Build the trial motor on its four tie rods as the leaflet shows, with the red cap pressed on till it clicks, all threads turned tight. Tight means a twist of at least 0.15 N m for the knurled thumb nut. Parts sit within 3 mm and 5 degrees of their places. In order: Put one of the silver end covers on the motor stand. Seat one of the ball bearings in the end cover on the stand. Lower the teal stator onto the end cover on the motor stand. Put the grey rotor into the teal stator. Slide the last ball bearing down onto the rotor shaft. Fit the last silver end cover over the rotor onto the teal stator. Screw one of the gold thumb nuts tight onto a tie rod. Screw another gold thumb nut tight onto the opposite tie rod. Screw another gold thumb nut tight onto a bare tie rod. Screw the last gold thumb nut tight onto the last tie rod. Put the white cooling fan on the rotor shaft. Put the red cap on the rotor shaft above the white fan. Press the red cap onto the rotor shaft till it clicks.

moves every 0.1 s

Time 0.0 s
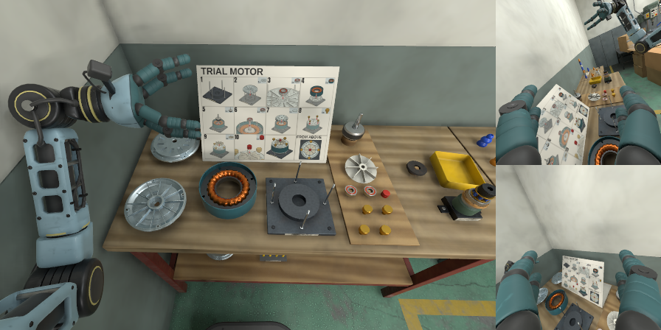C551 R601517324439507579577528557112t519434631i519566631m481566631r481434631e615583256 L473560337597507523519540410112t519566631i519434631m481434631r481566631e422608269

R499499499 L499500499
R499497498 L499498499
R499492498e500493500 L499492499e500493501
R499484498e500485500 L499484499e500485500
R498476499e500477500 L499476498e500477500
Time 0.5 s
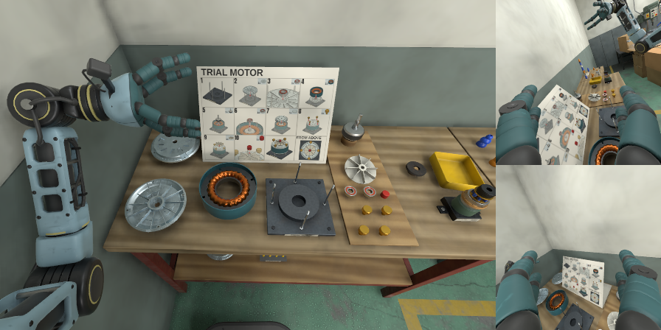C551 R601516324439507579577529557112t519434631i519566631m481566631r481434631e615582256 L473559337597507523519540410112t519566631i519434631m481434631r481566631e422608269

R498469499e502470500 L499470498e499472502
R498467499e502469500 L499468498e499471503
R499469498e501470500 L499470499e500471502
R499470499e500471500 L499470499e500471501
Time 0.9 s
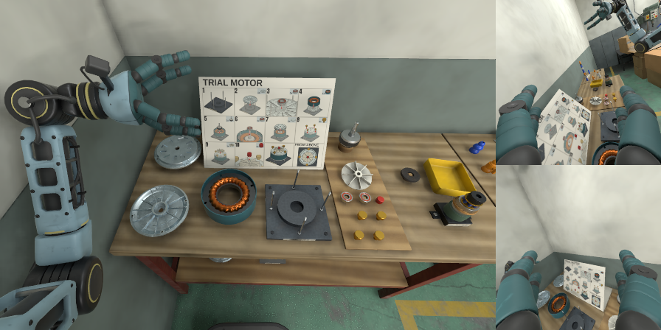C551 R601515324439507579577529557112t519434631i519566631m481566631r481434631e616581256 L473558337597507523518540410112t519566631i519434631m481434631r481566631e422608269

R499470499e500471500 L499470499e500471501
R499471499e500472500 L499471499e500471501
R499472498e499473500 L498473499e500472500
R499472498e500473500 L498472499e500472500
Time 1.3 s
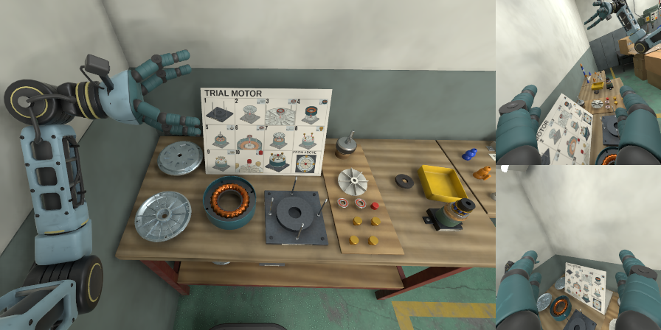C551 R601515324439507579577529557112t519434631i519566631m481566631r481434631e616581256 L473558337597507523518540410112t519566631i519434631m481434631r481566631e422607270

R499471498e500472500 L498472499e500472500
R498472499e500473500 L499472499e501472500
R498475499e498475501 L499475498e501473498
R498480499e497481500 L499480498e502477497
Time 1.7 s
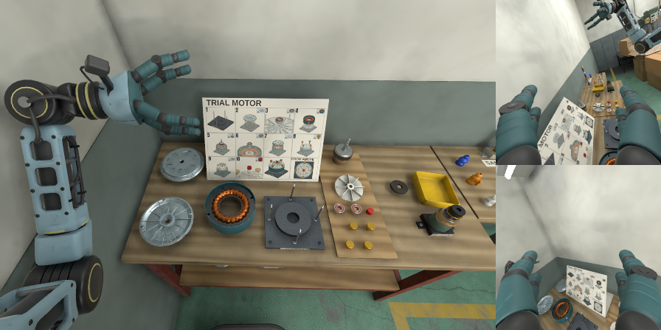C551 R601515324439507579577529557112t519434631i519566631m481566631r481434631e616581256 L473559337597507523519540410112t519566631i519434631m481434631r481566631e422608269

Le501485497
R499494498
hold
hold
hold
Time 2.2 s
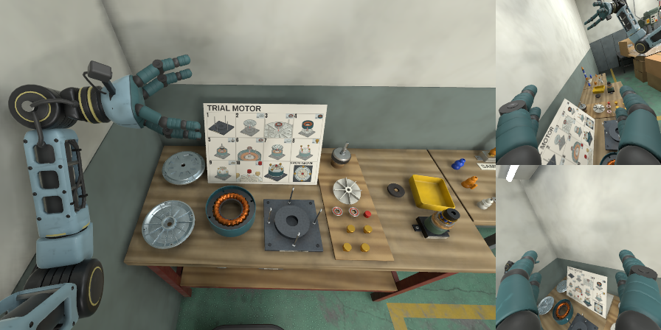C551 R601517324439507579577529556112t519434631i519566631m481566631r481434631e615583256 L473560337597507523519540410112t519566631i519434631m481434631r481566631e422608268

L500497499499500499500
L502492498497500495500e501500501
L506484498493501489500e501500501
L510475497487501482500e502501500
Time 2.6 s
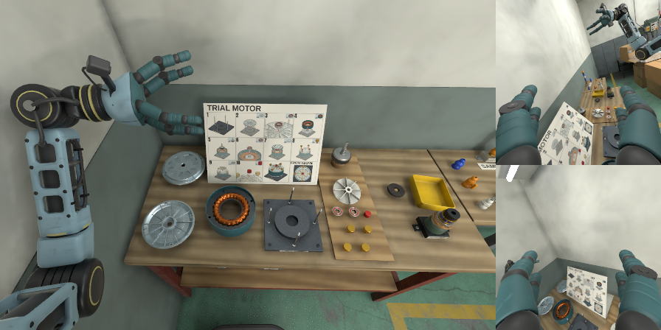C551 R601517324439507579577529557112t519434631i519566631m481566631r481434631e615583256 L474557337597502523521534408112t519566631i519434631m481434631r481566631e423608269

L513465497481503474500e503501500
L513456496473505466500e505502499
L511448497466509459500e506502499
L506442498458514452500e507503498
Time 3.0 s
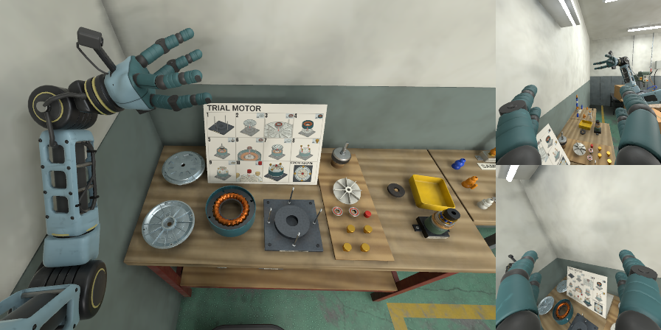C551 R601517324439507579577529557112t519434631i519566631m481566631r481434631e615583256 L479542336594472521520496402112t519566631i519434631m481434631r481566631e423609268

L499440502450521446500e508503498
L491443508442528441500e509504497
L483451518435536436500e511504497
L478465529429543431500e512505496
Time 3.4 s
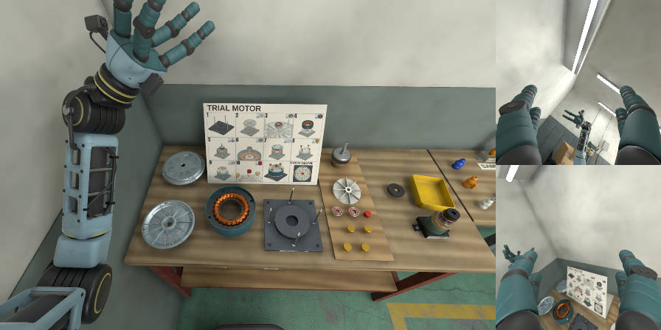C551 R601517324439507579577529556112t519434631i519566631m481566631r481434631e615583256 L476523340569432527468438428112t519566631i519434631m481434631r481566631e425609268

L478485541424549427500
L484510552420554423500
L495538558417556420500
L513566556414556417500e513505495
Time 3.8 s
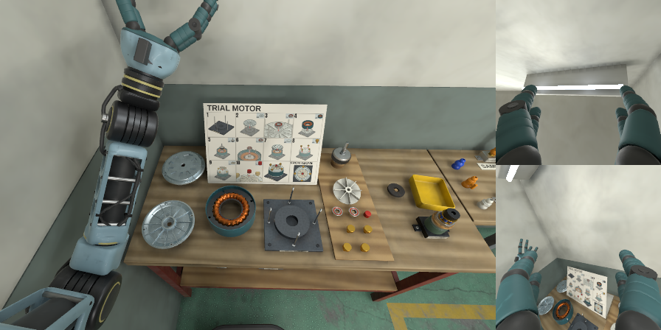C551 R601517324439507579577529556112t519434631i519566631m481566631r481434631e615583256 L470523355535427559408463509112t519566631i519434631m481434631r481566631e429611267

L533593546411552416500e512505495
L551614528408543419500e510504495
L552630511409526434500e504502497
L527639501418503460500e494498501
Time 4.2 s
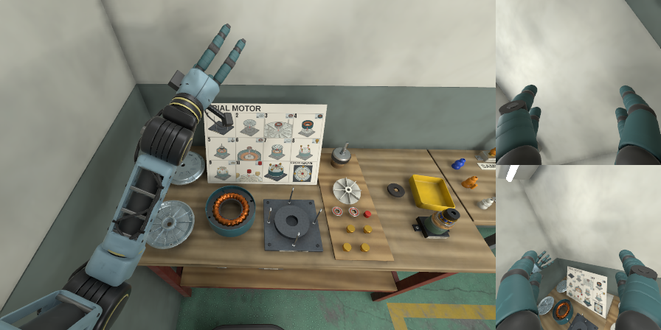C551 R601517324439507579577529556112t519434631i519566631m481566631r481434631e615583256 L485564369532491594447581526112t519566631i519434631m481434631r481566631e432613265

L487643496427484485500e484495505
L450644492430470493500e478491509
L431635487431461485500e477489513
L428619478435453474500e480487514
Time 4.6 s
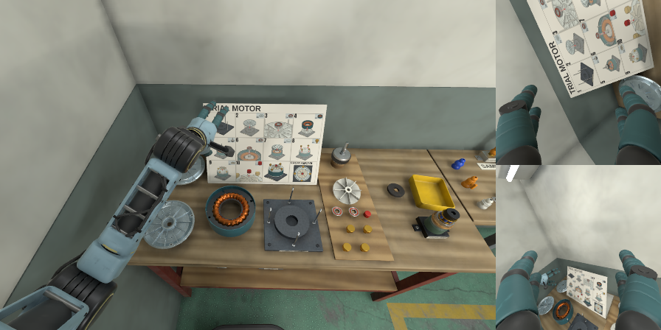C551 R601517324439507579577529557112t519434631i519566631m481566631r481434631e615583256 L471612367509560579467577445112t519566631i519434631m481434631r481566631e426611266

L433599470441448471500e482488514
L441577463448447473500e485488513
L450558460455449479500e487489512
L458542460461454484500e489489510
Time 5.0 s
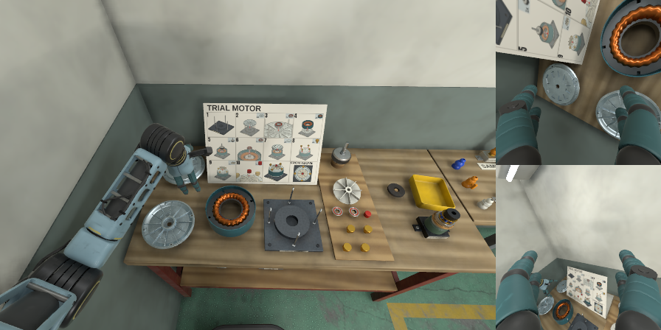C551 R601517324439507579577529557112t519434631i519566631m481566631r481434631e615583256 L452638354498594535529534411112t519566631i519434631m481434631r481566631e420607269

L466530464467460489500e490490509
L473520469473467492500e492492507
L480512476480474495500e494494506
L486506483486482497500e497496504
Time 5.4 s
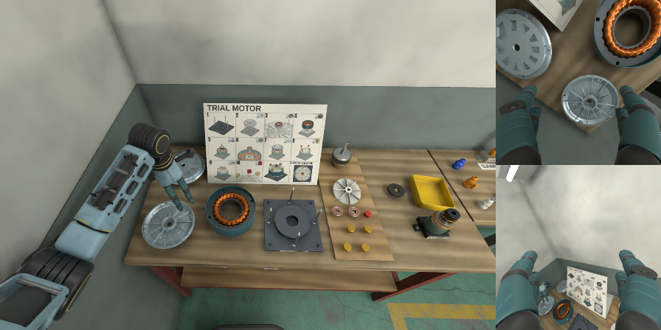C551 R601517324439507579577529557112t519434631i519566631m481566631r481434631e615583256 L444645344499600505563504422112t519566631i519434631m481434631r481566631e417605271

L493503490e499497503
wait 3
L499499499500500500500
hold
hold
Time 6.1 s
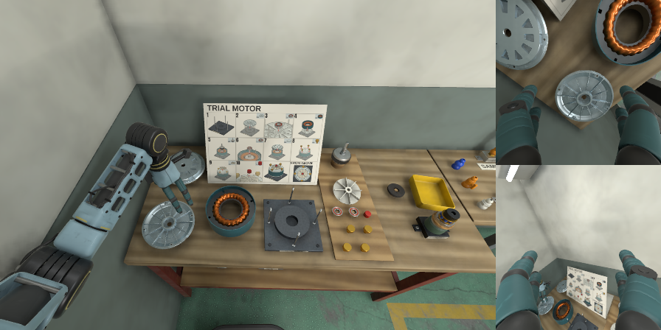C551 R601517324439507579577529557112t519434631i519566631m481566631r481434631e615583256 L442646342500600500567500426112t519566631i519434631m481434631r481566631e417604271

R496500500499499502500 L499500499
R491501504497497508500
R483504511493494517500
R474506517489490527500e491513504
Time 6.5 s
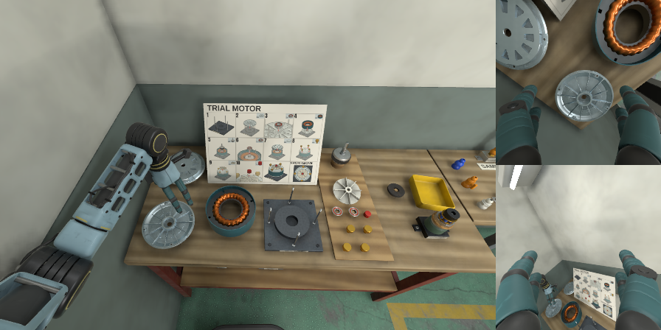C551 R598518326436504576571540558112t519434631i519566631m481566631r481434631e614584257 L442646342500600500567500426112t519566631i519434631m481434631r481566631e417604271

R465509523483485538500e488517503
R457512527476481548500e484522503
R452515530468477558500e479526504
R449517533460472567500e474530504
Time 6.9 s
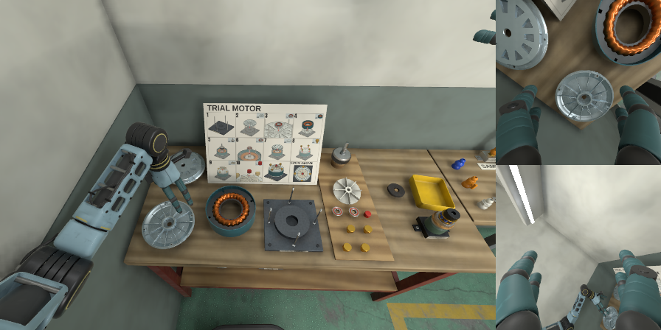C551 R584521335424484563524583551112t519434631i519566631m481566631r481434631e610590258 L442646342500600500567500426112t519566631i519434631m481434631r481566631e417604271

R448521536452467575500e469533503
R449527539443462582500e464535501
R449536543435457588500e459537498
R449548547428452593500e454537494
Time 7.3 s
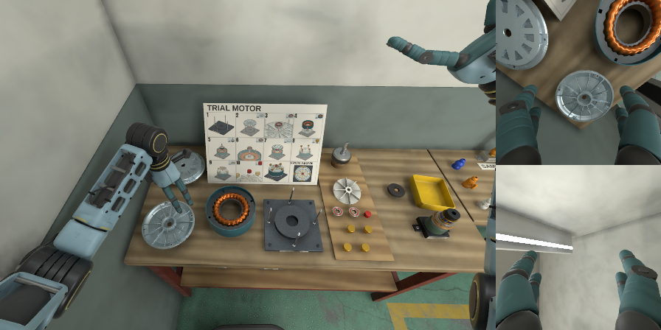C551 R568529349432449552433572483112t519434631i519566631m481566631r481434631e599601258 L442646342500600500567500426112t519566631i519434631m481434631r481566631e417604271

R444564550423448598500e451535491
R436581549420446601500e448533487
R423598544418446602500e446529484
R406612534416449600500e447524483
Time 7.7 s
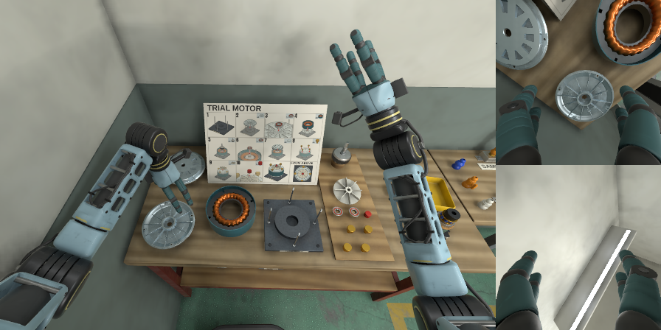C551 R548555365462442573456442431112t519434631i519566631m481566631r481434631e582612255 L443646342500600500567500426112t519566631i519434631m481434631r481566631e417604271

R390623519414457593500e452518485
R378628499414467581500e461512488
R375628475415477566500e469508491
R380621450418485553500e475505494
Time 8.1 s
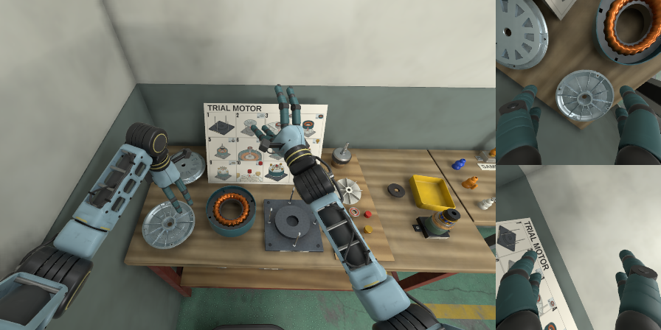C551 R510597366463493593548413512112t519434631i519566631m481566631r481434631e567618250 L443646342500600500567500426112t519566631i519434631m481434631r481566631e417604271

R390610430423492541500e479503495
R404596415429496531500e481502497
R420580409437500521500e483501498
R437564410446502514500e486500498
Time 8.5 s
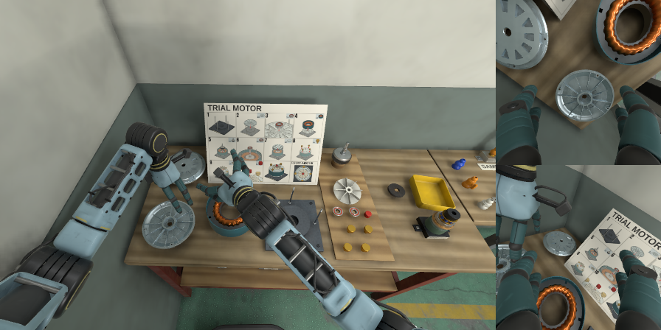C551 R479630340453545576570468563112t519434631i519566631m481566631r481434631e560619247 L443646342500600500567500426112t519566631i519434631m481434631r481566631e418604271

R453549419455503508500e487500499
R468536432465503504500e490500500
R479525449475502501500e492500501
R489514468484501500500e495499501
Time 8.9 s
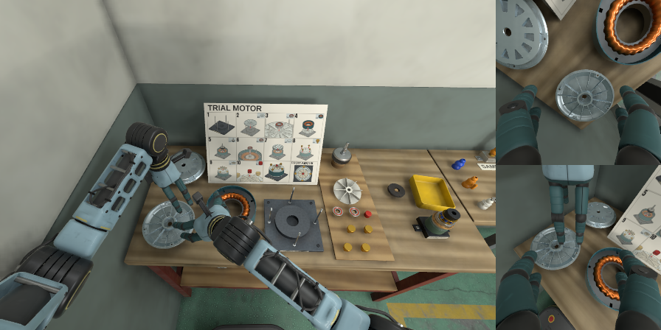C551 R467642319452568556574497567112t519434631i519566631m481566631r481434631e556619246 L443646342500600500567500426112t519566631i519434631m481434631r481566631e418604271

R495507483e497499502
hold
hold
hold
hold
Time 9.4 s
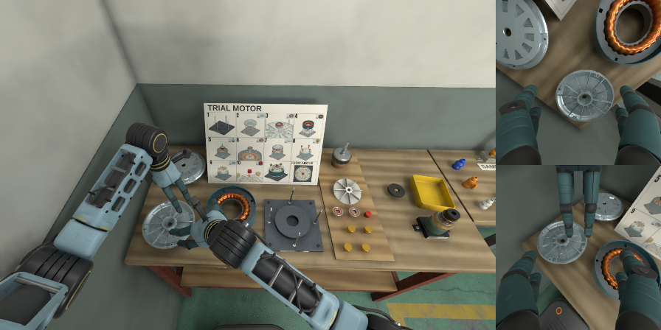C551 R466643316452571552574500567112t519434631i519566631m481566631r481434631e556619246 L443646342500600500567500426112t519566631i519434631m481434631r481566631e418604271

hold
R502499499
hold
R502499499
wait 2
R501499499 B501499502
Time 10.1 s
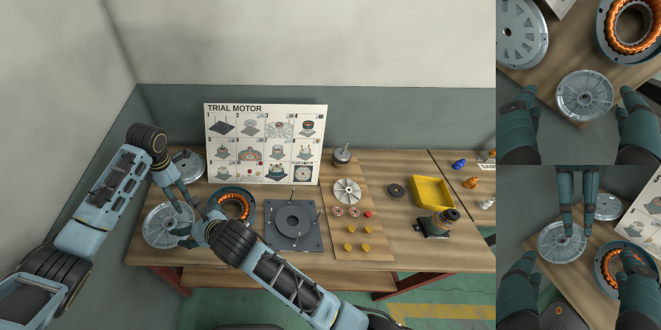C551 R467643316452571552574500567112t519434631i519566631m481566631r481434631e556619246 L443646342500600500567500426112t519566631i519434631m481434631r481566631e418604271

B504494512
B508486528
B514478544
B519471557
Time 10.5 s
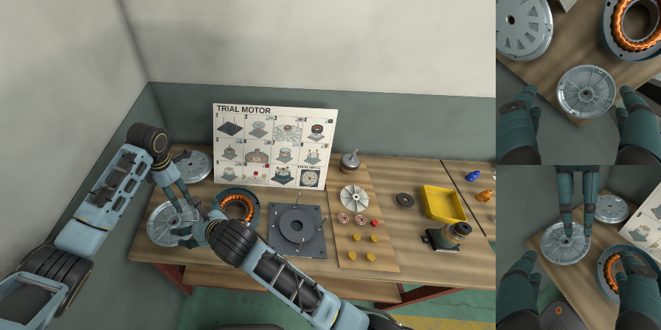C551 R467643317452571552574500567112t519434631i519566631m481566631r481434631e557619247 L443646343500600500567500426112t519566631i519434631m481434631r481566631e419604272

B522467565
B522466568
B521467566
B519471559
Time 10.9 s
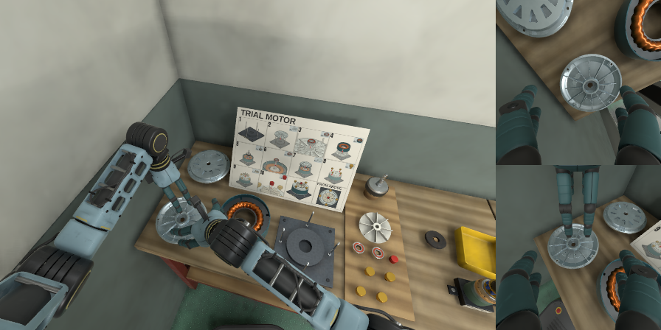C551 R466643316452571552574500567112t519434631i519566631m481566631r481434631e555619246 L442646342500600500567500426112t519566631i519434631m481434631r481566631e417604271

B515477547
B510485531
B504493514
hold
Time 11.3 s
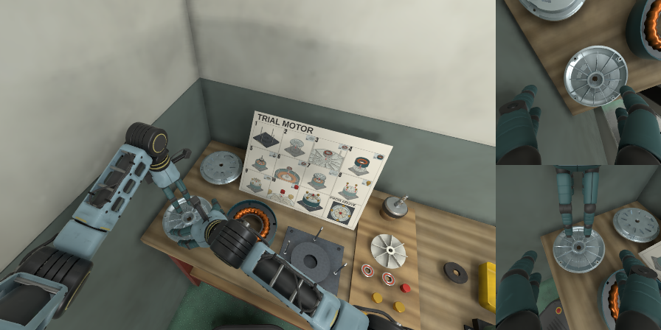C551 R466643316452571552574501567112t519434631i519566631m481566631r481434631e555619245 L442646342500600500567500426112t519566631i519434631m481434631r481566631e416604270

hold
hold
hold
hold
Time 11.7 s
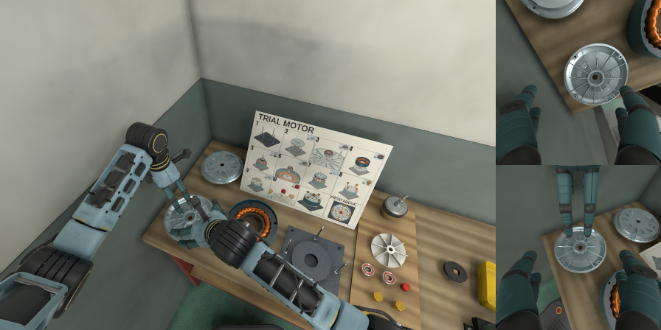C551 R467643316452571552574500567112t519434631i519566631m481566631r481434631e556619246 L443646343500600500567500426112t519566631i519434631m481434631r481566631e418604272

hold
hold
hold
Lt500495500i500505500m500505500r500495500
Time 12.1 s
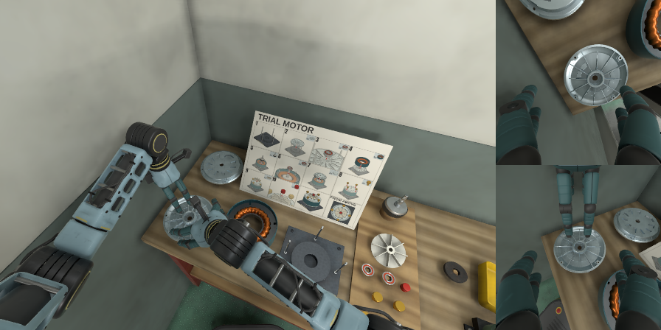C551 R467643316452571552574500567112t519434631i519566631m481566631r481434631e556619246 L443646342500600500567500426112t519566631i519434631m481434631r481566631e417604271

Lt500482501m500504500r500492501
Lt500467503i500505500m500505500r500477505
Lt500453500i500507500m500507500r500471504
Lt500455494i500507500m500507500r500471503
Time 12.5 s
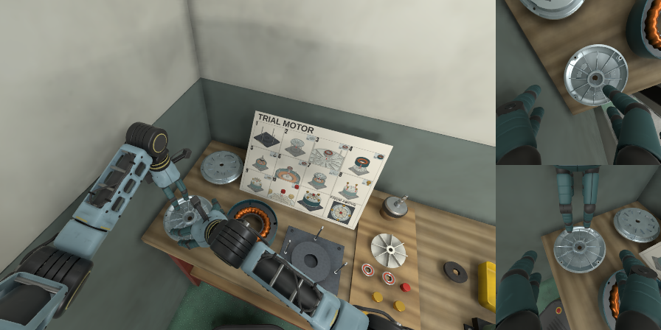C551 R467643316452571552574500567112t519434631i519566631m481566631r481434631e556619246 L443646342500600500567500426078t519534634i519440631m481440631r481548635e418604271

Lt500455482r500471499
Lt500460474r500472496
Lt500470477r500472494
Lr500474491
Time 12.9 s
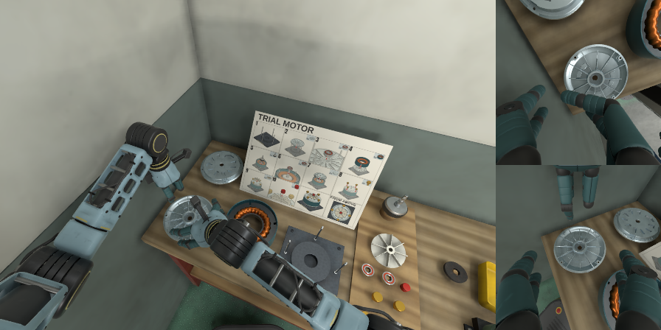C551 R467643316452571552574500567112t519434631i519566631m481566631r481434631e556619246 L443646342500600500567500426020t519482611i519446631m481445631r481515633e418604271

Lr500475489
Lr500478487
Lr500484488
Lr500490490
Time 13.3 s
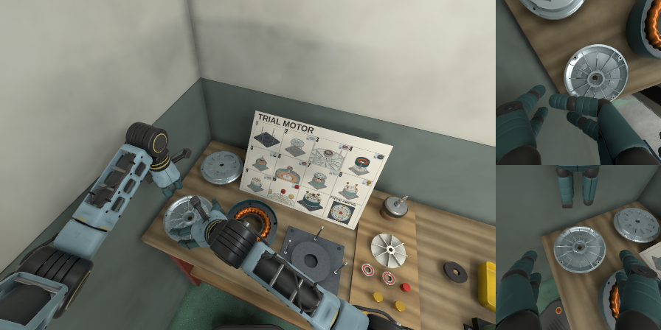C551 R467643316452571552574500567112t519434631i519566631m481566631r481434631e556619246 L443646342500600500567500426014t519475605i519446631m481445631r481489620e418604271

Lr500493491
Lr500495491
Lr500496491
L502499498r500497492
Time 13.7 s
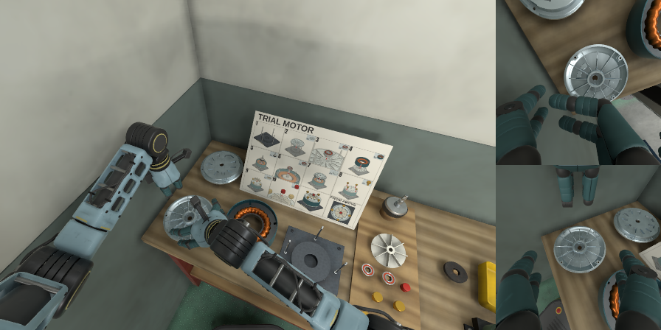C551 R467643316452571552574500567112t519434631i519566631m481566631r481434631e556619246 L443646342500600500567500426013t519475605i519446631m481445631r481482610e418604271

Lr500498492
Lr500498491
Lr500498491
Lr500499491
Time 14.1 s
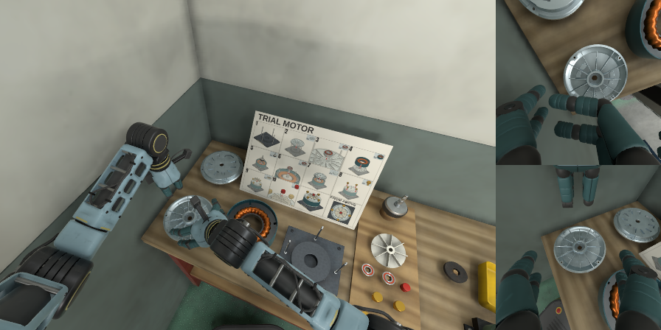C551 R467643316452571552574500567112t519434631i519566631m481566631r481434631e556619246 L443646342500600500567500426013t519475605i519446631m481445631r481479600e418604271

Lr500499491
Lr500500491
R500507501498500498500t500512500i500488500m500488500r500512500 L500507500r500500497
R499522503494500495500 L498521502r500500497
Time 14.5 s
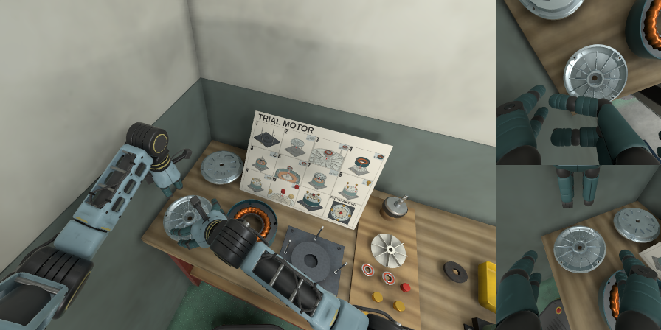C551 R467644316452571552574500567111t519436631i519564631m481564631r481436631e556619246 L443647342500600500567500426013t519475605i519446631m481445631r481478590e418605271

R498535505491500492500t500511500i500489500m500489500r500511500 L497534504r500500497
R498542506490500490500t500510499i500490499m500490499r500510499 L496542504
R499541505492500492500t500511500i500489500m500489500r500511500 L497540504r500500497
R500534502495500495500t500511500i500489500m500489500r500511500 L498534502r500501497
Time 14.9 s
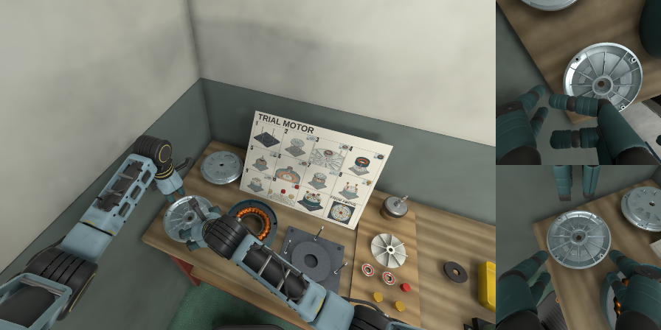C551 R466656318460580544574500567081t519452631i519549631m481549631r481450631e551618249 L442659344500600499567499426013t519475605i519446631m481445631r481478588e420605271

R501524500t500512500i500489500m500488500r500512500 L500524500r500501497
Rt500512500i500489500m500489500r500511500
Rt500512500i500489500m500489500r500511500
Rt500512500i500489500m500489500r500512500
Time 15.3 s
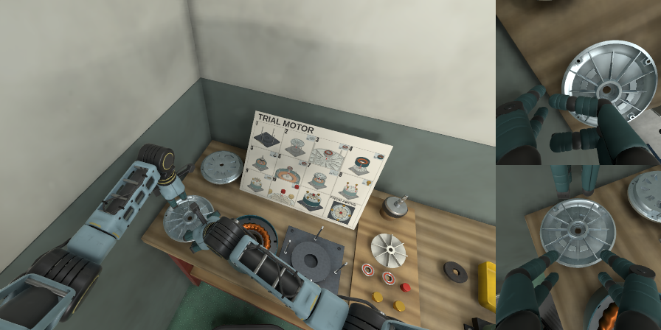C551 R466662318461582543574500567055t519466631i519537631m481537631r481463631e549618250 L442665344500600500567500426013t519475605i519446631m481445631r481479585e421606271

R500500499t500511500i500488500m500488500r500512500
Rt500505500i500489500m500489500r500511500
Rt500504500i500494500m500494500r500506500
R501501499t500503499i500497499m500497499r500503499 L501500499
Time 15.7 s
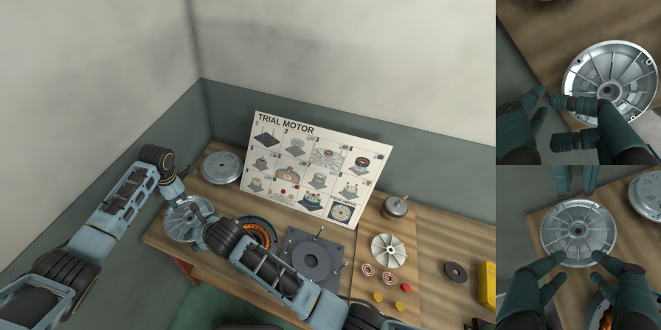C551 R466663318461582543574500567034t519476631i519525632m481525632r481475631e549618250 L442665344500600500567500426013t519475605i519446631m481445631r481479585e421606270

R501507499t500509497i500488496m500488496r500512496 L502507499
R500514499t500501500i500498500m500498500r500501500e500499504 L503515499
R499518500t500498501 L503519499
R499518501 L503519498
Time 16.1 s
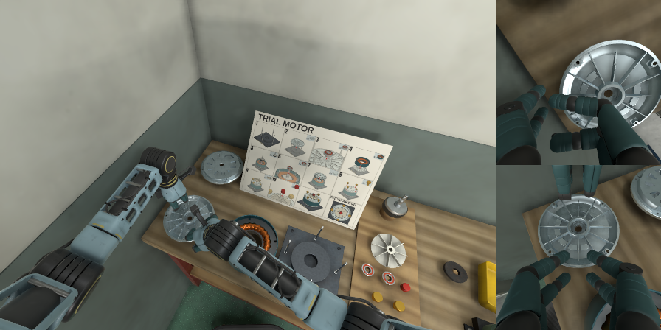C551 R466666319461582543574500567025t519479631i519521631m481520631r481479631e549618250 L442669344500600500567500426013t519475605i519446631m481445631r481479585e422606271

R498514503 L504515496
R497510504 L506510494
R495505505i500501500m500501500 L507505492
R495502505 L507502492
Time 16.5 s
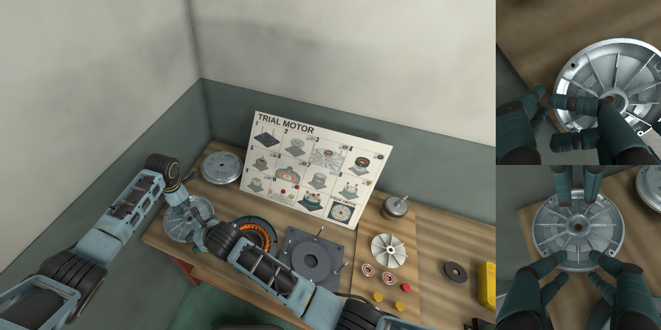C551 R465670320461582543574500567029t519477631i519522631m481522631r481477631e547617252 L443673343500600500567500426013t519475605i519446631m481445631r481479585e423607270

L506500494
hold
hold
hold
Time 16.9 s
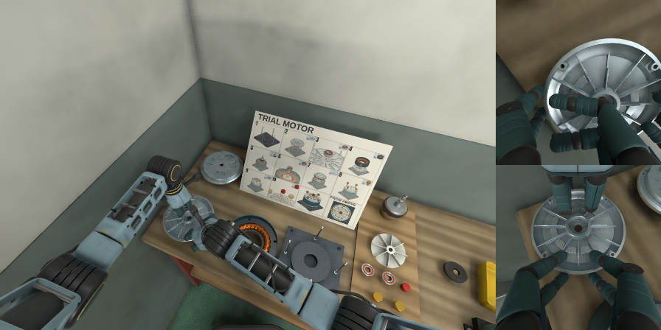C551 R464671321461582542574500567030t519477631i519523631m481523631r481477631e546617253 L445674342500600500567500426014t519475605i519446631m481445631r481479585e423608269

hold
Li500511501m500510501
Rm500501500 Li500512502m500512502
hold
R500499500 Li500512501m500512501
Li500512501m500512501
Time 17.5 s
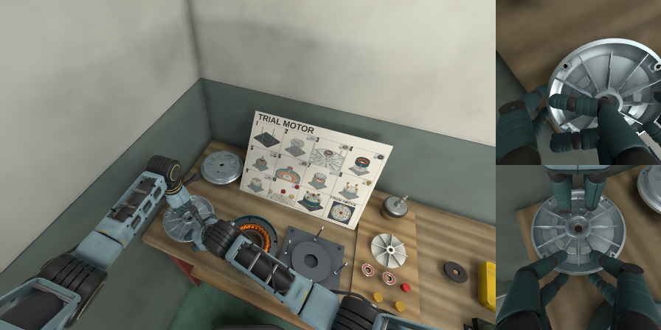C551 R464671321461582542574500567030t519477631i519523631m481523631r481477631e547617252 L444674342500600500567500426008t519475605i519452632m481451632r481479585e423608269

hold
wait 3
R499495500 L502495497
R500489500 L503490497
R502482499 L505482496
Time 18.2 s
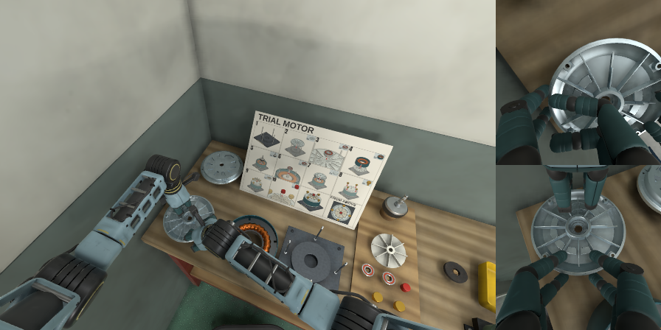C551 R464670320462582542574500567030t519477631i519523631m481523631r481477631e547617252 L444673342500600500567500426006t519475605i519453633m481453633r481479585e423608269

R505475497 L509475494
R509467495 L513468491
R513460493 L516461489
R515454492e514502498 L519455488
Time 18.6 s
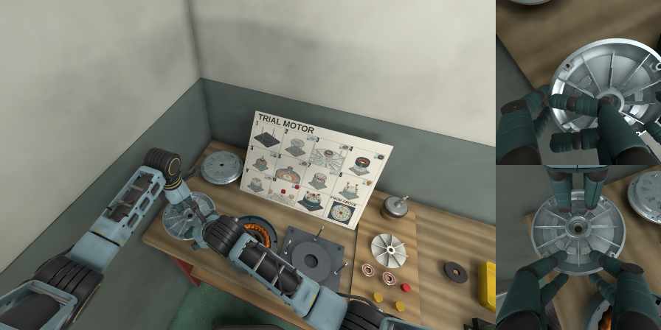C551 R466661319461582542574500567030t519477631i519523631m481523631r481477631e550618250 L447664340500600500567500426006t519475605i519454633m481453633r481479585e422608267

R517452491e513502500 L520452488
R515456492m500499500e510501501 L519456489
R512464494r500500499e507500501 L516463490
R508476496 L511476493
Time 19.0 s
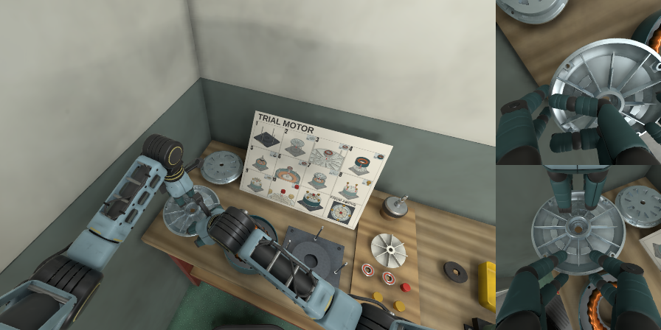C551 R471647316461582542574500567030t519477631i519523631m481523631r481477631e554618250 L452650338500600501567501426006t519475605i519454633m481453633r481479585e421608268

L507487495
hold
hold
Rr500500501
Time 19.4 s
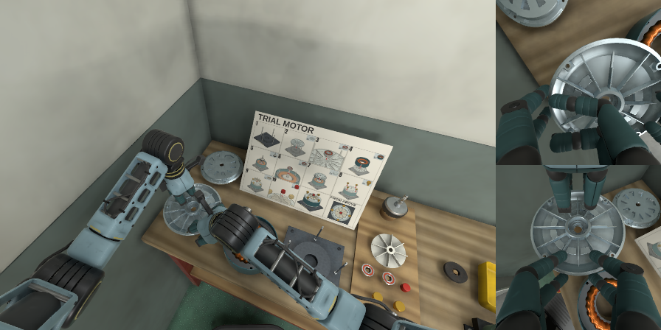C551 R473644315462582542574500567030t519477631i519523631m481523631r481477630e555618250 L453647337500600500567500426006t519475605i519454633m481454633r481479585e422608268

hold
B499499496
B495496485
B490492469
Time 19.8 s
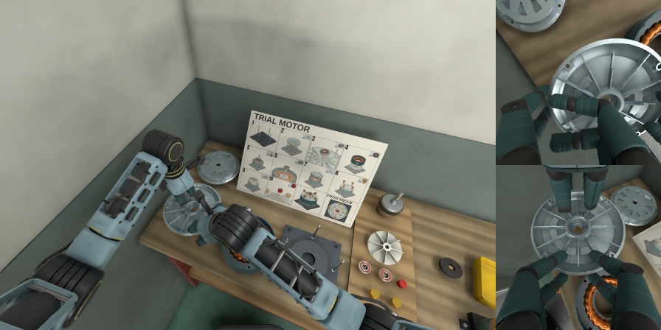C552 R473644315462582542574500567030t519477631i519523631m481523631r481476631e555618250 L453647337500600500567500426006t519475605i519454633m481453633r481479585e422608267

B485488453
Rr500501501 B482484441
Rr500501500 B479482433
Rm500500501 B478482430
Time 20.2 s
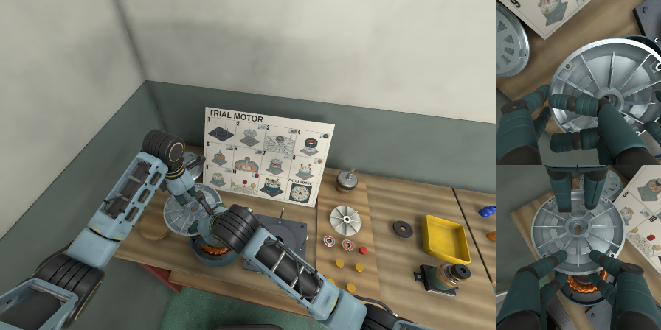C551 R473644315461582542574500567030t519477631i519523631m481523631r481476631e552618252 L453647337500600500567500426006t519475605i519454633m481453633r481479585e419608267

R498498501r500502500 B478482431
B480483436
Rr500501500 B483486445
B487489458
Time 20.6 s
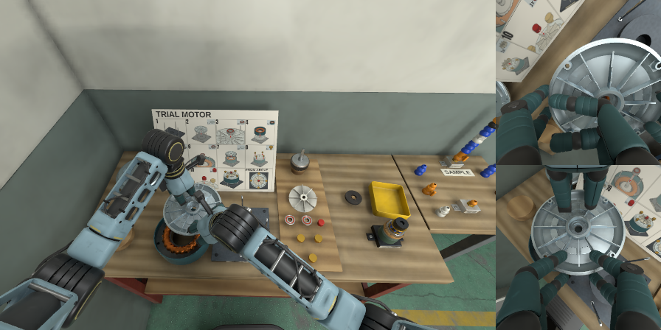C551 R472644316461582542574500567030t519477631i519523631m481524632r481477631e552618252 L452647337500600500567500426006t519475605i519453633m481453633r481479585e420608268

B492493474
Rm500499500 B497497489
Rm500499499
hold
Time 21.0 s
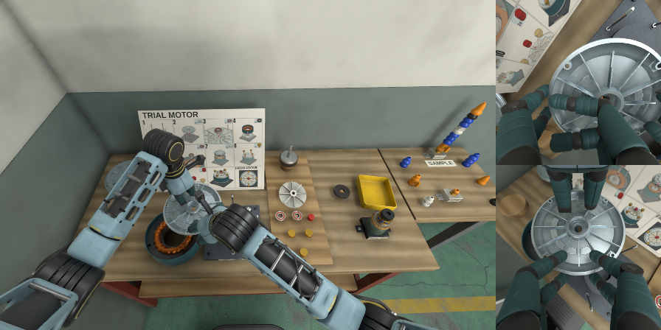C551 R472644316461582542574500567030t519477631i519523631m481524631r481477631e554618250 L453647337500600500567500426006t519475605i519453633m481453633r481479585e422608269

hold
hold
Rm500499500
hold
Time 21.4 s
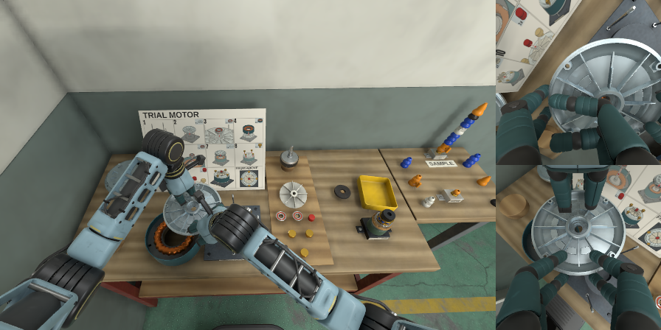C551 R472644315461582542574500567030t519477631i519523631m481523631r481477631e554618250 L453647337500600500567500426006t519475605i519453633m481453633r481479585e422608269

Rr500500499
Rm500498500
hold
hold
R502498500r500501500 L505498497
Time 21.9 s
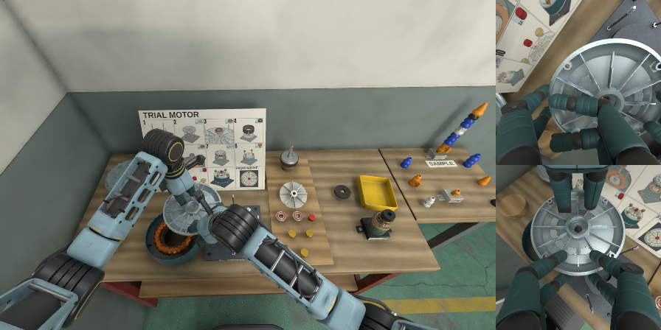C551 R472644315462582542574500567030t519477631i519523631m481523631r481476630e554618250 L453647337500600500567500426006t519475605i519453633m481453633r481479585e422608269

R514498499501499500500 L516498495500499500500
R528498497501498500500m500499500 L530498493500498500500
R541498496501497500500 L543497491501497500500
R548498495501497501500 L550497490501497500500
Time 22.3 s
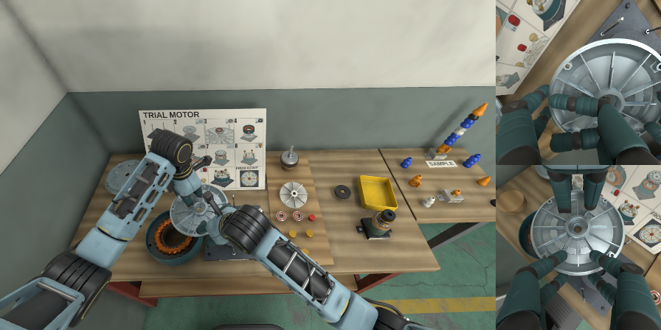C551 R480644315461582542573500569030t519477631i519523631m481523631r481476631e561619247 L460647336500600500569500427006t519475605i519454633m481453633r481479585e426608269

R549498495501497501500r500502501 L550497490501497500500
R546498496501497501500e542495490 L547497491
R539499497e537493492 L541498492500498500500
R532500497501498500500 L534499493500498500500
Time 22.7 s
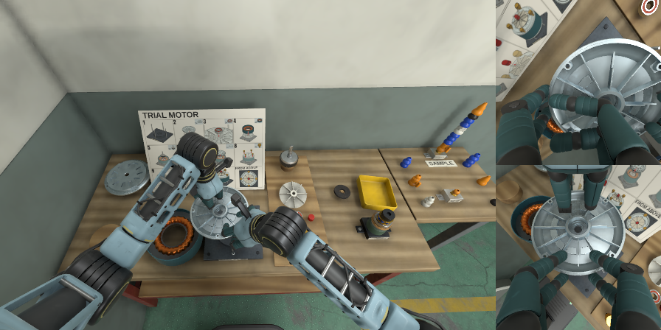C551 R494644313459582541571500571030t519477631i519523631m481523631r481477632e574618243 L474647334499600501571501429006t519475605i519454633m481453633r481479585e434609271

R522503498 L525502494
R514505499501499500500 L516504495
R506504500 L509504495
L505502496501500499500
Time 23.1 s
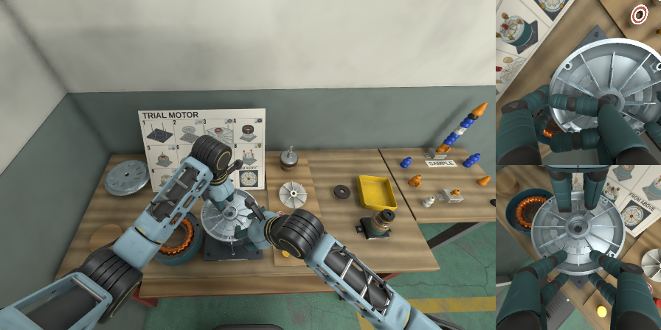C551 R501645312459582540570500572030t519477631i519523631m481523631r481477632e580616241 L480648333499600500572501430006t519475605i519454633m481454633r481479585e437609271

Rr500502499 L503500497
hold
hold
R499502501500500501500m500499500 L503501498499500500500
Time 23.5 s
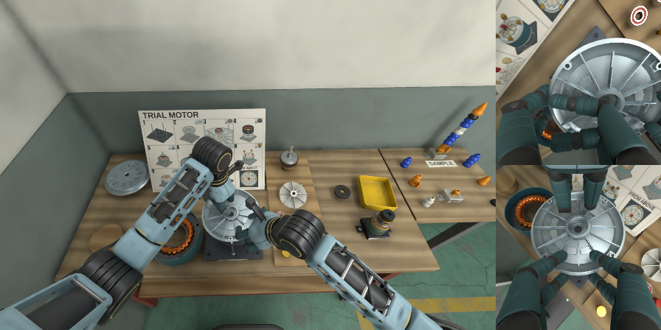C551 R501646312459582540569499572030t519477631i519523631m481523631r481477631e580616241 L480648333500600501572501430006t519475605i519454633m481454633r481479585e438610270

R499505502 L503505499
R499507502r500501500 L503507499
R499508501m500499500 L502509498
R499508501500500500500 L502508497
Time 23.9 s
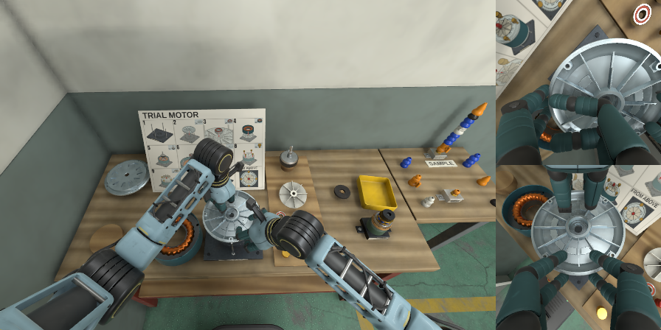C551 R501648313459582540569500572030t519477631i519523631m481523631r481477631e580616241 L480651333499600500572500431006t519475605i519454633m481454633r481479585e438609270

R498508500 L502508497
R498506500 L502505497
hold
hold
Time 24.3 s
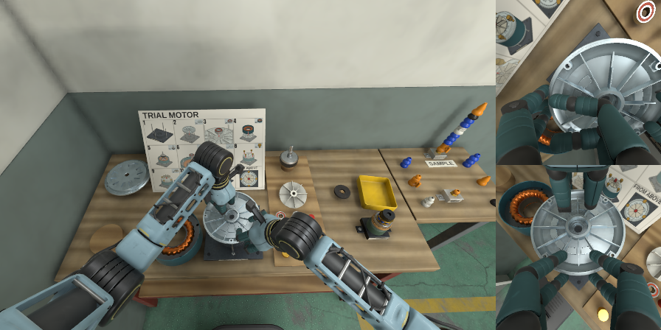C551 R501651313459582539569500572030t519477631i519523631m481523631r481477631e580616240 L480653333499600500572500431006t519475605i519454633m481454633r481479585e438610270

hold
L502499497
hold
R498504500 L502504497
R498514501 L502514498
R498523500 L502523498
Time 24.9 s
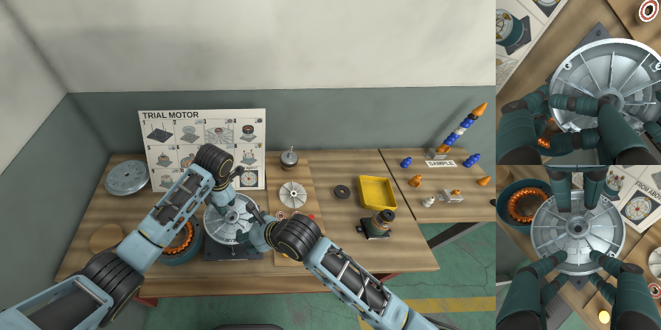C551 R501653313459582539569500572030t519477631i519523631m481523631r481477631e580616240 L480656333499600500572500431006t519475605i519454633m481454633r481479585e438610270

R499528500 L502529497
R499529500 L502529497
R499527500 L502527497
R498523500 L502523497
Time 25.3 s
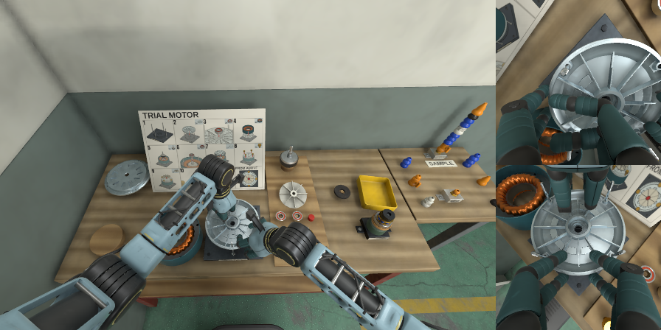C551 R501662313459582539569500572030t519477631i519523631m481523631r481477631e579617238 L480665333499600500572500431006t519475605i519454633m481454633r481479585e439611269

R498519500 L502518497
R498515500 L502515497
R498512500 L502512497
R499509500 L502509497
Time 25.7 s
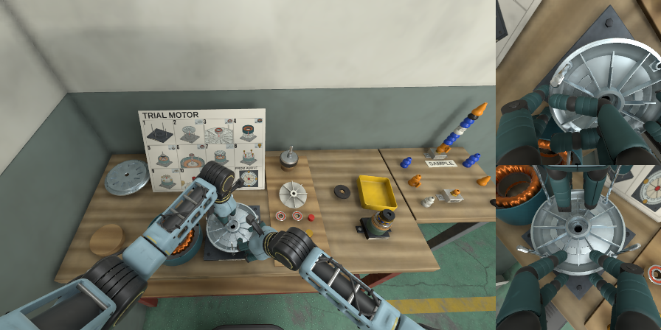C551 R501668313459582539569500572030t519477631i519523631m481523631r481477631e578617238 L480671333499600500572500431006t519475605i519454633m481454633r481479585e440611268

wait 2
R498499501
hold
Rm500498499 L502499498
L501499499
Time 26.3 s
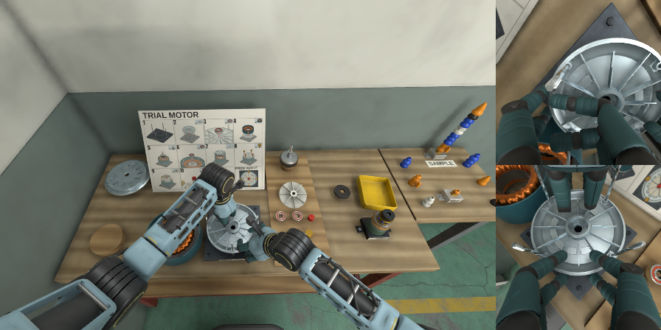C551 R501669313459582539569500572030t519477631i519523631m481523631r481477631e578617238 L480672333499600500572501431005t519475605i519454633m481454633r481479585e440611268

R500499499 L495499504
R502497497 L489496510
R504492495m500499500e509498499 L484484513
R506485494 L480470512501497499500i500505500m500505500
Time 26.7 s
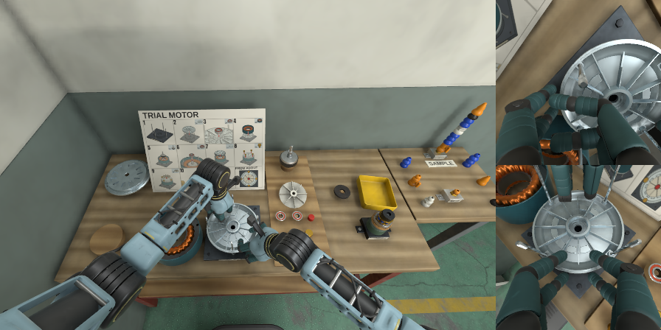C551 R502668312459582540569500572030t519477631i519523631m481522630r481478631e579617237 L477670336500600500572500431000t519475605i519461633m481461633r481479585e439610270

R510473493501500501500r500499500 L469456503504491496500e471503492
R515463493502501502500m500501501r500499500 L455448493508483493500
R525459494504502504500 L443446484512477491500
R533460495506502506500 L436448480515473491500
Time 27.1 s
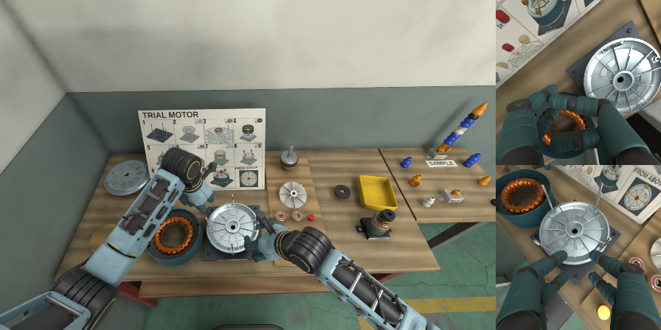C551 R508656310457579543570500571030t519477631i519523631m481523631r481477631e586614235 L463653335507599510584500445000t519475605i519463633m481463633r481479585e428612263

R538467498507502507500 L436452479516473492500
R538473500508502507500 L440457480515474493500
R532481501507502506500 L451465484513478495500
R524486501505502504500 L463473487510483497500
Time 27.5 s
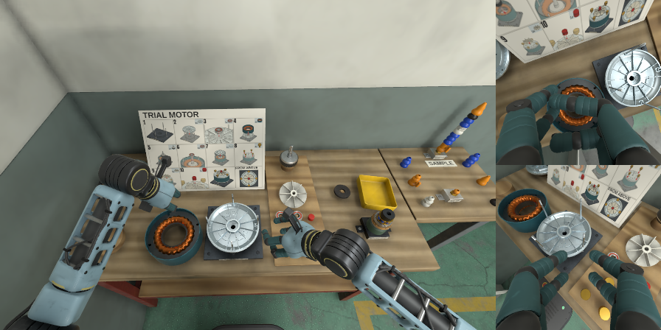C551 R519648311452572550572500569030t519477631i519523631m481523631r481477631e598607230 L444640330510595529595499470000t519475605i519463633m481463633r481479585e416614248

R514492500 L477484492
R507496500502501501500 L488492496503495500500
R502498499
hold
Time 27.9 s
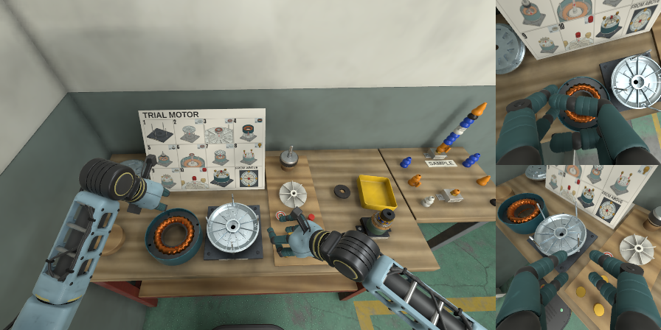C551 R522646311451571551573500569030t519477631i519523631m481523631r481477631e601604228 L440637329508594534597500476000t519475605i519463633m481463633r481479585e414614243

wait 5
R499500499
hold
hold
R500500499
hold
hold
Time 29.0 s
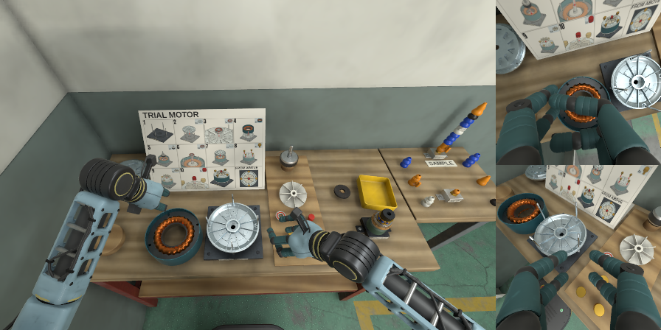C551 R521646311452571552573500569030t519477631i519523631m481523631r481477631e601604227 L440637329508594534597500476000t519475605i519463633m481463633r481479585e414614243

R502506511500498500500t500492500i500508500m500508500r500492500
R504513525500496500500
R506522541501494501500e500501538
R508527551501493501500
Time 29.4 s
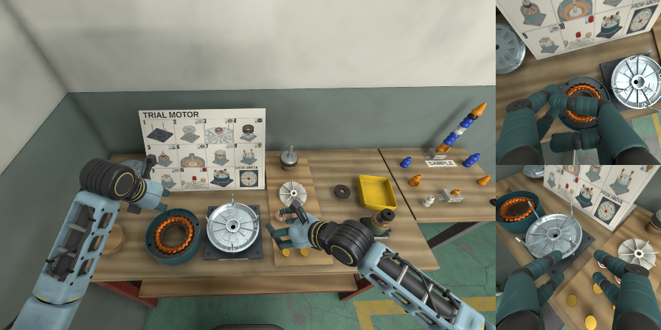C551 R522650318450571550570500571044t519470631i519530631m481530631r481470631e601605234 L440637329508594534597500476000t519475605i519463633m481463633r481479585e414614243

R509528553501493501500
R509527550501494501500
R508525540501495501500
R506524529
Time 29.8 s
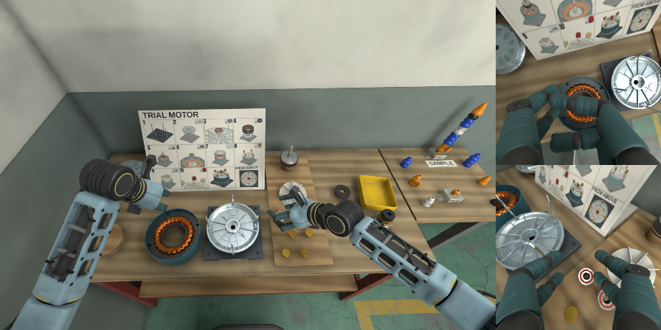C551 R525660335445569546564500577046t519469631i519531631m481531631r481469631e599605247 L440637329508594534597500476000t519475605i519463633m481463633r481479585e414614243

R504523517500498500500
R501521508
R500514502
R500508499
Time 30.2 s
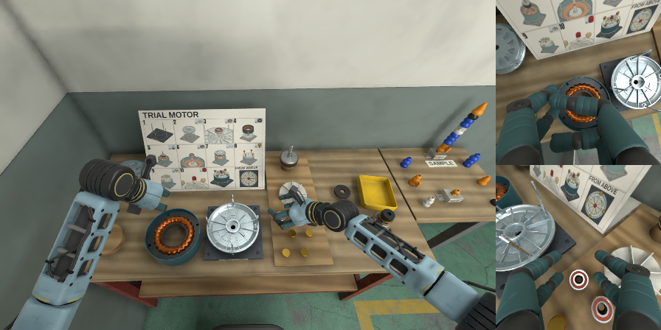C551 R526667338444569545563500578046t519469631i519531631m481531631r481469631e596606251 L440637329508594534597500476000t519475605i519463633m481463633r481479585e414614243

hold
hold
hold
hold
R501506499500495500500
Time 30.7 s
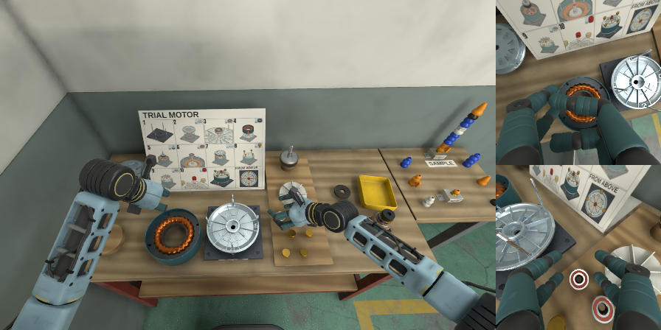C551 R526668338444569545563500578046t519469631i519531631m481531631r481469631e596606251 L440637329508594534597500476000t519475605i519463633m481463633r481479585e414614243

R501511499501491500500
R501515500501492500500
R501514500
R501510499500498500500
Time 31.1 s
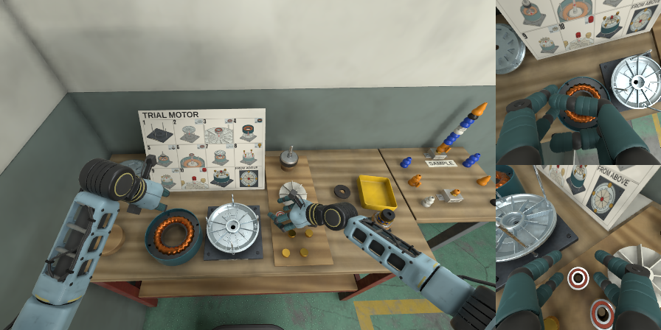C551 R526672338441569541557500582046t519469631i519531631m481531631r481469631e595606254 L440637329508594534597500476000t519475605i519463633m481463633r481479585e414614243

hold
R500501499
hold
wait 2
Rt500505500i500495500m500495500r500505500
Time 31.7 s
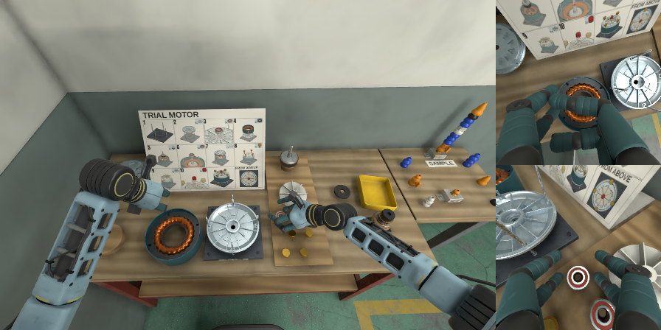C551 R526673338440569541556500583046t519469631i519531631m481531631r481469631e595606254 L440637329508594534597500476000t519475605i519463633m481463633r481479585e414614243

hold
Rt500505500i500495500m500494500r500505500
Rt500506500i500494500m500494500r500505500
Rt500505500i500494500m500494500r500505500
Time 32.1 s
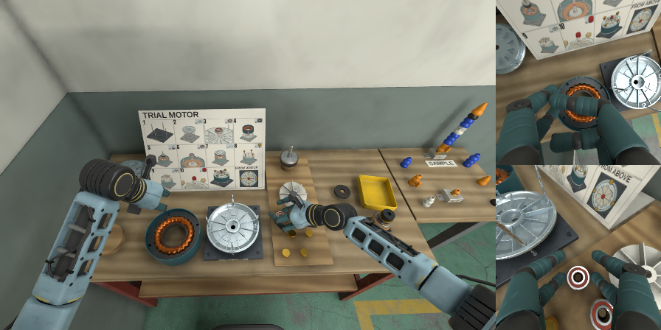C551 R526673338440569541556500583034t519475631i519526631m481525631r481474631e595606254 L440637329508594534597500476000t519475605i519463633m481463633r481479585e414614243

Rt500501499i500498499m500497499r500502499
Rt500510496i500483494m500482494r500517494
Rt500520491i500469485m500468484r500532485
Rt500528486i500460475m500457473r500543474
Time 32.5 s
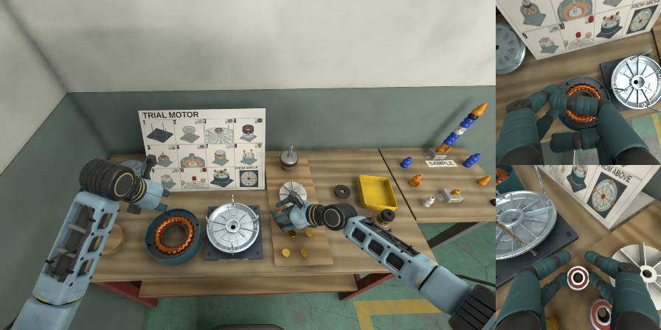C551 R526673338440569541556500583008t519486628i519510627m481522631r481477630e595606254 L440637329508594534597500476000t519475605i519463633m481463633r481479585e414614243

Rt500518491i500473483m500460476r500540477
R500498499t500487506i500519508m500500501r500501501
R500493499t500486506i500520508r500501501
R500487499i500520507r500502501
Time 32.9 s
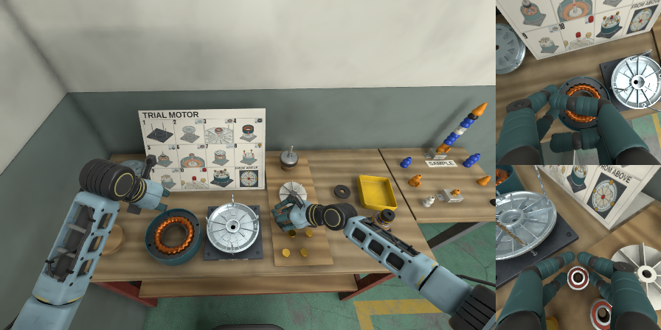C551 R526672338440569541556500583011t519484629i519511628m481523631r481476631e595606254 L440637329508594534597500476000t519475605i519463633m481463633r481479585e414614243

R500481499i500511503r500504501
R500478499
R500482499m500496499r500505500
Rr500505499
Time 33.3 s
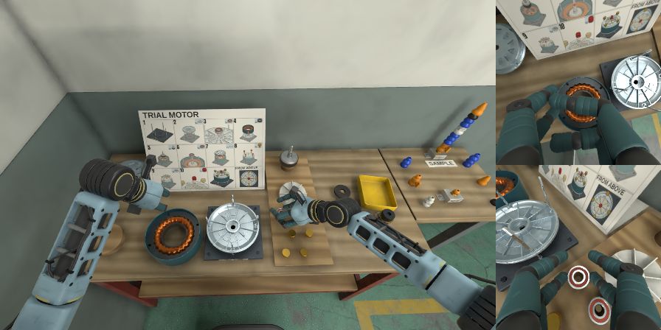C551 R526667338441569541556500583027t519478631i519521631m481524632r481477632e597604254 L440637329508594534597500476000t519475605i519463633m481463633r481479585e414614243

Rt500501500i500500501m500495499
Rr500505498
Ri500499500m500494498r500506498
Rm500493498
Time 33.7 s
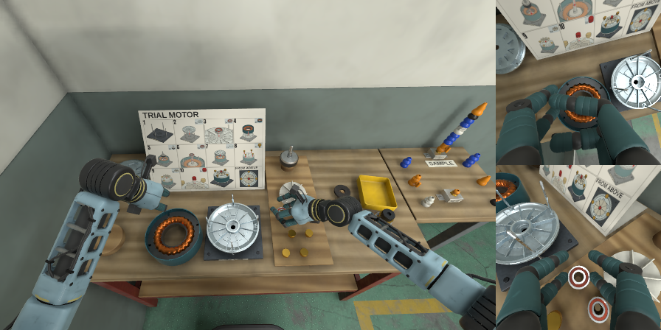C551 R526666338441569541556500583027t519479631i519522631m481524632r481477632e598604254 L440637329508594534597500476000t519475605i519463633m481463633r481479585e414614243

Rr500506498
R500490499m500493498
R500473499500502500500m500492498r500507498
R494454498500503500500r500507498
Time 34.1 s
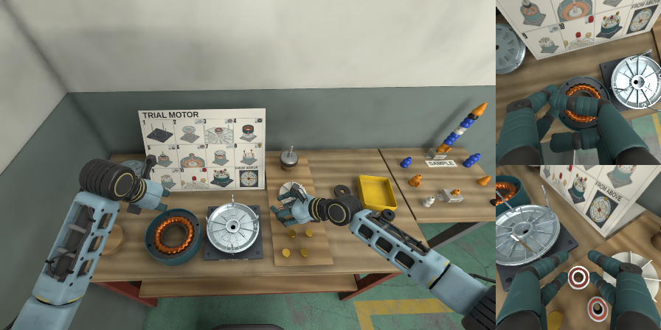C551 R526663338441569541557500582026t519479631i519521631m481523632r481477632e599604253 L440637329508594534597500476000t519475605i519463633m481463633r481479585e414614243

R484439494500505500500m500491498
R467440489500506500500r500508497
R447454484500507500500
R431472480500507500500m500491497e460525505
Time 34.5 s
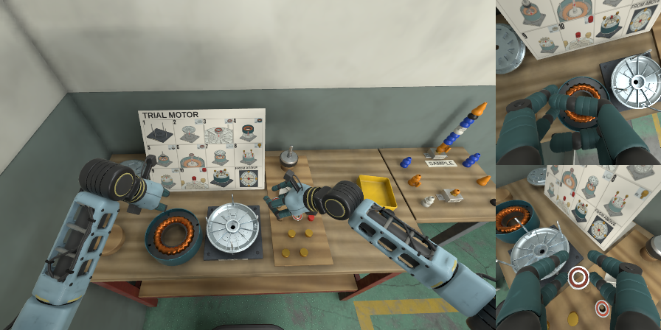C551 R517645336444570544562500579025t519479631i519521631m481523632r481477631e598604253 L440637329508594534597500476000t519475605i519463633m481463633r481479585e414614243

R422487478500507500500m500490497e446530504
R424504478501507500500r500509498e442529500
R434524481501506501500m500490497
R452539485
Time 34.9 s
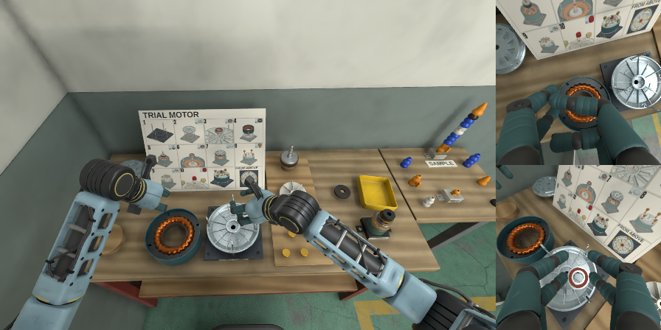C551 R493645329447570549568500574025t519479631i519521631m481523631r481477631e581613254 L440637329508594533597500476000t519475605i519463633m481463633r481479585e414614243

R473547490m500489497r500510497
R489545494r500511497
R498538497500500500500
R501526498m500489497
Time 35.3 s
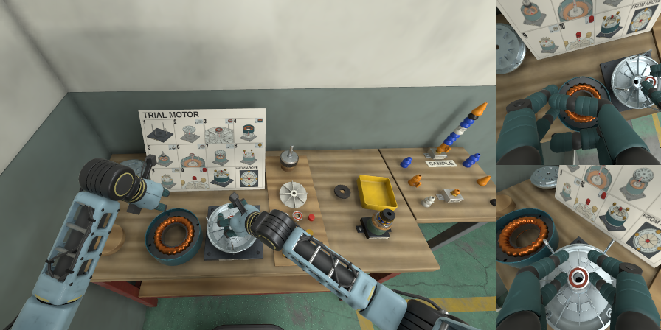C551 R486659327448569550569500573025t519479631i519521631m481522631r481477631e573616251 L440637329508594534597500476000t519475605i519463633m481463633r481479585e414614243

R502515498m500488497r500512497
hold
hold
Rr500513497
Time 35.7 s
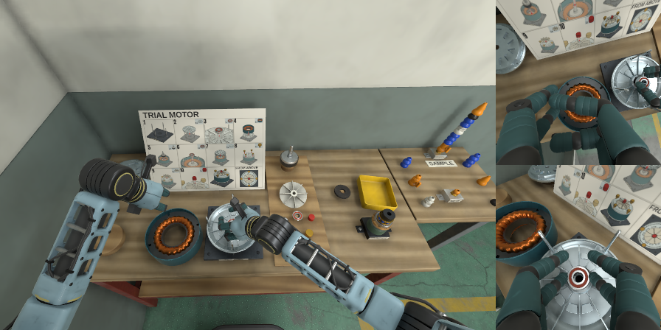C551 R486663327448569550569500573025t519479631i519521631m481523631r481477631e573617250 L440637329508594534597500476000t519475605i519463633m481463633r481479585e414614243

Rm500487496
hold
hold
R500502500r500513496
R501504500m500486496r500514496
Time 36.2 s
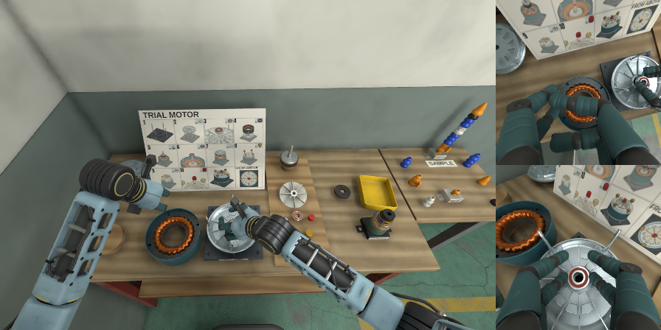C551 R486663327448569550569500573025t519479631i519521631m481523631r481478632e573617250 L440637329508594534597500476000t519475605i519463633m481463633r481479585e414614243

R501506500
R501505500
Rm500485495
R500501499r500515495
hold
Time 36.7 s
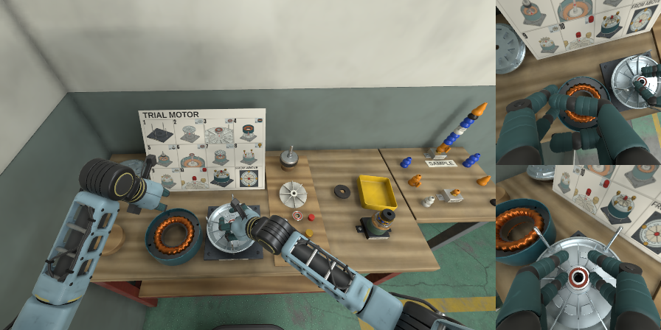C551 R486665328448569550569500573025t519479631i519521631m481522631r481478631e572617250 L440637329508594534597500476000t519475605i519463633m481463633r481479585e414614243

hold
Rt500489500i500511500m500496497r500504497
Rm500497497r500502497
Rm500499497r500500497
R501500499m500500498r500499498
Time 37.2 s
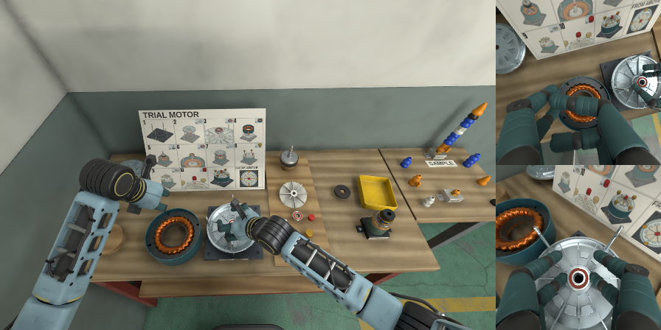C551 R486665328448569550569500573045t519469631i519530631m481523630r481476630e572617250 L440637329508594534597500476000t519475605i519463633m481463633r481479585e414614243

Rm500501499r500498499
Rm500503500r500497500
Rm500505501r500496501
Rm500506502r500494502
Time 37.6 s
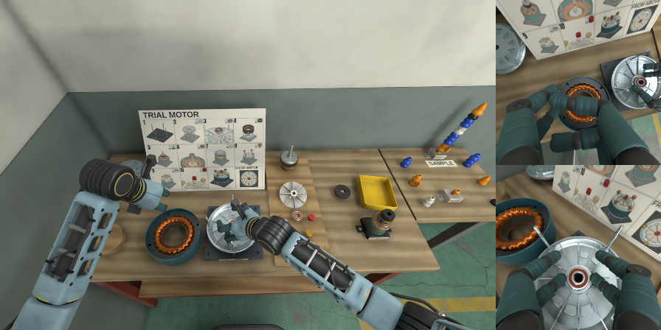C551 R486665327448569550569500573047t519468631i519532631m481526629r481474629e572617250 L440637329508594534597500476000t519475605i519463633m481463633r481479585e414614243

Rm500506502
hold
Rr500497501
Rm500503501
Rr500497501
R500496500498500498500m500503501
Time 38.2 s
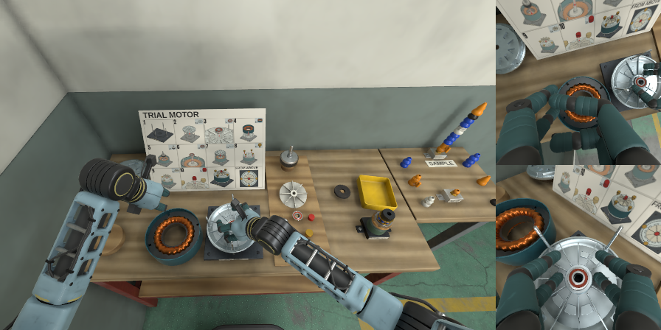C551 R486665328448569550569500573047t519468631i519532631m481531631r481469631e572617250 L440637329508594534597500476000t519475605i519463633m481463633r481479585e414614243

R501491499495500494500
R502488497488500488500m500501500r500499500e492495520
R505488495482500481500m500499499r500501499e485493529
R508490492476500475500e476490537
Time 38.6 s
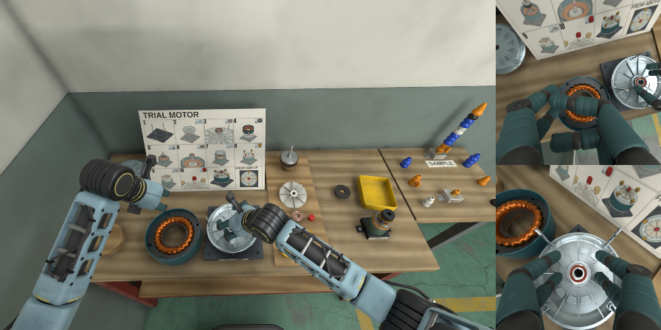C551 R487662327459582539569500572047t519468631i519532631m481532631r481468631e570616255 L440637329508594534597500476000t519475605i519463633m481463633r481479585e414614243

R511493489473500471500r500501500e468488541
R512494488472500470500
R511495489474500472500
R509494491479500477500
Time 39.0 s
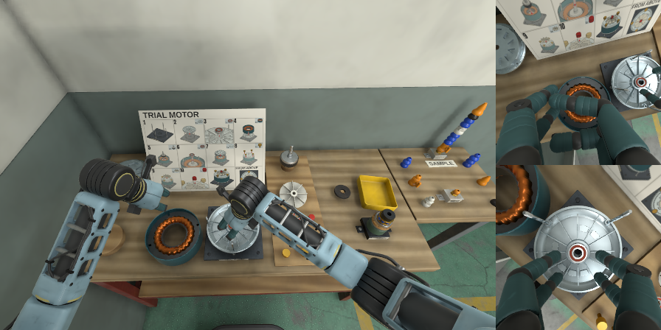C551 R492661323488599512569500572047t519468631i519532631m481531631r481468631e560612267 L440637329508594534597500476000t519475605i519463633m481463633r481479585e414614243

R507495493484500483500
R505496495490500489500
L501499498
hold
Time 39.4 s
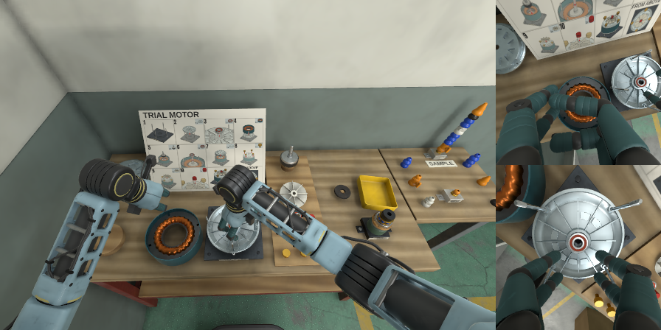C551 R493660321500600500569500572047t519468631i519532631m481531631r481468631e553608272 L440637328508594534597500476000t519475605i519463633m481463633r481479585e414614242

hold
hold
Rt500505500i500495500m500495500r500505500
hold
Rt500505500r500505500
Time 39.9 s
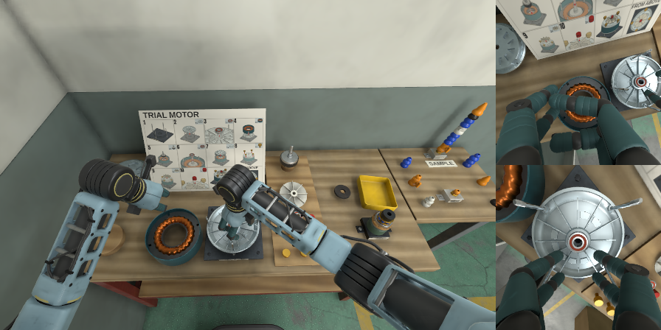C551 R493660321500600500569500572040t519472631i519528631m481528631r481472631e553608273 L440637328508594534597500476000t519475605i519463633m481463633r481479585e414614242

Rt500505500i500495500m500495500r500505500
Rt500505500i500495500m500496500r500506500
R501500499t500505500i500495500m500496500r500506500
Rt500505500i500495500m500496500r500506500
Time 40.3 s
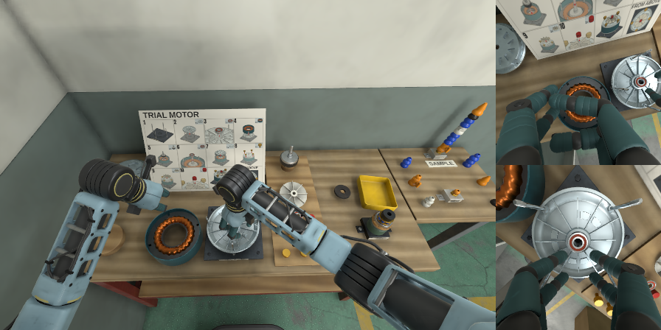C551 R493660321500600500569500572029t519478631i519523631m481524631r481478631e553608273 L440637328508594534597500476000t519475605i519463633m481463633r481479585e414614242

Rt500505500i500495500m500496500r500506500
Rt500505500i500495500m500496500r500506500
Rt500505500i500495500m500496500r500506500
Rt500505500i500495500m500496500r500506500
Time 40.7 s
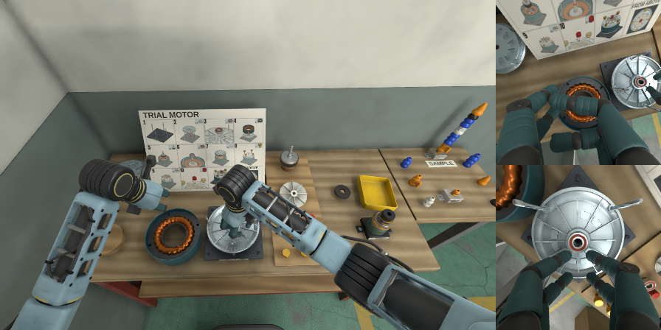C551 R493660321500600500569500572018t519484631i519518631m481519631r481484631e553608273 L440637328508594534597500476000t519475605i519463633m481463633r481479585e414614242

Rt500505500i500495500m500496500r500506500
Rt500505500i500495500m500496500r500506500
Rt500505500i500495500m500496500r500506500
Rt500505500i500495500m500496500r500506500
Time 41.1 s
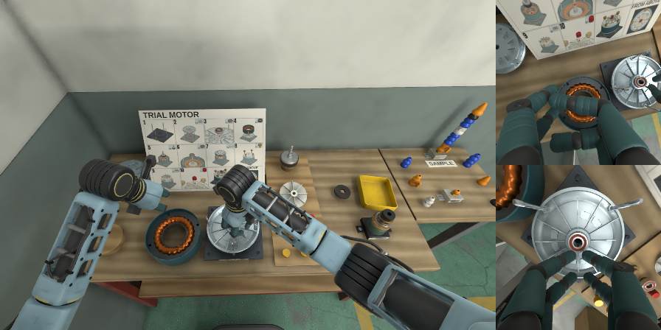C551 R493660321500600500569500572006t519490631i519512631m481515631r481491631e553608273 L440637328508594534597500476000t519475605i519463633m481463633r481479585e414614242

Rt500505500i500495500m500501500r500506500
Rt500505500i500495500
Ri500495500
R501500499t500501500i500497500m500500501
R500505499t500511494i500483491m500482493r500517490
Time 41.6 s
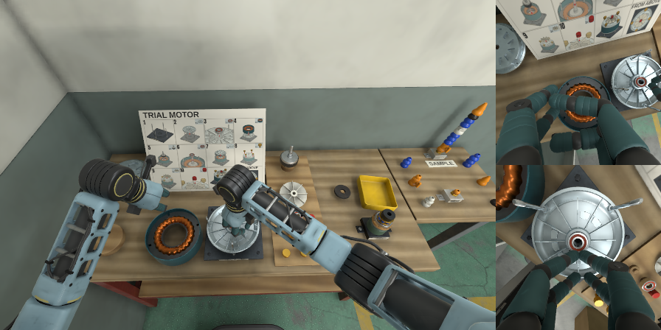C551 R493660321500600500569500572000t519494632i519508632m481516631r481496631e553608273 L440637328508594534597500476000t519475605i519463633m481463633r481479585e414614242

R499511499t500507496i500489495m500488496r500510495
R499515499t500504499i500496498m500496499r500503499
R499516499t500503499i500496498
R500514499t500503499i500496498m500498499r500501499
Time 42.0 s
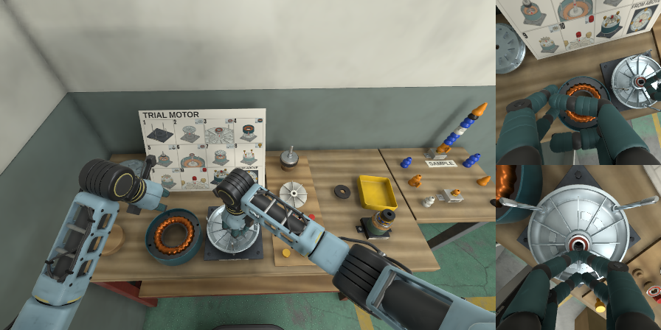C551 R493664321500600500569500572000t519495631i519507631m481512630r481499630e552609272 L440637328508594534597500476000t519475605i519463633m481463633r481479585e414614242

R501513499
R501513499t500510495i500484492m500486494r500513492
R502515499t500525483i500463471m500464474r500534471
R502516500t500536468i500452446m500452450r500544446
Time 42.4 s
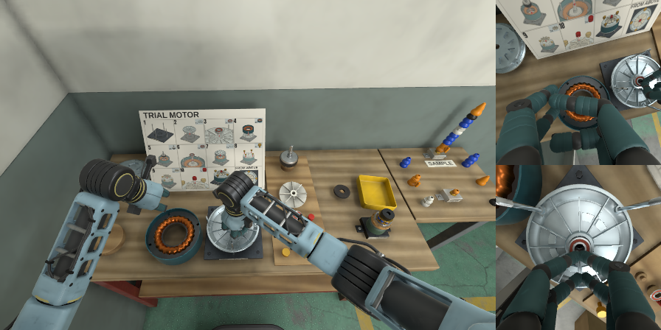C551 R492667322499600501569500572000t518497630i519507630m481510630r481500629e551609273 L440637329508594534597500476000t519475605i519463633m481463633r481479585e414614244

R502515500t501537466i500452442m500452446r500544442
R501513499
hold
hold
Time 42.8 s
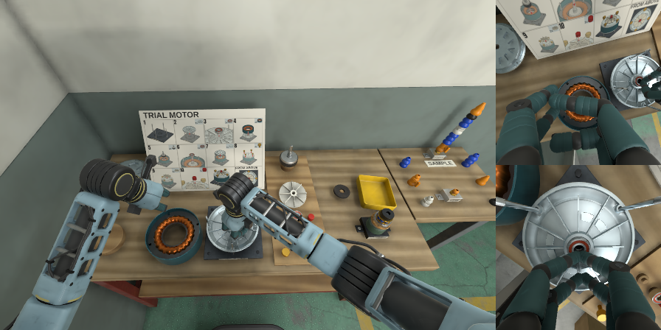C551 R492668323499600502569499572000t519498628i519506629m481510629r481501628e551609273 L440637329508594534597500476000t519475605i519463633m481463633r481479585e414614244

Rt500535468
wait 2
R502501499
R503490498
R504480498
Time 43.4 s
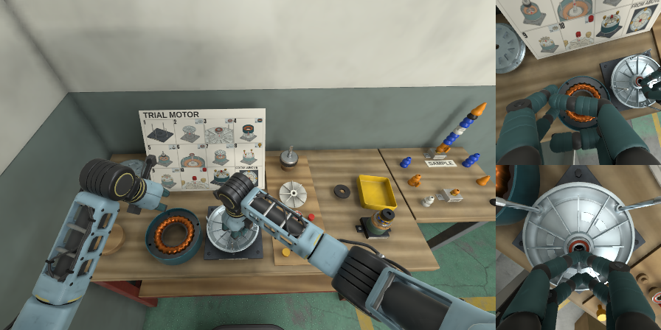C551 R492667322499600501569500572000t519498628i519506629m481510629r481501628e552609272 L440637329508594534597500476000t519475605i519463633m481463633r481479585e414614243

R504474498
R504478497i500452442
hold
hold
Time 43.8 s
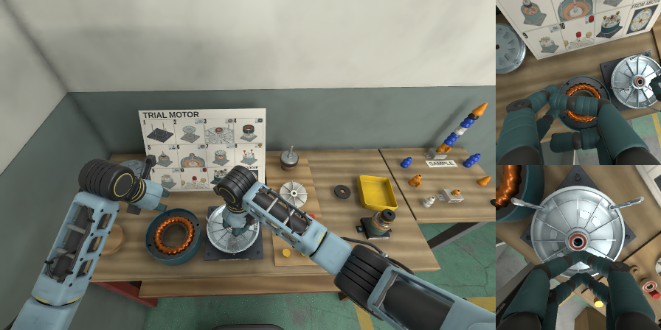C551 R493660321500600501569500572000t519498628i519506630m481510629r481501628e553609272 L440637328508594534597500476000t519475605i519463633m481463633r481479585e414614243

hold
hold
Rt500532473i500454451m500455455r500540452
R500500499t500527478i500458460m500460463r500536461
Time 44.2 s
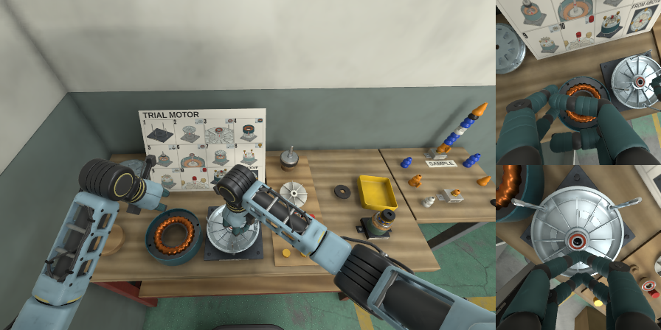C551 R494660321500600500569500572000t519498628i519506630m481510629r481501628e553609272 L440637328508594533597500476000t519475605i519463633m481463633r481479585e414614242

R497504500t500522483i500463469m500465472r500531470
R494509502t500517488i500470477m500472480r500525478
R492513504t500511492i500478485m500480487r500517486
R492514504t500506497i500487492m500489494r500509493
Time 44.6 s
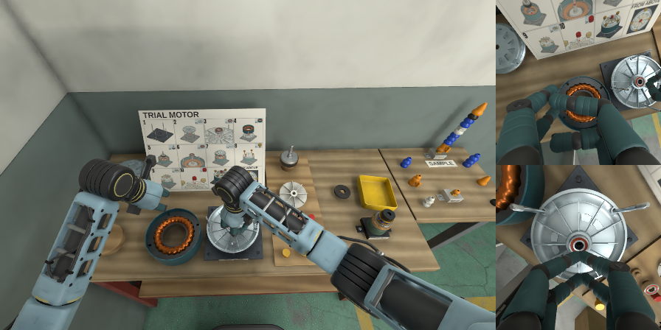C551 R492663322500600500569500572000t519497628i519506629m481510629r481500628e551608273 L440637328508594534597500476000t519475605i519463633m481463633r481479585e414614243

R493514503t500499500i500497498m500499499r500500499
R496513501t500493502i500505502m500506502r500491503
R498512500t500494502i500505502
R500511500t500495502m500505502
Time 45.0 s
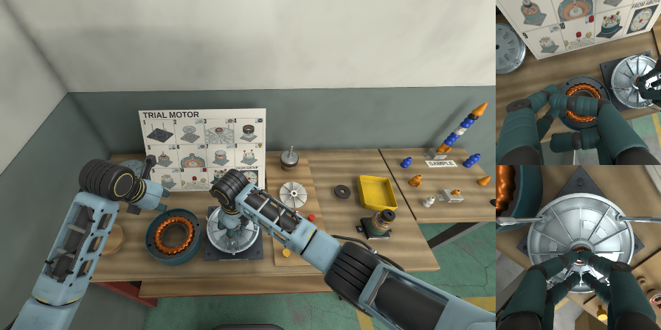C551 R490667323500600500569500572000t518493629i519509630m481514630r481494630e548607273 L440637328508594534597500476000t519475605i519463633m481463633r481479585e414614243

R500512500i500502501m500502501r500497501
R500513500t500496502m500500501
R501512499t500498502i500501502m500499501r500501501
Rt500501499i500494497m500490496r500509495
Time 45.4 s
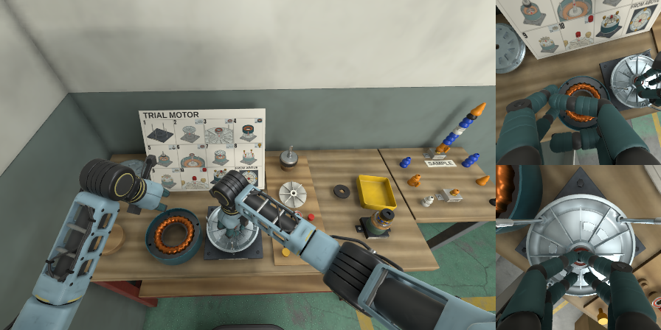C551 R489668324499600502569500572000t518493629i519508629m481516631r481491631e547608274 L440637329508594534597500476000t519475605i519463633m481463633r481479585e414614244

Rt501518488i500471479m500466477r500532476
Rt501531475i500457455m500453453r500544451
Rt501532472i500457449m500456449r500541448
Rt500531474i500458452m500456451r500540450
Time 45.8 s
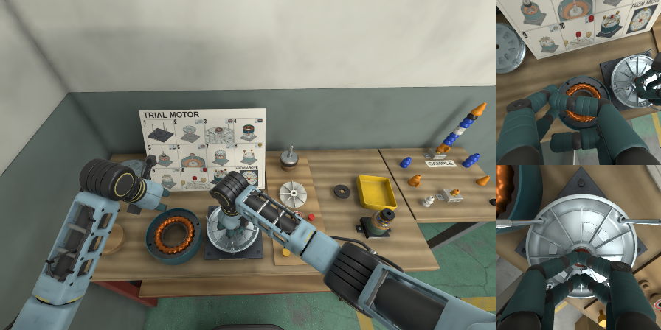C551 R489669324499600502569500572000t519496626i519504626m481508628r481500626e548608274 L440637329508594534597500476000t519475605i519463633m481463633r481479585e414614244

Rr500540451
hold
Rt500532474i500457452r500541451
R503501498
R504490498e505498504
R508480496
R511472494i500457451
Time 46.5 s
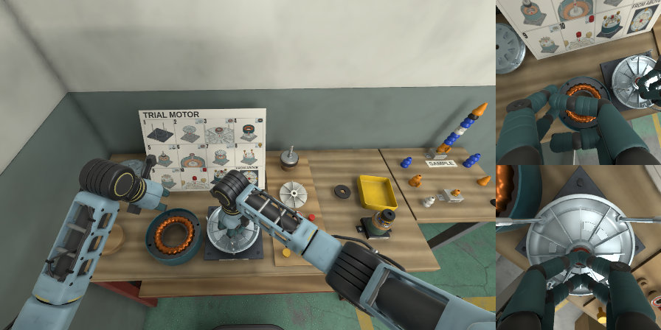C551 R490667323499600501569500572000t518496626i519504627m481508628r481500626e549607273 L440637329508594533597500476000t519475605i519463633m481463633r481479585e415614243

R512476491i500457450
R509485493
hold
hold
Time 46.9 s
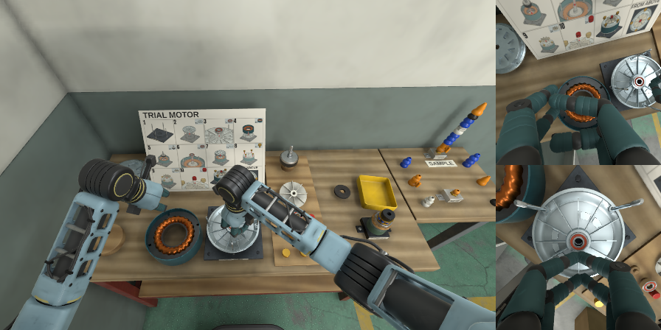C551 R493660321500600501569500572000t518496626i519504627m481508628r481500626e553608273 L440637328508594534597500476000t519475605i519463633m481463633r481479585e414614243

hold
Rt500528479i500460458m500459459r500538459
Rt500523484i500464467m500463468r500533468
Rt500518488i500470475m500469476r500528476
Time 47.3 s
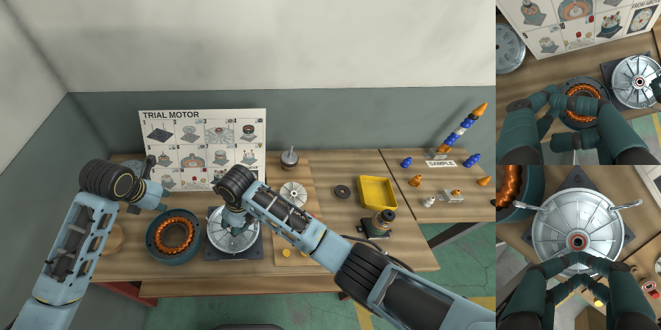C551 R493660321500600500569500572000t518495626i519504627m481508628r481499626e553608273 L440637328508594534597500476000t519475605i519463633m481463633r481479585e414614242

Rt500513492i500477483m500476483r500521483
Rt500508496i500484490m500484490r500514490
Rt500502499i500493496m500493496r500505496
Rt500496502i500503501m500503500r500496501
Rt500493503i500507502m500507502r500492503
Ri500507502
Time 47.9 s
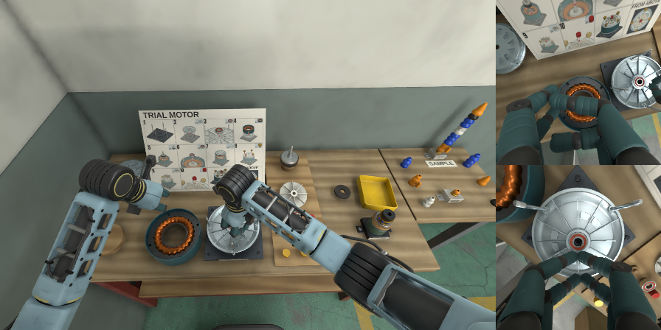C551 R493660321500600500569500572000t518491628i519507628m481511628r481495627e553608273 L440637328508594534597500476000t519475605i519463633m481463633r481479585e414614242

Rt500504498i500493497m500493497r500506497
Rt500523485i500468476m500467477r500531476
Rt500535472i500456453m500454454r500543452
Rt500530475i500462456m500460457r500538456
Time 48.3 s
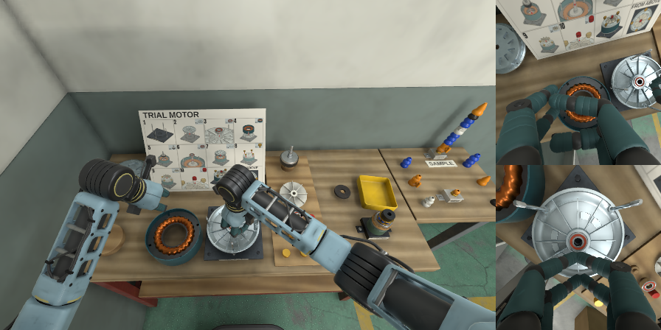C551 R493660321500600500569500572000t518493626i519503625m481508626r481499625e553608273 L440637328508594534597500476000t519475605i519463633m481463633r481479585e414614242

Rt500524481i500467466m500465467r500533466
Rt500519486i500472475m500470475r500527475
Rt501514491i500479483m500477483r500521483
Rt501509495i500486490m500484490r500514490
Rt500503499i500495496m500493496r500506496
Rt500497502i500503501m500502501r500497501
Rt500491504i500511505m500510504r500490504
Ri500510504r500490504
Rt500505497i500493496m500493496r500506496
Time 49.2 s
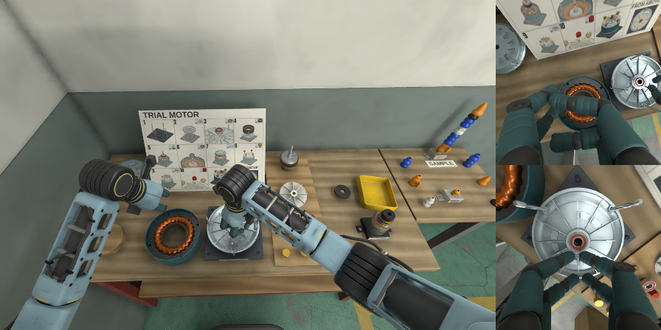C551 R493660321500600500569500572009t519486629i519511628m481515629r481491628e553608273 L440637328508594534597500476000t519475605i519463633m481463633r481479585e414614242

Rt500525485i500467475m500466475r500532475
Rt500537470i500455450m500453450r500544450
Rt500529476i500463458m500461458r500537457
Rt500524482i500468468m500466467r500532468
Rt500519487i500474477m500471475r500526477
Rt500514491i500480484m500477483r500520484
Rt500508496i500487491m500484490r500513491
Rt500503499i500495497m500492496r500505497
Rt500497502i500503502m500501501r500497502
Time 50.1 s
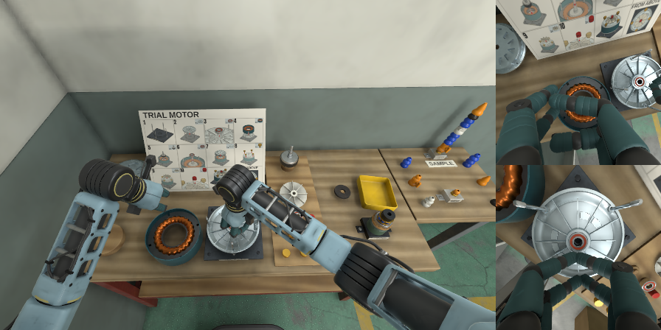C551 R493660321500600500569500572000t519492626i519504624m481509626r481498623e553608273 L440637328508594534597500476000t519475605i519463633m481463633r481479585e414614242

Rt500492504i500511505m500510504r500489505
R501493499t500484505i500520507m500516506r500479507 L505500497499498499500t500525521i500507498m500506498r500515532
R501478499t500492502i500508503m500506502r500491503 L513501491498494498500t500539527i500510498m500508498r500535547
R505464498501506503500t500514491i500478486m500476485r500521486 L525502484496488496500i500512498m500511498r500535541
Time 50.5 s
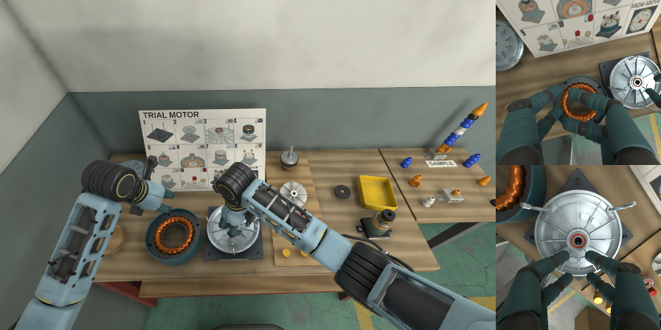C551 R493657321500600500569500572019t519481630i519516629m481519630r481484629e553608273 L442637327508594533598498480016t519502627i519470632m481468632r481495618e415615242

R516457496503518508500t500534477i500456461m500454461r500544461 L537504475494483495500i500513499m500513499
R526460493505530513500t500536472i500456452m500454452r500544452 L545504471492479493500t500507502i500513500m500513500e530510492
R533468492508537516500t500525480i500468466m500465463r500534463 L546504470492479493500i500511500m500512500
R532477492509538515500t500520486i500475477m500469472r500529473 L540503473494481493500t500497498i500504498m500504498r500495499
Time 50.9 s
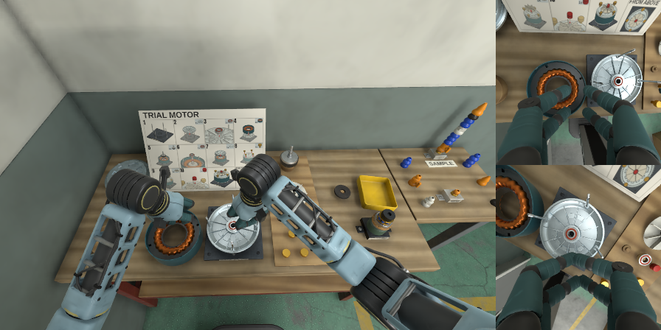C551 R500644320487599509588507548000t519492624i519500620m481506624r481497622e560612267 L455639318509596527600490503015t519514631i519483631m481482631r481514631e424618239

R526485493508532512500t500515490i500481484m500475479r500524480 L532503478495485494500t500501500i500501500m500501500r500501501
R518491494506524508500t500510494i500487490m500481486r500517486 L522502485497490496500t500501500i500502500m500503500
R510495496504514505500t500505498i500494496m500489493r500510493 L512502491r500503501
R505498498502507502500t500499501i500502501m500497498r500502498 L505501496499498499500
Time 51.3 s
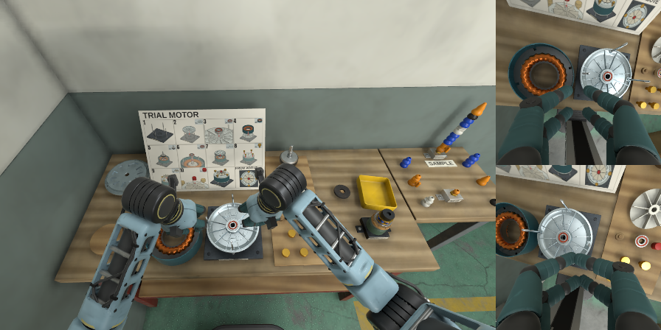C551 R505641319481596520596514524000t519491625i519502621m481507624r481496622e566616257 L462640314510596525598486514013t519514631i519485631m481485631r481514631e430619237

Rt500493504i500509505m500506503r500494503
Rt500487506i500517508m500514506r500486507
Rt500493503i500510505m500509504r500491504
Rt500516492i500481488m500480487r500519487
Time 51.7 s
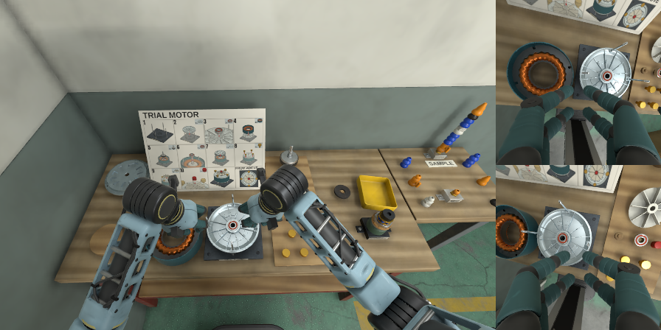C551 R506641318481596521596514523016t519482629i519513627m481516628r481487627e566616256 L463640313510596524598486515013t519515631i519485631m481486631r481514631e431619236

Rt500534476i500459462m500458461r500541461
Rt500535473i500458455m500457454r500542455
Rt500524481i500469468m500466465r500533466
Rt500519487i500476479m500471474r500527476
Rt500515491i500482486m500476481r500522483
Rt500509495i500488492m500483488r500515489
Rt500504498i500495497m500490494r500508495
Rt500498501i500503502m500498499r500501500
Rt500493504i500511505m500506503r500493504
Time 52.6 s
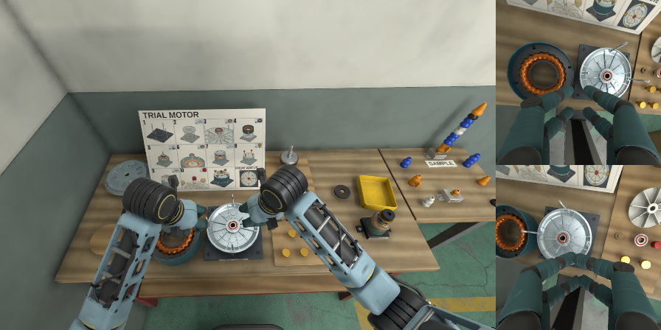C551 R506641318481596521596514523000t519491625i519501620m481507623r481497622e566616256 L463640313510596524598486514013t519515631i519485631m481486631r481514631e431619236

Rt500487506i500518508m500515507r500485507
Rt500494503i500510505m500508504r500491504
Rt500516491i500480488m500480487r500519487
Rt500534476i500458463m500457461r500541462
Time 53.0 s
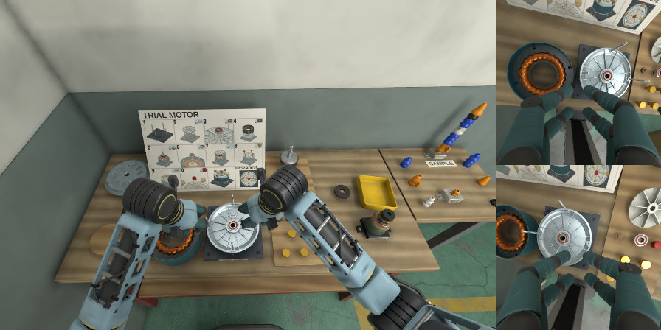C551 R506641318481596521596514523016t519482630i519514627m481517628r481487627e566616256 L463640313510596524598486514013t519515631i519485631m481486631r481514631e431619236

Rt500534473i500458456m500457454r500542455 B501501500
Rt500523482i500470470m500466467r500532468 B506508503
Rt500519487i500477480m500472475r500526477 B515520508
Rt500514492i500483487m500477482r500520484 B523532512
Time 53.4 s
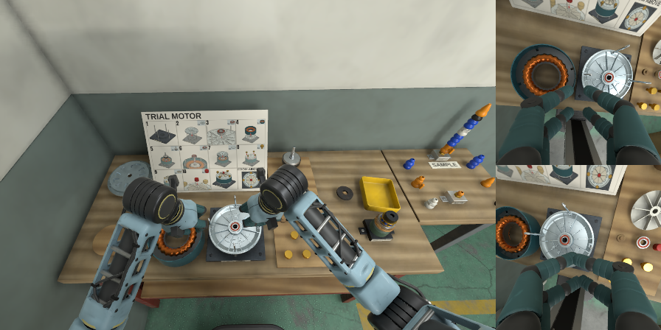C551 R505641319480596521596515523000t519492624i519500619m481506623r481498621e564616258 L462639314509596525598487514013t519515631i519485631m481486631r481514631e428619238

Rt500508496i500489493m500484489r500514491 B530540515
Rt500503499i500496498m500491495r500506496 B532544516
Rt500497502i500504502m500499500r500499501 B531543516
Rt500492504i500512506m500508504r500491505 B527536513
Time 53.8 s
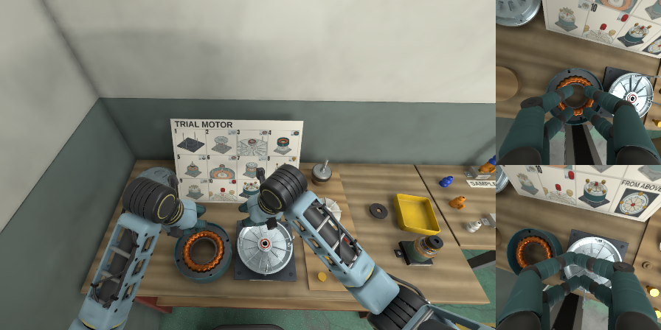C552 R506641318482596520596514523000t519490626i519502621m481508624r481496622e567616255 L463640313510597524598486515013t519515631i519485631m481486631r481514631e432619235

Rt500487506i500518508m500515507r500485508 B520526510
Rt499500501i500502502m500501501r500499501 B509513505
Rt499521488i500474482m500473481r500526481
Rt500537472i500456456m500455454r500543455
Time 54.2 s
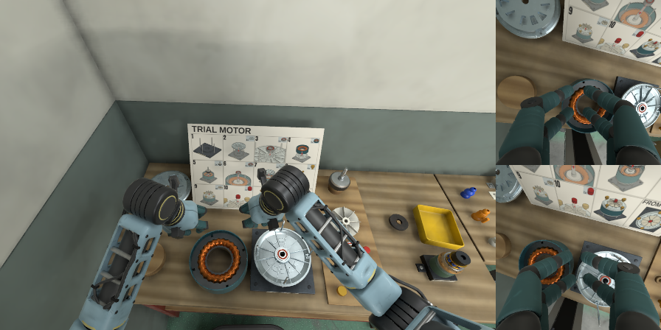C552 R507641317482596520596514523011t519484629i519511626m481514628r481489626e569616254 L464640312511597524598486514013t519515631i519485631m481486631r481514631e433619234

Rt500530475i500462460m500462458r500537459
Rt500523483i500471473m500468468r500530470
Rt500518488i500478482m500472476r500524479
R498500501t500513492i500484488m500478483r500519485
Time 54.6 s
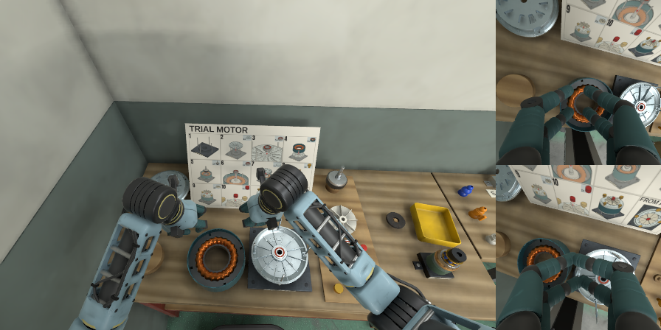C551 R506641319481596521596514523000t519492625i519500619m481506623r481498621e566616257 L462640314510597524598486515013t519515631i519485631m481486631r481514631e430619237

Rt500508496i500490494m500485490r500512492
Rt500503499i500497498m500492495r500505497
Rt500497502i500505503m500500501r500498502
Rt500491505i500513507m500509505r500490506
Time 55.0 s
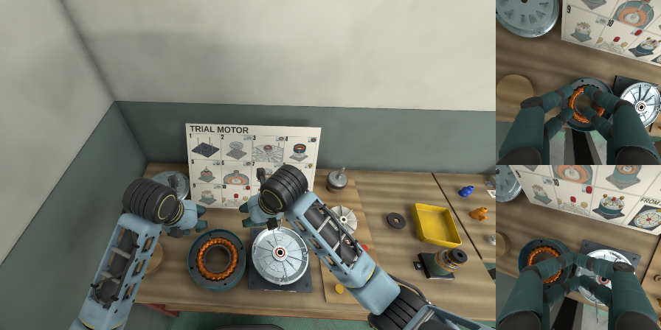C551 R506641318481596521596514523000t519490626i519502620m481508624r481496622e566616257 L463640314510596524598486514013t519515631i519485631m481486631r481514631e431619236

Rt500487505i500519508m500515506r500485507
Rt500502499i500499500m500496498r500503499
Rt500524486i500471479m500469478r500530478
Rt500538471i500455453m500454452r500545453
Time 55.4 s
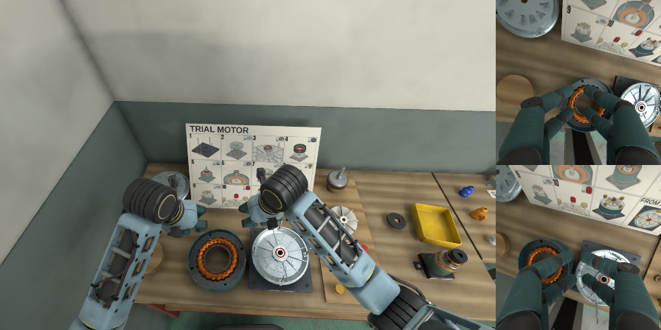C551 R506641318481596521596514523000t519490626i519504623m481507624r481496623e566616256 L463640313510596524598486514013t519515631i519485631m481486631r481514631e431619236

Rt500528477i500464462m500463460r500536461
Rt500522484i500473474m500467468r500530470
Rt500517488i500479482m500472476r500525478
Rt500512493i500485489m500478483r500519485
Rt500507496i500491494m500485489r500512491
Rt500502500i500499500m500493496r500505497
Rt500496503i500507504m500501501r500497502
Rt500491505i500514507m500509505r500489505
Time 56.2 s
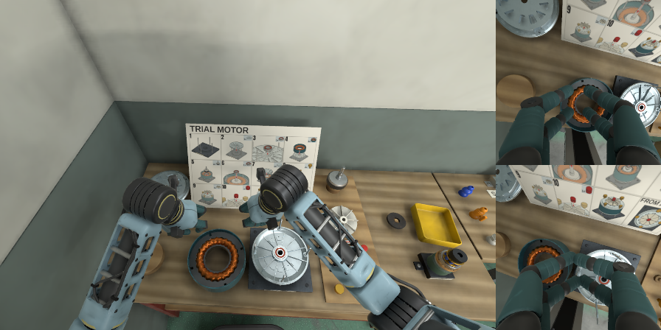C551 R506641318481596521596514523000t519490626i519502621m481508624r481496622e566616256 L463640313510596524598486514013t519515631i519485631m481486631r481514631e431619236

Rt500488505i500518508m500515506r500485507
Rt500507496i500492495m500489494r500510494
Rt500528481i500466471m500464470r500535471
Rt500537471i500456454m500454452r500544453
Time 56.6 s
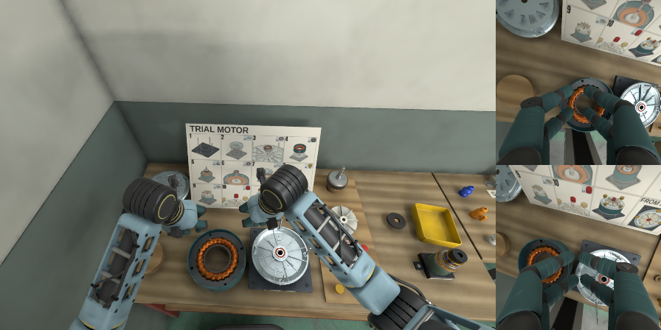C551 R506641318481596521596514523005t519487628i519508624m481510626r481493624e566616256 L463640313510596524598486514013t519515631i519485631m481486631r481514631e431619236

Rt500525479i500468466m500464461r500534462
Rt499520485i500475477m500469470r500529472
Rt499515490i500480484m500474477r500523480
Rt500510494i500487491m500480485r500517487
Rt500505498i500493496m500487491r500510493
Rt500500501i500501501m500494497r500503498
Rt500495504i500508505m500502502r500496503
Rt500489505i500516508m500511505r500488506
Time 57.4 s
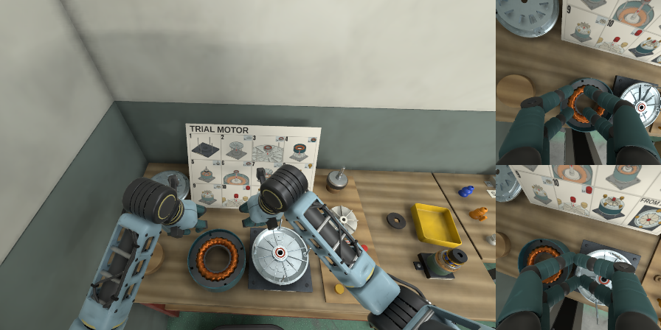C551 R506641318481596521596514523000t519489626i519502620m481508624r481496622e566616256 L463640313510596524598486514013t519515631i519485631m481486631r481514631e431619236

Ri500515507m500512505r500488506
R500497499t500512494i500486492m500484490r500515491 L500497499
R500490499t500531478i500462466m500461465r500538466e500491500 L500490499e500491501
R500481499t500535472i500457455m500456454r500542455e500482501 L500481499e500482501
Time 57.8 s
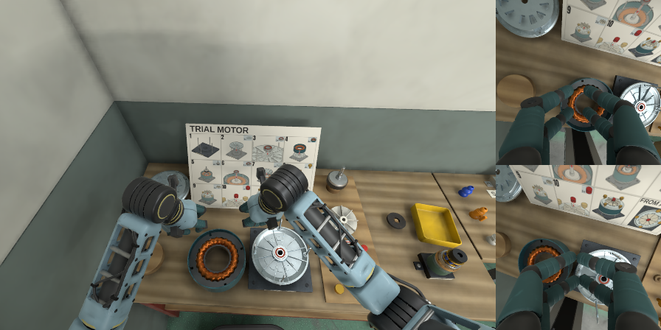C551 R506641318481596521596514523000t519492625i519501620m481506624r481497622e566616257 L463639313510597524598486514013t519515631i519485631m481486631r481514631e431619236

R500472499t500523482i500471471m500466466r500532467e499474501 L500472499e501475502
R501468499t500518488i500478482m500471475r500526477e499472502 L500468499e501473502
R501469499t500513492i500484488m500477482r500520484e499472501 L501469499e501473502
R500471499t500508496i500490494m500484489r500514490e500472501 L501471499e500473501
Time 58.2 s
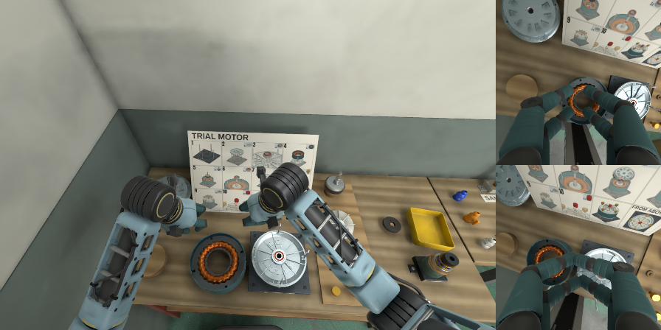C551 R506639319481596521596514523000t519492624i519500619m481506624r481497621e566616257 L463638314510596524598486514013t519515631i519485631m481486631r481514631e431619237

R500477499t500502500i500498499m500492495r500507496e501473499 L501477499e499473499
R500485499t500497503i500505503m500499500r500499501e501479498 L500485499e499478498
Rt500492505i500513507m500508504r500491505
Rt500487505i500519508m500515506r500484507
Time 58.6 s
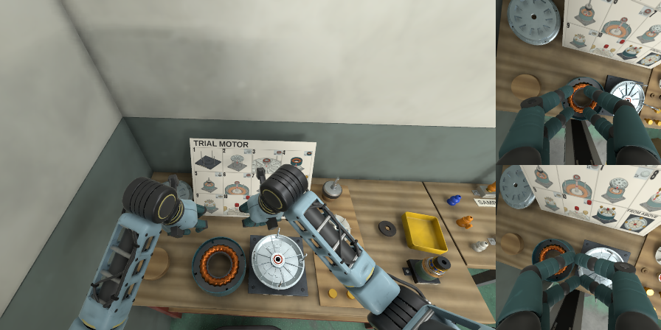C551 R506641319481596521596514523000t519488627i519504622m481509625r481494623e566616256 L463640314510597524598486514013t519515631i519485631m481486631r481514631e431619236

Rt500503498i500498499m500496497r500503498
Rt500524484i500470477m500469476r500530476
Rt500538471i500455454m500455453r500544453
Rt500527479i500466465m500465463r500534463
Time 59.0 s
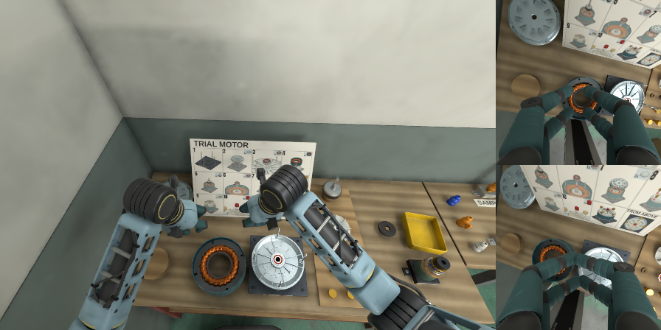C551 R506641318481596521596514523000t519493624i519500619m481506623r481497621e566616256 L463640314510597524598486514013t519515631i519485631m481486631r481514631e431619236

Rt500523483i500472473m500467467r500531468
Rt500519487i500477480m500472474r500526476
Rt500514491i500483486m500478482r500520483
Rt500509495i500489492m500484488r500514489
Rt500503499i500496498m500491495r500507496
Rt500498502i500504502m500498500r500500501
Rt500492505i500511506m500506504r500493505
Rt500487506i500519509m500515507r500485508
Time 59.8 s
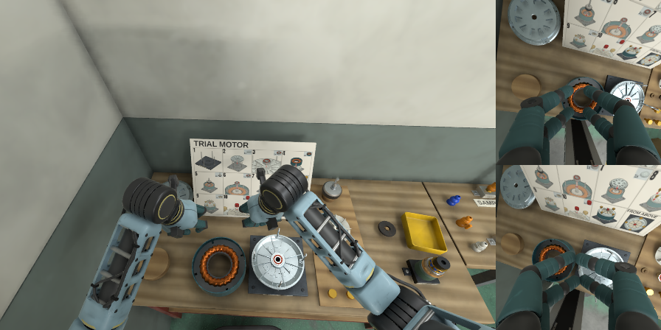C551 R506641318481596521596514523003t519487628i519506622m481510625r481493624e566616256 L463640314510597524598486514013t519515631i519485631m481486631r481514631e431619236

Rt500494503i500510506m500509504r500491504
Rt500517491i500480488m500479487r500520487
Rt500535475i500458462m500457461r500542461
Rt500535472i500457455m500456454r500542454
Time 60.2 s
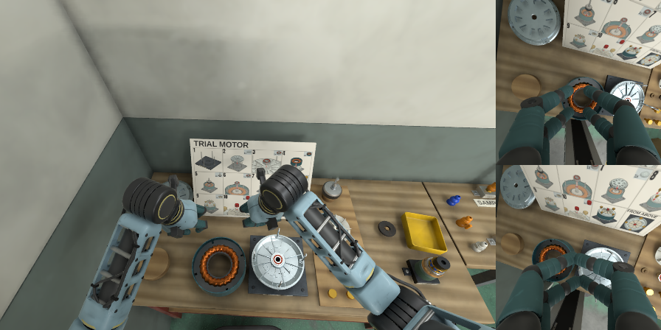C551 R506641318481596521596514523000t519493625i519501620m481506623r481497621e566616256 L463640314510597524598486514013t519515631i519485631m481486631r481514631e431619236

Rt500525480i500469468m500465464r500533465
Rt500520486i500475478m500470472r500528474
Rt500515491i500481486m500475480r500522482
Rt500510495i500488492m500482487r500516489
Rt500504498i500494496m500489493r500509494
Rt500499501i500502501m500497498r500501499
Rt500493504i500510505m500505503r500493504
Rt500488506i500518508m500514506r500485507
Rt500490504i500514506m500511505r500488506
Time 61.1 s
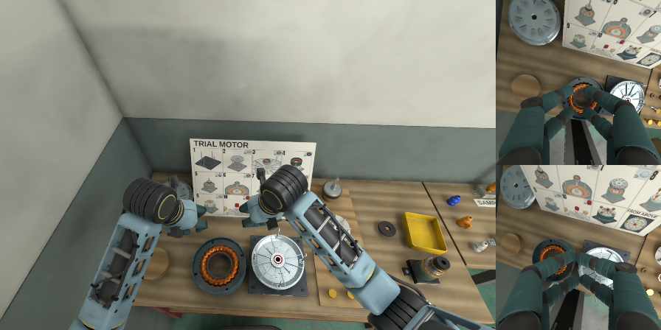C551 R506641318481596521596514523007t519485629i519508624m481511626r481491625e566616256 L463640314510597524598486514013t519515631i519485631m481486631r481514631e431619236

Rt499513493i500484491m500482490r500517490
Rt499533477i500460465m500459464r500540464
Rt500536471i500456455m500455453r500544453
Rt500525480i500469468m500465463r500534464
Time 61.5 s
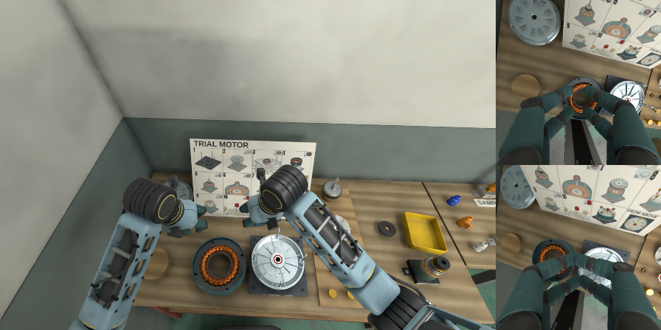C551 R506641318481596521596514523000t518492624i519500619m481506623r481497621e566616256 L463640314510597524598486514013t519515631i519485631m481486631r481514631e431619236

Rt500520486i500476479m500470472r500528473
Rt500515490i500482485m500475479r500523480
Rt500510494i500488491m500482486r500517487
Rt500504499i500495497m500489493r500510494
Rt500499502i500503502m500496498r500502499
Rt500494504i500510505m500504502r500494503
Rt500489505i500517508m500513506r500486506
Rt500492504i500513507m500512505r500488506
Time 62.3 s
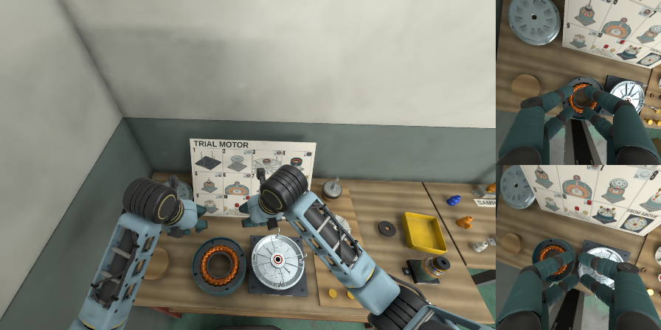C551 R506641318481596521596514523011t518484630i519511625m481514627r481489625e566616256 L463640314510597524598486514013t519515631i519485631m481486631r481514631e431619236

Rt500513493i500484491m500483490r500516490
R500500499500499500500t500532477i500460466m500459464r500539465 L500500498500499500500
R496509499498494500500t500536471i500457455m500455453r500543453 L501509490499494499500
R490520498496487500500t500524481i500469469m500466465r500533466 L502520481497487498500
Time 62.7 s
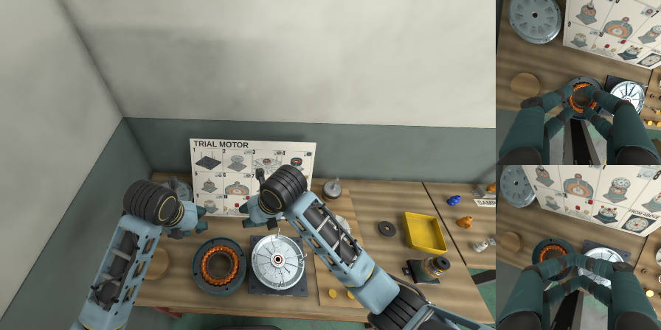C551 R505643318481596519595514526000t518493624i519500619m481506623r481498621e566616256 L463641312510597524597486518013t519515631i519485631m481486631r481514631e431619235

R483535498493478499500t501520487i500476480m500471474r500527476 L503535469494478496500
R477546498490470499500t501515491i500482486m500476481r500521483 L504545460493472495500
R475552498489466498500t500510495i500488492m500483488r500515490 L504552454492468493500
R473553498489465497500t500504498i500495497m500490494r500508495 L504554452493466493500e517487443
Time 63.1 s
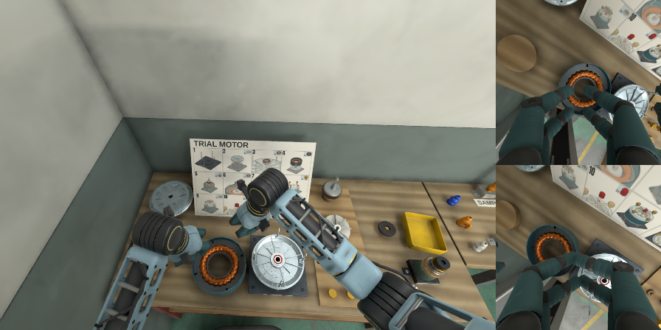C551 R498658318479598501583517554000t519492625i519500620m481507623r481497621e562615262 L464656300509598519586482548013t519515631i519485631m481486631r481515631e435618220

R475550498490468497500t500498501i500503502m500498499r500501500 L503552455494468493500
R477546498492471497500t500493504i500511505m500506503r500493504 L503548458495471493500
R482540498494476497500t500487506i500519509m500515507r500485508 L503542464496475493500
R486534498496482497500t500496503i500508505m500506503r500493504 L503537471497480495500e525484471
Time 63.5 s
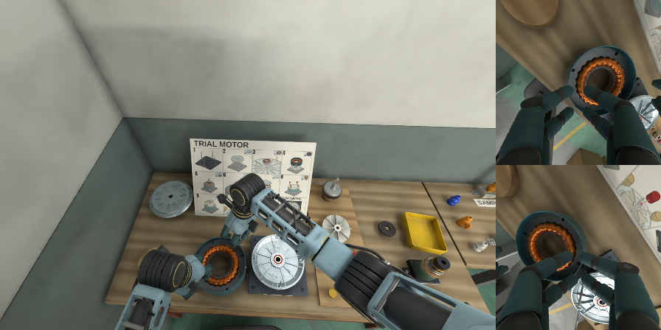C551 R491673317485598486563520575014t519482630i519512626m481515628r481488626e553610270 L465672287511598517564480574013t519515631i519485631m481486631r481515631e441613205

R492528498497488498500t500518490i500479486m500478485r500521485 L502531481499487497500e523489482
R496522499t500535474i500457460m500457459r500542459 L502525489
R500515499500498500500t500533473i500459457m500458456r500541456 L500517495
Rt500524481i500470470m500466466r500533467
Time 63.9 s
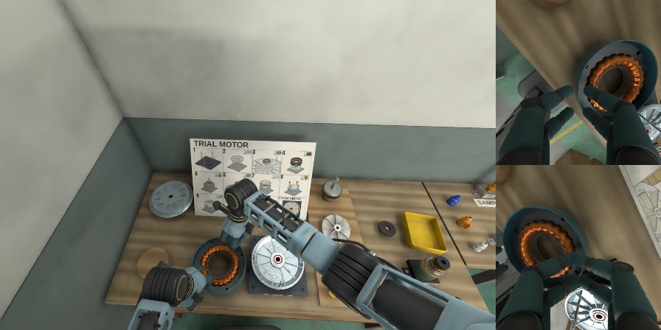C551 R489680317488598483557521579000t519493625i519500619m481506623r481498621e547608273 L465680283512598517557479579013t519515631i519485631m481486631r481515631e446610200

Rt500520487i500476480m500471474r500527476 L500503499500500500500
R500500499t500515491i500482486m500476481r500522483
Rt500509495i500488492m500483488r500515489
Rt500504498i500495497m500490494r500508495
Rt500498502i500503502m500498500r500501500
Rt500493504i500511506m500506504r500493504
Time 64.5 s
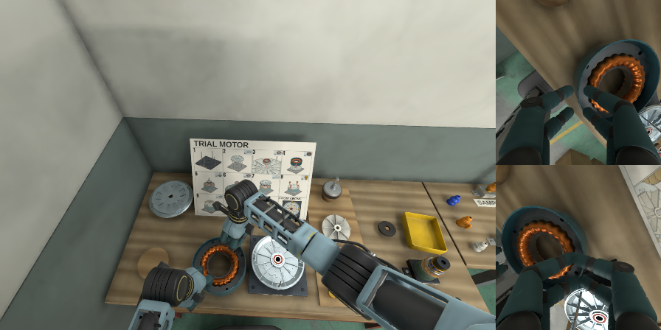C551 R489680317488598483557521579000t519490626i519501620m481507624r481496622e547608272 L465680283512598517557479579013t519515631i519485631m481486631r481515631e447611200

Rt500487505i500519508m500515506r500485507
Rt500496502i500508504m500506503r500493503
Rt500518490i500478486m500477485r500521485
Rt500535475i500457461m500457460r500542460
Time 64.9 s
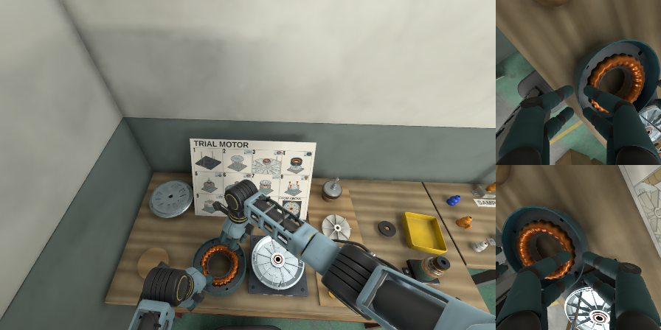C551 R489680317488598483557521579006t519487628i519509624m481512626r481491625e547608272 L465680283512598517557479579013t519515631i519485631m481486631r481515631e447611200

Rt500533474i500459458m500458456r500541457
Rt500522483i500472473m500468469r500531471
Rt500518489i500479483m500473477r500524480
Rt500513493i500485489m500479484r500518487
Rt500507497i500491495m500486491r500512493
Rt500502499i500499499m500493496r500504498
Rt500496502i500507503m500502501r500496502
Rt500490505i500515507m500510505r500488506
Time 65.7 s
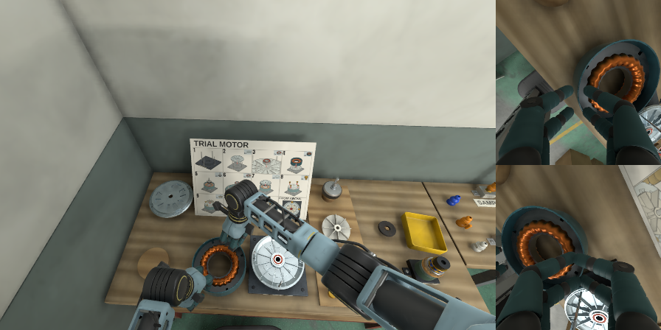C551 R489680317488598483557521579000t519490626i519502621m481508624r481496622e547608272 L465680283512598517557479579013t519515631i519485631m481486631r481515631e447611200

Rt500488505i500518507m500515506r500485507
Rt500502499i500498499m500496498r500504499
Rt500525485i500469478m500468477r500531477
Rt500538470i500455454m500453452r500545452
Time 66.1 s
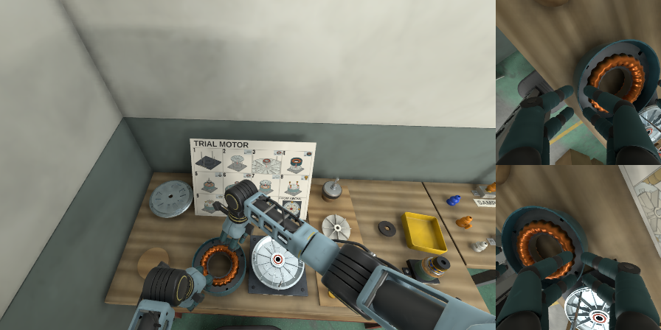C551 R489680317488598483557521579000t519490626i519505622m481507624r481496623e547608272 L465680283512598517557479579013t519515631i519485631m481486631r481515631e447611200

Rt500528477i500464463m500463461r500536461
Rt500523483i500472474m500467468r500531469
Rt500518488i500478482m500472475r500525477
Rt500513492i500484488m500478482r500519484
Rt500508496i500491494m500485489r500513491
Rt500502500i500498499m500492496r500505497
Rt500496502i500506503m500500501r500498501
Rt500491505i500514507m500508505r500490505
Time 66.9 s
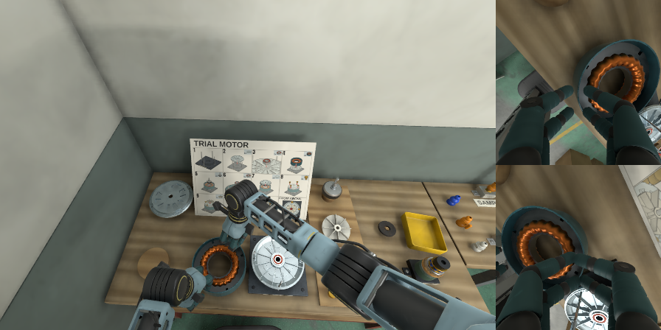C551 R489680317488598483557521579000t519489626i519503621m481508624r481495622e547608272 L465680283512598517557479579013t519515631i519485631m481486631r481515631e447611200

Rt500487505i500519508m500515506r500485507
R501501500t500504499i500497499m500494497r500505498 L500501500
R502505501500501500500t500525484i500469477m500468475r500531476 L500504503500501500500
R502509502t500538470i500455453m500454451r500545452 L499508506
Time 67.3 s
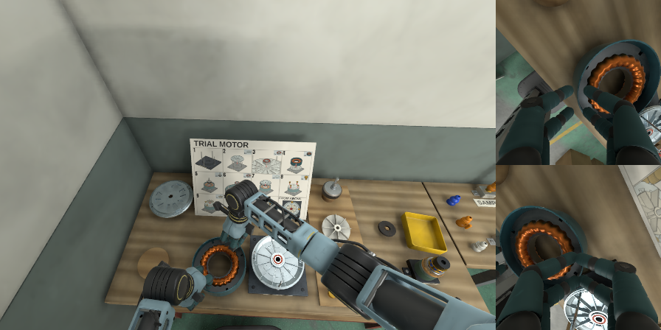C551 R489681318488598483558521579000t518493625i519501620m481506623r481497622e547608273 L465681284512598517558479579013t519515631i519485631m481486631r481515631e447611201

R502511502t500527478i500466464m500464461r500535462 L499510505
R501512501t500522484i500473475m500468469r500530470 L499512503
R501512500t500517489i500479483m500473476r500525478 L500512501
R501510499t500512493i500485489m500479484r500519485 L501511499
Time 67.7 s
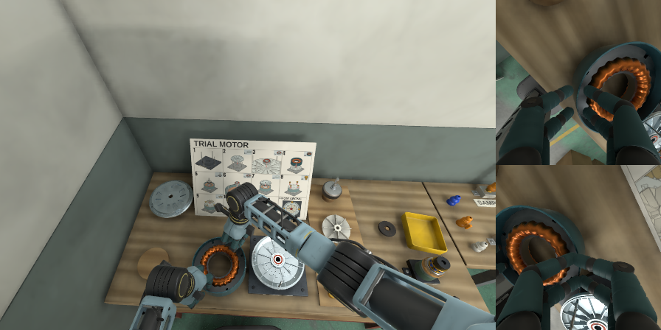C551 R489685318488598483558521579000t518492624i519500619m481506623r481498621e545607273 L465685285512598517558479579013t519515631i519485631m481486631r481515631e447612203

R501506499t500507497i500492495m500486490r500513491 L501507499
R501505499t500501500i500499499m500493496r500505497
Rt500495503i500507504m500501501r500497503
Rt500490505i500514507m500509505r500488507
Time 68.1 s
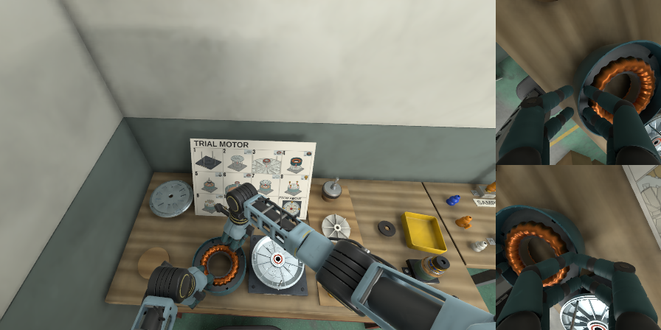C551 R489685319488598483558521579000t518489627i519502620m481509625r481497620e544607274 L465687286512598517558479579013t519515631i519485631m481486631r481515631e447612204

Rt500487506i500519509m500514507r500483510
Rt500504498i500500502m500494497r500500502
Rt500526484i500474481m500468475r500521485
Rt500538469i500456454m500454450r500534465 L500500500
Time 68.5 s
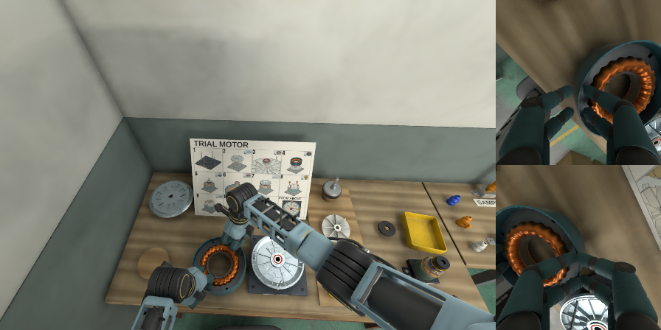C551 R490685319488598483558521579000t518495624i519502621m481507624r481498619e544606274 L465687286512598517558479579013t519514631i519485631m481486631r481514631e447612204

Rt500527478i500466464m500464461r500532469 L500500501
Rt500522484i500468468m500464463r500530472 L500500501
Rt501523484i500467469m500463462r500531472
Rt501524483m500462461
Rt501525482i500466468m500461460r500532470 Lt500501501
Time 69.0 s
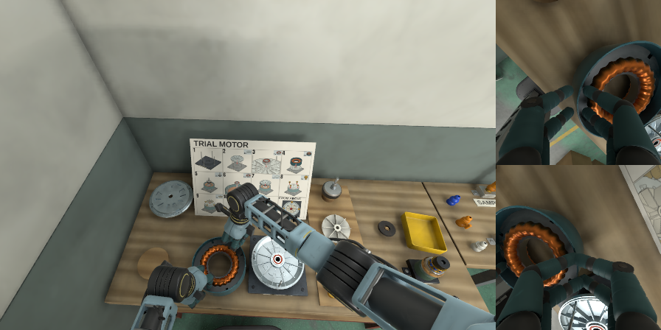C551 R489685319487598484558521579000t519493624i519501621m481508625r481501620e544607274 L465687286512598517558479579012t519514631i519485631m481486631r481514631e446612204

Rt500526481m500460459r500532470
Rt500486507i500518510m500510506r500482511 Lt500498501i500503500m500504500r500497500
Rm500507506r500486511 Lt500495500i500505500m500505500r500496500
Rm500505505r500487510 Lt500495500m500505500r500495500
Rm500500502r500488509 Lt500494500i500505500m500505500r500495500
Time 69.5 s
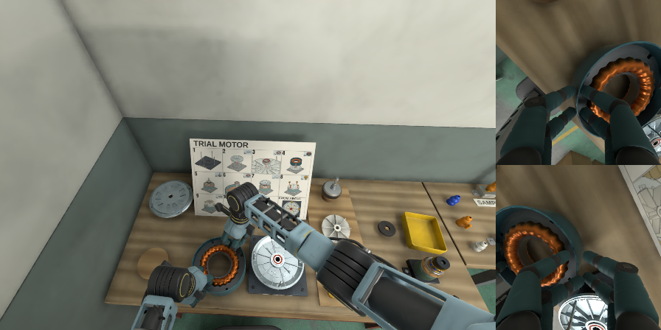C551 R490685319488598484558521579019t519481631i519516630m481515631r481501623e544607274 L465687286512598517558479579003t519509631i519490631m481490631r481510631e446612204

Rm500496500r500490508 Lt500495500i500505500m500503500r500495500
Ri500502501m500494500r500491508 Lt500496500i500505500m500500499r500495500
Ri500502501m500494500r500491508 Lt500495497i500508496m500509496r500493497
Rm500493499r500491507 Lt500478486i500532478m500534478r500470479
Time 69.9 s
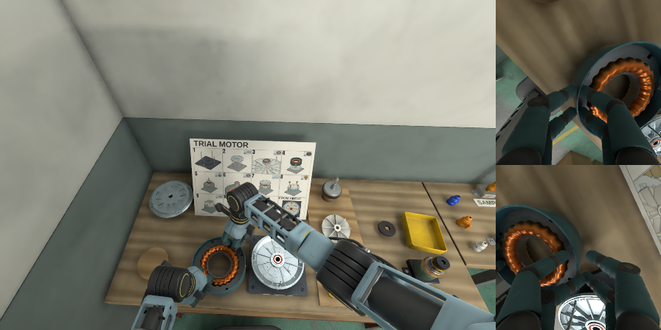C551 R490686319488598483558521579023t519480631i519519631m481513633r481503624e544606274 L465687286512598517558479579000t519506631i519492631m481491631r481506631e446612204

Rm500492499r500492507 Lt500466472i500546453m500547454r500456454
Rt500511496i500483493m500479489r500503499 Lt500462465i500548441m500549441r500454442
Rt500528486i500459475m500457468r500524482 Li500547442m500548442
Rt500539472i500449451m500448440r500535458 Li500546443r500455443
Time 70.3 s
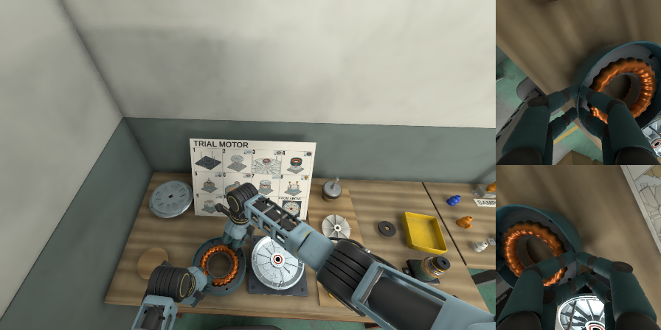C551 R490686319488598483558521579000t519491627i519501624m481511632r481504624e544606273 L465687286512598516558480579000t518505630i519494630m481494630r481504630e446612204

Rt500532475i500460457m500448436r500536454 Lm500547443
Rt500530478i500466466m500449438r500536455
Rt500527481i500466465
Ri500465464m500449437r500537454
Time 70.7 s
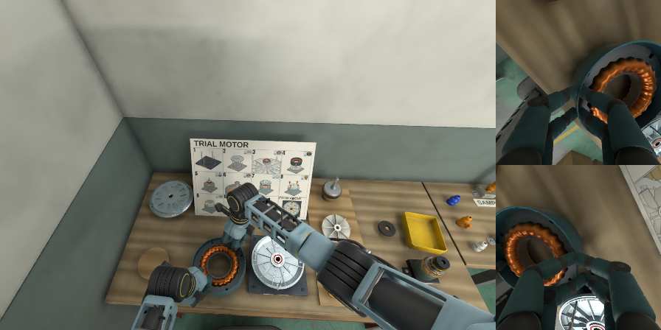C551 R489685319487598484558521579000t519493625i519500623m481510632r481504624e545607274 L465687286512598516558480579000t518504630i519494630m481494630r481504630e447613204

R500500500500500500500t500493506i500515508m500494499r500491506 L500500500500500500500
hold
Rt500495503i500507505m500489495r500496503
Ri500502502m500487494
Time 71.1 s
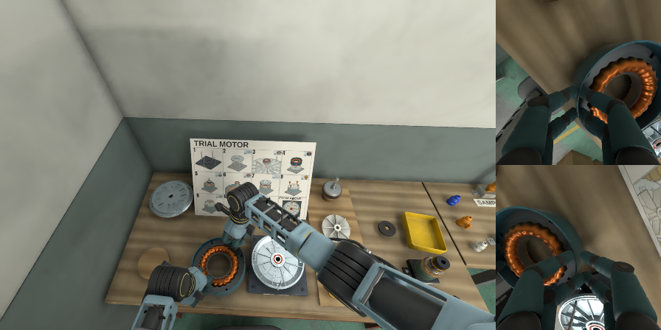C551 R490685319487598484558521579007t519487630i519509629m481511633r481502626e545607274 L464687285512598515558481579000t518504630i519494630m481494630r481504630e447613204

Rt500503499i500494499m500484493r500501501
Rt500505499i500493498m500484493r500502500
R500498498t500504499i500496499m500486494r500500501
R500494498t500501500i500503501m500494496r500493503
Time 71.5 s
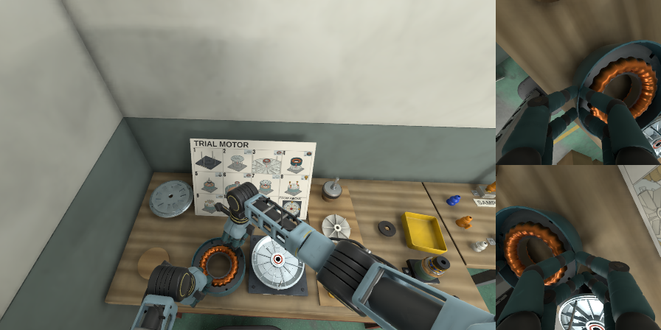C551 R490685319487598484558521579000t519488630i519503628m481511633r481502626e545607274 L465687285512598515558481579000t518505630i519494630m481494630r481504630e447613204

R500491497t500498501i500510503m500502498r500485505
R499490495499501499500t500496501i500511503m500504498r500483504
R499493495t500497501r500485504
Rt500498501
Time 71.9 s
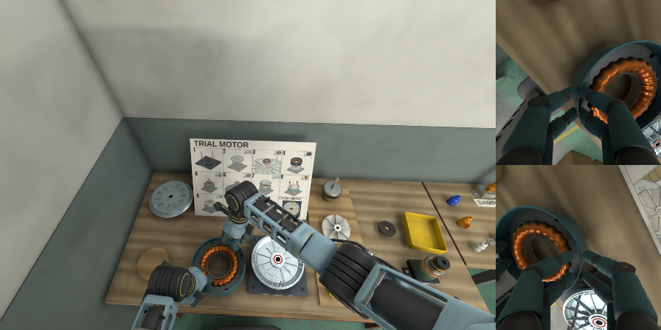C551 R489682318488598483558521579012t519485631i519513630m481514631r481487631e546607273 L465687285512598516558480579000t518505630i519494630m481494630r481504630e447613204

Ri500502501r500497501
hold
hold
R501503499
R501508499
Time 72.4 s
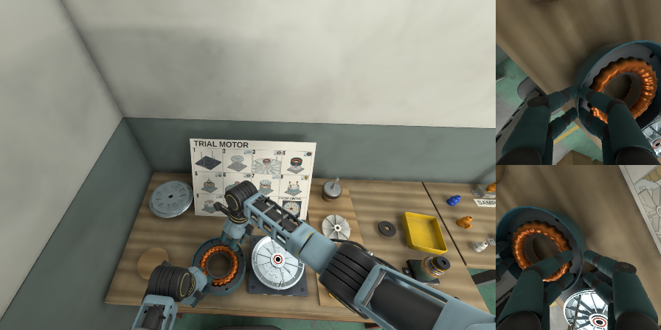C551 R489683318488598483558521578014t519485631i519515631m481515631r481485631e546607273 L465687285512598516558480579000t518505630i519494630m481494630r481504630e447613204

R500512499
R500512499
R500508499
hold
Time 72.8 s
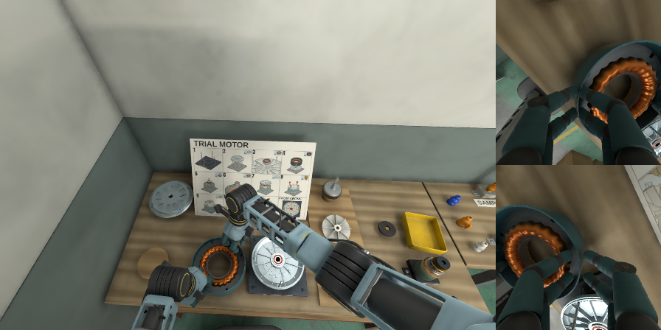C551 R489686318488598483558521578014t519485631i519515631m481515631r481485631e544607273 L465687285512598516558480579000t518505630i519494630m481494630r481504630e447613204

hold
hold
Rt500505500i500495500m500495500r500505500
hold
R501500499t500505500i500495500r500505500
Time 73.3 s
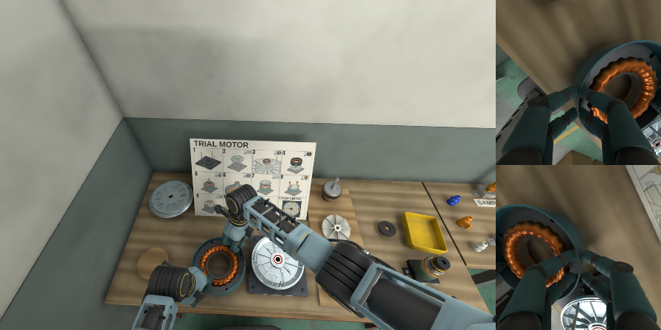C551 R489686317488598483558521578006t519489631i519511631m481511631r481489631e544607273 L465687285512598516558480579000t518505630i519494630m481494630r481504630e447612204

Rt500505500i500495500m500495500r500505500 Lt501464466m500547444r500455442
Rt500505500i500495500m500495500r500505500
Rt500505500i500497500m500495500r500505500
Rt500501499i500498499m500499499r500502499
Rt500516490i500473484m500475485r500525484
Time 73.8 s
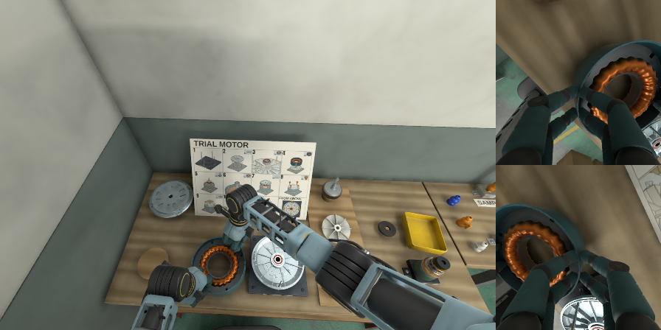C551 R489686318488598483558521578000t519493632i519509632m481508632r481492632e544607273 L465687285512598515558480579000t518505630i519494630m481494630r481504630e447613204

Rt500530476i500456459m500457461r500543460
Rt500538465i500451439m500452441r500548440
Rt500536467m500453443
Ri500452442m500454444
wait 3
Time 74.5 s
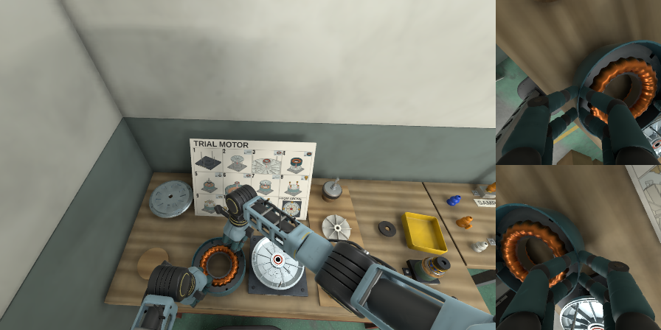C551 R489687317488598483559520578000t518496629i519506630m481505630r481495630e544607272 L465687285512598515558481579000t518505630i519494630m481494630r481504630e447612204

R499497498
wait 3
R499492498 L500495498
R500486498 L500489498
R500479498500501501500 L500482499501501500500
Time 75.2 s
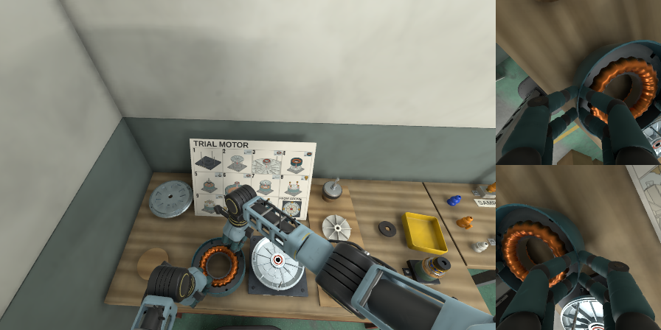C551 R489686317489598483558520579000t518496629i519506630m481505630r481495630e544607272 L465687284512598515558481579000t518505630i519494630m481494630r481504630e447612203

R501474499 L500475500
R503469498500503501500 L500469500501503500500
R503459497500503501500 L500461500501504500500
R504454497500504501500 L499455500501504500500e495500499
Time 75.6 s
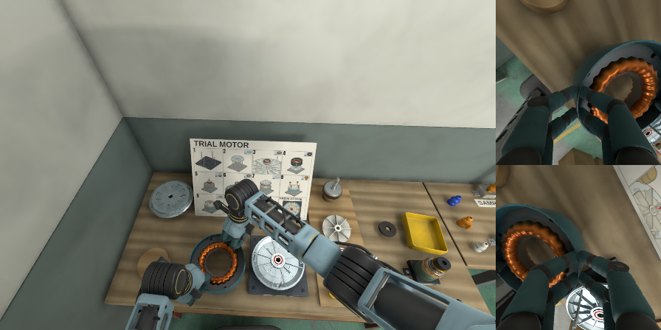C551 R490677317488598484560520577000t518496629i519506630m481505630r481495630e548609270 L464678285512598515560480577000t518505630i519494630m481494630r481504630e447611201

R504451497499505500500 L499452501501505500500e495501501
R508451497499506500500 L501451502500506500500e496503505
R512450496499507500500 L505451503500507500500e499504509
R522454496499508501500 L514455504500508500500e502506513
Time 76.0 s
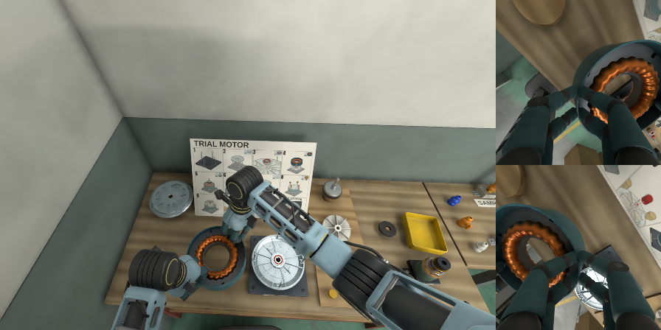C551 R492662316487598485565520573000t518496629i519506630m481505630r481495630e553610270 L464663286513598514565481574000t518505630i519494630m481494630r481504630e446612202

R532460496499509501500 L523461504501509500500
R542469496500510501500 L532470506501510499500
R548478496500510501500e535505489 L538478506501510499500
R551486496499510500500e537504487 L542486507500510499500t501464468m500547445r500455441
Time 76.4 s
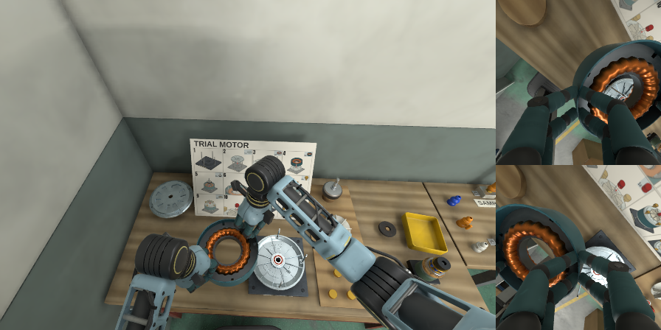C551 R503652315485598487572520566000t518496629i519506630m481505630r481495630e562612266 L473654288515598513572480566000t518505630i519494630m481494630r481504630e448614207

R552492496499509500500 L544491506500509500500
R552495497499509500500 L544494506500509500500
R551496496499509500500 L544496506501509499500e509506524
R549497496499508501500 L541496506501508499500e503507527
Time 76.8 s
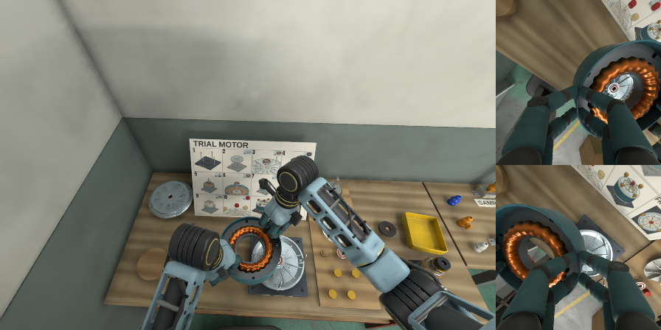C551 R519651314484598488579520558000t518496629i519506630m481505630r481495630e573613261 L487652290515598511579481559000t519504630i519494630m481494630r481504630e452616214

R545497496500508501500 L538497505501508499500e502506526
R540497497500507501500 L535497505501507499500e502505526
R537497497500506500500 L532497504501506499500e501504526
R532497497499505500500 L527497503500505499500e502503523
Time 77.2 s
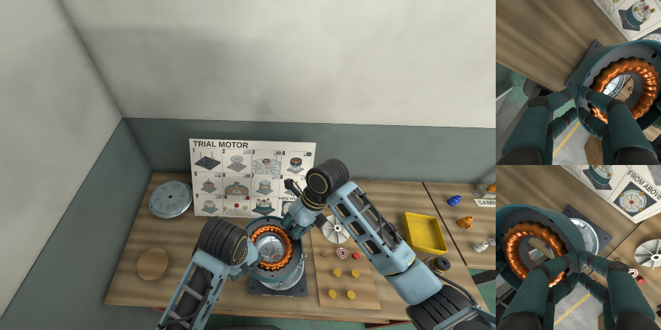C551 R533651314483598490583520552000t518496629i519506630m481505630r481495630e582612255 L499653293516598510583481552000t519504630i519494630m481494630r481504630e452618222

R526498497499505500500 L522498503500505499500e501503521
R518501497 L515501502e500502515
R511504498 L509503500
L503503499501501499500
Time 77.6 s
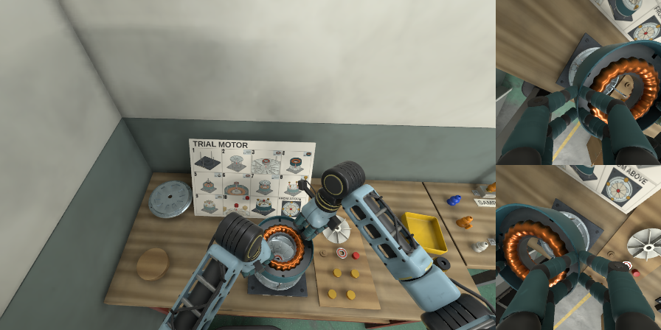C551 R541653313483598490585520548000t518496629i519506630m481505630r481495630e585611252 L505654294517598509585481549000t519505630i519494630m481494630r481504630e452618228

R501500498
hold
L499496498
hold
hold
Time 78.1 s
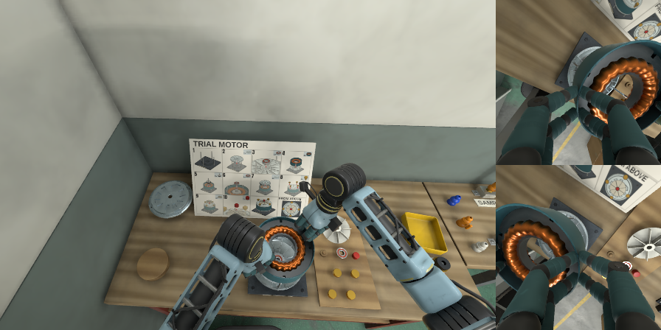C551 R541654313483598490585520548000t518496629i519506630m481505630r481495630e586611251 L506655294517598509586481548000t519505630i519494630m481494630r481504630e452618228

R499499498499500501500 L498498498500500500500
R498502498499501502500t501536468r500547439 L498501498499501500500
R498505498 L498504498
R499506498 L498505498
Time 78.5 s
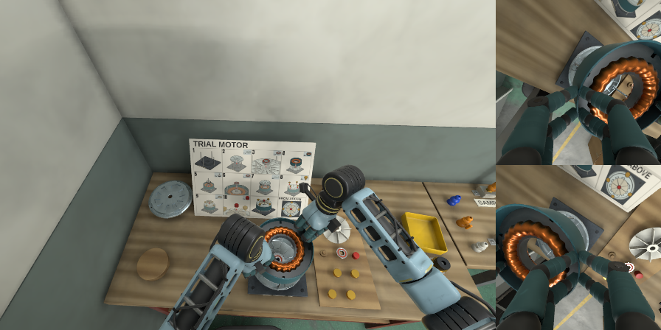C551 R541656313481598489586522547000t519496629i519506630m481505630r481495630e586612251 L505657294517598508586482548000t519504630i519494630m481494630r481504630e452618228

R499506498 L499505498500500500500
R499506498 L499505498
R499505498 L499506498
R499505498 L498506498
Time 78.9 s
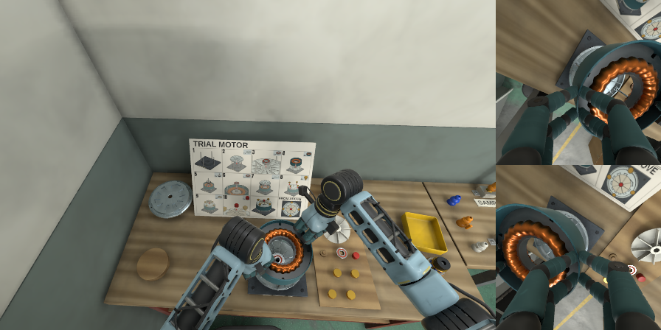C551 R541660313481598489586522547000t519496629i519506630m481505630r481495630e585612250 L505660294516598508586482548000t519505630i519494630m481494630r481504630e452619228

R499505498 L498506498
R499505498 L498506498
R499505498 L499506498
R499505498 L499505498
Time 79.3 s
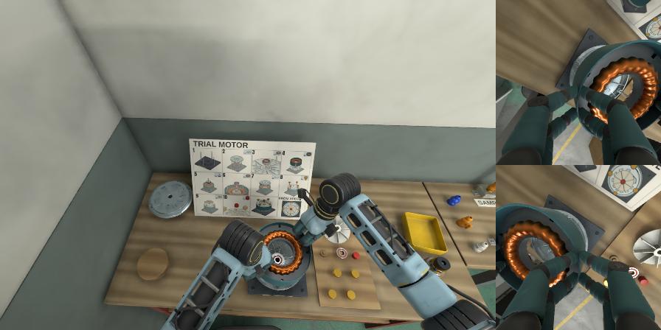C551 R541663313481598489586522547000t519496629i519506630m481505630r481495630e585612250 L505664294516598508586482548000t519505630i519494630m481494630r481504630e452619228

L499502498r500455440
hold
hold
hold
R498503499 L498503498
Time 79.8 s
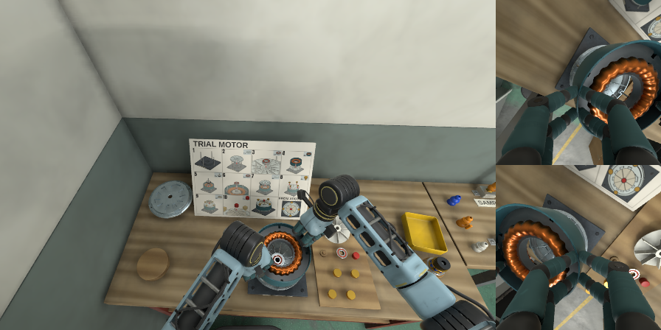C551 R541664313481598489586522547000t519496629i519506630m481505630r481495630e585612250 L505665294516598508586482548000t519505630i519494630m481494630r481504630e452619227

R498510499 L498510499
R498515499 L498516499
R499515499 L499516499
R499513499 L499513498501500499500
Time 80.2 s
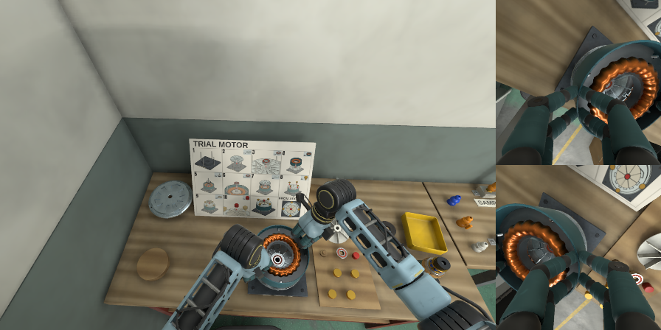C551 R541670313481598489586522547000t519496629i519506630m481505630r481495630e584613250 L505670294516598508586482548000t519505630i519494630m481494630r481504630e451619227

R499510498 L499510498
R499507498 L498507498e496501503
R499505498 L498506498
R498502498
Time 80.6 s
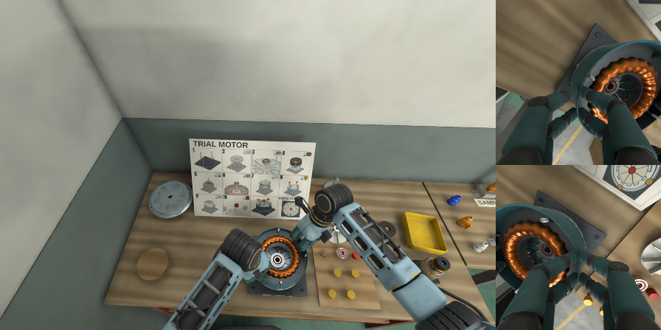C551 R541674313481598489586522547000t519496629i519506630m481505630r481495630e583613249 L505675294516598508586482548000t519505630i519494630m481494630r481504630e450619228

L498500498
hold
R499496499 L499497498
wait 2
R499501498t500529478i500458460m500459461r500542457 L500501499t500471478i500541460m500541462r500459457
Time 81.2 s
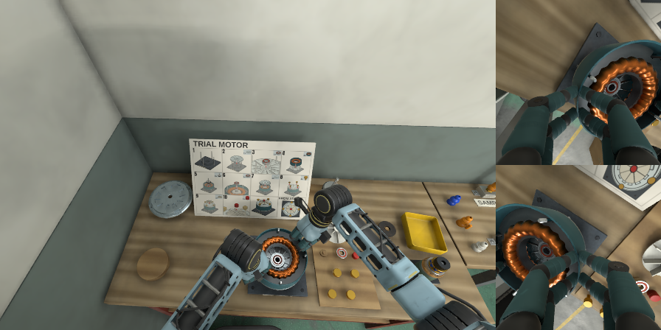C551 R541675313481598489586522547000t519496629i519506630m481505630r481495630e582613250 L505675294516598508586482548000t519505630i519494630m481494630r481504630e450619228

Rt500511494i500482490m500483490r500519489 Lt500489494i500518490m500517491r500482489
Rt500499500i500501500m500501500r500499500 Lt500501500i500499500m500499500r500501500
R499501498499500500500t500497500i500503500m500503500r500497500 Lt500503500i500497500m500497500r500503500
Rt500495500i500504500m500504500r500495500 Lt500505500i500495500m500495500r500505500
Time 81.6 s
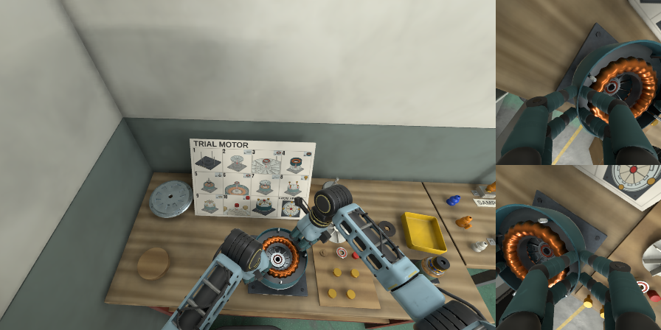C551 R541675314481598489586522547000t519494630i519508631m481507630r481493631e583614251 L505676295517598508586481548000t518506630i519492630m481492630r481506630e451619229

Rt500492500i500507500m500507500r500491500 Lt500508500i500493500m500493500r500508500
Rt500492501i500507500m500508501 Lt500508501i500492501m500492501r500508501
Rt500495501i500505500m500505501r500495500 Lt500505501i500496501m500496501
Ri500502500
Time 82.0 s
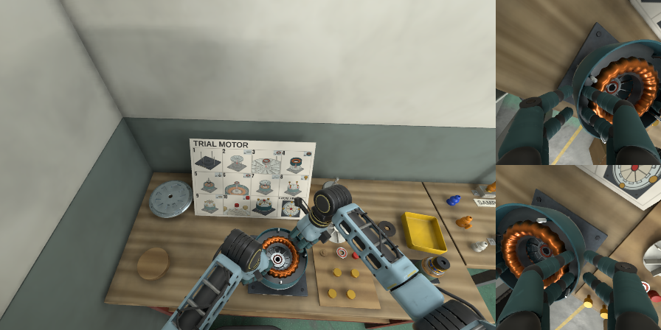C551 R541676314481598488586522547013t519487630i519516631m481515631r481486630e582614251 L505676295517598508586481548012t518513630i519484631m481484631r481513630e450619229

Rt500497501 Lt500504501r500504501
R499498499i500499500r500498501 L500498499t500504502
R499492499t500496501 L500493499t500505502r500504501
R499484498t500496502r500497501 L500485499r500505501
R499474498t500495502r500498501 L500474499t501505501
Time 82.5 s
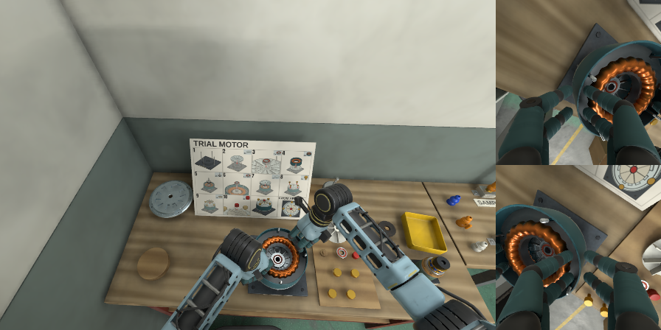C551 R541674314481598489586522547015t519484631i519515631m481516631r481485631e583613251 L505674295517598508586481548015t518515631i519484631m481484631r481516631e451619228

R500467498t500499500 L500466499r500501501
R500465499t500501499r500501500 L499465499t500499500r500499500
R499468500t500502499 L499469499t500497499r500498500
R499479500 L499480499
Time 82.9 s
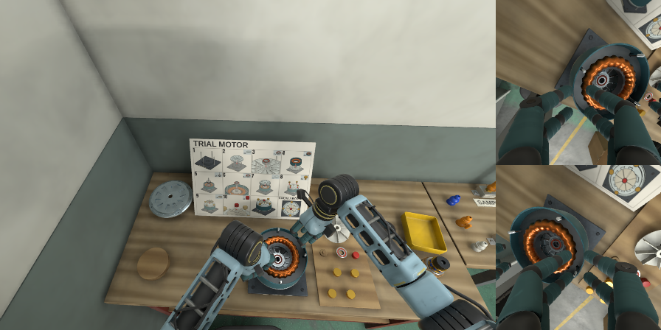C551 R541663314481598489586522547016t519484631i519515631m481516631r481484631e584613251 L505663295517598509586481548017t519517632i519484631m481484631r481517631e452619228

R499489499
L499496499
R499498499
hold
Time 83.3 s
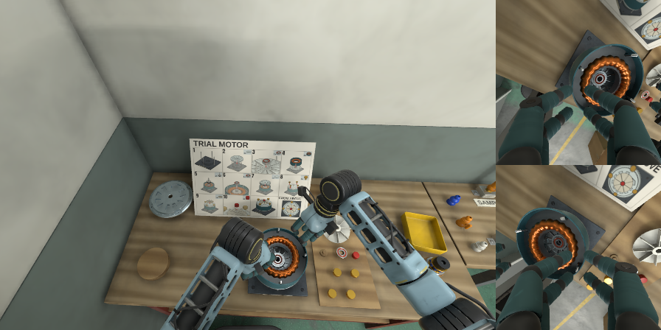C551 R541661314481598488586522547015t519484631i519515631m481516631r481484631e585612251 L505661295517598508586481548015t519516631i519484631m481484631r481516631e452619228

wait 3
R499500499
L499499498
hold
R499500499
L499500499
hold
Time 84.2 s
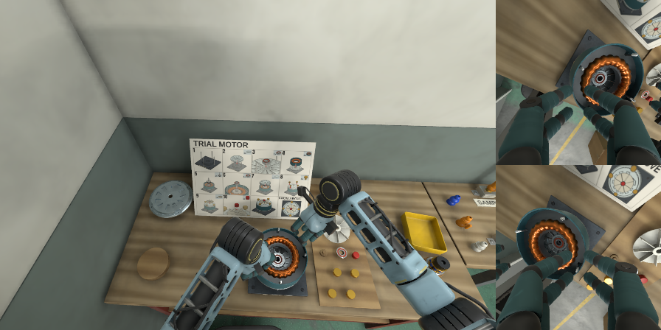C551 R541661314481598488586522547015t519484631i519515631m481516631r481484631e584612252 L505661295517598508586481548015t519516631i519484631m481484631r481516631e452619228

hold
R512491505508505500500t500494500i500507500m500506500r500493500e513496492 L495498503502504502500
R526481512516510500500 L491495508504509504500
R544471519525516499500r500494500 L487492513506514506500e486503518
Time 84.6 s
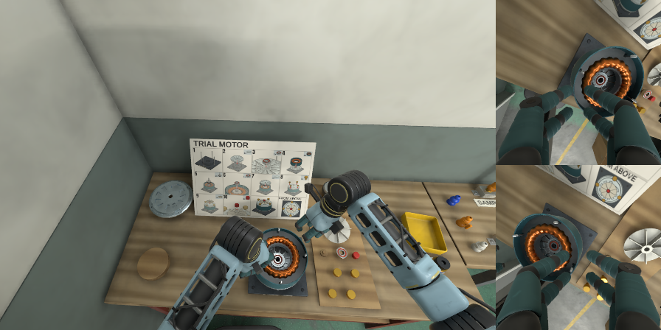C551 R546657316481598500589517543025t519479631i519520631m481520631r481479631e588612249 L504660296515598510589482542015t519516631i519484631m481484631r481516631e452619229

R554466525530519499500m500503500 L485491517508518507500
R556469536531518498500 L482490520510521508500
R553475546529515497500 L479490522511523508500
R544487557524511498500 L478489523512524508500
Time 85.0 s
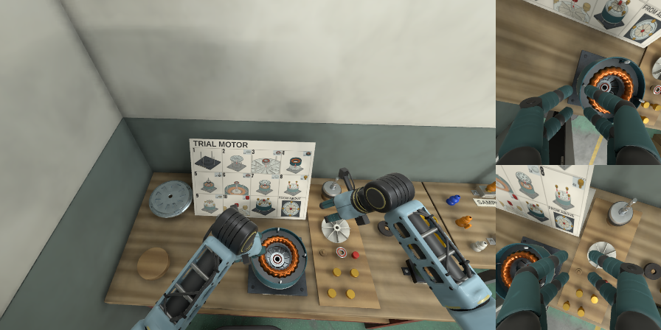C551 R563648330486593535596504529028t519478631i519522631m481522631r481478631e596608240 L498657304509598518597487518015t519516631i519484631m481484631r481516631e445620236

R537498565519507499500 L477489524513524507500
R529506570514503500500 L477489524514525505500
R525511571511502501500 L477489523514525504500
R521512567509501501500 L478489522515524503500
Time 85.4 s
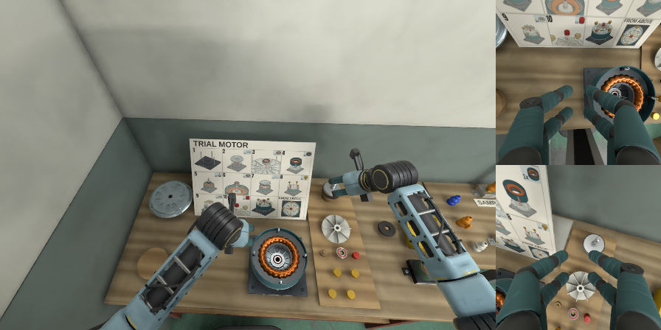C551 R574650352487586549597501525028t519478631i519522631m481522631r481478631e594608248 L491653311510595530599493489015t519516631i519484631m481484631r481516631e436620240

R518513561508500501500 L479489520514523502500e463494509
R514514550507500501500 L482491518512520501500
R510515539 L484492515510517501500
R506519524504500500500 L487494512508514500500
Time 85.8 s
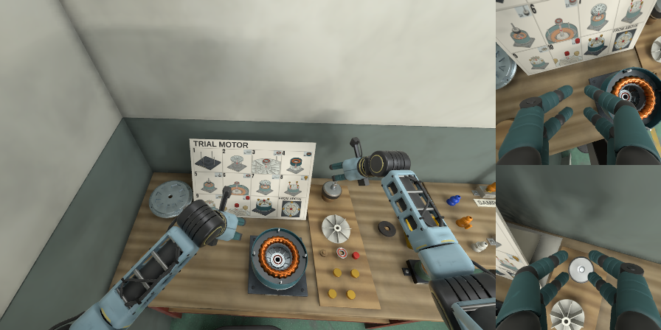C551 R579655369485583554597501525028t519478631i519522631m481522631r481478631e589606261 L486651318517590539594497466015t519516631i519484631m481484631r481516631e425618242

R503520512 L489494509507511500500
R501516503 L492496506505507500500
L496498502503504500500
L498499500
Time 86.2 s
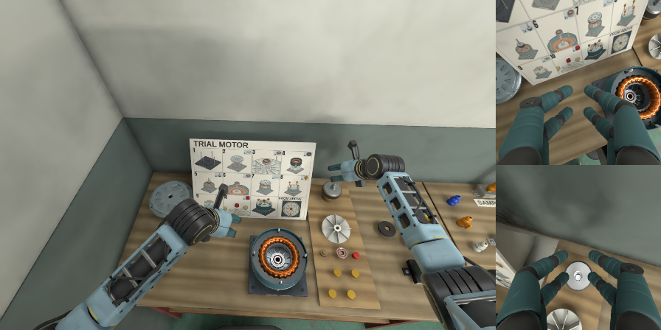C551 R580660371486582556597500525028t519478631i519522631m481522631r481478631e587606264 L483649320520588543591499458015t519516631i519484631m481484631r481516631e420616243

hold
hold
hold
R500508499
R500516498
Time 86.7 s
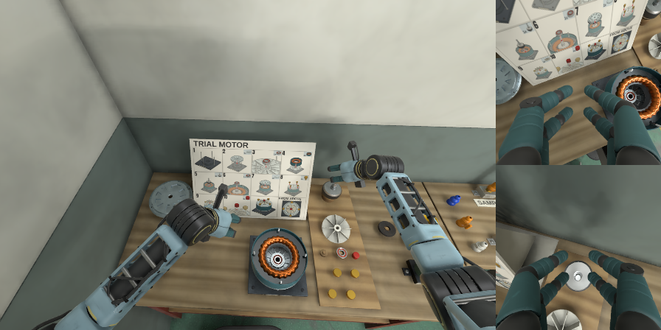C551 R580661371486582556597500525028t519478631i519522631m481522631r481478631e587606264 L483649320520588543591500458015t519516631i519484631m481484631r481516631e420616243

R501523498
R501524497
R501523498
R500521498
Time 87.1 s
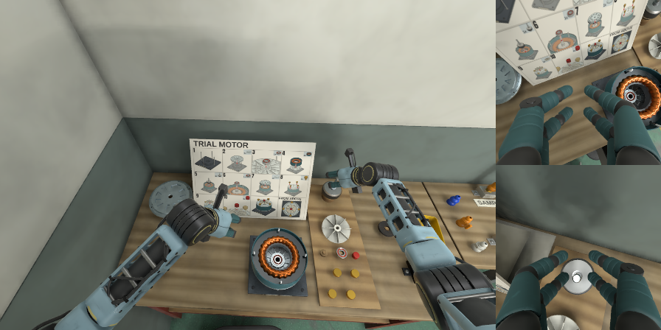C551 R580669371485582556597500525028t519478631i519522631m481522631r481478631e585607265 L483649320520588543591500458015t519516631i519484631m481484631r481516631e420616243

R499519498
R499517498
R499512498
hold
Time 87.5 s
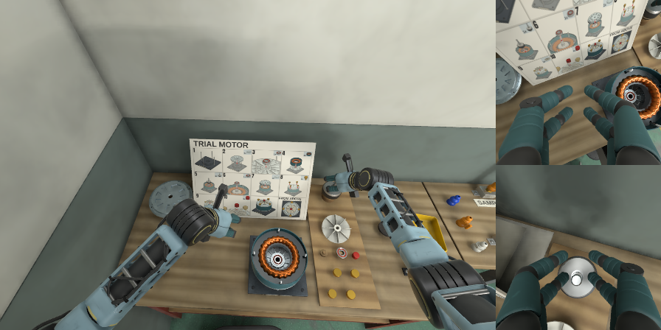C551 R580675370486582556597500525028t519478631i519522631m481522631r481478631e583607266 L483649320520588543591500458015t519516631i519484631m481484631r481516631e420616243

hold
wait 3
Rm500492500
Rm500476492
Rm500475490r500513500
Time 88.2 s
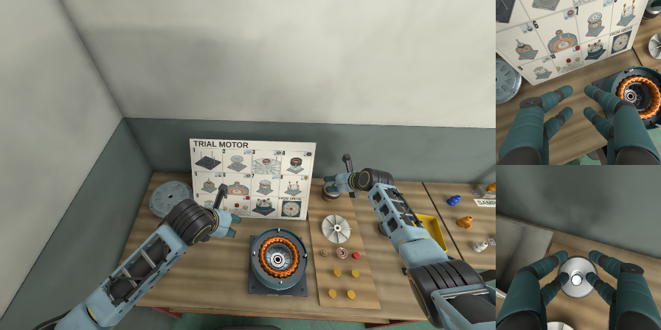C551 R580675370486582556597500525028t519478631i519522631m481515630r481478631e583607267 L483649320520588543591499458015t519516631i519484631m481484631r481516631e420616243

Rm500476488r500519497
Rm500478486
Rm500478485
Rm500479486
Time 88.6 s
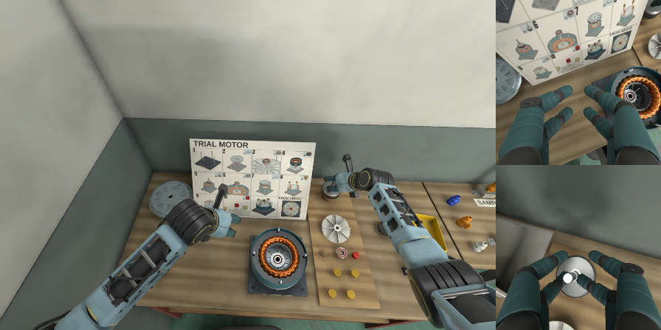C551 R580675370486582556597500525028t519478631i519522631m481504626r481479633e583607267 L483649320520588543591500458015t519516631i519484631m481484631r481516631e420616243

Rm500481487r500519494
Rm500482488
hold
hold
R499494500
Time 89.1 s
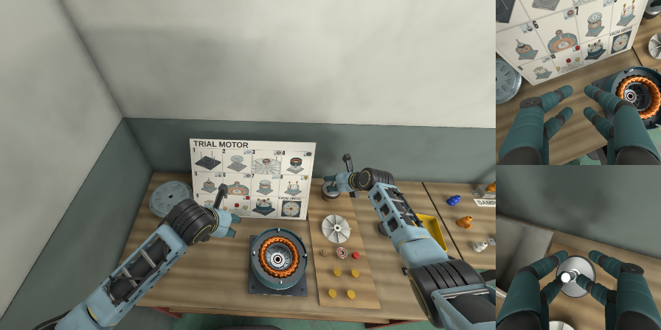C551 R580675370485582556597500525028t519478631i519522631m481504625r481479634e583607267 L483649320520588543591500458015t519516631i519484631m481484631r481516631e420616243

R499486500
R500479499
R499474497
R499470490e515500486
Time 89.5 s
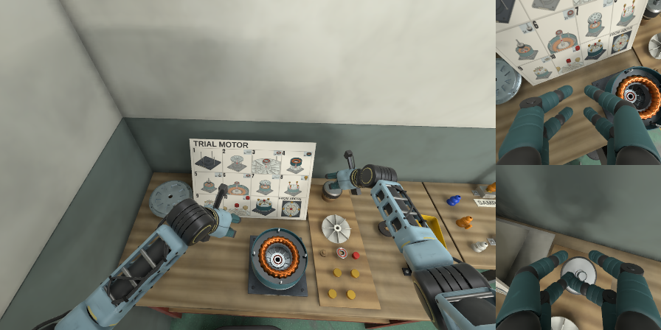C551 R580671370486582555597500525028t519478631i519522631m481494619r481486632e584607265 L483649320520588543591499458015t519516631i519484631m481484631r481516631e420616243

R499465481m500492494
R497459471
R494456462500499500500
R486458454500496500500
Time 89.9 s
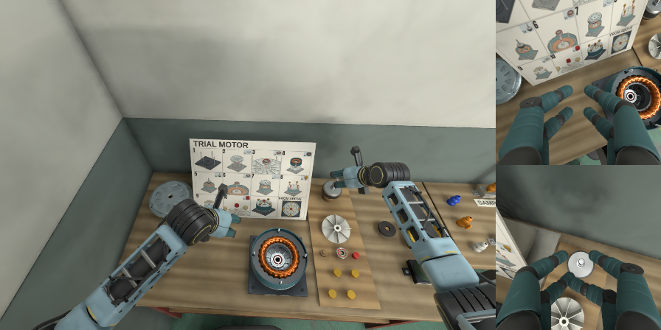C551 R579657362486582556597500525028t519478631i519522631m481493619r481486632e591608255 L483649320520588543591499458015t519516631i519484631m481484631r481516631e420616243

R476464449500492500500
R466474447500489501500
R459482447500487501500
R454489447500485501500
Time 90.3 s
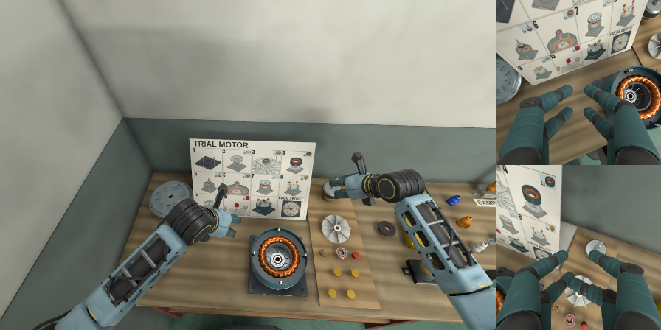C551 R570648346481581555594499534028t519478631i519522631m481493619r481486632e597608241 L483649320520588543591499458015t519516631i519484631m481484631r481516631e420616243

R453492447500484501500
R452494447500484501500
R451495448500484501500e506494472
R450495449500484501500
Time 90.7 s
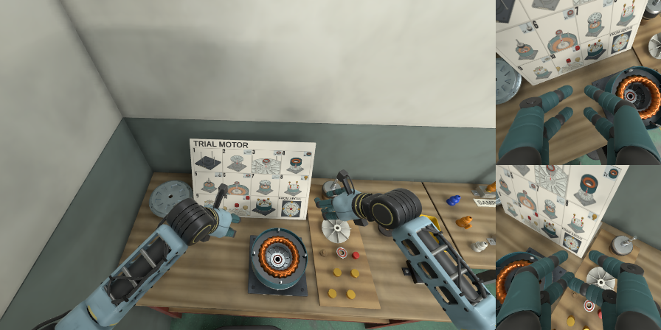C551 R555645329471581551587499550028t519478631i519522631m481493619r481486632e598607230 L483649320520588543591499458015t519516631i519484631m481484631r481516631e420616243

R448496450501485501500
R446497453500487501500
R443499457500490501500
R444502465500493501500
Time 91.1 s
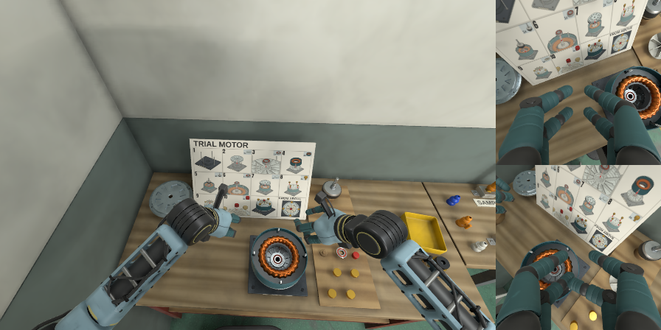C551 R540645316464581547579499561028t519478631i519522631m481493618r481486632e597607224 L483650320520588543591500458015t519516631i519484631m481484631r481516631e420616243

R447506473
R459513481
R472519488
R485525493
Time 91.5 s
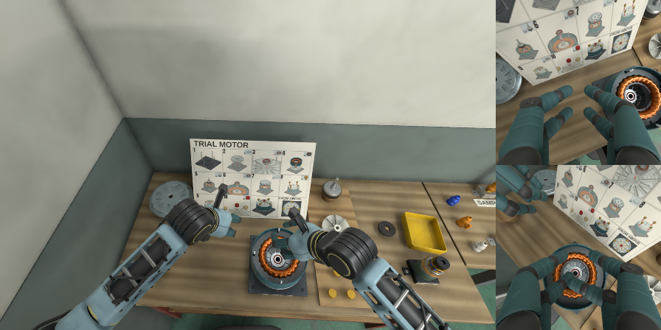C551 R523648307462580546576499565028t519478631i519522631m481493618r481486632e589611221 L483650320520588543591499458015t519516631i519484631m481484631r481516631e420616243

R494527496
R498527498
R500524499
R500517499
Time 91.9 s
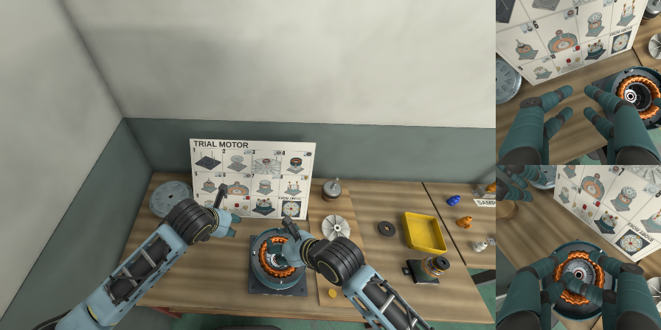C551 R521657307462581545576500565028t519478631i519522631m481492618r481486632e587612220 L483650320520588543591499458015t519516631i519484631m481484631r481516631e420616243

hold
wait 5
R500499499
R501499499
hold
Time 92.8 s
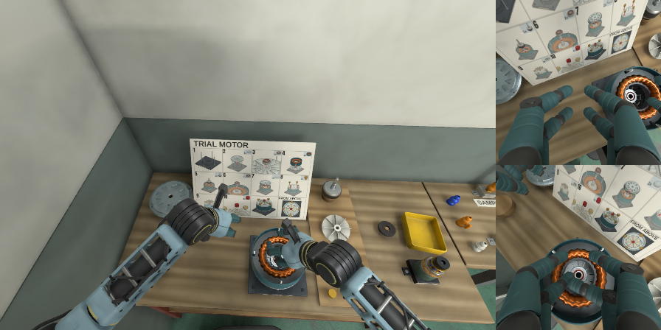C551 R521659307462580545576500565028t519478631i519522631m481492618r481486632e587612220 L483650320520588543591499458015t519516631i519484631m481484631r481516631e420616243

hold
hold
R501503497502500501500
R502505496503500502500
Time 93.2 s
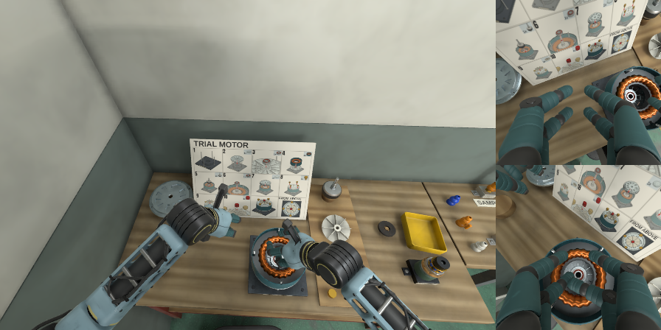C551 R522660306461580546576500565028t519478631i519522631m481492618r481486632e587611219 L483650320520588543591499458015t519516631i519484631m481484631r481516631e420616243

R503508495504500503500
R503508495504500504500
R502506496
hold
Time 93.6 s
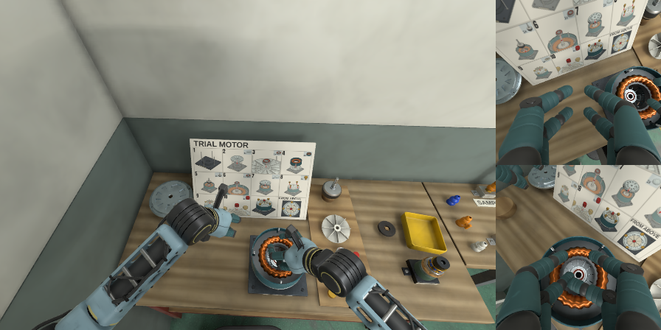C551 R523662305458577549576500565028t519478631i519522631m481492618r481486632e589610217 L483650320520588543591499458015t519516631i519484631m481484631r481516631e420616243

hold
R500500499501500500500
hold
hold
hold
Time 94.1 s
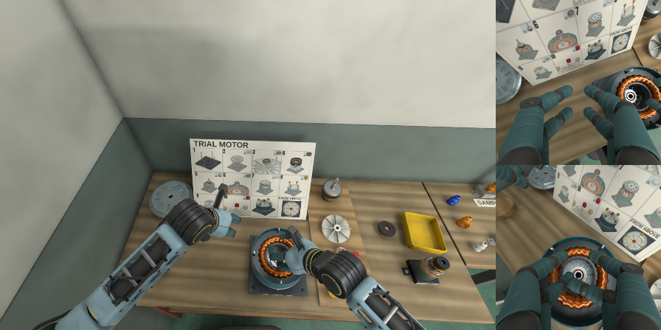C551 R523662305458576550576500565028t519478631i519522631m481492618r481486632e589610216 L483650320520588543591499458015t519516631i519484631m481484631r481516631e420616243

R510487503499501500500m500530513r500492499
R523476509498504499500e517493507
R542470519495510497500
R557472527493516494500
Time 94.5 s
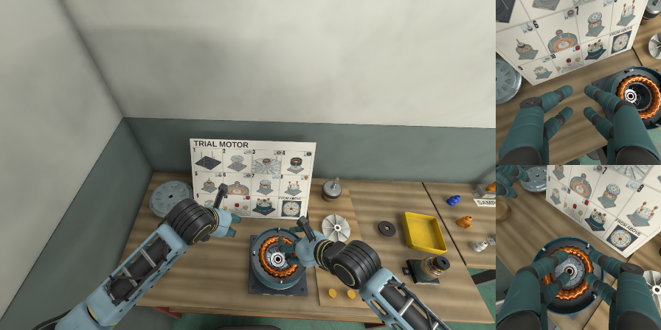C551 R531656309462578549580500560028t519478631i519522631m481519631r481479631e593608218 L483649320520588543591499458015t519516631i519484631m481484631r481516631e420616243

R568476534490521493500
R572481537488524493500
R571485543488524494500
R567489550490522495500
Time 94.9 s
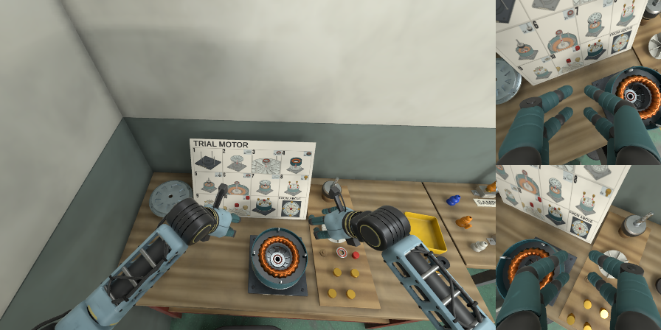C551 R555650322480587546592501538028t519478631i519522631m481522631r481478631e596608225 L483649320520588543591500458015t519516631i519484631m481484631r481516631e420616243

R559494558495517497500e501502549
R549499566499512499500
R539504572503507500500
R531507574506504501500
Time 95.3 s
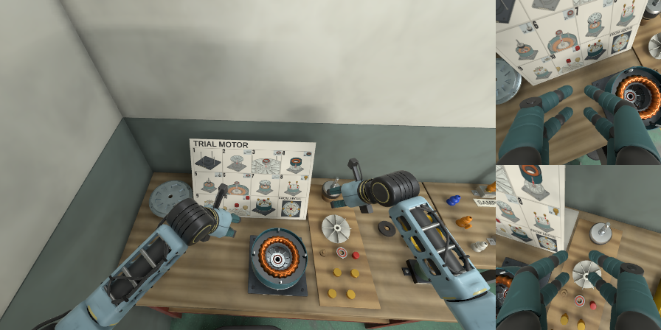C551 R571650343487588546597501526028t519478631i519522631m481522631r481478631e595608241 L483649320520588543591500458015t519516631i519484631m481484631r481516631e420616243

R525509572508502501500
R521510567509501501500
R516511557508500501500
R513513545506500501500
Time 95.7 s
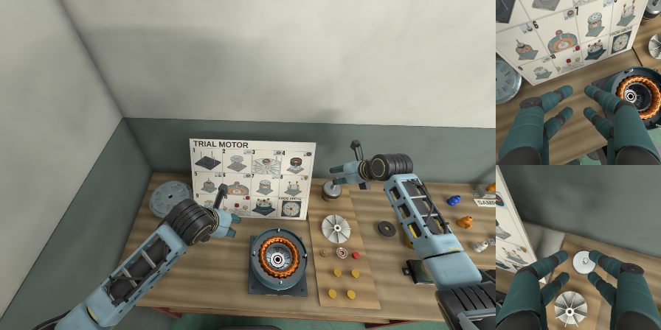C551 R578654365486584553597501525028t519478631i519522631m481522631r481478631e591607257 L483649320520588543591500458015t519516631i519484631m481484631r481516631e420616243

R508517528
R503520514
R500516504
R499509500
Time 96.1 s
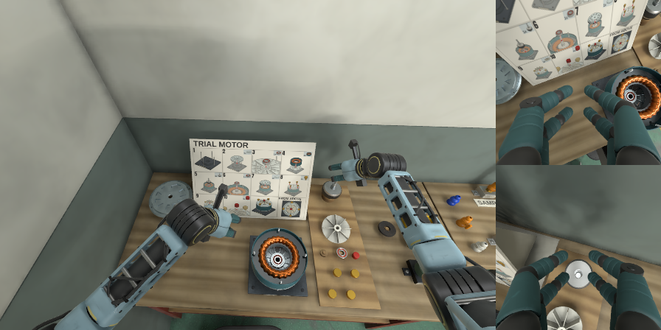C551 R580659370485582555597501525028t519478631i519522631m481522631r481478631e587606264 L483649320520588543591500458015t519516631i519484631m481484631r481516631e420616242

hold
hold
hold
hold
R499507499501500500500
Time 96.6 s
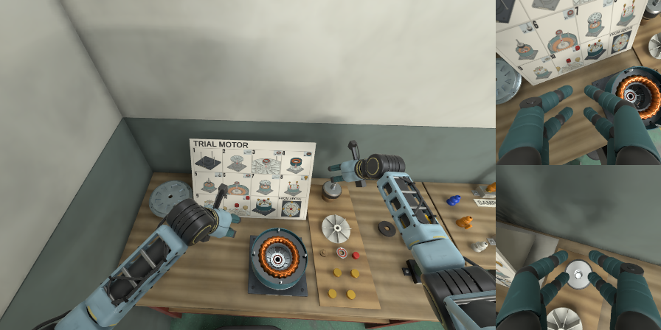C551 R580660370486582555597500525028t519478631i519522631m481522631r481478631e587606264 L483649320520588543591500458015t519516631i519484631m481484631r481516631e420616243

R499514500
R499519500
R499520500
R499519499
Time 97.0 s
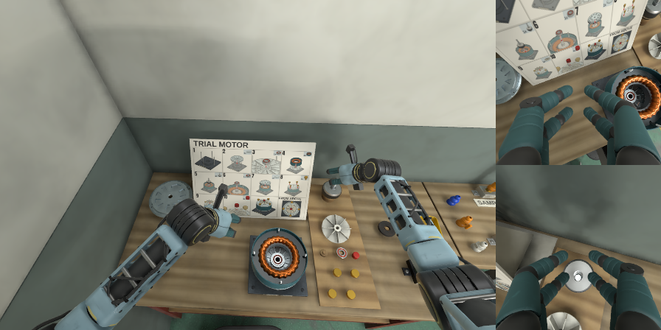C551 R580665371485582556597500525028t519478631i519522631m481522631r481478631e585607265 L483649320520588543591500458015t519516631i519484631m481484631r481516631e420616243

R499518498
R500516498
R500514499
R499510499
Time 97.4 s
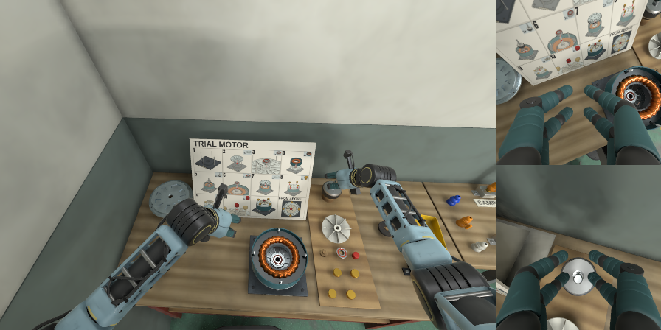C551 R580671371485582556597500525028t519478631i519522631m481522631r481478631e584607266 L483649320520588543591500458015t519516631i519484631m481484631r481516631e420616243

R499505499
hold
hold
hold
Rm500483498r500517498
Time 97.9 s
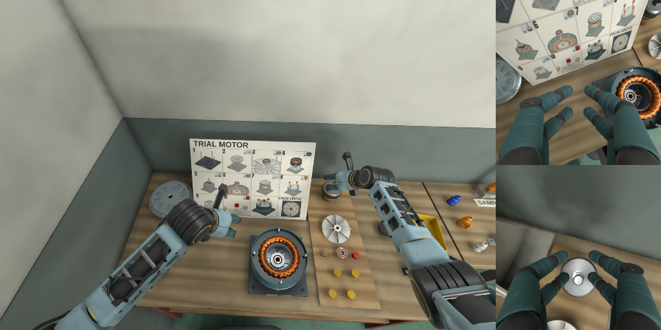C551 R580673371485582556597500525028t519478631i519522631m481522631r481478631e583607266 L483649320520588543591500458015t519516631i519484631m481484631r481516631e420616243

Rm500475490r500525490
Rm500475489r500525489
Rm500476487r500524487
hold
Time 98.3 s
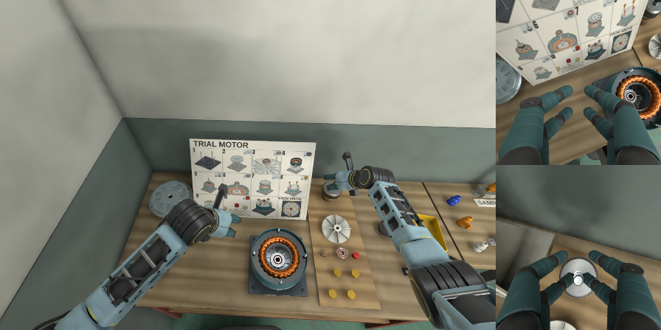C551 R580673371485582556597500525028t519478631i519522631m481512629r481488630e583607266 L483649320520588543591500458015t519516631i519484631m481484631r481516631e420616242

Rm500477487
Rr500523487
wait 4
R499497498
hold
hold
hold
R499490499
R499482498
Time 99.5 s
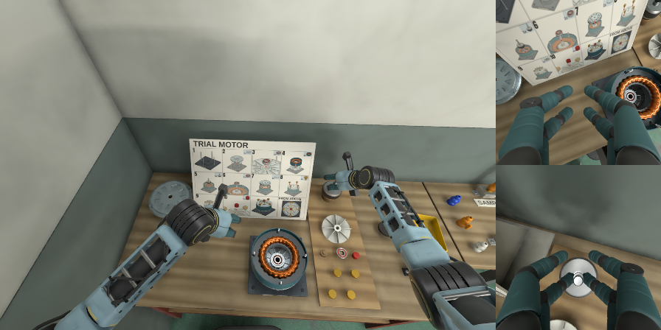C551 R579672370485582555597500525028t519478631i519522631m481512629r481488630e583607265 L483649320520588543591500458015t519516631i519484631m481484631r481516631e420616242

R499474498
R499470494
R499462484e517500484 L499499498
R498457474e522501474
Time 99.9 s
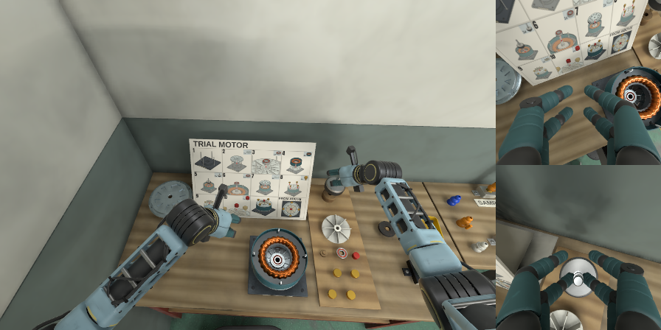C551 R579663368486582556597500525028t519478631i519522631m481512629r481488630e586607262 L483649320520588543591499458015t519516631i519484631m481484631r481516631e419616242

R494454461500499500500e525501464
R488456451500496500500e525500458
R477461444500493500500e522499456
R466470441500489500500e518498456
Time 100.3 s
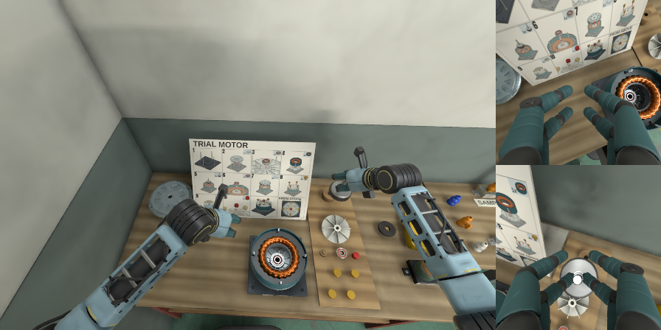C551 R575650353484582556596500529028t519478631i519522631m481512629r481488630e594608248 L483649320520588543591500458015t519516631i519484631m481484631r481516631e419616242

R457479441500486500500e513498459
R452486442500484501500e509497462
R450490443500483501500e507496465
R449492444500482501500e506495468
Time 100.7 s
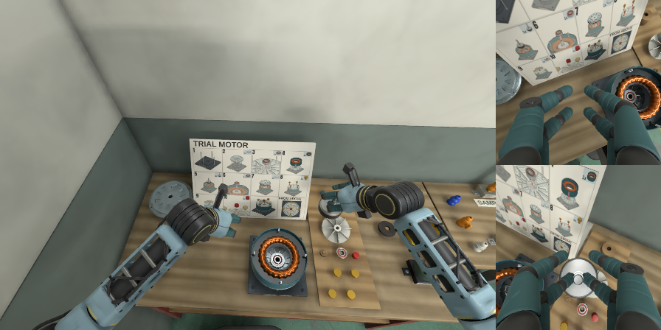C551 R560646335474581553589499545028t519478631i519522631m481512629r481488630e598607235 L483649320520588543591499458015t519516631i519484631m481484631r481516631e420616243

R448494444500482501500e505495471
R447494445500483501500e502496474
R444495447500485501500e497499478
R442496451500487501500e491503482
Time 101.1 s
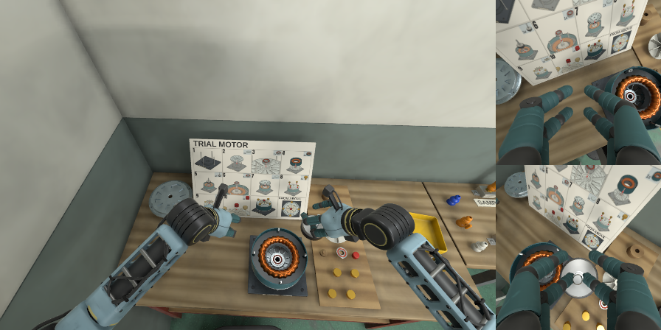C551 R543644318465581548580499560028t519478631i519522631m481512629r481488630e598606225 L483649320520588543591500458015t519516631i519484631m481484631r481516631e420616243

R440499459500491501500e482510487
R442503467e475514491
R452510476
R465517483
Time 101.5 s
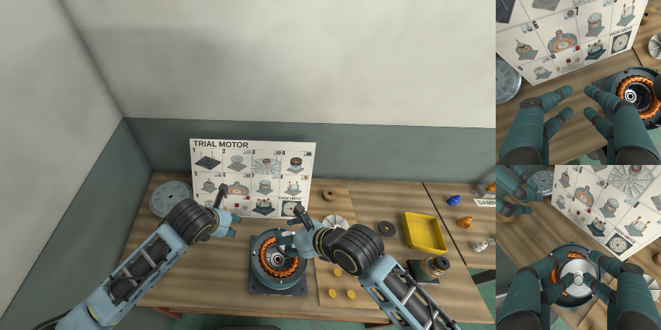C551 R525647308462580546576500565028t519478631i519522631m481512629r481488630e592610221 L483649320520588543591499458015t519516631i519484631m481484631r481516631e420616243

R480523490500499500500
R491526494
R497526497
R499524498
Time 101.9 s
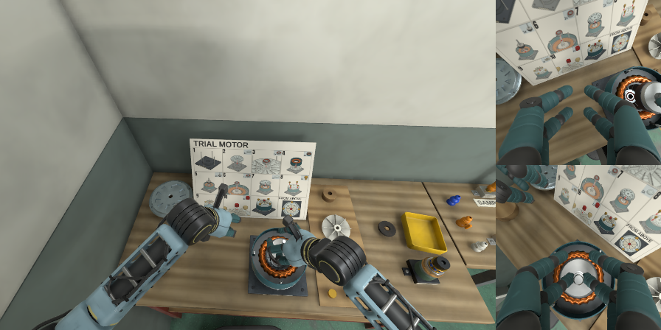C551 R521656307461580545576500565028t519478631i519522631m481512629r481488630e588611220 L483649320520588543591499458015t519516631i519484631m481484631r481516631e420616243

R500516498
hold
hold
hold
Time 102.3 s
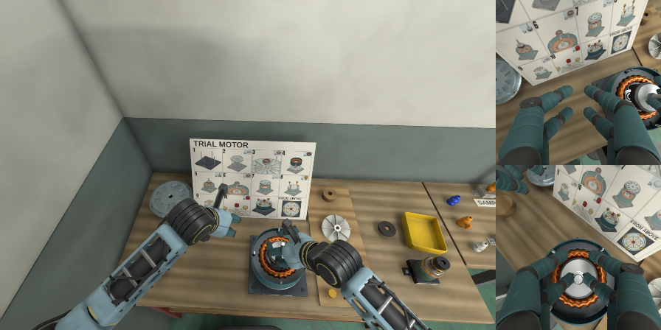C551 R521660306461580545576500565028t519478631i519522631m481512629r481488630e587612219 L483649320520588543591499458015t519516631i519484631m481484631r481516631e420616243

hold
R500502499
R500507499
R499509499
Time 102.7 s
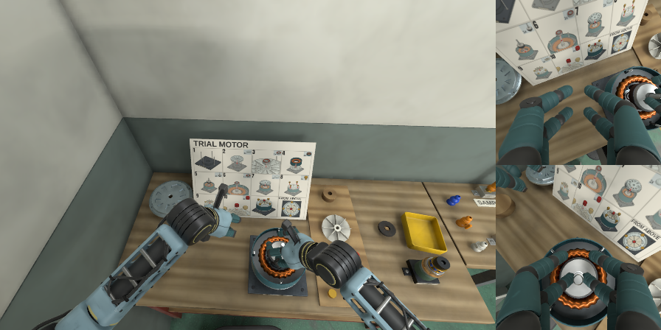C551 R521661307461580545576500565028t519478631i519522631m481512629r481488630e587612219 L483649320520588543591499458015t519516631i519484631m481484631r481516631e420616243

R499509498
R499506498
R500505498
R500505498
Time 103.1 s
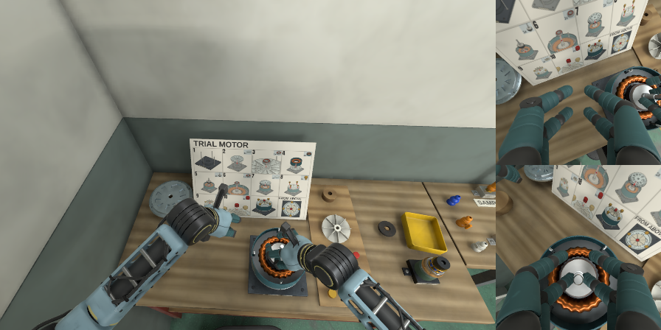C551 R521664307461580545576500565028t519478631i519522631m481512629r481488630e586612219 L483649320520588543591499458015t519516631i519484631m481484631r481516631e420616243

R500505499
R500506499
R500506499
R500508498499500500500
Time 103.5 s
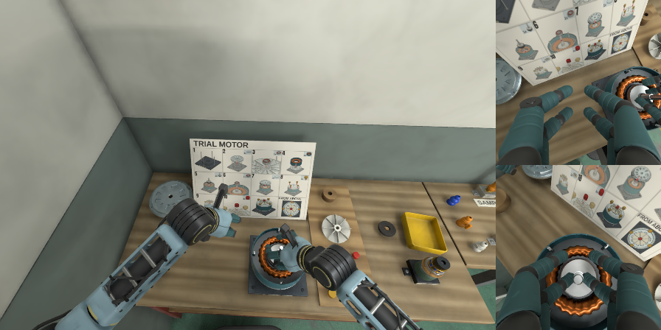C551 R521667307461580545576500565028t519478631i519522631m481512629r481488630e586612219 L483649320520588543591499458015t519516631i519484631m481484631r481516631e420616243

R501508498
R501506499
hold
R500500498
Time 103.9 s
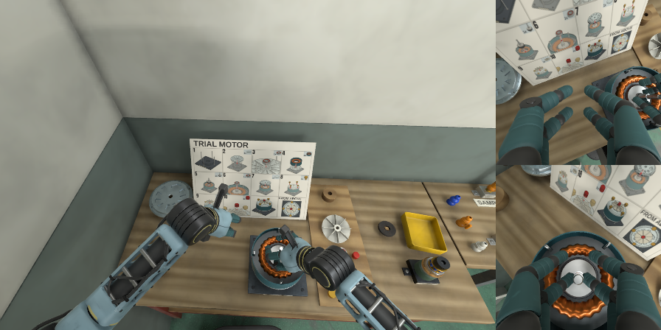C551 R521669307461580545576501565028t519478631i519522631m481512629r481488630e585612220 L483649320520588543591499458015t519516631i519484631m481484631r481516631e420616243

hold
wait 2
R500501499m500488495r500512495
Rm500501500r500500501
Rt500498500i500502500m500502500r500498500
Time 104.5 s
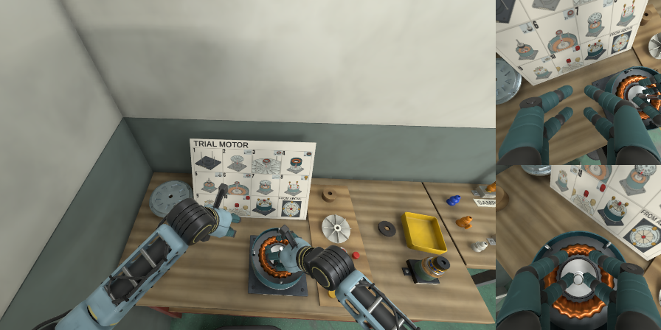C551 R521669307461581545576501565028t519478631i519522631m481513630r481487630e585613220 L483649320520588543591499458015t519516631i519484631m481484631r481516631e420616243

Rt500495500i500505500m500504500r500496500
Rt500490500i500510500m500515500r500484500
Rt500493500i500507500m500517501r500482500
Rm500513501r500487501
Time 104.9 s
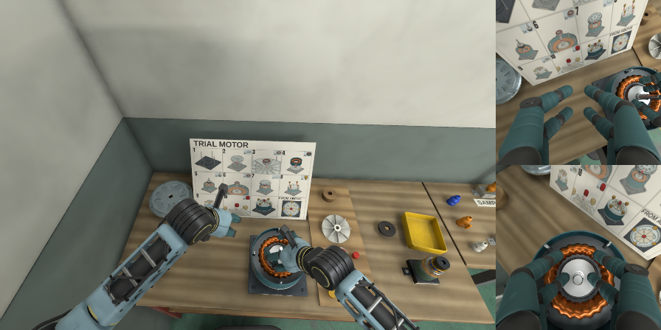C551 R521670307461581544576501565040t519471631i519528631m481521630r481479630e585613220 L483649320520588543591499458015t519516631i519484631m481484631r481516631e420616243

hold
hold
Rr500499500
R502495497
R505488494
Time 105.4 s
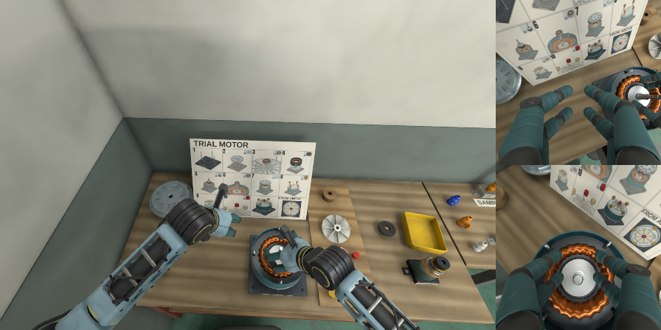C551 R521669307461581544576501565045t519470631i519530631m481530631r481469631e585613220 L483649320520588543591499458015t519516631i519484631m481484631r481516631e420616243

R510476491
R514464489500501500500m500501500e520487490
R528462492500505500500
R547469501500511500500
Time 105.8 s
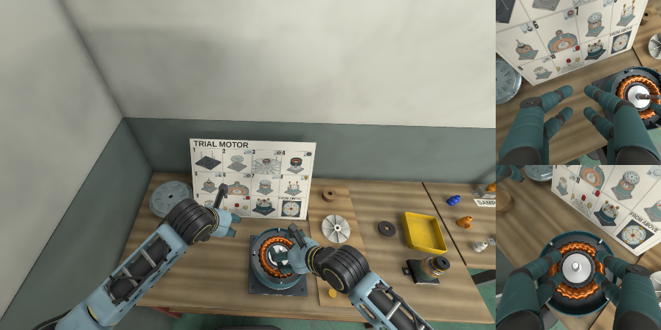C551 R526660304462581545577501564045t519469631i519530631m481531631r481469631e591609217 L483649320520588543591499458015t519516631i519484631m481484631r481516631e420616243

R564481509500516500500
R574491514500519499500
R578498516500520499500
R579502517499521499500e517483492
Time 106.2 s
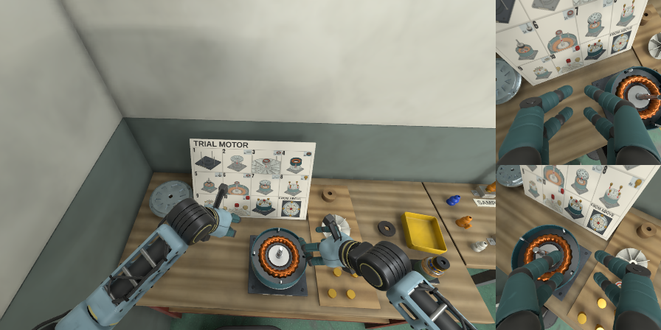C551 R548656308471581551587501548045t519469631i519530631m481531631r481469631e599602212 L483649321520588543591499458015t519516631i519484631m481484631r481516631e420616243

R577509517500520499500e512487494
R573521516502520499500e505493496
R559536512504516500500e496501496
R539551506506511501500e489509499
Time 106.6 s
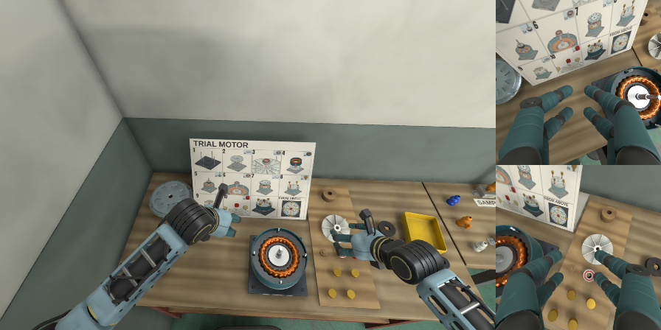C551 R572661313482580557596501529045t519469631i519530631m481531631r481469631e602598211 L483649321520588543591499458015t519516631i519484631m481484631r481516631e420616243

R521556501507506501500e485514502
R508553499507503500500e486515505
R502544498505501500500e488513507
R500535498
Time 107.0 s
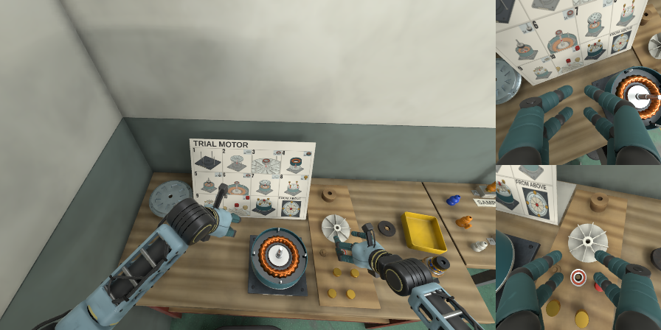C551 R577678314484576563597500524045t519469631i519530631m481531631r481469631e598602212 L483649320520588543591500458015t519516631i519484631m481484631r481516631e420616243

R500525498
hold
hold
hold
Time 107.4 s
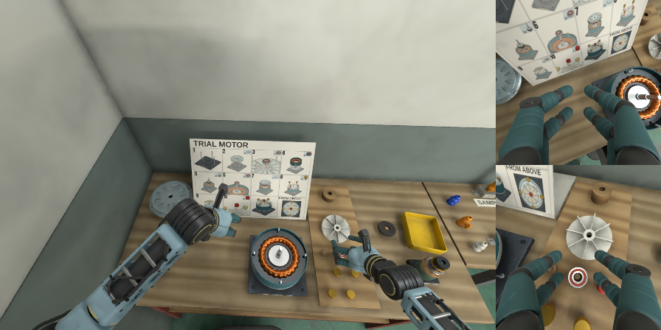C551 R577685314484575564597500524045t519469631i519530631m481531631r481469631e596604214 L483649320520588543591500458015t519516631i519484631m481484631r481516631e420616243

R499500499
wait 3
R500500499
hold
R499500499
R499500499
hold
hold
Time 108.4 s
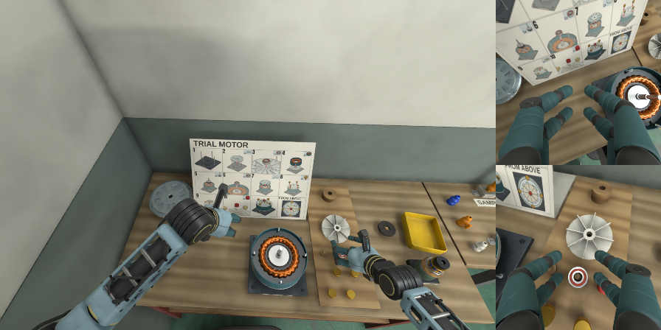C551 R577685314484576564597500524045t519469631i519530631m481531631r481469631e596604214 L483649320520588543591500458015t519516631i519484631m481484631r481516631e420616243

R499505500
R498510500
R498514500
R499513499
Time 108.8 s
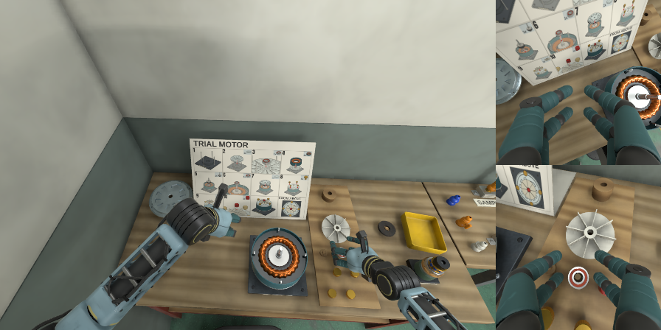C551 R577688314484576563597500524045t519469631i519530631m481531631r481469631e595605215 L483649320520588543591500458015t519516631i519484631m481484631r481516631e420616243

R500509499
hold
hold
hold
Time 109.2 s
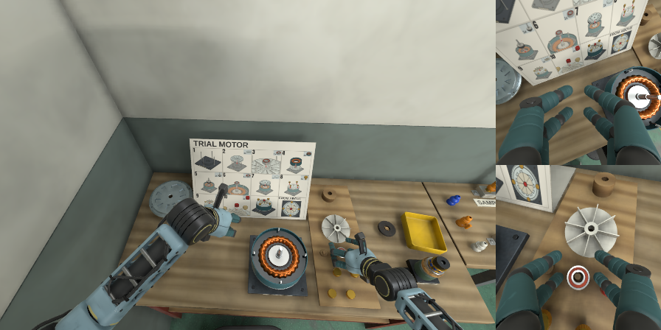C551 R577690314484576564597500524045t519469631i519530631m481531631r481469631e595606216 L483649320520588543591500458015t519516631i519484631m481484631r481516631e420616243

hold
hold
Rt500505500i500496500m500490500r500510500
hold
Rt500505500i500495500m500495500r500505500
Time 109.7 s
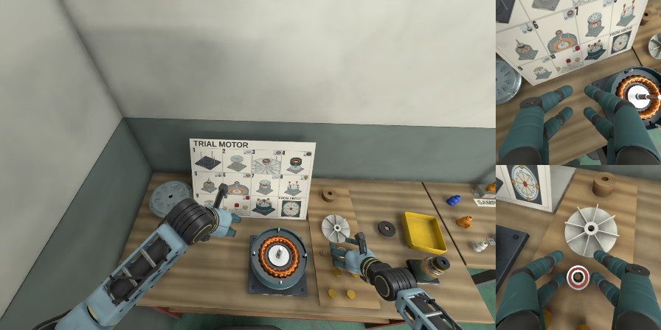C551 R577690314484576564597500524040t519473631i519528631m481525631r481475631e595606216 L483649320520588543591500458015t519516631i519484631m481484631r481516631e420616243

R499499499t500505500i500496500m500496500r500504500
Rt500505500i500496500m500501500r500499500
Ri500496500
Rt500503499i500494499m500493498r500507498
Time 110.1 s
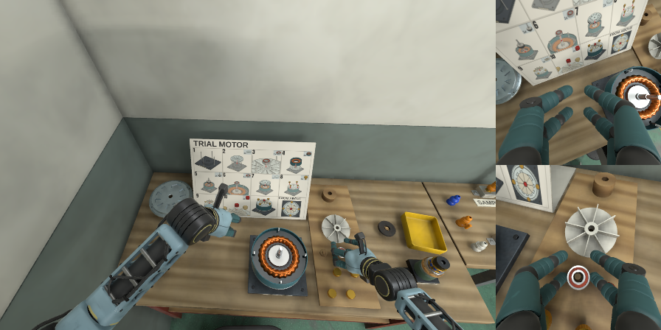C551 R577690314484576564597500524029t519478631i519524631m481524631r481475631e595606216 L483649320520588543591500458015t519516631i519484631m481484631r481516631e420616243

Rt500516494i500475491m500473490r500528489
Rt500527487i500461478m500457477r500543476
Rt500526486i500462475m500455472r500545471
R500496499t500487505i500516506m500499500r500501500
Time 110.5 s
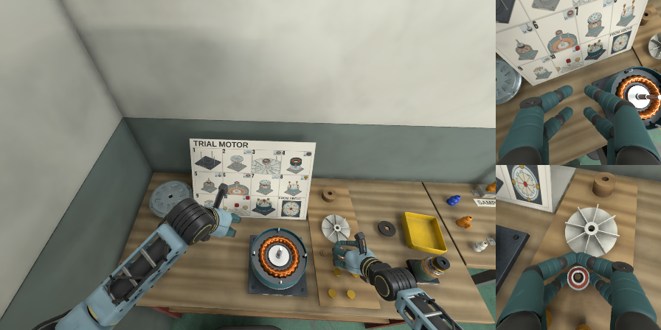C551 R577690314484576564597500524000t519493625i519503623m481521630r481478631e595606216 L483649320520588543591500458015t519516631i519484631m481484631r481516631e420616243

R500490499t500485506i500519508m500500501r500501501
R499484499
R499478499m500498500
R499479499m500496500
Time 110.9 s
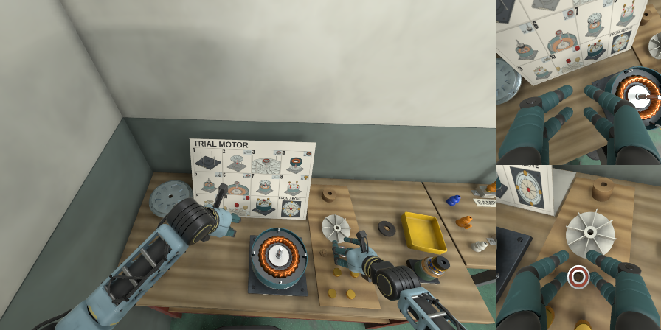C551 R577686314484576564597500524025t519479631i519520631m481524632r481477632e595605214 L483649320520588543591500458015t519516631i519484631m481484631r481516631e420616243

Rr500504499
Rt500501500i500501500m500495499
Ri500499500r500505499
Ri500499500r500505498
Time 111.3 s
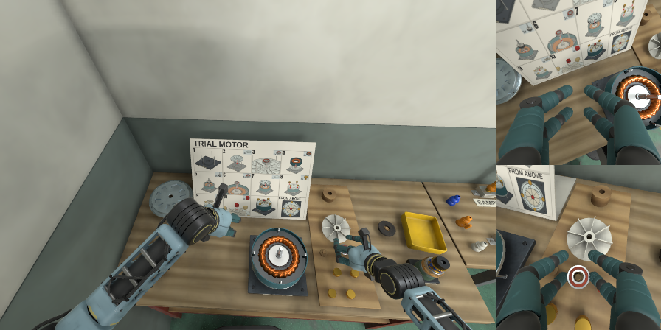C551 R577683314484576564597500524027t519479631i519522631m481523632r481477632e596604213 L483649321520588543591500458015t519516631i519484631m481484631r481516631e420616243

Rm500495498
R499496499m500494498r500506498
R499482499
R499464499r500506498
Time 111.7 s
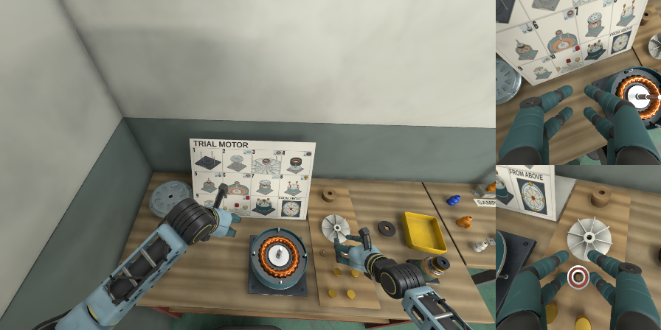C551 R577682314484576563597500524025t519479631i519521631m481523632r481477631e596604212 L483649320520588543591500458015t519516631i519484631m481484631r481516631e420616243

R494445498500499500500m500493498r500507498e512484486
R484435497500496500500
R465439494500491500500
R445450491500485500500m500492498r500508498
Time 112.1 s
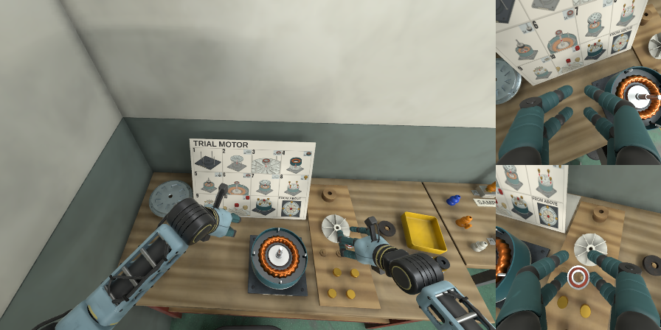C551 R574665314483576563596500526025t519479631i519521631m481523631r481477631e600599208 L483649321520588543591500458015t519516631i519484631m481484631r481516631e420616243

R429466488501481500500
R421478487501479500500e495509510
R420485487501479501500r500509498
R424489487500480501500m500491497
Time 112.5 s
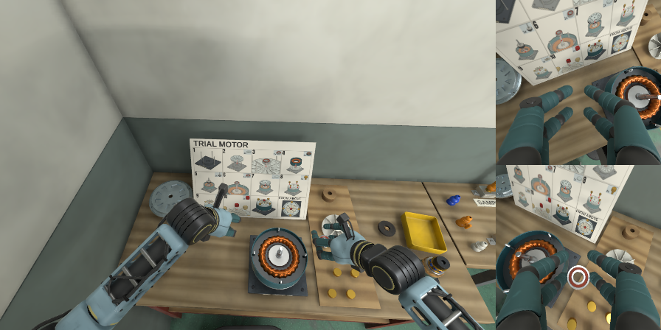C551 R549654310469576558588499548025t519479631i519521631m481523631r481477631e598601210 L483649321520588543591500458015t519516631i519484631m481484631r481516631e420616243

R433492488500482501500
R442494490500485501500r500510498
R455498493500489500500m500491497
R465502495500492500500m500490497
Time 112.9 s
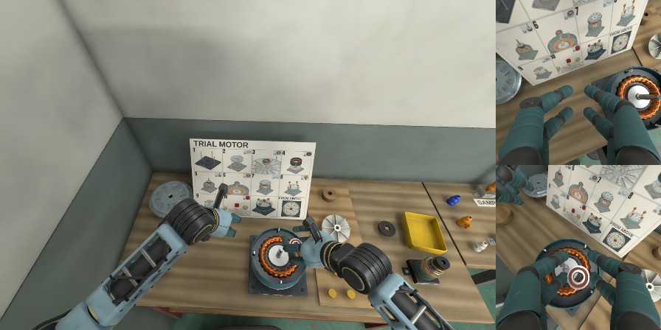C551 R529652307460576552579500562025t519479631i519521631m481522631r481477632e593607214 L483649320520588543591500458015t519516631i519484631m481484631r481516631e420616243

R475507497r500511497
R481509499
R488507499500499501500
R493504499m500489497
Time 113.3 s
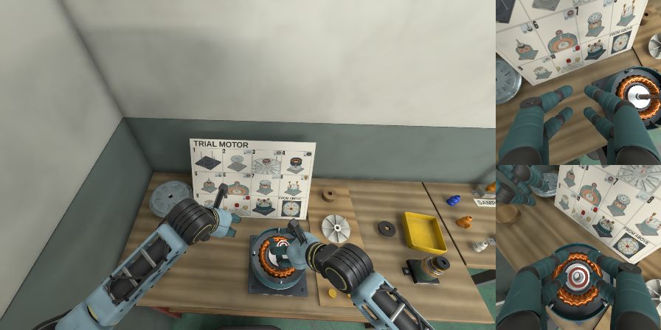C551 R522655306458576550576500565025t519479631i519521631m481522631r481477632e589610216 L483649320520588543591499458015t519516631i519484631m481484631r481516631e420616243

Rr500512496
hold
R500499499m500488497
Rr500512496
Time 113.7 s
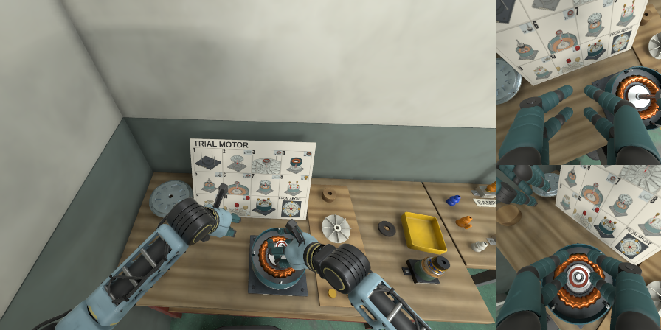C551 R522655306457576550576500565025t519479631i519521631m481523631r481478631e588610216 L483649320520588543591499458015t519516631i519484631m481484631r481516631e420616243

hold
Rm500487497r500512496
hold
R501499499r500513496
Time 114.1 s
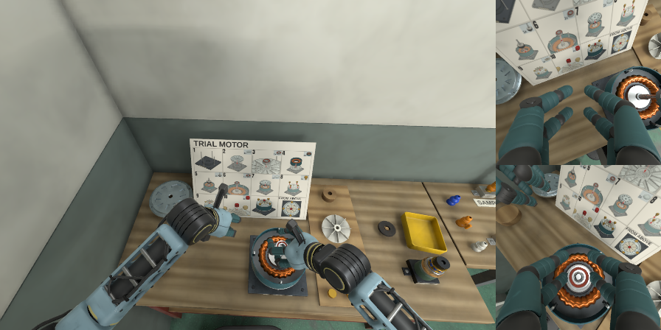C551 R522655306457576550576500565025t519479631i519521631m481523632r481478631e589610216 L483649320520588543591499458015t519516631i519484631m481484631r481516631e420616243

Rm500486496
hold
Rm500485496
hold
Rm500485495
R499503498
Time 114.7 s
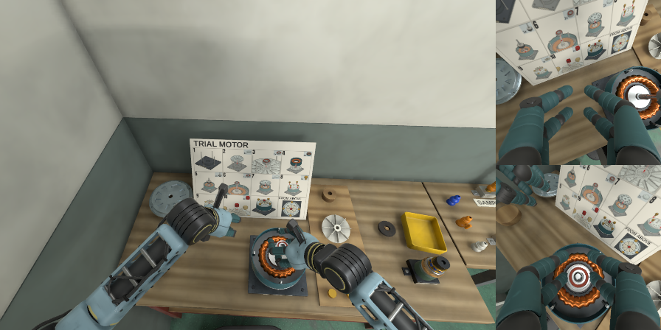C551 R522655306457576550576500565025t519479631i519521631m481523632r481478631e589610216 L483649320520588543591499458015t519516631i519484631m481484631r481516631e420616243

R499508498m500484495r500514496
R499515499
R499521499
R499522499
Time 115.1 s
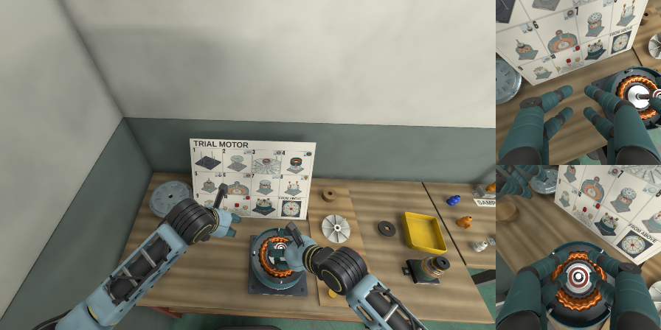C551 R522659306457576550576500565025t519479631i519521631m481522632r481478631e588610216 L483649320520588543591499458015t519516631i519484631m481484631r481516631e420616243

R499519499
R500514499m500484494r500515495
R500508498
R500504498m500483494e502500502
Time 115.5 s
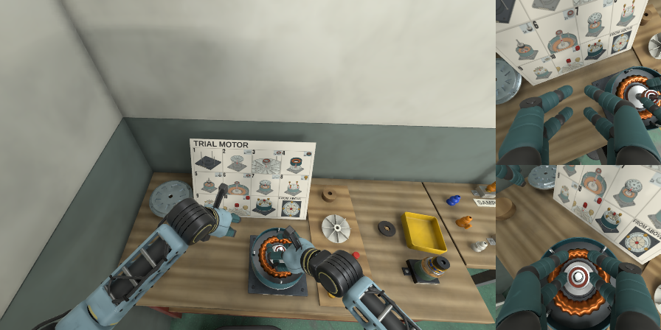C551 R522664306457575550576500565025t519479631i519521631m481522631r481478631e587611216 L483649321520588543591499458015t519516631i519484631m481484631r481516631e420616243

R500503498r500516495
R500503499
hold
Rr500516495
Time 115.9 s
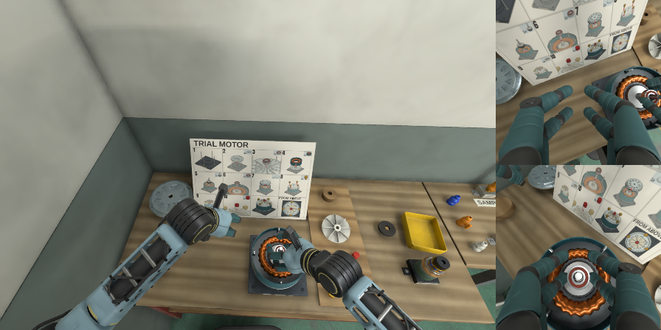C551 R522665307457575550576500565025t519479631i519521631m481522631r481478631e588611217 L483649321520588543591499458015t519516631i519484631m481484631r481516631e420616243

Rm500483494
hold
Rm500482494r500517495
Rt500494500i500506500m500488495r500511496
Rt500489500i500511500m500494497r500505497
Rm500496497r500503497
Rm500497498r500502498
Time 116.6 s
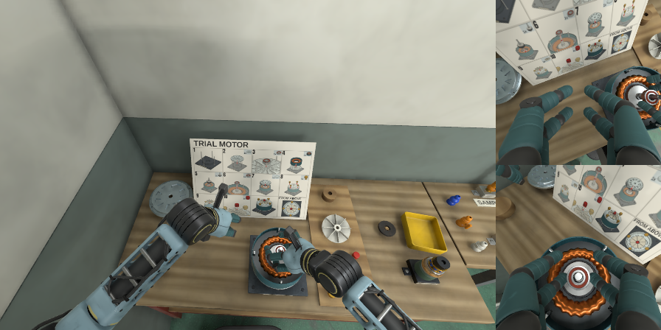C551 R522665306457576550576500565044t519470631i519530631m481523630r481477630e588611217 L483649320520588543591499458015t519516631i519484631m481484631r481516631e420616243

Rm500499499r500501499
Rm500500499r500499499
Rm500502500r500498500
Rm500503500r500497500
Rm500504501r500495501
Rm500506501r500494501
Rr500495501
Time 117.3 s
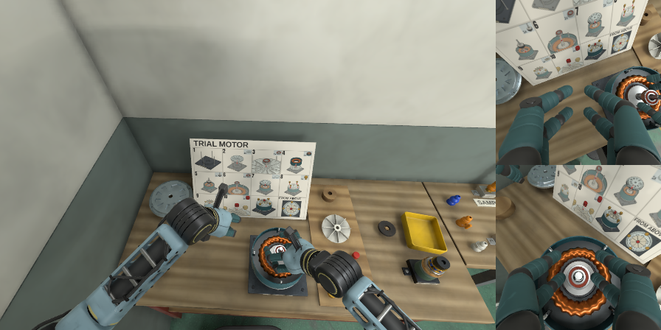C551 R522665306457576550576500565047t519468631i519531631m481527630r481472630e588611217 L483649320520588543591499458015t519516631i519484631m481484631r481516631e420616243

Rm500504501
Rr500498501
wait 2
R500495499498500498500
R499490499495500496500
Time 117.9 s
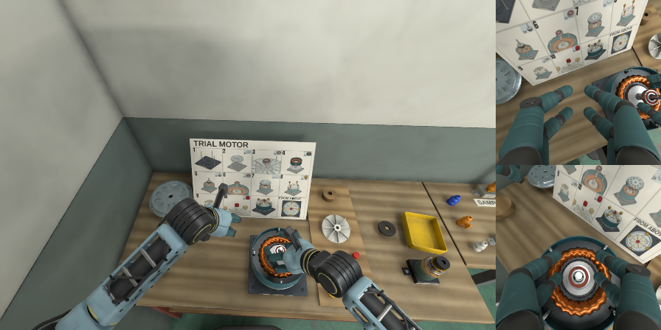C551 R522665306458576549576500565047t519468631i519531631m481531631r481468631e587611217 L483649320520588543591499458015t519516631i519484631m481484631r481516631e420616243

R499488500489500490500
R500488500483500485500
R501491499477500480500
R502494498473500477500
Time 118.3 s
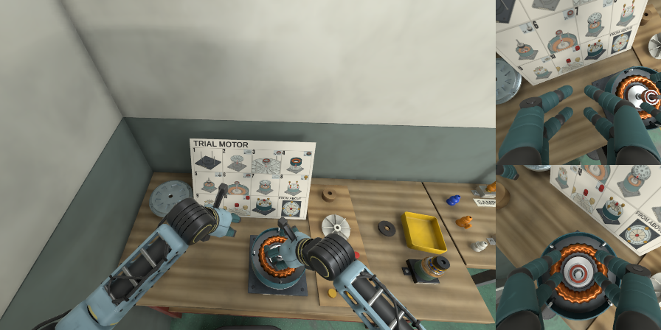C551 R522662306469588536576500565047t519468631i519531631m481531631r481468631e583614224 L483649321520588543591500458015t519516631i519484631m481484631r481516631e420616244

R502496498472500476500
R502497497474500477500
R502497497479500481500
R501497497484500486500
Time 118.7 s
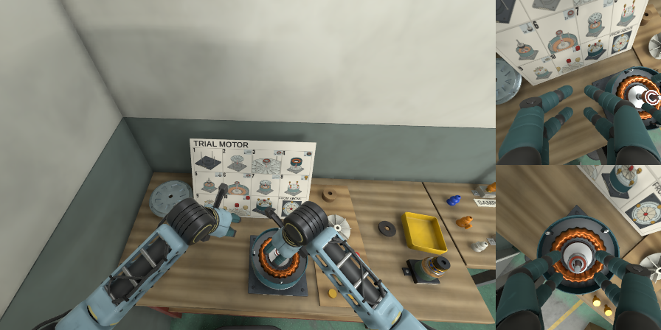C551 R523662305493599509576500565047t519468631i519531631m481531631r481468631e573618240 L483649320520588543591499458015t519516631i519484631m481484631r481516631e420616243

R501498498490500492500
R500499498495500496500
hold
hold
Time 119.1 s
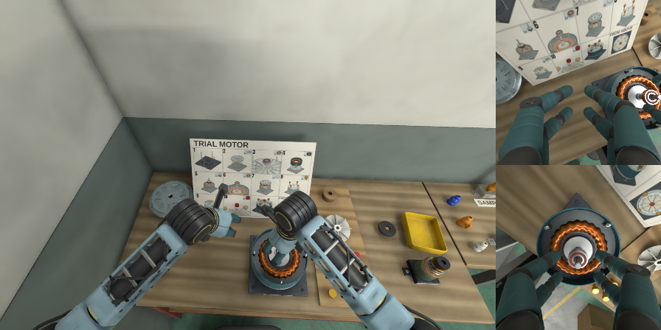C551 R524661304500600500576500565047t519468631i519531631m481531631r481468631e570618244 L483649320520588543591499458015t519516631i519484631m481484631r481516631e420616243

hold
Rt500505500i500495500m500495500r500505500
hold
Rt500505500i500495500m500495500r500505500
Rt500505500i500495500m500495500r500505500
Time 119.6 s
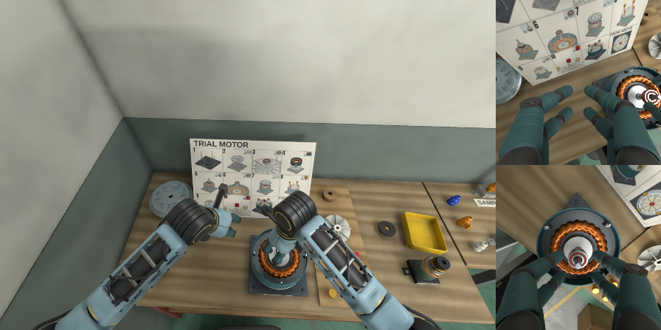C551 R524661304500600500576500565038t519473631i519527631m481527631r481472631e570618244 L483649320520588543591499458015t519516631i519484631m481484631r481516631e420616243

Rt500505500i500495500m500495500r500506500
Rt500505500i500495500m500495500r500506500
Rt500505500i500495500m500495500r500506500
Rt500505500i500495500m500495500r500506500
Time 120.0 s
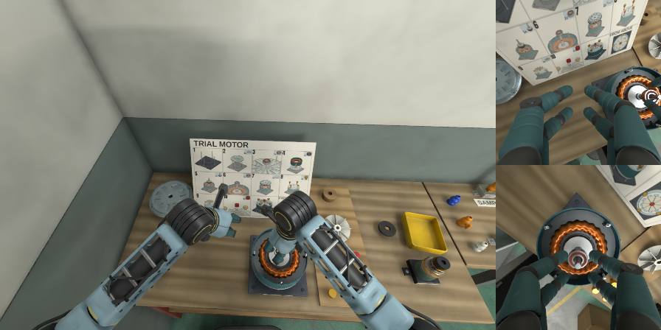C551 R524661304500600500576500565027t519479631i519522631m481522631r481478631e570618244 L483649320520588543591499458015t519516631i519484631m481484631r481516631e420616243

Rt500505500i500495500m500495500r500506500
Rt500505500i500495500m500495500r500506500
Rt500505500i500495500m500495500r500506500
Rt500505500i500495500m500495500r500506500
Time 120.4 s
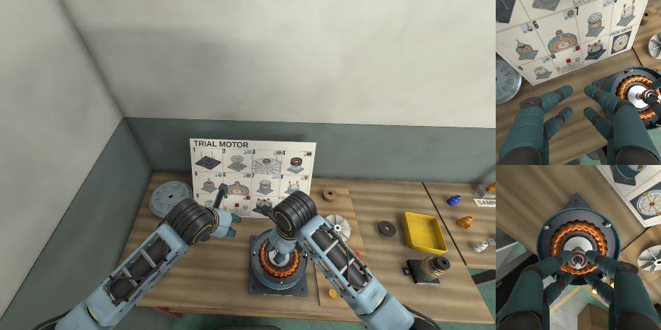C551 R524661304500600500576500565015t519485631i519516631m481516631r481485631e570618244 L483649320520588543591499458015t519516631i519484631m481484631r481516631e420616243

Rt500505500i500495500m500495500r500506500
Rt500505500i500495500m500495500r500506500
Rt500505500i500495500m500495500r500506500
Rt500505500i500495500m500495500r500506500
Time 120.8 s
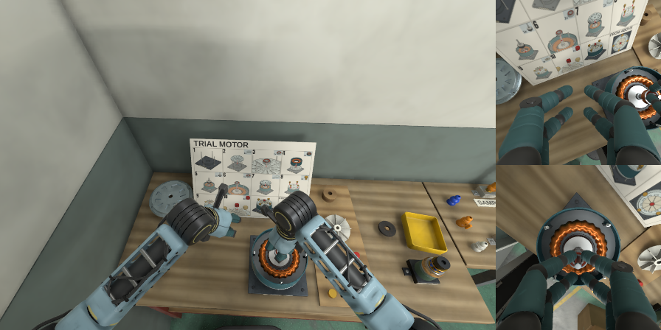C551 R524661304500600500576500565004t519491631i519511631m481511631r481492631e570618244 L483649320520588543591499458015t519516631i519484631m481484631r481516631e420616243

Rt500505500i500495500m500495500
Ri500495500m500495500
R500502499t500505498i500492497m500492497r500509496
R500507499t500511495i500483492m500483492r500517491
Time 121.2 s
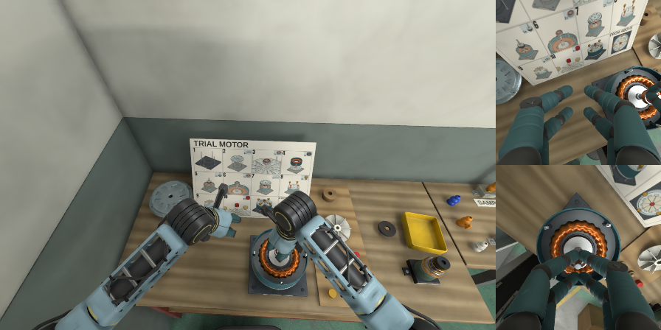C551 R524662304500600500576500565000t519495631i519507632m481507631r481495632e570618244 L483649320520588543591499458015t519516631i519484631m481484631r481516631e420616243

R500511499t500505498i500494497m500494497r500507497
R500510499
R501509499
R501510499t500511494i500483491m500483491r500517491
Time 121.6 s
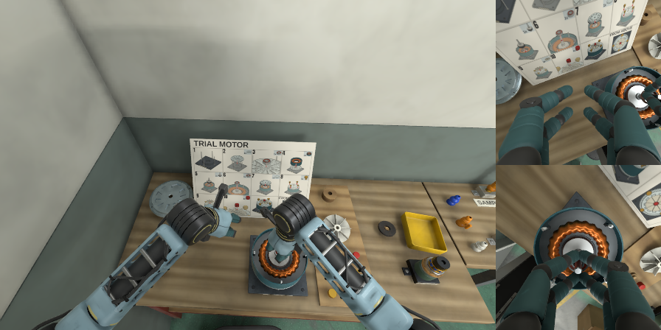C551 R524664305500600500576500565000t519495631i519507631m481507631r481496631e570618244 L483649320520588543591499458015t519516631i519484631m481484631r481516631e420616243

R501512499t500526482i500462470m500462470r500537469
R501514499t500537466i500452444m500451444r500547443
R501513499t500537466i500452442m500451442r500547442
R500511499i500451441m500452441r500546442
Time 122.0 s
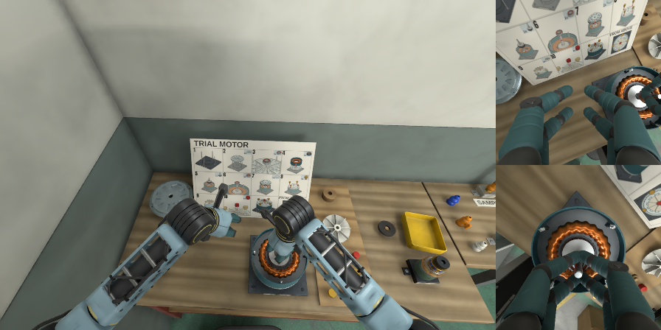C551 R524666305500600500576500565000t519498629i519506630m481506631r481498630e570619245 L483649321520588543591499458015t519516631i519484631m481484631r481516631e420617244

Rt500533471i500453447m500453447r500546447
Rt500531474i500454453m500454453r500544453
R501508499t500529478i500457459m500457459r500542459
Rt500526482i500460466m500460466r500539466
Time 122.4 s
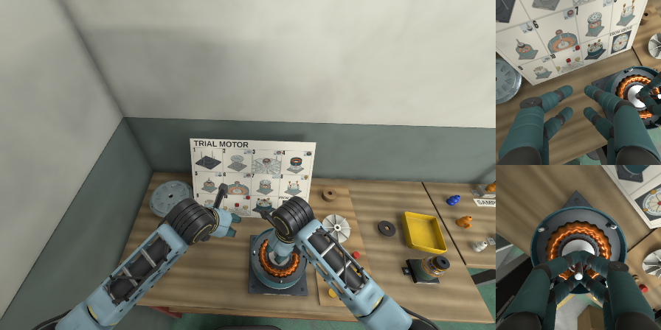C551 R523667305500600501576500565000t519498629i519506630m481506631r481498630e570619244 L483649321520588543591499458015t519516631i519484631m481484631r481516631e420616244

Rt500523485i500463472m500463472r500536472
Ri500464473m500464473r500533474
R501507499i500463472m500463472r500534472
R501510499t500521486i500466475m500466475r500533475
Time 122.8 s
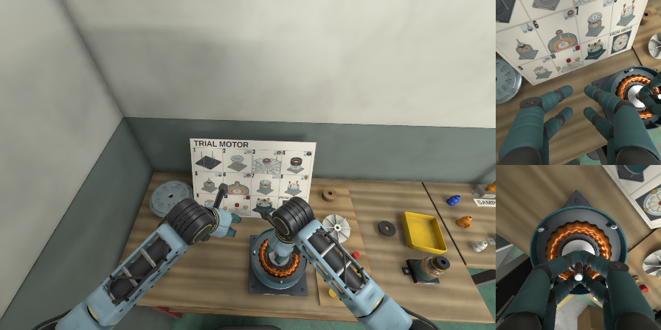C551 R524667305500600500576500565000t519497629i519506631m481507631r481498630e570619244 L483649321520588543591499458015t519516631i519484631m481484631r481516631e420616244

R501514499t500518490i500470481m500470481r500529481
R501516499t500514493i500476486m500475486r500524486
R501516499t500511495i500481490m500481490r500518490
Rt500507497i500487494m500487493r500512494
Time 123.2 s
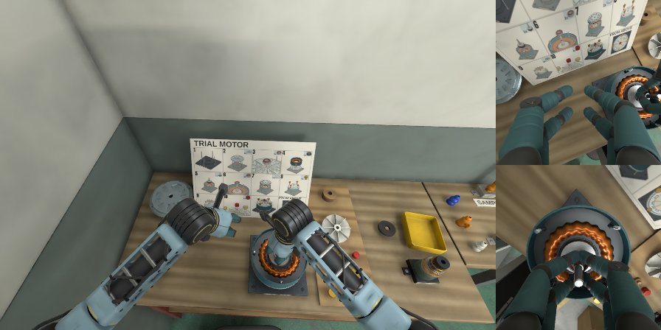C551 R524670305500600501576500565000t519496630i519506630m481508631r481498630e570619244 L483649321520588543591499458015t519516631i519484631m481484631r481516631e420617244

R501512499t500507497i500488495m500487494r500511495
R501512499t500505498i500491497m500490496r500508497
hold
hold
R501497499 L501500510497494501500
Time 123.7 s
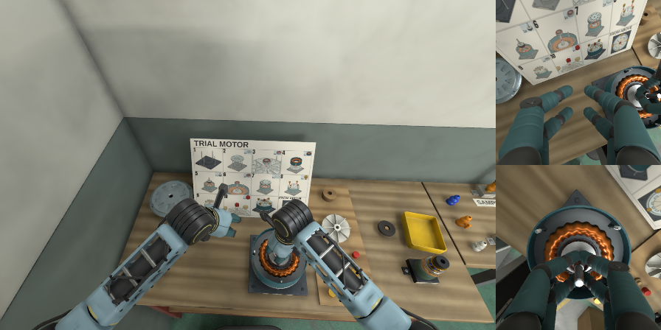C551 R523670305500600501576500565000t519496630i519507630m481509632r481498630e570619244 L483649321520588543591500458015t519516631i519484631m481484631r481516631e420617244

R501481499e503499503 L501500519495488501500
R498462501502500502500i500490496m500488495r500507497e504498503 L502499531493480502500
R494448503507499506500t500507497i500488495m500487494r500509495e505498501 L503498537491475503500
R486450505516499514500i500487494m500486494r500511495e509499489 L503497540490471502500
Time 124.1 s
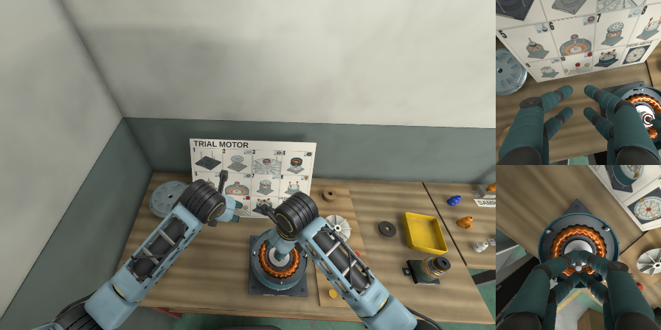C551 R522658305496600505576500565000t519496631i519507631m481508632r481497631e571618243 L483649330509592538598499479015t519516631i519484631m481484631r481516631e429617250

R478458508524498521500t500508496i500486493m500485493r500512494 L503496541489470502500
R473469511529498526500t500509496i500485493m500484492r500513493 L502496538490471501500
R473478511530498527500t500510495i500484492m500483491r500514492 L502497534491475500500
R477485509526499523500t500511495i500482491m500482491r500516491 L501497527493480499500
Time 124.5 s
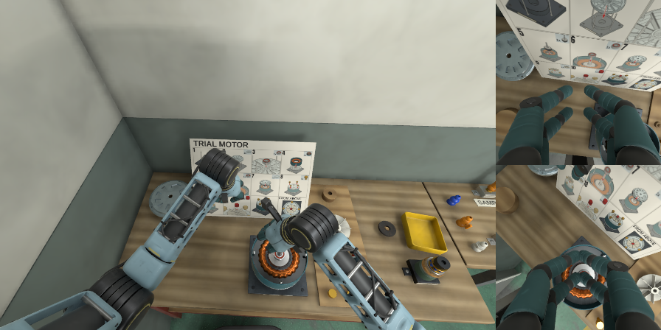C551 R513648310470589534574500567000t519496630i519507631m481508632r481497631e575618234 L484649343498596528599499511015t519516631i519484631m481484631r481516631e443613263

R482490506520499518500t500505498i500491496m500490496r500507497 L500498520495485499500
R489494503512499511500t500502499i500495497m500494497r500503498 L500499512
R494497501i500495498m500495497 L499499505499495500500
R498498500503500502500t500502499r500503498
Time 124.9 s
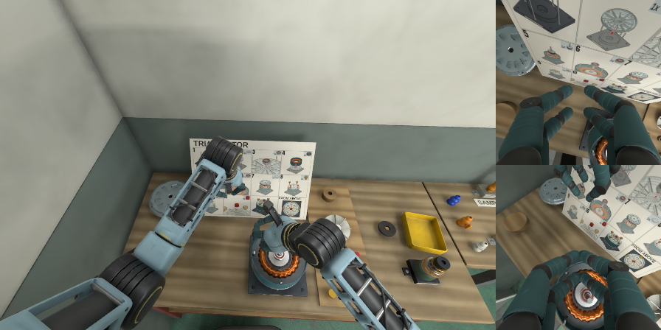C551 R510646311459580545574500567000t519495631i519508631m481508631r481496631e578617227 L484648347496597524598499521015t519516631i519484631m481484631r481516631e448610269

Rt500502499i500495498
hold
R499500499m500495498
Rr500503498 L500500499
Rt500502499e511497509
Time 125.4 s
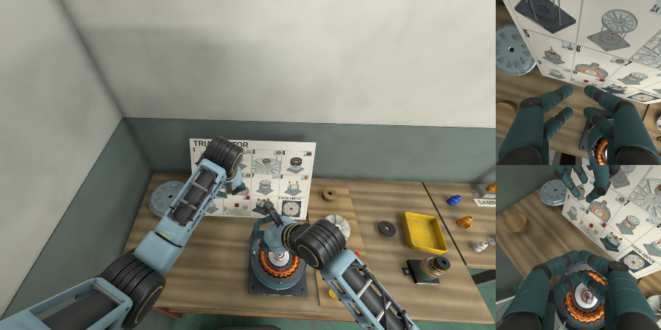C551 R509646311459579546574500567000t519495631i519508631m481508631r481496630e578616227 L484648347495597524598499522015t519516631i519484631m481484631r481516631e448610269

Re527491523
Re540485536
Ri500496498e544480543
Rt500502499e542475546
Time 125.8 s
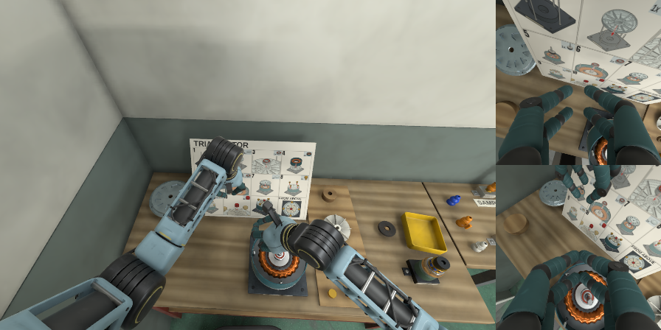C551 R509646312459579546574499567000t519495631i519508631m481508631r481495630e588613236 L484649347495597524598499522015t519516631i519484631m481484631r481516631e448610269

Re538472547
Rm500496498e532470546
Ri500496498e523475536
hold
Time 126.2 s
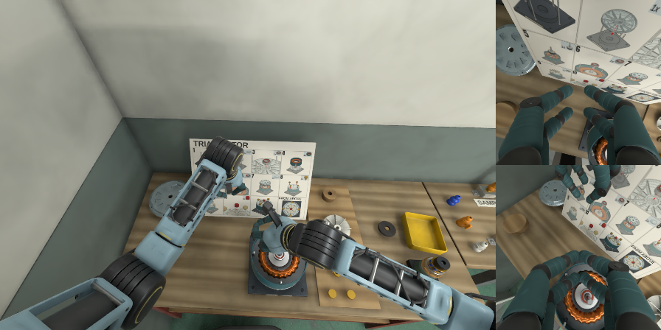C551 R509646311459579546574499567000t519495631i519508631m481508631r481495630e599604250 L484649347495597524598499522015t519516631i519484631m481484631r481516631e448610269

hold
Rt500501499r500503499
hold
hold
hold
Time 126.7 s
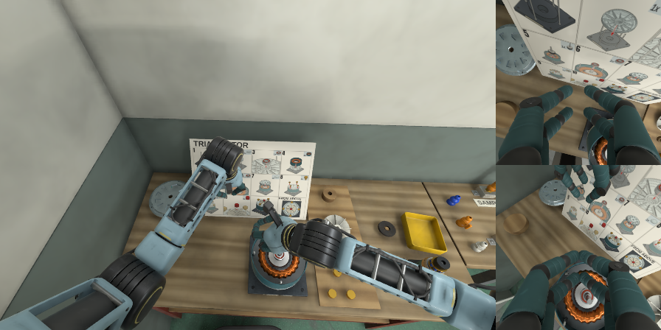C551 R509646311459579546574500567000t519494630i519508631m481508631r481495630e600602252 L484649347495597524598499522015t519516631i519484631m481484631r481516631e448610269

Rt500502499
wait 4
B504500504
B513501516
B526502532
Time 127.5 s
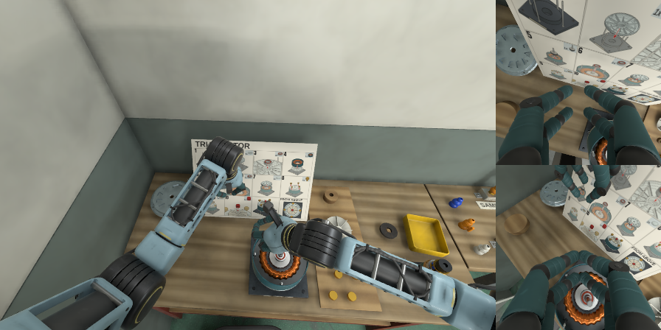C551 R509646312459579546574499567000t519495630i519508631m481508631r481495630e600603254 L484648348495597524598499522015t519516631i519484631m481484631r481516631e448610271

B536503543
R497502505499500500500 B538503545
R498502504 B532502539
B521501525
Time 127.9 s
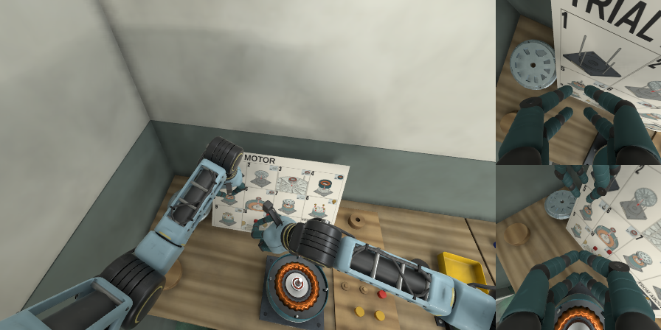C552 R509647311459579545574500567000t519495630i519508631m481508631r481495630e600602254 L484649346495597524598499522015t519516631i519484631m481484631r481516631e447610268

hold
hold
hold
hold
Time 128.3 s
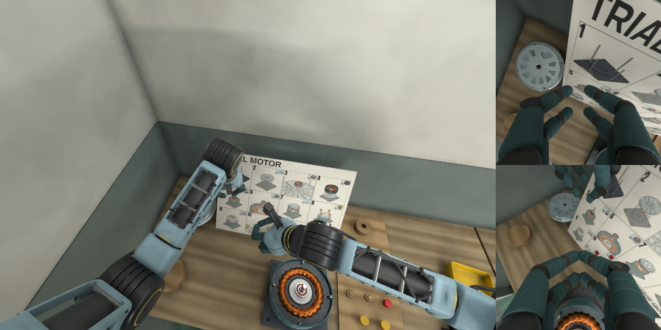C551 R509646311459579546574500567000t519495630i519508631m481508631r481495630e600603253 L484648346495597525598499522015t519516631i519484631m481484631r481516631e448611269

hold
hold
hold
hold
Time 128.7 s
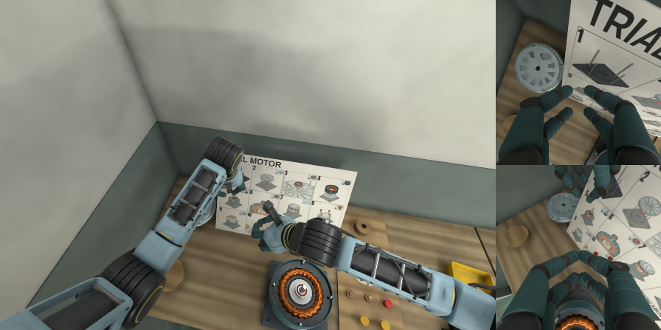C552 R509647311459579545574500567000t519495630i519508631m481508631r481495630e600602251 L484649346495597524598499522015t519516631i519484631m481484631r481516631e448610268

hold
hold
Rr500502498
hold
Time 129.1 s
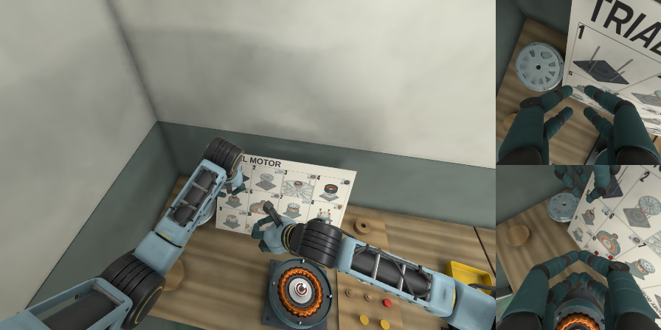C551 R509646312459579545574500567000t519495630i519508631m481508631r481495630e600603253 L484649347495597524598499522015t519516631i519484631m481484631r481516631e448610269

hold
R487498498501502501500t500500499i500498498m500498498r500502499 L489498498498509500500
R472497496502505502500t500493501i500505500m500505500r500494501 L478497496497519500500
R454496495504508503500t500484501i500514501m500514501r500484502 L465496496494530500500
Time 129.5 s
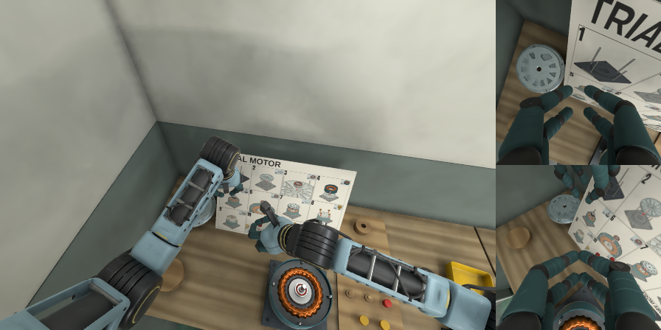C551 R506646311459578547575500566000t519493630i519508630m481509630r481494630e597605252 L481648346497597523599500514015t519516631i519484631m481484631r481516631e445610269

R441494495505511503500t500482501i500517501m500517501r500480501e444532500 L456496496493538500500
R434493498506512504500e435530502 L451495496492542500500
R432492503506512504500t500494500i500507500m500507500r500492500e431524504 L450494496491545501500
R434492513505510503500m500502500e431515510 L450494496491545503500
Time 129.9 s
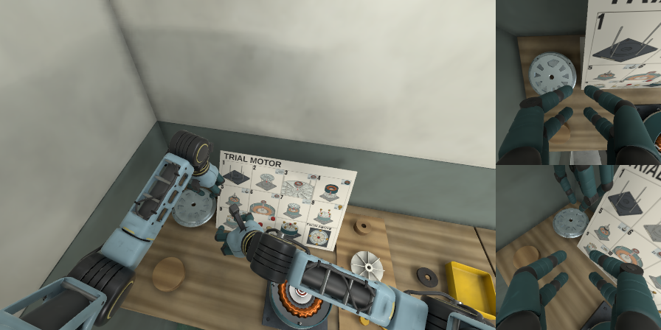C551 R487645311463574556583500556032t519476631i519524631m481524631r481476631e578615253 L468647345505599514595500469015t519516631i519484631m481484631r481516631e433609270

R439492524504507503500e434506517 L452493496492545504500
R449492533t500501500m500499500e444498523 L455494496493543505500
R459493537i500499500r500501500e454493525 L459495496494539505500
R471494534e466491522 L466496496495533505500
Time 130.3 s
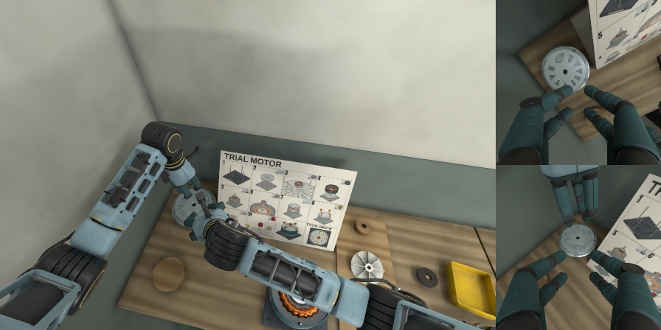C551 R469643321465571561586500550032t519476631i519524631m481524631r481475631e559616259 L452645344504600503569500428015t519516631i519484631m481484631r481516631e422605273

R481496526e476491518 L474496496497525504500
R490497515m500499500r500501500 L485497497498516503500
R496498507
hold
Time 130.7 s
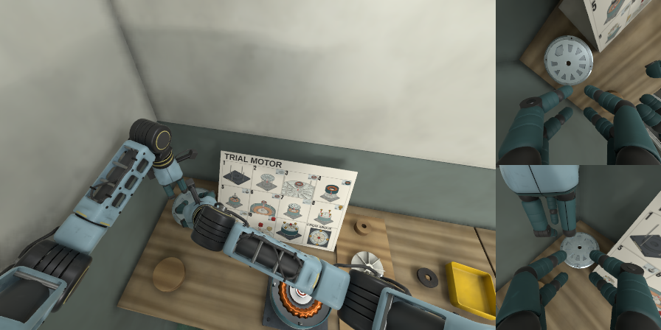C551 R464642328465571561586500550031t519476631i519524631m481524631r481477631e553613263 L445645343501600500551499414015t519516631i519484631m481484631r481516631e417603273

hold
hold
hold
hold
hold
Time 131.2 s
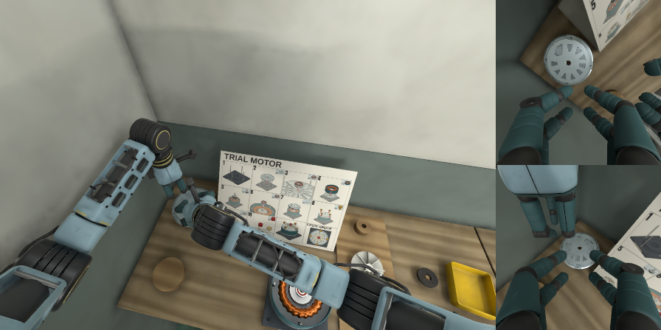C551 R464642328464571561586500551031t519476631i519524631m481523631r481477631e552613263 L445645343500600500551499414015t519516631i519484631m481484631r481516631e417602273

R502499499 L502499498
L503499498
hold
hold
L501499499
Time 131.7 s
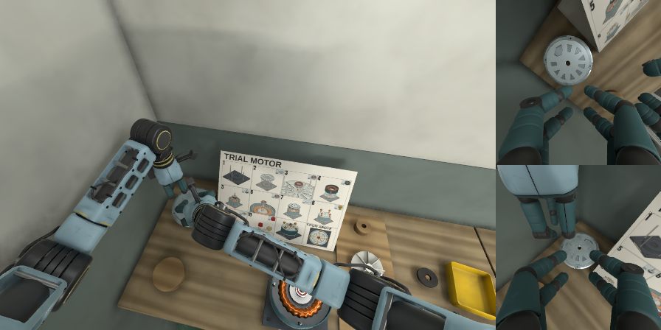C551 R464642328464571561586500551031t519476631i519524631m481523631r481477631e553613263 L446645343500600500551499414015t519516631i519484631m481484631r481516631e417603273

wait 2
R501501499 L501501499
R501506499e499506501 L501506499e500505502
R501514499e499514501 L501513499e500513502
R501522499e499522500 L501521499e500521501
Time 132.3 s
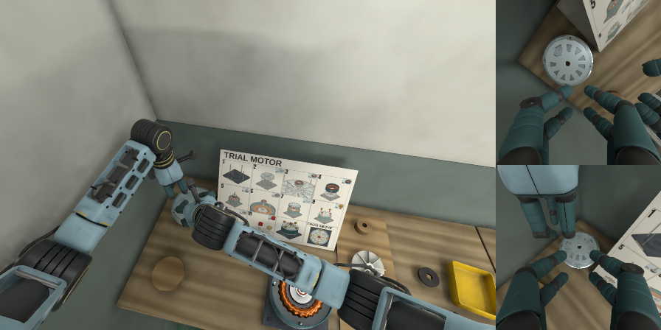C551 R464642328464571561586500551031t519476631i519524631m481523631r481477631e553613263 L446645343500600500551499414015t519516631i519484631m481484631r481516631e417602273

R501529499e499526499 L500528499e501526500
R501532499e500527499 L501532499e501527500
R501530499e500527500 L501531499e501527500
R501528499e500527500 L501528499e501527501
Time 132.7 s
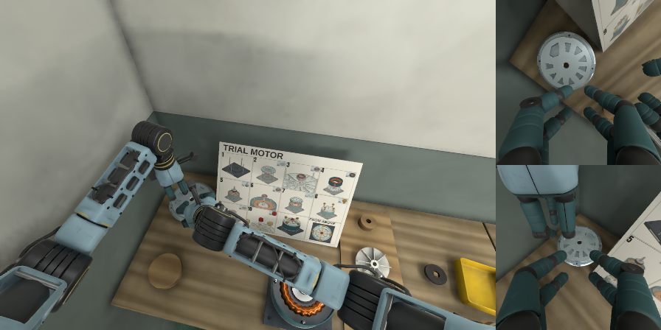C551 R464644328464571561586500551031t519476631i519524631m481523631r481477631e553614263 L446647343500600499551499414015t519516631i519484631m481484631r481516631e417603273

R501526499e499527501 L501526499e501527501
R501526499e499527501 L501526499e500527501
R501526499e499527501 L501525499e500527501
R501526499e500527501 L501526499e500527501
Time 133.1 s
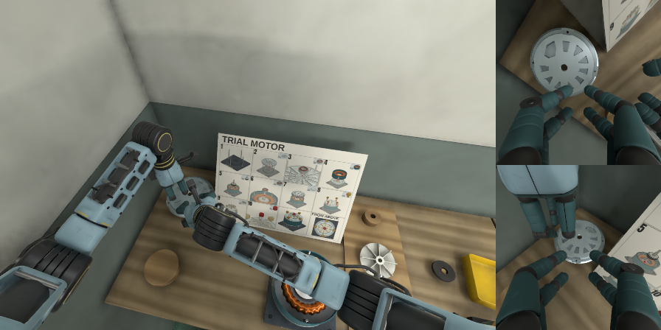C551 R464644328464571561586500551031t519476631i519524631m481523631r481477631e553612263 L446646343500600500551499414015t519516631i519484631m481484631r481516631e417602273

R501526499e500527501 L501526499e501527501
R501525499e500527501 L501525499e501527501
R501526499e499527501 L501526499e501527501
R501524499e499527501 L501523499e500527501
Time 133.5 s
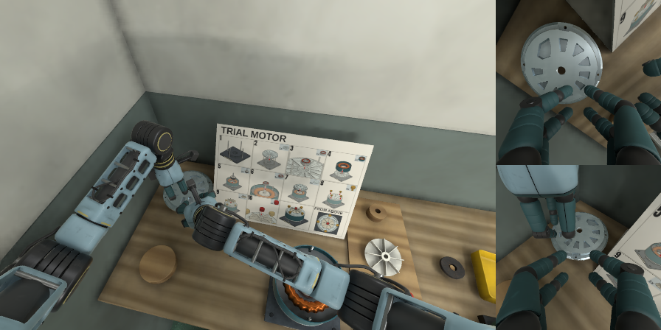C551 R464643328464571561586500551031t519476631i519524631m481523631r481477631e553612263 L446646343501600500551499414015t519516631i519484631m481484631r481516631e417601273

R501519499e499525502 L500518499e500524502
Re499516502 L500510499
hold
hold
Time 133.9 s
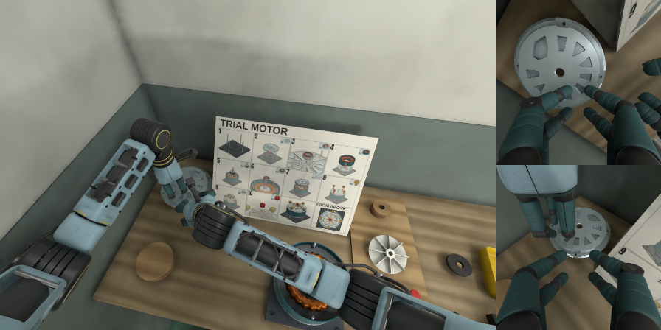C551 R464641328464571561586500551031t519476631i519524631m481523631r481477631e553613263 L446644343501600500551499414015t519516631i519484631m481484631r481516631e417602274

hold
Lt500495500i500493500m500492500r500494500
Lt500479493i500481500m500480500r500478489
L501500499t500467482i500472502m500472502r500476488
Lt500466474i500472501m500472501r500477487
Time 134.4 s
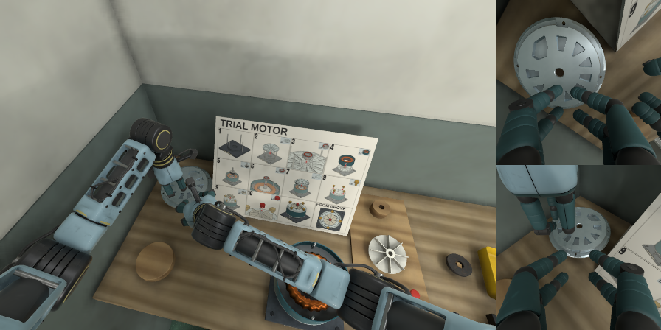C551 R464642328464571561586500551031t519476631i519524631m481523631r481477631e553613263 L446645343500600500551499414009t519491620i519465633m481464633r481497623e417602274

Li500476499m500477499r500482486
Lr500487487
Lr500492489
R501500499 Li500496499m500496499r500495490
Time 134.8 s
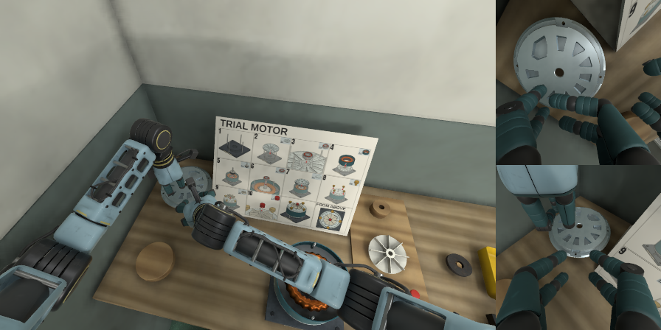C551 R464642328464571561586500551031t519476631i519524631m481523631r481477631e553613263 L446645343500600500551499414012t519476604i519448631m481447631r481482611e417602274

Lr500497491
Lr500498491
Lr500498491
Lr500499491
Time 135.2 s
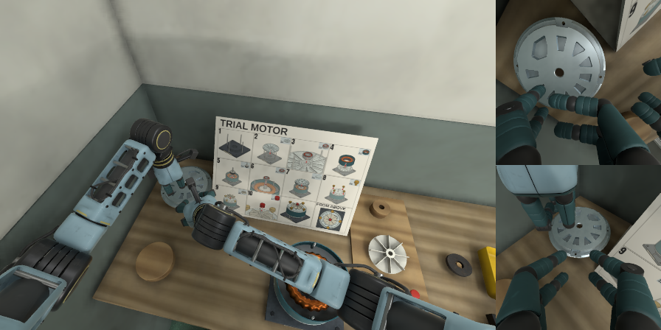C551 R464642328464571561586500551031t519476631i519524631m481523631r481477631e553613263 L446645343500600500551499414013t519475604i519446631m481446631r481479600e417602274

Lr500499491
Lr500500491
R499499502 L500499506r500500496
R496497507 L498498518r500500496
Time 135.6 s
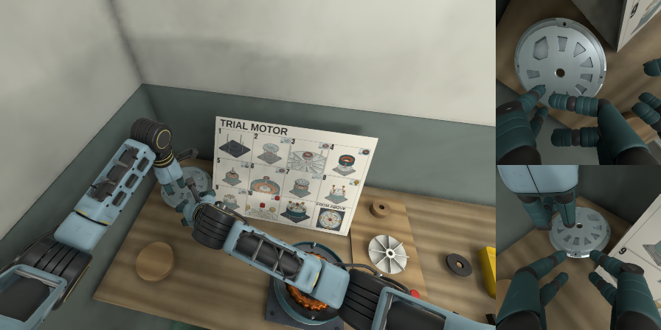C551 R464642329464571561586500551031t519476631i519524631m481523631r481477631e552613264 L445645344500600500551499414013t519475604i519446631m481446631r481478590e417602274

R493496512 L496497533r500500496
R490496516 L493497547
R491500515 L493498551r500500496
R494505510 L494500547r500500497
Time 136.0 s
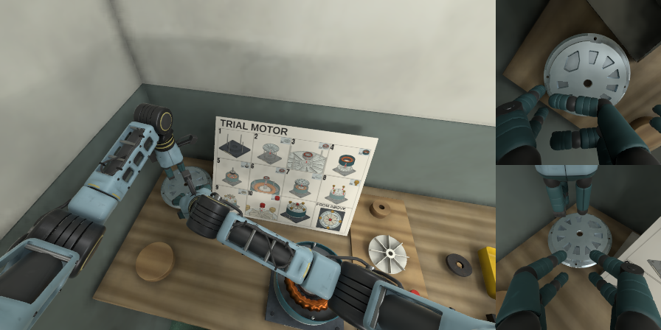C551 R461641333464571561586500551031t519476631i519524631m481523631r481477631e549612266 L443644359501600498551498414013t519475604i519446631m481446631r481479586e423595284

R498509504 L496504534
R500511500 L498510518
R500509499 L499512507
hold
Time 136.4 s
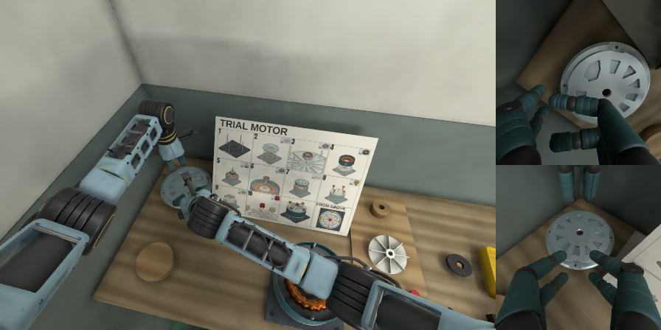C551 R460644334464571561586500551031t519476631i519524631m481523631r481477631e547611266 L442647366501600499551499414013t519475604i519446631m481446631r481479585e428588290

hold
R501500499
hold
hold
R502506501 L502507499
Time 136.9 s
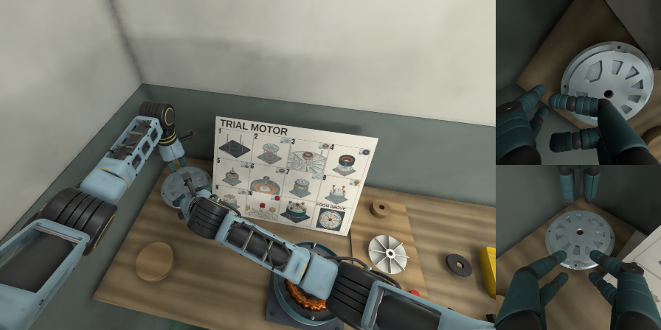C551 R460645334464571561586500551031t519476631i519524631m481523631r481477631e547612266 L442648366501600500551499414013t519475604i519446631m481446631r481479585e429588291

R502513503e500499503 L502515499
R502519504e500499503 L503521499
R501519504 L502521498
R500517503 L503517496
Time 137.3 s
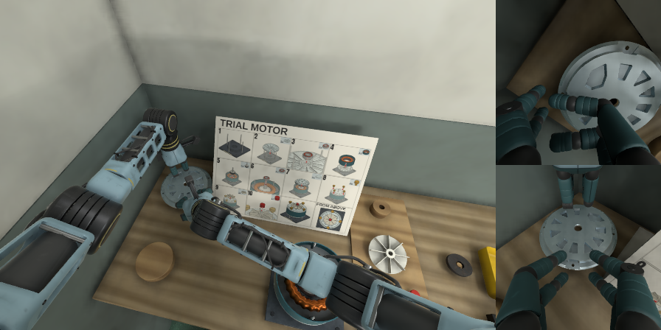C551 R460651336464571561586500551031t519476631i519524631m481523631r481477631e547611266 L443655366501600499551499414013t519475604i519446631m481446631r481479585e431588291

R499514503 L504512493
R498509504 L505506491
R498505505 L505502489
R498501504
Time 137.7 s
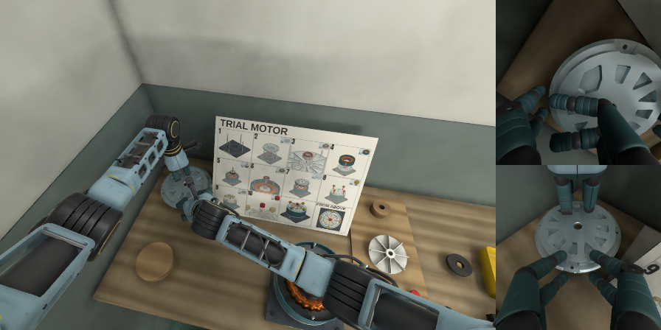C551 R459654338464571561586500551031t519476631i519524631m481523631r481477631e546611266 L444657364500600500551500414013t519475604i519446631m481446631r481479585e431591289

L503499495
hold
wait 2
Li500512502m500512502
hold
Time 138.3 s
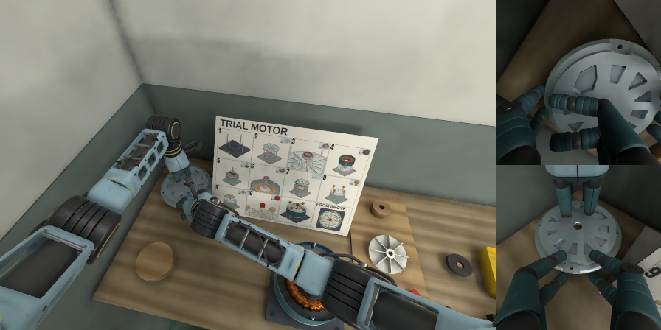C551 R459654338464571561586500551031t519476631i519524631m481523631r481477631e545611267 L444657363500600500551499414012t519475604i519447631m481447631r481479585e430592288

Li500512502m500512502
Rr500501500 Li500512501m500512501
Li500512501m500512501
hold
L502500497
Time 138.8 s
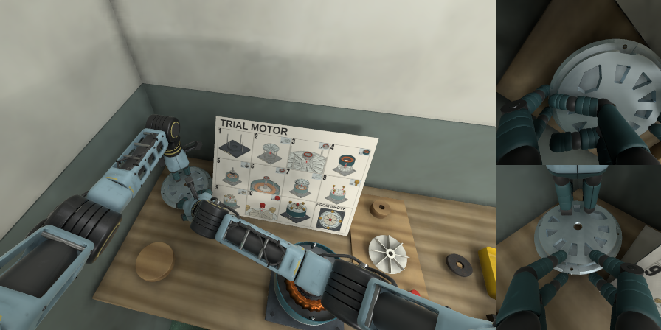C551 R459654338465571560586500551031t519476631i519524631m481523631r481476631e546611267 L444657363500600500551500414005t519475604i519454633m481454633r481479585e430592288

hold
hold
R500494501 L502495497
R499489500 L502490496
R499482498 L501484494
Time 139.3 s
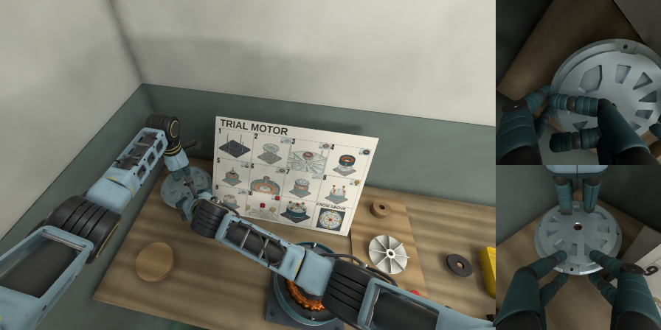C551 R459653337465572560586500551031t519476631i519524631m481523631r481477631e546611266 L444656363500600500551500414005t519475604i519455633m481454633r481479585e430592288

R498477493m500499499 L501478489
R497475486r500502500 L499476482
R495475478e501502496 L498476474
R494478471m500499500e500503493 L496478467
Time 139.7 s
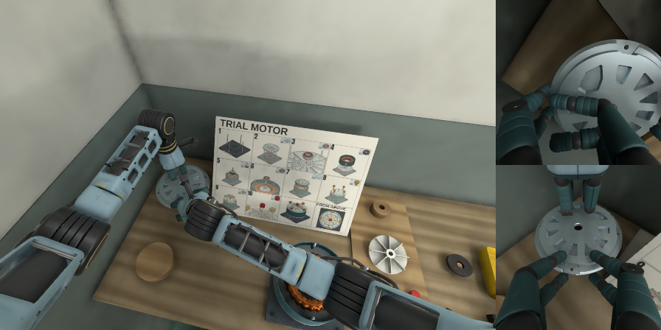C551 R458645332465572560586500551031t519476631i519524631m481524631r481477631e546611265 L443649358500600500551500414004t519475604i519455633m481455633r481479585e425595284

R493480467e499504491 L495480463
R494483468501501500500e498505490 L495483463
R494485472 L496486467
R496489482 L498490477
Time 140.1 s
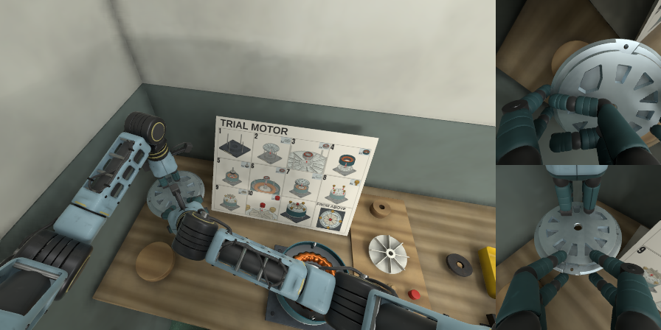C551 R456640322465572561586500550031t519476631i519523631m481524631r481477631e546613262 L441643348500600501551500414004t519475604i519455633m481455633r481479585e418600277

R498494491
hold
hold
Rm500498501
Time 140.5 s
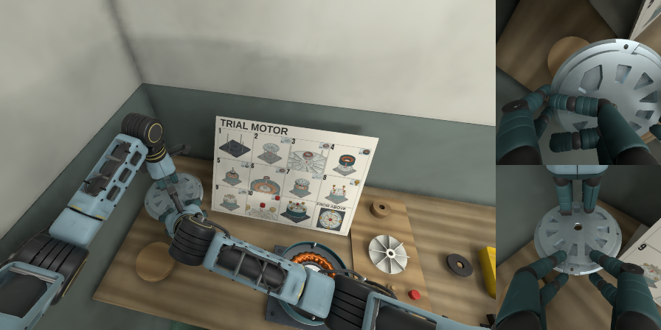C551 R456640320465572560586500550031t519476631i519523631m481524631r481477631e546613261 L441643346500600500551500414004t519475604i519455633m481455633r481479585e416601275

hold
R500496501 L502496497e498495501
R500489501e500490502 L502490497e498489501
R500480501e500482502 L503481497e498481501
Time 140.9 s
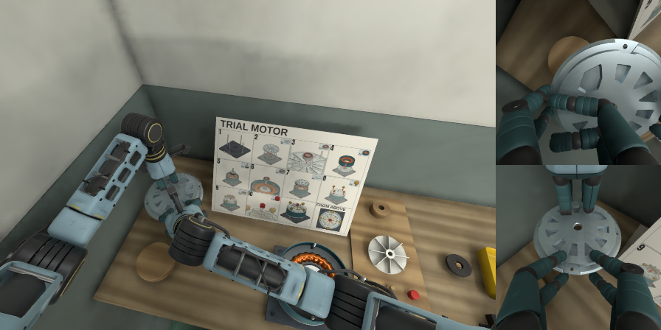C551 R456640320465572560587500550031t519476631i519523631m481524632r481477631e546614261 L440643346500600499551499414004t519475604i519455633m481455633r481479585e416601275

R500471501m500498499e500476502 L503472497e499476501
R500466501e499473502 L503467497e500473501
R500467501e499472502 L503467497e500472501
R500471501m500497499r500501500e500472501 L502471497e501473500
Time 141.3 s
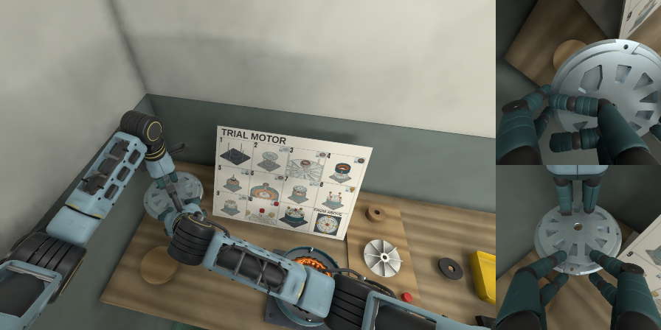C551 R456638320465572561587500550031t519476631i519523631m481524631r481477631e546614261 L441641346500600500551500414004t519475604i519455633m481455633r481479585e415601275

R500479502e500474500 L502479497e501476499
hold
hold
Rm500498500
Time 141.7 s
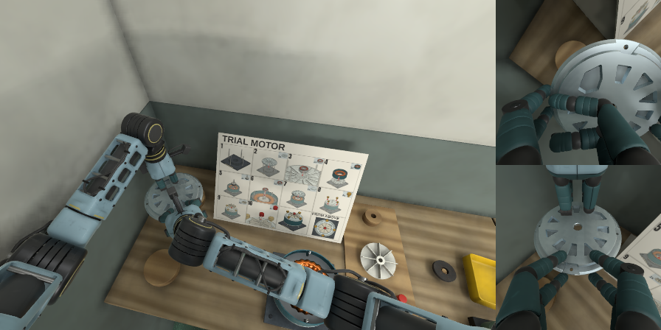C551 R456640320465572560587500550031t519476631i519523631m481523631r481476631e546613261 L441643346500600500551499414004t519475604i519455633m481455633r481479585e415600275

Rr500502500
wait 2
B497499497
B487497488
B473494476
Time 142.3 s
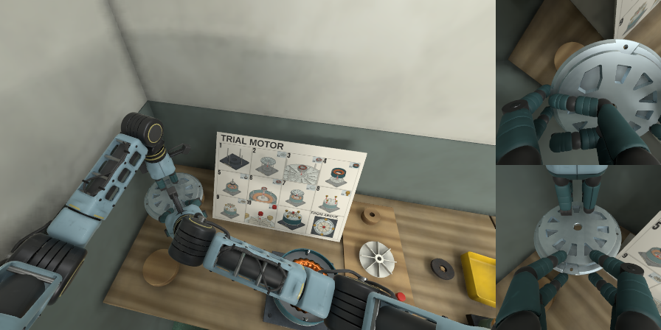C552 R456640320465572560587500550031t519476631i519523631m481523631r481476631e547613259 L441643345501600499551499414004t519475604i519455633m481455633r481479585e416600273

Rr500503500 B459491463
B449489454
Rm500498500 B444489450
B444489450
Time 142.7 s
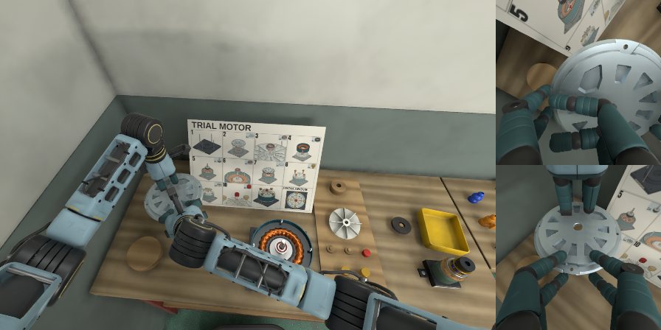C552 R456639319465572560587500550031t519476631i519523631m481523631r481477631e548613256 L441643345500600500551500414005t519475604i519455633m481455633r481479585e417600272

B449489454
B459491462
B472494474
B486497487
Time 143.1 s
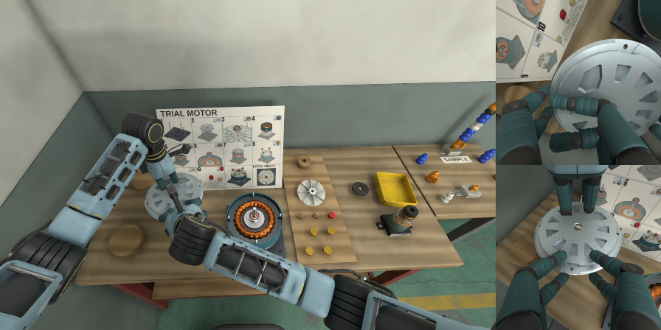C551 R455639321465571561586500550031t519476631i519523631m481523631r481477631e545613263 L440642347500600500551500414005t519475604i519455633m481455633r481479585e415600277

Rr500502499
Rm500497500
hold
hold
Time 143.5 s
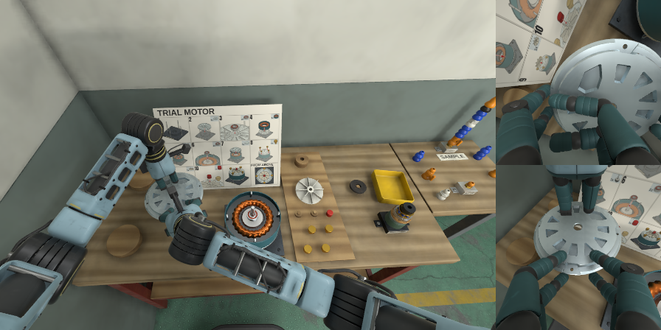C552 R456640320465572560587500550031t519476631i519523631m481523631r481477631e546613260 L441643346500600499551499414005t519475604i519455633m481455633r481479585e416600274

hold
Rm500497499
hold
hold
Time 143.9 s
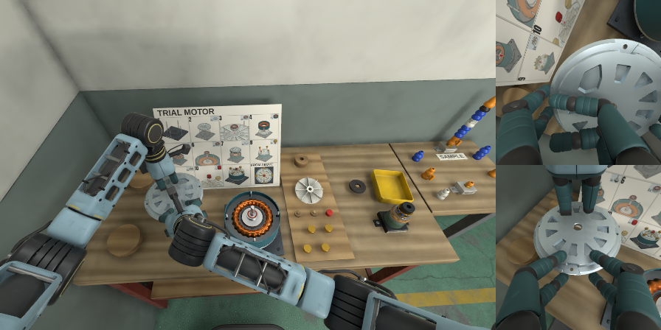C551 R456640321465572561587500550031t519476631i519523631m481523631r481477631e546613261 L440643346500600500551500414005t519475604i519455633m481455633r481479585e415600275

R504493492501504501500 L510493490500504500500
R509486480502508501500r500503500 L519486481501508500500
R514480469502512501500 L528480472501512500500
R515478465503514501500 L531477468502514500500e495503493
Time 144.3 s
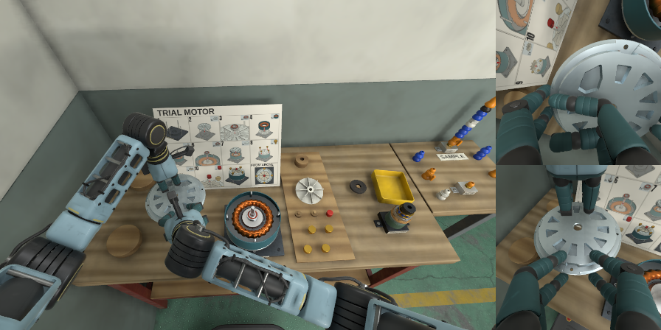C551 R458637315469571563590500544031t519476631i519523631m481523631r481477631e546615257 L445640342500600501545500411004t519475604i519455633m481455633r481479585e415601273

R514481468502513500500 L529479470501513500500e491498496
R511484476502511500500 L523483476501511500500e489494500
R507490486 L515489484e491494501
R504494494501504500500 L509494491499504500500
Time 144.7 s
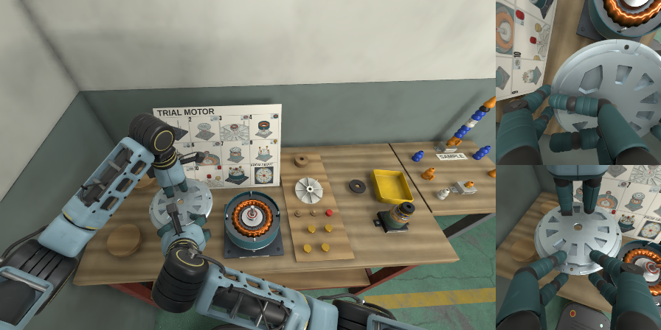C551 R462632307477570567594499533031t519476631i519523631m481523631r481477631e545616252 L452634335500600502533502406004t519475604i519455633m481455633r481479585e412601273

hold
hold
hold
hold
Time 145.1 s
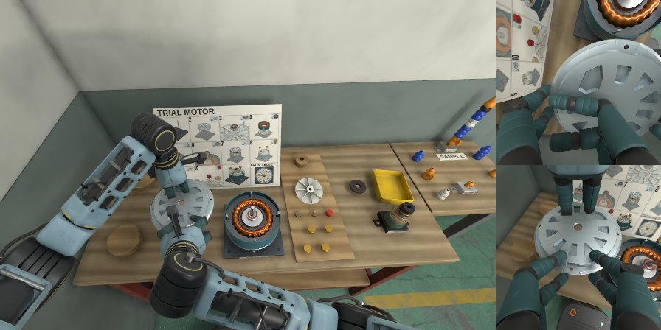C551 R462631306478570568595499531031t519476631i519523631m481523631r481477631e545616252 L453634334500600501532501405004t519475604i519455633m481455633r481479585e412600273

R513499501501502501500 L516499498500501499500e502496507
R527499502501503501500e522504500 L531499499500503499500e506491515
R540500503501504500500e532505499 L545499500500504500500e513489521
R547500504501504500500e536504497 L551499500500504500500e522492521
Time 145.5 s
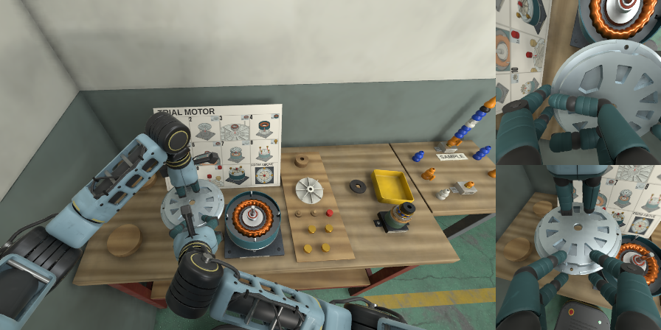C551 R471631306480570568596499529031t519476631i519523631m481523631r481477631e551617251 L462634335500600501529501404004t519475604i519455633m481455633r481479585e414598277

R549500504501504500500e538503495 L554500500501504500500
R549500503501505500500e539502493 L554500500501504500500
R548500503501505500500e539500493 L554500500501505500500
R547500503501505500500m500498500e539498492 L553499500500505500500
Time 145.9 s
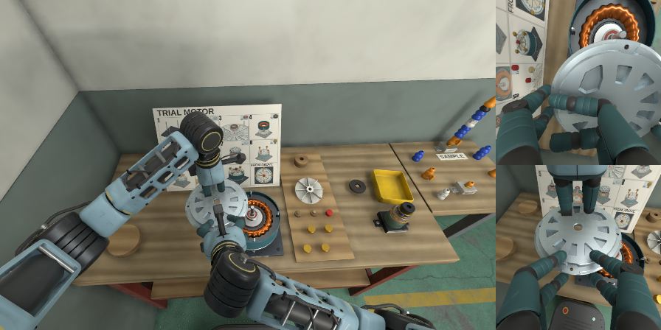C551 R486632307483570569597500524031t519476631i519523631m481523631r481477631e563618249 L478635336500600501525501403004t519475604i519455633m481455633r481479585e423597283

R545500503501504500500e537496492 L550499500500504499500
R542501503501504500500e535495492 L547500500500504499500
R538501503501504500500e531494493 L543500500
R533501503501504499500e528494494 L538500499501503500500
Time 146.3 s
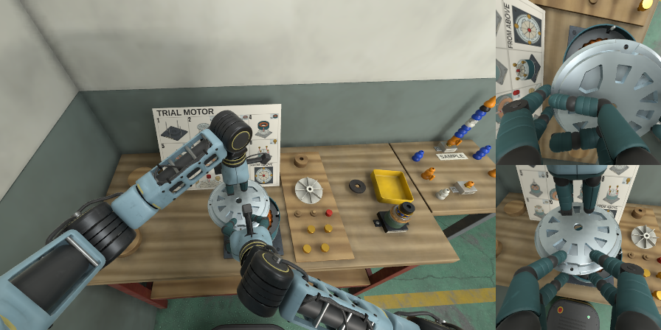C551 R499632307486570570598500520031t519476631i519523631m481523631r481477631e574617246 L493635337500600501521501402004t519475604i519455633m481455633r481479585e435595286

R528501503m500497500 L532500499501503500500
R523502503501503499500 L526501498
R516505502 L518505498
R509508502 L511508497
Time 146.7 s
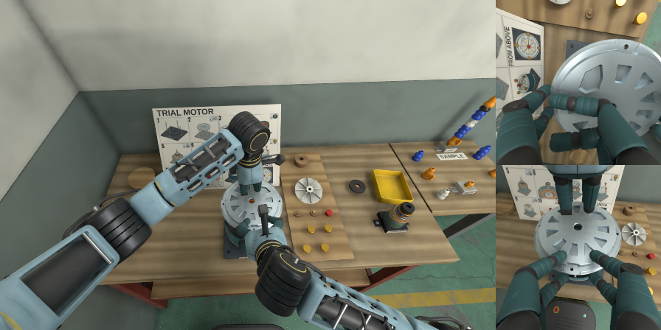C551 R506634307488570570598499518031t519476631i519523631m481523631r481477631e581615243 L501636337500600501519501402004t519475604i519455633m481455633r481479585e442594288

R503507501 L505507497
L502504497500501499500
hold
hold
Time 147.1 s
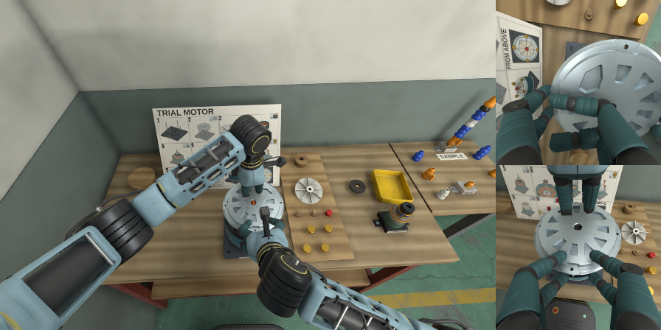C551 R507635307488570570598499517031t519476631i519523631m481523631r481477631e582615243 L501638337501600501518501402004t519475604i519455633m481455633r481479585e443594288

hold
R500503501502500501500 L500503497501500500500
R499508501502499501500m500497499 L500507497
R499512501 L500511497
R499513501 L500512496
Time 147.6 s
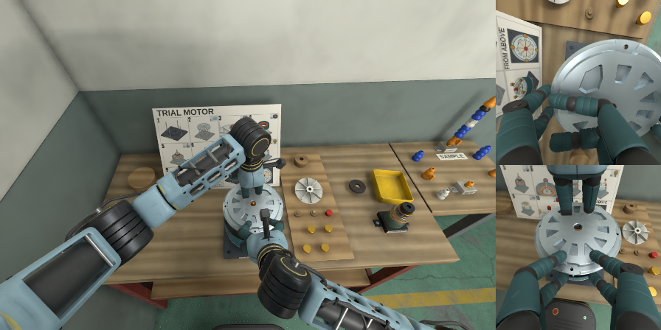C551 R507638308488570571598499518031t519476631i519523631m481523631r481477631e583615242 L501640337501600502518502402004t519475604i519455633m481455633r481479585e443595287

R500513501 L500513496
R500513501e503499501 L500514497
R500513501e502499502 L500514497
R500513502 L501512497
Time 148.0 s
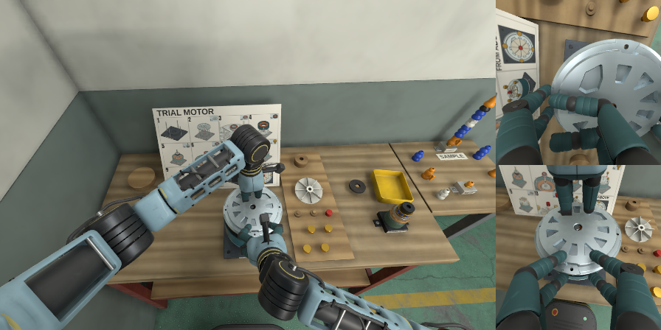C551 R507642308487570571598499518031t519476631i519523631m481523631r481477631e584614241 L501645337501600502518502402004t519475604i519455633m481455633r481479585e443596286

L501508497
R500504501
hold
hold
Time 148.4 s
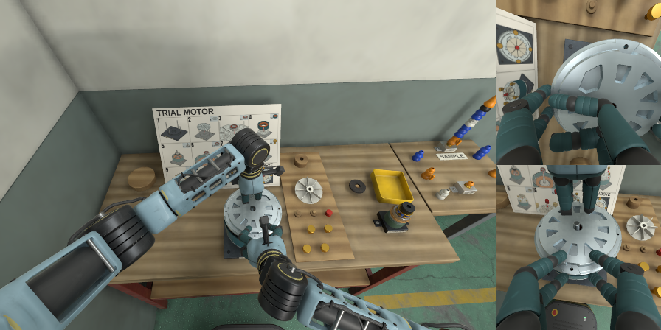C551 R507645308487570571598500518031t519476631i519523631m481523631r481477631e584614241 L501647337501600502518502402004t519475604i519455633m481455633r481479585e443596286

Rr500502499
L500499497
R499500501 L500500497500499500500
R498502501 L499502497
R498504501 L499504496
R498506501r500502500 L499506496
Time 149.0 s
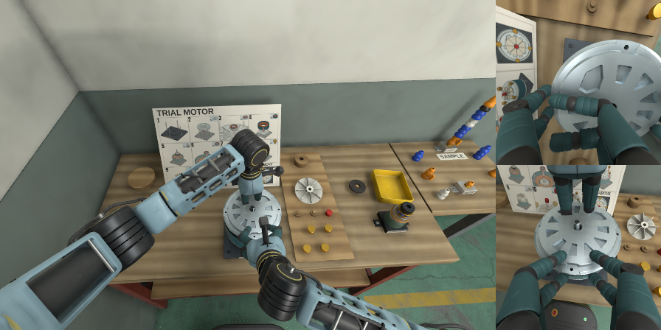C551 R506646308487570571598500518031t519476631i519523631m481523631r481477631e584614241 L501648337500600502519502402004t519475604i519455633m481455633r481479585e443597286

R499506501 L499507497
R499507501m500498500 L500507497
R499505501 L500505497
L501503497
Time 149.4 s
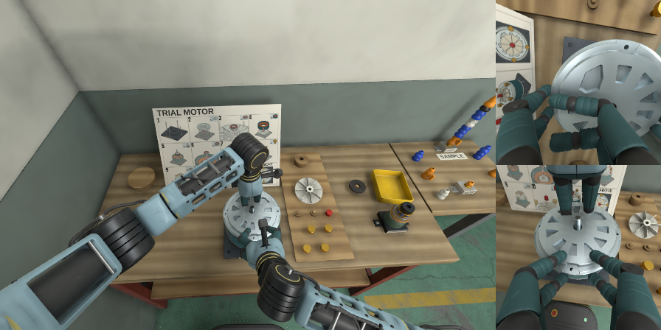C551 R506648307487570571598500518031t519476631i519523631m481523631r481477631e584615240 L501651337500600502519502402004t519475604i519455633m481455633r481479585e443597285

hold
hold
hold
R500501501r500502500 L500500497
R500502501 L500502497
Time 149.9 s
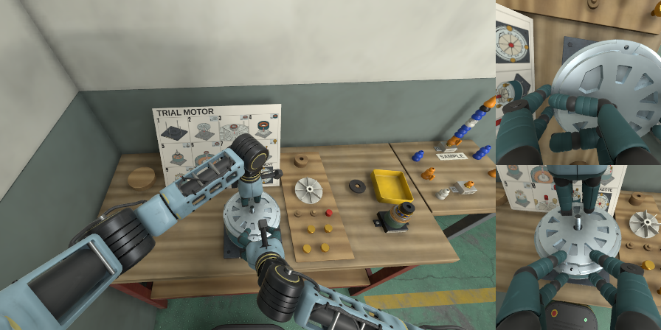C551 R506649307487569571598500518031t519476631i519523631m481523631r481477631e584615240 L501651337500600502519502402004t519475604i519455633m481455633r481479585e443597285

R500502501
hold
hold
hold
R500499500 L499499506
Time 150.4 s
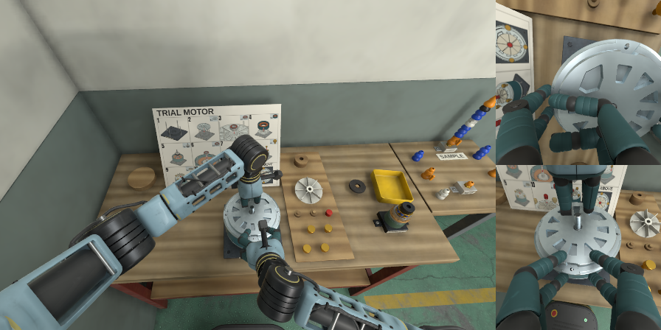C551 R506649307487569571598500518031t519476631i519523631m481523631r481477631e584615240 L500652337500600502519502402004t519475604i519455633m481455633r481479585e443597285

R500499498 L497496515
R500498496 L493483520501498499500
R501497495 L488470518501494497500i500505500m500505500
R501492494m500499500r500502500 L473463510503482492500
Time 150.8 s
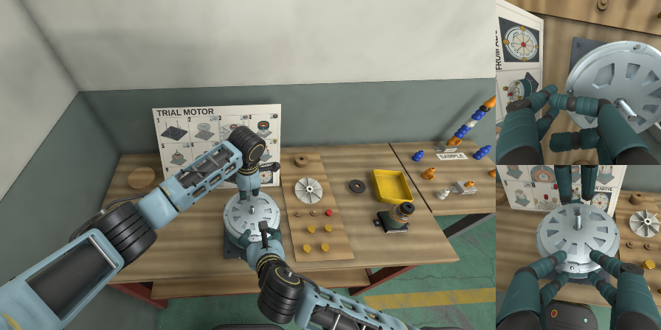C551 R506649307487569571598500518031t519476631i519523631m481522631r481478631e584615240 L499648343502600502521502402000t519475604i519463633m481463633r481479585e444595287

R501488493m500501500r500500501 L458464501504470487500
R500481493r500499500e502499502 L446470494507461484500e440522472
R499476494r500498500e501499504 L440475491509457483500
R498474503m500501500 L439480490511455484500
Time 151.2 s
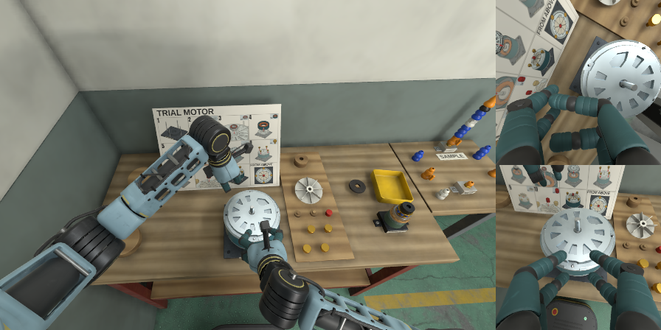C551 R507644305487569571598500518031t519476631i519523631m481522631r481478631e585614240 L485637343515598512556502417000t519475604i519464633m481464633r481479585e427601280

R497476513499500500500 L440484489513455485500
R496484524 L441488488515455487500
R495492531498500500500 L441491488518455489500
R494499534 L441495487520455491500
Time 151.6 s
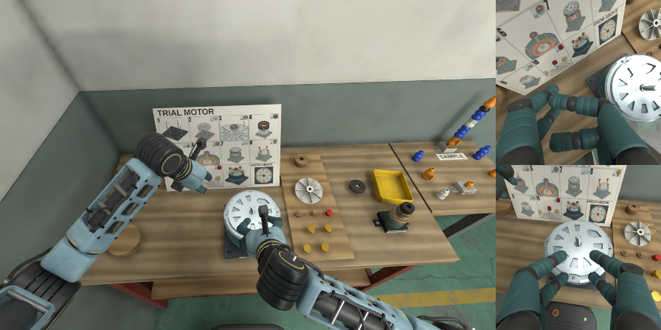C551 R506638312487570570598500518031t519476631i519523631m481523631r481477631e582615244 L465633341518591537589500455000t519475604i519464633m481464633r481479585e412607263

R494502535499500500500e487500523 L441499486521455494500
R494504532e489499521 L441503486522455497500
R495505528e490499519 L442506486523456500500
R496506523 L444508487522457503500
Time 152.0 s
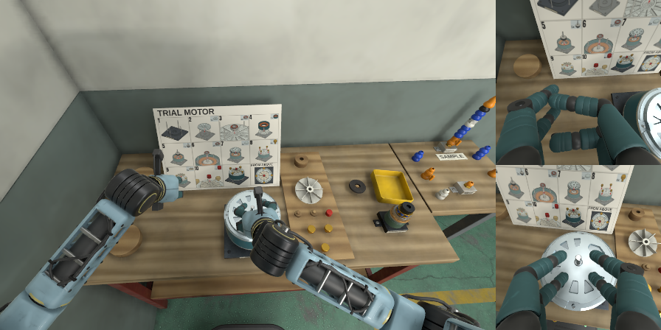C551 R504640323487571569598500518031t519476631i519523631m481523631r481477631e578615251 L446633338498579562600499504000t519475604i519464633m481464633r481479585e405610243

R498505519 L447508487521460505500
R498504515 L457507489517466505500
R499503511 L467506491513474505500e513506482
R499502506 L481504494508484504500
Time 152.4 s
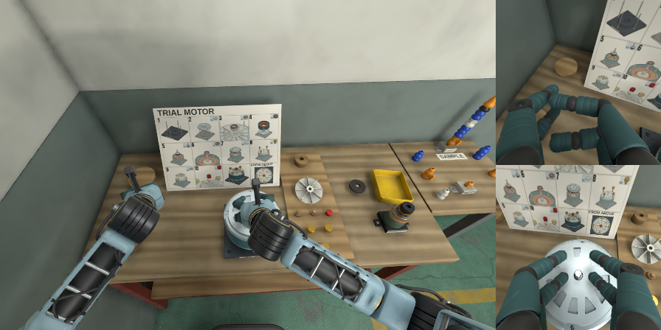C551 R503641329487571570598500518031t519476631i519523631m481523631r481477631e576615254 L430635335469565570591499542000t519475604i519464633m481464633r481479585e409612231

hold
hold
hold
hold
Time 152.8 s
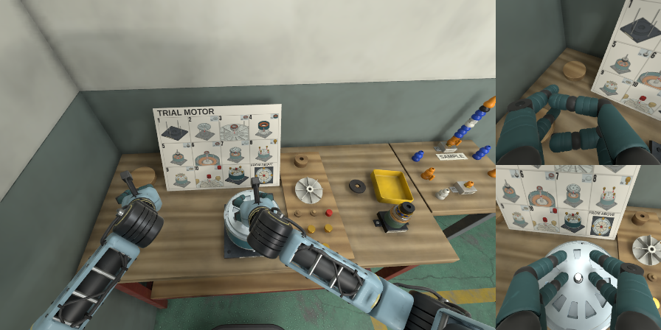C551 R503641330487571570598500518031t519476631i519523631m481523631r481477631e576615255 L427636334462561569588499548000t519475604i519464633m481464633r481479585e410613230

hold
hold
L500499500
hold
hold
L500499499
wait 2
R501503499
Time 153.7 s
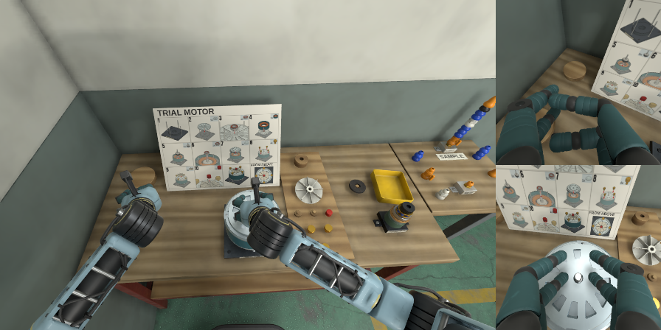C551 R503641329487571570598500518031t519476631i519523631m481523631r481477631e576615254 L427636334462561569588499548000t519475604i519464633m481464633r481479585e410613230

R501506499
R501510499
R500511499
R500511499
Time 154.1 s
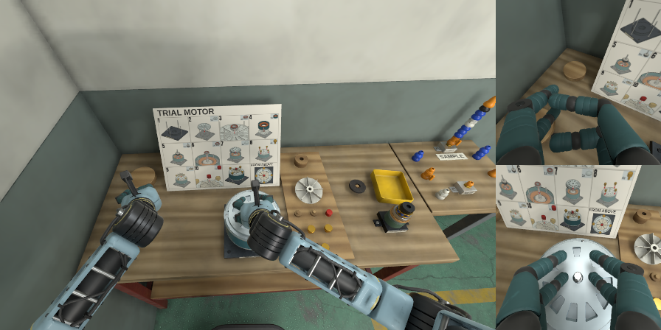C551 R503644330487571570598500518031t519476631i519523631m481523631r481477631e576615254 L427636334462561569588499548000t519475604i519464633m481464633r481479585e410613230

R500510498
R500510499499500500500
R499511499
R501511498
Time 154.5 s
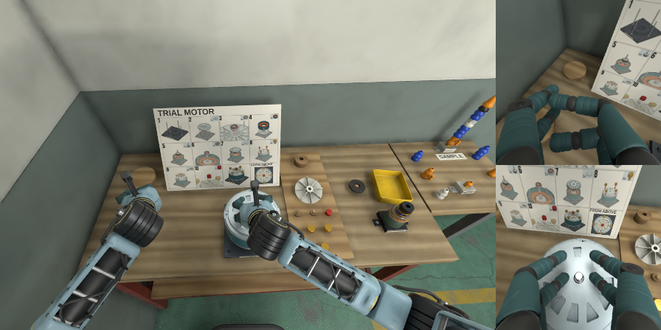C551 R502645330487570570598500518031t519476631i519523631m481524631r481478630e575615254 L427636335462561569588499548000t519475604i519464633m481464633r481479585e410613231

R502511497
Rr500498501 L500500501
R502511498m500498501
Rr500498501
Rr500497501
Rm500498501
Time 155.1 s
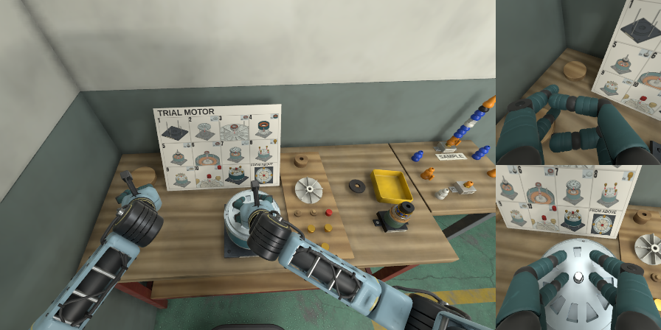C551 R503645330487570570598500518031t519476631i519523631m481523631r481477631e575615254 L427636335462561569588499548000t519475604i519464633m481464633r481479585e410613231

Rr500498502
Rr500498502
hold
R501501499t500499500i500502500m500501501r500495501 Lt500529522i500506498m500506498r500532541
R502484499r500494501e502498507 Lt500555527i500503498m500503498r500549545
R510467496494497498500r500494501e508494512 Lm500502498r500546537
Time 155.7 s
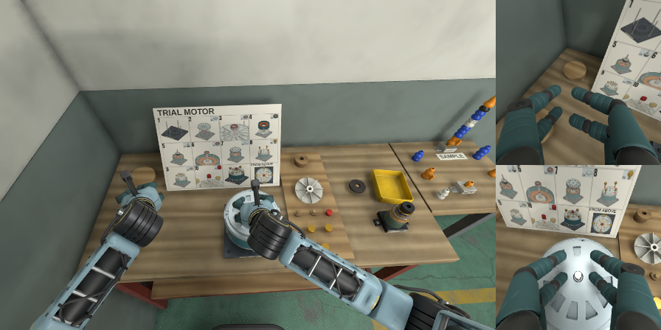C551 R503642329487571569598500518033t519476631i519525631m481524632r481474632e576615254 L427636334462561569588499548026t519510628i519468632m481468632r481505622e410613231

R524452491487491497500t500499500m500501500r500497500e518488518 Lt500535508r500538516
R533453485481487495500r500501500e523484519
R535464483480486494500r500502499
R527477487484488495500
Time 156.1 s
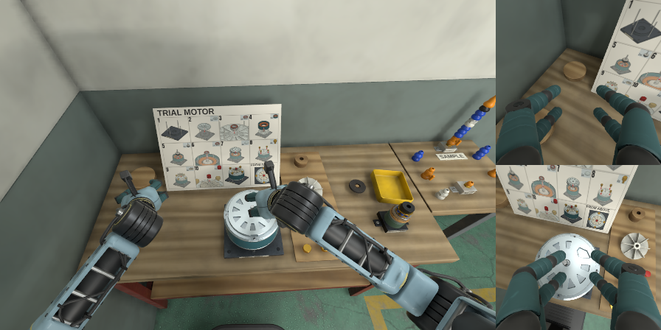C551 R512629325483583553595500531034t519475631i519525631m481524632r481474632e582611259 L427636334462561569588499548049t519533631i519467631m481467631r481532631e409613231

R516489492
Rr500501500
hold
hold
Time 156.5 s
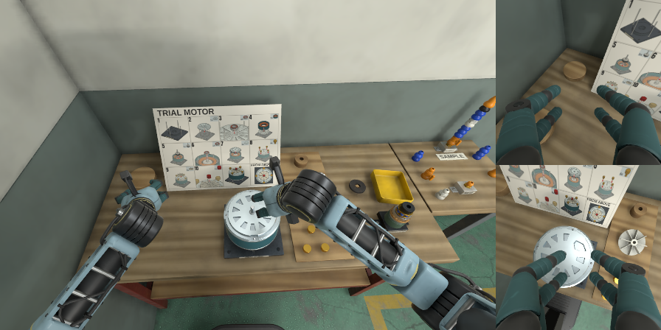C551 R515628324482587547594500535034t519475631i519525631m481524632r481475631e584610260 L427636334462561569588499548050t519533631i519467631m481467631r481533631e410613230

hold
R510502496497488498500
R520506493494475496500
R531510489490459493500
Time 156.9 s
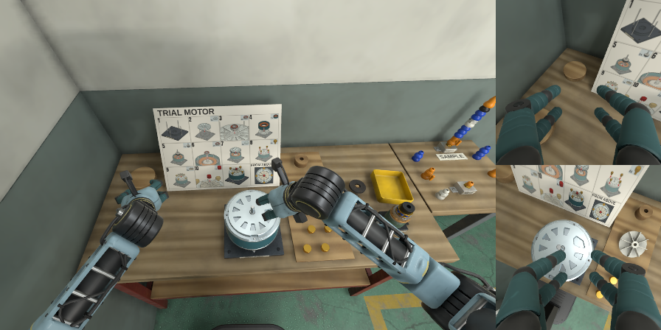C551 R518629322478589540587499550034t519475631i519525631m481524632r481475631e588608260 L427636334462561569588499548050t519533631i519467631m481467631r481533631e410613230

R539513487489449491500
R542514487489443488500
R542515487490440487500
R539515488492439485500
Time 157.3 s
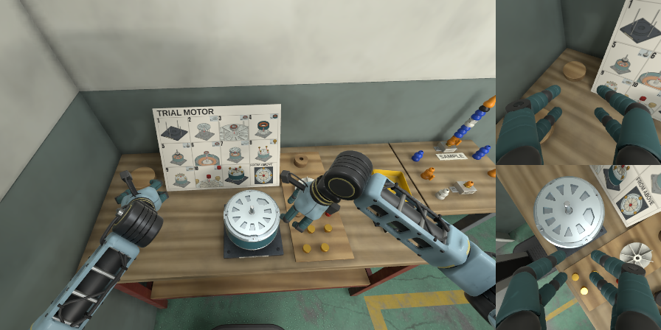C551 R531634318474596513540498592034t519475631i519525631m481525632r481475631e600599261 L427636334462561569588499548050t519533631i519467631m481467631r481533631e409613230

R537516488495438484500
R534518489498438483500
R531520489501438484500
R526524490504438486500
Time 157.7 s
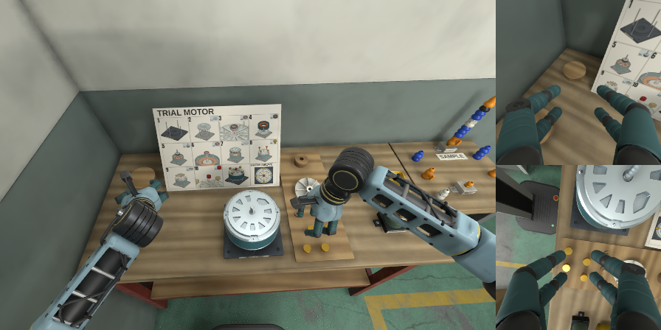C551 R542640314489599498471499596034t519475631i519525631m481525632r481475631e605592264 L427636334462561569588499548050t519533631i519467631m481467631r481533631e409613230

R521529491505438488500
R512537494505438491500
R505545497504440494500
R500547499503448497500
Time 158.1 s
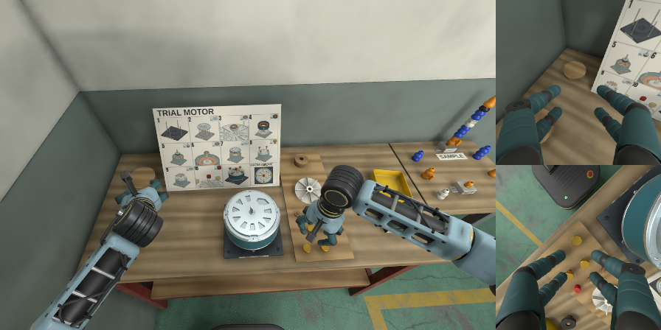C551 R546653312500600500417500555034t519475631i519525631m481525632r481475631e606591265 L427636334462561569588499548050t519533631i519467631m481467631r481533631e409613230

R497544500502459499500
R497537499501474500500
R498529499
R500519499
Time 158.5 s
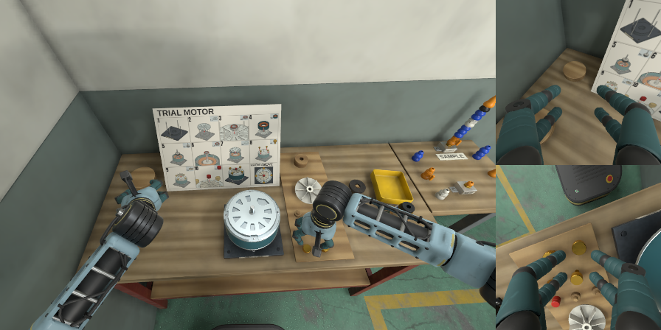C551 R546665312500600500404500528034t519475631i519525631m481525632r481475631e604593265 L427636334462561569588499548050t519533631i519467631m481467631r481533631e409613230

R500509499
hold
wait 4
R499499499
hold
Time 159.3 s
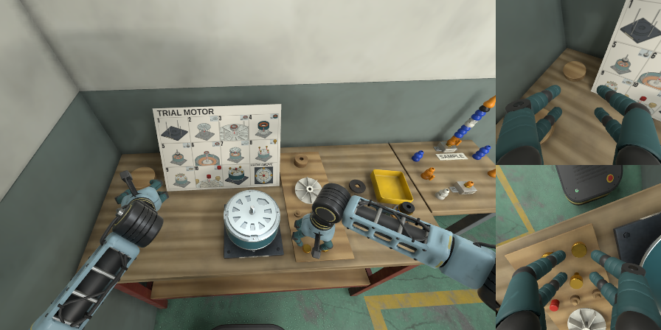C551 R546667312500600500404500528034t519475631i519525631m481525632r481475631e603594265 L427636334462561569588499548050t519533631i519467631m481467631r481533631e409613230

hold
R499505499500506500500
R500510499500511500500
R500514499500510500500
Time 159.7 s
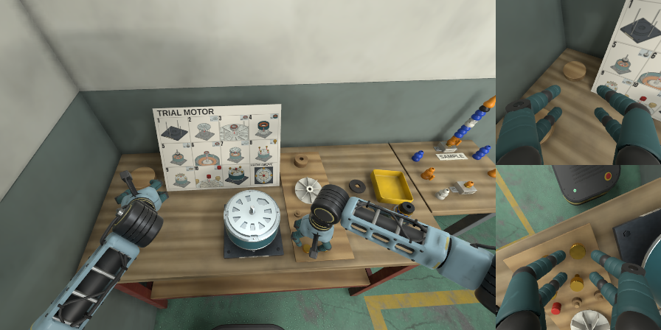C551 R546669312500600500406500535034t519475631i519525631m481525632r481475631e602595264 L427636334462561569588499548050t519533631i519467631m481467631r481533631e409613230

R500513499
hold
R500504499500501500500
hold
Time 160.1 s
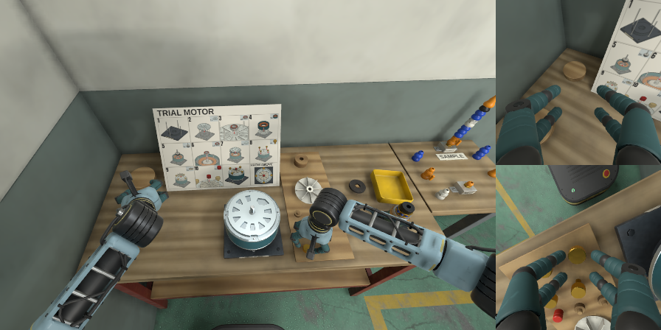C551 R546671312500600500408500538034t519475631i519525631m481525632r481475631e601596264 L427636334462561569588499548050t519533631i519467631m481467631r481533631e409613230

hold
hold
Rt500506500i500493500m500494500r500505500
Rt500511500i500489500
Rt500505500i500494500m500494500r500505500
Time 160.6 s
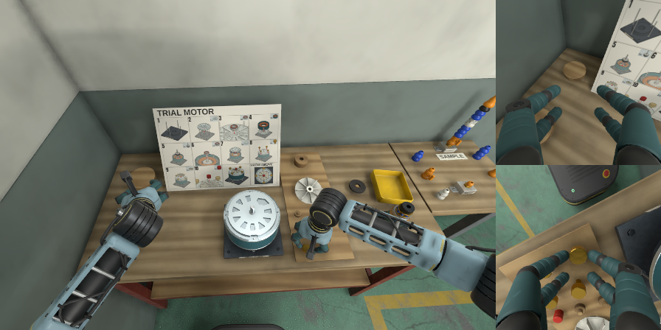C551 R546671312500600500408500538025t519480631i519521631m481521632r481478631e601596264 L427636334462561569588499548050t519533631i519467631m481467631r481533631e409613230

Rt500505500i500494500m500494500r500505500
Rt500500499i500500499r500505500
Rt500502499i500496499m500498499r500502499
Rt500517493i500474488m500477489r500522490
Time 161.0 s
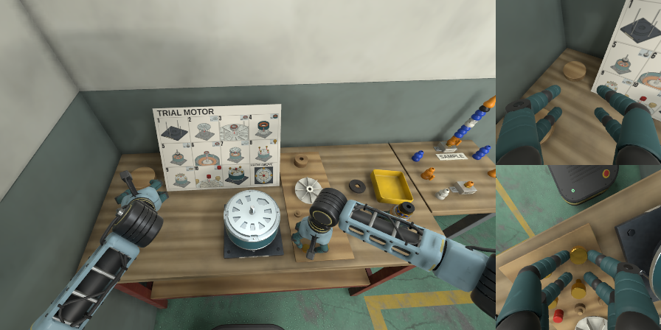C551 R546671312500600500408500538022t519481631i519519632m481515631r481483631e601596264 L427636334462561569588499548050t519533631i519467631m481467631r481533631e409613230

Rt500530484i500456471m500460472r500539473
R500498499t500538474i500449454m500455457r500545459
R499492499500499500500t500536476i500450456m500464466r500536467
R498483499500495500500i500449454r500536467
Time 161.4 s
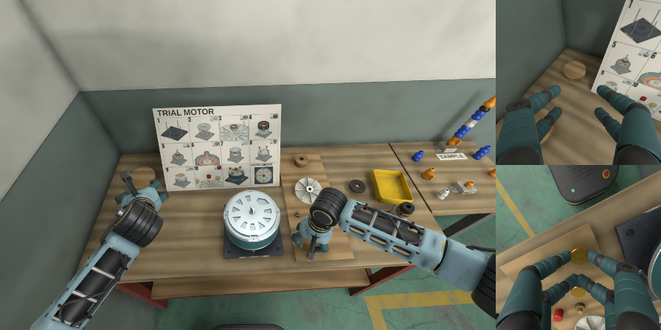C551 R545670312500600500407500538017t519484629i519518631m481503626r481494626e602596264 L427636334462561569588499548050t519533631i519467631m481467631r481533631e409613230

R493470500500480500500t500535477
R488460501500463500500
R484454500500449500500
R481452499500441500500
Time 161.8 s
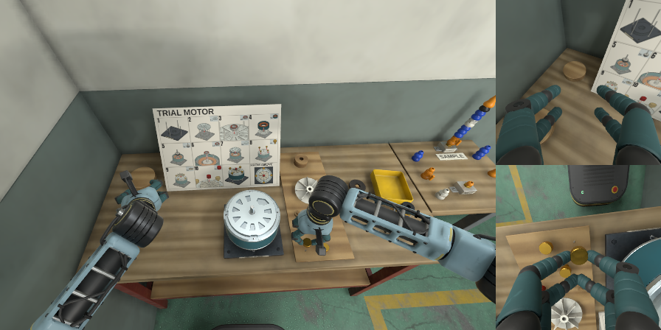C551 R542658313500600500400500497017t519484629i519518631m481503626r481494626e603592267 L427636334462561569588499548050t519533631i519467631m481467631r481533631e409613230

R477454497500437500500
R473457496500435500500
R469464494500434500500
R466470492500434500500e483488528
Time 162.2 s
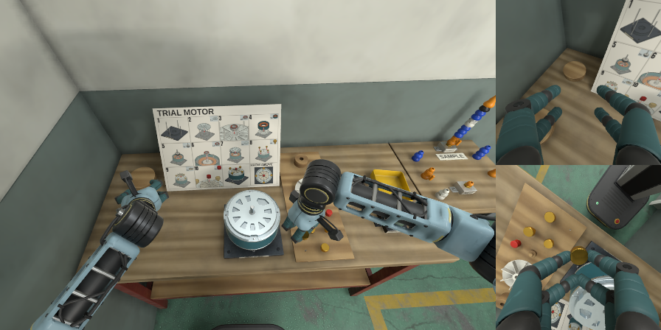C551 R533644312499600500428500431017t519484629i519518631m481503626r481494626e601588274 L427636334462561569588499548050t519533631i519467631m481467631r481533631e409613230

R462477490500434500500
R460483489500434499500
R458489488500434500500
R458494488500434500500
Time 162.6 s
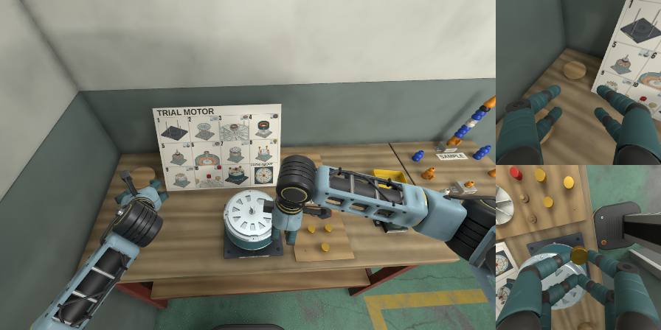C551 R520639308500600500494500400017t519484629i519518631m481503626r481494626e593585283 L427636334462561569588499548050t519533631i519467631m481467631r481533631e409613230

R458498488500435500500
R460500489500436500500
R463503489500436500500
R468506490500437501500
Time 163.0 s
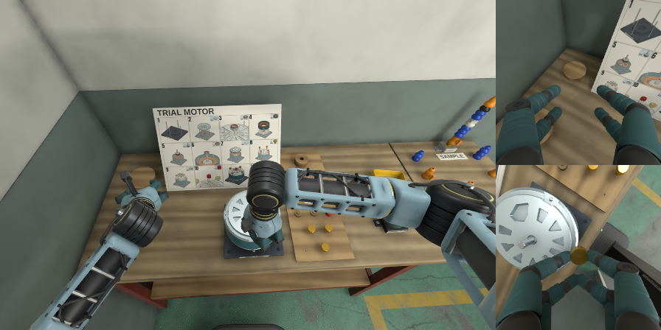C551 R507639305501600499563499422017t519484629i519518631m481503626r481494626e583583291 L427636334462561569588499548050t519533631i519467631m481467631r481533631e410613230

R479512493500444501500t500535478i500449453
R489517495500453501500
R497514496500469500500
hold
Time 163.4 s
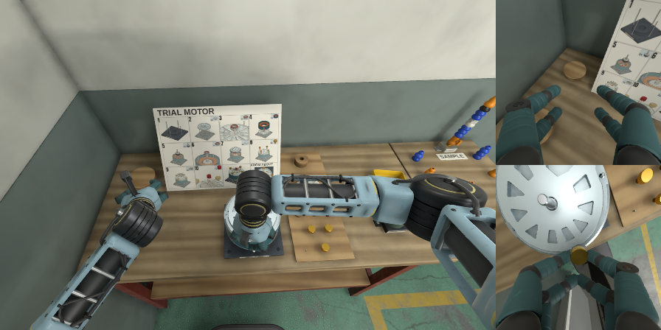C551 R502644304501600499592499462017t518484629i519518631m481503626r481494626e578582293 L427636334462561569588499548050t519533631i519467631m481467631r481533631e410613230

hold
hold
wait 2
R500501499
R499503499
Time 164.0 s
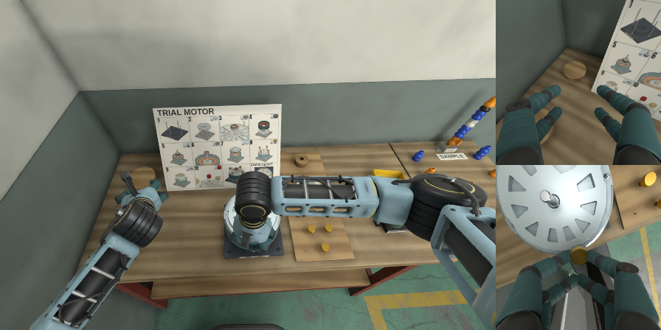C551 R502644303501600499593499464017t518484629i519518631m481503626r481494626e578582293 L427636334462561569588499548050t519533631i519467631m481467631r481533631e410613230

R499504499
R499505499
hold
R500503499500504501500
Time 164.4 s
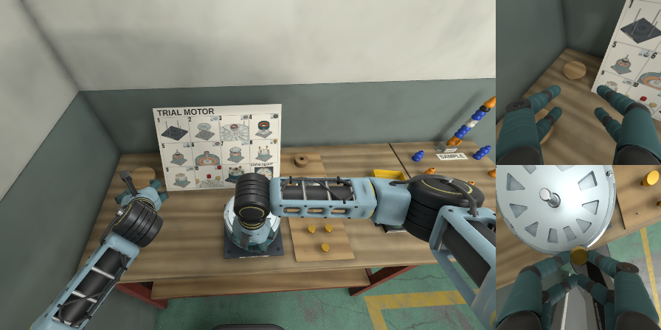C551 R502645304501600500593499464017t518484629i519518631m481503626r481494626e577583293 L427636334462561569588499548050t519533631i519467631m481467631r481533631e410613230

R497503501500524501500
R495503504500547501500
R493503507500565500500
R494503509500574500500
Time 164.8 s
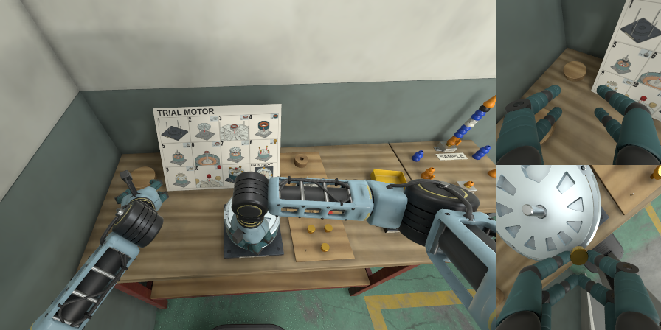C551 R500646305500600500572500430017t518484629i519518631m481503626r481494626e576586292 L427636334462561569588499548050t519533631i519467631m481467631r481533631e410613231

R496503509500577500500
R498503510500577501500
R501503510500577501500
R504503510500578501500
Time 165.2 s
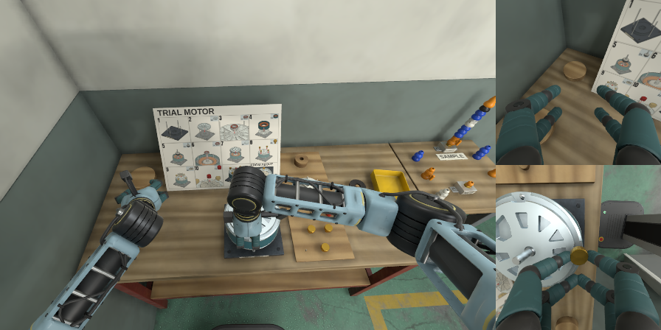C551 R499646309500600500494500400017t518484629i519517631m481503626r481494626e573591289 L427636334462561569588499548050t519533631i519467631m481467631r481533631e410613230

R507503510500578501500
R509502509500578501500
R510501506500577500500
R511501504500577500500
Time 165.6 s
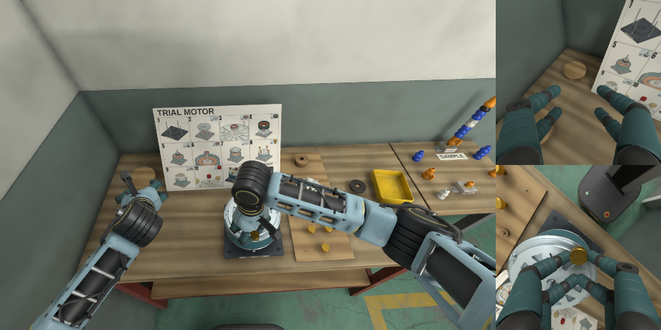C551 R502646312499600500420499440017t518484630i519517631m481503626r481494626e573597284 L427636334462561569588499548050t519533631i519467631m481467631r481533631e410613230

R512501501500578500500
R512501498500578500500
R512501495500578499500
R511501493500577499500
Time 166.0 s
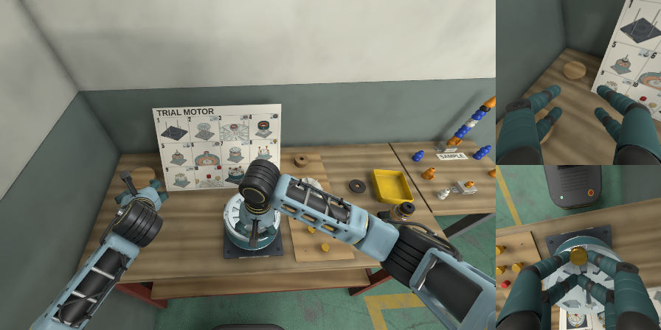C551 R505646312499600500403499523017t518484630i519517631m481503626r481494626e573603278 L427636334462561569588499548050t519533631i519467631m481467631r481533631e409613230

R509501490500577499500
R508501489500577499500
R505501487500578499500
R503501486500578499500
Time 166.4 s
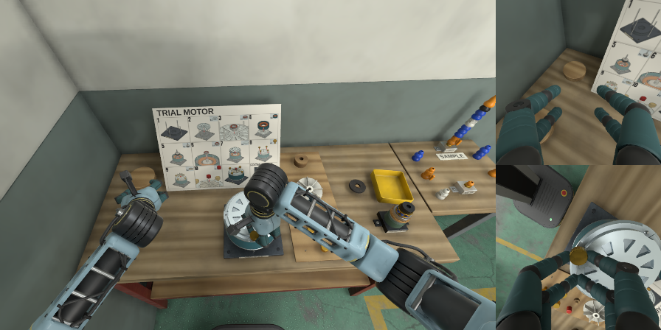C551 R508646310500600500455500589017t518484630i519517631m481503626r481494626e570610269 L427636334462561569588499548050t519533631i519467631m481467631r481533631e409613230

R500501486500577500500
R497501486500577500500
R494501487500577500500
R492501488499578500500e473510475
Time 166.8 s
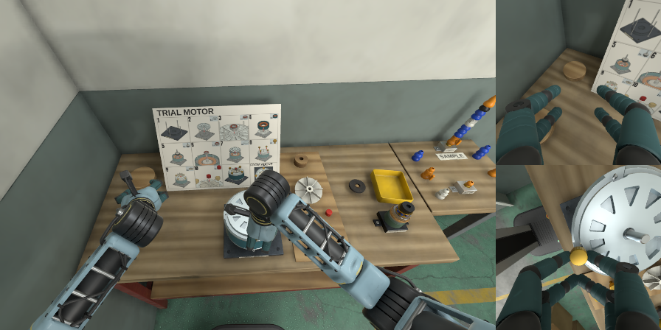C551 R508646306500600501539499592017t518484630i519517631m481503626r481494626e563616259 L427636334462561569588499548050t519533631i519467631m481467631r481533631e409613231

R490501490499578500500e481505486
R488501492499577500500t501535478i500449452e488501495
R487501495499577500500e489500499
R487501497500573500500e489500500
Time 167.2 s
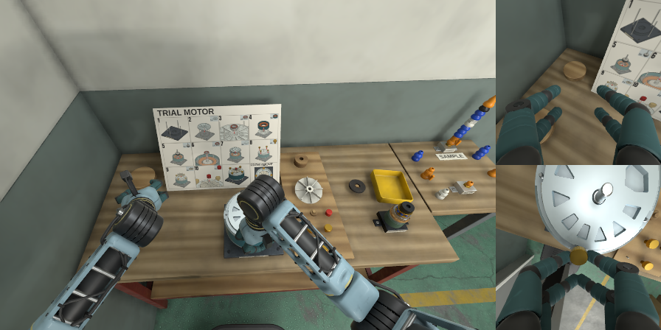C551 R505646304501600500596499530017t519484630i519517631m481503626r481494626e558617255 L427636334462561569588499548050t519533631i519467631m481467631r481533631e409613231

R490501499500553500500e491500500
hold
R497501500500512501500
hold
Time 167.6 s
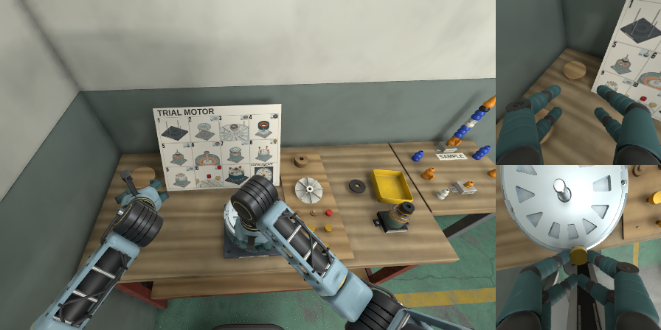C551 R503646303501600500599499484017t519484630i519517631m481503626r481494626e556617255 L427636334462561569588499548050t519533631i519467631m481467631r481533631e410613231

hold
hold
R499498500e507498508
R499496500e512496514
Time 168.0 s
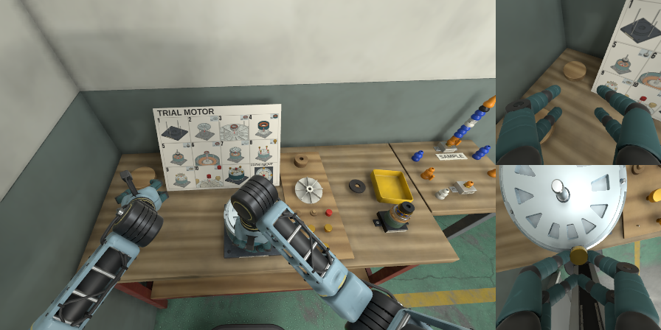C551 R503646303501600500598499483017t519484630i519517631m481503626r481494626e556617256 L427636334462561569588499548050t519533631i519467631m481467631r481533631e410613231

Re511496513
hold
hold
hold
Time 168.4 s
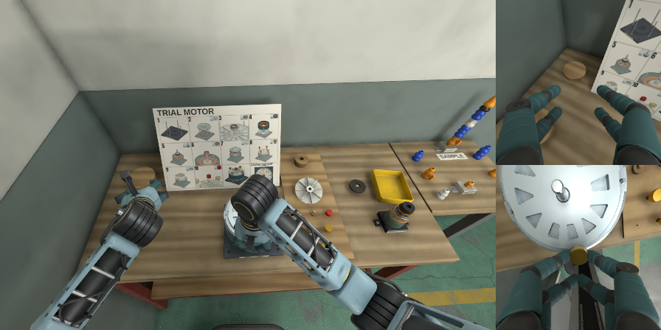C551 R503646303501600499598499483017t519484630i519517631m481503626r481494626e559616258 L427636334462561569588499548050t519533631i519467631m481467631r481533631e409613230

hold
R499497500500498501500t500519492i500467482m500479486r500522486
R500497500501494501500t500501500i500501500m500499500r500499500
R503497500501474501500t500498500i500502500m500502500r500498500
R507498500501451501500t500496500i500504500m500504500r500496500
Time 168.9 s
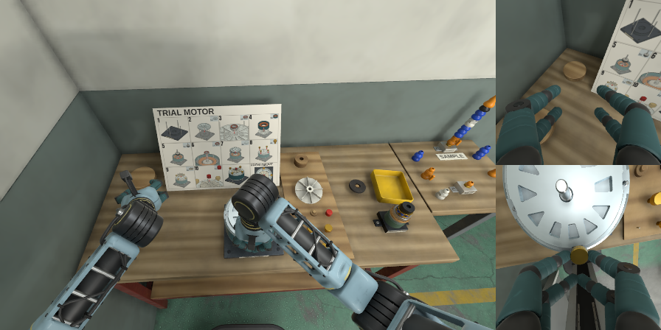C551 R503646303500600499600500491022t519483630i519521632m481505627r481492627e560616259 L427636334462561569588499548050t519533631i519467631m481467631r481533631e410613230

R510499502500434500500t500493500i500504499m500511501r500491501e531486525
R512499504500426500500i500503499m500514503r500489503e533482529
R511499506500424500500i500503499m500514503r500488503
R510499508500423500500t500499501i500501500m500510503r500491503
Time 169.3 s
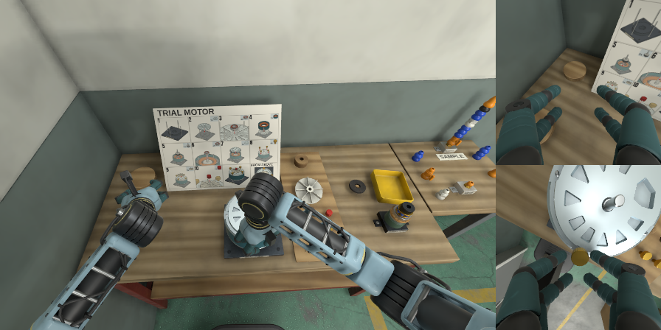C551 R506646304501600500577499563032t519476630i519525631m481517629r481482629e570611267 L427636334462561569588499548050t519533631i519467631m481467631r481533631e410613230

R507499509499423500500m500507502r500494502
R505500510499423500500
R502500511499423500500r500498501
R500500512500423500500
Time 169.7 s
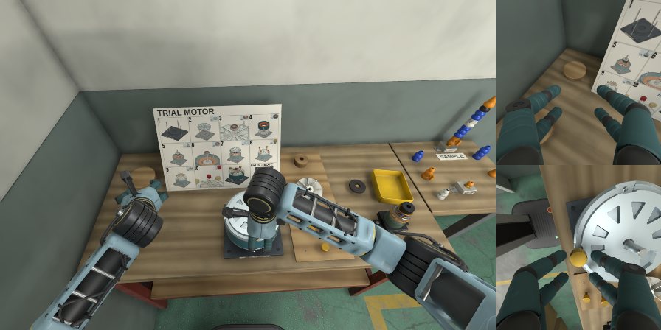C551 R508646308501600500501500600033t519476631i519525631m481524631r481477631e576604276 L427636334462561569588499548050t519533631i519467631m481467631r481533631e410613230

R497499511500424501500r500499500
R495499510500424500500
R493499507500423500500t499499500
R491499506500423500500
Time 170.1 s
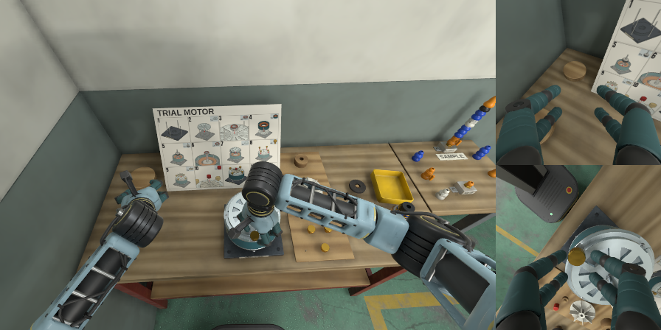C551 R507646311500600501432500573033t519476631i519525631m481524631r481476631e577597283 L427636334462561569588499548050t519533631i519467631m481467631r481533631e410613230

R490499503500423500500
R489499501500423500500e495479519
R488499498500423500500
R489499496500424500500
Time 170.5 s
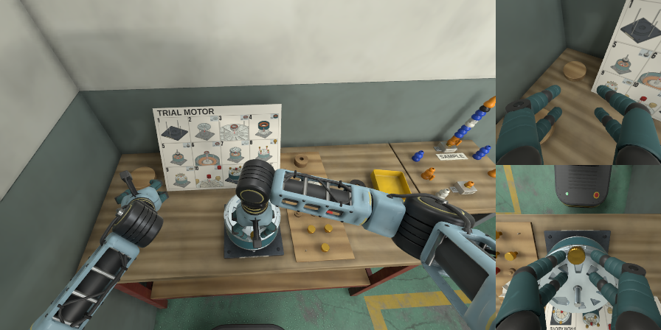C551 R503645312500600501401500483034t518475631i519525631m481524631r481476631e576590289 L427636334462561569588499548050t519533631i519467631m481467631r481533631e410613230

R490500494499424500500
R492500492500424500500
R494499489500423500500
R496499488500423500500
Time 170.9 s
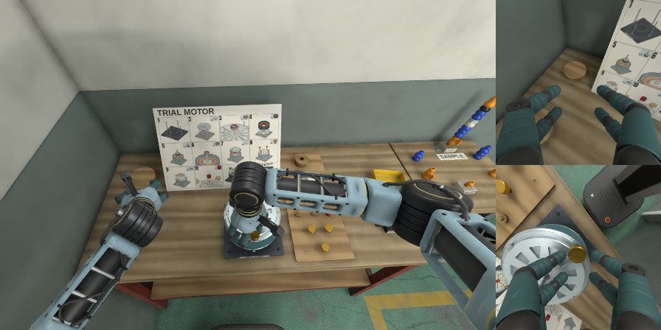C551 R500645310500600500449500414034t518475631i519525631m481524631r481476631e574585293 L427636334462561569588499548050t519533631i519467631m481467631r481533631e410613230

R498499487500423500500
R501499487500423500500
R503499487500423500500
R506500488500423500500
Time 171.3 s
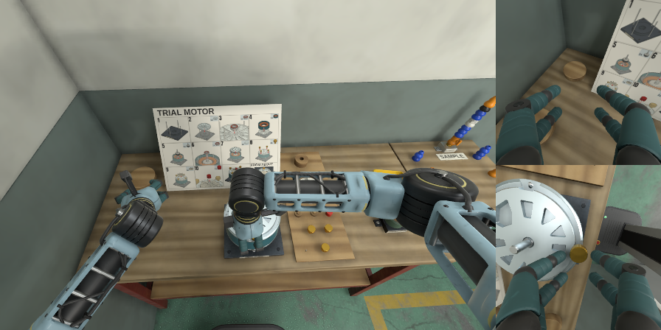C551 R499645306500600500533500406034t518475631i519525631m481524631r481476631e575580295 L427636334462561569588499548050t519533631i519467631m481467631r481533631e410613230

R508500490500423500500
R510500492500427500500
R508499494500448500500
R505499497500471500500
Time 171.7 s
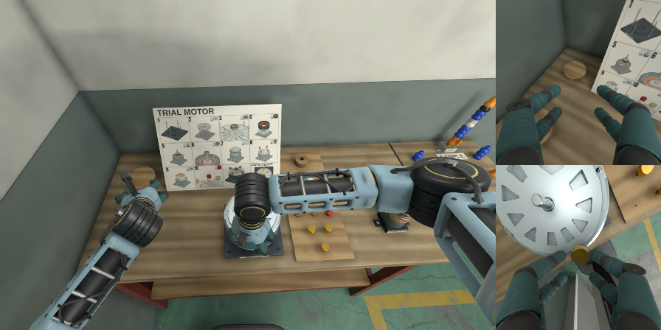C551 R502645304500600500591500458034t518475631i519525631m481524631r481476631e577576297 L427636334462561569588499548050t519533631i519467631m481467631r481533631e410613230

hold
hold
hold
hold
R501500497500501500500t500506500i500495500m500496500r500505500
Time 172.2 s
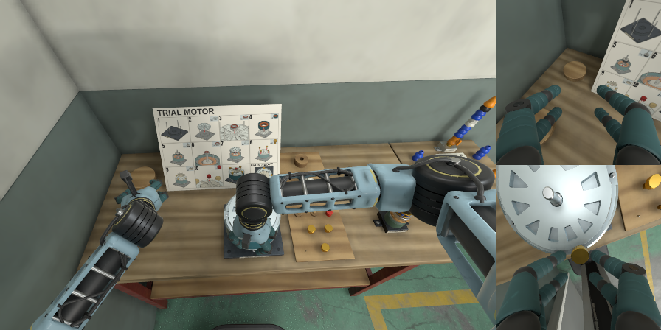C551 R502645303500600500595500467034t518475631i519525631m481524631r481476631e577575297 L427636334462561569588499548050t519533631i519467631m481467631r481533631e410613230

R501500497500506500500
R498500499500526500500t500506500i500495500m500496500
R494499502500548500500t500505500i500495500m500496500r500505500
R492499505500565500500t500502500i500495500m500496500r500504500e493511497
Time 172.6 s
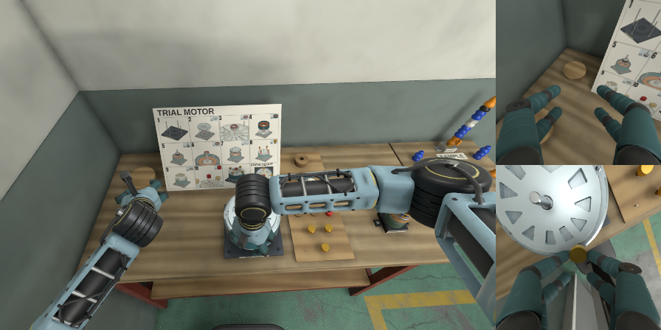C551 R501645303500600500584500446023t518481632i519520631m481520631r481481631e576577296 L427636334462561569588499548050t519533631i519467631m481467631r481533631e410613230

R493500508500573500500t500501499m500496500r500504500
R496500510500576500500t501510496i500488496m500489496r500511496
R498500510500577500500t501519492i500476489m500478490r500522489
R501500510500577500500t501525488i500468481m500471483r500529482
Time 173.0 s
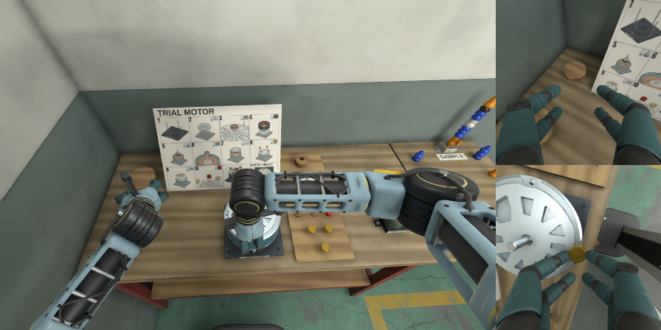C551 R499645307500600500517500401019t518482631i519517631m481509628r481492628e575581294 L427636334462561569588499548050t519533631i519467631m481467631r481533631e410613230

R504500510500576500500i500469482m500478486r500522486
R507499509500576500500t500525488i500469482m500481488
R509499507500576500500m500481489r500519489
R511499504500577500500
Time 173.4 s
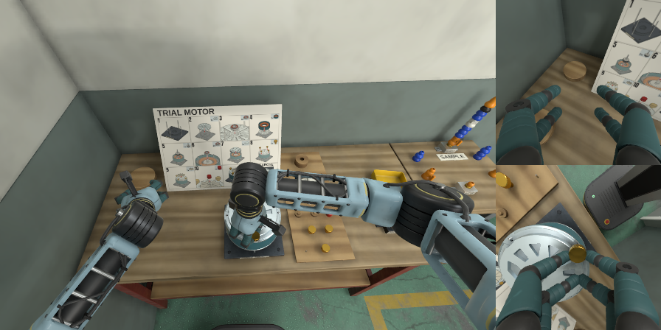C551 R500646310499600500436499423017t518483631i519516630m481506626r481495626e575586291 L427636334462562569588499548050t519533631i519467631m481467631r481533631e410612229

R512499502500577500500
R513499499500577500500e506514488
R513499496500577500500
R513499493500577500500
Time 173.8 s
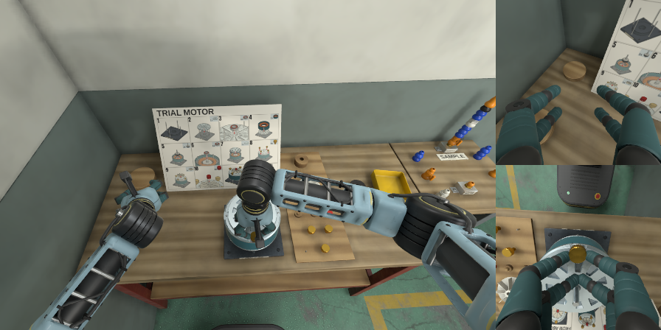C552 R504646312500600501400500499017t518483630i519516630m481506626r481495626e577591287 L427636333462561569588499548050t519533631i519467631m481467631r481533631e409612229

R512499491499576500500
R510499488499576500500
R508499487500576500500
R505499485500576500500
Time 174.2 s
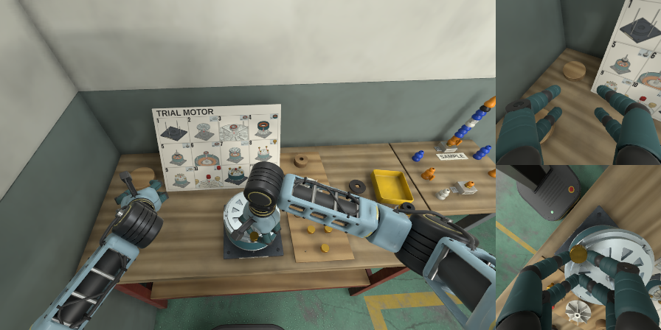C551 R508646310500600500435500576017t518484630i519517631m481506626r481495626e578598281 L427636333462561569588499548050t519533631i519467631m481467631r481533631e409612229

R502499484500576500500
R499499484500576500500t501522490i500466481e492521478
R497499485500576500500e488521478
R494499486500576500500e484522477
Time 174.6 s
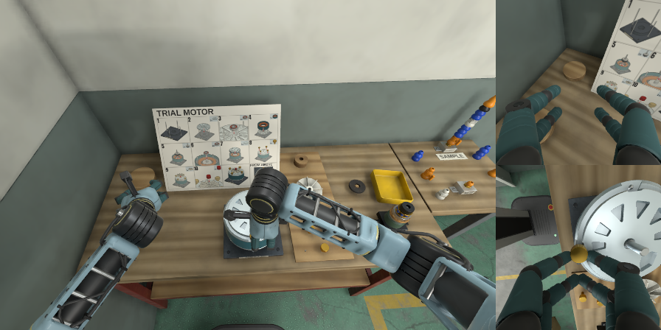C551 R509646307501600500516500599017t518484630i519518631m481506626r481495626e576605274 L426636334462561569588499548050t519533631i519467631m481467631r481533631e409613230

R492499487500576501500e480522475
R489499489500576501500
R488499492500576500500
R487499494500576500500
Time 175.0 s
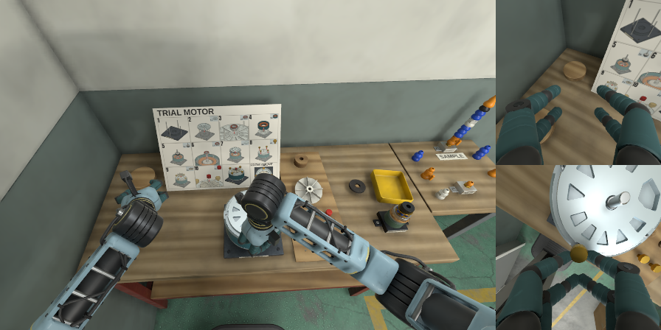C551 R507646303500600499585500552017t518484630i519518631m481506626r481495626e569612266 L427636334462561569588499548050t519533631i519467631m481467631r481533631e409613230

R488499496500573500500
R491499498501553500500
hold
R499499499501511500500
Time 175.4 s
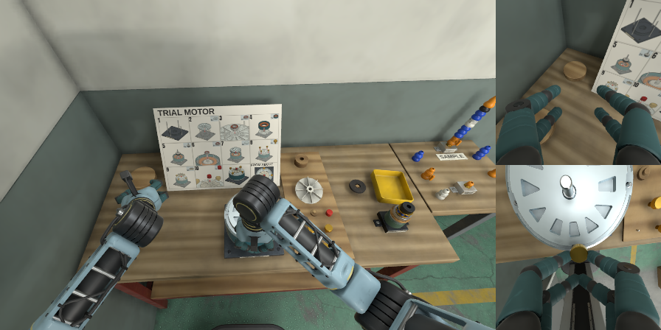C551 R504646303500600499600500492017t518484630i519518631m481506626r481495626e561616259 L427636334462561569588499548050t519533631i519467631m481467631r481533631e410613231

hold
hold
hold
R501499499500499500500t500511496i500482493m500490495r500509495e503499504
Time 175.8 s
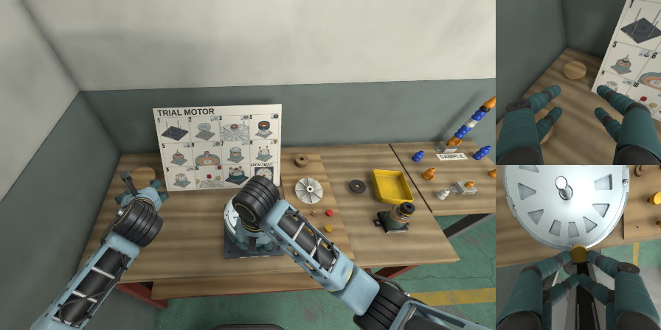C551 R504646302500600500599500487017t518484630i519518631m481506626r481495626e560616258 L427636334462561569588499548050t519533631i519467631m481467631r481533631e410613230

R502499500500494500500t500499500i500499500m500501500r500500501
R505499500500474500500t500498500i500502500m500502500r500498500
R508499500500452500500t500496500i500504500m500504500r500496500
R511499502500435500500t500494500i500507500m500509502r500489502
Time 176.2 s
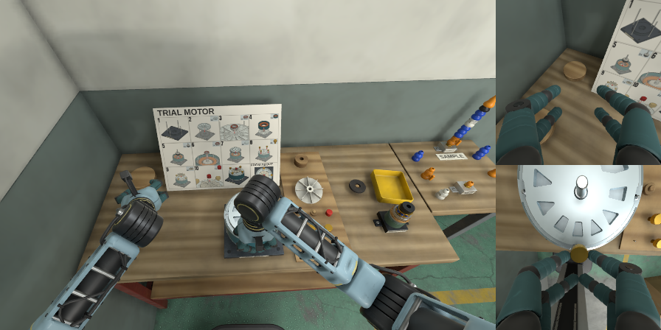C551 R505645303501600500598499519025t518481631i519521631m481509627r481492627e564615261 L427636334462561569588499548050t519533631i519467631m481467631r481533631e410613231

R511500504500427501500t500493500i500507500m500512503r500487503e531482527
R511500506499424501500t500496500i500504500m500512503r500487503e530479529
R509500508499424500500i500499500m500509502r500490502
R507499509500424500500i500498500m500506502
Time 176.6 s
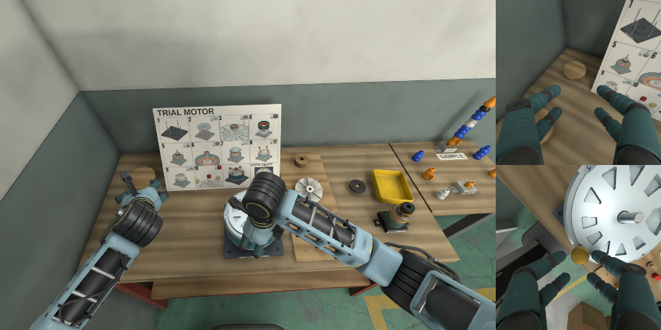C551 R508646305501600500550499587034t518475631i519526631m481521630r481479630e573609270 L427636334462561569588499548050t519533631i519467631m481467631r481533631e410613230

R505499510500424500500r500496501
R502499511500424500500
R499500511499424500500m500501500
R497500511499424500500m500501500
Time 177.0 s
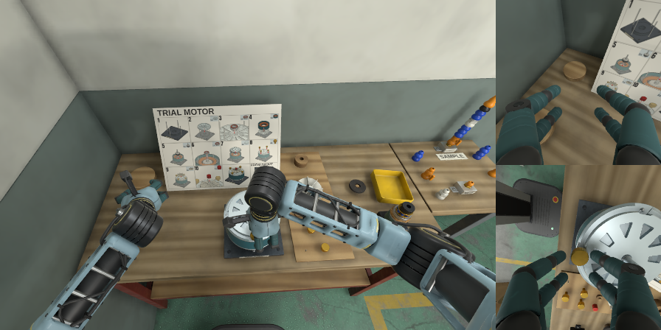C551 R508646308501600501477499597033t518475631i519524631m481524631r481476631e578601278 L427636334462561569588499548050t519533631i519467631m481467631r481533631e410613230

R494499509499424500500
R492499508500424500500
R491499506500423500500
R490499503500423500500
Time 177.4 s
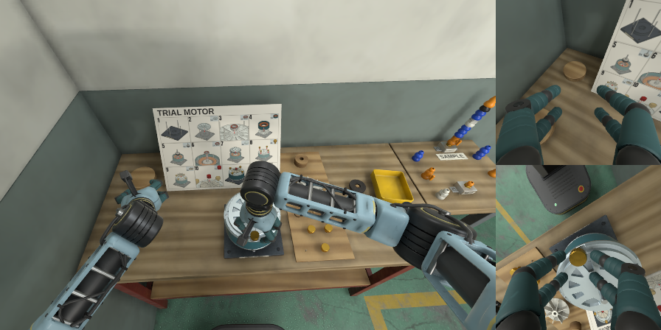C551 R506646311501600501411500545033t518475631i519524631m481524631r481476631e577595285 L427636334462561569588499548050t519533631i519467631m481467631r481533631e410613230

R489499501500423501500
R489499498500424501500e494480516
R489499496500424500500
R490499493500424500500
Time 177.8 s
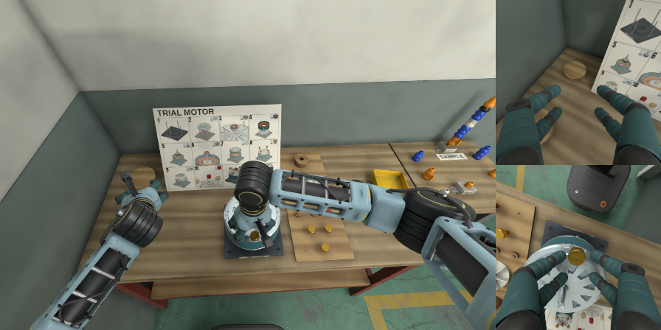C551 R502646311500600500408500461033t518475631i519524631m481524631r481476631e576589290 L427636334462561569588499548050t519533631i519467631m481467631r481533631e410613230

R492500491500424500500
R494500489500424500500
R496500488500423500500
R498499487500423500500
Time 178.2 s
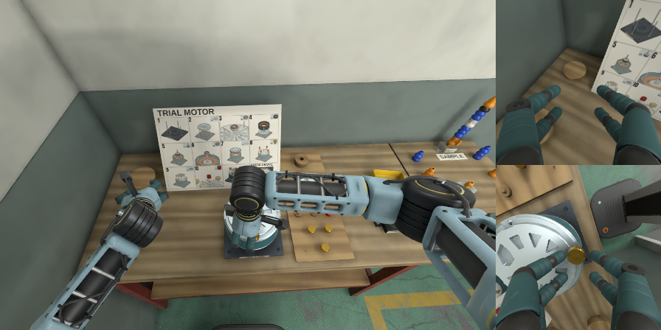C551 R500646308500600500480500402033t518475631i519524631m481524631r481476631e575584293 L427636334462561569588499548050t519533631i519467631m481467631r481533631e410613230

R501499487500423500500
R504499487500424500500
R506500488500424500500
R508499490500424500500
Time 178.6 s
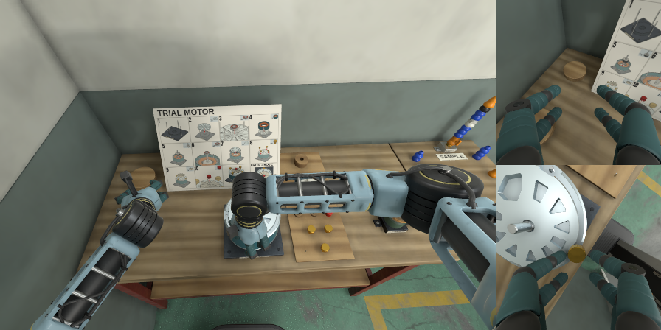C551 R500646304500600500562500422033t518475631i519524631m481524631r481476631e575579295 L427636334462561569588499548050t519533631i519467631m481467631r481533631e410613230

R509499492500428500500
R508499494500448500500
R505500497500471500500
R502500498
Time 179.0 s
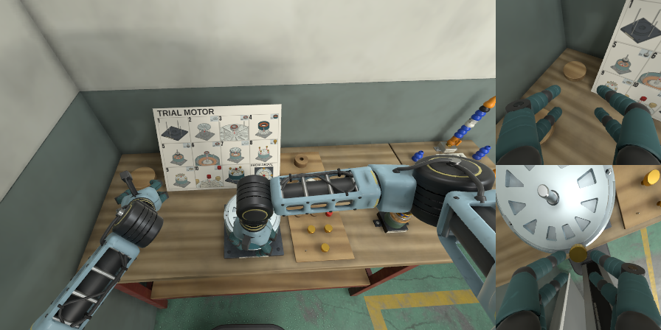C551 R502646303500600500594500466033t518475631i519524631m481524631r481476631e577575297 L427636334462561569588499548050t519533631i519467631m481467631r481533631e410613230

hold
hold
hold
R501499500500501500500t500504500i500495500m500495500r500504500
R500499500500506500500
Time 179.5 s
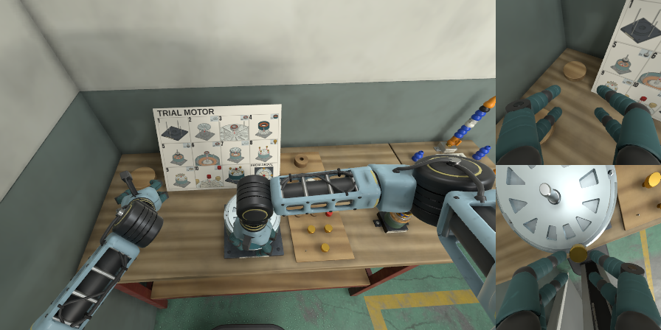C551 R503646303500600500594500467029t518477631i519523631m481523631r481477631e577575297 L427636334462561569588499548050t519533631i519467631m481467631r481533631e410613230

R497499502500526500500t500504500i500495500m500495500r500504500
R494500504500548500500t500504500i500495500m500495500r500504500
R492500506500565500500t500504500i500495500m500495500r500504500
R493500508500573500500t500499500i500499500r500504500e493512497
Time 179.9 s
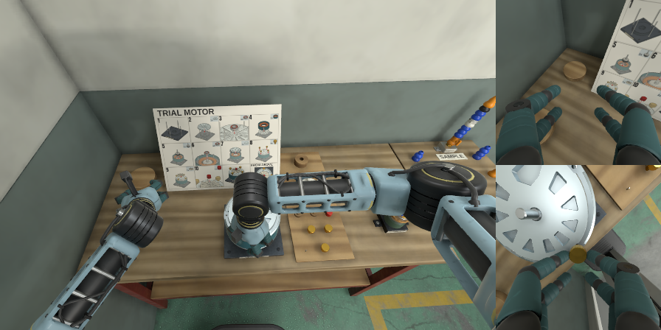C551 R501646304500600499565500424022t518481631i519519632m481517631r481482631e576578296 L427636334462561569588499548050t519533631i519467631m481467631r481533631e410613230

R495500510500576500500t500504498i500492497m500493497r500506498
R497500511500577500500t500513495i500479491m500482491r500518492
R500499511500577500500t500521491i500469483m500472484r500528485
R502499511500577500500t500522490i500467482m500474485r500526485
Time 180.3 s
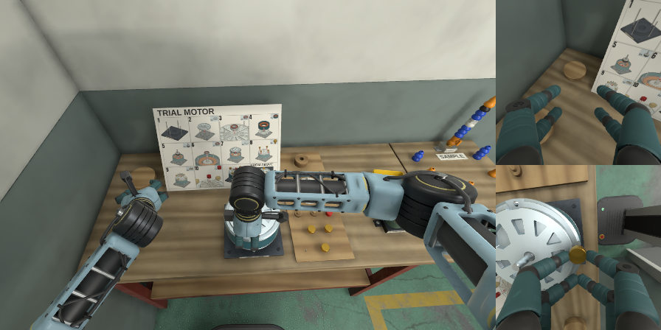C551 R500646308499600499484499401019t518482630i519517631m481505626r481494626e574582294 L427636334462561569588499548050t519533631i519467631m481467631r481533631e410613230

R505499509500576500500t500522490i500467481m500480488r500520488
R508499508501576500500
R510499506500577500500
R511499504500577500500
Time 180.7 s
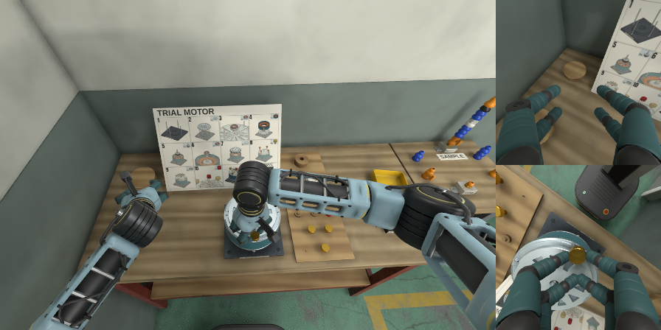C551 R502646311499600500415499448018t518482630i519516631m481504626r481494626e575587291 L427636334462561569588499548050t519533631i519467631m481467631r481533631e410613230

R512499501500577500500
R513499499500577499500
R513499496500577499500
R512499493500577500500
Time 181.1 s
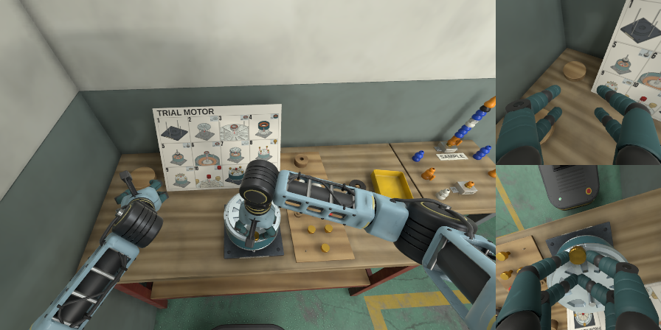C551 R506646312500600500405500532018t518482630i519516631m481504626r481494626e577593286 L427636334462561569588499548050t519533631i519467631m481467631r481533631e410612230

R511499491500576500500e505517483
R509499489500576500500e503517482
R507499487500576500500e500519481
R505499485500577500500e496521479
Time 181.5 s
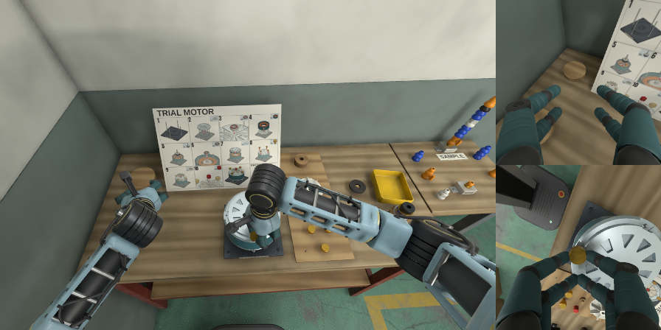C551 R508646309500600500463500593018t518483630i519517631m481504626r481494626e578599280 L427636334462561569588499548050t519533631i519467631m481467631r481533631e409612230

R501499485500577500500
R499499485500576500500
R496499486500576500500
R493499487500576500500
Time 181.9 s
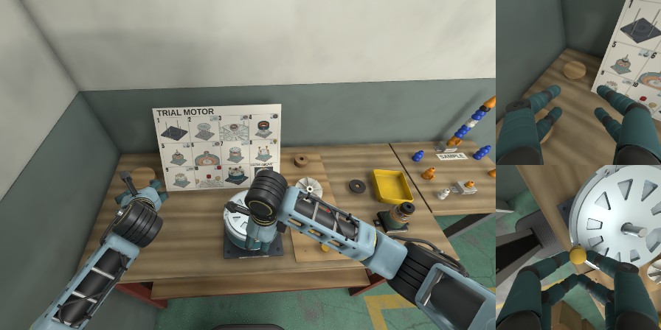C551 R508646305501600500547500588018t518483630i519517631m481504626r481494626e575606272 L427636334462561569588499548050t519533631i519467631m481467631r481533631e409613230

R491499488500577500500
R489499490500577500500e473519474
R488499493500576500500e470517475
R488499495500572500500e469514476
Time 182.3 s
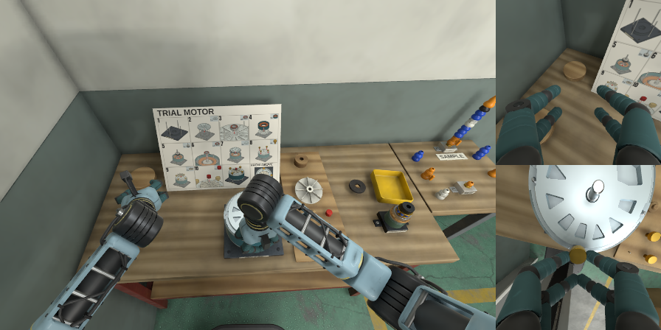C551 R505646303501600499598499521018t518483630i519517631m481504626r481494626e567613264 L427636334462561569588499548050t519533631i519467631m481467631r481533631e409613230

R491499497501552500500e477510482
R495499498501529500500t501521491i499466481
hold
hold
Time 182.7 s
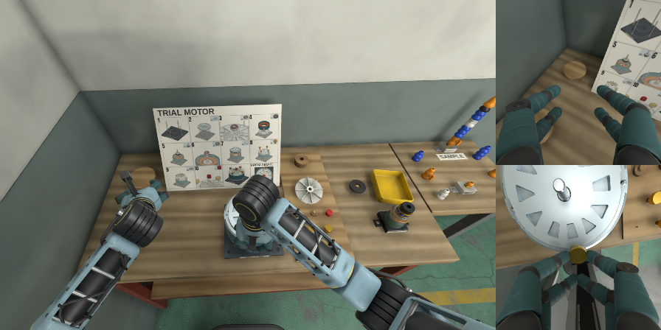C551 R504646303501600499599499485018t519482630i519517631m481504626r481494626e561615259 L427636334462561569588499548050t519533631i519467631m481467631r481533631e410613230

Rt500516494i499473487m500488494r500513494
Rt500510498i499482493m500496499r500504499
Rt500505499i499491497m500498499r500502499
R500499499500499501500t500501500i500499500m500499500r500501500
R502499499500485500500t500498499i500502499m500501499r500499499
R506499499500462500500t500496499i500503499m500503499r500497499
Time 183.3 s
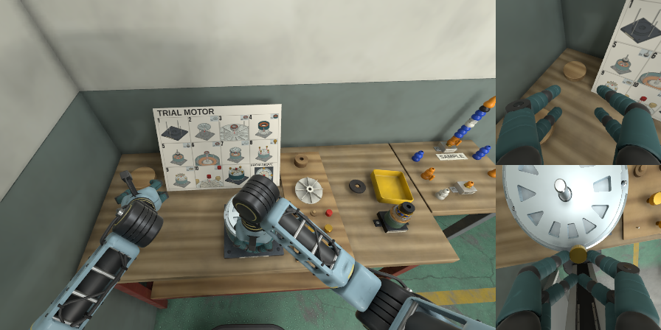C551 R504646303500600500599500486021t519481631i519519631m481506627r481492627e562615260 L427636334462561569588499548050t519533631i519467631m481467631r481533631e410613230

R510500501500442500500t500494500i500505499m500511501r500491501
R512500503500430500500i500505500m500514503r500488503e531484526
R512500505500426500500t500498501i500503500m500514504r500488503e530480528
R510499507500424500500m500510503r500491503e528478528
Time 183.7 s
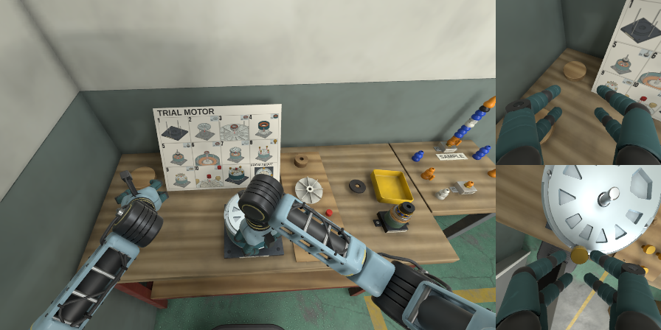C551 R507646304501600500582499557033t519476630i519524631m481518629r481482629e570611267 L427636334462561569588499548050t519533631i519467631m481467631r481533631e410613230

R508499509499424500500m500506502r500494502
R506499510499424500500
R503499511499424500500
R501499511499423500500m500501500
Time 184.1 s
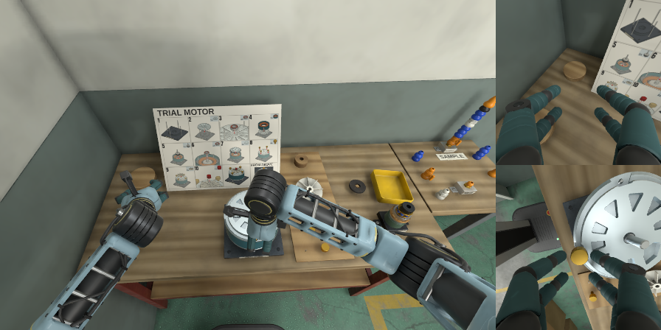C551 R508646307501600501510499599032t519476631i519525631m481523631r481477631e577604276 L427636334462561569588499548050t519533631i519467631m481467631r481533631e410613230

R498500511500423500500t500499500m500501500r500499500
R496500510500423501500
R494500508500424501500
R492499506499424500500
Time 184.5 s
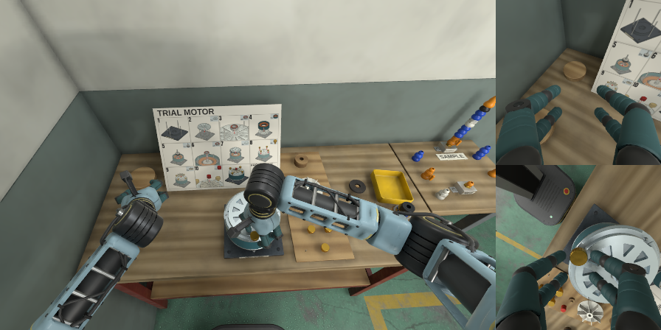C551 R507646311500600501431499572033t519475631i519525631m481524631r481476631e578597282 L427636334462561569588499548050t519533631i519467631m481467631r481533631e410613230

R490499504500424500500
R489499502500423500500
R488499500500423500500
R489499498500423500500e493481516
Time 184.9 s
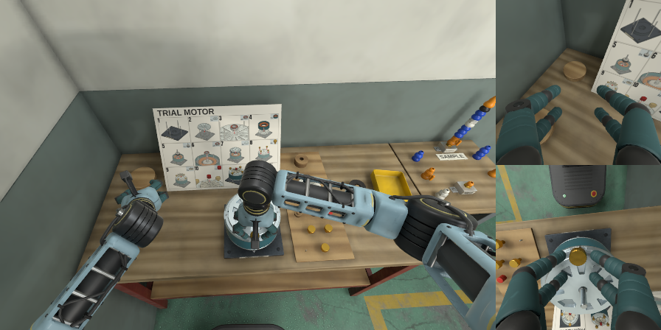C551 R504646312500600500400500493033t519475631i519525631m481524631r481476631e577591288 L427636334462561569588499548050t519533631i519467631m481467631r481533631e410613230

R489499495500424500500e493481515
R491499492500424500500
R493499490500424500500
R495499489500423500500
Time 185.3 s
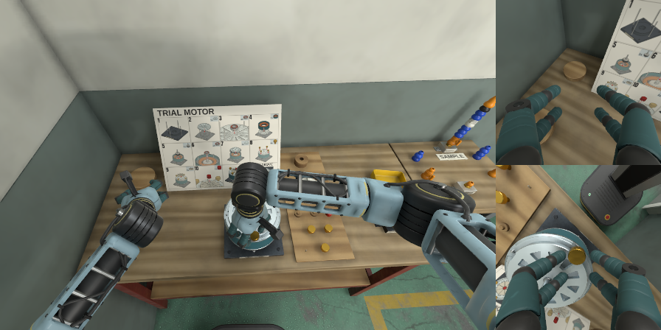C551 R500646310500600500440500420033t519475631i519525631m481524631r481476631e575585292 L427636334462561569588499548050t519533631i519467631m481467631r481533631e410613230

R497499488500423500500
R499500487500423500500
R502500487500424500500
R505500487500424500500
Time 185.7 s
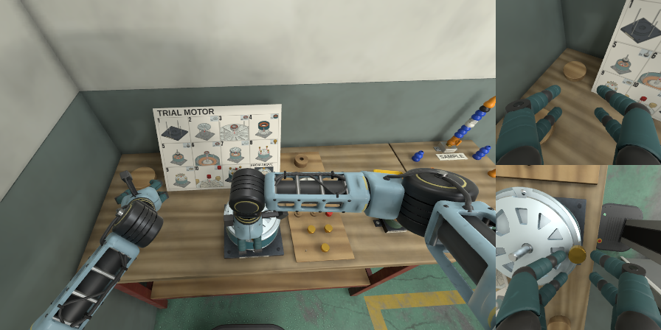C551 R500646306500600500523500403033t519475631i519525631m481524631r481476631e575580295 L427636334462561569588499548050t519533631i519467631m481467631r481533631e410613230

R507499489500424500500
R509499490500423500500
R509499493499436500500
R506500496500459500500
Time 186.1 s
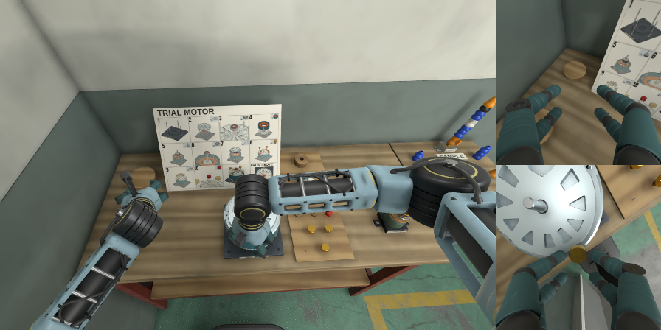C551 R502646303500600500588500452033t519475631i519525631m481524631r481476631e577575297 L427636334462561569588499548050t519533631i519467631m481467631r481533631e410613230

hold
R501500498500494500500
hold
R501499499
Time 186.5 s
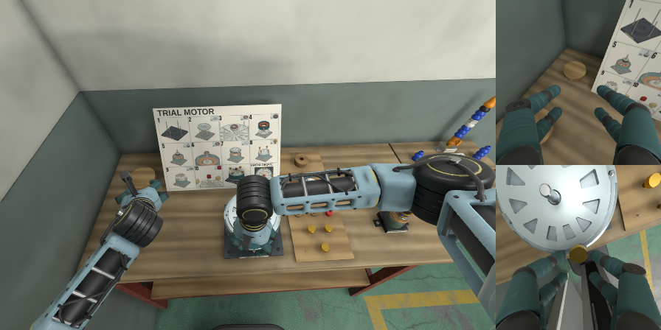C551 R503646303500600500595500468033t519475631i519525631m481524631r481476631e577575297 L427636334462561569588499548050t519533631i519467631m481467631r481533631e410613230

Rt500505500i500496500m500495500r500505500
R501499499500501500500
R500500500500506500500i500496500r500505500
R497500501500526500500t500505500i500496500m500495500r500505500
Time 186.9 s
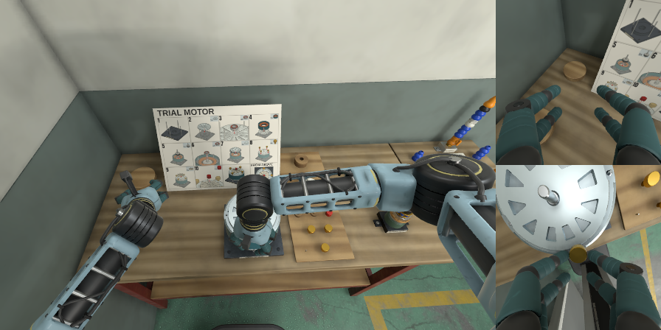C551 R502646303500600500593500464025t519480631i519521631m481520631r481480631e577575297 L427636334462561569588499548050t519533631i519467631m481467631r481533631e410613230

R494500504500549500500i500496500m500496500r500505500
R493499506500566500500t500499500i500496500m500496500
R493499508500573500500t500501500i500499500m500499500r500501500e495513496
R496500509500575500500t500510496i500487495m500488495r500513495e495512496
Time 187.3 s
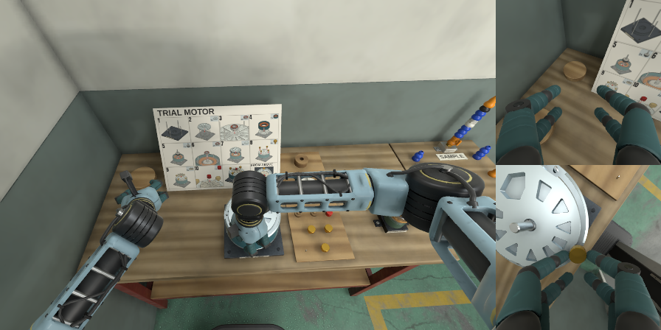C551 R500646305500600499547499412023t518480631i519519631m481516631r481484631e575578296 L427636334462561569588499548050t519533631i519467631m481467631r481533631e410613230

R497500510500576500500t500519492i500475488m500476488r500525487
R500500511500577500500t500524488i500468482m500470482r500531481
R503499510500577500500t500523489i500469483m500478486r500521486
R506499509501577500500t500523490r500520488
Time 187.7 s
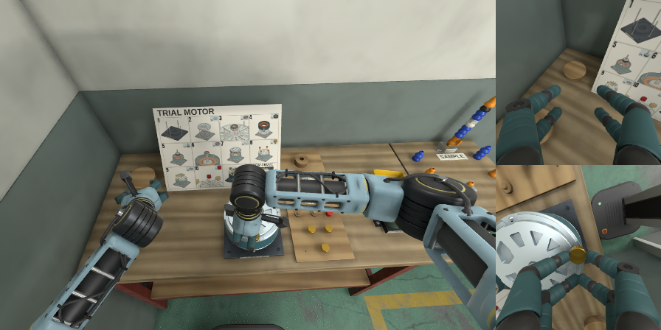C551 R500646309499600499463499407018t518483630i519517630m481506626r481495626e575583293 L427636334462561569588499548050t519533631i519467631m481467631r481533631e410613230

R508499508501577500500i500469483m500480488
R510499506500577500500
R511499504500577500500
R512499501500577500500
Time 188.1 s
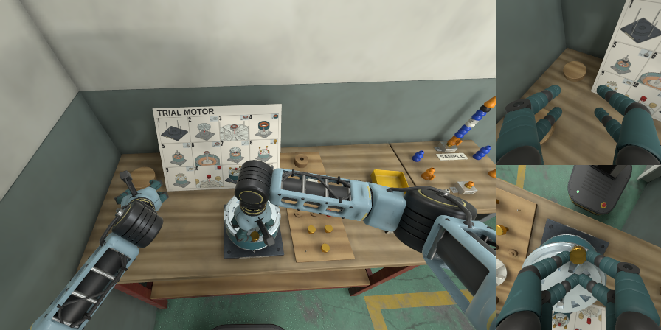C551 R503646312499600500405499468018t518483630i519517630m481506627r481495627e576588290 L427636334462561569588499548050t519533631i519467631m481467631r481533631e410612230

R513499499500577500500
R512499496500577500500
R512499493500576500500e506516485
R510499491500576500500
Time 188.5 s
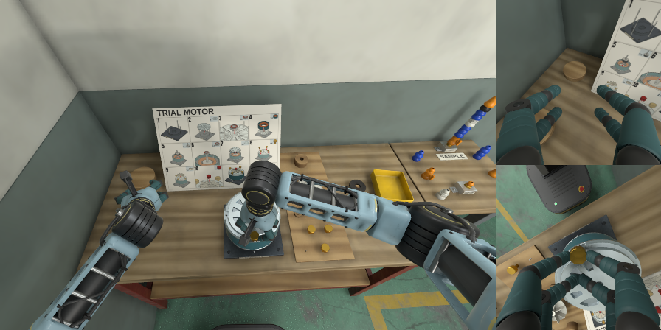C551 R507646311500600501414499552018t518483630i519517630m481506627r481495627e578594285 L427636334462561569588499548050t519533631i519467631m481467631r481533631e409612230

R509499489500577500500
R507499487500577500500
R504499486500577500500
R501499486500576500500
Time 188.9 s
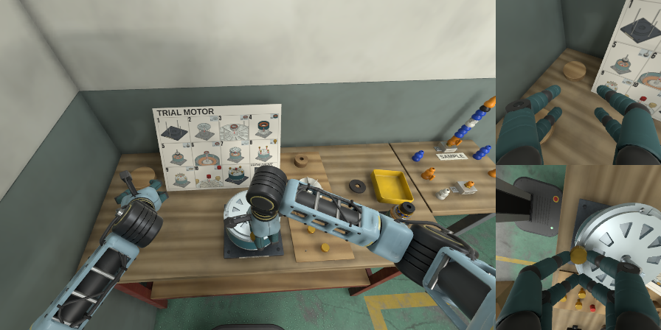C551 R509646308500600501485500599018t518483630i519518630m481506627r481495627e578600279 L427636334462561569588499548050t519533631i519467631m481467631r481533631e409613230

R499499486500576500500
R496499486500576500500i499467482r500520487e485521477
R494499487500577500500e482521476
R492499489500577500500e478520475
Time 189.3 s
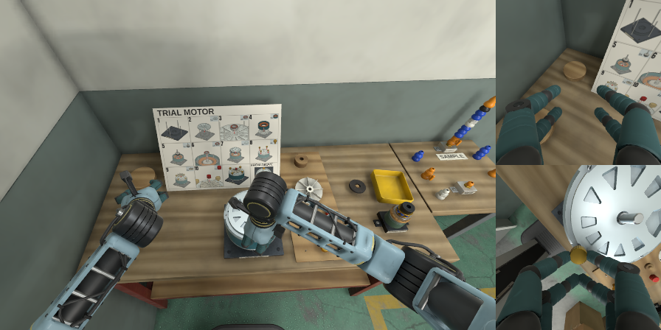C551 R508646305501600500565500576018t518483630i519517630m481506627r481495627e574608271 L427636334462561569588499548050t519533631i519467631m481467631r481533631e410613230

R490499491500577501500e474520474
R489499494500576500500
R489499496500572500500
R492499497500552500500
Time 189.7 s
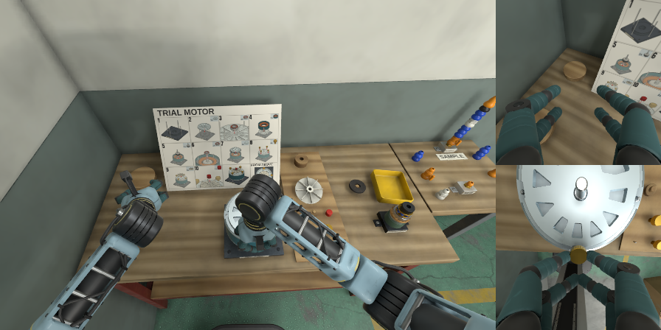C551 R504646303500600499600500502018t518483630i519517630m481506627r481495627e565614263 L427636334462561569588499548050t519533631i519467631m481467631r481533631e410613230

R496499498501530500500
hold
R500499498
hold
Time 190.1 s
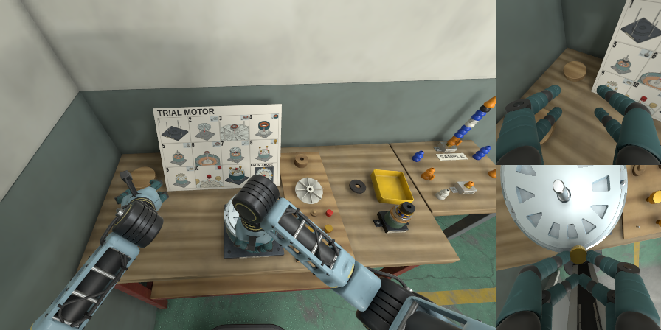C551 R504646303501600500599499484018t518483630i519517630m481506627r481495627e562615259 L427636334462561569588499548050t519533631i519467631m481467631r481533631e410613230

hold
R501499498500498500500t500511496i499482493m500489495r500511495
R502499498500493500500t499500500i500499500m500499500r500499500
R505499499500473500500t500498500i500502500m500502500r500498500
R508499499500451501500t500496500i500504500m500504500r500496500e524490519
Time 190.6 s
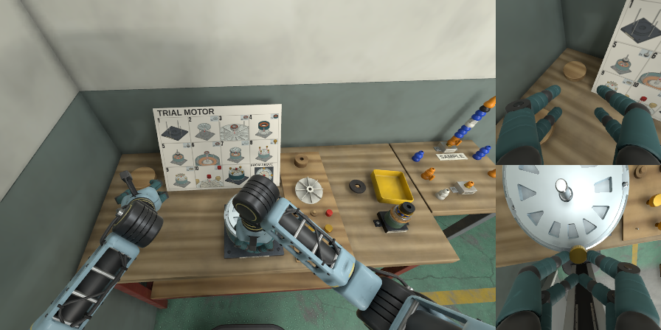C551 R504646303501600500600499493022t518481631i519519631m481507627r481493627e562615260 L427636334462561569588499548050t519533631i519467631m481467631r481533631e410613230

R511499501500434501500t500494500i500507500m500511501r500489501e530485525
R512499504500426500500t500494500i500507500m500513503r500487503e531481528
R511500507500424500500t500497500i500504500m500512503r500487503e528479528
R509500508500423500500i500501500m500509502r500491502e524477527
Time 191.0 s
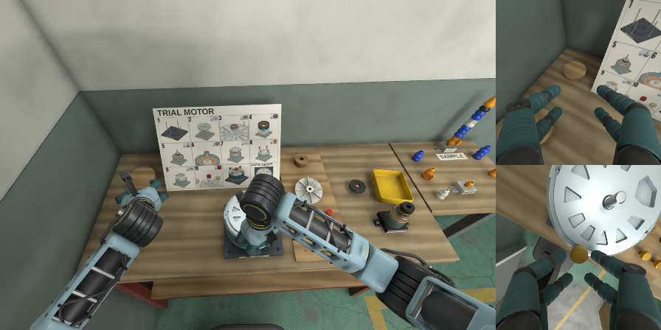C551 R507646304501600500576499565034t518475631i519526631m481518629r481482630e572610269 L427636334462561569588499548050t519533631i519467631m481467631r481533631e410613230

R507499509499424500500i500499500r500494501
R505499510499424500500m500503501
R502499511499423500500m500502501r500498501
R499500512500423500500
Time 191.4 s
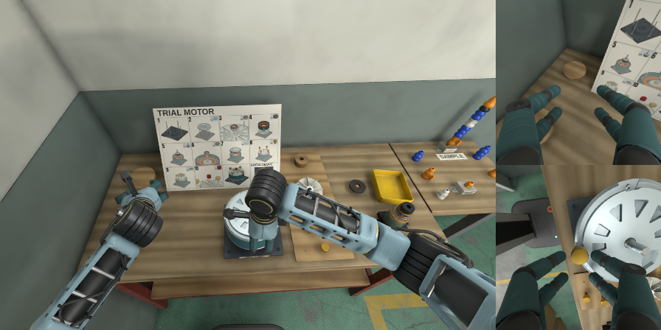C551 R509646307501600500500500600034t518475631i519525631m481524631r481476631e578602277 L427636334462561569588499548050t519533631i519467631m481467631r481533631e410613230

R496499511500423501500
R495499509500424500500
R493499508500424500500
R491499506500424500500
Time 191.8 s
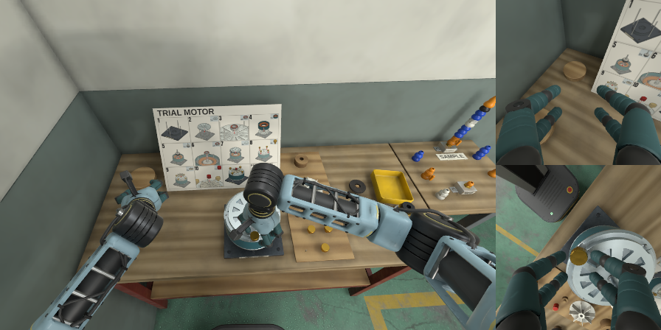C551 R507646311500600501423500564033t518475631i519525631m481524631r481476631e578595284 L427636334462561569588499548050t519533631i519467631m481467631r481533631e410613230

R489500503500423500500
R489499501500423500500
R489499498500423500500
R489499496500424500500e493481515
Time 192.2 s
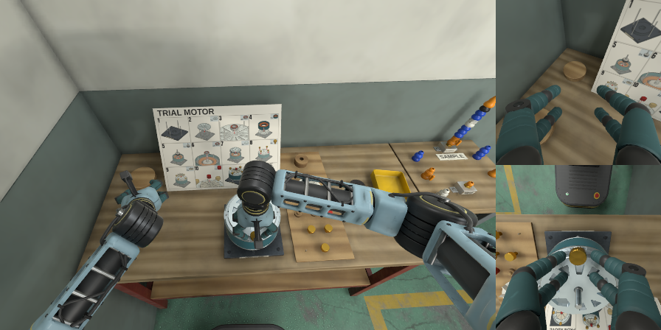C551 R503646312500600501402500483033t518475631i519525631m481524631r481476631e577590289 L427636334462561569588499548050t519533631i519467631m481467631r481533631e410613230

R490500493500424500500
R492500491500424500500
R494499490500423500500
R496499488500423500500
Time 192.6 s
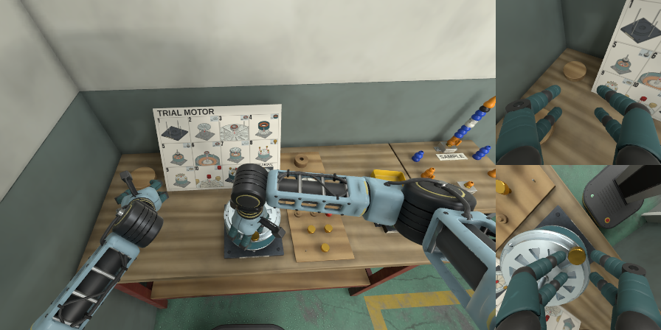C551 R500646310499600500449500414033t518475631i519525631m481524631r481476631e575584293 L427636334462561569588499548050t519533631i519467631m481467631r481533631e410613230

R498499487500423500500
R500499487500424500500
R503499488500424500500
R506500488500424500500
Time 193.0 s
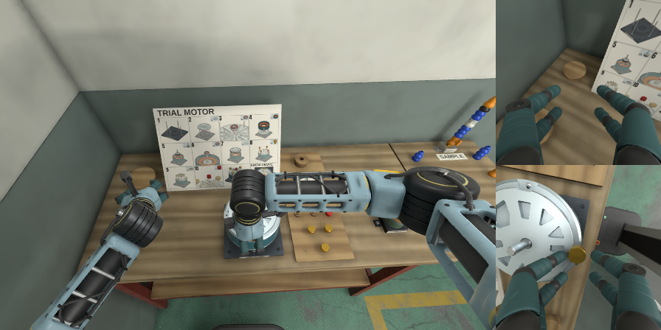C551 R500646306500600500533500406033t518475631i519525631m481524631r481476631e575579295 L427636334462561569588499548050t519533631i519467631m481467631r481533631e410613230

R509500489500423500500
R510500491500427500500
R508499494500447500500
hold
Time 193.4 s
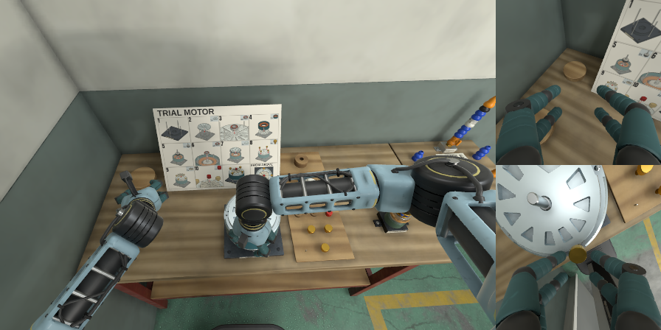C551 R502646303500600500591500458033t518475631i519525631m481524631r481476631e577575297 L427636334462561569588499548050t519533631i519467631m481467631r481533631e410613230

hold
hold
hold
hold
R500500500500501500500t501509500i500496500m500495500r500505500
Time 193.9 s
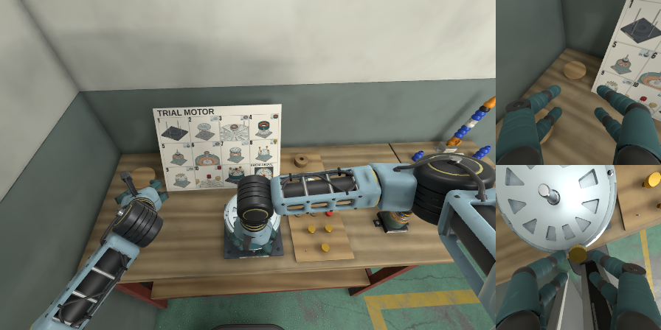C551 R503646303500600499594500467033t518475631i519525631m481524631r481476631e577574297 L427636334462561569588499548050t519533631i519467631m481467631r481533631e410613230

R500500500500506500500
R497500502500526500500t500504500i500496500m500495500r500505500
R494499504500548500500t500498500i500496500m500495500r500505500
R493500506500565500500t500498500i500496500m500495500r500504500e493511498
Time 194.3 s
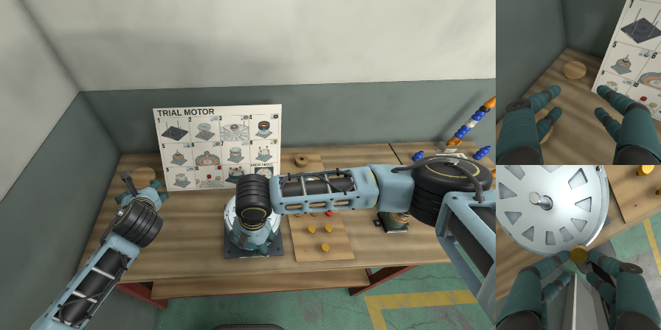C551 R502646304500600499584500446024t518480631i519521631m481519631r481481631e577576296 L427636334462561569588499548050t519533631i519467631m481467631r481533631e410613230

R494500508500573500500i500496500
R495500509500576500500t500501500i500499500m500499500
R497499511500577500500t500510497i500487496m500487495r500513495
R499499511500577500500t500518492i500475488m500476487r500525487
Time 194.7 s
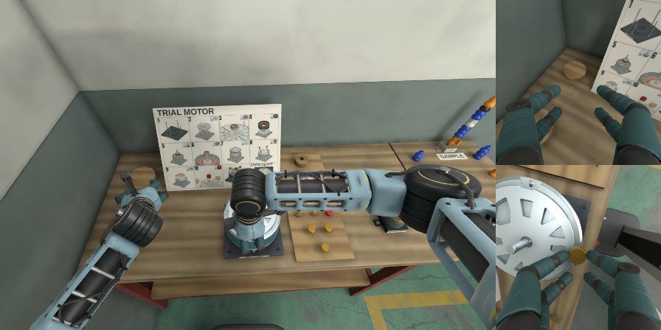C551 R500646307499600499516499401021t519481631i519518631m481514631r481486631e575580295 L427636334462561569588499548050t519533631i519467631m481467631r481533631e410613230

R503500511500577500500t500523490i500468482m500470482r500531482
R505499510500577500500t500521490m500478486r500522486
R508499509500577500500t500522490i500468482m500479487r500522487
R510499507500577499500
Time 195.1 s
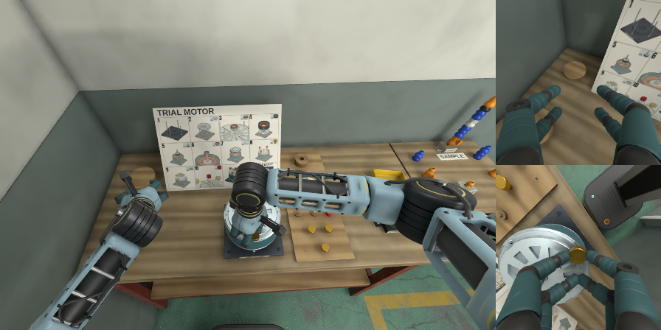C551 R501646310499600499435499424018t518482630i519517630m481505626r481495627e575585292 L427636334462561569588499548050t519533631i519467631m481467631r481533631e410613230

R511499505500577499500
R512499502500576499500
R513499499501576500500
R513499497501577500500e507514486
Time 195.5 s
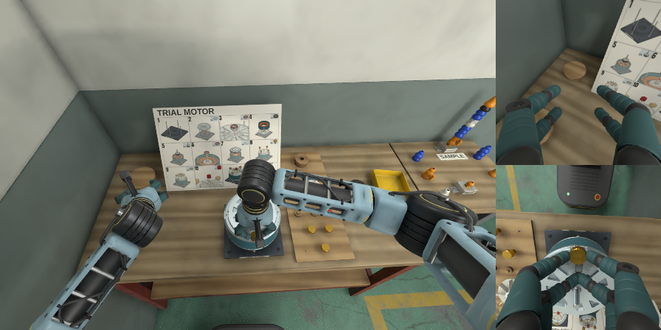C551 R504646312500600500400500500018t518482630i519517630m481505627r481495627e577590288 L427636334462561569588499548050t519533631i519467631m481467631r481533631e410613230

R512499494500577500500
R511499492500577500500
R510499489500576500500
R507499488500576500500
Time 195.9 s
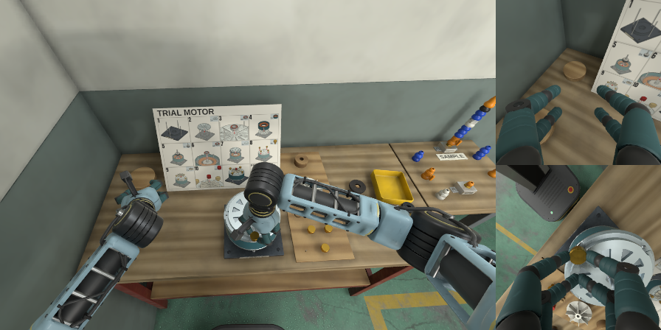C551 R508646311500600501436500577018t518483630i519517630m481505627r481495627e579596282 L427636334462561569588499548050t519533631i519467631m481467631r481533631e410613230

R505499487500577500500
R502499486500577500500
R500499486500577500500e490522479
R497499486500576500500e486521478
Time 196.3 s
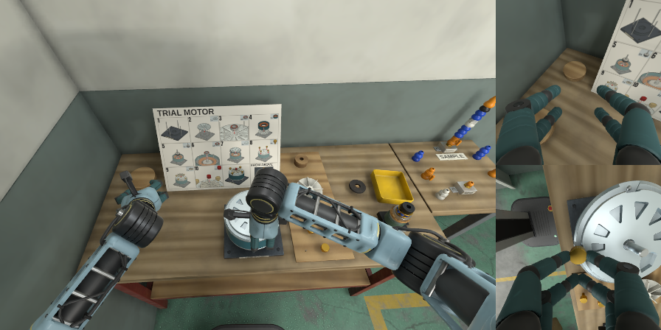C551 R509646307500600500518499598018t518483630i519517630m481505627r481495627e577604275 L427636334462561569588499548050t519533631i519467631m481467631r481533631e409613230

R494499487500576500500e482521477
R492499489500577500500e478521475
R490499491500577501500
R489499493500577501500
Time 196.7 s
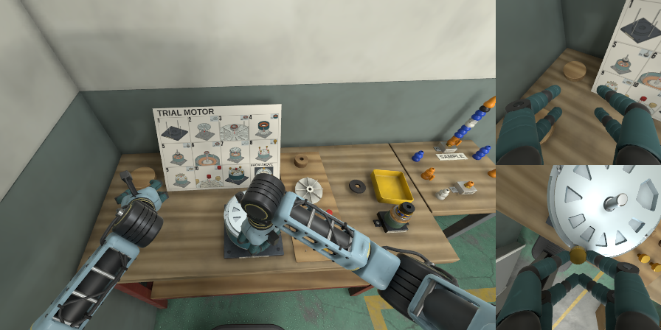C551 R507646304501600500587500550018t518483630i519517630m481505627r481495627e571611267 L427636334462561569588499548050t519533631i519467631m481467631r481533631e410613230

R489499496500573500500
R492499497500552500500
R495499498500529500500
hold
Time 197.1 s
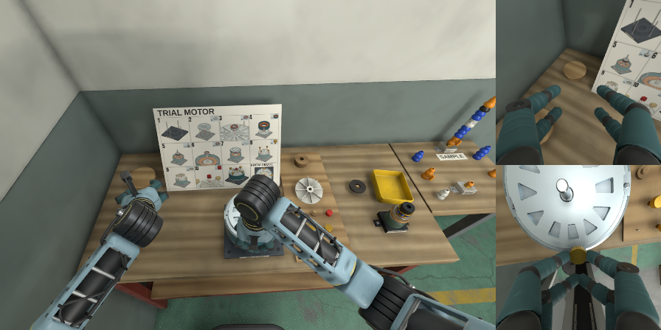C551 R504646303500600499599500487018t519483630i519517630m481505627r481495627e563615260 L427636334462561569588499548050t519533631i519467631m481467631r481533631e410613230

hold
hold
hold
R500499498501498500500t500511496i500482493m500489494r500511494
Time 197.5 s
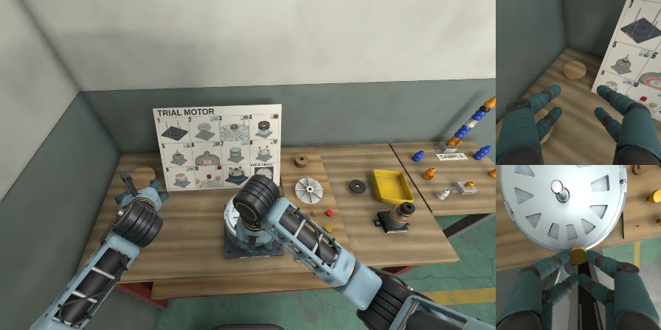C551 R504646303500600499599500484018t519483630i519517630m481506627r481495627e562615260 L427636334462561569588499548050t519533631i519467631m481467631r481533631e410613230

R501499498501493500500t500499500i500499500m500499500r500499500
R504499499500473500500t500498500i500502500m500502500r500498500e514494512
R508499499500451500500t500496500i500504500m500504500r500496500e524489520
R511499502500434500500t500494500i500506499m500511501r500489501e530484526
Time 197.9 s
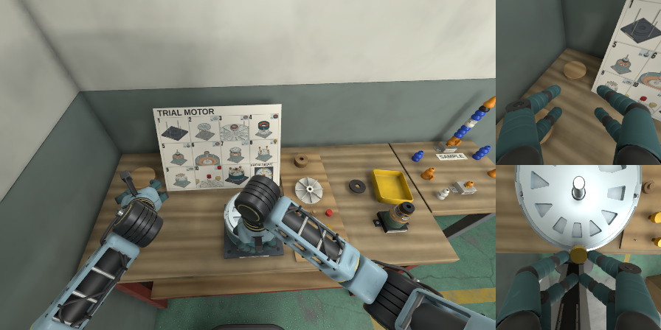C551 R505646303501600500599499517025t519479630i519521631m481509627r481492628e565614263 L427636334462561569588499548050t519533631i519467631m481467631r481533631e410613230

R512499504500427500500t500494501i500506500m500513503r500486503e530481527
R511499507499424500500t500498501i500503500m500513503r500487503
R509499508499423500500r500491502
R507500509499423500500m500506501
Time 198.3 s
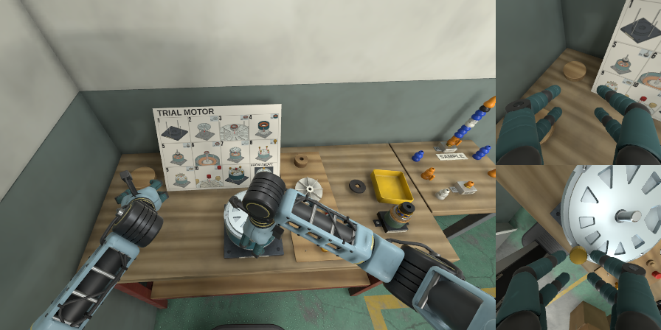C551 R508646305501600500561499579033t519475631i519524631m481521630r481479630e574607272 L427636334462561569588499548050t519533631i519467631m481467631r481533631e410613230

R505500510499424501500m500503501r500497501
R502500511500424501500m500502501
R500499511500424501500
R497499510500423500500r500499500
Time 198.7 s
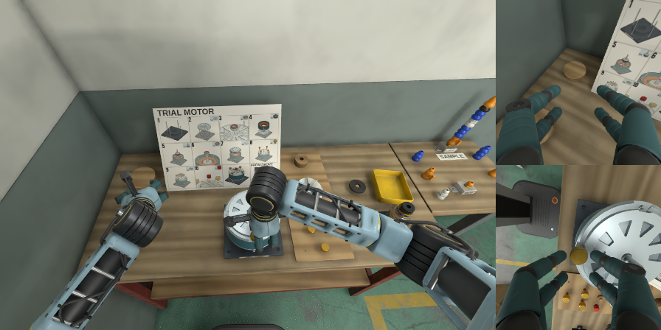C551 R509646309500600501468499595032t519476631i519524631m481524631r481476631e578600279 L427636334462561569588499548050t519533631i519467631m481467631r481533631e410613230

R494499509500423500500
R492499508500423500500
R490499506500423500500e496478520
R490499504500424500500e494479519
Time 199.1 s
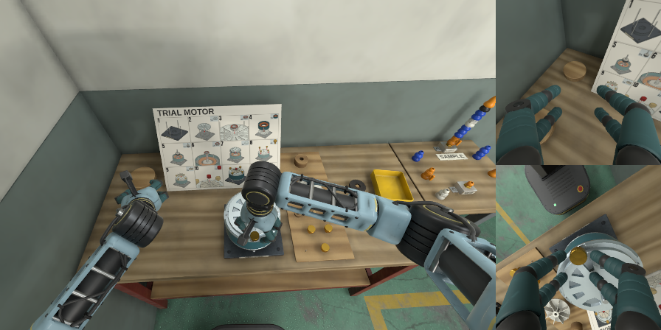C551 R506646312500600501411500546032t519476631i519524631m481524631r481476631e578593285 L427636334462561569588499548050t519533631i519467631m481467631r481533631e410613230

R489499501500424500500e493480517
R489500498500424500500e493482515
R489500496500423500500
R490500493500423500500
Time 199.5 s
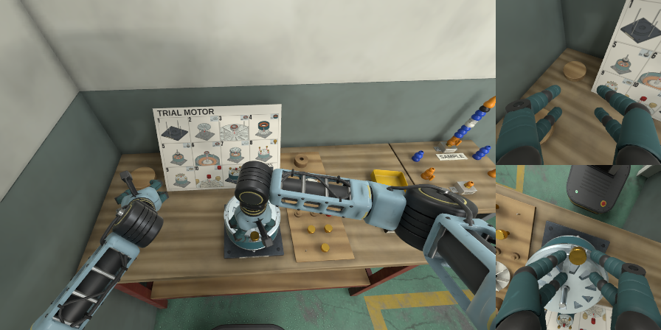C551 R502646312500600500412500453032t519476631i519524631m481524631r481475631e576587291 L427636334462561569588499548050t519533631i519467631m481467631r481533631e410613230

R491499491500423500500
R494499489500423500500
R496499488500424500500
R499499487500424500500
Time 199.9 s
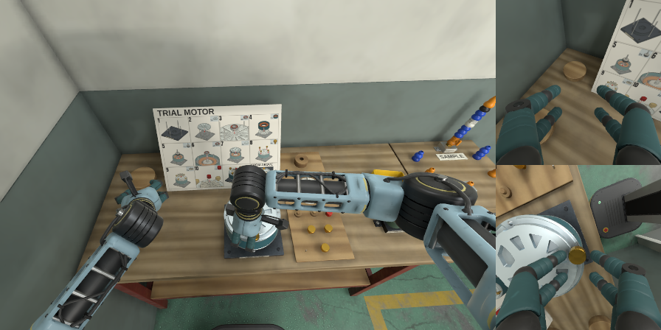C551 R500646309500600500469500405032t519476631i519524631m481524631r481475631e575583294 L427636334462561569588499548050t519533631i519467631m481467631r481533631e410613230

R501499487500424500500
R503499488500423500500
R506500489500423500500
R508500490500423500500
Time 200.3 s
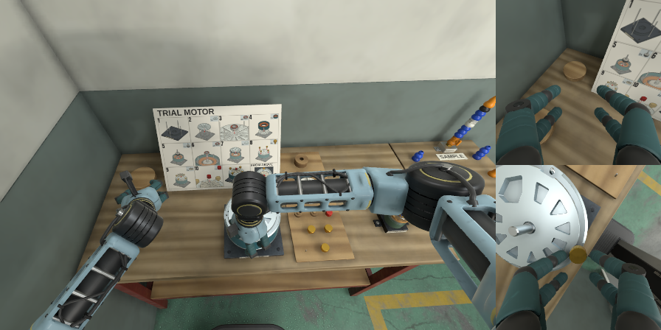C551 R501646305500600500562500421032t519476631i519524631m481524631r481475631e575578296 L427636334462561569588499548050t519533631i519467631m481467631r481533631e410613230

R510500491500427500500
R507499494500448500500
R505499496500471500500
hold
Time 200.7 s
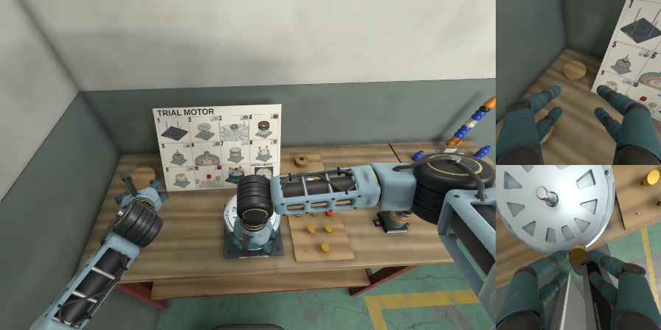C551 R503646303500600500594500466032t519476631i519524631m481524631r481475631e577574297 L427636334462561569588499548050t519533631i519467631m481467631r481533631e410613230

hold
hold
hold
R500500500500501500500t500505500i500490500m500495500r500505500
R499500500500502500500
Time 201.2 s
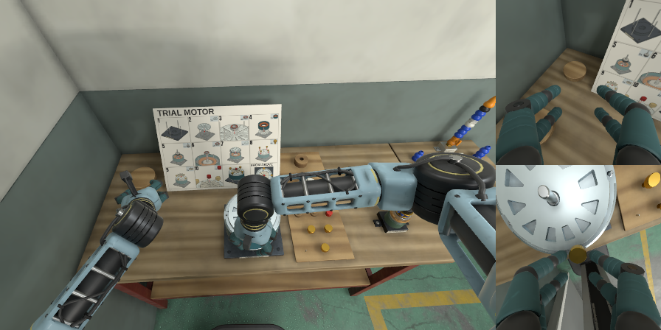C551 R503646303500600500594500467026t519478631i519521631m481522631r481477631e577574297 L427636334462561569588499548050t519533631i519467631m481467631r481533631e410613230

Rt500505500i500496500m500495500r500505500
R499499500500505500500t500505500m500495500r500505500
R497499501500523500500t500500499m500495500r500505500
R494500503500544500500t500501500i500498500m500499500r500501500
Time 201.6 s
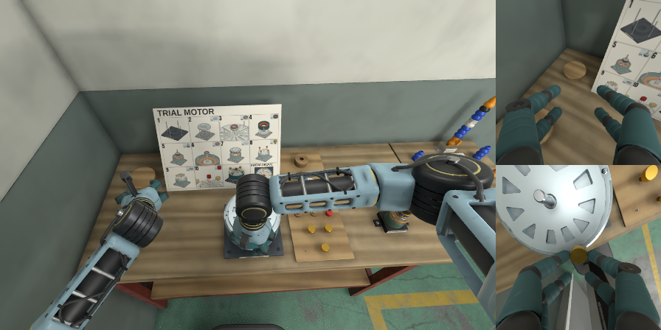C551 R502646304500600499589500454023t519481631i519520631m481517631r481483631e577575297 L427636334462561569588499548050t519533631i519467631m481467631r481533631e410613230

R493500505500560500500t500515494i500475490m500478490r500521490e494510498
R494500507500567500500t500529484i500457472m500461473r500539473
R495500508500570500500t500537475i500449456m500454458r500546459
R497499509500567500500m500464466r500536467
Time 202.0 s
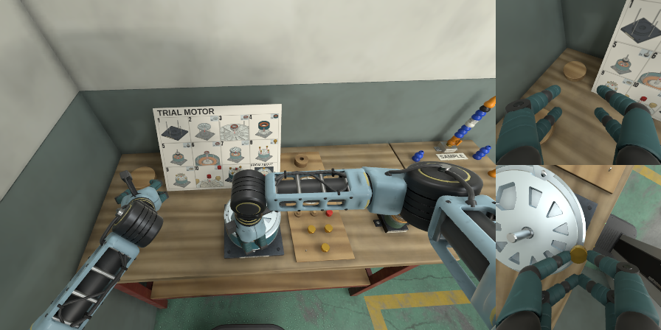C551 R500646306500600499534499406017t518484630i519517631m481504626r481495626e575578296 L427636334462561569588499548050t519533631i519467631m481467631r481533631e410613230

R499499506500549500500t500536476i500450455r500536467
hold
Rt500534478i500451459m500466469r500534470
R501499498501503500500
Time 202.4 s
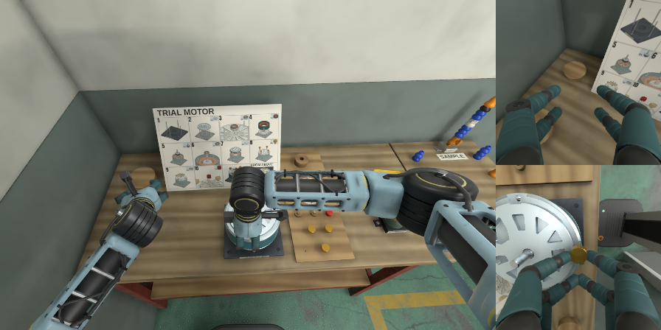C551 R499646307499600499502499400017t518484630i519517631m481504626r481495626e574581295 L427636334462561569588499548050t519533631i519467631m481467631r481533631e410613230

R501499498t501536476i500450455m500464466r500536467
hold
hold
R502499502500522500500
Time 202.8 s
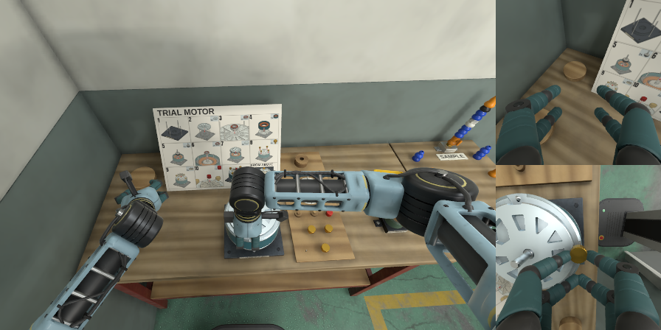C551 R499646308499600499500499400017t519484630i519517631m481504626r481495626e575581295 L427636334462561569588499548050t519533631i519467631m481467631r481533631e410613230

R503499505500544500500
R505499507500562500500
R507499507500569499500
R508499506500571499500
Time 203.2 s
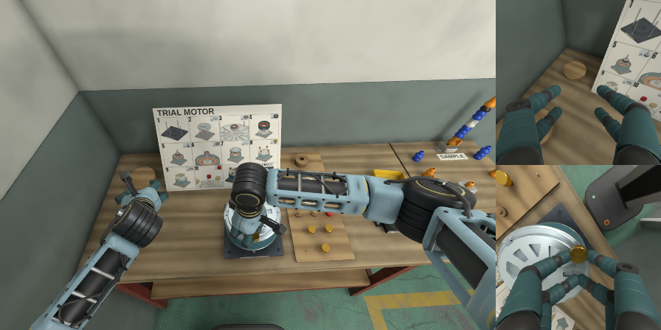C551 R501646310499600499438499421017t519484630i519517631m481504626r481495626e575584292 L427636334462561569588499548050t519533631i519467631m481467631r481533631e410612229

R509499504500568499500
R507499502501549500500
R505499499501528500500
hold
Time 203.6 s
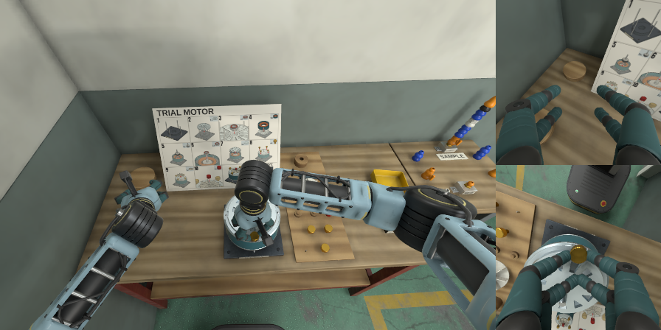C551 R502646312499600500407500463017t519484630i519517631m481504626r481495626e576588290 L427636334462561569588499548050t519533631i519467631m481467631r481533631e409612230

hold
R500499497
hold
R502499497500511500500
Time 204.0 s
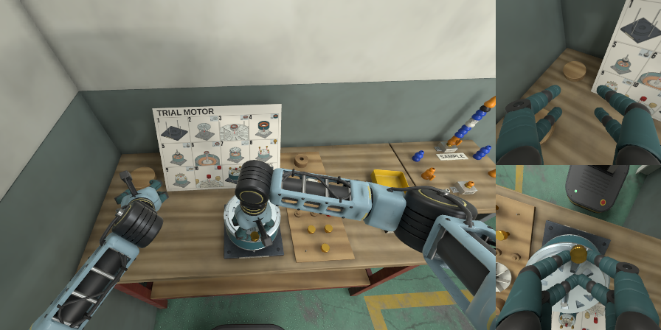C551 R503646312499600501406500465017t519484630i519517631m481504626r481495626e576588290 L427636334462561569588499548050t519533631i519467631m481467631r481533631e409612230

R505499498500533500500e503504496
R509499498499553500500
R510499496499565500500
R510499494500570500500
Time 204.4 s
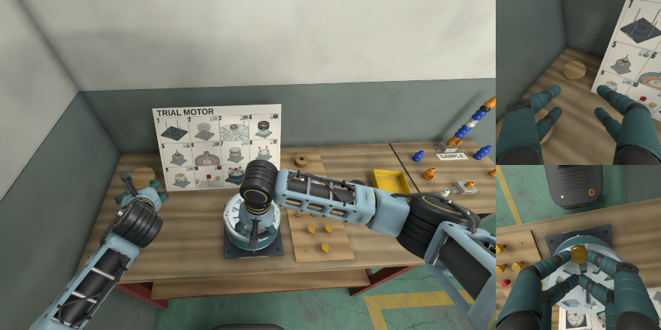C551 R505646312499600500402499521017t519484630i519517631m481504626r481495626e577590288 L427636334462561569588499548050t519533631i519467631m481467631r481533631e409612229

R510499492500571500500
R507499492500560500500
R504499494500538500500
hold
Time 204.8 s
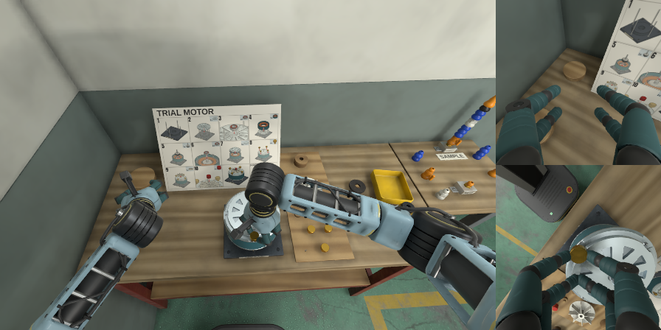C551 R508646311500600501432499574017t519484630i519517631m481504626r481495626e579595283 L427636334462561569588499548050t519533631i519467631m481467631r481533631e409613230

hold
hold
hold
R500499495499522500500
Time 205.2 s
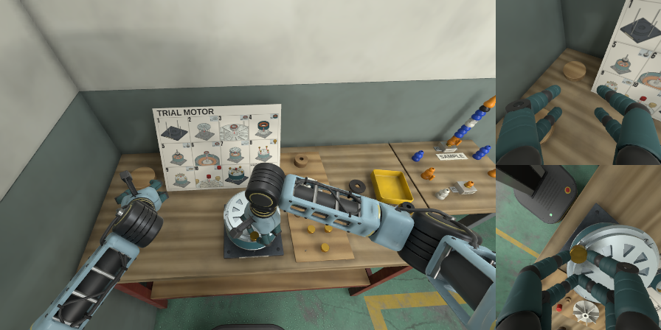C551 R508646311500600501435499576017t519484630i519517631m481504626r481495626e579596283 L427636334462561569588499548050t519533631i519467631m481467631r481533631e409613230

R502499491499545500500
R502499488500563500500t499535477e497516485
R501499487500569500500
R498499487500571500500
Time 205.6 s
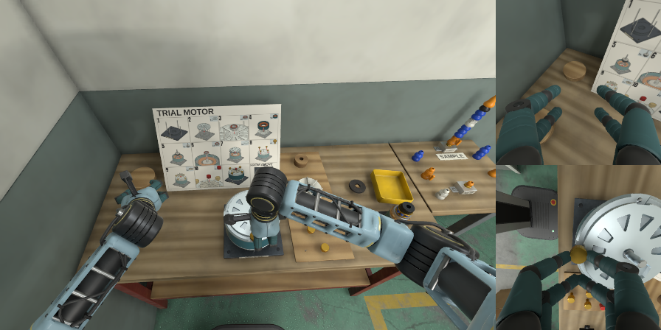C551 R509646308500600500497500600017t518484630i519517631m481504626r481495626e578600279 L427636334462561569588499548050t519533631i519467631m481467631r481533631e409613230

R497499488500568500500
R497499491500549500500
R498498495500528500500
hold
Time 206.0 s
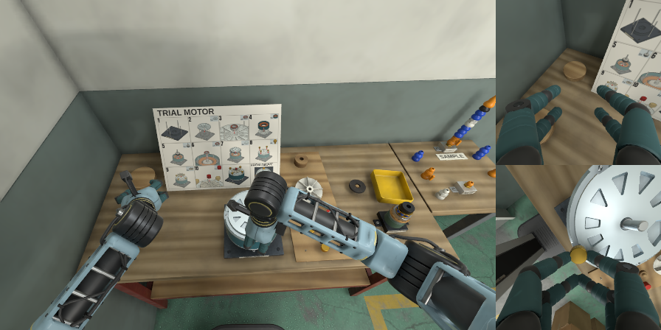C551 R508646306501600500547500588017t517484630i519517631m481504626r481495626e576606273 L427636334462561569588499548050t519533631i519467631m481467631r481533631e410613230

hold
Rt501532481i500453462m500468473r500532474
Rt501530484i500455466m500471477r500529477
R499499498500509501500t501534479i500451457m500466469r500534470
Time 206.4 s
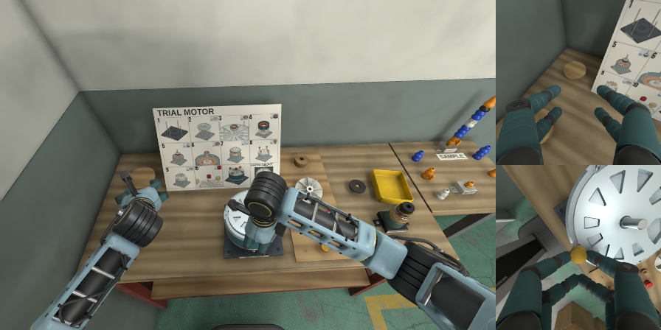C551 R508646305501600500549499587017t518484630i519517631m481504626r481495626e575606273 L427636334462561569588499548050t519533631i519467631m481467631r481533631e409613230

R497499496500525501500t501536477i500450454m500464466r500536467
R495499494500540501500
R493499494500549500500e485513486
R494499495500544500500
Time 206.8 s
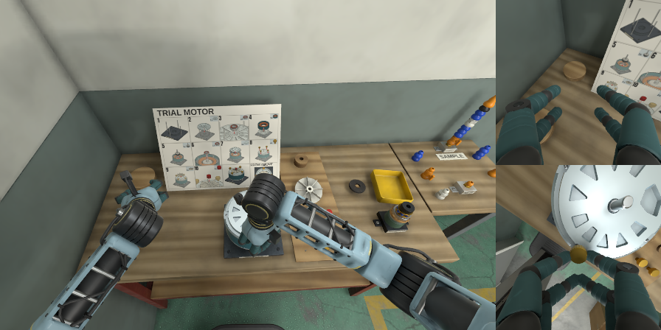C551 R507646304501600500580500559017t518484630i519517631m481504626r481495626e572609270 L427636334462561569588499548050t519533631i519467631m481467631r481533631e409613230

R496499497500529500500
hold
hold
hold
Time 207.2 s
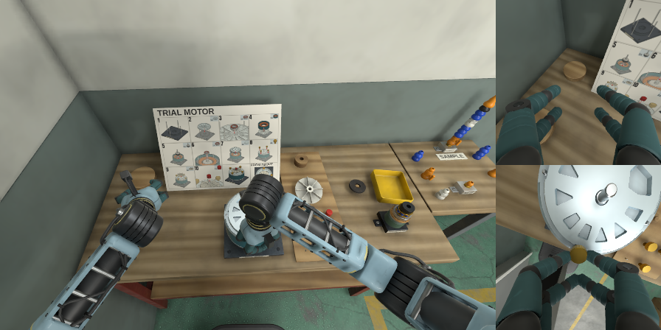C551 R506646303501600499590500544017t518484630i519517631m481504626r481495626e570611268 L427636334462561569588499548050t519533631i519467631m481467631r481533631e410613231

hold
R497499499500518500500
R494499498500535500500
R492499498501548500500
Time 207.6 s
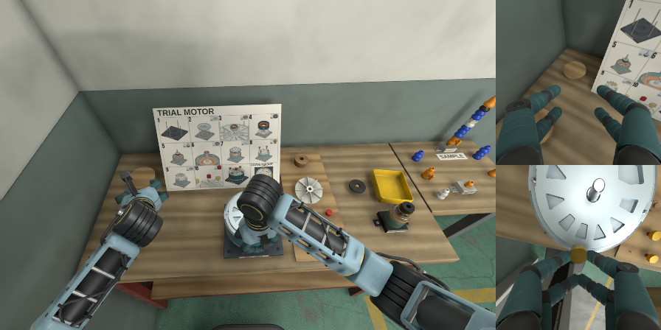C551 R505646303501600499597499523017t518484630i519517631m481504626r481495626e568612266 L427636334462561569588499548050t519533631i519467631m481467631r481533631e409613231

R492499499501550500500
R494499500501537501500t500534479i500451457m500466469r500534470
R497499500500521501500
Rt501535478i500450454m500464467r500536467
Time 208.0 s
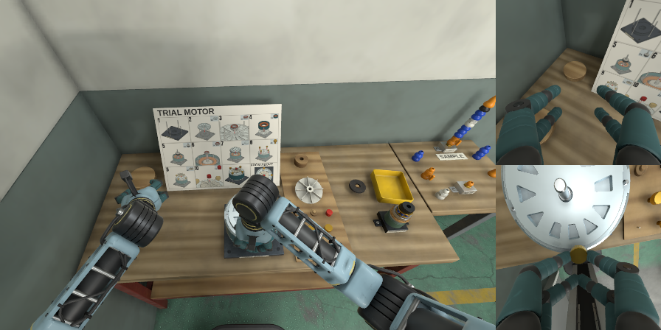C551 R503646303500600499599500485017t518484630i519517631m481504626r481495626e562615261 L427636334462561569588499548050t519533631i519467631m481467631r481533631e410613231

hold
hold
hold
R501499500501499500500t500520491i500468482m500479486r500521486
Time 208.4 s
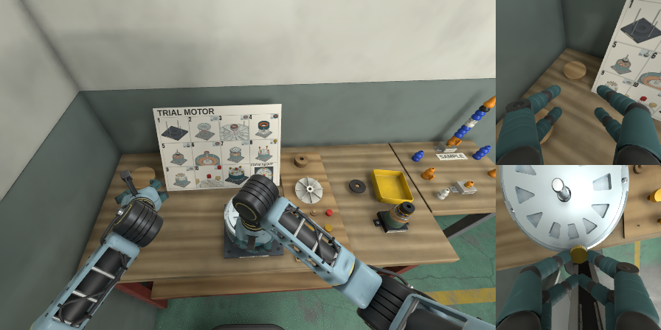C551 R503646303500600499599500484017t519484630i519517631m481505626r481495626e562615261 L427636334462561569588499548050t519533631i519467631m481467631r481533631e410613231

R502499500501494500500t499500500i500499500m500500499r500499500e505497505
R505499500501474500500t500498500i500502500m500502500r500498500
R508499500500451500500t500496500i500504500m500504500r500496500
R511499502500434500500t500494500i500505500m500510502r500490502
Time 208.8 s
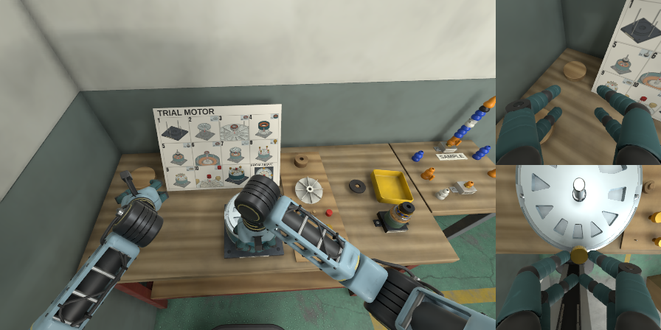C551 R505646303501600500599499516025t519481630i519521631m481508627r481492626e566613264 L427636334462561569588499548050t519533631i519467631m481467631r481533631e410613230

R512500503500426500500t500493500i500505499m500513503r500487503e530481527
R511500505500424500500t500496501m500513504r500487504e528478528
R510499507499424500500i500501500m500510503r500491503
R508499509499424500500r500494502
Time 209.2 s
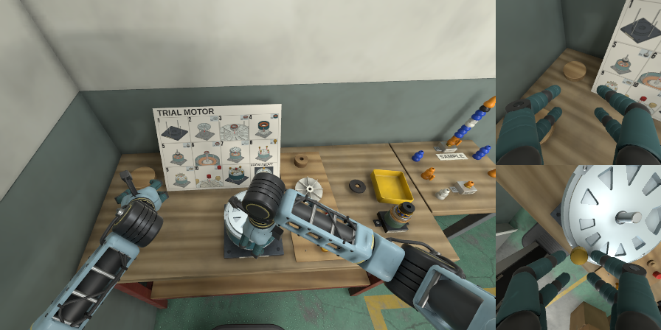C551 R508646305501600501561499579034t519475631i519525631m481521630r481480630e574607272 L427636334462561569588499548050t519533631i519467631m481467631r481533631e410613230

R505499511499424500500m500504501
R502500511500424500500
R500500511500423500500r500498500
R497499510500423500500
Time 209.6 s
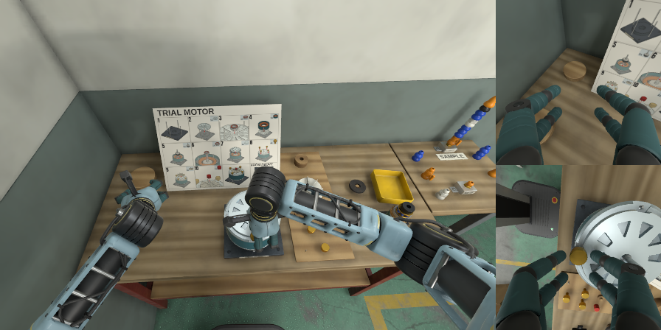C551 R508646309501600501469499595033t519475631i519525631m481524631r481476631e578600279 L427636334462561569588499548050t519533631i519467631m481467631r481533631e410613230

R495499510499423500500
R492499508499424500500
R490499506499424500500
R489499503500424500500e495479518
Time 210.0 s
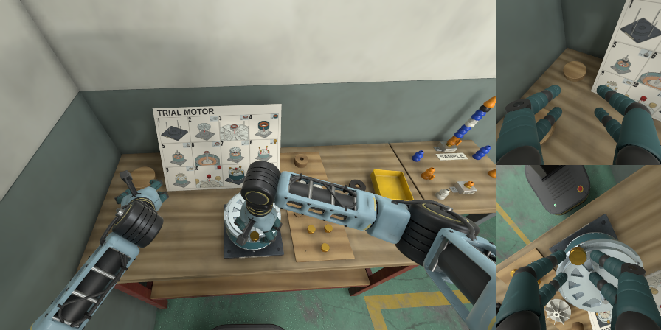C551 R506646312500600500407500538033t519475631i519525631m481524631r481475631e578593286 L427636334462561569588499548050t519533631i519467631m481467631r481533631e410613230

R489499501500423501500
R489499499500423501500
R489499496500423500500
R490500494500423500500
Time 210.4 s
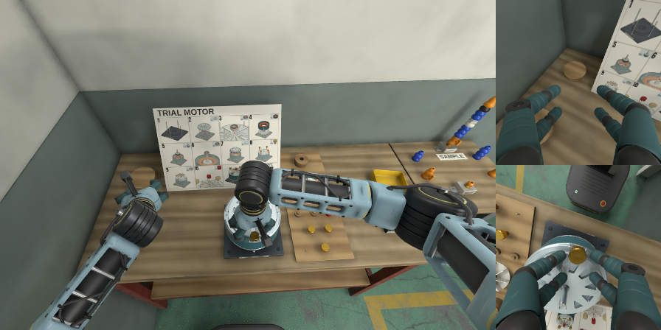C551 R502646312500600500412500453033t519475631i519525631m481524631r481475631e576587291 L427636334462561569588499548050t519533631i519467631m481467631r481533631e410613230

R492500491500423500500
R494500489500424500500
R496499488500424500500
R498499487500424500500
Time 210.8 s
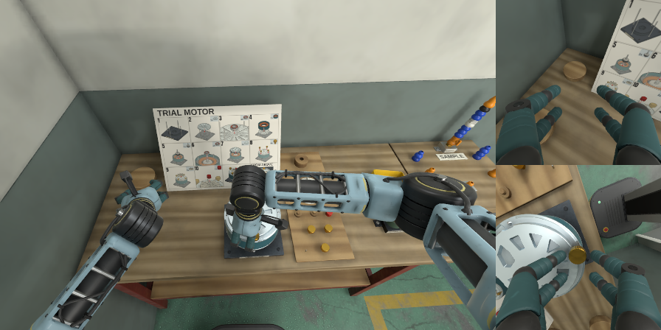C551 R500646309500600500479500402033t519475631i519525631m481524631r481475631e574583294 L427636334462561569588499548050t519533631i519467631m481467631r481533631e410613230

R501499487500423500500
R503499487500423500500
R506499489500423500500
R508500490500423500500e505482506
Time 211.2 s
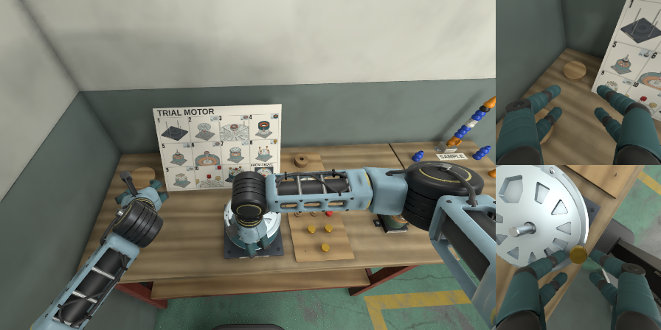C551 R500646305500600500561500421033t519475631i519525631m481524631r481475631e575578296 L427636334462561569588499548050t519533631i519467631m481467631r481533631e410613230

R509500491500427500500e505482506
R507500494500448500500
R505499496500471500500
hold
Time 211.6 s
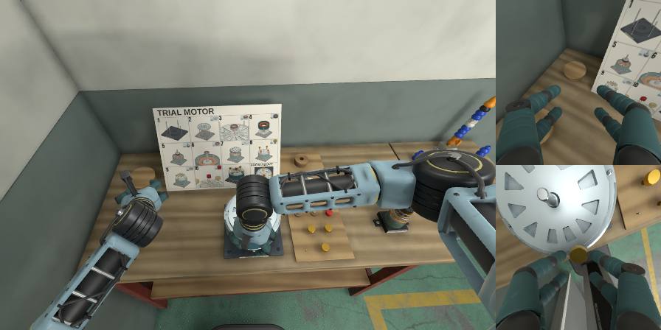C551 R502646303500600500594500465033t519475631i519525631m481524631r481475631e576573298 L427636334462561569588499548050t519533631i519467631m481467631r481533631e410613230

hold
hold
hold
R500500499500501500500t500505500i500495500m500495500r500510500
R500500499500502500500
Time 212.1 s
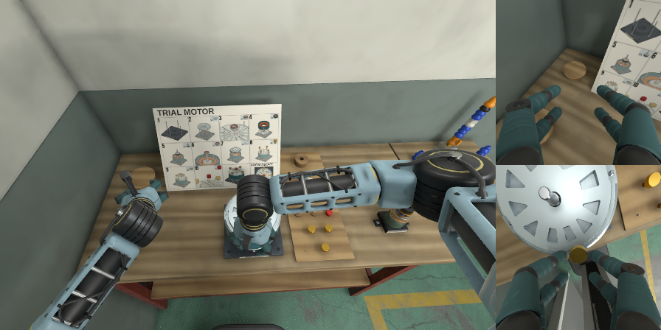C551 R503646303500600500594500466029t519478631i519523631m481522631r481479631e577573298 L427636334462561569588499548050t519533631i519467631m481467631r481533631e410613230

Rt500505500i500495500m500495500r500504500
R500499500500505500500t500505500i500495500m500495500r500504500
R498499501500523500500t500505500i500495500m500495500
R495500503500544500500t500501500i500498500m500499500r500501500
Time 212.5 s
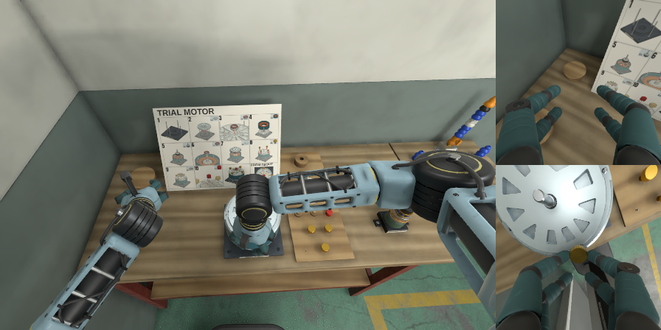C551 R502646303500600500589500454022t518482632i519519632m481517631r481484631e576573297 L427636334462561569588499548050t519533631i519467631m481467631r481533631e410613230

R494500505500560500500t500515493i500476489m500478490r500522490
R494500508500568500500t500529483i500458472m500461473r500539473
R496500509500570500500t500536476i500451458m500456461r500544461
R497499509500567500500t501534478i500452460m500465469r500535468
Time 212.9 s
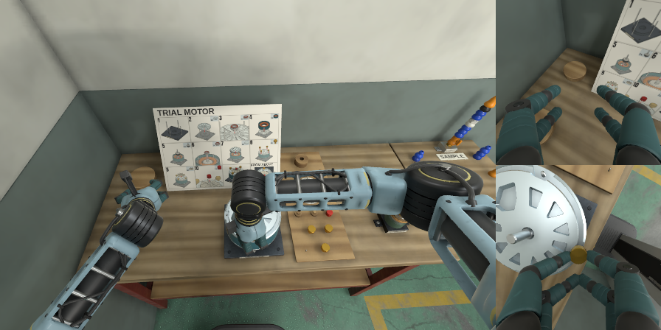C551 R500646306500600499534499406017t518484630i519517631m481505626r481496626e575578296 L427636334462561569588499548050t519533631i519467631m481467631r481533631e410613230

R499499506501549500500t501536477i500451457m500464467r500536467
Rt501536476i500450456m500463466r500536465
hold
hold
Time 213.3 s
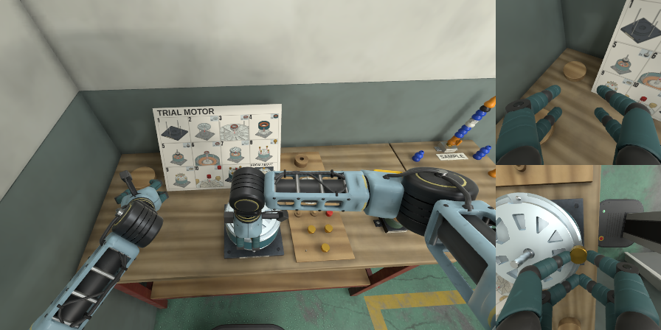C551 R500646308500600500501500400017t518484630i519517631m481505626r481496626e574581295 L427636334462561569588499548050t519533631i519467631m481467631r481533631e410613230

R501499498500501500500
hold
hold
R502499502500522500500
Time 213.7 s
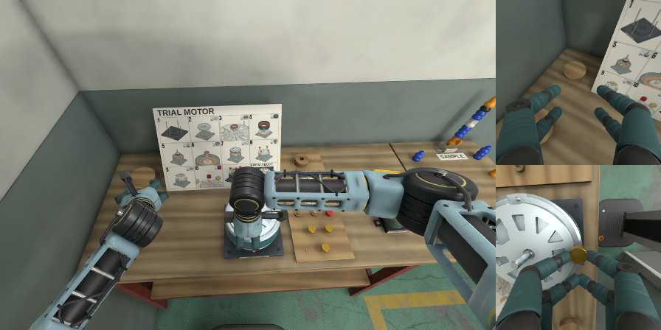C551 R500646308500600499500499400017t518484630i519517631m481505626r481496626e574581295 L427636334462561569588499548050t519533631i519467631m481467631r481533631e410613230

R503499505501545500500
R504499507501563500500
R506499508500569500500
R508499507500571500500e504511492
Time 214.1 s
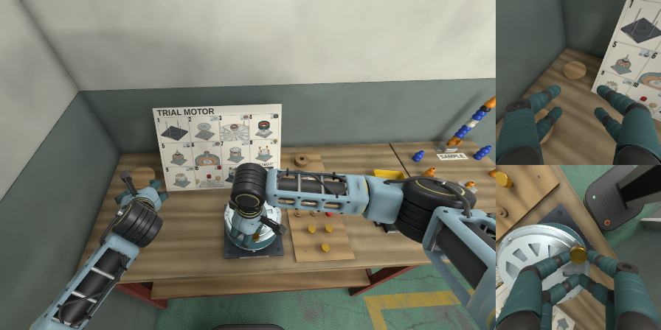C551 R501646310500600500438499421017t518484630i519517631m481505626r481496626e575584293 L427636334462561569588499548050t519533631i519467631m481467631r481533631e410612230

R509499505500568500500e505510492
R507499502501550500500
R505499500501529500500
hold
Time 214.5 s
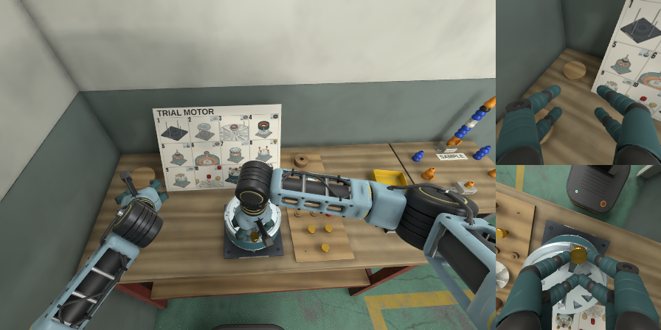C551 R503646312499600500407499463017t518484630i519517631m481505626r481496626e576587291 L427636334462561569588499548050t519533631i519467631m481467631r481533631e409613230

hold
hold
R500499498
R502499498500512500500
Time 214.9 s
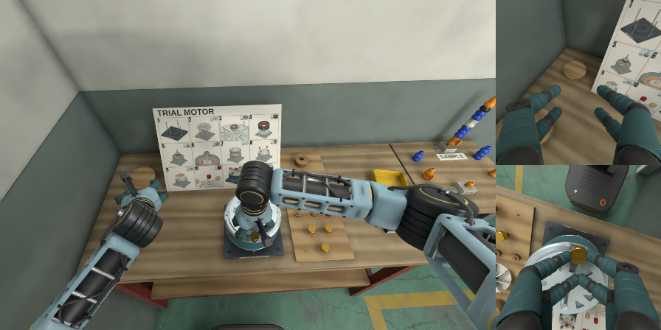C551 R503646312499600501406500466017t518484630i519517631m481505626r481496626e576587290 L427636334462561569588499548050t519533631i519467631m481467631r481533631e410613230

R506499499500533500500i499450455
R509499498500553500500
R511499497499566500500
R511499493499571500500
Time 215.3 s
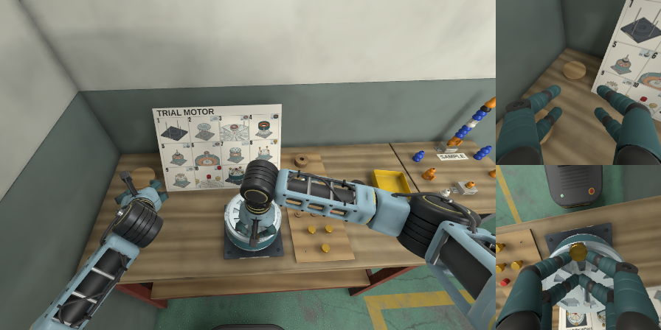C552 R506647313500600501402499522014t517485629i519515630m481505626r481496626e578590287 L427636333462562569588499548050t519533631i519467631m481467631r481533631e410612229

R510499489499572500500
R506498485500559500500t502533478i500454459m500464467r500536466
R500497483499537500500t502526483i500461465m500465469r500534469
R495496484500517500500t501518490i500468475m500468476r500531476
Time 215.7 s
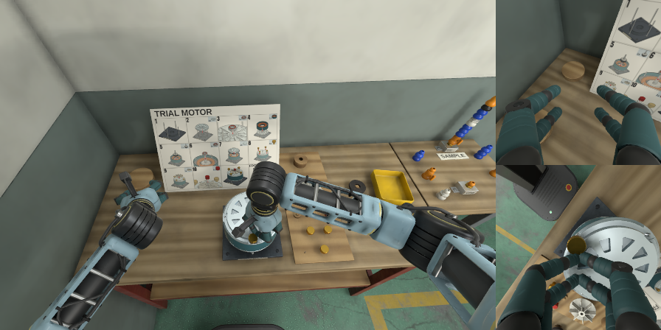C552 R508647311500600501434500575000t517497624i519506627m481505626r481496626e578595281 L426636332462561569588500548050t519533631i519467631m481467631r481533631e408612227

Rt501512494i500474482m500474483r500525483
Rt501507497i500479488m500481489r500519489
Rt502503500i500485493m500487494r500512494
Rt502501501i500488495m500490496r500509496
R491499489499497501500t502496502i500494497m500496498r500503498
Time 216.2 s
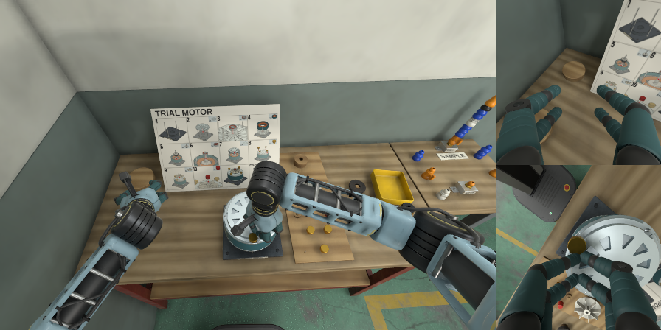C552 R509646311501600501436500577000t516497626i519508629m481506628r481495627e578595281 L426636333462561569588500548050t519533631i519467631m481467631r481533631e408612227

R490499489499492501500t502486504i500506501m500509502r500491502
R487499491499472501500t502480504i500515502m500517503r500482503e496492509
R484499494499449500500t502480504i500516502m500518503r500483503
R484499498500433500500t501487501i500511500m500513502
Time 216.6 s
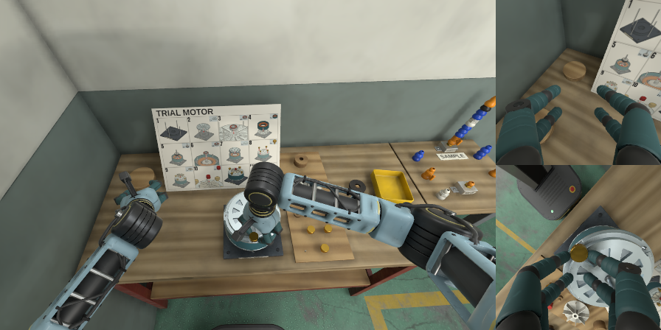C552 R507646311500600500425500566023t518481630i519520631m481515630r481485629e578593284 L426636333462561569588500548050t519533631i519467631m481467631r481533631e408612229

R488500503500426500500t501495500i500506500r500494501
R490500503500424500500t501500500i500501500
R491500501500424500500t500502500
R490499496500424500500i500498500
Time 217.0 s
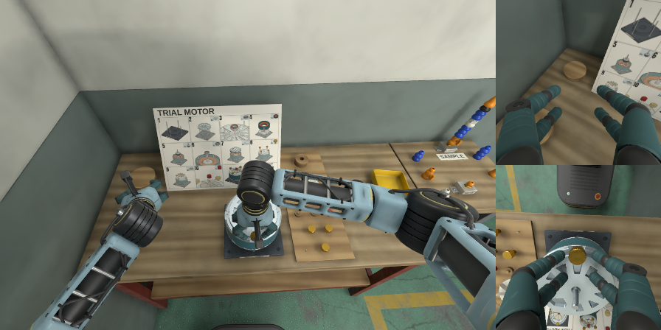C551 R503646312500600500402500480035t519475631i519526631m481524631r481476631e576588290 L427636334462561569588499548050t519533631i519467631m481467631r481533631e409613230

R490499493500428500500
R493499493500448500500
R497499496500471500500
hold
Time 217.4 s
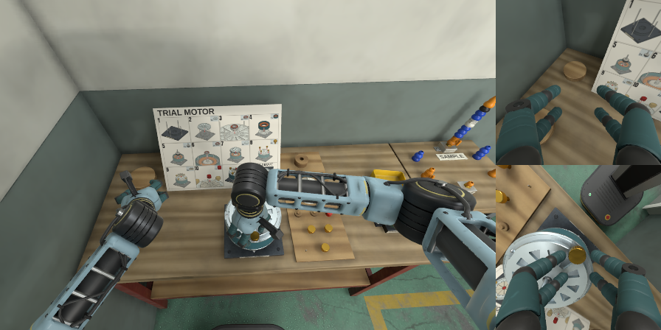C551 R501646311500600500432500426034t518475631i519525631m481524631r481476631e575585293 L427636334462561569588499548050t519533631i519467631m481467631r481533631e410613230

hold
hold
hold
R500500499500501500500t500510500i500490500m500490500r500505500
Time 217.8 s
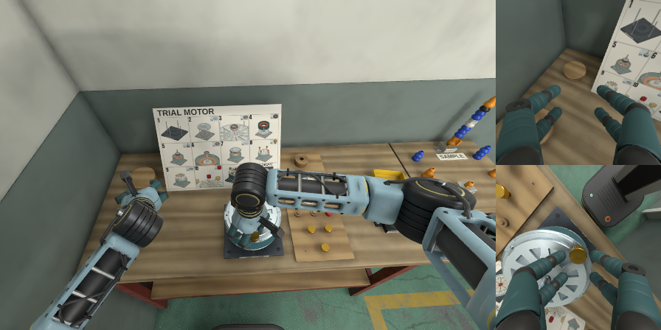C551 R501646311500600500437500423033t518475631i519525631m481524631r481476631e575584293 L427636334462561569588499548050t519533631i519467631m481467631r481533631e410613230

R500500500500502500500
Rt500505500i500495500m500495500
R501500500500504501500t500499500m500496500r500505500
R503500501500519501500r500504500
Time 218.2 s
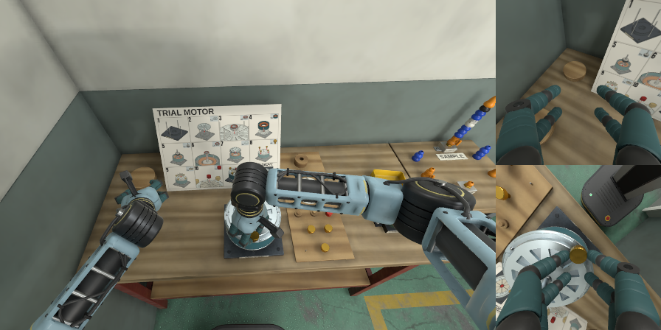C551 R501646311500600500434500425023t518480632i519520632m481516631r481482631e575585293 L427636334462561569588499548050t519533631i519467631m481467631r481533631e410613230

R505500503500537500500r500504500
R508500503500551500500t500517494i500476490m500479490r500520491e504507494
R508499503500554500500t500531484i500458473m500461473r500538475
R507499501500541500500t500539474i500450455m500455457r500544459
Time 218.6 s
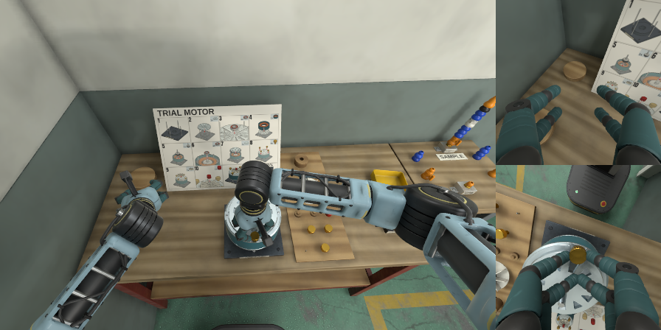C551 R503647312500600500405500469018t518483630i519517631m481504626r481494627e576587291 L427636334462561569588499548050t519533631i519467631m481467631r481533631e410613230

R504499500t501536476i500451458m500464466r500536467
Rm500465468r500535468
Rt502536476i500450456m500464466r500536467
Ri500450455r500537466
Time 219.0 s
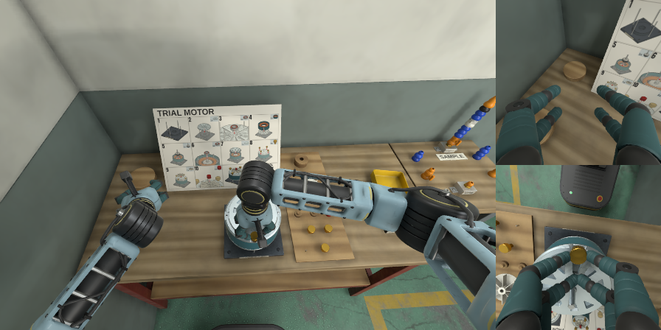C551 R503647312500600500402500481017t518484630i519517631m481503626r481494626e577588290 L427636334462561569588499548050t519533631i519467631m481467631r481533631e410613230

hold
R502499499500510500500
R504499499500527500500
R506499499500534500500
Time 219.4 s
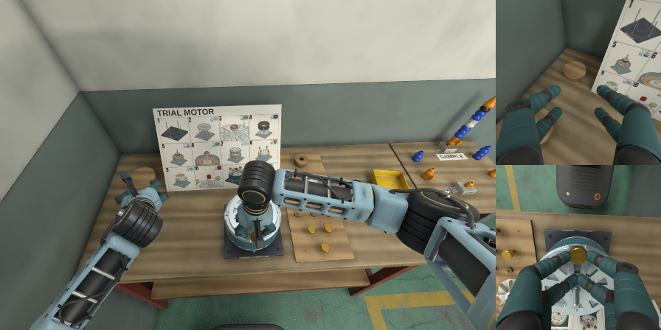C551 R504647312499600500400499495017t518484630i519517631m481503626r481494626e577589289 L427636334462561569588499548050t519533631i519467631m481467631r481533631e410613230

R504499499500526500500
hold
hold
hold
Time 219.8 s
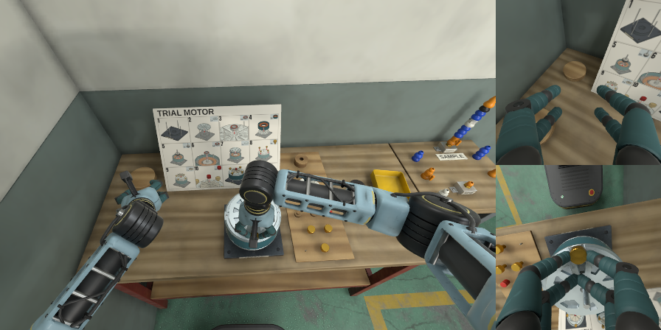C551 R505647312499600500401499511017t518484630i519517631m481503626r481494626e577590288 L427636334462561569588499548050t519533631i519467631m481467631r481533631e409613230

hold
Rt501529484i500457470m500470476r500530477
Rt500511496i500483493m500488494r500512494
Rt500499500i500501500m500501500r500499500
Rt500497500i500503500m500503500r500497500
Rt501496500i500505500m500505500r500496500
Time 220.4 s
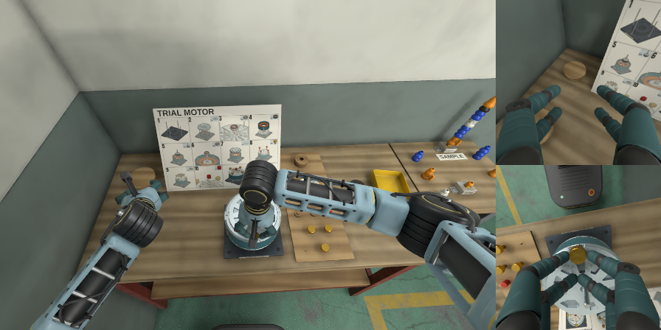C551 R505647313500600500401499512022t517481631i519519631m481506627r481492627e577590288 L427636334462561569588499548050t519533631i519467631m481467631r481533631e410613230

Rt501493500i500507500m500513502r500488502
Rt501492500m500515503r500487503
Rt500497500i500503500m500514503r500488503
R501498499m500509502r500492502
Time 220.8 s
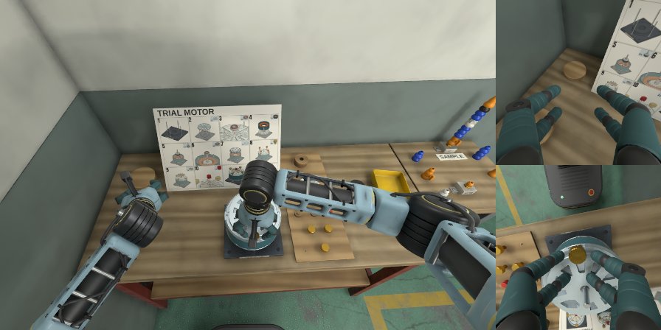C551 R505646313500600500401500512035t518474631i519525631m481521630r481479630e577590288 L427636334462561569588499548050t519533631i519467631m481467631r481533631e410613230

R501489499m500506502
R504480499500498500500r500497501
R518477500500488500500
R536480500500475500500
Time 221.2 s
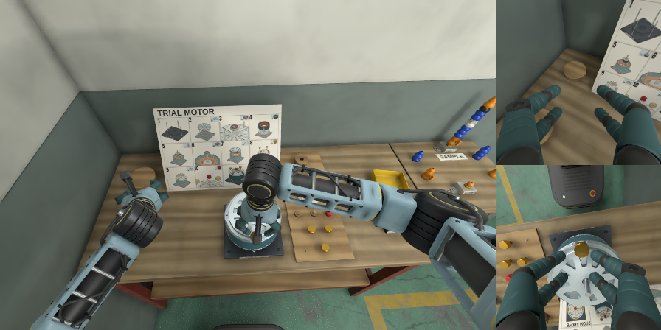C551 R508641313500600500400500506034t518475630i519525631m481525631r481476631e580588289 L427636334462561569588499548050t519533631i519467631m481467631r481533631e410613230

R553489500500462500500
R565498499500453500500t500500501
R572504498500449499500
R574507496500447499500
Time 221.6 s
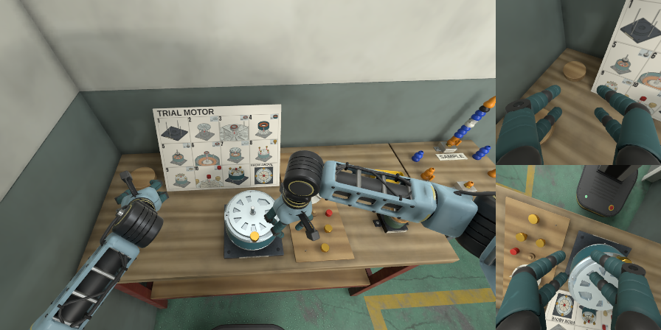C551 R528640313499600500410499456034t518475631i519525631m481525631r481476631e596582283 L427636334462561569588499548050t519533631i519467631m481467631r481533631e409613230

R573511495500444499500
R569518493500442499500
R555532492500441499500
R539546492500444499500
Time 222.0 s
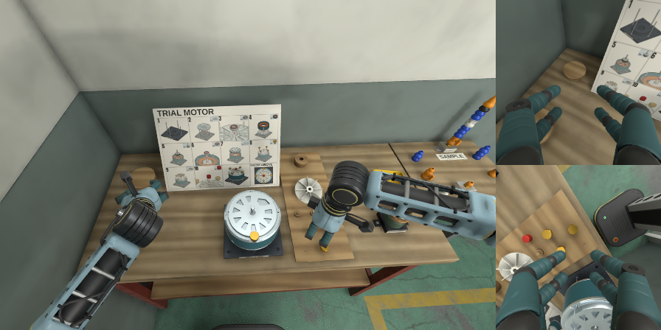C551 R549647311499600500455500411034t518475631i519525631m481525631r481476631e611575272 L427636334462561569588499548050t519533631i519467631m481467631r481533631e409613230

R522551493500454499500
R510549494500466500500
R503540495500480500500
R500531497
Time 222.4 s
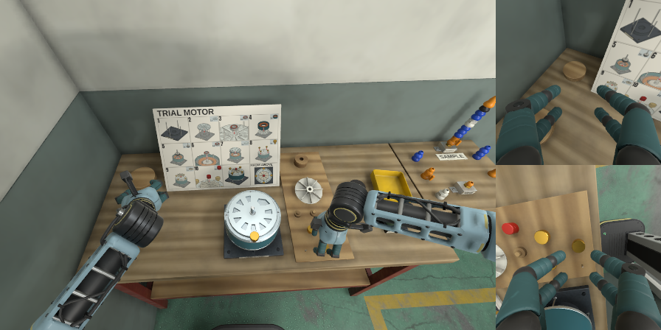C551 R553663309499600499491499400034t518475631i519525631m481525631r481476631e611578269 L427636334462561569588499548050t519533631i519467631m481467631r481533631e409613230

R499519498
hold
hold
hold
hold
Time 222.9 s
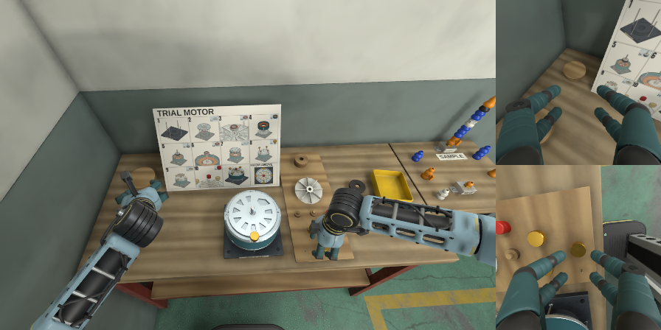C551 R553667309499600499492499400034t518475631i519525631m481525631r481476631e610580270 L427636334462561569588499548050t519533631i519467631m481467631r481533631e409613230

R500505499
R500510499
R500514499e496503504
R500513499
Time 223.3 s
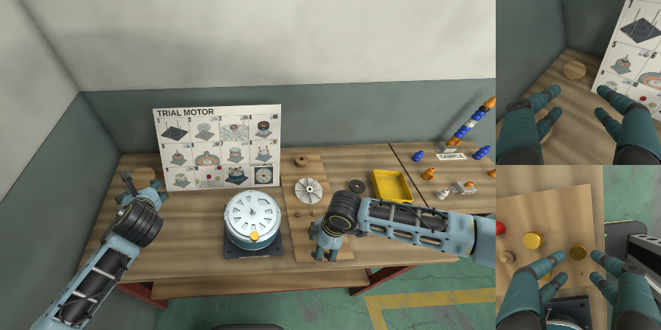C551 R553670309499600499492499400034t518475631i519525631m481525631r481476631e609581270 L427636334462561569588499548050t519533631i519467631m481467631r481533631e409613230

R500509499
hold
hold
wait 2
Rt500506500i500490500m500495500r500510500
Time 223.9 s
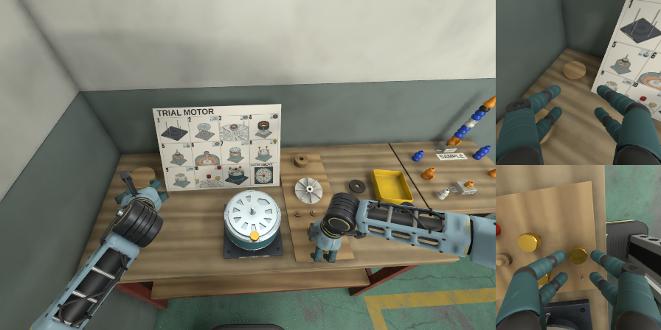C551 R553672309500600500492500400034t518475631i519525631m481525631r481476631e609581271 L427636334462561569588499548050t519533631i519467631m481467631r481533631e409613230

hold
Rt500506500i500495500m500495500r500505500
Rt500506500i500495500m500495500r500504500
Rt500501500i500499500m500495500
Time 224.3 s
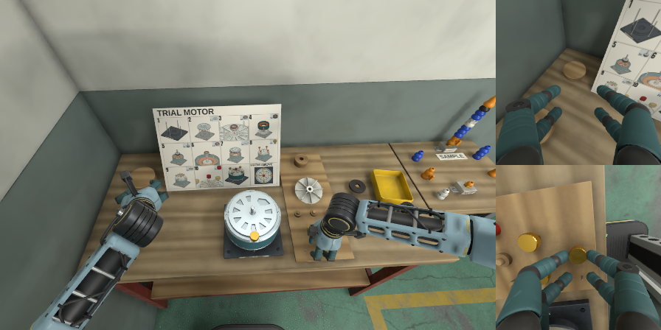C551 R553672309500600500492499400022t518481632i519519632m481520631r481483631e609581271 L427636334462561569588499548050t519533631i519467631m481467631r481533631e409613230

Rt500502499i500497499m500499500r500501500
Rt500516493i500475489m500478491r500522490
Rt500530484i500458473m500462475r500539474
Rt501538475i500450456m500455460r500545459
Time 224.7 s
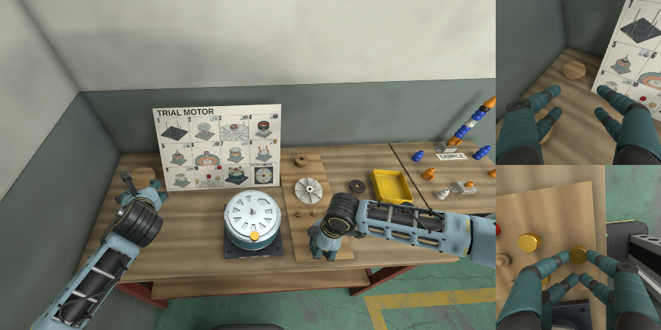C551 R553672309500600500492499400018t518483630i519517631m481506627r481496627e609581271 L427636334462561569588499548050t519533631i519467631m481467631r481533631e409613230

Rt501535478i500451458m500465468r500534468
R500495499t500533479i500451459m500466470r500533470
R499487500500499500500t499533480m500465470r500534470
R497476501500497500500t499534479i500450457m500465469r500534469
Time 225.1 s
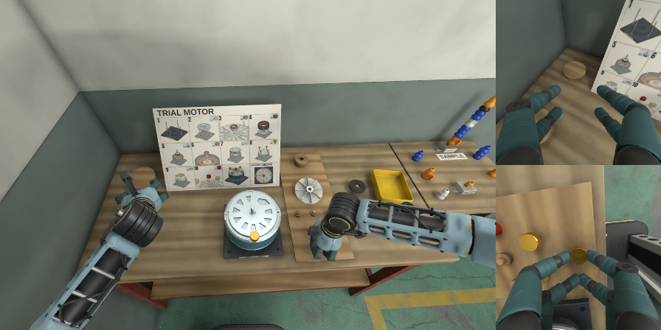C551 R553670309499600500492499400017t518484630i519517631m481506627r481497626e609580270 L427636334462561569588499548050t519533631i519467631m481467631r481533631e409613230

R494464502500494500500t500534479i500450456m500464468r500535468
R490452504500490500500
R486440506500486500500
R480433510500482500500t501534479i500450457r500534468
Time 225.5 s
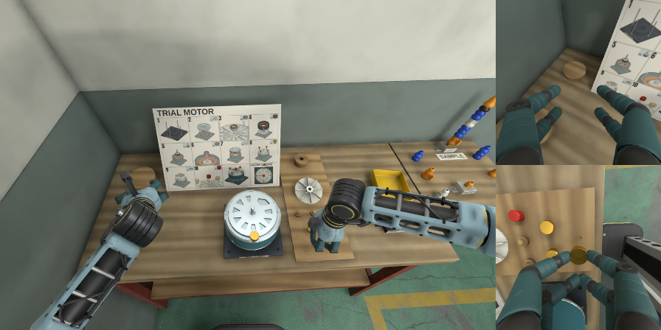C551 R550656310499600500502500400017t518484630i519517631m481506627r481497626e611576271 L427636334462561569588499548050t519533631i519467631m481467631r481533631e409613230

R472430515500480500500
R461439522500478499500
R449453530500478499500
R439469537500479500500
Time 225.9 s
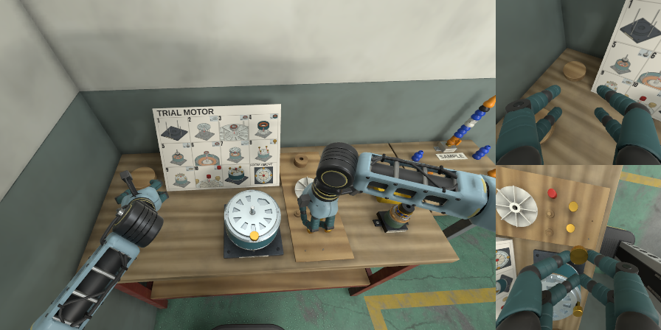C551 R539636317500600500525500403017t519484630i519517631m481506627r481497626e605572281 L427636334462561569588499548050t519533631i519467631m481467631r481533631e409613230

R433483540500481500500
R431492541500482500500e433499542
R431497541501483500500t500533480m500465469r500534469
R435501539501484500500
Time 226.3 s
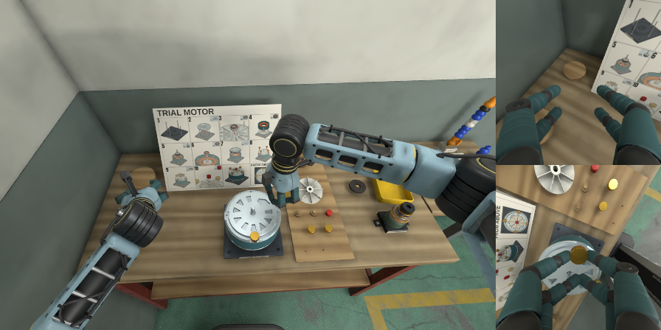C551 R517632331500600499545499411017t519484630i519517631m481506627r481497626e584572295 L427636334462561569588499548050t519533631i519467631m481467631r481533631e410613230

R441505536501485501500
R452513529501487501500
R466521520502489501500
R480527512502491501500
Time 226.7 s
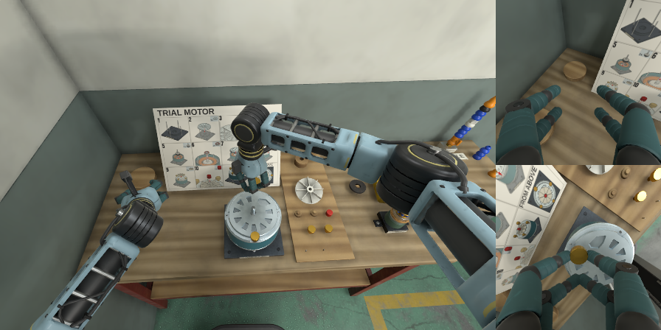C551 R501636341500600498559498419017t519484630i519517631m481506627r481497626e564572300 L427636334462561569588499548050t519533631i519467631m481467631r481533631e410613230

R492530505502493501500
R498525502i500450456
R502516499501498500500
R501507499
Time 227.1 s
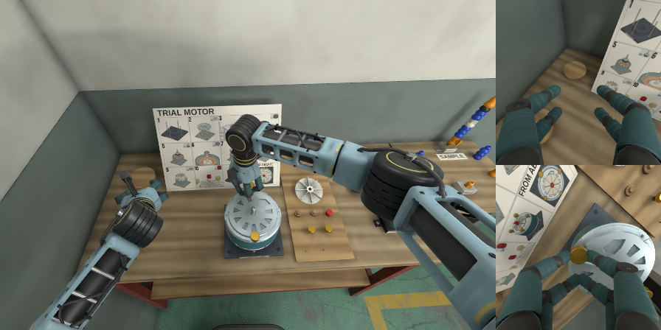C551 R498644343500600499564499423017t519484630i519517631m481506627r481497626e559575299 L427636334462561569588499548050t519533631i519467631m481467631r481533631e410613230

hold
hold
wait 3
R502499499
Ri501450455
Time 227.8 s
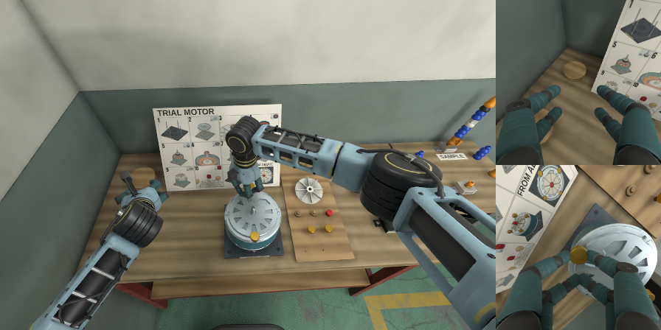C551 R498644343500600499564500423017t519484630i519517631m481506627r481497626e559576299 L427636334462561569588499548050t519533631i519467631m481467631r481533631e410613230

hold
hold
R502501498
R502502498
R502504498
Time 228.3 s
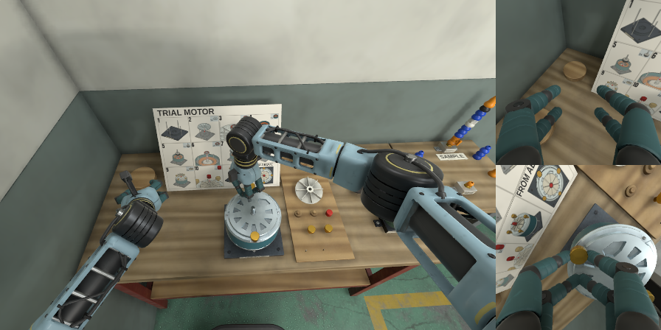C551 R498645343500600500564500423017t519484630i519517631m481506627r481497626e560576299 L427636334462561569588499548050t519533631i519467631m481467631r481533631e410613230

R501504498
R501504498
R500502499500503500500i501450454m500465468r500534468
R499501502500523500500t499534480i501451455
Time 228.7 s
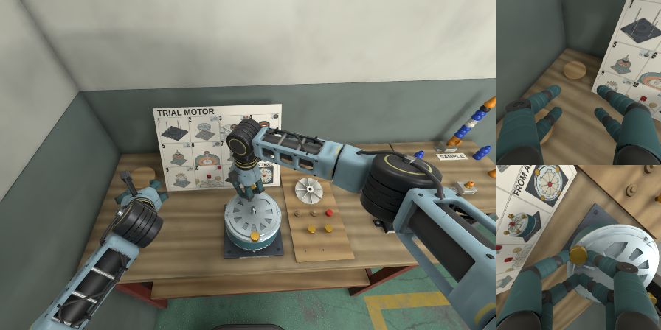C551 R499646343500600499563499423017t519483630i519516631m481506627r481497626e560576299 L427636334462561569588499548050t519533631i519467631m481467631r481533631e410613230

R498501506500545500500
R498501509501563501500t500535479i501451454m500464467r500535467
R499501510501570500500i501451454e490502499
R502501511501573500500i501451455e492501499
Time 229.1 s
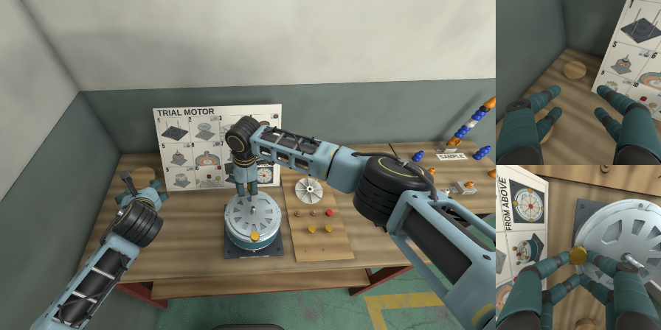C551 R498646345500600500511500401017t518483630i519516631m481506627r481497626e557577299 L427636334462561569588499548050t519533631i519467631m481467631r481533631e410613230

R505501511500574500500
R507501510500574501500
R510501508500574501500t500534480i501451455m500465468r500534468
R512501506501574500500i501451456
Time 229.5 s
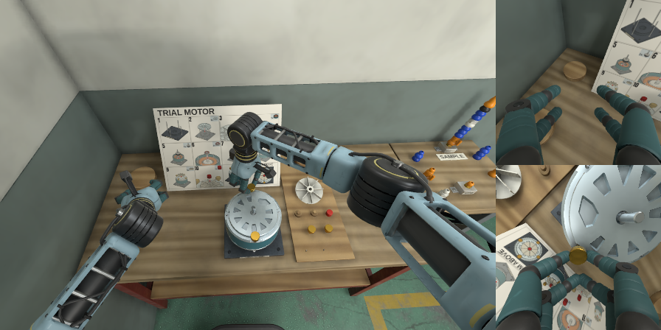C551 R499646349499600500434499425017t518483630i519516631m481506627r481497626e555578298 L427636334462561569588499548050t519533631i519467631m481467631r481533631e410613230

R513501504501575500500i501451456
R514501501500575499500i501451455e507505498
R515501499500574500500i501451455e509506498
R514501496500574500500i501451455e511507497
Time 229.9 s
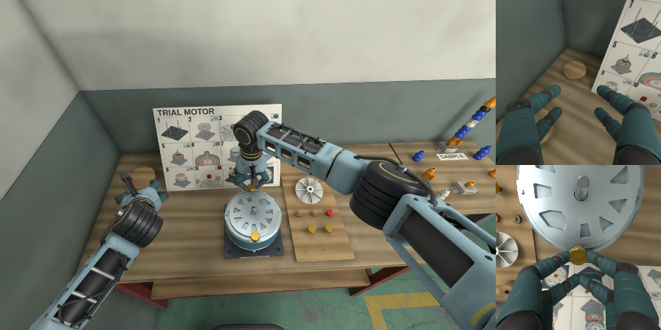C551 R502646350500600500400500498017t518483630i519516631m481506627r481497626e557580297 L427636334462561569588499548050t519533631i519467631m481467631r481533631e410613230

R514501494500574500500i501451455e512509495
R513501491500574500500
R511501489500574500500
R509501487500574499500
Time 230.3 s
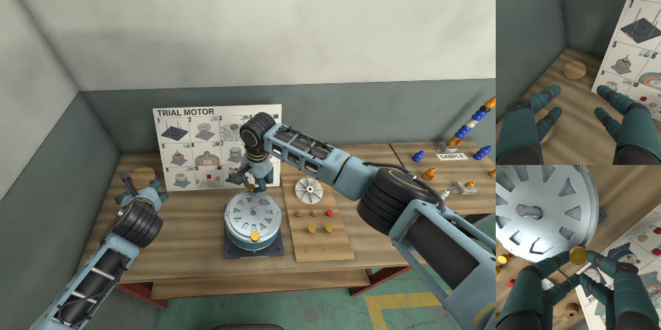C551 R506646349499600501431499573017t518483630i519516631m481506627r481497626e561583295 L427636334462561569588499548050t519533631i519467631m481467631r481533631e410612230

R507501486499574499500i501451456m500465469
R504501485499574500500
R501501484500574500500e503514492
R498501485500574500500
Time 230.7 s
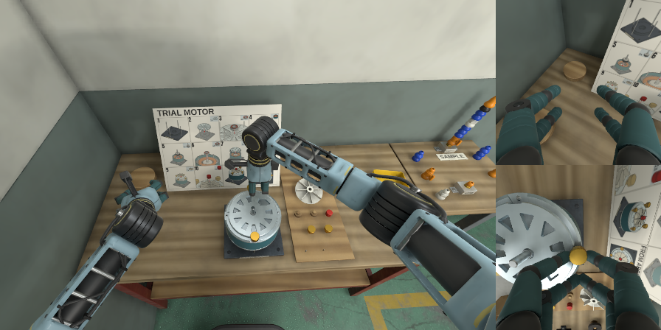C551 R507646345500600501508499600017t518483630i519516631m481506627r481497626e563588292 L427636334462561569588499548050t519533631i519467631m481467631r481533631e410612230

R496501486499574500500
R493501487499574500500
R491501489499574500500
R490501491499573500500
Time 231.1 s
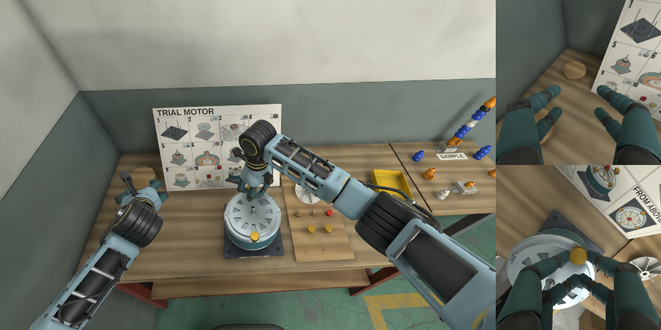C551 R505646342500600500579500561017t518483630i519516631m481506627r481497626e561593289 L427636334462561569588499548050t519533631i519467631m481467631r481533631e409613230

R489501494499573500500e482509492
R488501497500574500500e481507493
R488501499500570500500e480505494
R492501499500551500500
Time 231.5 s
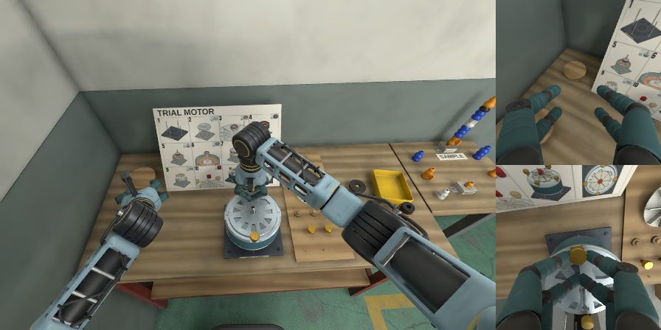C551 R502646341500600500599500484017t518483630i519516631m481506627r481497626e555596287 L427636334462561569588499548050t519533631i519467631m481467631r481533631e410613230

hold
R498501499500512500500
Rt500534481i501451456r500534469
Ri501451455
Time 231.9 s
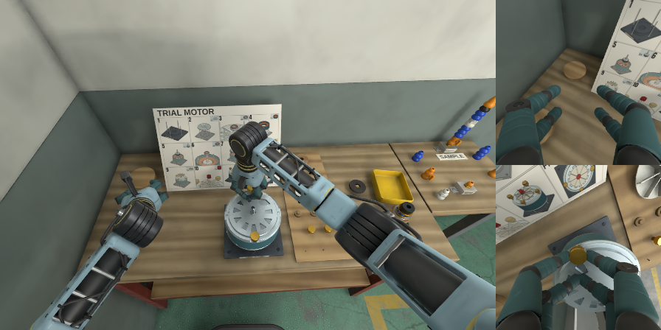C551 R500646341501600500592499460017t518483630i519516631m481506627r481497626e553596286 L427636334462561569588499548050t519533631i519467631m481467631r481533631e410613230

hold
Ri501452456
R500500498t501533481i501452457m500466470r500533470
R500497498
Rt501533482i501452458m500466471r500533471
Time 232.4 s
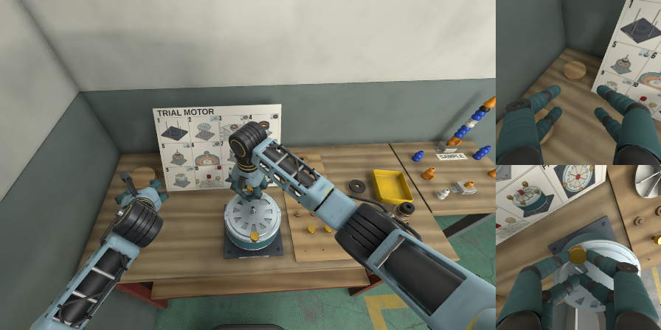C551 R500646341501600500592499460017t518483630i519516631m481506627r481497626e553597286 L427636334462561569588499548050t519533631i519467631m481467631r481533631e410613230

hold
R500497498
hold
Rt499533482i501453459m500467472r500532472
Rt499532483i501453460m500467473r500532473
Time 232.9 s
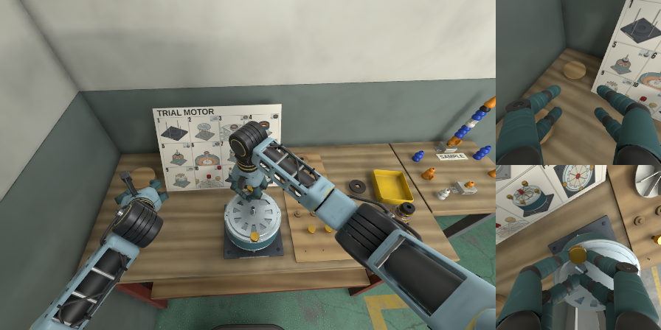C551 R500646341500600500592499460017t518483631i519516631m481506627r481497626e553597286 L427636334462561569588499548050t519533631i519467631m481467631r481533631e409612229

Ri501453460
R500497498i501454460r500531473
Rt500525489i501461474m500474482r500525482
R500497498500499500500t500509497i501485494m500490495r500509495
R501497498500494500500t500499500i500501500m500501500r500499500
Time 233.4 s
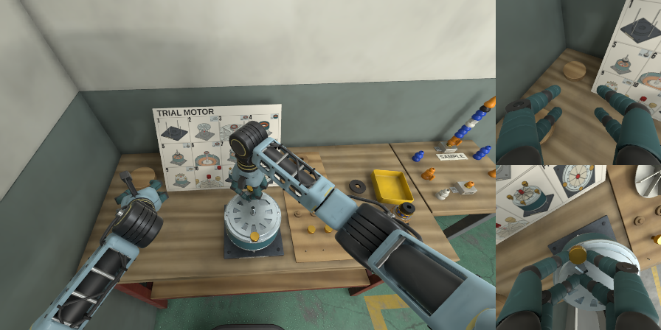C551 R500646341500600499592499460019t518482631i519517631m481507627r481496627e553597286 L427636334462561569588499548050t519533631i519467631m481467631r481533631e409612229

R504497498500475500500t500497500i500503500m500503500r500497500
R508498497500453500500t500495500i500504500m500505500r500496500
R511499499500437500500t500492500i500506500m500511502r500487503
R512500501500430500500t500496500i500506499m500512503r500485503e519490509
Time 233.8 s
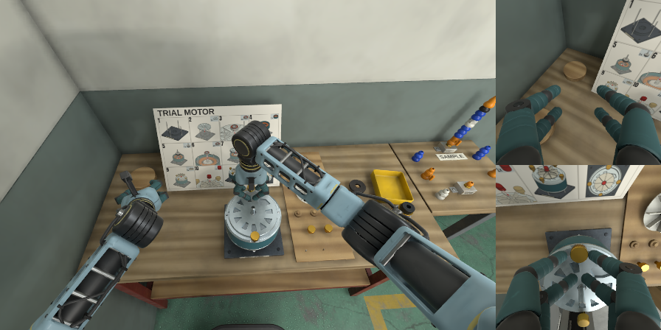C551 R502646341501600500600499500029t518477631i519522631m481512628r481491627e557595288 L427636334462561569588499548050t519533631i519467631m481467631r481533631e410613230

R512500503500428500500m500511503r500486503e518487511
R512500505500427500500i500501500m500508502r500491502
R510499506500427500500r500495501
R508499508499427500500r500497501
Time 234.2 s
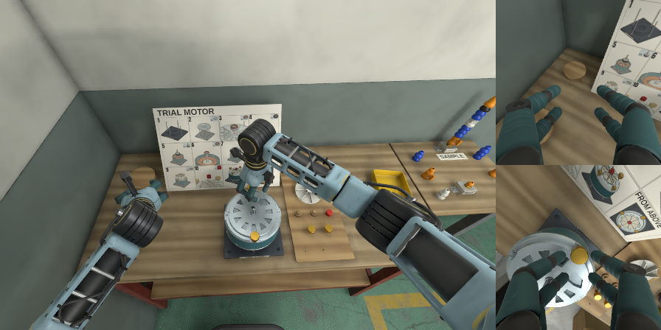C551 R506645343501600500560499580034t518475631i519525631m481523631r481477630e562591291 L427636334462561569588499548050t519533631i519467631m481467631r481533631e410613230

R506499509499427500500
R503500510499426500500m500501500
R501499511500426501500
R498499511500426501500r500499500
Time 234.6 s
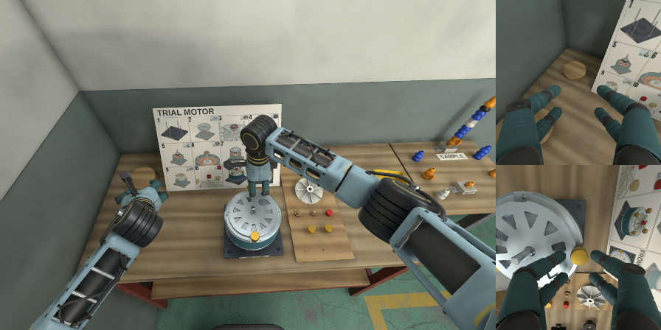C551 R507646346500600500481500598033t518475631i519525631m481524631r481476631e562587293 L427636334462561569588499548050t519533631i519467631m481467631r481533631e410613230

R496499509500427500500e493484509
R494499508500427500500
R493499507500427500500
R491499505500427500500
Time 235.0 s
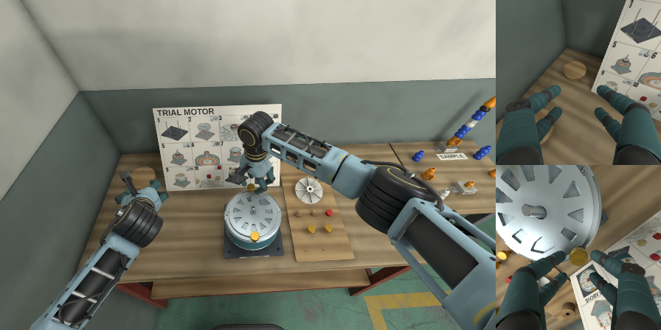C551 R505645349500600500415500552033t518475631i519525631m481524631r481475631e560582296 L427636334462561569588499548050t519533631i519467631m481467631r481533631e410613230

R490499503500427501500
R490499501500427500500
R490499498500427500500
R489499495501426500500e493492503
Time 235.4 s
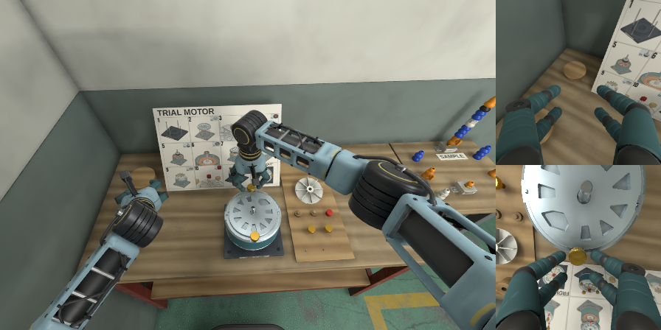C551 R501645350500600500404500473033t518475631i519525631m481524631r481475631e556580297 L427636334462561569588499548050t519533631i519467631m481467631r481533631e410613230

R490499493500426501500e496492503
R492499491500426500500
R494499490500427500500
R496499489500427500500
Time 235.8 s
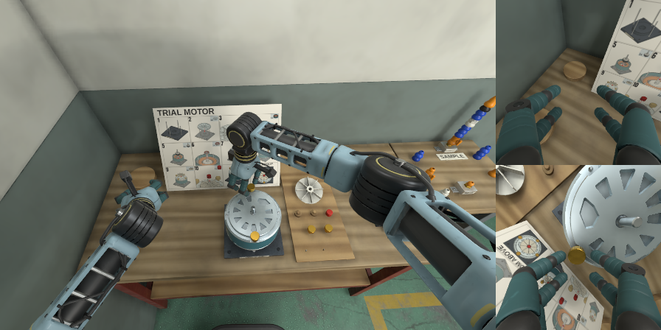C551 R498645347500600500456500410033t518475631i519525631m481524631r481475631e556577298 L427636334462561569588499548050t519533631i519467631m481467631r481533631e410613230

R498499488500427500500
R501500487500427500500
R503499487500427500500e510494502
R505499488500431500500
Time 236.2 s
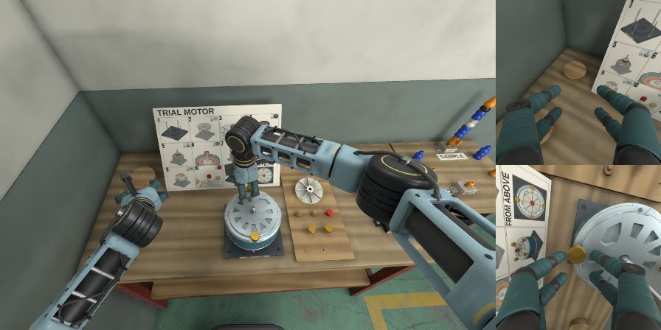C551 R498645344500600500536500407033t518475631i519525631m481524631r481475631e558577299 L427636334462561569588499548050t519533631i519467631m481467631r481533631e410613230

R504499492500450500500
R503500495500472500500
hold
hold
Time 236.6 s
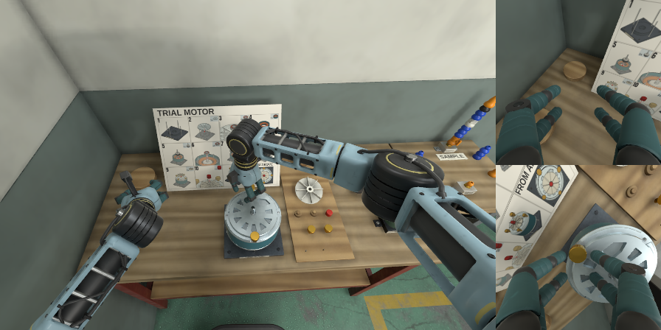C551 R498646342500600500565500424033t518475631i519525631m481524631r481475631e560576299 L427636334462561569588499548050t519533631i519467631m481467631r481533631e410613230

hold
hold
R501499499500501500500t501505500i500495500m500495500r500505500
R500499500500506500500
R498499503500525500500t500505500i500495500
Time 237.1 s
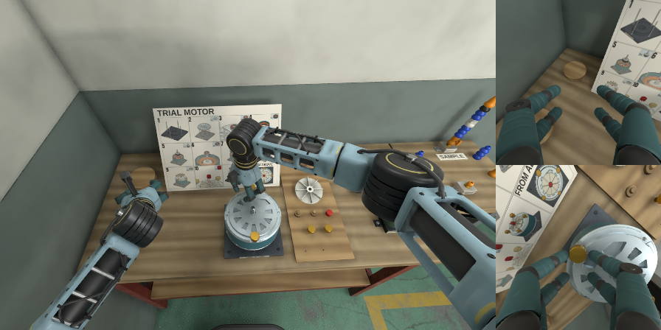C551 R498645343500600500563500422026t519479631i519521631m481521631r481479631e560576299 L427636334462561569588499548050t519533631i519467631m481467631r481533631e410613230

R497500506500546501500t500505500i500495500m500495500r500505500
R497500508500562501500t500505500i500495500m500496500r500505500
R498500509500570500500t500504499i500493498m500494498r500507498
R501499510500572500500t500513494i500480491m500482492r500518492e490502499
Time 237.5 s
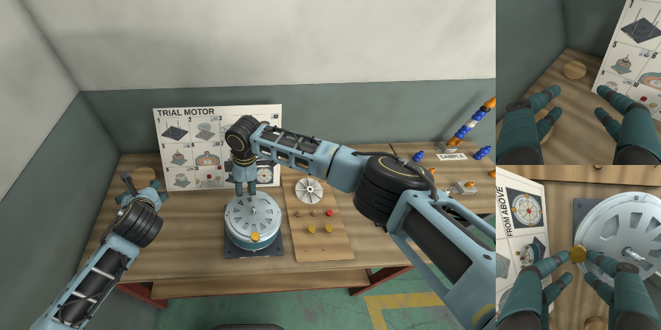C551 R497646346500600500500500400021t518481631i519518631m481515630r481485630e557577298 L427636334462561569588499548050t519533631i519467631m481467631r481533631e410613230

R504499510500573500500t500521490i500469484m500472485r500528485e492501499
R507499509500573500500t500522489i500469483m500474485r500526485e496501499
R509499507500573500500t500524489i500468482m500480488
R510499505500573500500
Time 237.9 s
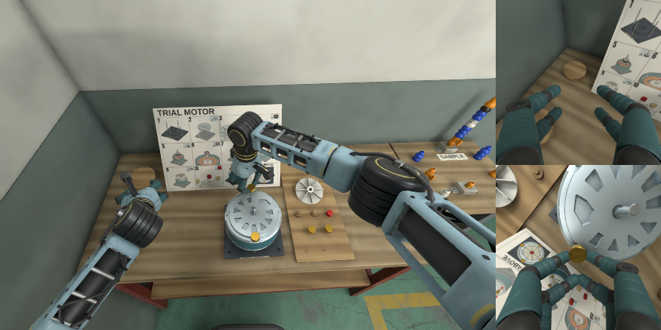C551 R499646349499600500427499432018t518483630i519516630m481505626r481495626e555578297 L427636334462561569588499548050t519533631i519467631m481467631r481533631e410612229

R511499503500573500500i500468482
R512498500500573500500t501523490
R512498497500573500500
R512499495500573500500e510506497
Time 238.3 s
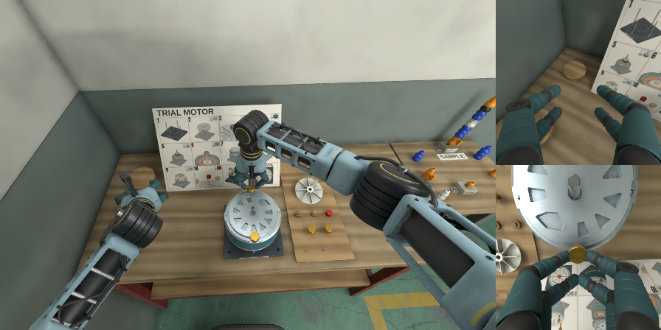C552 R502646350500600500400500508018t518483630i519516630m481505626r481495626e557580296 L427636333462561569588499548050t519533631i519467631m481467631r481533631e409612229

R511499492500574500500
R510499490500573500500
R508499488500573500500
R506499486500573500500
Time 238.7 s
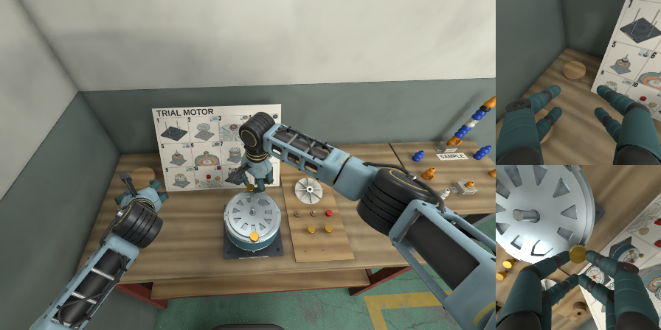C551 R506646348500600501439500579017t518483630i519517631m481505626r481495626e560583295 L427636333462561569588499548050t519533631i519467631m481467631r481533631e409612229

R503499485500573500500
R500499485500573501500e504512493
R498499485500573501500e502512493
R495499486500573501500
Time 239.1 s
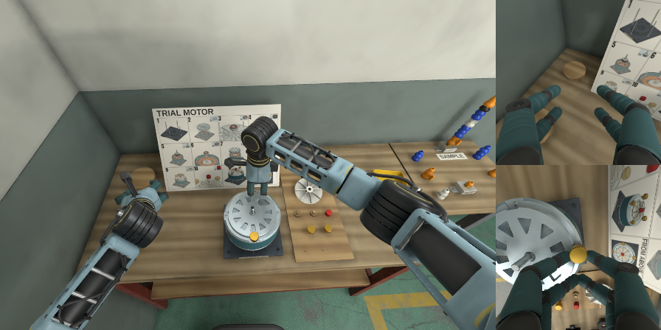C551 R507646345501600501507499600017t518483630i519517631m481505626r481495626e563587293 L426636334462561569588499548050t519533631i519467631m481467631r481533631e409612230

R493499487499573500500
R491498489499573500500
R489498491500572500500
R488499493501572500500e487511492
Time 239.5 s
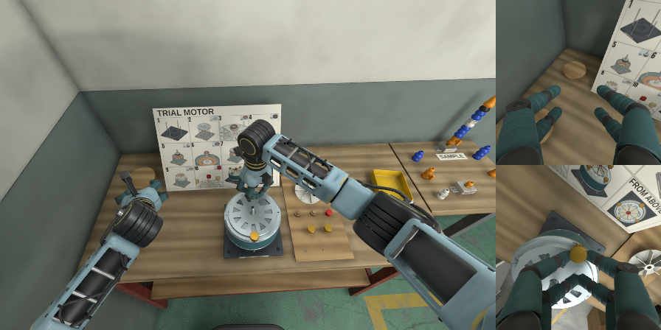C551 R505646342501600499584500554017t518483630i519517631m481505626r481495626e561592290 L427636334462561569588499548050t519533631i519467631m481467631r481533631e409613230

R487499495501573500500i499466481
R487499498501573501500
R488499500500569501500
R491499501500550501500
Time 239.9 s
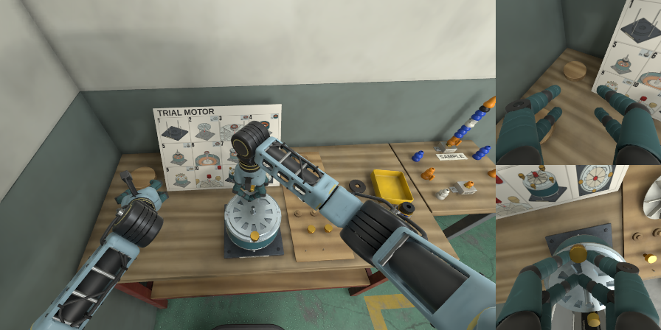C551 R502646341500600499599500486017t518483630i519517631m481505626r481495626e556596288 L427636334462561569588499548050t519533631i519467631m481467631r481533631e410613230

R495498501500528500500
hold
hold
hold
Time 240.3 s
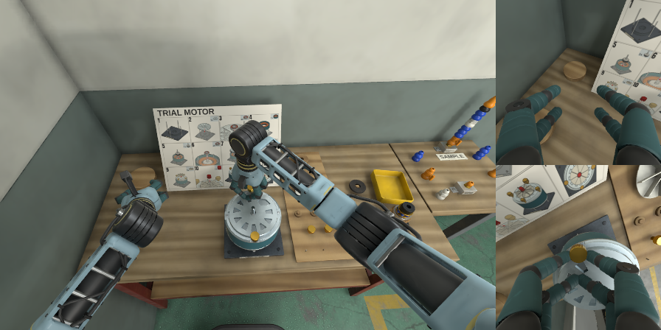C551 R500646341501600499592499462017t518483630i519517631m481505626r481495626e553596287 L427636334462561569588499548050t519533631i519467631m481467631r481533631e410613230

hold
R501499500501498501500t500511496i499482493m500490495r500510495
R501499499501494501500t500499500i500499500m500499500r500499500
R504499499501475500500t500498500i500502500m500502500r500498500
R508499499501453500500t500496500i500504500m500504500r500496500e515493507
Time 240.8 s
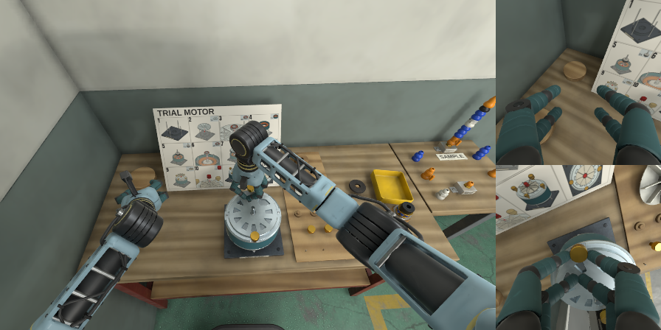C551 R501646341500600500597500475022t518481630i519520631m481507627r481492627e554596287 L427636334462561569588499548050t519533631i519467631m481467631r481533631e410613230

R511499500500437500500t500494500i500506499m500510501r500491501
R512499501500430500500t500494500i500505499m500513503r500488503
R512499502500428500500t500497501i500503500m500513504r500488504
R511499504500427500500m500510503r500490503
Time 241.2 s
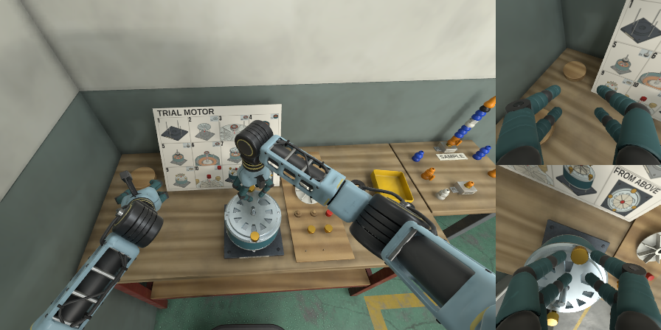C551 R504646342501600500586499550033t518476631i519525631m481519630r481481630e560593289 L427636334462561569588499548050t519533631i519467631m481467631r481533631e410613230

R510499506499427500500
R507499508499427500500r500496501e507484511
R506500510500427500500m500502501e504483512
R503499511500427501500
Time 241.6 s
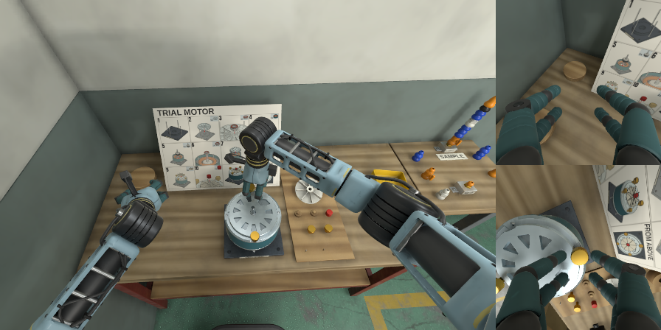C551 R506646345501600500521500598033t518476631i519525631m481524631r481476631e563588292 L427636334462561569588499548050t519533631i519467631m481467631r481533631e410613230

R501499511500427500500
R499499510500427500500
R496499509500427500500
R494499508500427500500
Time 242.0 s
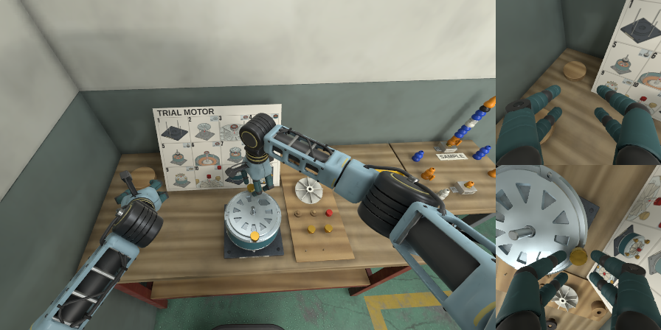C551 R506646348500600500442500582033t518476631i519525631m481524631r481476631e561584295 L427636334462561569588499548050t519533631i519467631m481467631r481533631e410613230

R492499507500427500500
R491499505500427500500
R490499502500427500500e488488506
R490499500500427500500
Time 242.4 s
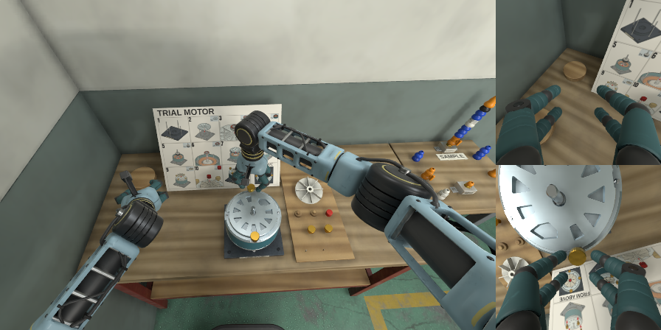C551 R503646350500600500401500513033t518476631i519525631m481524631r481476631e558581297 L427636334462561569588499548050t519533631i519467631m481467631r481533631e410613230

R489499498500427500500
R490499496500427500500
R491499493500427500500
R492499491500427500500
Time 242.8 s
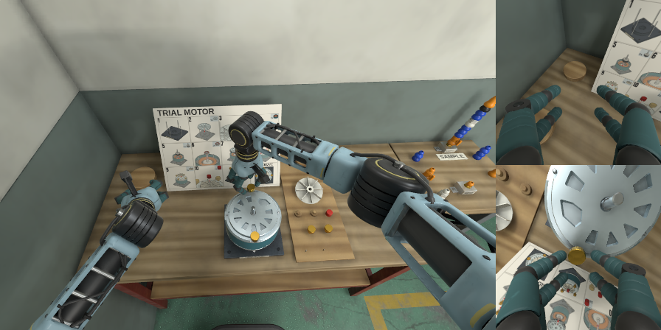C551 R499646349500600500423500436033t518476631i519525631m481524631r481476631e555578298 L427636334462561569588499548050t519533631i519467631m481467631r481533631e410613230

R493499490500427501500
R496499489500428500500e503494502
R498500488500428500500e506494502
R501499487500427500500e508494503
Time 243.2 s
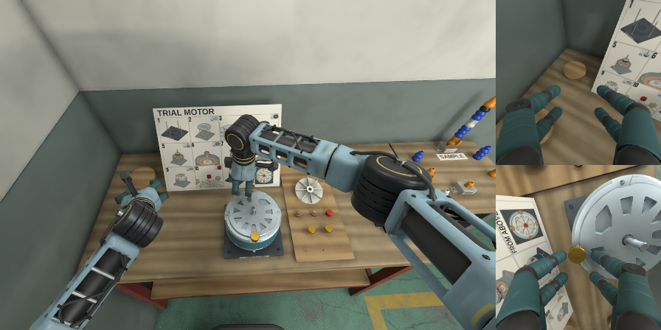C551 R497646346500600500485500401033t518476631i519525631m481524631r481476631e556577298 L427636334462561569588499548050t519533631i519467631m481467631r481533631e410613230

R503499488500427500500e510495502
R505499489500431500500
R504500491500450500500
hold
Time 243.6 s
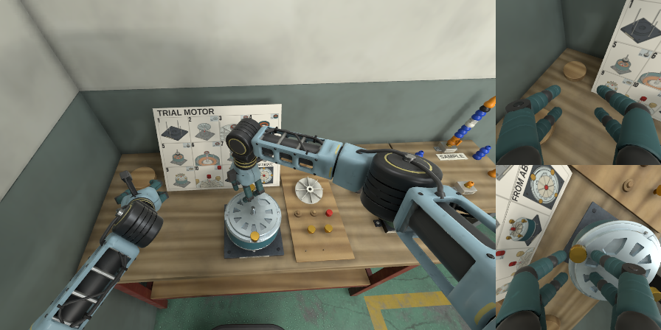C551 R498646343500600500561500421033t518476631i519525631m481524631r481476631e559575299 L427636334462561569588499548050t519533631i519467631m481467631r481533631e410613230

hold
hold
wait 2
R501499500t500506500i500495500m500494500r500505500
R501499500500505500500
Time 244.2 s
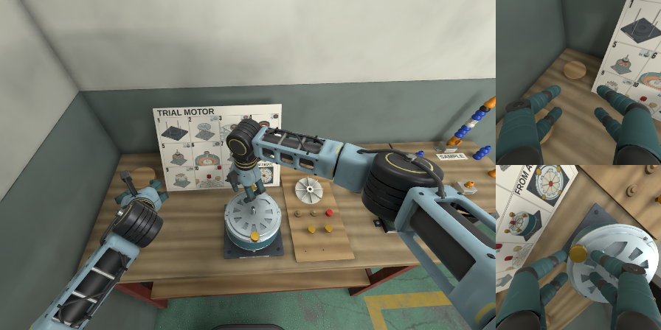C551 R498646342500600500565500424031t518477631i519524631m481524631r481477631e560575299 L427636334462561569588499548050t519533631i519467631m481467631r481533631e410613230

R499499503500524500500t500506500i500495500
R498499506500546500500t500504500i500495500m500495500r500505500
R498500508500563500500t500501499i500495500r500504500
R499500510500570500500t500506498i500493498m500493498r500506498
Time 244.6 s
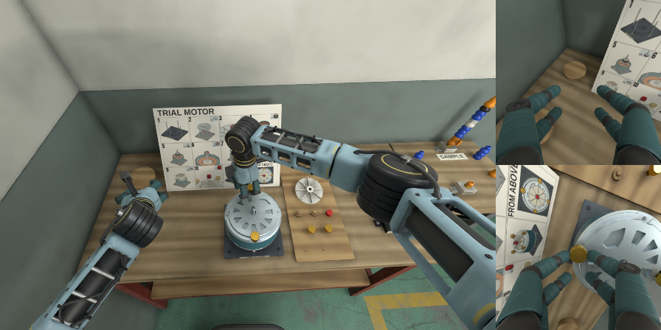C551 R498645344500600500529500404022t518481632i519519631m481517631r481483631e558576299 L427636334462561569588499548050t519533631i519467631m481467631r481533631e410613230

R501500510500572500500t500515494i500481492m500481492r500518493e491501498
R503499510500573500500t500523489i500470484m500471484r500528485
R506499509500573500500t501524488i500468482m500473483r500526484
R508499507501573500500t501525488i500468482m500480487r500520487
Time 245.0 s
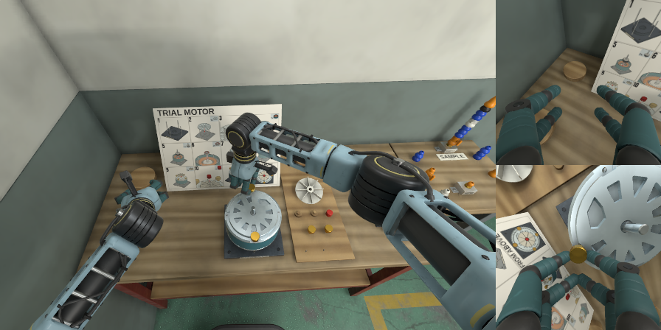C551 R498646348500600499450499413018t518483630i519517631m481505626r481494627e555577298 L427636334462561569588499548050t519533631i519467631m481467631r481533631e410612229

R510499505501573500500t501524489r500520488
R511498503501573500500t500524489i500467482
R512498500500573500500
R512499498500573500500e508505498
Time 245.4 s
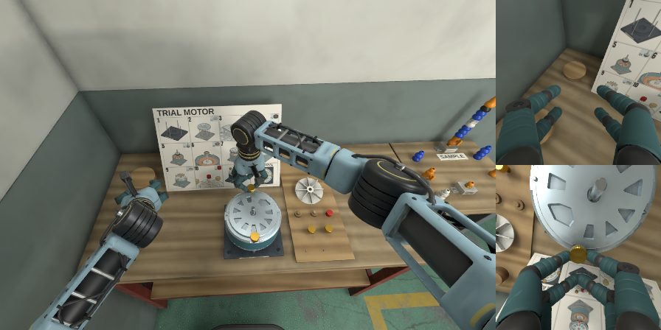C551 R501646350500600500402500478018t518483630i519517631m481505626r481494627e556579297 L427636333462561569588499548050t519533631i519467631m481467631r481533631e410612229

R512499495500573500500e510505498
R511498493500573500500
R509498491500572500500
R508499489500572501500
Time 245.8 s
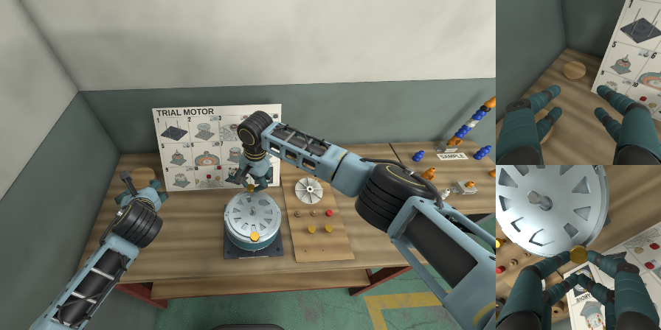C551 R505646349500600500418500557018t518484630i519517631m481505626r481494627e560581296 L427636333462561569588499548050t519533631i519467631m481467631r481533631e409612229

R506499488500572500500
R504499487500573500500t501523490i500468483m500481489r500519489
R501499486500573500500e504512493
R499498486500573500500e503512492
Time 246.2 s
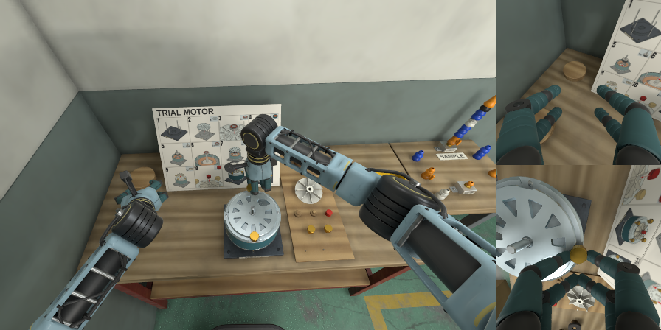C551 R507646346501600500486500599018t518484631i519518631m481505627r481494627e562586294 L427636334462561569588499548050t519533631i519467631m481467631r481533631e409613230

R496499487500573501500t501521491i500469484m500483490r500517490e500512492
R494499488500573501500t500520491i500471485m500485491r500515491e496513492
R492499489500573500500t500518493i500473487m500487493r500513493e493513492
R490499491500573500500t500517493i500475488m500488493r500512493e489513492
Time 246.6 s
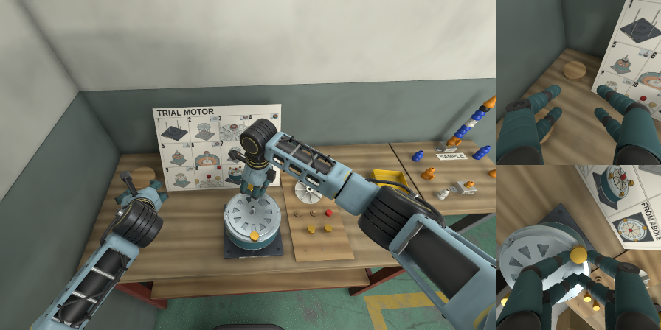C551 R506646343500600500563500577018t518484631i519518631m481505627r481494627e562590291 L427636334462561569588499548050t519533631i519467631m481467631r481533631e409613230

R489499493500572500500i500476489m500489494r500511494e486512492
R488499495501572500500t501516494i500477490m500490495r500510495e484511492
R488499498501573500500
R489499500501569500500t501515494m500491495r500509495
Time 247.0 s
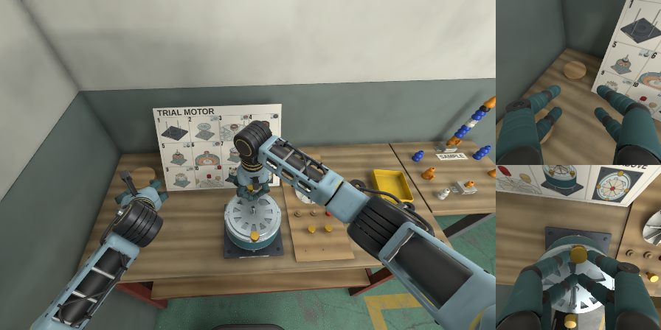C551 R502646341501600499600499506018t518483631i519518631m481505627r481494627e558594289 L427636334462561569588499548050t519533631i519467631m481467631r481533631e410613230

R492499501500550500500i500478490
R496499501500528500500t500514495i500479491m500492496r500508496
hold
hold
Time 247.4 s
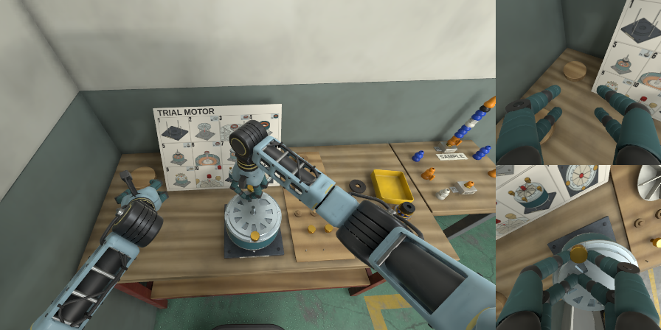C551 R500646341501600499593499464019t518484631i519518631m481505627r481493627e554596287 L427636334462561569588499548050t519533631i519467631m481467631r481533631e410613230

hold
R501499499
Rt500507498i500489496m500496498r500504498
R501499499501498500500t500499500i500499500m500500499r500500499
R503499499501486500500t500498500i500502500m500502500r500498500
R507499498500464500500t500496500i500504500m500504500r500496500
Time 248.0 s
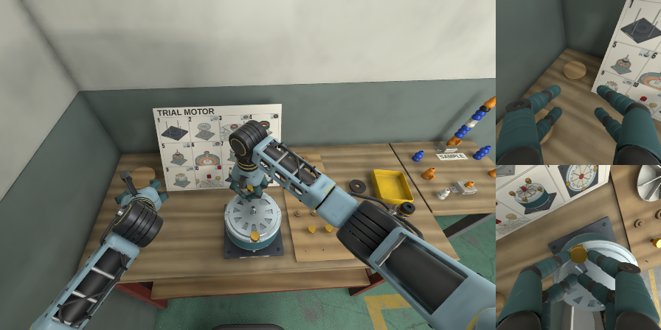C551 R501646341501600500594499466022t518482631i519520631m481506627r481492627e554596287 L427636334462561569588499548050t519533631i519467631m481467631r481533631e410613230

R510499499500444500500t500493500i500507500m500512502r500490502e516492507
R512499500500433500500i500507500m500514503r500488503e518489509
R512500501500429500500t500497500i500503500m500513503r500488503e517488509
R511499504499428500500i500499500m500509502e514487509
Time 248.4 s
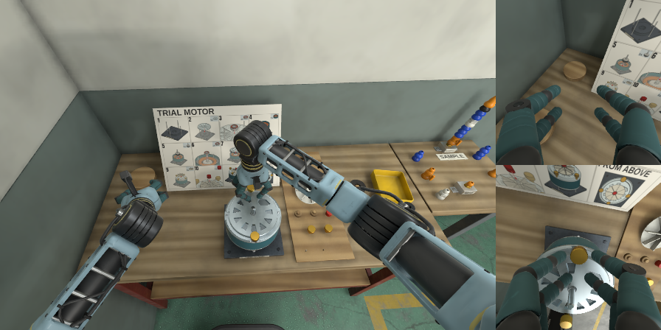C551 R503646341501600500597499523034t518476631i519526631m481517629r481483629e560593289 L427636334462561569588499548050t519533631i519467631m481467631r481533631e410612230

R510499505499428500500i500498500r500495501e511486509
R508499508499427500500m500503501r500497501e507486509
R507499509500427501500e506485510
R504500510500427501500
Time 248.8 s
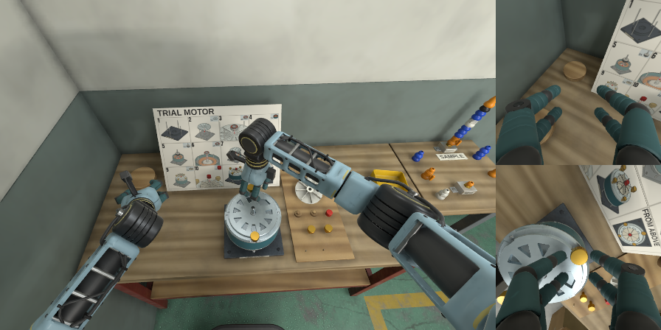C551 R506646344501600500540499592033t518476631i519525631m481523631r481477631e563589292 L427636334462561569588499548050t519533631i519467631m481467631r481533631e410613230

R502499510500427500500m500501500r500499500
R500499510500427500500
R497499510500427500500
R495499509500428500500
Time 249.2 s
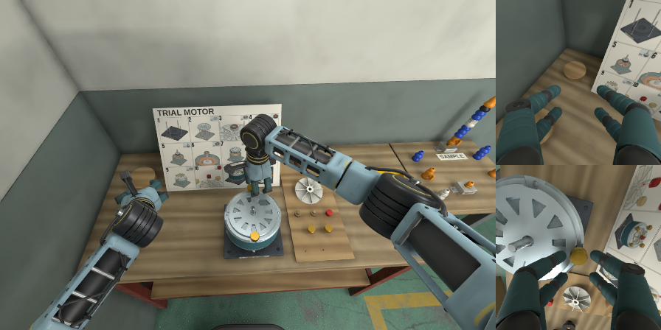C551 R506646347500600500469500595033t518476631i519524631m481524631r481476631e562584295 L427636334462561569588499548050t519533631i519467631m481467631r481533631e410613230

R493499508500428500500
R492499506500427500500
R490499504500427500500
R490499501500427500500e489489505
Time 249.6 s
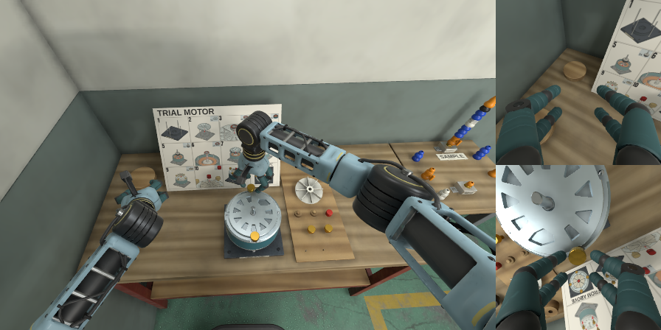C551 R504646350500600500409500542033t518476631i519524631m481524631r481476631e558581297 L427636334462561569588499548050t519533631i519467631m481467631r481533631e410613230

R490499499500427500500e490490504
R490499497500427500500e492490503
R491499494500427500500
R491499492500427500500
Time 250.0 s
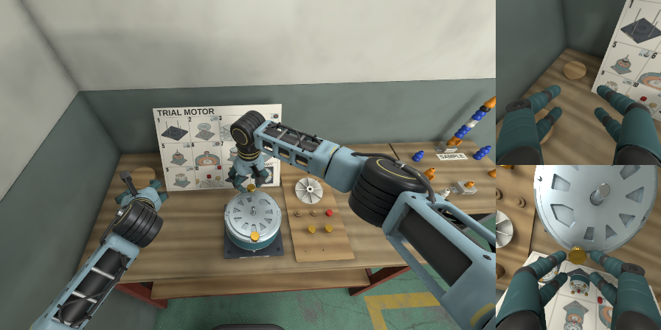C551 R500646350500600500412500453033t518476631i519524631m481524631r481476631e555578298 L427636334462561569588499548050t519533631i519467631m481467631r481533631e410613230

R492499491500427501500
R494500489500428500500
R497500488500428500500
R500500487500427500500
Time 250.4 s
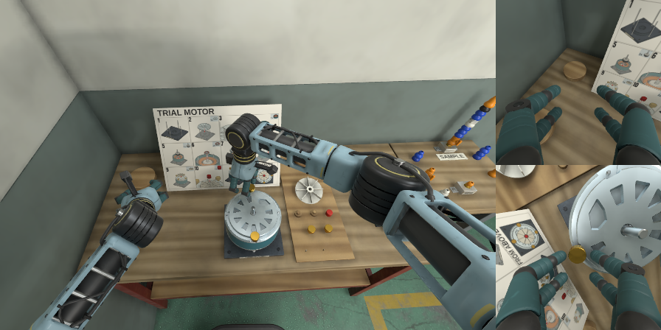C551 R498646347500600500475500403033t518476631i519524631m481524631r481476631e556577298 L427636334462561569588499548050t519533631i519467631m481467631r481533631e410613230

R502499487500427500500e509494503
R504499488500427500500
R505499490500440500500
R504499493500462500500
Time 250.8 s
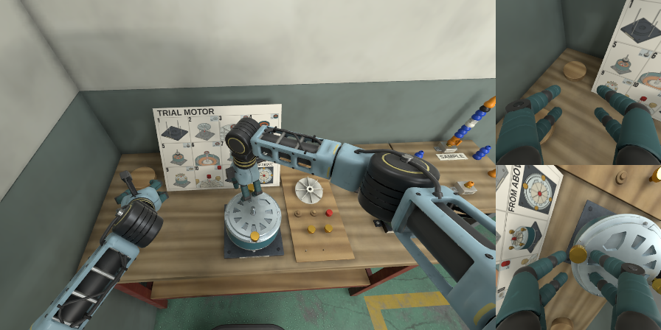C551 R498646343500600500552500415033t518476631i519524631m481524631r481476631e559576299 L427636334462561569588499548050t519533631i519467631m481467631r481533631e410613230

R503499496500482500500
R501499498
hold
hold
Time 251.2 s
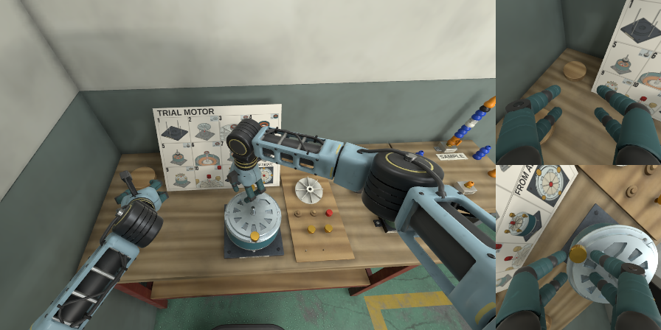C551 R498646343500600500565500424033t518476631i519524631m481524631r481476631e560575299 L427636334462561569588499548050t519533631i519467631m481467631r481533631e410613230

R500500500500501500500t501505500i500495500m500495500r500505500
R500500500500506500500
R499499503500525501500t500505500i500495500
R497499506500546501500t500505500i500495500m500495500r500505500
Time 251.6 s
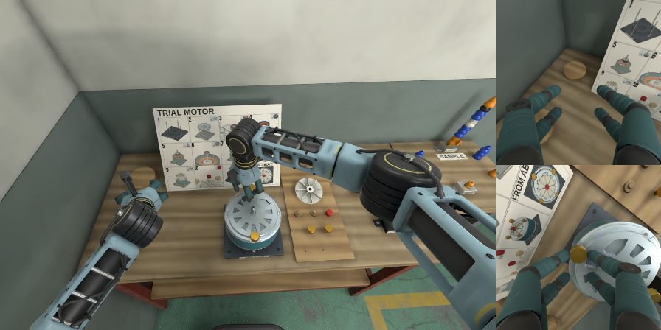C551 R498646343500600500553500415023t519481631i519520631m481520631r481480631e559575299 L427636334462561569588499548050t519533631i519467631m481467631r481533631e410613230

R497499508500562500500i500495500m500495500r500505500
R499500510500570500500t500508497i500487495m500488496r500512496
R501500510500572500500t500516492i500474488m500477489r500523489e490501499
R504500510500573500500t500523489i500466481m500471483r500529483
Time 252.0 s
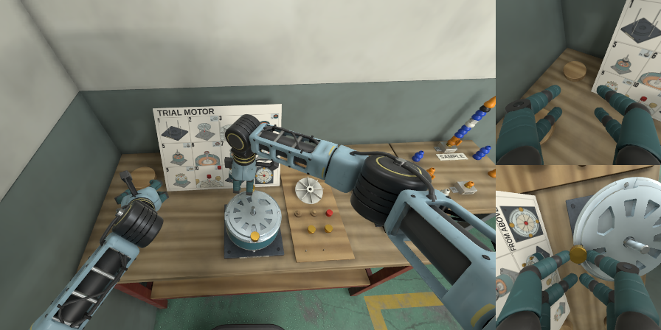C551 R498646347500600500479500402019t518483630i519517631m481506626r481494626e556577298 L427636334462561569588499548050t519533631i519467631m481467631r481533631e410613230

R506499509500573500500i500468482m500478487r500522487
R507499507500573500500t500523489i500466481m500481488r500519488
R509499505501572500500r500519489
R510499503501572500500
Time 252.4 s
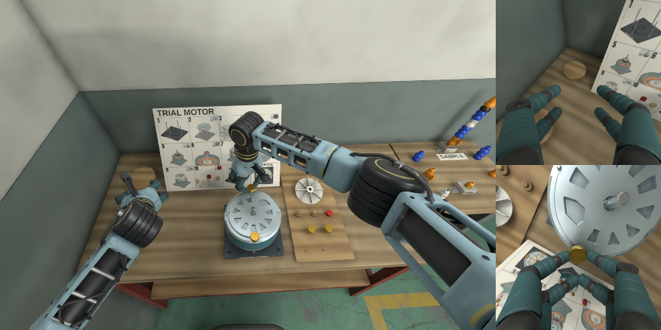C551 R500646350500600500414500449018t518483630i519517631m481505626r481495626e555578297 L427636334462561569588499548050t519533631i519467631m481467631r481533631e410612229

R511498501500573500500e506504499
R512499499500573500500
R512499496500573500500
R511499494500573500500
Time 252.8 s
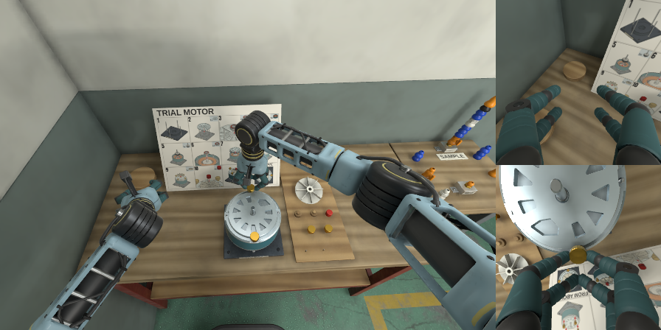C551 R503646350500600500404500529018t518483630i519517631m481505626r481495626e558580297 L427636334462561569588499548050t519533631i519467631m481467631r481533631e409612229

R510498492500573500500
R508499490500573500500
R506499488500572500500e509510494
R504499487500572500500e508510494
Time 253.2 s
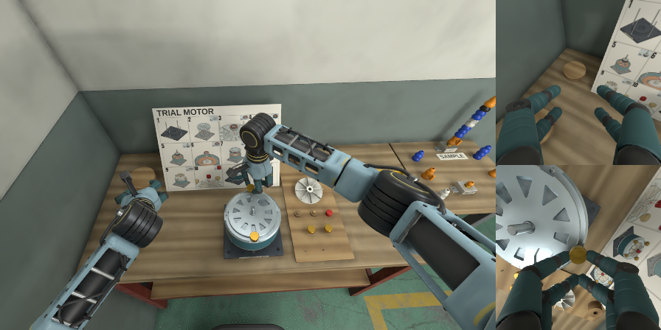C551 R506646348500600500456500590018t518483630i519517631m481505626r481495626e561584295 L427636334462561569588499548050t519533631i519467631m481467631r481533631e409612230

R502499487500573500500e505510494
R499499486500573500500
R497498487500573500500
R494499488500572501500
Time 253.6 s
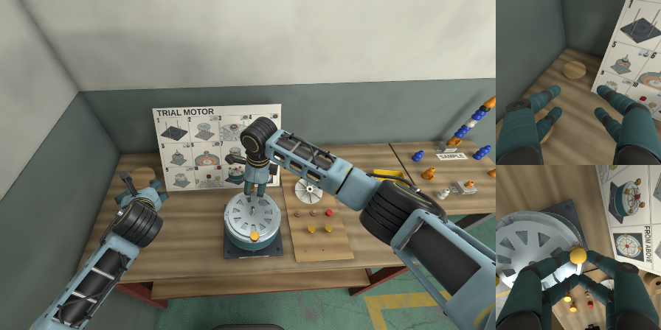C551 R507646344501600500536500593018t518483630i519517631m481505626r481495626e563588293 L427636334462561569588499548050t519533631i519467631m481467631r481533631e409613230

R492499489500572501500
R490499490500573500500
R489498493500573500500e487511493
R488498495500573500500e485509493
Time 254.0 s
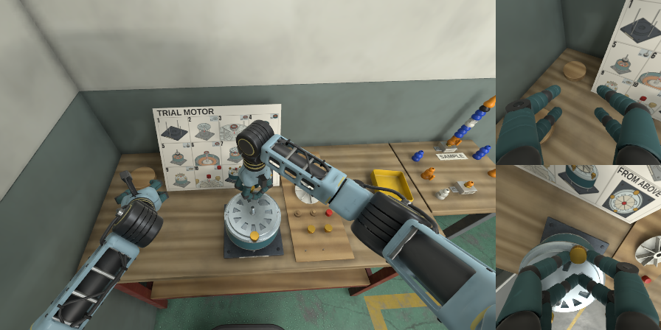C551 R504646342501600499593500537018t518483630i519517631m481505626r481495626e560592290 L427636334462561569588499548050t519533631i519467631m481467631r481533631e409613230

R487499497501573500500e484508494
R488499499501569500500
R491499500501550500500
hold
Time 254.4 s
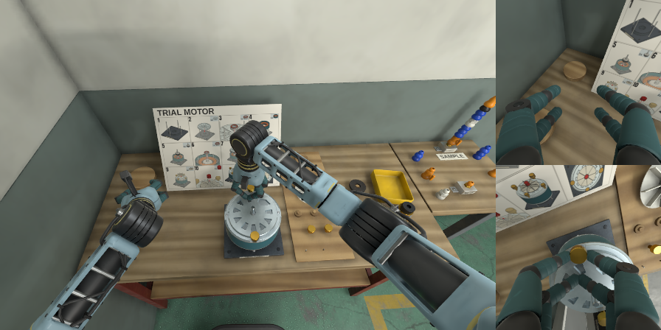C551 R501646341501600499596499472018t518483630i519517631m481505626r481495626e555595288 L427636334462561569588499548050t519533631i519467631m481467631r481533631e410613230

hold
hold
Rt501523490i499466481
Ri499466481
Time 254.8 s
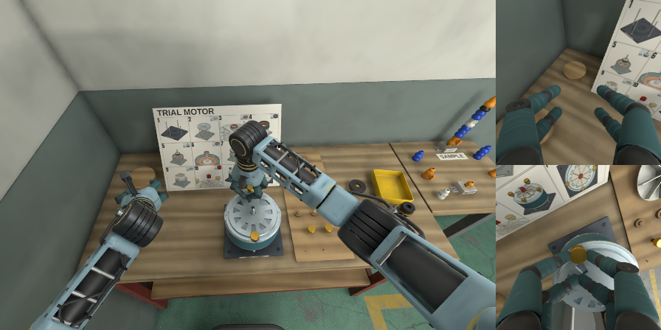C551 R500646341501600500593499463018t519483630i519517631m481505626r481495626e554595288 L427636334462561569588499548050t519533631i519467631m481467631r481533631e409613230

Rt500512496i499481492m500490495r500510495
R501498499500498500500t499500500i500499500m500499500r500499500
R503498499500486500500t499498500i500502500m500502500r500498500
R506499499500464500500t500496500i500504500m500504500r500496500
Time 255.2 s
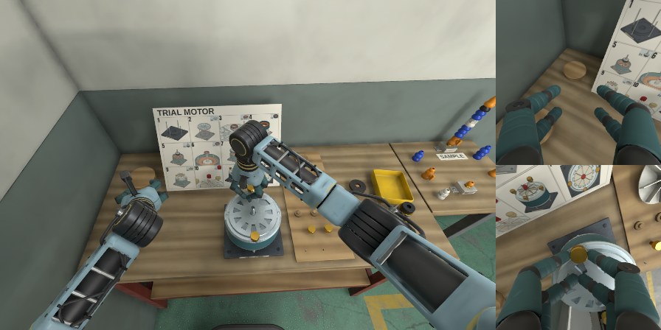C551 R501646341501600500596499471023t518481631i519520632m481507627r481493627e555595288 L427636334462561569588499548050t519533631i519467631m481467631r481533631e410613230

R509499499500445501500t500493500i500505500m500510502r500490502
R512500500500433500500i500505499m500513503r500487503
R512500502500429500500t500497500i500503499m500512503r500487503e517488509
R512499504500428500500m500509502r500491502e515486510
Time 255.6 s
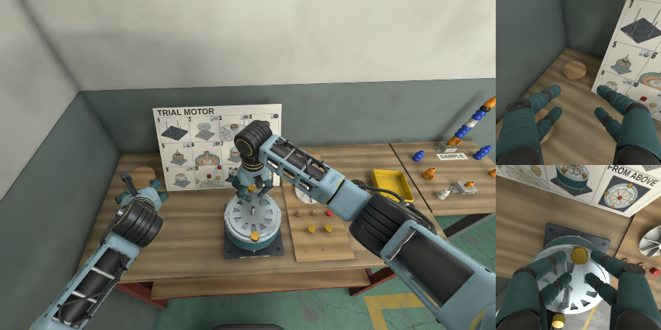C551 R504646342501600500590499543033t518475631i519525631m481519629r481480630e559593289 L427636334462561569588499548050t519533631i519467631m481467631r481533631e410613230

R510499505500427500500m500506502r500494502e512485510
R509499507499427500500i500499500e508485509
R507500509499427500500m500503501e504485509
R505499510500428500500e501485509
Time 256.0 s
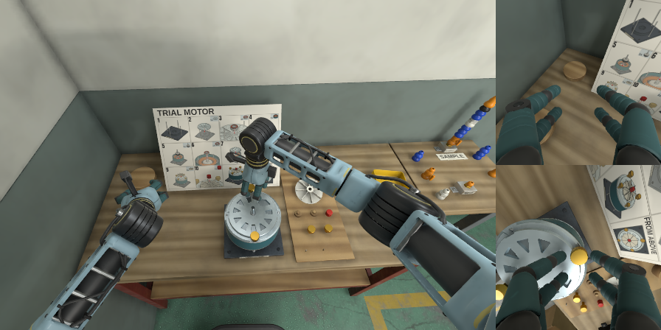C551 R506646344501600500530500595033t518476631i519524631m481524631r481476631e563588293 L427636334462561569588499548050t519533631i519467631m481467631r481533631e410613230

R502499511500428500500r500499500e498486508
R500499510500427500500e495486508
R497499510500427500500e492487508
R495499509500427500500e490487507
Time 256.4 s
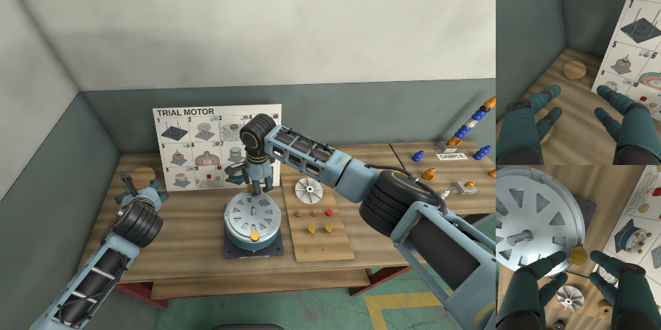C551 R506646348501600500450500587032t518476631i519524631m481524631r481475631e562584295 L427636334462561569588499548050t519533631i519467631m481467631r481533631e410612230

R493499507500427500500e488488507
R491499506500427500500
R490499503500427500500
R489499502500427500500
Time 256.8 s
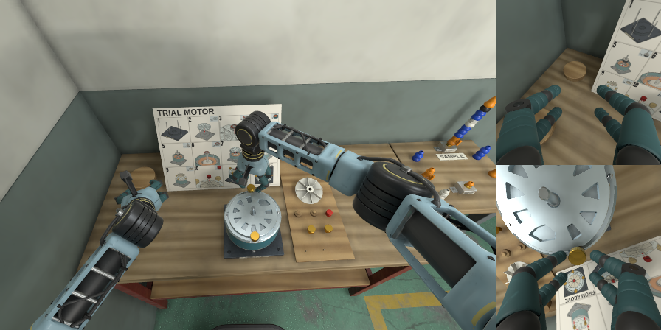C551 R503646350500600500403500522032t518476631i519524631m481524631r481475631e558580297 L427636334462561569588499548050t519533631i519467631m481467631r481533631e410613230

R490499499500428500500
R490499497500428500500
R491499494500428500500
R491499492500427500500e496493503
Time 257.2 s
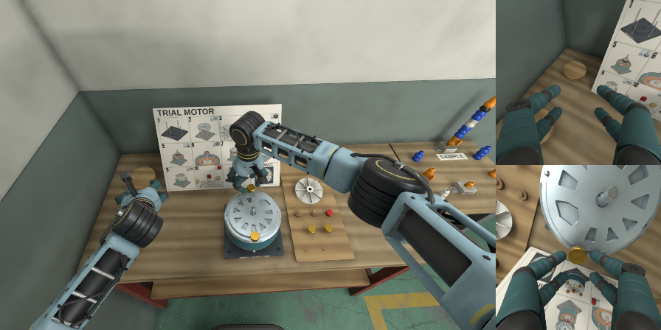C551 R500646349500600500417500444032t518476631i519524631m481524631r481475631e555578298 L427636334462561569588499548050t519533631i519467631m481467631r481533631e410613230

R492499490500427500500
R495499490500427500500
R497500488500427500500
R499499488500427500500
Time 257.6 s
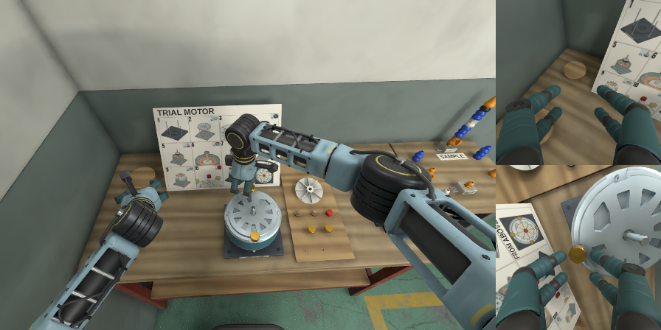C551 R498646347500600500475500403032t518476631i519524631m481524631r481475631e556577299 L427636334462561569588499548050t519533631i519467631m481467631r481533631e410613230

R502499488500427500500
R504499488500427500500e510494502
R505500490500440500500
R504500493499462500500
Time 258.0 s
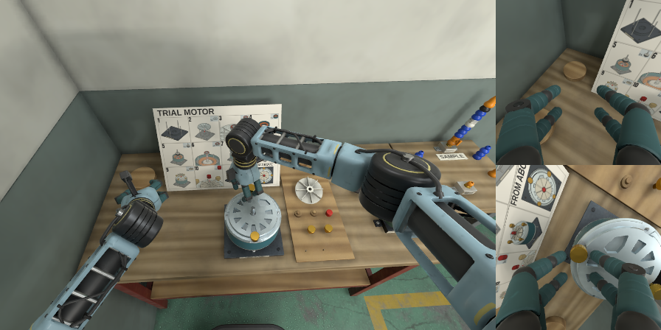C551 R498646343500600500558500418032t518476631i519524631m481524631r481475631e559575299 L427636334462561569588499548050t519533631i519467631m481467631r481533631e410613230

hold
hold
hold
hold
Rt500504500i500496500m500495500r500505500
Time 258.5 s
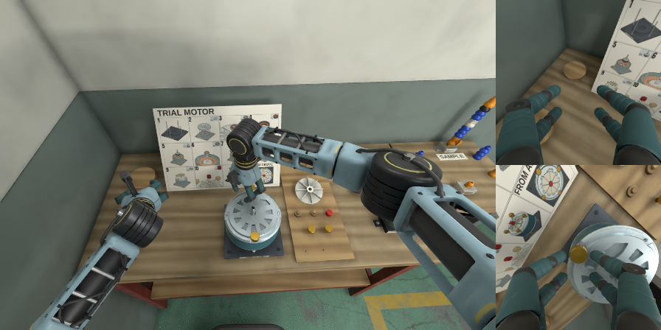C551 R498646343500600499565499424032t518476631i519524631m481524631r481475631e559575299 L427636334462561569588499548050t519533631i519467631m481467631r481533631e410613230

R500499499501505500500
R499499502501525500500t500504500i500496500r500505500
R497499505500546500500t500504500i500496500m500495500r500505500
R498500508500562500500t500504500i500496500m500495500r500505500
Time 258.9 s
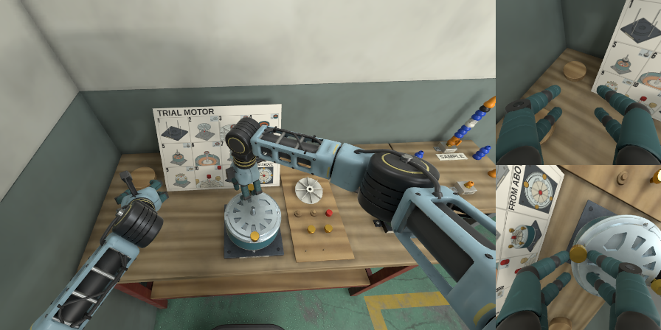C551 R498646344500600499538499408023t518481631i519520631m481519631r481481631e558576299 L427636334462561569588499548050t519533631i519467631m481467631r481533631e410613230

R499500509500569500500t500504500i500496500
R501500510500572500500t500503499i500494498m500495498r500506498
R503499510501573500500t501512495i500482492m500483492r500518492e493502499
R506499509501573500500t501521491i500471485m500472485r500528485e495501500
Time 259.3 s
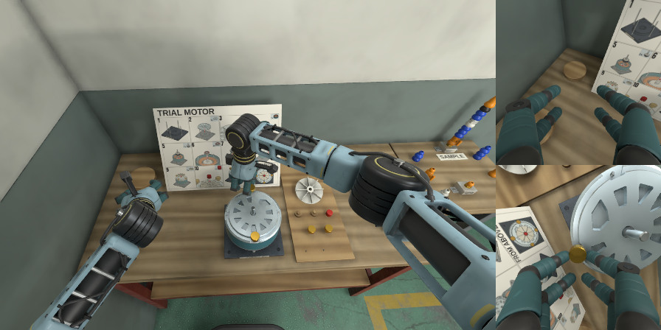C551 R498646348500600500460500408019t518482631i519517630m481508627r481493628e555577298 L427636334462561569588499548050t519533631i519467631m481467631r481533631e410612230

R508499507501573500500t501522489i500469483m500473484r500527484e499501499
R510499505500573500500t500524489i500468483m500479487r500521487e501503498
R512499503500573500500e504504498
R512499500500572500500
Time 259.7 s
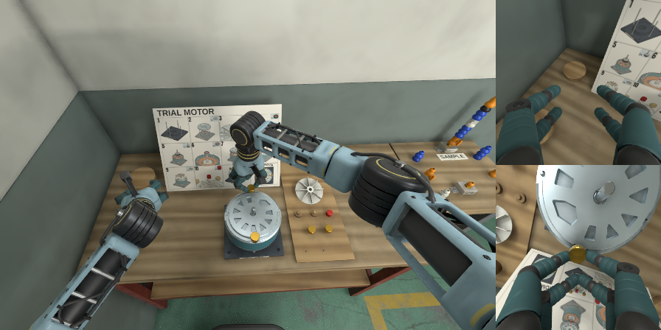C551 R501646350500600500405500468018t518483630i519516630m481505626r481495627e556578297 L427636333462561569588499548050t519533631i519467631m481467631r481533631e410612229

R512499498500572500500t500523490
R512499495500573500500
R512499493500573500500
R510499491500573500500
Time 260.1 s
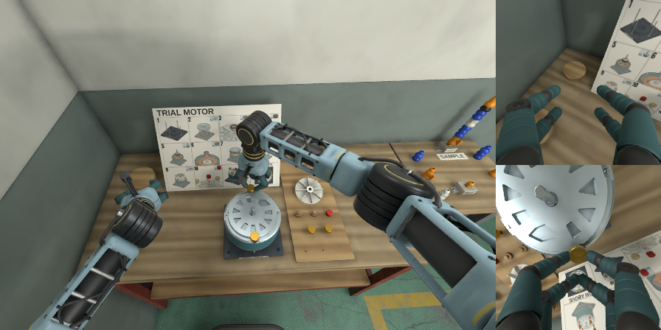C551 R504646350500600500412500547018t517483630i519517630m481505626r481495627e558580296 L427636333462561569588499548050t519533631i519467631m481467631r481533631e409612229

R508499489500572500500e511509495
R506499487500572500500e510509495
R504499486500572500500
R501499486500573500500
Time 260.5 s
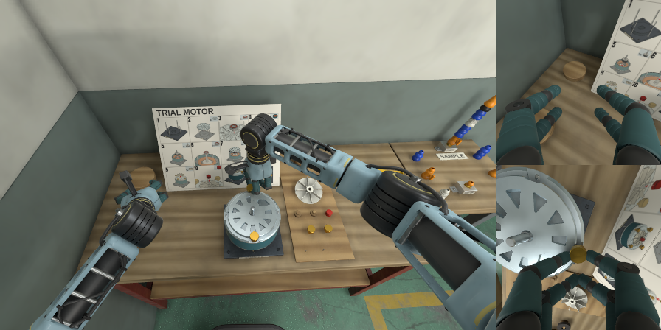C551 R507646347501600500475500597018t517483630i519517630m481505626r481495627e562584295 L427636334462561569588499548050t519533631i519467631m481467631r481533631e409612229

R499499486500573500500
R496499486500573500500
R494499487500572501500
R492499489500572501500e494512492
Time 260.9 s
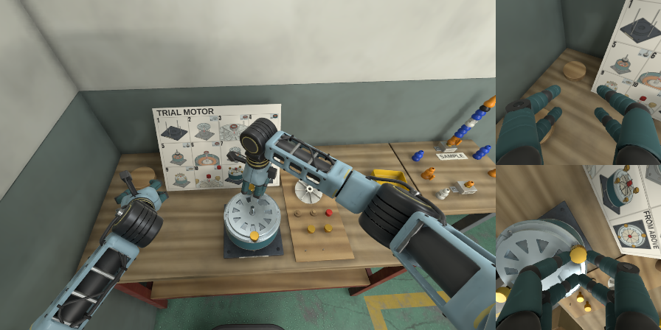C551 R506646343501600500554500584018t517483630i519517630m481505626r481495627e563589292 L427636334462561569588499548050t519533631i519467631m481467631r481533631e409613230

R490499490500572500500e491511492
R489499493500573500500e487510493
R487499495500573500500e484510493
R487499499501573500500t502521490i499467481
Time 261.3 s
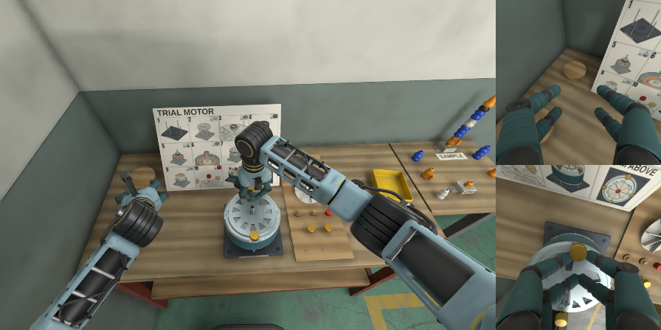C551 R503646341501600499598500518015t516485630i519516630m481505626r481495627e559593290 L427636334462561569588499548050t519533631i519467631m481467631r481533631e409613231

R487499502501569500500
R491499505501550500500t503517492i499471484m500482490r500518489
R495498507501529500500t502514494i500476488m500485492r500515492
Rt502509496i500482491m500489494r500511494
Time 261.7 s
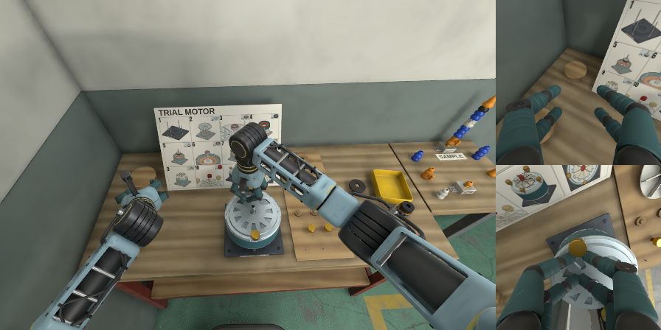C551 R500646340501600498594499466007t517489629i519513629m481506627r481495627e555596289 L427636335462561570588499548050t519533631i519467631m481467631r481533631e410613232

R502498508t502505498i500487495m500493497r500507497
Rt502502499i500491497m500498499r500502499
Rt502500500i500494498m500501501r500499501
Rt501500500i500497499
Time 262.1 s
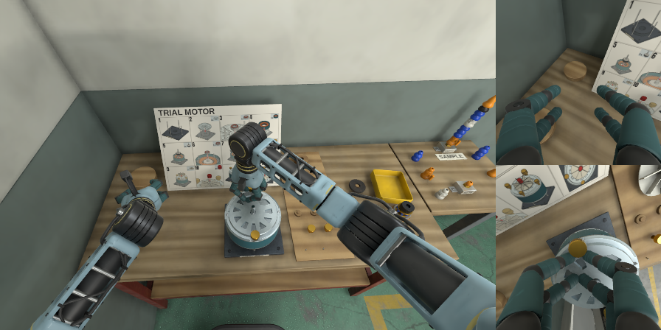C551 R500646341500600499593499464011t517487630i519514630m481507628r481493628e555596289 L427636335462561570588499548050t519533631i519467631m481467631r481533631e410613232

R503498508501498500500t500501500i500499500m500499500r500501500
R505499506501484500500t500501499i500500499m500501499r500499499
R509499504501462501500t500499499i500501499m500503499r500497499
R512499502501441501500t501493500i500505499m500510501r500489501
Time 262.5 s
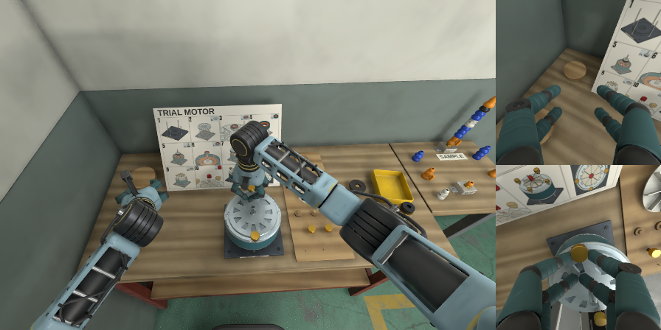C551 R501646341500600499599499486021t516483630i519521631m481509627r481491627e556595288 L427636334462561569588499548050t519533631i519467631m481467631r481533631e410613231

R513499502501429501500t501491500i500505499m500513502r500487502e520489509
R512499502500424500500t502491501i500506500m500512503r500488503
R511499504500424500500t502496501i500502501m500509503r500491503
R510499506500424500500r500494502
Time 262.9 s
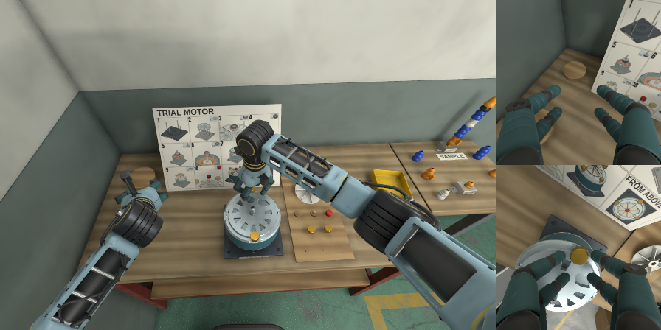C551 R504646342501600500583500556034t518475631i519525631m481521630r481479630e561591291 L427636334462561569588499548050t519533631i519467631m481467631r481533631e410613230

R509499508500424500500m500503501
R506499508500437500500t500501500m500502500
R504499505500459500500
Rm500501500
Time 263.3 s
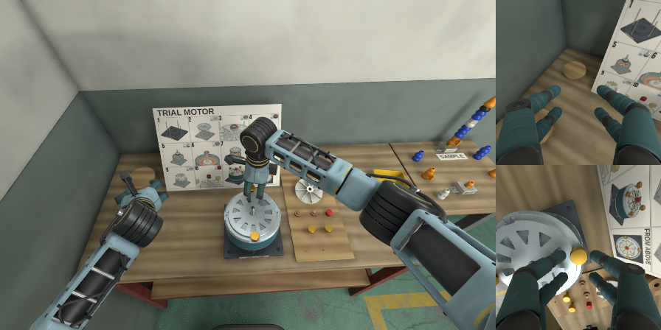C551 R507646345501600500522500598033t519475631i519524631m481524631r481476631e563588293 L427636334462561569588499548050t519533631i519467631m481467631r481533631e410613230

hold
hold
hold
R502499499500501500500t500506500i500495500m500495500r500505500
R502499499500502500500t500510500m500490500
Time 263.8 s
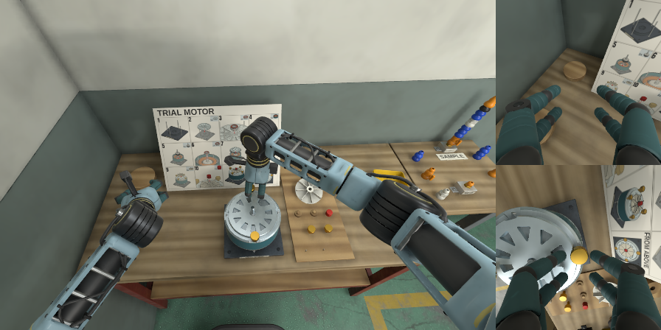C551 R507646345501600500519500598031t519477631i519524631m481524631r481477631e563587293 L427636334462561569588499548050t519533631i519467631m481467631r481533631e410613230

Rt500505500i500495500m500495500r500505500
R501500499500505500500t500505500i500495500m500495500r500505500
R500500497500520500500t500499500i500499500m500497500r500505500e500501499
R499500494500537500500t500516494i500477491m500478491r500521491
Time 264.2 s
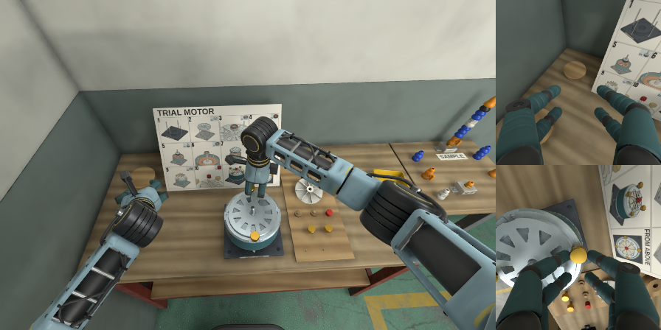C551 R507646345501600500526500597022t519482632i519520632m481517631r481483631e563588293 L427636334462561569588499548050t519533631i519467631m481467631r481533631e410613230

R497500492500551500500t500530483i500459474m500461474r500539474
R496499492500554500500t500538473i500450457m500455458r500545459
R497499494501541500500t500533479i500455466m500468473r500532473
Rt501533479i500454464m500468472r500532472
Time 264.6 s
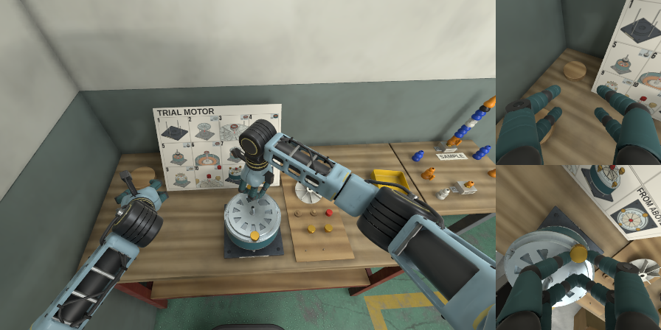C551 R506646342501600499572500569016t517485630i519517631m481504626r481495626e562591291 L427636334462561569588499548050t519533631i519467631m481467631r481533631e410613230

Rt502533479i500454462m500467471r500533471
R499498501500503501500i500453461m500467470r500534470
R499498502
hold
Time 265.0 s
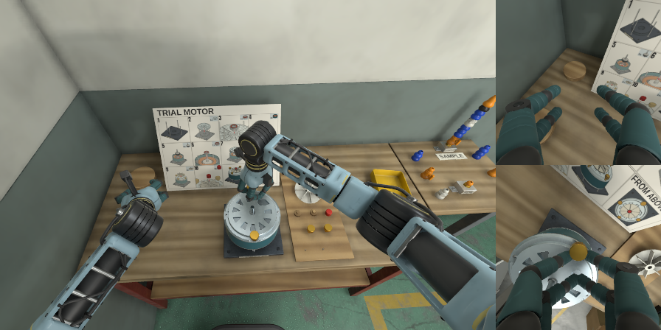C551 R506646342501600499578500563015t518485630i519516630m481504626r481495626e562591291 L427635334462561569588499548050t519533631i519467631m481467631r481533631e409613231

Rt500519491i500473485m500480487r500520487
R498498503501499500500t499500500i500501500m500500501r500499500
R499498503501498500500t500498500i500502500m500502500r500498500
Rt500496500i500504500m500504500r500496500
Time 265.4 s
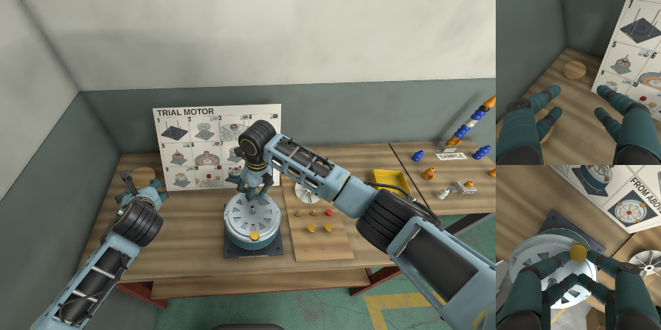C551 R506646342501600500577500564021t518482630i519519631m481506627r481492627e562591291 L427636334462561569588499548050t519533631i519467631m481467631r481533631e409613231

R500499503500486500500t501494500i500506500m500511501r500491501
R503499505500465500500t501493500i500507500m500514503r500488503
R505499505500457501500t501494500i500504500m500513503r500488503e505489507
R505499503500467501500t500498501m500510503r500491503
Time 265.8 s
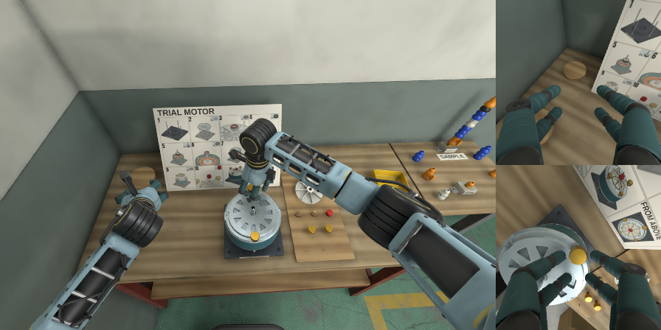C551 R507646343501600500552500586034t519474630i519525631m481519629r481481629e563589292 L427636334462561569588499548050t519533631i519467631m481467631r481533631e410613230

Rr500494502
Rm500504501
Rt500501500
hold
Rt500506500i500495500m500496500r500505500
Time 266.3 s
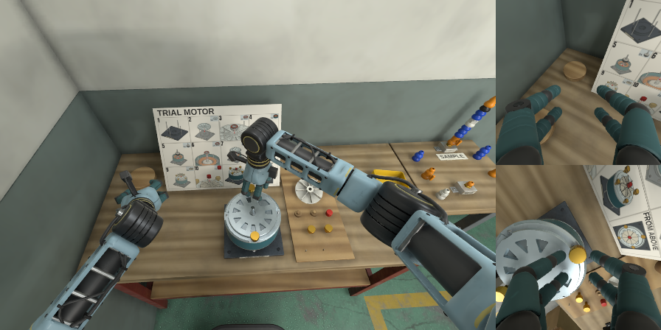C551 R507646344500600500544500590033t518475631i519524631m481524631r481477631e564588292 L427636334462561569588499548050t519533631i519467631m481467631r481533631e410613230

R500499498t500510500i500490500
R500499498501502500500t500505500
Rt500501500i500496500m500496500r500505500
R500500498500504500500t500499499i500501500m500496500r500505500
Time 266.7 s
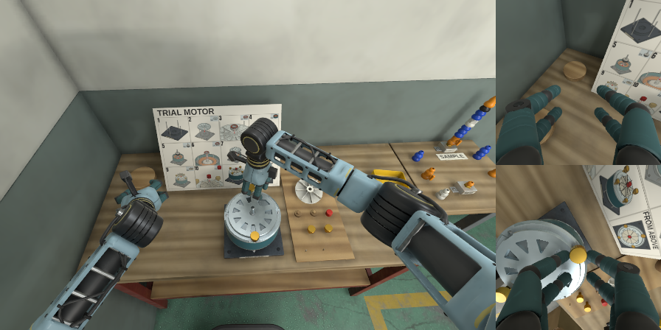C551 R507646344500600500545500589022t518480631i519519631m481519631r481482631e564588292 L427636334462561569588499548050t519533631i519467631m481467631r481533631e410613230

R499500497500516500500m500496500
R497500495500531500500t500502500i500498500m500499500r500501500
R496499493500543500500t500517494i500475490m500479491r500521490
R495499493500546500500t500530484i500457472m500461474r500539472
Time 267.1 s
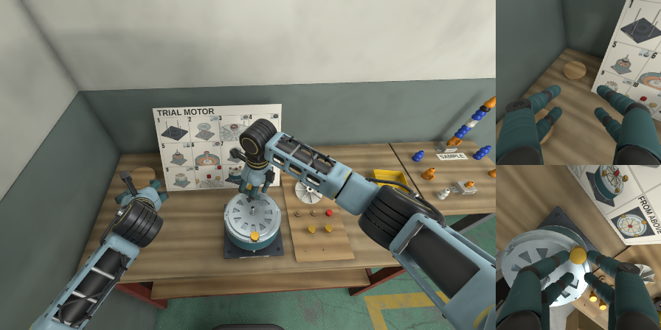C551 R506646343500600500568500574020t518482631i519518631m481514630r481488630e563590291 L427636334462561569588499548050t519533631i519467631m481467631r481533631e410613230

R496499495500534500500t500537475i500449455m500455459r500545458
R498499497500519500500i500451456m500464466r500536465
Ri500450455m500463466r500536466
hold
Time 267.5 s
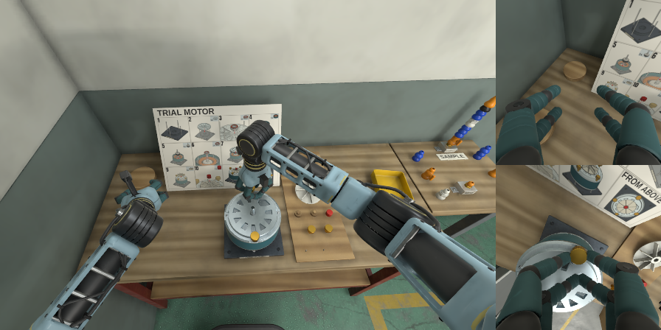C551 R505646342501600500586500551017t517484629i519517631m481505626r481496626e561592290 L427636334462561569588499548050t519533631i519467631m481467631r481533631e410613230

Rt502535477
hold
Rt501520491i500468483m500478486r500522486
Rt499500500i500499500m500501500r500501500
Rt500498500i500502500m500502500r500498500
Rt500496500i500504500m500504500r500496500
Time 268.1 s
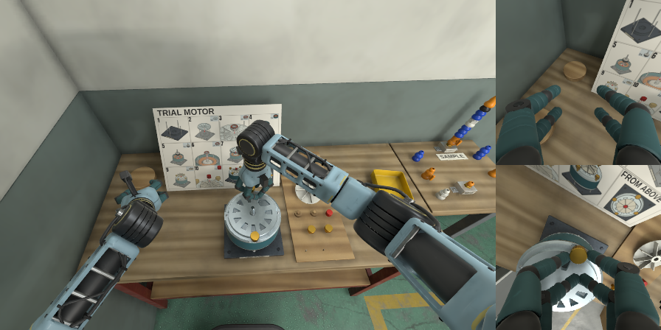C551 R505646342501600500586500551022t517481630i519520632m481508627r481494627e561592290 L427636334462561569588499548050t519533631i519467631m481467631r481533631e410613230

Rt501493500i500506499m500510501r500488501
Rt501492501i500506500m500512503r500486503
Rt501496501i500504500m500512504r500486504
Rm500509503r500490503
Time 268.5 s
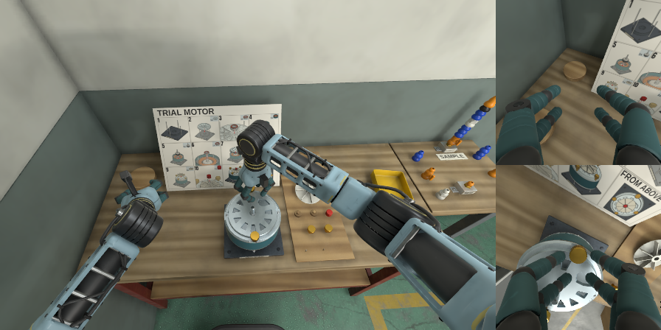C551 R505646342500600500586500550034t518474631i519525631m481520630r481481630e561592290 L427636334462561569588499548050t519533631i519467631m481467631r481533631e410613230

R501494499r500493502
R501485499m500504501
R506474497500495500500t501500500
R515466494500486500500m500502500
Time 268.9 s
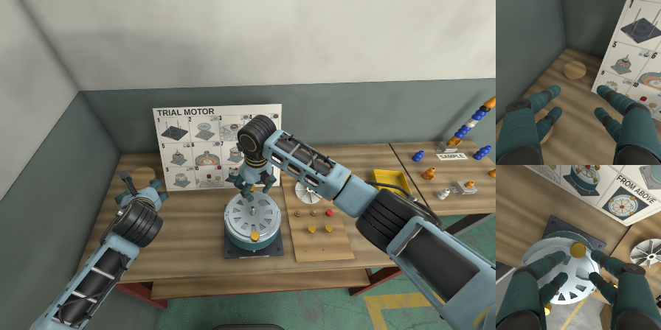C551 R506641341500600500585500553034t518475631i519525631m481524631r481476631e562591291 L427636334462561569588499548050t519533631i519467631m481467631r481533631e410613230

R530469490500472500500e534490502
R545481486500457500500e549491496
R557495483500446500500
R562505482499440500500
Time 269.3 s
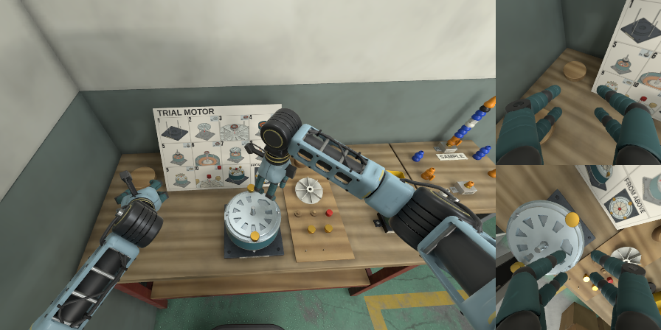C551 R517635338500600501559499581034t519475631i519525631m481525631r481476631e576589290 L427636334462561569588499548050t519533631i519467631m481467631r481533631e410613230

R562510482499438499500
R560511482499437499500
R557512482499437499500
R554514483499437500500
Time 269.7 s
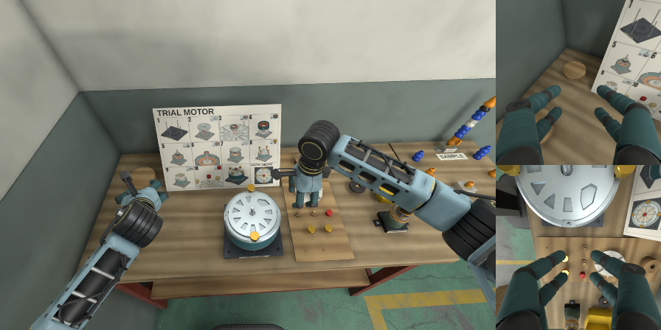C551 R539639332500600501483499599034t519475631i519525631m481525631r481476631e594586282 L427636334462561569588499548050t519533631i519467631m481467631r481533631e409613230

R548518484499437500500
R540522487500437500500
R529530490500437499500
R516541494500438499500e506499494
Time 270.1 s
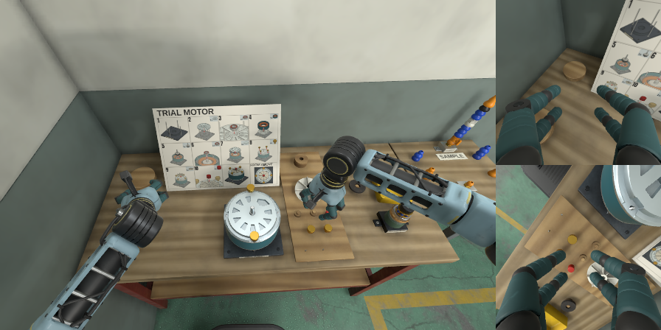C551 R551647328500600501423499564034t519475631i519525631m481525631r481476631e605582275 L427636334462561569588499548050t519533631i519467631m481467631r481533631e409613230

R506546497500444499500
R499546499500454500500
R497540500500469500500
R498533499500483500500
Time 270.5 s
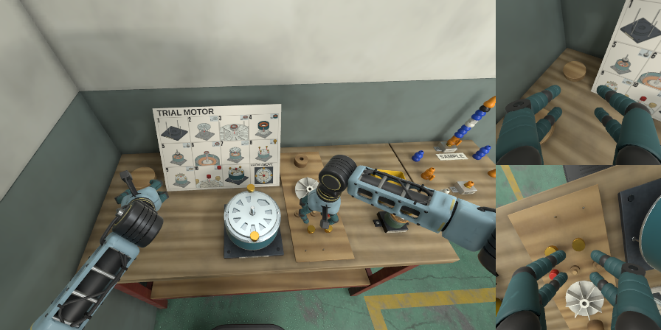C551 R551662328500600500402500520034t519475631i519525631m481525631r481476631e603585275 L427636334462561569588499548050t519533631i519467631m481467631r481533631e409613230

R499523499
hold
R500505499
hold
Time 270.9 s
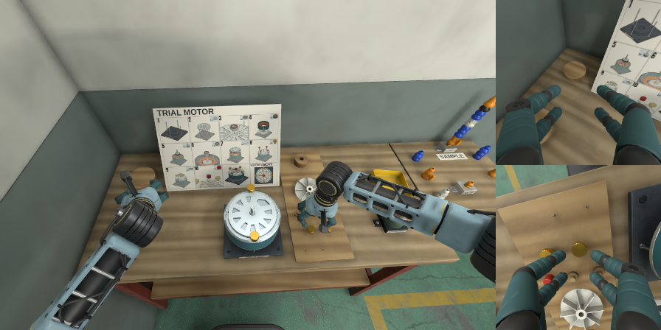C551 R551666328500600500401500516034t519475631i519525631m481525631r481476631e601587275 L427636334462561569588499548050t519533631i519467631m481467631r481533631e409613230

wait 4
R499499499
hold
hold
R498505499
R498510498
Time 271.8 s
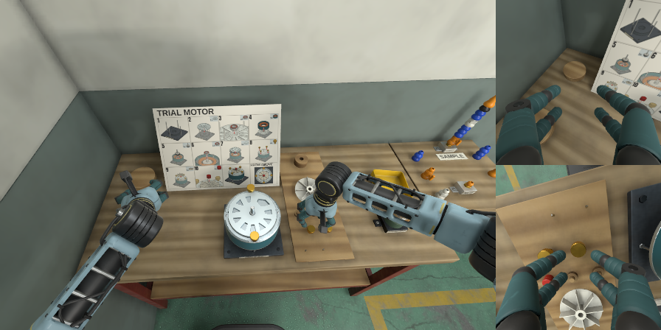C551 R551667328500600500401500516034t519475631i519525631m481525631r481476631e601587275 L427636334462561569588499548050t519533631i519467631m481467631r481533631e409613230

R498514498
R499513499
hold
R499504499
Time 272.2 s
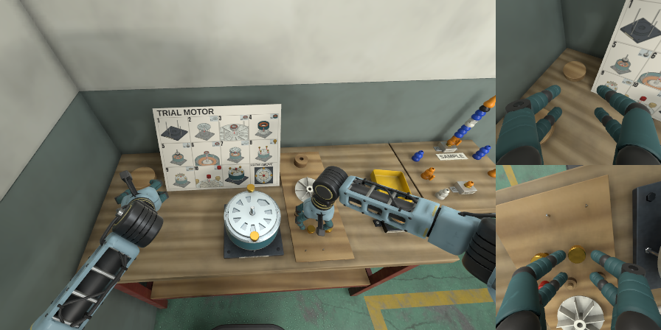C551 R550671328500600500401500516034t519475631i519525631m481525631r481476631e599589275 L427636334462561569588499548050t519533631i519467631m481467631r481533631e409613230

R500501499
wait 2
Rt500506500i500494500m500494500r500505500
Rt500510500i500489500m500489500
Rt500507500i500495500m500495500r500505500
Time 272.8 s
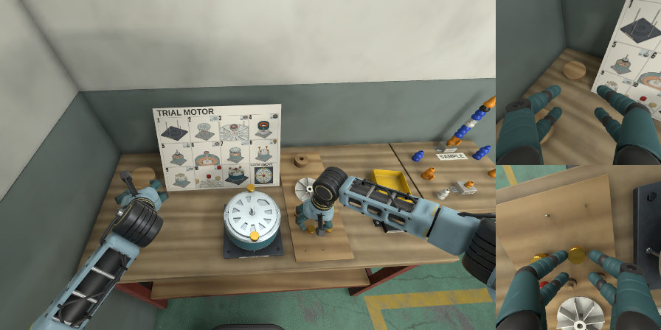C551 R550671328500600500401500516025t519480631i519521631m481521631r481478631e599589275 L427636334462561569588499548050t519533631i519467631m481467631r481533631e409613230

Rt500505500i500495500m500495500r500505500
Rt500499500i500500499m500497500r500505500
Rt500507498i500488496m500490497r500510497
Rt500523489i500467482m500469483r500530484
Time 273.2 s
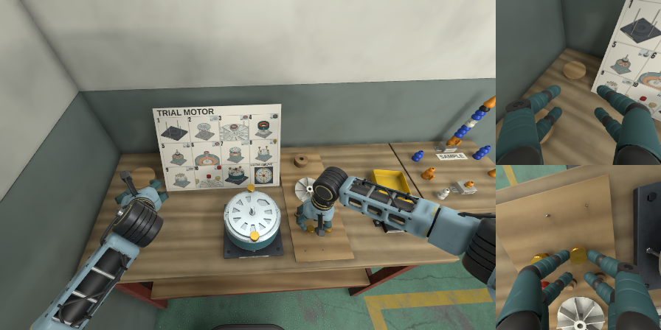C551 R550671328500600500401500516022t519481632i519520631m481516631r481483631e599589275 L427636334462561569588499548050t519533631i519467631m481467631r481533631e409613230

Rt500535478i500452464m500456464r500543465
R500498499t500537474i500450457m500461463r500539464
R499492499500499500500t500536477i500451459m500465468r500535469
R498483499500497500500t499535477i500450456m500464467r500536467
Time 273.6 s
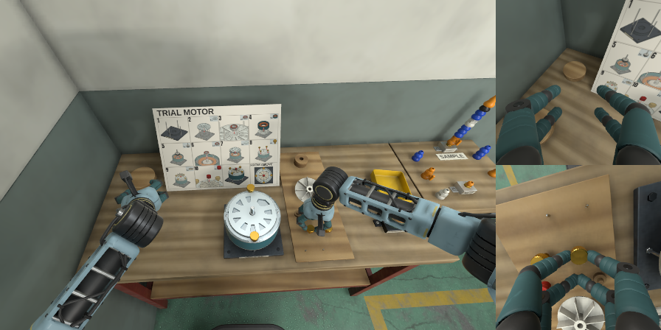C551 R550671328500600500401500516017t519485630i519518631m481504626r481495626e599589275 L427636334462561569588499548050t519533631i519467631m481467631r481533631e409613230

R494472499500487500500t499535477i500449455m500464466
R488462500500476500500r500536466
R482452500500462500500
R477444499500452500500
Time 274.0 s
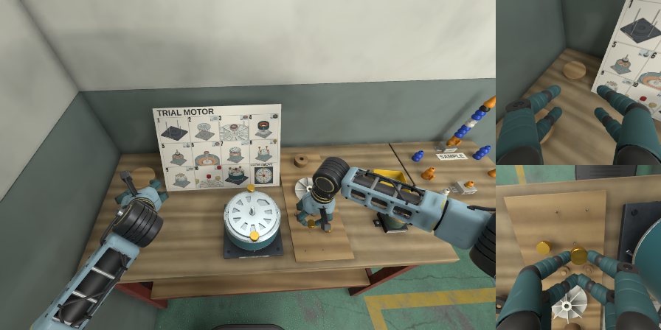C551 R547660328500600500400500494017t518485630i519518631m481504626r481495626e601585277 L427636334462561569588499548050t519533631i519467631m481467631r481533631e409613230

R471440497500444500500
R466440496500440500500e492477522
R458446495500438500500
R451455494500437500500
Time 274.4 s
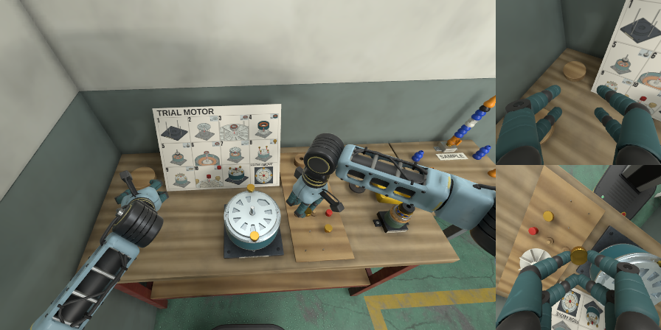C551 R537641327499600501424500434017t518485630i519518631m481504626r481495626e599578283 L427636334462561569588499548050t519533631i519467631m481467631r481533631e409613230

R440468492500438500500
R431479492500438500500
R425489491500439499500
R423495492500441500500
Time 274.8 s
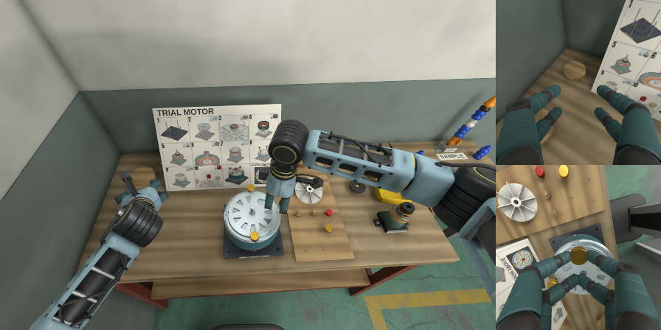C551 R516632325500600500485500401017t518485630i519518631m481504626r481495626e585575293 L427636334462561569588499548050t519533631i519467631m481467631r481533631e409613230

R424498492500442500500
R428500492500444501500
R436505492500447501500
R446510493501452501500
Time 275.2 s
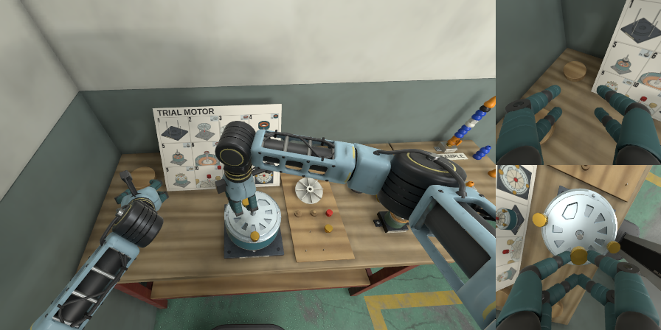C551 R492632323501600499548499412017t518485630i519518631m481504626r481495626e564574299 L427636334462561569588499548050t519533631i519467631m481467631r481533631e410613230

R462518494501459501500
R477524496501467501500
R490527497501475501500
R498526498501482501500
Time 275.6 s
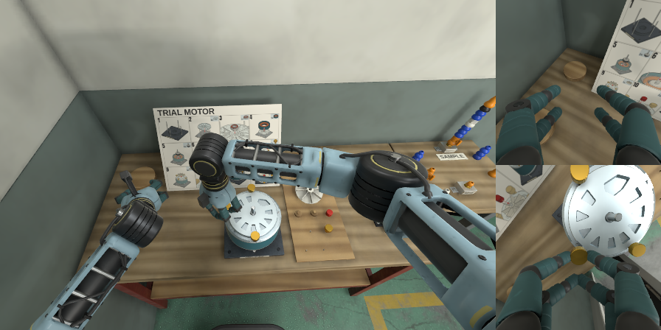C551 R482639322501600499579499439017t518485630i519518631m481504626r481495626e554576299 L427636334462561569588499548050t519533631i519467631m481467631r481533631e410613230

R501518498501489501500
R501510498
hold
hold
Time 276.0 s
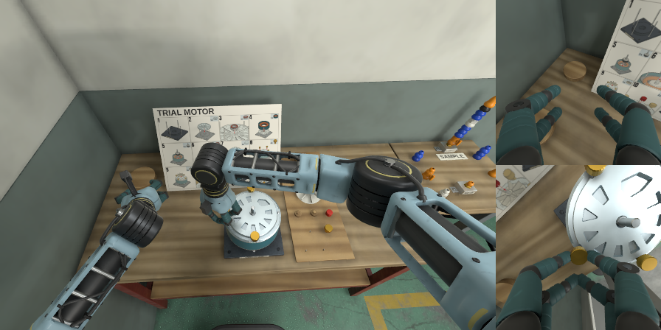C551 R481644322500600500585500447017t518485630i519518631m481504626r481495626e553577298 L427636334462561569588499548050t519533631i519467631m481467631r481533631e410613230

hold
hold
Rt501535477i499449454
hold
R502499499
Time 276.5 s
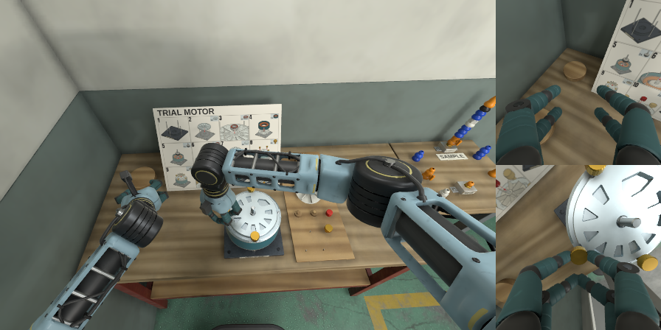C551 R481644322500600500585500447017t519485630i519518631m481504626r481495626e553577298 L427636334462561569588499548050t519533631i519467631m481467631r481533631e410613230

hold
hold
hold
R502501499
R502502499
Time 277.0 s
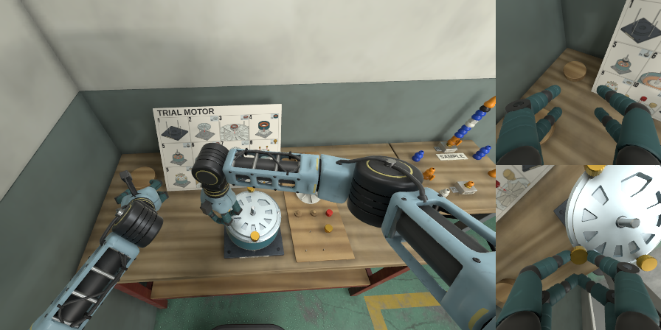C551 R482644322500600500585500447017t519485630i519518631m481504626r481495626e554577298 L427636334462561569588499548050t519533631i519467631m481467631r481533631e410613230

R502504498
R501504498
R501504499
R501502499500504500500
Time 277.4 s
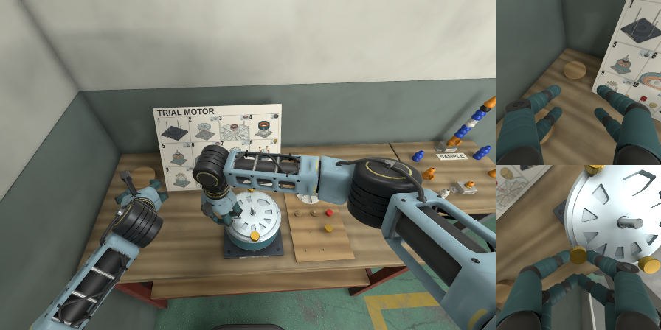C551 R482646322500600500585500447017t519484630i519517630m481504626r481495626e554578298 L427636334462561569588499548050t519533631i519467631m481467631r481533631e410613230

R499501501500524500500e496500499
R496501504500547500500
R496501508500565501500
R497501510500574501500
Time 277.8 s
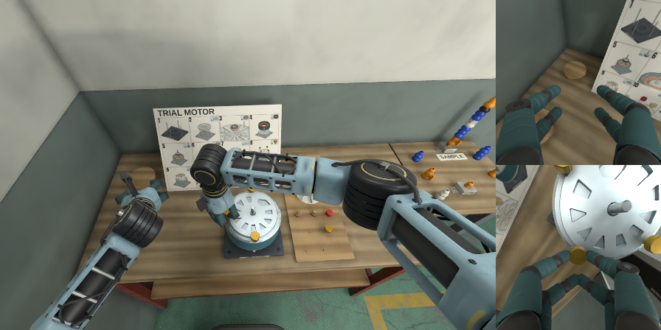C551 R481646323500600499557499418017t519483630i519516630m481504626r481495626e552579297 L427636334462561569588499548050t519533631i519467631m481467631r481533631e410613230

R499501511501577501500
R502501511501578500500
R505501511501578500500
R508501510500578500500e500507497
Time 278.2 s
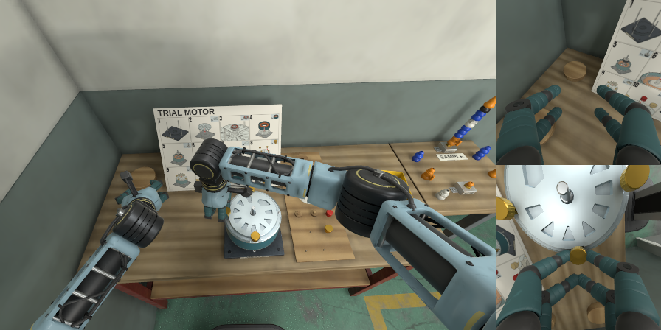C551 R480646326500600500486500401017t519483630i519516630m481504626r481495626e550582296 L427636334462561569588499548050t519533631i519467631m481467631r481533631e410613230

R510501509500578500500
R512501507500578500500
R514501504501577500500
R515501502501577499500
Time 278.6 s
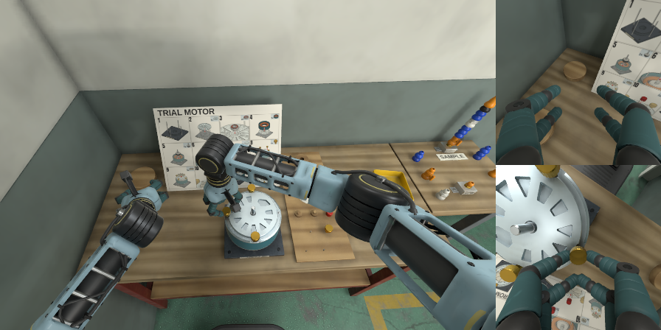C551 R483646330499600500410499457017t519484630i519517630m481504626r481495626e551585294 L427636334462561569588499548050t519533631i519467631m481467631r481533631e410613230

R516501499500577499500
R516501496500578499500
R515501493500578499500e509515491
R514501490500578499500
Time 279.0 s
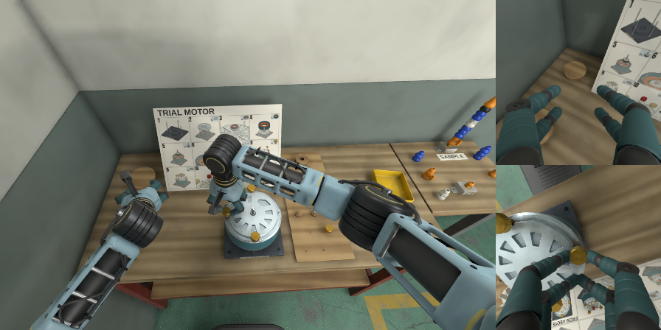C551 R487646330499600500409499541017t519484630i519517630m481504626r481495626e554589291 L427636334462561569588499548050t519533631i519467631m481467631r481533631e410613230

R511501488500577499500
R509501486500577499500
R506501485499577499500
R504501485499577500500
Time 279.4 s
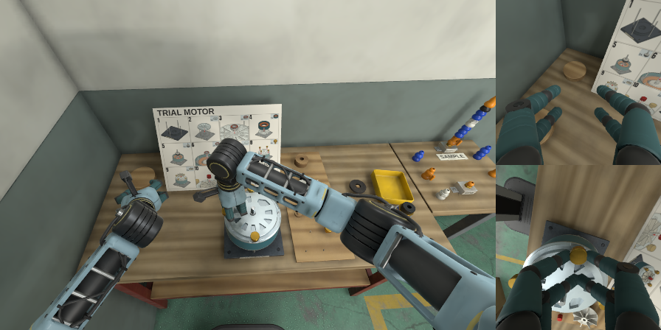C551 R489646327500600501463499593017t519484630i519517630m481504626r481495626e555595287 L427636334462561569588499548050t519533631i519467631m481467631r481533631e410613230

R501501485499577500500
R498501485499577500500e489517482
R495501486499577500500
R493501488499577500500
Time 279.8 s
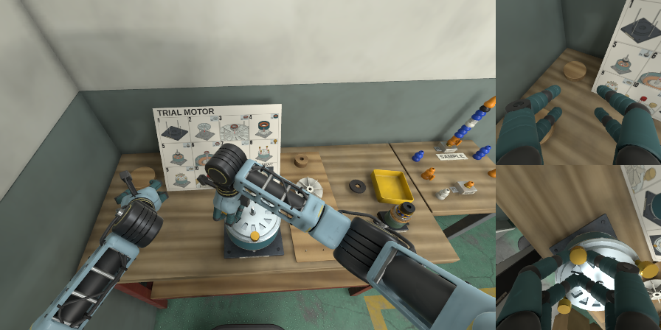C551 R489646323500600501547500588017t519484630i519517630m481504626r481495626e552601281 L427636334462561569588499548050t519533631i519467631m481467631r481533631e410613230

R491501491499578500500
R490501493499578500500
R489501496499578500500e473507482
R489501498500573500500e477503487
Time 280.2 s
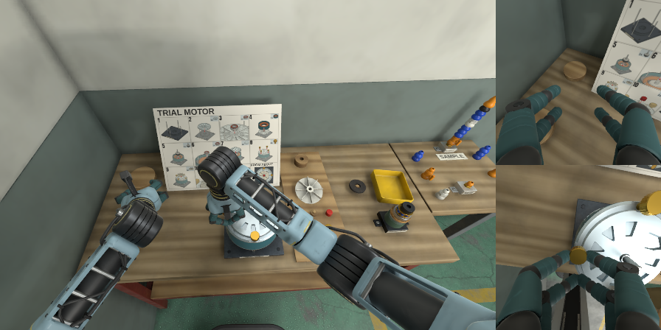C551 R485646321500600500599500510017t519483630i519516630m481504626r481495626e544605275 L427636334462561569588499548050t519533631i519467631m481467631r481533631e410613230

R493501499500553500500e485500493
R497501499500530500500
hold
hold
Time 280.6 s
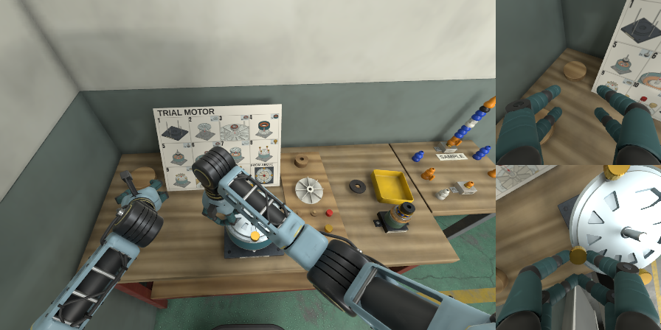C551 R483646321501600500594499465017t519483630i519516630m481504626r481495626e540605273 L427636334462561569588499548050t519533631i519467631m481467631r481533631e410613230

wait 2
R501499498
R501497498
hold
R501497498
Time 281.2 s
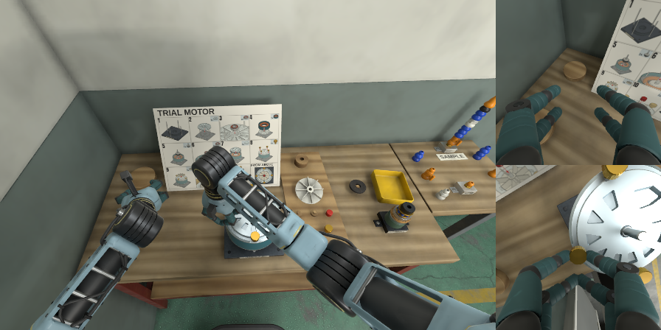C551 R483646321501600499593499464017t519483630i519516630m481504626r481495626e540605273 L427636334462561569588499548050t519533631i519467631m481467631r481533631e410613230

hold
hold
R502497498501499501500t499521491i500469483m500479486r500522486
R502497498501494501500t500501500i500501500m500499500r500499500
R505497498501474501500t500498500i500502500m500502500r500498500
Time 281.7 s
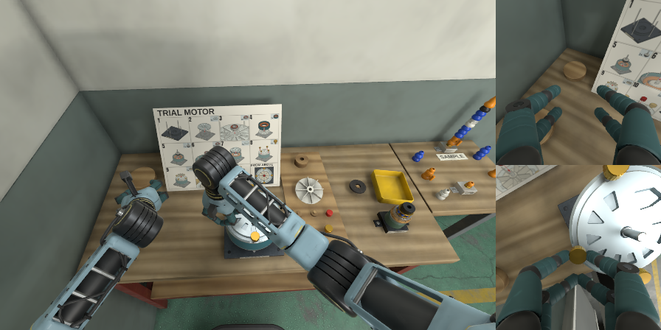C551 R483646321500600499595500468020t519482631i519518631m481505627r481493627e541605273 L427636334462561569588499548050t519533631i519467631m481467631r481533631e410613230

R509498498500452500500t500496499i500504500m500504500r500496500
R512499499500435500500t500494500i500506500m500511502r500491502
R513499502500427500500t499493500i500506500m500514503r500488503e525491520
R512500504500424500500t499497500i500504500m500514503r500488503e525488522
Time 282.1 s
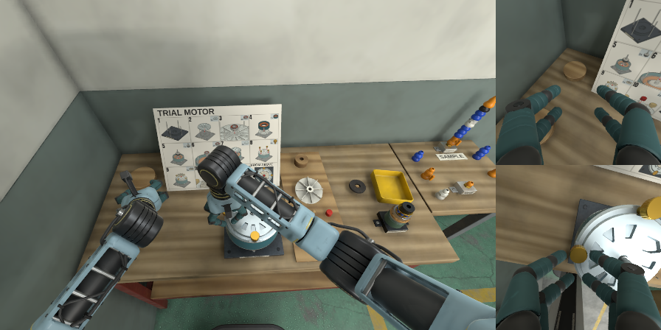C551 R486645321500600500593500537033t519475631i519524631m481516629r481484629e546604277 L427636334462561569588499548050t519533631i519467631m481467631r481533631e410613230

R512500506500424500500t499499500m500510502r500491502
R510500508500424500500r500494501
R508499509499424500500m500504501r500496501
R505499510499424500500
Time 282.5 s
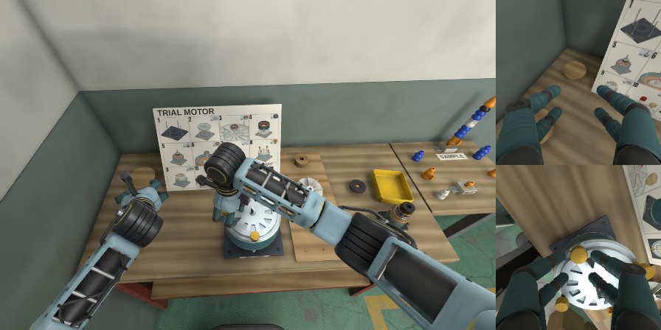C551 R489645324501600500532499595034t518475631i519525631m481523630r481477630e553599284 L427636334462561569588499548050t519533631i519467631m481467631r481533631e410613230

R502499511499424500500
R500499511500424500500
R497499511500423501500
R495499509500423500500e499479515
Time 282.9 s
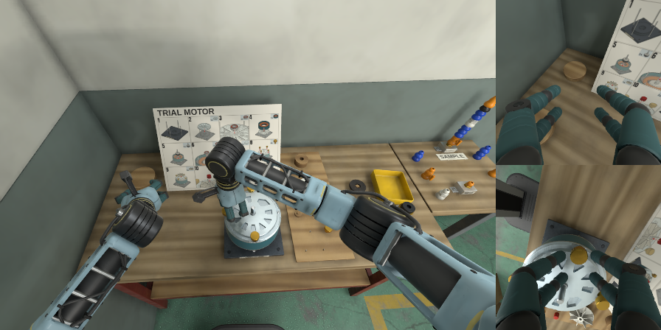C551 R488645328500600500448500586034t518475631i519525631m481524631r481476631e555593289 L427636334462561569588499548050t519533631i519467631m481467631r481533631e410613230

R493499508500423500500e495479514
R491499506500424500500e493480512
R490499504500424500500
R489499501500424500500
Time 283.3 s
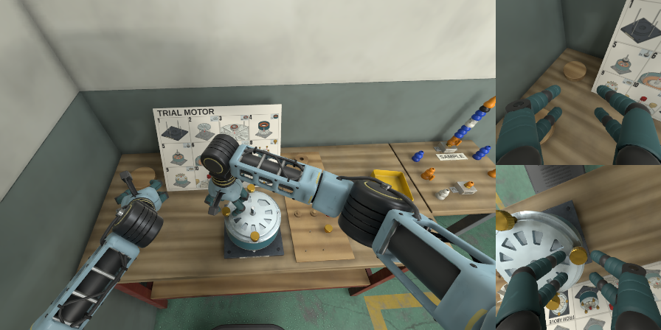C551 R485645330500600500401500516034t518475631i519525631m481524631r481476631e553587293 L427636334462561569588499548050t519533631i519467631m481467631r481533631e410613230

R489499498500424500500
R490499496500424500500
R490499494500423500500
R492499491500423500500
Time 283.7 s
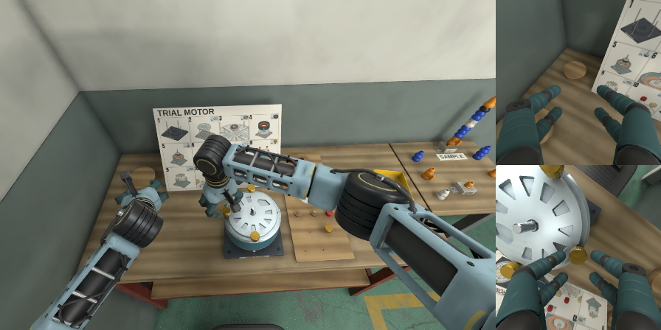C551 R481645329500600500424500435034t518475631i519525631m481524631r481476631e550583295 L427636334462561569588499548050t519533631i519467631m481467631r481533631e410613230

R494499489500423500500
R496499488500424500500
R499499488500424500500e502490506
R502500487499424500500e505489506
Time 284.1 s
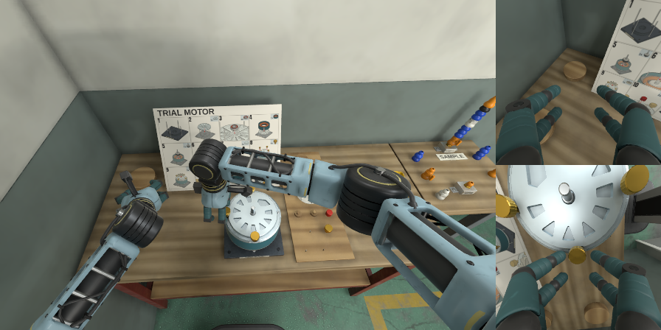C551 R480645326500600500500500400034t518475631i519525631m481524631r481476631e550581296 L427636334462561569588499548050t519533631i519467631m481467631r481533631e410612230

R504500487499423500500
R506500488500423500500
R507499490500428500500
R506499493500448500500
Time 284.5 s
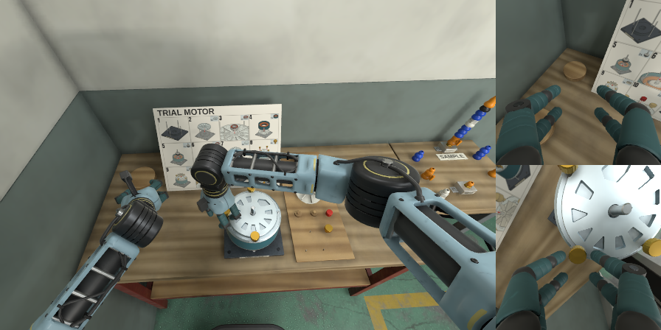C551 R481645322500600500575500433034t518475631i519525631m481524631r481476631e553577298 L427636334462561569588499548050t519533631i519467631m481467631r481533631e410613230

R505499496500471500500
hold
hold
hold
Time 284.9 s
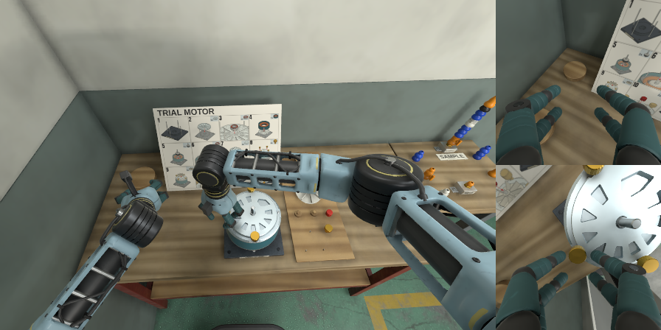C551 R482645322500600500585500447034t518475631i519525631m481524631r481476631e554577298 L427636334462561569588499548050t519533631i519467631m481467631r481533631e410613230

hold
R500499498500501500500t500509500i500491500m500496500r500504500
R499499498500506500500
R496499501500526500500t500504500i500496500r500504500
R495500504500548500500t500498500i500496500m500496500r500504500
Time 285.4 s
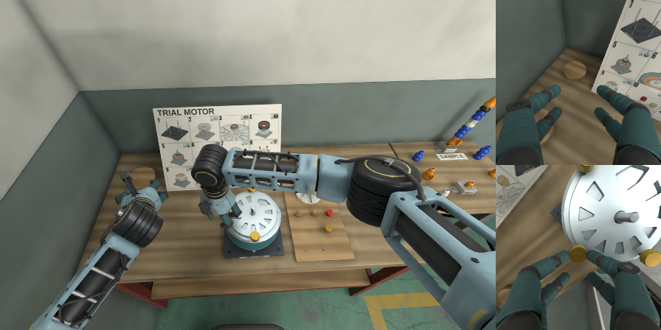C551 R481645322500600500576500435023t518480631i519519631m481521631r481480631e553577298 L427636334462561569588499548050t519533631i519467631m481467631r481533631e410613230

R495500507500565500500i500501500m500496500r500504500
R496500509500572500500r500504500
R498500510500575500500t500504499i500494498m500496499r500505499e492506496
R500499511500575500500t500514495i500480492m500483493r500517493e494505497
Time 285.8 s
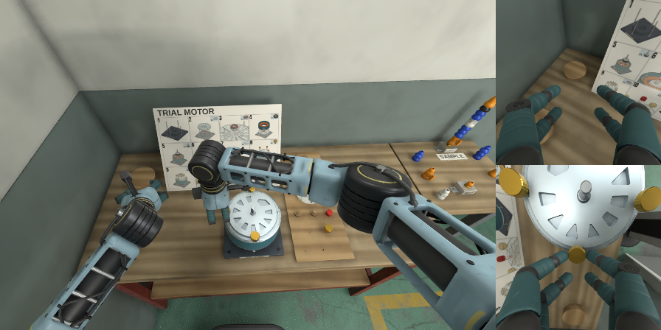C551 R480645325500600499505499400022t518479631i519517630m481516630r481485630e550580297 L427636334462561569588499548050t519533631i519467631m481467631r481533631e410613230

R503499511501575500500t500522491i500469484m500472485r500527485e497505497
R505499510501576500500t500523490i500468482m500472484r500527484e499507496
R508499508501576500500t501523490i500467482m500480488r500519488e502508496
R510499506500576500500m500481489e504509496
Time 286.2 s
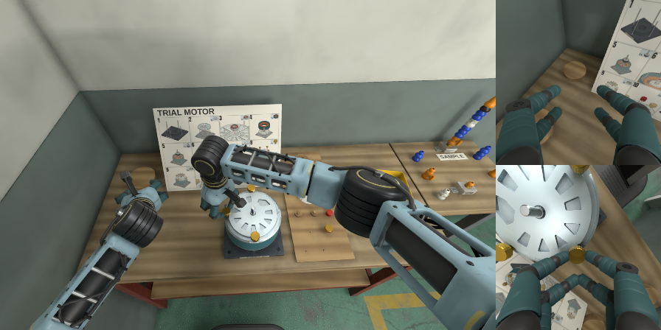C551 R481645328500600500436500423018t518481630i519515630m481505626r481495626e550582295 L427636334462561569588499548050t519533631i519467631m481467631r481533631e410613230

R512499504500576500500i500468482
R513499502500576500500
R513499498500576500500
R513499496500575500500
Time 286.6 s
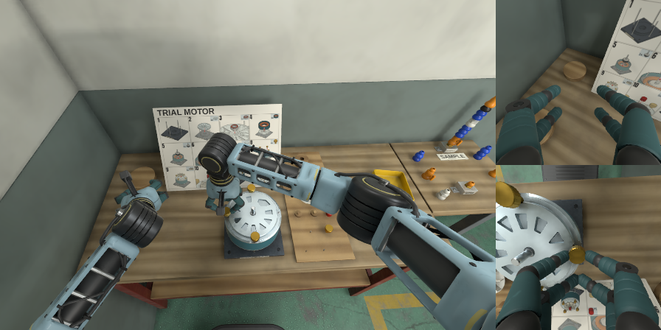C551 R485645330500600500400500509018t519482630i519516630m481505626r481495626e552585293 L427636334462561569588499548050t519533631i519467631m481467631r481533631e410612229

R513499493500575500500
R512499490500575500500
R510499488500576500500e506515490
R507499486500576500500
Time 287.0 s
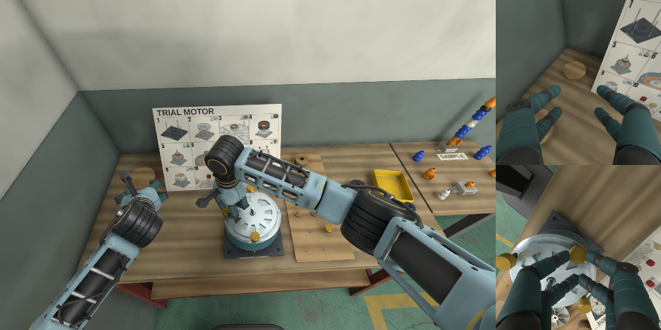C551 R488645328500600501442499581018t519482630i519516631m481505626r481495626e555591290 L427636334462561569588499548050t519533631i519467631m481467631r481533631e410613229

R505499485500575500500
R502499484500575500500
R499499484499575500500
R496499485499575500500
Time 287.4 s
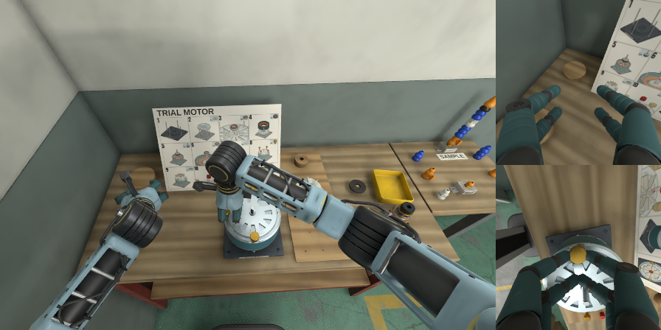C551 R489645324500600500524500597018t519483630i519517631m481505626r481495626e554597285 L427636334462561569588499548050t519533631i519467631m481467631r481533631e409612229

R494499486499575500500
R492499488500575500500e483515482
R490499490500576500500e481513482
R488499492500576500500e478511482
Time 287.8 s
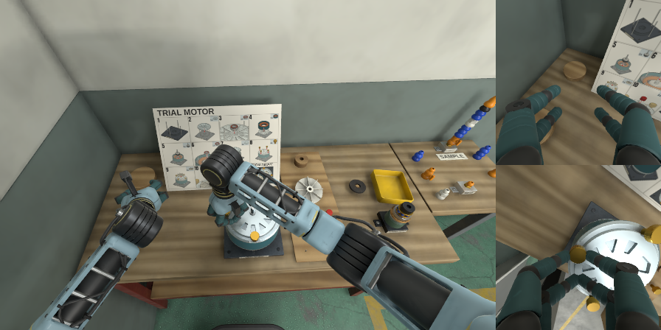C551 R487645321501600500589500546018t519483630i519517631m481505626r481495626e549602280 L427636334462561569588499548050t519533631i519467631m481467631r481533631e410613230

R487499495500575500500t499521491i501466481e475509482
R488499497500571500500e475506483
R491499498501551500500
R495499498501529501500
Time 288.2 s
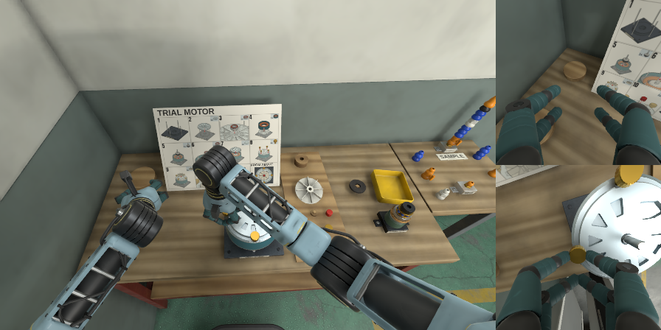C551 R483645321501600499597499475018t518482630i519516631m481505626r481495626e542605274 L427636334462561569588499548050t519533631i519467631m481467631r481533631e410613230

hold
Ri501466480
hold
R500499498500499500500
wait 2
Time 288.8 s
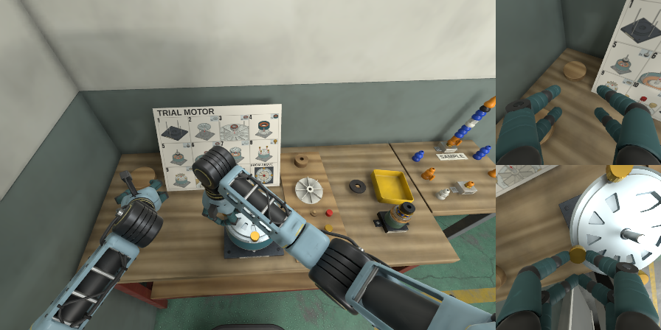C551 R483645321501600499595499469018t518482630i519516631m481505626r481495626e541605273 L427636334462561569588499548050t519533631i519467631m481467631r481533631e410613230

hold
R500499498500498501500t500511496i500481492m500490495r500510495
R500499498500493501500t500501500i500501500m500501500r500501500
R504499497500474501500t500498500i500502500m500502500r500498500
R507499498500451500500t500496500i500504500m500504500r500496500
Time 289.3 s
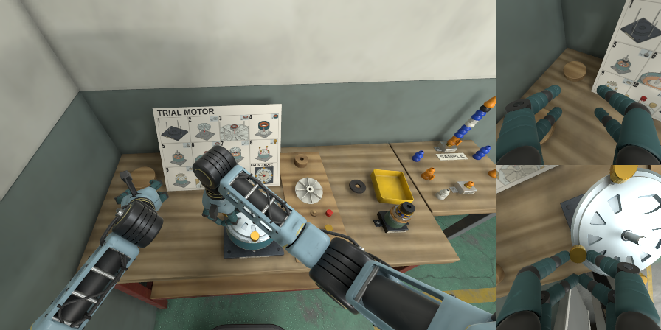C551 R483645321500600499597500477022t518481631i519519631m481507627r481494627e542605274 L427636334462561569588499548050t519533631i519467631m481467631r481533631e410613230

R511499500501434500500t500494500i500505500m500510502r500490502
R512499502500427500500i500506500m500512503r500487503e525490520
R512499505500425500500t500498501m500512504r500487504e524487521
R511499506499425500500i500502500m500509503r500490503e521484521
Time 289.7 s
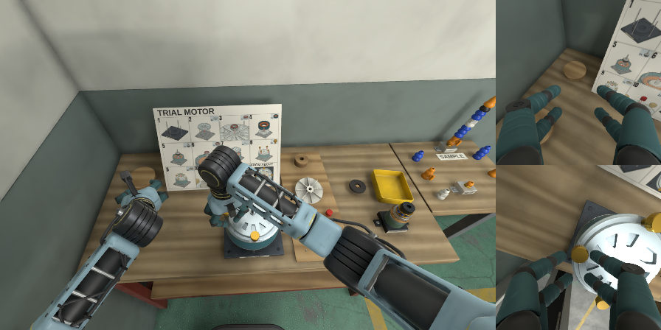C551 R486645322501600500586499552033t518475631i519524631m481518629r481482629e549603280 L427636334462561569588499548050t519533631i519467631m481467631r481533631e410613230

R509499508499425500500m500506502e517483520
R507499509499424500500m500504501e514482519
R504499510500424501500r500498500e510481519
R502500511500424501500
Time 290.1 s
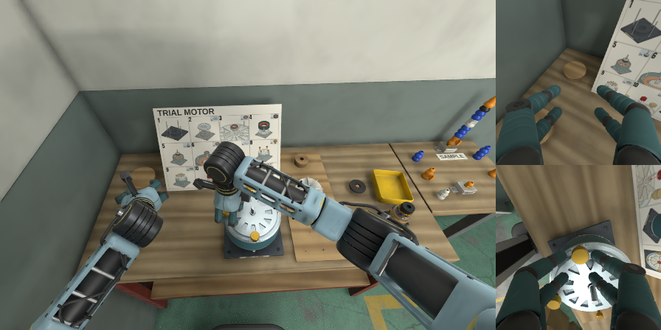C551 R489645325501600500517500599033t518476631i519525631m481523631r481477631e554597286 L427636334462561569588499548050t519533631i519467631m481467631r481533631e410613230

R499500511500425500500r500499500
R497499510500425500500
R495499509500425500500
R492499508500424500500
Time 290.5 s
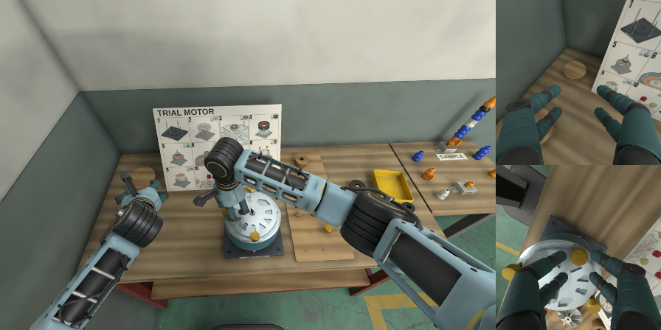C551 R488646328500600501437500577033t518476631i519525631m481524631r481476631e554591291 L427636334462561569588499548050t519533631i519467631m481467631r481533631e410613230

R491499505500424500500
R490499503500424500500
R489499500500424500500
R489499498500424500500
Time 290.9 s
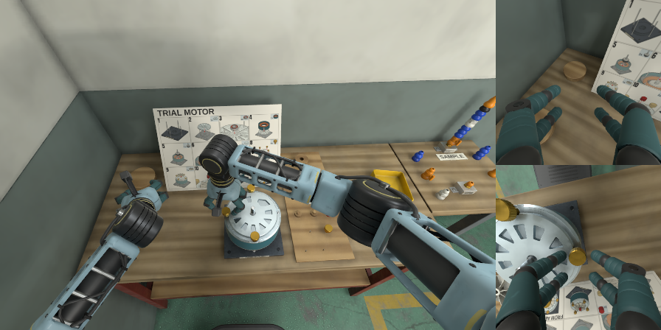C551 R484646330500600500400500502033t518476631i519525631m481524631r481476631e552586294 L427636334462561569588499548050t519533631i519467631m481467631r481533631e410613230

R490499496500424500500
R491499494500425500500e493487507
R492500491500425500500e496488506
R494499489500425500500e498489505
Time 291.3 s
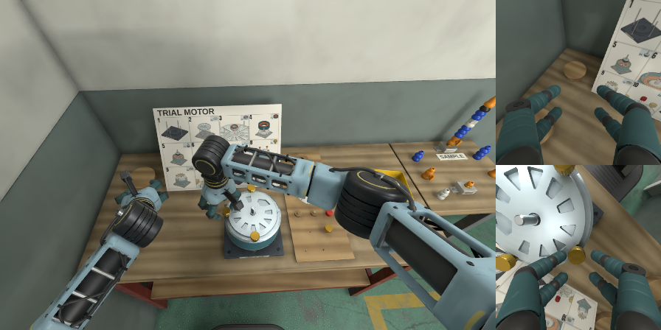C551 R481645328500600500433500426033t518476631i519525631m481524631r481476631e550582296 L427636334462561569588499548050t519533631i519467631m481467631r481533631e410613230

R496499488500424500500e500491504
R499499487500424500500e502491504
R502499487500424500500
R504499487500424500500
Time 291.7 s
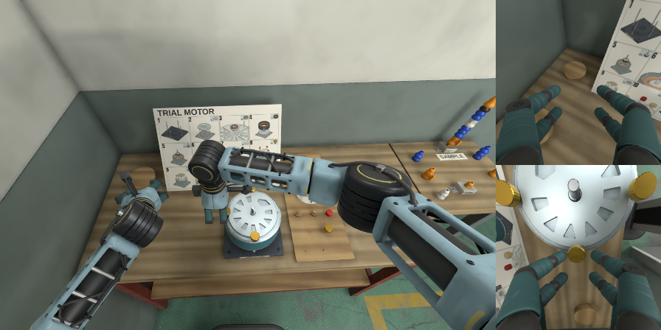C551 R479645325500600500513500401033t518476631i519525631m481524631r481476631e550579297 L427636334462561569588499548050t519533631i519467631m481467631r481533631e410613230

R507500488500424500500
R508499490500428500500
R506500493500448500500
R504499496
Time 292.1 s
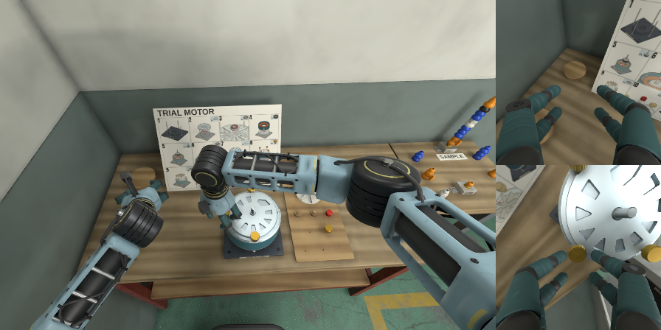C551 R481646322500600500580500439033t518476631i519525631m481524631r481476631e553577298 L427636334462561569588499548050t519533631i519467631m481467631r481533631e410613230

hold
R501499499500497500500
hold
hold
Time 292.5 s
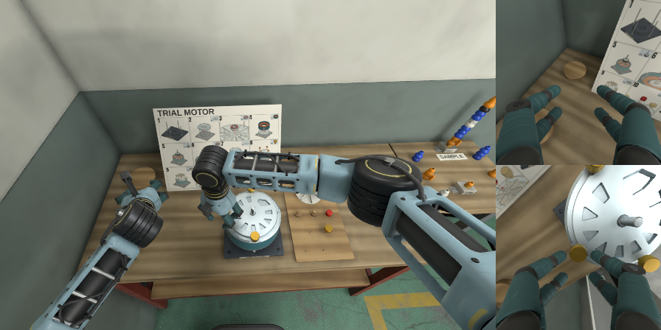C551 R482646321500600500585500447033t518476631i519525631m481524631r481476631e553577298 L427636334462561569588499548050t519533631i519467631m481467631r481533631e410613230

hold
R501500499500501500500t501506500i500495500m500495500r500504500
R501500500500506500500
R499500502500526500500t500506500i500495500m500495500r500504500
R496499505500548500500t500504500i500495500m500495500r500504500
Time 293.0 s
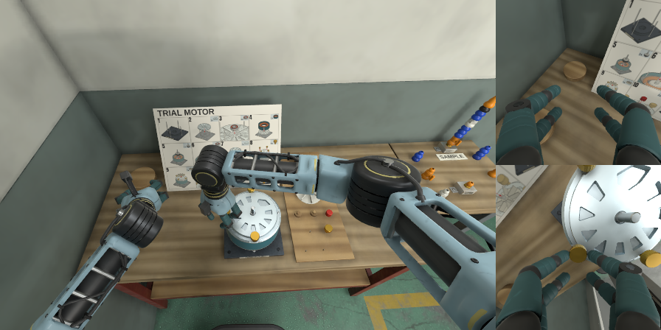C551 R481646322500600500576500435023t519481632i519520631m481519631r481480631e553577298 L427636334462561569588499548050t519533631i519467631m481467631r481533631e410613230

R496499507500565500500t500501499i500495500m500496500r500504500e492505497
R496499509500572500500r500504500
R499500510500575500500t500511496i500489496m500488496r500511496
R501500511500576500500t500520492i500477489m500477489r500522490
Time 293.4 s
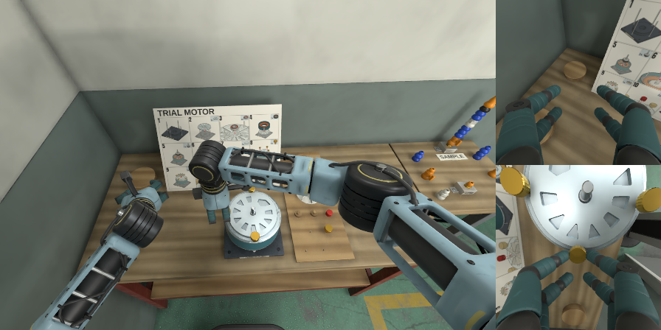C551 R480645325500600499506499400020t518481631i519517631m481512630r481487629e550579297 L427636334462561569588499548050t519533631i519467631m481467631r481533631e410613230

R503500510500576500500t500526488i500468482m500469482r500530483
R506499509500576500500m500477485r500522486
R508499507501576500500t500525488i500468481m500480487r500519488
R510499506501576500500t500525489i500468482e504507497
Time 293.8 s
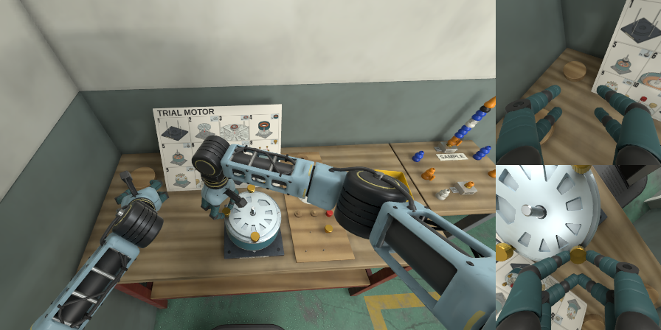C551 R481646329500600500428500430018t518483631i519517631m481504626r481494626e550582295 L427636334462561569588499548050t519533631i519467631m481467631r481533631e410613229

R511499504500576500500
R512499502500576500500
R513499499500576500500
R513499496500576500500
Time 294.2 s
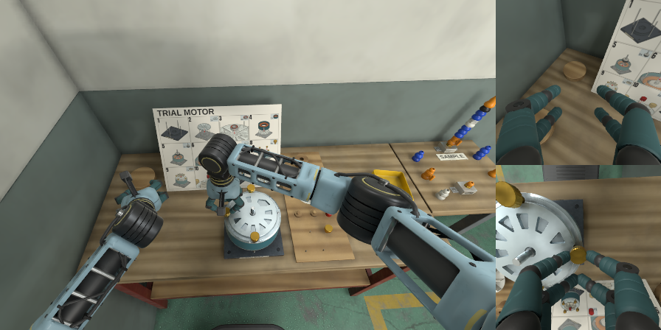C551 R485646330500600500400500509018t518483631i519517631m481504626r481494626e552585294 L427636334462561569588499548050t519533631i519467631m481467631r481533631e410612229

R512499494500576500500t501523489m500481488r500518489
R511499491500576500500e509515491
R509499489500576500500t501522490i500469483m500482489r500517490
R507499488500576500500
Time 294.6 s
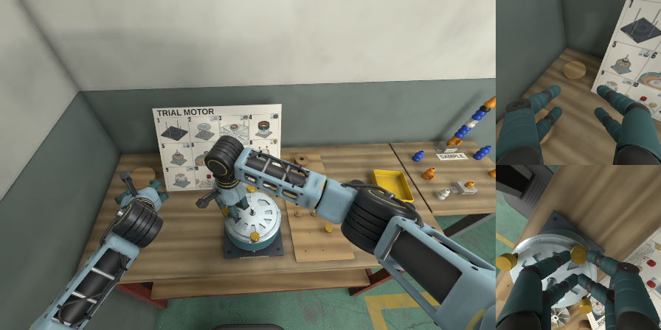C551 R488646328500600500442500581018t518483631i519518631m481504626r481494626e555590291 L427636334462561569588499548050t519533631i519467631m481467631r481533631e409612229

R505499487500576500500
R503499486500576500500
R500499486500576500500
R497499486500575500500e491517484
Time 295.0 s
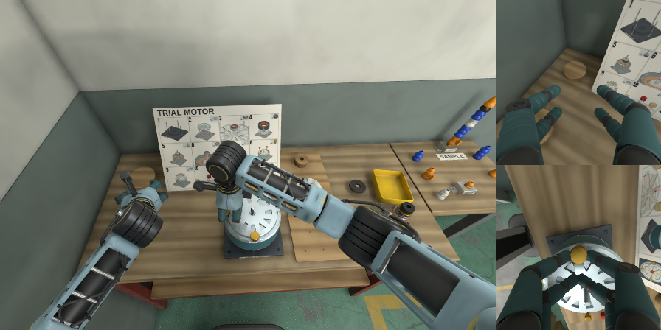C551 R489646324500600500524500597018t519484631i519518631m481504626r481494626e554597286 L427636334462561569588499548050t519533631i519467631m481467631r481533631e410613230

R495499487500575500500t500521491m500483490r500516491
R493499489500575500500
R491499491500576500500
R490499493500576500500i500470484m500484490
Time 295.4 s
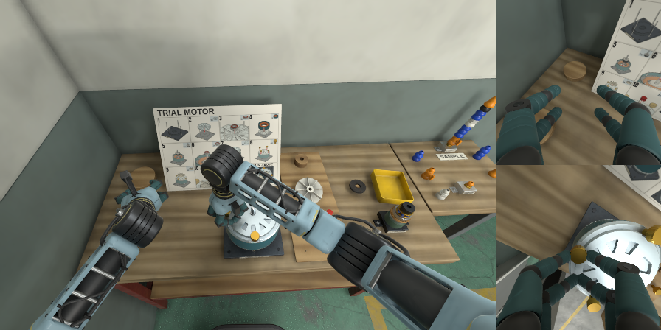C551 R486645321500600499589500546018t519483631i519518631m481504627r481494626e550602280 L427636334462561569588499548050t519533631i519467631m481467631r481533631e410613230

R489499495500576500500t500520491e476509482
R489499497501572500500m500485491r500515492e477506484
R493499498501552500500
R497499499501529500500
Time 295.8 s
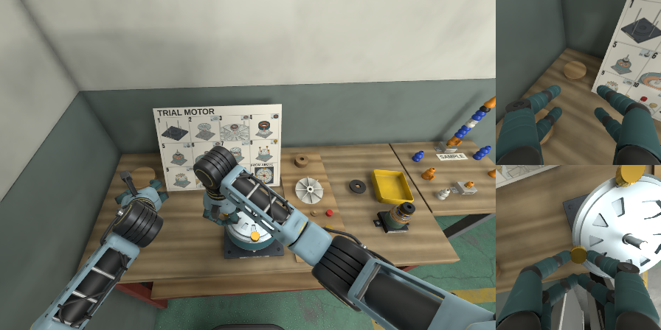C551 R483646321500600500597500475018t519483631i519518631m481504627r481494627e543605274 L427636334462561569588499548050t519533631i519467631m481467631r481533631e410613230

hold
R501499498
hold
R501499498500500500500
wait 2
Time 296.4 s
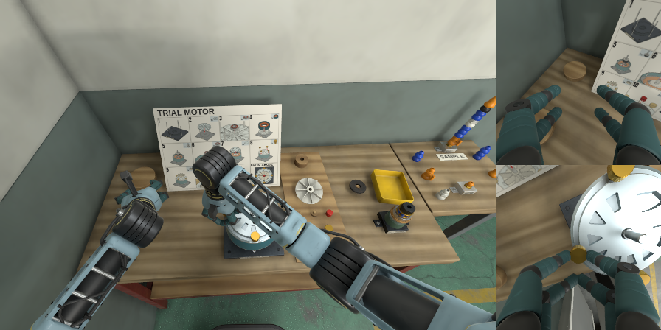C551 R483646321500600499595500469018t519483631i519518631m481504627r481494627e542605274 L427636334462561569588499548050t519533631i519467631m481467631r481533631e410613230

hold
R502499498500498500500t500511497i500484494m500492496r500508496
R503499498500494500500t499500500i500500499m500499500r500499500
R506499498500474500500t500498500i500502500m500502500r500498500
R509499498500451500500t500496499i500504500m500504500r500496500
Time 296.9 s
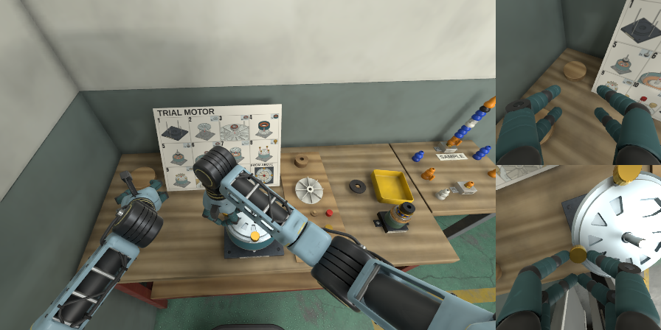C551 R484646321500600499599499483023t518481631i519520631m481506627r481491627e542605274 L427636334462561569588499548050t519533631i519467631m481467631r481533631e410613230

R511499499500434500500t500494499i500507500m500512501r500491501
R513499502500427500500t500494500i500508500m500514503r500488503e525490519
R512500504500425500500t500497500i500503500m500513503r500488503e524487521
R511500507500425500500m500509503r500491503
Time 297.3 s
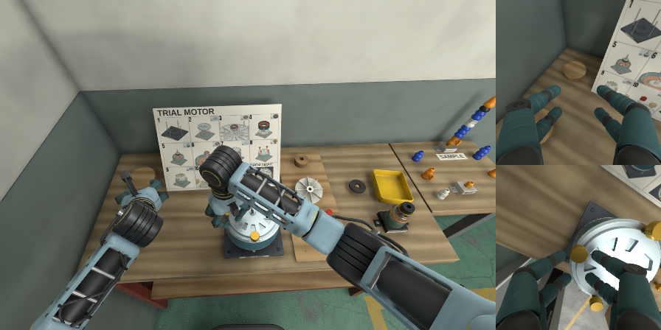C551 R487646322501600500580499560034t518475631i519526631m481519630r481480630e549602280 L427636334462561569588499548050t519533631i519467631m481467631r481533631e410613230

R509499508499424500500m500506501
R507499509499424500500m500504501r500497501
R504499510499424500500
R502499511499425501500
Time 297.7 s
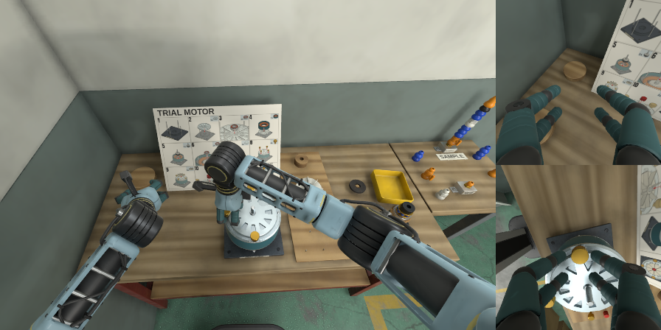C551 R489645325501600500517499599033t518475631i519525631m481524631r481477631e554597286 L427636334462561569588499548050t519533631i519467631m481467631r481533631e410613230

R499499511500425501500r500499500
R497499510500425501500
R495500509500424500500e497479515
R493499508500424500500
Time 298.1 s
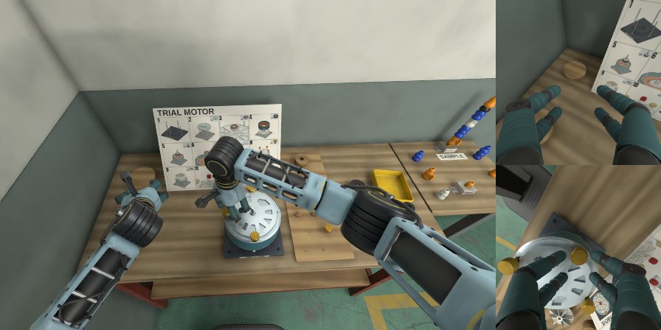C551 R487646329500600500429500570033t518475631i519525631m481524631r481476631e555591291 L427636334462561569588499548050t519533631i519467631m481467631r481533631e410613230

R491499506500424500500
R490499503500424500500
R489499500500424500500
R489499498500424500500
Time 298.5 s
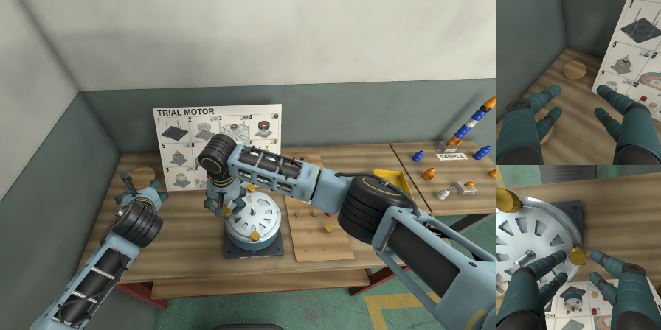C551 R484646330500600500400500492033t518475631i519525631m481524631r481476631e552585294 L427636334462561569588499548050t519533631i519467631m481467631r481533631e410613230

R490499496500424500500
R490499493500424500500
R492499491500424500500
R494500489500425500500e498489505
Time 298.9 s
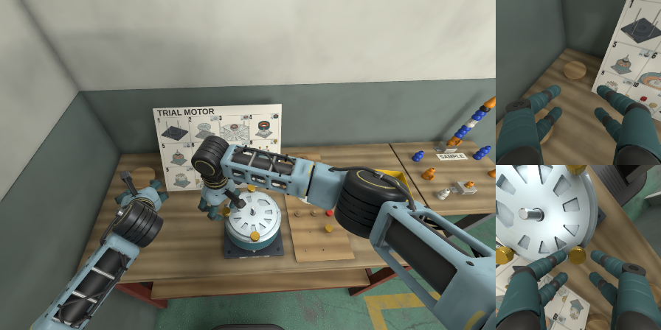C551 R480645328500600500442500419033t518475631i519525631m481524631r481476631e550582295 L427636334462561569588499548050t519533631i519467631m481467631r481533631e410613230

R497499488500425500500
R499499488500424500500
R502499488500424500500
R504499487500424500500
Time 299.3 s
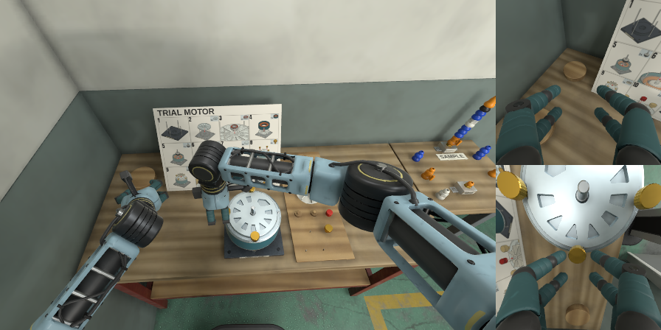C551 R480645324500600500523500403033t518475631i519525631m481524631r481476631e550579297 L427636334462561569588499548050t519533631i519467631m481467631r481533631e410613230

R507499488500424500500
R508499490499428500500
R506500493499448500500
hold
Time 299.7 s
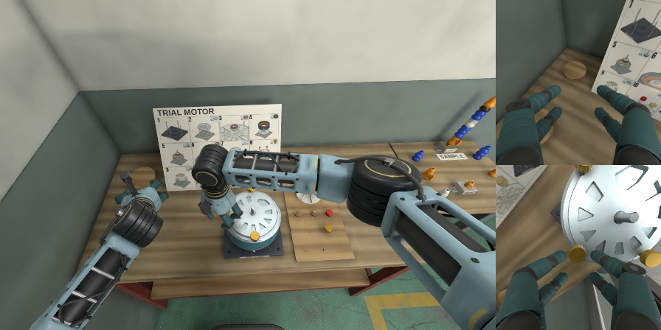C551 R482645322500600499582500443033t518475631i519525631m481524631r481476631e553577298 L427636334462561569588499548050t519533631i519467631m481467631r481533631e410613230

R502500498500489500500
hold
hold
hold
R501499499500501500500t500509500i500495500m500495500r500504500
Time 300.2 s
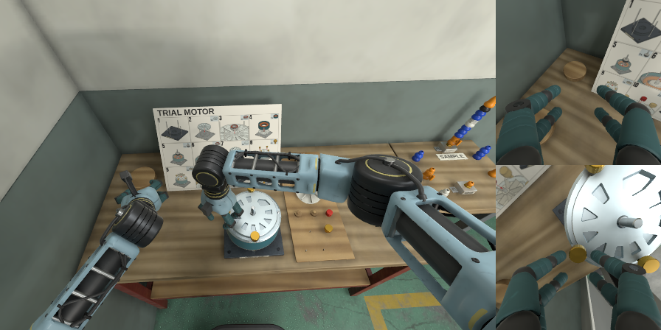C551 R482645321500600500585500447033t518476631i519525631m481524631r481476631e553577298 L427636334462561569588499548050t519533631i519467631m481467631r481533631e410613230

R500499500500506500500
R498499502500526500500t500504500r500504500e495499500
R496500504500548500500t500498500i500496500m500495500r500504500
R496500507500565500500i500496500m500496500r500504500
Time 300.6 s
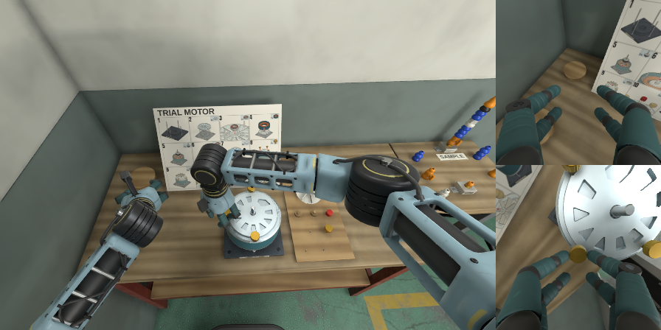C551 R481645322500600499564499423024t518480631i519520631m481518631r481481631e552577298 L427636334462561569588499548050t519533631i519467631m481467631r481533631e410613230

R496500509500572500500i500496500r500504500
R498499511501575500500t500506499i500494498m500494498r500506498
R499499511501576500500t500515495i500481492m500482492r500518492
R502499511501576500500t500522491i500470484m500471484r500528485
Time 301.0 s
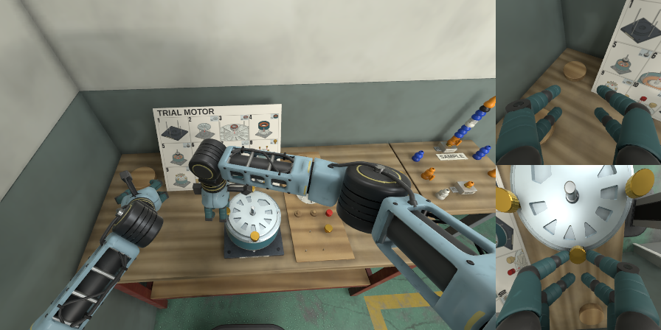C551 R480645326500600500485500401019t518482631i519517630m481507627r481492627e550580297 L427636334462561569588499548050t519533631i519467631m481467631r481533631e410613230

R505499510500576500500t500522490i500468482m500474484r500526485
R508499508500576500500t500523490i500467482m500480488e502506497
R510499506500576500500
R511499504501576500500
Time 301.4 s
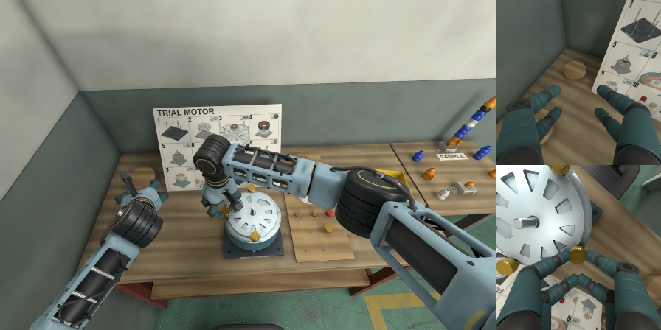C551 R482646329500600500415500447018t518482630i519516630m481504626r481494626e550582295 L427636334462561569588499548050t519533631i519467631m481467631r481533631e410613230

R513499502501576500500
R513499500500576500500
R513499497500576500500
R512499494500576500500
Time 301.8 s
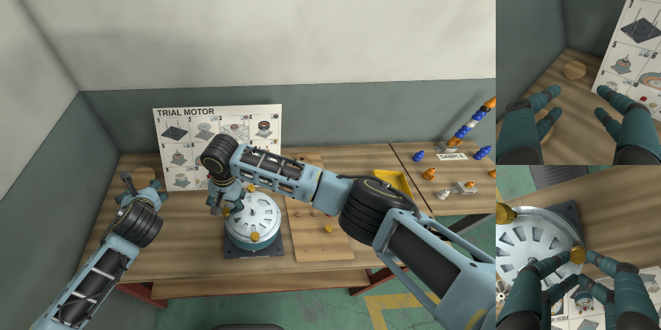C551 R486646330500600500405500530018t518483630i519517630m481504626r481494626e553586293 L427636334462561569588499548050t519533631i519467631m481467631r481533631e410613230

R512499492500576500500e509514492
R510499490500575500500
R508499488500575500500
R506499487500576500500
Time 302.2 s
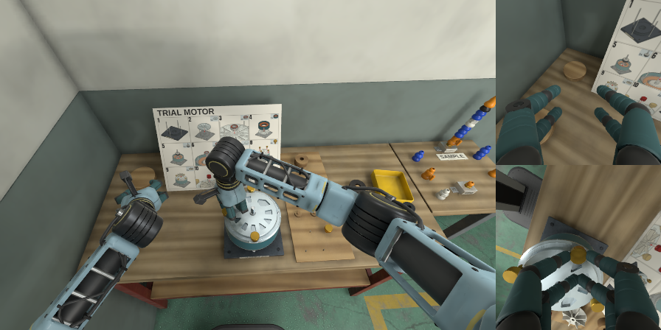C551 R489646327500600500460500592018t518483630i519517631m481504626r481494626e555592290 L427636334462561569588499548050t519533631i519467631m481467631r481533631e410612230

R503499486500576500500
R500499486500576500500
R498499486500575500500e491517484
R496499487500575500500e488516484
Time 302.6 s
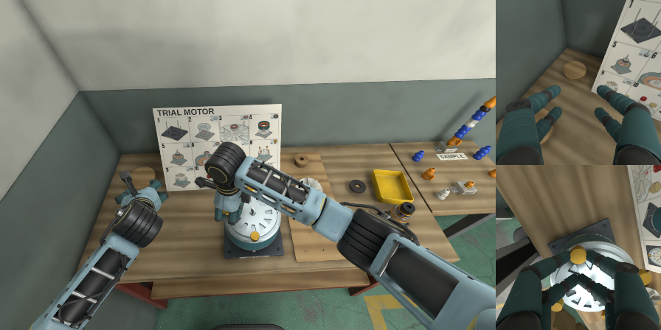C551 R488646324501600500543500590018t518483630i519517631m481504626r481494626e554598285 L427636334462561569588499548050t519533631i519467631m481467631r481533631e410613230

R493499488500576500500e485515483
R491499490500576500500e481514482
R490499492500576500500e478512481
R489499495500576501500e476510481
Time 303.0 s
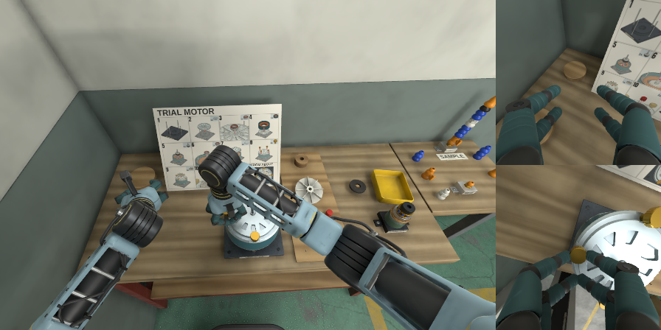C551 R486646321501600500597499526018t518483630i519517631m481504626r481494626e548603279 L427636334462561569588499548050t519533631i519467631m481467631r481533631e410613230

R489499497500572501500e476507483
R493499498500552500500
hold
R499499498i499466480
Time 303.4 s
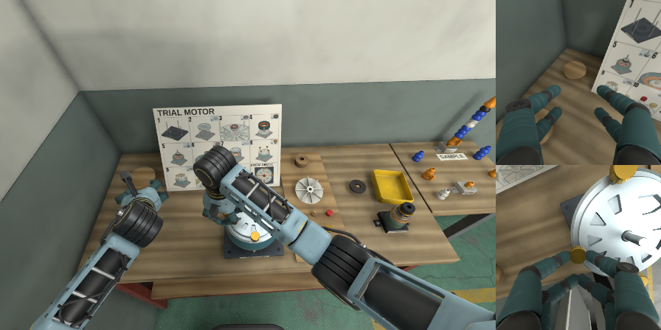C551 R483646321500600499596499472018t518483630i519517631m481504626r481494626e542605275 L427636334462561569588499548050t519533631i519467631m481467631r481533631e410613230

R500499498501503500500
hold
hold
hold
R501499498500498501500t500511496i500482493m500490495r500510495
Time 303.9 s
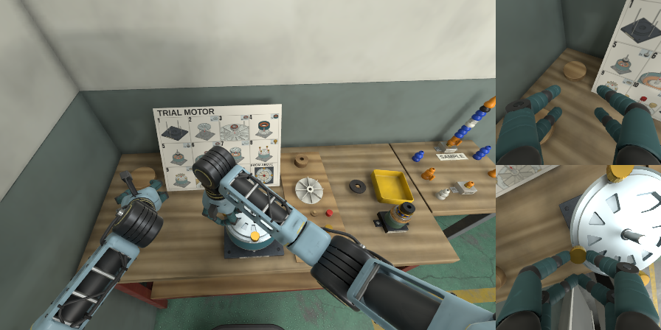C551 R483646321501600500595499469018t518483630i519517631m481504626r481494626e542605274 L427636334462561569588499548050t519533631i519467631m481467631r481533631e410613230

R502499498500494501500t500499500i500499500m500499500r500499500
R505499497500474500500t500498500i500502500m500502500r500498500
R508499498500452500500t500496500i500504500m500504500r500496500
R511499500500434500500t500494500i500506500m500511502r500491502
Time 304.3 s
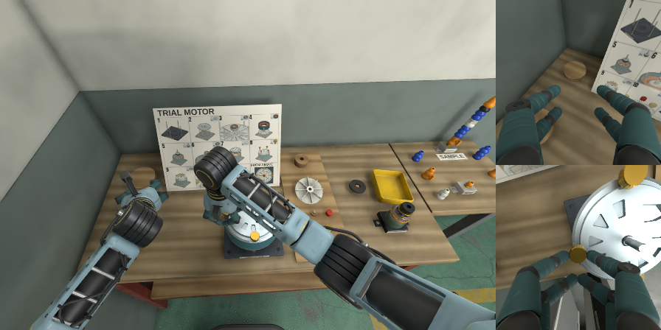C551 R484646321500600500599500484023t518480631i519519631m481506627r481492627e544604276 L427636334462561569588499548050t519533631i519467631m481467631r481533631e410613230

R512499502500427500500t500494500i500507500m500514503r500488503
R512500504500425500500t500498500i500504500m500513503r500488503e523487521
R511500506500425500500m500510502r500491502
R509499508499425500500r500494502
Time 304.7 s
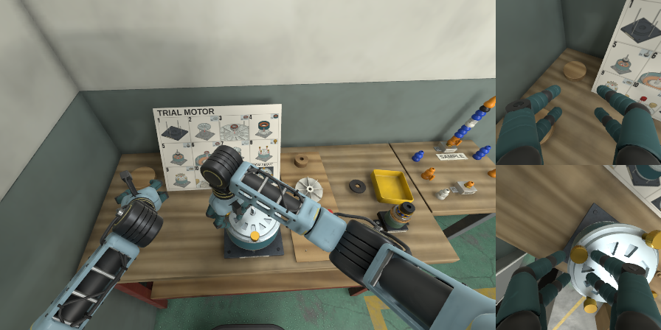C551 R487646322501600501573499569034t518475631i519525631m481520630r481479630e551601282 L427636334462561569588499548050t519533631i519467631m481467631r481533631e410613230

R507499510499424500500m500504501
R505499511499424500500
R502499511500424500500
R499499511500425501500
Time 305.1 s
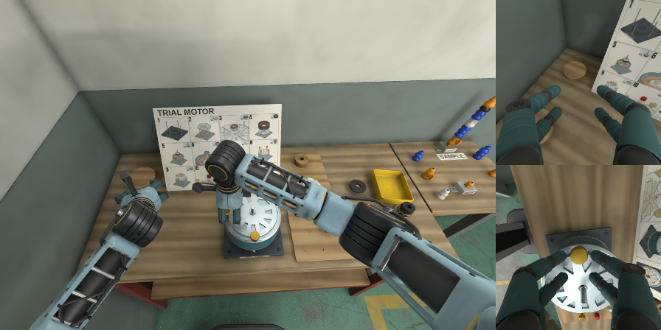C551 R489645326501600500495500600033t518476631i519525631m481524631r481476631e555595288 L427636334462561569588499548050t519533631i519467631m481467631r481533631e410613230

R497499510500425500500
R495499509500424500500e497479514
R493499507500424500500e494480513
R491499506500424500500e492481511
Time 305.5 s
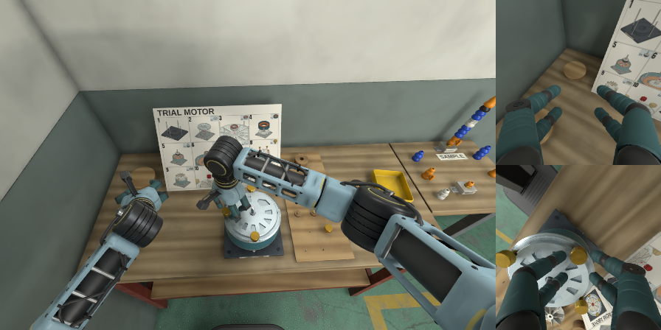C551 R487646329500600501421500562033t518476631i519525631m481524631r481476631e554589292 L427636334462561569588499548050t519533631i519467631m481467631r481533631e410613230

R490500503500424500500e491484509
R489499501500424500500
R489499498500424500500
R490499496500425500500
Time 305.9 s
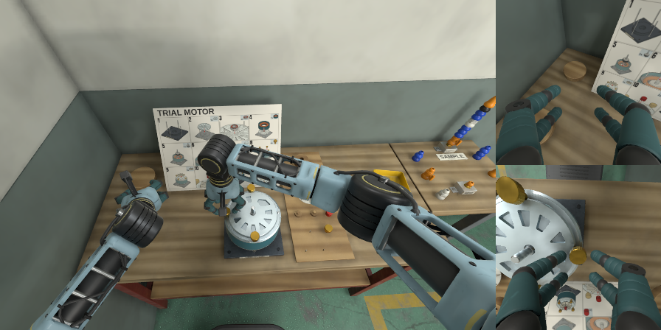C551 R483646330500600500402500481033t518476631i519525631m481524631r481476631e551584295 L427636334462561569588499548050t519533631i519467631m481467631r481533631e410613230

R491499493500425500500
R492499491500424500500
R494499489500424500500
R496499488500424500500
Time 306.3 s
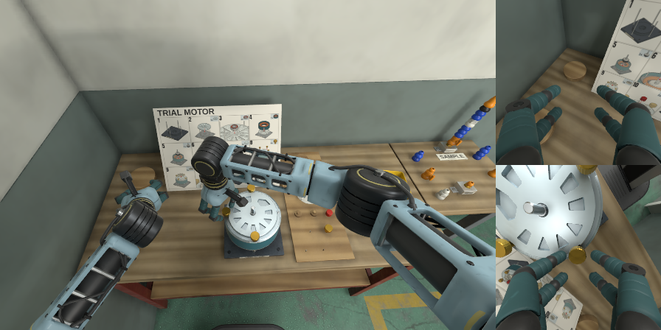C551 R480646328500600500450500413033t518476631i519525631m481524631r481476631e550581296 L427636334462561569588499548050t519533631i519467631m481467631r481533631e410613230

R499500487500424500500e502490505
R501499488500424500500
R504499487500425500500
R507499488500425500500
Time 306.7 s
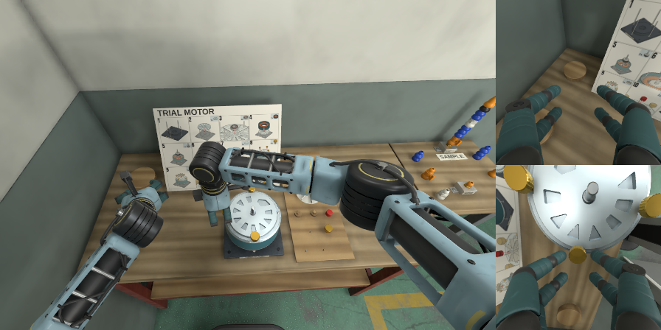C551 R480646324500600500533500406033t518476631i519525631m481524631r481476631e551578298 L427636334462561569588499548050t519533631i519467631m481467631r481533631e410613230

R508500489500428500500
R507500493499448500500
R504500496499471500500
hold
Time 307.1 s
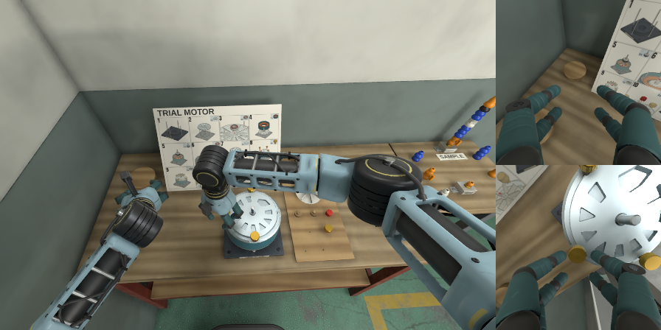C551 R482646322500600499583500445033t518476631i519525631m481524631r481476631e553577299 L427636334462561569588499548050t519533631i519467631m481467631r481533631e410613230

R501499499500497500500
hold
hold
R501499499500501500500t500504500i500495500m500496500r500505500
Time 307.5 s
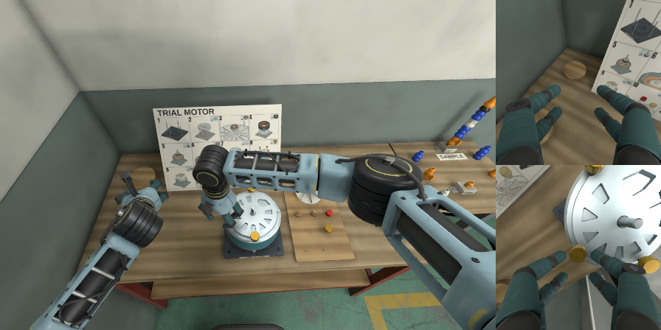C551 R482646322500600499585500447033t518476631i519525631m481524631r481476631e553577299 L427636334462561569588499548050t519533631i519467631m481467631r481533631e410613230

R500500499500506500500
R498500502500524500500t500504500i500495500m500496500r500505500
R496500504500545500500t500504500i500495500m500496500r500505500
R495499507500561500500t500504500i500495500m500496500r500504500e490504498
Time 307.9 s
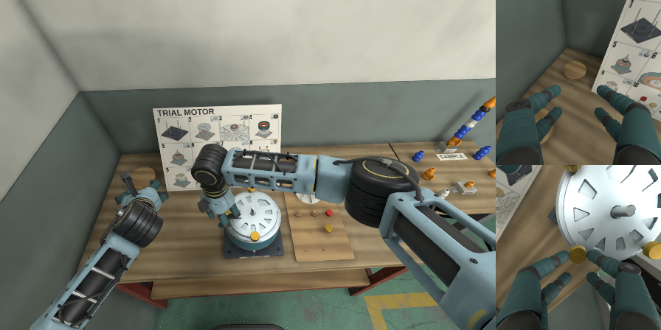C551 R481646322500600499565499424023t518480631i519519631m481519631r481482631e552577298 L427636334462561569588499548050t519533631i519467631m481467631r481533631e410613230

R496499509501569500500t500499500m500496500
R498499510501571500500t500507497i500488495m500489496r500512495
R500499510500572500500t500516493i500476488m500478489r500523488
R502500510500572500500t500523490i500467481m500470483r500530482
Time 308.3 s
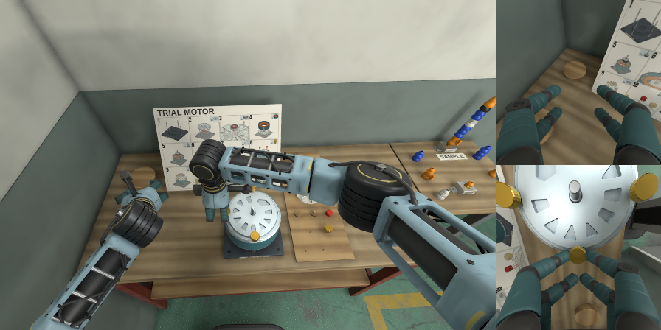C551 R480646326500600499491499400019t518482630i519517630m481507626r481495626e550579297 L427636334462561569588499548050t519533631i519467631m481467631r481533631e410613230

R504499510500572500500m500478487r500522487
R506499508501572500500t500522490i500468482
R508499507501571500500m500481489e503506497
R510499505500571500500
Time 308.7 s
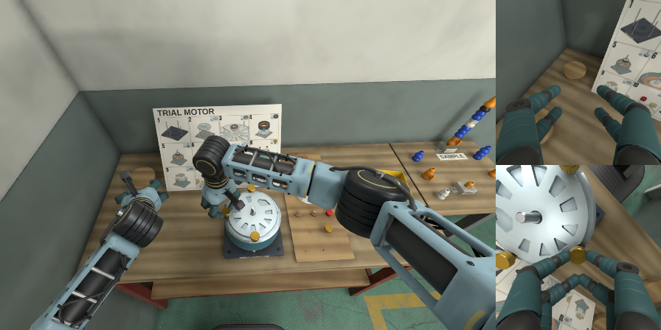C551 R481646329500600500421500438018t518482630i519517630m481506626r481496626e550582295 L427636334462561569588499548050t519533631i519467631m481467631r481533631e410613230

R511499504500572500500
R512499501500572500500
R512499499500568500500
R509499498500549500500
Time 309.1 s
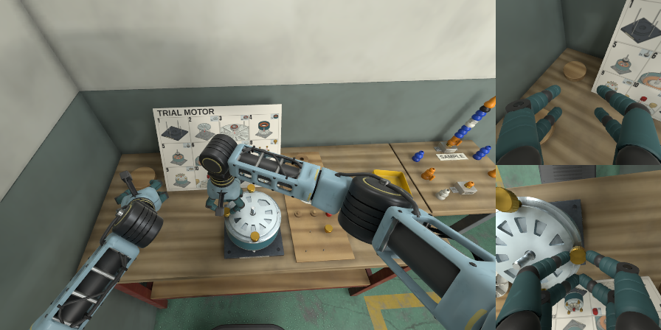C551 R485646330500600500401500512018t518482630i519517630m481506626r481496626e552585294 L427636334462561569588499548050t519533631i519467631m481467631r481533631e410613230

R506499498500528500500
hold
hold
hold
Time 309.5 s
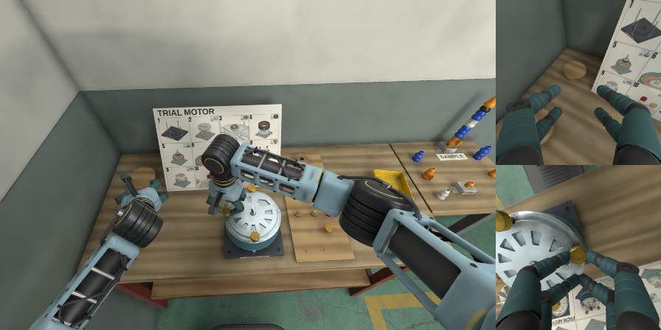C551 R486646330500600500404500528018t518483630i519517630m481506626r481496626e553587293 L427636334462561569588499548050t519533631i519467631m481467631r481533631e410613230

hold
R504499497500517500500t501530483i500456468m500469476r500530476
R506499496500534500500t501535478i500452458m500464467r500535467
R508499494500548500500t501536477i500451457m500463466r500536466e506508496
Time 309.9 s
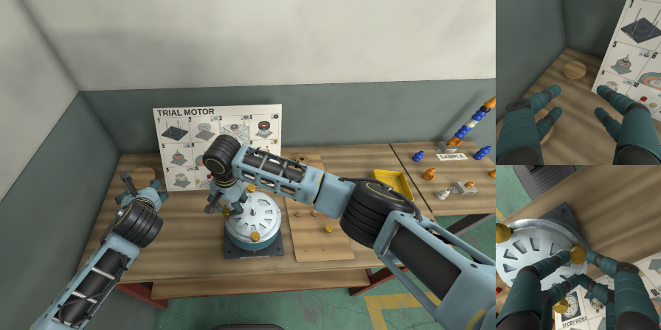C551 R487646330500600500412500548017t518483629i519516630m481506626r481496626e554588293 L427636334462561569588499548050t519533631i519467631m481467631r481533631e410613230

R508499493500550500500
R506499494500537500500i500451456
R503499496500521500500
hold
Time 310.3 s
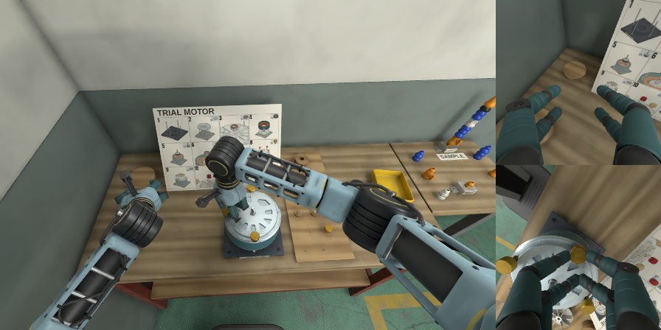C551 R488646329500600501437500578017t519483629i519517630m481506626r481497626e555590291 L427636334462561569588499548050t519533631i519467631m481467631r481533631e410613230

hold
hold
hold
R502499496500517500500t500531483i500455465m500468474r500531475
R504499493500535500500t500526487i500460473m500474481r500525482
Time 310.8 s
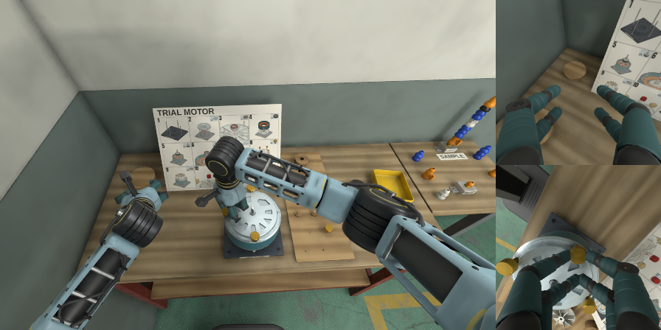C551 R488646328500600501441500581017t519483629i519517630m481506626r481497626e555590291 L427636334462561569588499548050t519533631i519467631m481467631r481533631e410613230

R504499491500548500500t500520491i500467481m500480488r500519488
R503499490500550500500t500522490i500464478m500478486r500521486
R502499492500537500500t500526487i500460473m500473481r500526481
R502499495500521500500t500529484i500456467m500469476r500530476
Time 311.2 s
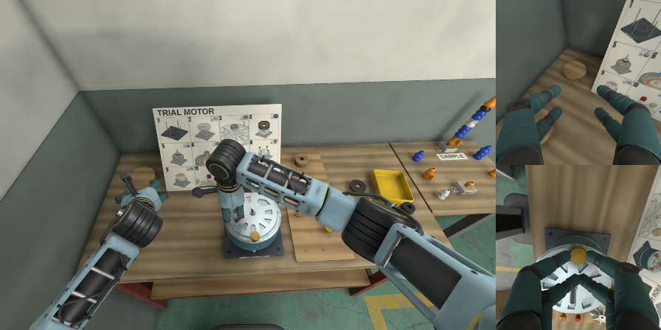C551 R489646326500600501488499599018t519483630i519517630m481506627r481496626e555594288 L427636334462561569588499548050t519533631i519467631m481467631r481533631e410613230

Rt500532481i500453462m500466471r500533471
Rt500535478i500450456m500463466r500536466
R501499498
hold
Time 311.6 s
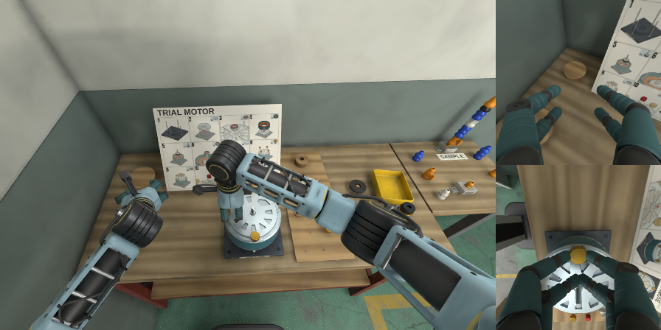C551 R489646326501600501496500600017t519483629i519517630m481506627r481497626e555595288 L427636334462561569588499548050t519533631i519467631m481467631r481533631e410613230

R501499497500509500500m500463465
R500499494500526501500
R500499491500542501500e497508492
R499499490500551501500e495510490
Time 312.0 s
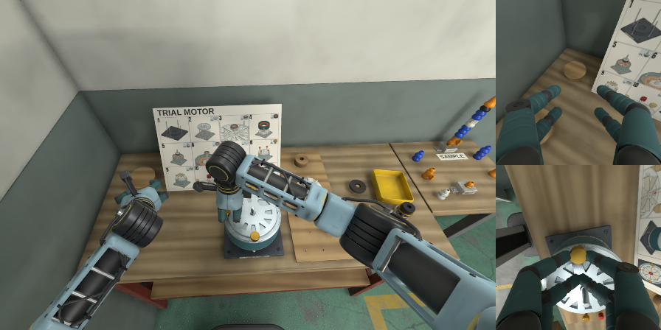C551 R489646325500600501518499598017t519484629i519517630m481506627r481497626e555597286 L427636334462561569588499548050t519533631i519467631m481467631r481533631e410613230

R498499491500545500500
R499499494500529500500
hold
hold
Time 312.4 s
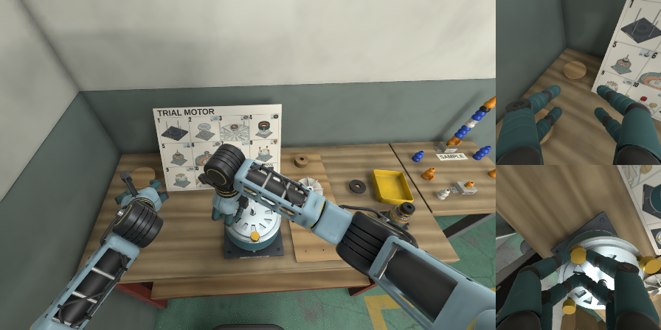C551 R488646323501600500554499584017t519484629i519517630m481506627r481497626e554599284 L427636334462561569588499548050t519533631i519467631m481467631r481533631e410613230

hold
hold
R499499496500517500500
R497499494500534500500
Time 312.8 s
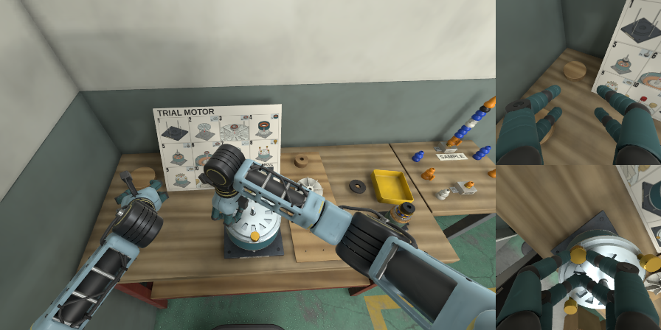C551 R488646323501600500559499581017t519483629i519517630m481506627r481497626e553599283 L427636334462561569588499548050t519533631i519467631m481467631r481533631e410613230

R495499493500548501500
R494499493500550501500
R496499495500537501500
R498499497500521500500
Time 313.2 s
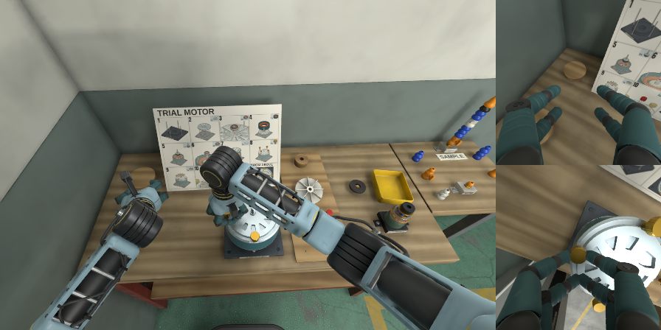C551 R486646321500600500591500542017t519483629i519517630m481506627r481497626e549603279 L427636334462561569588499548050t519533631i519467631m481467631r481533631e410613230

hold
hold
R501499498
Rt499535478i501451455
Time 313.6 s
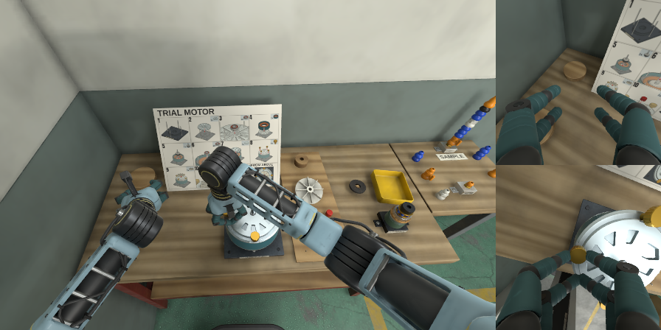C551 R486646321501600500594499535017t519483629i519517630m481506627r481497626e549603279 L427636334462561569588499548050t519533631i519467631m481467631r481533631e410613230

R499499498500509501500
R497499497500526501500e493502496
R494499497500542500500
R493499497500551500500
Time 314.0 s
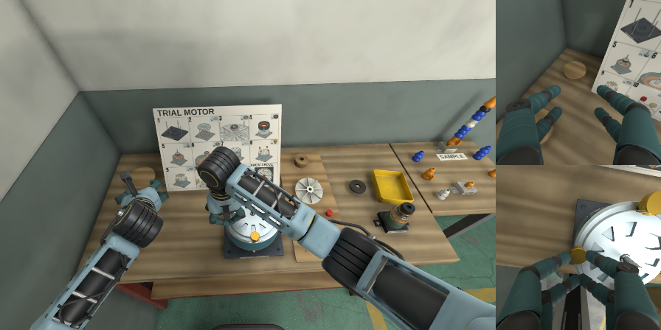C551 R485646321500600500599500513017t518483629i519517630m481506627r481497626e547604277 L427636334462561569588499548050t519533631i519467631m481467631r481533631e410613230

R493499498500545500500
R496499498500529500500
R499499498500514500500
hold
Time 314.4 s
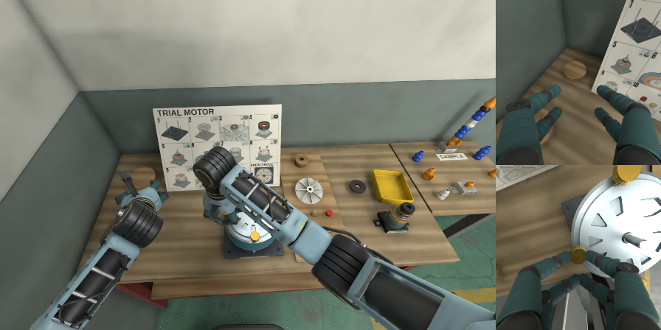C551 R483646321501600499597499474017t518483629i519517630m481506627r481497626e542605275 L427636334462561569588499548050t519533631i519467631m481467631r481533631e410613230

hold
hold
R501499497500499501500t501528485i501458469m500470476r500529476
R502499497500494501500t500510496i500483493m500488493r500511493
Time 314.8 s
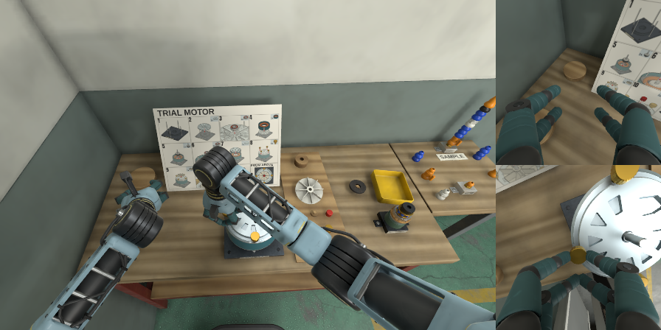C551 R483646321500600499596499474017t518483629i519517630m481506627r481497626e542605275 L427636334462561569588499548050t519533631i519467631m481467631r481533631e410613230

R505499497500475500500t500499500i500501500m500501500r500499500
R508499498501452500500t499497500i500503500m500503500r500497500e518495514
R511499499501435500500t500496500i500505500m500505500r500496500e523492518
R512499502500427500500t500493501i500506500m500511502r500487503e524489520
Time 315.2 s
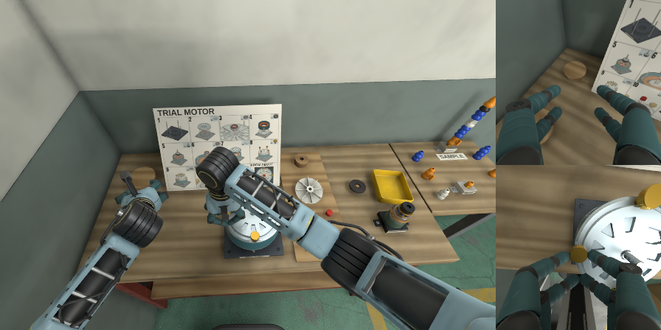C551 R485646321501600500597499525026t518479630i519521631m481510627r481493626e547604278 L427636334462561569588499548050t519533631i519467631m481467631r481533631e410613230

R512500505499425500500t500495501i500505500m500512503r500485504e522486520
R511500508499425500500t500498501i500503500m500511503r500486504
R509499509499425500500i500501500m500508502r500491502
R507499510500425500500r500495501
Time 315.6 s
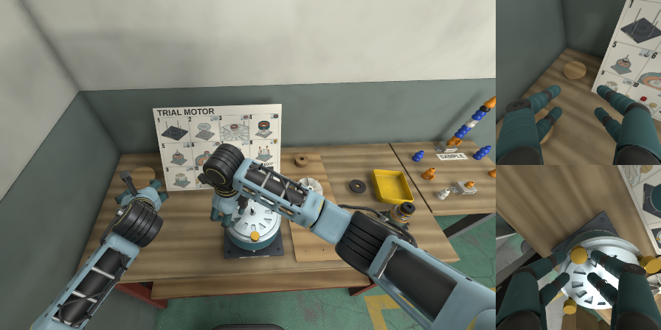C551 R488646324501600500545499589033t518476631i519525631m481522630r481478630e553599284 L427636334462561569588499548050t519533631i519467631m481467631r481533631e410613230

R504499510500425501500m500503501r500497501
R501499511500425501500
R499499511500425500500
R497499510500425500500r500499500
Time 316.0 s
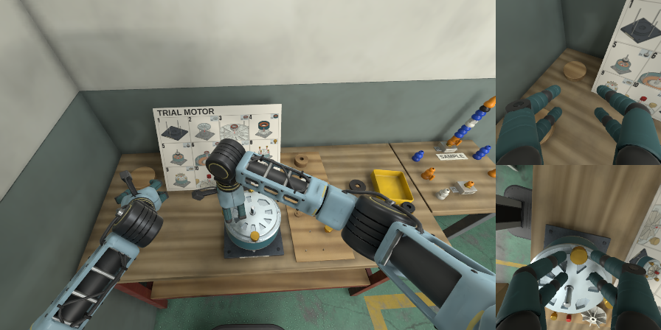C551 R488646327500600501462499593033t518476631i519525631m481524631r481476631e555593289 L427636334462561569588499548050t519533631i519467631m481467631r481533631e410613230

R494499509500425500500e495479514
R493499507500424500500e493479514
R491499505500424500500
R490499503500424500500
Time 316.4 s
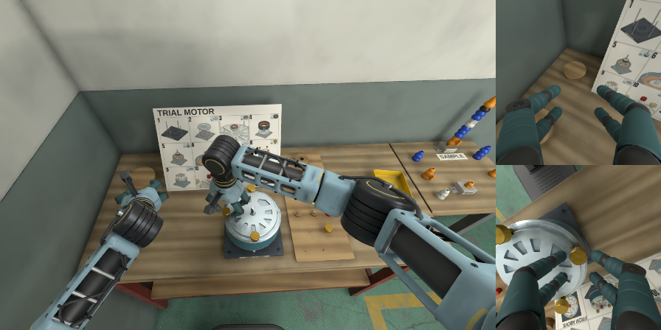C551 R486646330500600501405500532033t518476631i519525631m481524631r481475631e554587293 L427636334462561569588499548050t519533631i519467631m481467631r481533631e410613230

R489499501500425500500
R489499498500425500500
R490499495500425500500
R491499493500425500500
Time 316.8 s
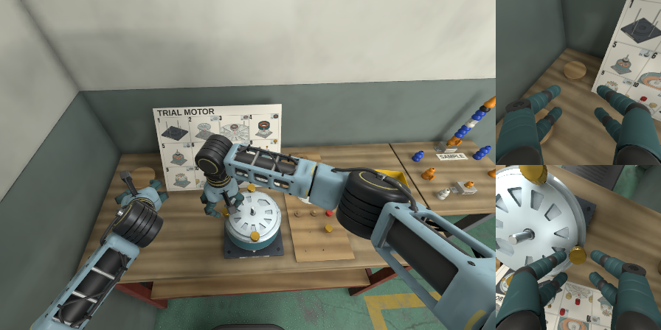C551 R482646329500600500413500450033t518476631i519525631m481524631r481475631e551583295 L427636334462561569588499548050t519533631i519467631m481467631r481533631e410613230

R492499491500424500500
R494499489500424500500
R497499488500425500500e500490505
R499500487500425500500e503490505
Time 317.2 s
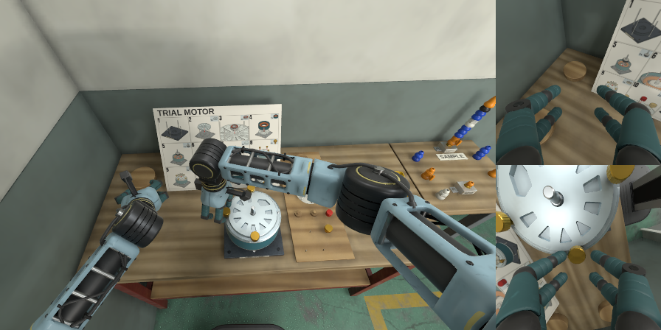C551 R480646326500600500481500402033t518476631i519525631m481524631r481475631e550580296 L427636334462561569588499548050t519533631i519467631m481467631r481533631e410613230

R502499488500425500500
R504499488500425500500
R506499489500425500500
R508500489500428500500
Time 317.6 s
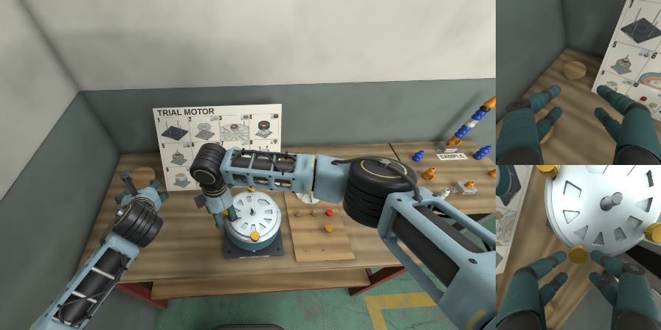C551 R480646323500600500553500415033t518476631i519525631m481524631r481475631e552577298 L427636334462561569588499548050t519533631i519467631m481467631r481533631e410613230

R507500492500448500500
R505499496499471500500
R502499498
hold
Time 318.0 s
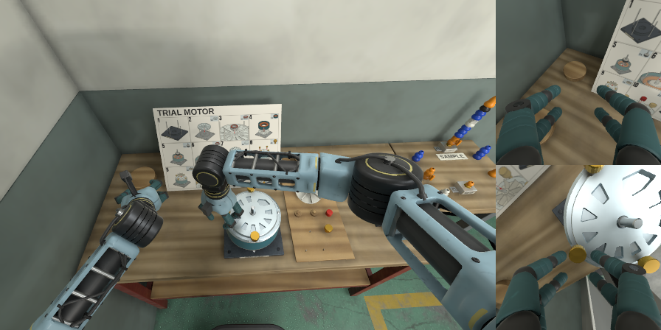C551 R482646322500600499585500447033t518476631i519525631m481524631r481475631e553576299 L427636334462561569588499548050t519533631i519467631m481467631r481533631e410613230

hold
hold
R501500499501501500500t501504500i500490500m500495500r500510500
R501500499501502500500
Rt500504500i500495500r500505500
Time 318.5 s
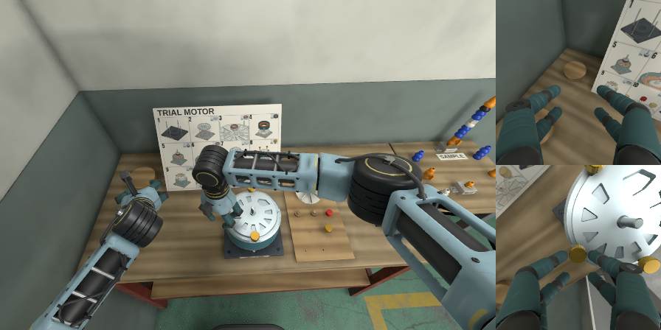C551 R482646322500600500585500447024t519479631i519519631m481521631r481481631e553576299 L427636334462561569588499548050t519533631i519467631m481467631r481533631e410613230

R500499500500504500500t500504500i500498500m500495500r500504500
R498499501500518500500t500499500i500501500m500495500
R496499503500535500500t500499500
R496500505500547501500t500514494i500477490m500480491r500521490e493503498
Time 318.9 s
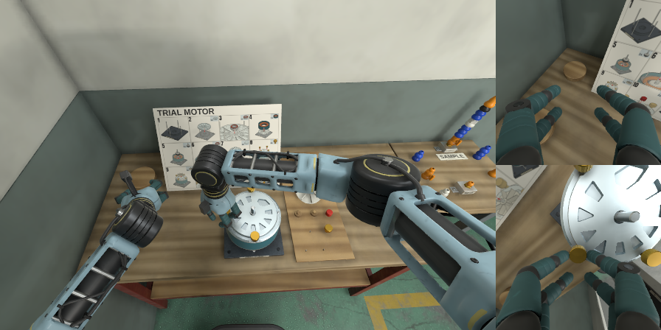C551 R481646322500600500575499433024t519479631i519520631m481516631r481485631e552577298 L427636334462561569588499548050t519533631i519467631m481467631r481533631e410613230

R496500506500553501500t500529485i500458473m500462475r500539473
R497499507500555500500t500537476i500450456m500456459r500545457
R498499507500552500500m500463465r500537464
R500499505500538500500
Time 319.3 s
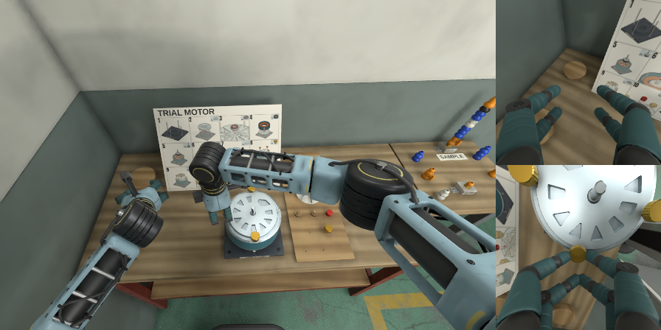C551 R480646324500600499531499405017t518483629i519516630m481505626r481496626e550579297 L427636334462561569588499548050t519533631i519467631m481467631r481533631e410613230

Rt500535478i500451456r500536465
R502498500501508500500
hold
hold
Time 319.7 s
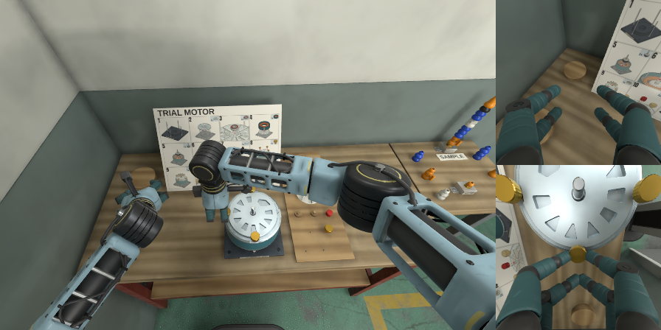C551 R480646325500600499505499400017t518483629i519516630m481505626r481496626e550579297 L427636334462561569588499548050t519533631i519467631m481467631r481533631e410613230

hold
R502499502500519500500
R503499505500539500500
R504499507500555500500
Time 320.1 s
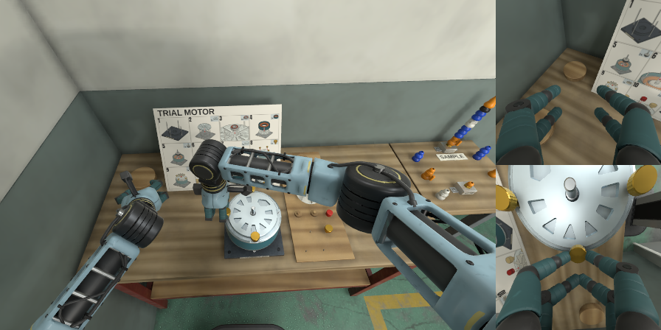C551 R480646326499600499488499401017t518483629i519516630m481505626r481496626e550580297 L427636334462561569588499548050t519533631i519467631m481467631r481533631e410613230

R505499507501558500500
R505499505501543500500
R504499501501524500500
hold
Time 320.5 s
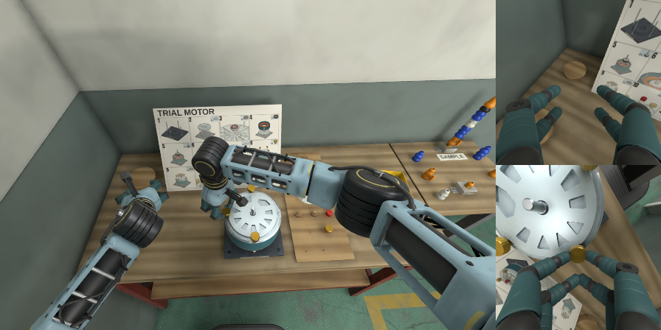C551 R480646328499600500440499420017t518483629i519516630m481505626r481496626e550582295 L427636334462561569588499548050t519533631i519467631m481467631r481533631e410613230

hold
hold
hold
R504498500500520500500e500498502
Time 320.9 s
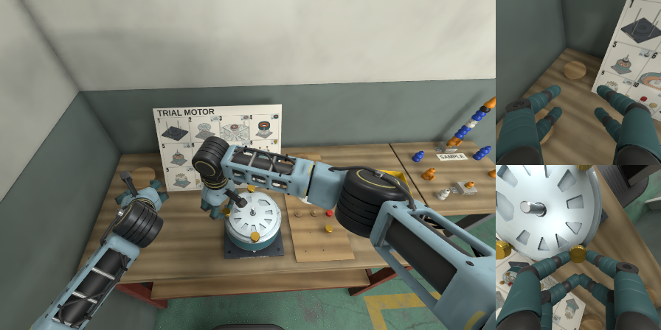C551 R481646328499600500438500421017t518483629i519516630m481505626r481496626e550582295 L427636334462561569588499548050t519533631i519467631m481467631r481533631e410613229

R507499502500540500500
R509499503500556500500
R510499502500558500500
R508499500500543500500
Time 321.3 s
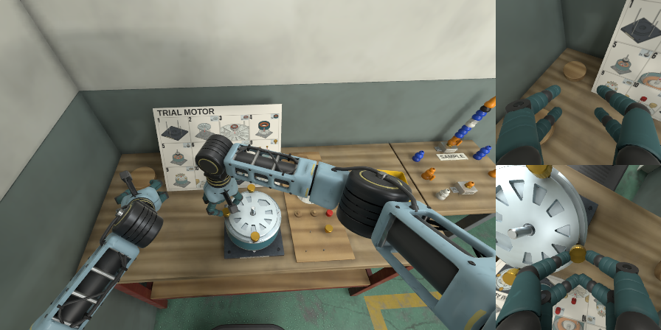C551 R482646330499600500408499462017t518483629i519516630m481505626r481496626e551583295 L427636334462561569588499548050t519533631i519467631m481467631r481533631e410613229

hold
hold
hold
hold
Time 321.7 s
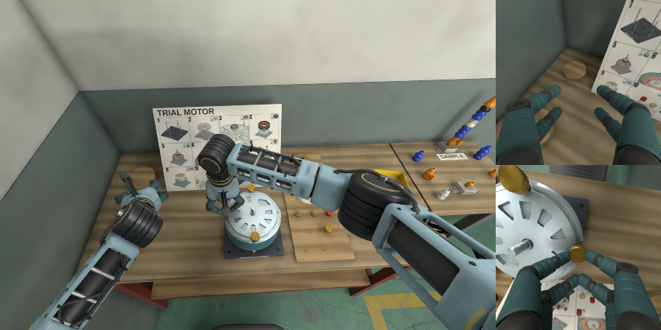C551 R483646330499600501402499482017t518483629i519516630m481505626r481496626e552584295 L427636334462561569588499548050t519533631i519467631m481467631r481533631e410612229

hold
hold
hold
hold
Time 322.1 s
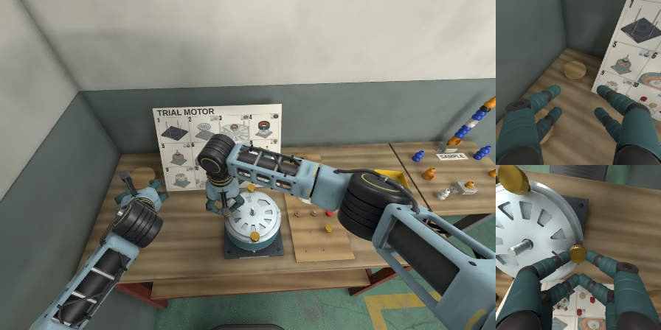C551 R483646330499600501402499482017t518483629i519516630m481505626r481496626e552584295 L427636334462561569588499548050t519533631i519467631m481467631r481533631e410612229

R504498497500520500500
R507498497500539500500
R510499496500555500500i499451455
R510499495499557500500
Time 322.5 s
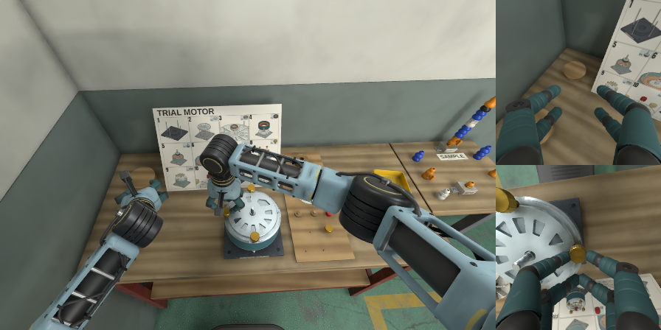C551 R485646330499600501401499515017t518483629i519516630m481505626r481496626e553586293 L427636334462561569588499548050t519533631i519467631m481467631r481533631e410612229

R507499495499542500500
R504499496500524500500
hold
Rt501535479i499451455
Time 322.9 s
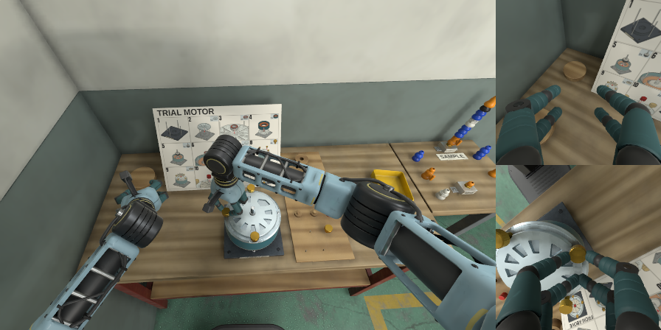C551 R487646330500600501414499550017t518483629i519516630m481505626r481496626e554588292 L427636334462561569588499548050t519533631i519467631m481467631r481533631e410612230

Ri499451455
Ri499451455
R501499496499510500500i499451455
R504499494499529500500i499451455e502503498
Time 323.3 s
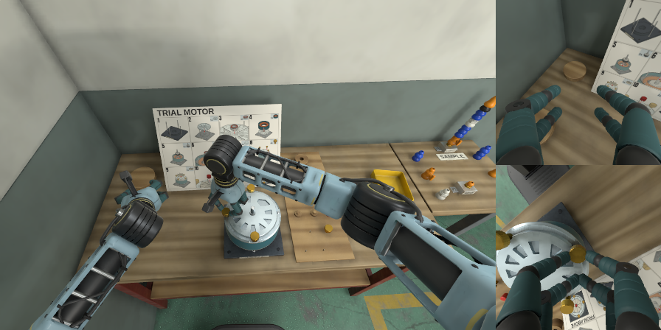C551 R487646330500600501415499553017t518483629i519516630m481505626r481496626e554588292 L427636334462561569588499548050t519533631i519467631m481467631r481533631e410613230

R505499492499547500500i498451455
R506499490500558500500i498451455
R504498490500551500500i498451455
R502498492500533500500i498451455
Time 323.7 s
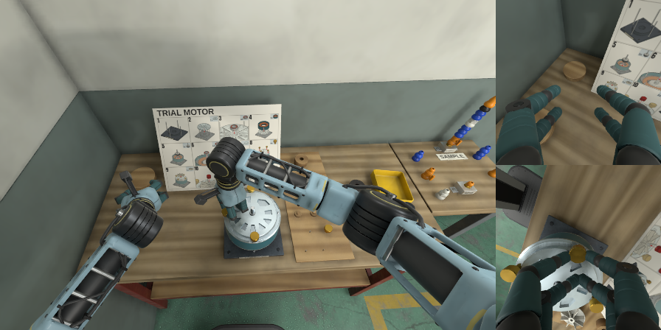C551 R489646328500600500455500589017t518483629i519516630m481505626r481496626e555591290 L427636334462561569588499548050t519533631i519467631m481467631r481533631e409612230

R500499495500516500500i498451455
R500499497i498451455
Ri498451455
Ri498451455
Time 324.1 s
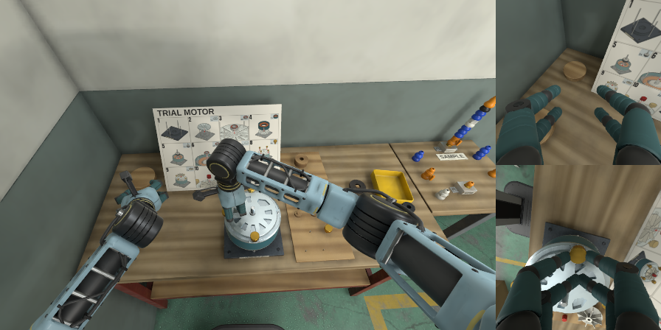C551 R489646327500600501468499595017t518483629i519516630m481505626r481496626e556592290 L427636334462561569588499548050t519533631i519467631m481467631r481533631e410613230

R500499497500503500500i498451455
R500499495500520500500i498451455
R501499492500539500500i498451455
R500499489500554500500i498451455
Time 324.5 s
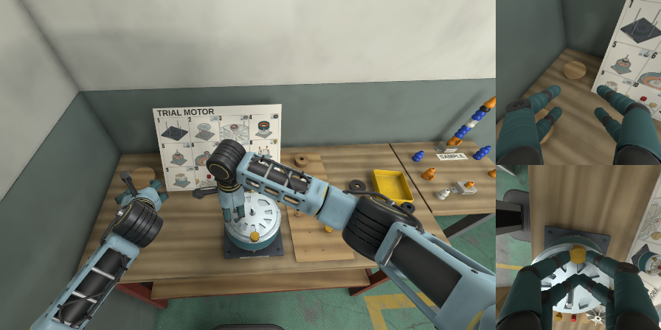C551 R489646326500600501485499599017t518483629i519516630m481505626r481496626e555594288 L427636334462561569588499548050t519533631i519467631m481467631r481533631e410613230

R499499489500557500500i498451454e496512490
R499499491500543500500i498451455
Ri498451455
R500499497500510500500t502534479i498451454
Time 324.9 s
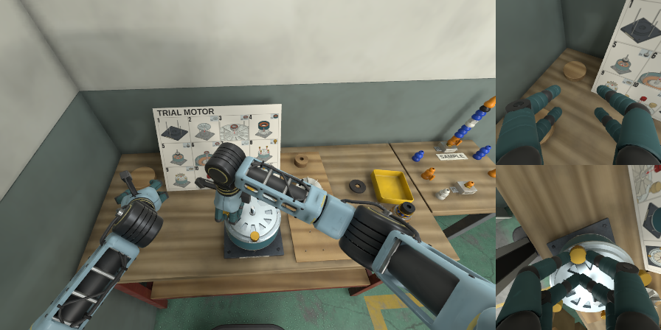C551 R489646324501600501535499594017t517483629i519516630m481505626r481496626e555597286 L427636334462561569588499548050t519533631i519467631m481467631r481533631e410613230

Ri498451454
Ri498451454
R500499498i498451454
R499499497500510501500i498451454
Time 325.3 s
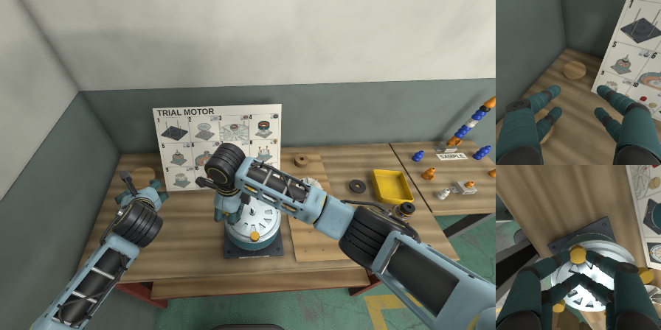C551 R489646324501600501537499593017t519483629i519516630m481505626r481496626e554597286 L427636334462561569588499548050t519533631i519467631m481467631r481533631e410613230

R498499494500527501500i498451454
R497499494500533501500i498451454
R498499495500526500500i498451454
Ri498451454
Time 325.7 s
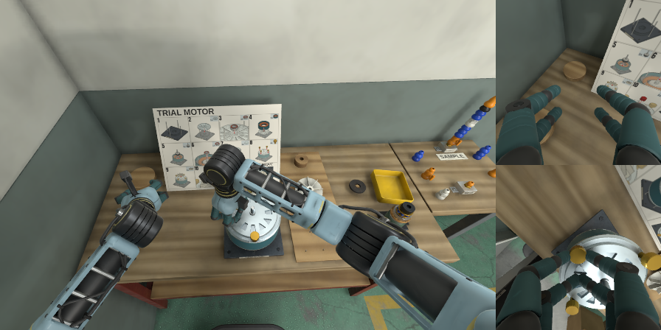C551 R488646323500600500561499579017t519483629i519516630m481505626r481496626e553599284 L427636334462561569588499548050t519533631i519467631m481467631r481533631e410613230

Ri498451454
Ri498451454
Ri498451454
R500499498500504501500i498451454
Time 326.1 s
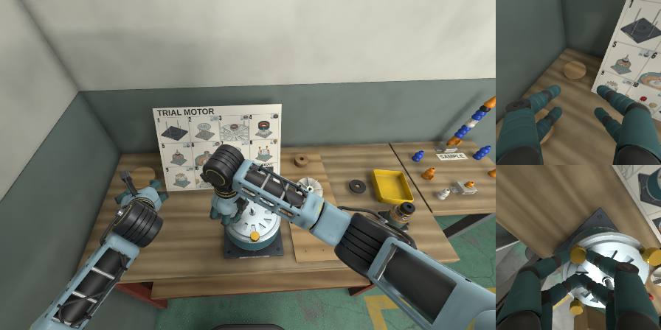C551 R488646323501600500564499577017t519483629i519516630m481505626r481496626e553599283 L427636334462561569588499548050t519533631i519467631m481467631r481533631e410613230

R498499496500518501500i498451454
R496499495500532500500i498451454
R496499495500531500500i498451454
Ri498451454
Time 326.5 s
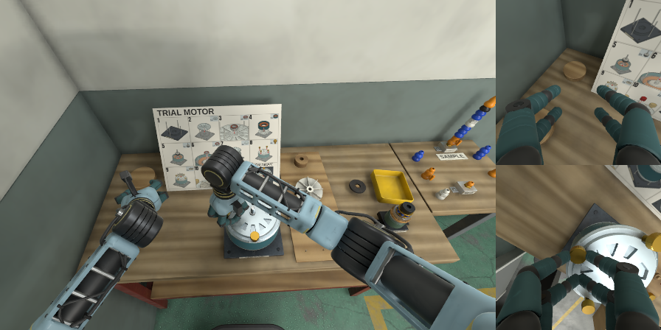C551 R487646322501600500581499559017t519483629i519516630m481505626r481496626e551601281 L427636334462561569588499548050t519533631i519467631m481467631r481533631e410613230

Ri498451454
Ri498451454
Ri498451454
Ri498451454
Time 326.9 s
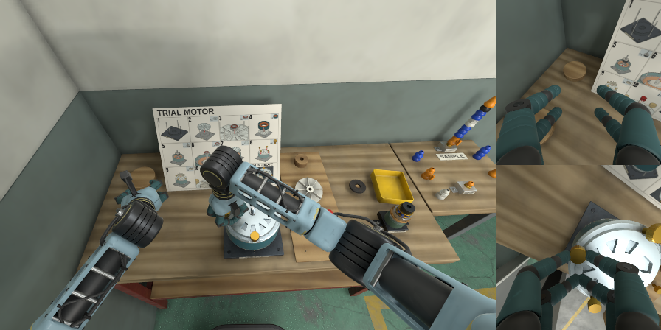C551 R487646322501600500585499553017t519483629i519516630m481505626r481496626e550601281 L427636334462561569588499548050t519533631i519467631m481467631r481533631e410613230

R499499498500511501500i498451454
R496499497500527501500i498451454
R495499496500533500500i498451454e491504494
R496499497500526500500i498451454
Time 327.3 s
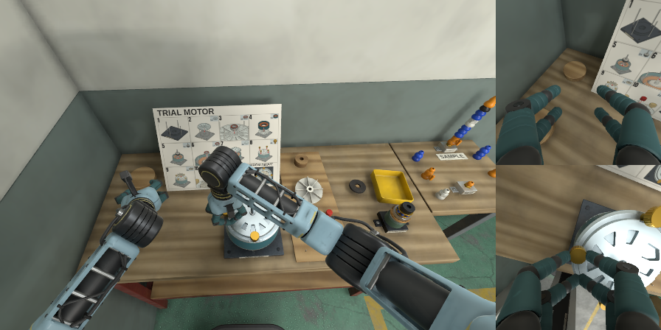C551 R486646321501600500595499531017t519483629i519516630m481505626r481496626e549602280 L427636334462561569588499548050t519533631i519467631m481467631r481533631e410613230

Ri498451454
Ri498451454
Ri498451454
Ri498451454
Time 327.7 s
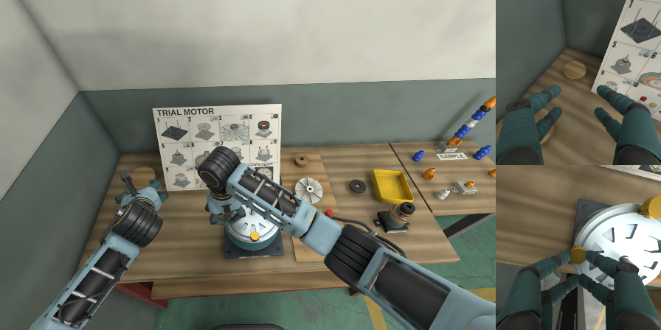C551 R485646321501600500597499525017t519483629i519516630m481505626r481496626e548603279 L427636334462561569588499548050t519533631i519467631m481467631r481533631e410613230

R500499498500504500500i498451454
R497499498500519500500t500534480i498451454
R495499498500533500500i498451454
R495499500500531501500i498451454
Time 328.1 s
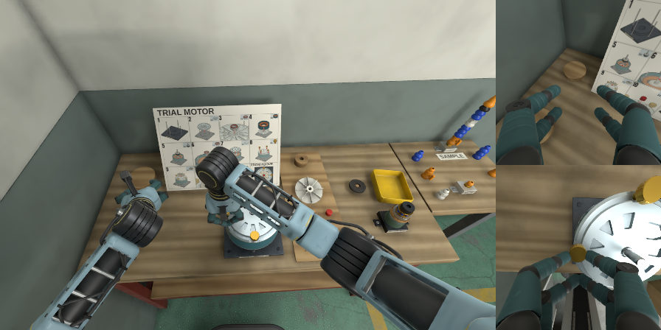C551 R484646321501600499600499504016t518483629i519516630m481505626r481496626e546603279 L427636334462561569588499548050t519533631i519467631m481467631r481533631e410613231

Ri498451453
Ri498451454
R500499503501503500500i498451454
Ri498451454
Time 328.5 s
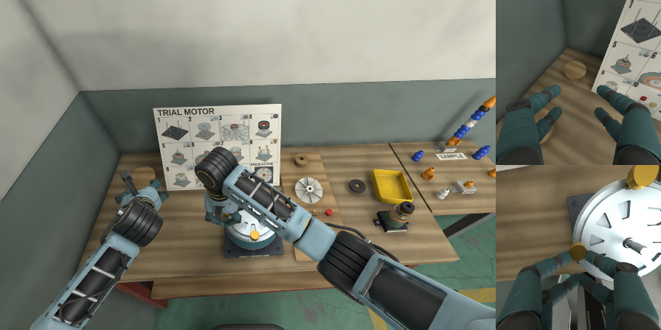C551 R484646321500600499600500493015t518484629i519515630m481505626r481496626e545604278 L427636335462561569588499548050t519533631i519467631m481467631r481533631e410613231

Ri498451454
Ri498452454
R500499504501506500500i498452454
R498499504501515500500i498452454
R498499504501519500500i498452454
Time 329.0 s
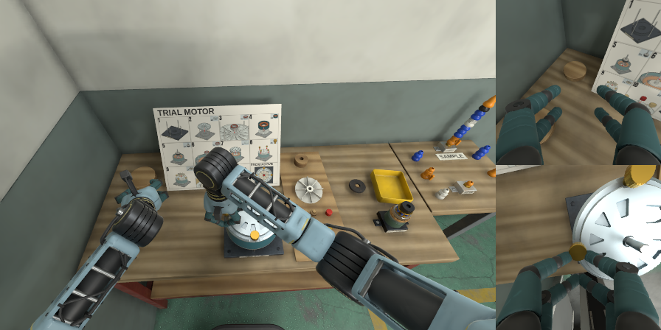C551 R484646321501600499599499487015t517484629i519515630m481505626r481496626e544604277 L427636335462561569588499548050t519533631i519467631m481467631r481533631e410613231

Ri498452454
R500499504500508500500t502532481i498452454
Rt501532478i500454458
R502499507
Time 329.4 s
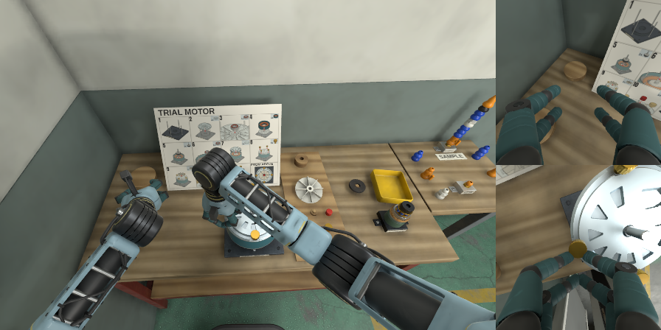C551 R483646321501600499597499475010t518487629i519513629m481505626r481496626e543605277 L427635335462561570588499548050t519533631i519467631m481467631r481533631e410613232

Rt501531479i500455460m500464467r500536466
Rt501524486i500462473m500471477r500529477
R503499507502499501500t501508497i500485494m500489494r500511494
R504499507502494501500t500499500i500501500m500501500r500499500
R507499507501475501500t500497500i500503500m500503500r500497500
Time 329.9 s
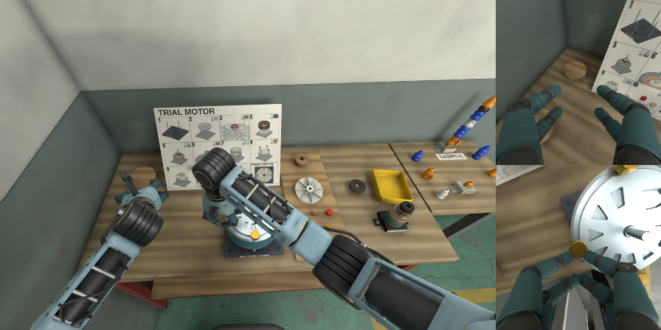C551 R483646321500600499597500476013t517486629i519515630m481507627r481495627e543605277 L427635335462561570588499548050t519533631i519467631m481467631r481533631e410613232

R510499507501452500500t500495500i500504499m500504500r500495500e518492515
R512499506500435500500t501492501i500506500m500511502r500487502e523489519
R513500504500426500500t501491501i500505500m500513503r500486503e524487520
R512499504500424500500t501492502i500506501m500512504r500487504e522486519
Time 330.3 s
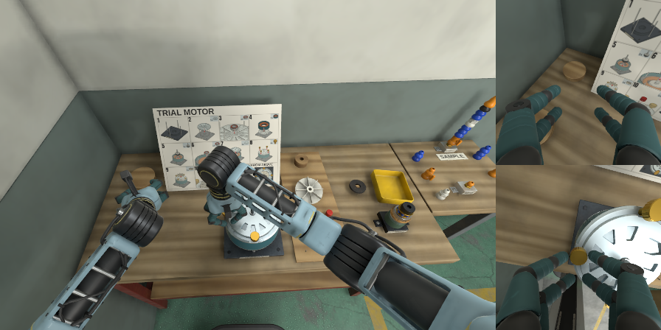C551 R486646321500600500593500536029t518477630i519522630m481516628r481485628e549602280 L427636334462562569588499548050t519533631i519467631m481467631r481533631e410613230

R511499505500424500500t501498502i500503501r500491503e519484519
R509499508500424500500t500501501i500501501m500505502
R507499509500428500500t500502500
R505500508499448500500i500499500m500502500r500498500
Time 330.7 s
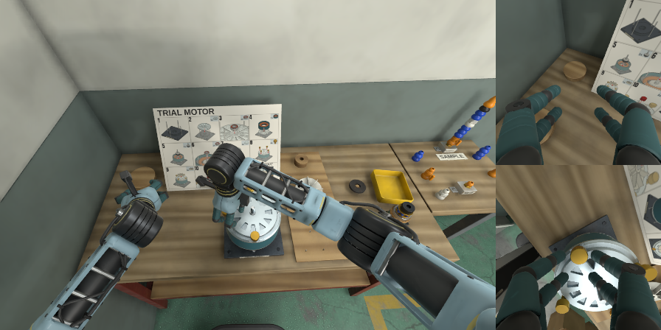C551 R489646324501600501533499594034t518475631i519525631m481523631r481477631e555597286 L427636334462561569588499548050t519533631i519467631m481467631r481533631e410613230

R503500504499471500500
hold
hold
hold
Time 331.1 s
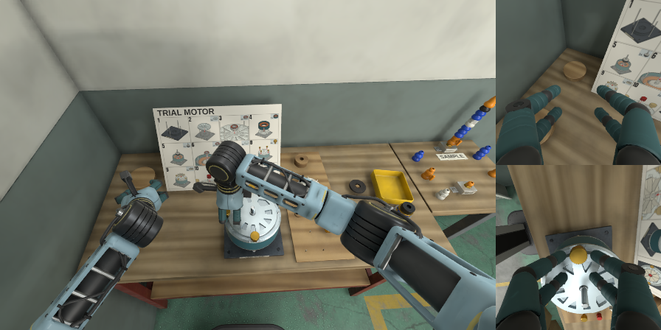C551 R489646325501600500509500600033t518475631i519525631m481524631r481476631e555595288 L427636334462561569588499548050t519533631i519467631m481467631r481533631e410613230

R500499499
Rt500510500i500495500m500495500r500510500
R501499499500502501500
Rt500505500i500495500m500495500r500505500
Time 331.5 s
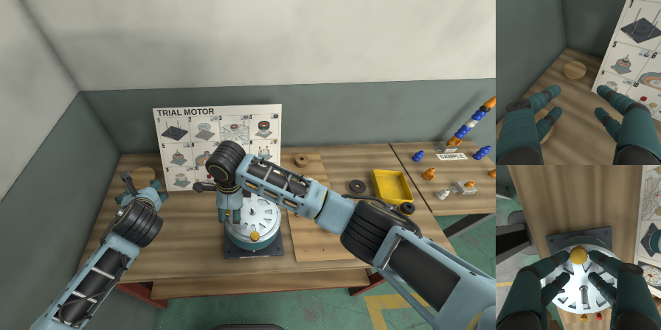C551 R489646325501600500509500600024t518482631i519522631m481521631r481481631e555595288 L427636334462561569588499548050t519533631i519467631m481467631r481533631e410613230

Rt500499500i500495500m500495500r500504500
R501499498501511500500i500499500m500495500
R500500495500528500500t500508498i500490497m500490497r500510497
R498500492500545500500t500524489i500468484m500470484r500530483
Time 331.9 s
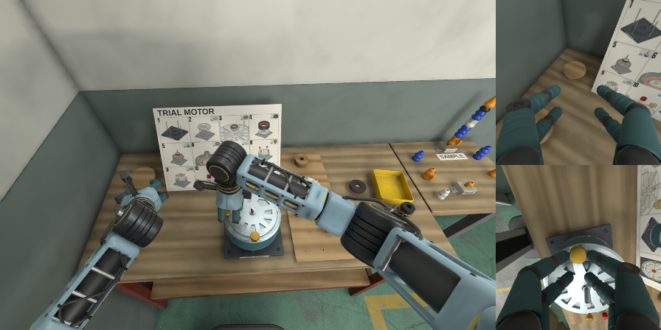C551 R489646325500600500521500598022t518481631i519519631m481515631r481486631e555596287 L427636334462561569588499548050t519533631i519467631m481467631r481533631e410613230

R497500491500555500500t500536478i500454465m500457466r500543464
R497499492500549500500t501537474i500451458m500461464r500539463e492509490
R498499495500532500500t501534478i500453462m500466470r500534470
hold
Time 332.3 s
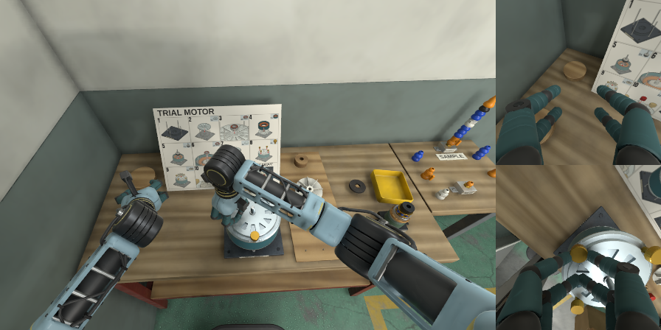C551 R488646323500600500567500574016t517485630i519517631m481506626r481497626e553600284 L427636334462561569588499548050t519533631i519467631m481467631r481533631e410613231

Rt501534478i500452459m500465468r500534468
Rt502534478
hold
R498498501501503500500
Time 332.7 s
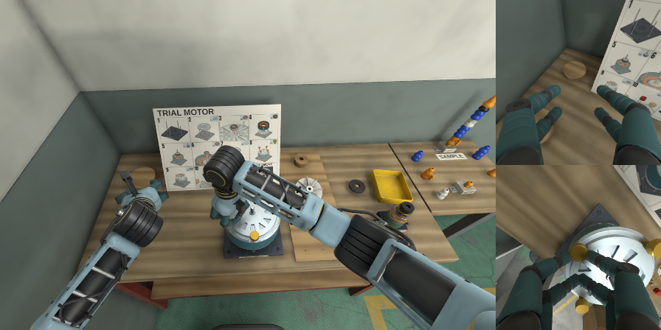C551 R488647322501600499571500571016t518485630i519517630m481506626r481497626e552600284 L427636334462561569588499548050t519533631i519467631m481467631r481533631e409613231

R496498501501518500500
R494498500501531500500
R494498500501530501500
Ri499454461
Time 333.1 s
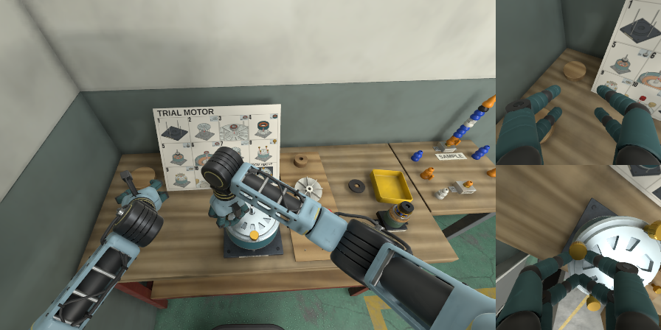C551 R487647321501600499586499552012t518486629i519514630m481506626r481497626e550602282 L427636335462561569588499548050t519533631i519467631m481467631r481533631e409613232

R496498505501508501500
R496498506t501531479i500457464m500466470r500533470
Rt501530481i500458466m500467472r500532472
R497498506
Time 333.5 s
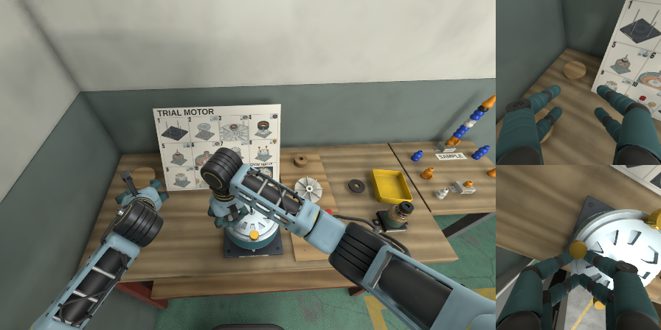C551 R487647321501600499589499546012t517486629i519514630m481506627r481496626e550602282 L426636335462561570588499548050t519533631i519467631m481467631r481533631e409613232

Rt501516492i500475486m500481488r500518488
Rt501500500i500499500m500499500r500501500
Rt500498500i500502500m500502500r500498500
Rt500497500i500504500m500504500r500496500
Rt501494500i500507500m500510501r500488501
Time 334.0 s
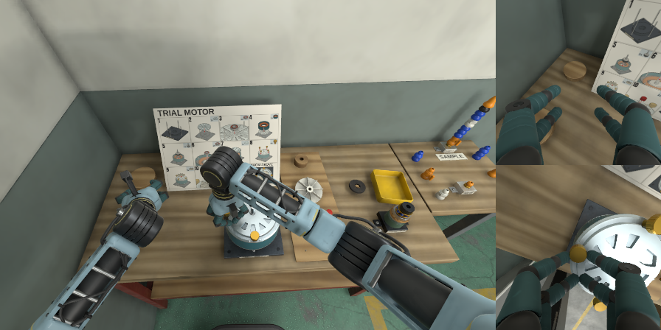C551 R487646322501600500589500545022t517481630i519519630m481509627r481493627e550602281 L427636334462561569588499548050t519533631i519467631m481467631r481533631e410613230

Rt501492501i500507500m500513503r500486503
Rt501491501i500507500m500513503r500486503
Rt501497501i500503501r500490503
R501493498m500506502
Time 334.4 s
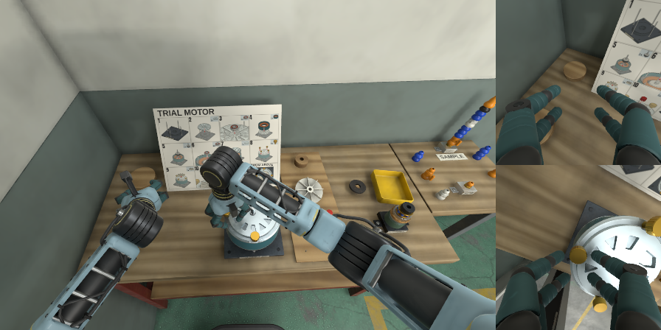C551 R487646322500600500589500545036t518473631i519526631m481521630r481479630e550602281 L427636334462561569588499548050t519533631i519467631m481467631r481533631e410613230

R501483499t500502500r500496501
R509472500500495500500i500499500
R525465500500486500500m500501500e522493511
R547470501500474500500e549486517
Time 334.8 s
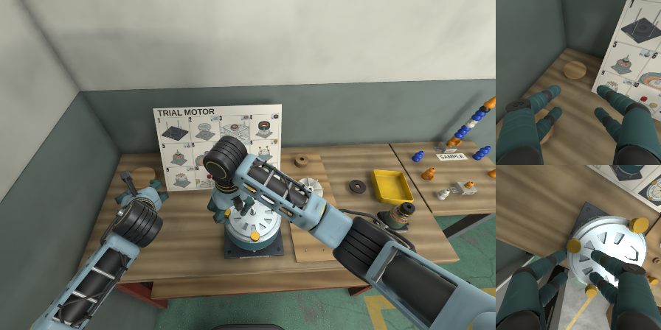C551 R491637322500600500585500553034t519475631i519525631m481525631r481476631e553601282 L427636334462561569588499548050t519533631i519467631m481467631r481533631e410612230

R569483502500461500500e573479516
R583496504499453499500e585478506
R590505504499448499500e585478494
R591508504499447499500
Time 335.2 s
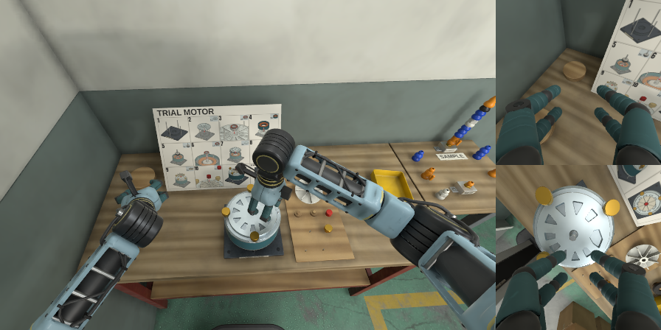C551 R516636323500600501548499588034t518475631i519525631m481525631r481476631e577595285 L427636334462561569588499548050t519533631i519467631m481467631r481533631e409613230

R590509505499446499500
R588509505499446499500
R587510506499446499500
R584512506500445499500
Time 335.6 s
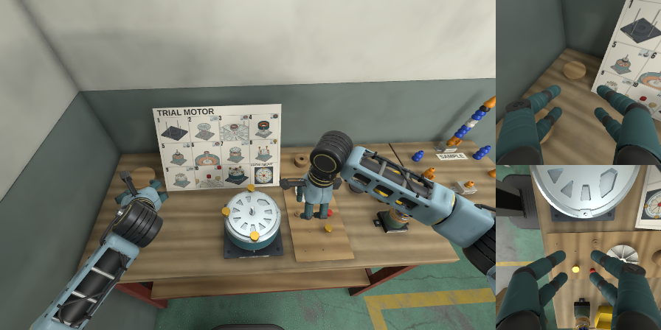C551 R544639325500600500488500599034t518475631i519525631m481525631r481476631e600587276 L427636334462561569588499548050t519533631i519467631m481467631r481533631e409613230

R580517507500442499500
R566526506500438499500
R546539506500435499500
R525548505500439500500
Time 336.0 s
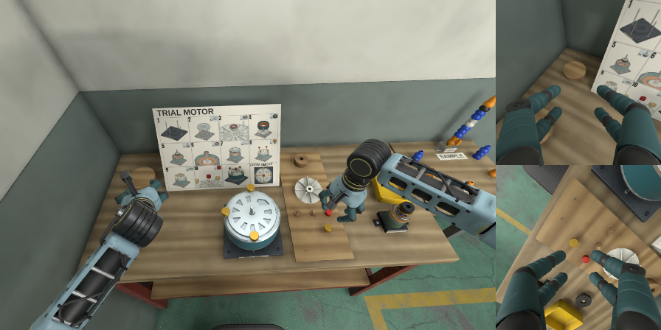C551 R565649328500600500428500569034t518475631i519525631m481525631r481476631e610580268 L426636334462561569588499548050t519533631i519467631m481467631r481533631e409613230

R509551504500448500500
R501546502500463499500
R498538500501478499500
R498526499
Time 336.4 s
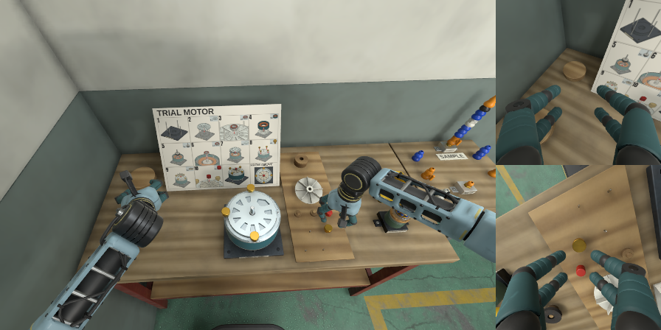C551 R566663329500600500406500535034t518475631i519525631m481525631r481476631e608584269 L427636334462561569588499548050t519533631i519467631m481467631r481533631e409613230

R498515499
R499506499
hold
hold
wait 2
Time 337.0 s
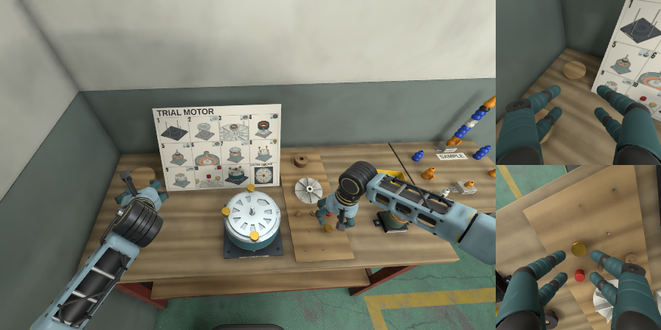C551 R566666329500600500406500533034t518475631i519525631m481525631r481476631e607586269 L427636334462561569588499548050t519533631i519467631m481467631r481533631e409613230

hold
R499499499
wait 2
R498505499
R498510498
R498514498
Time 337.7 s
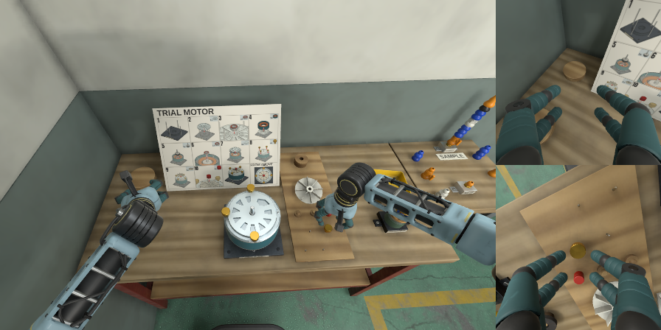C551 R565668329500600500406500533034t518475631i519525631m481525631r481476631e606586269 L427636334462561569588499548050t519533631i519467631m481467631r481533631e409613230

R499513498
R499509499
hold
hold
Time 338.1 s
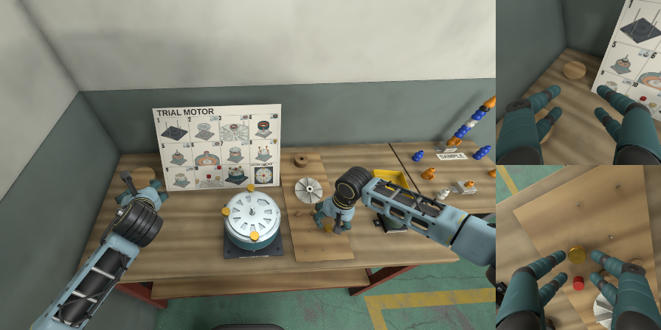C551 R565671328500600500406500533034t518475631i519525631m481525631r481476631e605588269 L427636334462561569588499548050t519533631i519467631m481467631r481533631e409613230

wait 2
Rt500510500i500489500m500490500r500510500
Rt500509498i500485496m500486496r500514497
Rt500503500i500496500m500496500r500503500
Rm500496500r500503500
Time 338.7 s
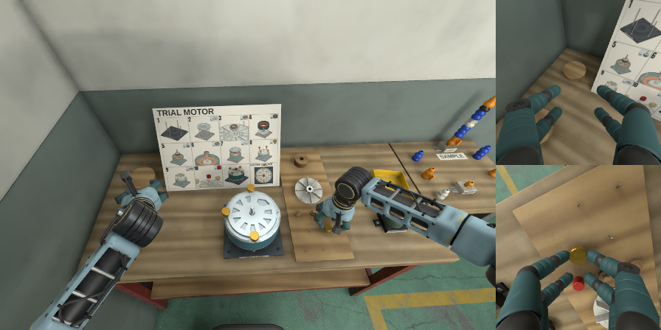C551 R565671328500600500406500533021t518481631i519518631m481516630r481484630e605588269 L427636334462561569588499548050t519533631i519467631m481467631r481533631e409613230

Rt500515495i500480492m500483493r500517493
Rt500529485i500460475m500463476r500537476
Rt500537475i500450456m500455459r500545459
Rt500535477m500464467r500536467
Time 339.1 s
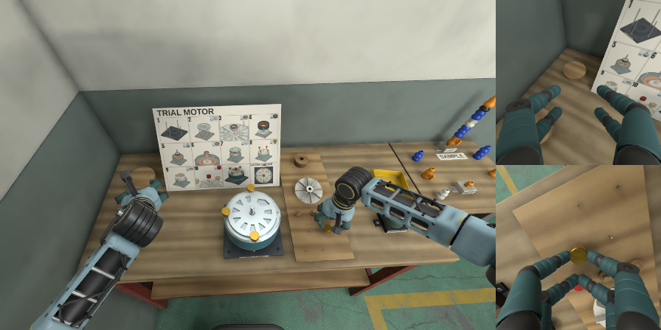C551 R565671328500600501406500533017t518484629i519517631m481505626r481495626e605588269 L427636334462561569588499548050t519533631i519467631m481467631r481533631e409613230

R499495499i500450455
R499487499500499500500t500534479
R496475500500489500500
R491463501500473500500
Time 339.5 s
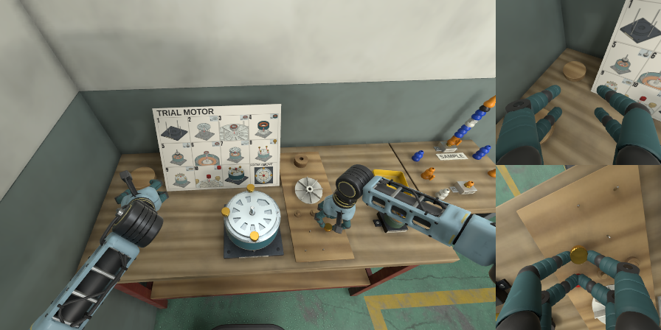C551 R565668328500600500405500531017t518484629i519517631m481504626r481495626e606587269 L427636334462561569588499548050t519533631i519467631m481467631r481533631e409613230

R484453501500457500500
R479447500500445500500
R475447499500438500500
R470451498499435500500
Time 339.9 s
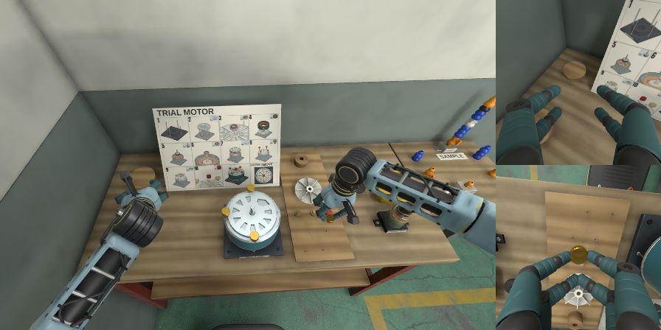C551 R559652329500600501403500476017t518484629i519517631m481504626r481495626e608581272 L427636334462561569588499548050t519533631i519467631m481467631r481533631e409613230

R464459497499434500500
R458468496499433500500
R454476494500433500500
R450484493500433500500
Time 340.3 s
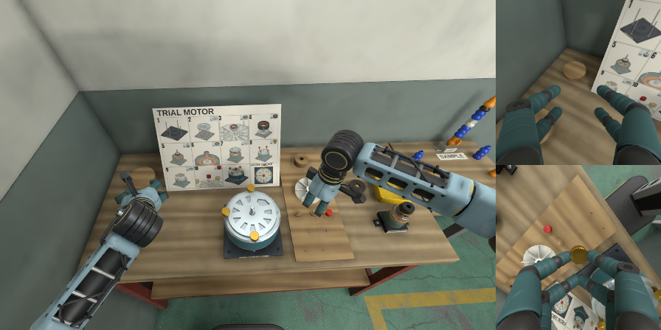C551 R548641328499600500438499422017t518484629i519517631m481504626r481495626e604579278 L427636334462561569588499548050t519533631i519467631m481467631r481533631e409613230

R448490493500433500500e471498527
R447496493500434500500e468498527
R449500494500435500500
R452504493500436500500
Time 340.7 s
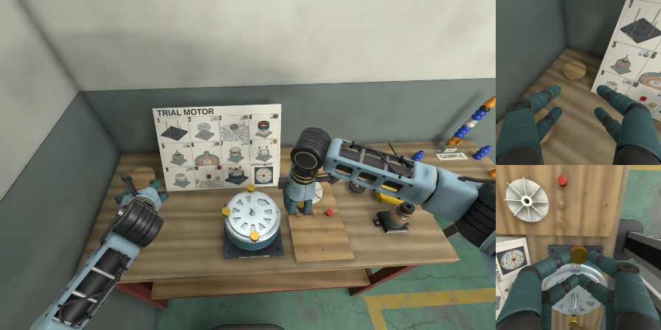C551 R529638326500600499518499402017t518484629i519517631m481504626r481495626e594578287 L427636334462561569588499548050t519533631i519467631m481467631r481533631e409613230

R463509494500440501500
R476516494500449501500
R489517495501463501500
R497512497501478501500
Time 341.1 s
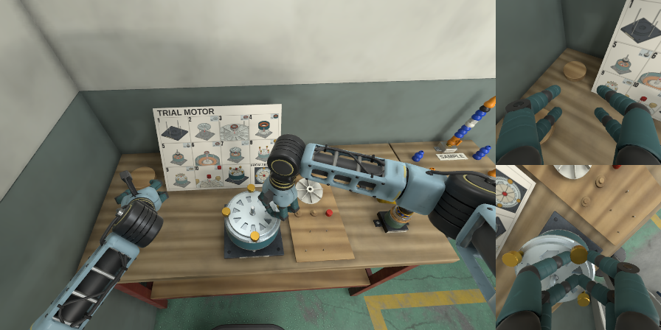C551 R519643325500600499571499429017t518484629i519517631m481504626r481495626e587579291 L427636334462561569588499548050t519533631i519467631m481467631r481533631e410613230

R500505498
hold
hold
Rt501533480i500450454
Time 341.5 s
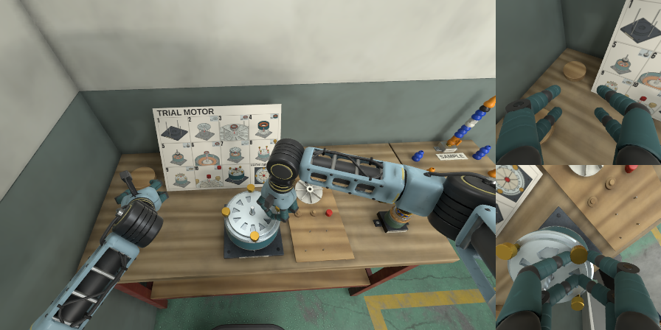C551 R519644325500600500577500436017t518484629i519517631m481504626r481495626e587579291 L427636334462561569588499548050t519533631i519467631m481467631r481533631e409613230

hold
R500500498
R500502497
R500504497
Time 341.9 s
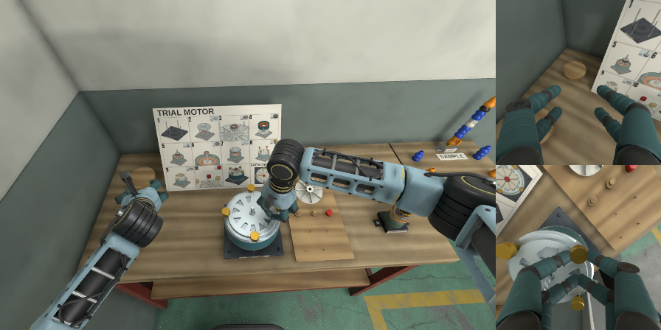C551 R519644324499600500577500436017t519484629i519517631m481504626r481495626e587579291 L427636334462561569588499548050t519533631i519467631m481467631r481533631e409613230

R500504497
R500504498
R500502499500504499500
R498501503500524499500
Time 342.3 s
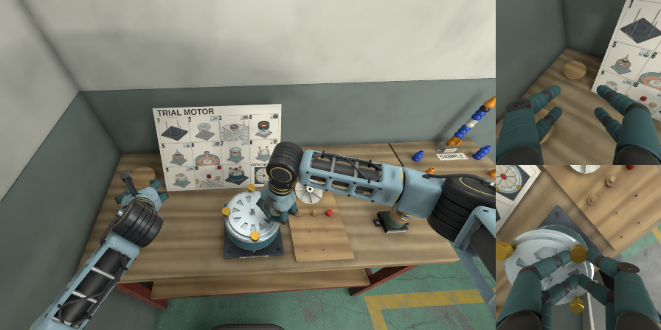C551 R519646324500600500576500435017t520484629i519517630m481504626r481495626e587580291 L427636334462561569588499548050t519533631i519467631m481467631r481533631e410613230

R496501506500548500500
R496501509500566501500
R498501511501574501500
R500501512500577500500
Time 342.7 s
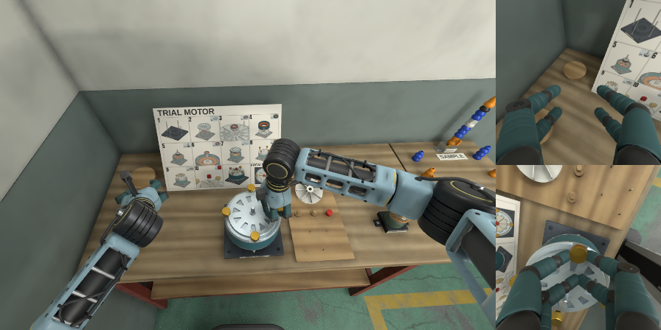C551 R517646327500600499525499403017t519484629i519516630m481504626r481495626e584583290 L427636334462561569588499548050t519533631i519467631m481467631r481533631e410613230

R503500511500577500500
R506501510500578500500
R508501509501578500500e498509495
R511501506501578500500
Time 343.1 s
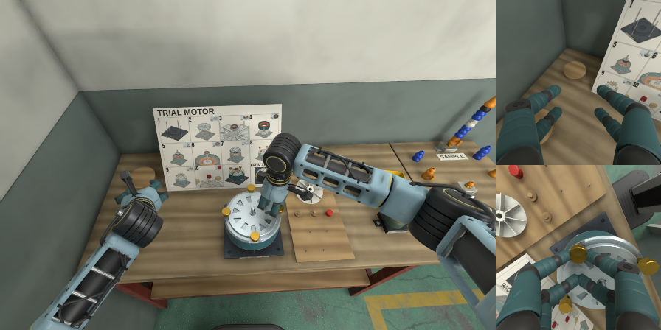C551 R518646331500600500442499419017t519484629i519516630m481504626r481495626e582587288 L427636334462561569588499548050t519533631i519467631m481467631r481533631e410613230

R512501504500577500500 L501499498
R513501501500577500500
R514501498500578500500
R513500495500578500500
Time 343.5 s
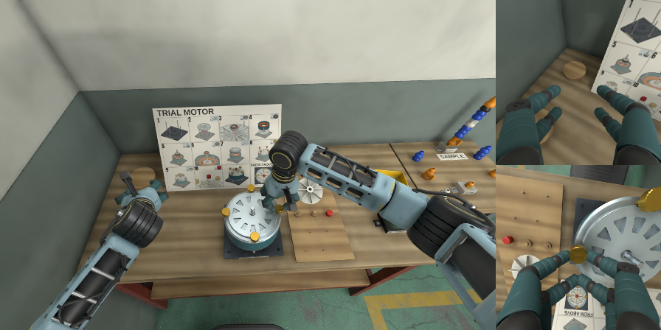C551 R522646332499600500400499492017t519484629i519516630m481504626r481495626e583590285 L427636334462561569588499548050t519533631i519467631m481467631r481533631e409612229

R512500492500578500500
R511501489500577500500
R509501487500577500500
R506500485500577500500
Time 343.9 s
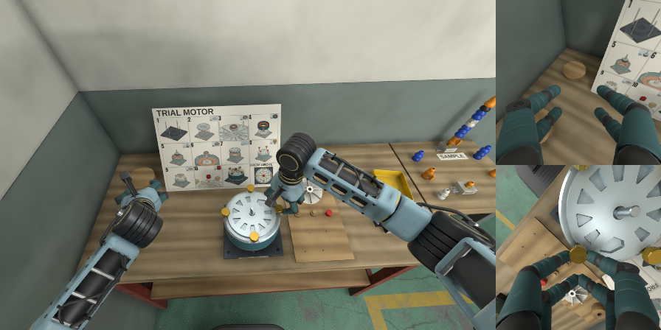C551 R526646331499600501430499571017t519484629i519517630m481504626r481495626e584596280 L427636333462561569588499548050t519533631i519467631m481467631r481533631e409612229

R503500484499577500500
R500500484499577500500
R497500484499577500500e488519484
R494500485499577500500
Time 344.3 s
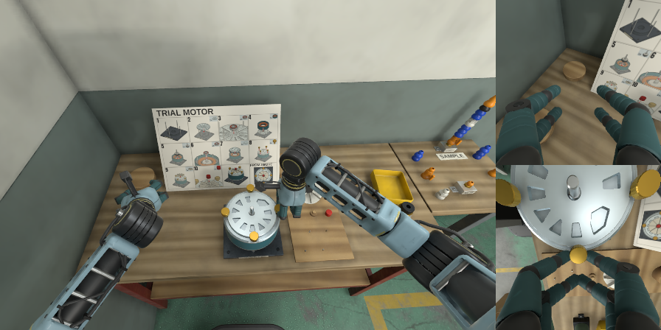C551 R527646327500600500510500600017t519484629i519517630m481504626r481495626e581602274 L426636334462561569588499548050t519533631i519467631m481467631r481533631e409612230

R492500486500577500500
R489500488500577500500
R487500490500577500500
R486500494499578500500
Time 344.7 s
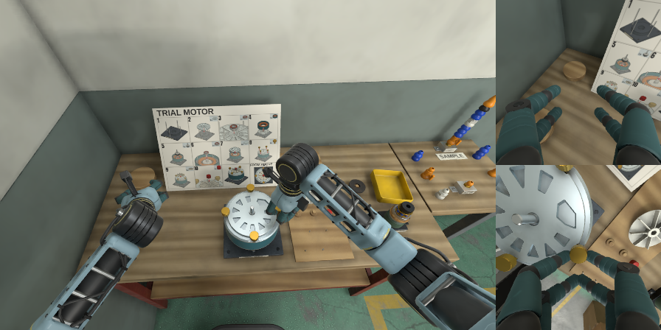C551 R525646324500600500582500557017t519484629i519517630m481504626r481495626e575609269 L427636334462561569588499548050t519533631i519467631m481467631r481533631e409613230

R486500496499578500500e465515485
R486500499500577500500e463512487
R487500502500573500500e464510488
R491500502500553500500e473506491
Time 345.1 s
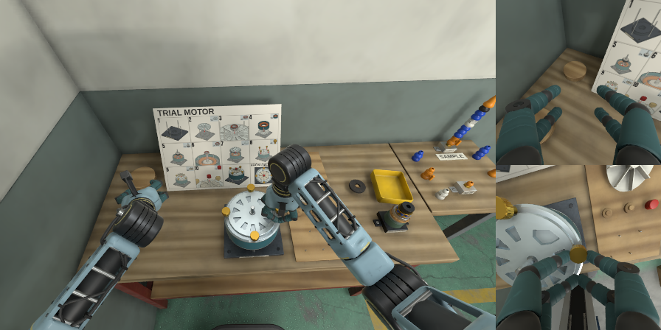C551 R521646323500600499597499474017t519484629i519517630m481504626r481495626e564613265 L427636334462561569588499548050t519533631i519467631m481467631r481533631e410613231

R495500502500530500500
hold
hold
Rt499534479i501451454
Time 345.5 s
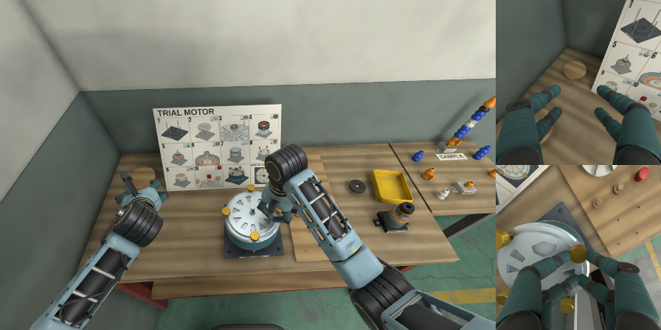C551 R520646324501600499586499450017t519484629i519516630m481504626r481495626e560614263 L427636334462561569588499548050t519533631i519467631m481467631r481533631e410613231

hold
R500499500i501451454
R500497499i501451454
R500496499t500534480i501451454
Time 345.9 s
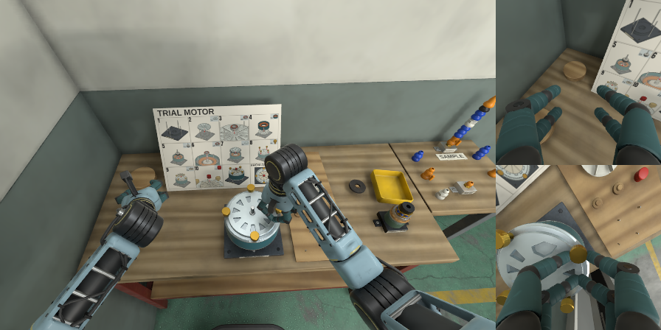C551 R520646324501600499586499449017t519484629i519517630m481504626r481495626e560614263 L427636334462561569588499548050t519533631i519467631m481467631r481533631e410613230

Ri501451454
Ri501451454
Ri501451454
Rt500534479i501451454
Ri501451454
Ri501451454
Ri501451454
Rt500527486i501458469m500471477r500529477
R500497499501499500500t500510497i501483493m500489494r500511494
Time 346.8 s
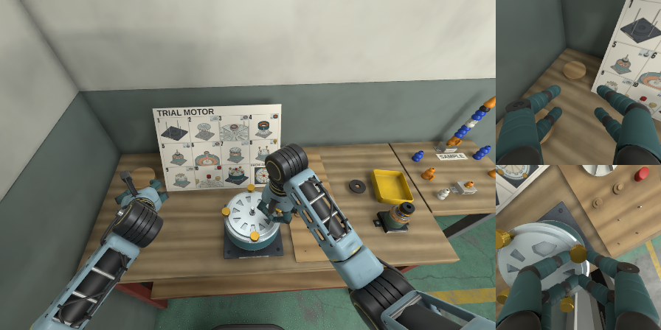C551 R520646323500600499586499450017t519483630i519517630m481505626r481495626e559614263 L427636334462561569588499548050t519533631i519467631m481467631r481533631e409613230

R501497499501494500500t500499500i500501500m500501500r500499500
R504497498501474500500t500497500i500503500m500503500r500497500
R508498497501451500500t500495500i500504500m500504500r500496500
R511499498500434500500t500493501i500505500m500512503r500489503
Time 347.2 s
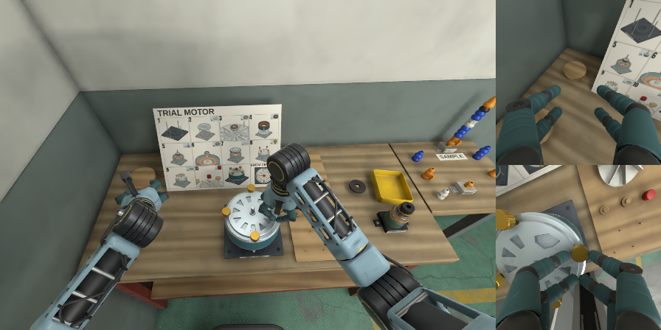C551 R521645323500600500598500481026t519479630i519522631m481508626r481491626e563613264 L427636334462561569588499548050t519533631i519467631m481467631r481533631e410613230

R513500499500427500500t500496501i500505500m500513504r500487504e537487516
R513500502499425500500m500513504r500487504e536484518
R512500504499424500500i500501500m500509502e533481519
R510500506499424500500r500495501
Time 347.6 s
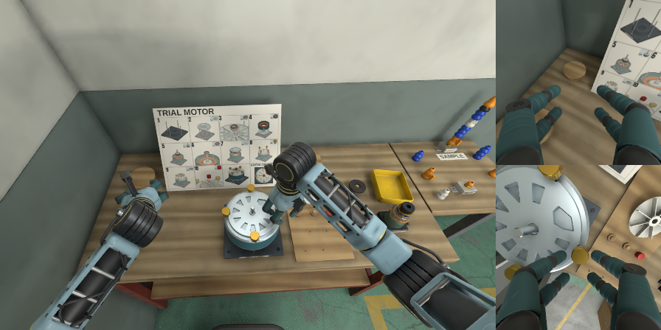C551 R524645324501600500579499561033t519476631i519526631m481522630r481478630e574608269 L427636334462561569588499548050t519533631i519467631m481467631r481533631e409613230

R509500508500424500500t500499500i500499500m500503501r500497501
R506500510500424501500
R504499511500423501500
R501499511500423500500m500501500r500499500
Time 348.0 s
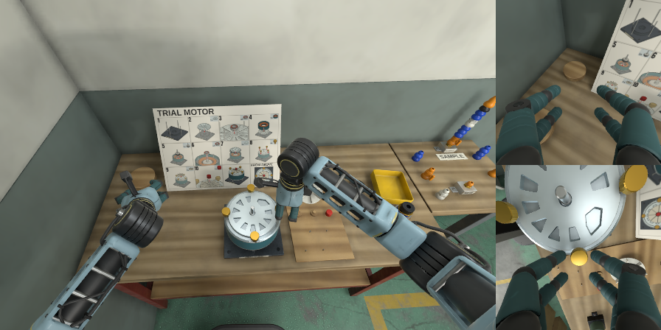C551 R526645328500600500505500600033t519475631i519525631m481524631r481476631e581602275 L427636334462561569588499548050t519533631i519467631m481467631r481533631e409613230

R499499511500423500500
R496499510500424500500
R494499509500424500500
R492499507500424500500
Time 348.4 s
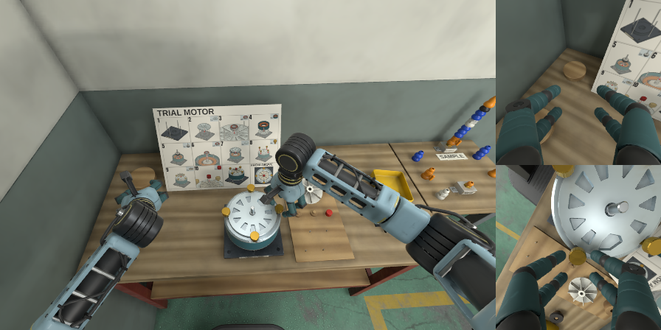C551 R525645331500600501427500568033t519475631i519525631m481525631r481476631e583596281 L427636334462561569588499548050t519533631i519467631m481467631r481533631e410613230

R490499505500423500500
R489499502500423500500
R488499500500423500500
R489500497500424500500
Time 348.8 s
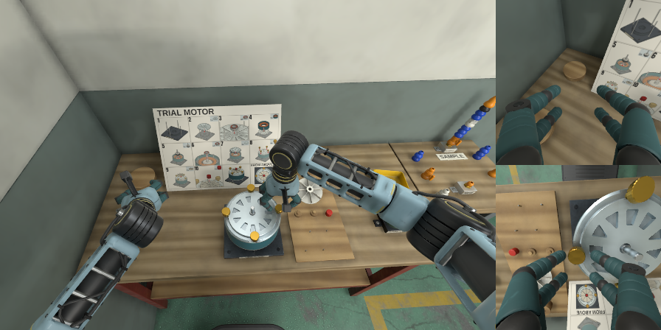C551 R521645332500600500401500488033t519475631i519525631m481525631r481476631e583591285 L427636334462561569588499548050t519533631i519467631m481467631r481533631e410613230

R489500495500424500500
R491499493500424500500
R492499491500423500500
R494499489500423500500
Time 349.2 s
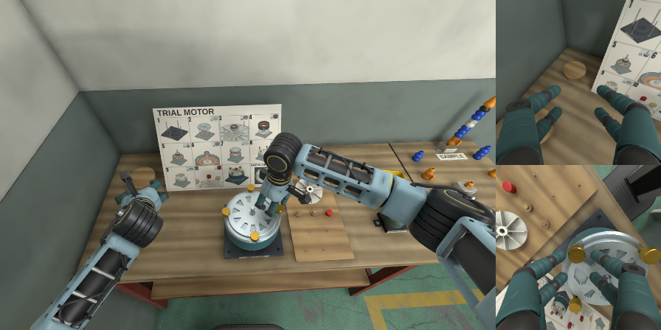C551 R518645330500600500445500416033t519475631i519525631m481525631r481476631e582587288 L427636334462561569588499548050t519533631i519467631m481467631r481533631e410613230

R496500488500423500500
R499499487500424500500
R501499487500424500500e508485505
R504499487500424500500
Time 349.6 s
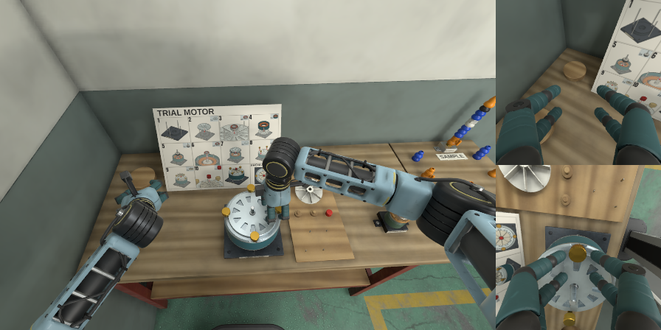C551 R517645326500600500528500404033t519475631i519525631m481525631r481476631e584583290 L427636334462561569588499548050t519533631i519467631m481467631r481533631e410613230

R506500488500427500500
R505500491500447500500
hold
hold
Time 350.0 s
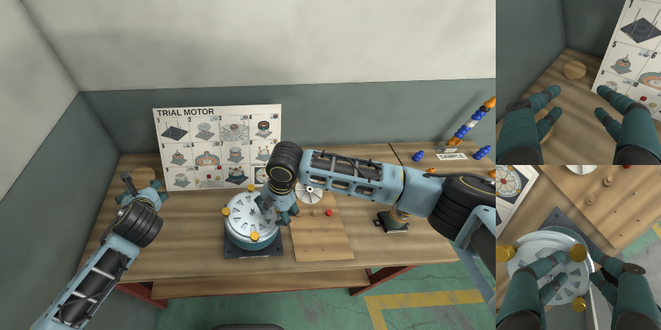C551 R519645324500600500575500434033t519475631i519525631m481525631r481476631e587580291 L427636334462561569588499548050t519533631i519467631m481467631r481533631e409613230

R500499499500497500500
hold
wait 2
R501500499500501500500t500504500i500495500m500495500r500505500
R501500499500506500500
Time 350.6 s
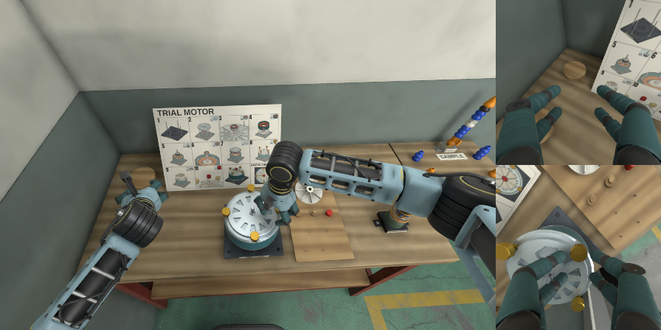C551 R519645324500600500576500435032t519476631i519524631m481524631r481476631e587579291 L427636334462561569588499548050t519533631i519467631m481467631r481533631e410613230

R499500502500526500500t500504500
R496499505500548500500t500504500i500495500m500495500r500505500
R495499508500565500500t500504500i500495500m500495500r500505500
R496500510500573500500t500501500i500499500m500499500r500501500
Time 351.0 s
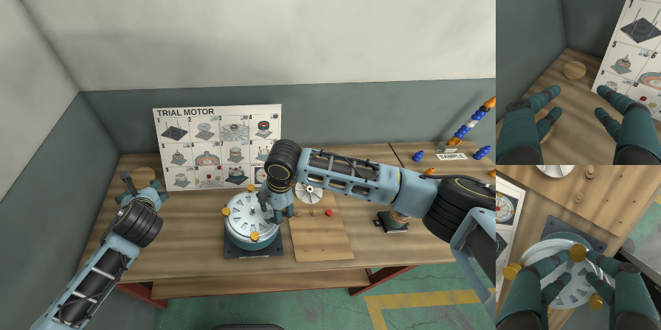C551 R518645325500600500542500409022t519480631i519519631m481518631r481482631e585582290 L427636334462561569588499548050t519533631i519467631m481467631r481533631e410613230

R499500511500575500500t500506498i500490497m500491497r500509497
R502500511500576500500t500515494i500478490m500479490r500521490
R505500510500576500500t500523489i500468482m500469482r500531482
R507499509500576500500m500476486r500524486
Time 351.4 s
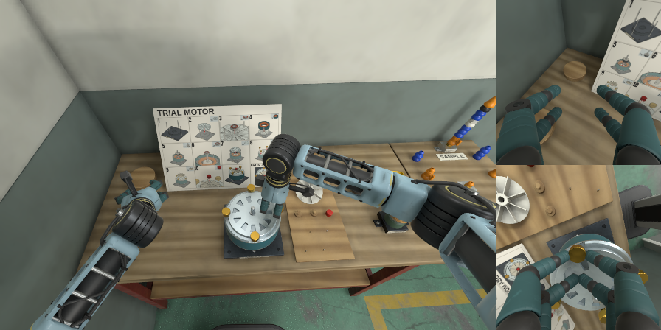C551 R518645329500600500459499409019t518482630i519516630m481506626r481495626e583586289 L427636334462561569588499548050t519533631i519467631m481467631r481533631e410613230

R510499506500576500500t500523489i500468482m500480488r500520488
R511499504500577500500e501509493
R512499501500577500500t500523490
R513499499500577499500
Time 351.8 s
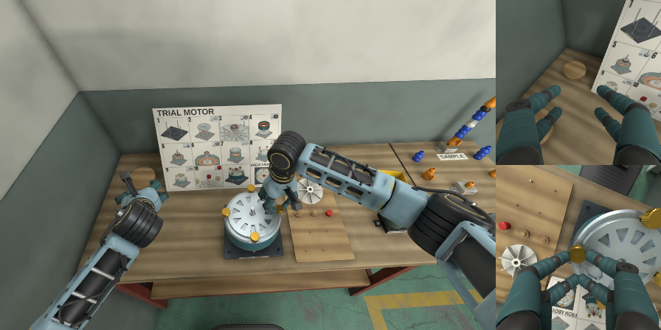C551 R521645332499600500404499472018t518482630i519516630m481505626r481495626e583589286 L427636333462561569588499548050t519533631i519467631m481467631r481533631e409612229

R513499496500576500500
R512499493500576500500
R511499491500576500500
R509499488500576500500
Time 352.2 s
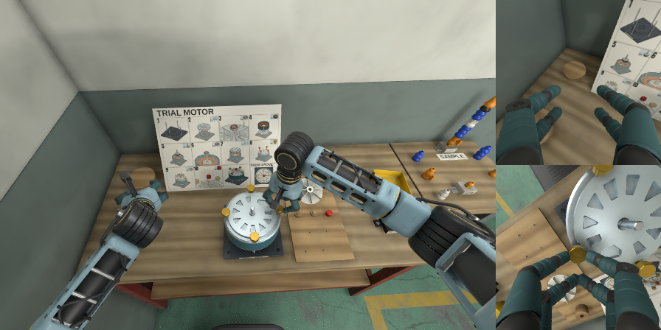C551 R525645331500600500416499555018t518483630i519517631m481505626r481495626e584594282 L427636333462561569588499548050t519533631i519467631m481467631r481533631e409612229

R506499487500576500500
R504499485500576500500
R501499485499576500500
R498499485499576500500
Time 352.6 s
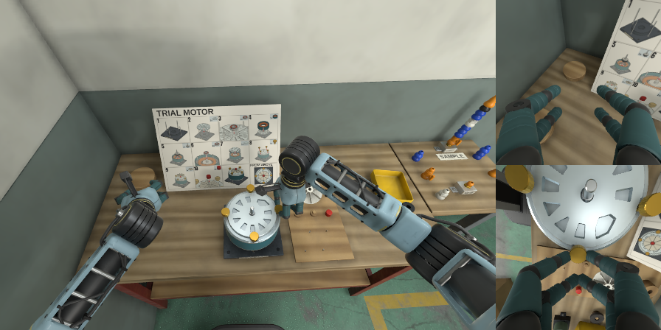C551 R527645329500600501477499597018t518483630i519517631m481505626r481495626e583600276 L427636334462561569588499548050t519533631i519467631m481467631r481533631e409612229

R496499485499576500500i499466481e487519485
R493499486500576500500
R491499488500576500500
R489499490500576500500
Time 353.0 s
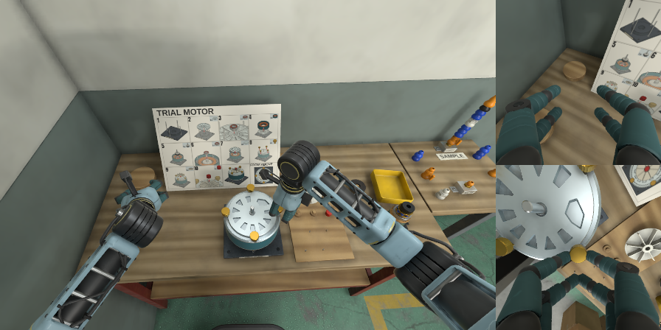C551 R526645324500600500568500574018t518483630i519517631m481505626r481495626e578606271 L427636334462561569588499548050t519533631i519467631m481467631r481533631e409613230

R487499493500576500500
R486499495500576500500
R486499498500576500500t501521491i499466481e464513486
R487499500500572500500i499466481
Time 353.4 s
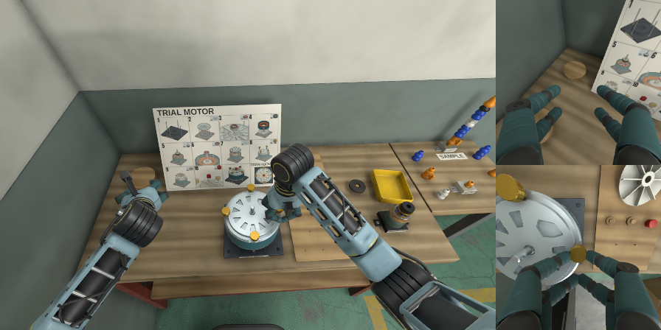C551 R523645323500600500600500507018t518483630i519517631m481505626r481495626e567612266 L427636334462561569588499548050t519533631i519467631m481467631r481533631e409613230

R491499501500552500500i499466481
Ri498466481
Ri498466481
R500499499501503500500i498466480
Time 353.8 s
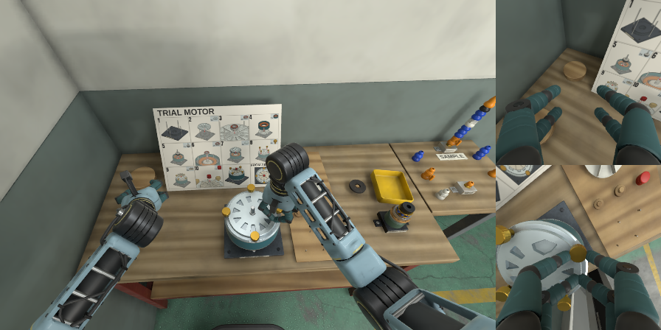C551 R520645323500600499588499453018t519483630i519517631m481505626r481495626e561614264 L427636334462561569588499548050t519533631i519467631m481467631r481533631e410613230

Rt500516494i498473487m500487494r500513494
Rt500510497i498482493m500496499r500504499
Rt500509497i498484493m500497499r500503499
Ri498483493m500496498r500504498
Rt500508497i498487495m500497498r500503498
R500499499500499500500t500503499i499496498m500499499r500501499
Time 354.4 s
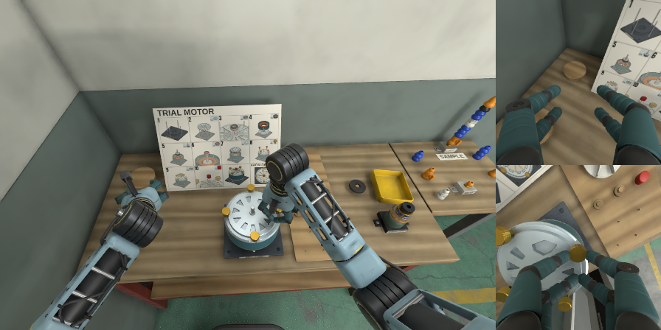C551 R520645323500600500588500452019t518482631i519517631m481507627r481494627e561614263 L427636334462561569588499548050t519533631i519467631m481467631r481533631e410613230

R501499499500494500500t500499500i500501500m500501500r500499500
R504499498500474500500t500497500i500503500m500503500r500497500
R508499498500452500500t500495500i500504500m500505500r500495500
R511500498500435500500t500493500i500506500m500512502r500487502e534489514
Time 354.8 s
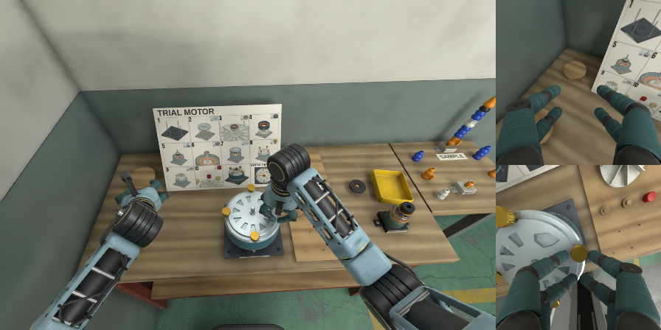C551 R521645323501600500599499483027t518478631i519522631m481510627r481490627e564613265 L427636334462561569588499548050t519533631i519467631m481467631r481533631e410613230

R513500500500427500500t500497500i500506500m500513503r500487503
R513500502500425501500i500503500m500511503r500488503
R512499504499424501500i500501500m500507502
R510499506499424500500i500499500m500504501r500496501
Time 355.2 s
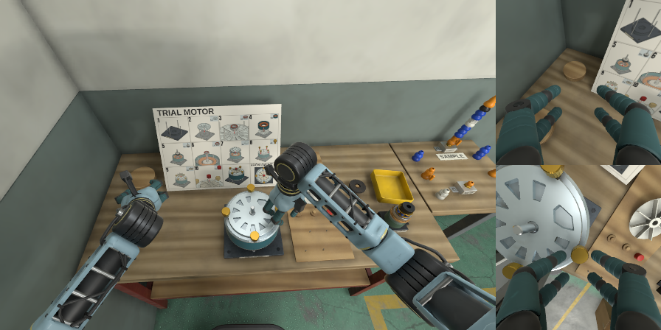C551 R525645324501600500578500563034t518476631i519526631m481522630r481478630e575608270 L427636334462561569588499548050t519533631i519467631m481467631r481533631e409613230

R508499508500424500500m500503501
R506499510500424500500r500498500
R504499511500424501500
R501499511499424501500
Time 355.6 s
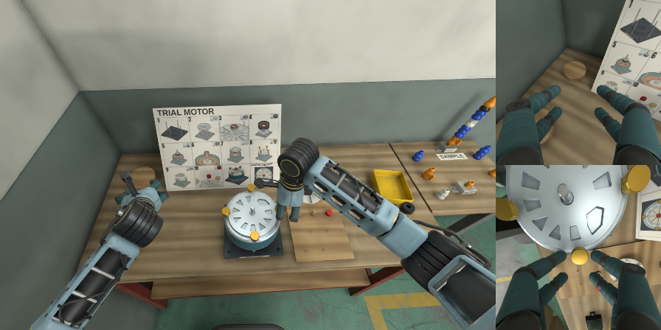C551 R527645327501600500502500600033t518476631i519525631m481524631r481476631e582601276 L427636334462561569588499548050t519533631i519467631m481467631r481533631e409613230

R499500511500424500500
R496499510500424500500
R494499509500424500500
R491499507500424500500
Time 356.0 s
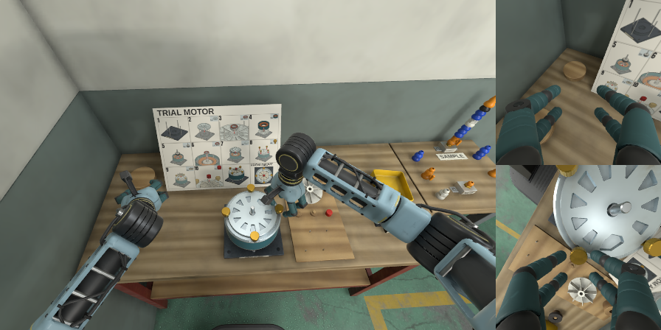C551 R525645331500600500426500567033t518476631i519525631m481524631r481475631e584595281 L427636334462561569588499548050t519533631i519467631m481467631r481533631e409613230

R489499505500424500500
R489499502500424500500
R488499500500424500500e498483514
R489499497500424500500
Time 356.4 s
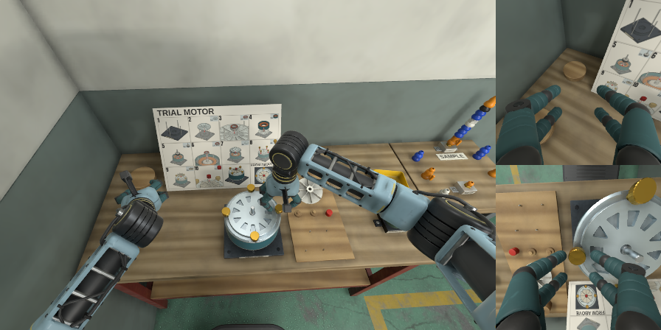C551 R521645332500600500401500487033t518476631i519525631m481524631r481475631e583590286 L427636334462561569588499548050t519533631i519467631m481467631r481533631e410613230

R489500495500424500500
R491500493500424500500
R492500491500424500500
R494499489500424500500
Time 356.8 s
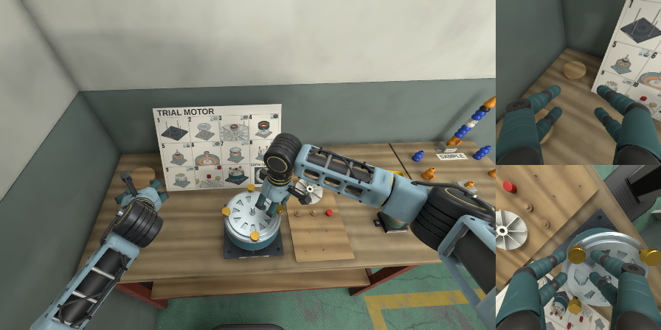C551 R518645330500600500445500416033t518476631i519525631m481524631r481475631e583586289 L427636334462561569588499548050t519533631i519467631m481467631r481533631e410613230

R496499488499424500500
R499499487499424500500
R501499487500424500500
R505499488500424500500
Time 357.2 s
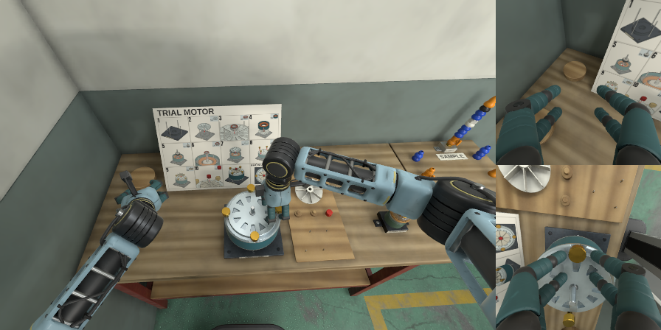C551 R518645326500600500528500404033t518476631i519525631m481524631r481475631e584582290 L427636334462561569588499548050t519533631i519467631m481467631r481533631e410613230

R506500488500428500500
R505500492500448500500
R503500495500471500500
hold
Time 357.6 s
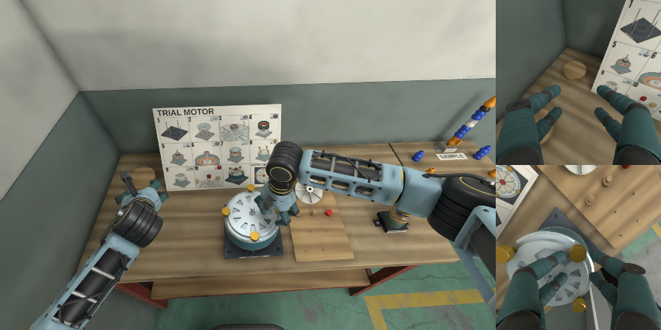C551 R519645324500600500575500434033t518476631i519525631m481524631r481475631e587580291 L427636334462561569588499548050t519533631i519467631m481467631r481533631e409613230

hold
hold
hold
R501499499500501500500t500504500i500495500m500495500r500509500
R500499500500506500500
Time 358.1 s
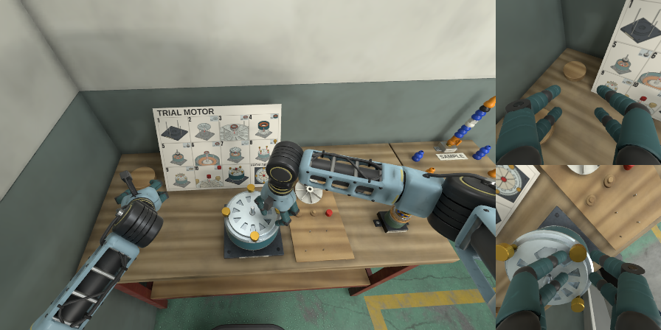C551 R519645324500600500575500434029t518478631i519523631m481523631r481479631e587580291 L427636334462561569588499548050t519533631i519467631m481467631r481533631e409613230

R498499502500526500500t500504500i500495500m500495500r500504500
R496500506500548500500t500504500i500495500m500495500r500504500
R495500508500565500500t500504500i500495500m500495500
R497500510500573500500t500502500i500496499m500496499r500504499e491509499
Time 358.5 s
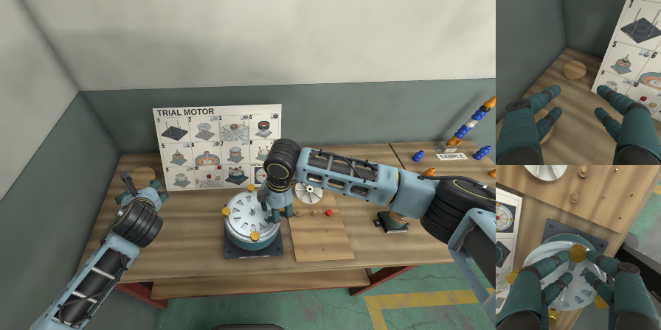C551 R518645326500600500532500405022t518481631i519518631m481517631r481484631e585582290 L427636334462561569588499548050t519533631i519467631m481467631r481533631e410613230

R500500511500575500500t500510496i500484494m500484493r500515494
R502500510500576500500t500518492i500472486m500474486r500526487
R505500510500576500500t500522489i500469482m500472483r500528483
R507499508500576500500m500481488r500520488
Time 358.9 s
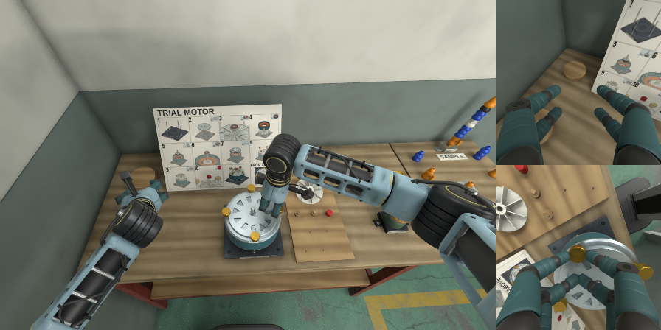C551 R518645330500600499449499414018t518482630i519516630m481505626r481495626e583585289 L427636334462561569588499548050t519533631i519467631m481467631r481533631e410613230

R510499506501576500500t501523489i500468482m500479487r500521487
R511499504501577500500t501523490m500479488
R512499502500577500500
R513499499500577500500
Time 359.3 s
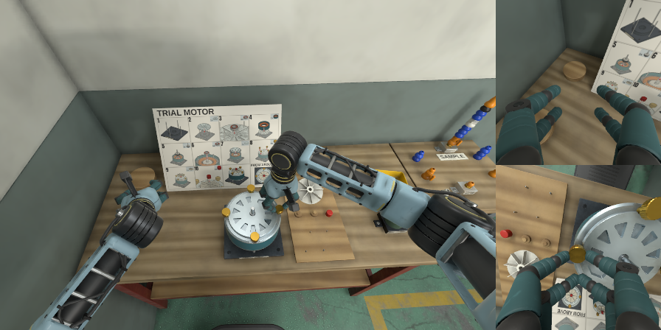C551 R521645332499600500402499483018t518482630i519516630m481505627r481495627e583589286 L427636333462561569588499548050t519533631i519467631m481467631r481533631e409612229

R513499496500576500500
R512499493500576500500e503512489
R511499490500576500500
R509499488499576500500
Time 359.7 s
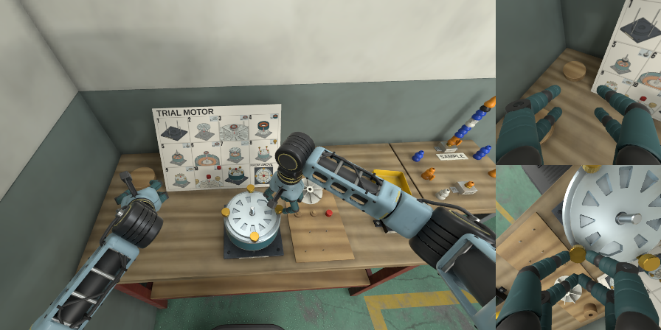C551 R525645331500600501423499564018t518483630i519517631m481505627r481495627e584593282 L427636333462561569588499548050t519533631i519467631m481467631r481533631e409612229

R507499486499576500500
R504499485499576500500
R501499485500576500500
R498499485500576500500
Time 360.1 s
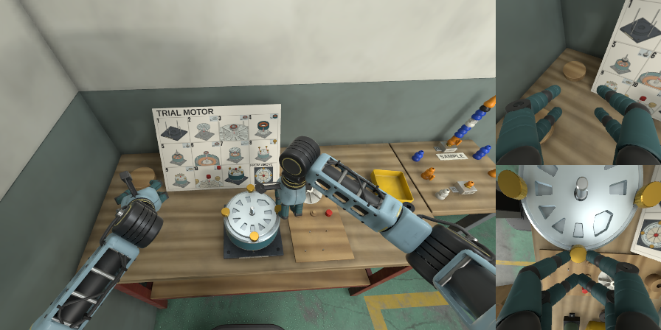C551 R527645328500600500499500600018t518483630i519517631m481505627r481495627e583599277 L427636334462561569588499548050t519533631i519467631m481467631r481533631e409612229

R495499485500576500500
R493499486500576500500
R491499488500576500500e479519485
R489499490500576500500
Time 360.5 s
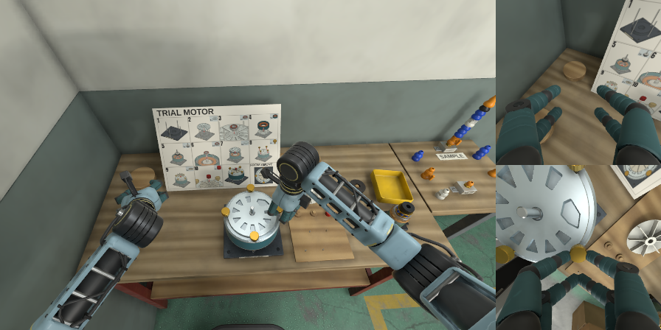C551 R525645324501600500575499566018t519483630i519517631m481505627r481495627e578606271 L427636334462561569588499548050t519533631i519467631m481467631r481533631e409613230

R487499493500576500500
R487499496500576500500
R487499499500576500500
R488499501500572500500e465511487
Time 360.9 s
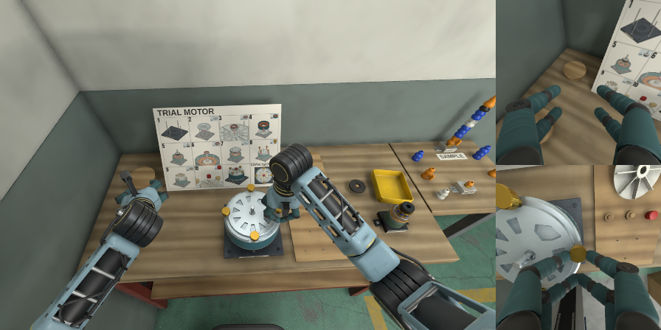C551 R522645323501600499599499486018t519483630i519517631m481505627r481495627e568612267 L427636334462561569588499548050t519533631i519467631m481467631r481533631e410613230

R491499501500552500500
R496499500501529500500
R499499500
hold
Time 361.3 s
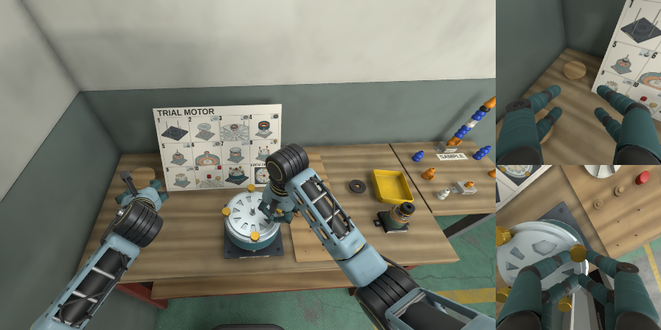C551 R520646323500600499588499453018t519483630i519517631m481505627r481495627e562613264 L427636334462561569588499548050t519533631i519467631m481467631r481533631e410613230

hold
hold
R501499499500499501500t500511496i500482492m500489494r500511494
R501499499500494501500t500499500i500499500m500499500r500499500
R504499498500474500500t500498500i500502500m500502500r500498500
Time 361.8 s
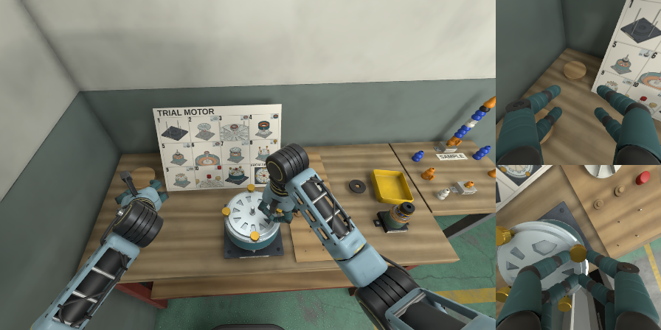C551 R520646323500600499589500454019t519482630i519518631m481505627r481494627e562613264 L427636334462561569588499548050t519533631i519467631m481467631r481533631e410613230

R508499497500452500500t500496500i500504500m500504500r500496500
R511499498500435500500t500494500i500506499m500512501r500490501e533489514
R513499500500427500500t500494501i500506500m500514503r500487503e536485516
R512500502500425501500t500498501i500503500m500513503r500488503e535482517
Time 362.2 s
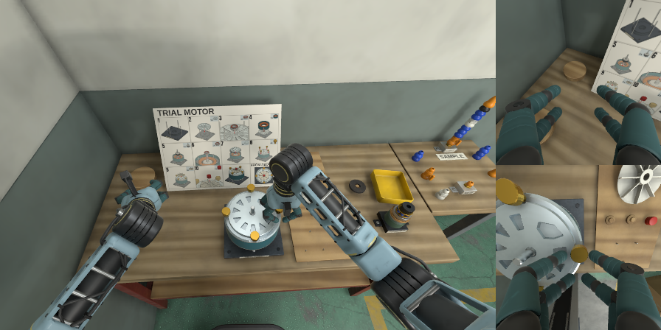C551 R523645323501600500599499514031t519476630i519523631m481515628r481485628e571610268 L427636334462561569588499548050t519533631i519467631m481467631r481533631e410613230

R512500504500424501500m500509502r500491502
R510499506499424500500t500501500r500494501
R509499508500424500500m500503501
R506499510500424500500t500499500m500502501r500498501
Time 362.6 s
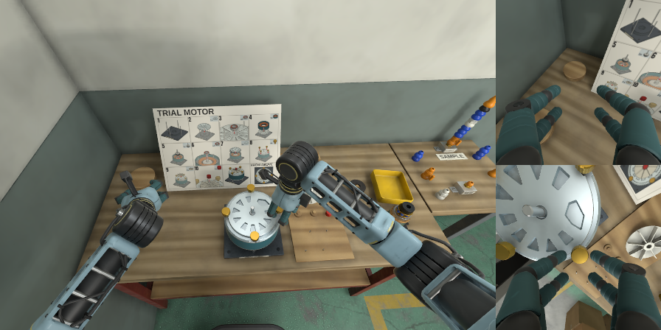C551 R526645325501600500554499584032t519476631i519525631m481523630r481477630e580604273 L427636334462561569588499548050t519533631i519467631m481467631r481533631e409613230

R504500511500424500500t500499500
R501500511499424500500
R498499511499424500500
R496499510500424500500
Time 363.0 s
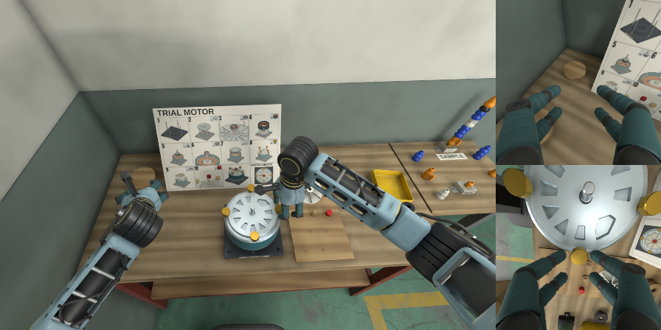C551 R526646329501600500471500596033t519475631i519525631m481524631r481476631e583598279 L427636334462561569588499548050t519533631i519467631m481467631r481533631e409613230

R494499509500424501500
R492499507500424500500
R490499505500424500500
R489499502500424500500
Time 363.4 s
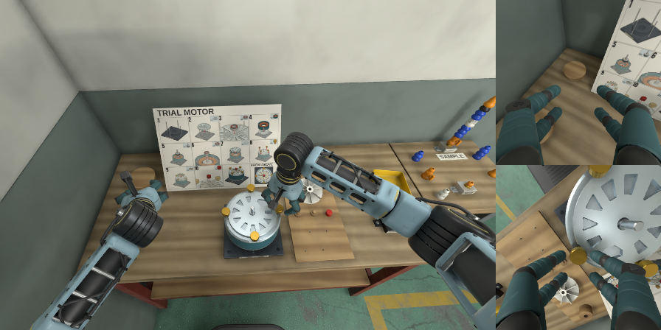C551 R524645332500600500408500540033t519475631i519525631m481524631r481476631e584592284 L427636334462561569588499548050t519533631i519467631m481467631r481533631e409613230

R488499500500424500500
R488499498500424500500
R489499495500424500500
R490499492500424500500
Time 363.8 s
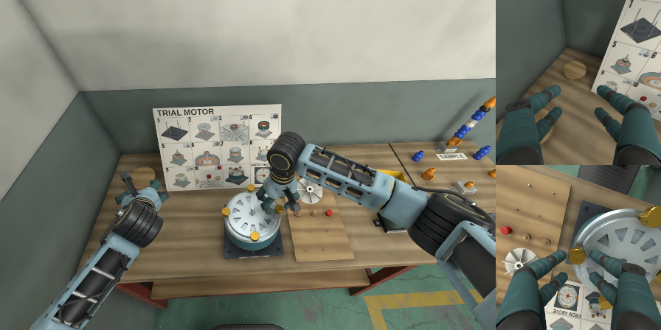C551 R520645332500600500410500456033t519475631i519525631m481524631r481476631e583588287 L427636334462561569588499548050t519533631i519467631m481467631r481533631e410613230

R492499490500424500500
R494499489500424500500
R497500488500424500500
R499500487500424500500e506486506
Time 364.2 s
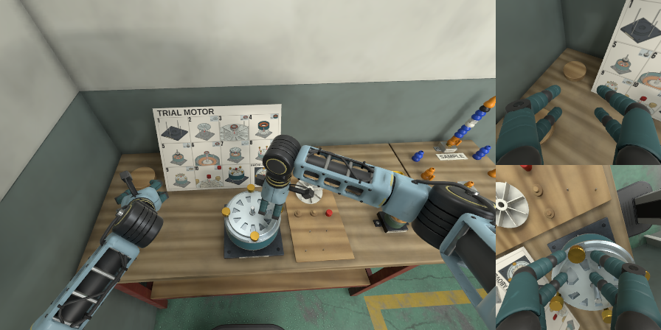C551 R518645329500600500464500407033t519475631i519525631m481524631r481476631e583585289 L427636334462561569588499548050t519533631i519467631m481467631r481533631e410613230

R501499488500424500500
R504499488499424500500
R506499489499428500500
R505500492500448500500
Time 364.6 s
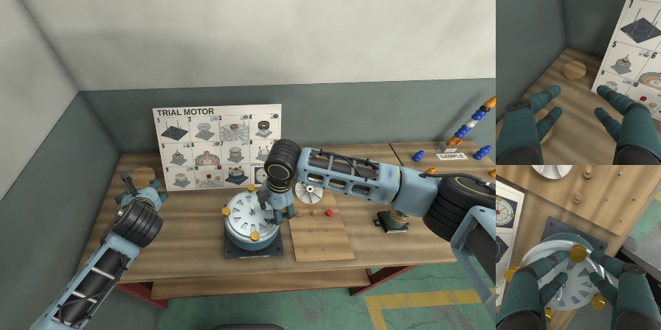C551 R518645325500600500556500417033t519475631i519525631m481524631r481476631e586580291 L427636334462561569588499548050t519533631i519467631m481467631r481533631e410613230

R503500495500471500500
hold
hold
hold
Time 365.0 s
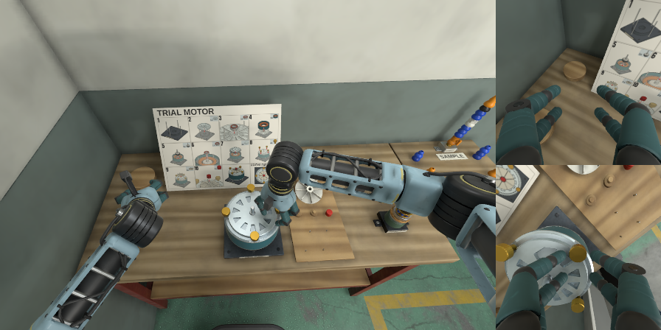C551 R519645324500600500575500434033t519475631i519525631m481524631r481476631e587579291 L427636334462561569588499548050t519533631i519467631m481467631r481533631e409613230

hold
R501499499500501500500t500505500i500496500m500495500r500505500
R500499500500506500500
R498499502500526500500t500505500i500496500m500495500r500505500
R496500506500548500500t500505500i500496500m500495500r500505500
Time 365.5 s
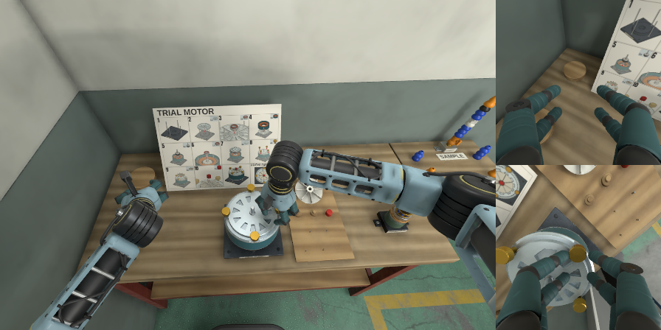C551 R519645324500600499570500428025t519480631i519521631m481520631r481480631e587579291 L427636334462561569588499548050t519533631i519467631m481467631r481533631e409613230

R496500508500565500500t499500500i500496500m500495500r500505500
R497500510500573500500t500499500i500496500
R500500510500575500500t500505498i500494498m500494498r500506498
R502499511501576500500t500515495i500482493m500482492r500518492
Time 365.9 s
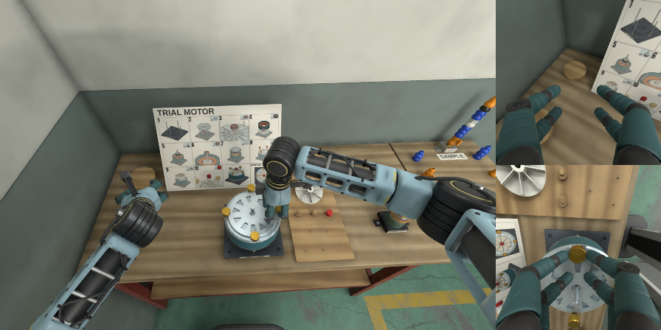C551 R518645327500600499500499400022t518480631i519518631m481515631r481485631e584583290 L427636334462561569588499548050t519533631i519467631m481467631r481533631e410613230

R504499510501576500500t500523490i500471485m500472484r500528484
R507499509500576500500t500524489i500469483m500473484r500527484
R509499507500576500500t501524489i500468482r500521487e499508495
R511499505500577500500
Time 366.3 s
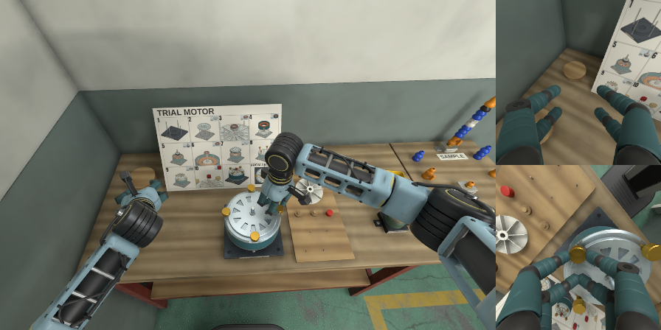C551 R519645331499600500425499434018t518482630i519517630m481505627r481495626e583587288 L427636334462561569588499548050t519533631i519467631m481467631r481533631e410613229

R512499502500577500500
R512499499500576500500
R512499496500576500500
R512499494500576500500
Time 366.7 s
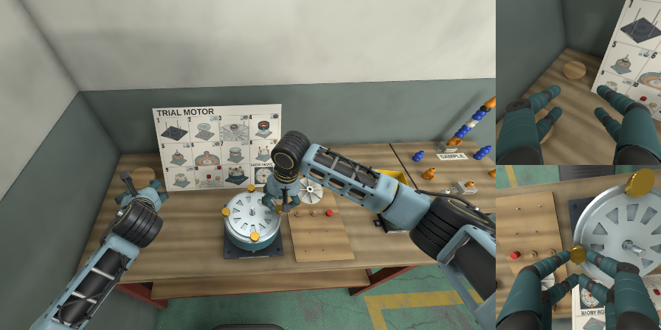C551 R523645332499600500401499515018t519482630i519517630m481505627r481495627e584590285 L427636334462561569588499548050t519533631i519467631m481467631r481533631e409612229

R511499491500576499500
R509499489500576500500
R507499488500576500500
R505499486500576500500
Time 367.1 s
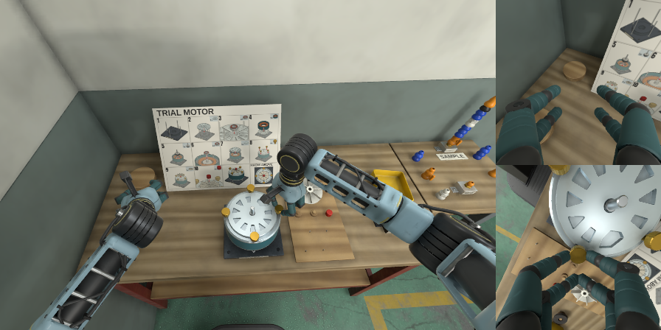C551 R526645330500600501447499585018t519483630i519517630m481505627r481495627e584596280 L427636334462561569588499548050t519533631i519467631m481467631r481533631e409612229

R502499486499576500500e494517485
R499499485499576500500e491518485
R496499486500576500500e488518484
R494499487500576500500
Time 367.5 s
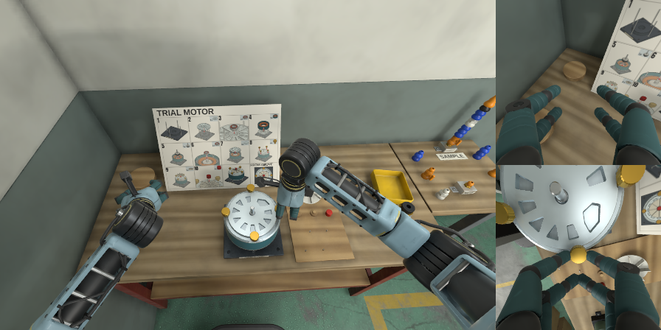C551 R527645326500600500530500595018t519483630i519518630m481505627r481495627e582602275 L427636334462561569588499548050t519533631i519467631m481467631r481533631e409613230

R492499488500576500500
R490499490500576500500
R489499493500576500500
R488499495500576500500
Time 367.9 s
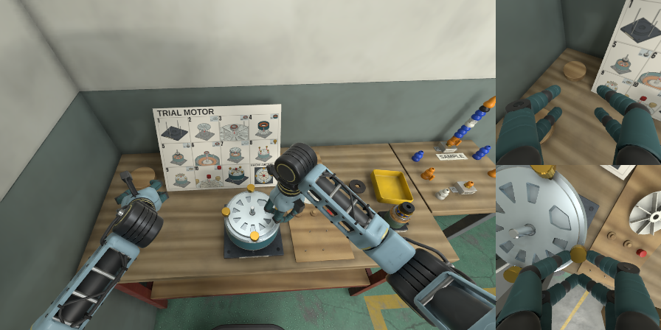C551 R524646323500600500592500539018t519483630i519517630m481505627r481495627e575609269 L427636334462561569588499548050t519533631i519467631m481467631r481533631e409613230

R487499498500577500500i501467481e466515487
R488499500500573500500
R492499501500552500500
R496499500501529500500
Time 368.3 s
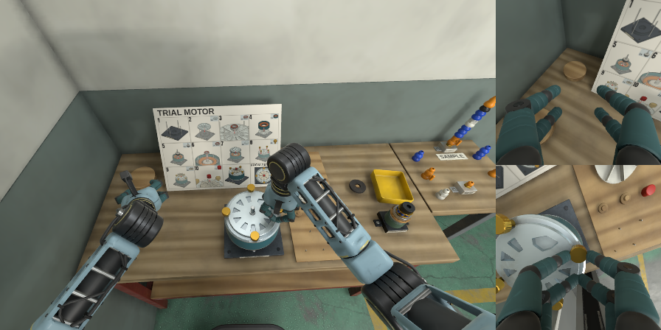C551 R520645323500600499592500461018t519483630i519517630m481505627r481495627e564613265 L427636334462561569588499548050t519533631i519467631m481467631r481533631e410613230

hold
hold
hold
hold
R501499498500499500500t500512496i501482493m500489495r500511495
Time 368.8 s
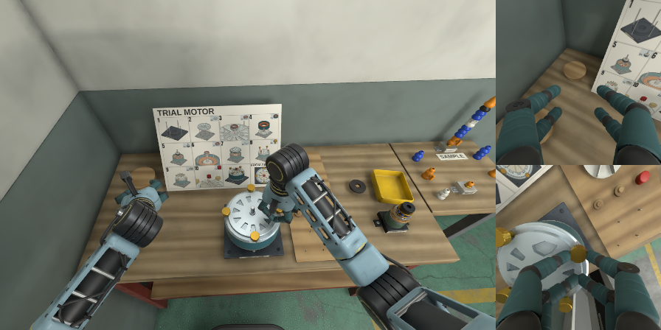C551 R520646323500600500588500452018t519483630i519517630m481505627r481495627e563613264 L427636334462561569588499548050t519533631i519467631m481467631r481533631e410613230

R502499498500494500500t500499500i500499500m500501500r500501500
R505499497500474500500t500498500i500502500m500502500r500498500
R508499497500452500500t500496500i500504500m500504500r500496500
R511499498500435500500t500494500i500507500m500510501r500489501
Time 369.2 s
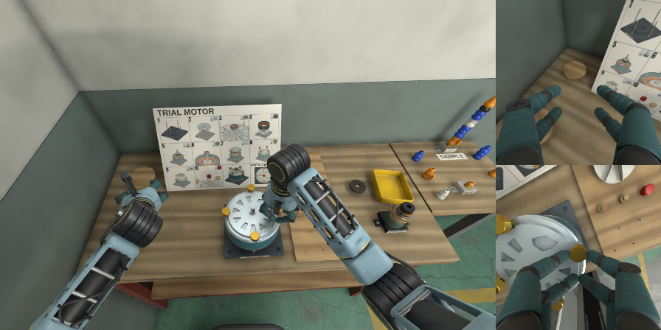C551 R521645323501600500596499474024t519480631i519520631m481508627r481492627e566612265 L427636334462561569588499548050t519533631i519467631m481467631r481533631e410613230

R512499500500427500500t500493500i500507500m500513503r500487503e535484516
R512500503500425501500t500497500i500503500m500513503r500487503e534481518
R512500505499424500500r500491502
R511500506499424500500m500506501r500494501
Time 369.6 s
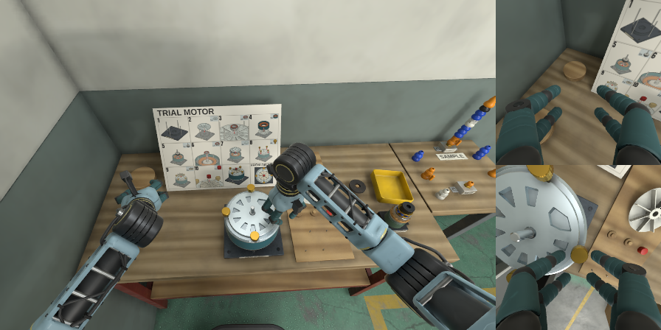C551 R524645324501600500584499554034t519475631i519525631m481521630r481479630e577607271 L427636334462561569588499548050t519533631i519467631m481467631r481533631e409613230

R509499508499424500500
R506499509500424501500m500502501r500498501
R503499511500424501500
R501499511500424500500
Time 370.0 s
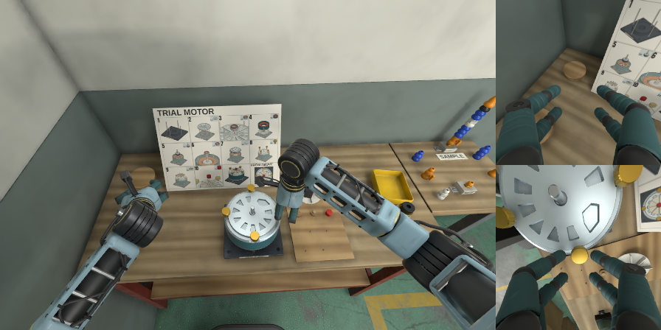C551 R527645327501600500513500599034t519475631i519525631m481524631r481476631e583601276 L427636334462561569588499548050t519533631i519467631m481467631r481533631e409613230

R499499511500424500500
R496499510500424500500
R493499509500424500500
R491499507500424500500
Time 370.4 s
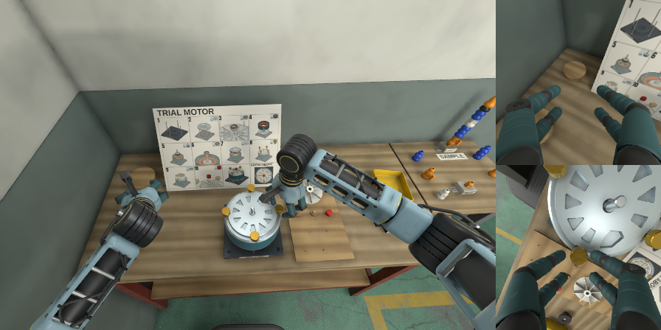C551 R526645331500600501433500575034t519475631i519525631m481524631r481476631e584595281 L427636334462561569588499548050t519533631i519467631m481467631r481533631e409613230

R490499505500424500500
R489500503500424500500
R489500500500424500500
R489499497500424500500
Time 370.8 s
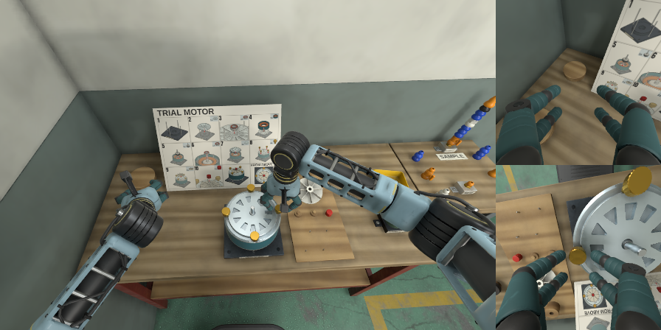C551 R522646332500600501400500498034t519475631i519525631m481524631r481476631e583590286 L427636334462561569588499548050t519533631i519467631m481467631r481533631e410613230

R489499495500424500500
R490499492500424500500
R492500490500424500500e500486509
R494499489500424500500
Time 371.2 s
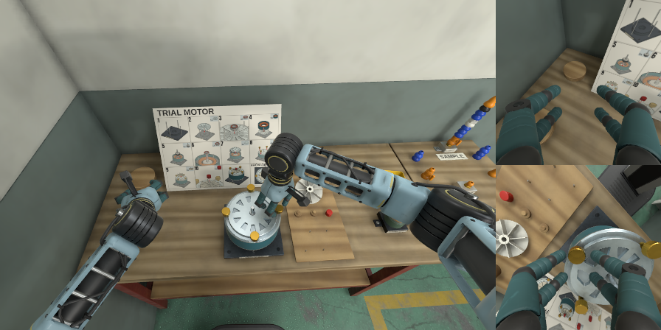C551 R519645330500600500436500423034t519475631i519525631m481524631r481476631e583586289 L427636334462561569588499548050t519533631i519467631m481467631r481533631e410613230

R497499488500424500500
R499499488500424500500
R501500487500424500500
R504500488500424500500
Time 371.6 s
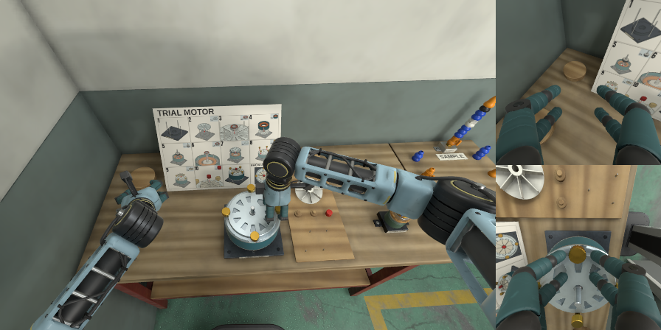C551 R518645327500600500517500402034t519475631i519525631m481524631r481476631e585582290 L427636334462561569588499548050t519533631i519467631m481467631r481533631e410613230

R506500488500427500500
R505499492500447500500
R503499495
hold
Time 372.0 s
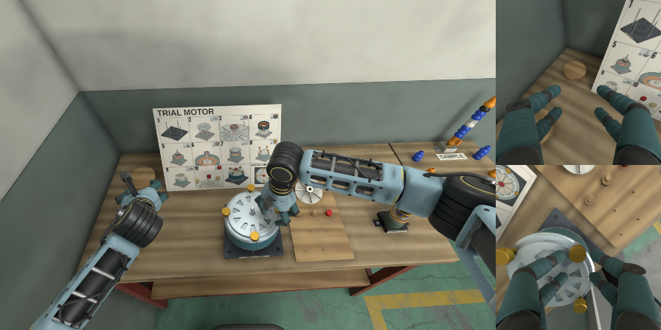C551 R519646324500600500574500433034t519475631i519525631m481524631r481476631e587579291 L427636334462561569588499548050t519533631i519467631m481467631r481533631e409613230

hold
hold
hold
R500500499500501500500t499509500i500496500m500495500r500505500
R500500500500505500500
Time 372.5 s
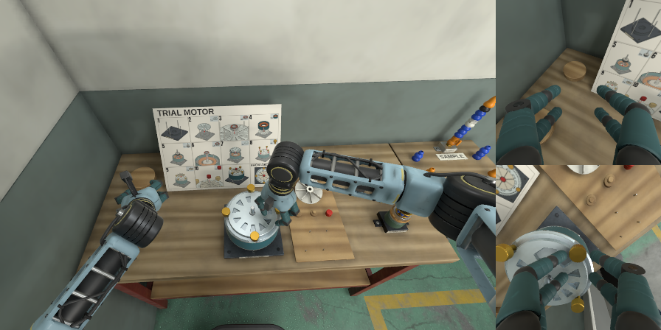C551 R519646324500600500575500434028t519479631i519523631m481522631r481478631e587579291 L427636334462561569588499548050t519533631i519467631m481467631r481533631e409613230

R498499503500523500500t500504500i500496500m500495500r500505500
R496499505500544500500t500499500i500496500m500495500r500505500
R496499507500559500500i500496500m500496500r500504500
R497500508500566500500i500496500
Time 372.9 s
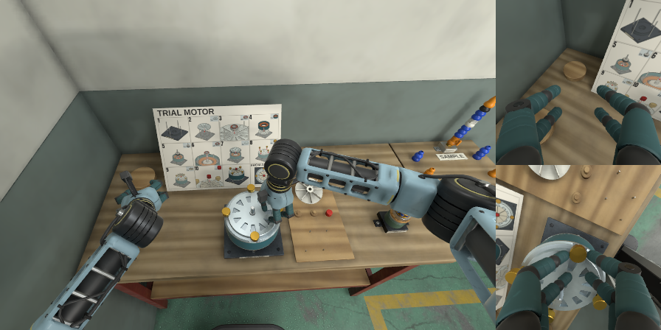C551 R518645326500600500537500407023t519480631i519519631m481517631r481483631e586581291 L427636334462561569588499548050t519533631i519467631m481467631r481533631e410613230

R499500509500568500500t500505499i500495499m500494498r500506498
R500500510500568500500t500514495i500482493m500482492r500518492e493508499
R502500510500568500500t500522490i500471485m500471484r500528484
R505500509500568500500t500523489i500469482m500473483r500527483
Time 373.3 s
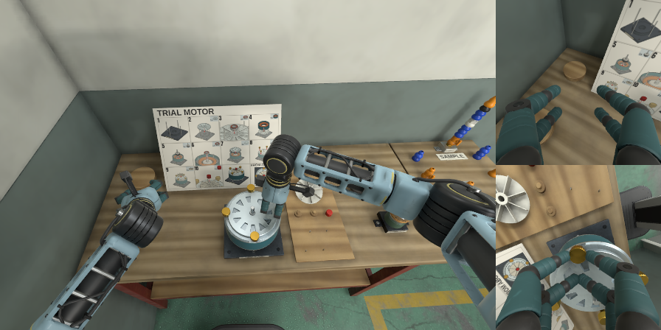C551 R518646329499600500471499404019t518482630i519517630m481506627r481494627e583584290 L427636334462561569588499548050t519533631i519467631m481467631r481533631e410613230

R507499508500569500500t500523490i500468482m500478487r500521487
R508499506500569500500m500479487
R509499504500569500500
R510499502500569500500
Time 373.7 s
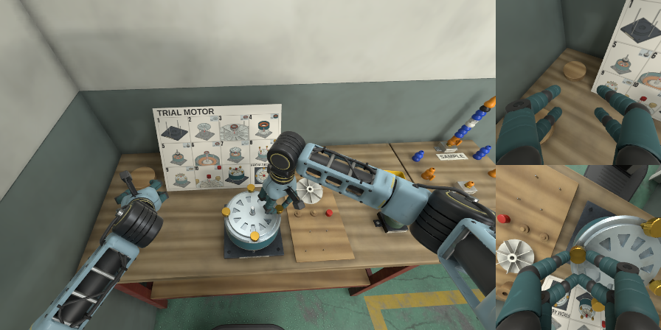C551 R520646332499600500408499462018t518482630i519517630m481505627r481495626e583587288 L427636334462561569588499548050t519533631i519467631m481467631r481533631e410613230

R511499500500568499500
R511499498500565499500
R508499498500547499500
hold
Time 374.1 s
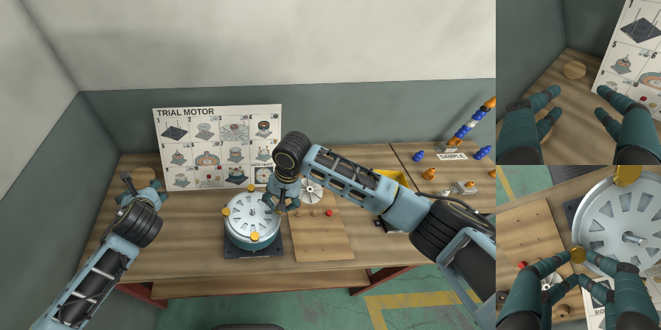C551 R523646332500600500404500526018t518483630i519517630m481505627r481495626e584591285 L427636334462561569588499548050t519533631i519467631m481467631r481533631e409612230

R502499498500510500500
hold
hold
hold
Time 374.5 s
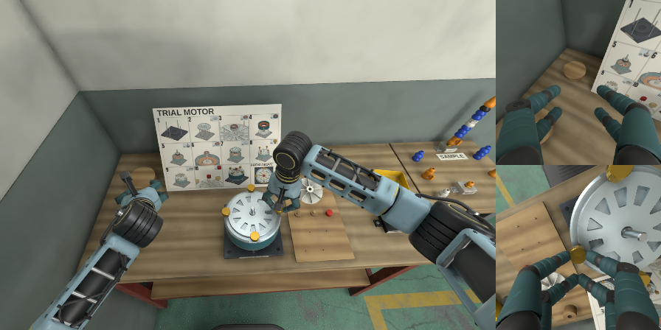C551 R524646332500600500405500531018t518483630i519517630m481505627r481495626e584591284 L427636334462561569588499548050t519533631i519467631m481467631r481533631e409613230

R503499497500518500500t501531482i500456467m500468474r500532474
R505499495500537500500t501536477i500452458m500463466r500537466e502504495
R507499493500551500500i500451457m500463465r500537465
R507499492500554500500r500537465
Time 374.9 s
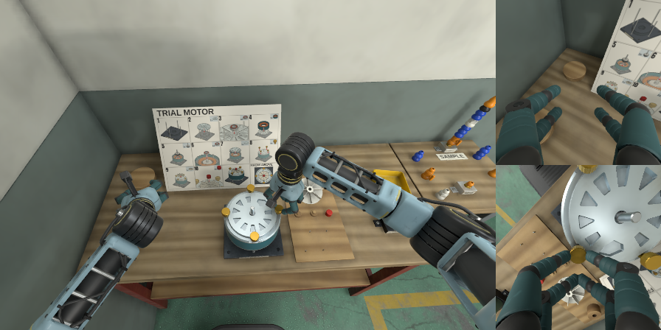C551 R525646331500600500424500565017t519483630i519517630m481504626r481495626e584593283 L427636334462561569588499548050t519533631i519467631m481467631r481533631e409613230

R505499493500540500500t499536477
R502499495500523500500
hold
hold
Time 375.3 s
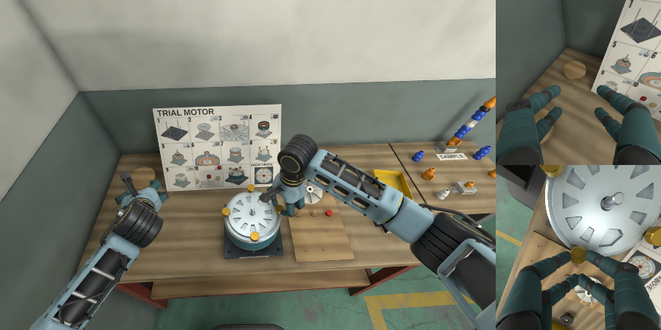C551 R526646330500600501444499583017t518483630i519517630m481504626r481495626e585595281 L427636334462561569588499548050t519533631i519467631m481467631r481533631e409613230

hold
hold
R502499496500518500500
R503499493500537500500
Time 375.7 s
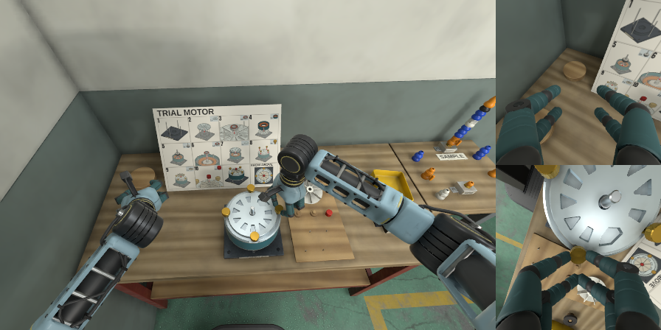C551 R526646330500600500452499588017t518483630i519517630m481504626r481495626e585595280 L427636334462561569588499548050t519533631i519467631m481467631r481533631e409613230

R503499490500551500500
R502499490500554500500
R501499492500540500500
hold
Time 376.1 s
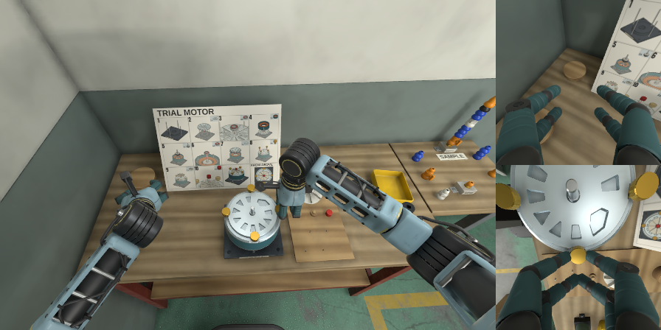C551 R527646328500600501504499600017t518484630i519517630m481504626r481495626e584599277 L427636334462561569588499548050t519533631i519467631m481467631r481533631e409613230

hold
hold
Rt501535477i499451456m500463464
hold
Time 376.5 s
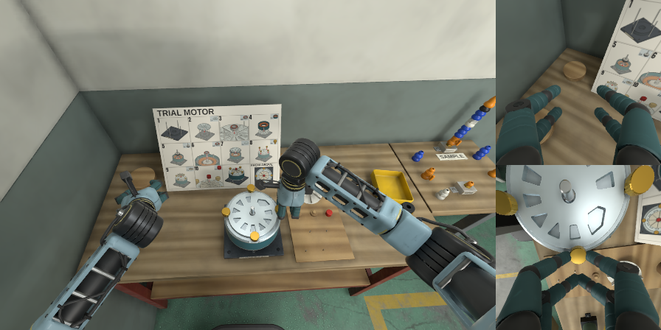C551 R527646327500600501508499600017t518483630i519517630m481504626r481495626e583600276 L427636334462561569588499548050t519533631i519467631m481467631r481533631e409613230

hold
R499499495499519500500
R499499492499537500500
R497499490500552500500
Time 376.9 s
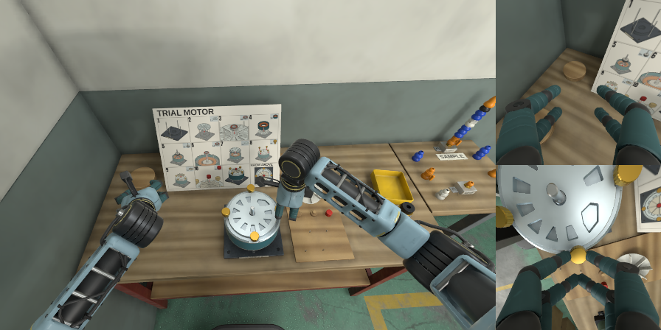C551 R527646326500600500531500595017t519483630i519517630m481504626r481495626e582601275 L427636334462561569588499548050t519533631i519467631m481467631r481533631e409613230

R496499490500554500500
R497499492500540500500e492509493
R498499495
R499499497500509500500
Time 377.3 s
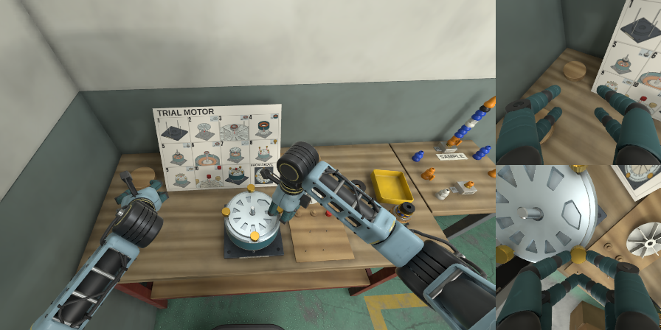C551 R526646324501600500567499575017t519483630i519517630m481504626r481495626e580605272 L427636334462561569588499548050t519533631i519467631m481467631r481533631e410613230

hold
hold
hold
R498499496500518501500
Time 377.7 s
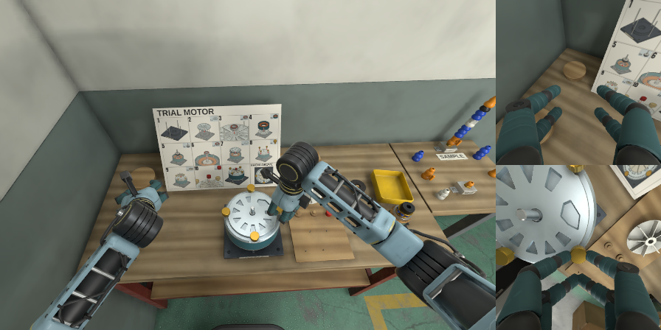C551 R526646324501600500568499573017t519483630i519517630m481504626r481495626e580605272 L427636334462561569588499548050t519533631i519467631m481467631r481533631e409613230

R495499495500537501500
R493499494500551500500
R492499494500554500500
R494499496500540500500
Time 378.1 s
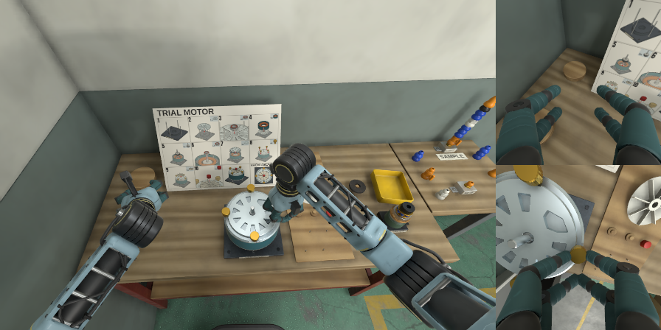C551 R524646323501600500594499535017t519483630i519517630m481504626r481495626e575608269 L427636334462561569588499548050t519533631i519467631m481467631r481533631e409613230

R496499497500523500500
hold
hold
hold
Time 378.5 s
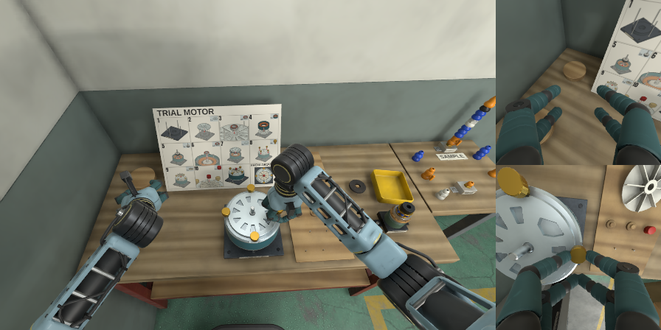C551 R523646323501600500599499515017t519483630i519517630m481504626r481495626e572610268 L427636334462561569588499548050t519533631i519467631m481467631r481533631e409613230

hold
R497499498500518501500
R494499499500537501500
R492499499500552501500e477508492
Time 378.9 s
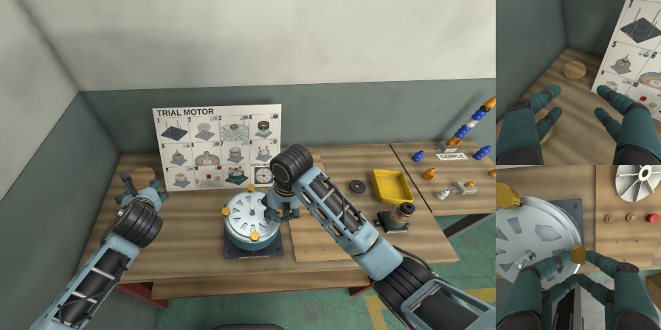C551 R522646323500600499600500492017t519483630i519517630m481504626r481495626e570611267 L427636334462561569588499548050t519533631i519467631m481467631r481533631e409613230

R491499500500554500500
R494499500500540500500
hold
Rt500535478i500451455
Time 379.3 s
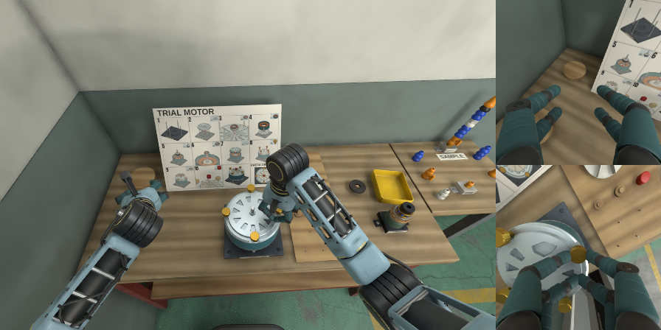C551 R520646323500600499588499452017t519483630i519516630m481504626r481495626e563613265 L427636334462561569588499548050t519533631i519467631m481467631r481533631e410613230

hold
hold
hold
Rt500520491i500469482m500478485r500522485
R501499498501495500500t499500500i500499500m500499500r500499500
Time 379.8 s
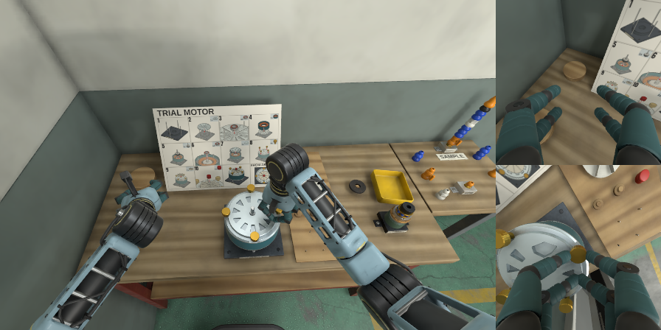C551 R520646323500600499587500451018t519483630i519517630m481505627r481495626e563613264 L427636334462561569588499548050t519533631i519467631m481467631r481533631e410613230

R504499497501474500500t500498500i500502500m500502500r500498500
R508499497500451500500t500496500i500504500m500504500r500496500
R511499498500434500500t500494500i500506500m500511501r500490501e533488514
R513499500500427500500t500493501i500506500m500514503r500487503e535484517
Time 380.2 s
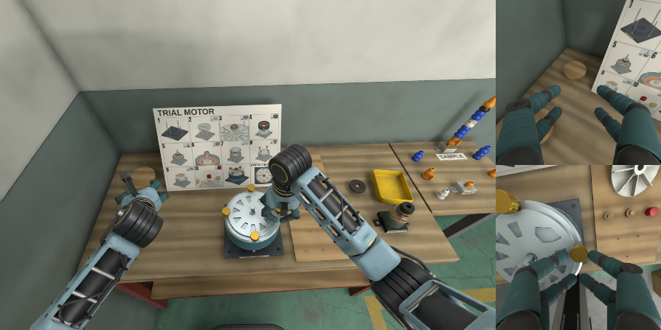C551 R522646323501600500600499502029t519477630i519522631m481511628r481488627e569611267 L427636334462561569588499548050t519533631i519467631m481467631r481533631e410613230

R513499503500425500500t500497501i500504500m500513503r500487503
R512500505500424500500i500501500m500510503r500491503
R510500506499424500500r500494502
R508500508499424500500
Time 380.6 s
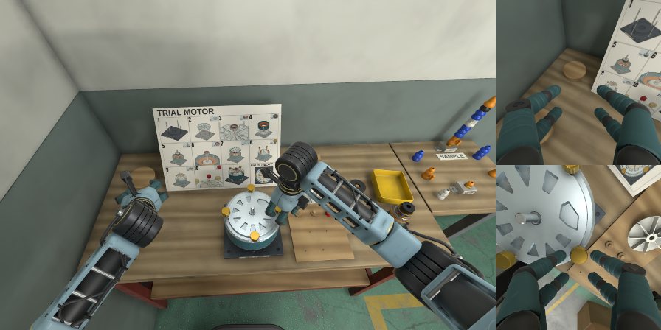C551 R526646325501600500564499577033t519475631i519525631m481523631r481477631e579605272 L427636334462561569588499548050t519533631i519467631m481467631r481533631e409613230

R506499509499424500500m500502500
R504499511500423501500
R502499511500423501500m500501500
R499499511500424501500
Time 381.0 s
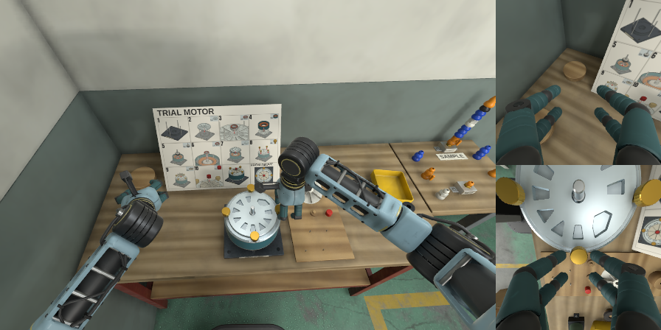C551 R527646328500600500482500598033t519476631i519524631m481524631r481476631e584599278 L427636334462561569588499548050t519533631i519467631m481467631r481533631e409613230

R496499510500424500500
R493499509500424500500
R491499507500424500500
R490499505500423500500
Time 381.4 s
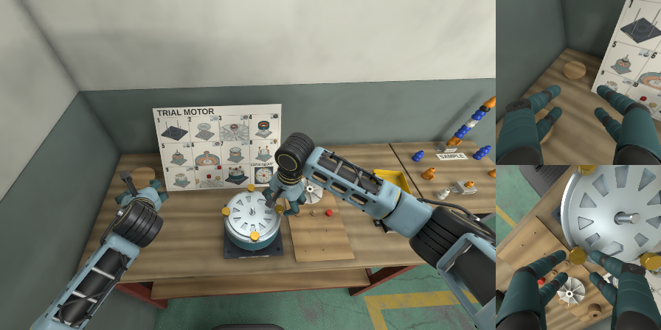C551 R524646332500600500414500551033t519476631i519524631m481524631r481476631e584593283 L427636334462561569588499548050t519533631i519467631m481467631r481533631e409613230

R489499503500423500500e497483515
R489499500500423500500e497483514
R489499497500424500500
R489500495500424500500
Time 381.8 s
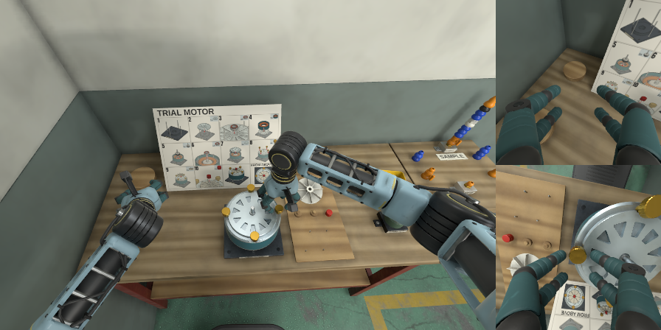C551 R521646332500600500403500477033t519476631i519524631m481524631r481476631e583588287 L427636334462561569588499548050t519533631i519467631m481467631r481533631e410613230

R490500492500424500500
R491499491500424500500
R494499489500424500500
R496499488500424500500
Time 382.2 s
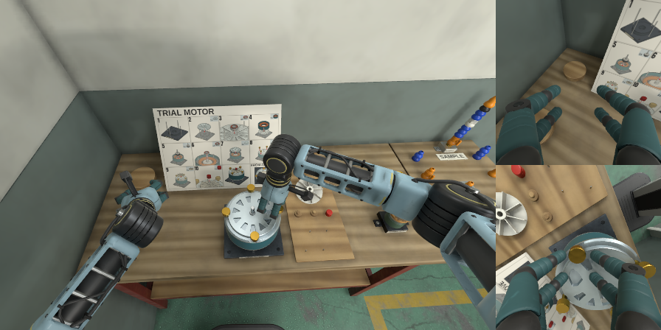C551 R518646330500600500454500411033t519476631i519524631m481524631r481476631e583584290 L427636334462561569588499548050t519533631i519467631m481467631r481533631e410613230

R499499487500423500500
R502499487500423500500
R504500488500424500500
R506500488500428500500
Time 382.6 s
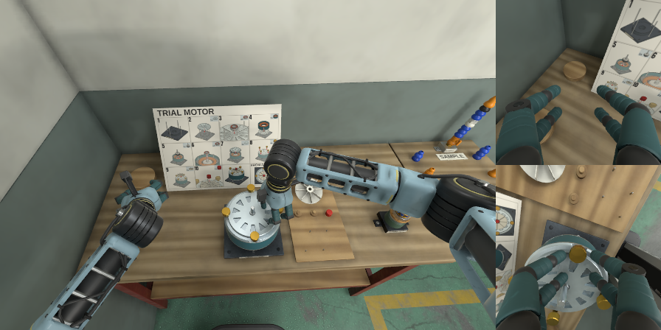C551 R518646326500600500538500408033t519476631i519524631m481524631r481476631e585581291 L427636334462561569588499548050t519533631i519467631m481467631r481533631e410613230

R505500492500448500500
R503499495500471500500
hold
hold
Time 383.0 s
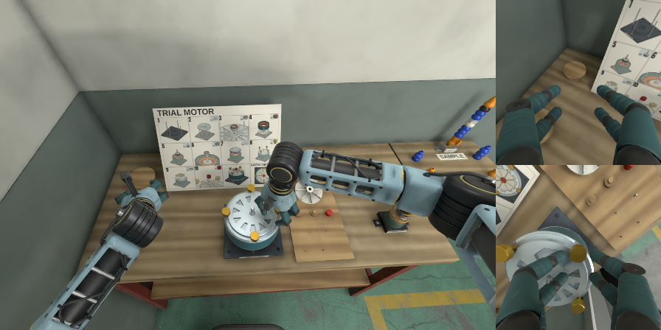C551 R519646324500600500575500434033t519476631i519524631m481524631r481476631e587579291 L427636334462561569588499548050t519533631i519467631m481467631r481533631e409613230

hold
hold
Rt500505500i500490500m500495500r500505500
R501500499500502500500
Rt500505500i500496500r500505500
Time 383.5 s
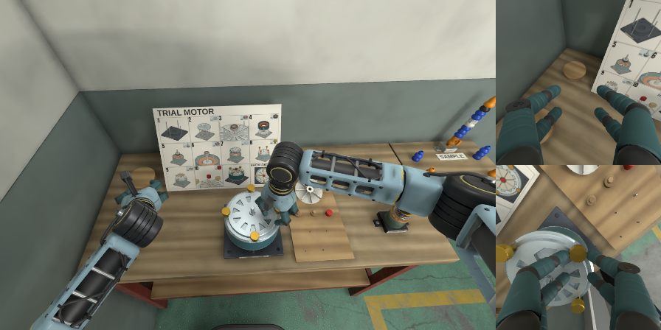C551 R519646324500600500575500434023t519479631i519518631m481521631r481480631e587579291 L427636334462561569588499548050t519533631i519467631m481467631r481533631e409613230

R500500500500504500500t500505500m500495500r500505500
R498500502500518500500t499500500m500495500r500505500
R497500504500534500500
R497500505500547500500t500515494i500477491m500480491r500520491
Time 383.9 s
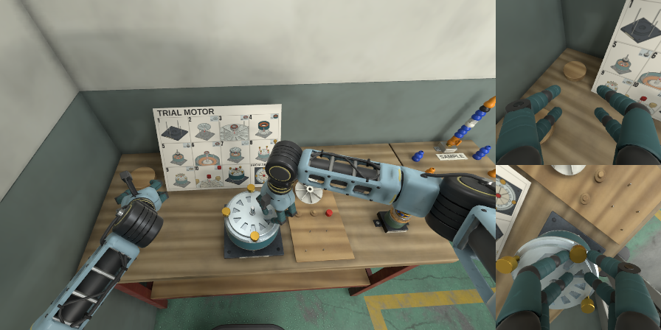C551 R518646325500600500558500418023t518480631i519519631m481516631r481485631e586580291 L427636334462561569588499548050t519533631i519467631m481467631r481533631e410613230

R497499506500553500500t500530484i500458474m500463475r500538474e493505501
R497499507500555500500t500538475i500450456m500456459r500545458
R499499507500552500500i500451457m500464466r500536465
R500499505500538500500i500451456r500536466
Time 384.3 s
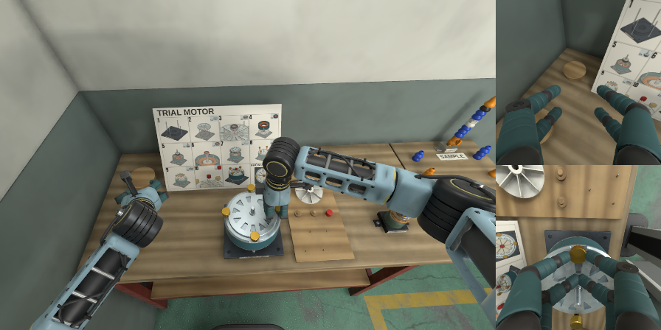C551 R518646327500600499502499400017t518483630i519516631m481505626r481496626e584582290 L427636334462561569588499548050t519533631i519467631m481467631r481533631e410613230

Rm500464467
hold
hold
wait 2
R500498499501500500500
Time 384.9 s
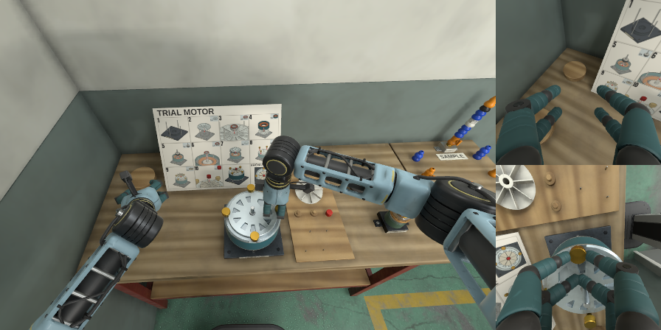C551 R518646328500600499490499400017t518483630i519516631m481505626r481496626e584583290 L427636334462561569588499548050t519533631i519467631m481467631r481533631e409613230

R500498499501503500500
R501499501501518500500
R501499504500532500500
R501499503500530500500
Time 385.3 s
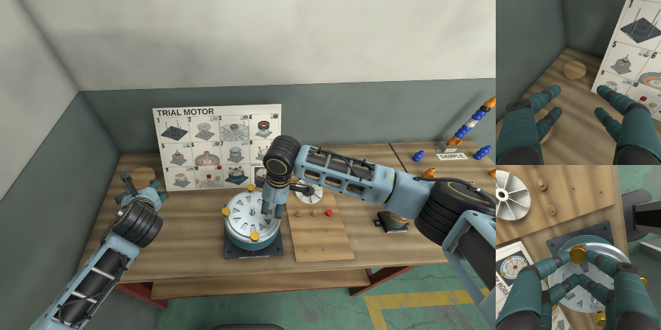C551 R518646329500600499470499405017t518483630i519516631m481505626r481496626e584583290 L427636334462561569588499548050t519533631i519467631m481467631r481533631e409613230

hold
hold
hold
hold
hold
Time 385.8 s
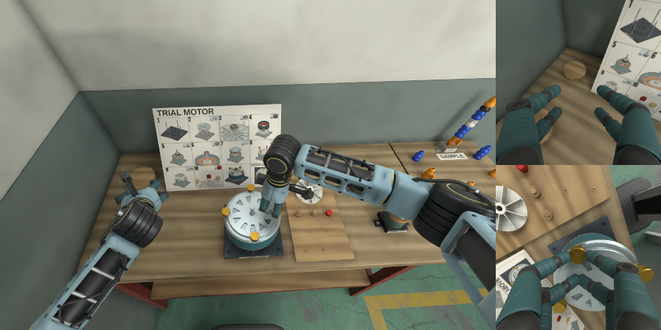C551 R518646329499600500460499408017t518483630i519516631m481505626r481496626e583584290 L427636334462561569588499548050t519533631i519467631m481467631r481533631e409613230

R502499501500518500500
R503499503500533500500
R503499503500532500500
hold
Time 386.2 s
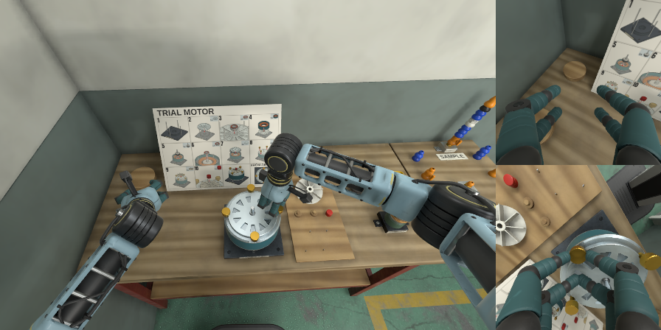C551 R519646330499600499438499421017t518483630i519516631m481505626r481496626e583585289 L427636334462561569588499548050t519533631i519467631m481467631r481533631e410613230

hold
hold
hold
hold
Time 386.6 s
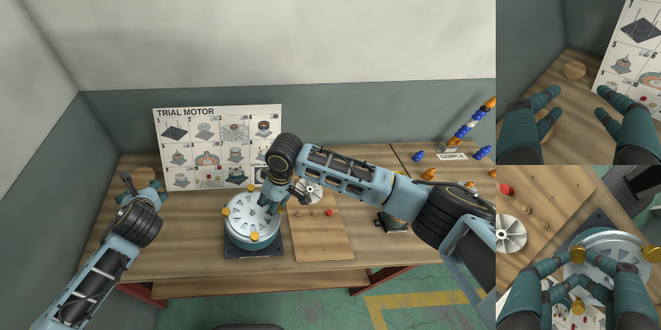C551 R519646331499600499433499425017t518483630i519516631m481505626r481496626e583586289 L427636334462561569588499548050t519533631i519467631m481467631r481533631e409613230

R503499501501521499500
R506499503501542499500
R508499503500558500500t501536477i499451455
R509499502500560500500
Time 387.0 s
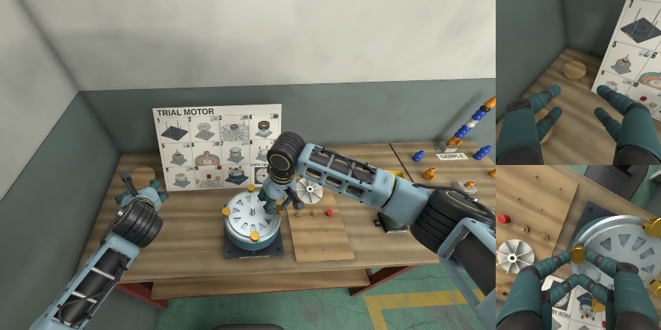C551 R520646332499600500408499461017t518483630i519516630m481505626r481496626e583587288 L427636334462561569588499548050t519533631i519467631m481467631r481533631e410613230

R507499501500545500500
hold
hold
hold
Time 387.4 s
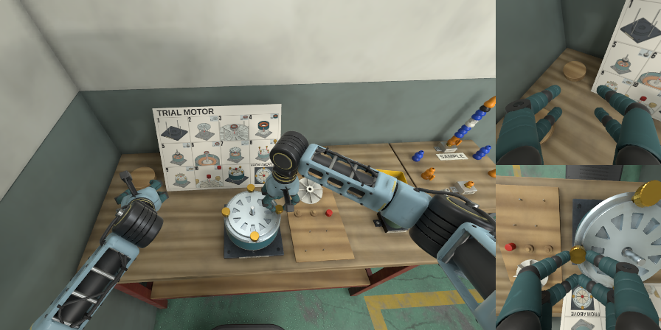C551 R522646332499600500400499491017t518483630i519516630m481505626r481496626e583589286 L427636334462561569588499548050t519533631i519467631m481467631r481533631e409613230

hold
hold
R504499498500521500500
R507499497500542500500e503504495
R510499496500558500500
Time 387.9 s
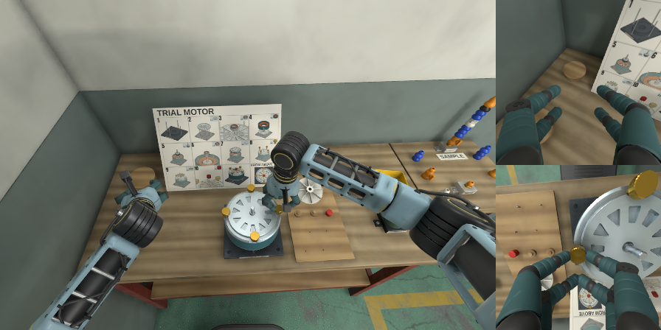C551 R523646332499600500400499509017t518483630i519516630m481505626r481496626e584590285 L427636334462561569588499548050t519533631i519467631m481467631r481533631e409613230

R510499495500561500500
R507499495500545499500
R504499496500526499500
hold
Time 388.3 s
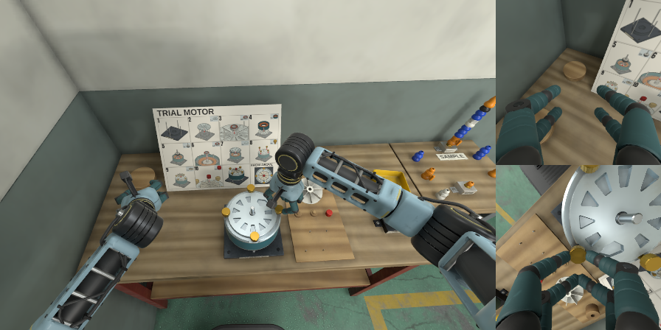C551 R525646331500600501419500559017t518483630i519516631m481505626r481496626e585592283 L427636334462561569588499548050t519533631i519467631m481467631r481533631e409613230

hold
hold
hold
R503499496499521500500
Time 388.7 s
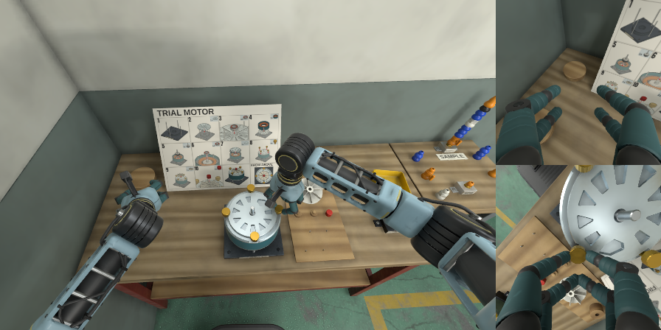C551 R525646331500600501421500561017t518483630i519516631m481505626r481496626e585593283 L427636334462561569588499548050t519533631i519467631m481467631r481533631e409613230

R505499493499541500500
R506499490500558500500
R505499489500561500500
R503499491500546500500
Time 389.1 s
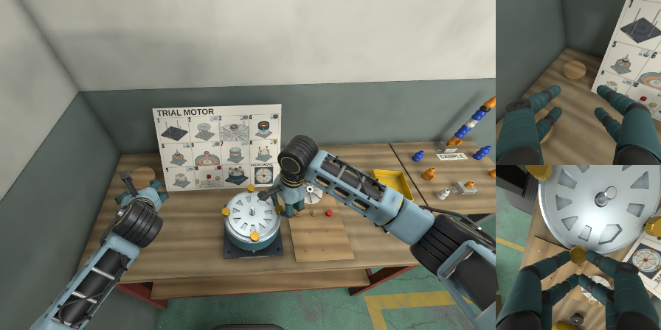C551 R527646329500600501462500593017t518483630i519516631m481505626r481496626e585596279 L427636334462561569588499548050t519533631i519467631m481467631r481533631e409613230

hold
hold
Rt501536478i499451454
hold
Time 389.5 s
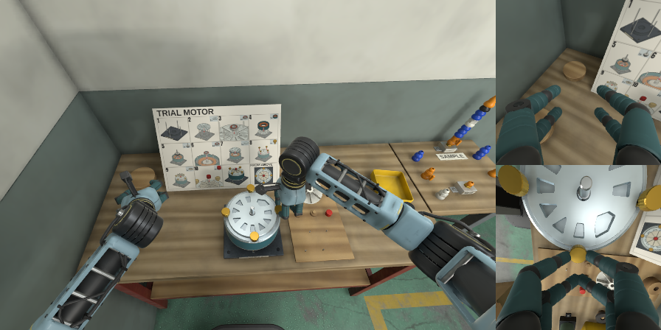C551 R527646328500600501483500599017t518483630i519516631m481505626r481496626e584598278 L427636334462561569588499548050t519533631i519467631m481467631r481533631e409613230

hold
R499499495500518500500
R499499493500532500500
R499499493500532500500
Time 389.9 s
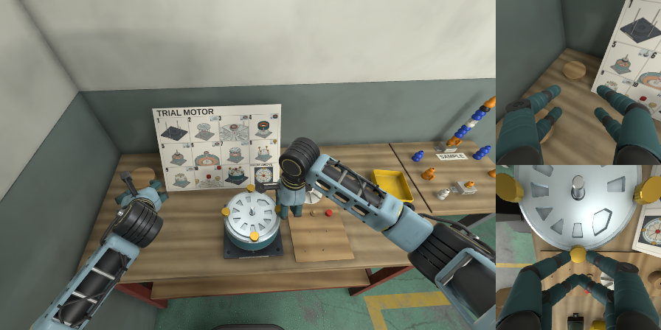C551 R527646328501600500498500600017t518483630i519516631m481505626r481496626e584599277 L427636334462561569588499548050t519533631i519467631m481467631r481533631e409613230

hold
hold
hold
hold
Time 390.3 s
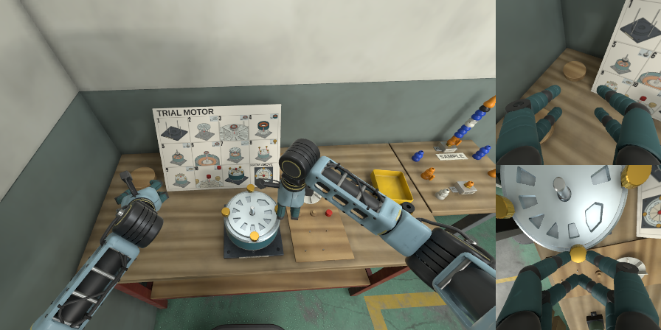C551 R527646327501600500515500599017t518484630i519516631m481505626r481496626e583600276 L427636334462561569588499548050t519533631i519467631m481467631r481533631e409613230

hold
R497499496500518501500
R497499493500533501500
R497499493500532500500e495507495
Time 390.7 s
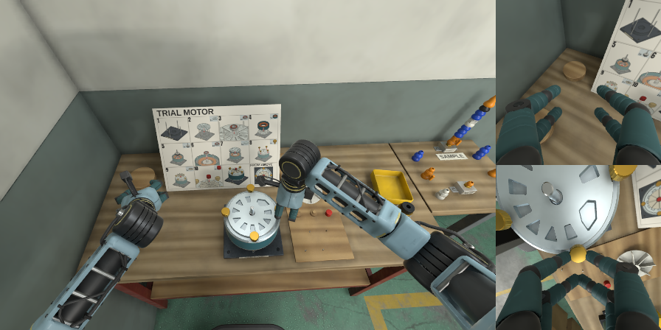C551 R527646326500600500534500594017t518484630i519516631m481505626r481496626e582601275 L427636334462561569588499548050t519533631i519467631m481467631r481533631e409613230

R497499496500520500500t501535478i499450453
hold
hold
hold
hold
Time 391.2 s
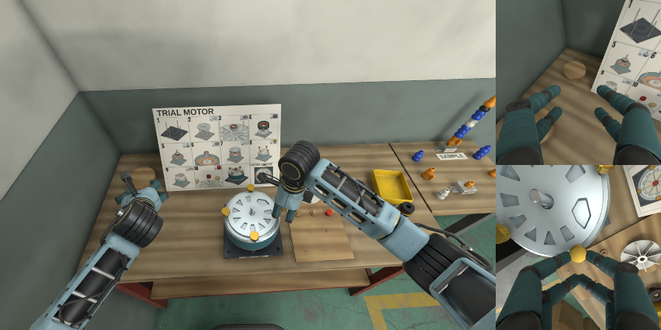C551 R527646326501600500545500590017t517484630i519516631m481505626r481496626e582602274 L427636334462561569588499548050t519533631i519467631m481467631r481533631e409613230

R496499497500518500500
R495499495500533500500
R495499495500532500500
hold
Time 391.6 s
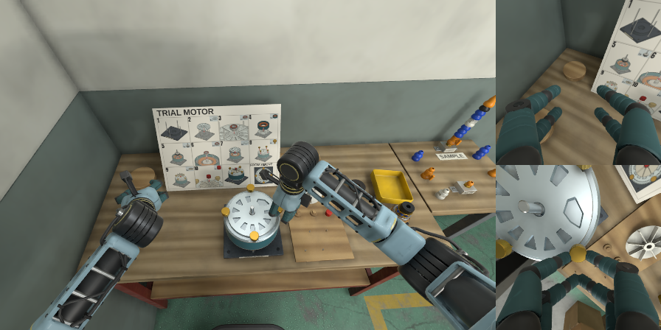C551 R526646325501600500561500579017t517484630i519516631m481505626r481496626e580604273 L427636334462561569588499548050t519533631i519467631m481467631r481533631e409613230

hold
R496498501500503501500
hold
Ri499452453
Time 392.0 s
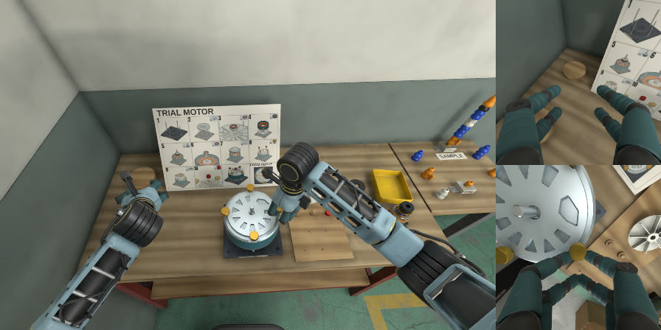C551 R526646324501600499570500571015t517484630i519515630m481505626r481496626e579605273 L426636334462561569588499548050t519533631i519467631m481467631r481533631e409613231

Rt502534479i499452453
R495499500501510500500i499452453
R493499499501526500500i499452454
R492498498501533500500i499452454
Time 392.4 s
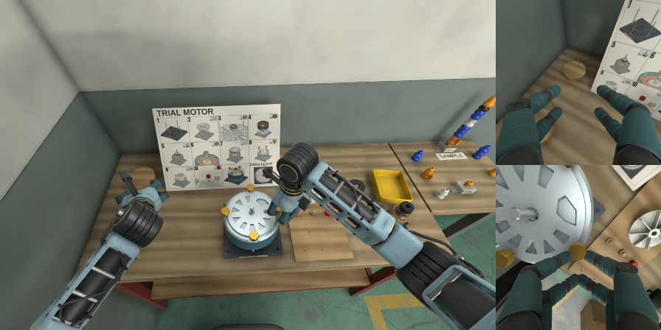C551 R526646324501600499574500568015t518484630i519515630m481505626r481496626e578606272 L426636334462561569588499548050t519533631i519467631m481467631r481533631e409613231

R492498501501525501500t501535477i500453458
hold
Rt500528481i500461465m500465469r500536468
Rt500521487i500469475m500468475r500532474
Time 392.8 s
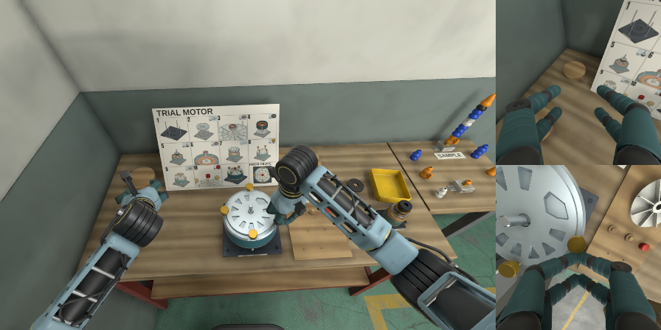C551 R525647323501600499589500546000t518494626i519504626m481505626r481496626e576608272 L426635335462561570588499548050t519533631i519467631m481467631r481533631e408613233

Rt501516492i500474482m500474483r500526482
Rt501513494i500478486m500478486r500522486
Rt501506497i500486492m500486492r500514492
R493498511501494501500t501493502i500504501m500504501r500496501
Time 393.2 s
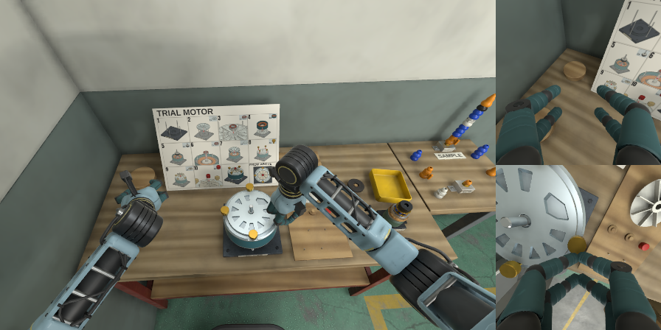C551 R525646323501600499589500546000t517494627i519505627m481505627r481495627e576608272 L426635335462561570588499548050t519533631i519467631m481467631r481533631e408613233

R495498513501474501500t501483504i500517504m500518504r500482504
R498499516501451501500t501481504i500520504m500519504r500481504
R500500517501434500500t501483502i500518502e517479519
R504500512500426500500t501493501i500511500
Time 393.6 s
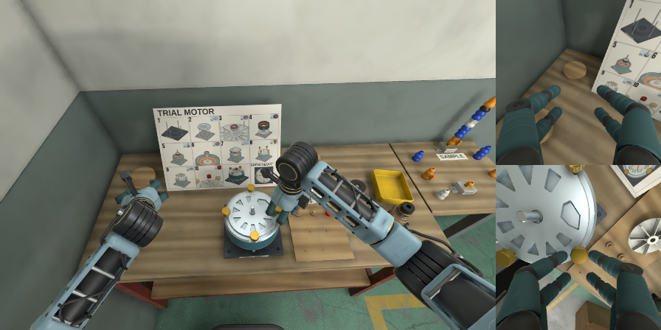C551 R526646325501600500562500578033t518475631i519524631m481521630r481479631e580604273 L427636334462562569588499548050t519533631i519467631m481467631r481533631e410613230

R506499509500425500500t500499500i500503500
R505498508500424501500t500503500i500498500
R501499509500424501500i500496500
R498499511500428500500
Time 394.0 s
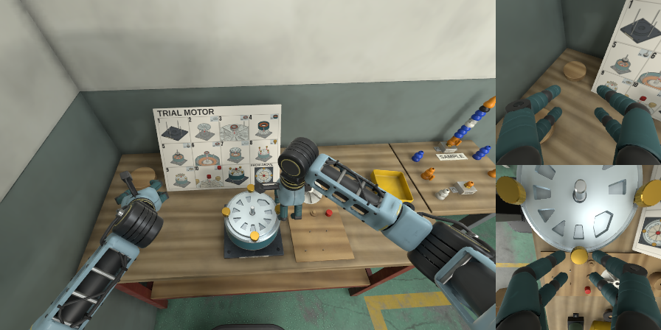C551 R527646328501600500492500600037t518474631i519527631m481524631r481476631e584597279 L427636334462561569588499548050t519533631i519467631m481467631r481533631e409613230

R497499508500448500500i500498500
R498499504500471500500
hold
hold
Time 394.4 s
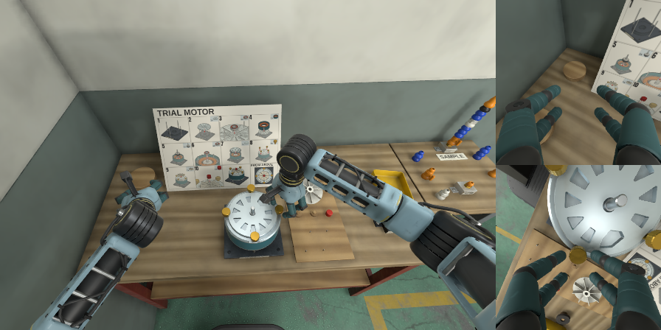C551 R526646330501600500440500580033t518475631i519525631m481525631r481476631e585594281 L427636334462561569588499548050t519533631i519467631m481467631r481533631e410613230

hold
hold
R501500500500501500500t500510500i500490500m500490500r500510500
R501500500500502500500t500510497i500485496m500485496r500515496
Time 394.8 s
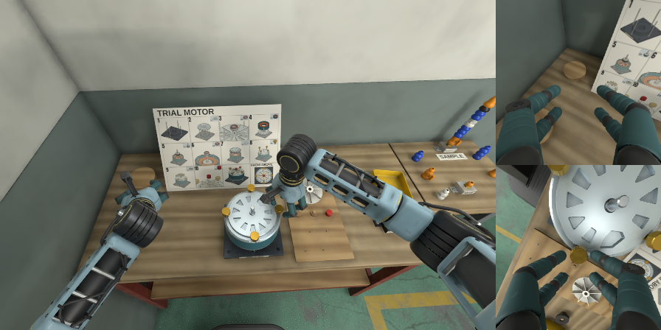C551 R526646331500600500440500580030t518477631i519523631m481523631r481477631e585594282 L427636334462561569588499548050t519533631i519467631m481467631r481533631e410613230

Rt500504500i500496500m500497500r500504500
R501499499500504500500i500501500m500497500r500503500
R502499497500519500500t500516494i500477490m500481492r500519492
R503499494500537500500t500530484i500458473m500461475r500539474
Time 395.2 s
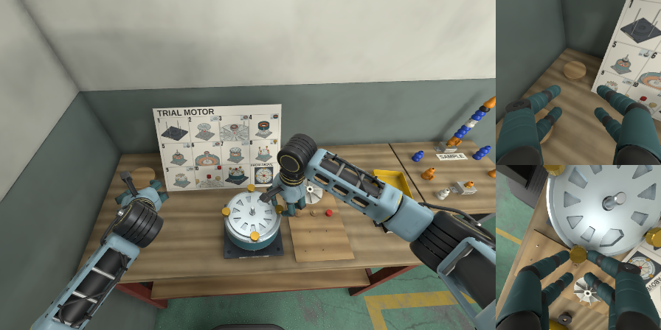C551 R526646331500600500445500584020t518482631i519518631m481513629r481487629e585595281 L427636334462561569588499548050t519533631i519467631m481467631r481533631e410613230

R503500491500551500500t500537475i500450457m500456460r500544459
R503499491501555500500m500464466r500536466
R500499492500541500500t501536476i500451457m500464466r500536466
Rt502535477
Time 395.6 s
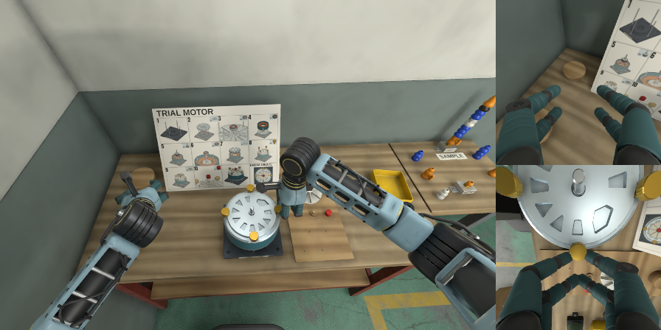C551 R528646328501600500497500600014t517485629i519515630m481505626r481496626e583599277 L426636334462561569588500548050t519533631i519467631m481467631r481533631e409613230

R495498497500509500500
hold
Rt501528481i500460462
Rt500520488i500467473m500467473r500533473
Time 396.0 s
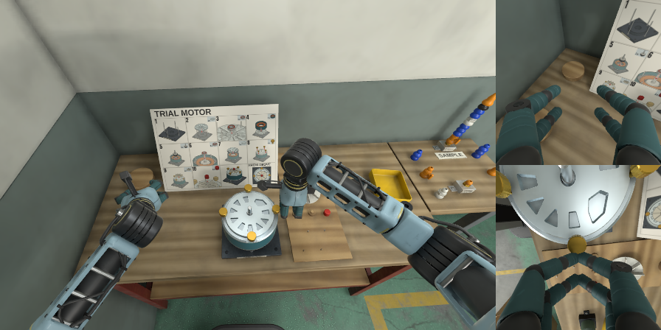C551 R528647328501600500506500600000t518495625i519504626m481505626r481496626e581599277 L425636334462561569588500548050t519533631i519467631m481467631r481533631e407612230

Rt500517490i500470477m500470477r500530477
R486497499501497502500t501504499i500487493m500487493r500513493
R486497499t501487505i500510503m500510503r500489503
Rt501481505i500519504m500519504r500480504
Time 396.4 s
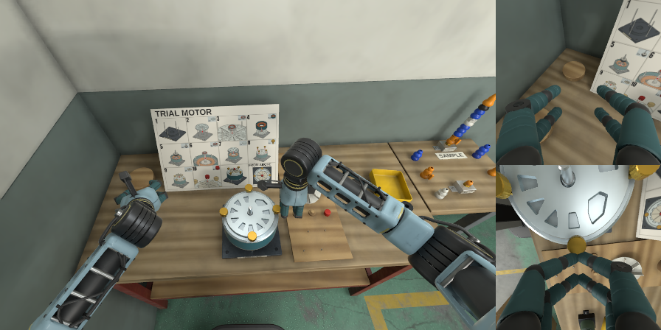C551 R528647328501600500505500600000t517494626i519506627m481506627r481495627e582599277 L425636334462561569588500548050t519533631i519467631m481467631r481533631e407612230

R486498501500485501500t501479505i500522504m500518504r500481504e500495507
R490499504500464500500t501484502i500518502
R498499506500456500500t501494501i500509501
R503499505500467500500t500501500i500501500
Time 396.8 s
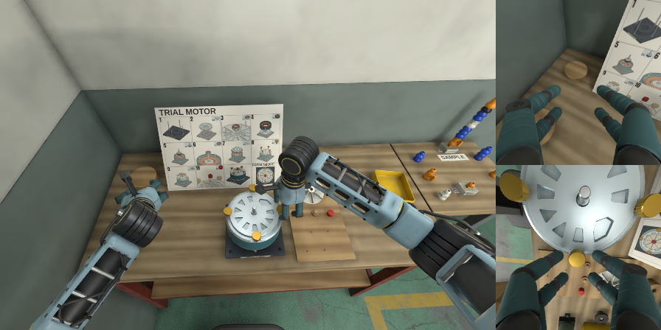C551 R527646329501600501483500599039t518472631i519527631m481523631r481477631e586597279 L427636334463562569588499548050t519533631i519467631m481467631r481533631e411613230

Rt500504500i500497500
hold
Ri500497499
hold
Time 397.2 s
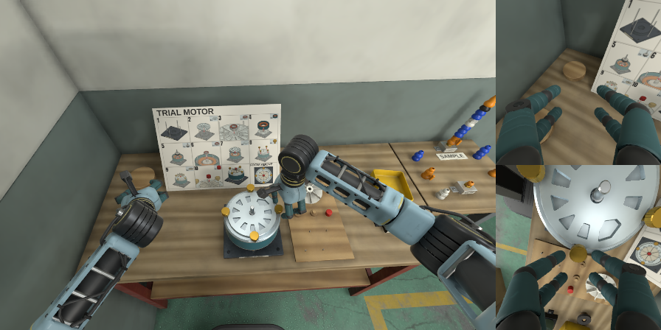C551 R527646330500600500462500593035t518475631i519526631m481524631r481476631e585595280 L427636334462561569588499548050t519533631i519467631m481467631r481533631e409613230

Rt500506500i500494500m500495501r500505501
R500500499500501500500i500490500m500491500r500510500
R500500499500502501500t500506499m500495500r500505500
Rt500506500i500495500m500495500r500506500
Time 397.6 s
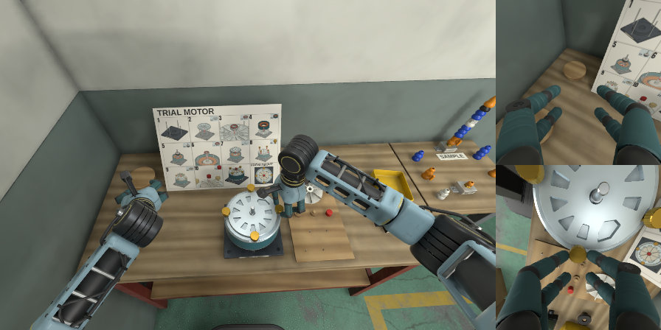C551 R527646330500600500463500593023t518480631i519519631m481518631r481482631e585596280 L427636334462561569588499548050t519533631i519467631m481467631r481533631e409613230

R499499498500504500500t500508497i500490496m500490496r500510496
R500499496500516500500t500523490i500469483m500468483r500532483
R500500494500531500500t500534478i500453463m500456464r500544464
R500499492500543500500t501537475i500451456m500461463r500539463
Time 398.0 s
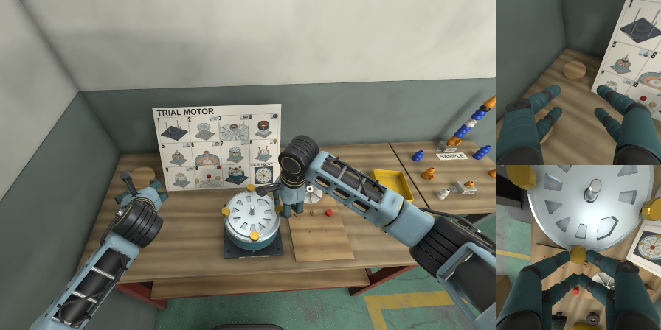C551 R527646329500600500477500597018t518483630i519517630m481505626r481495626e584597279 L427636334462561569588499548050t519533631i519467631m481467631r481533631e409613230

R500499491500546500500i500451457m500463466r500537466
R500499494500535500500i500450456r500537465
R500499496500520500500
R500499498500509500500m500464466
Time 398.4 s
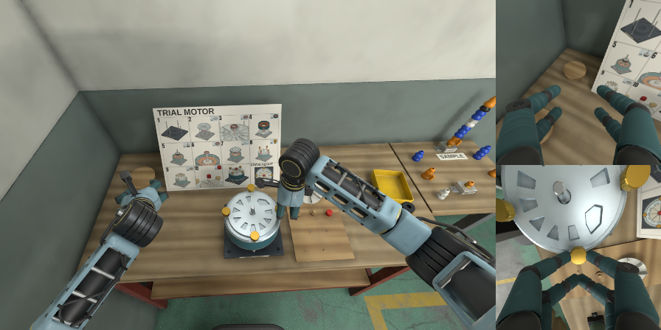C551 R527646327500600500517500599017t518484630i519517631m481504626r481495626e583600276 L427636334462561569588499548050t519533631i519467631m481467631r481533631e410613230

hold
hold
hold
Rt501520491i500469483m500478486r500522486
Rt500499500i500499500m500499500r500499500
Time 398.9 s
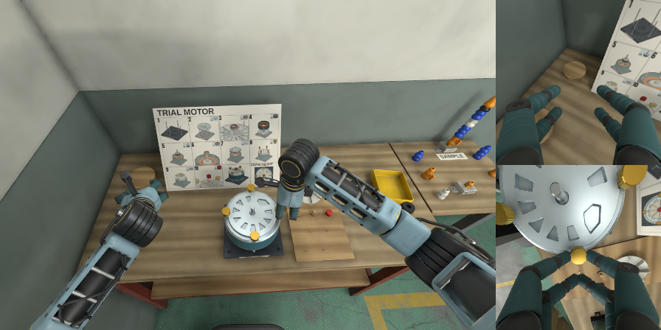C551 R527646327500600500519500598018t518483630i519517631m481505626r481495626e583600276 L427636334462561569588499548050t519533631i519467631m481467631r481533631e409613230

Rt500498500i500502500m500502500r500498500
Rt500496500i500504500m500504500r500496500
Rt500490500i500510500m500515502r500486502
Rt501486500i500513499m500519503r500482503
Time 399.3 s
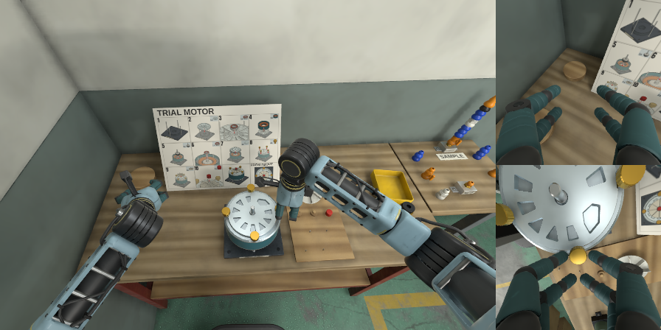C551 R527646327500600500520500598032t518476630i519524631m481513628r481487628e583600276 L427636334462561569588499548050t519533631i519467631m481467631r481533631e409613230

Rt501491501i500509500m500518503r500483503
Rt501497501i500504500m500512502r500488502
Rm500507501r500493501
Rm500504501r500496501
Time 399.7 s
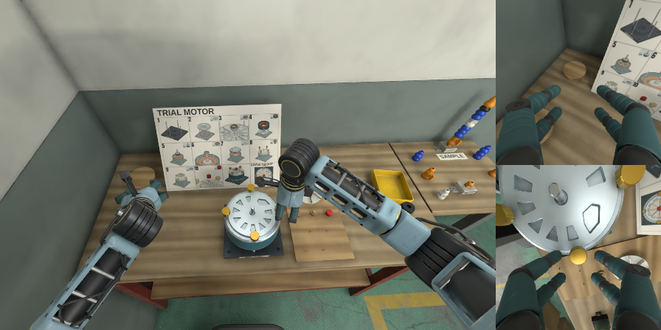C551 R527646327500600500521500598044t519470631i519530631m481528630r481472630e583600276 L427636334462561569588499548050t519533631i519467631m481467631r481533631e409613230

R500494499m500503501r500497501
R501484499
R507477509501506502500
R518478526501516504500
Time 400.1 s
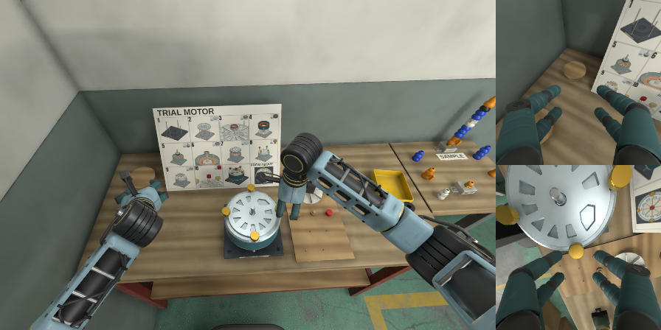C551 R528641329499600501524500597044t519470631i519530631m481530631r481470631e584599277 L427636334462561569588499548050t519533631i519467631m481467631r481533631e410613230

R531485545502527507500
R541494560504535509500
R547503567506540510500e503490508
R550510569508543510500e500491509
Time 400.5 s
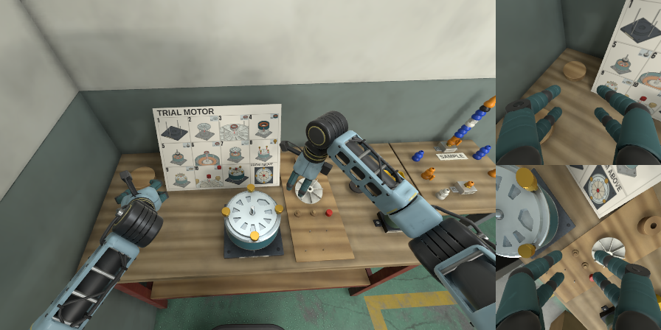C551 R540640348491599506559501581044t519470631i519530631m481530631r481470631e584597279 L427636334462561569588499548050t519533631i519467631m481467631r481533631e409613230

R546522562510542509500e498496505
R538539548511539508500
R526549531511531506500
R515551515509521504500
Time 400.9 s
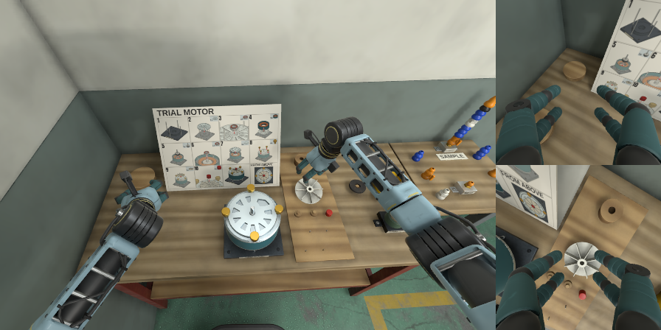C551 R552652363487597520586501550044t519470631i519530631m481530631r481470631e583597280 L427636334462561569588499548050t519533631i519467631m481467631r481533631e409613230

R507545505507512503500
R503537500
R501526499
hold
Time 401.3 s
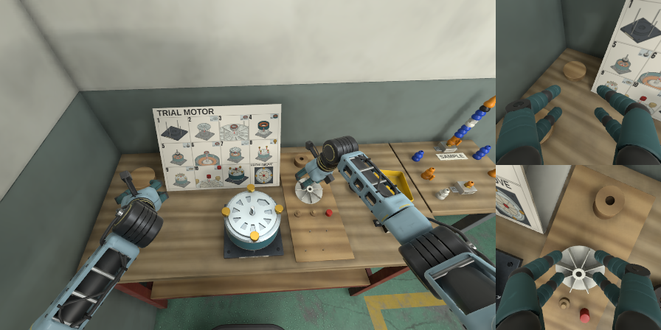C551 R553663364487596525590501544044t519470631i519530631m481530631r481470631e581600277 L427636334462561569588499548050t519533631i519467631m481467631r481533631e409613230

hold
R500501499
hold
hold
R502504495514501501500
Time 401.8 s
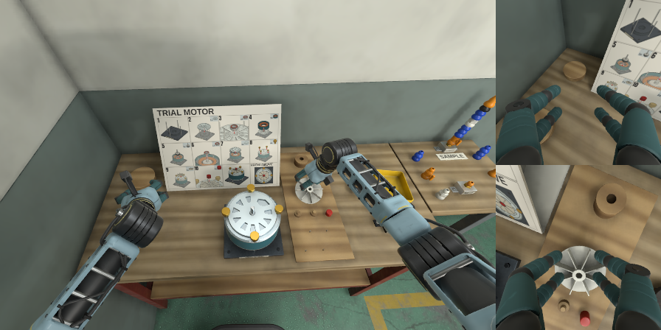C551 R553664364487596526590500544044t519470631i519530631m481530631r481470631e581601277 L427636334462561569588499548050t519533631i519467631m481467631r481533631e409613230

R504508491525501502500
R503511490524501503500
R501511493516500502500
hold
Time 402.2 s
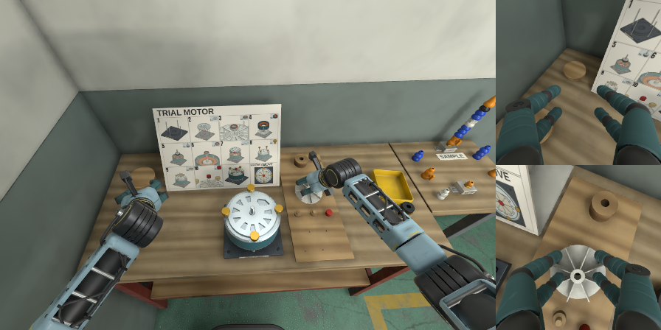C551 R554667363486587547590492542044t519470631i519530631m481530631r481470631e586606266 L427636334462561569588499548050t519533631i519467631m481467631r481533631e409613230

R499506500
hold
hold
hold
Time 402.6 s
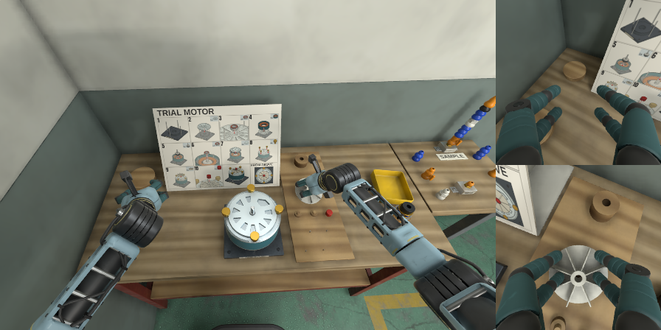C551 R554669363486586549590491542044t519470631i519530631m481530631r481470631e586607265 L427636334462561569588499548050t519533631i519467631m481467631r481533631e410613230

hold
Rt500512500i500488500m500488500r500512500
hold
Rt500511500i500489500m500489500r500511500
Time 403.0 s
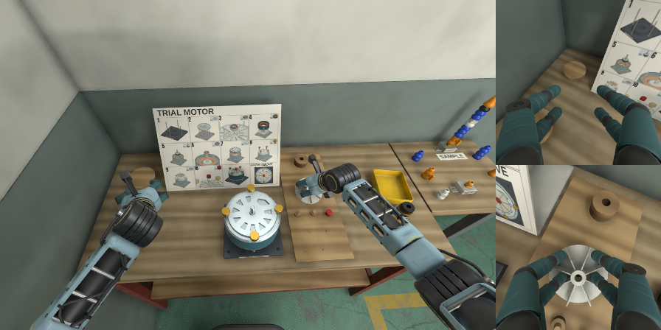C551 R554669363485586549590491542029t519478631i519523631m481523631r481477631e586607265 L427636334462561569588499548050t519533631i519467631m481467631r481533631e409613230

Rt500505498i500493498m500492498r500508498
Rt500510496i500485495m500483494r500517494
Rt500515494i500478491m500474489r500526489
R500496500497500500500i500480491m500475489r500525489
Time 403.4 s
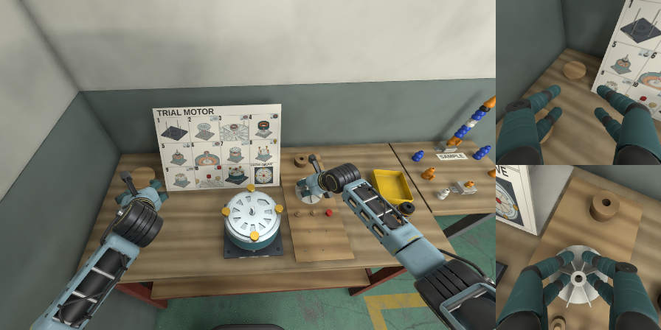C551 R554669363485586549590491542003t519490628i519509627m481518631r481482631e586607265 L427636334462561569588499548050t519533631i519467631m481467631r481533631e409613230

R500492501493500499500i500489495m500477490r500523490
R500485503488500499500t500490504i500513505m500499500r500500501
R499479504484500498500
R499469504483500498500m500499501
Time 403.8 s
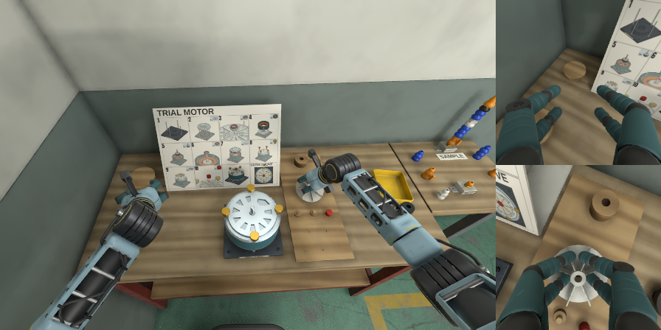C551 R554666364486590541590494543003t519489629i519508628m481518631r481482631e584604270 L427636334462561569588499548050t519533631i519467631m481467631r481533631e409613230

R499459502486500499500t500495502r500503500
R498448499490500499500m500498500r500503499e504482519
R495441495495499499500i500501501r500503499
R486441487497497500500m500497499r500503499
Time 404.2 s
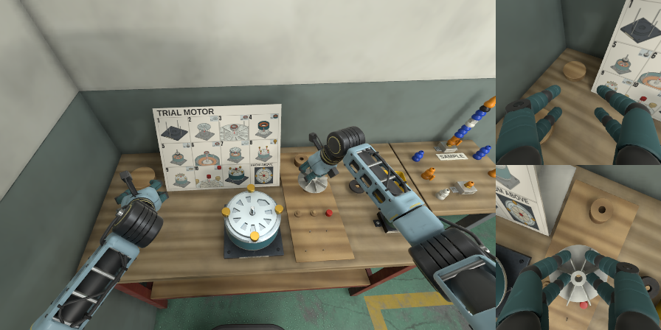C551 R553650364488595527590499543019t519482631i519517631m481519632r481481632e585599276 L427636334462561569588499548050t519533631i519467631m481467631r481533631e409613230

R472448478499494500500t500501500
R459461469499491500500r500504499
R449474464500489500500
R444484461500488500500m500496499r500504499
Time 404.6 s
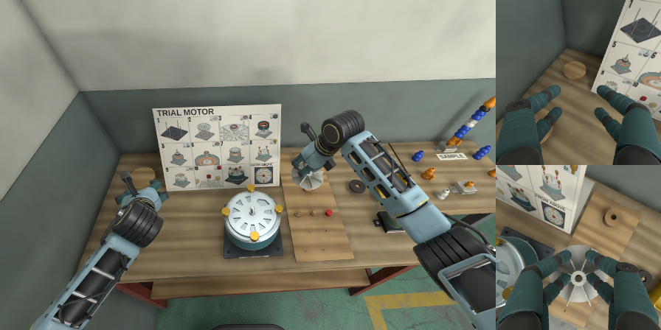C551 R542636356486596525586499551018t519483631i519517631m481519632r481482632e586599276 L427636334462561569588499548050t519533631i519467631m481467631r481533631e409613230

R441489459500488500500m500496498r500504498
R441492459499488500500r500505498e485508500
R443493460499488501500m500495498
R448494464499489501500r500505498
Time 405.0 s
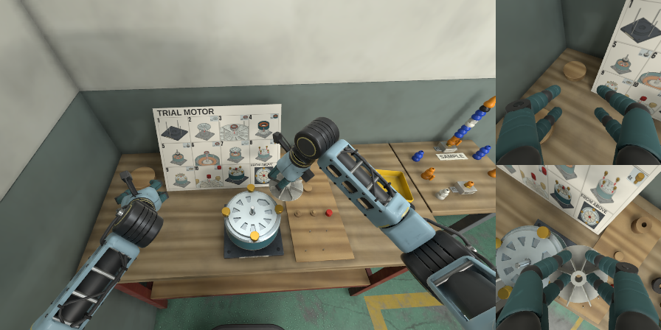C551 R523633343483596523579499562018t519483631i519517631m481519631r481482631e581602276 L427636334462561569588499548050t519533631i519467631m481467631r481533631e410613230

R453495468500490501500
R460497473500492500500
R467499477500494500500m500494498r500506498
R473502483500496500500t500499499
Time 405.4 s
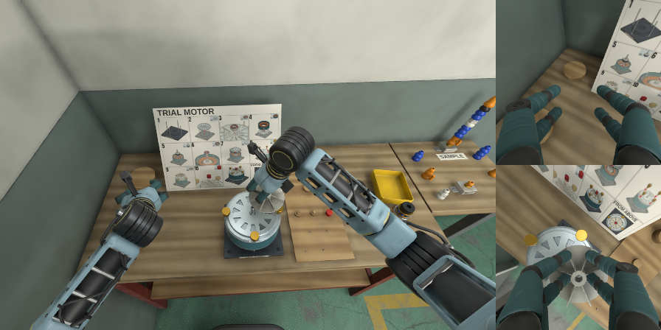C551 R509632334481596521572499569018t519483631i519517631m481519631r481482631e575604276 L427636334462561569588499548050t519533631i519467631m481467631r481533631e410613230

R479505487m500493498
R482507490
R484508492
R487506493t500500501m500493498r500507498
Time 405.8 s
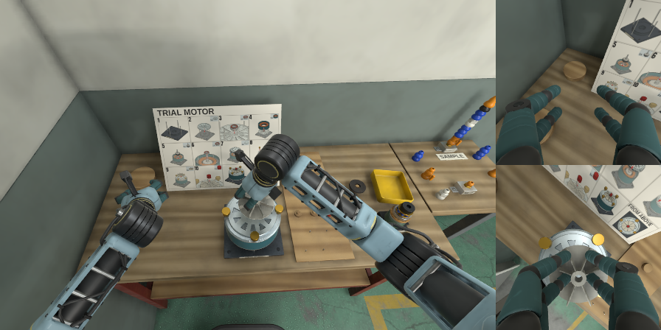C551 R502634331480596521571499570019t519482630i519517631m481518631r481482631e571605276 L427636334462561569588499548050t519533631i519467631m481467631r481533631e410613230

R492504495m500492498
R497501497500500501500
Rt500501500
Rm500492498r500508498
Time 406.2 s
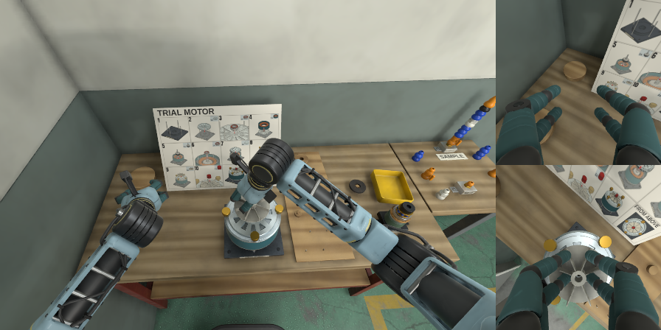C551 R500635330480596521571500570019t519482631i519517631m481518631r481482631e570605276 L427636334462561569588499548050t519533631i519467631m481467631r481533631e410613230

hold
Rm500491498
hold
Rm500491497
R502500499r500509497
hold
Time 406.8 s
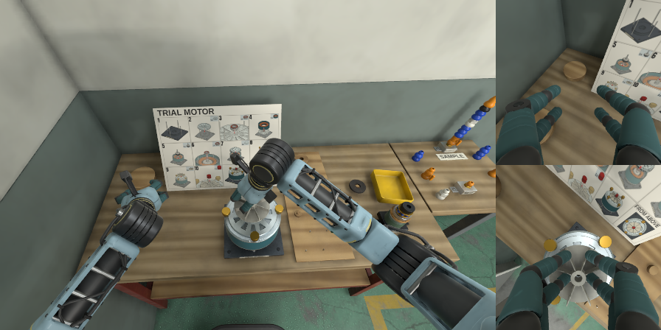C551 R500635330480596521571500571018t519483631i519517631m481518632r481482632e570605276 L427636334462561569588499548050t519533631i519467631m481467631r481533631e410613230

Rm500491497
Rr500510497
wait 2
R501502499m500490496
R501505498r500510496
R502508498r500511496
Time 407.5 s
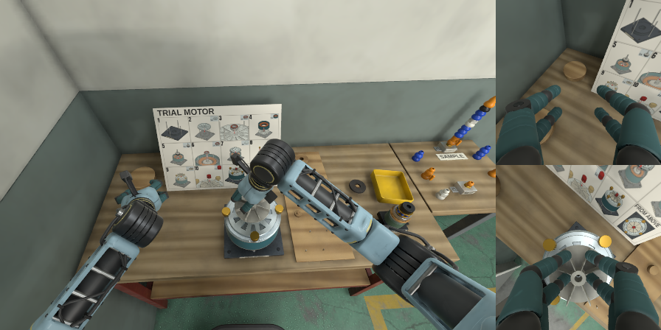C551 R500636330480596521571500571018t519483631i519517631m481518631r481482631e571606275 L427636334462561569588499548050t519533631i519467631m481467631r481533631e410613230

R501508498
hold
Rm500489496r500511496
R501500499
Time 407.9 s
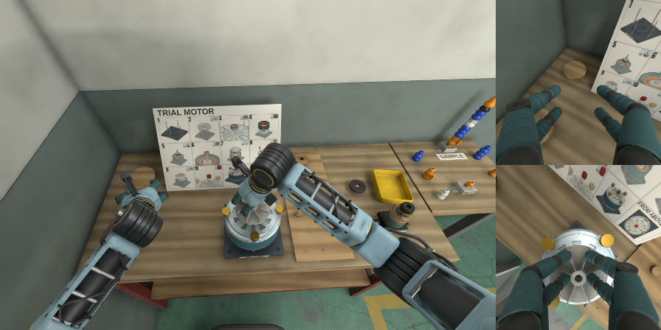C551 R500638329480596521571500570018t519483631i519517631m481518631r481482631e571606274 L427636334462561569588499548050t519533631i519467631m481467631r481533631e410613230

Rt499501499
Rr500512496
hold
R500502499m500488496
R500506499
R500509499t501499501
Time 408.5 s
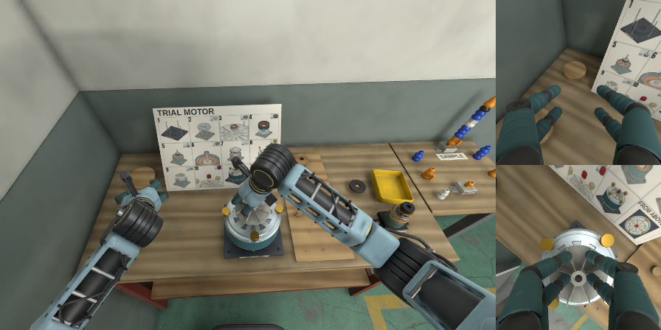C551 R500639330480596521571500570017t518484630i519517631m481518631r481482631e571606274 L427636334462561569588499548050t519533631i519467631m481467631r481533631e410613230

R501511499i500500499r500513496
R501512499
R501513499
R501510498m500487495r500513495
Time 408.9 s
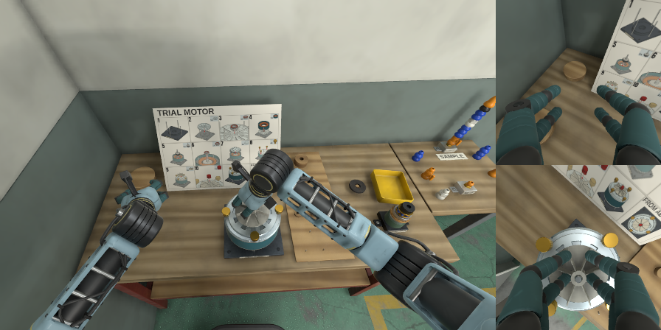C551 R500643330480596521571500571018t519483631i519517631m481518631r481482631e571607273 L427636334462561569588499548050t519533631i519467631m481467631r481533631e410613230

R501506498
Ri500500501
hold
Rr500513495
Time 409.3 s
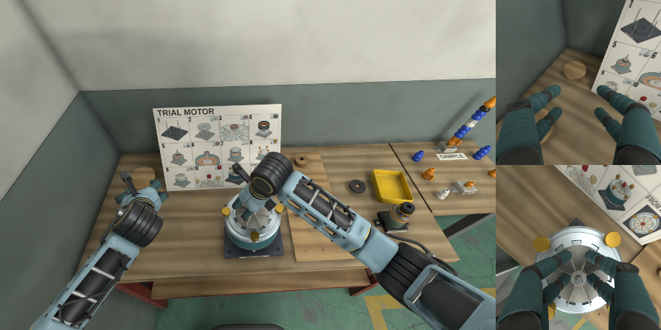C551 R500644329480596521571500571018t519483631i519517631m481518631r481482631e571607273 L427636334462561569588499548050t519533631i519467631m481467631r481533631e410613230

hold
Rm500486495
hold
hold
Rt500494500i500506500m500492496r500507496
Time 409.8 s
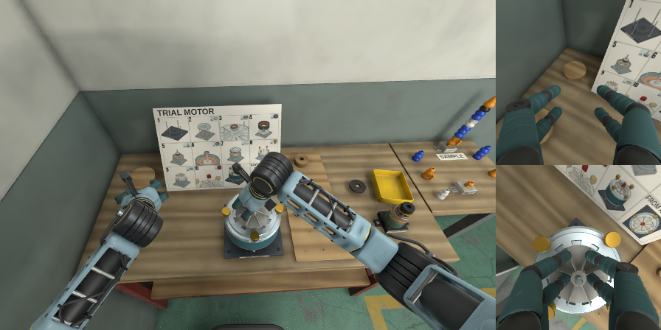C551 R500644330480596521571500571018t519483631i519517631m481518631r481482631e571607273 L427636334462561569588499548050t519533631i519467631m481467631r481533631e410613230

Rt500486499i500514499m500500497r500500497
Rt500484499i500516499m500502497r500498497
Rt500492500i500511500m500503499r500496499
Rt500499500i500503500m500505499r500494499
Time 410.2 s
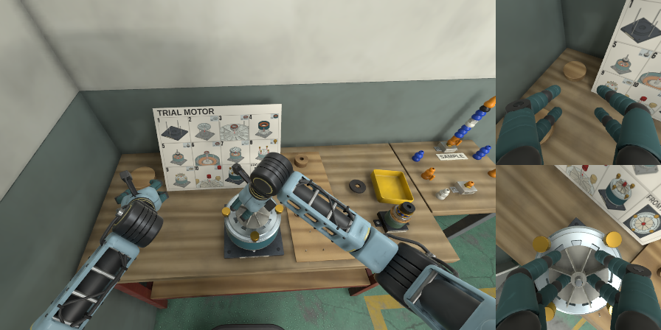C551 R500645329480596521571500571047t519468631i519531631m481520629r481480629e571607272 L427636334462561569588499548050t519533631i519467631m481467631r481533631e410613230

Ri500499501m500506501r500493501
R501499499t500502500i500498500m500507501r500493501
Ri500498500m500507501r500494501
Rm500506501r500495501
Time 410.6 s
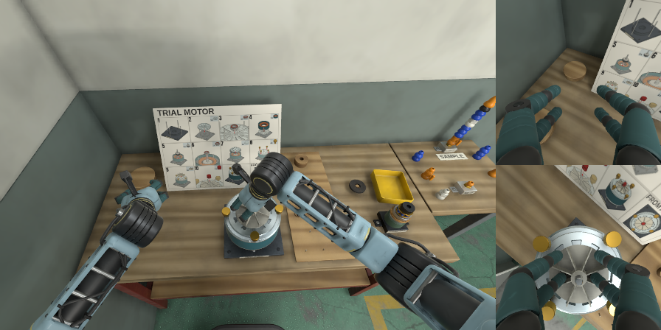C551 R500645329480596521571500571043t519471631i519530631m481527630r481473630e571607272 L427636334462561569588499548050t519533631i519467631m481467631r481533631e410613230

Rm500503501r500497501
Rm500501501r500499501
Rm500500501r500500501
hold
R500494499
R500486499
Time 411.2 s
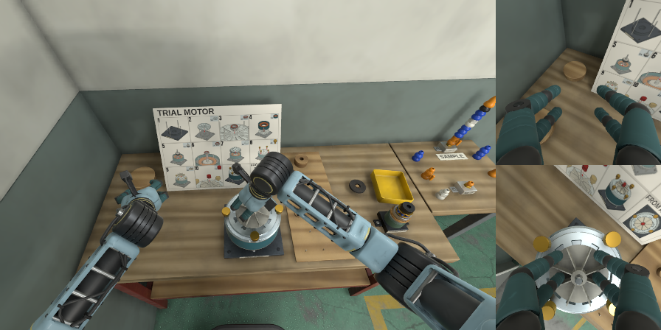C551 R500644329480596521571500571042t519471631i519529631m481529631r481471631e571607272 L427636334462561569588499548050t519533631i519467631m481467631r481533631e410613230

R500477499
R501472499e500492511
R501475499
R501483499
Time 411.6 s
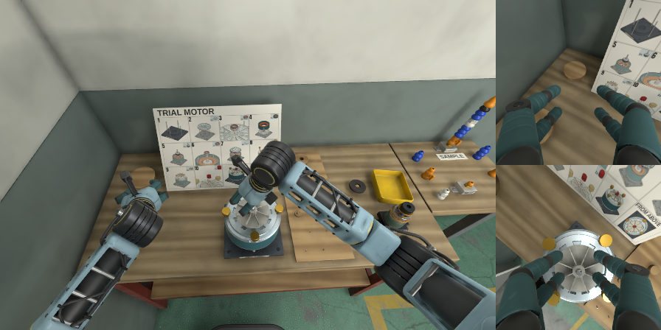C551 R500636329480596521571500571042t519471631i519529631m481529631r481471631e571606275 L427636334462561569588499548050t519533631i519467631m481467631r481533631e410613230

hold
hold
hold
hold
R517499503502502502500t500504500i500495500m500495500r500505500
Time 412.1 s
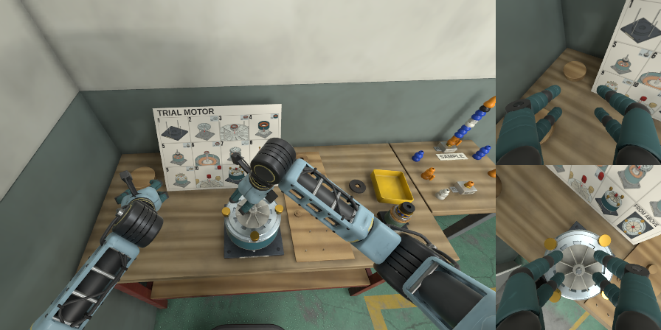C551 R500634329480596521571500571042t519471631i519529631m481529631r481471631e571605276 L427636334462561569588499548050t519533631i519467631m481467631r481533631e410613230

R536499506504505504500
R558499510507509506500t500504500
R572500512508512507500t500511497i500483495m500483495r500517495
R580503514509513507500t500501500i500498500m500498500r500502500
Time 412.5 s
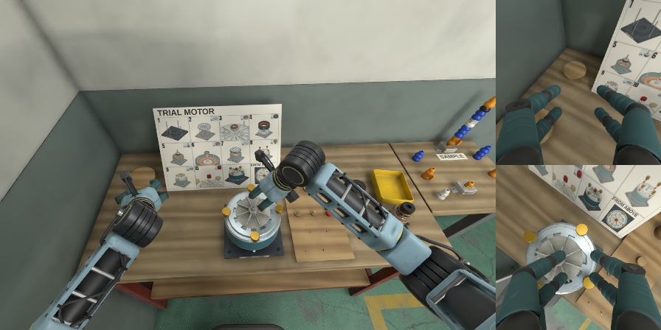C551 R515634332476593528576500564030t519477630i519522630m481522630r481478630e584606268 L427636334462561569588499548050t519533631i519467631m481467631r481533631e410613230

R581507514510513507500i500502501m500502501r500498501
R581513514510513506500m500507502r500493502e551485457
R579518514509513505500i500504501
R578525514508513504500
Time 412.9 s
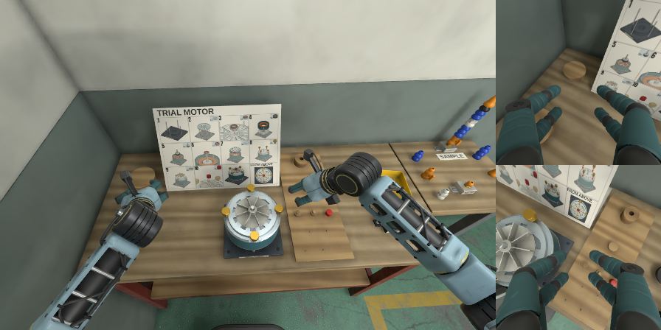C551 R541638338474587541585501552031t519476631i519523631m481523631r481477631e600602254 L427636334462561569588499548050t519533631i519467631m481467631r481533631e409613230

R574531513507513503500
R564541511507511502500
R551549509506509501500
R532552505
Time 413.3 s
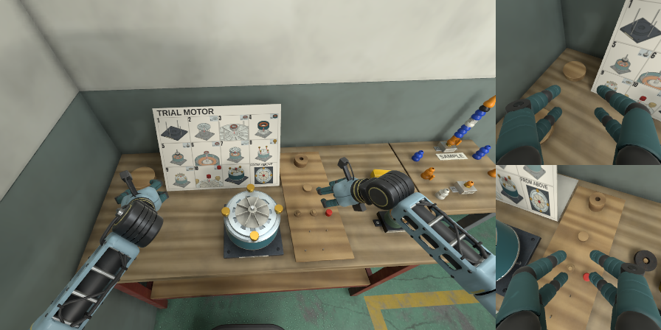C551 R563650342477583551591501541032t519476631i519524631m481524631r481476631e607599245 L427636334462561569588499548050t519533631i519467631m481467631r481533631e409613230

R515549501502503500500
R504541499
R499532498
R499520498
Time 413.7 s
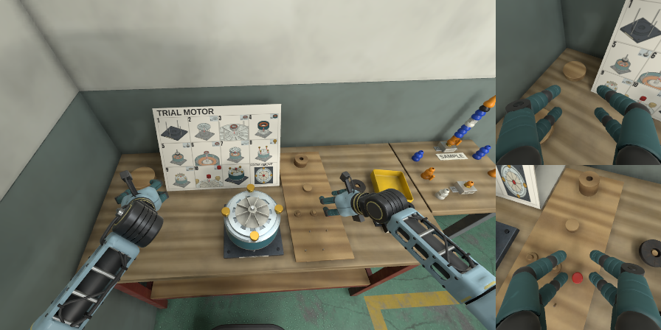C551 R568664343478582553592500539032t519476631i519524631m481524631r481476631e603602243 L427636334462561569588499548050t519533631i519467631m481467631r481533631e409613230

hold
R499503499
hold
hold
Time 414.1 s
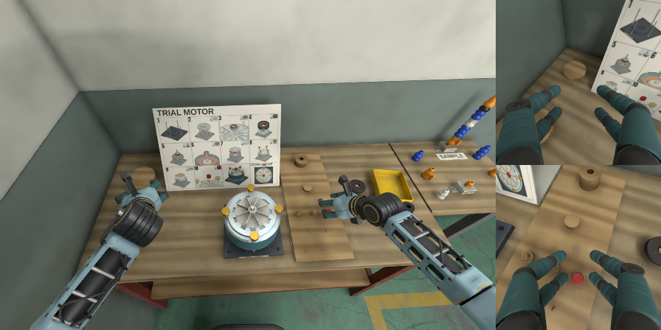C551 R567667343478582553592500539032t519476631i519524631m481524631r481476631e602603243 L427636334462561569588499548050t519533631i519467631m481467631r481533631e409613230

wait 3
R499499499
hold
hold
R500505497500505500500
R501510496500509500500
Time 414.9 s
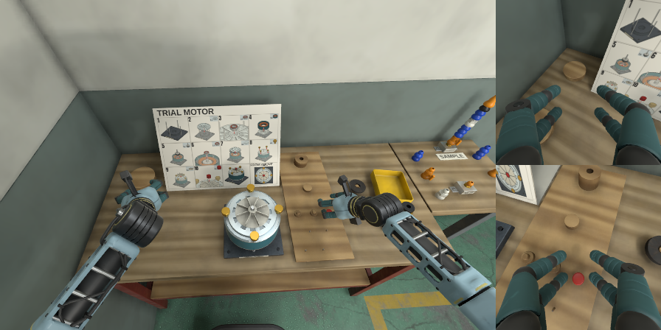C551 R567668343479582553593500537032t519476631i519524631m481524631r481476631e602603243 L427636334462561569588499548050t519533631i519467631m481467631r481533631e409613230

R501513496500509500500
R500513497
R500509498
hold
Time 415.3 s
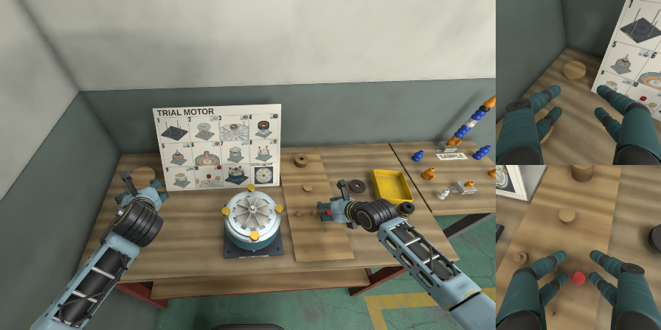C551 R568672342483582554595500531032t519476631i519524631m481524631r481476631e599606242 L427636334462561569588499548050t519533631i519467631m481467631r481533631e409613230

hold
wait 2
Rt500510500i500495500m500495500r500505500
hold
Rt500504500i500495500r500505500
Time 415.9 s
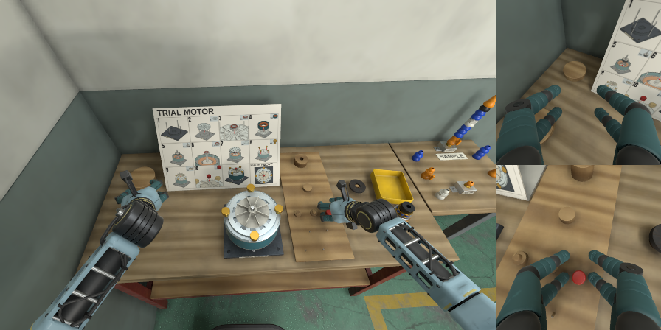C551 R568672342483582554595500531022t519483631i519521631m481521631r481479631e599606242 L427636334462561569588499548050t519533631i519467631m481467631r481533631e409613230

Rt500503500i500495500m500495500r500505500
Ri500495500m500495500r500505500
Rt500501500i500498500m500499500r500501500
Rt500510495i500484493m500484493r500516493
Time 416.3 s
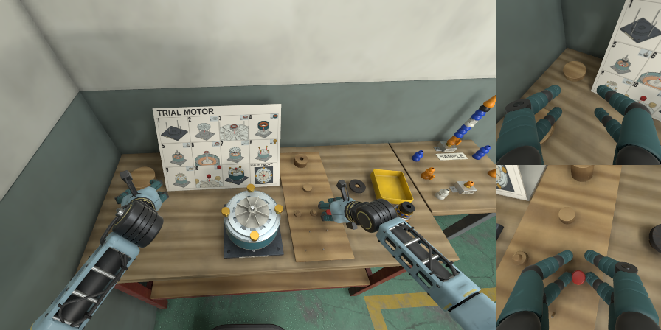C551 R568672342483582554595500531015t519485631i519516631m481518631r481483631e599606242 L427636334462561569588499548050t519533631i519467631m481467631r481533631e409613230

Rt500521489i500469482m500468482r500532482
R500495499t500526485i500462474m500460473r500540473e504497502
R499488499t500518489i500473480m500462474
R496476499t500511494i500482488m500468482r500532481
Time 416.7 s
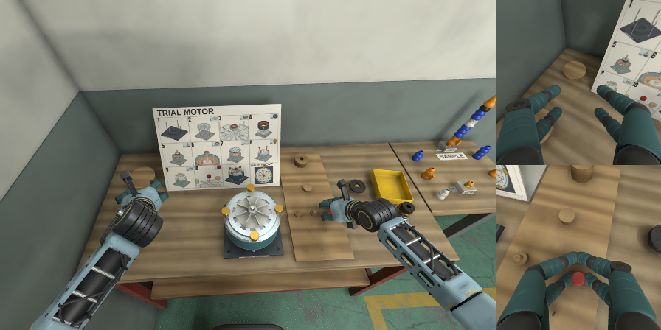C551 R568671342483582554595500531000t519494626i519504626m481515630r481485630e600605242 L427636334462561569588499548050t519533631i519467631m481467631r481533631e409613230

R492464498t500505497i500490494m500476488r500524488
R487451497t500499501i500499499m500485494r500515494
R481440496t500493503i500509503m500495498r500506498
R473435494500498500500t500491503i500512503m500498499r500502499e508492507
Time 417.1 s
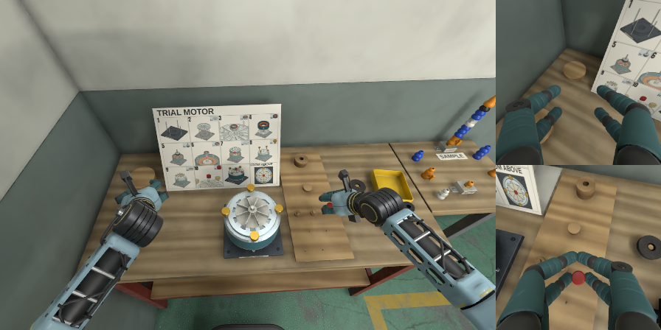C551 R564657342483582554595500530000t519491628i519506626m481516630r481484630e603603241 L427636334462561569588499548050t519533631i519467631m481467631r481533631e409613230

R462435492500495500500i500510503m500498499e503494513
R448444490500490500500t500506497i500491496m500482493r500518493e496500519
R436457487500486500500t500523487i500469480m500463477r500537477e487506523
R426470485500482500500t500534475i500456458m500451455r500549454
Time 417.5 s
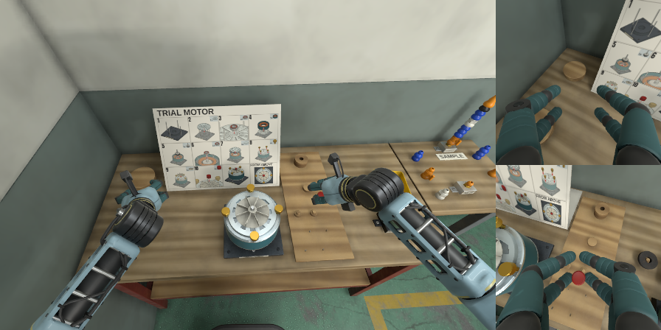C551 R549638339479582553592499538000t519493626i519504625m481516630r481485630e602603246 L427636334462561569588499548050t519533631i519467631m481467631r481533631e409613230

R421481483500480500500t500528477i500463460m500450449r500550449
R421487483500479501500t500522483i500469470m500453458r500547458
R424491483500480501500t500517488i500475478m500458467r500542467
R431493484500482501500t500512492i500481485m500463475r500537475
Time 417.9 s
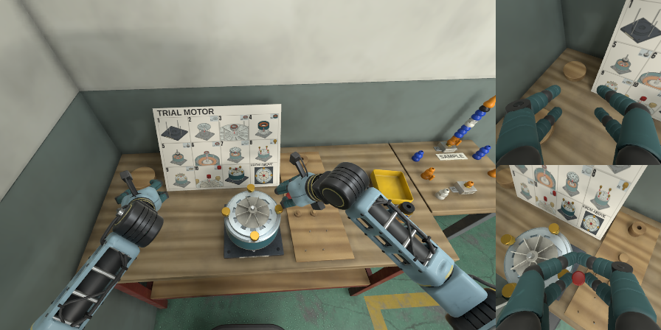C551 R524633334468582547582499558000t519494625i519503624m481515630r481485630e593607255 L427636334462561569588499548050t519533631i519467631m481467631r481533631e410613230

R441495486500485501500t500506496i500489492m500470483r500530483
R453499489500488500500t500501499i500497497m500478489r500522489
R465502492500492501500t500495502i500506502m500487495r500513495
R474506495t500489505i500515506m500497499r500504499e486502508
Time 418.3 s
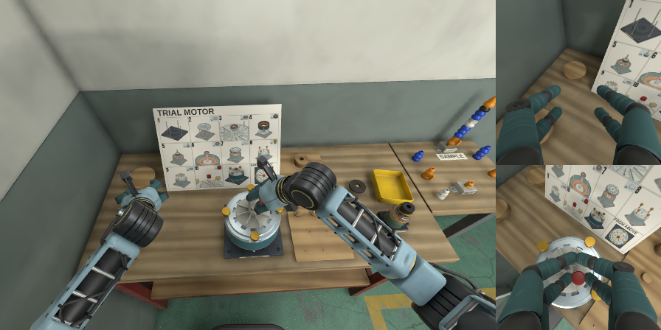C551 R506632330461582541572499569000t519491626i519504624m481516630r481484630e584610260 L427636334462561569588499548050t519533631i519467631m481467631r481533631e410613230

R481509497500498501500t500489505i500515506m500498500r500502500
R486509498t500509496i500488494m500474487r500526487
Rt500530481i500462469m500455465r500545464
Rt500537471i500455452m500449447r500551446
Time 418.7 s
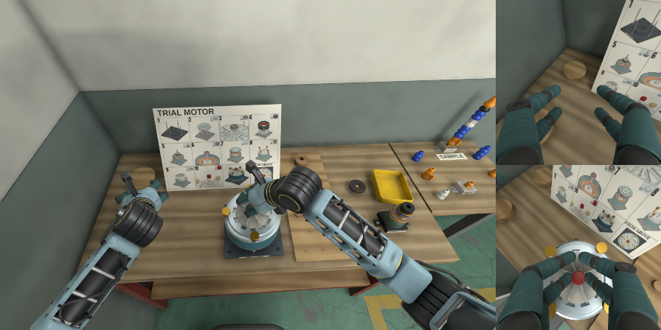C551 R501635330460582541571500570000t519493625i519503623m481515630r481485630e581611261 L427636334462561569588499548050t519533631i519467631m481467631r481533631e410613230

Rt500525480i500467466m500451451r500549450
Rt499519486i500474476m500454460r500546460
Rt499515490i500480484m500459469r500541469
Rt499509494i500487490m500465477r500535477
Rt500504498i500494496m500472484r500528484
R501500499t500498501i500502501m500480491r500520491
Rt500493504i500511505m500489496r500511496
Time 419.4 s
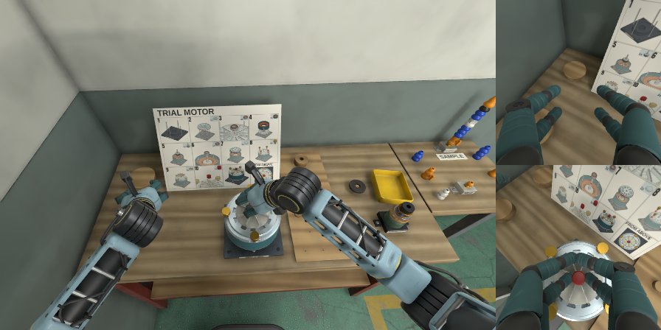C551 R501635330460582541571500570000t518491626i519504622m481516630r481485630e580611261 L427636334462561569588499548050t519533631i519467631m481467631r481533631e410613230

Rt500487505i500518507m500498499r500502499
Rt500498502i500505503m500487495r500513495
Rt500519489i500475483m500463476r500537476
Rt500536474i500456458m500450452r500550452
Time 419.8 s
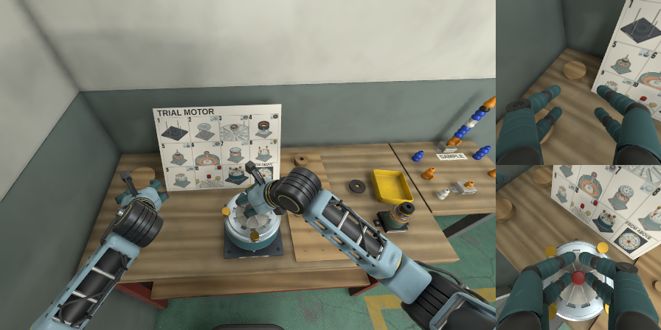C551 R501635330460582541571500570000t518493625i519503622m481515630r481485630e580611261 L427636334462561569588499548050t519533631i519467631m481467631r481533631e410613230

Rt500531474i500460458m500450447r500551446
Rt500522484i500471473m500452456r500548455
Rt500517489i500478483m500457465r500544465
Rt501512493i500484489m500462473r500538473
Rt501507497i500491495m500468481r500532481
Rt500501500i500498500m500476488r500525488
Rt500495502i500507503m500485493r500516493
Rt500490504i500515506m500494498r500506497
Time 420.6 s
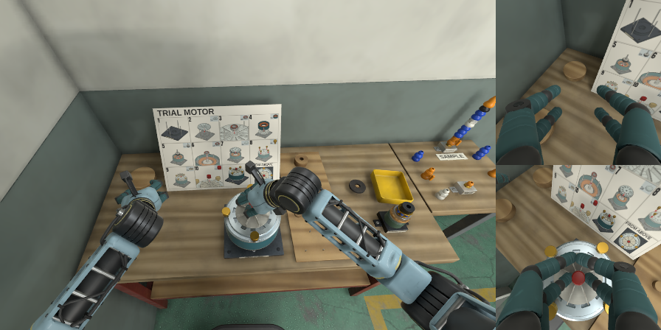C551 R501635330460582541571500570000t519490626i519505623m481516630r481484630e580611261 L427636334462561569588499548050t519533631i519467631m481467631r481533631e410613230

Rt500488505i500518507m500498500r500502499
Rt500505499i500495498m500479491r500522490
Rt500526484i500467475m500458469r500542469
Rt500538470i500454452m500449446r500551446
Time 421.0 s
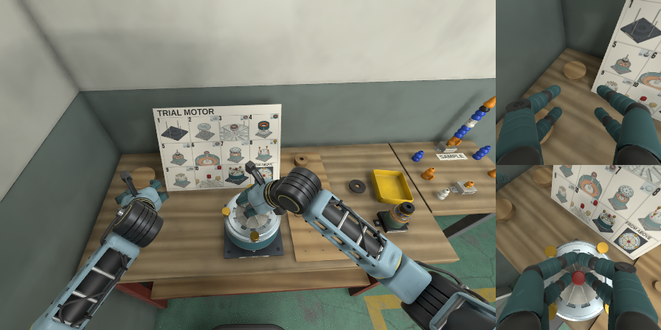C551 R501635330460582541571500570000t519494625i519503621m481515630r481485630e580611261 L427636334462561569588499548050t519533631i519467631m481467631r481533631e410613230

Rt500527477i500465463m500450447r500550447
Rt500521484i500473475m500452455r500548455
Rt500516489i500479484m500456464r500544464
Rt500511493i500485490m500461473r500539473
Rt500506496i500492495m500467480r500532480
R501500498t500501500i500499500m500475487r500525487
R501501497t500495503i500507504m500483493r500516493
R501503497t500490505i500515507m500493497r500507497
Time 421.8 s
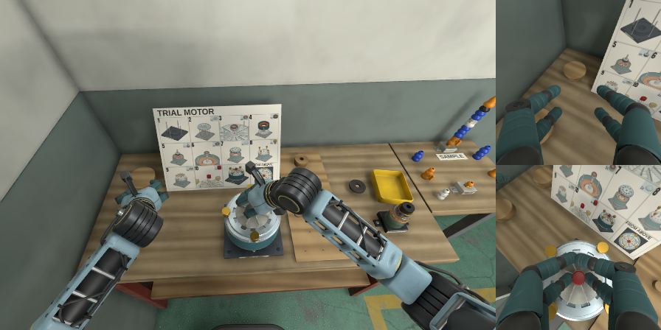C551 R501636329460582541571500570000t519491626i519503621m481516630r481485630e581611261 L427636334462561569588499548050t519533631i519467631m481467631r481533631e410613230

R501504498t500488506i500518508m500498500r500502500
R501505498t500508497i500491496m500474487r500526487
R500505499t500528481i500465472m500455465r500545465
R500504499t500537469i500455453m500449446r500551446
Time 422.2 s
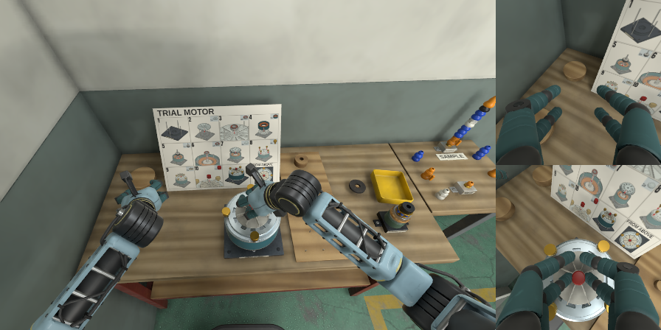C551 R501637329460582541571500570000t519493625i519503622m481515630r481485630e581611260 L427636334462561569588499548050t519533631i519467631m481467631r481533631e410613230

Rt500525478i500467465m500450447r500550447
Rt499520485i500474477m500452456r500547456
Rt499516490i500481485m500456465r500544465
Rt500511494i500487491m500462473r500538473
Rt500505498i500493497m500468481r500532481
Rt500500501i500501501m500476488r500524488
Rt500495503i500508504m500484493r500516493
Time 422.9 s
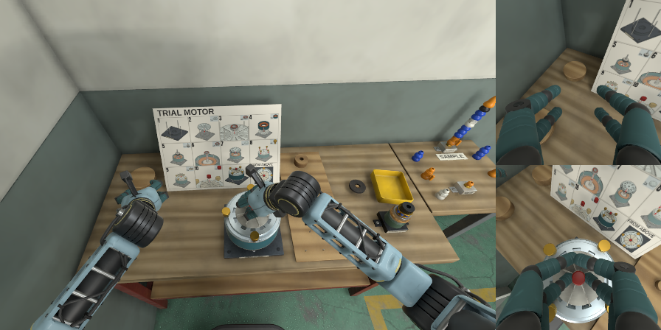C551 R501638329460582541571500570000t519492625i519502620m481515630r481485630e581611260 L427636334462561569588499548050t519533631i519467631m481467631r481533631e410613230

Rt500490505i500516507m500494498r500506498
Rt500488505i500518508m500498499r500502499
Rt500510495i500488494m500472485r500528485
Rt500530479i500462469m500454462r500546462
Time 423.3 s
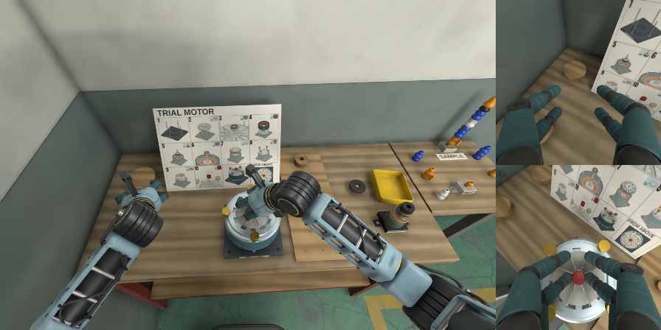C551 R501638329460582541571500570015t519484629i519514626m481516630r481484630e581611260 L427636334462561569588499548050t519533631i519467631m481467631r481533631e410613230

Rt500537471i500455454m500449447r500551447
Rt500523481i500469469m500451451r500549451
Rt500518487i500476480m500454460r500546460
Rt500513491i500483487m500459469r500541469
Rt500508495i500489493m500465477r500535477
Rt500503499i500496498m500472484r500528484
Rt500497502i500504503m500480491r500520491
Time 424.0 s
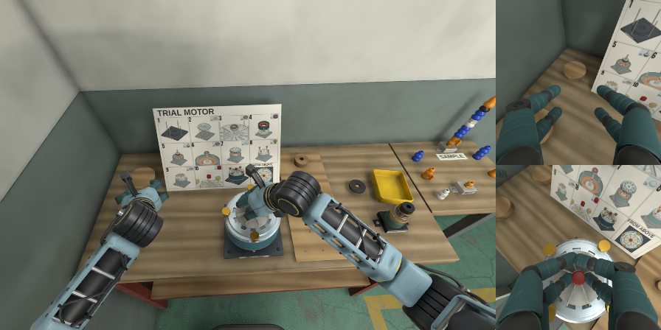C551 R501638329460582541571500570000t519492625i519502620m481515630r481485630e581611260 L427636334462561569588499548050t519533631i519467631m481467631r481533631e410613230

Rt500492505i500512506m500489496r500511496
Rt500487506i500519508m500498499r500502499
Rt500500501i500503502m500484493r500516493
Rt500521487i500474482m500461474r500539474
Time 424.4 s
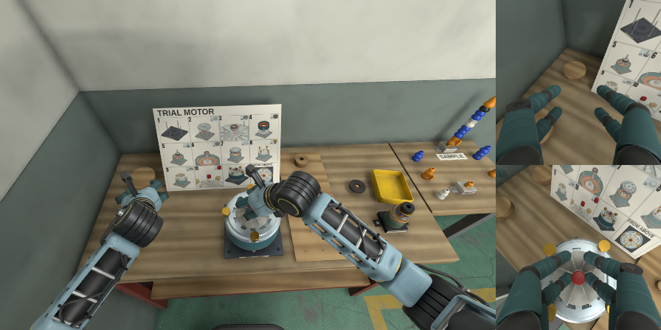C551 R501638329460582541571500570012t519485629i519513626m481516630r481484630e581611260 L427636334462561569588499548050t519533631i519467631m481467631r481533631e410613230

Rt500537471i500455457m500449450r500550450
Rt500530475i500461461m500450448r500550447
Rt500522484i500472476m500453456r500548456
Rt500517489i500479484m500457465r500544465
Rt500512493i500485490m500462473r500538473
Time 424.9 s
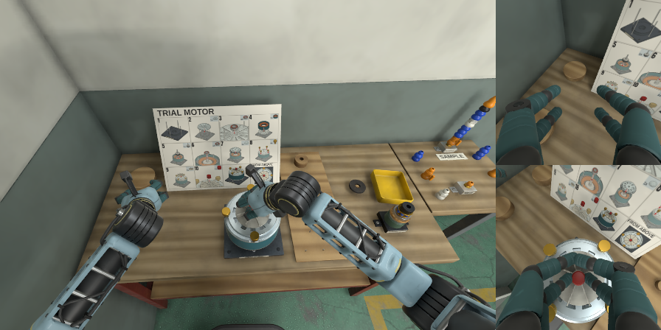C551 R501638329460582541571500570000t519493625i519501620m481515630r481485630e581611260 L427636334462561569588499548050t519533631i519467631m481467631r481533631e410613230

Rt500507497i500492495m500468481r500532481
Rt500501500i500499500m500476488r500525488
Rt500495503i500508504m500485494r500516493
Rt500490505i500516507m500494498r500506498
Rt500488505i500518507m500498499r500502499
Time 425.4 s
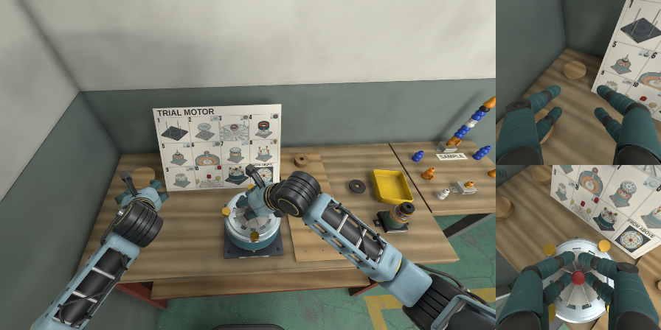C551 R501638329460582541571500570009t519486629i519511625m481516630r481484630e581611260 L427636334462561569588499548050t519533631i519467631m481467631r481533631e410613230

Rt500508496i500490495m500474487r500526487
Rt500529481i500464472m500455465r500545465
Rt500537470i500455454m500449447r500551447
R501502499t500524480i500468468m500451450r500550450
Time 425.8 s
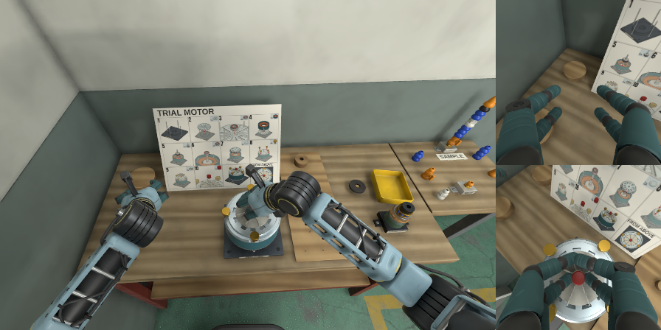C551 R501638329460582541571500570000t519494624i519501619m481515630r481485630e581611260 L427636334462561569588499548050t519533631i519467631m481467631r481533631e410613230

R501505498t500519486i500476479m500454459r500546459
R501505498t500514491i500482487m500459468r500542468
Rt500509495i500489493m500464476r500536476
R500501499t500504499i500496498m500471484r500529484
Rt500498502i500504502m500479490r500521490
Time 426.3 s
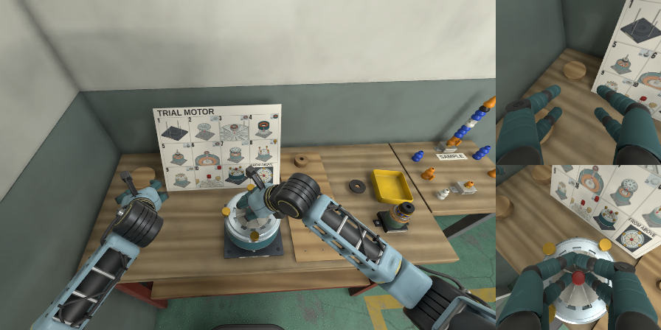C551 R501639329460582541571500570000t519492625i519502620m481515630r481485630e581611259 L427636334462561569588499548050t519533631i519467631m481467631r481533631e410613230

Rt500493504i500511506m500488495r500512495
Rt500487505i500519508m500498499r500502499
R501501499t500497502i500505504m500487495r500513495
Rt500519489i500476485m500463477r500537477
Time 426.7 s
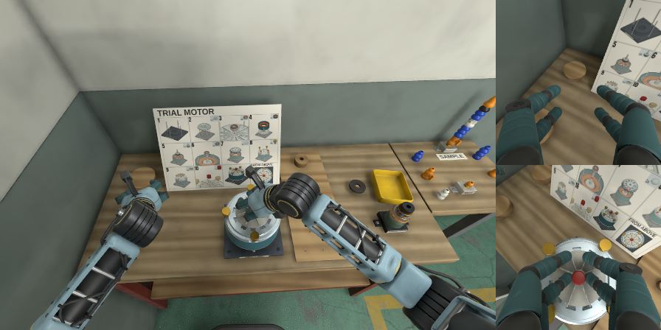C551 R501639329460582541571500570016t519483630i519515626m481517630r481484630e581611259 L427636334462561569588499548050t519533631i519467631m481467631r481533631e410613230

Rt500536473i500456459m500450452r500550452
Rt500532473i500460458m500450449r500550449
Rt500516488i500477480m500459469r500541469
Rt500493503i500507504m500487494r500512494
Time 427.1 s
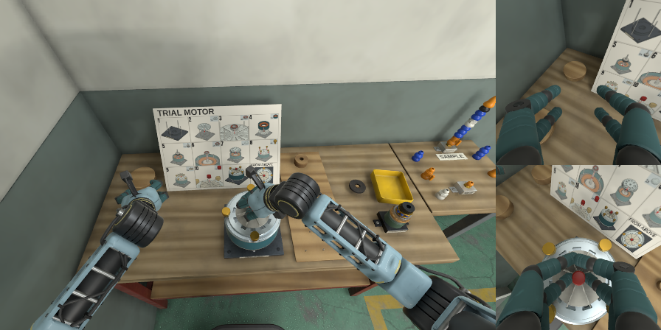C551 R501639329460582541571500570000t519493625i519501619m481515630r481485630e581611259 L427636334462561569588499548050t519533631i519467631m481467631r481533631e410613230

Rt500476507i500530511m500510501r500490501
Rt500475507i500532510m500513501r500487501
Rt500482504i500525507m500514501r500486501
Rt500494501i500511502m500508501r500491501
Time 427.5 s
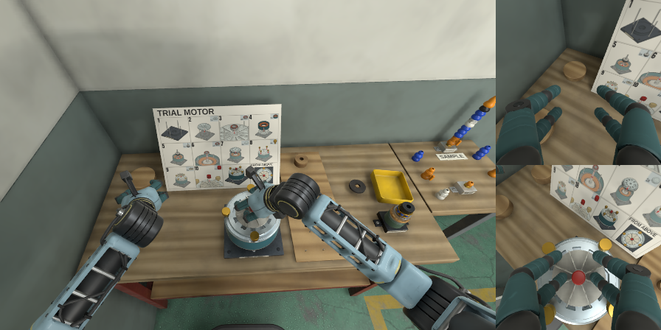C551 R501639329460582541571500570044t519469632i519529630m481527631r481474631e581611259 L427636334462561569588499548050t519533631i519467631m481467631r481533631e410613230

Rt500501500i500503501m500502500r500497500
Ri500500501
Rt500502500i500499501m500499500r500501500
Ri500498501
hold
Rt500501500
Ri500499500
Ri500499500
Rt500502499i500498500
hold
Ri500499500
hold
R500496499
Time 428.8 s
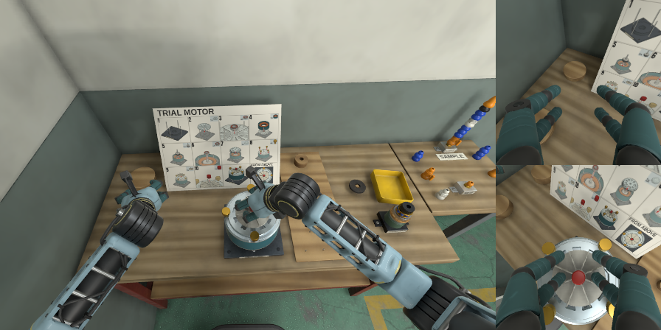C551 R501639329460582541571500570038t519473631i519527631m481527631r481473631e581611259 L427636334462561569588499548050t519533631i519467631m481467631r481533631e410613230

R501489499
R501484499
R501482499
R501486498
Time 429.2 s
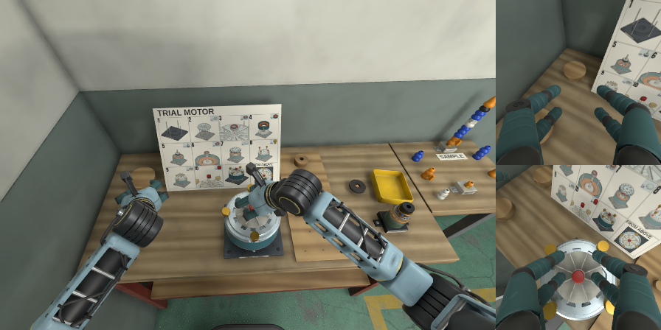C551 R501635329460582541571500570038t519473631i519527631m481527631r481473631e581611260 L427636334462561569588499548050t519533631i519467631m481467631r481533631e410613230

hold
hold
hold
hold
Rt500504500i500495500m500495500r500505500
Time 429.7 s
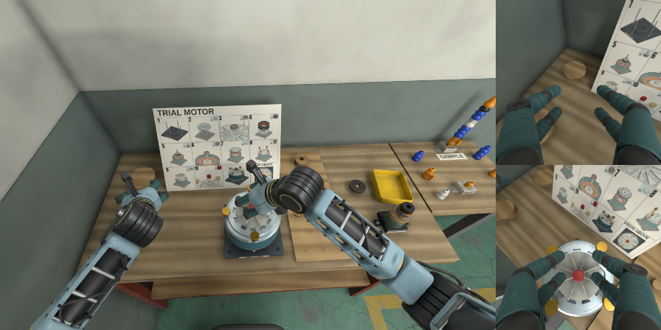C551 R501633329460582541571500570038t519474631i519527631m481527631r481473631e581611261 L427636334462561569588499548050t519533631i519467631m481467631r481533631e410613230

hold
Rt500504500i500495500r500505500
Rt500504500i500495500m500495500r500505500
Rt500504500i500495500m500495500r500505500
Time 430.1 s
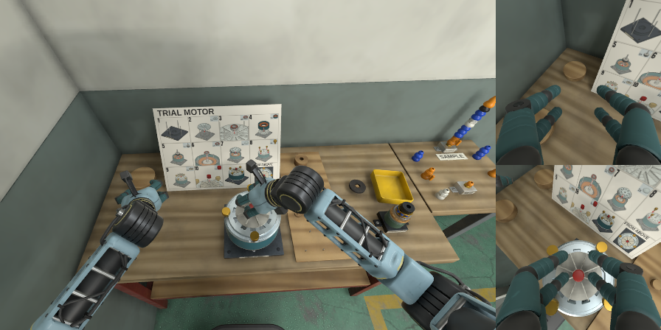C551 R501633329460582541571500570026t519479631i519521631m481521631r481479631e581611261 L427636334462561569588499548050t519533631i519467631m481467631r481533631e410613230

Rt500504500i500495500r500505500
Rt500504500i500495500m500495500r500505500
Rt500504500i500495500m500496500r500505500
Rt500504500i500495500m500496500r500505500
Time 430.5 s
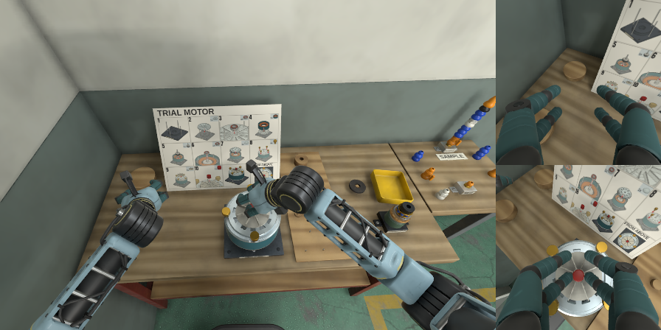C551 R501633329460582541571500570017t519483631i519516631m481517631r481484631e581611261 L427636334462561569588499548050t519533631i519467631m481467631r481533631e410613230

Rt500504500i500495500m500496500r500505500
Rt500504500i500495500m500496500r500505500
Rt500504500i500495500m500496500r500505500
Rt500504500i500495500m500496500r500505500
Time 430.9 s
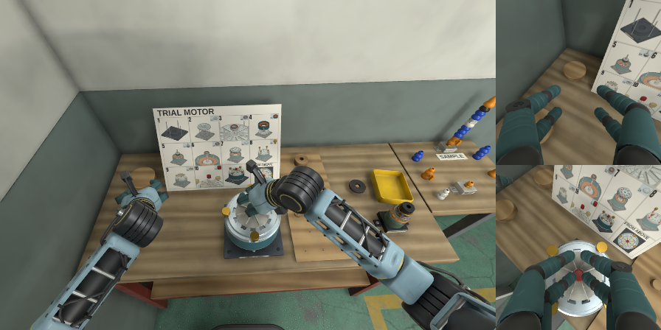C551 R501633329460582541571500570005t519488631i519510631m481512631r481490631e581611261 L427636334462561569588499548050t519533631i519467631m481467631r481533631e410613230

Rt500504500i500495500m500496500r500505500
Rt500504500i500495500m500496500r500505500
Rt500504500m500496500r500504500
R500500499t500504500m500495500
R500503500t500501500i500498499m500499499r500502499
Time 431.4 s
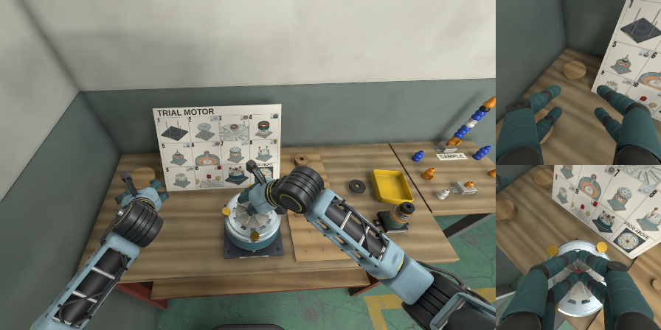C551 R501633329460582541571500570000t519493631i519506632m481508631r481494631e581611261 L427636334462561569588499548050t519533631i519467631m481467631r481533631e410613230

R500506500t500503498i500493497m500494497r500506497
R500508499t500503498i500492497r500507497
R500508499m500494498
R501508498
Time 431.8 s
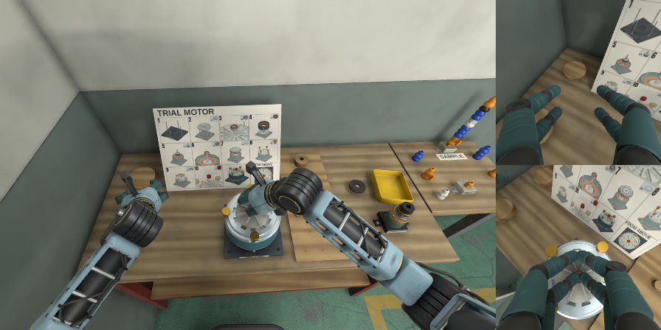C551 R501635329460582541571500570000t519493631i519505631m481508631r481495631e581611260 L427636334462561569588499548050t519533631i519467631m481467631r481533631e410613230

R501511499
R501513499
R501515499
R501515499t500503499i500495497m500495498
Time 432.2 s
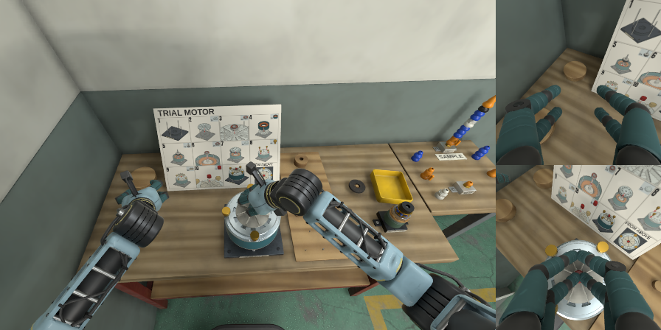C551 R501636330459581542571500570000t519493631i519505631m481508631r481496630e581611261 L427636335462561569588499548050t519533631i519467631m481467631r481533631e410613231

Rr500505498
hold
Ri500495498r500504499
hold
R501514500
R501510500t500502499
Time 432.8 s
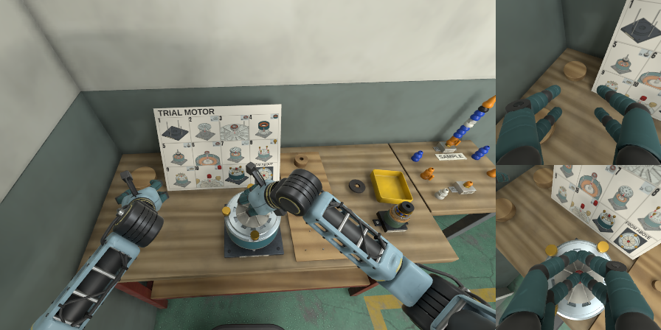C551 R501636330460581542571499570000t519493631i519505631m481509630r481496630e581611261 L427636335462561570588499548050t519533631i519467631m481467631r481533631e410613232

R501504500
R501499500
R501494500499500500500m500495499r500504499
R501492499i500496498
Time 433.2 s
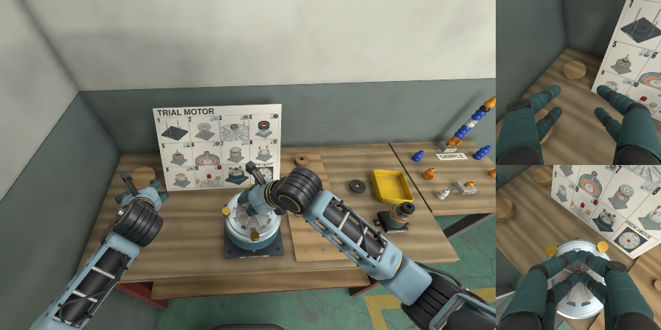C551 R501635329460582540571500570000t519492631i519505631m481508631r481495631e580611260 L427636334462561569588499548050t519533631i519467631m481467631r481533631e410613230

Rr500504498
hold
hold
hold
hold
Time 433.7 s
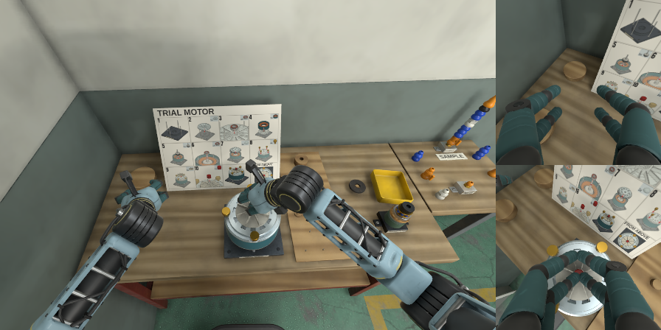C551 R501633329460582540571500570000t519492631i519505631m481508631r481495631e580611261 L427636334462561569588499548050t519533631i519467631m481467631r481533631e410613230

Rt500501499m500496498r500503498
Rt500496500i500503500m500502500r500496500
Rt500487501i500515501m500512501r500485501
Rt500482501i500521501m500518501r500479501
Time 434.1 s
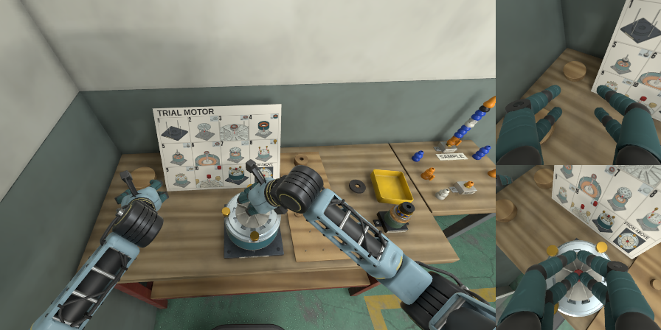C551 R501633329460582540571500570004t519488631i519508631m481510631r481491631e580611261 L427636334462561569588499548050t519533631i519467631m481467631r481533631e410613230

Ri500518500
hold
Rt500498499r500496499
hold
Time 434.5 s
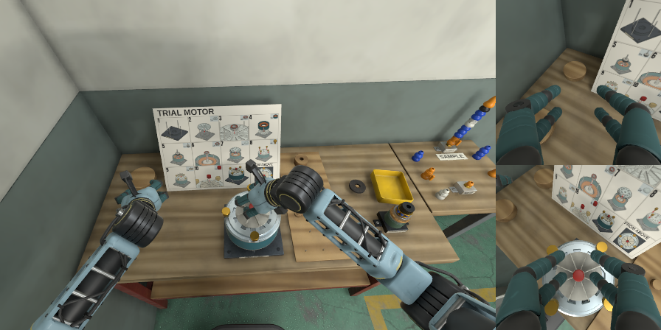C551 R501634329460582540571500570036t519474631i519526631m481526632r481474631e580611261 L427636334462561569588499548050t519533631i519467631m481467631r481533631e410613230

R500501499
R500506499
R500511499t500501500i500499500m500499499r500501500
R501515499
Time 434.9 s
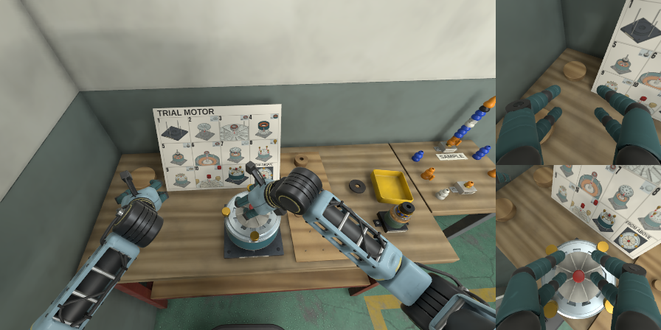C551 R501636329460582541571500570035t519474631i519526631m481526631r481474631e580611260 L427636334462561569588499548050t519533631i519467631m481467631r481533631e410613230

R501516499m500499500
R501512499
hold
hold
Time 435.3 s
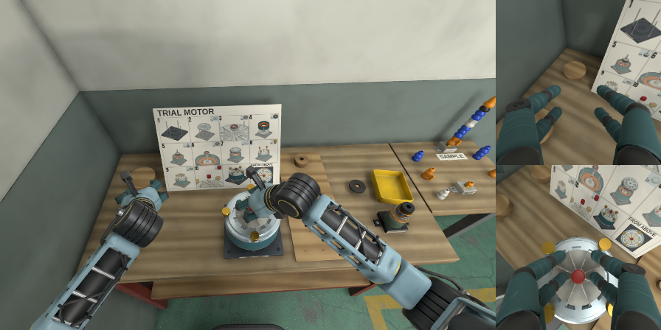C551 R501639329460582540571500570034t519475631i519525631m481525631r481475631e580612259 L427636334462561569588499548050t519533631i519467631m481467631r481533631e410613230

hold
hold
Rt500506501i500493500m500494500r500506501
Rt500511501i500489500r500510501
Rt500507500i500495500m500494500r500507500
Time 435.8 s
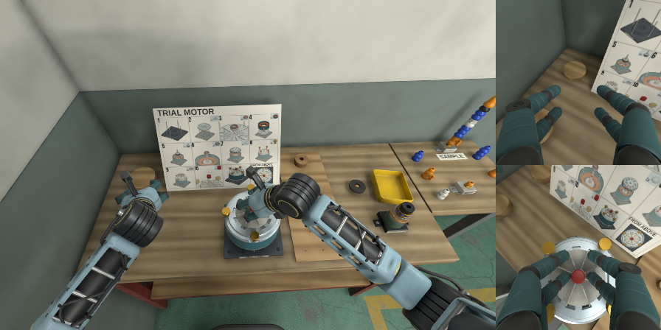C551 R501639329460582540571500570021t519482632i519519631m481521631r481481632e580612259 L427636334462561569588499548050t519533631i519467631m481467631r481533631e410613230

Rt500506500i500494500m500494500r500506500
Rt500502499i500498499m500498499r500503499
Rt500505499i500493498m500494498r500508498
Rt500504498r500507497
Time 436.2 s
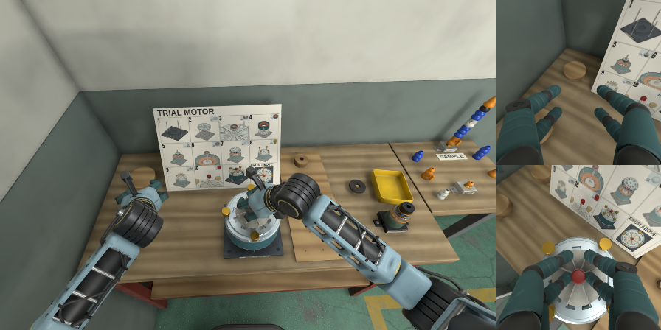C551 R501640329460582540571500570011t519487631i519514630m481517631r481483631e581612259 L427636334462561569588499548050t519533631i519467631m481467631r481533631e410613230

R500498499t500504499i500494498m500494498r500508497
R501497499t500498501i500502501m500497500r500502500
R501495499r500502500
R501495499m500496500
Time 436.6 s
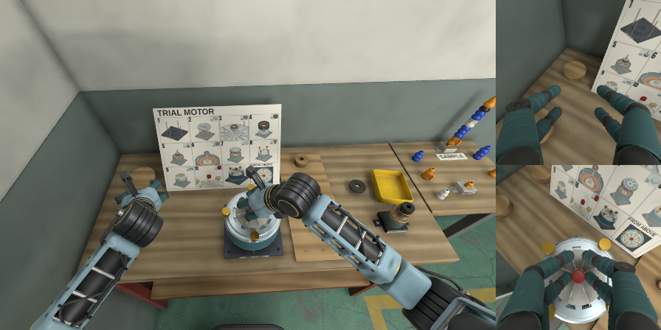C551 R501639329460582540571500570011t519486631i519513630m481517631r481483632e580612259 L427636334462561569588499548050t519533631i519467631m481467631r481533631e410613230

Rr500504499
Rm500495500r500505499
hold
Rm500495499r500506498
hold
R500499499t500499500m500495498
Rt500487500i500513500m500508498r500493498
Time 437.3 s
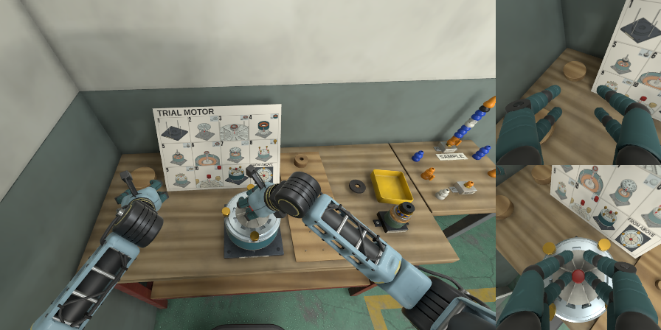C551 R501638329460582540571500570014t519485631i519515631m481517632r481483632e580612259 L427636334462561569588499548050t519533631i519467631m481467631r481533631e410613230

Rt500476500i500524500m500522498r500479498
Rm500525497r500475498
Ri500514500m500517500r500483500
Rm500507500r500493500
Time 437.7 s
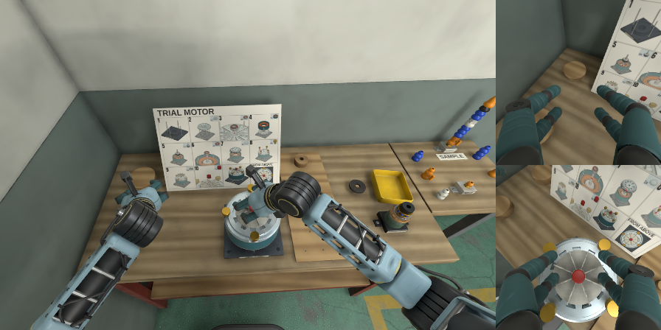C551 R501638329460582541571500570058t519462631i519537631m481539631r481462630e580612259 L427636334462561569588499548050t519533631i519467631m481467631r481533631e410613230

Rm500501501r500499501
R501495499
R501488499m500499500e502497506
R505476496e506495507
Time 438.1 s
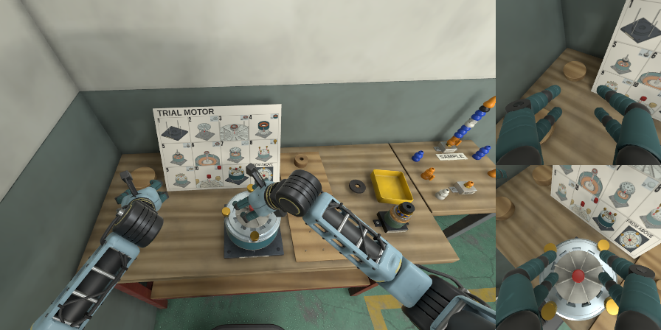C551 R501636329460582541571500570060t519462631i519537631m481539631r481461631e581611260 L427636334462561569588499548050t519533631i519467631m481467631r481533631e410613230

R511465491
R527461489500502500500
R546465489500504500500
R563475492500506500500
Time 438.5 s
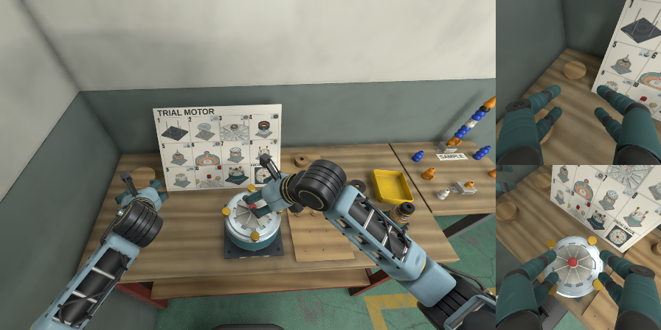C551 R511624326461582542573500568060t519462631i519538631m481538631r481461631e586609260 L427636334462561569588499548050t519533631i519467631m481467631r481533631e410613230

R572484495500507500500
R573489496500507499500
R570492498500507499500
R559494498500506499500e539473472
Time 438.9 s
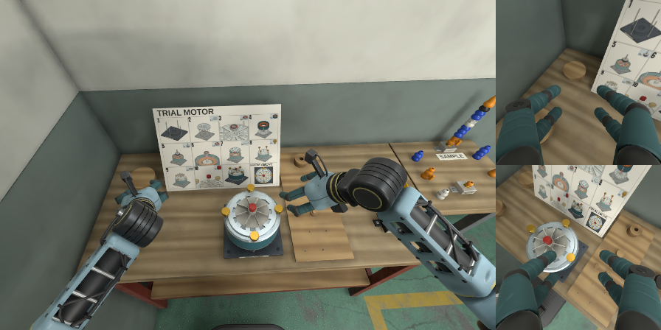C551 R534621325464582545578500563060t519462631i519538631m481538631r481461631e601603250 L427636334462561569588499548050t519533631i519467631m481467631r481533631e409613230

R546496499
R530497499500503499500
R516498499
hold
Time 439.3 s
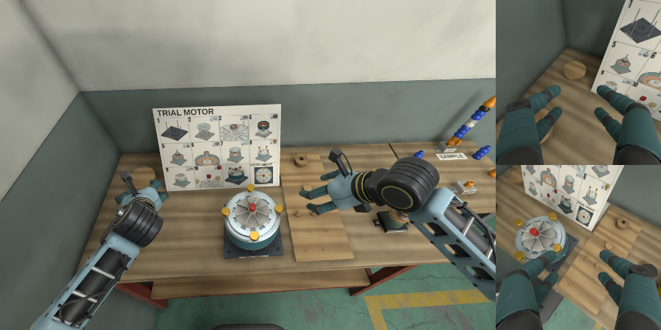C551 R544620325466582546580500560060t519462631i519538631m481538631r481461631e609596244 L427636334462561569588499548050t519533631i519467631m481467631r481533631e409613230

hold
hold
R500500499
hold
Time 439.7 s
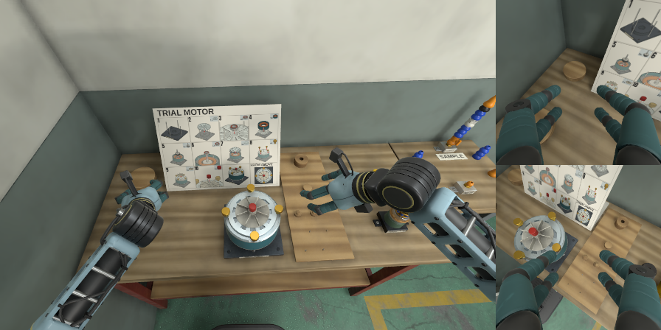C551 R544620325466582546580500560060t519462631i519538631m481538631r481461631e610596243 L427636334462561569588499548050t519533631i519467631m481467631r481533631e409613230

hold
hold
hold
hold
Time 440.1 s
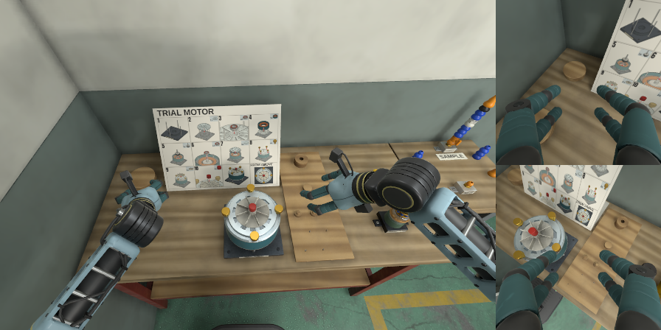C551 R544620325466582546580500560060t519462631i519538631m481538631r481461631e610596243 L427636334462561569588499548050t519533631i519467631m481467631r481533631e409613230

done
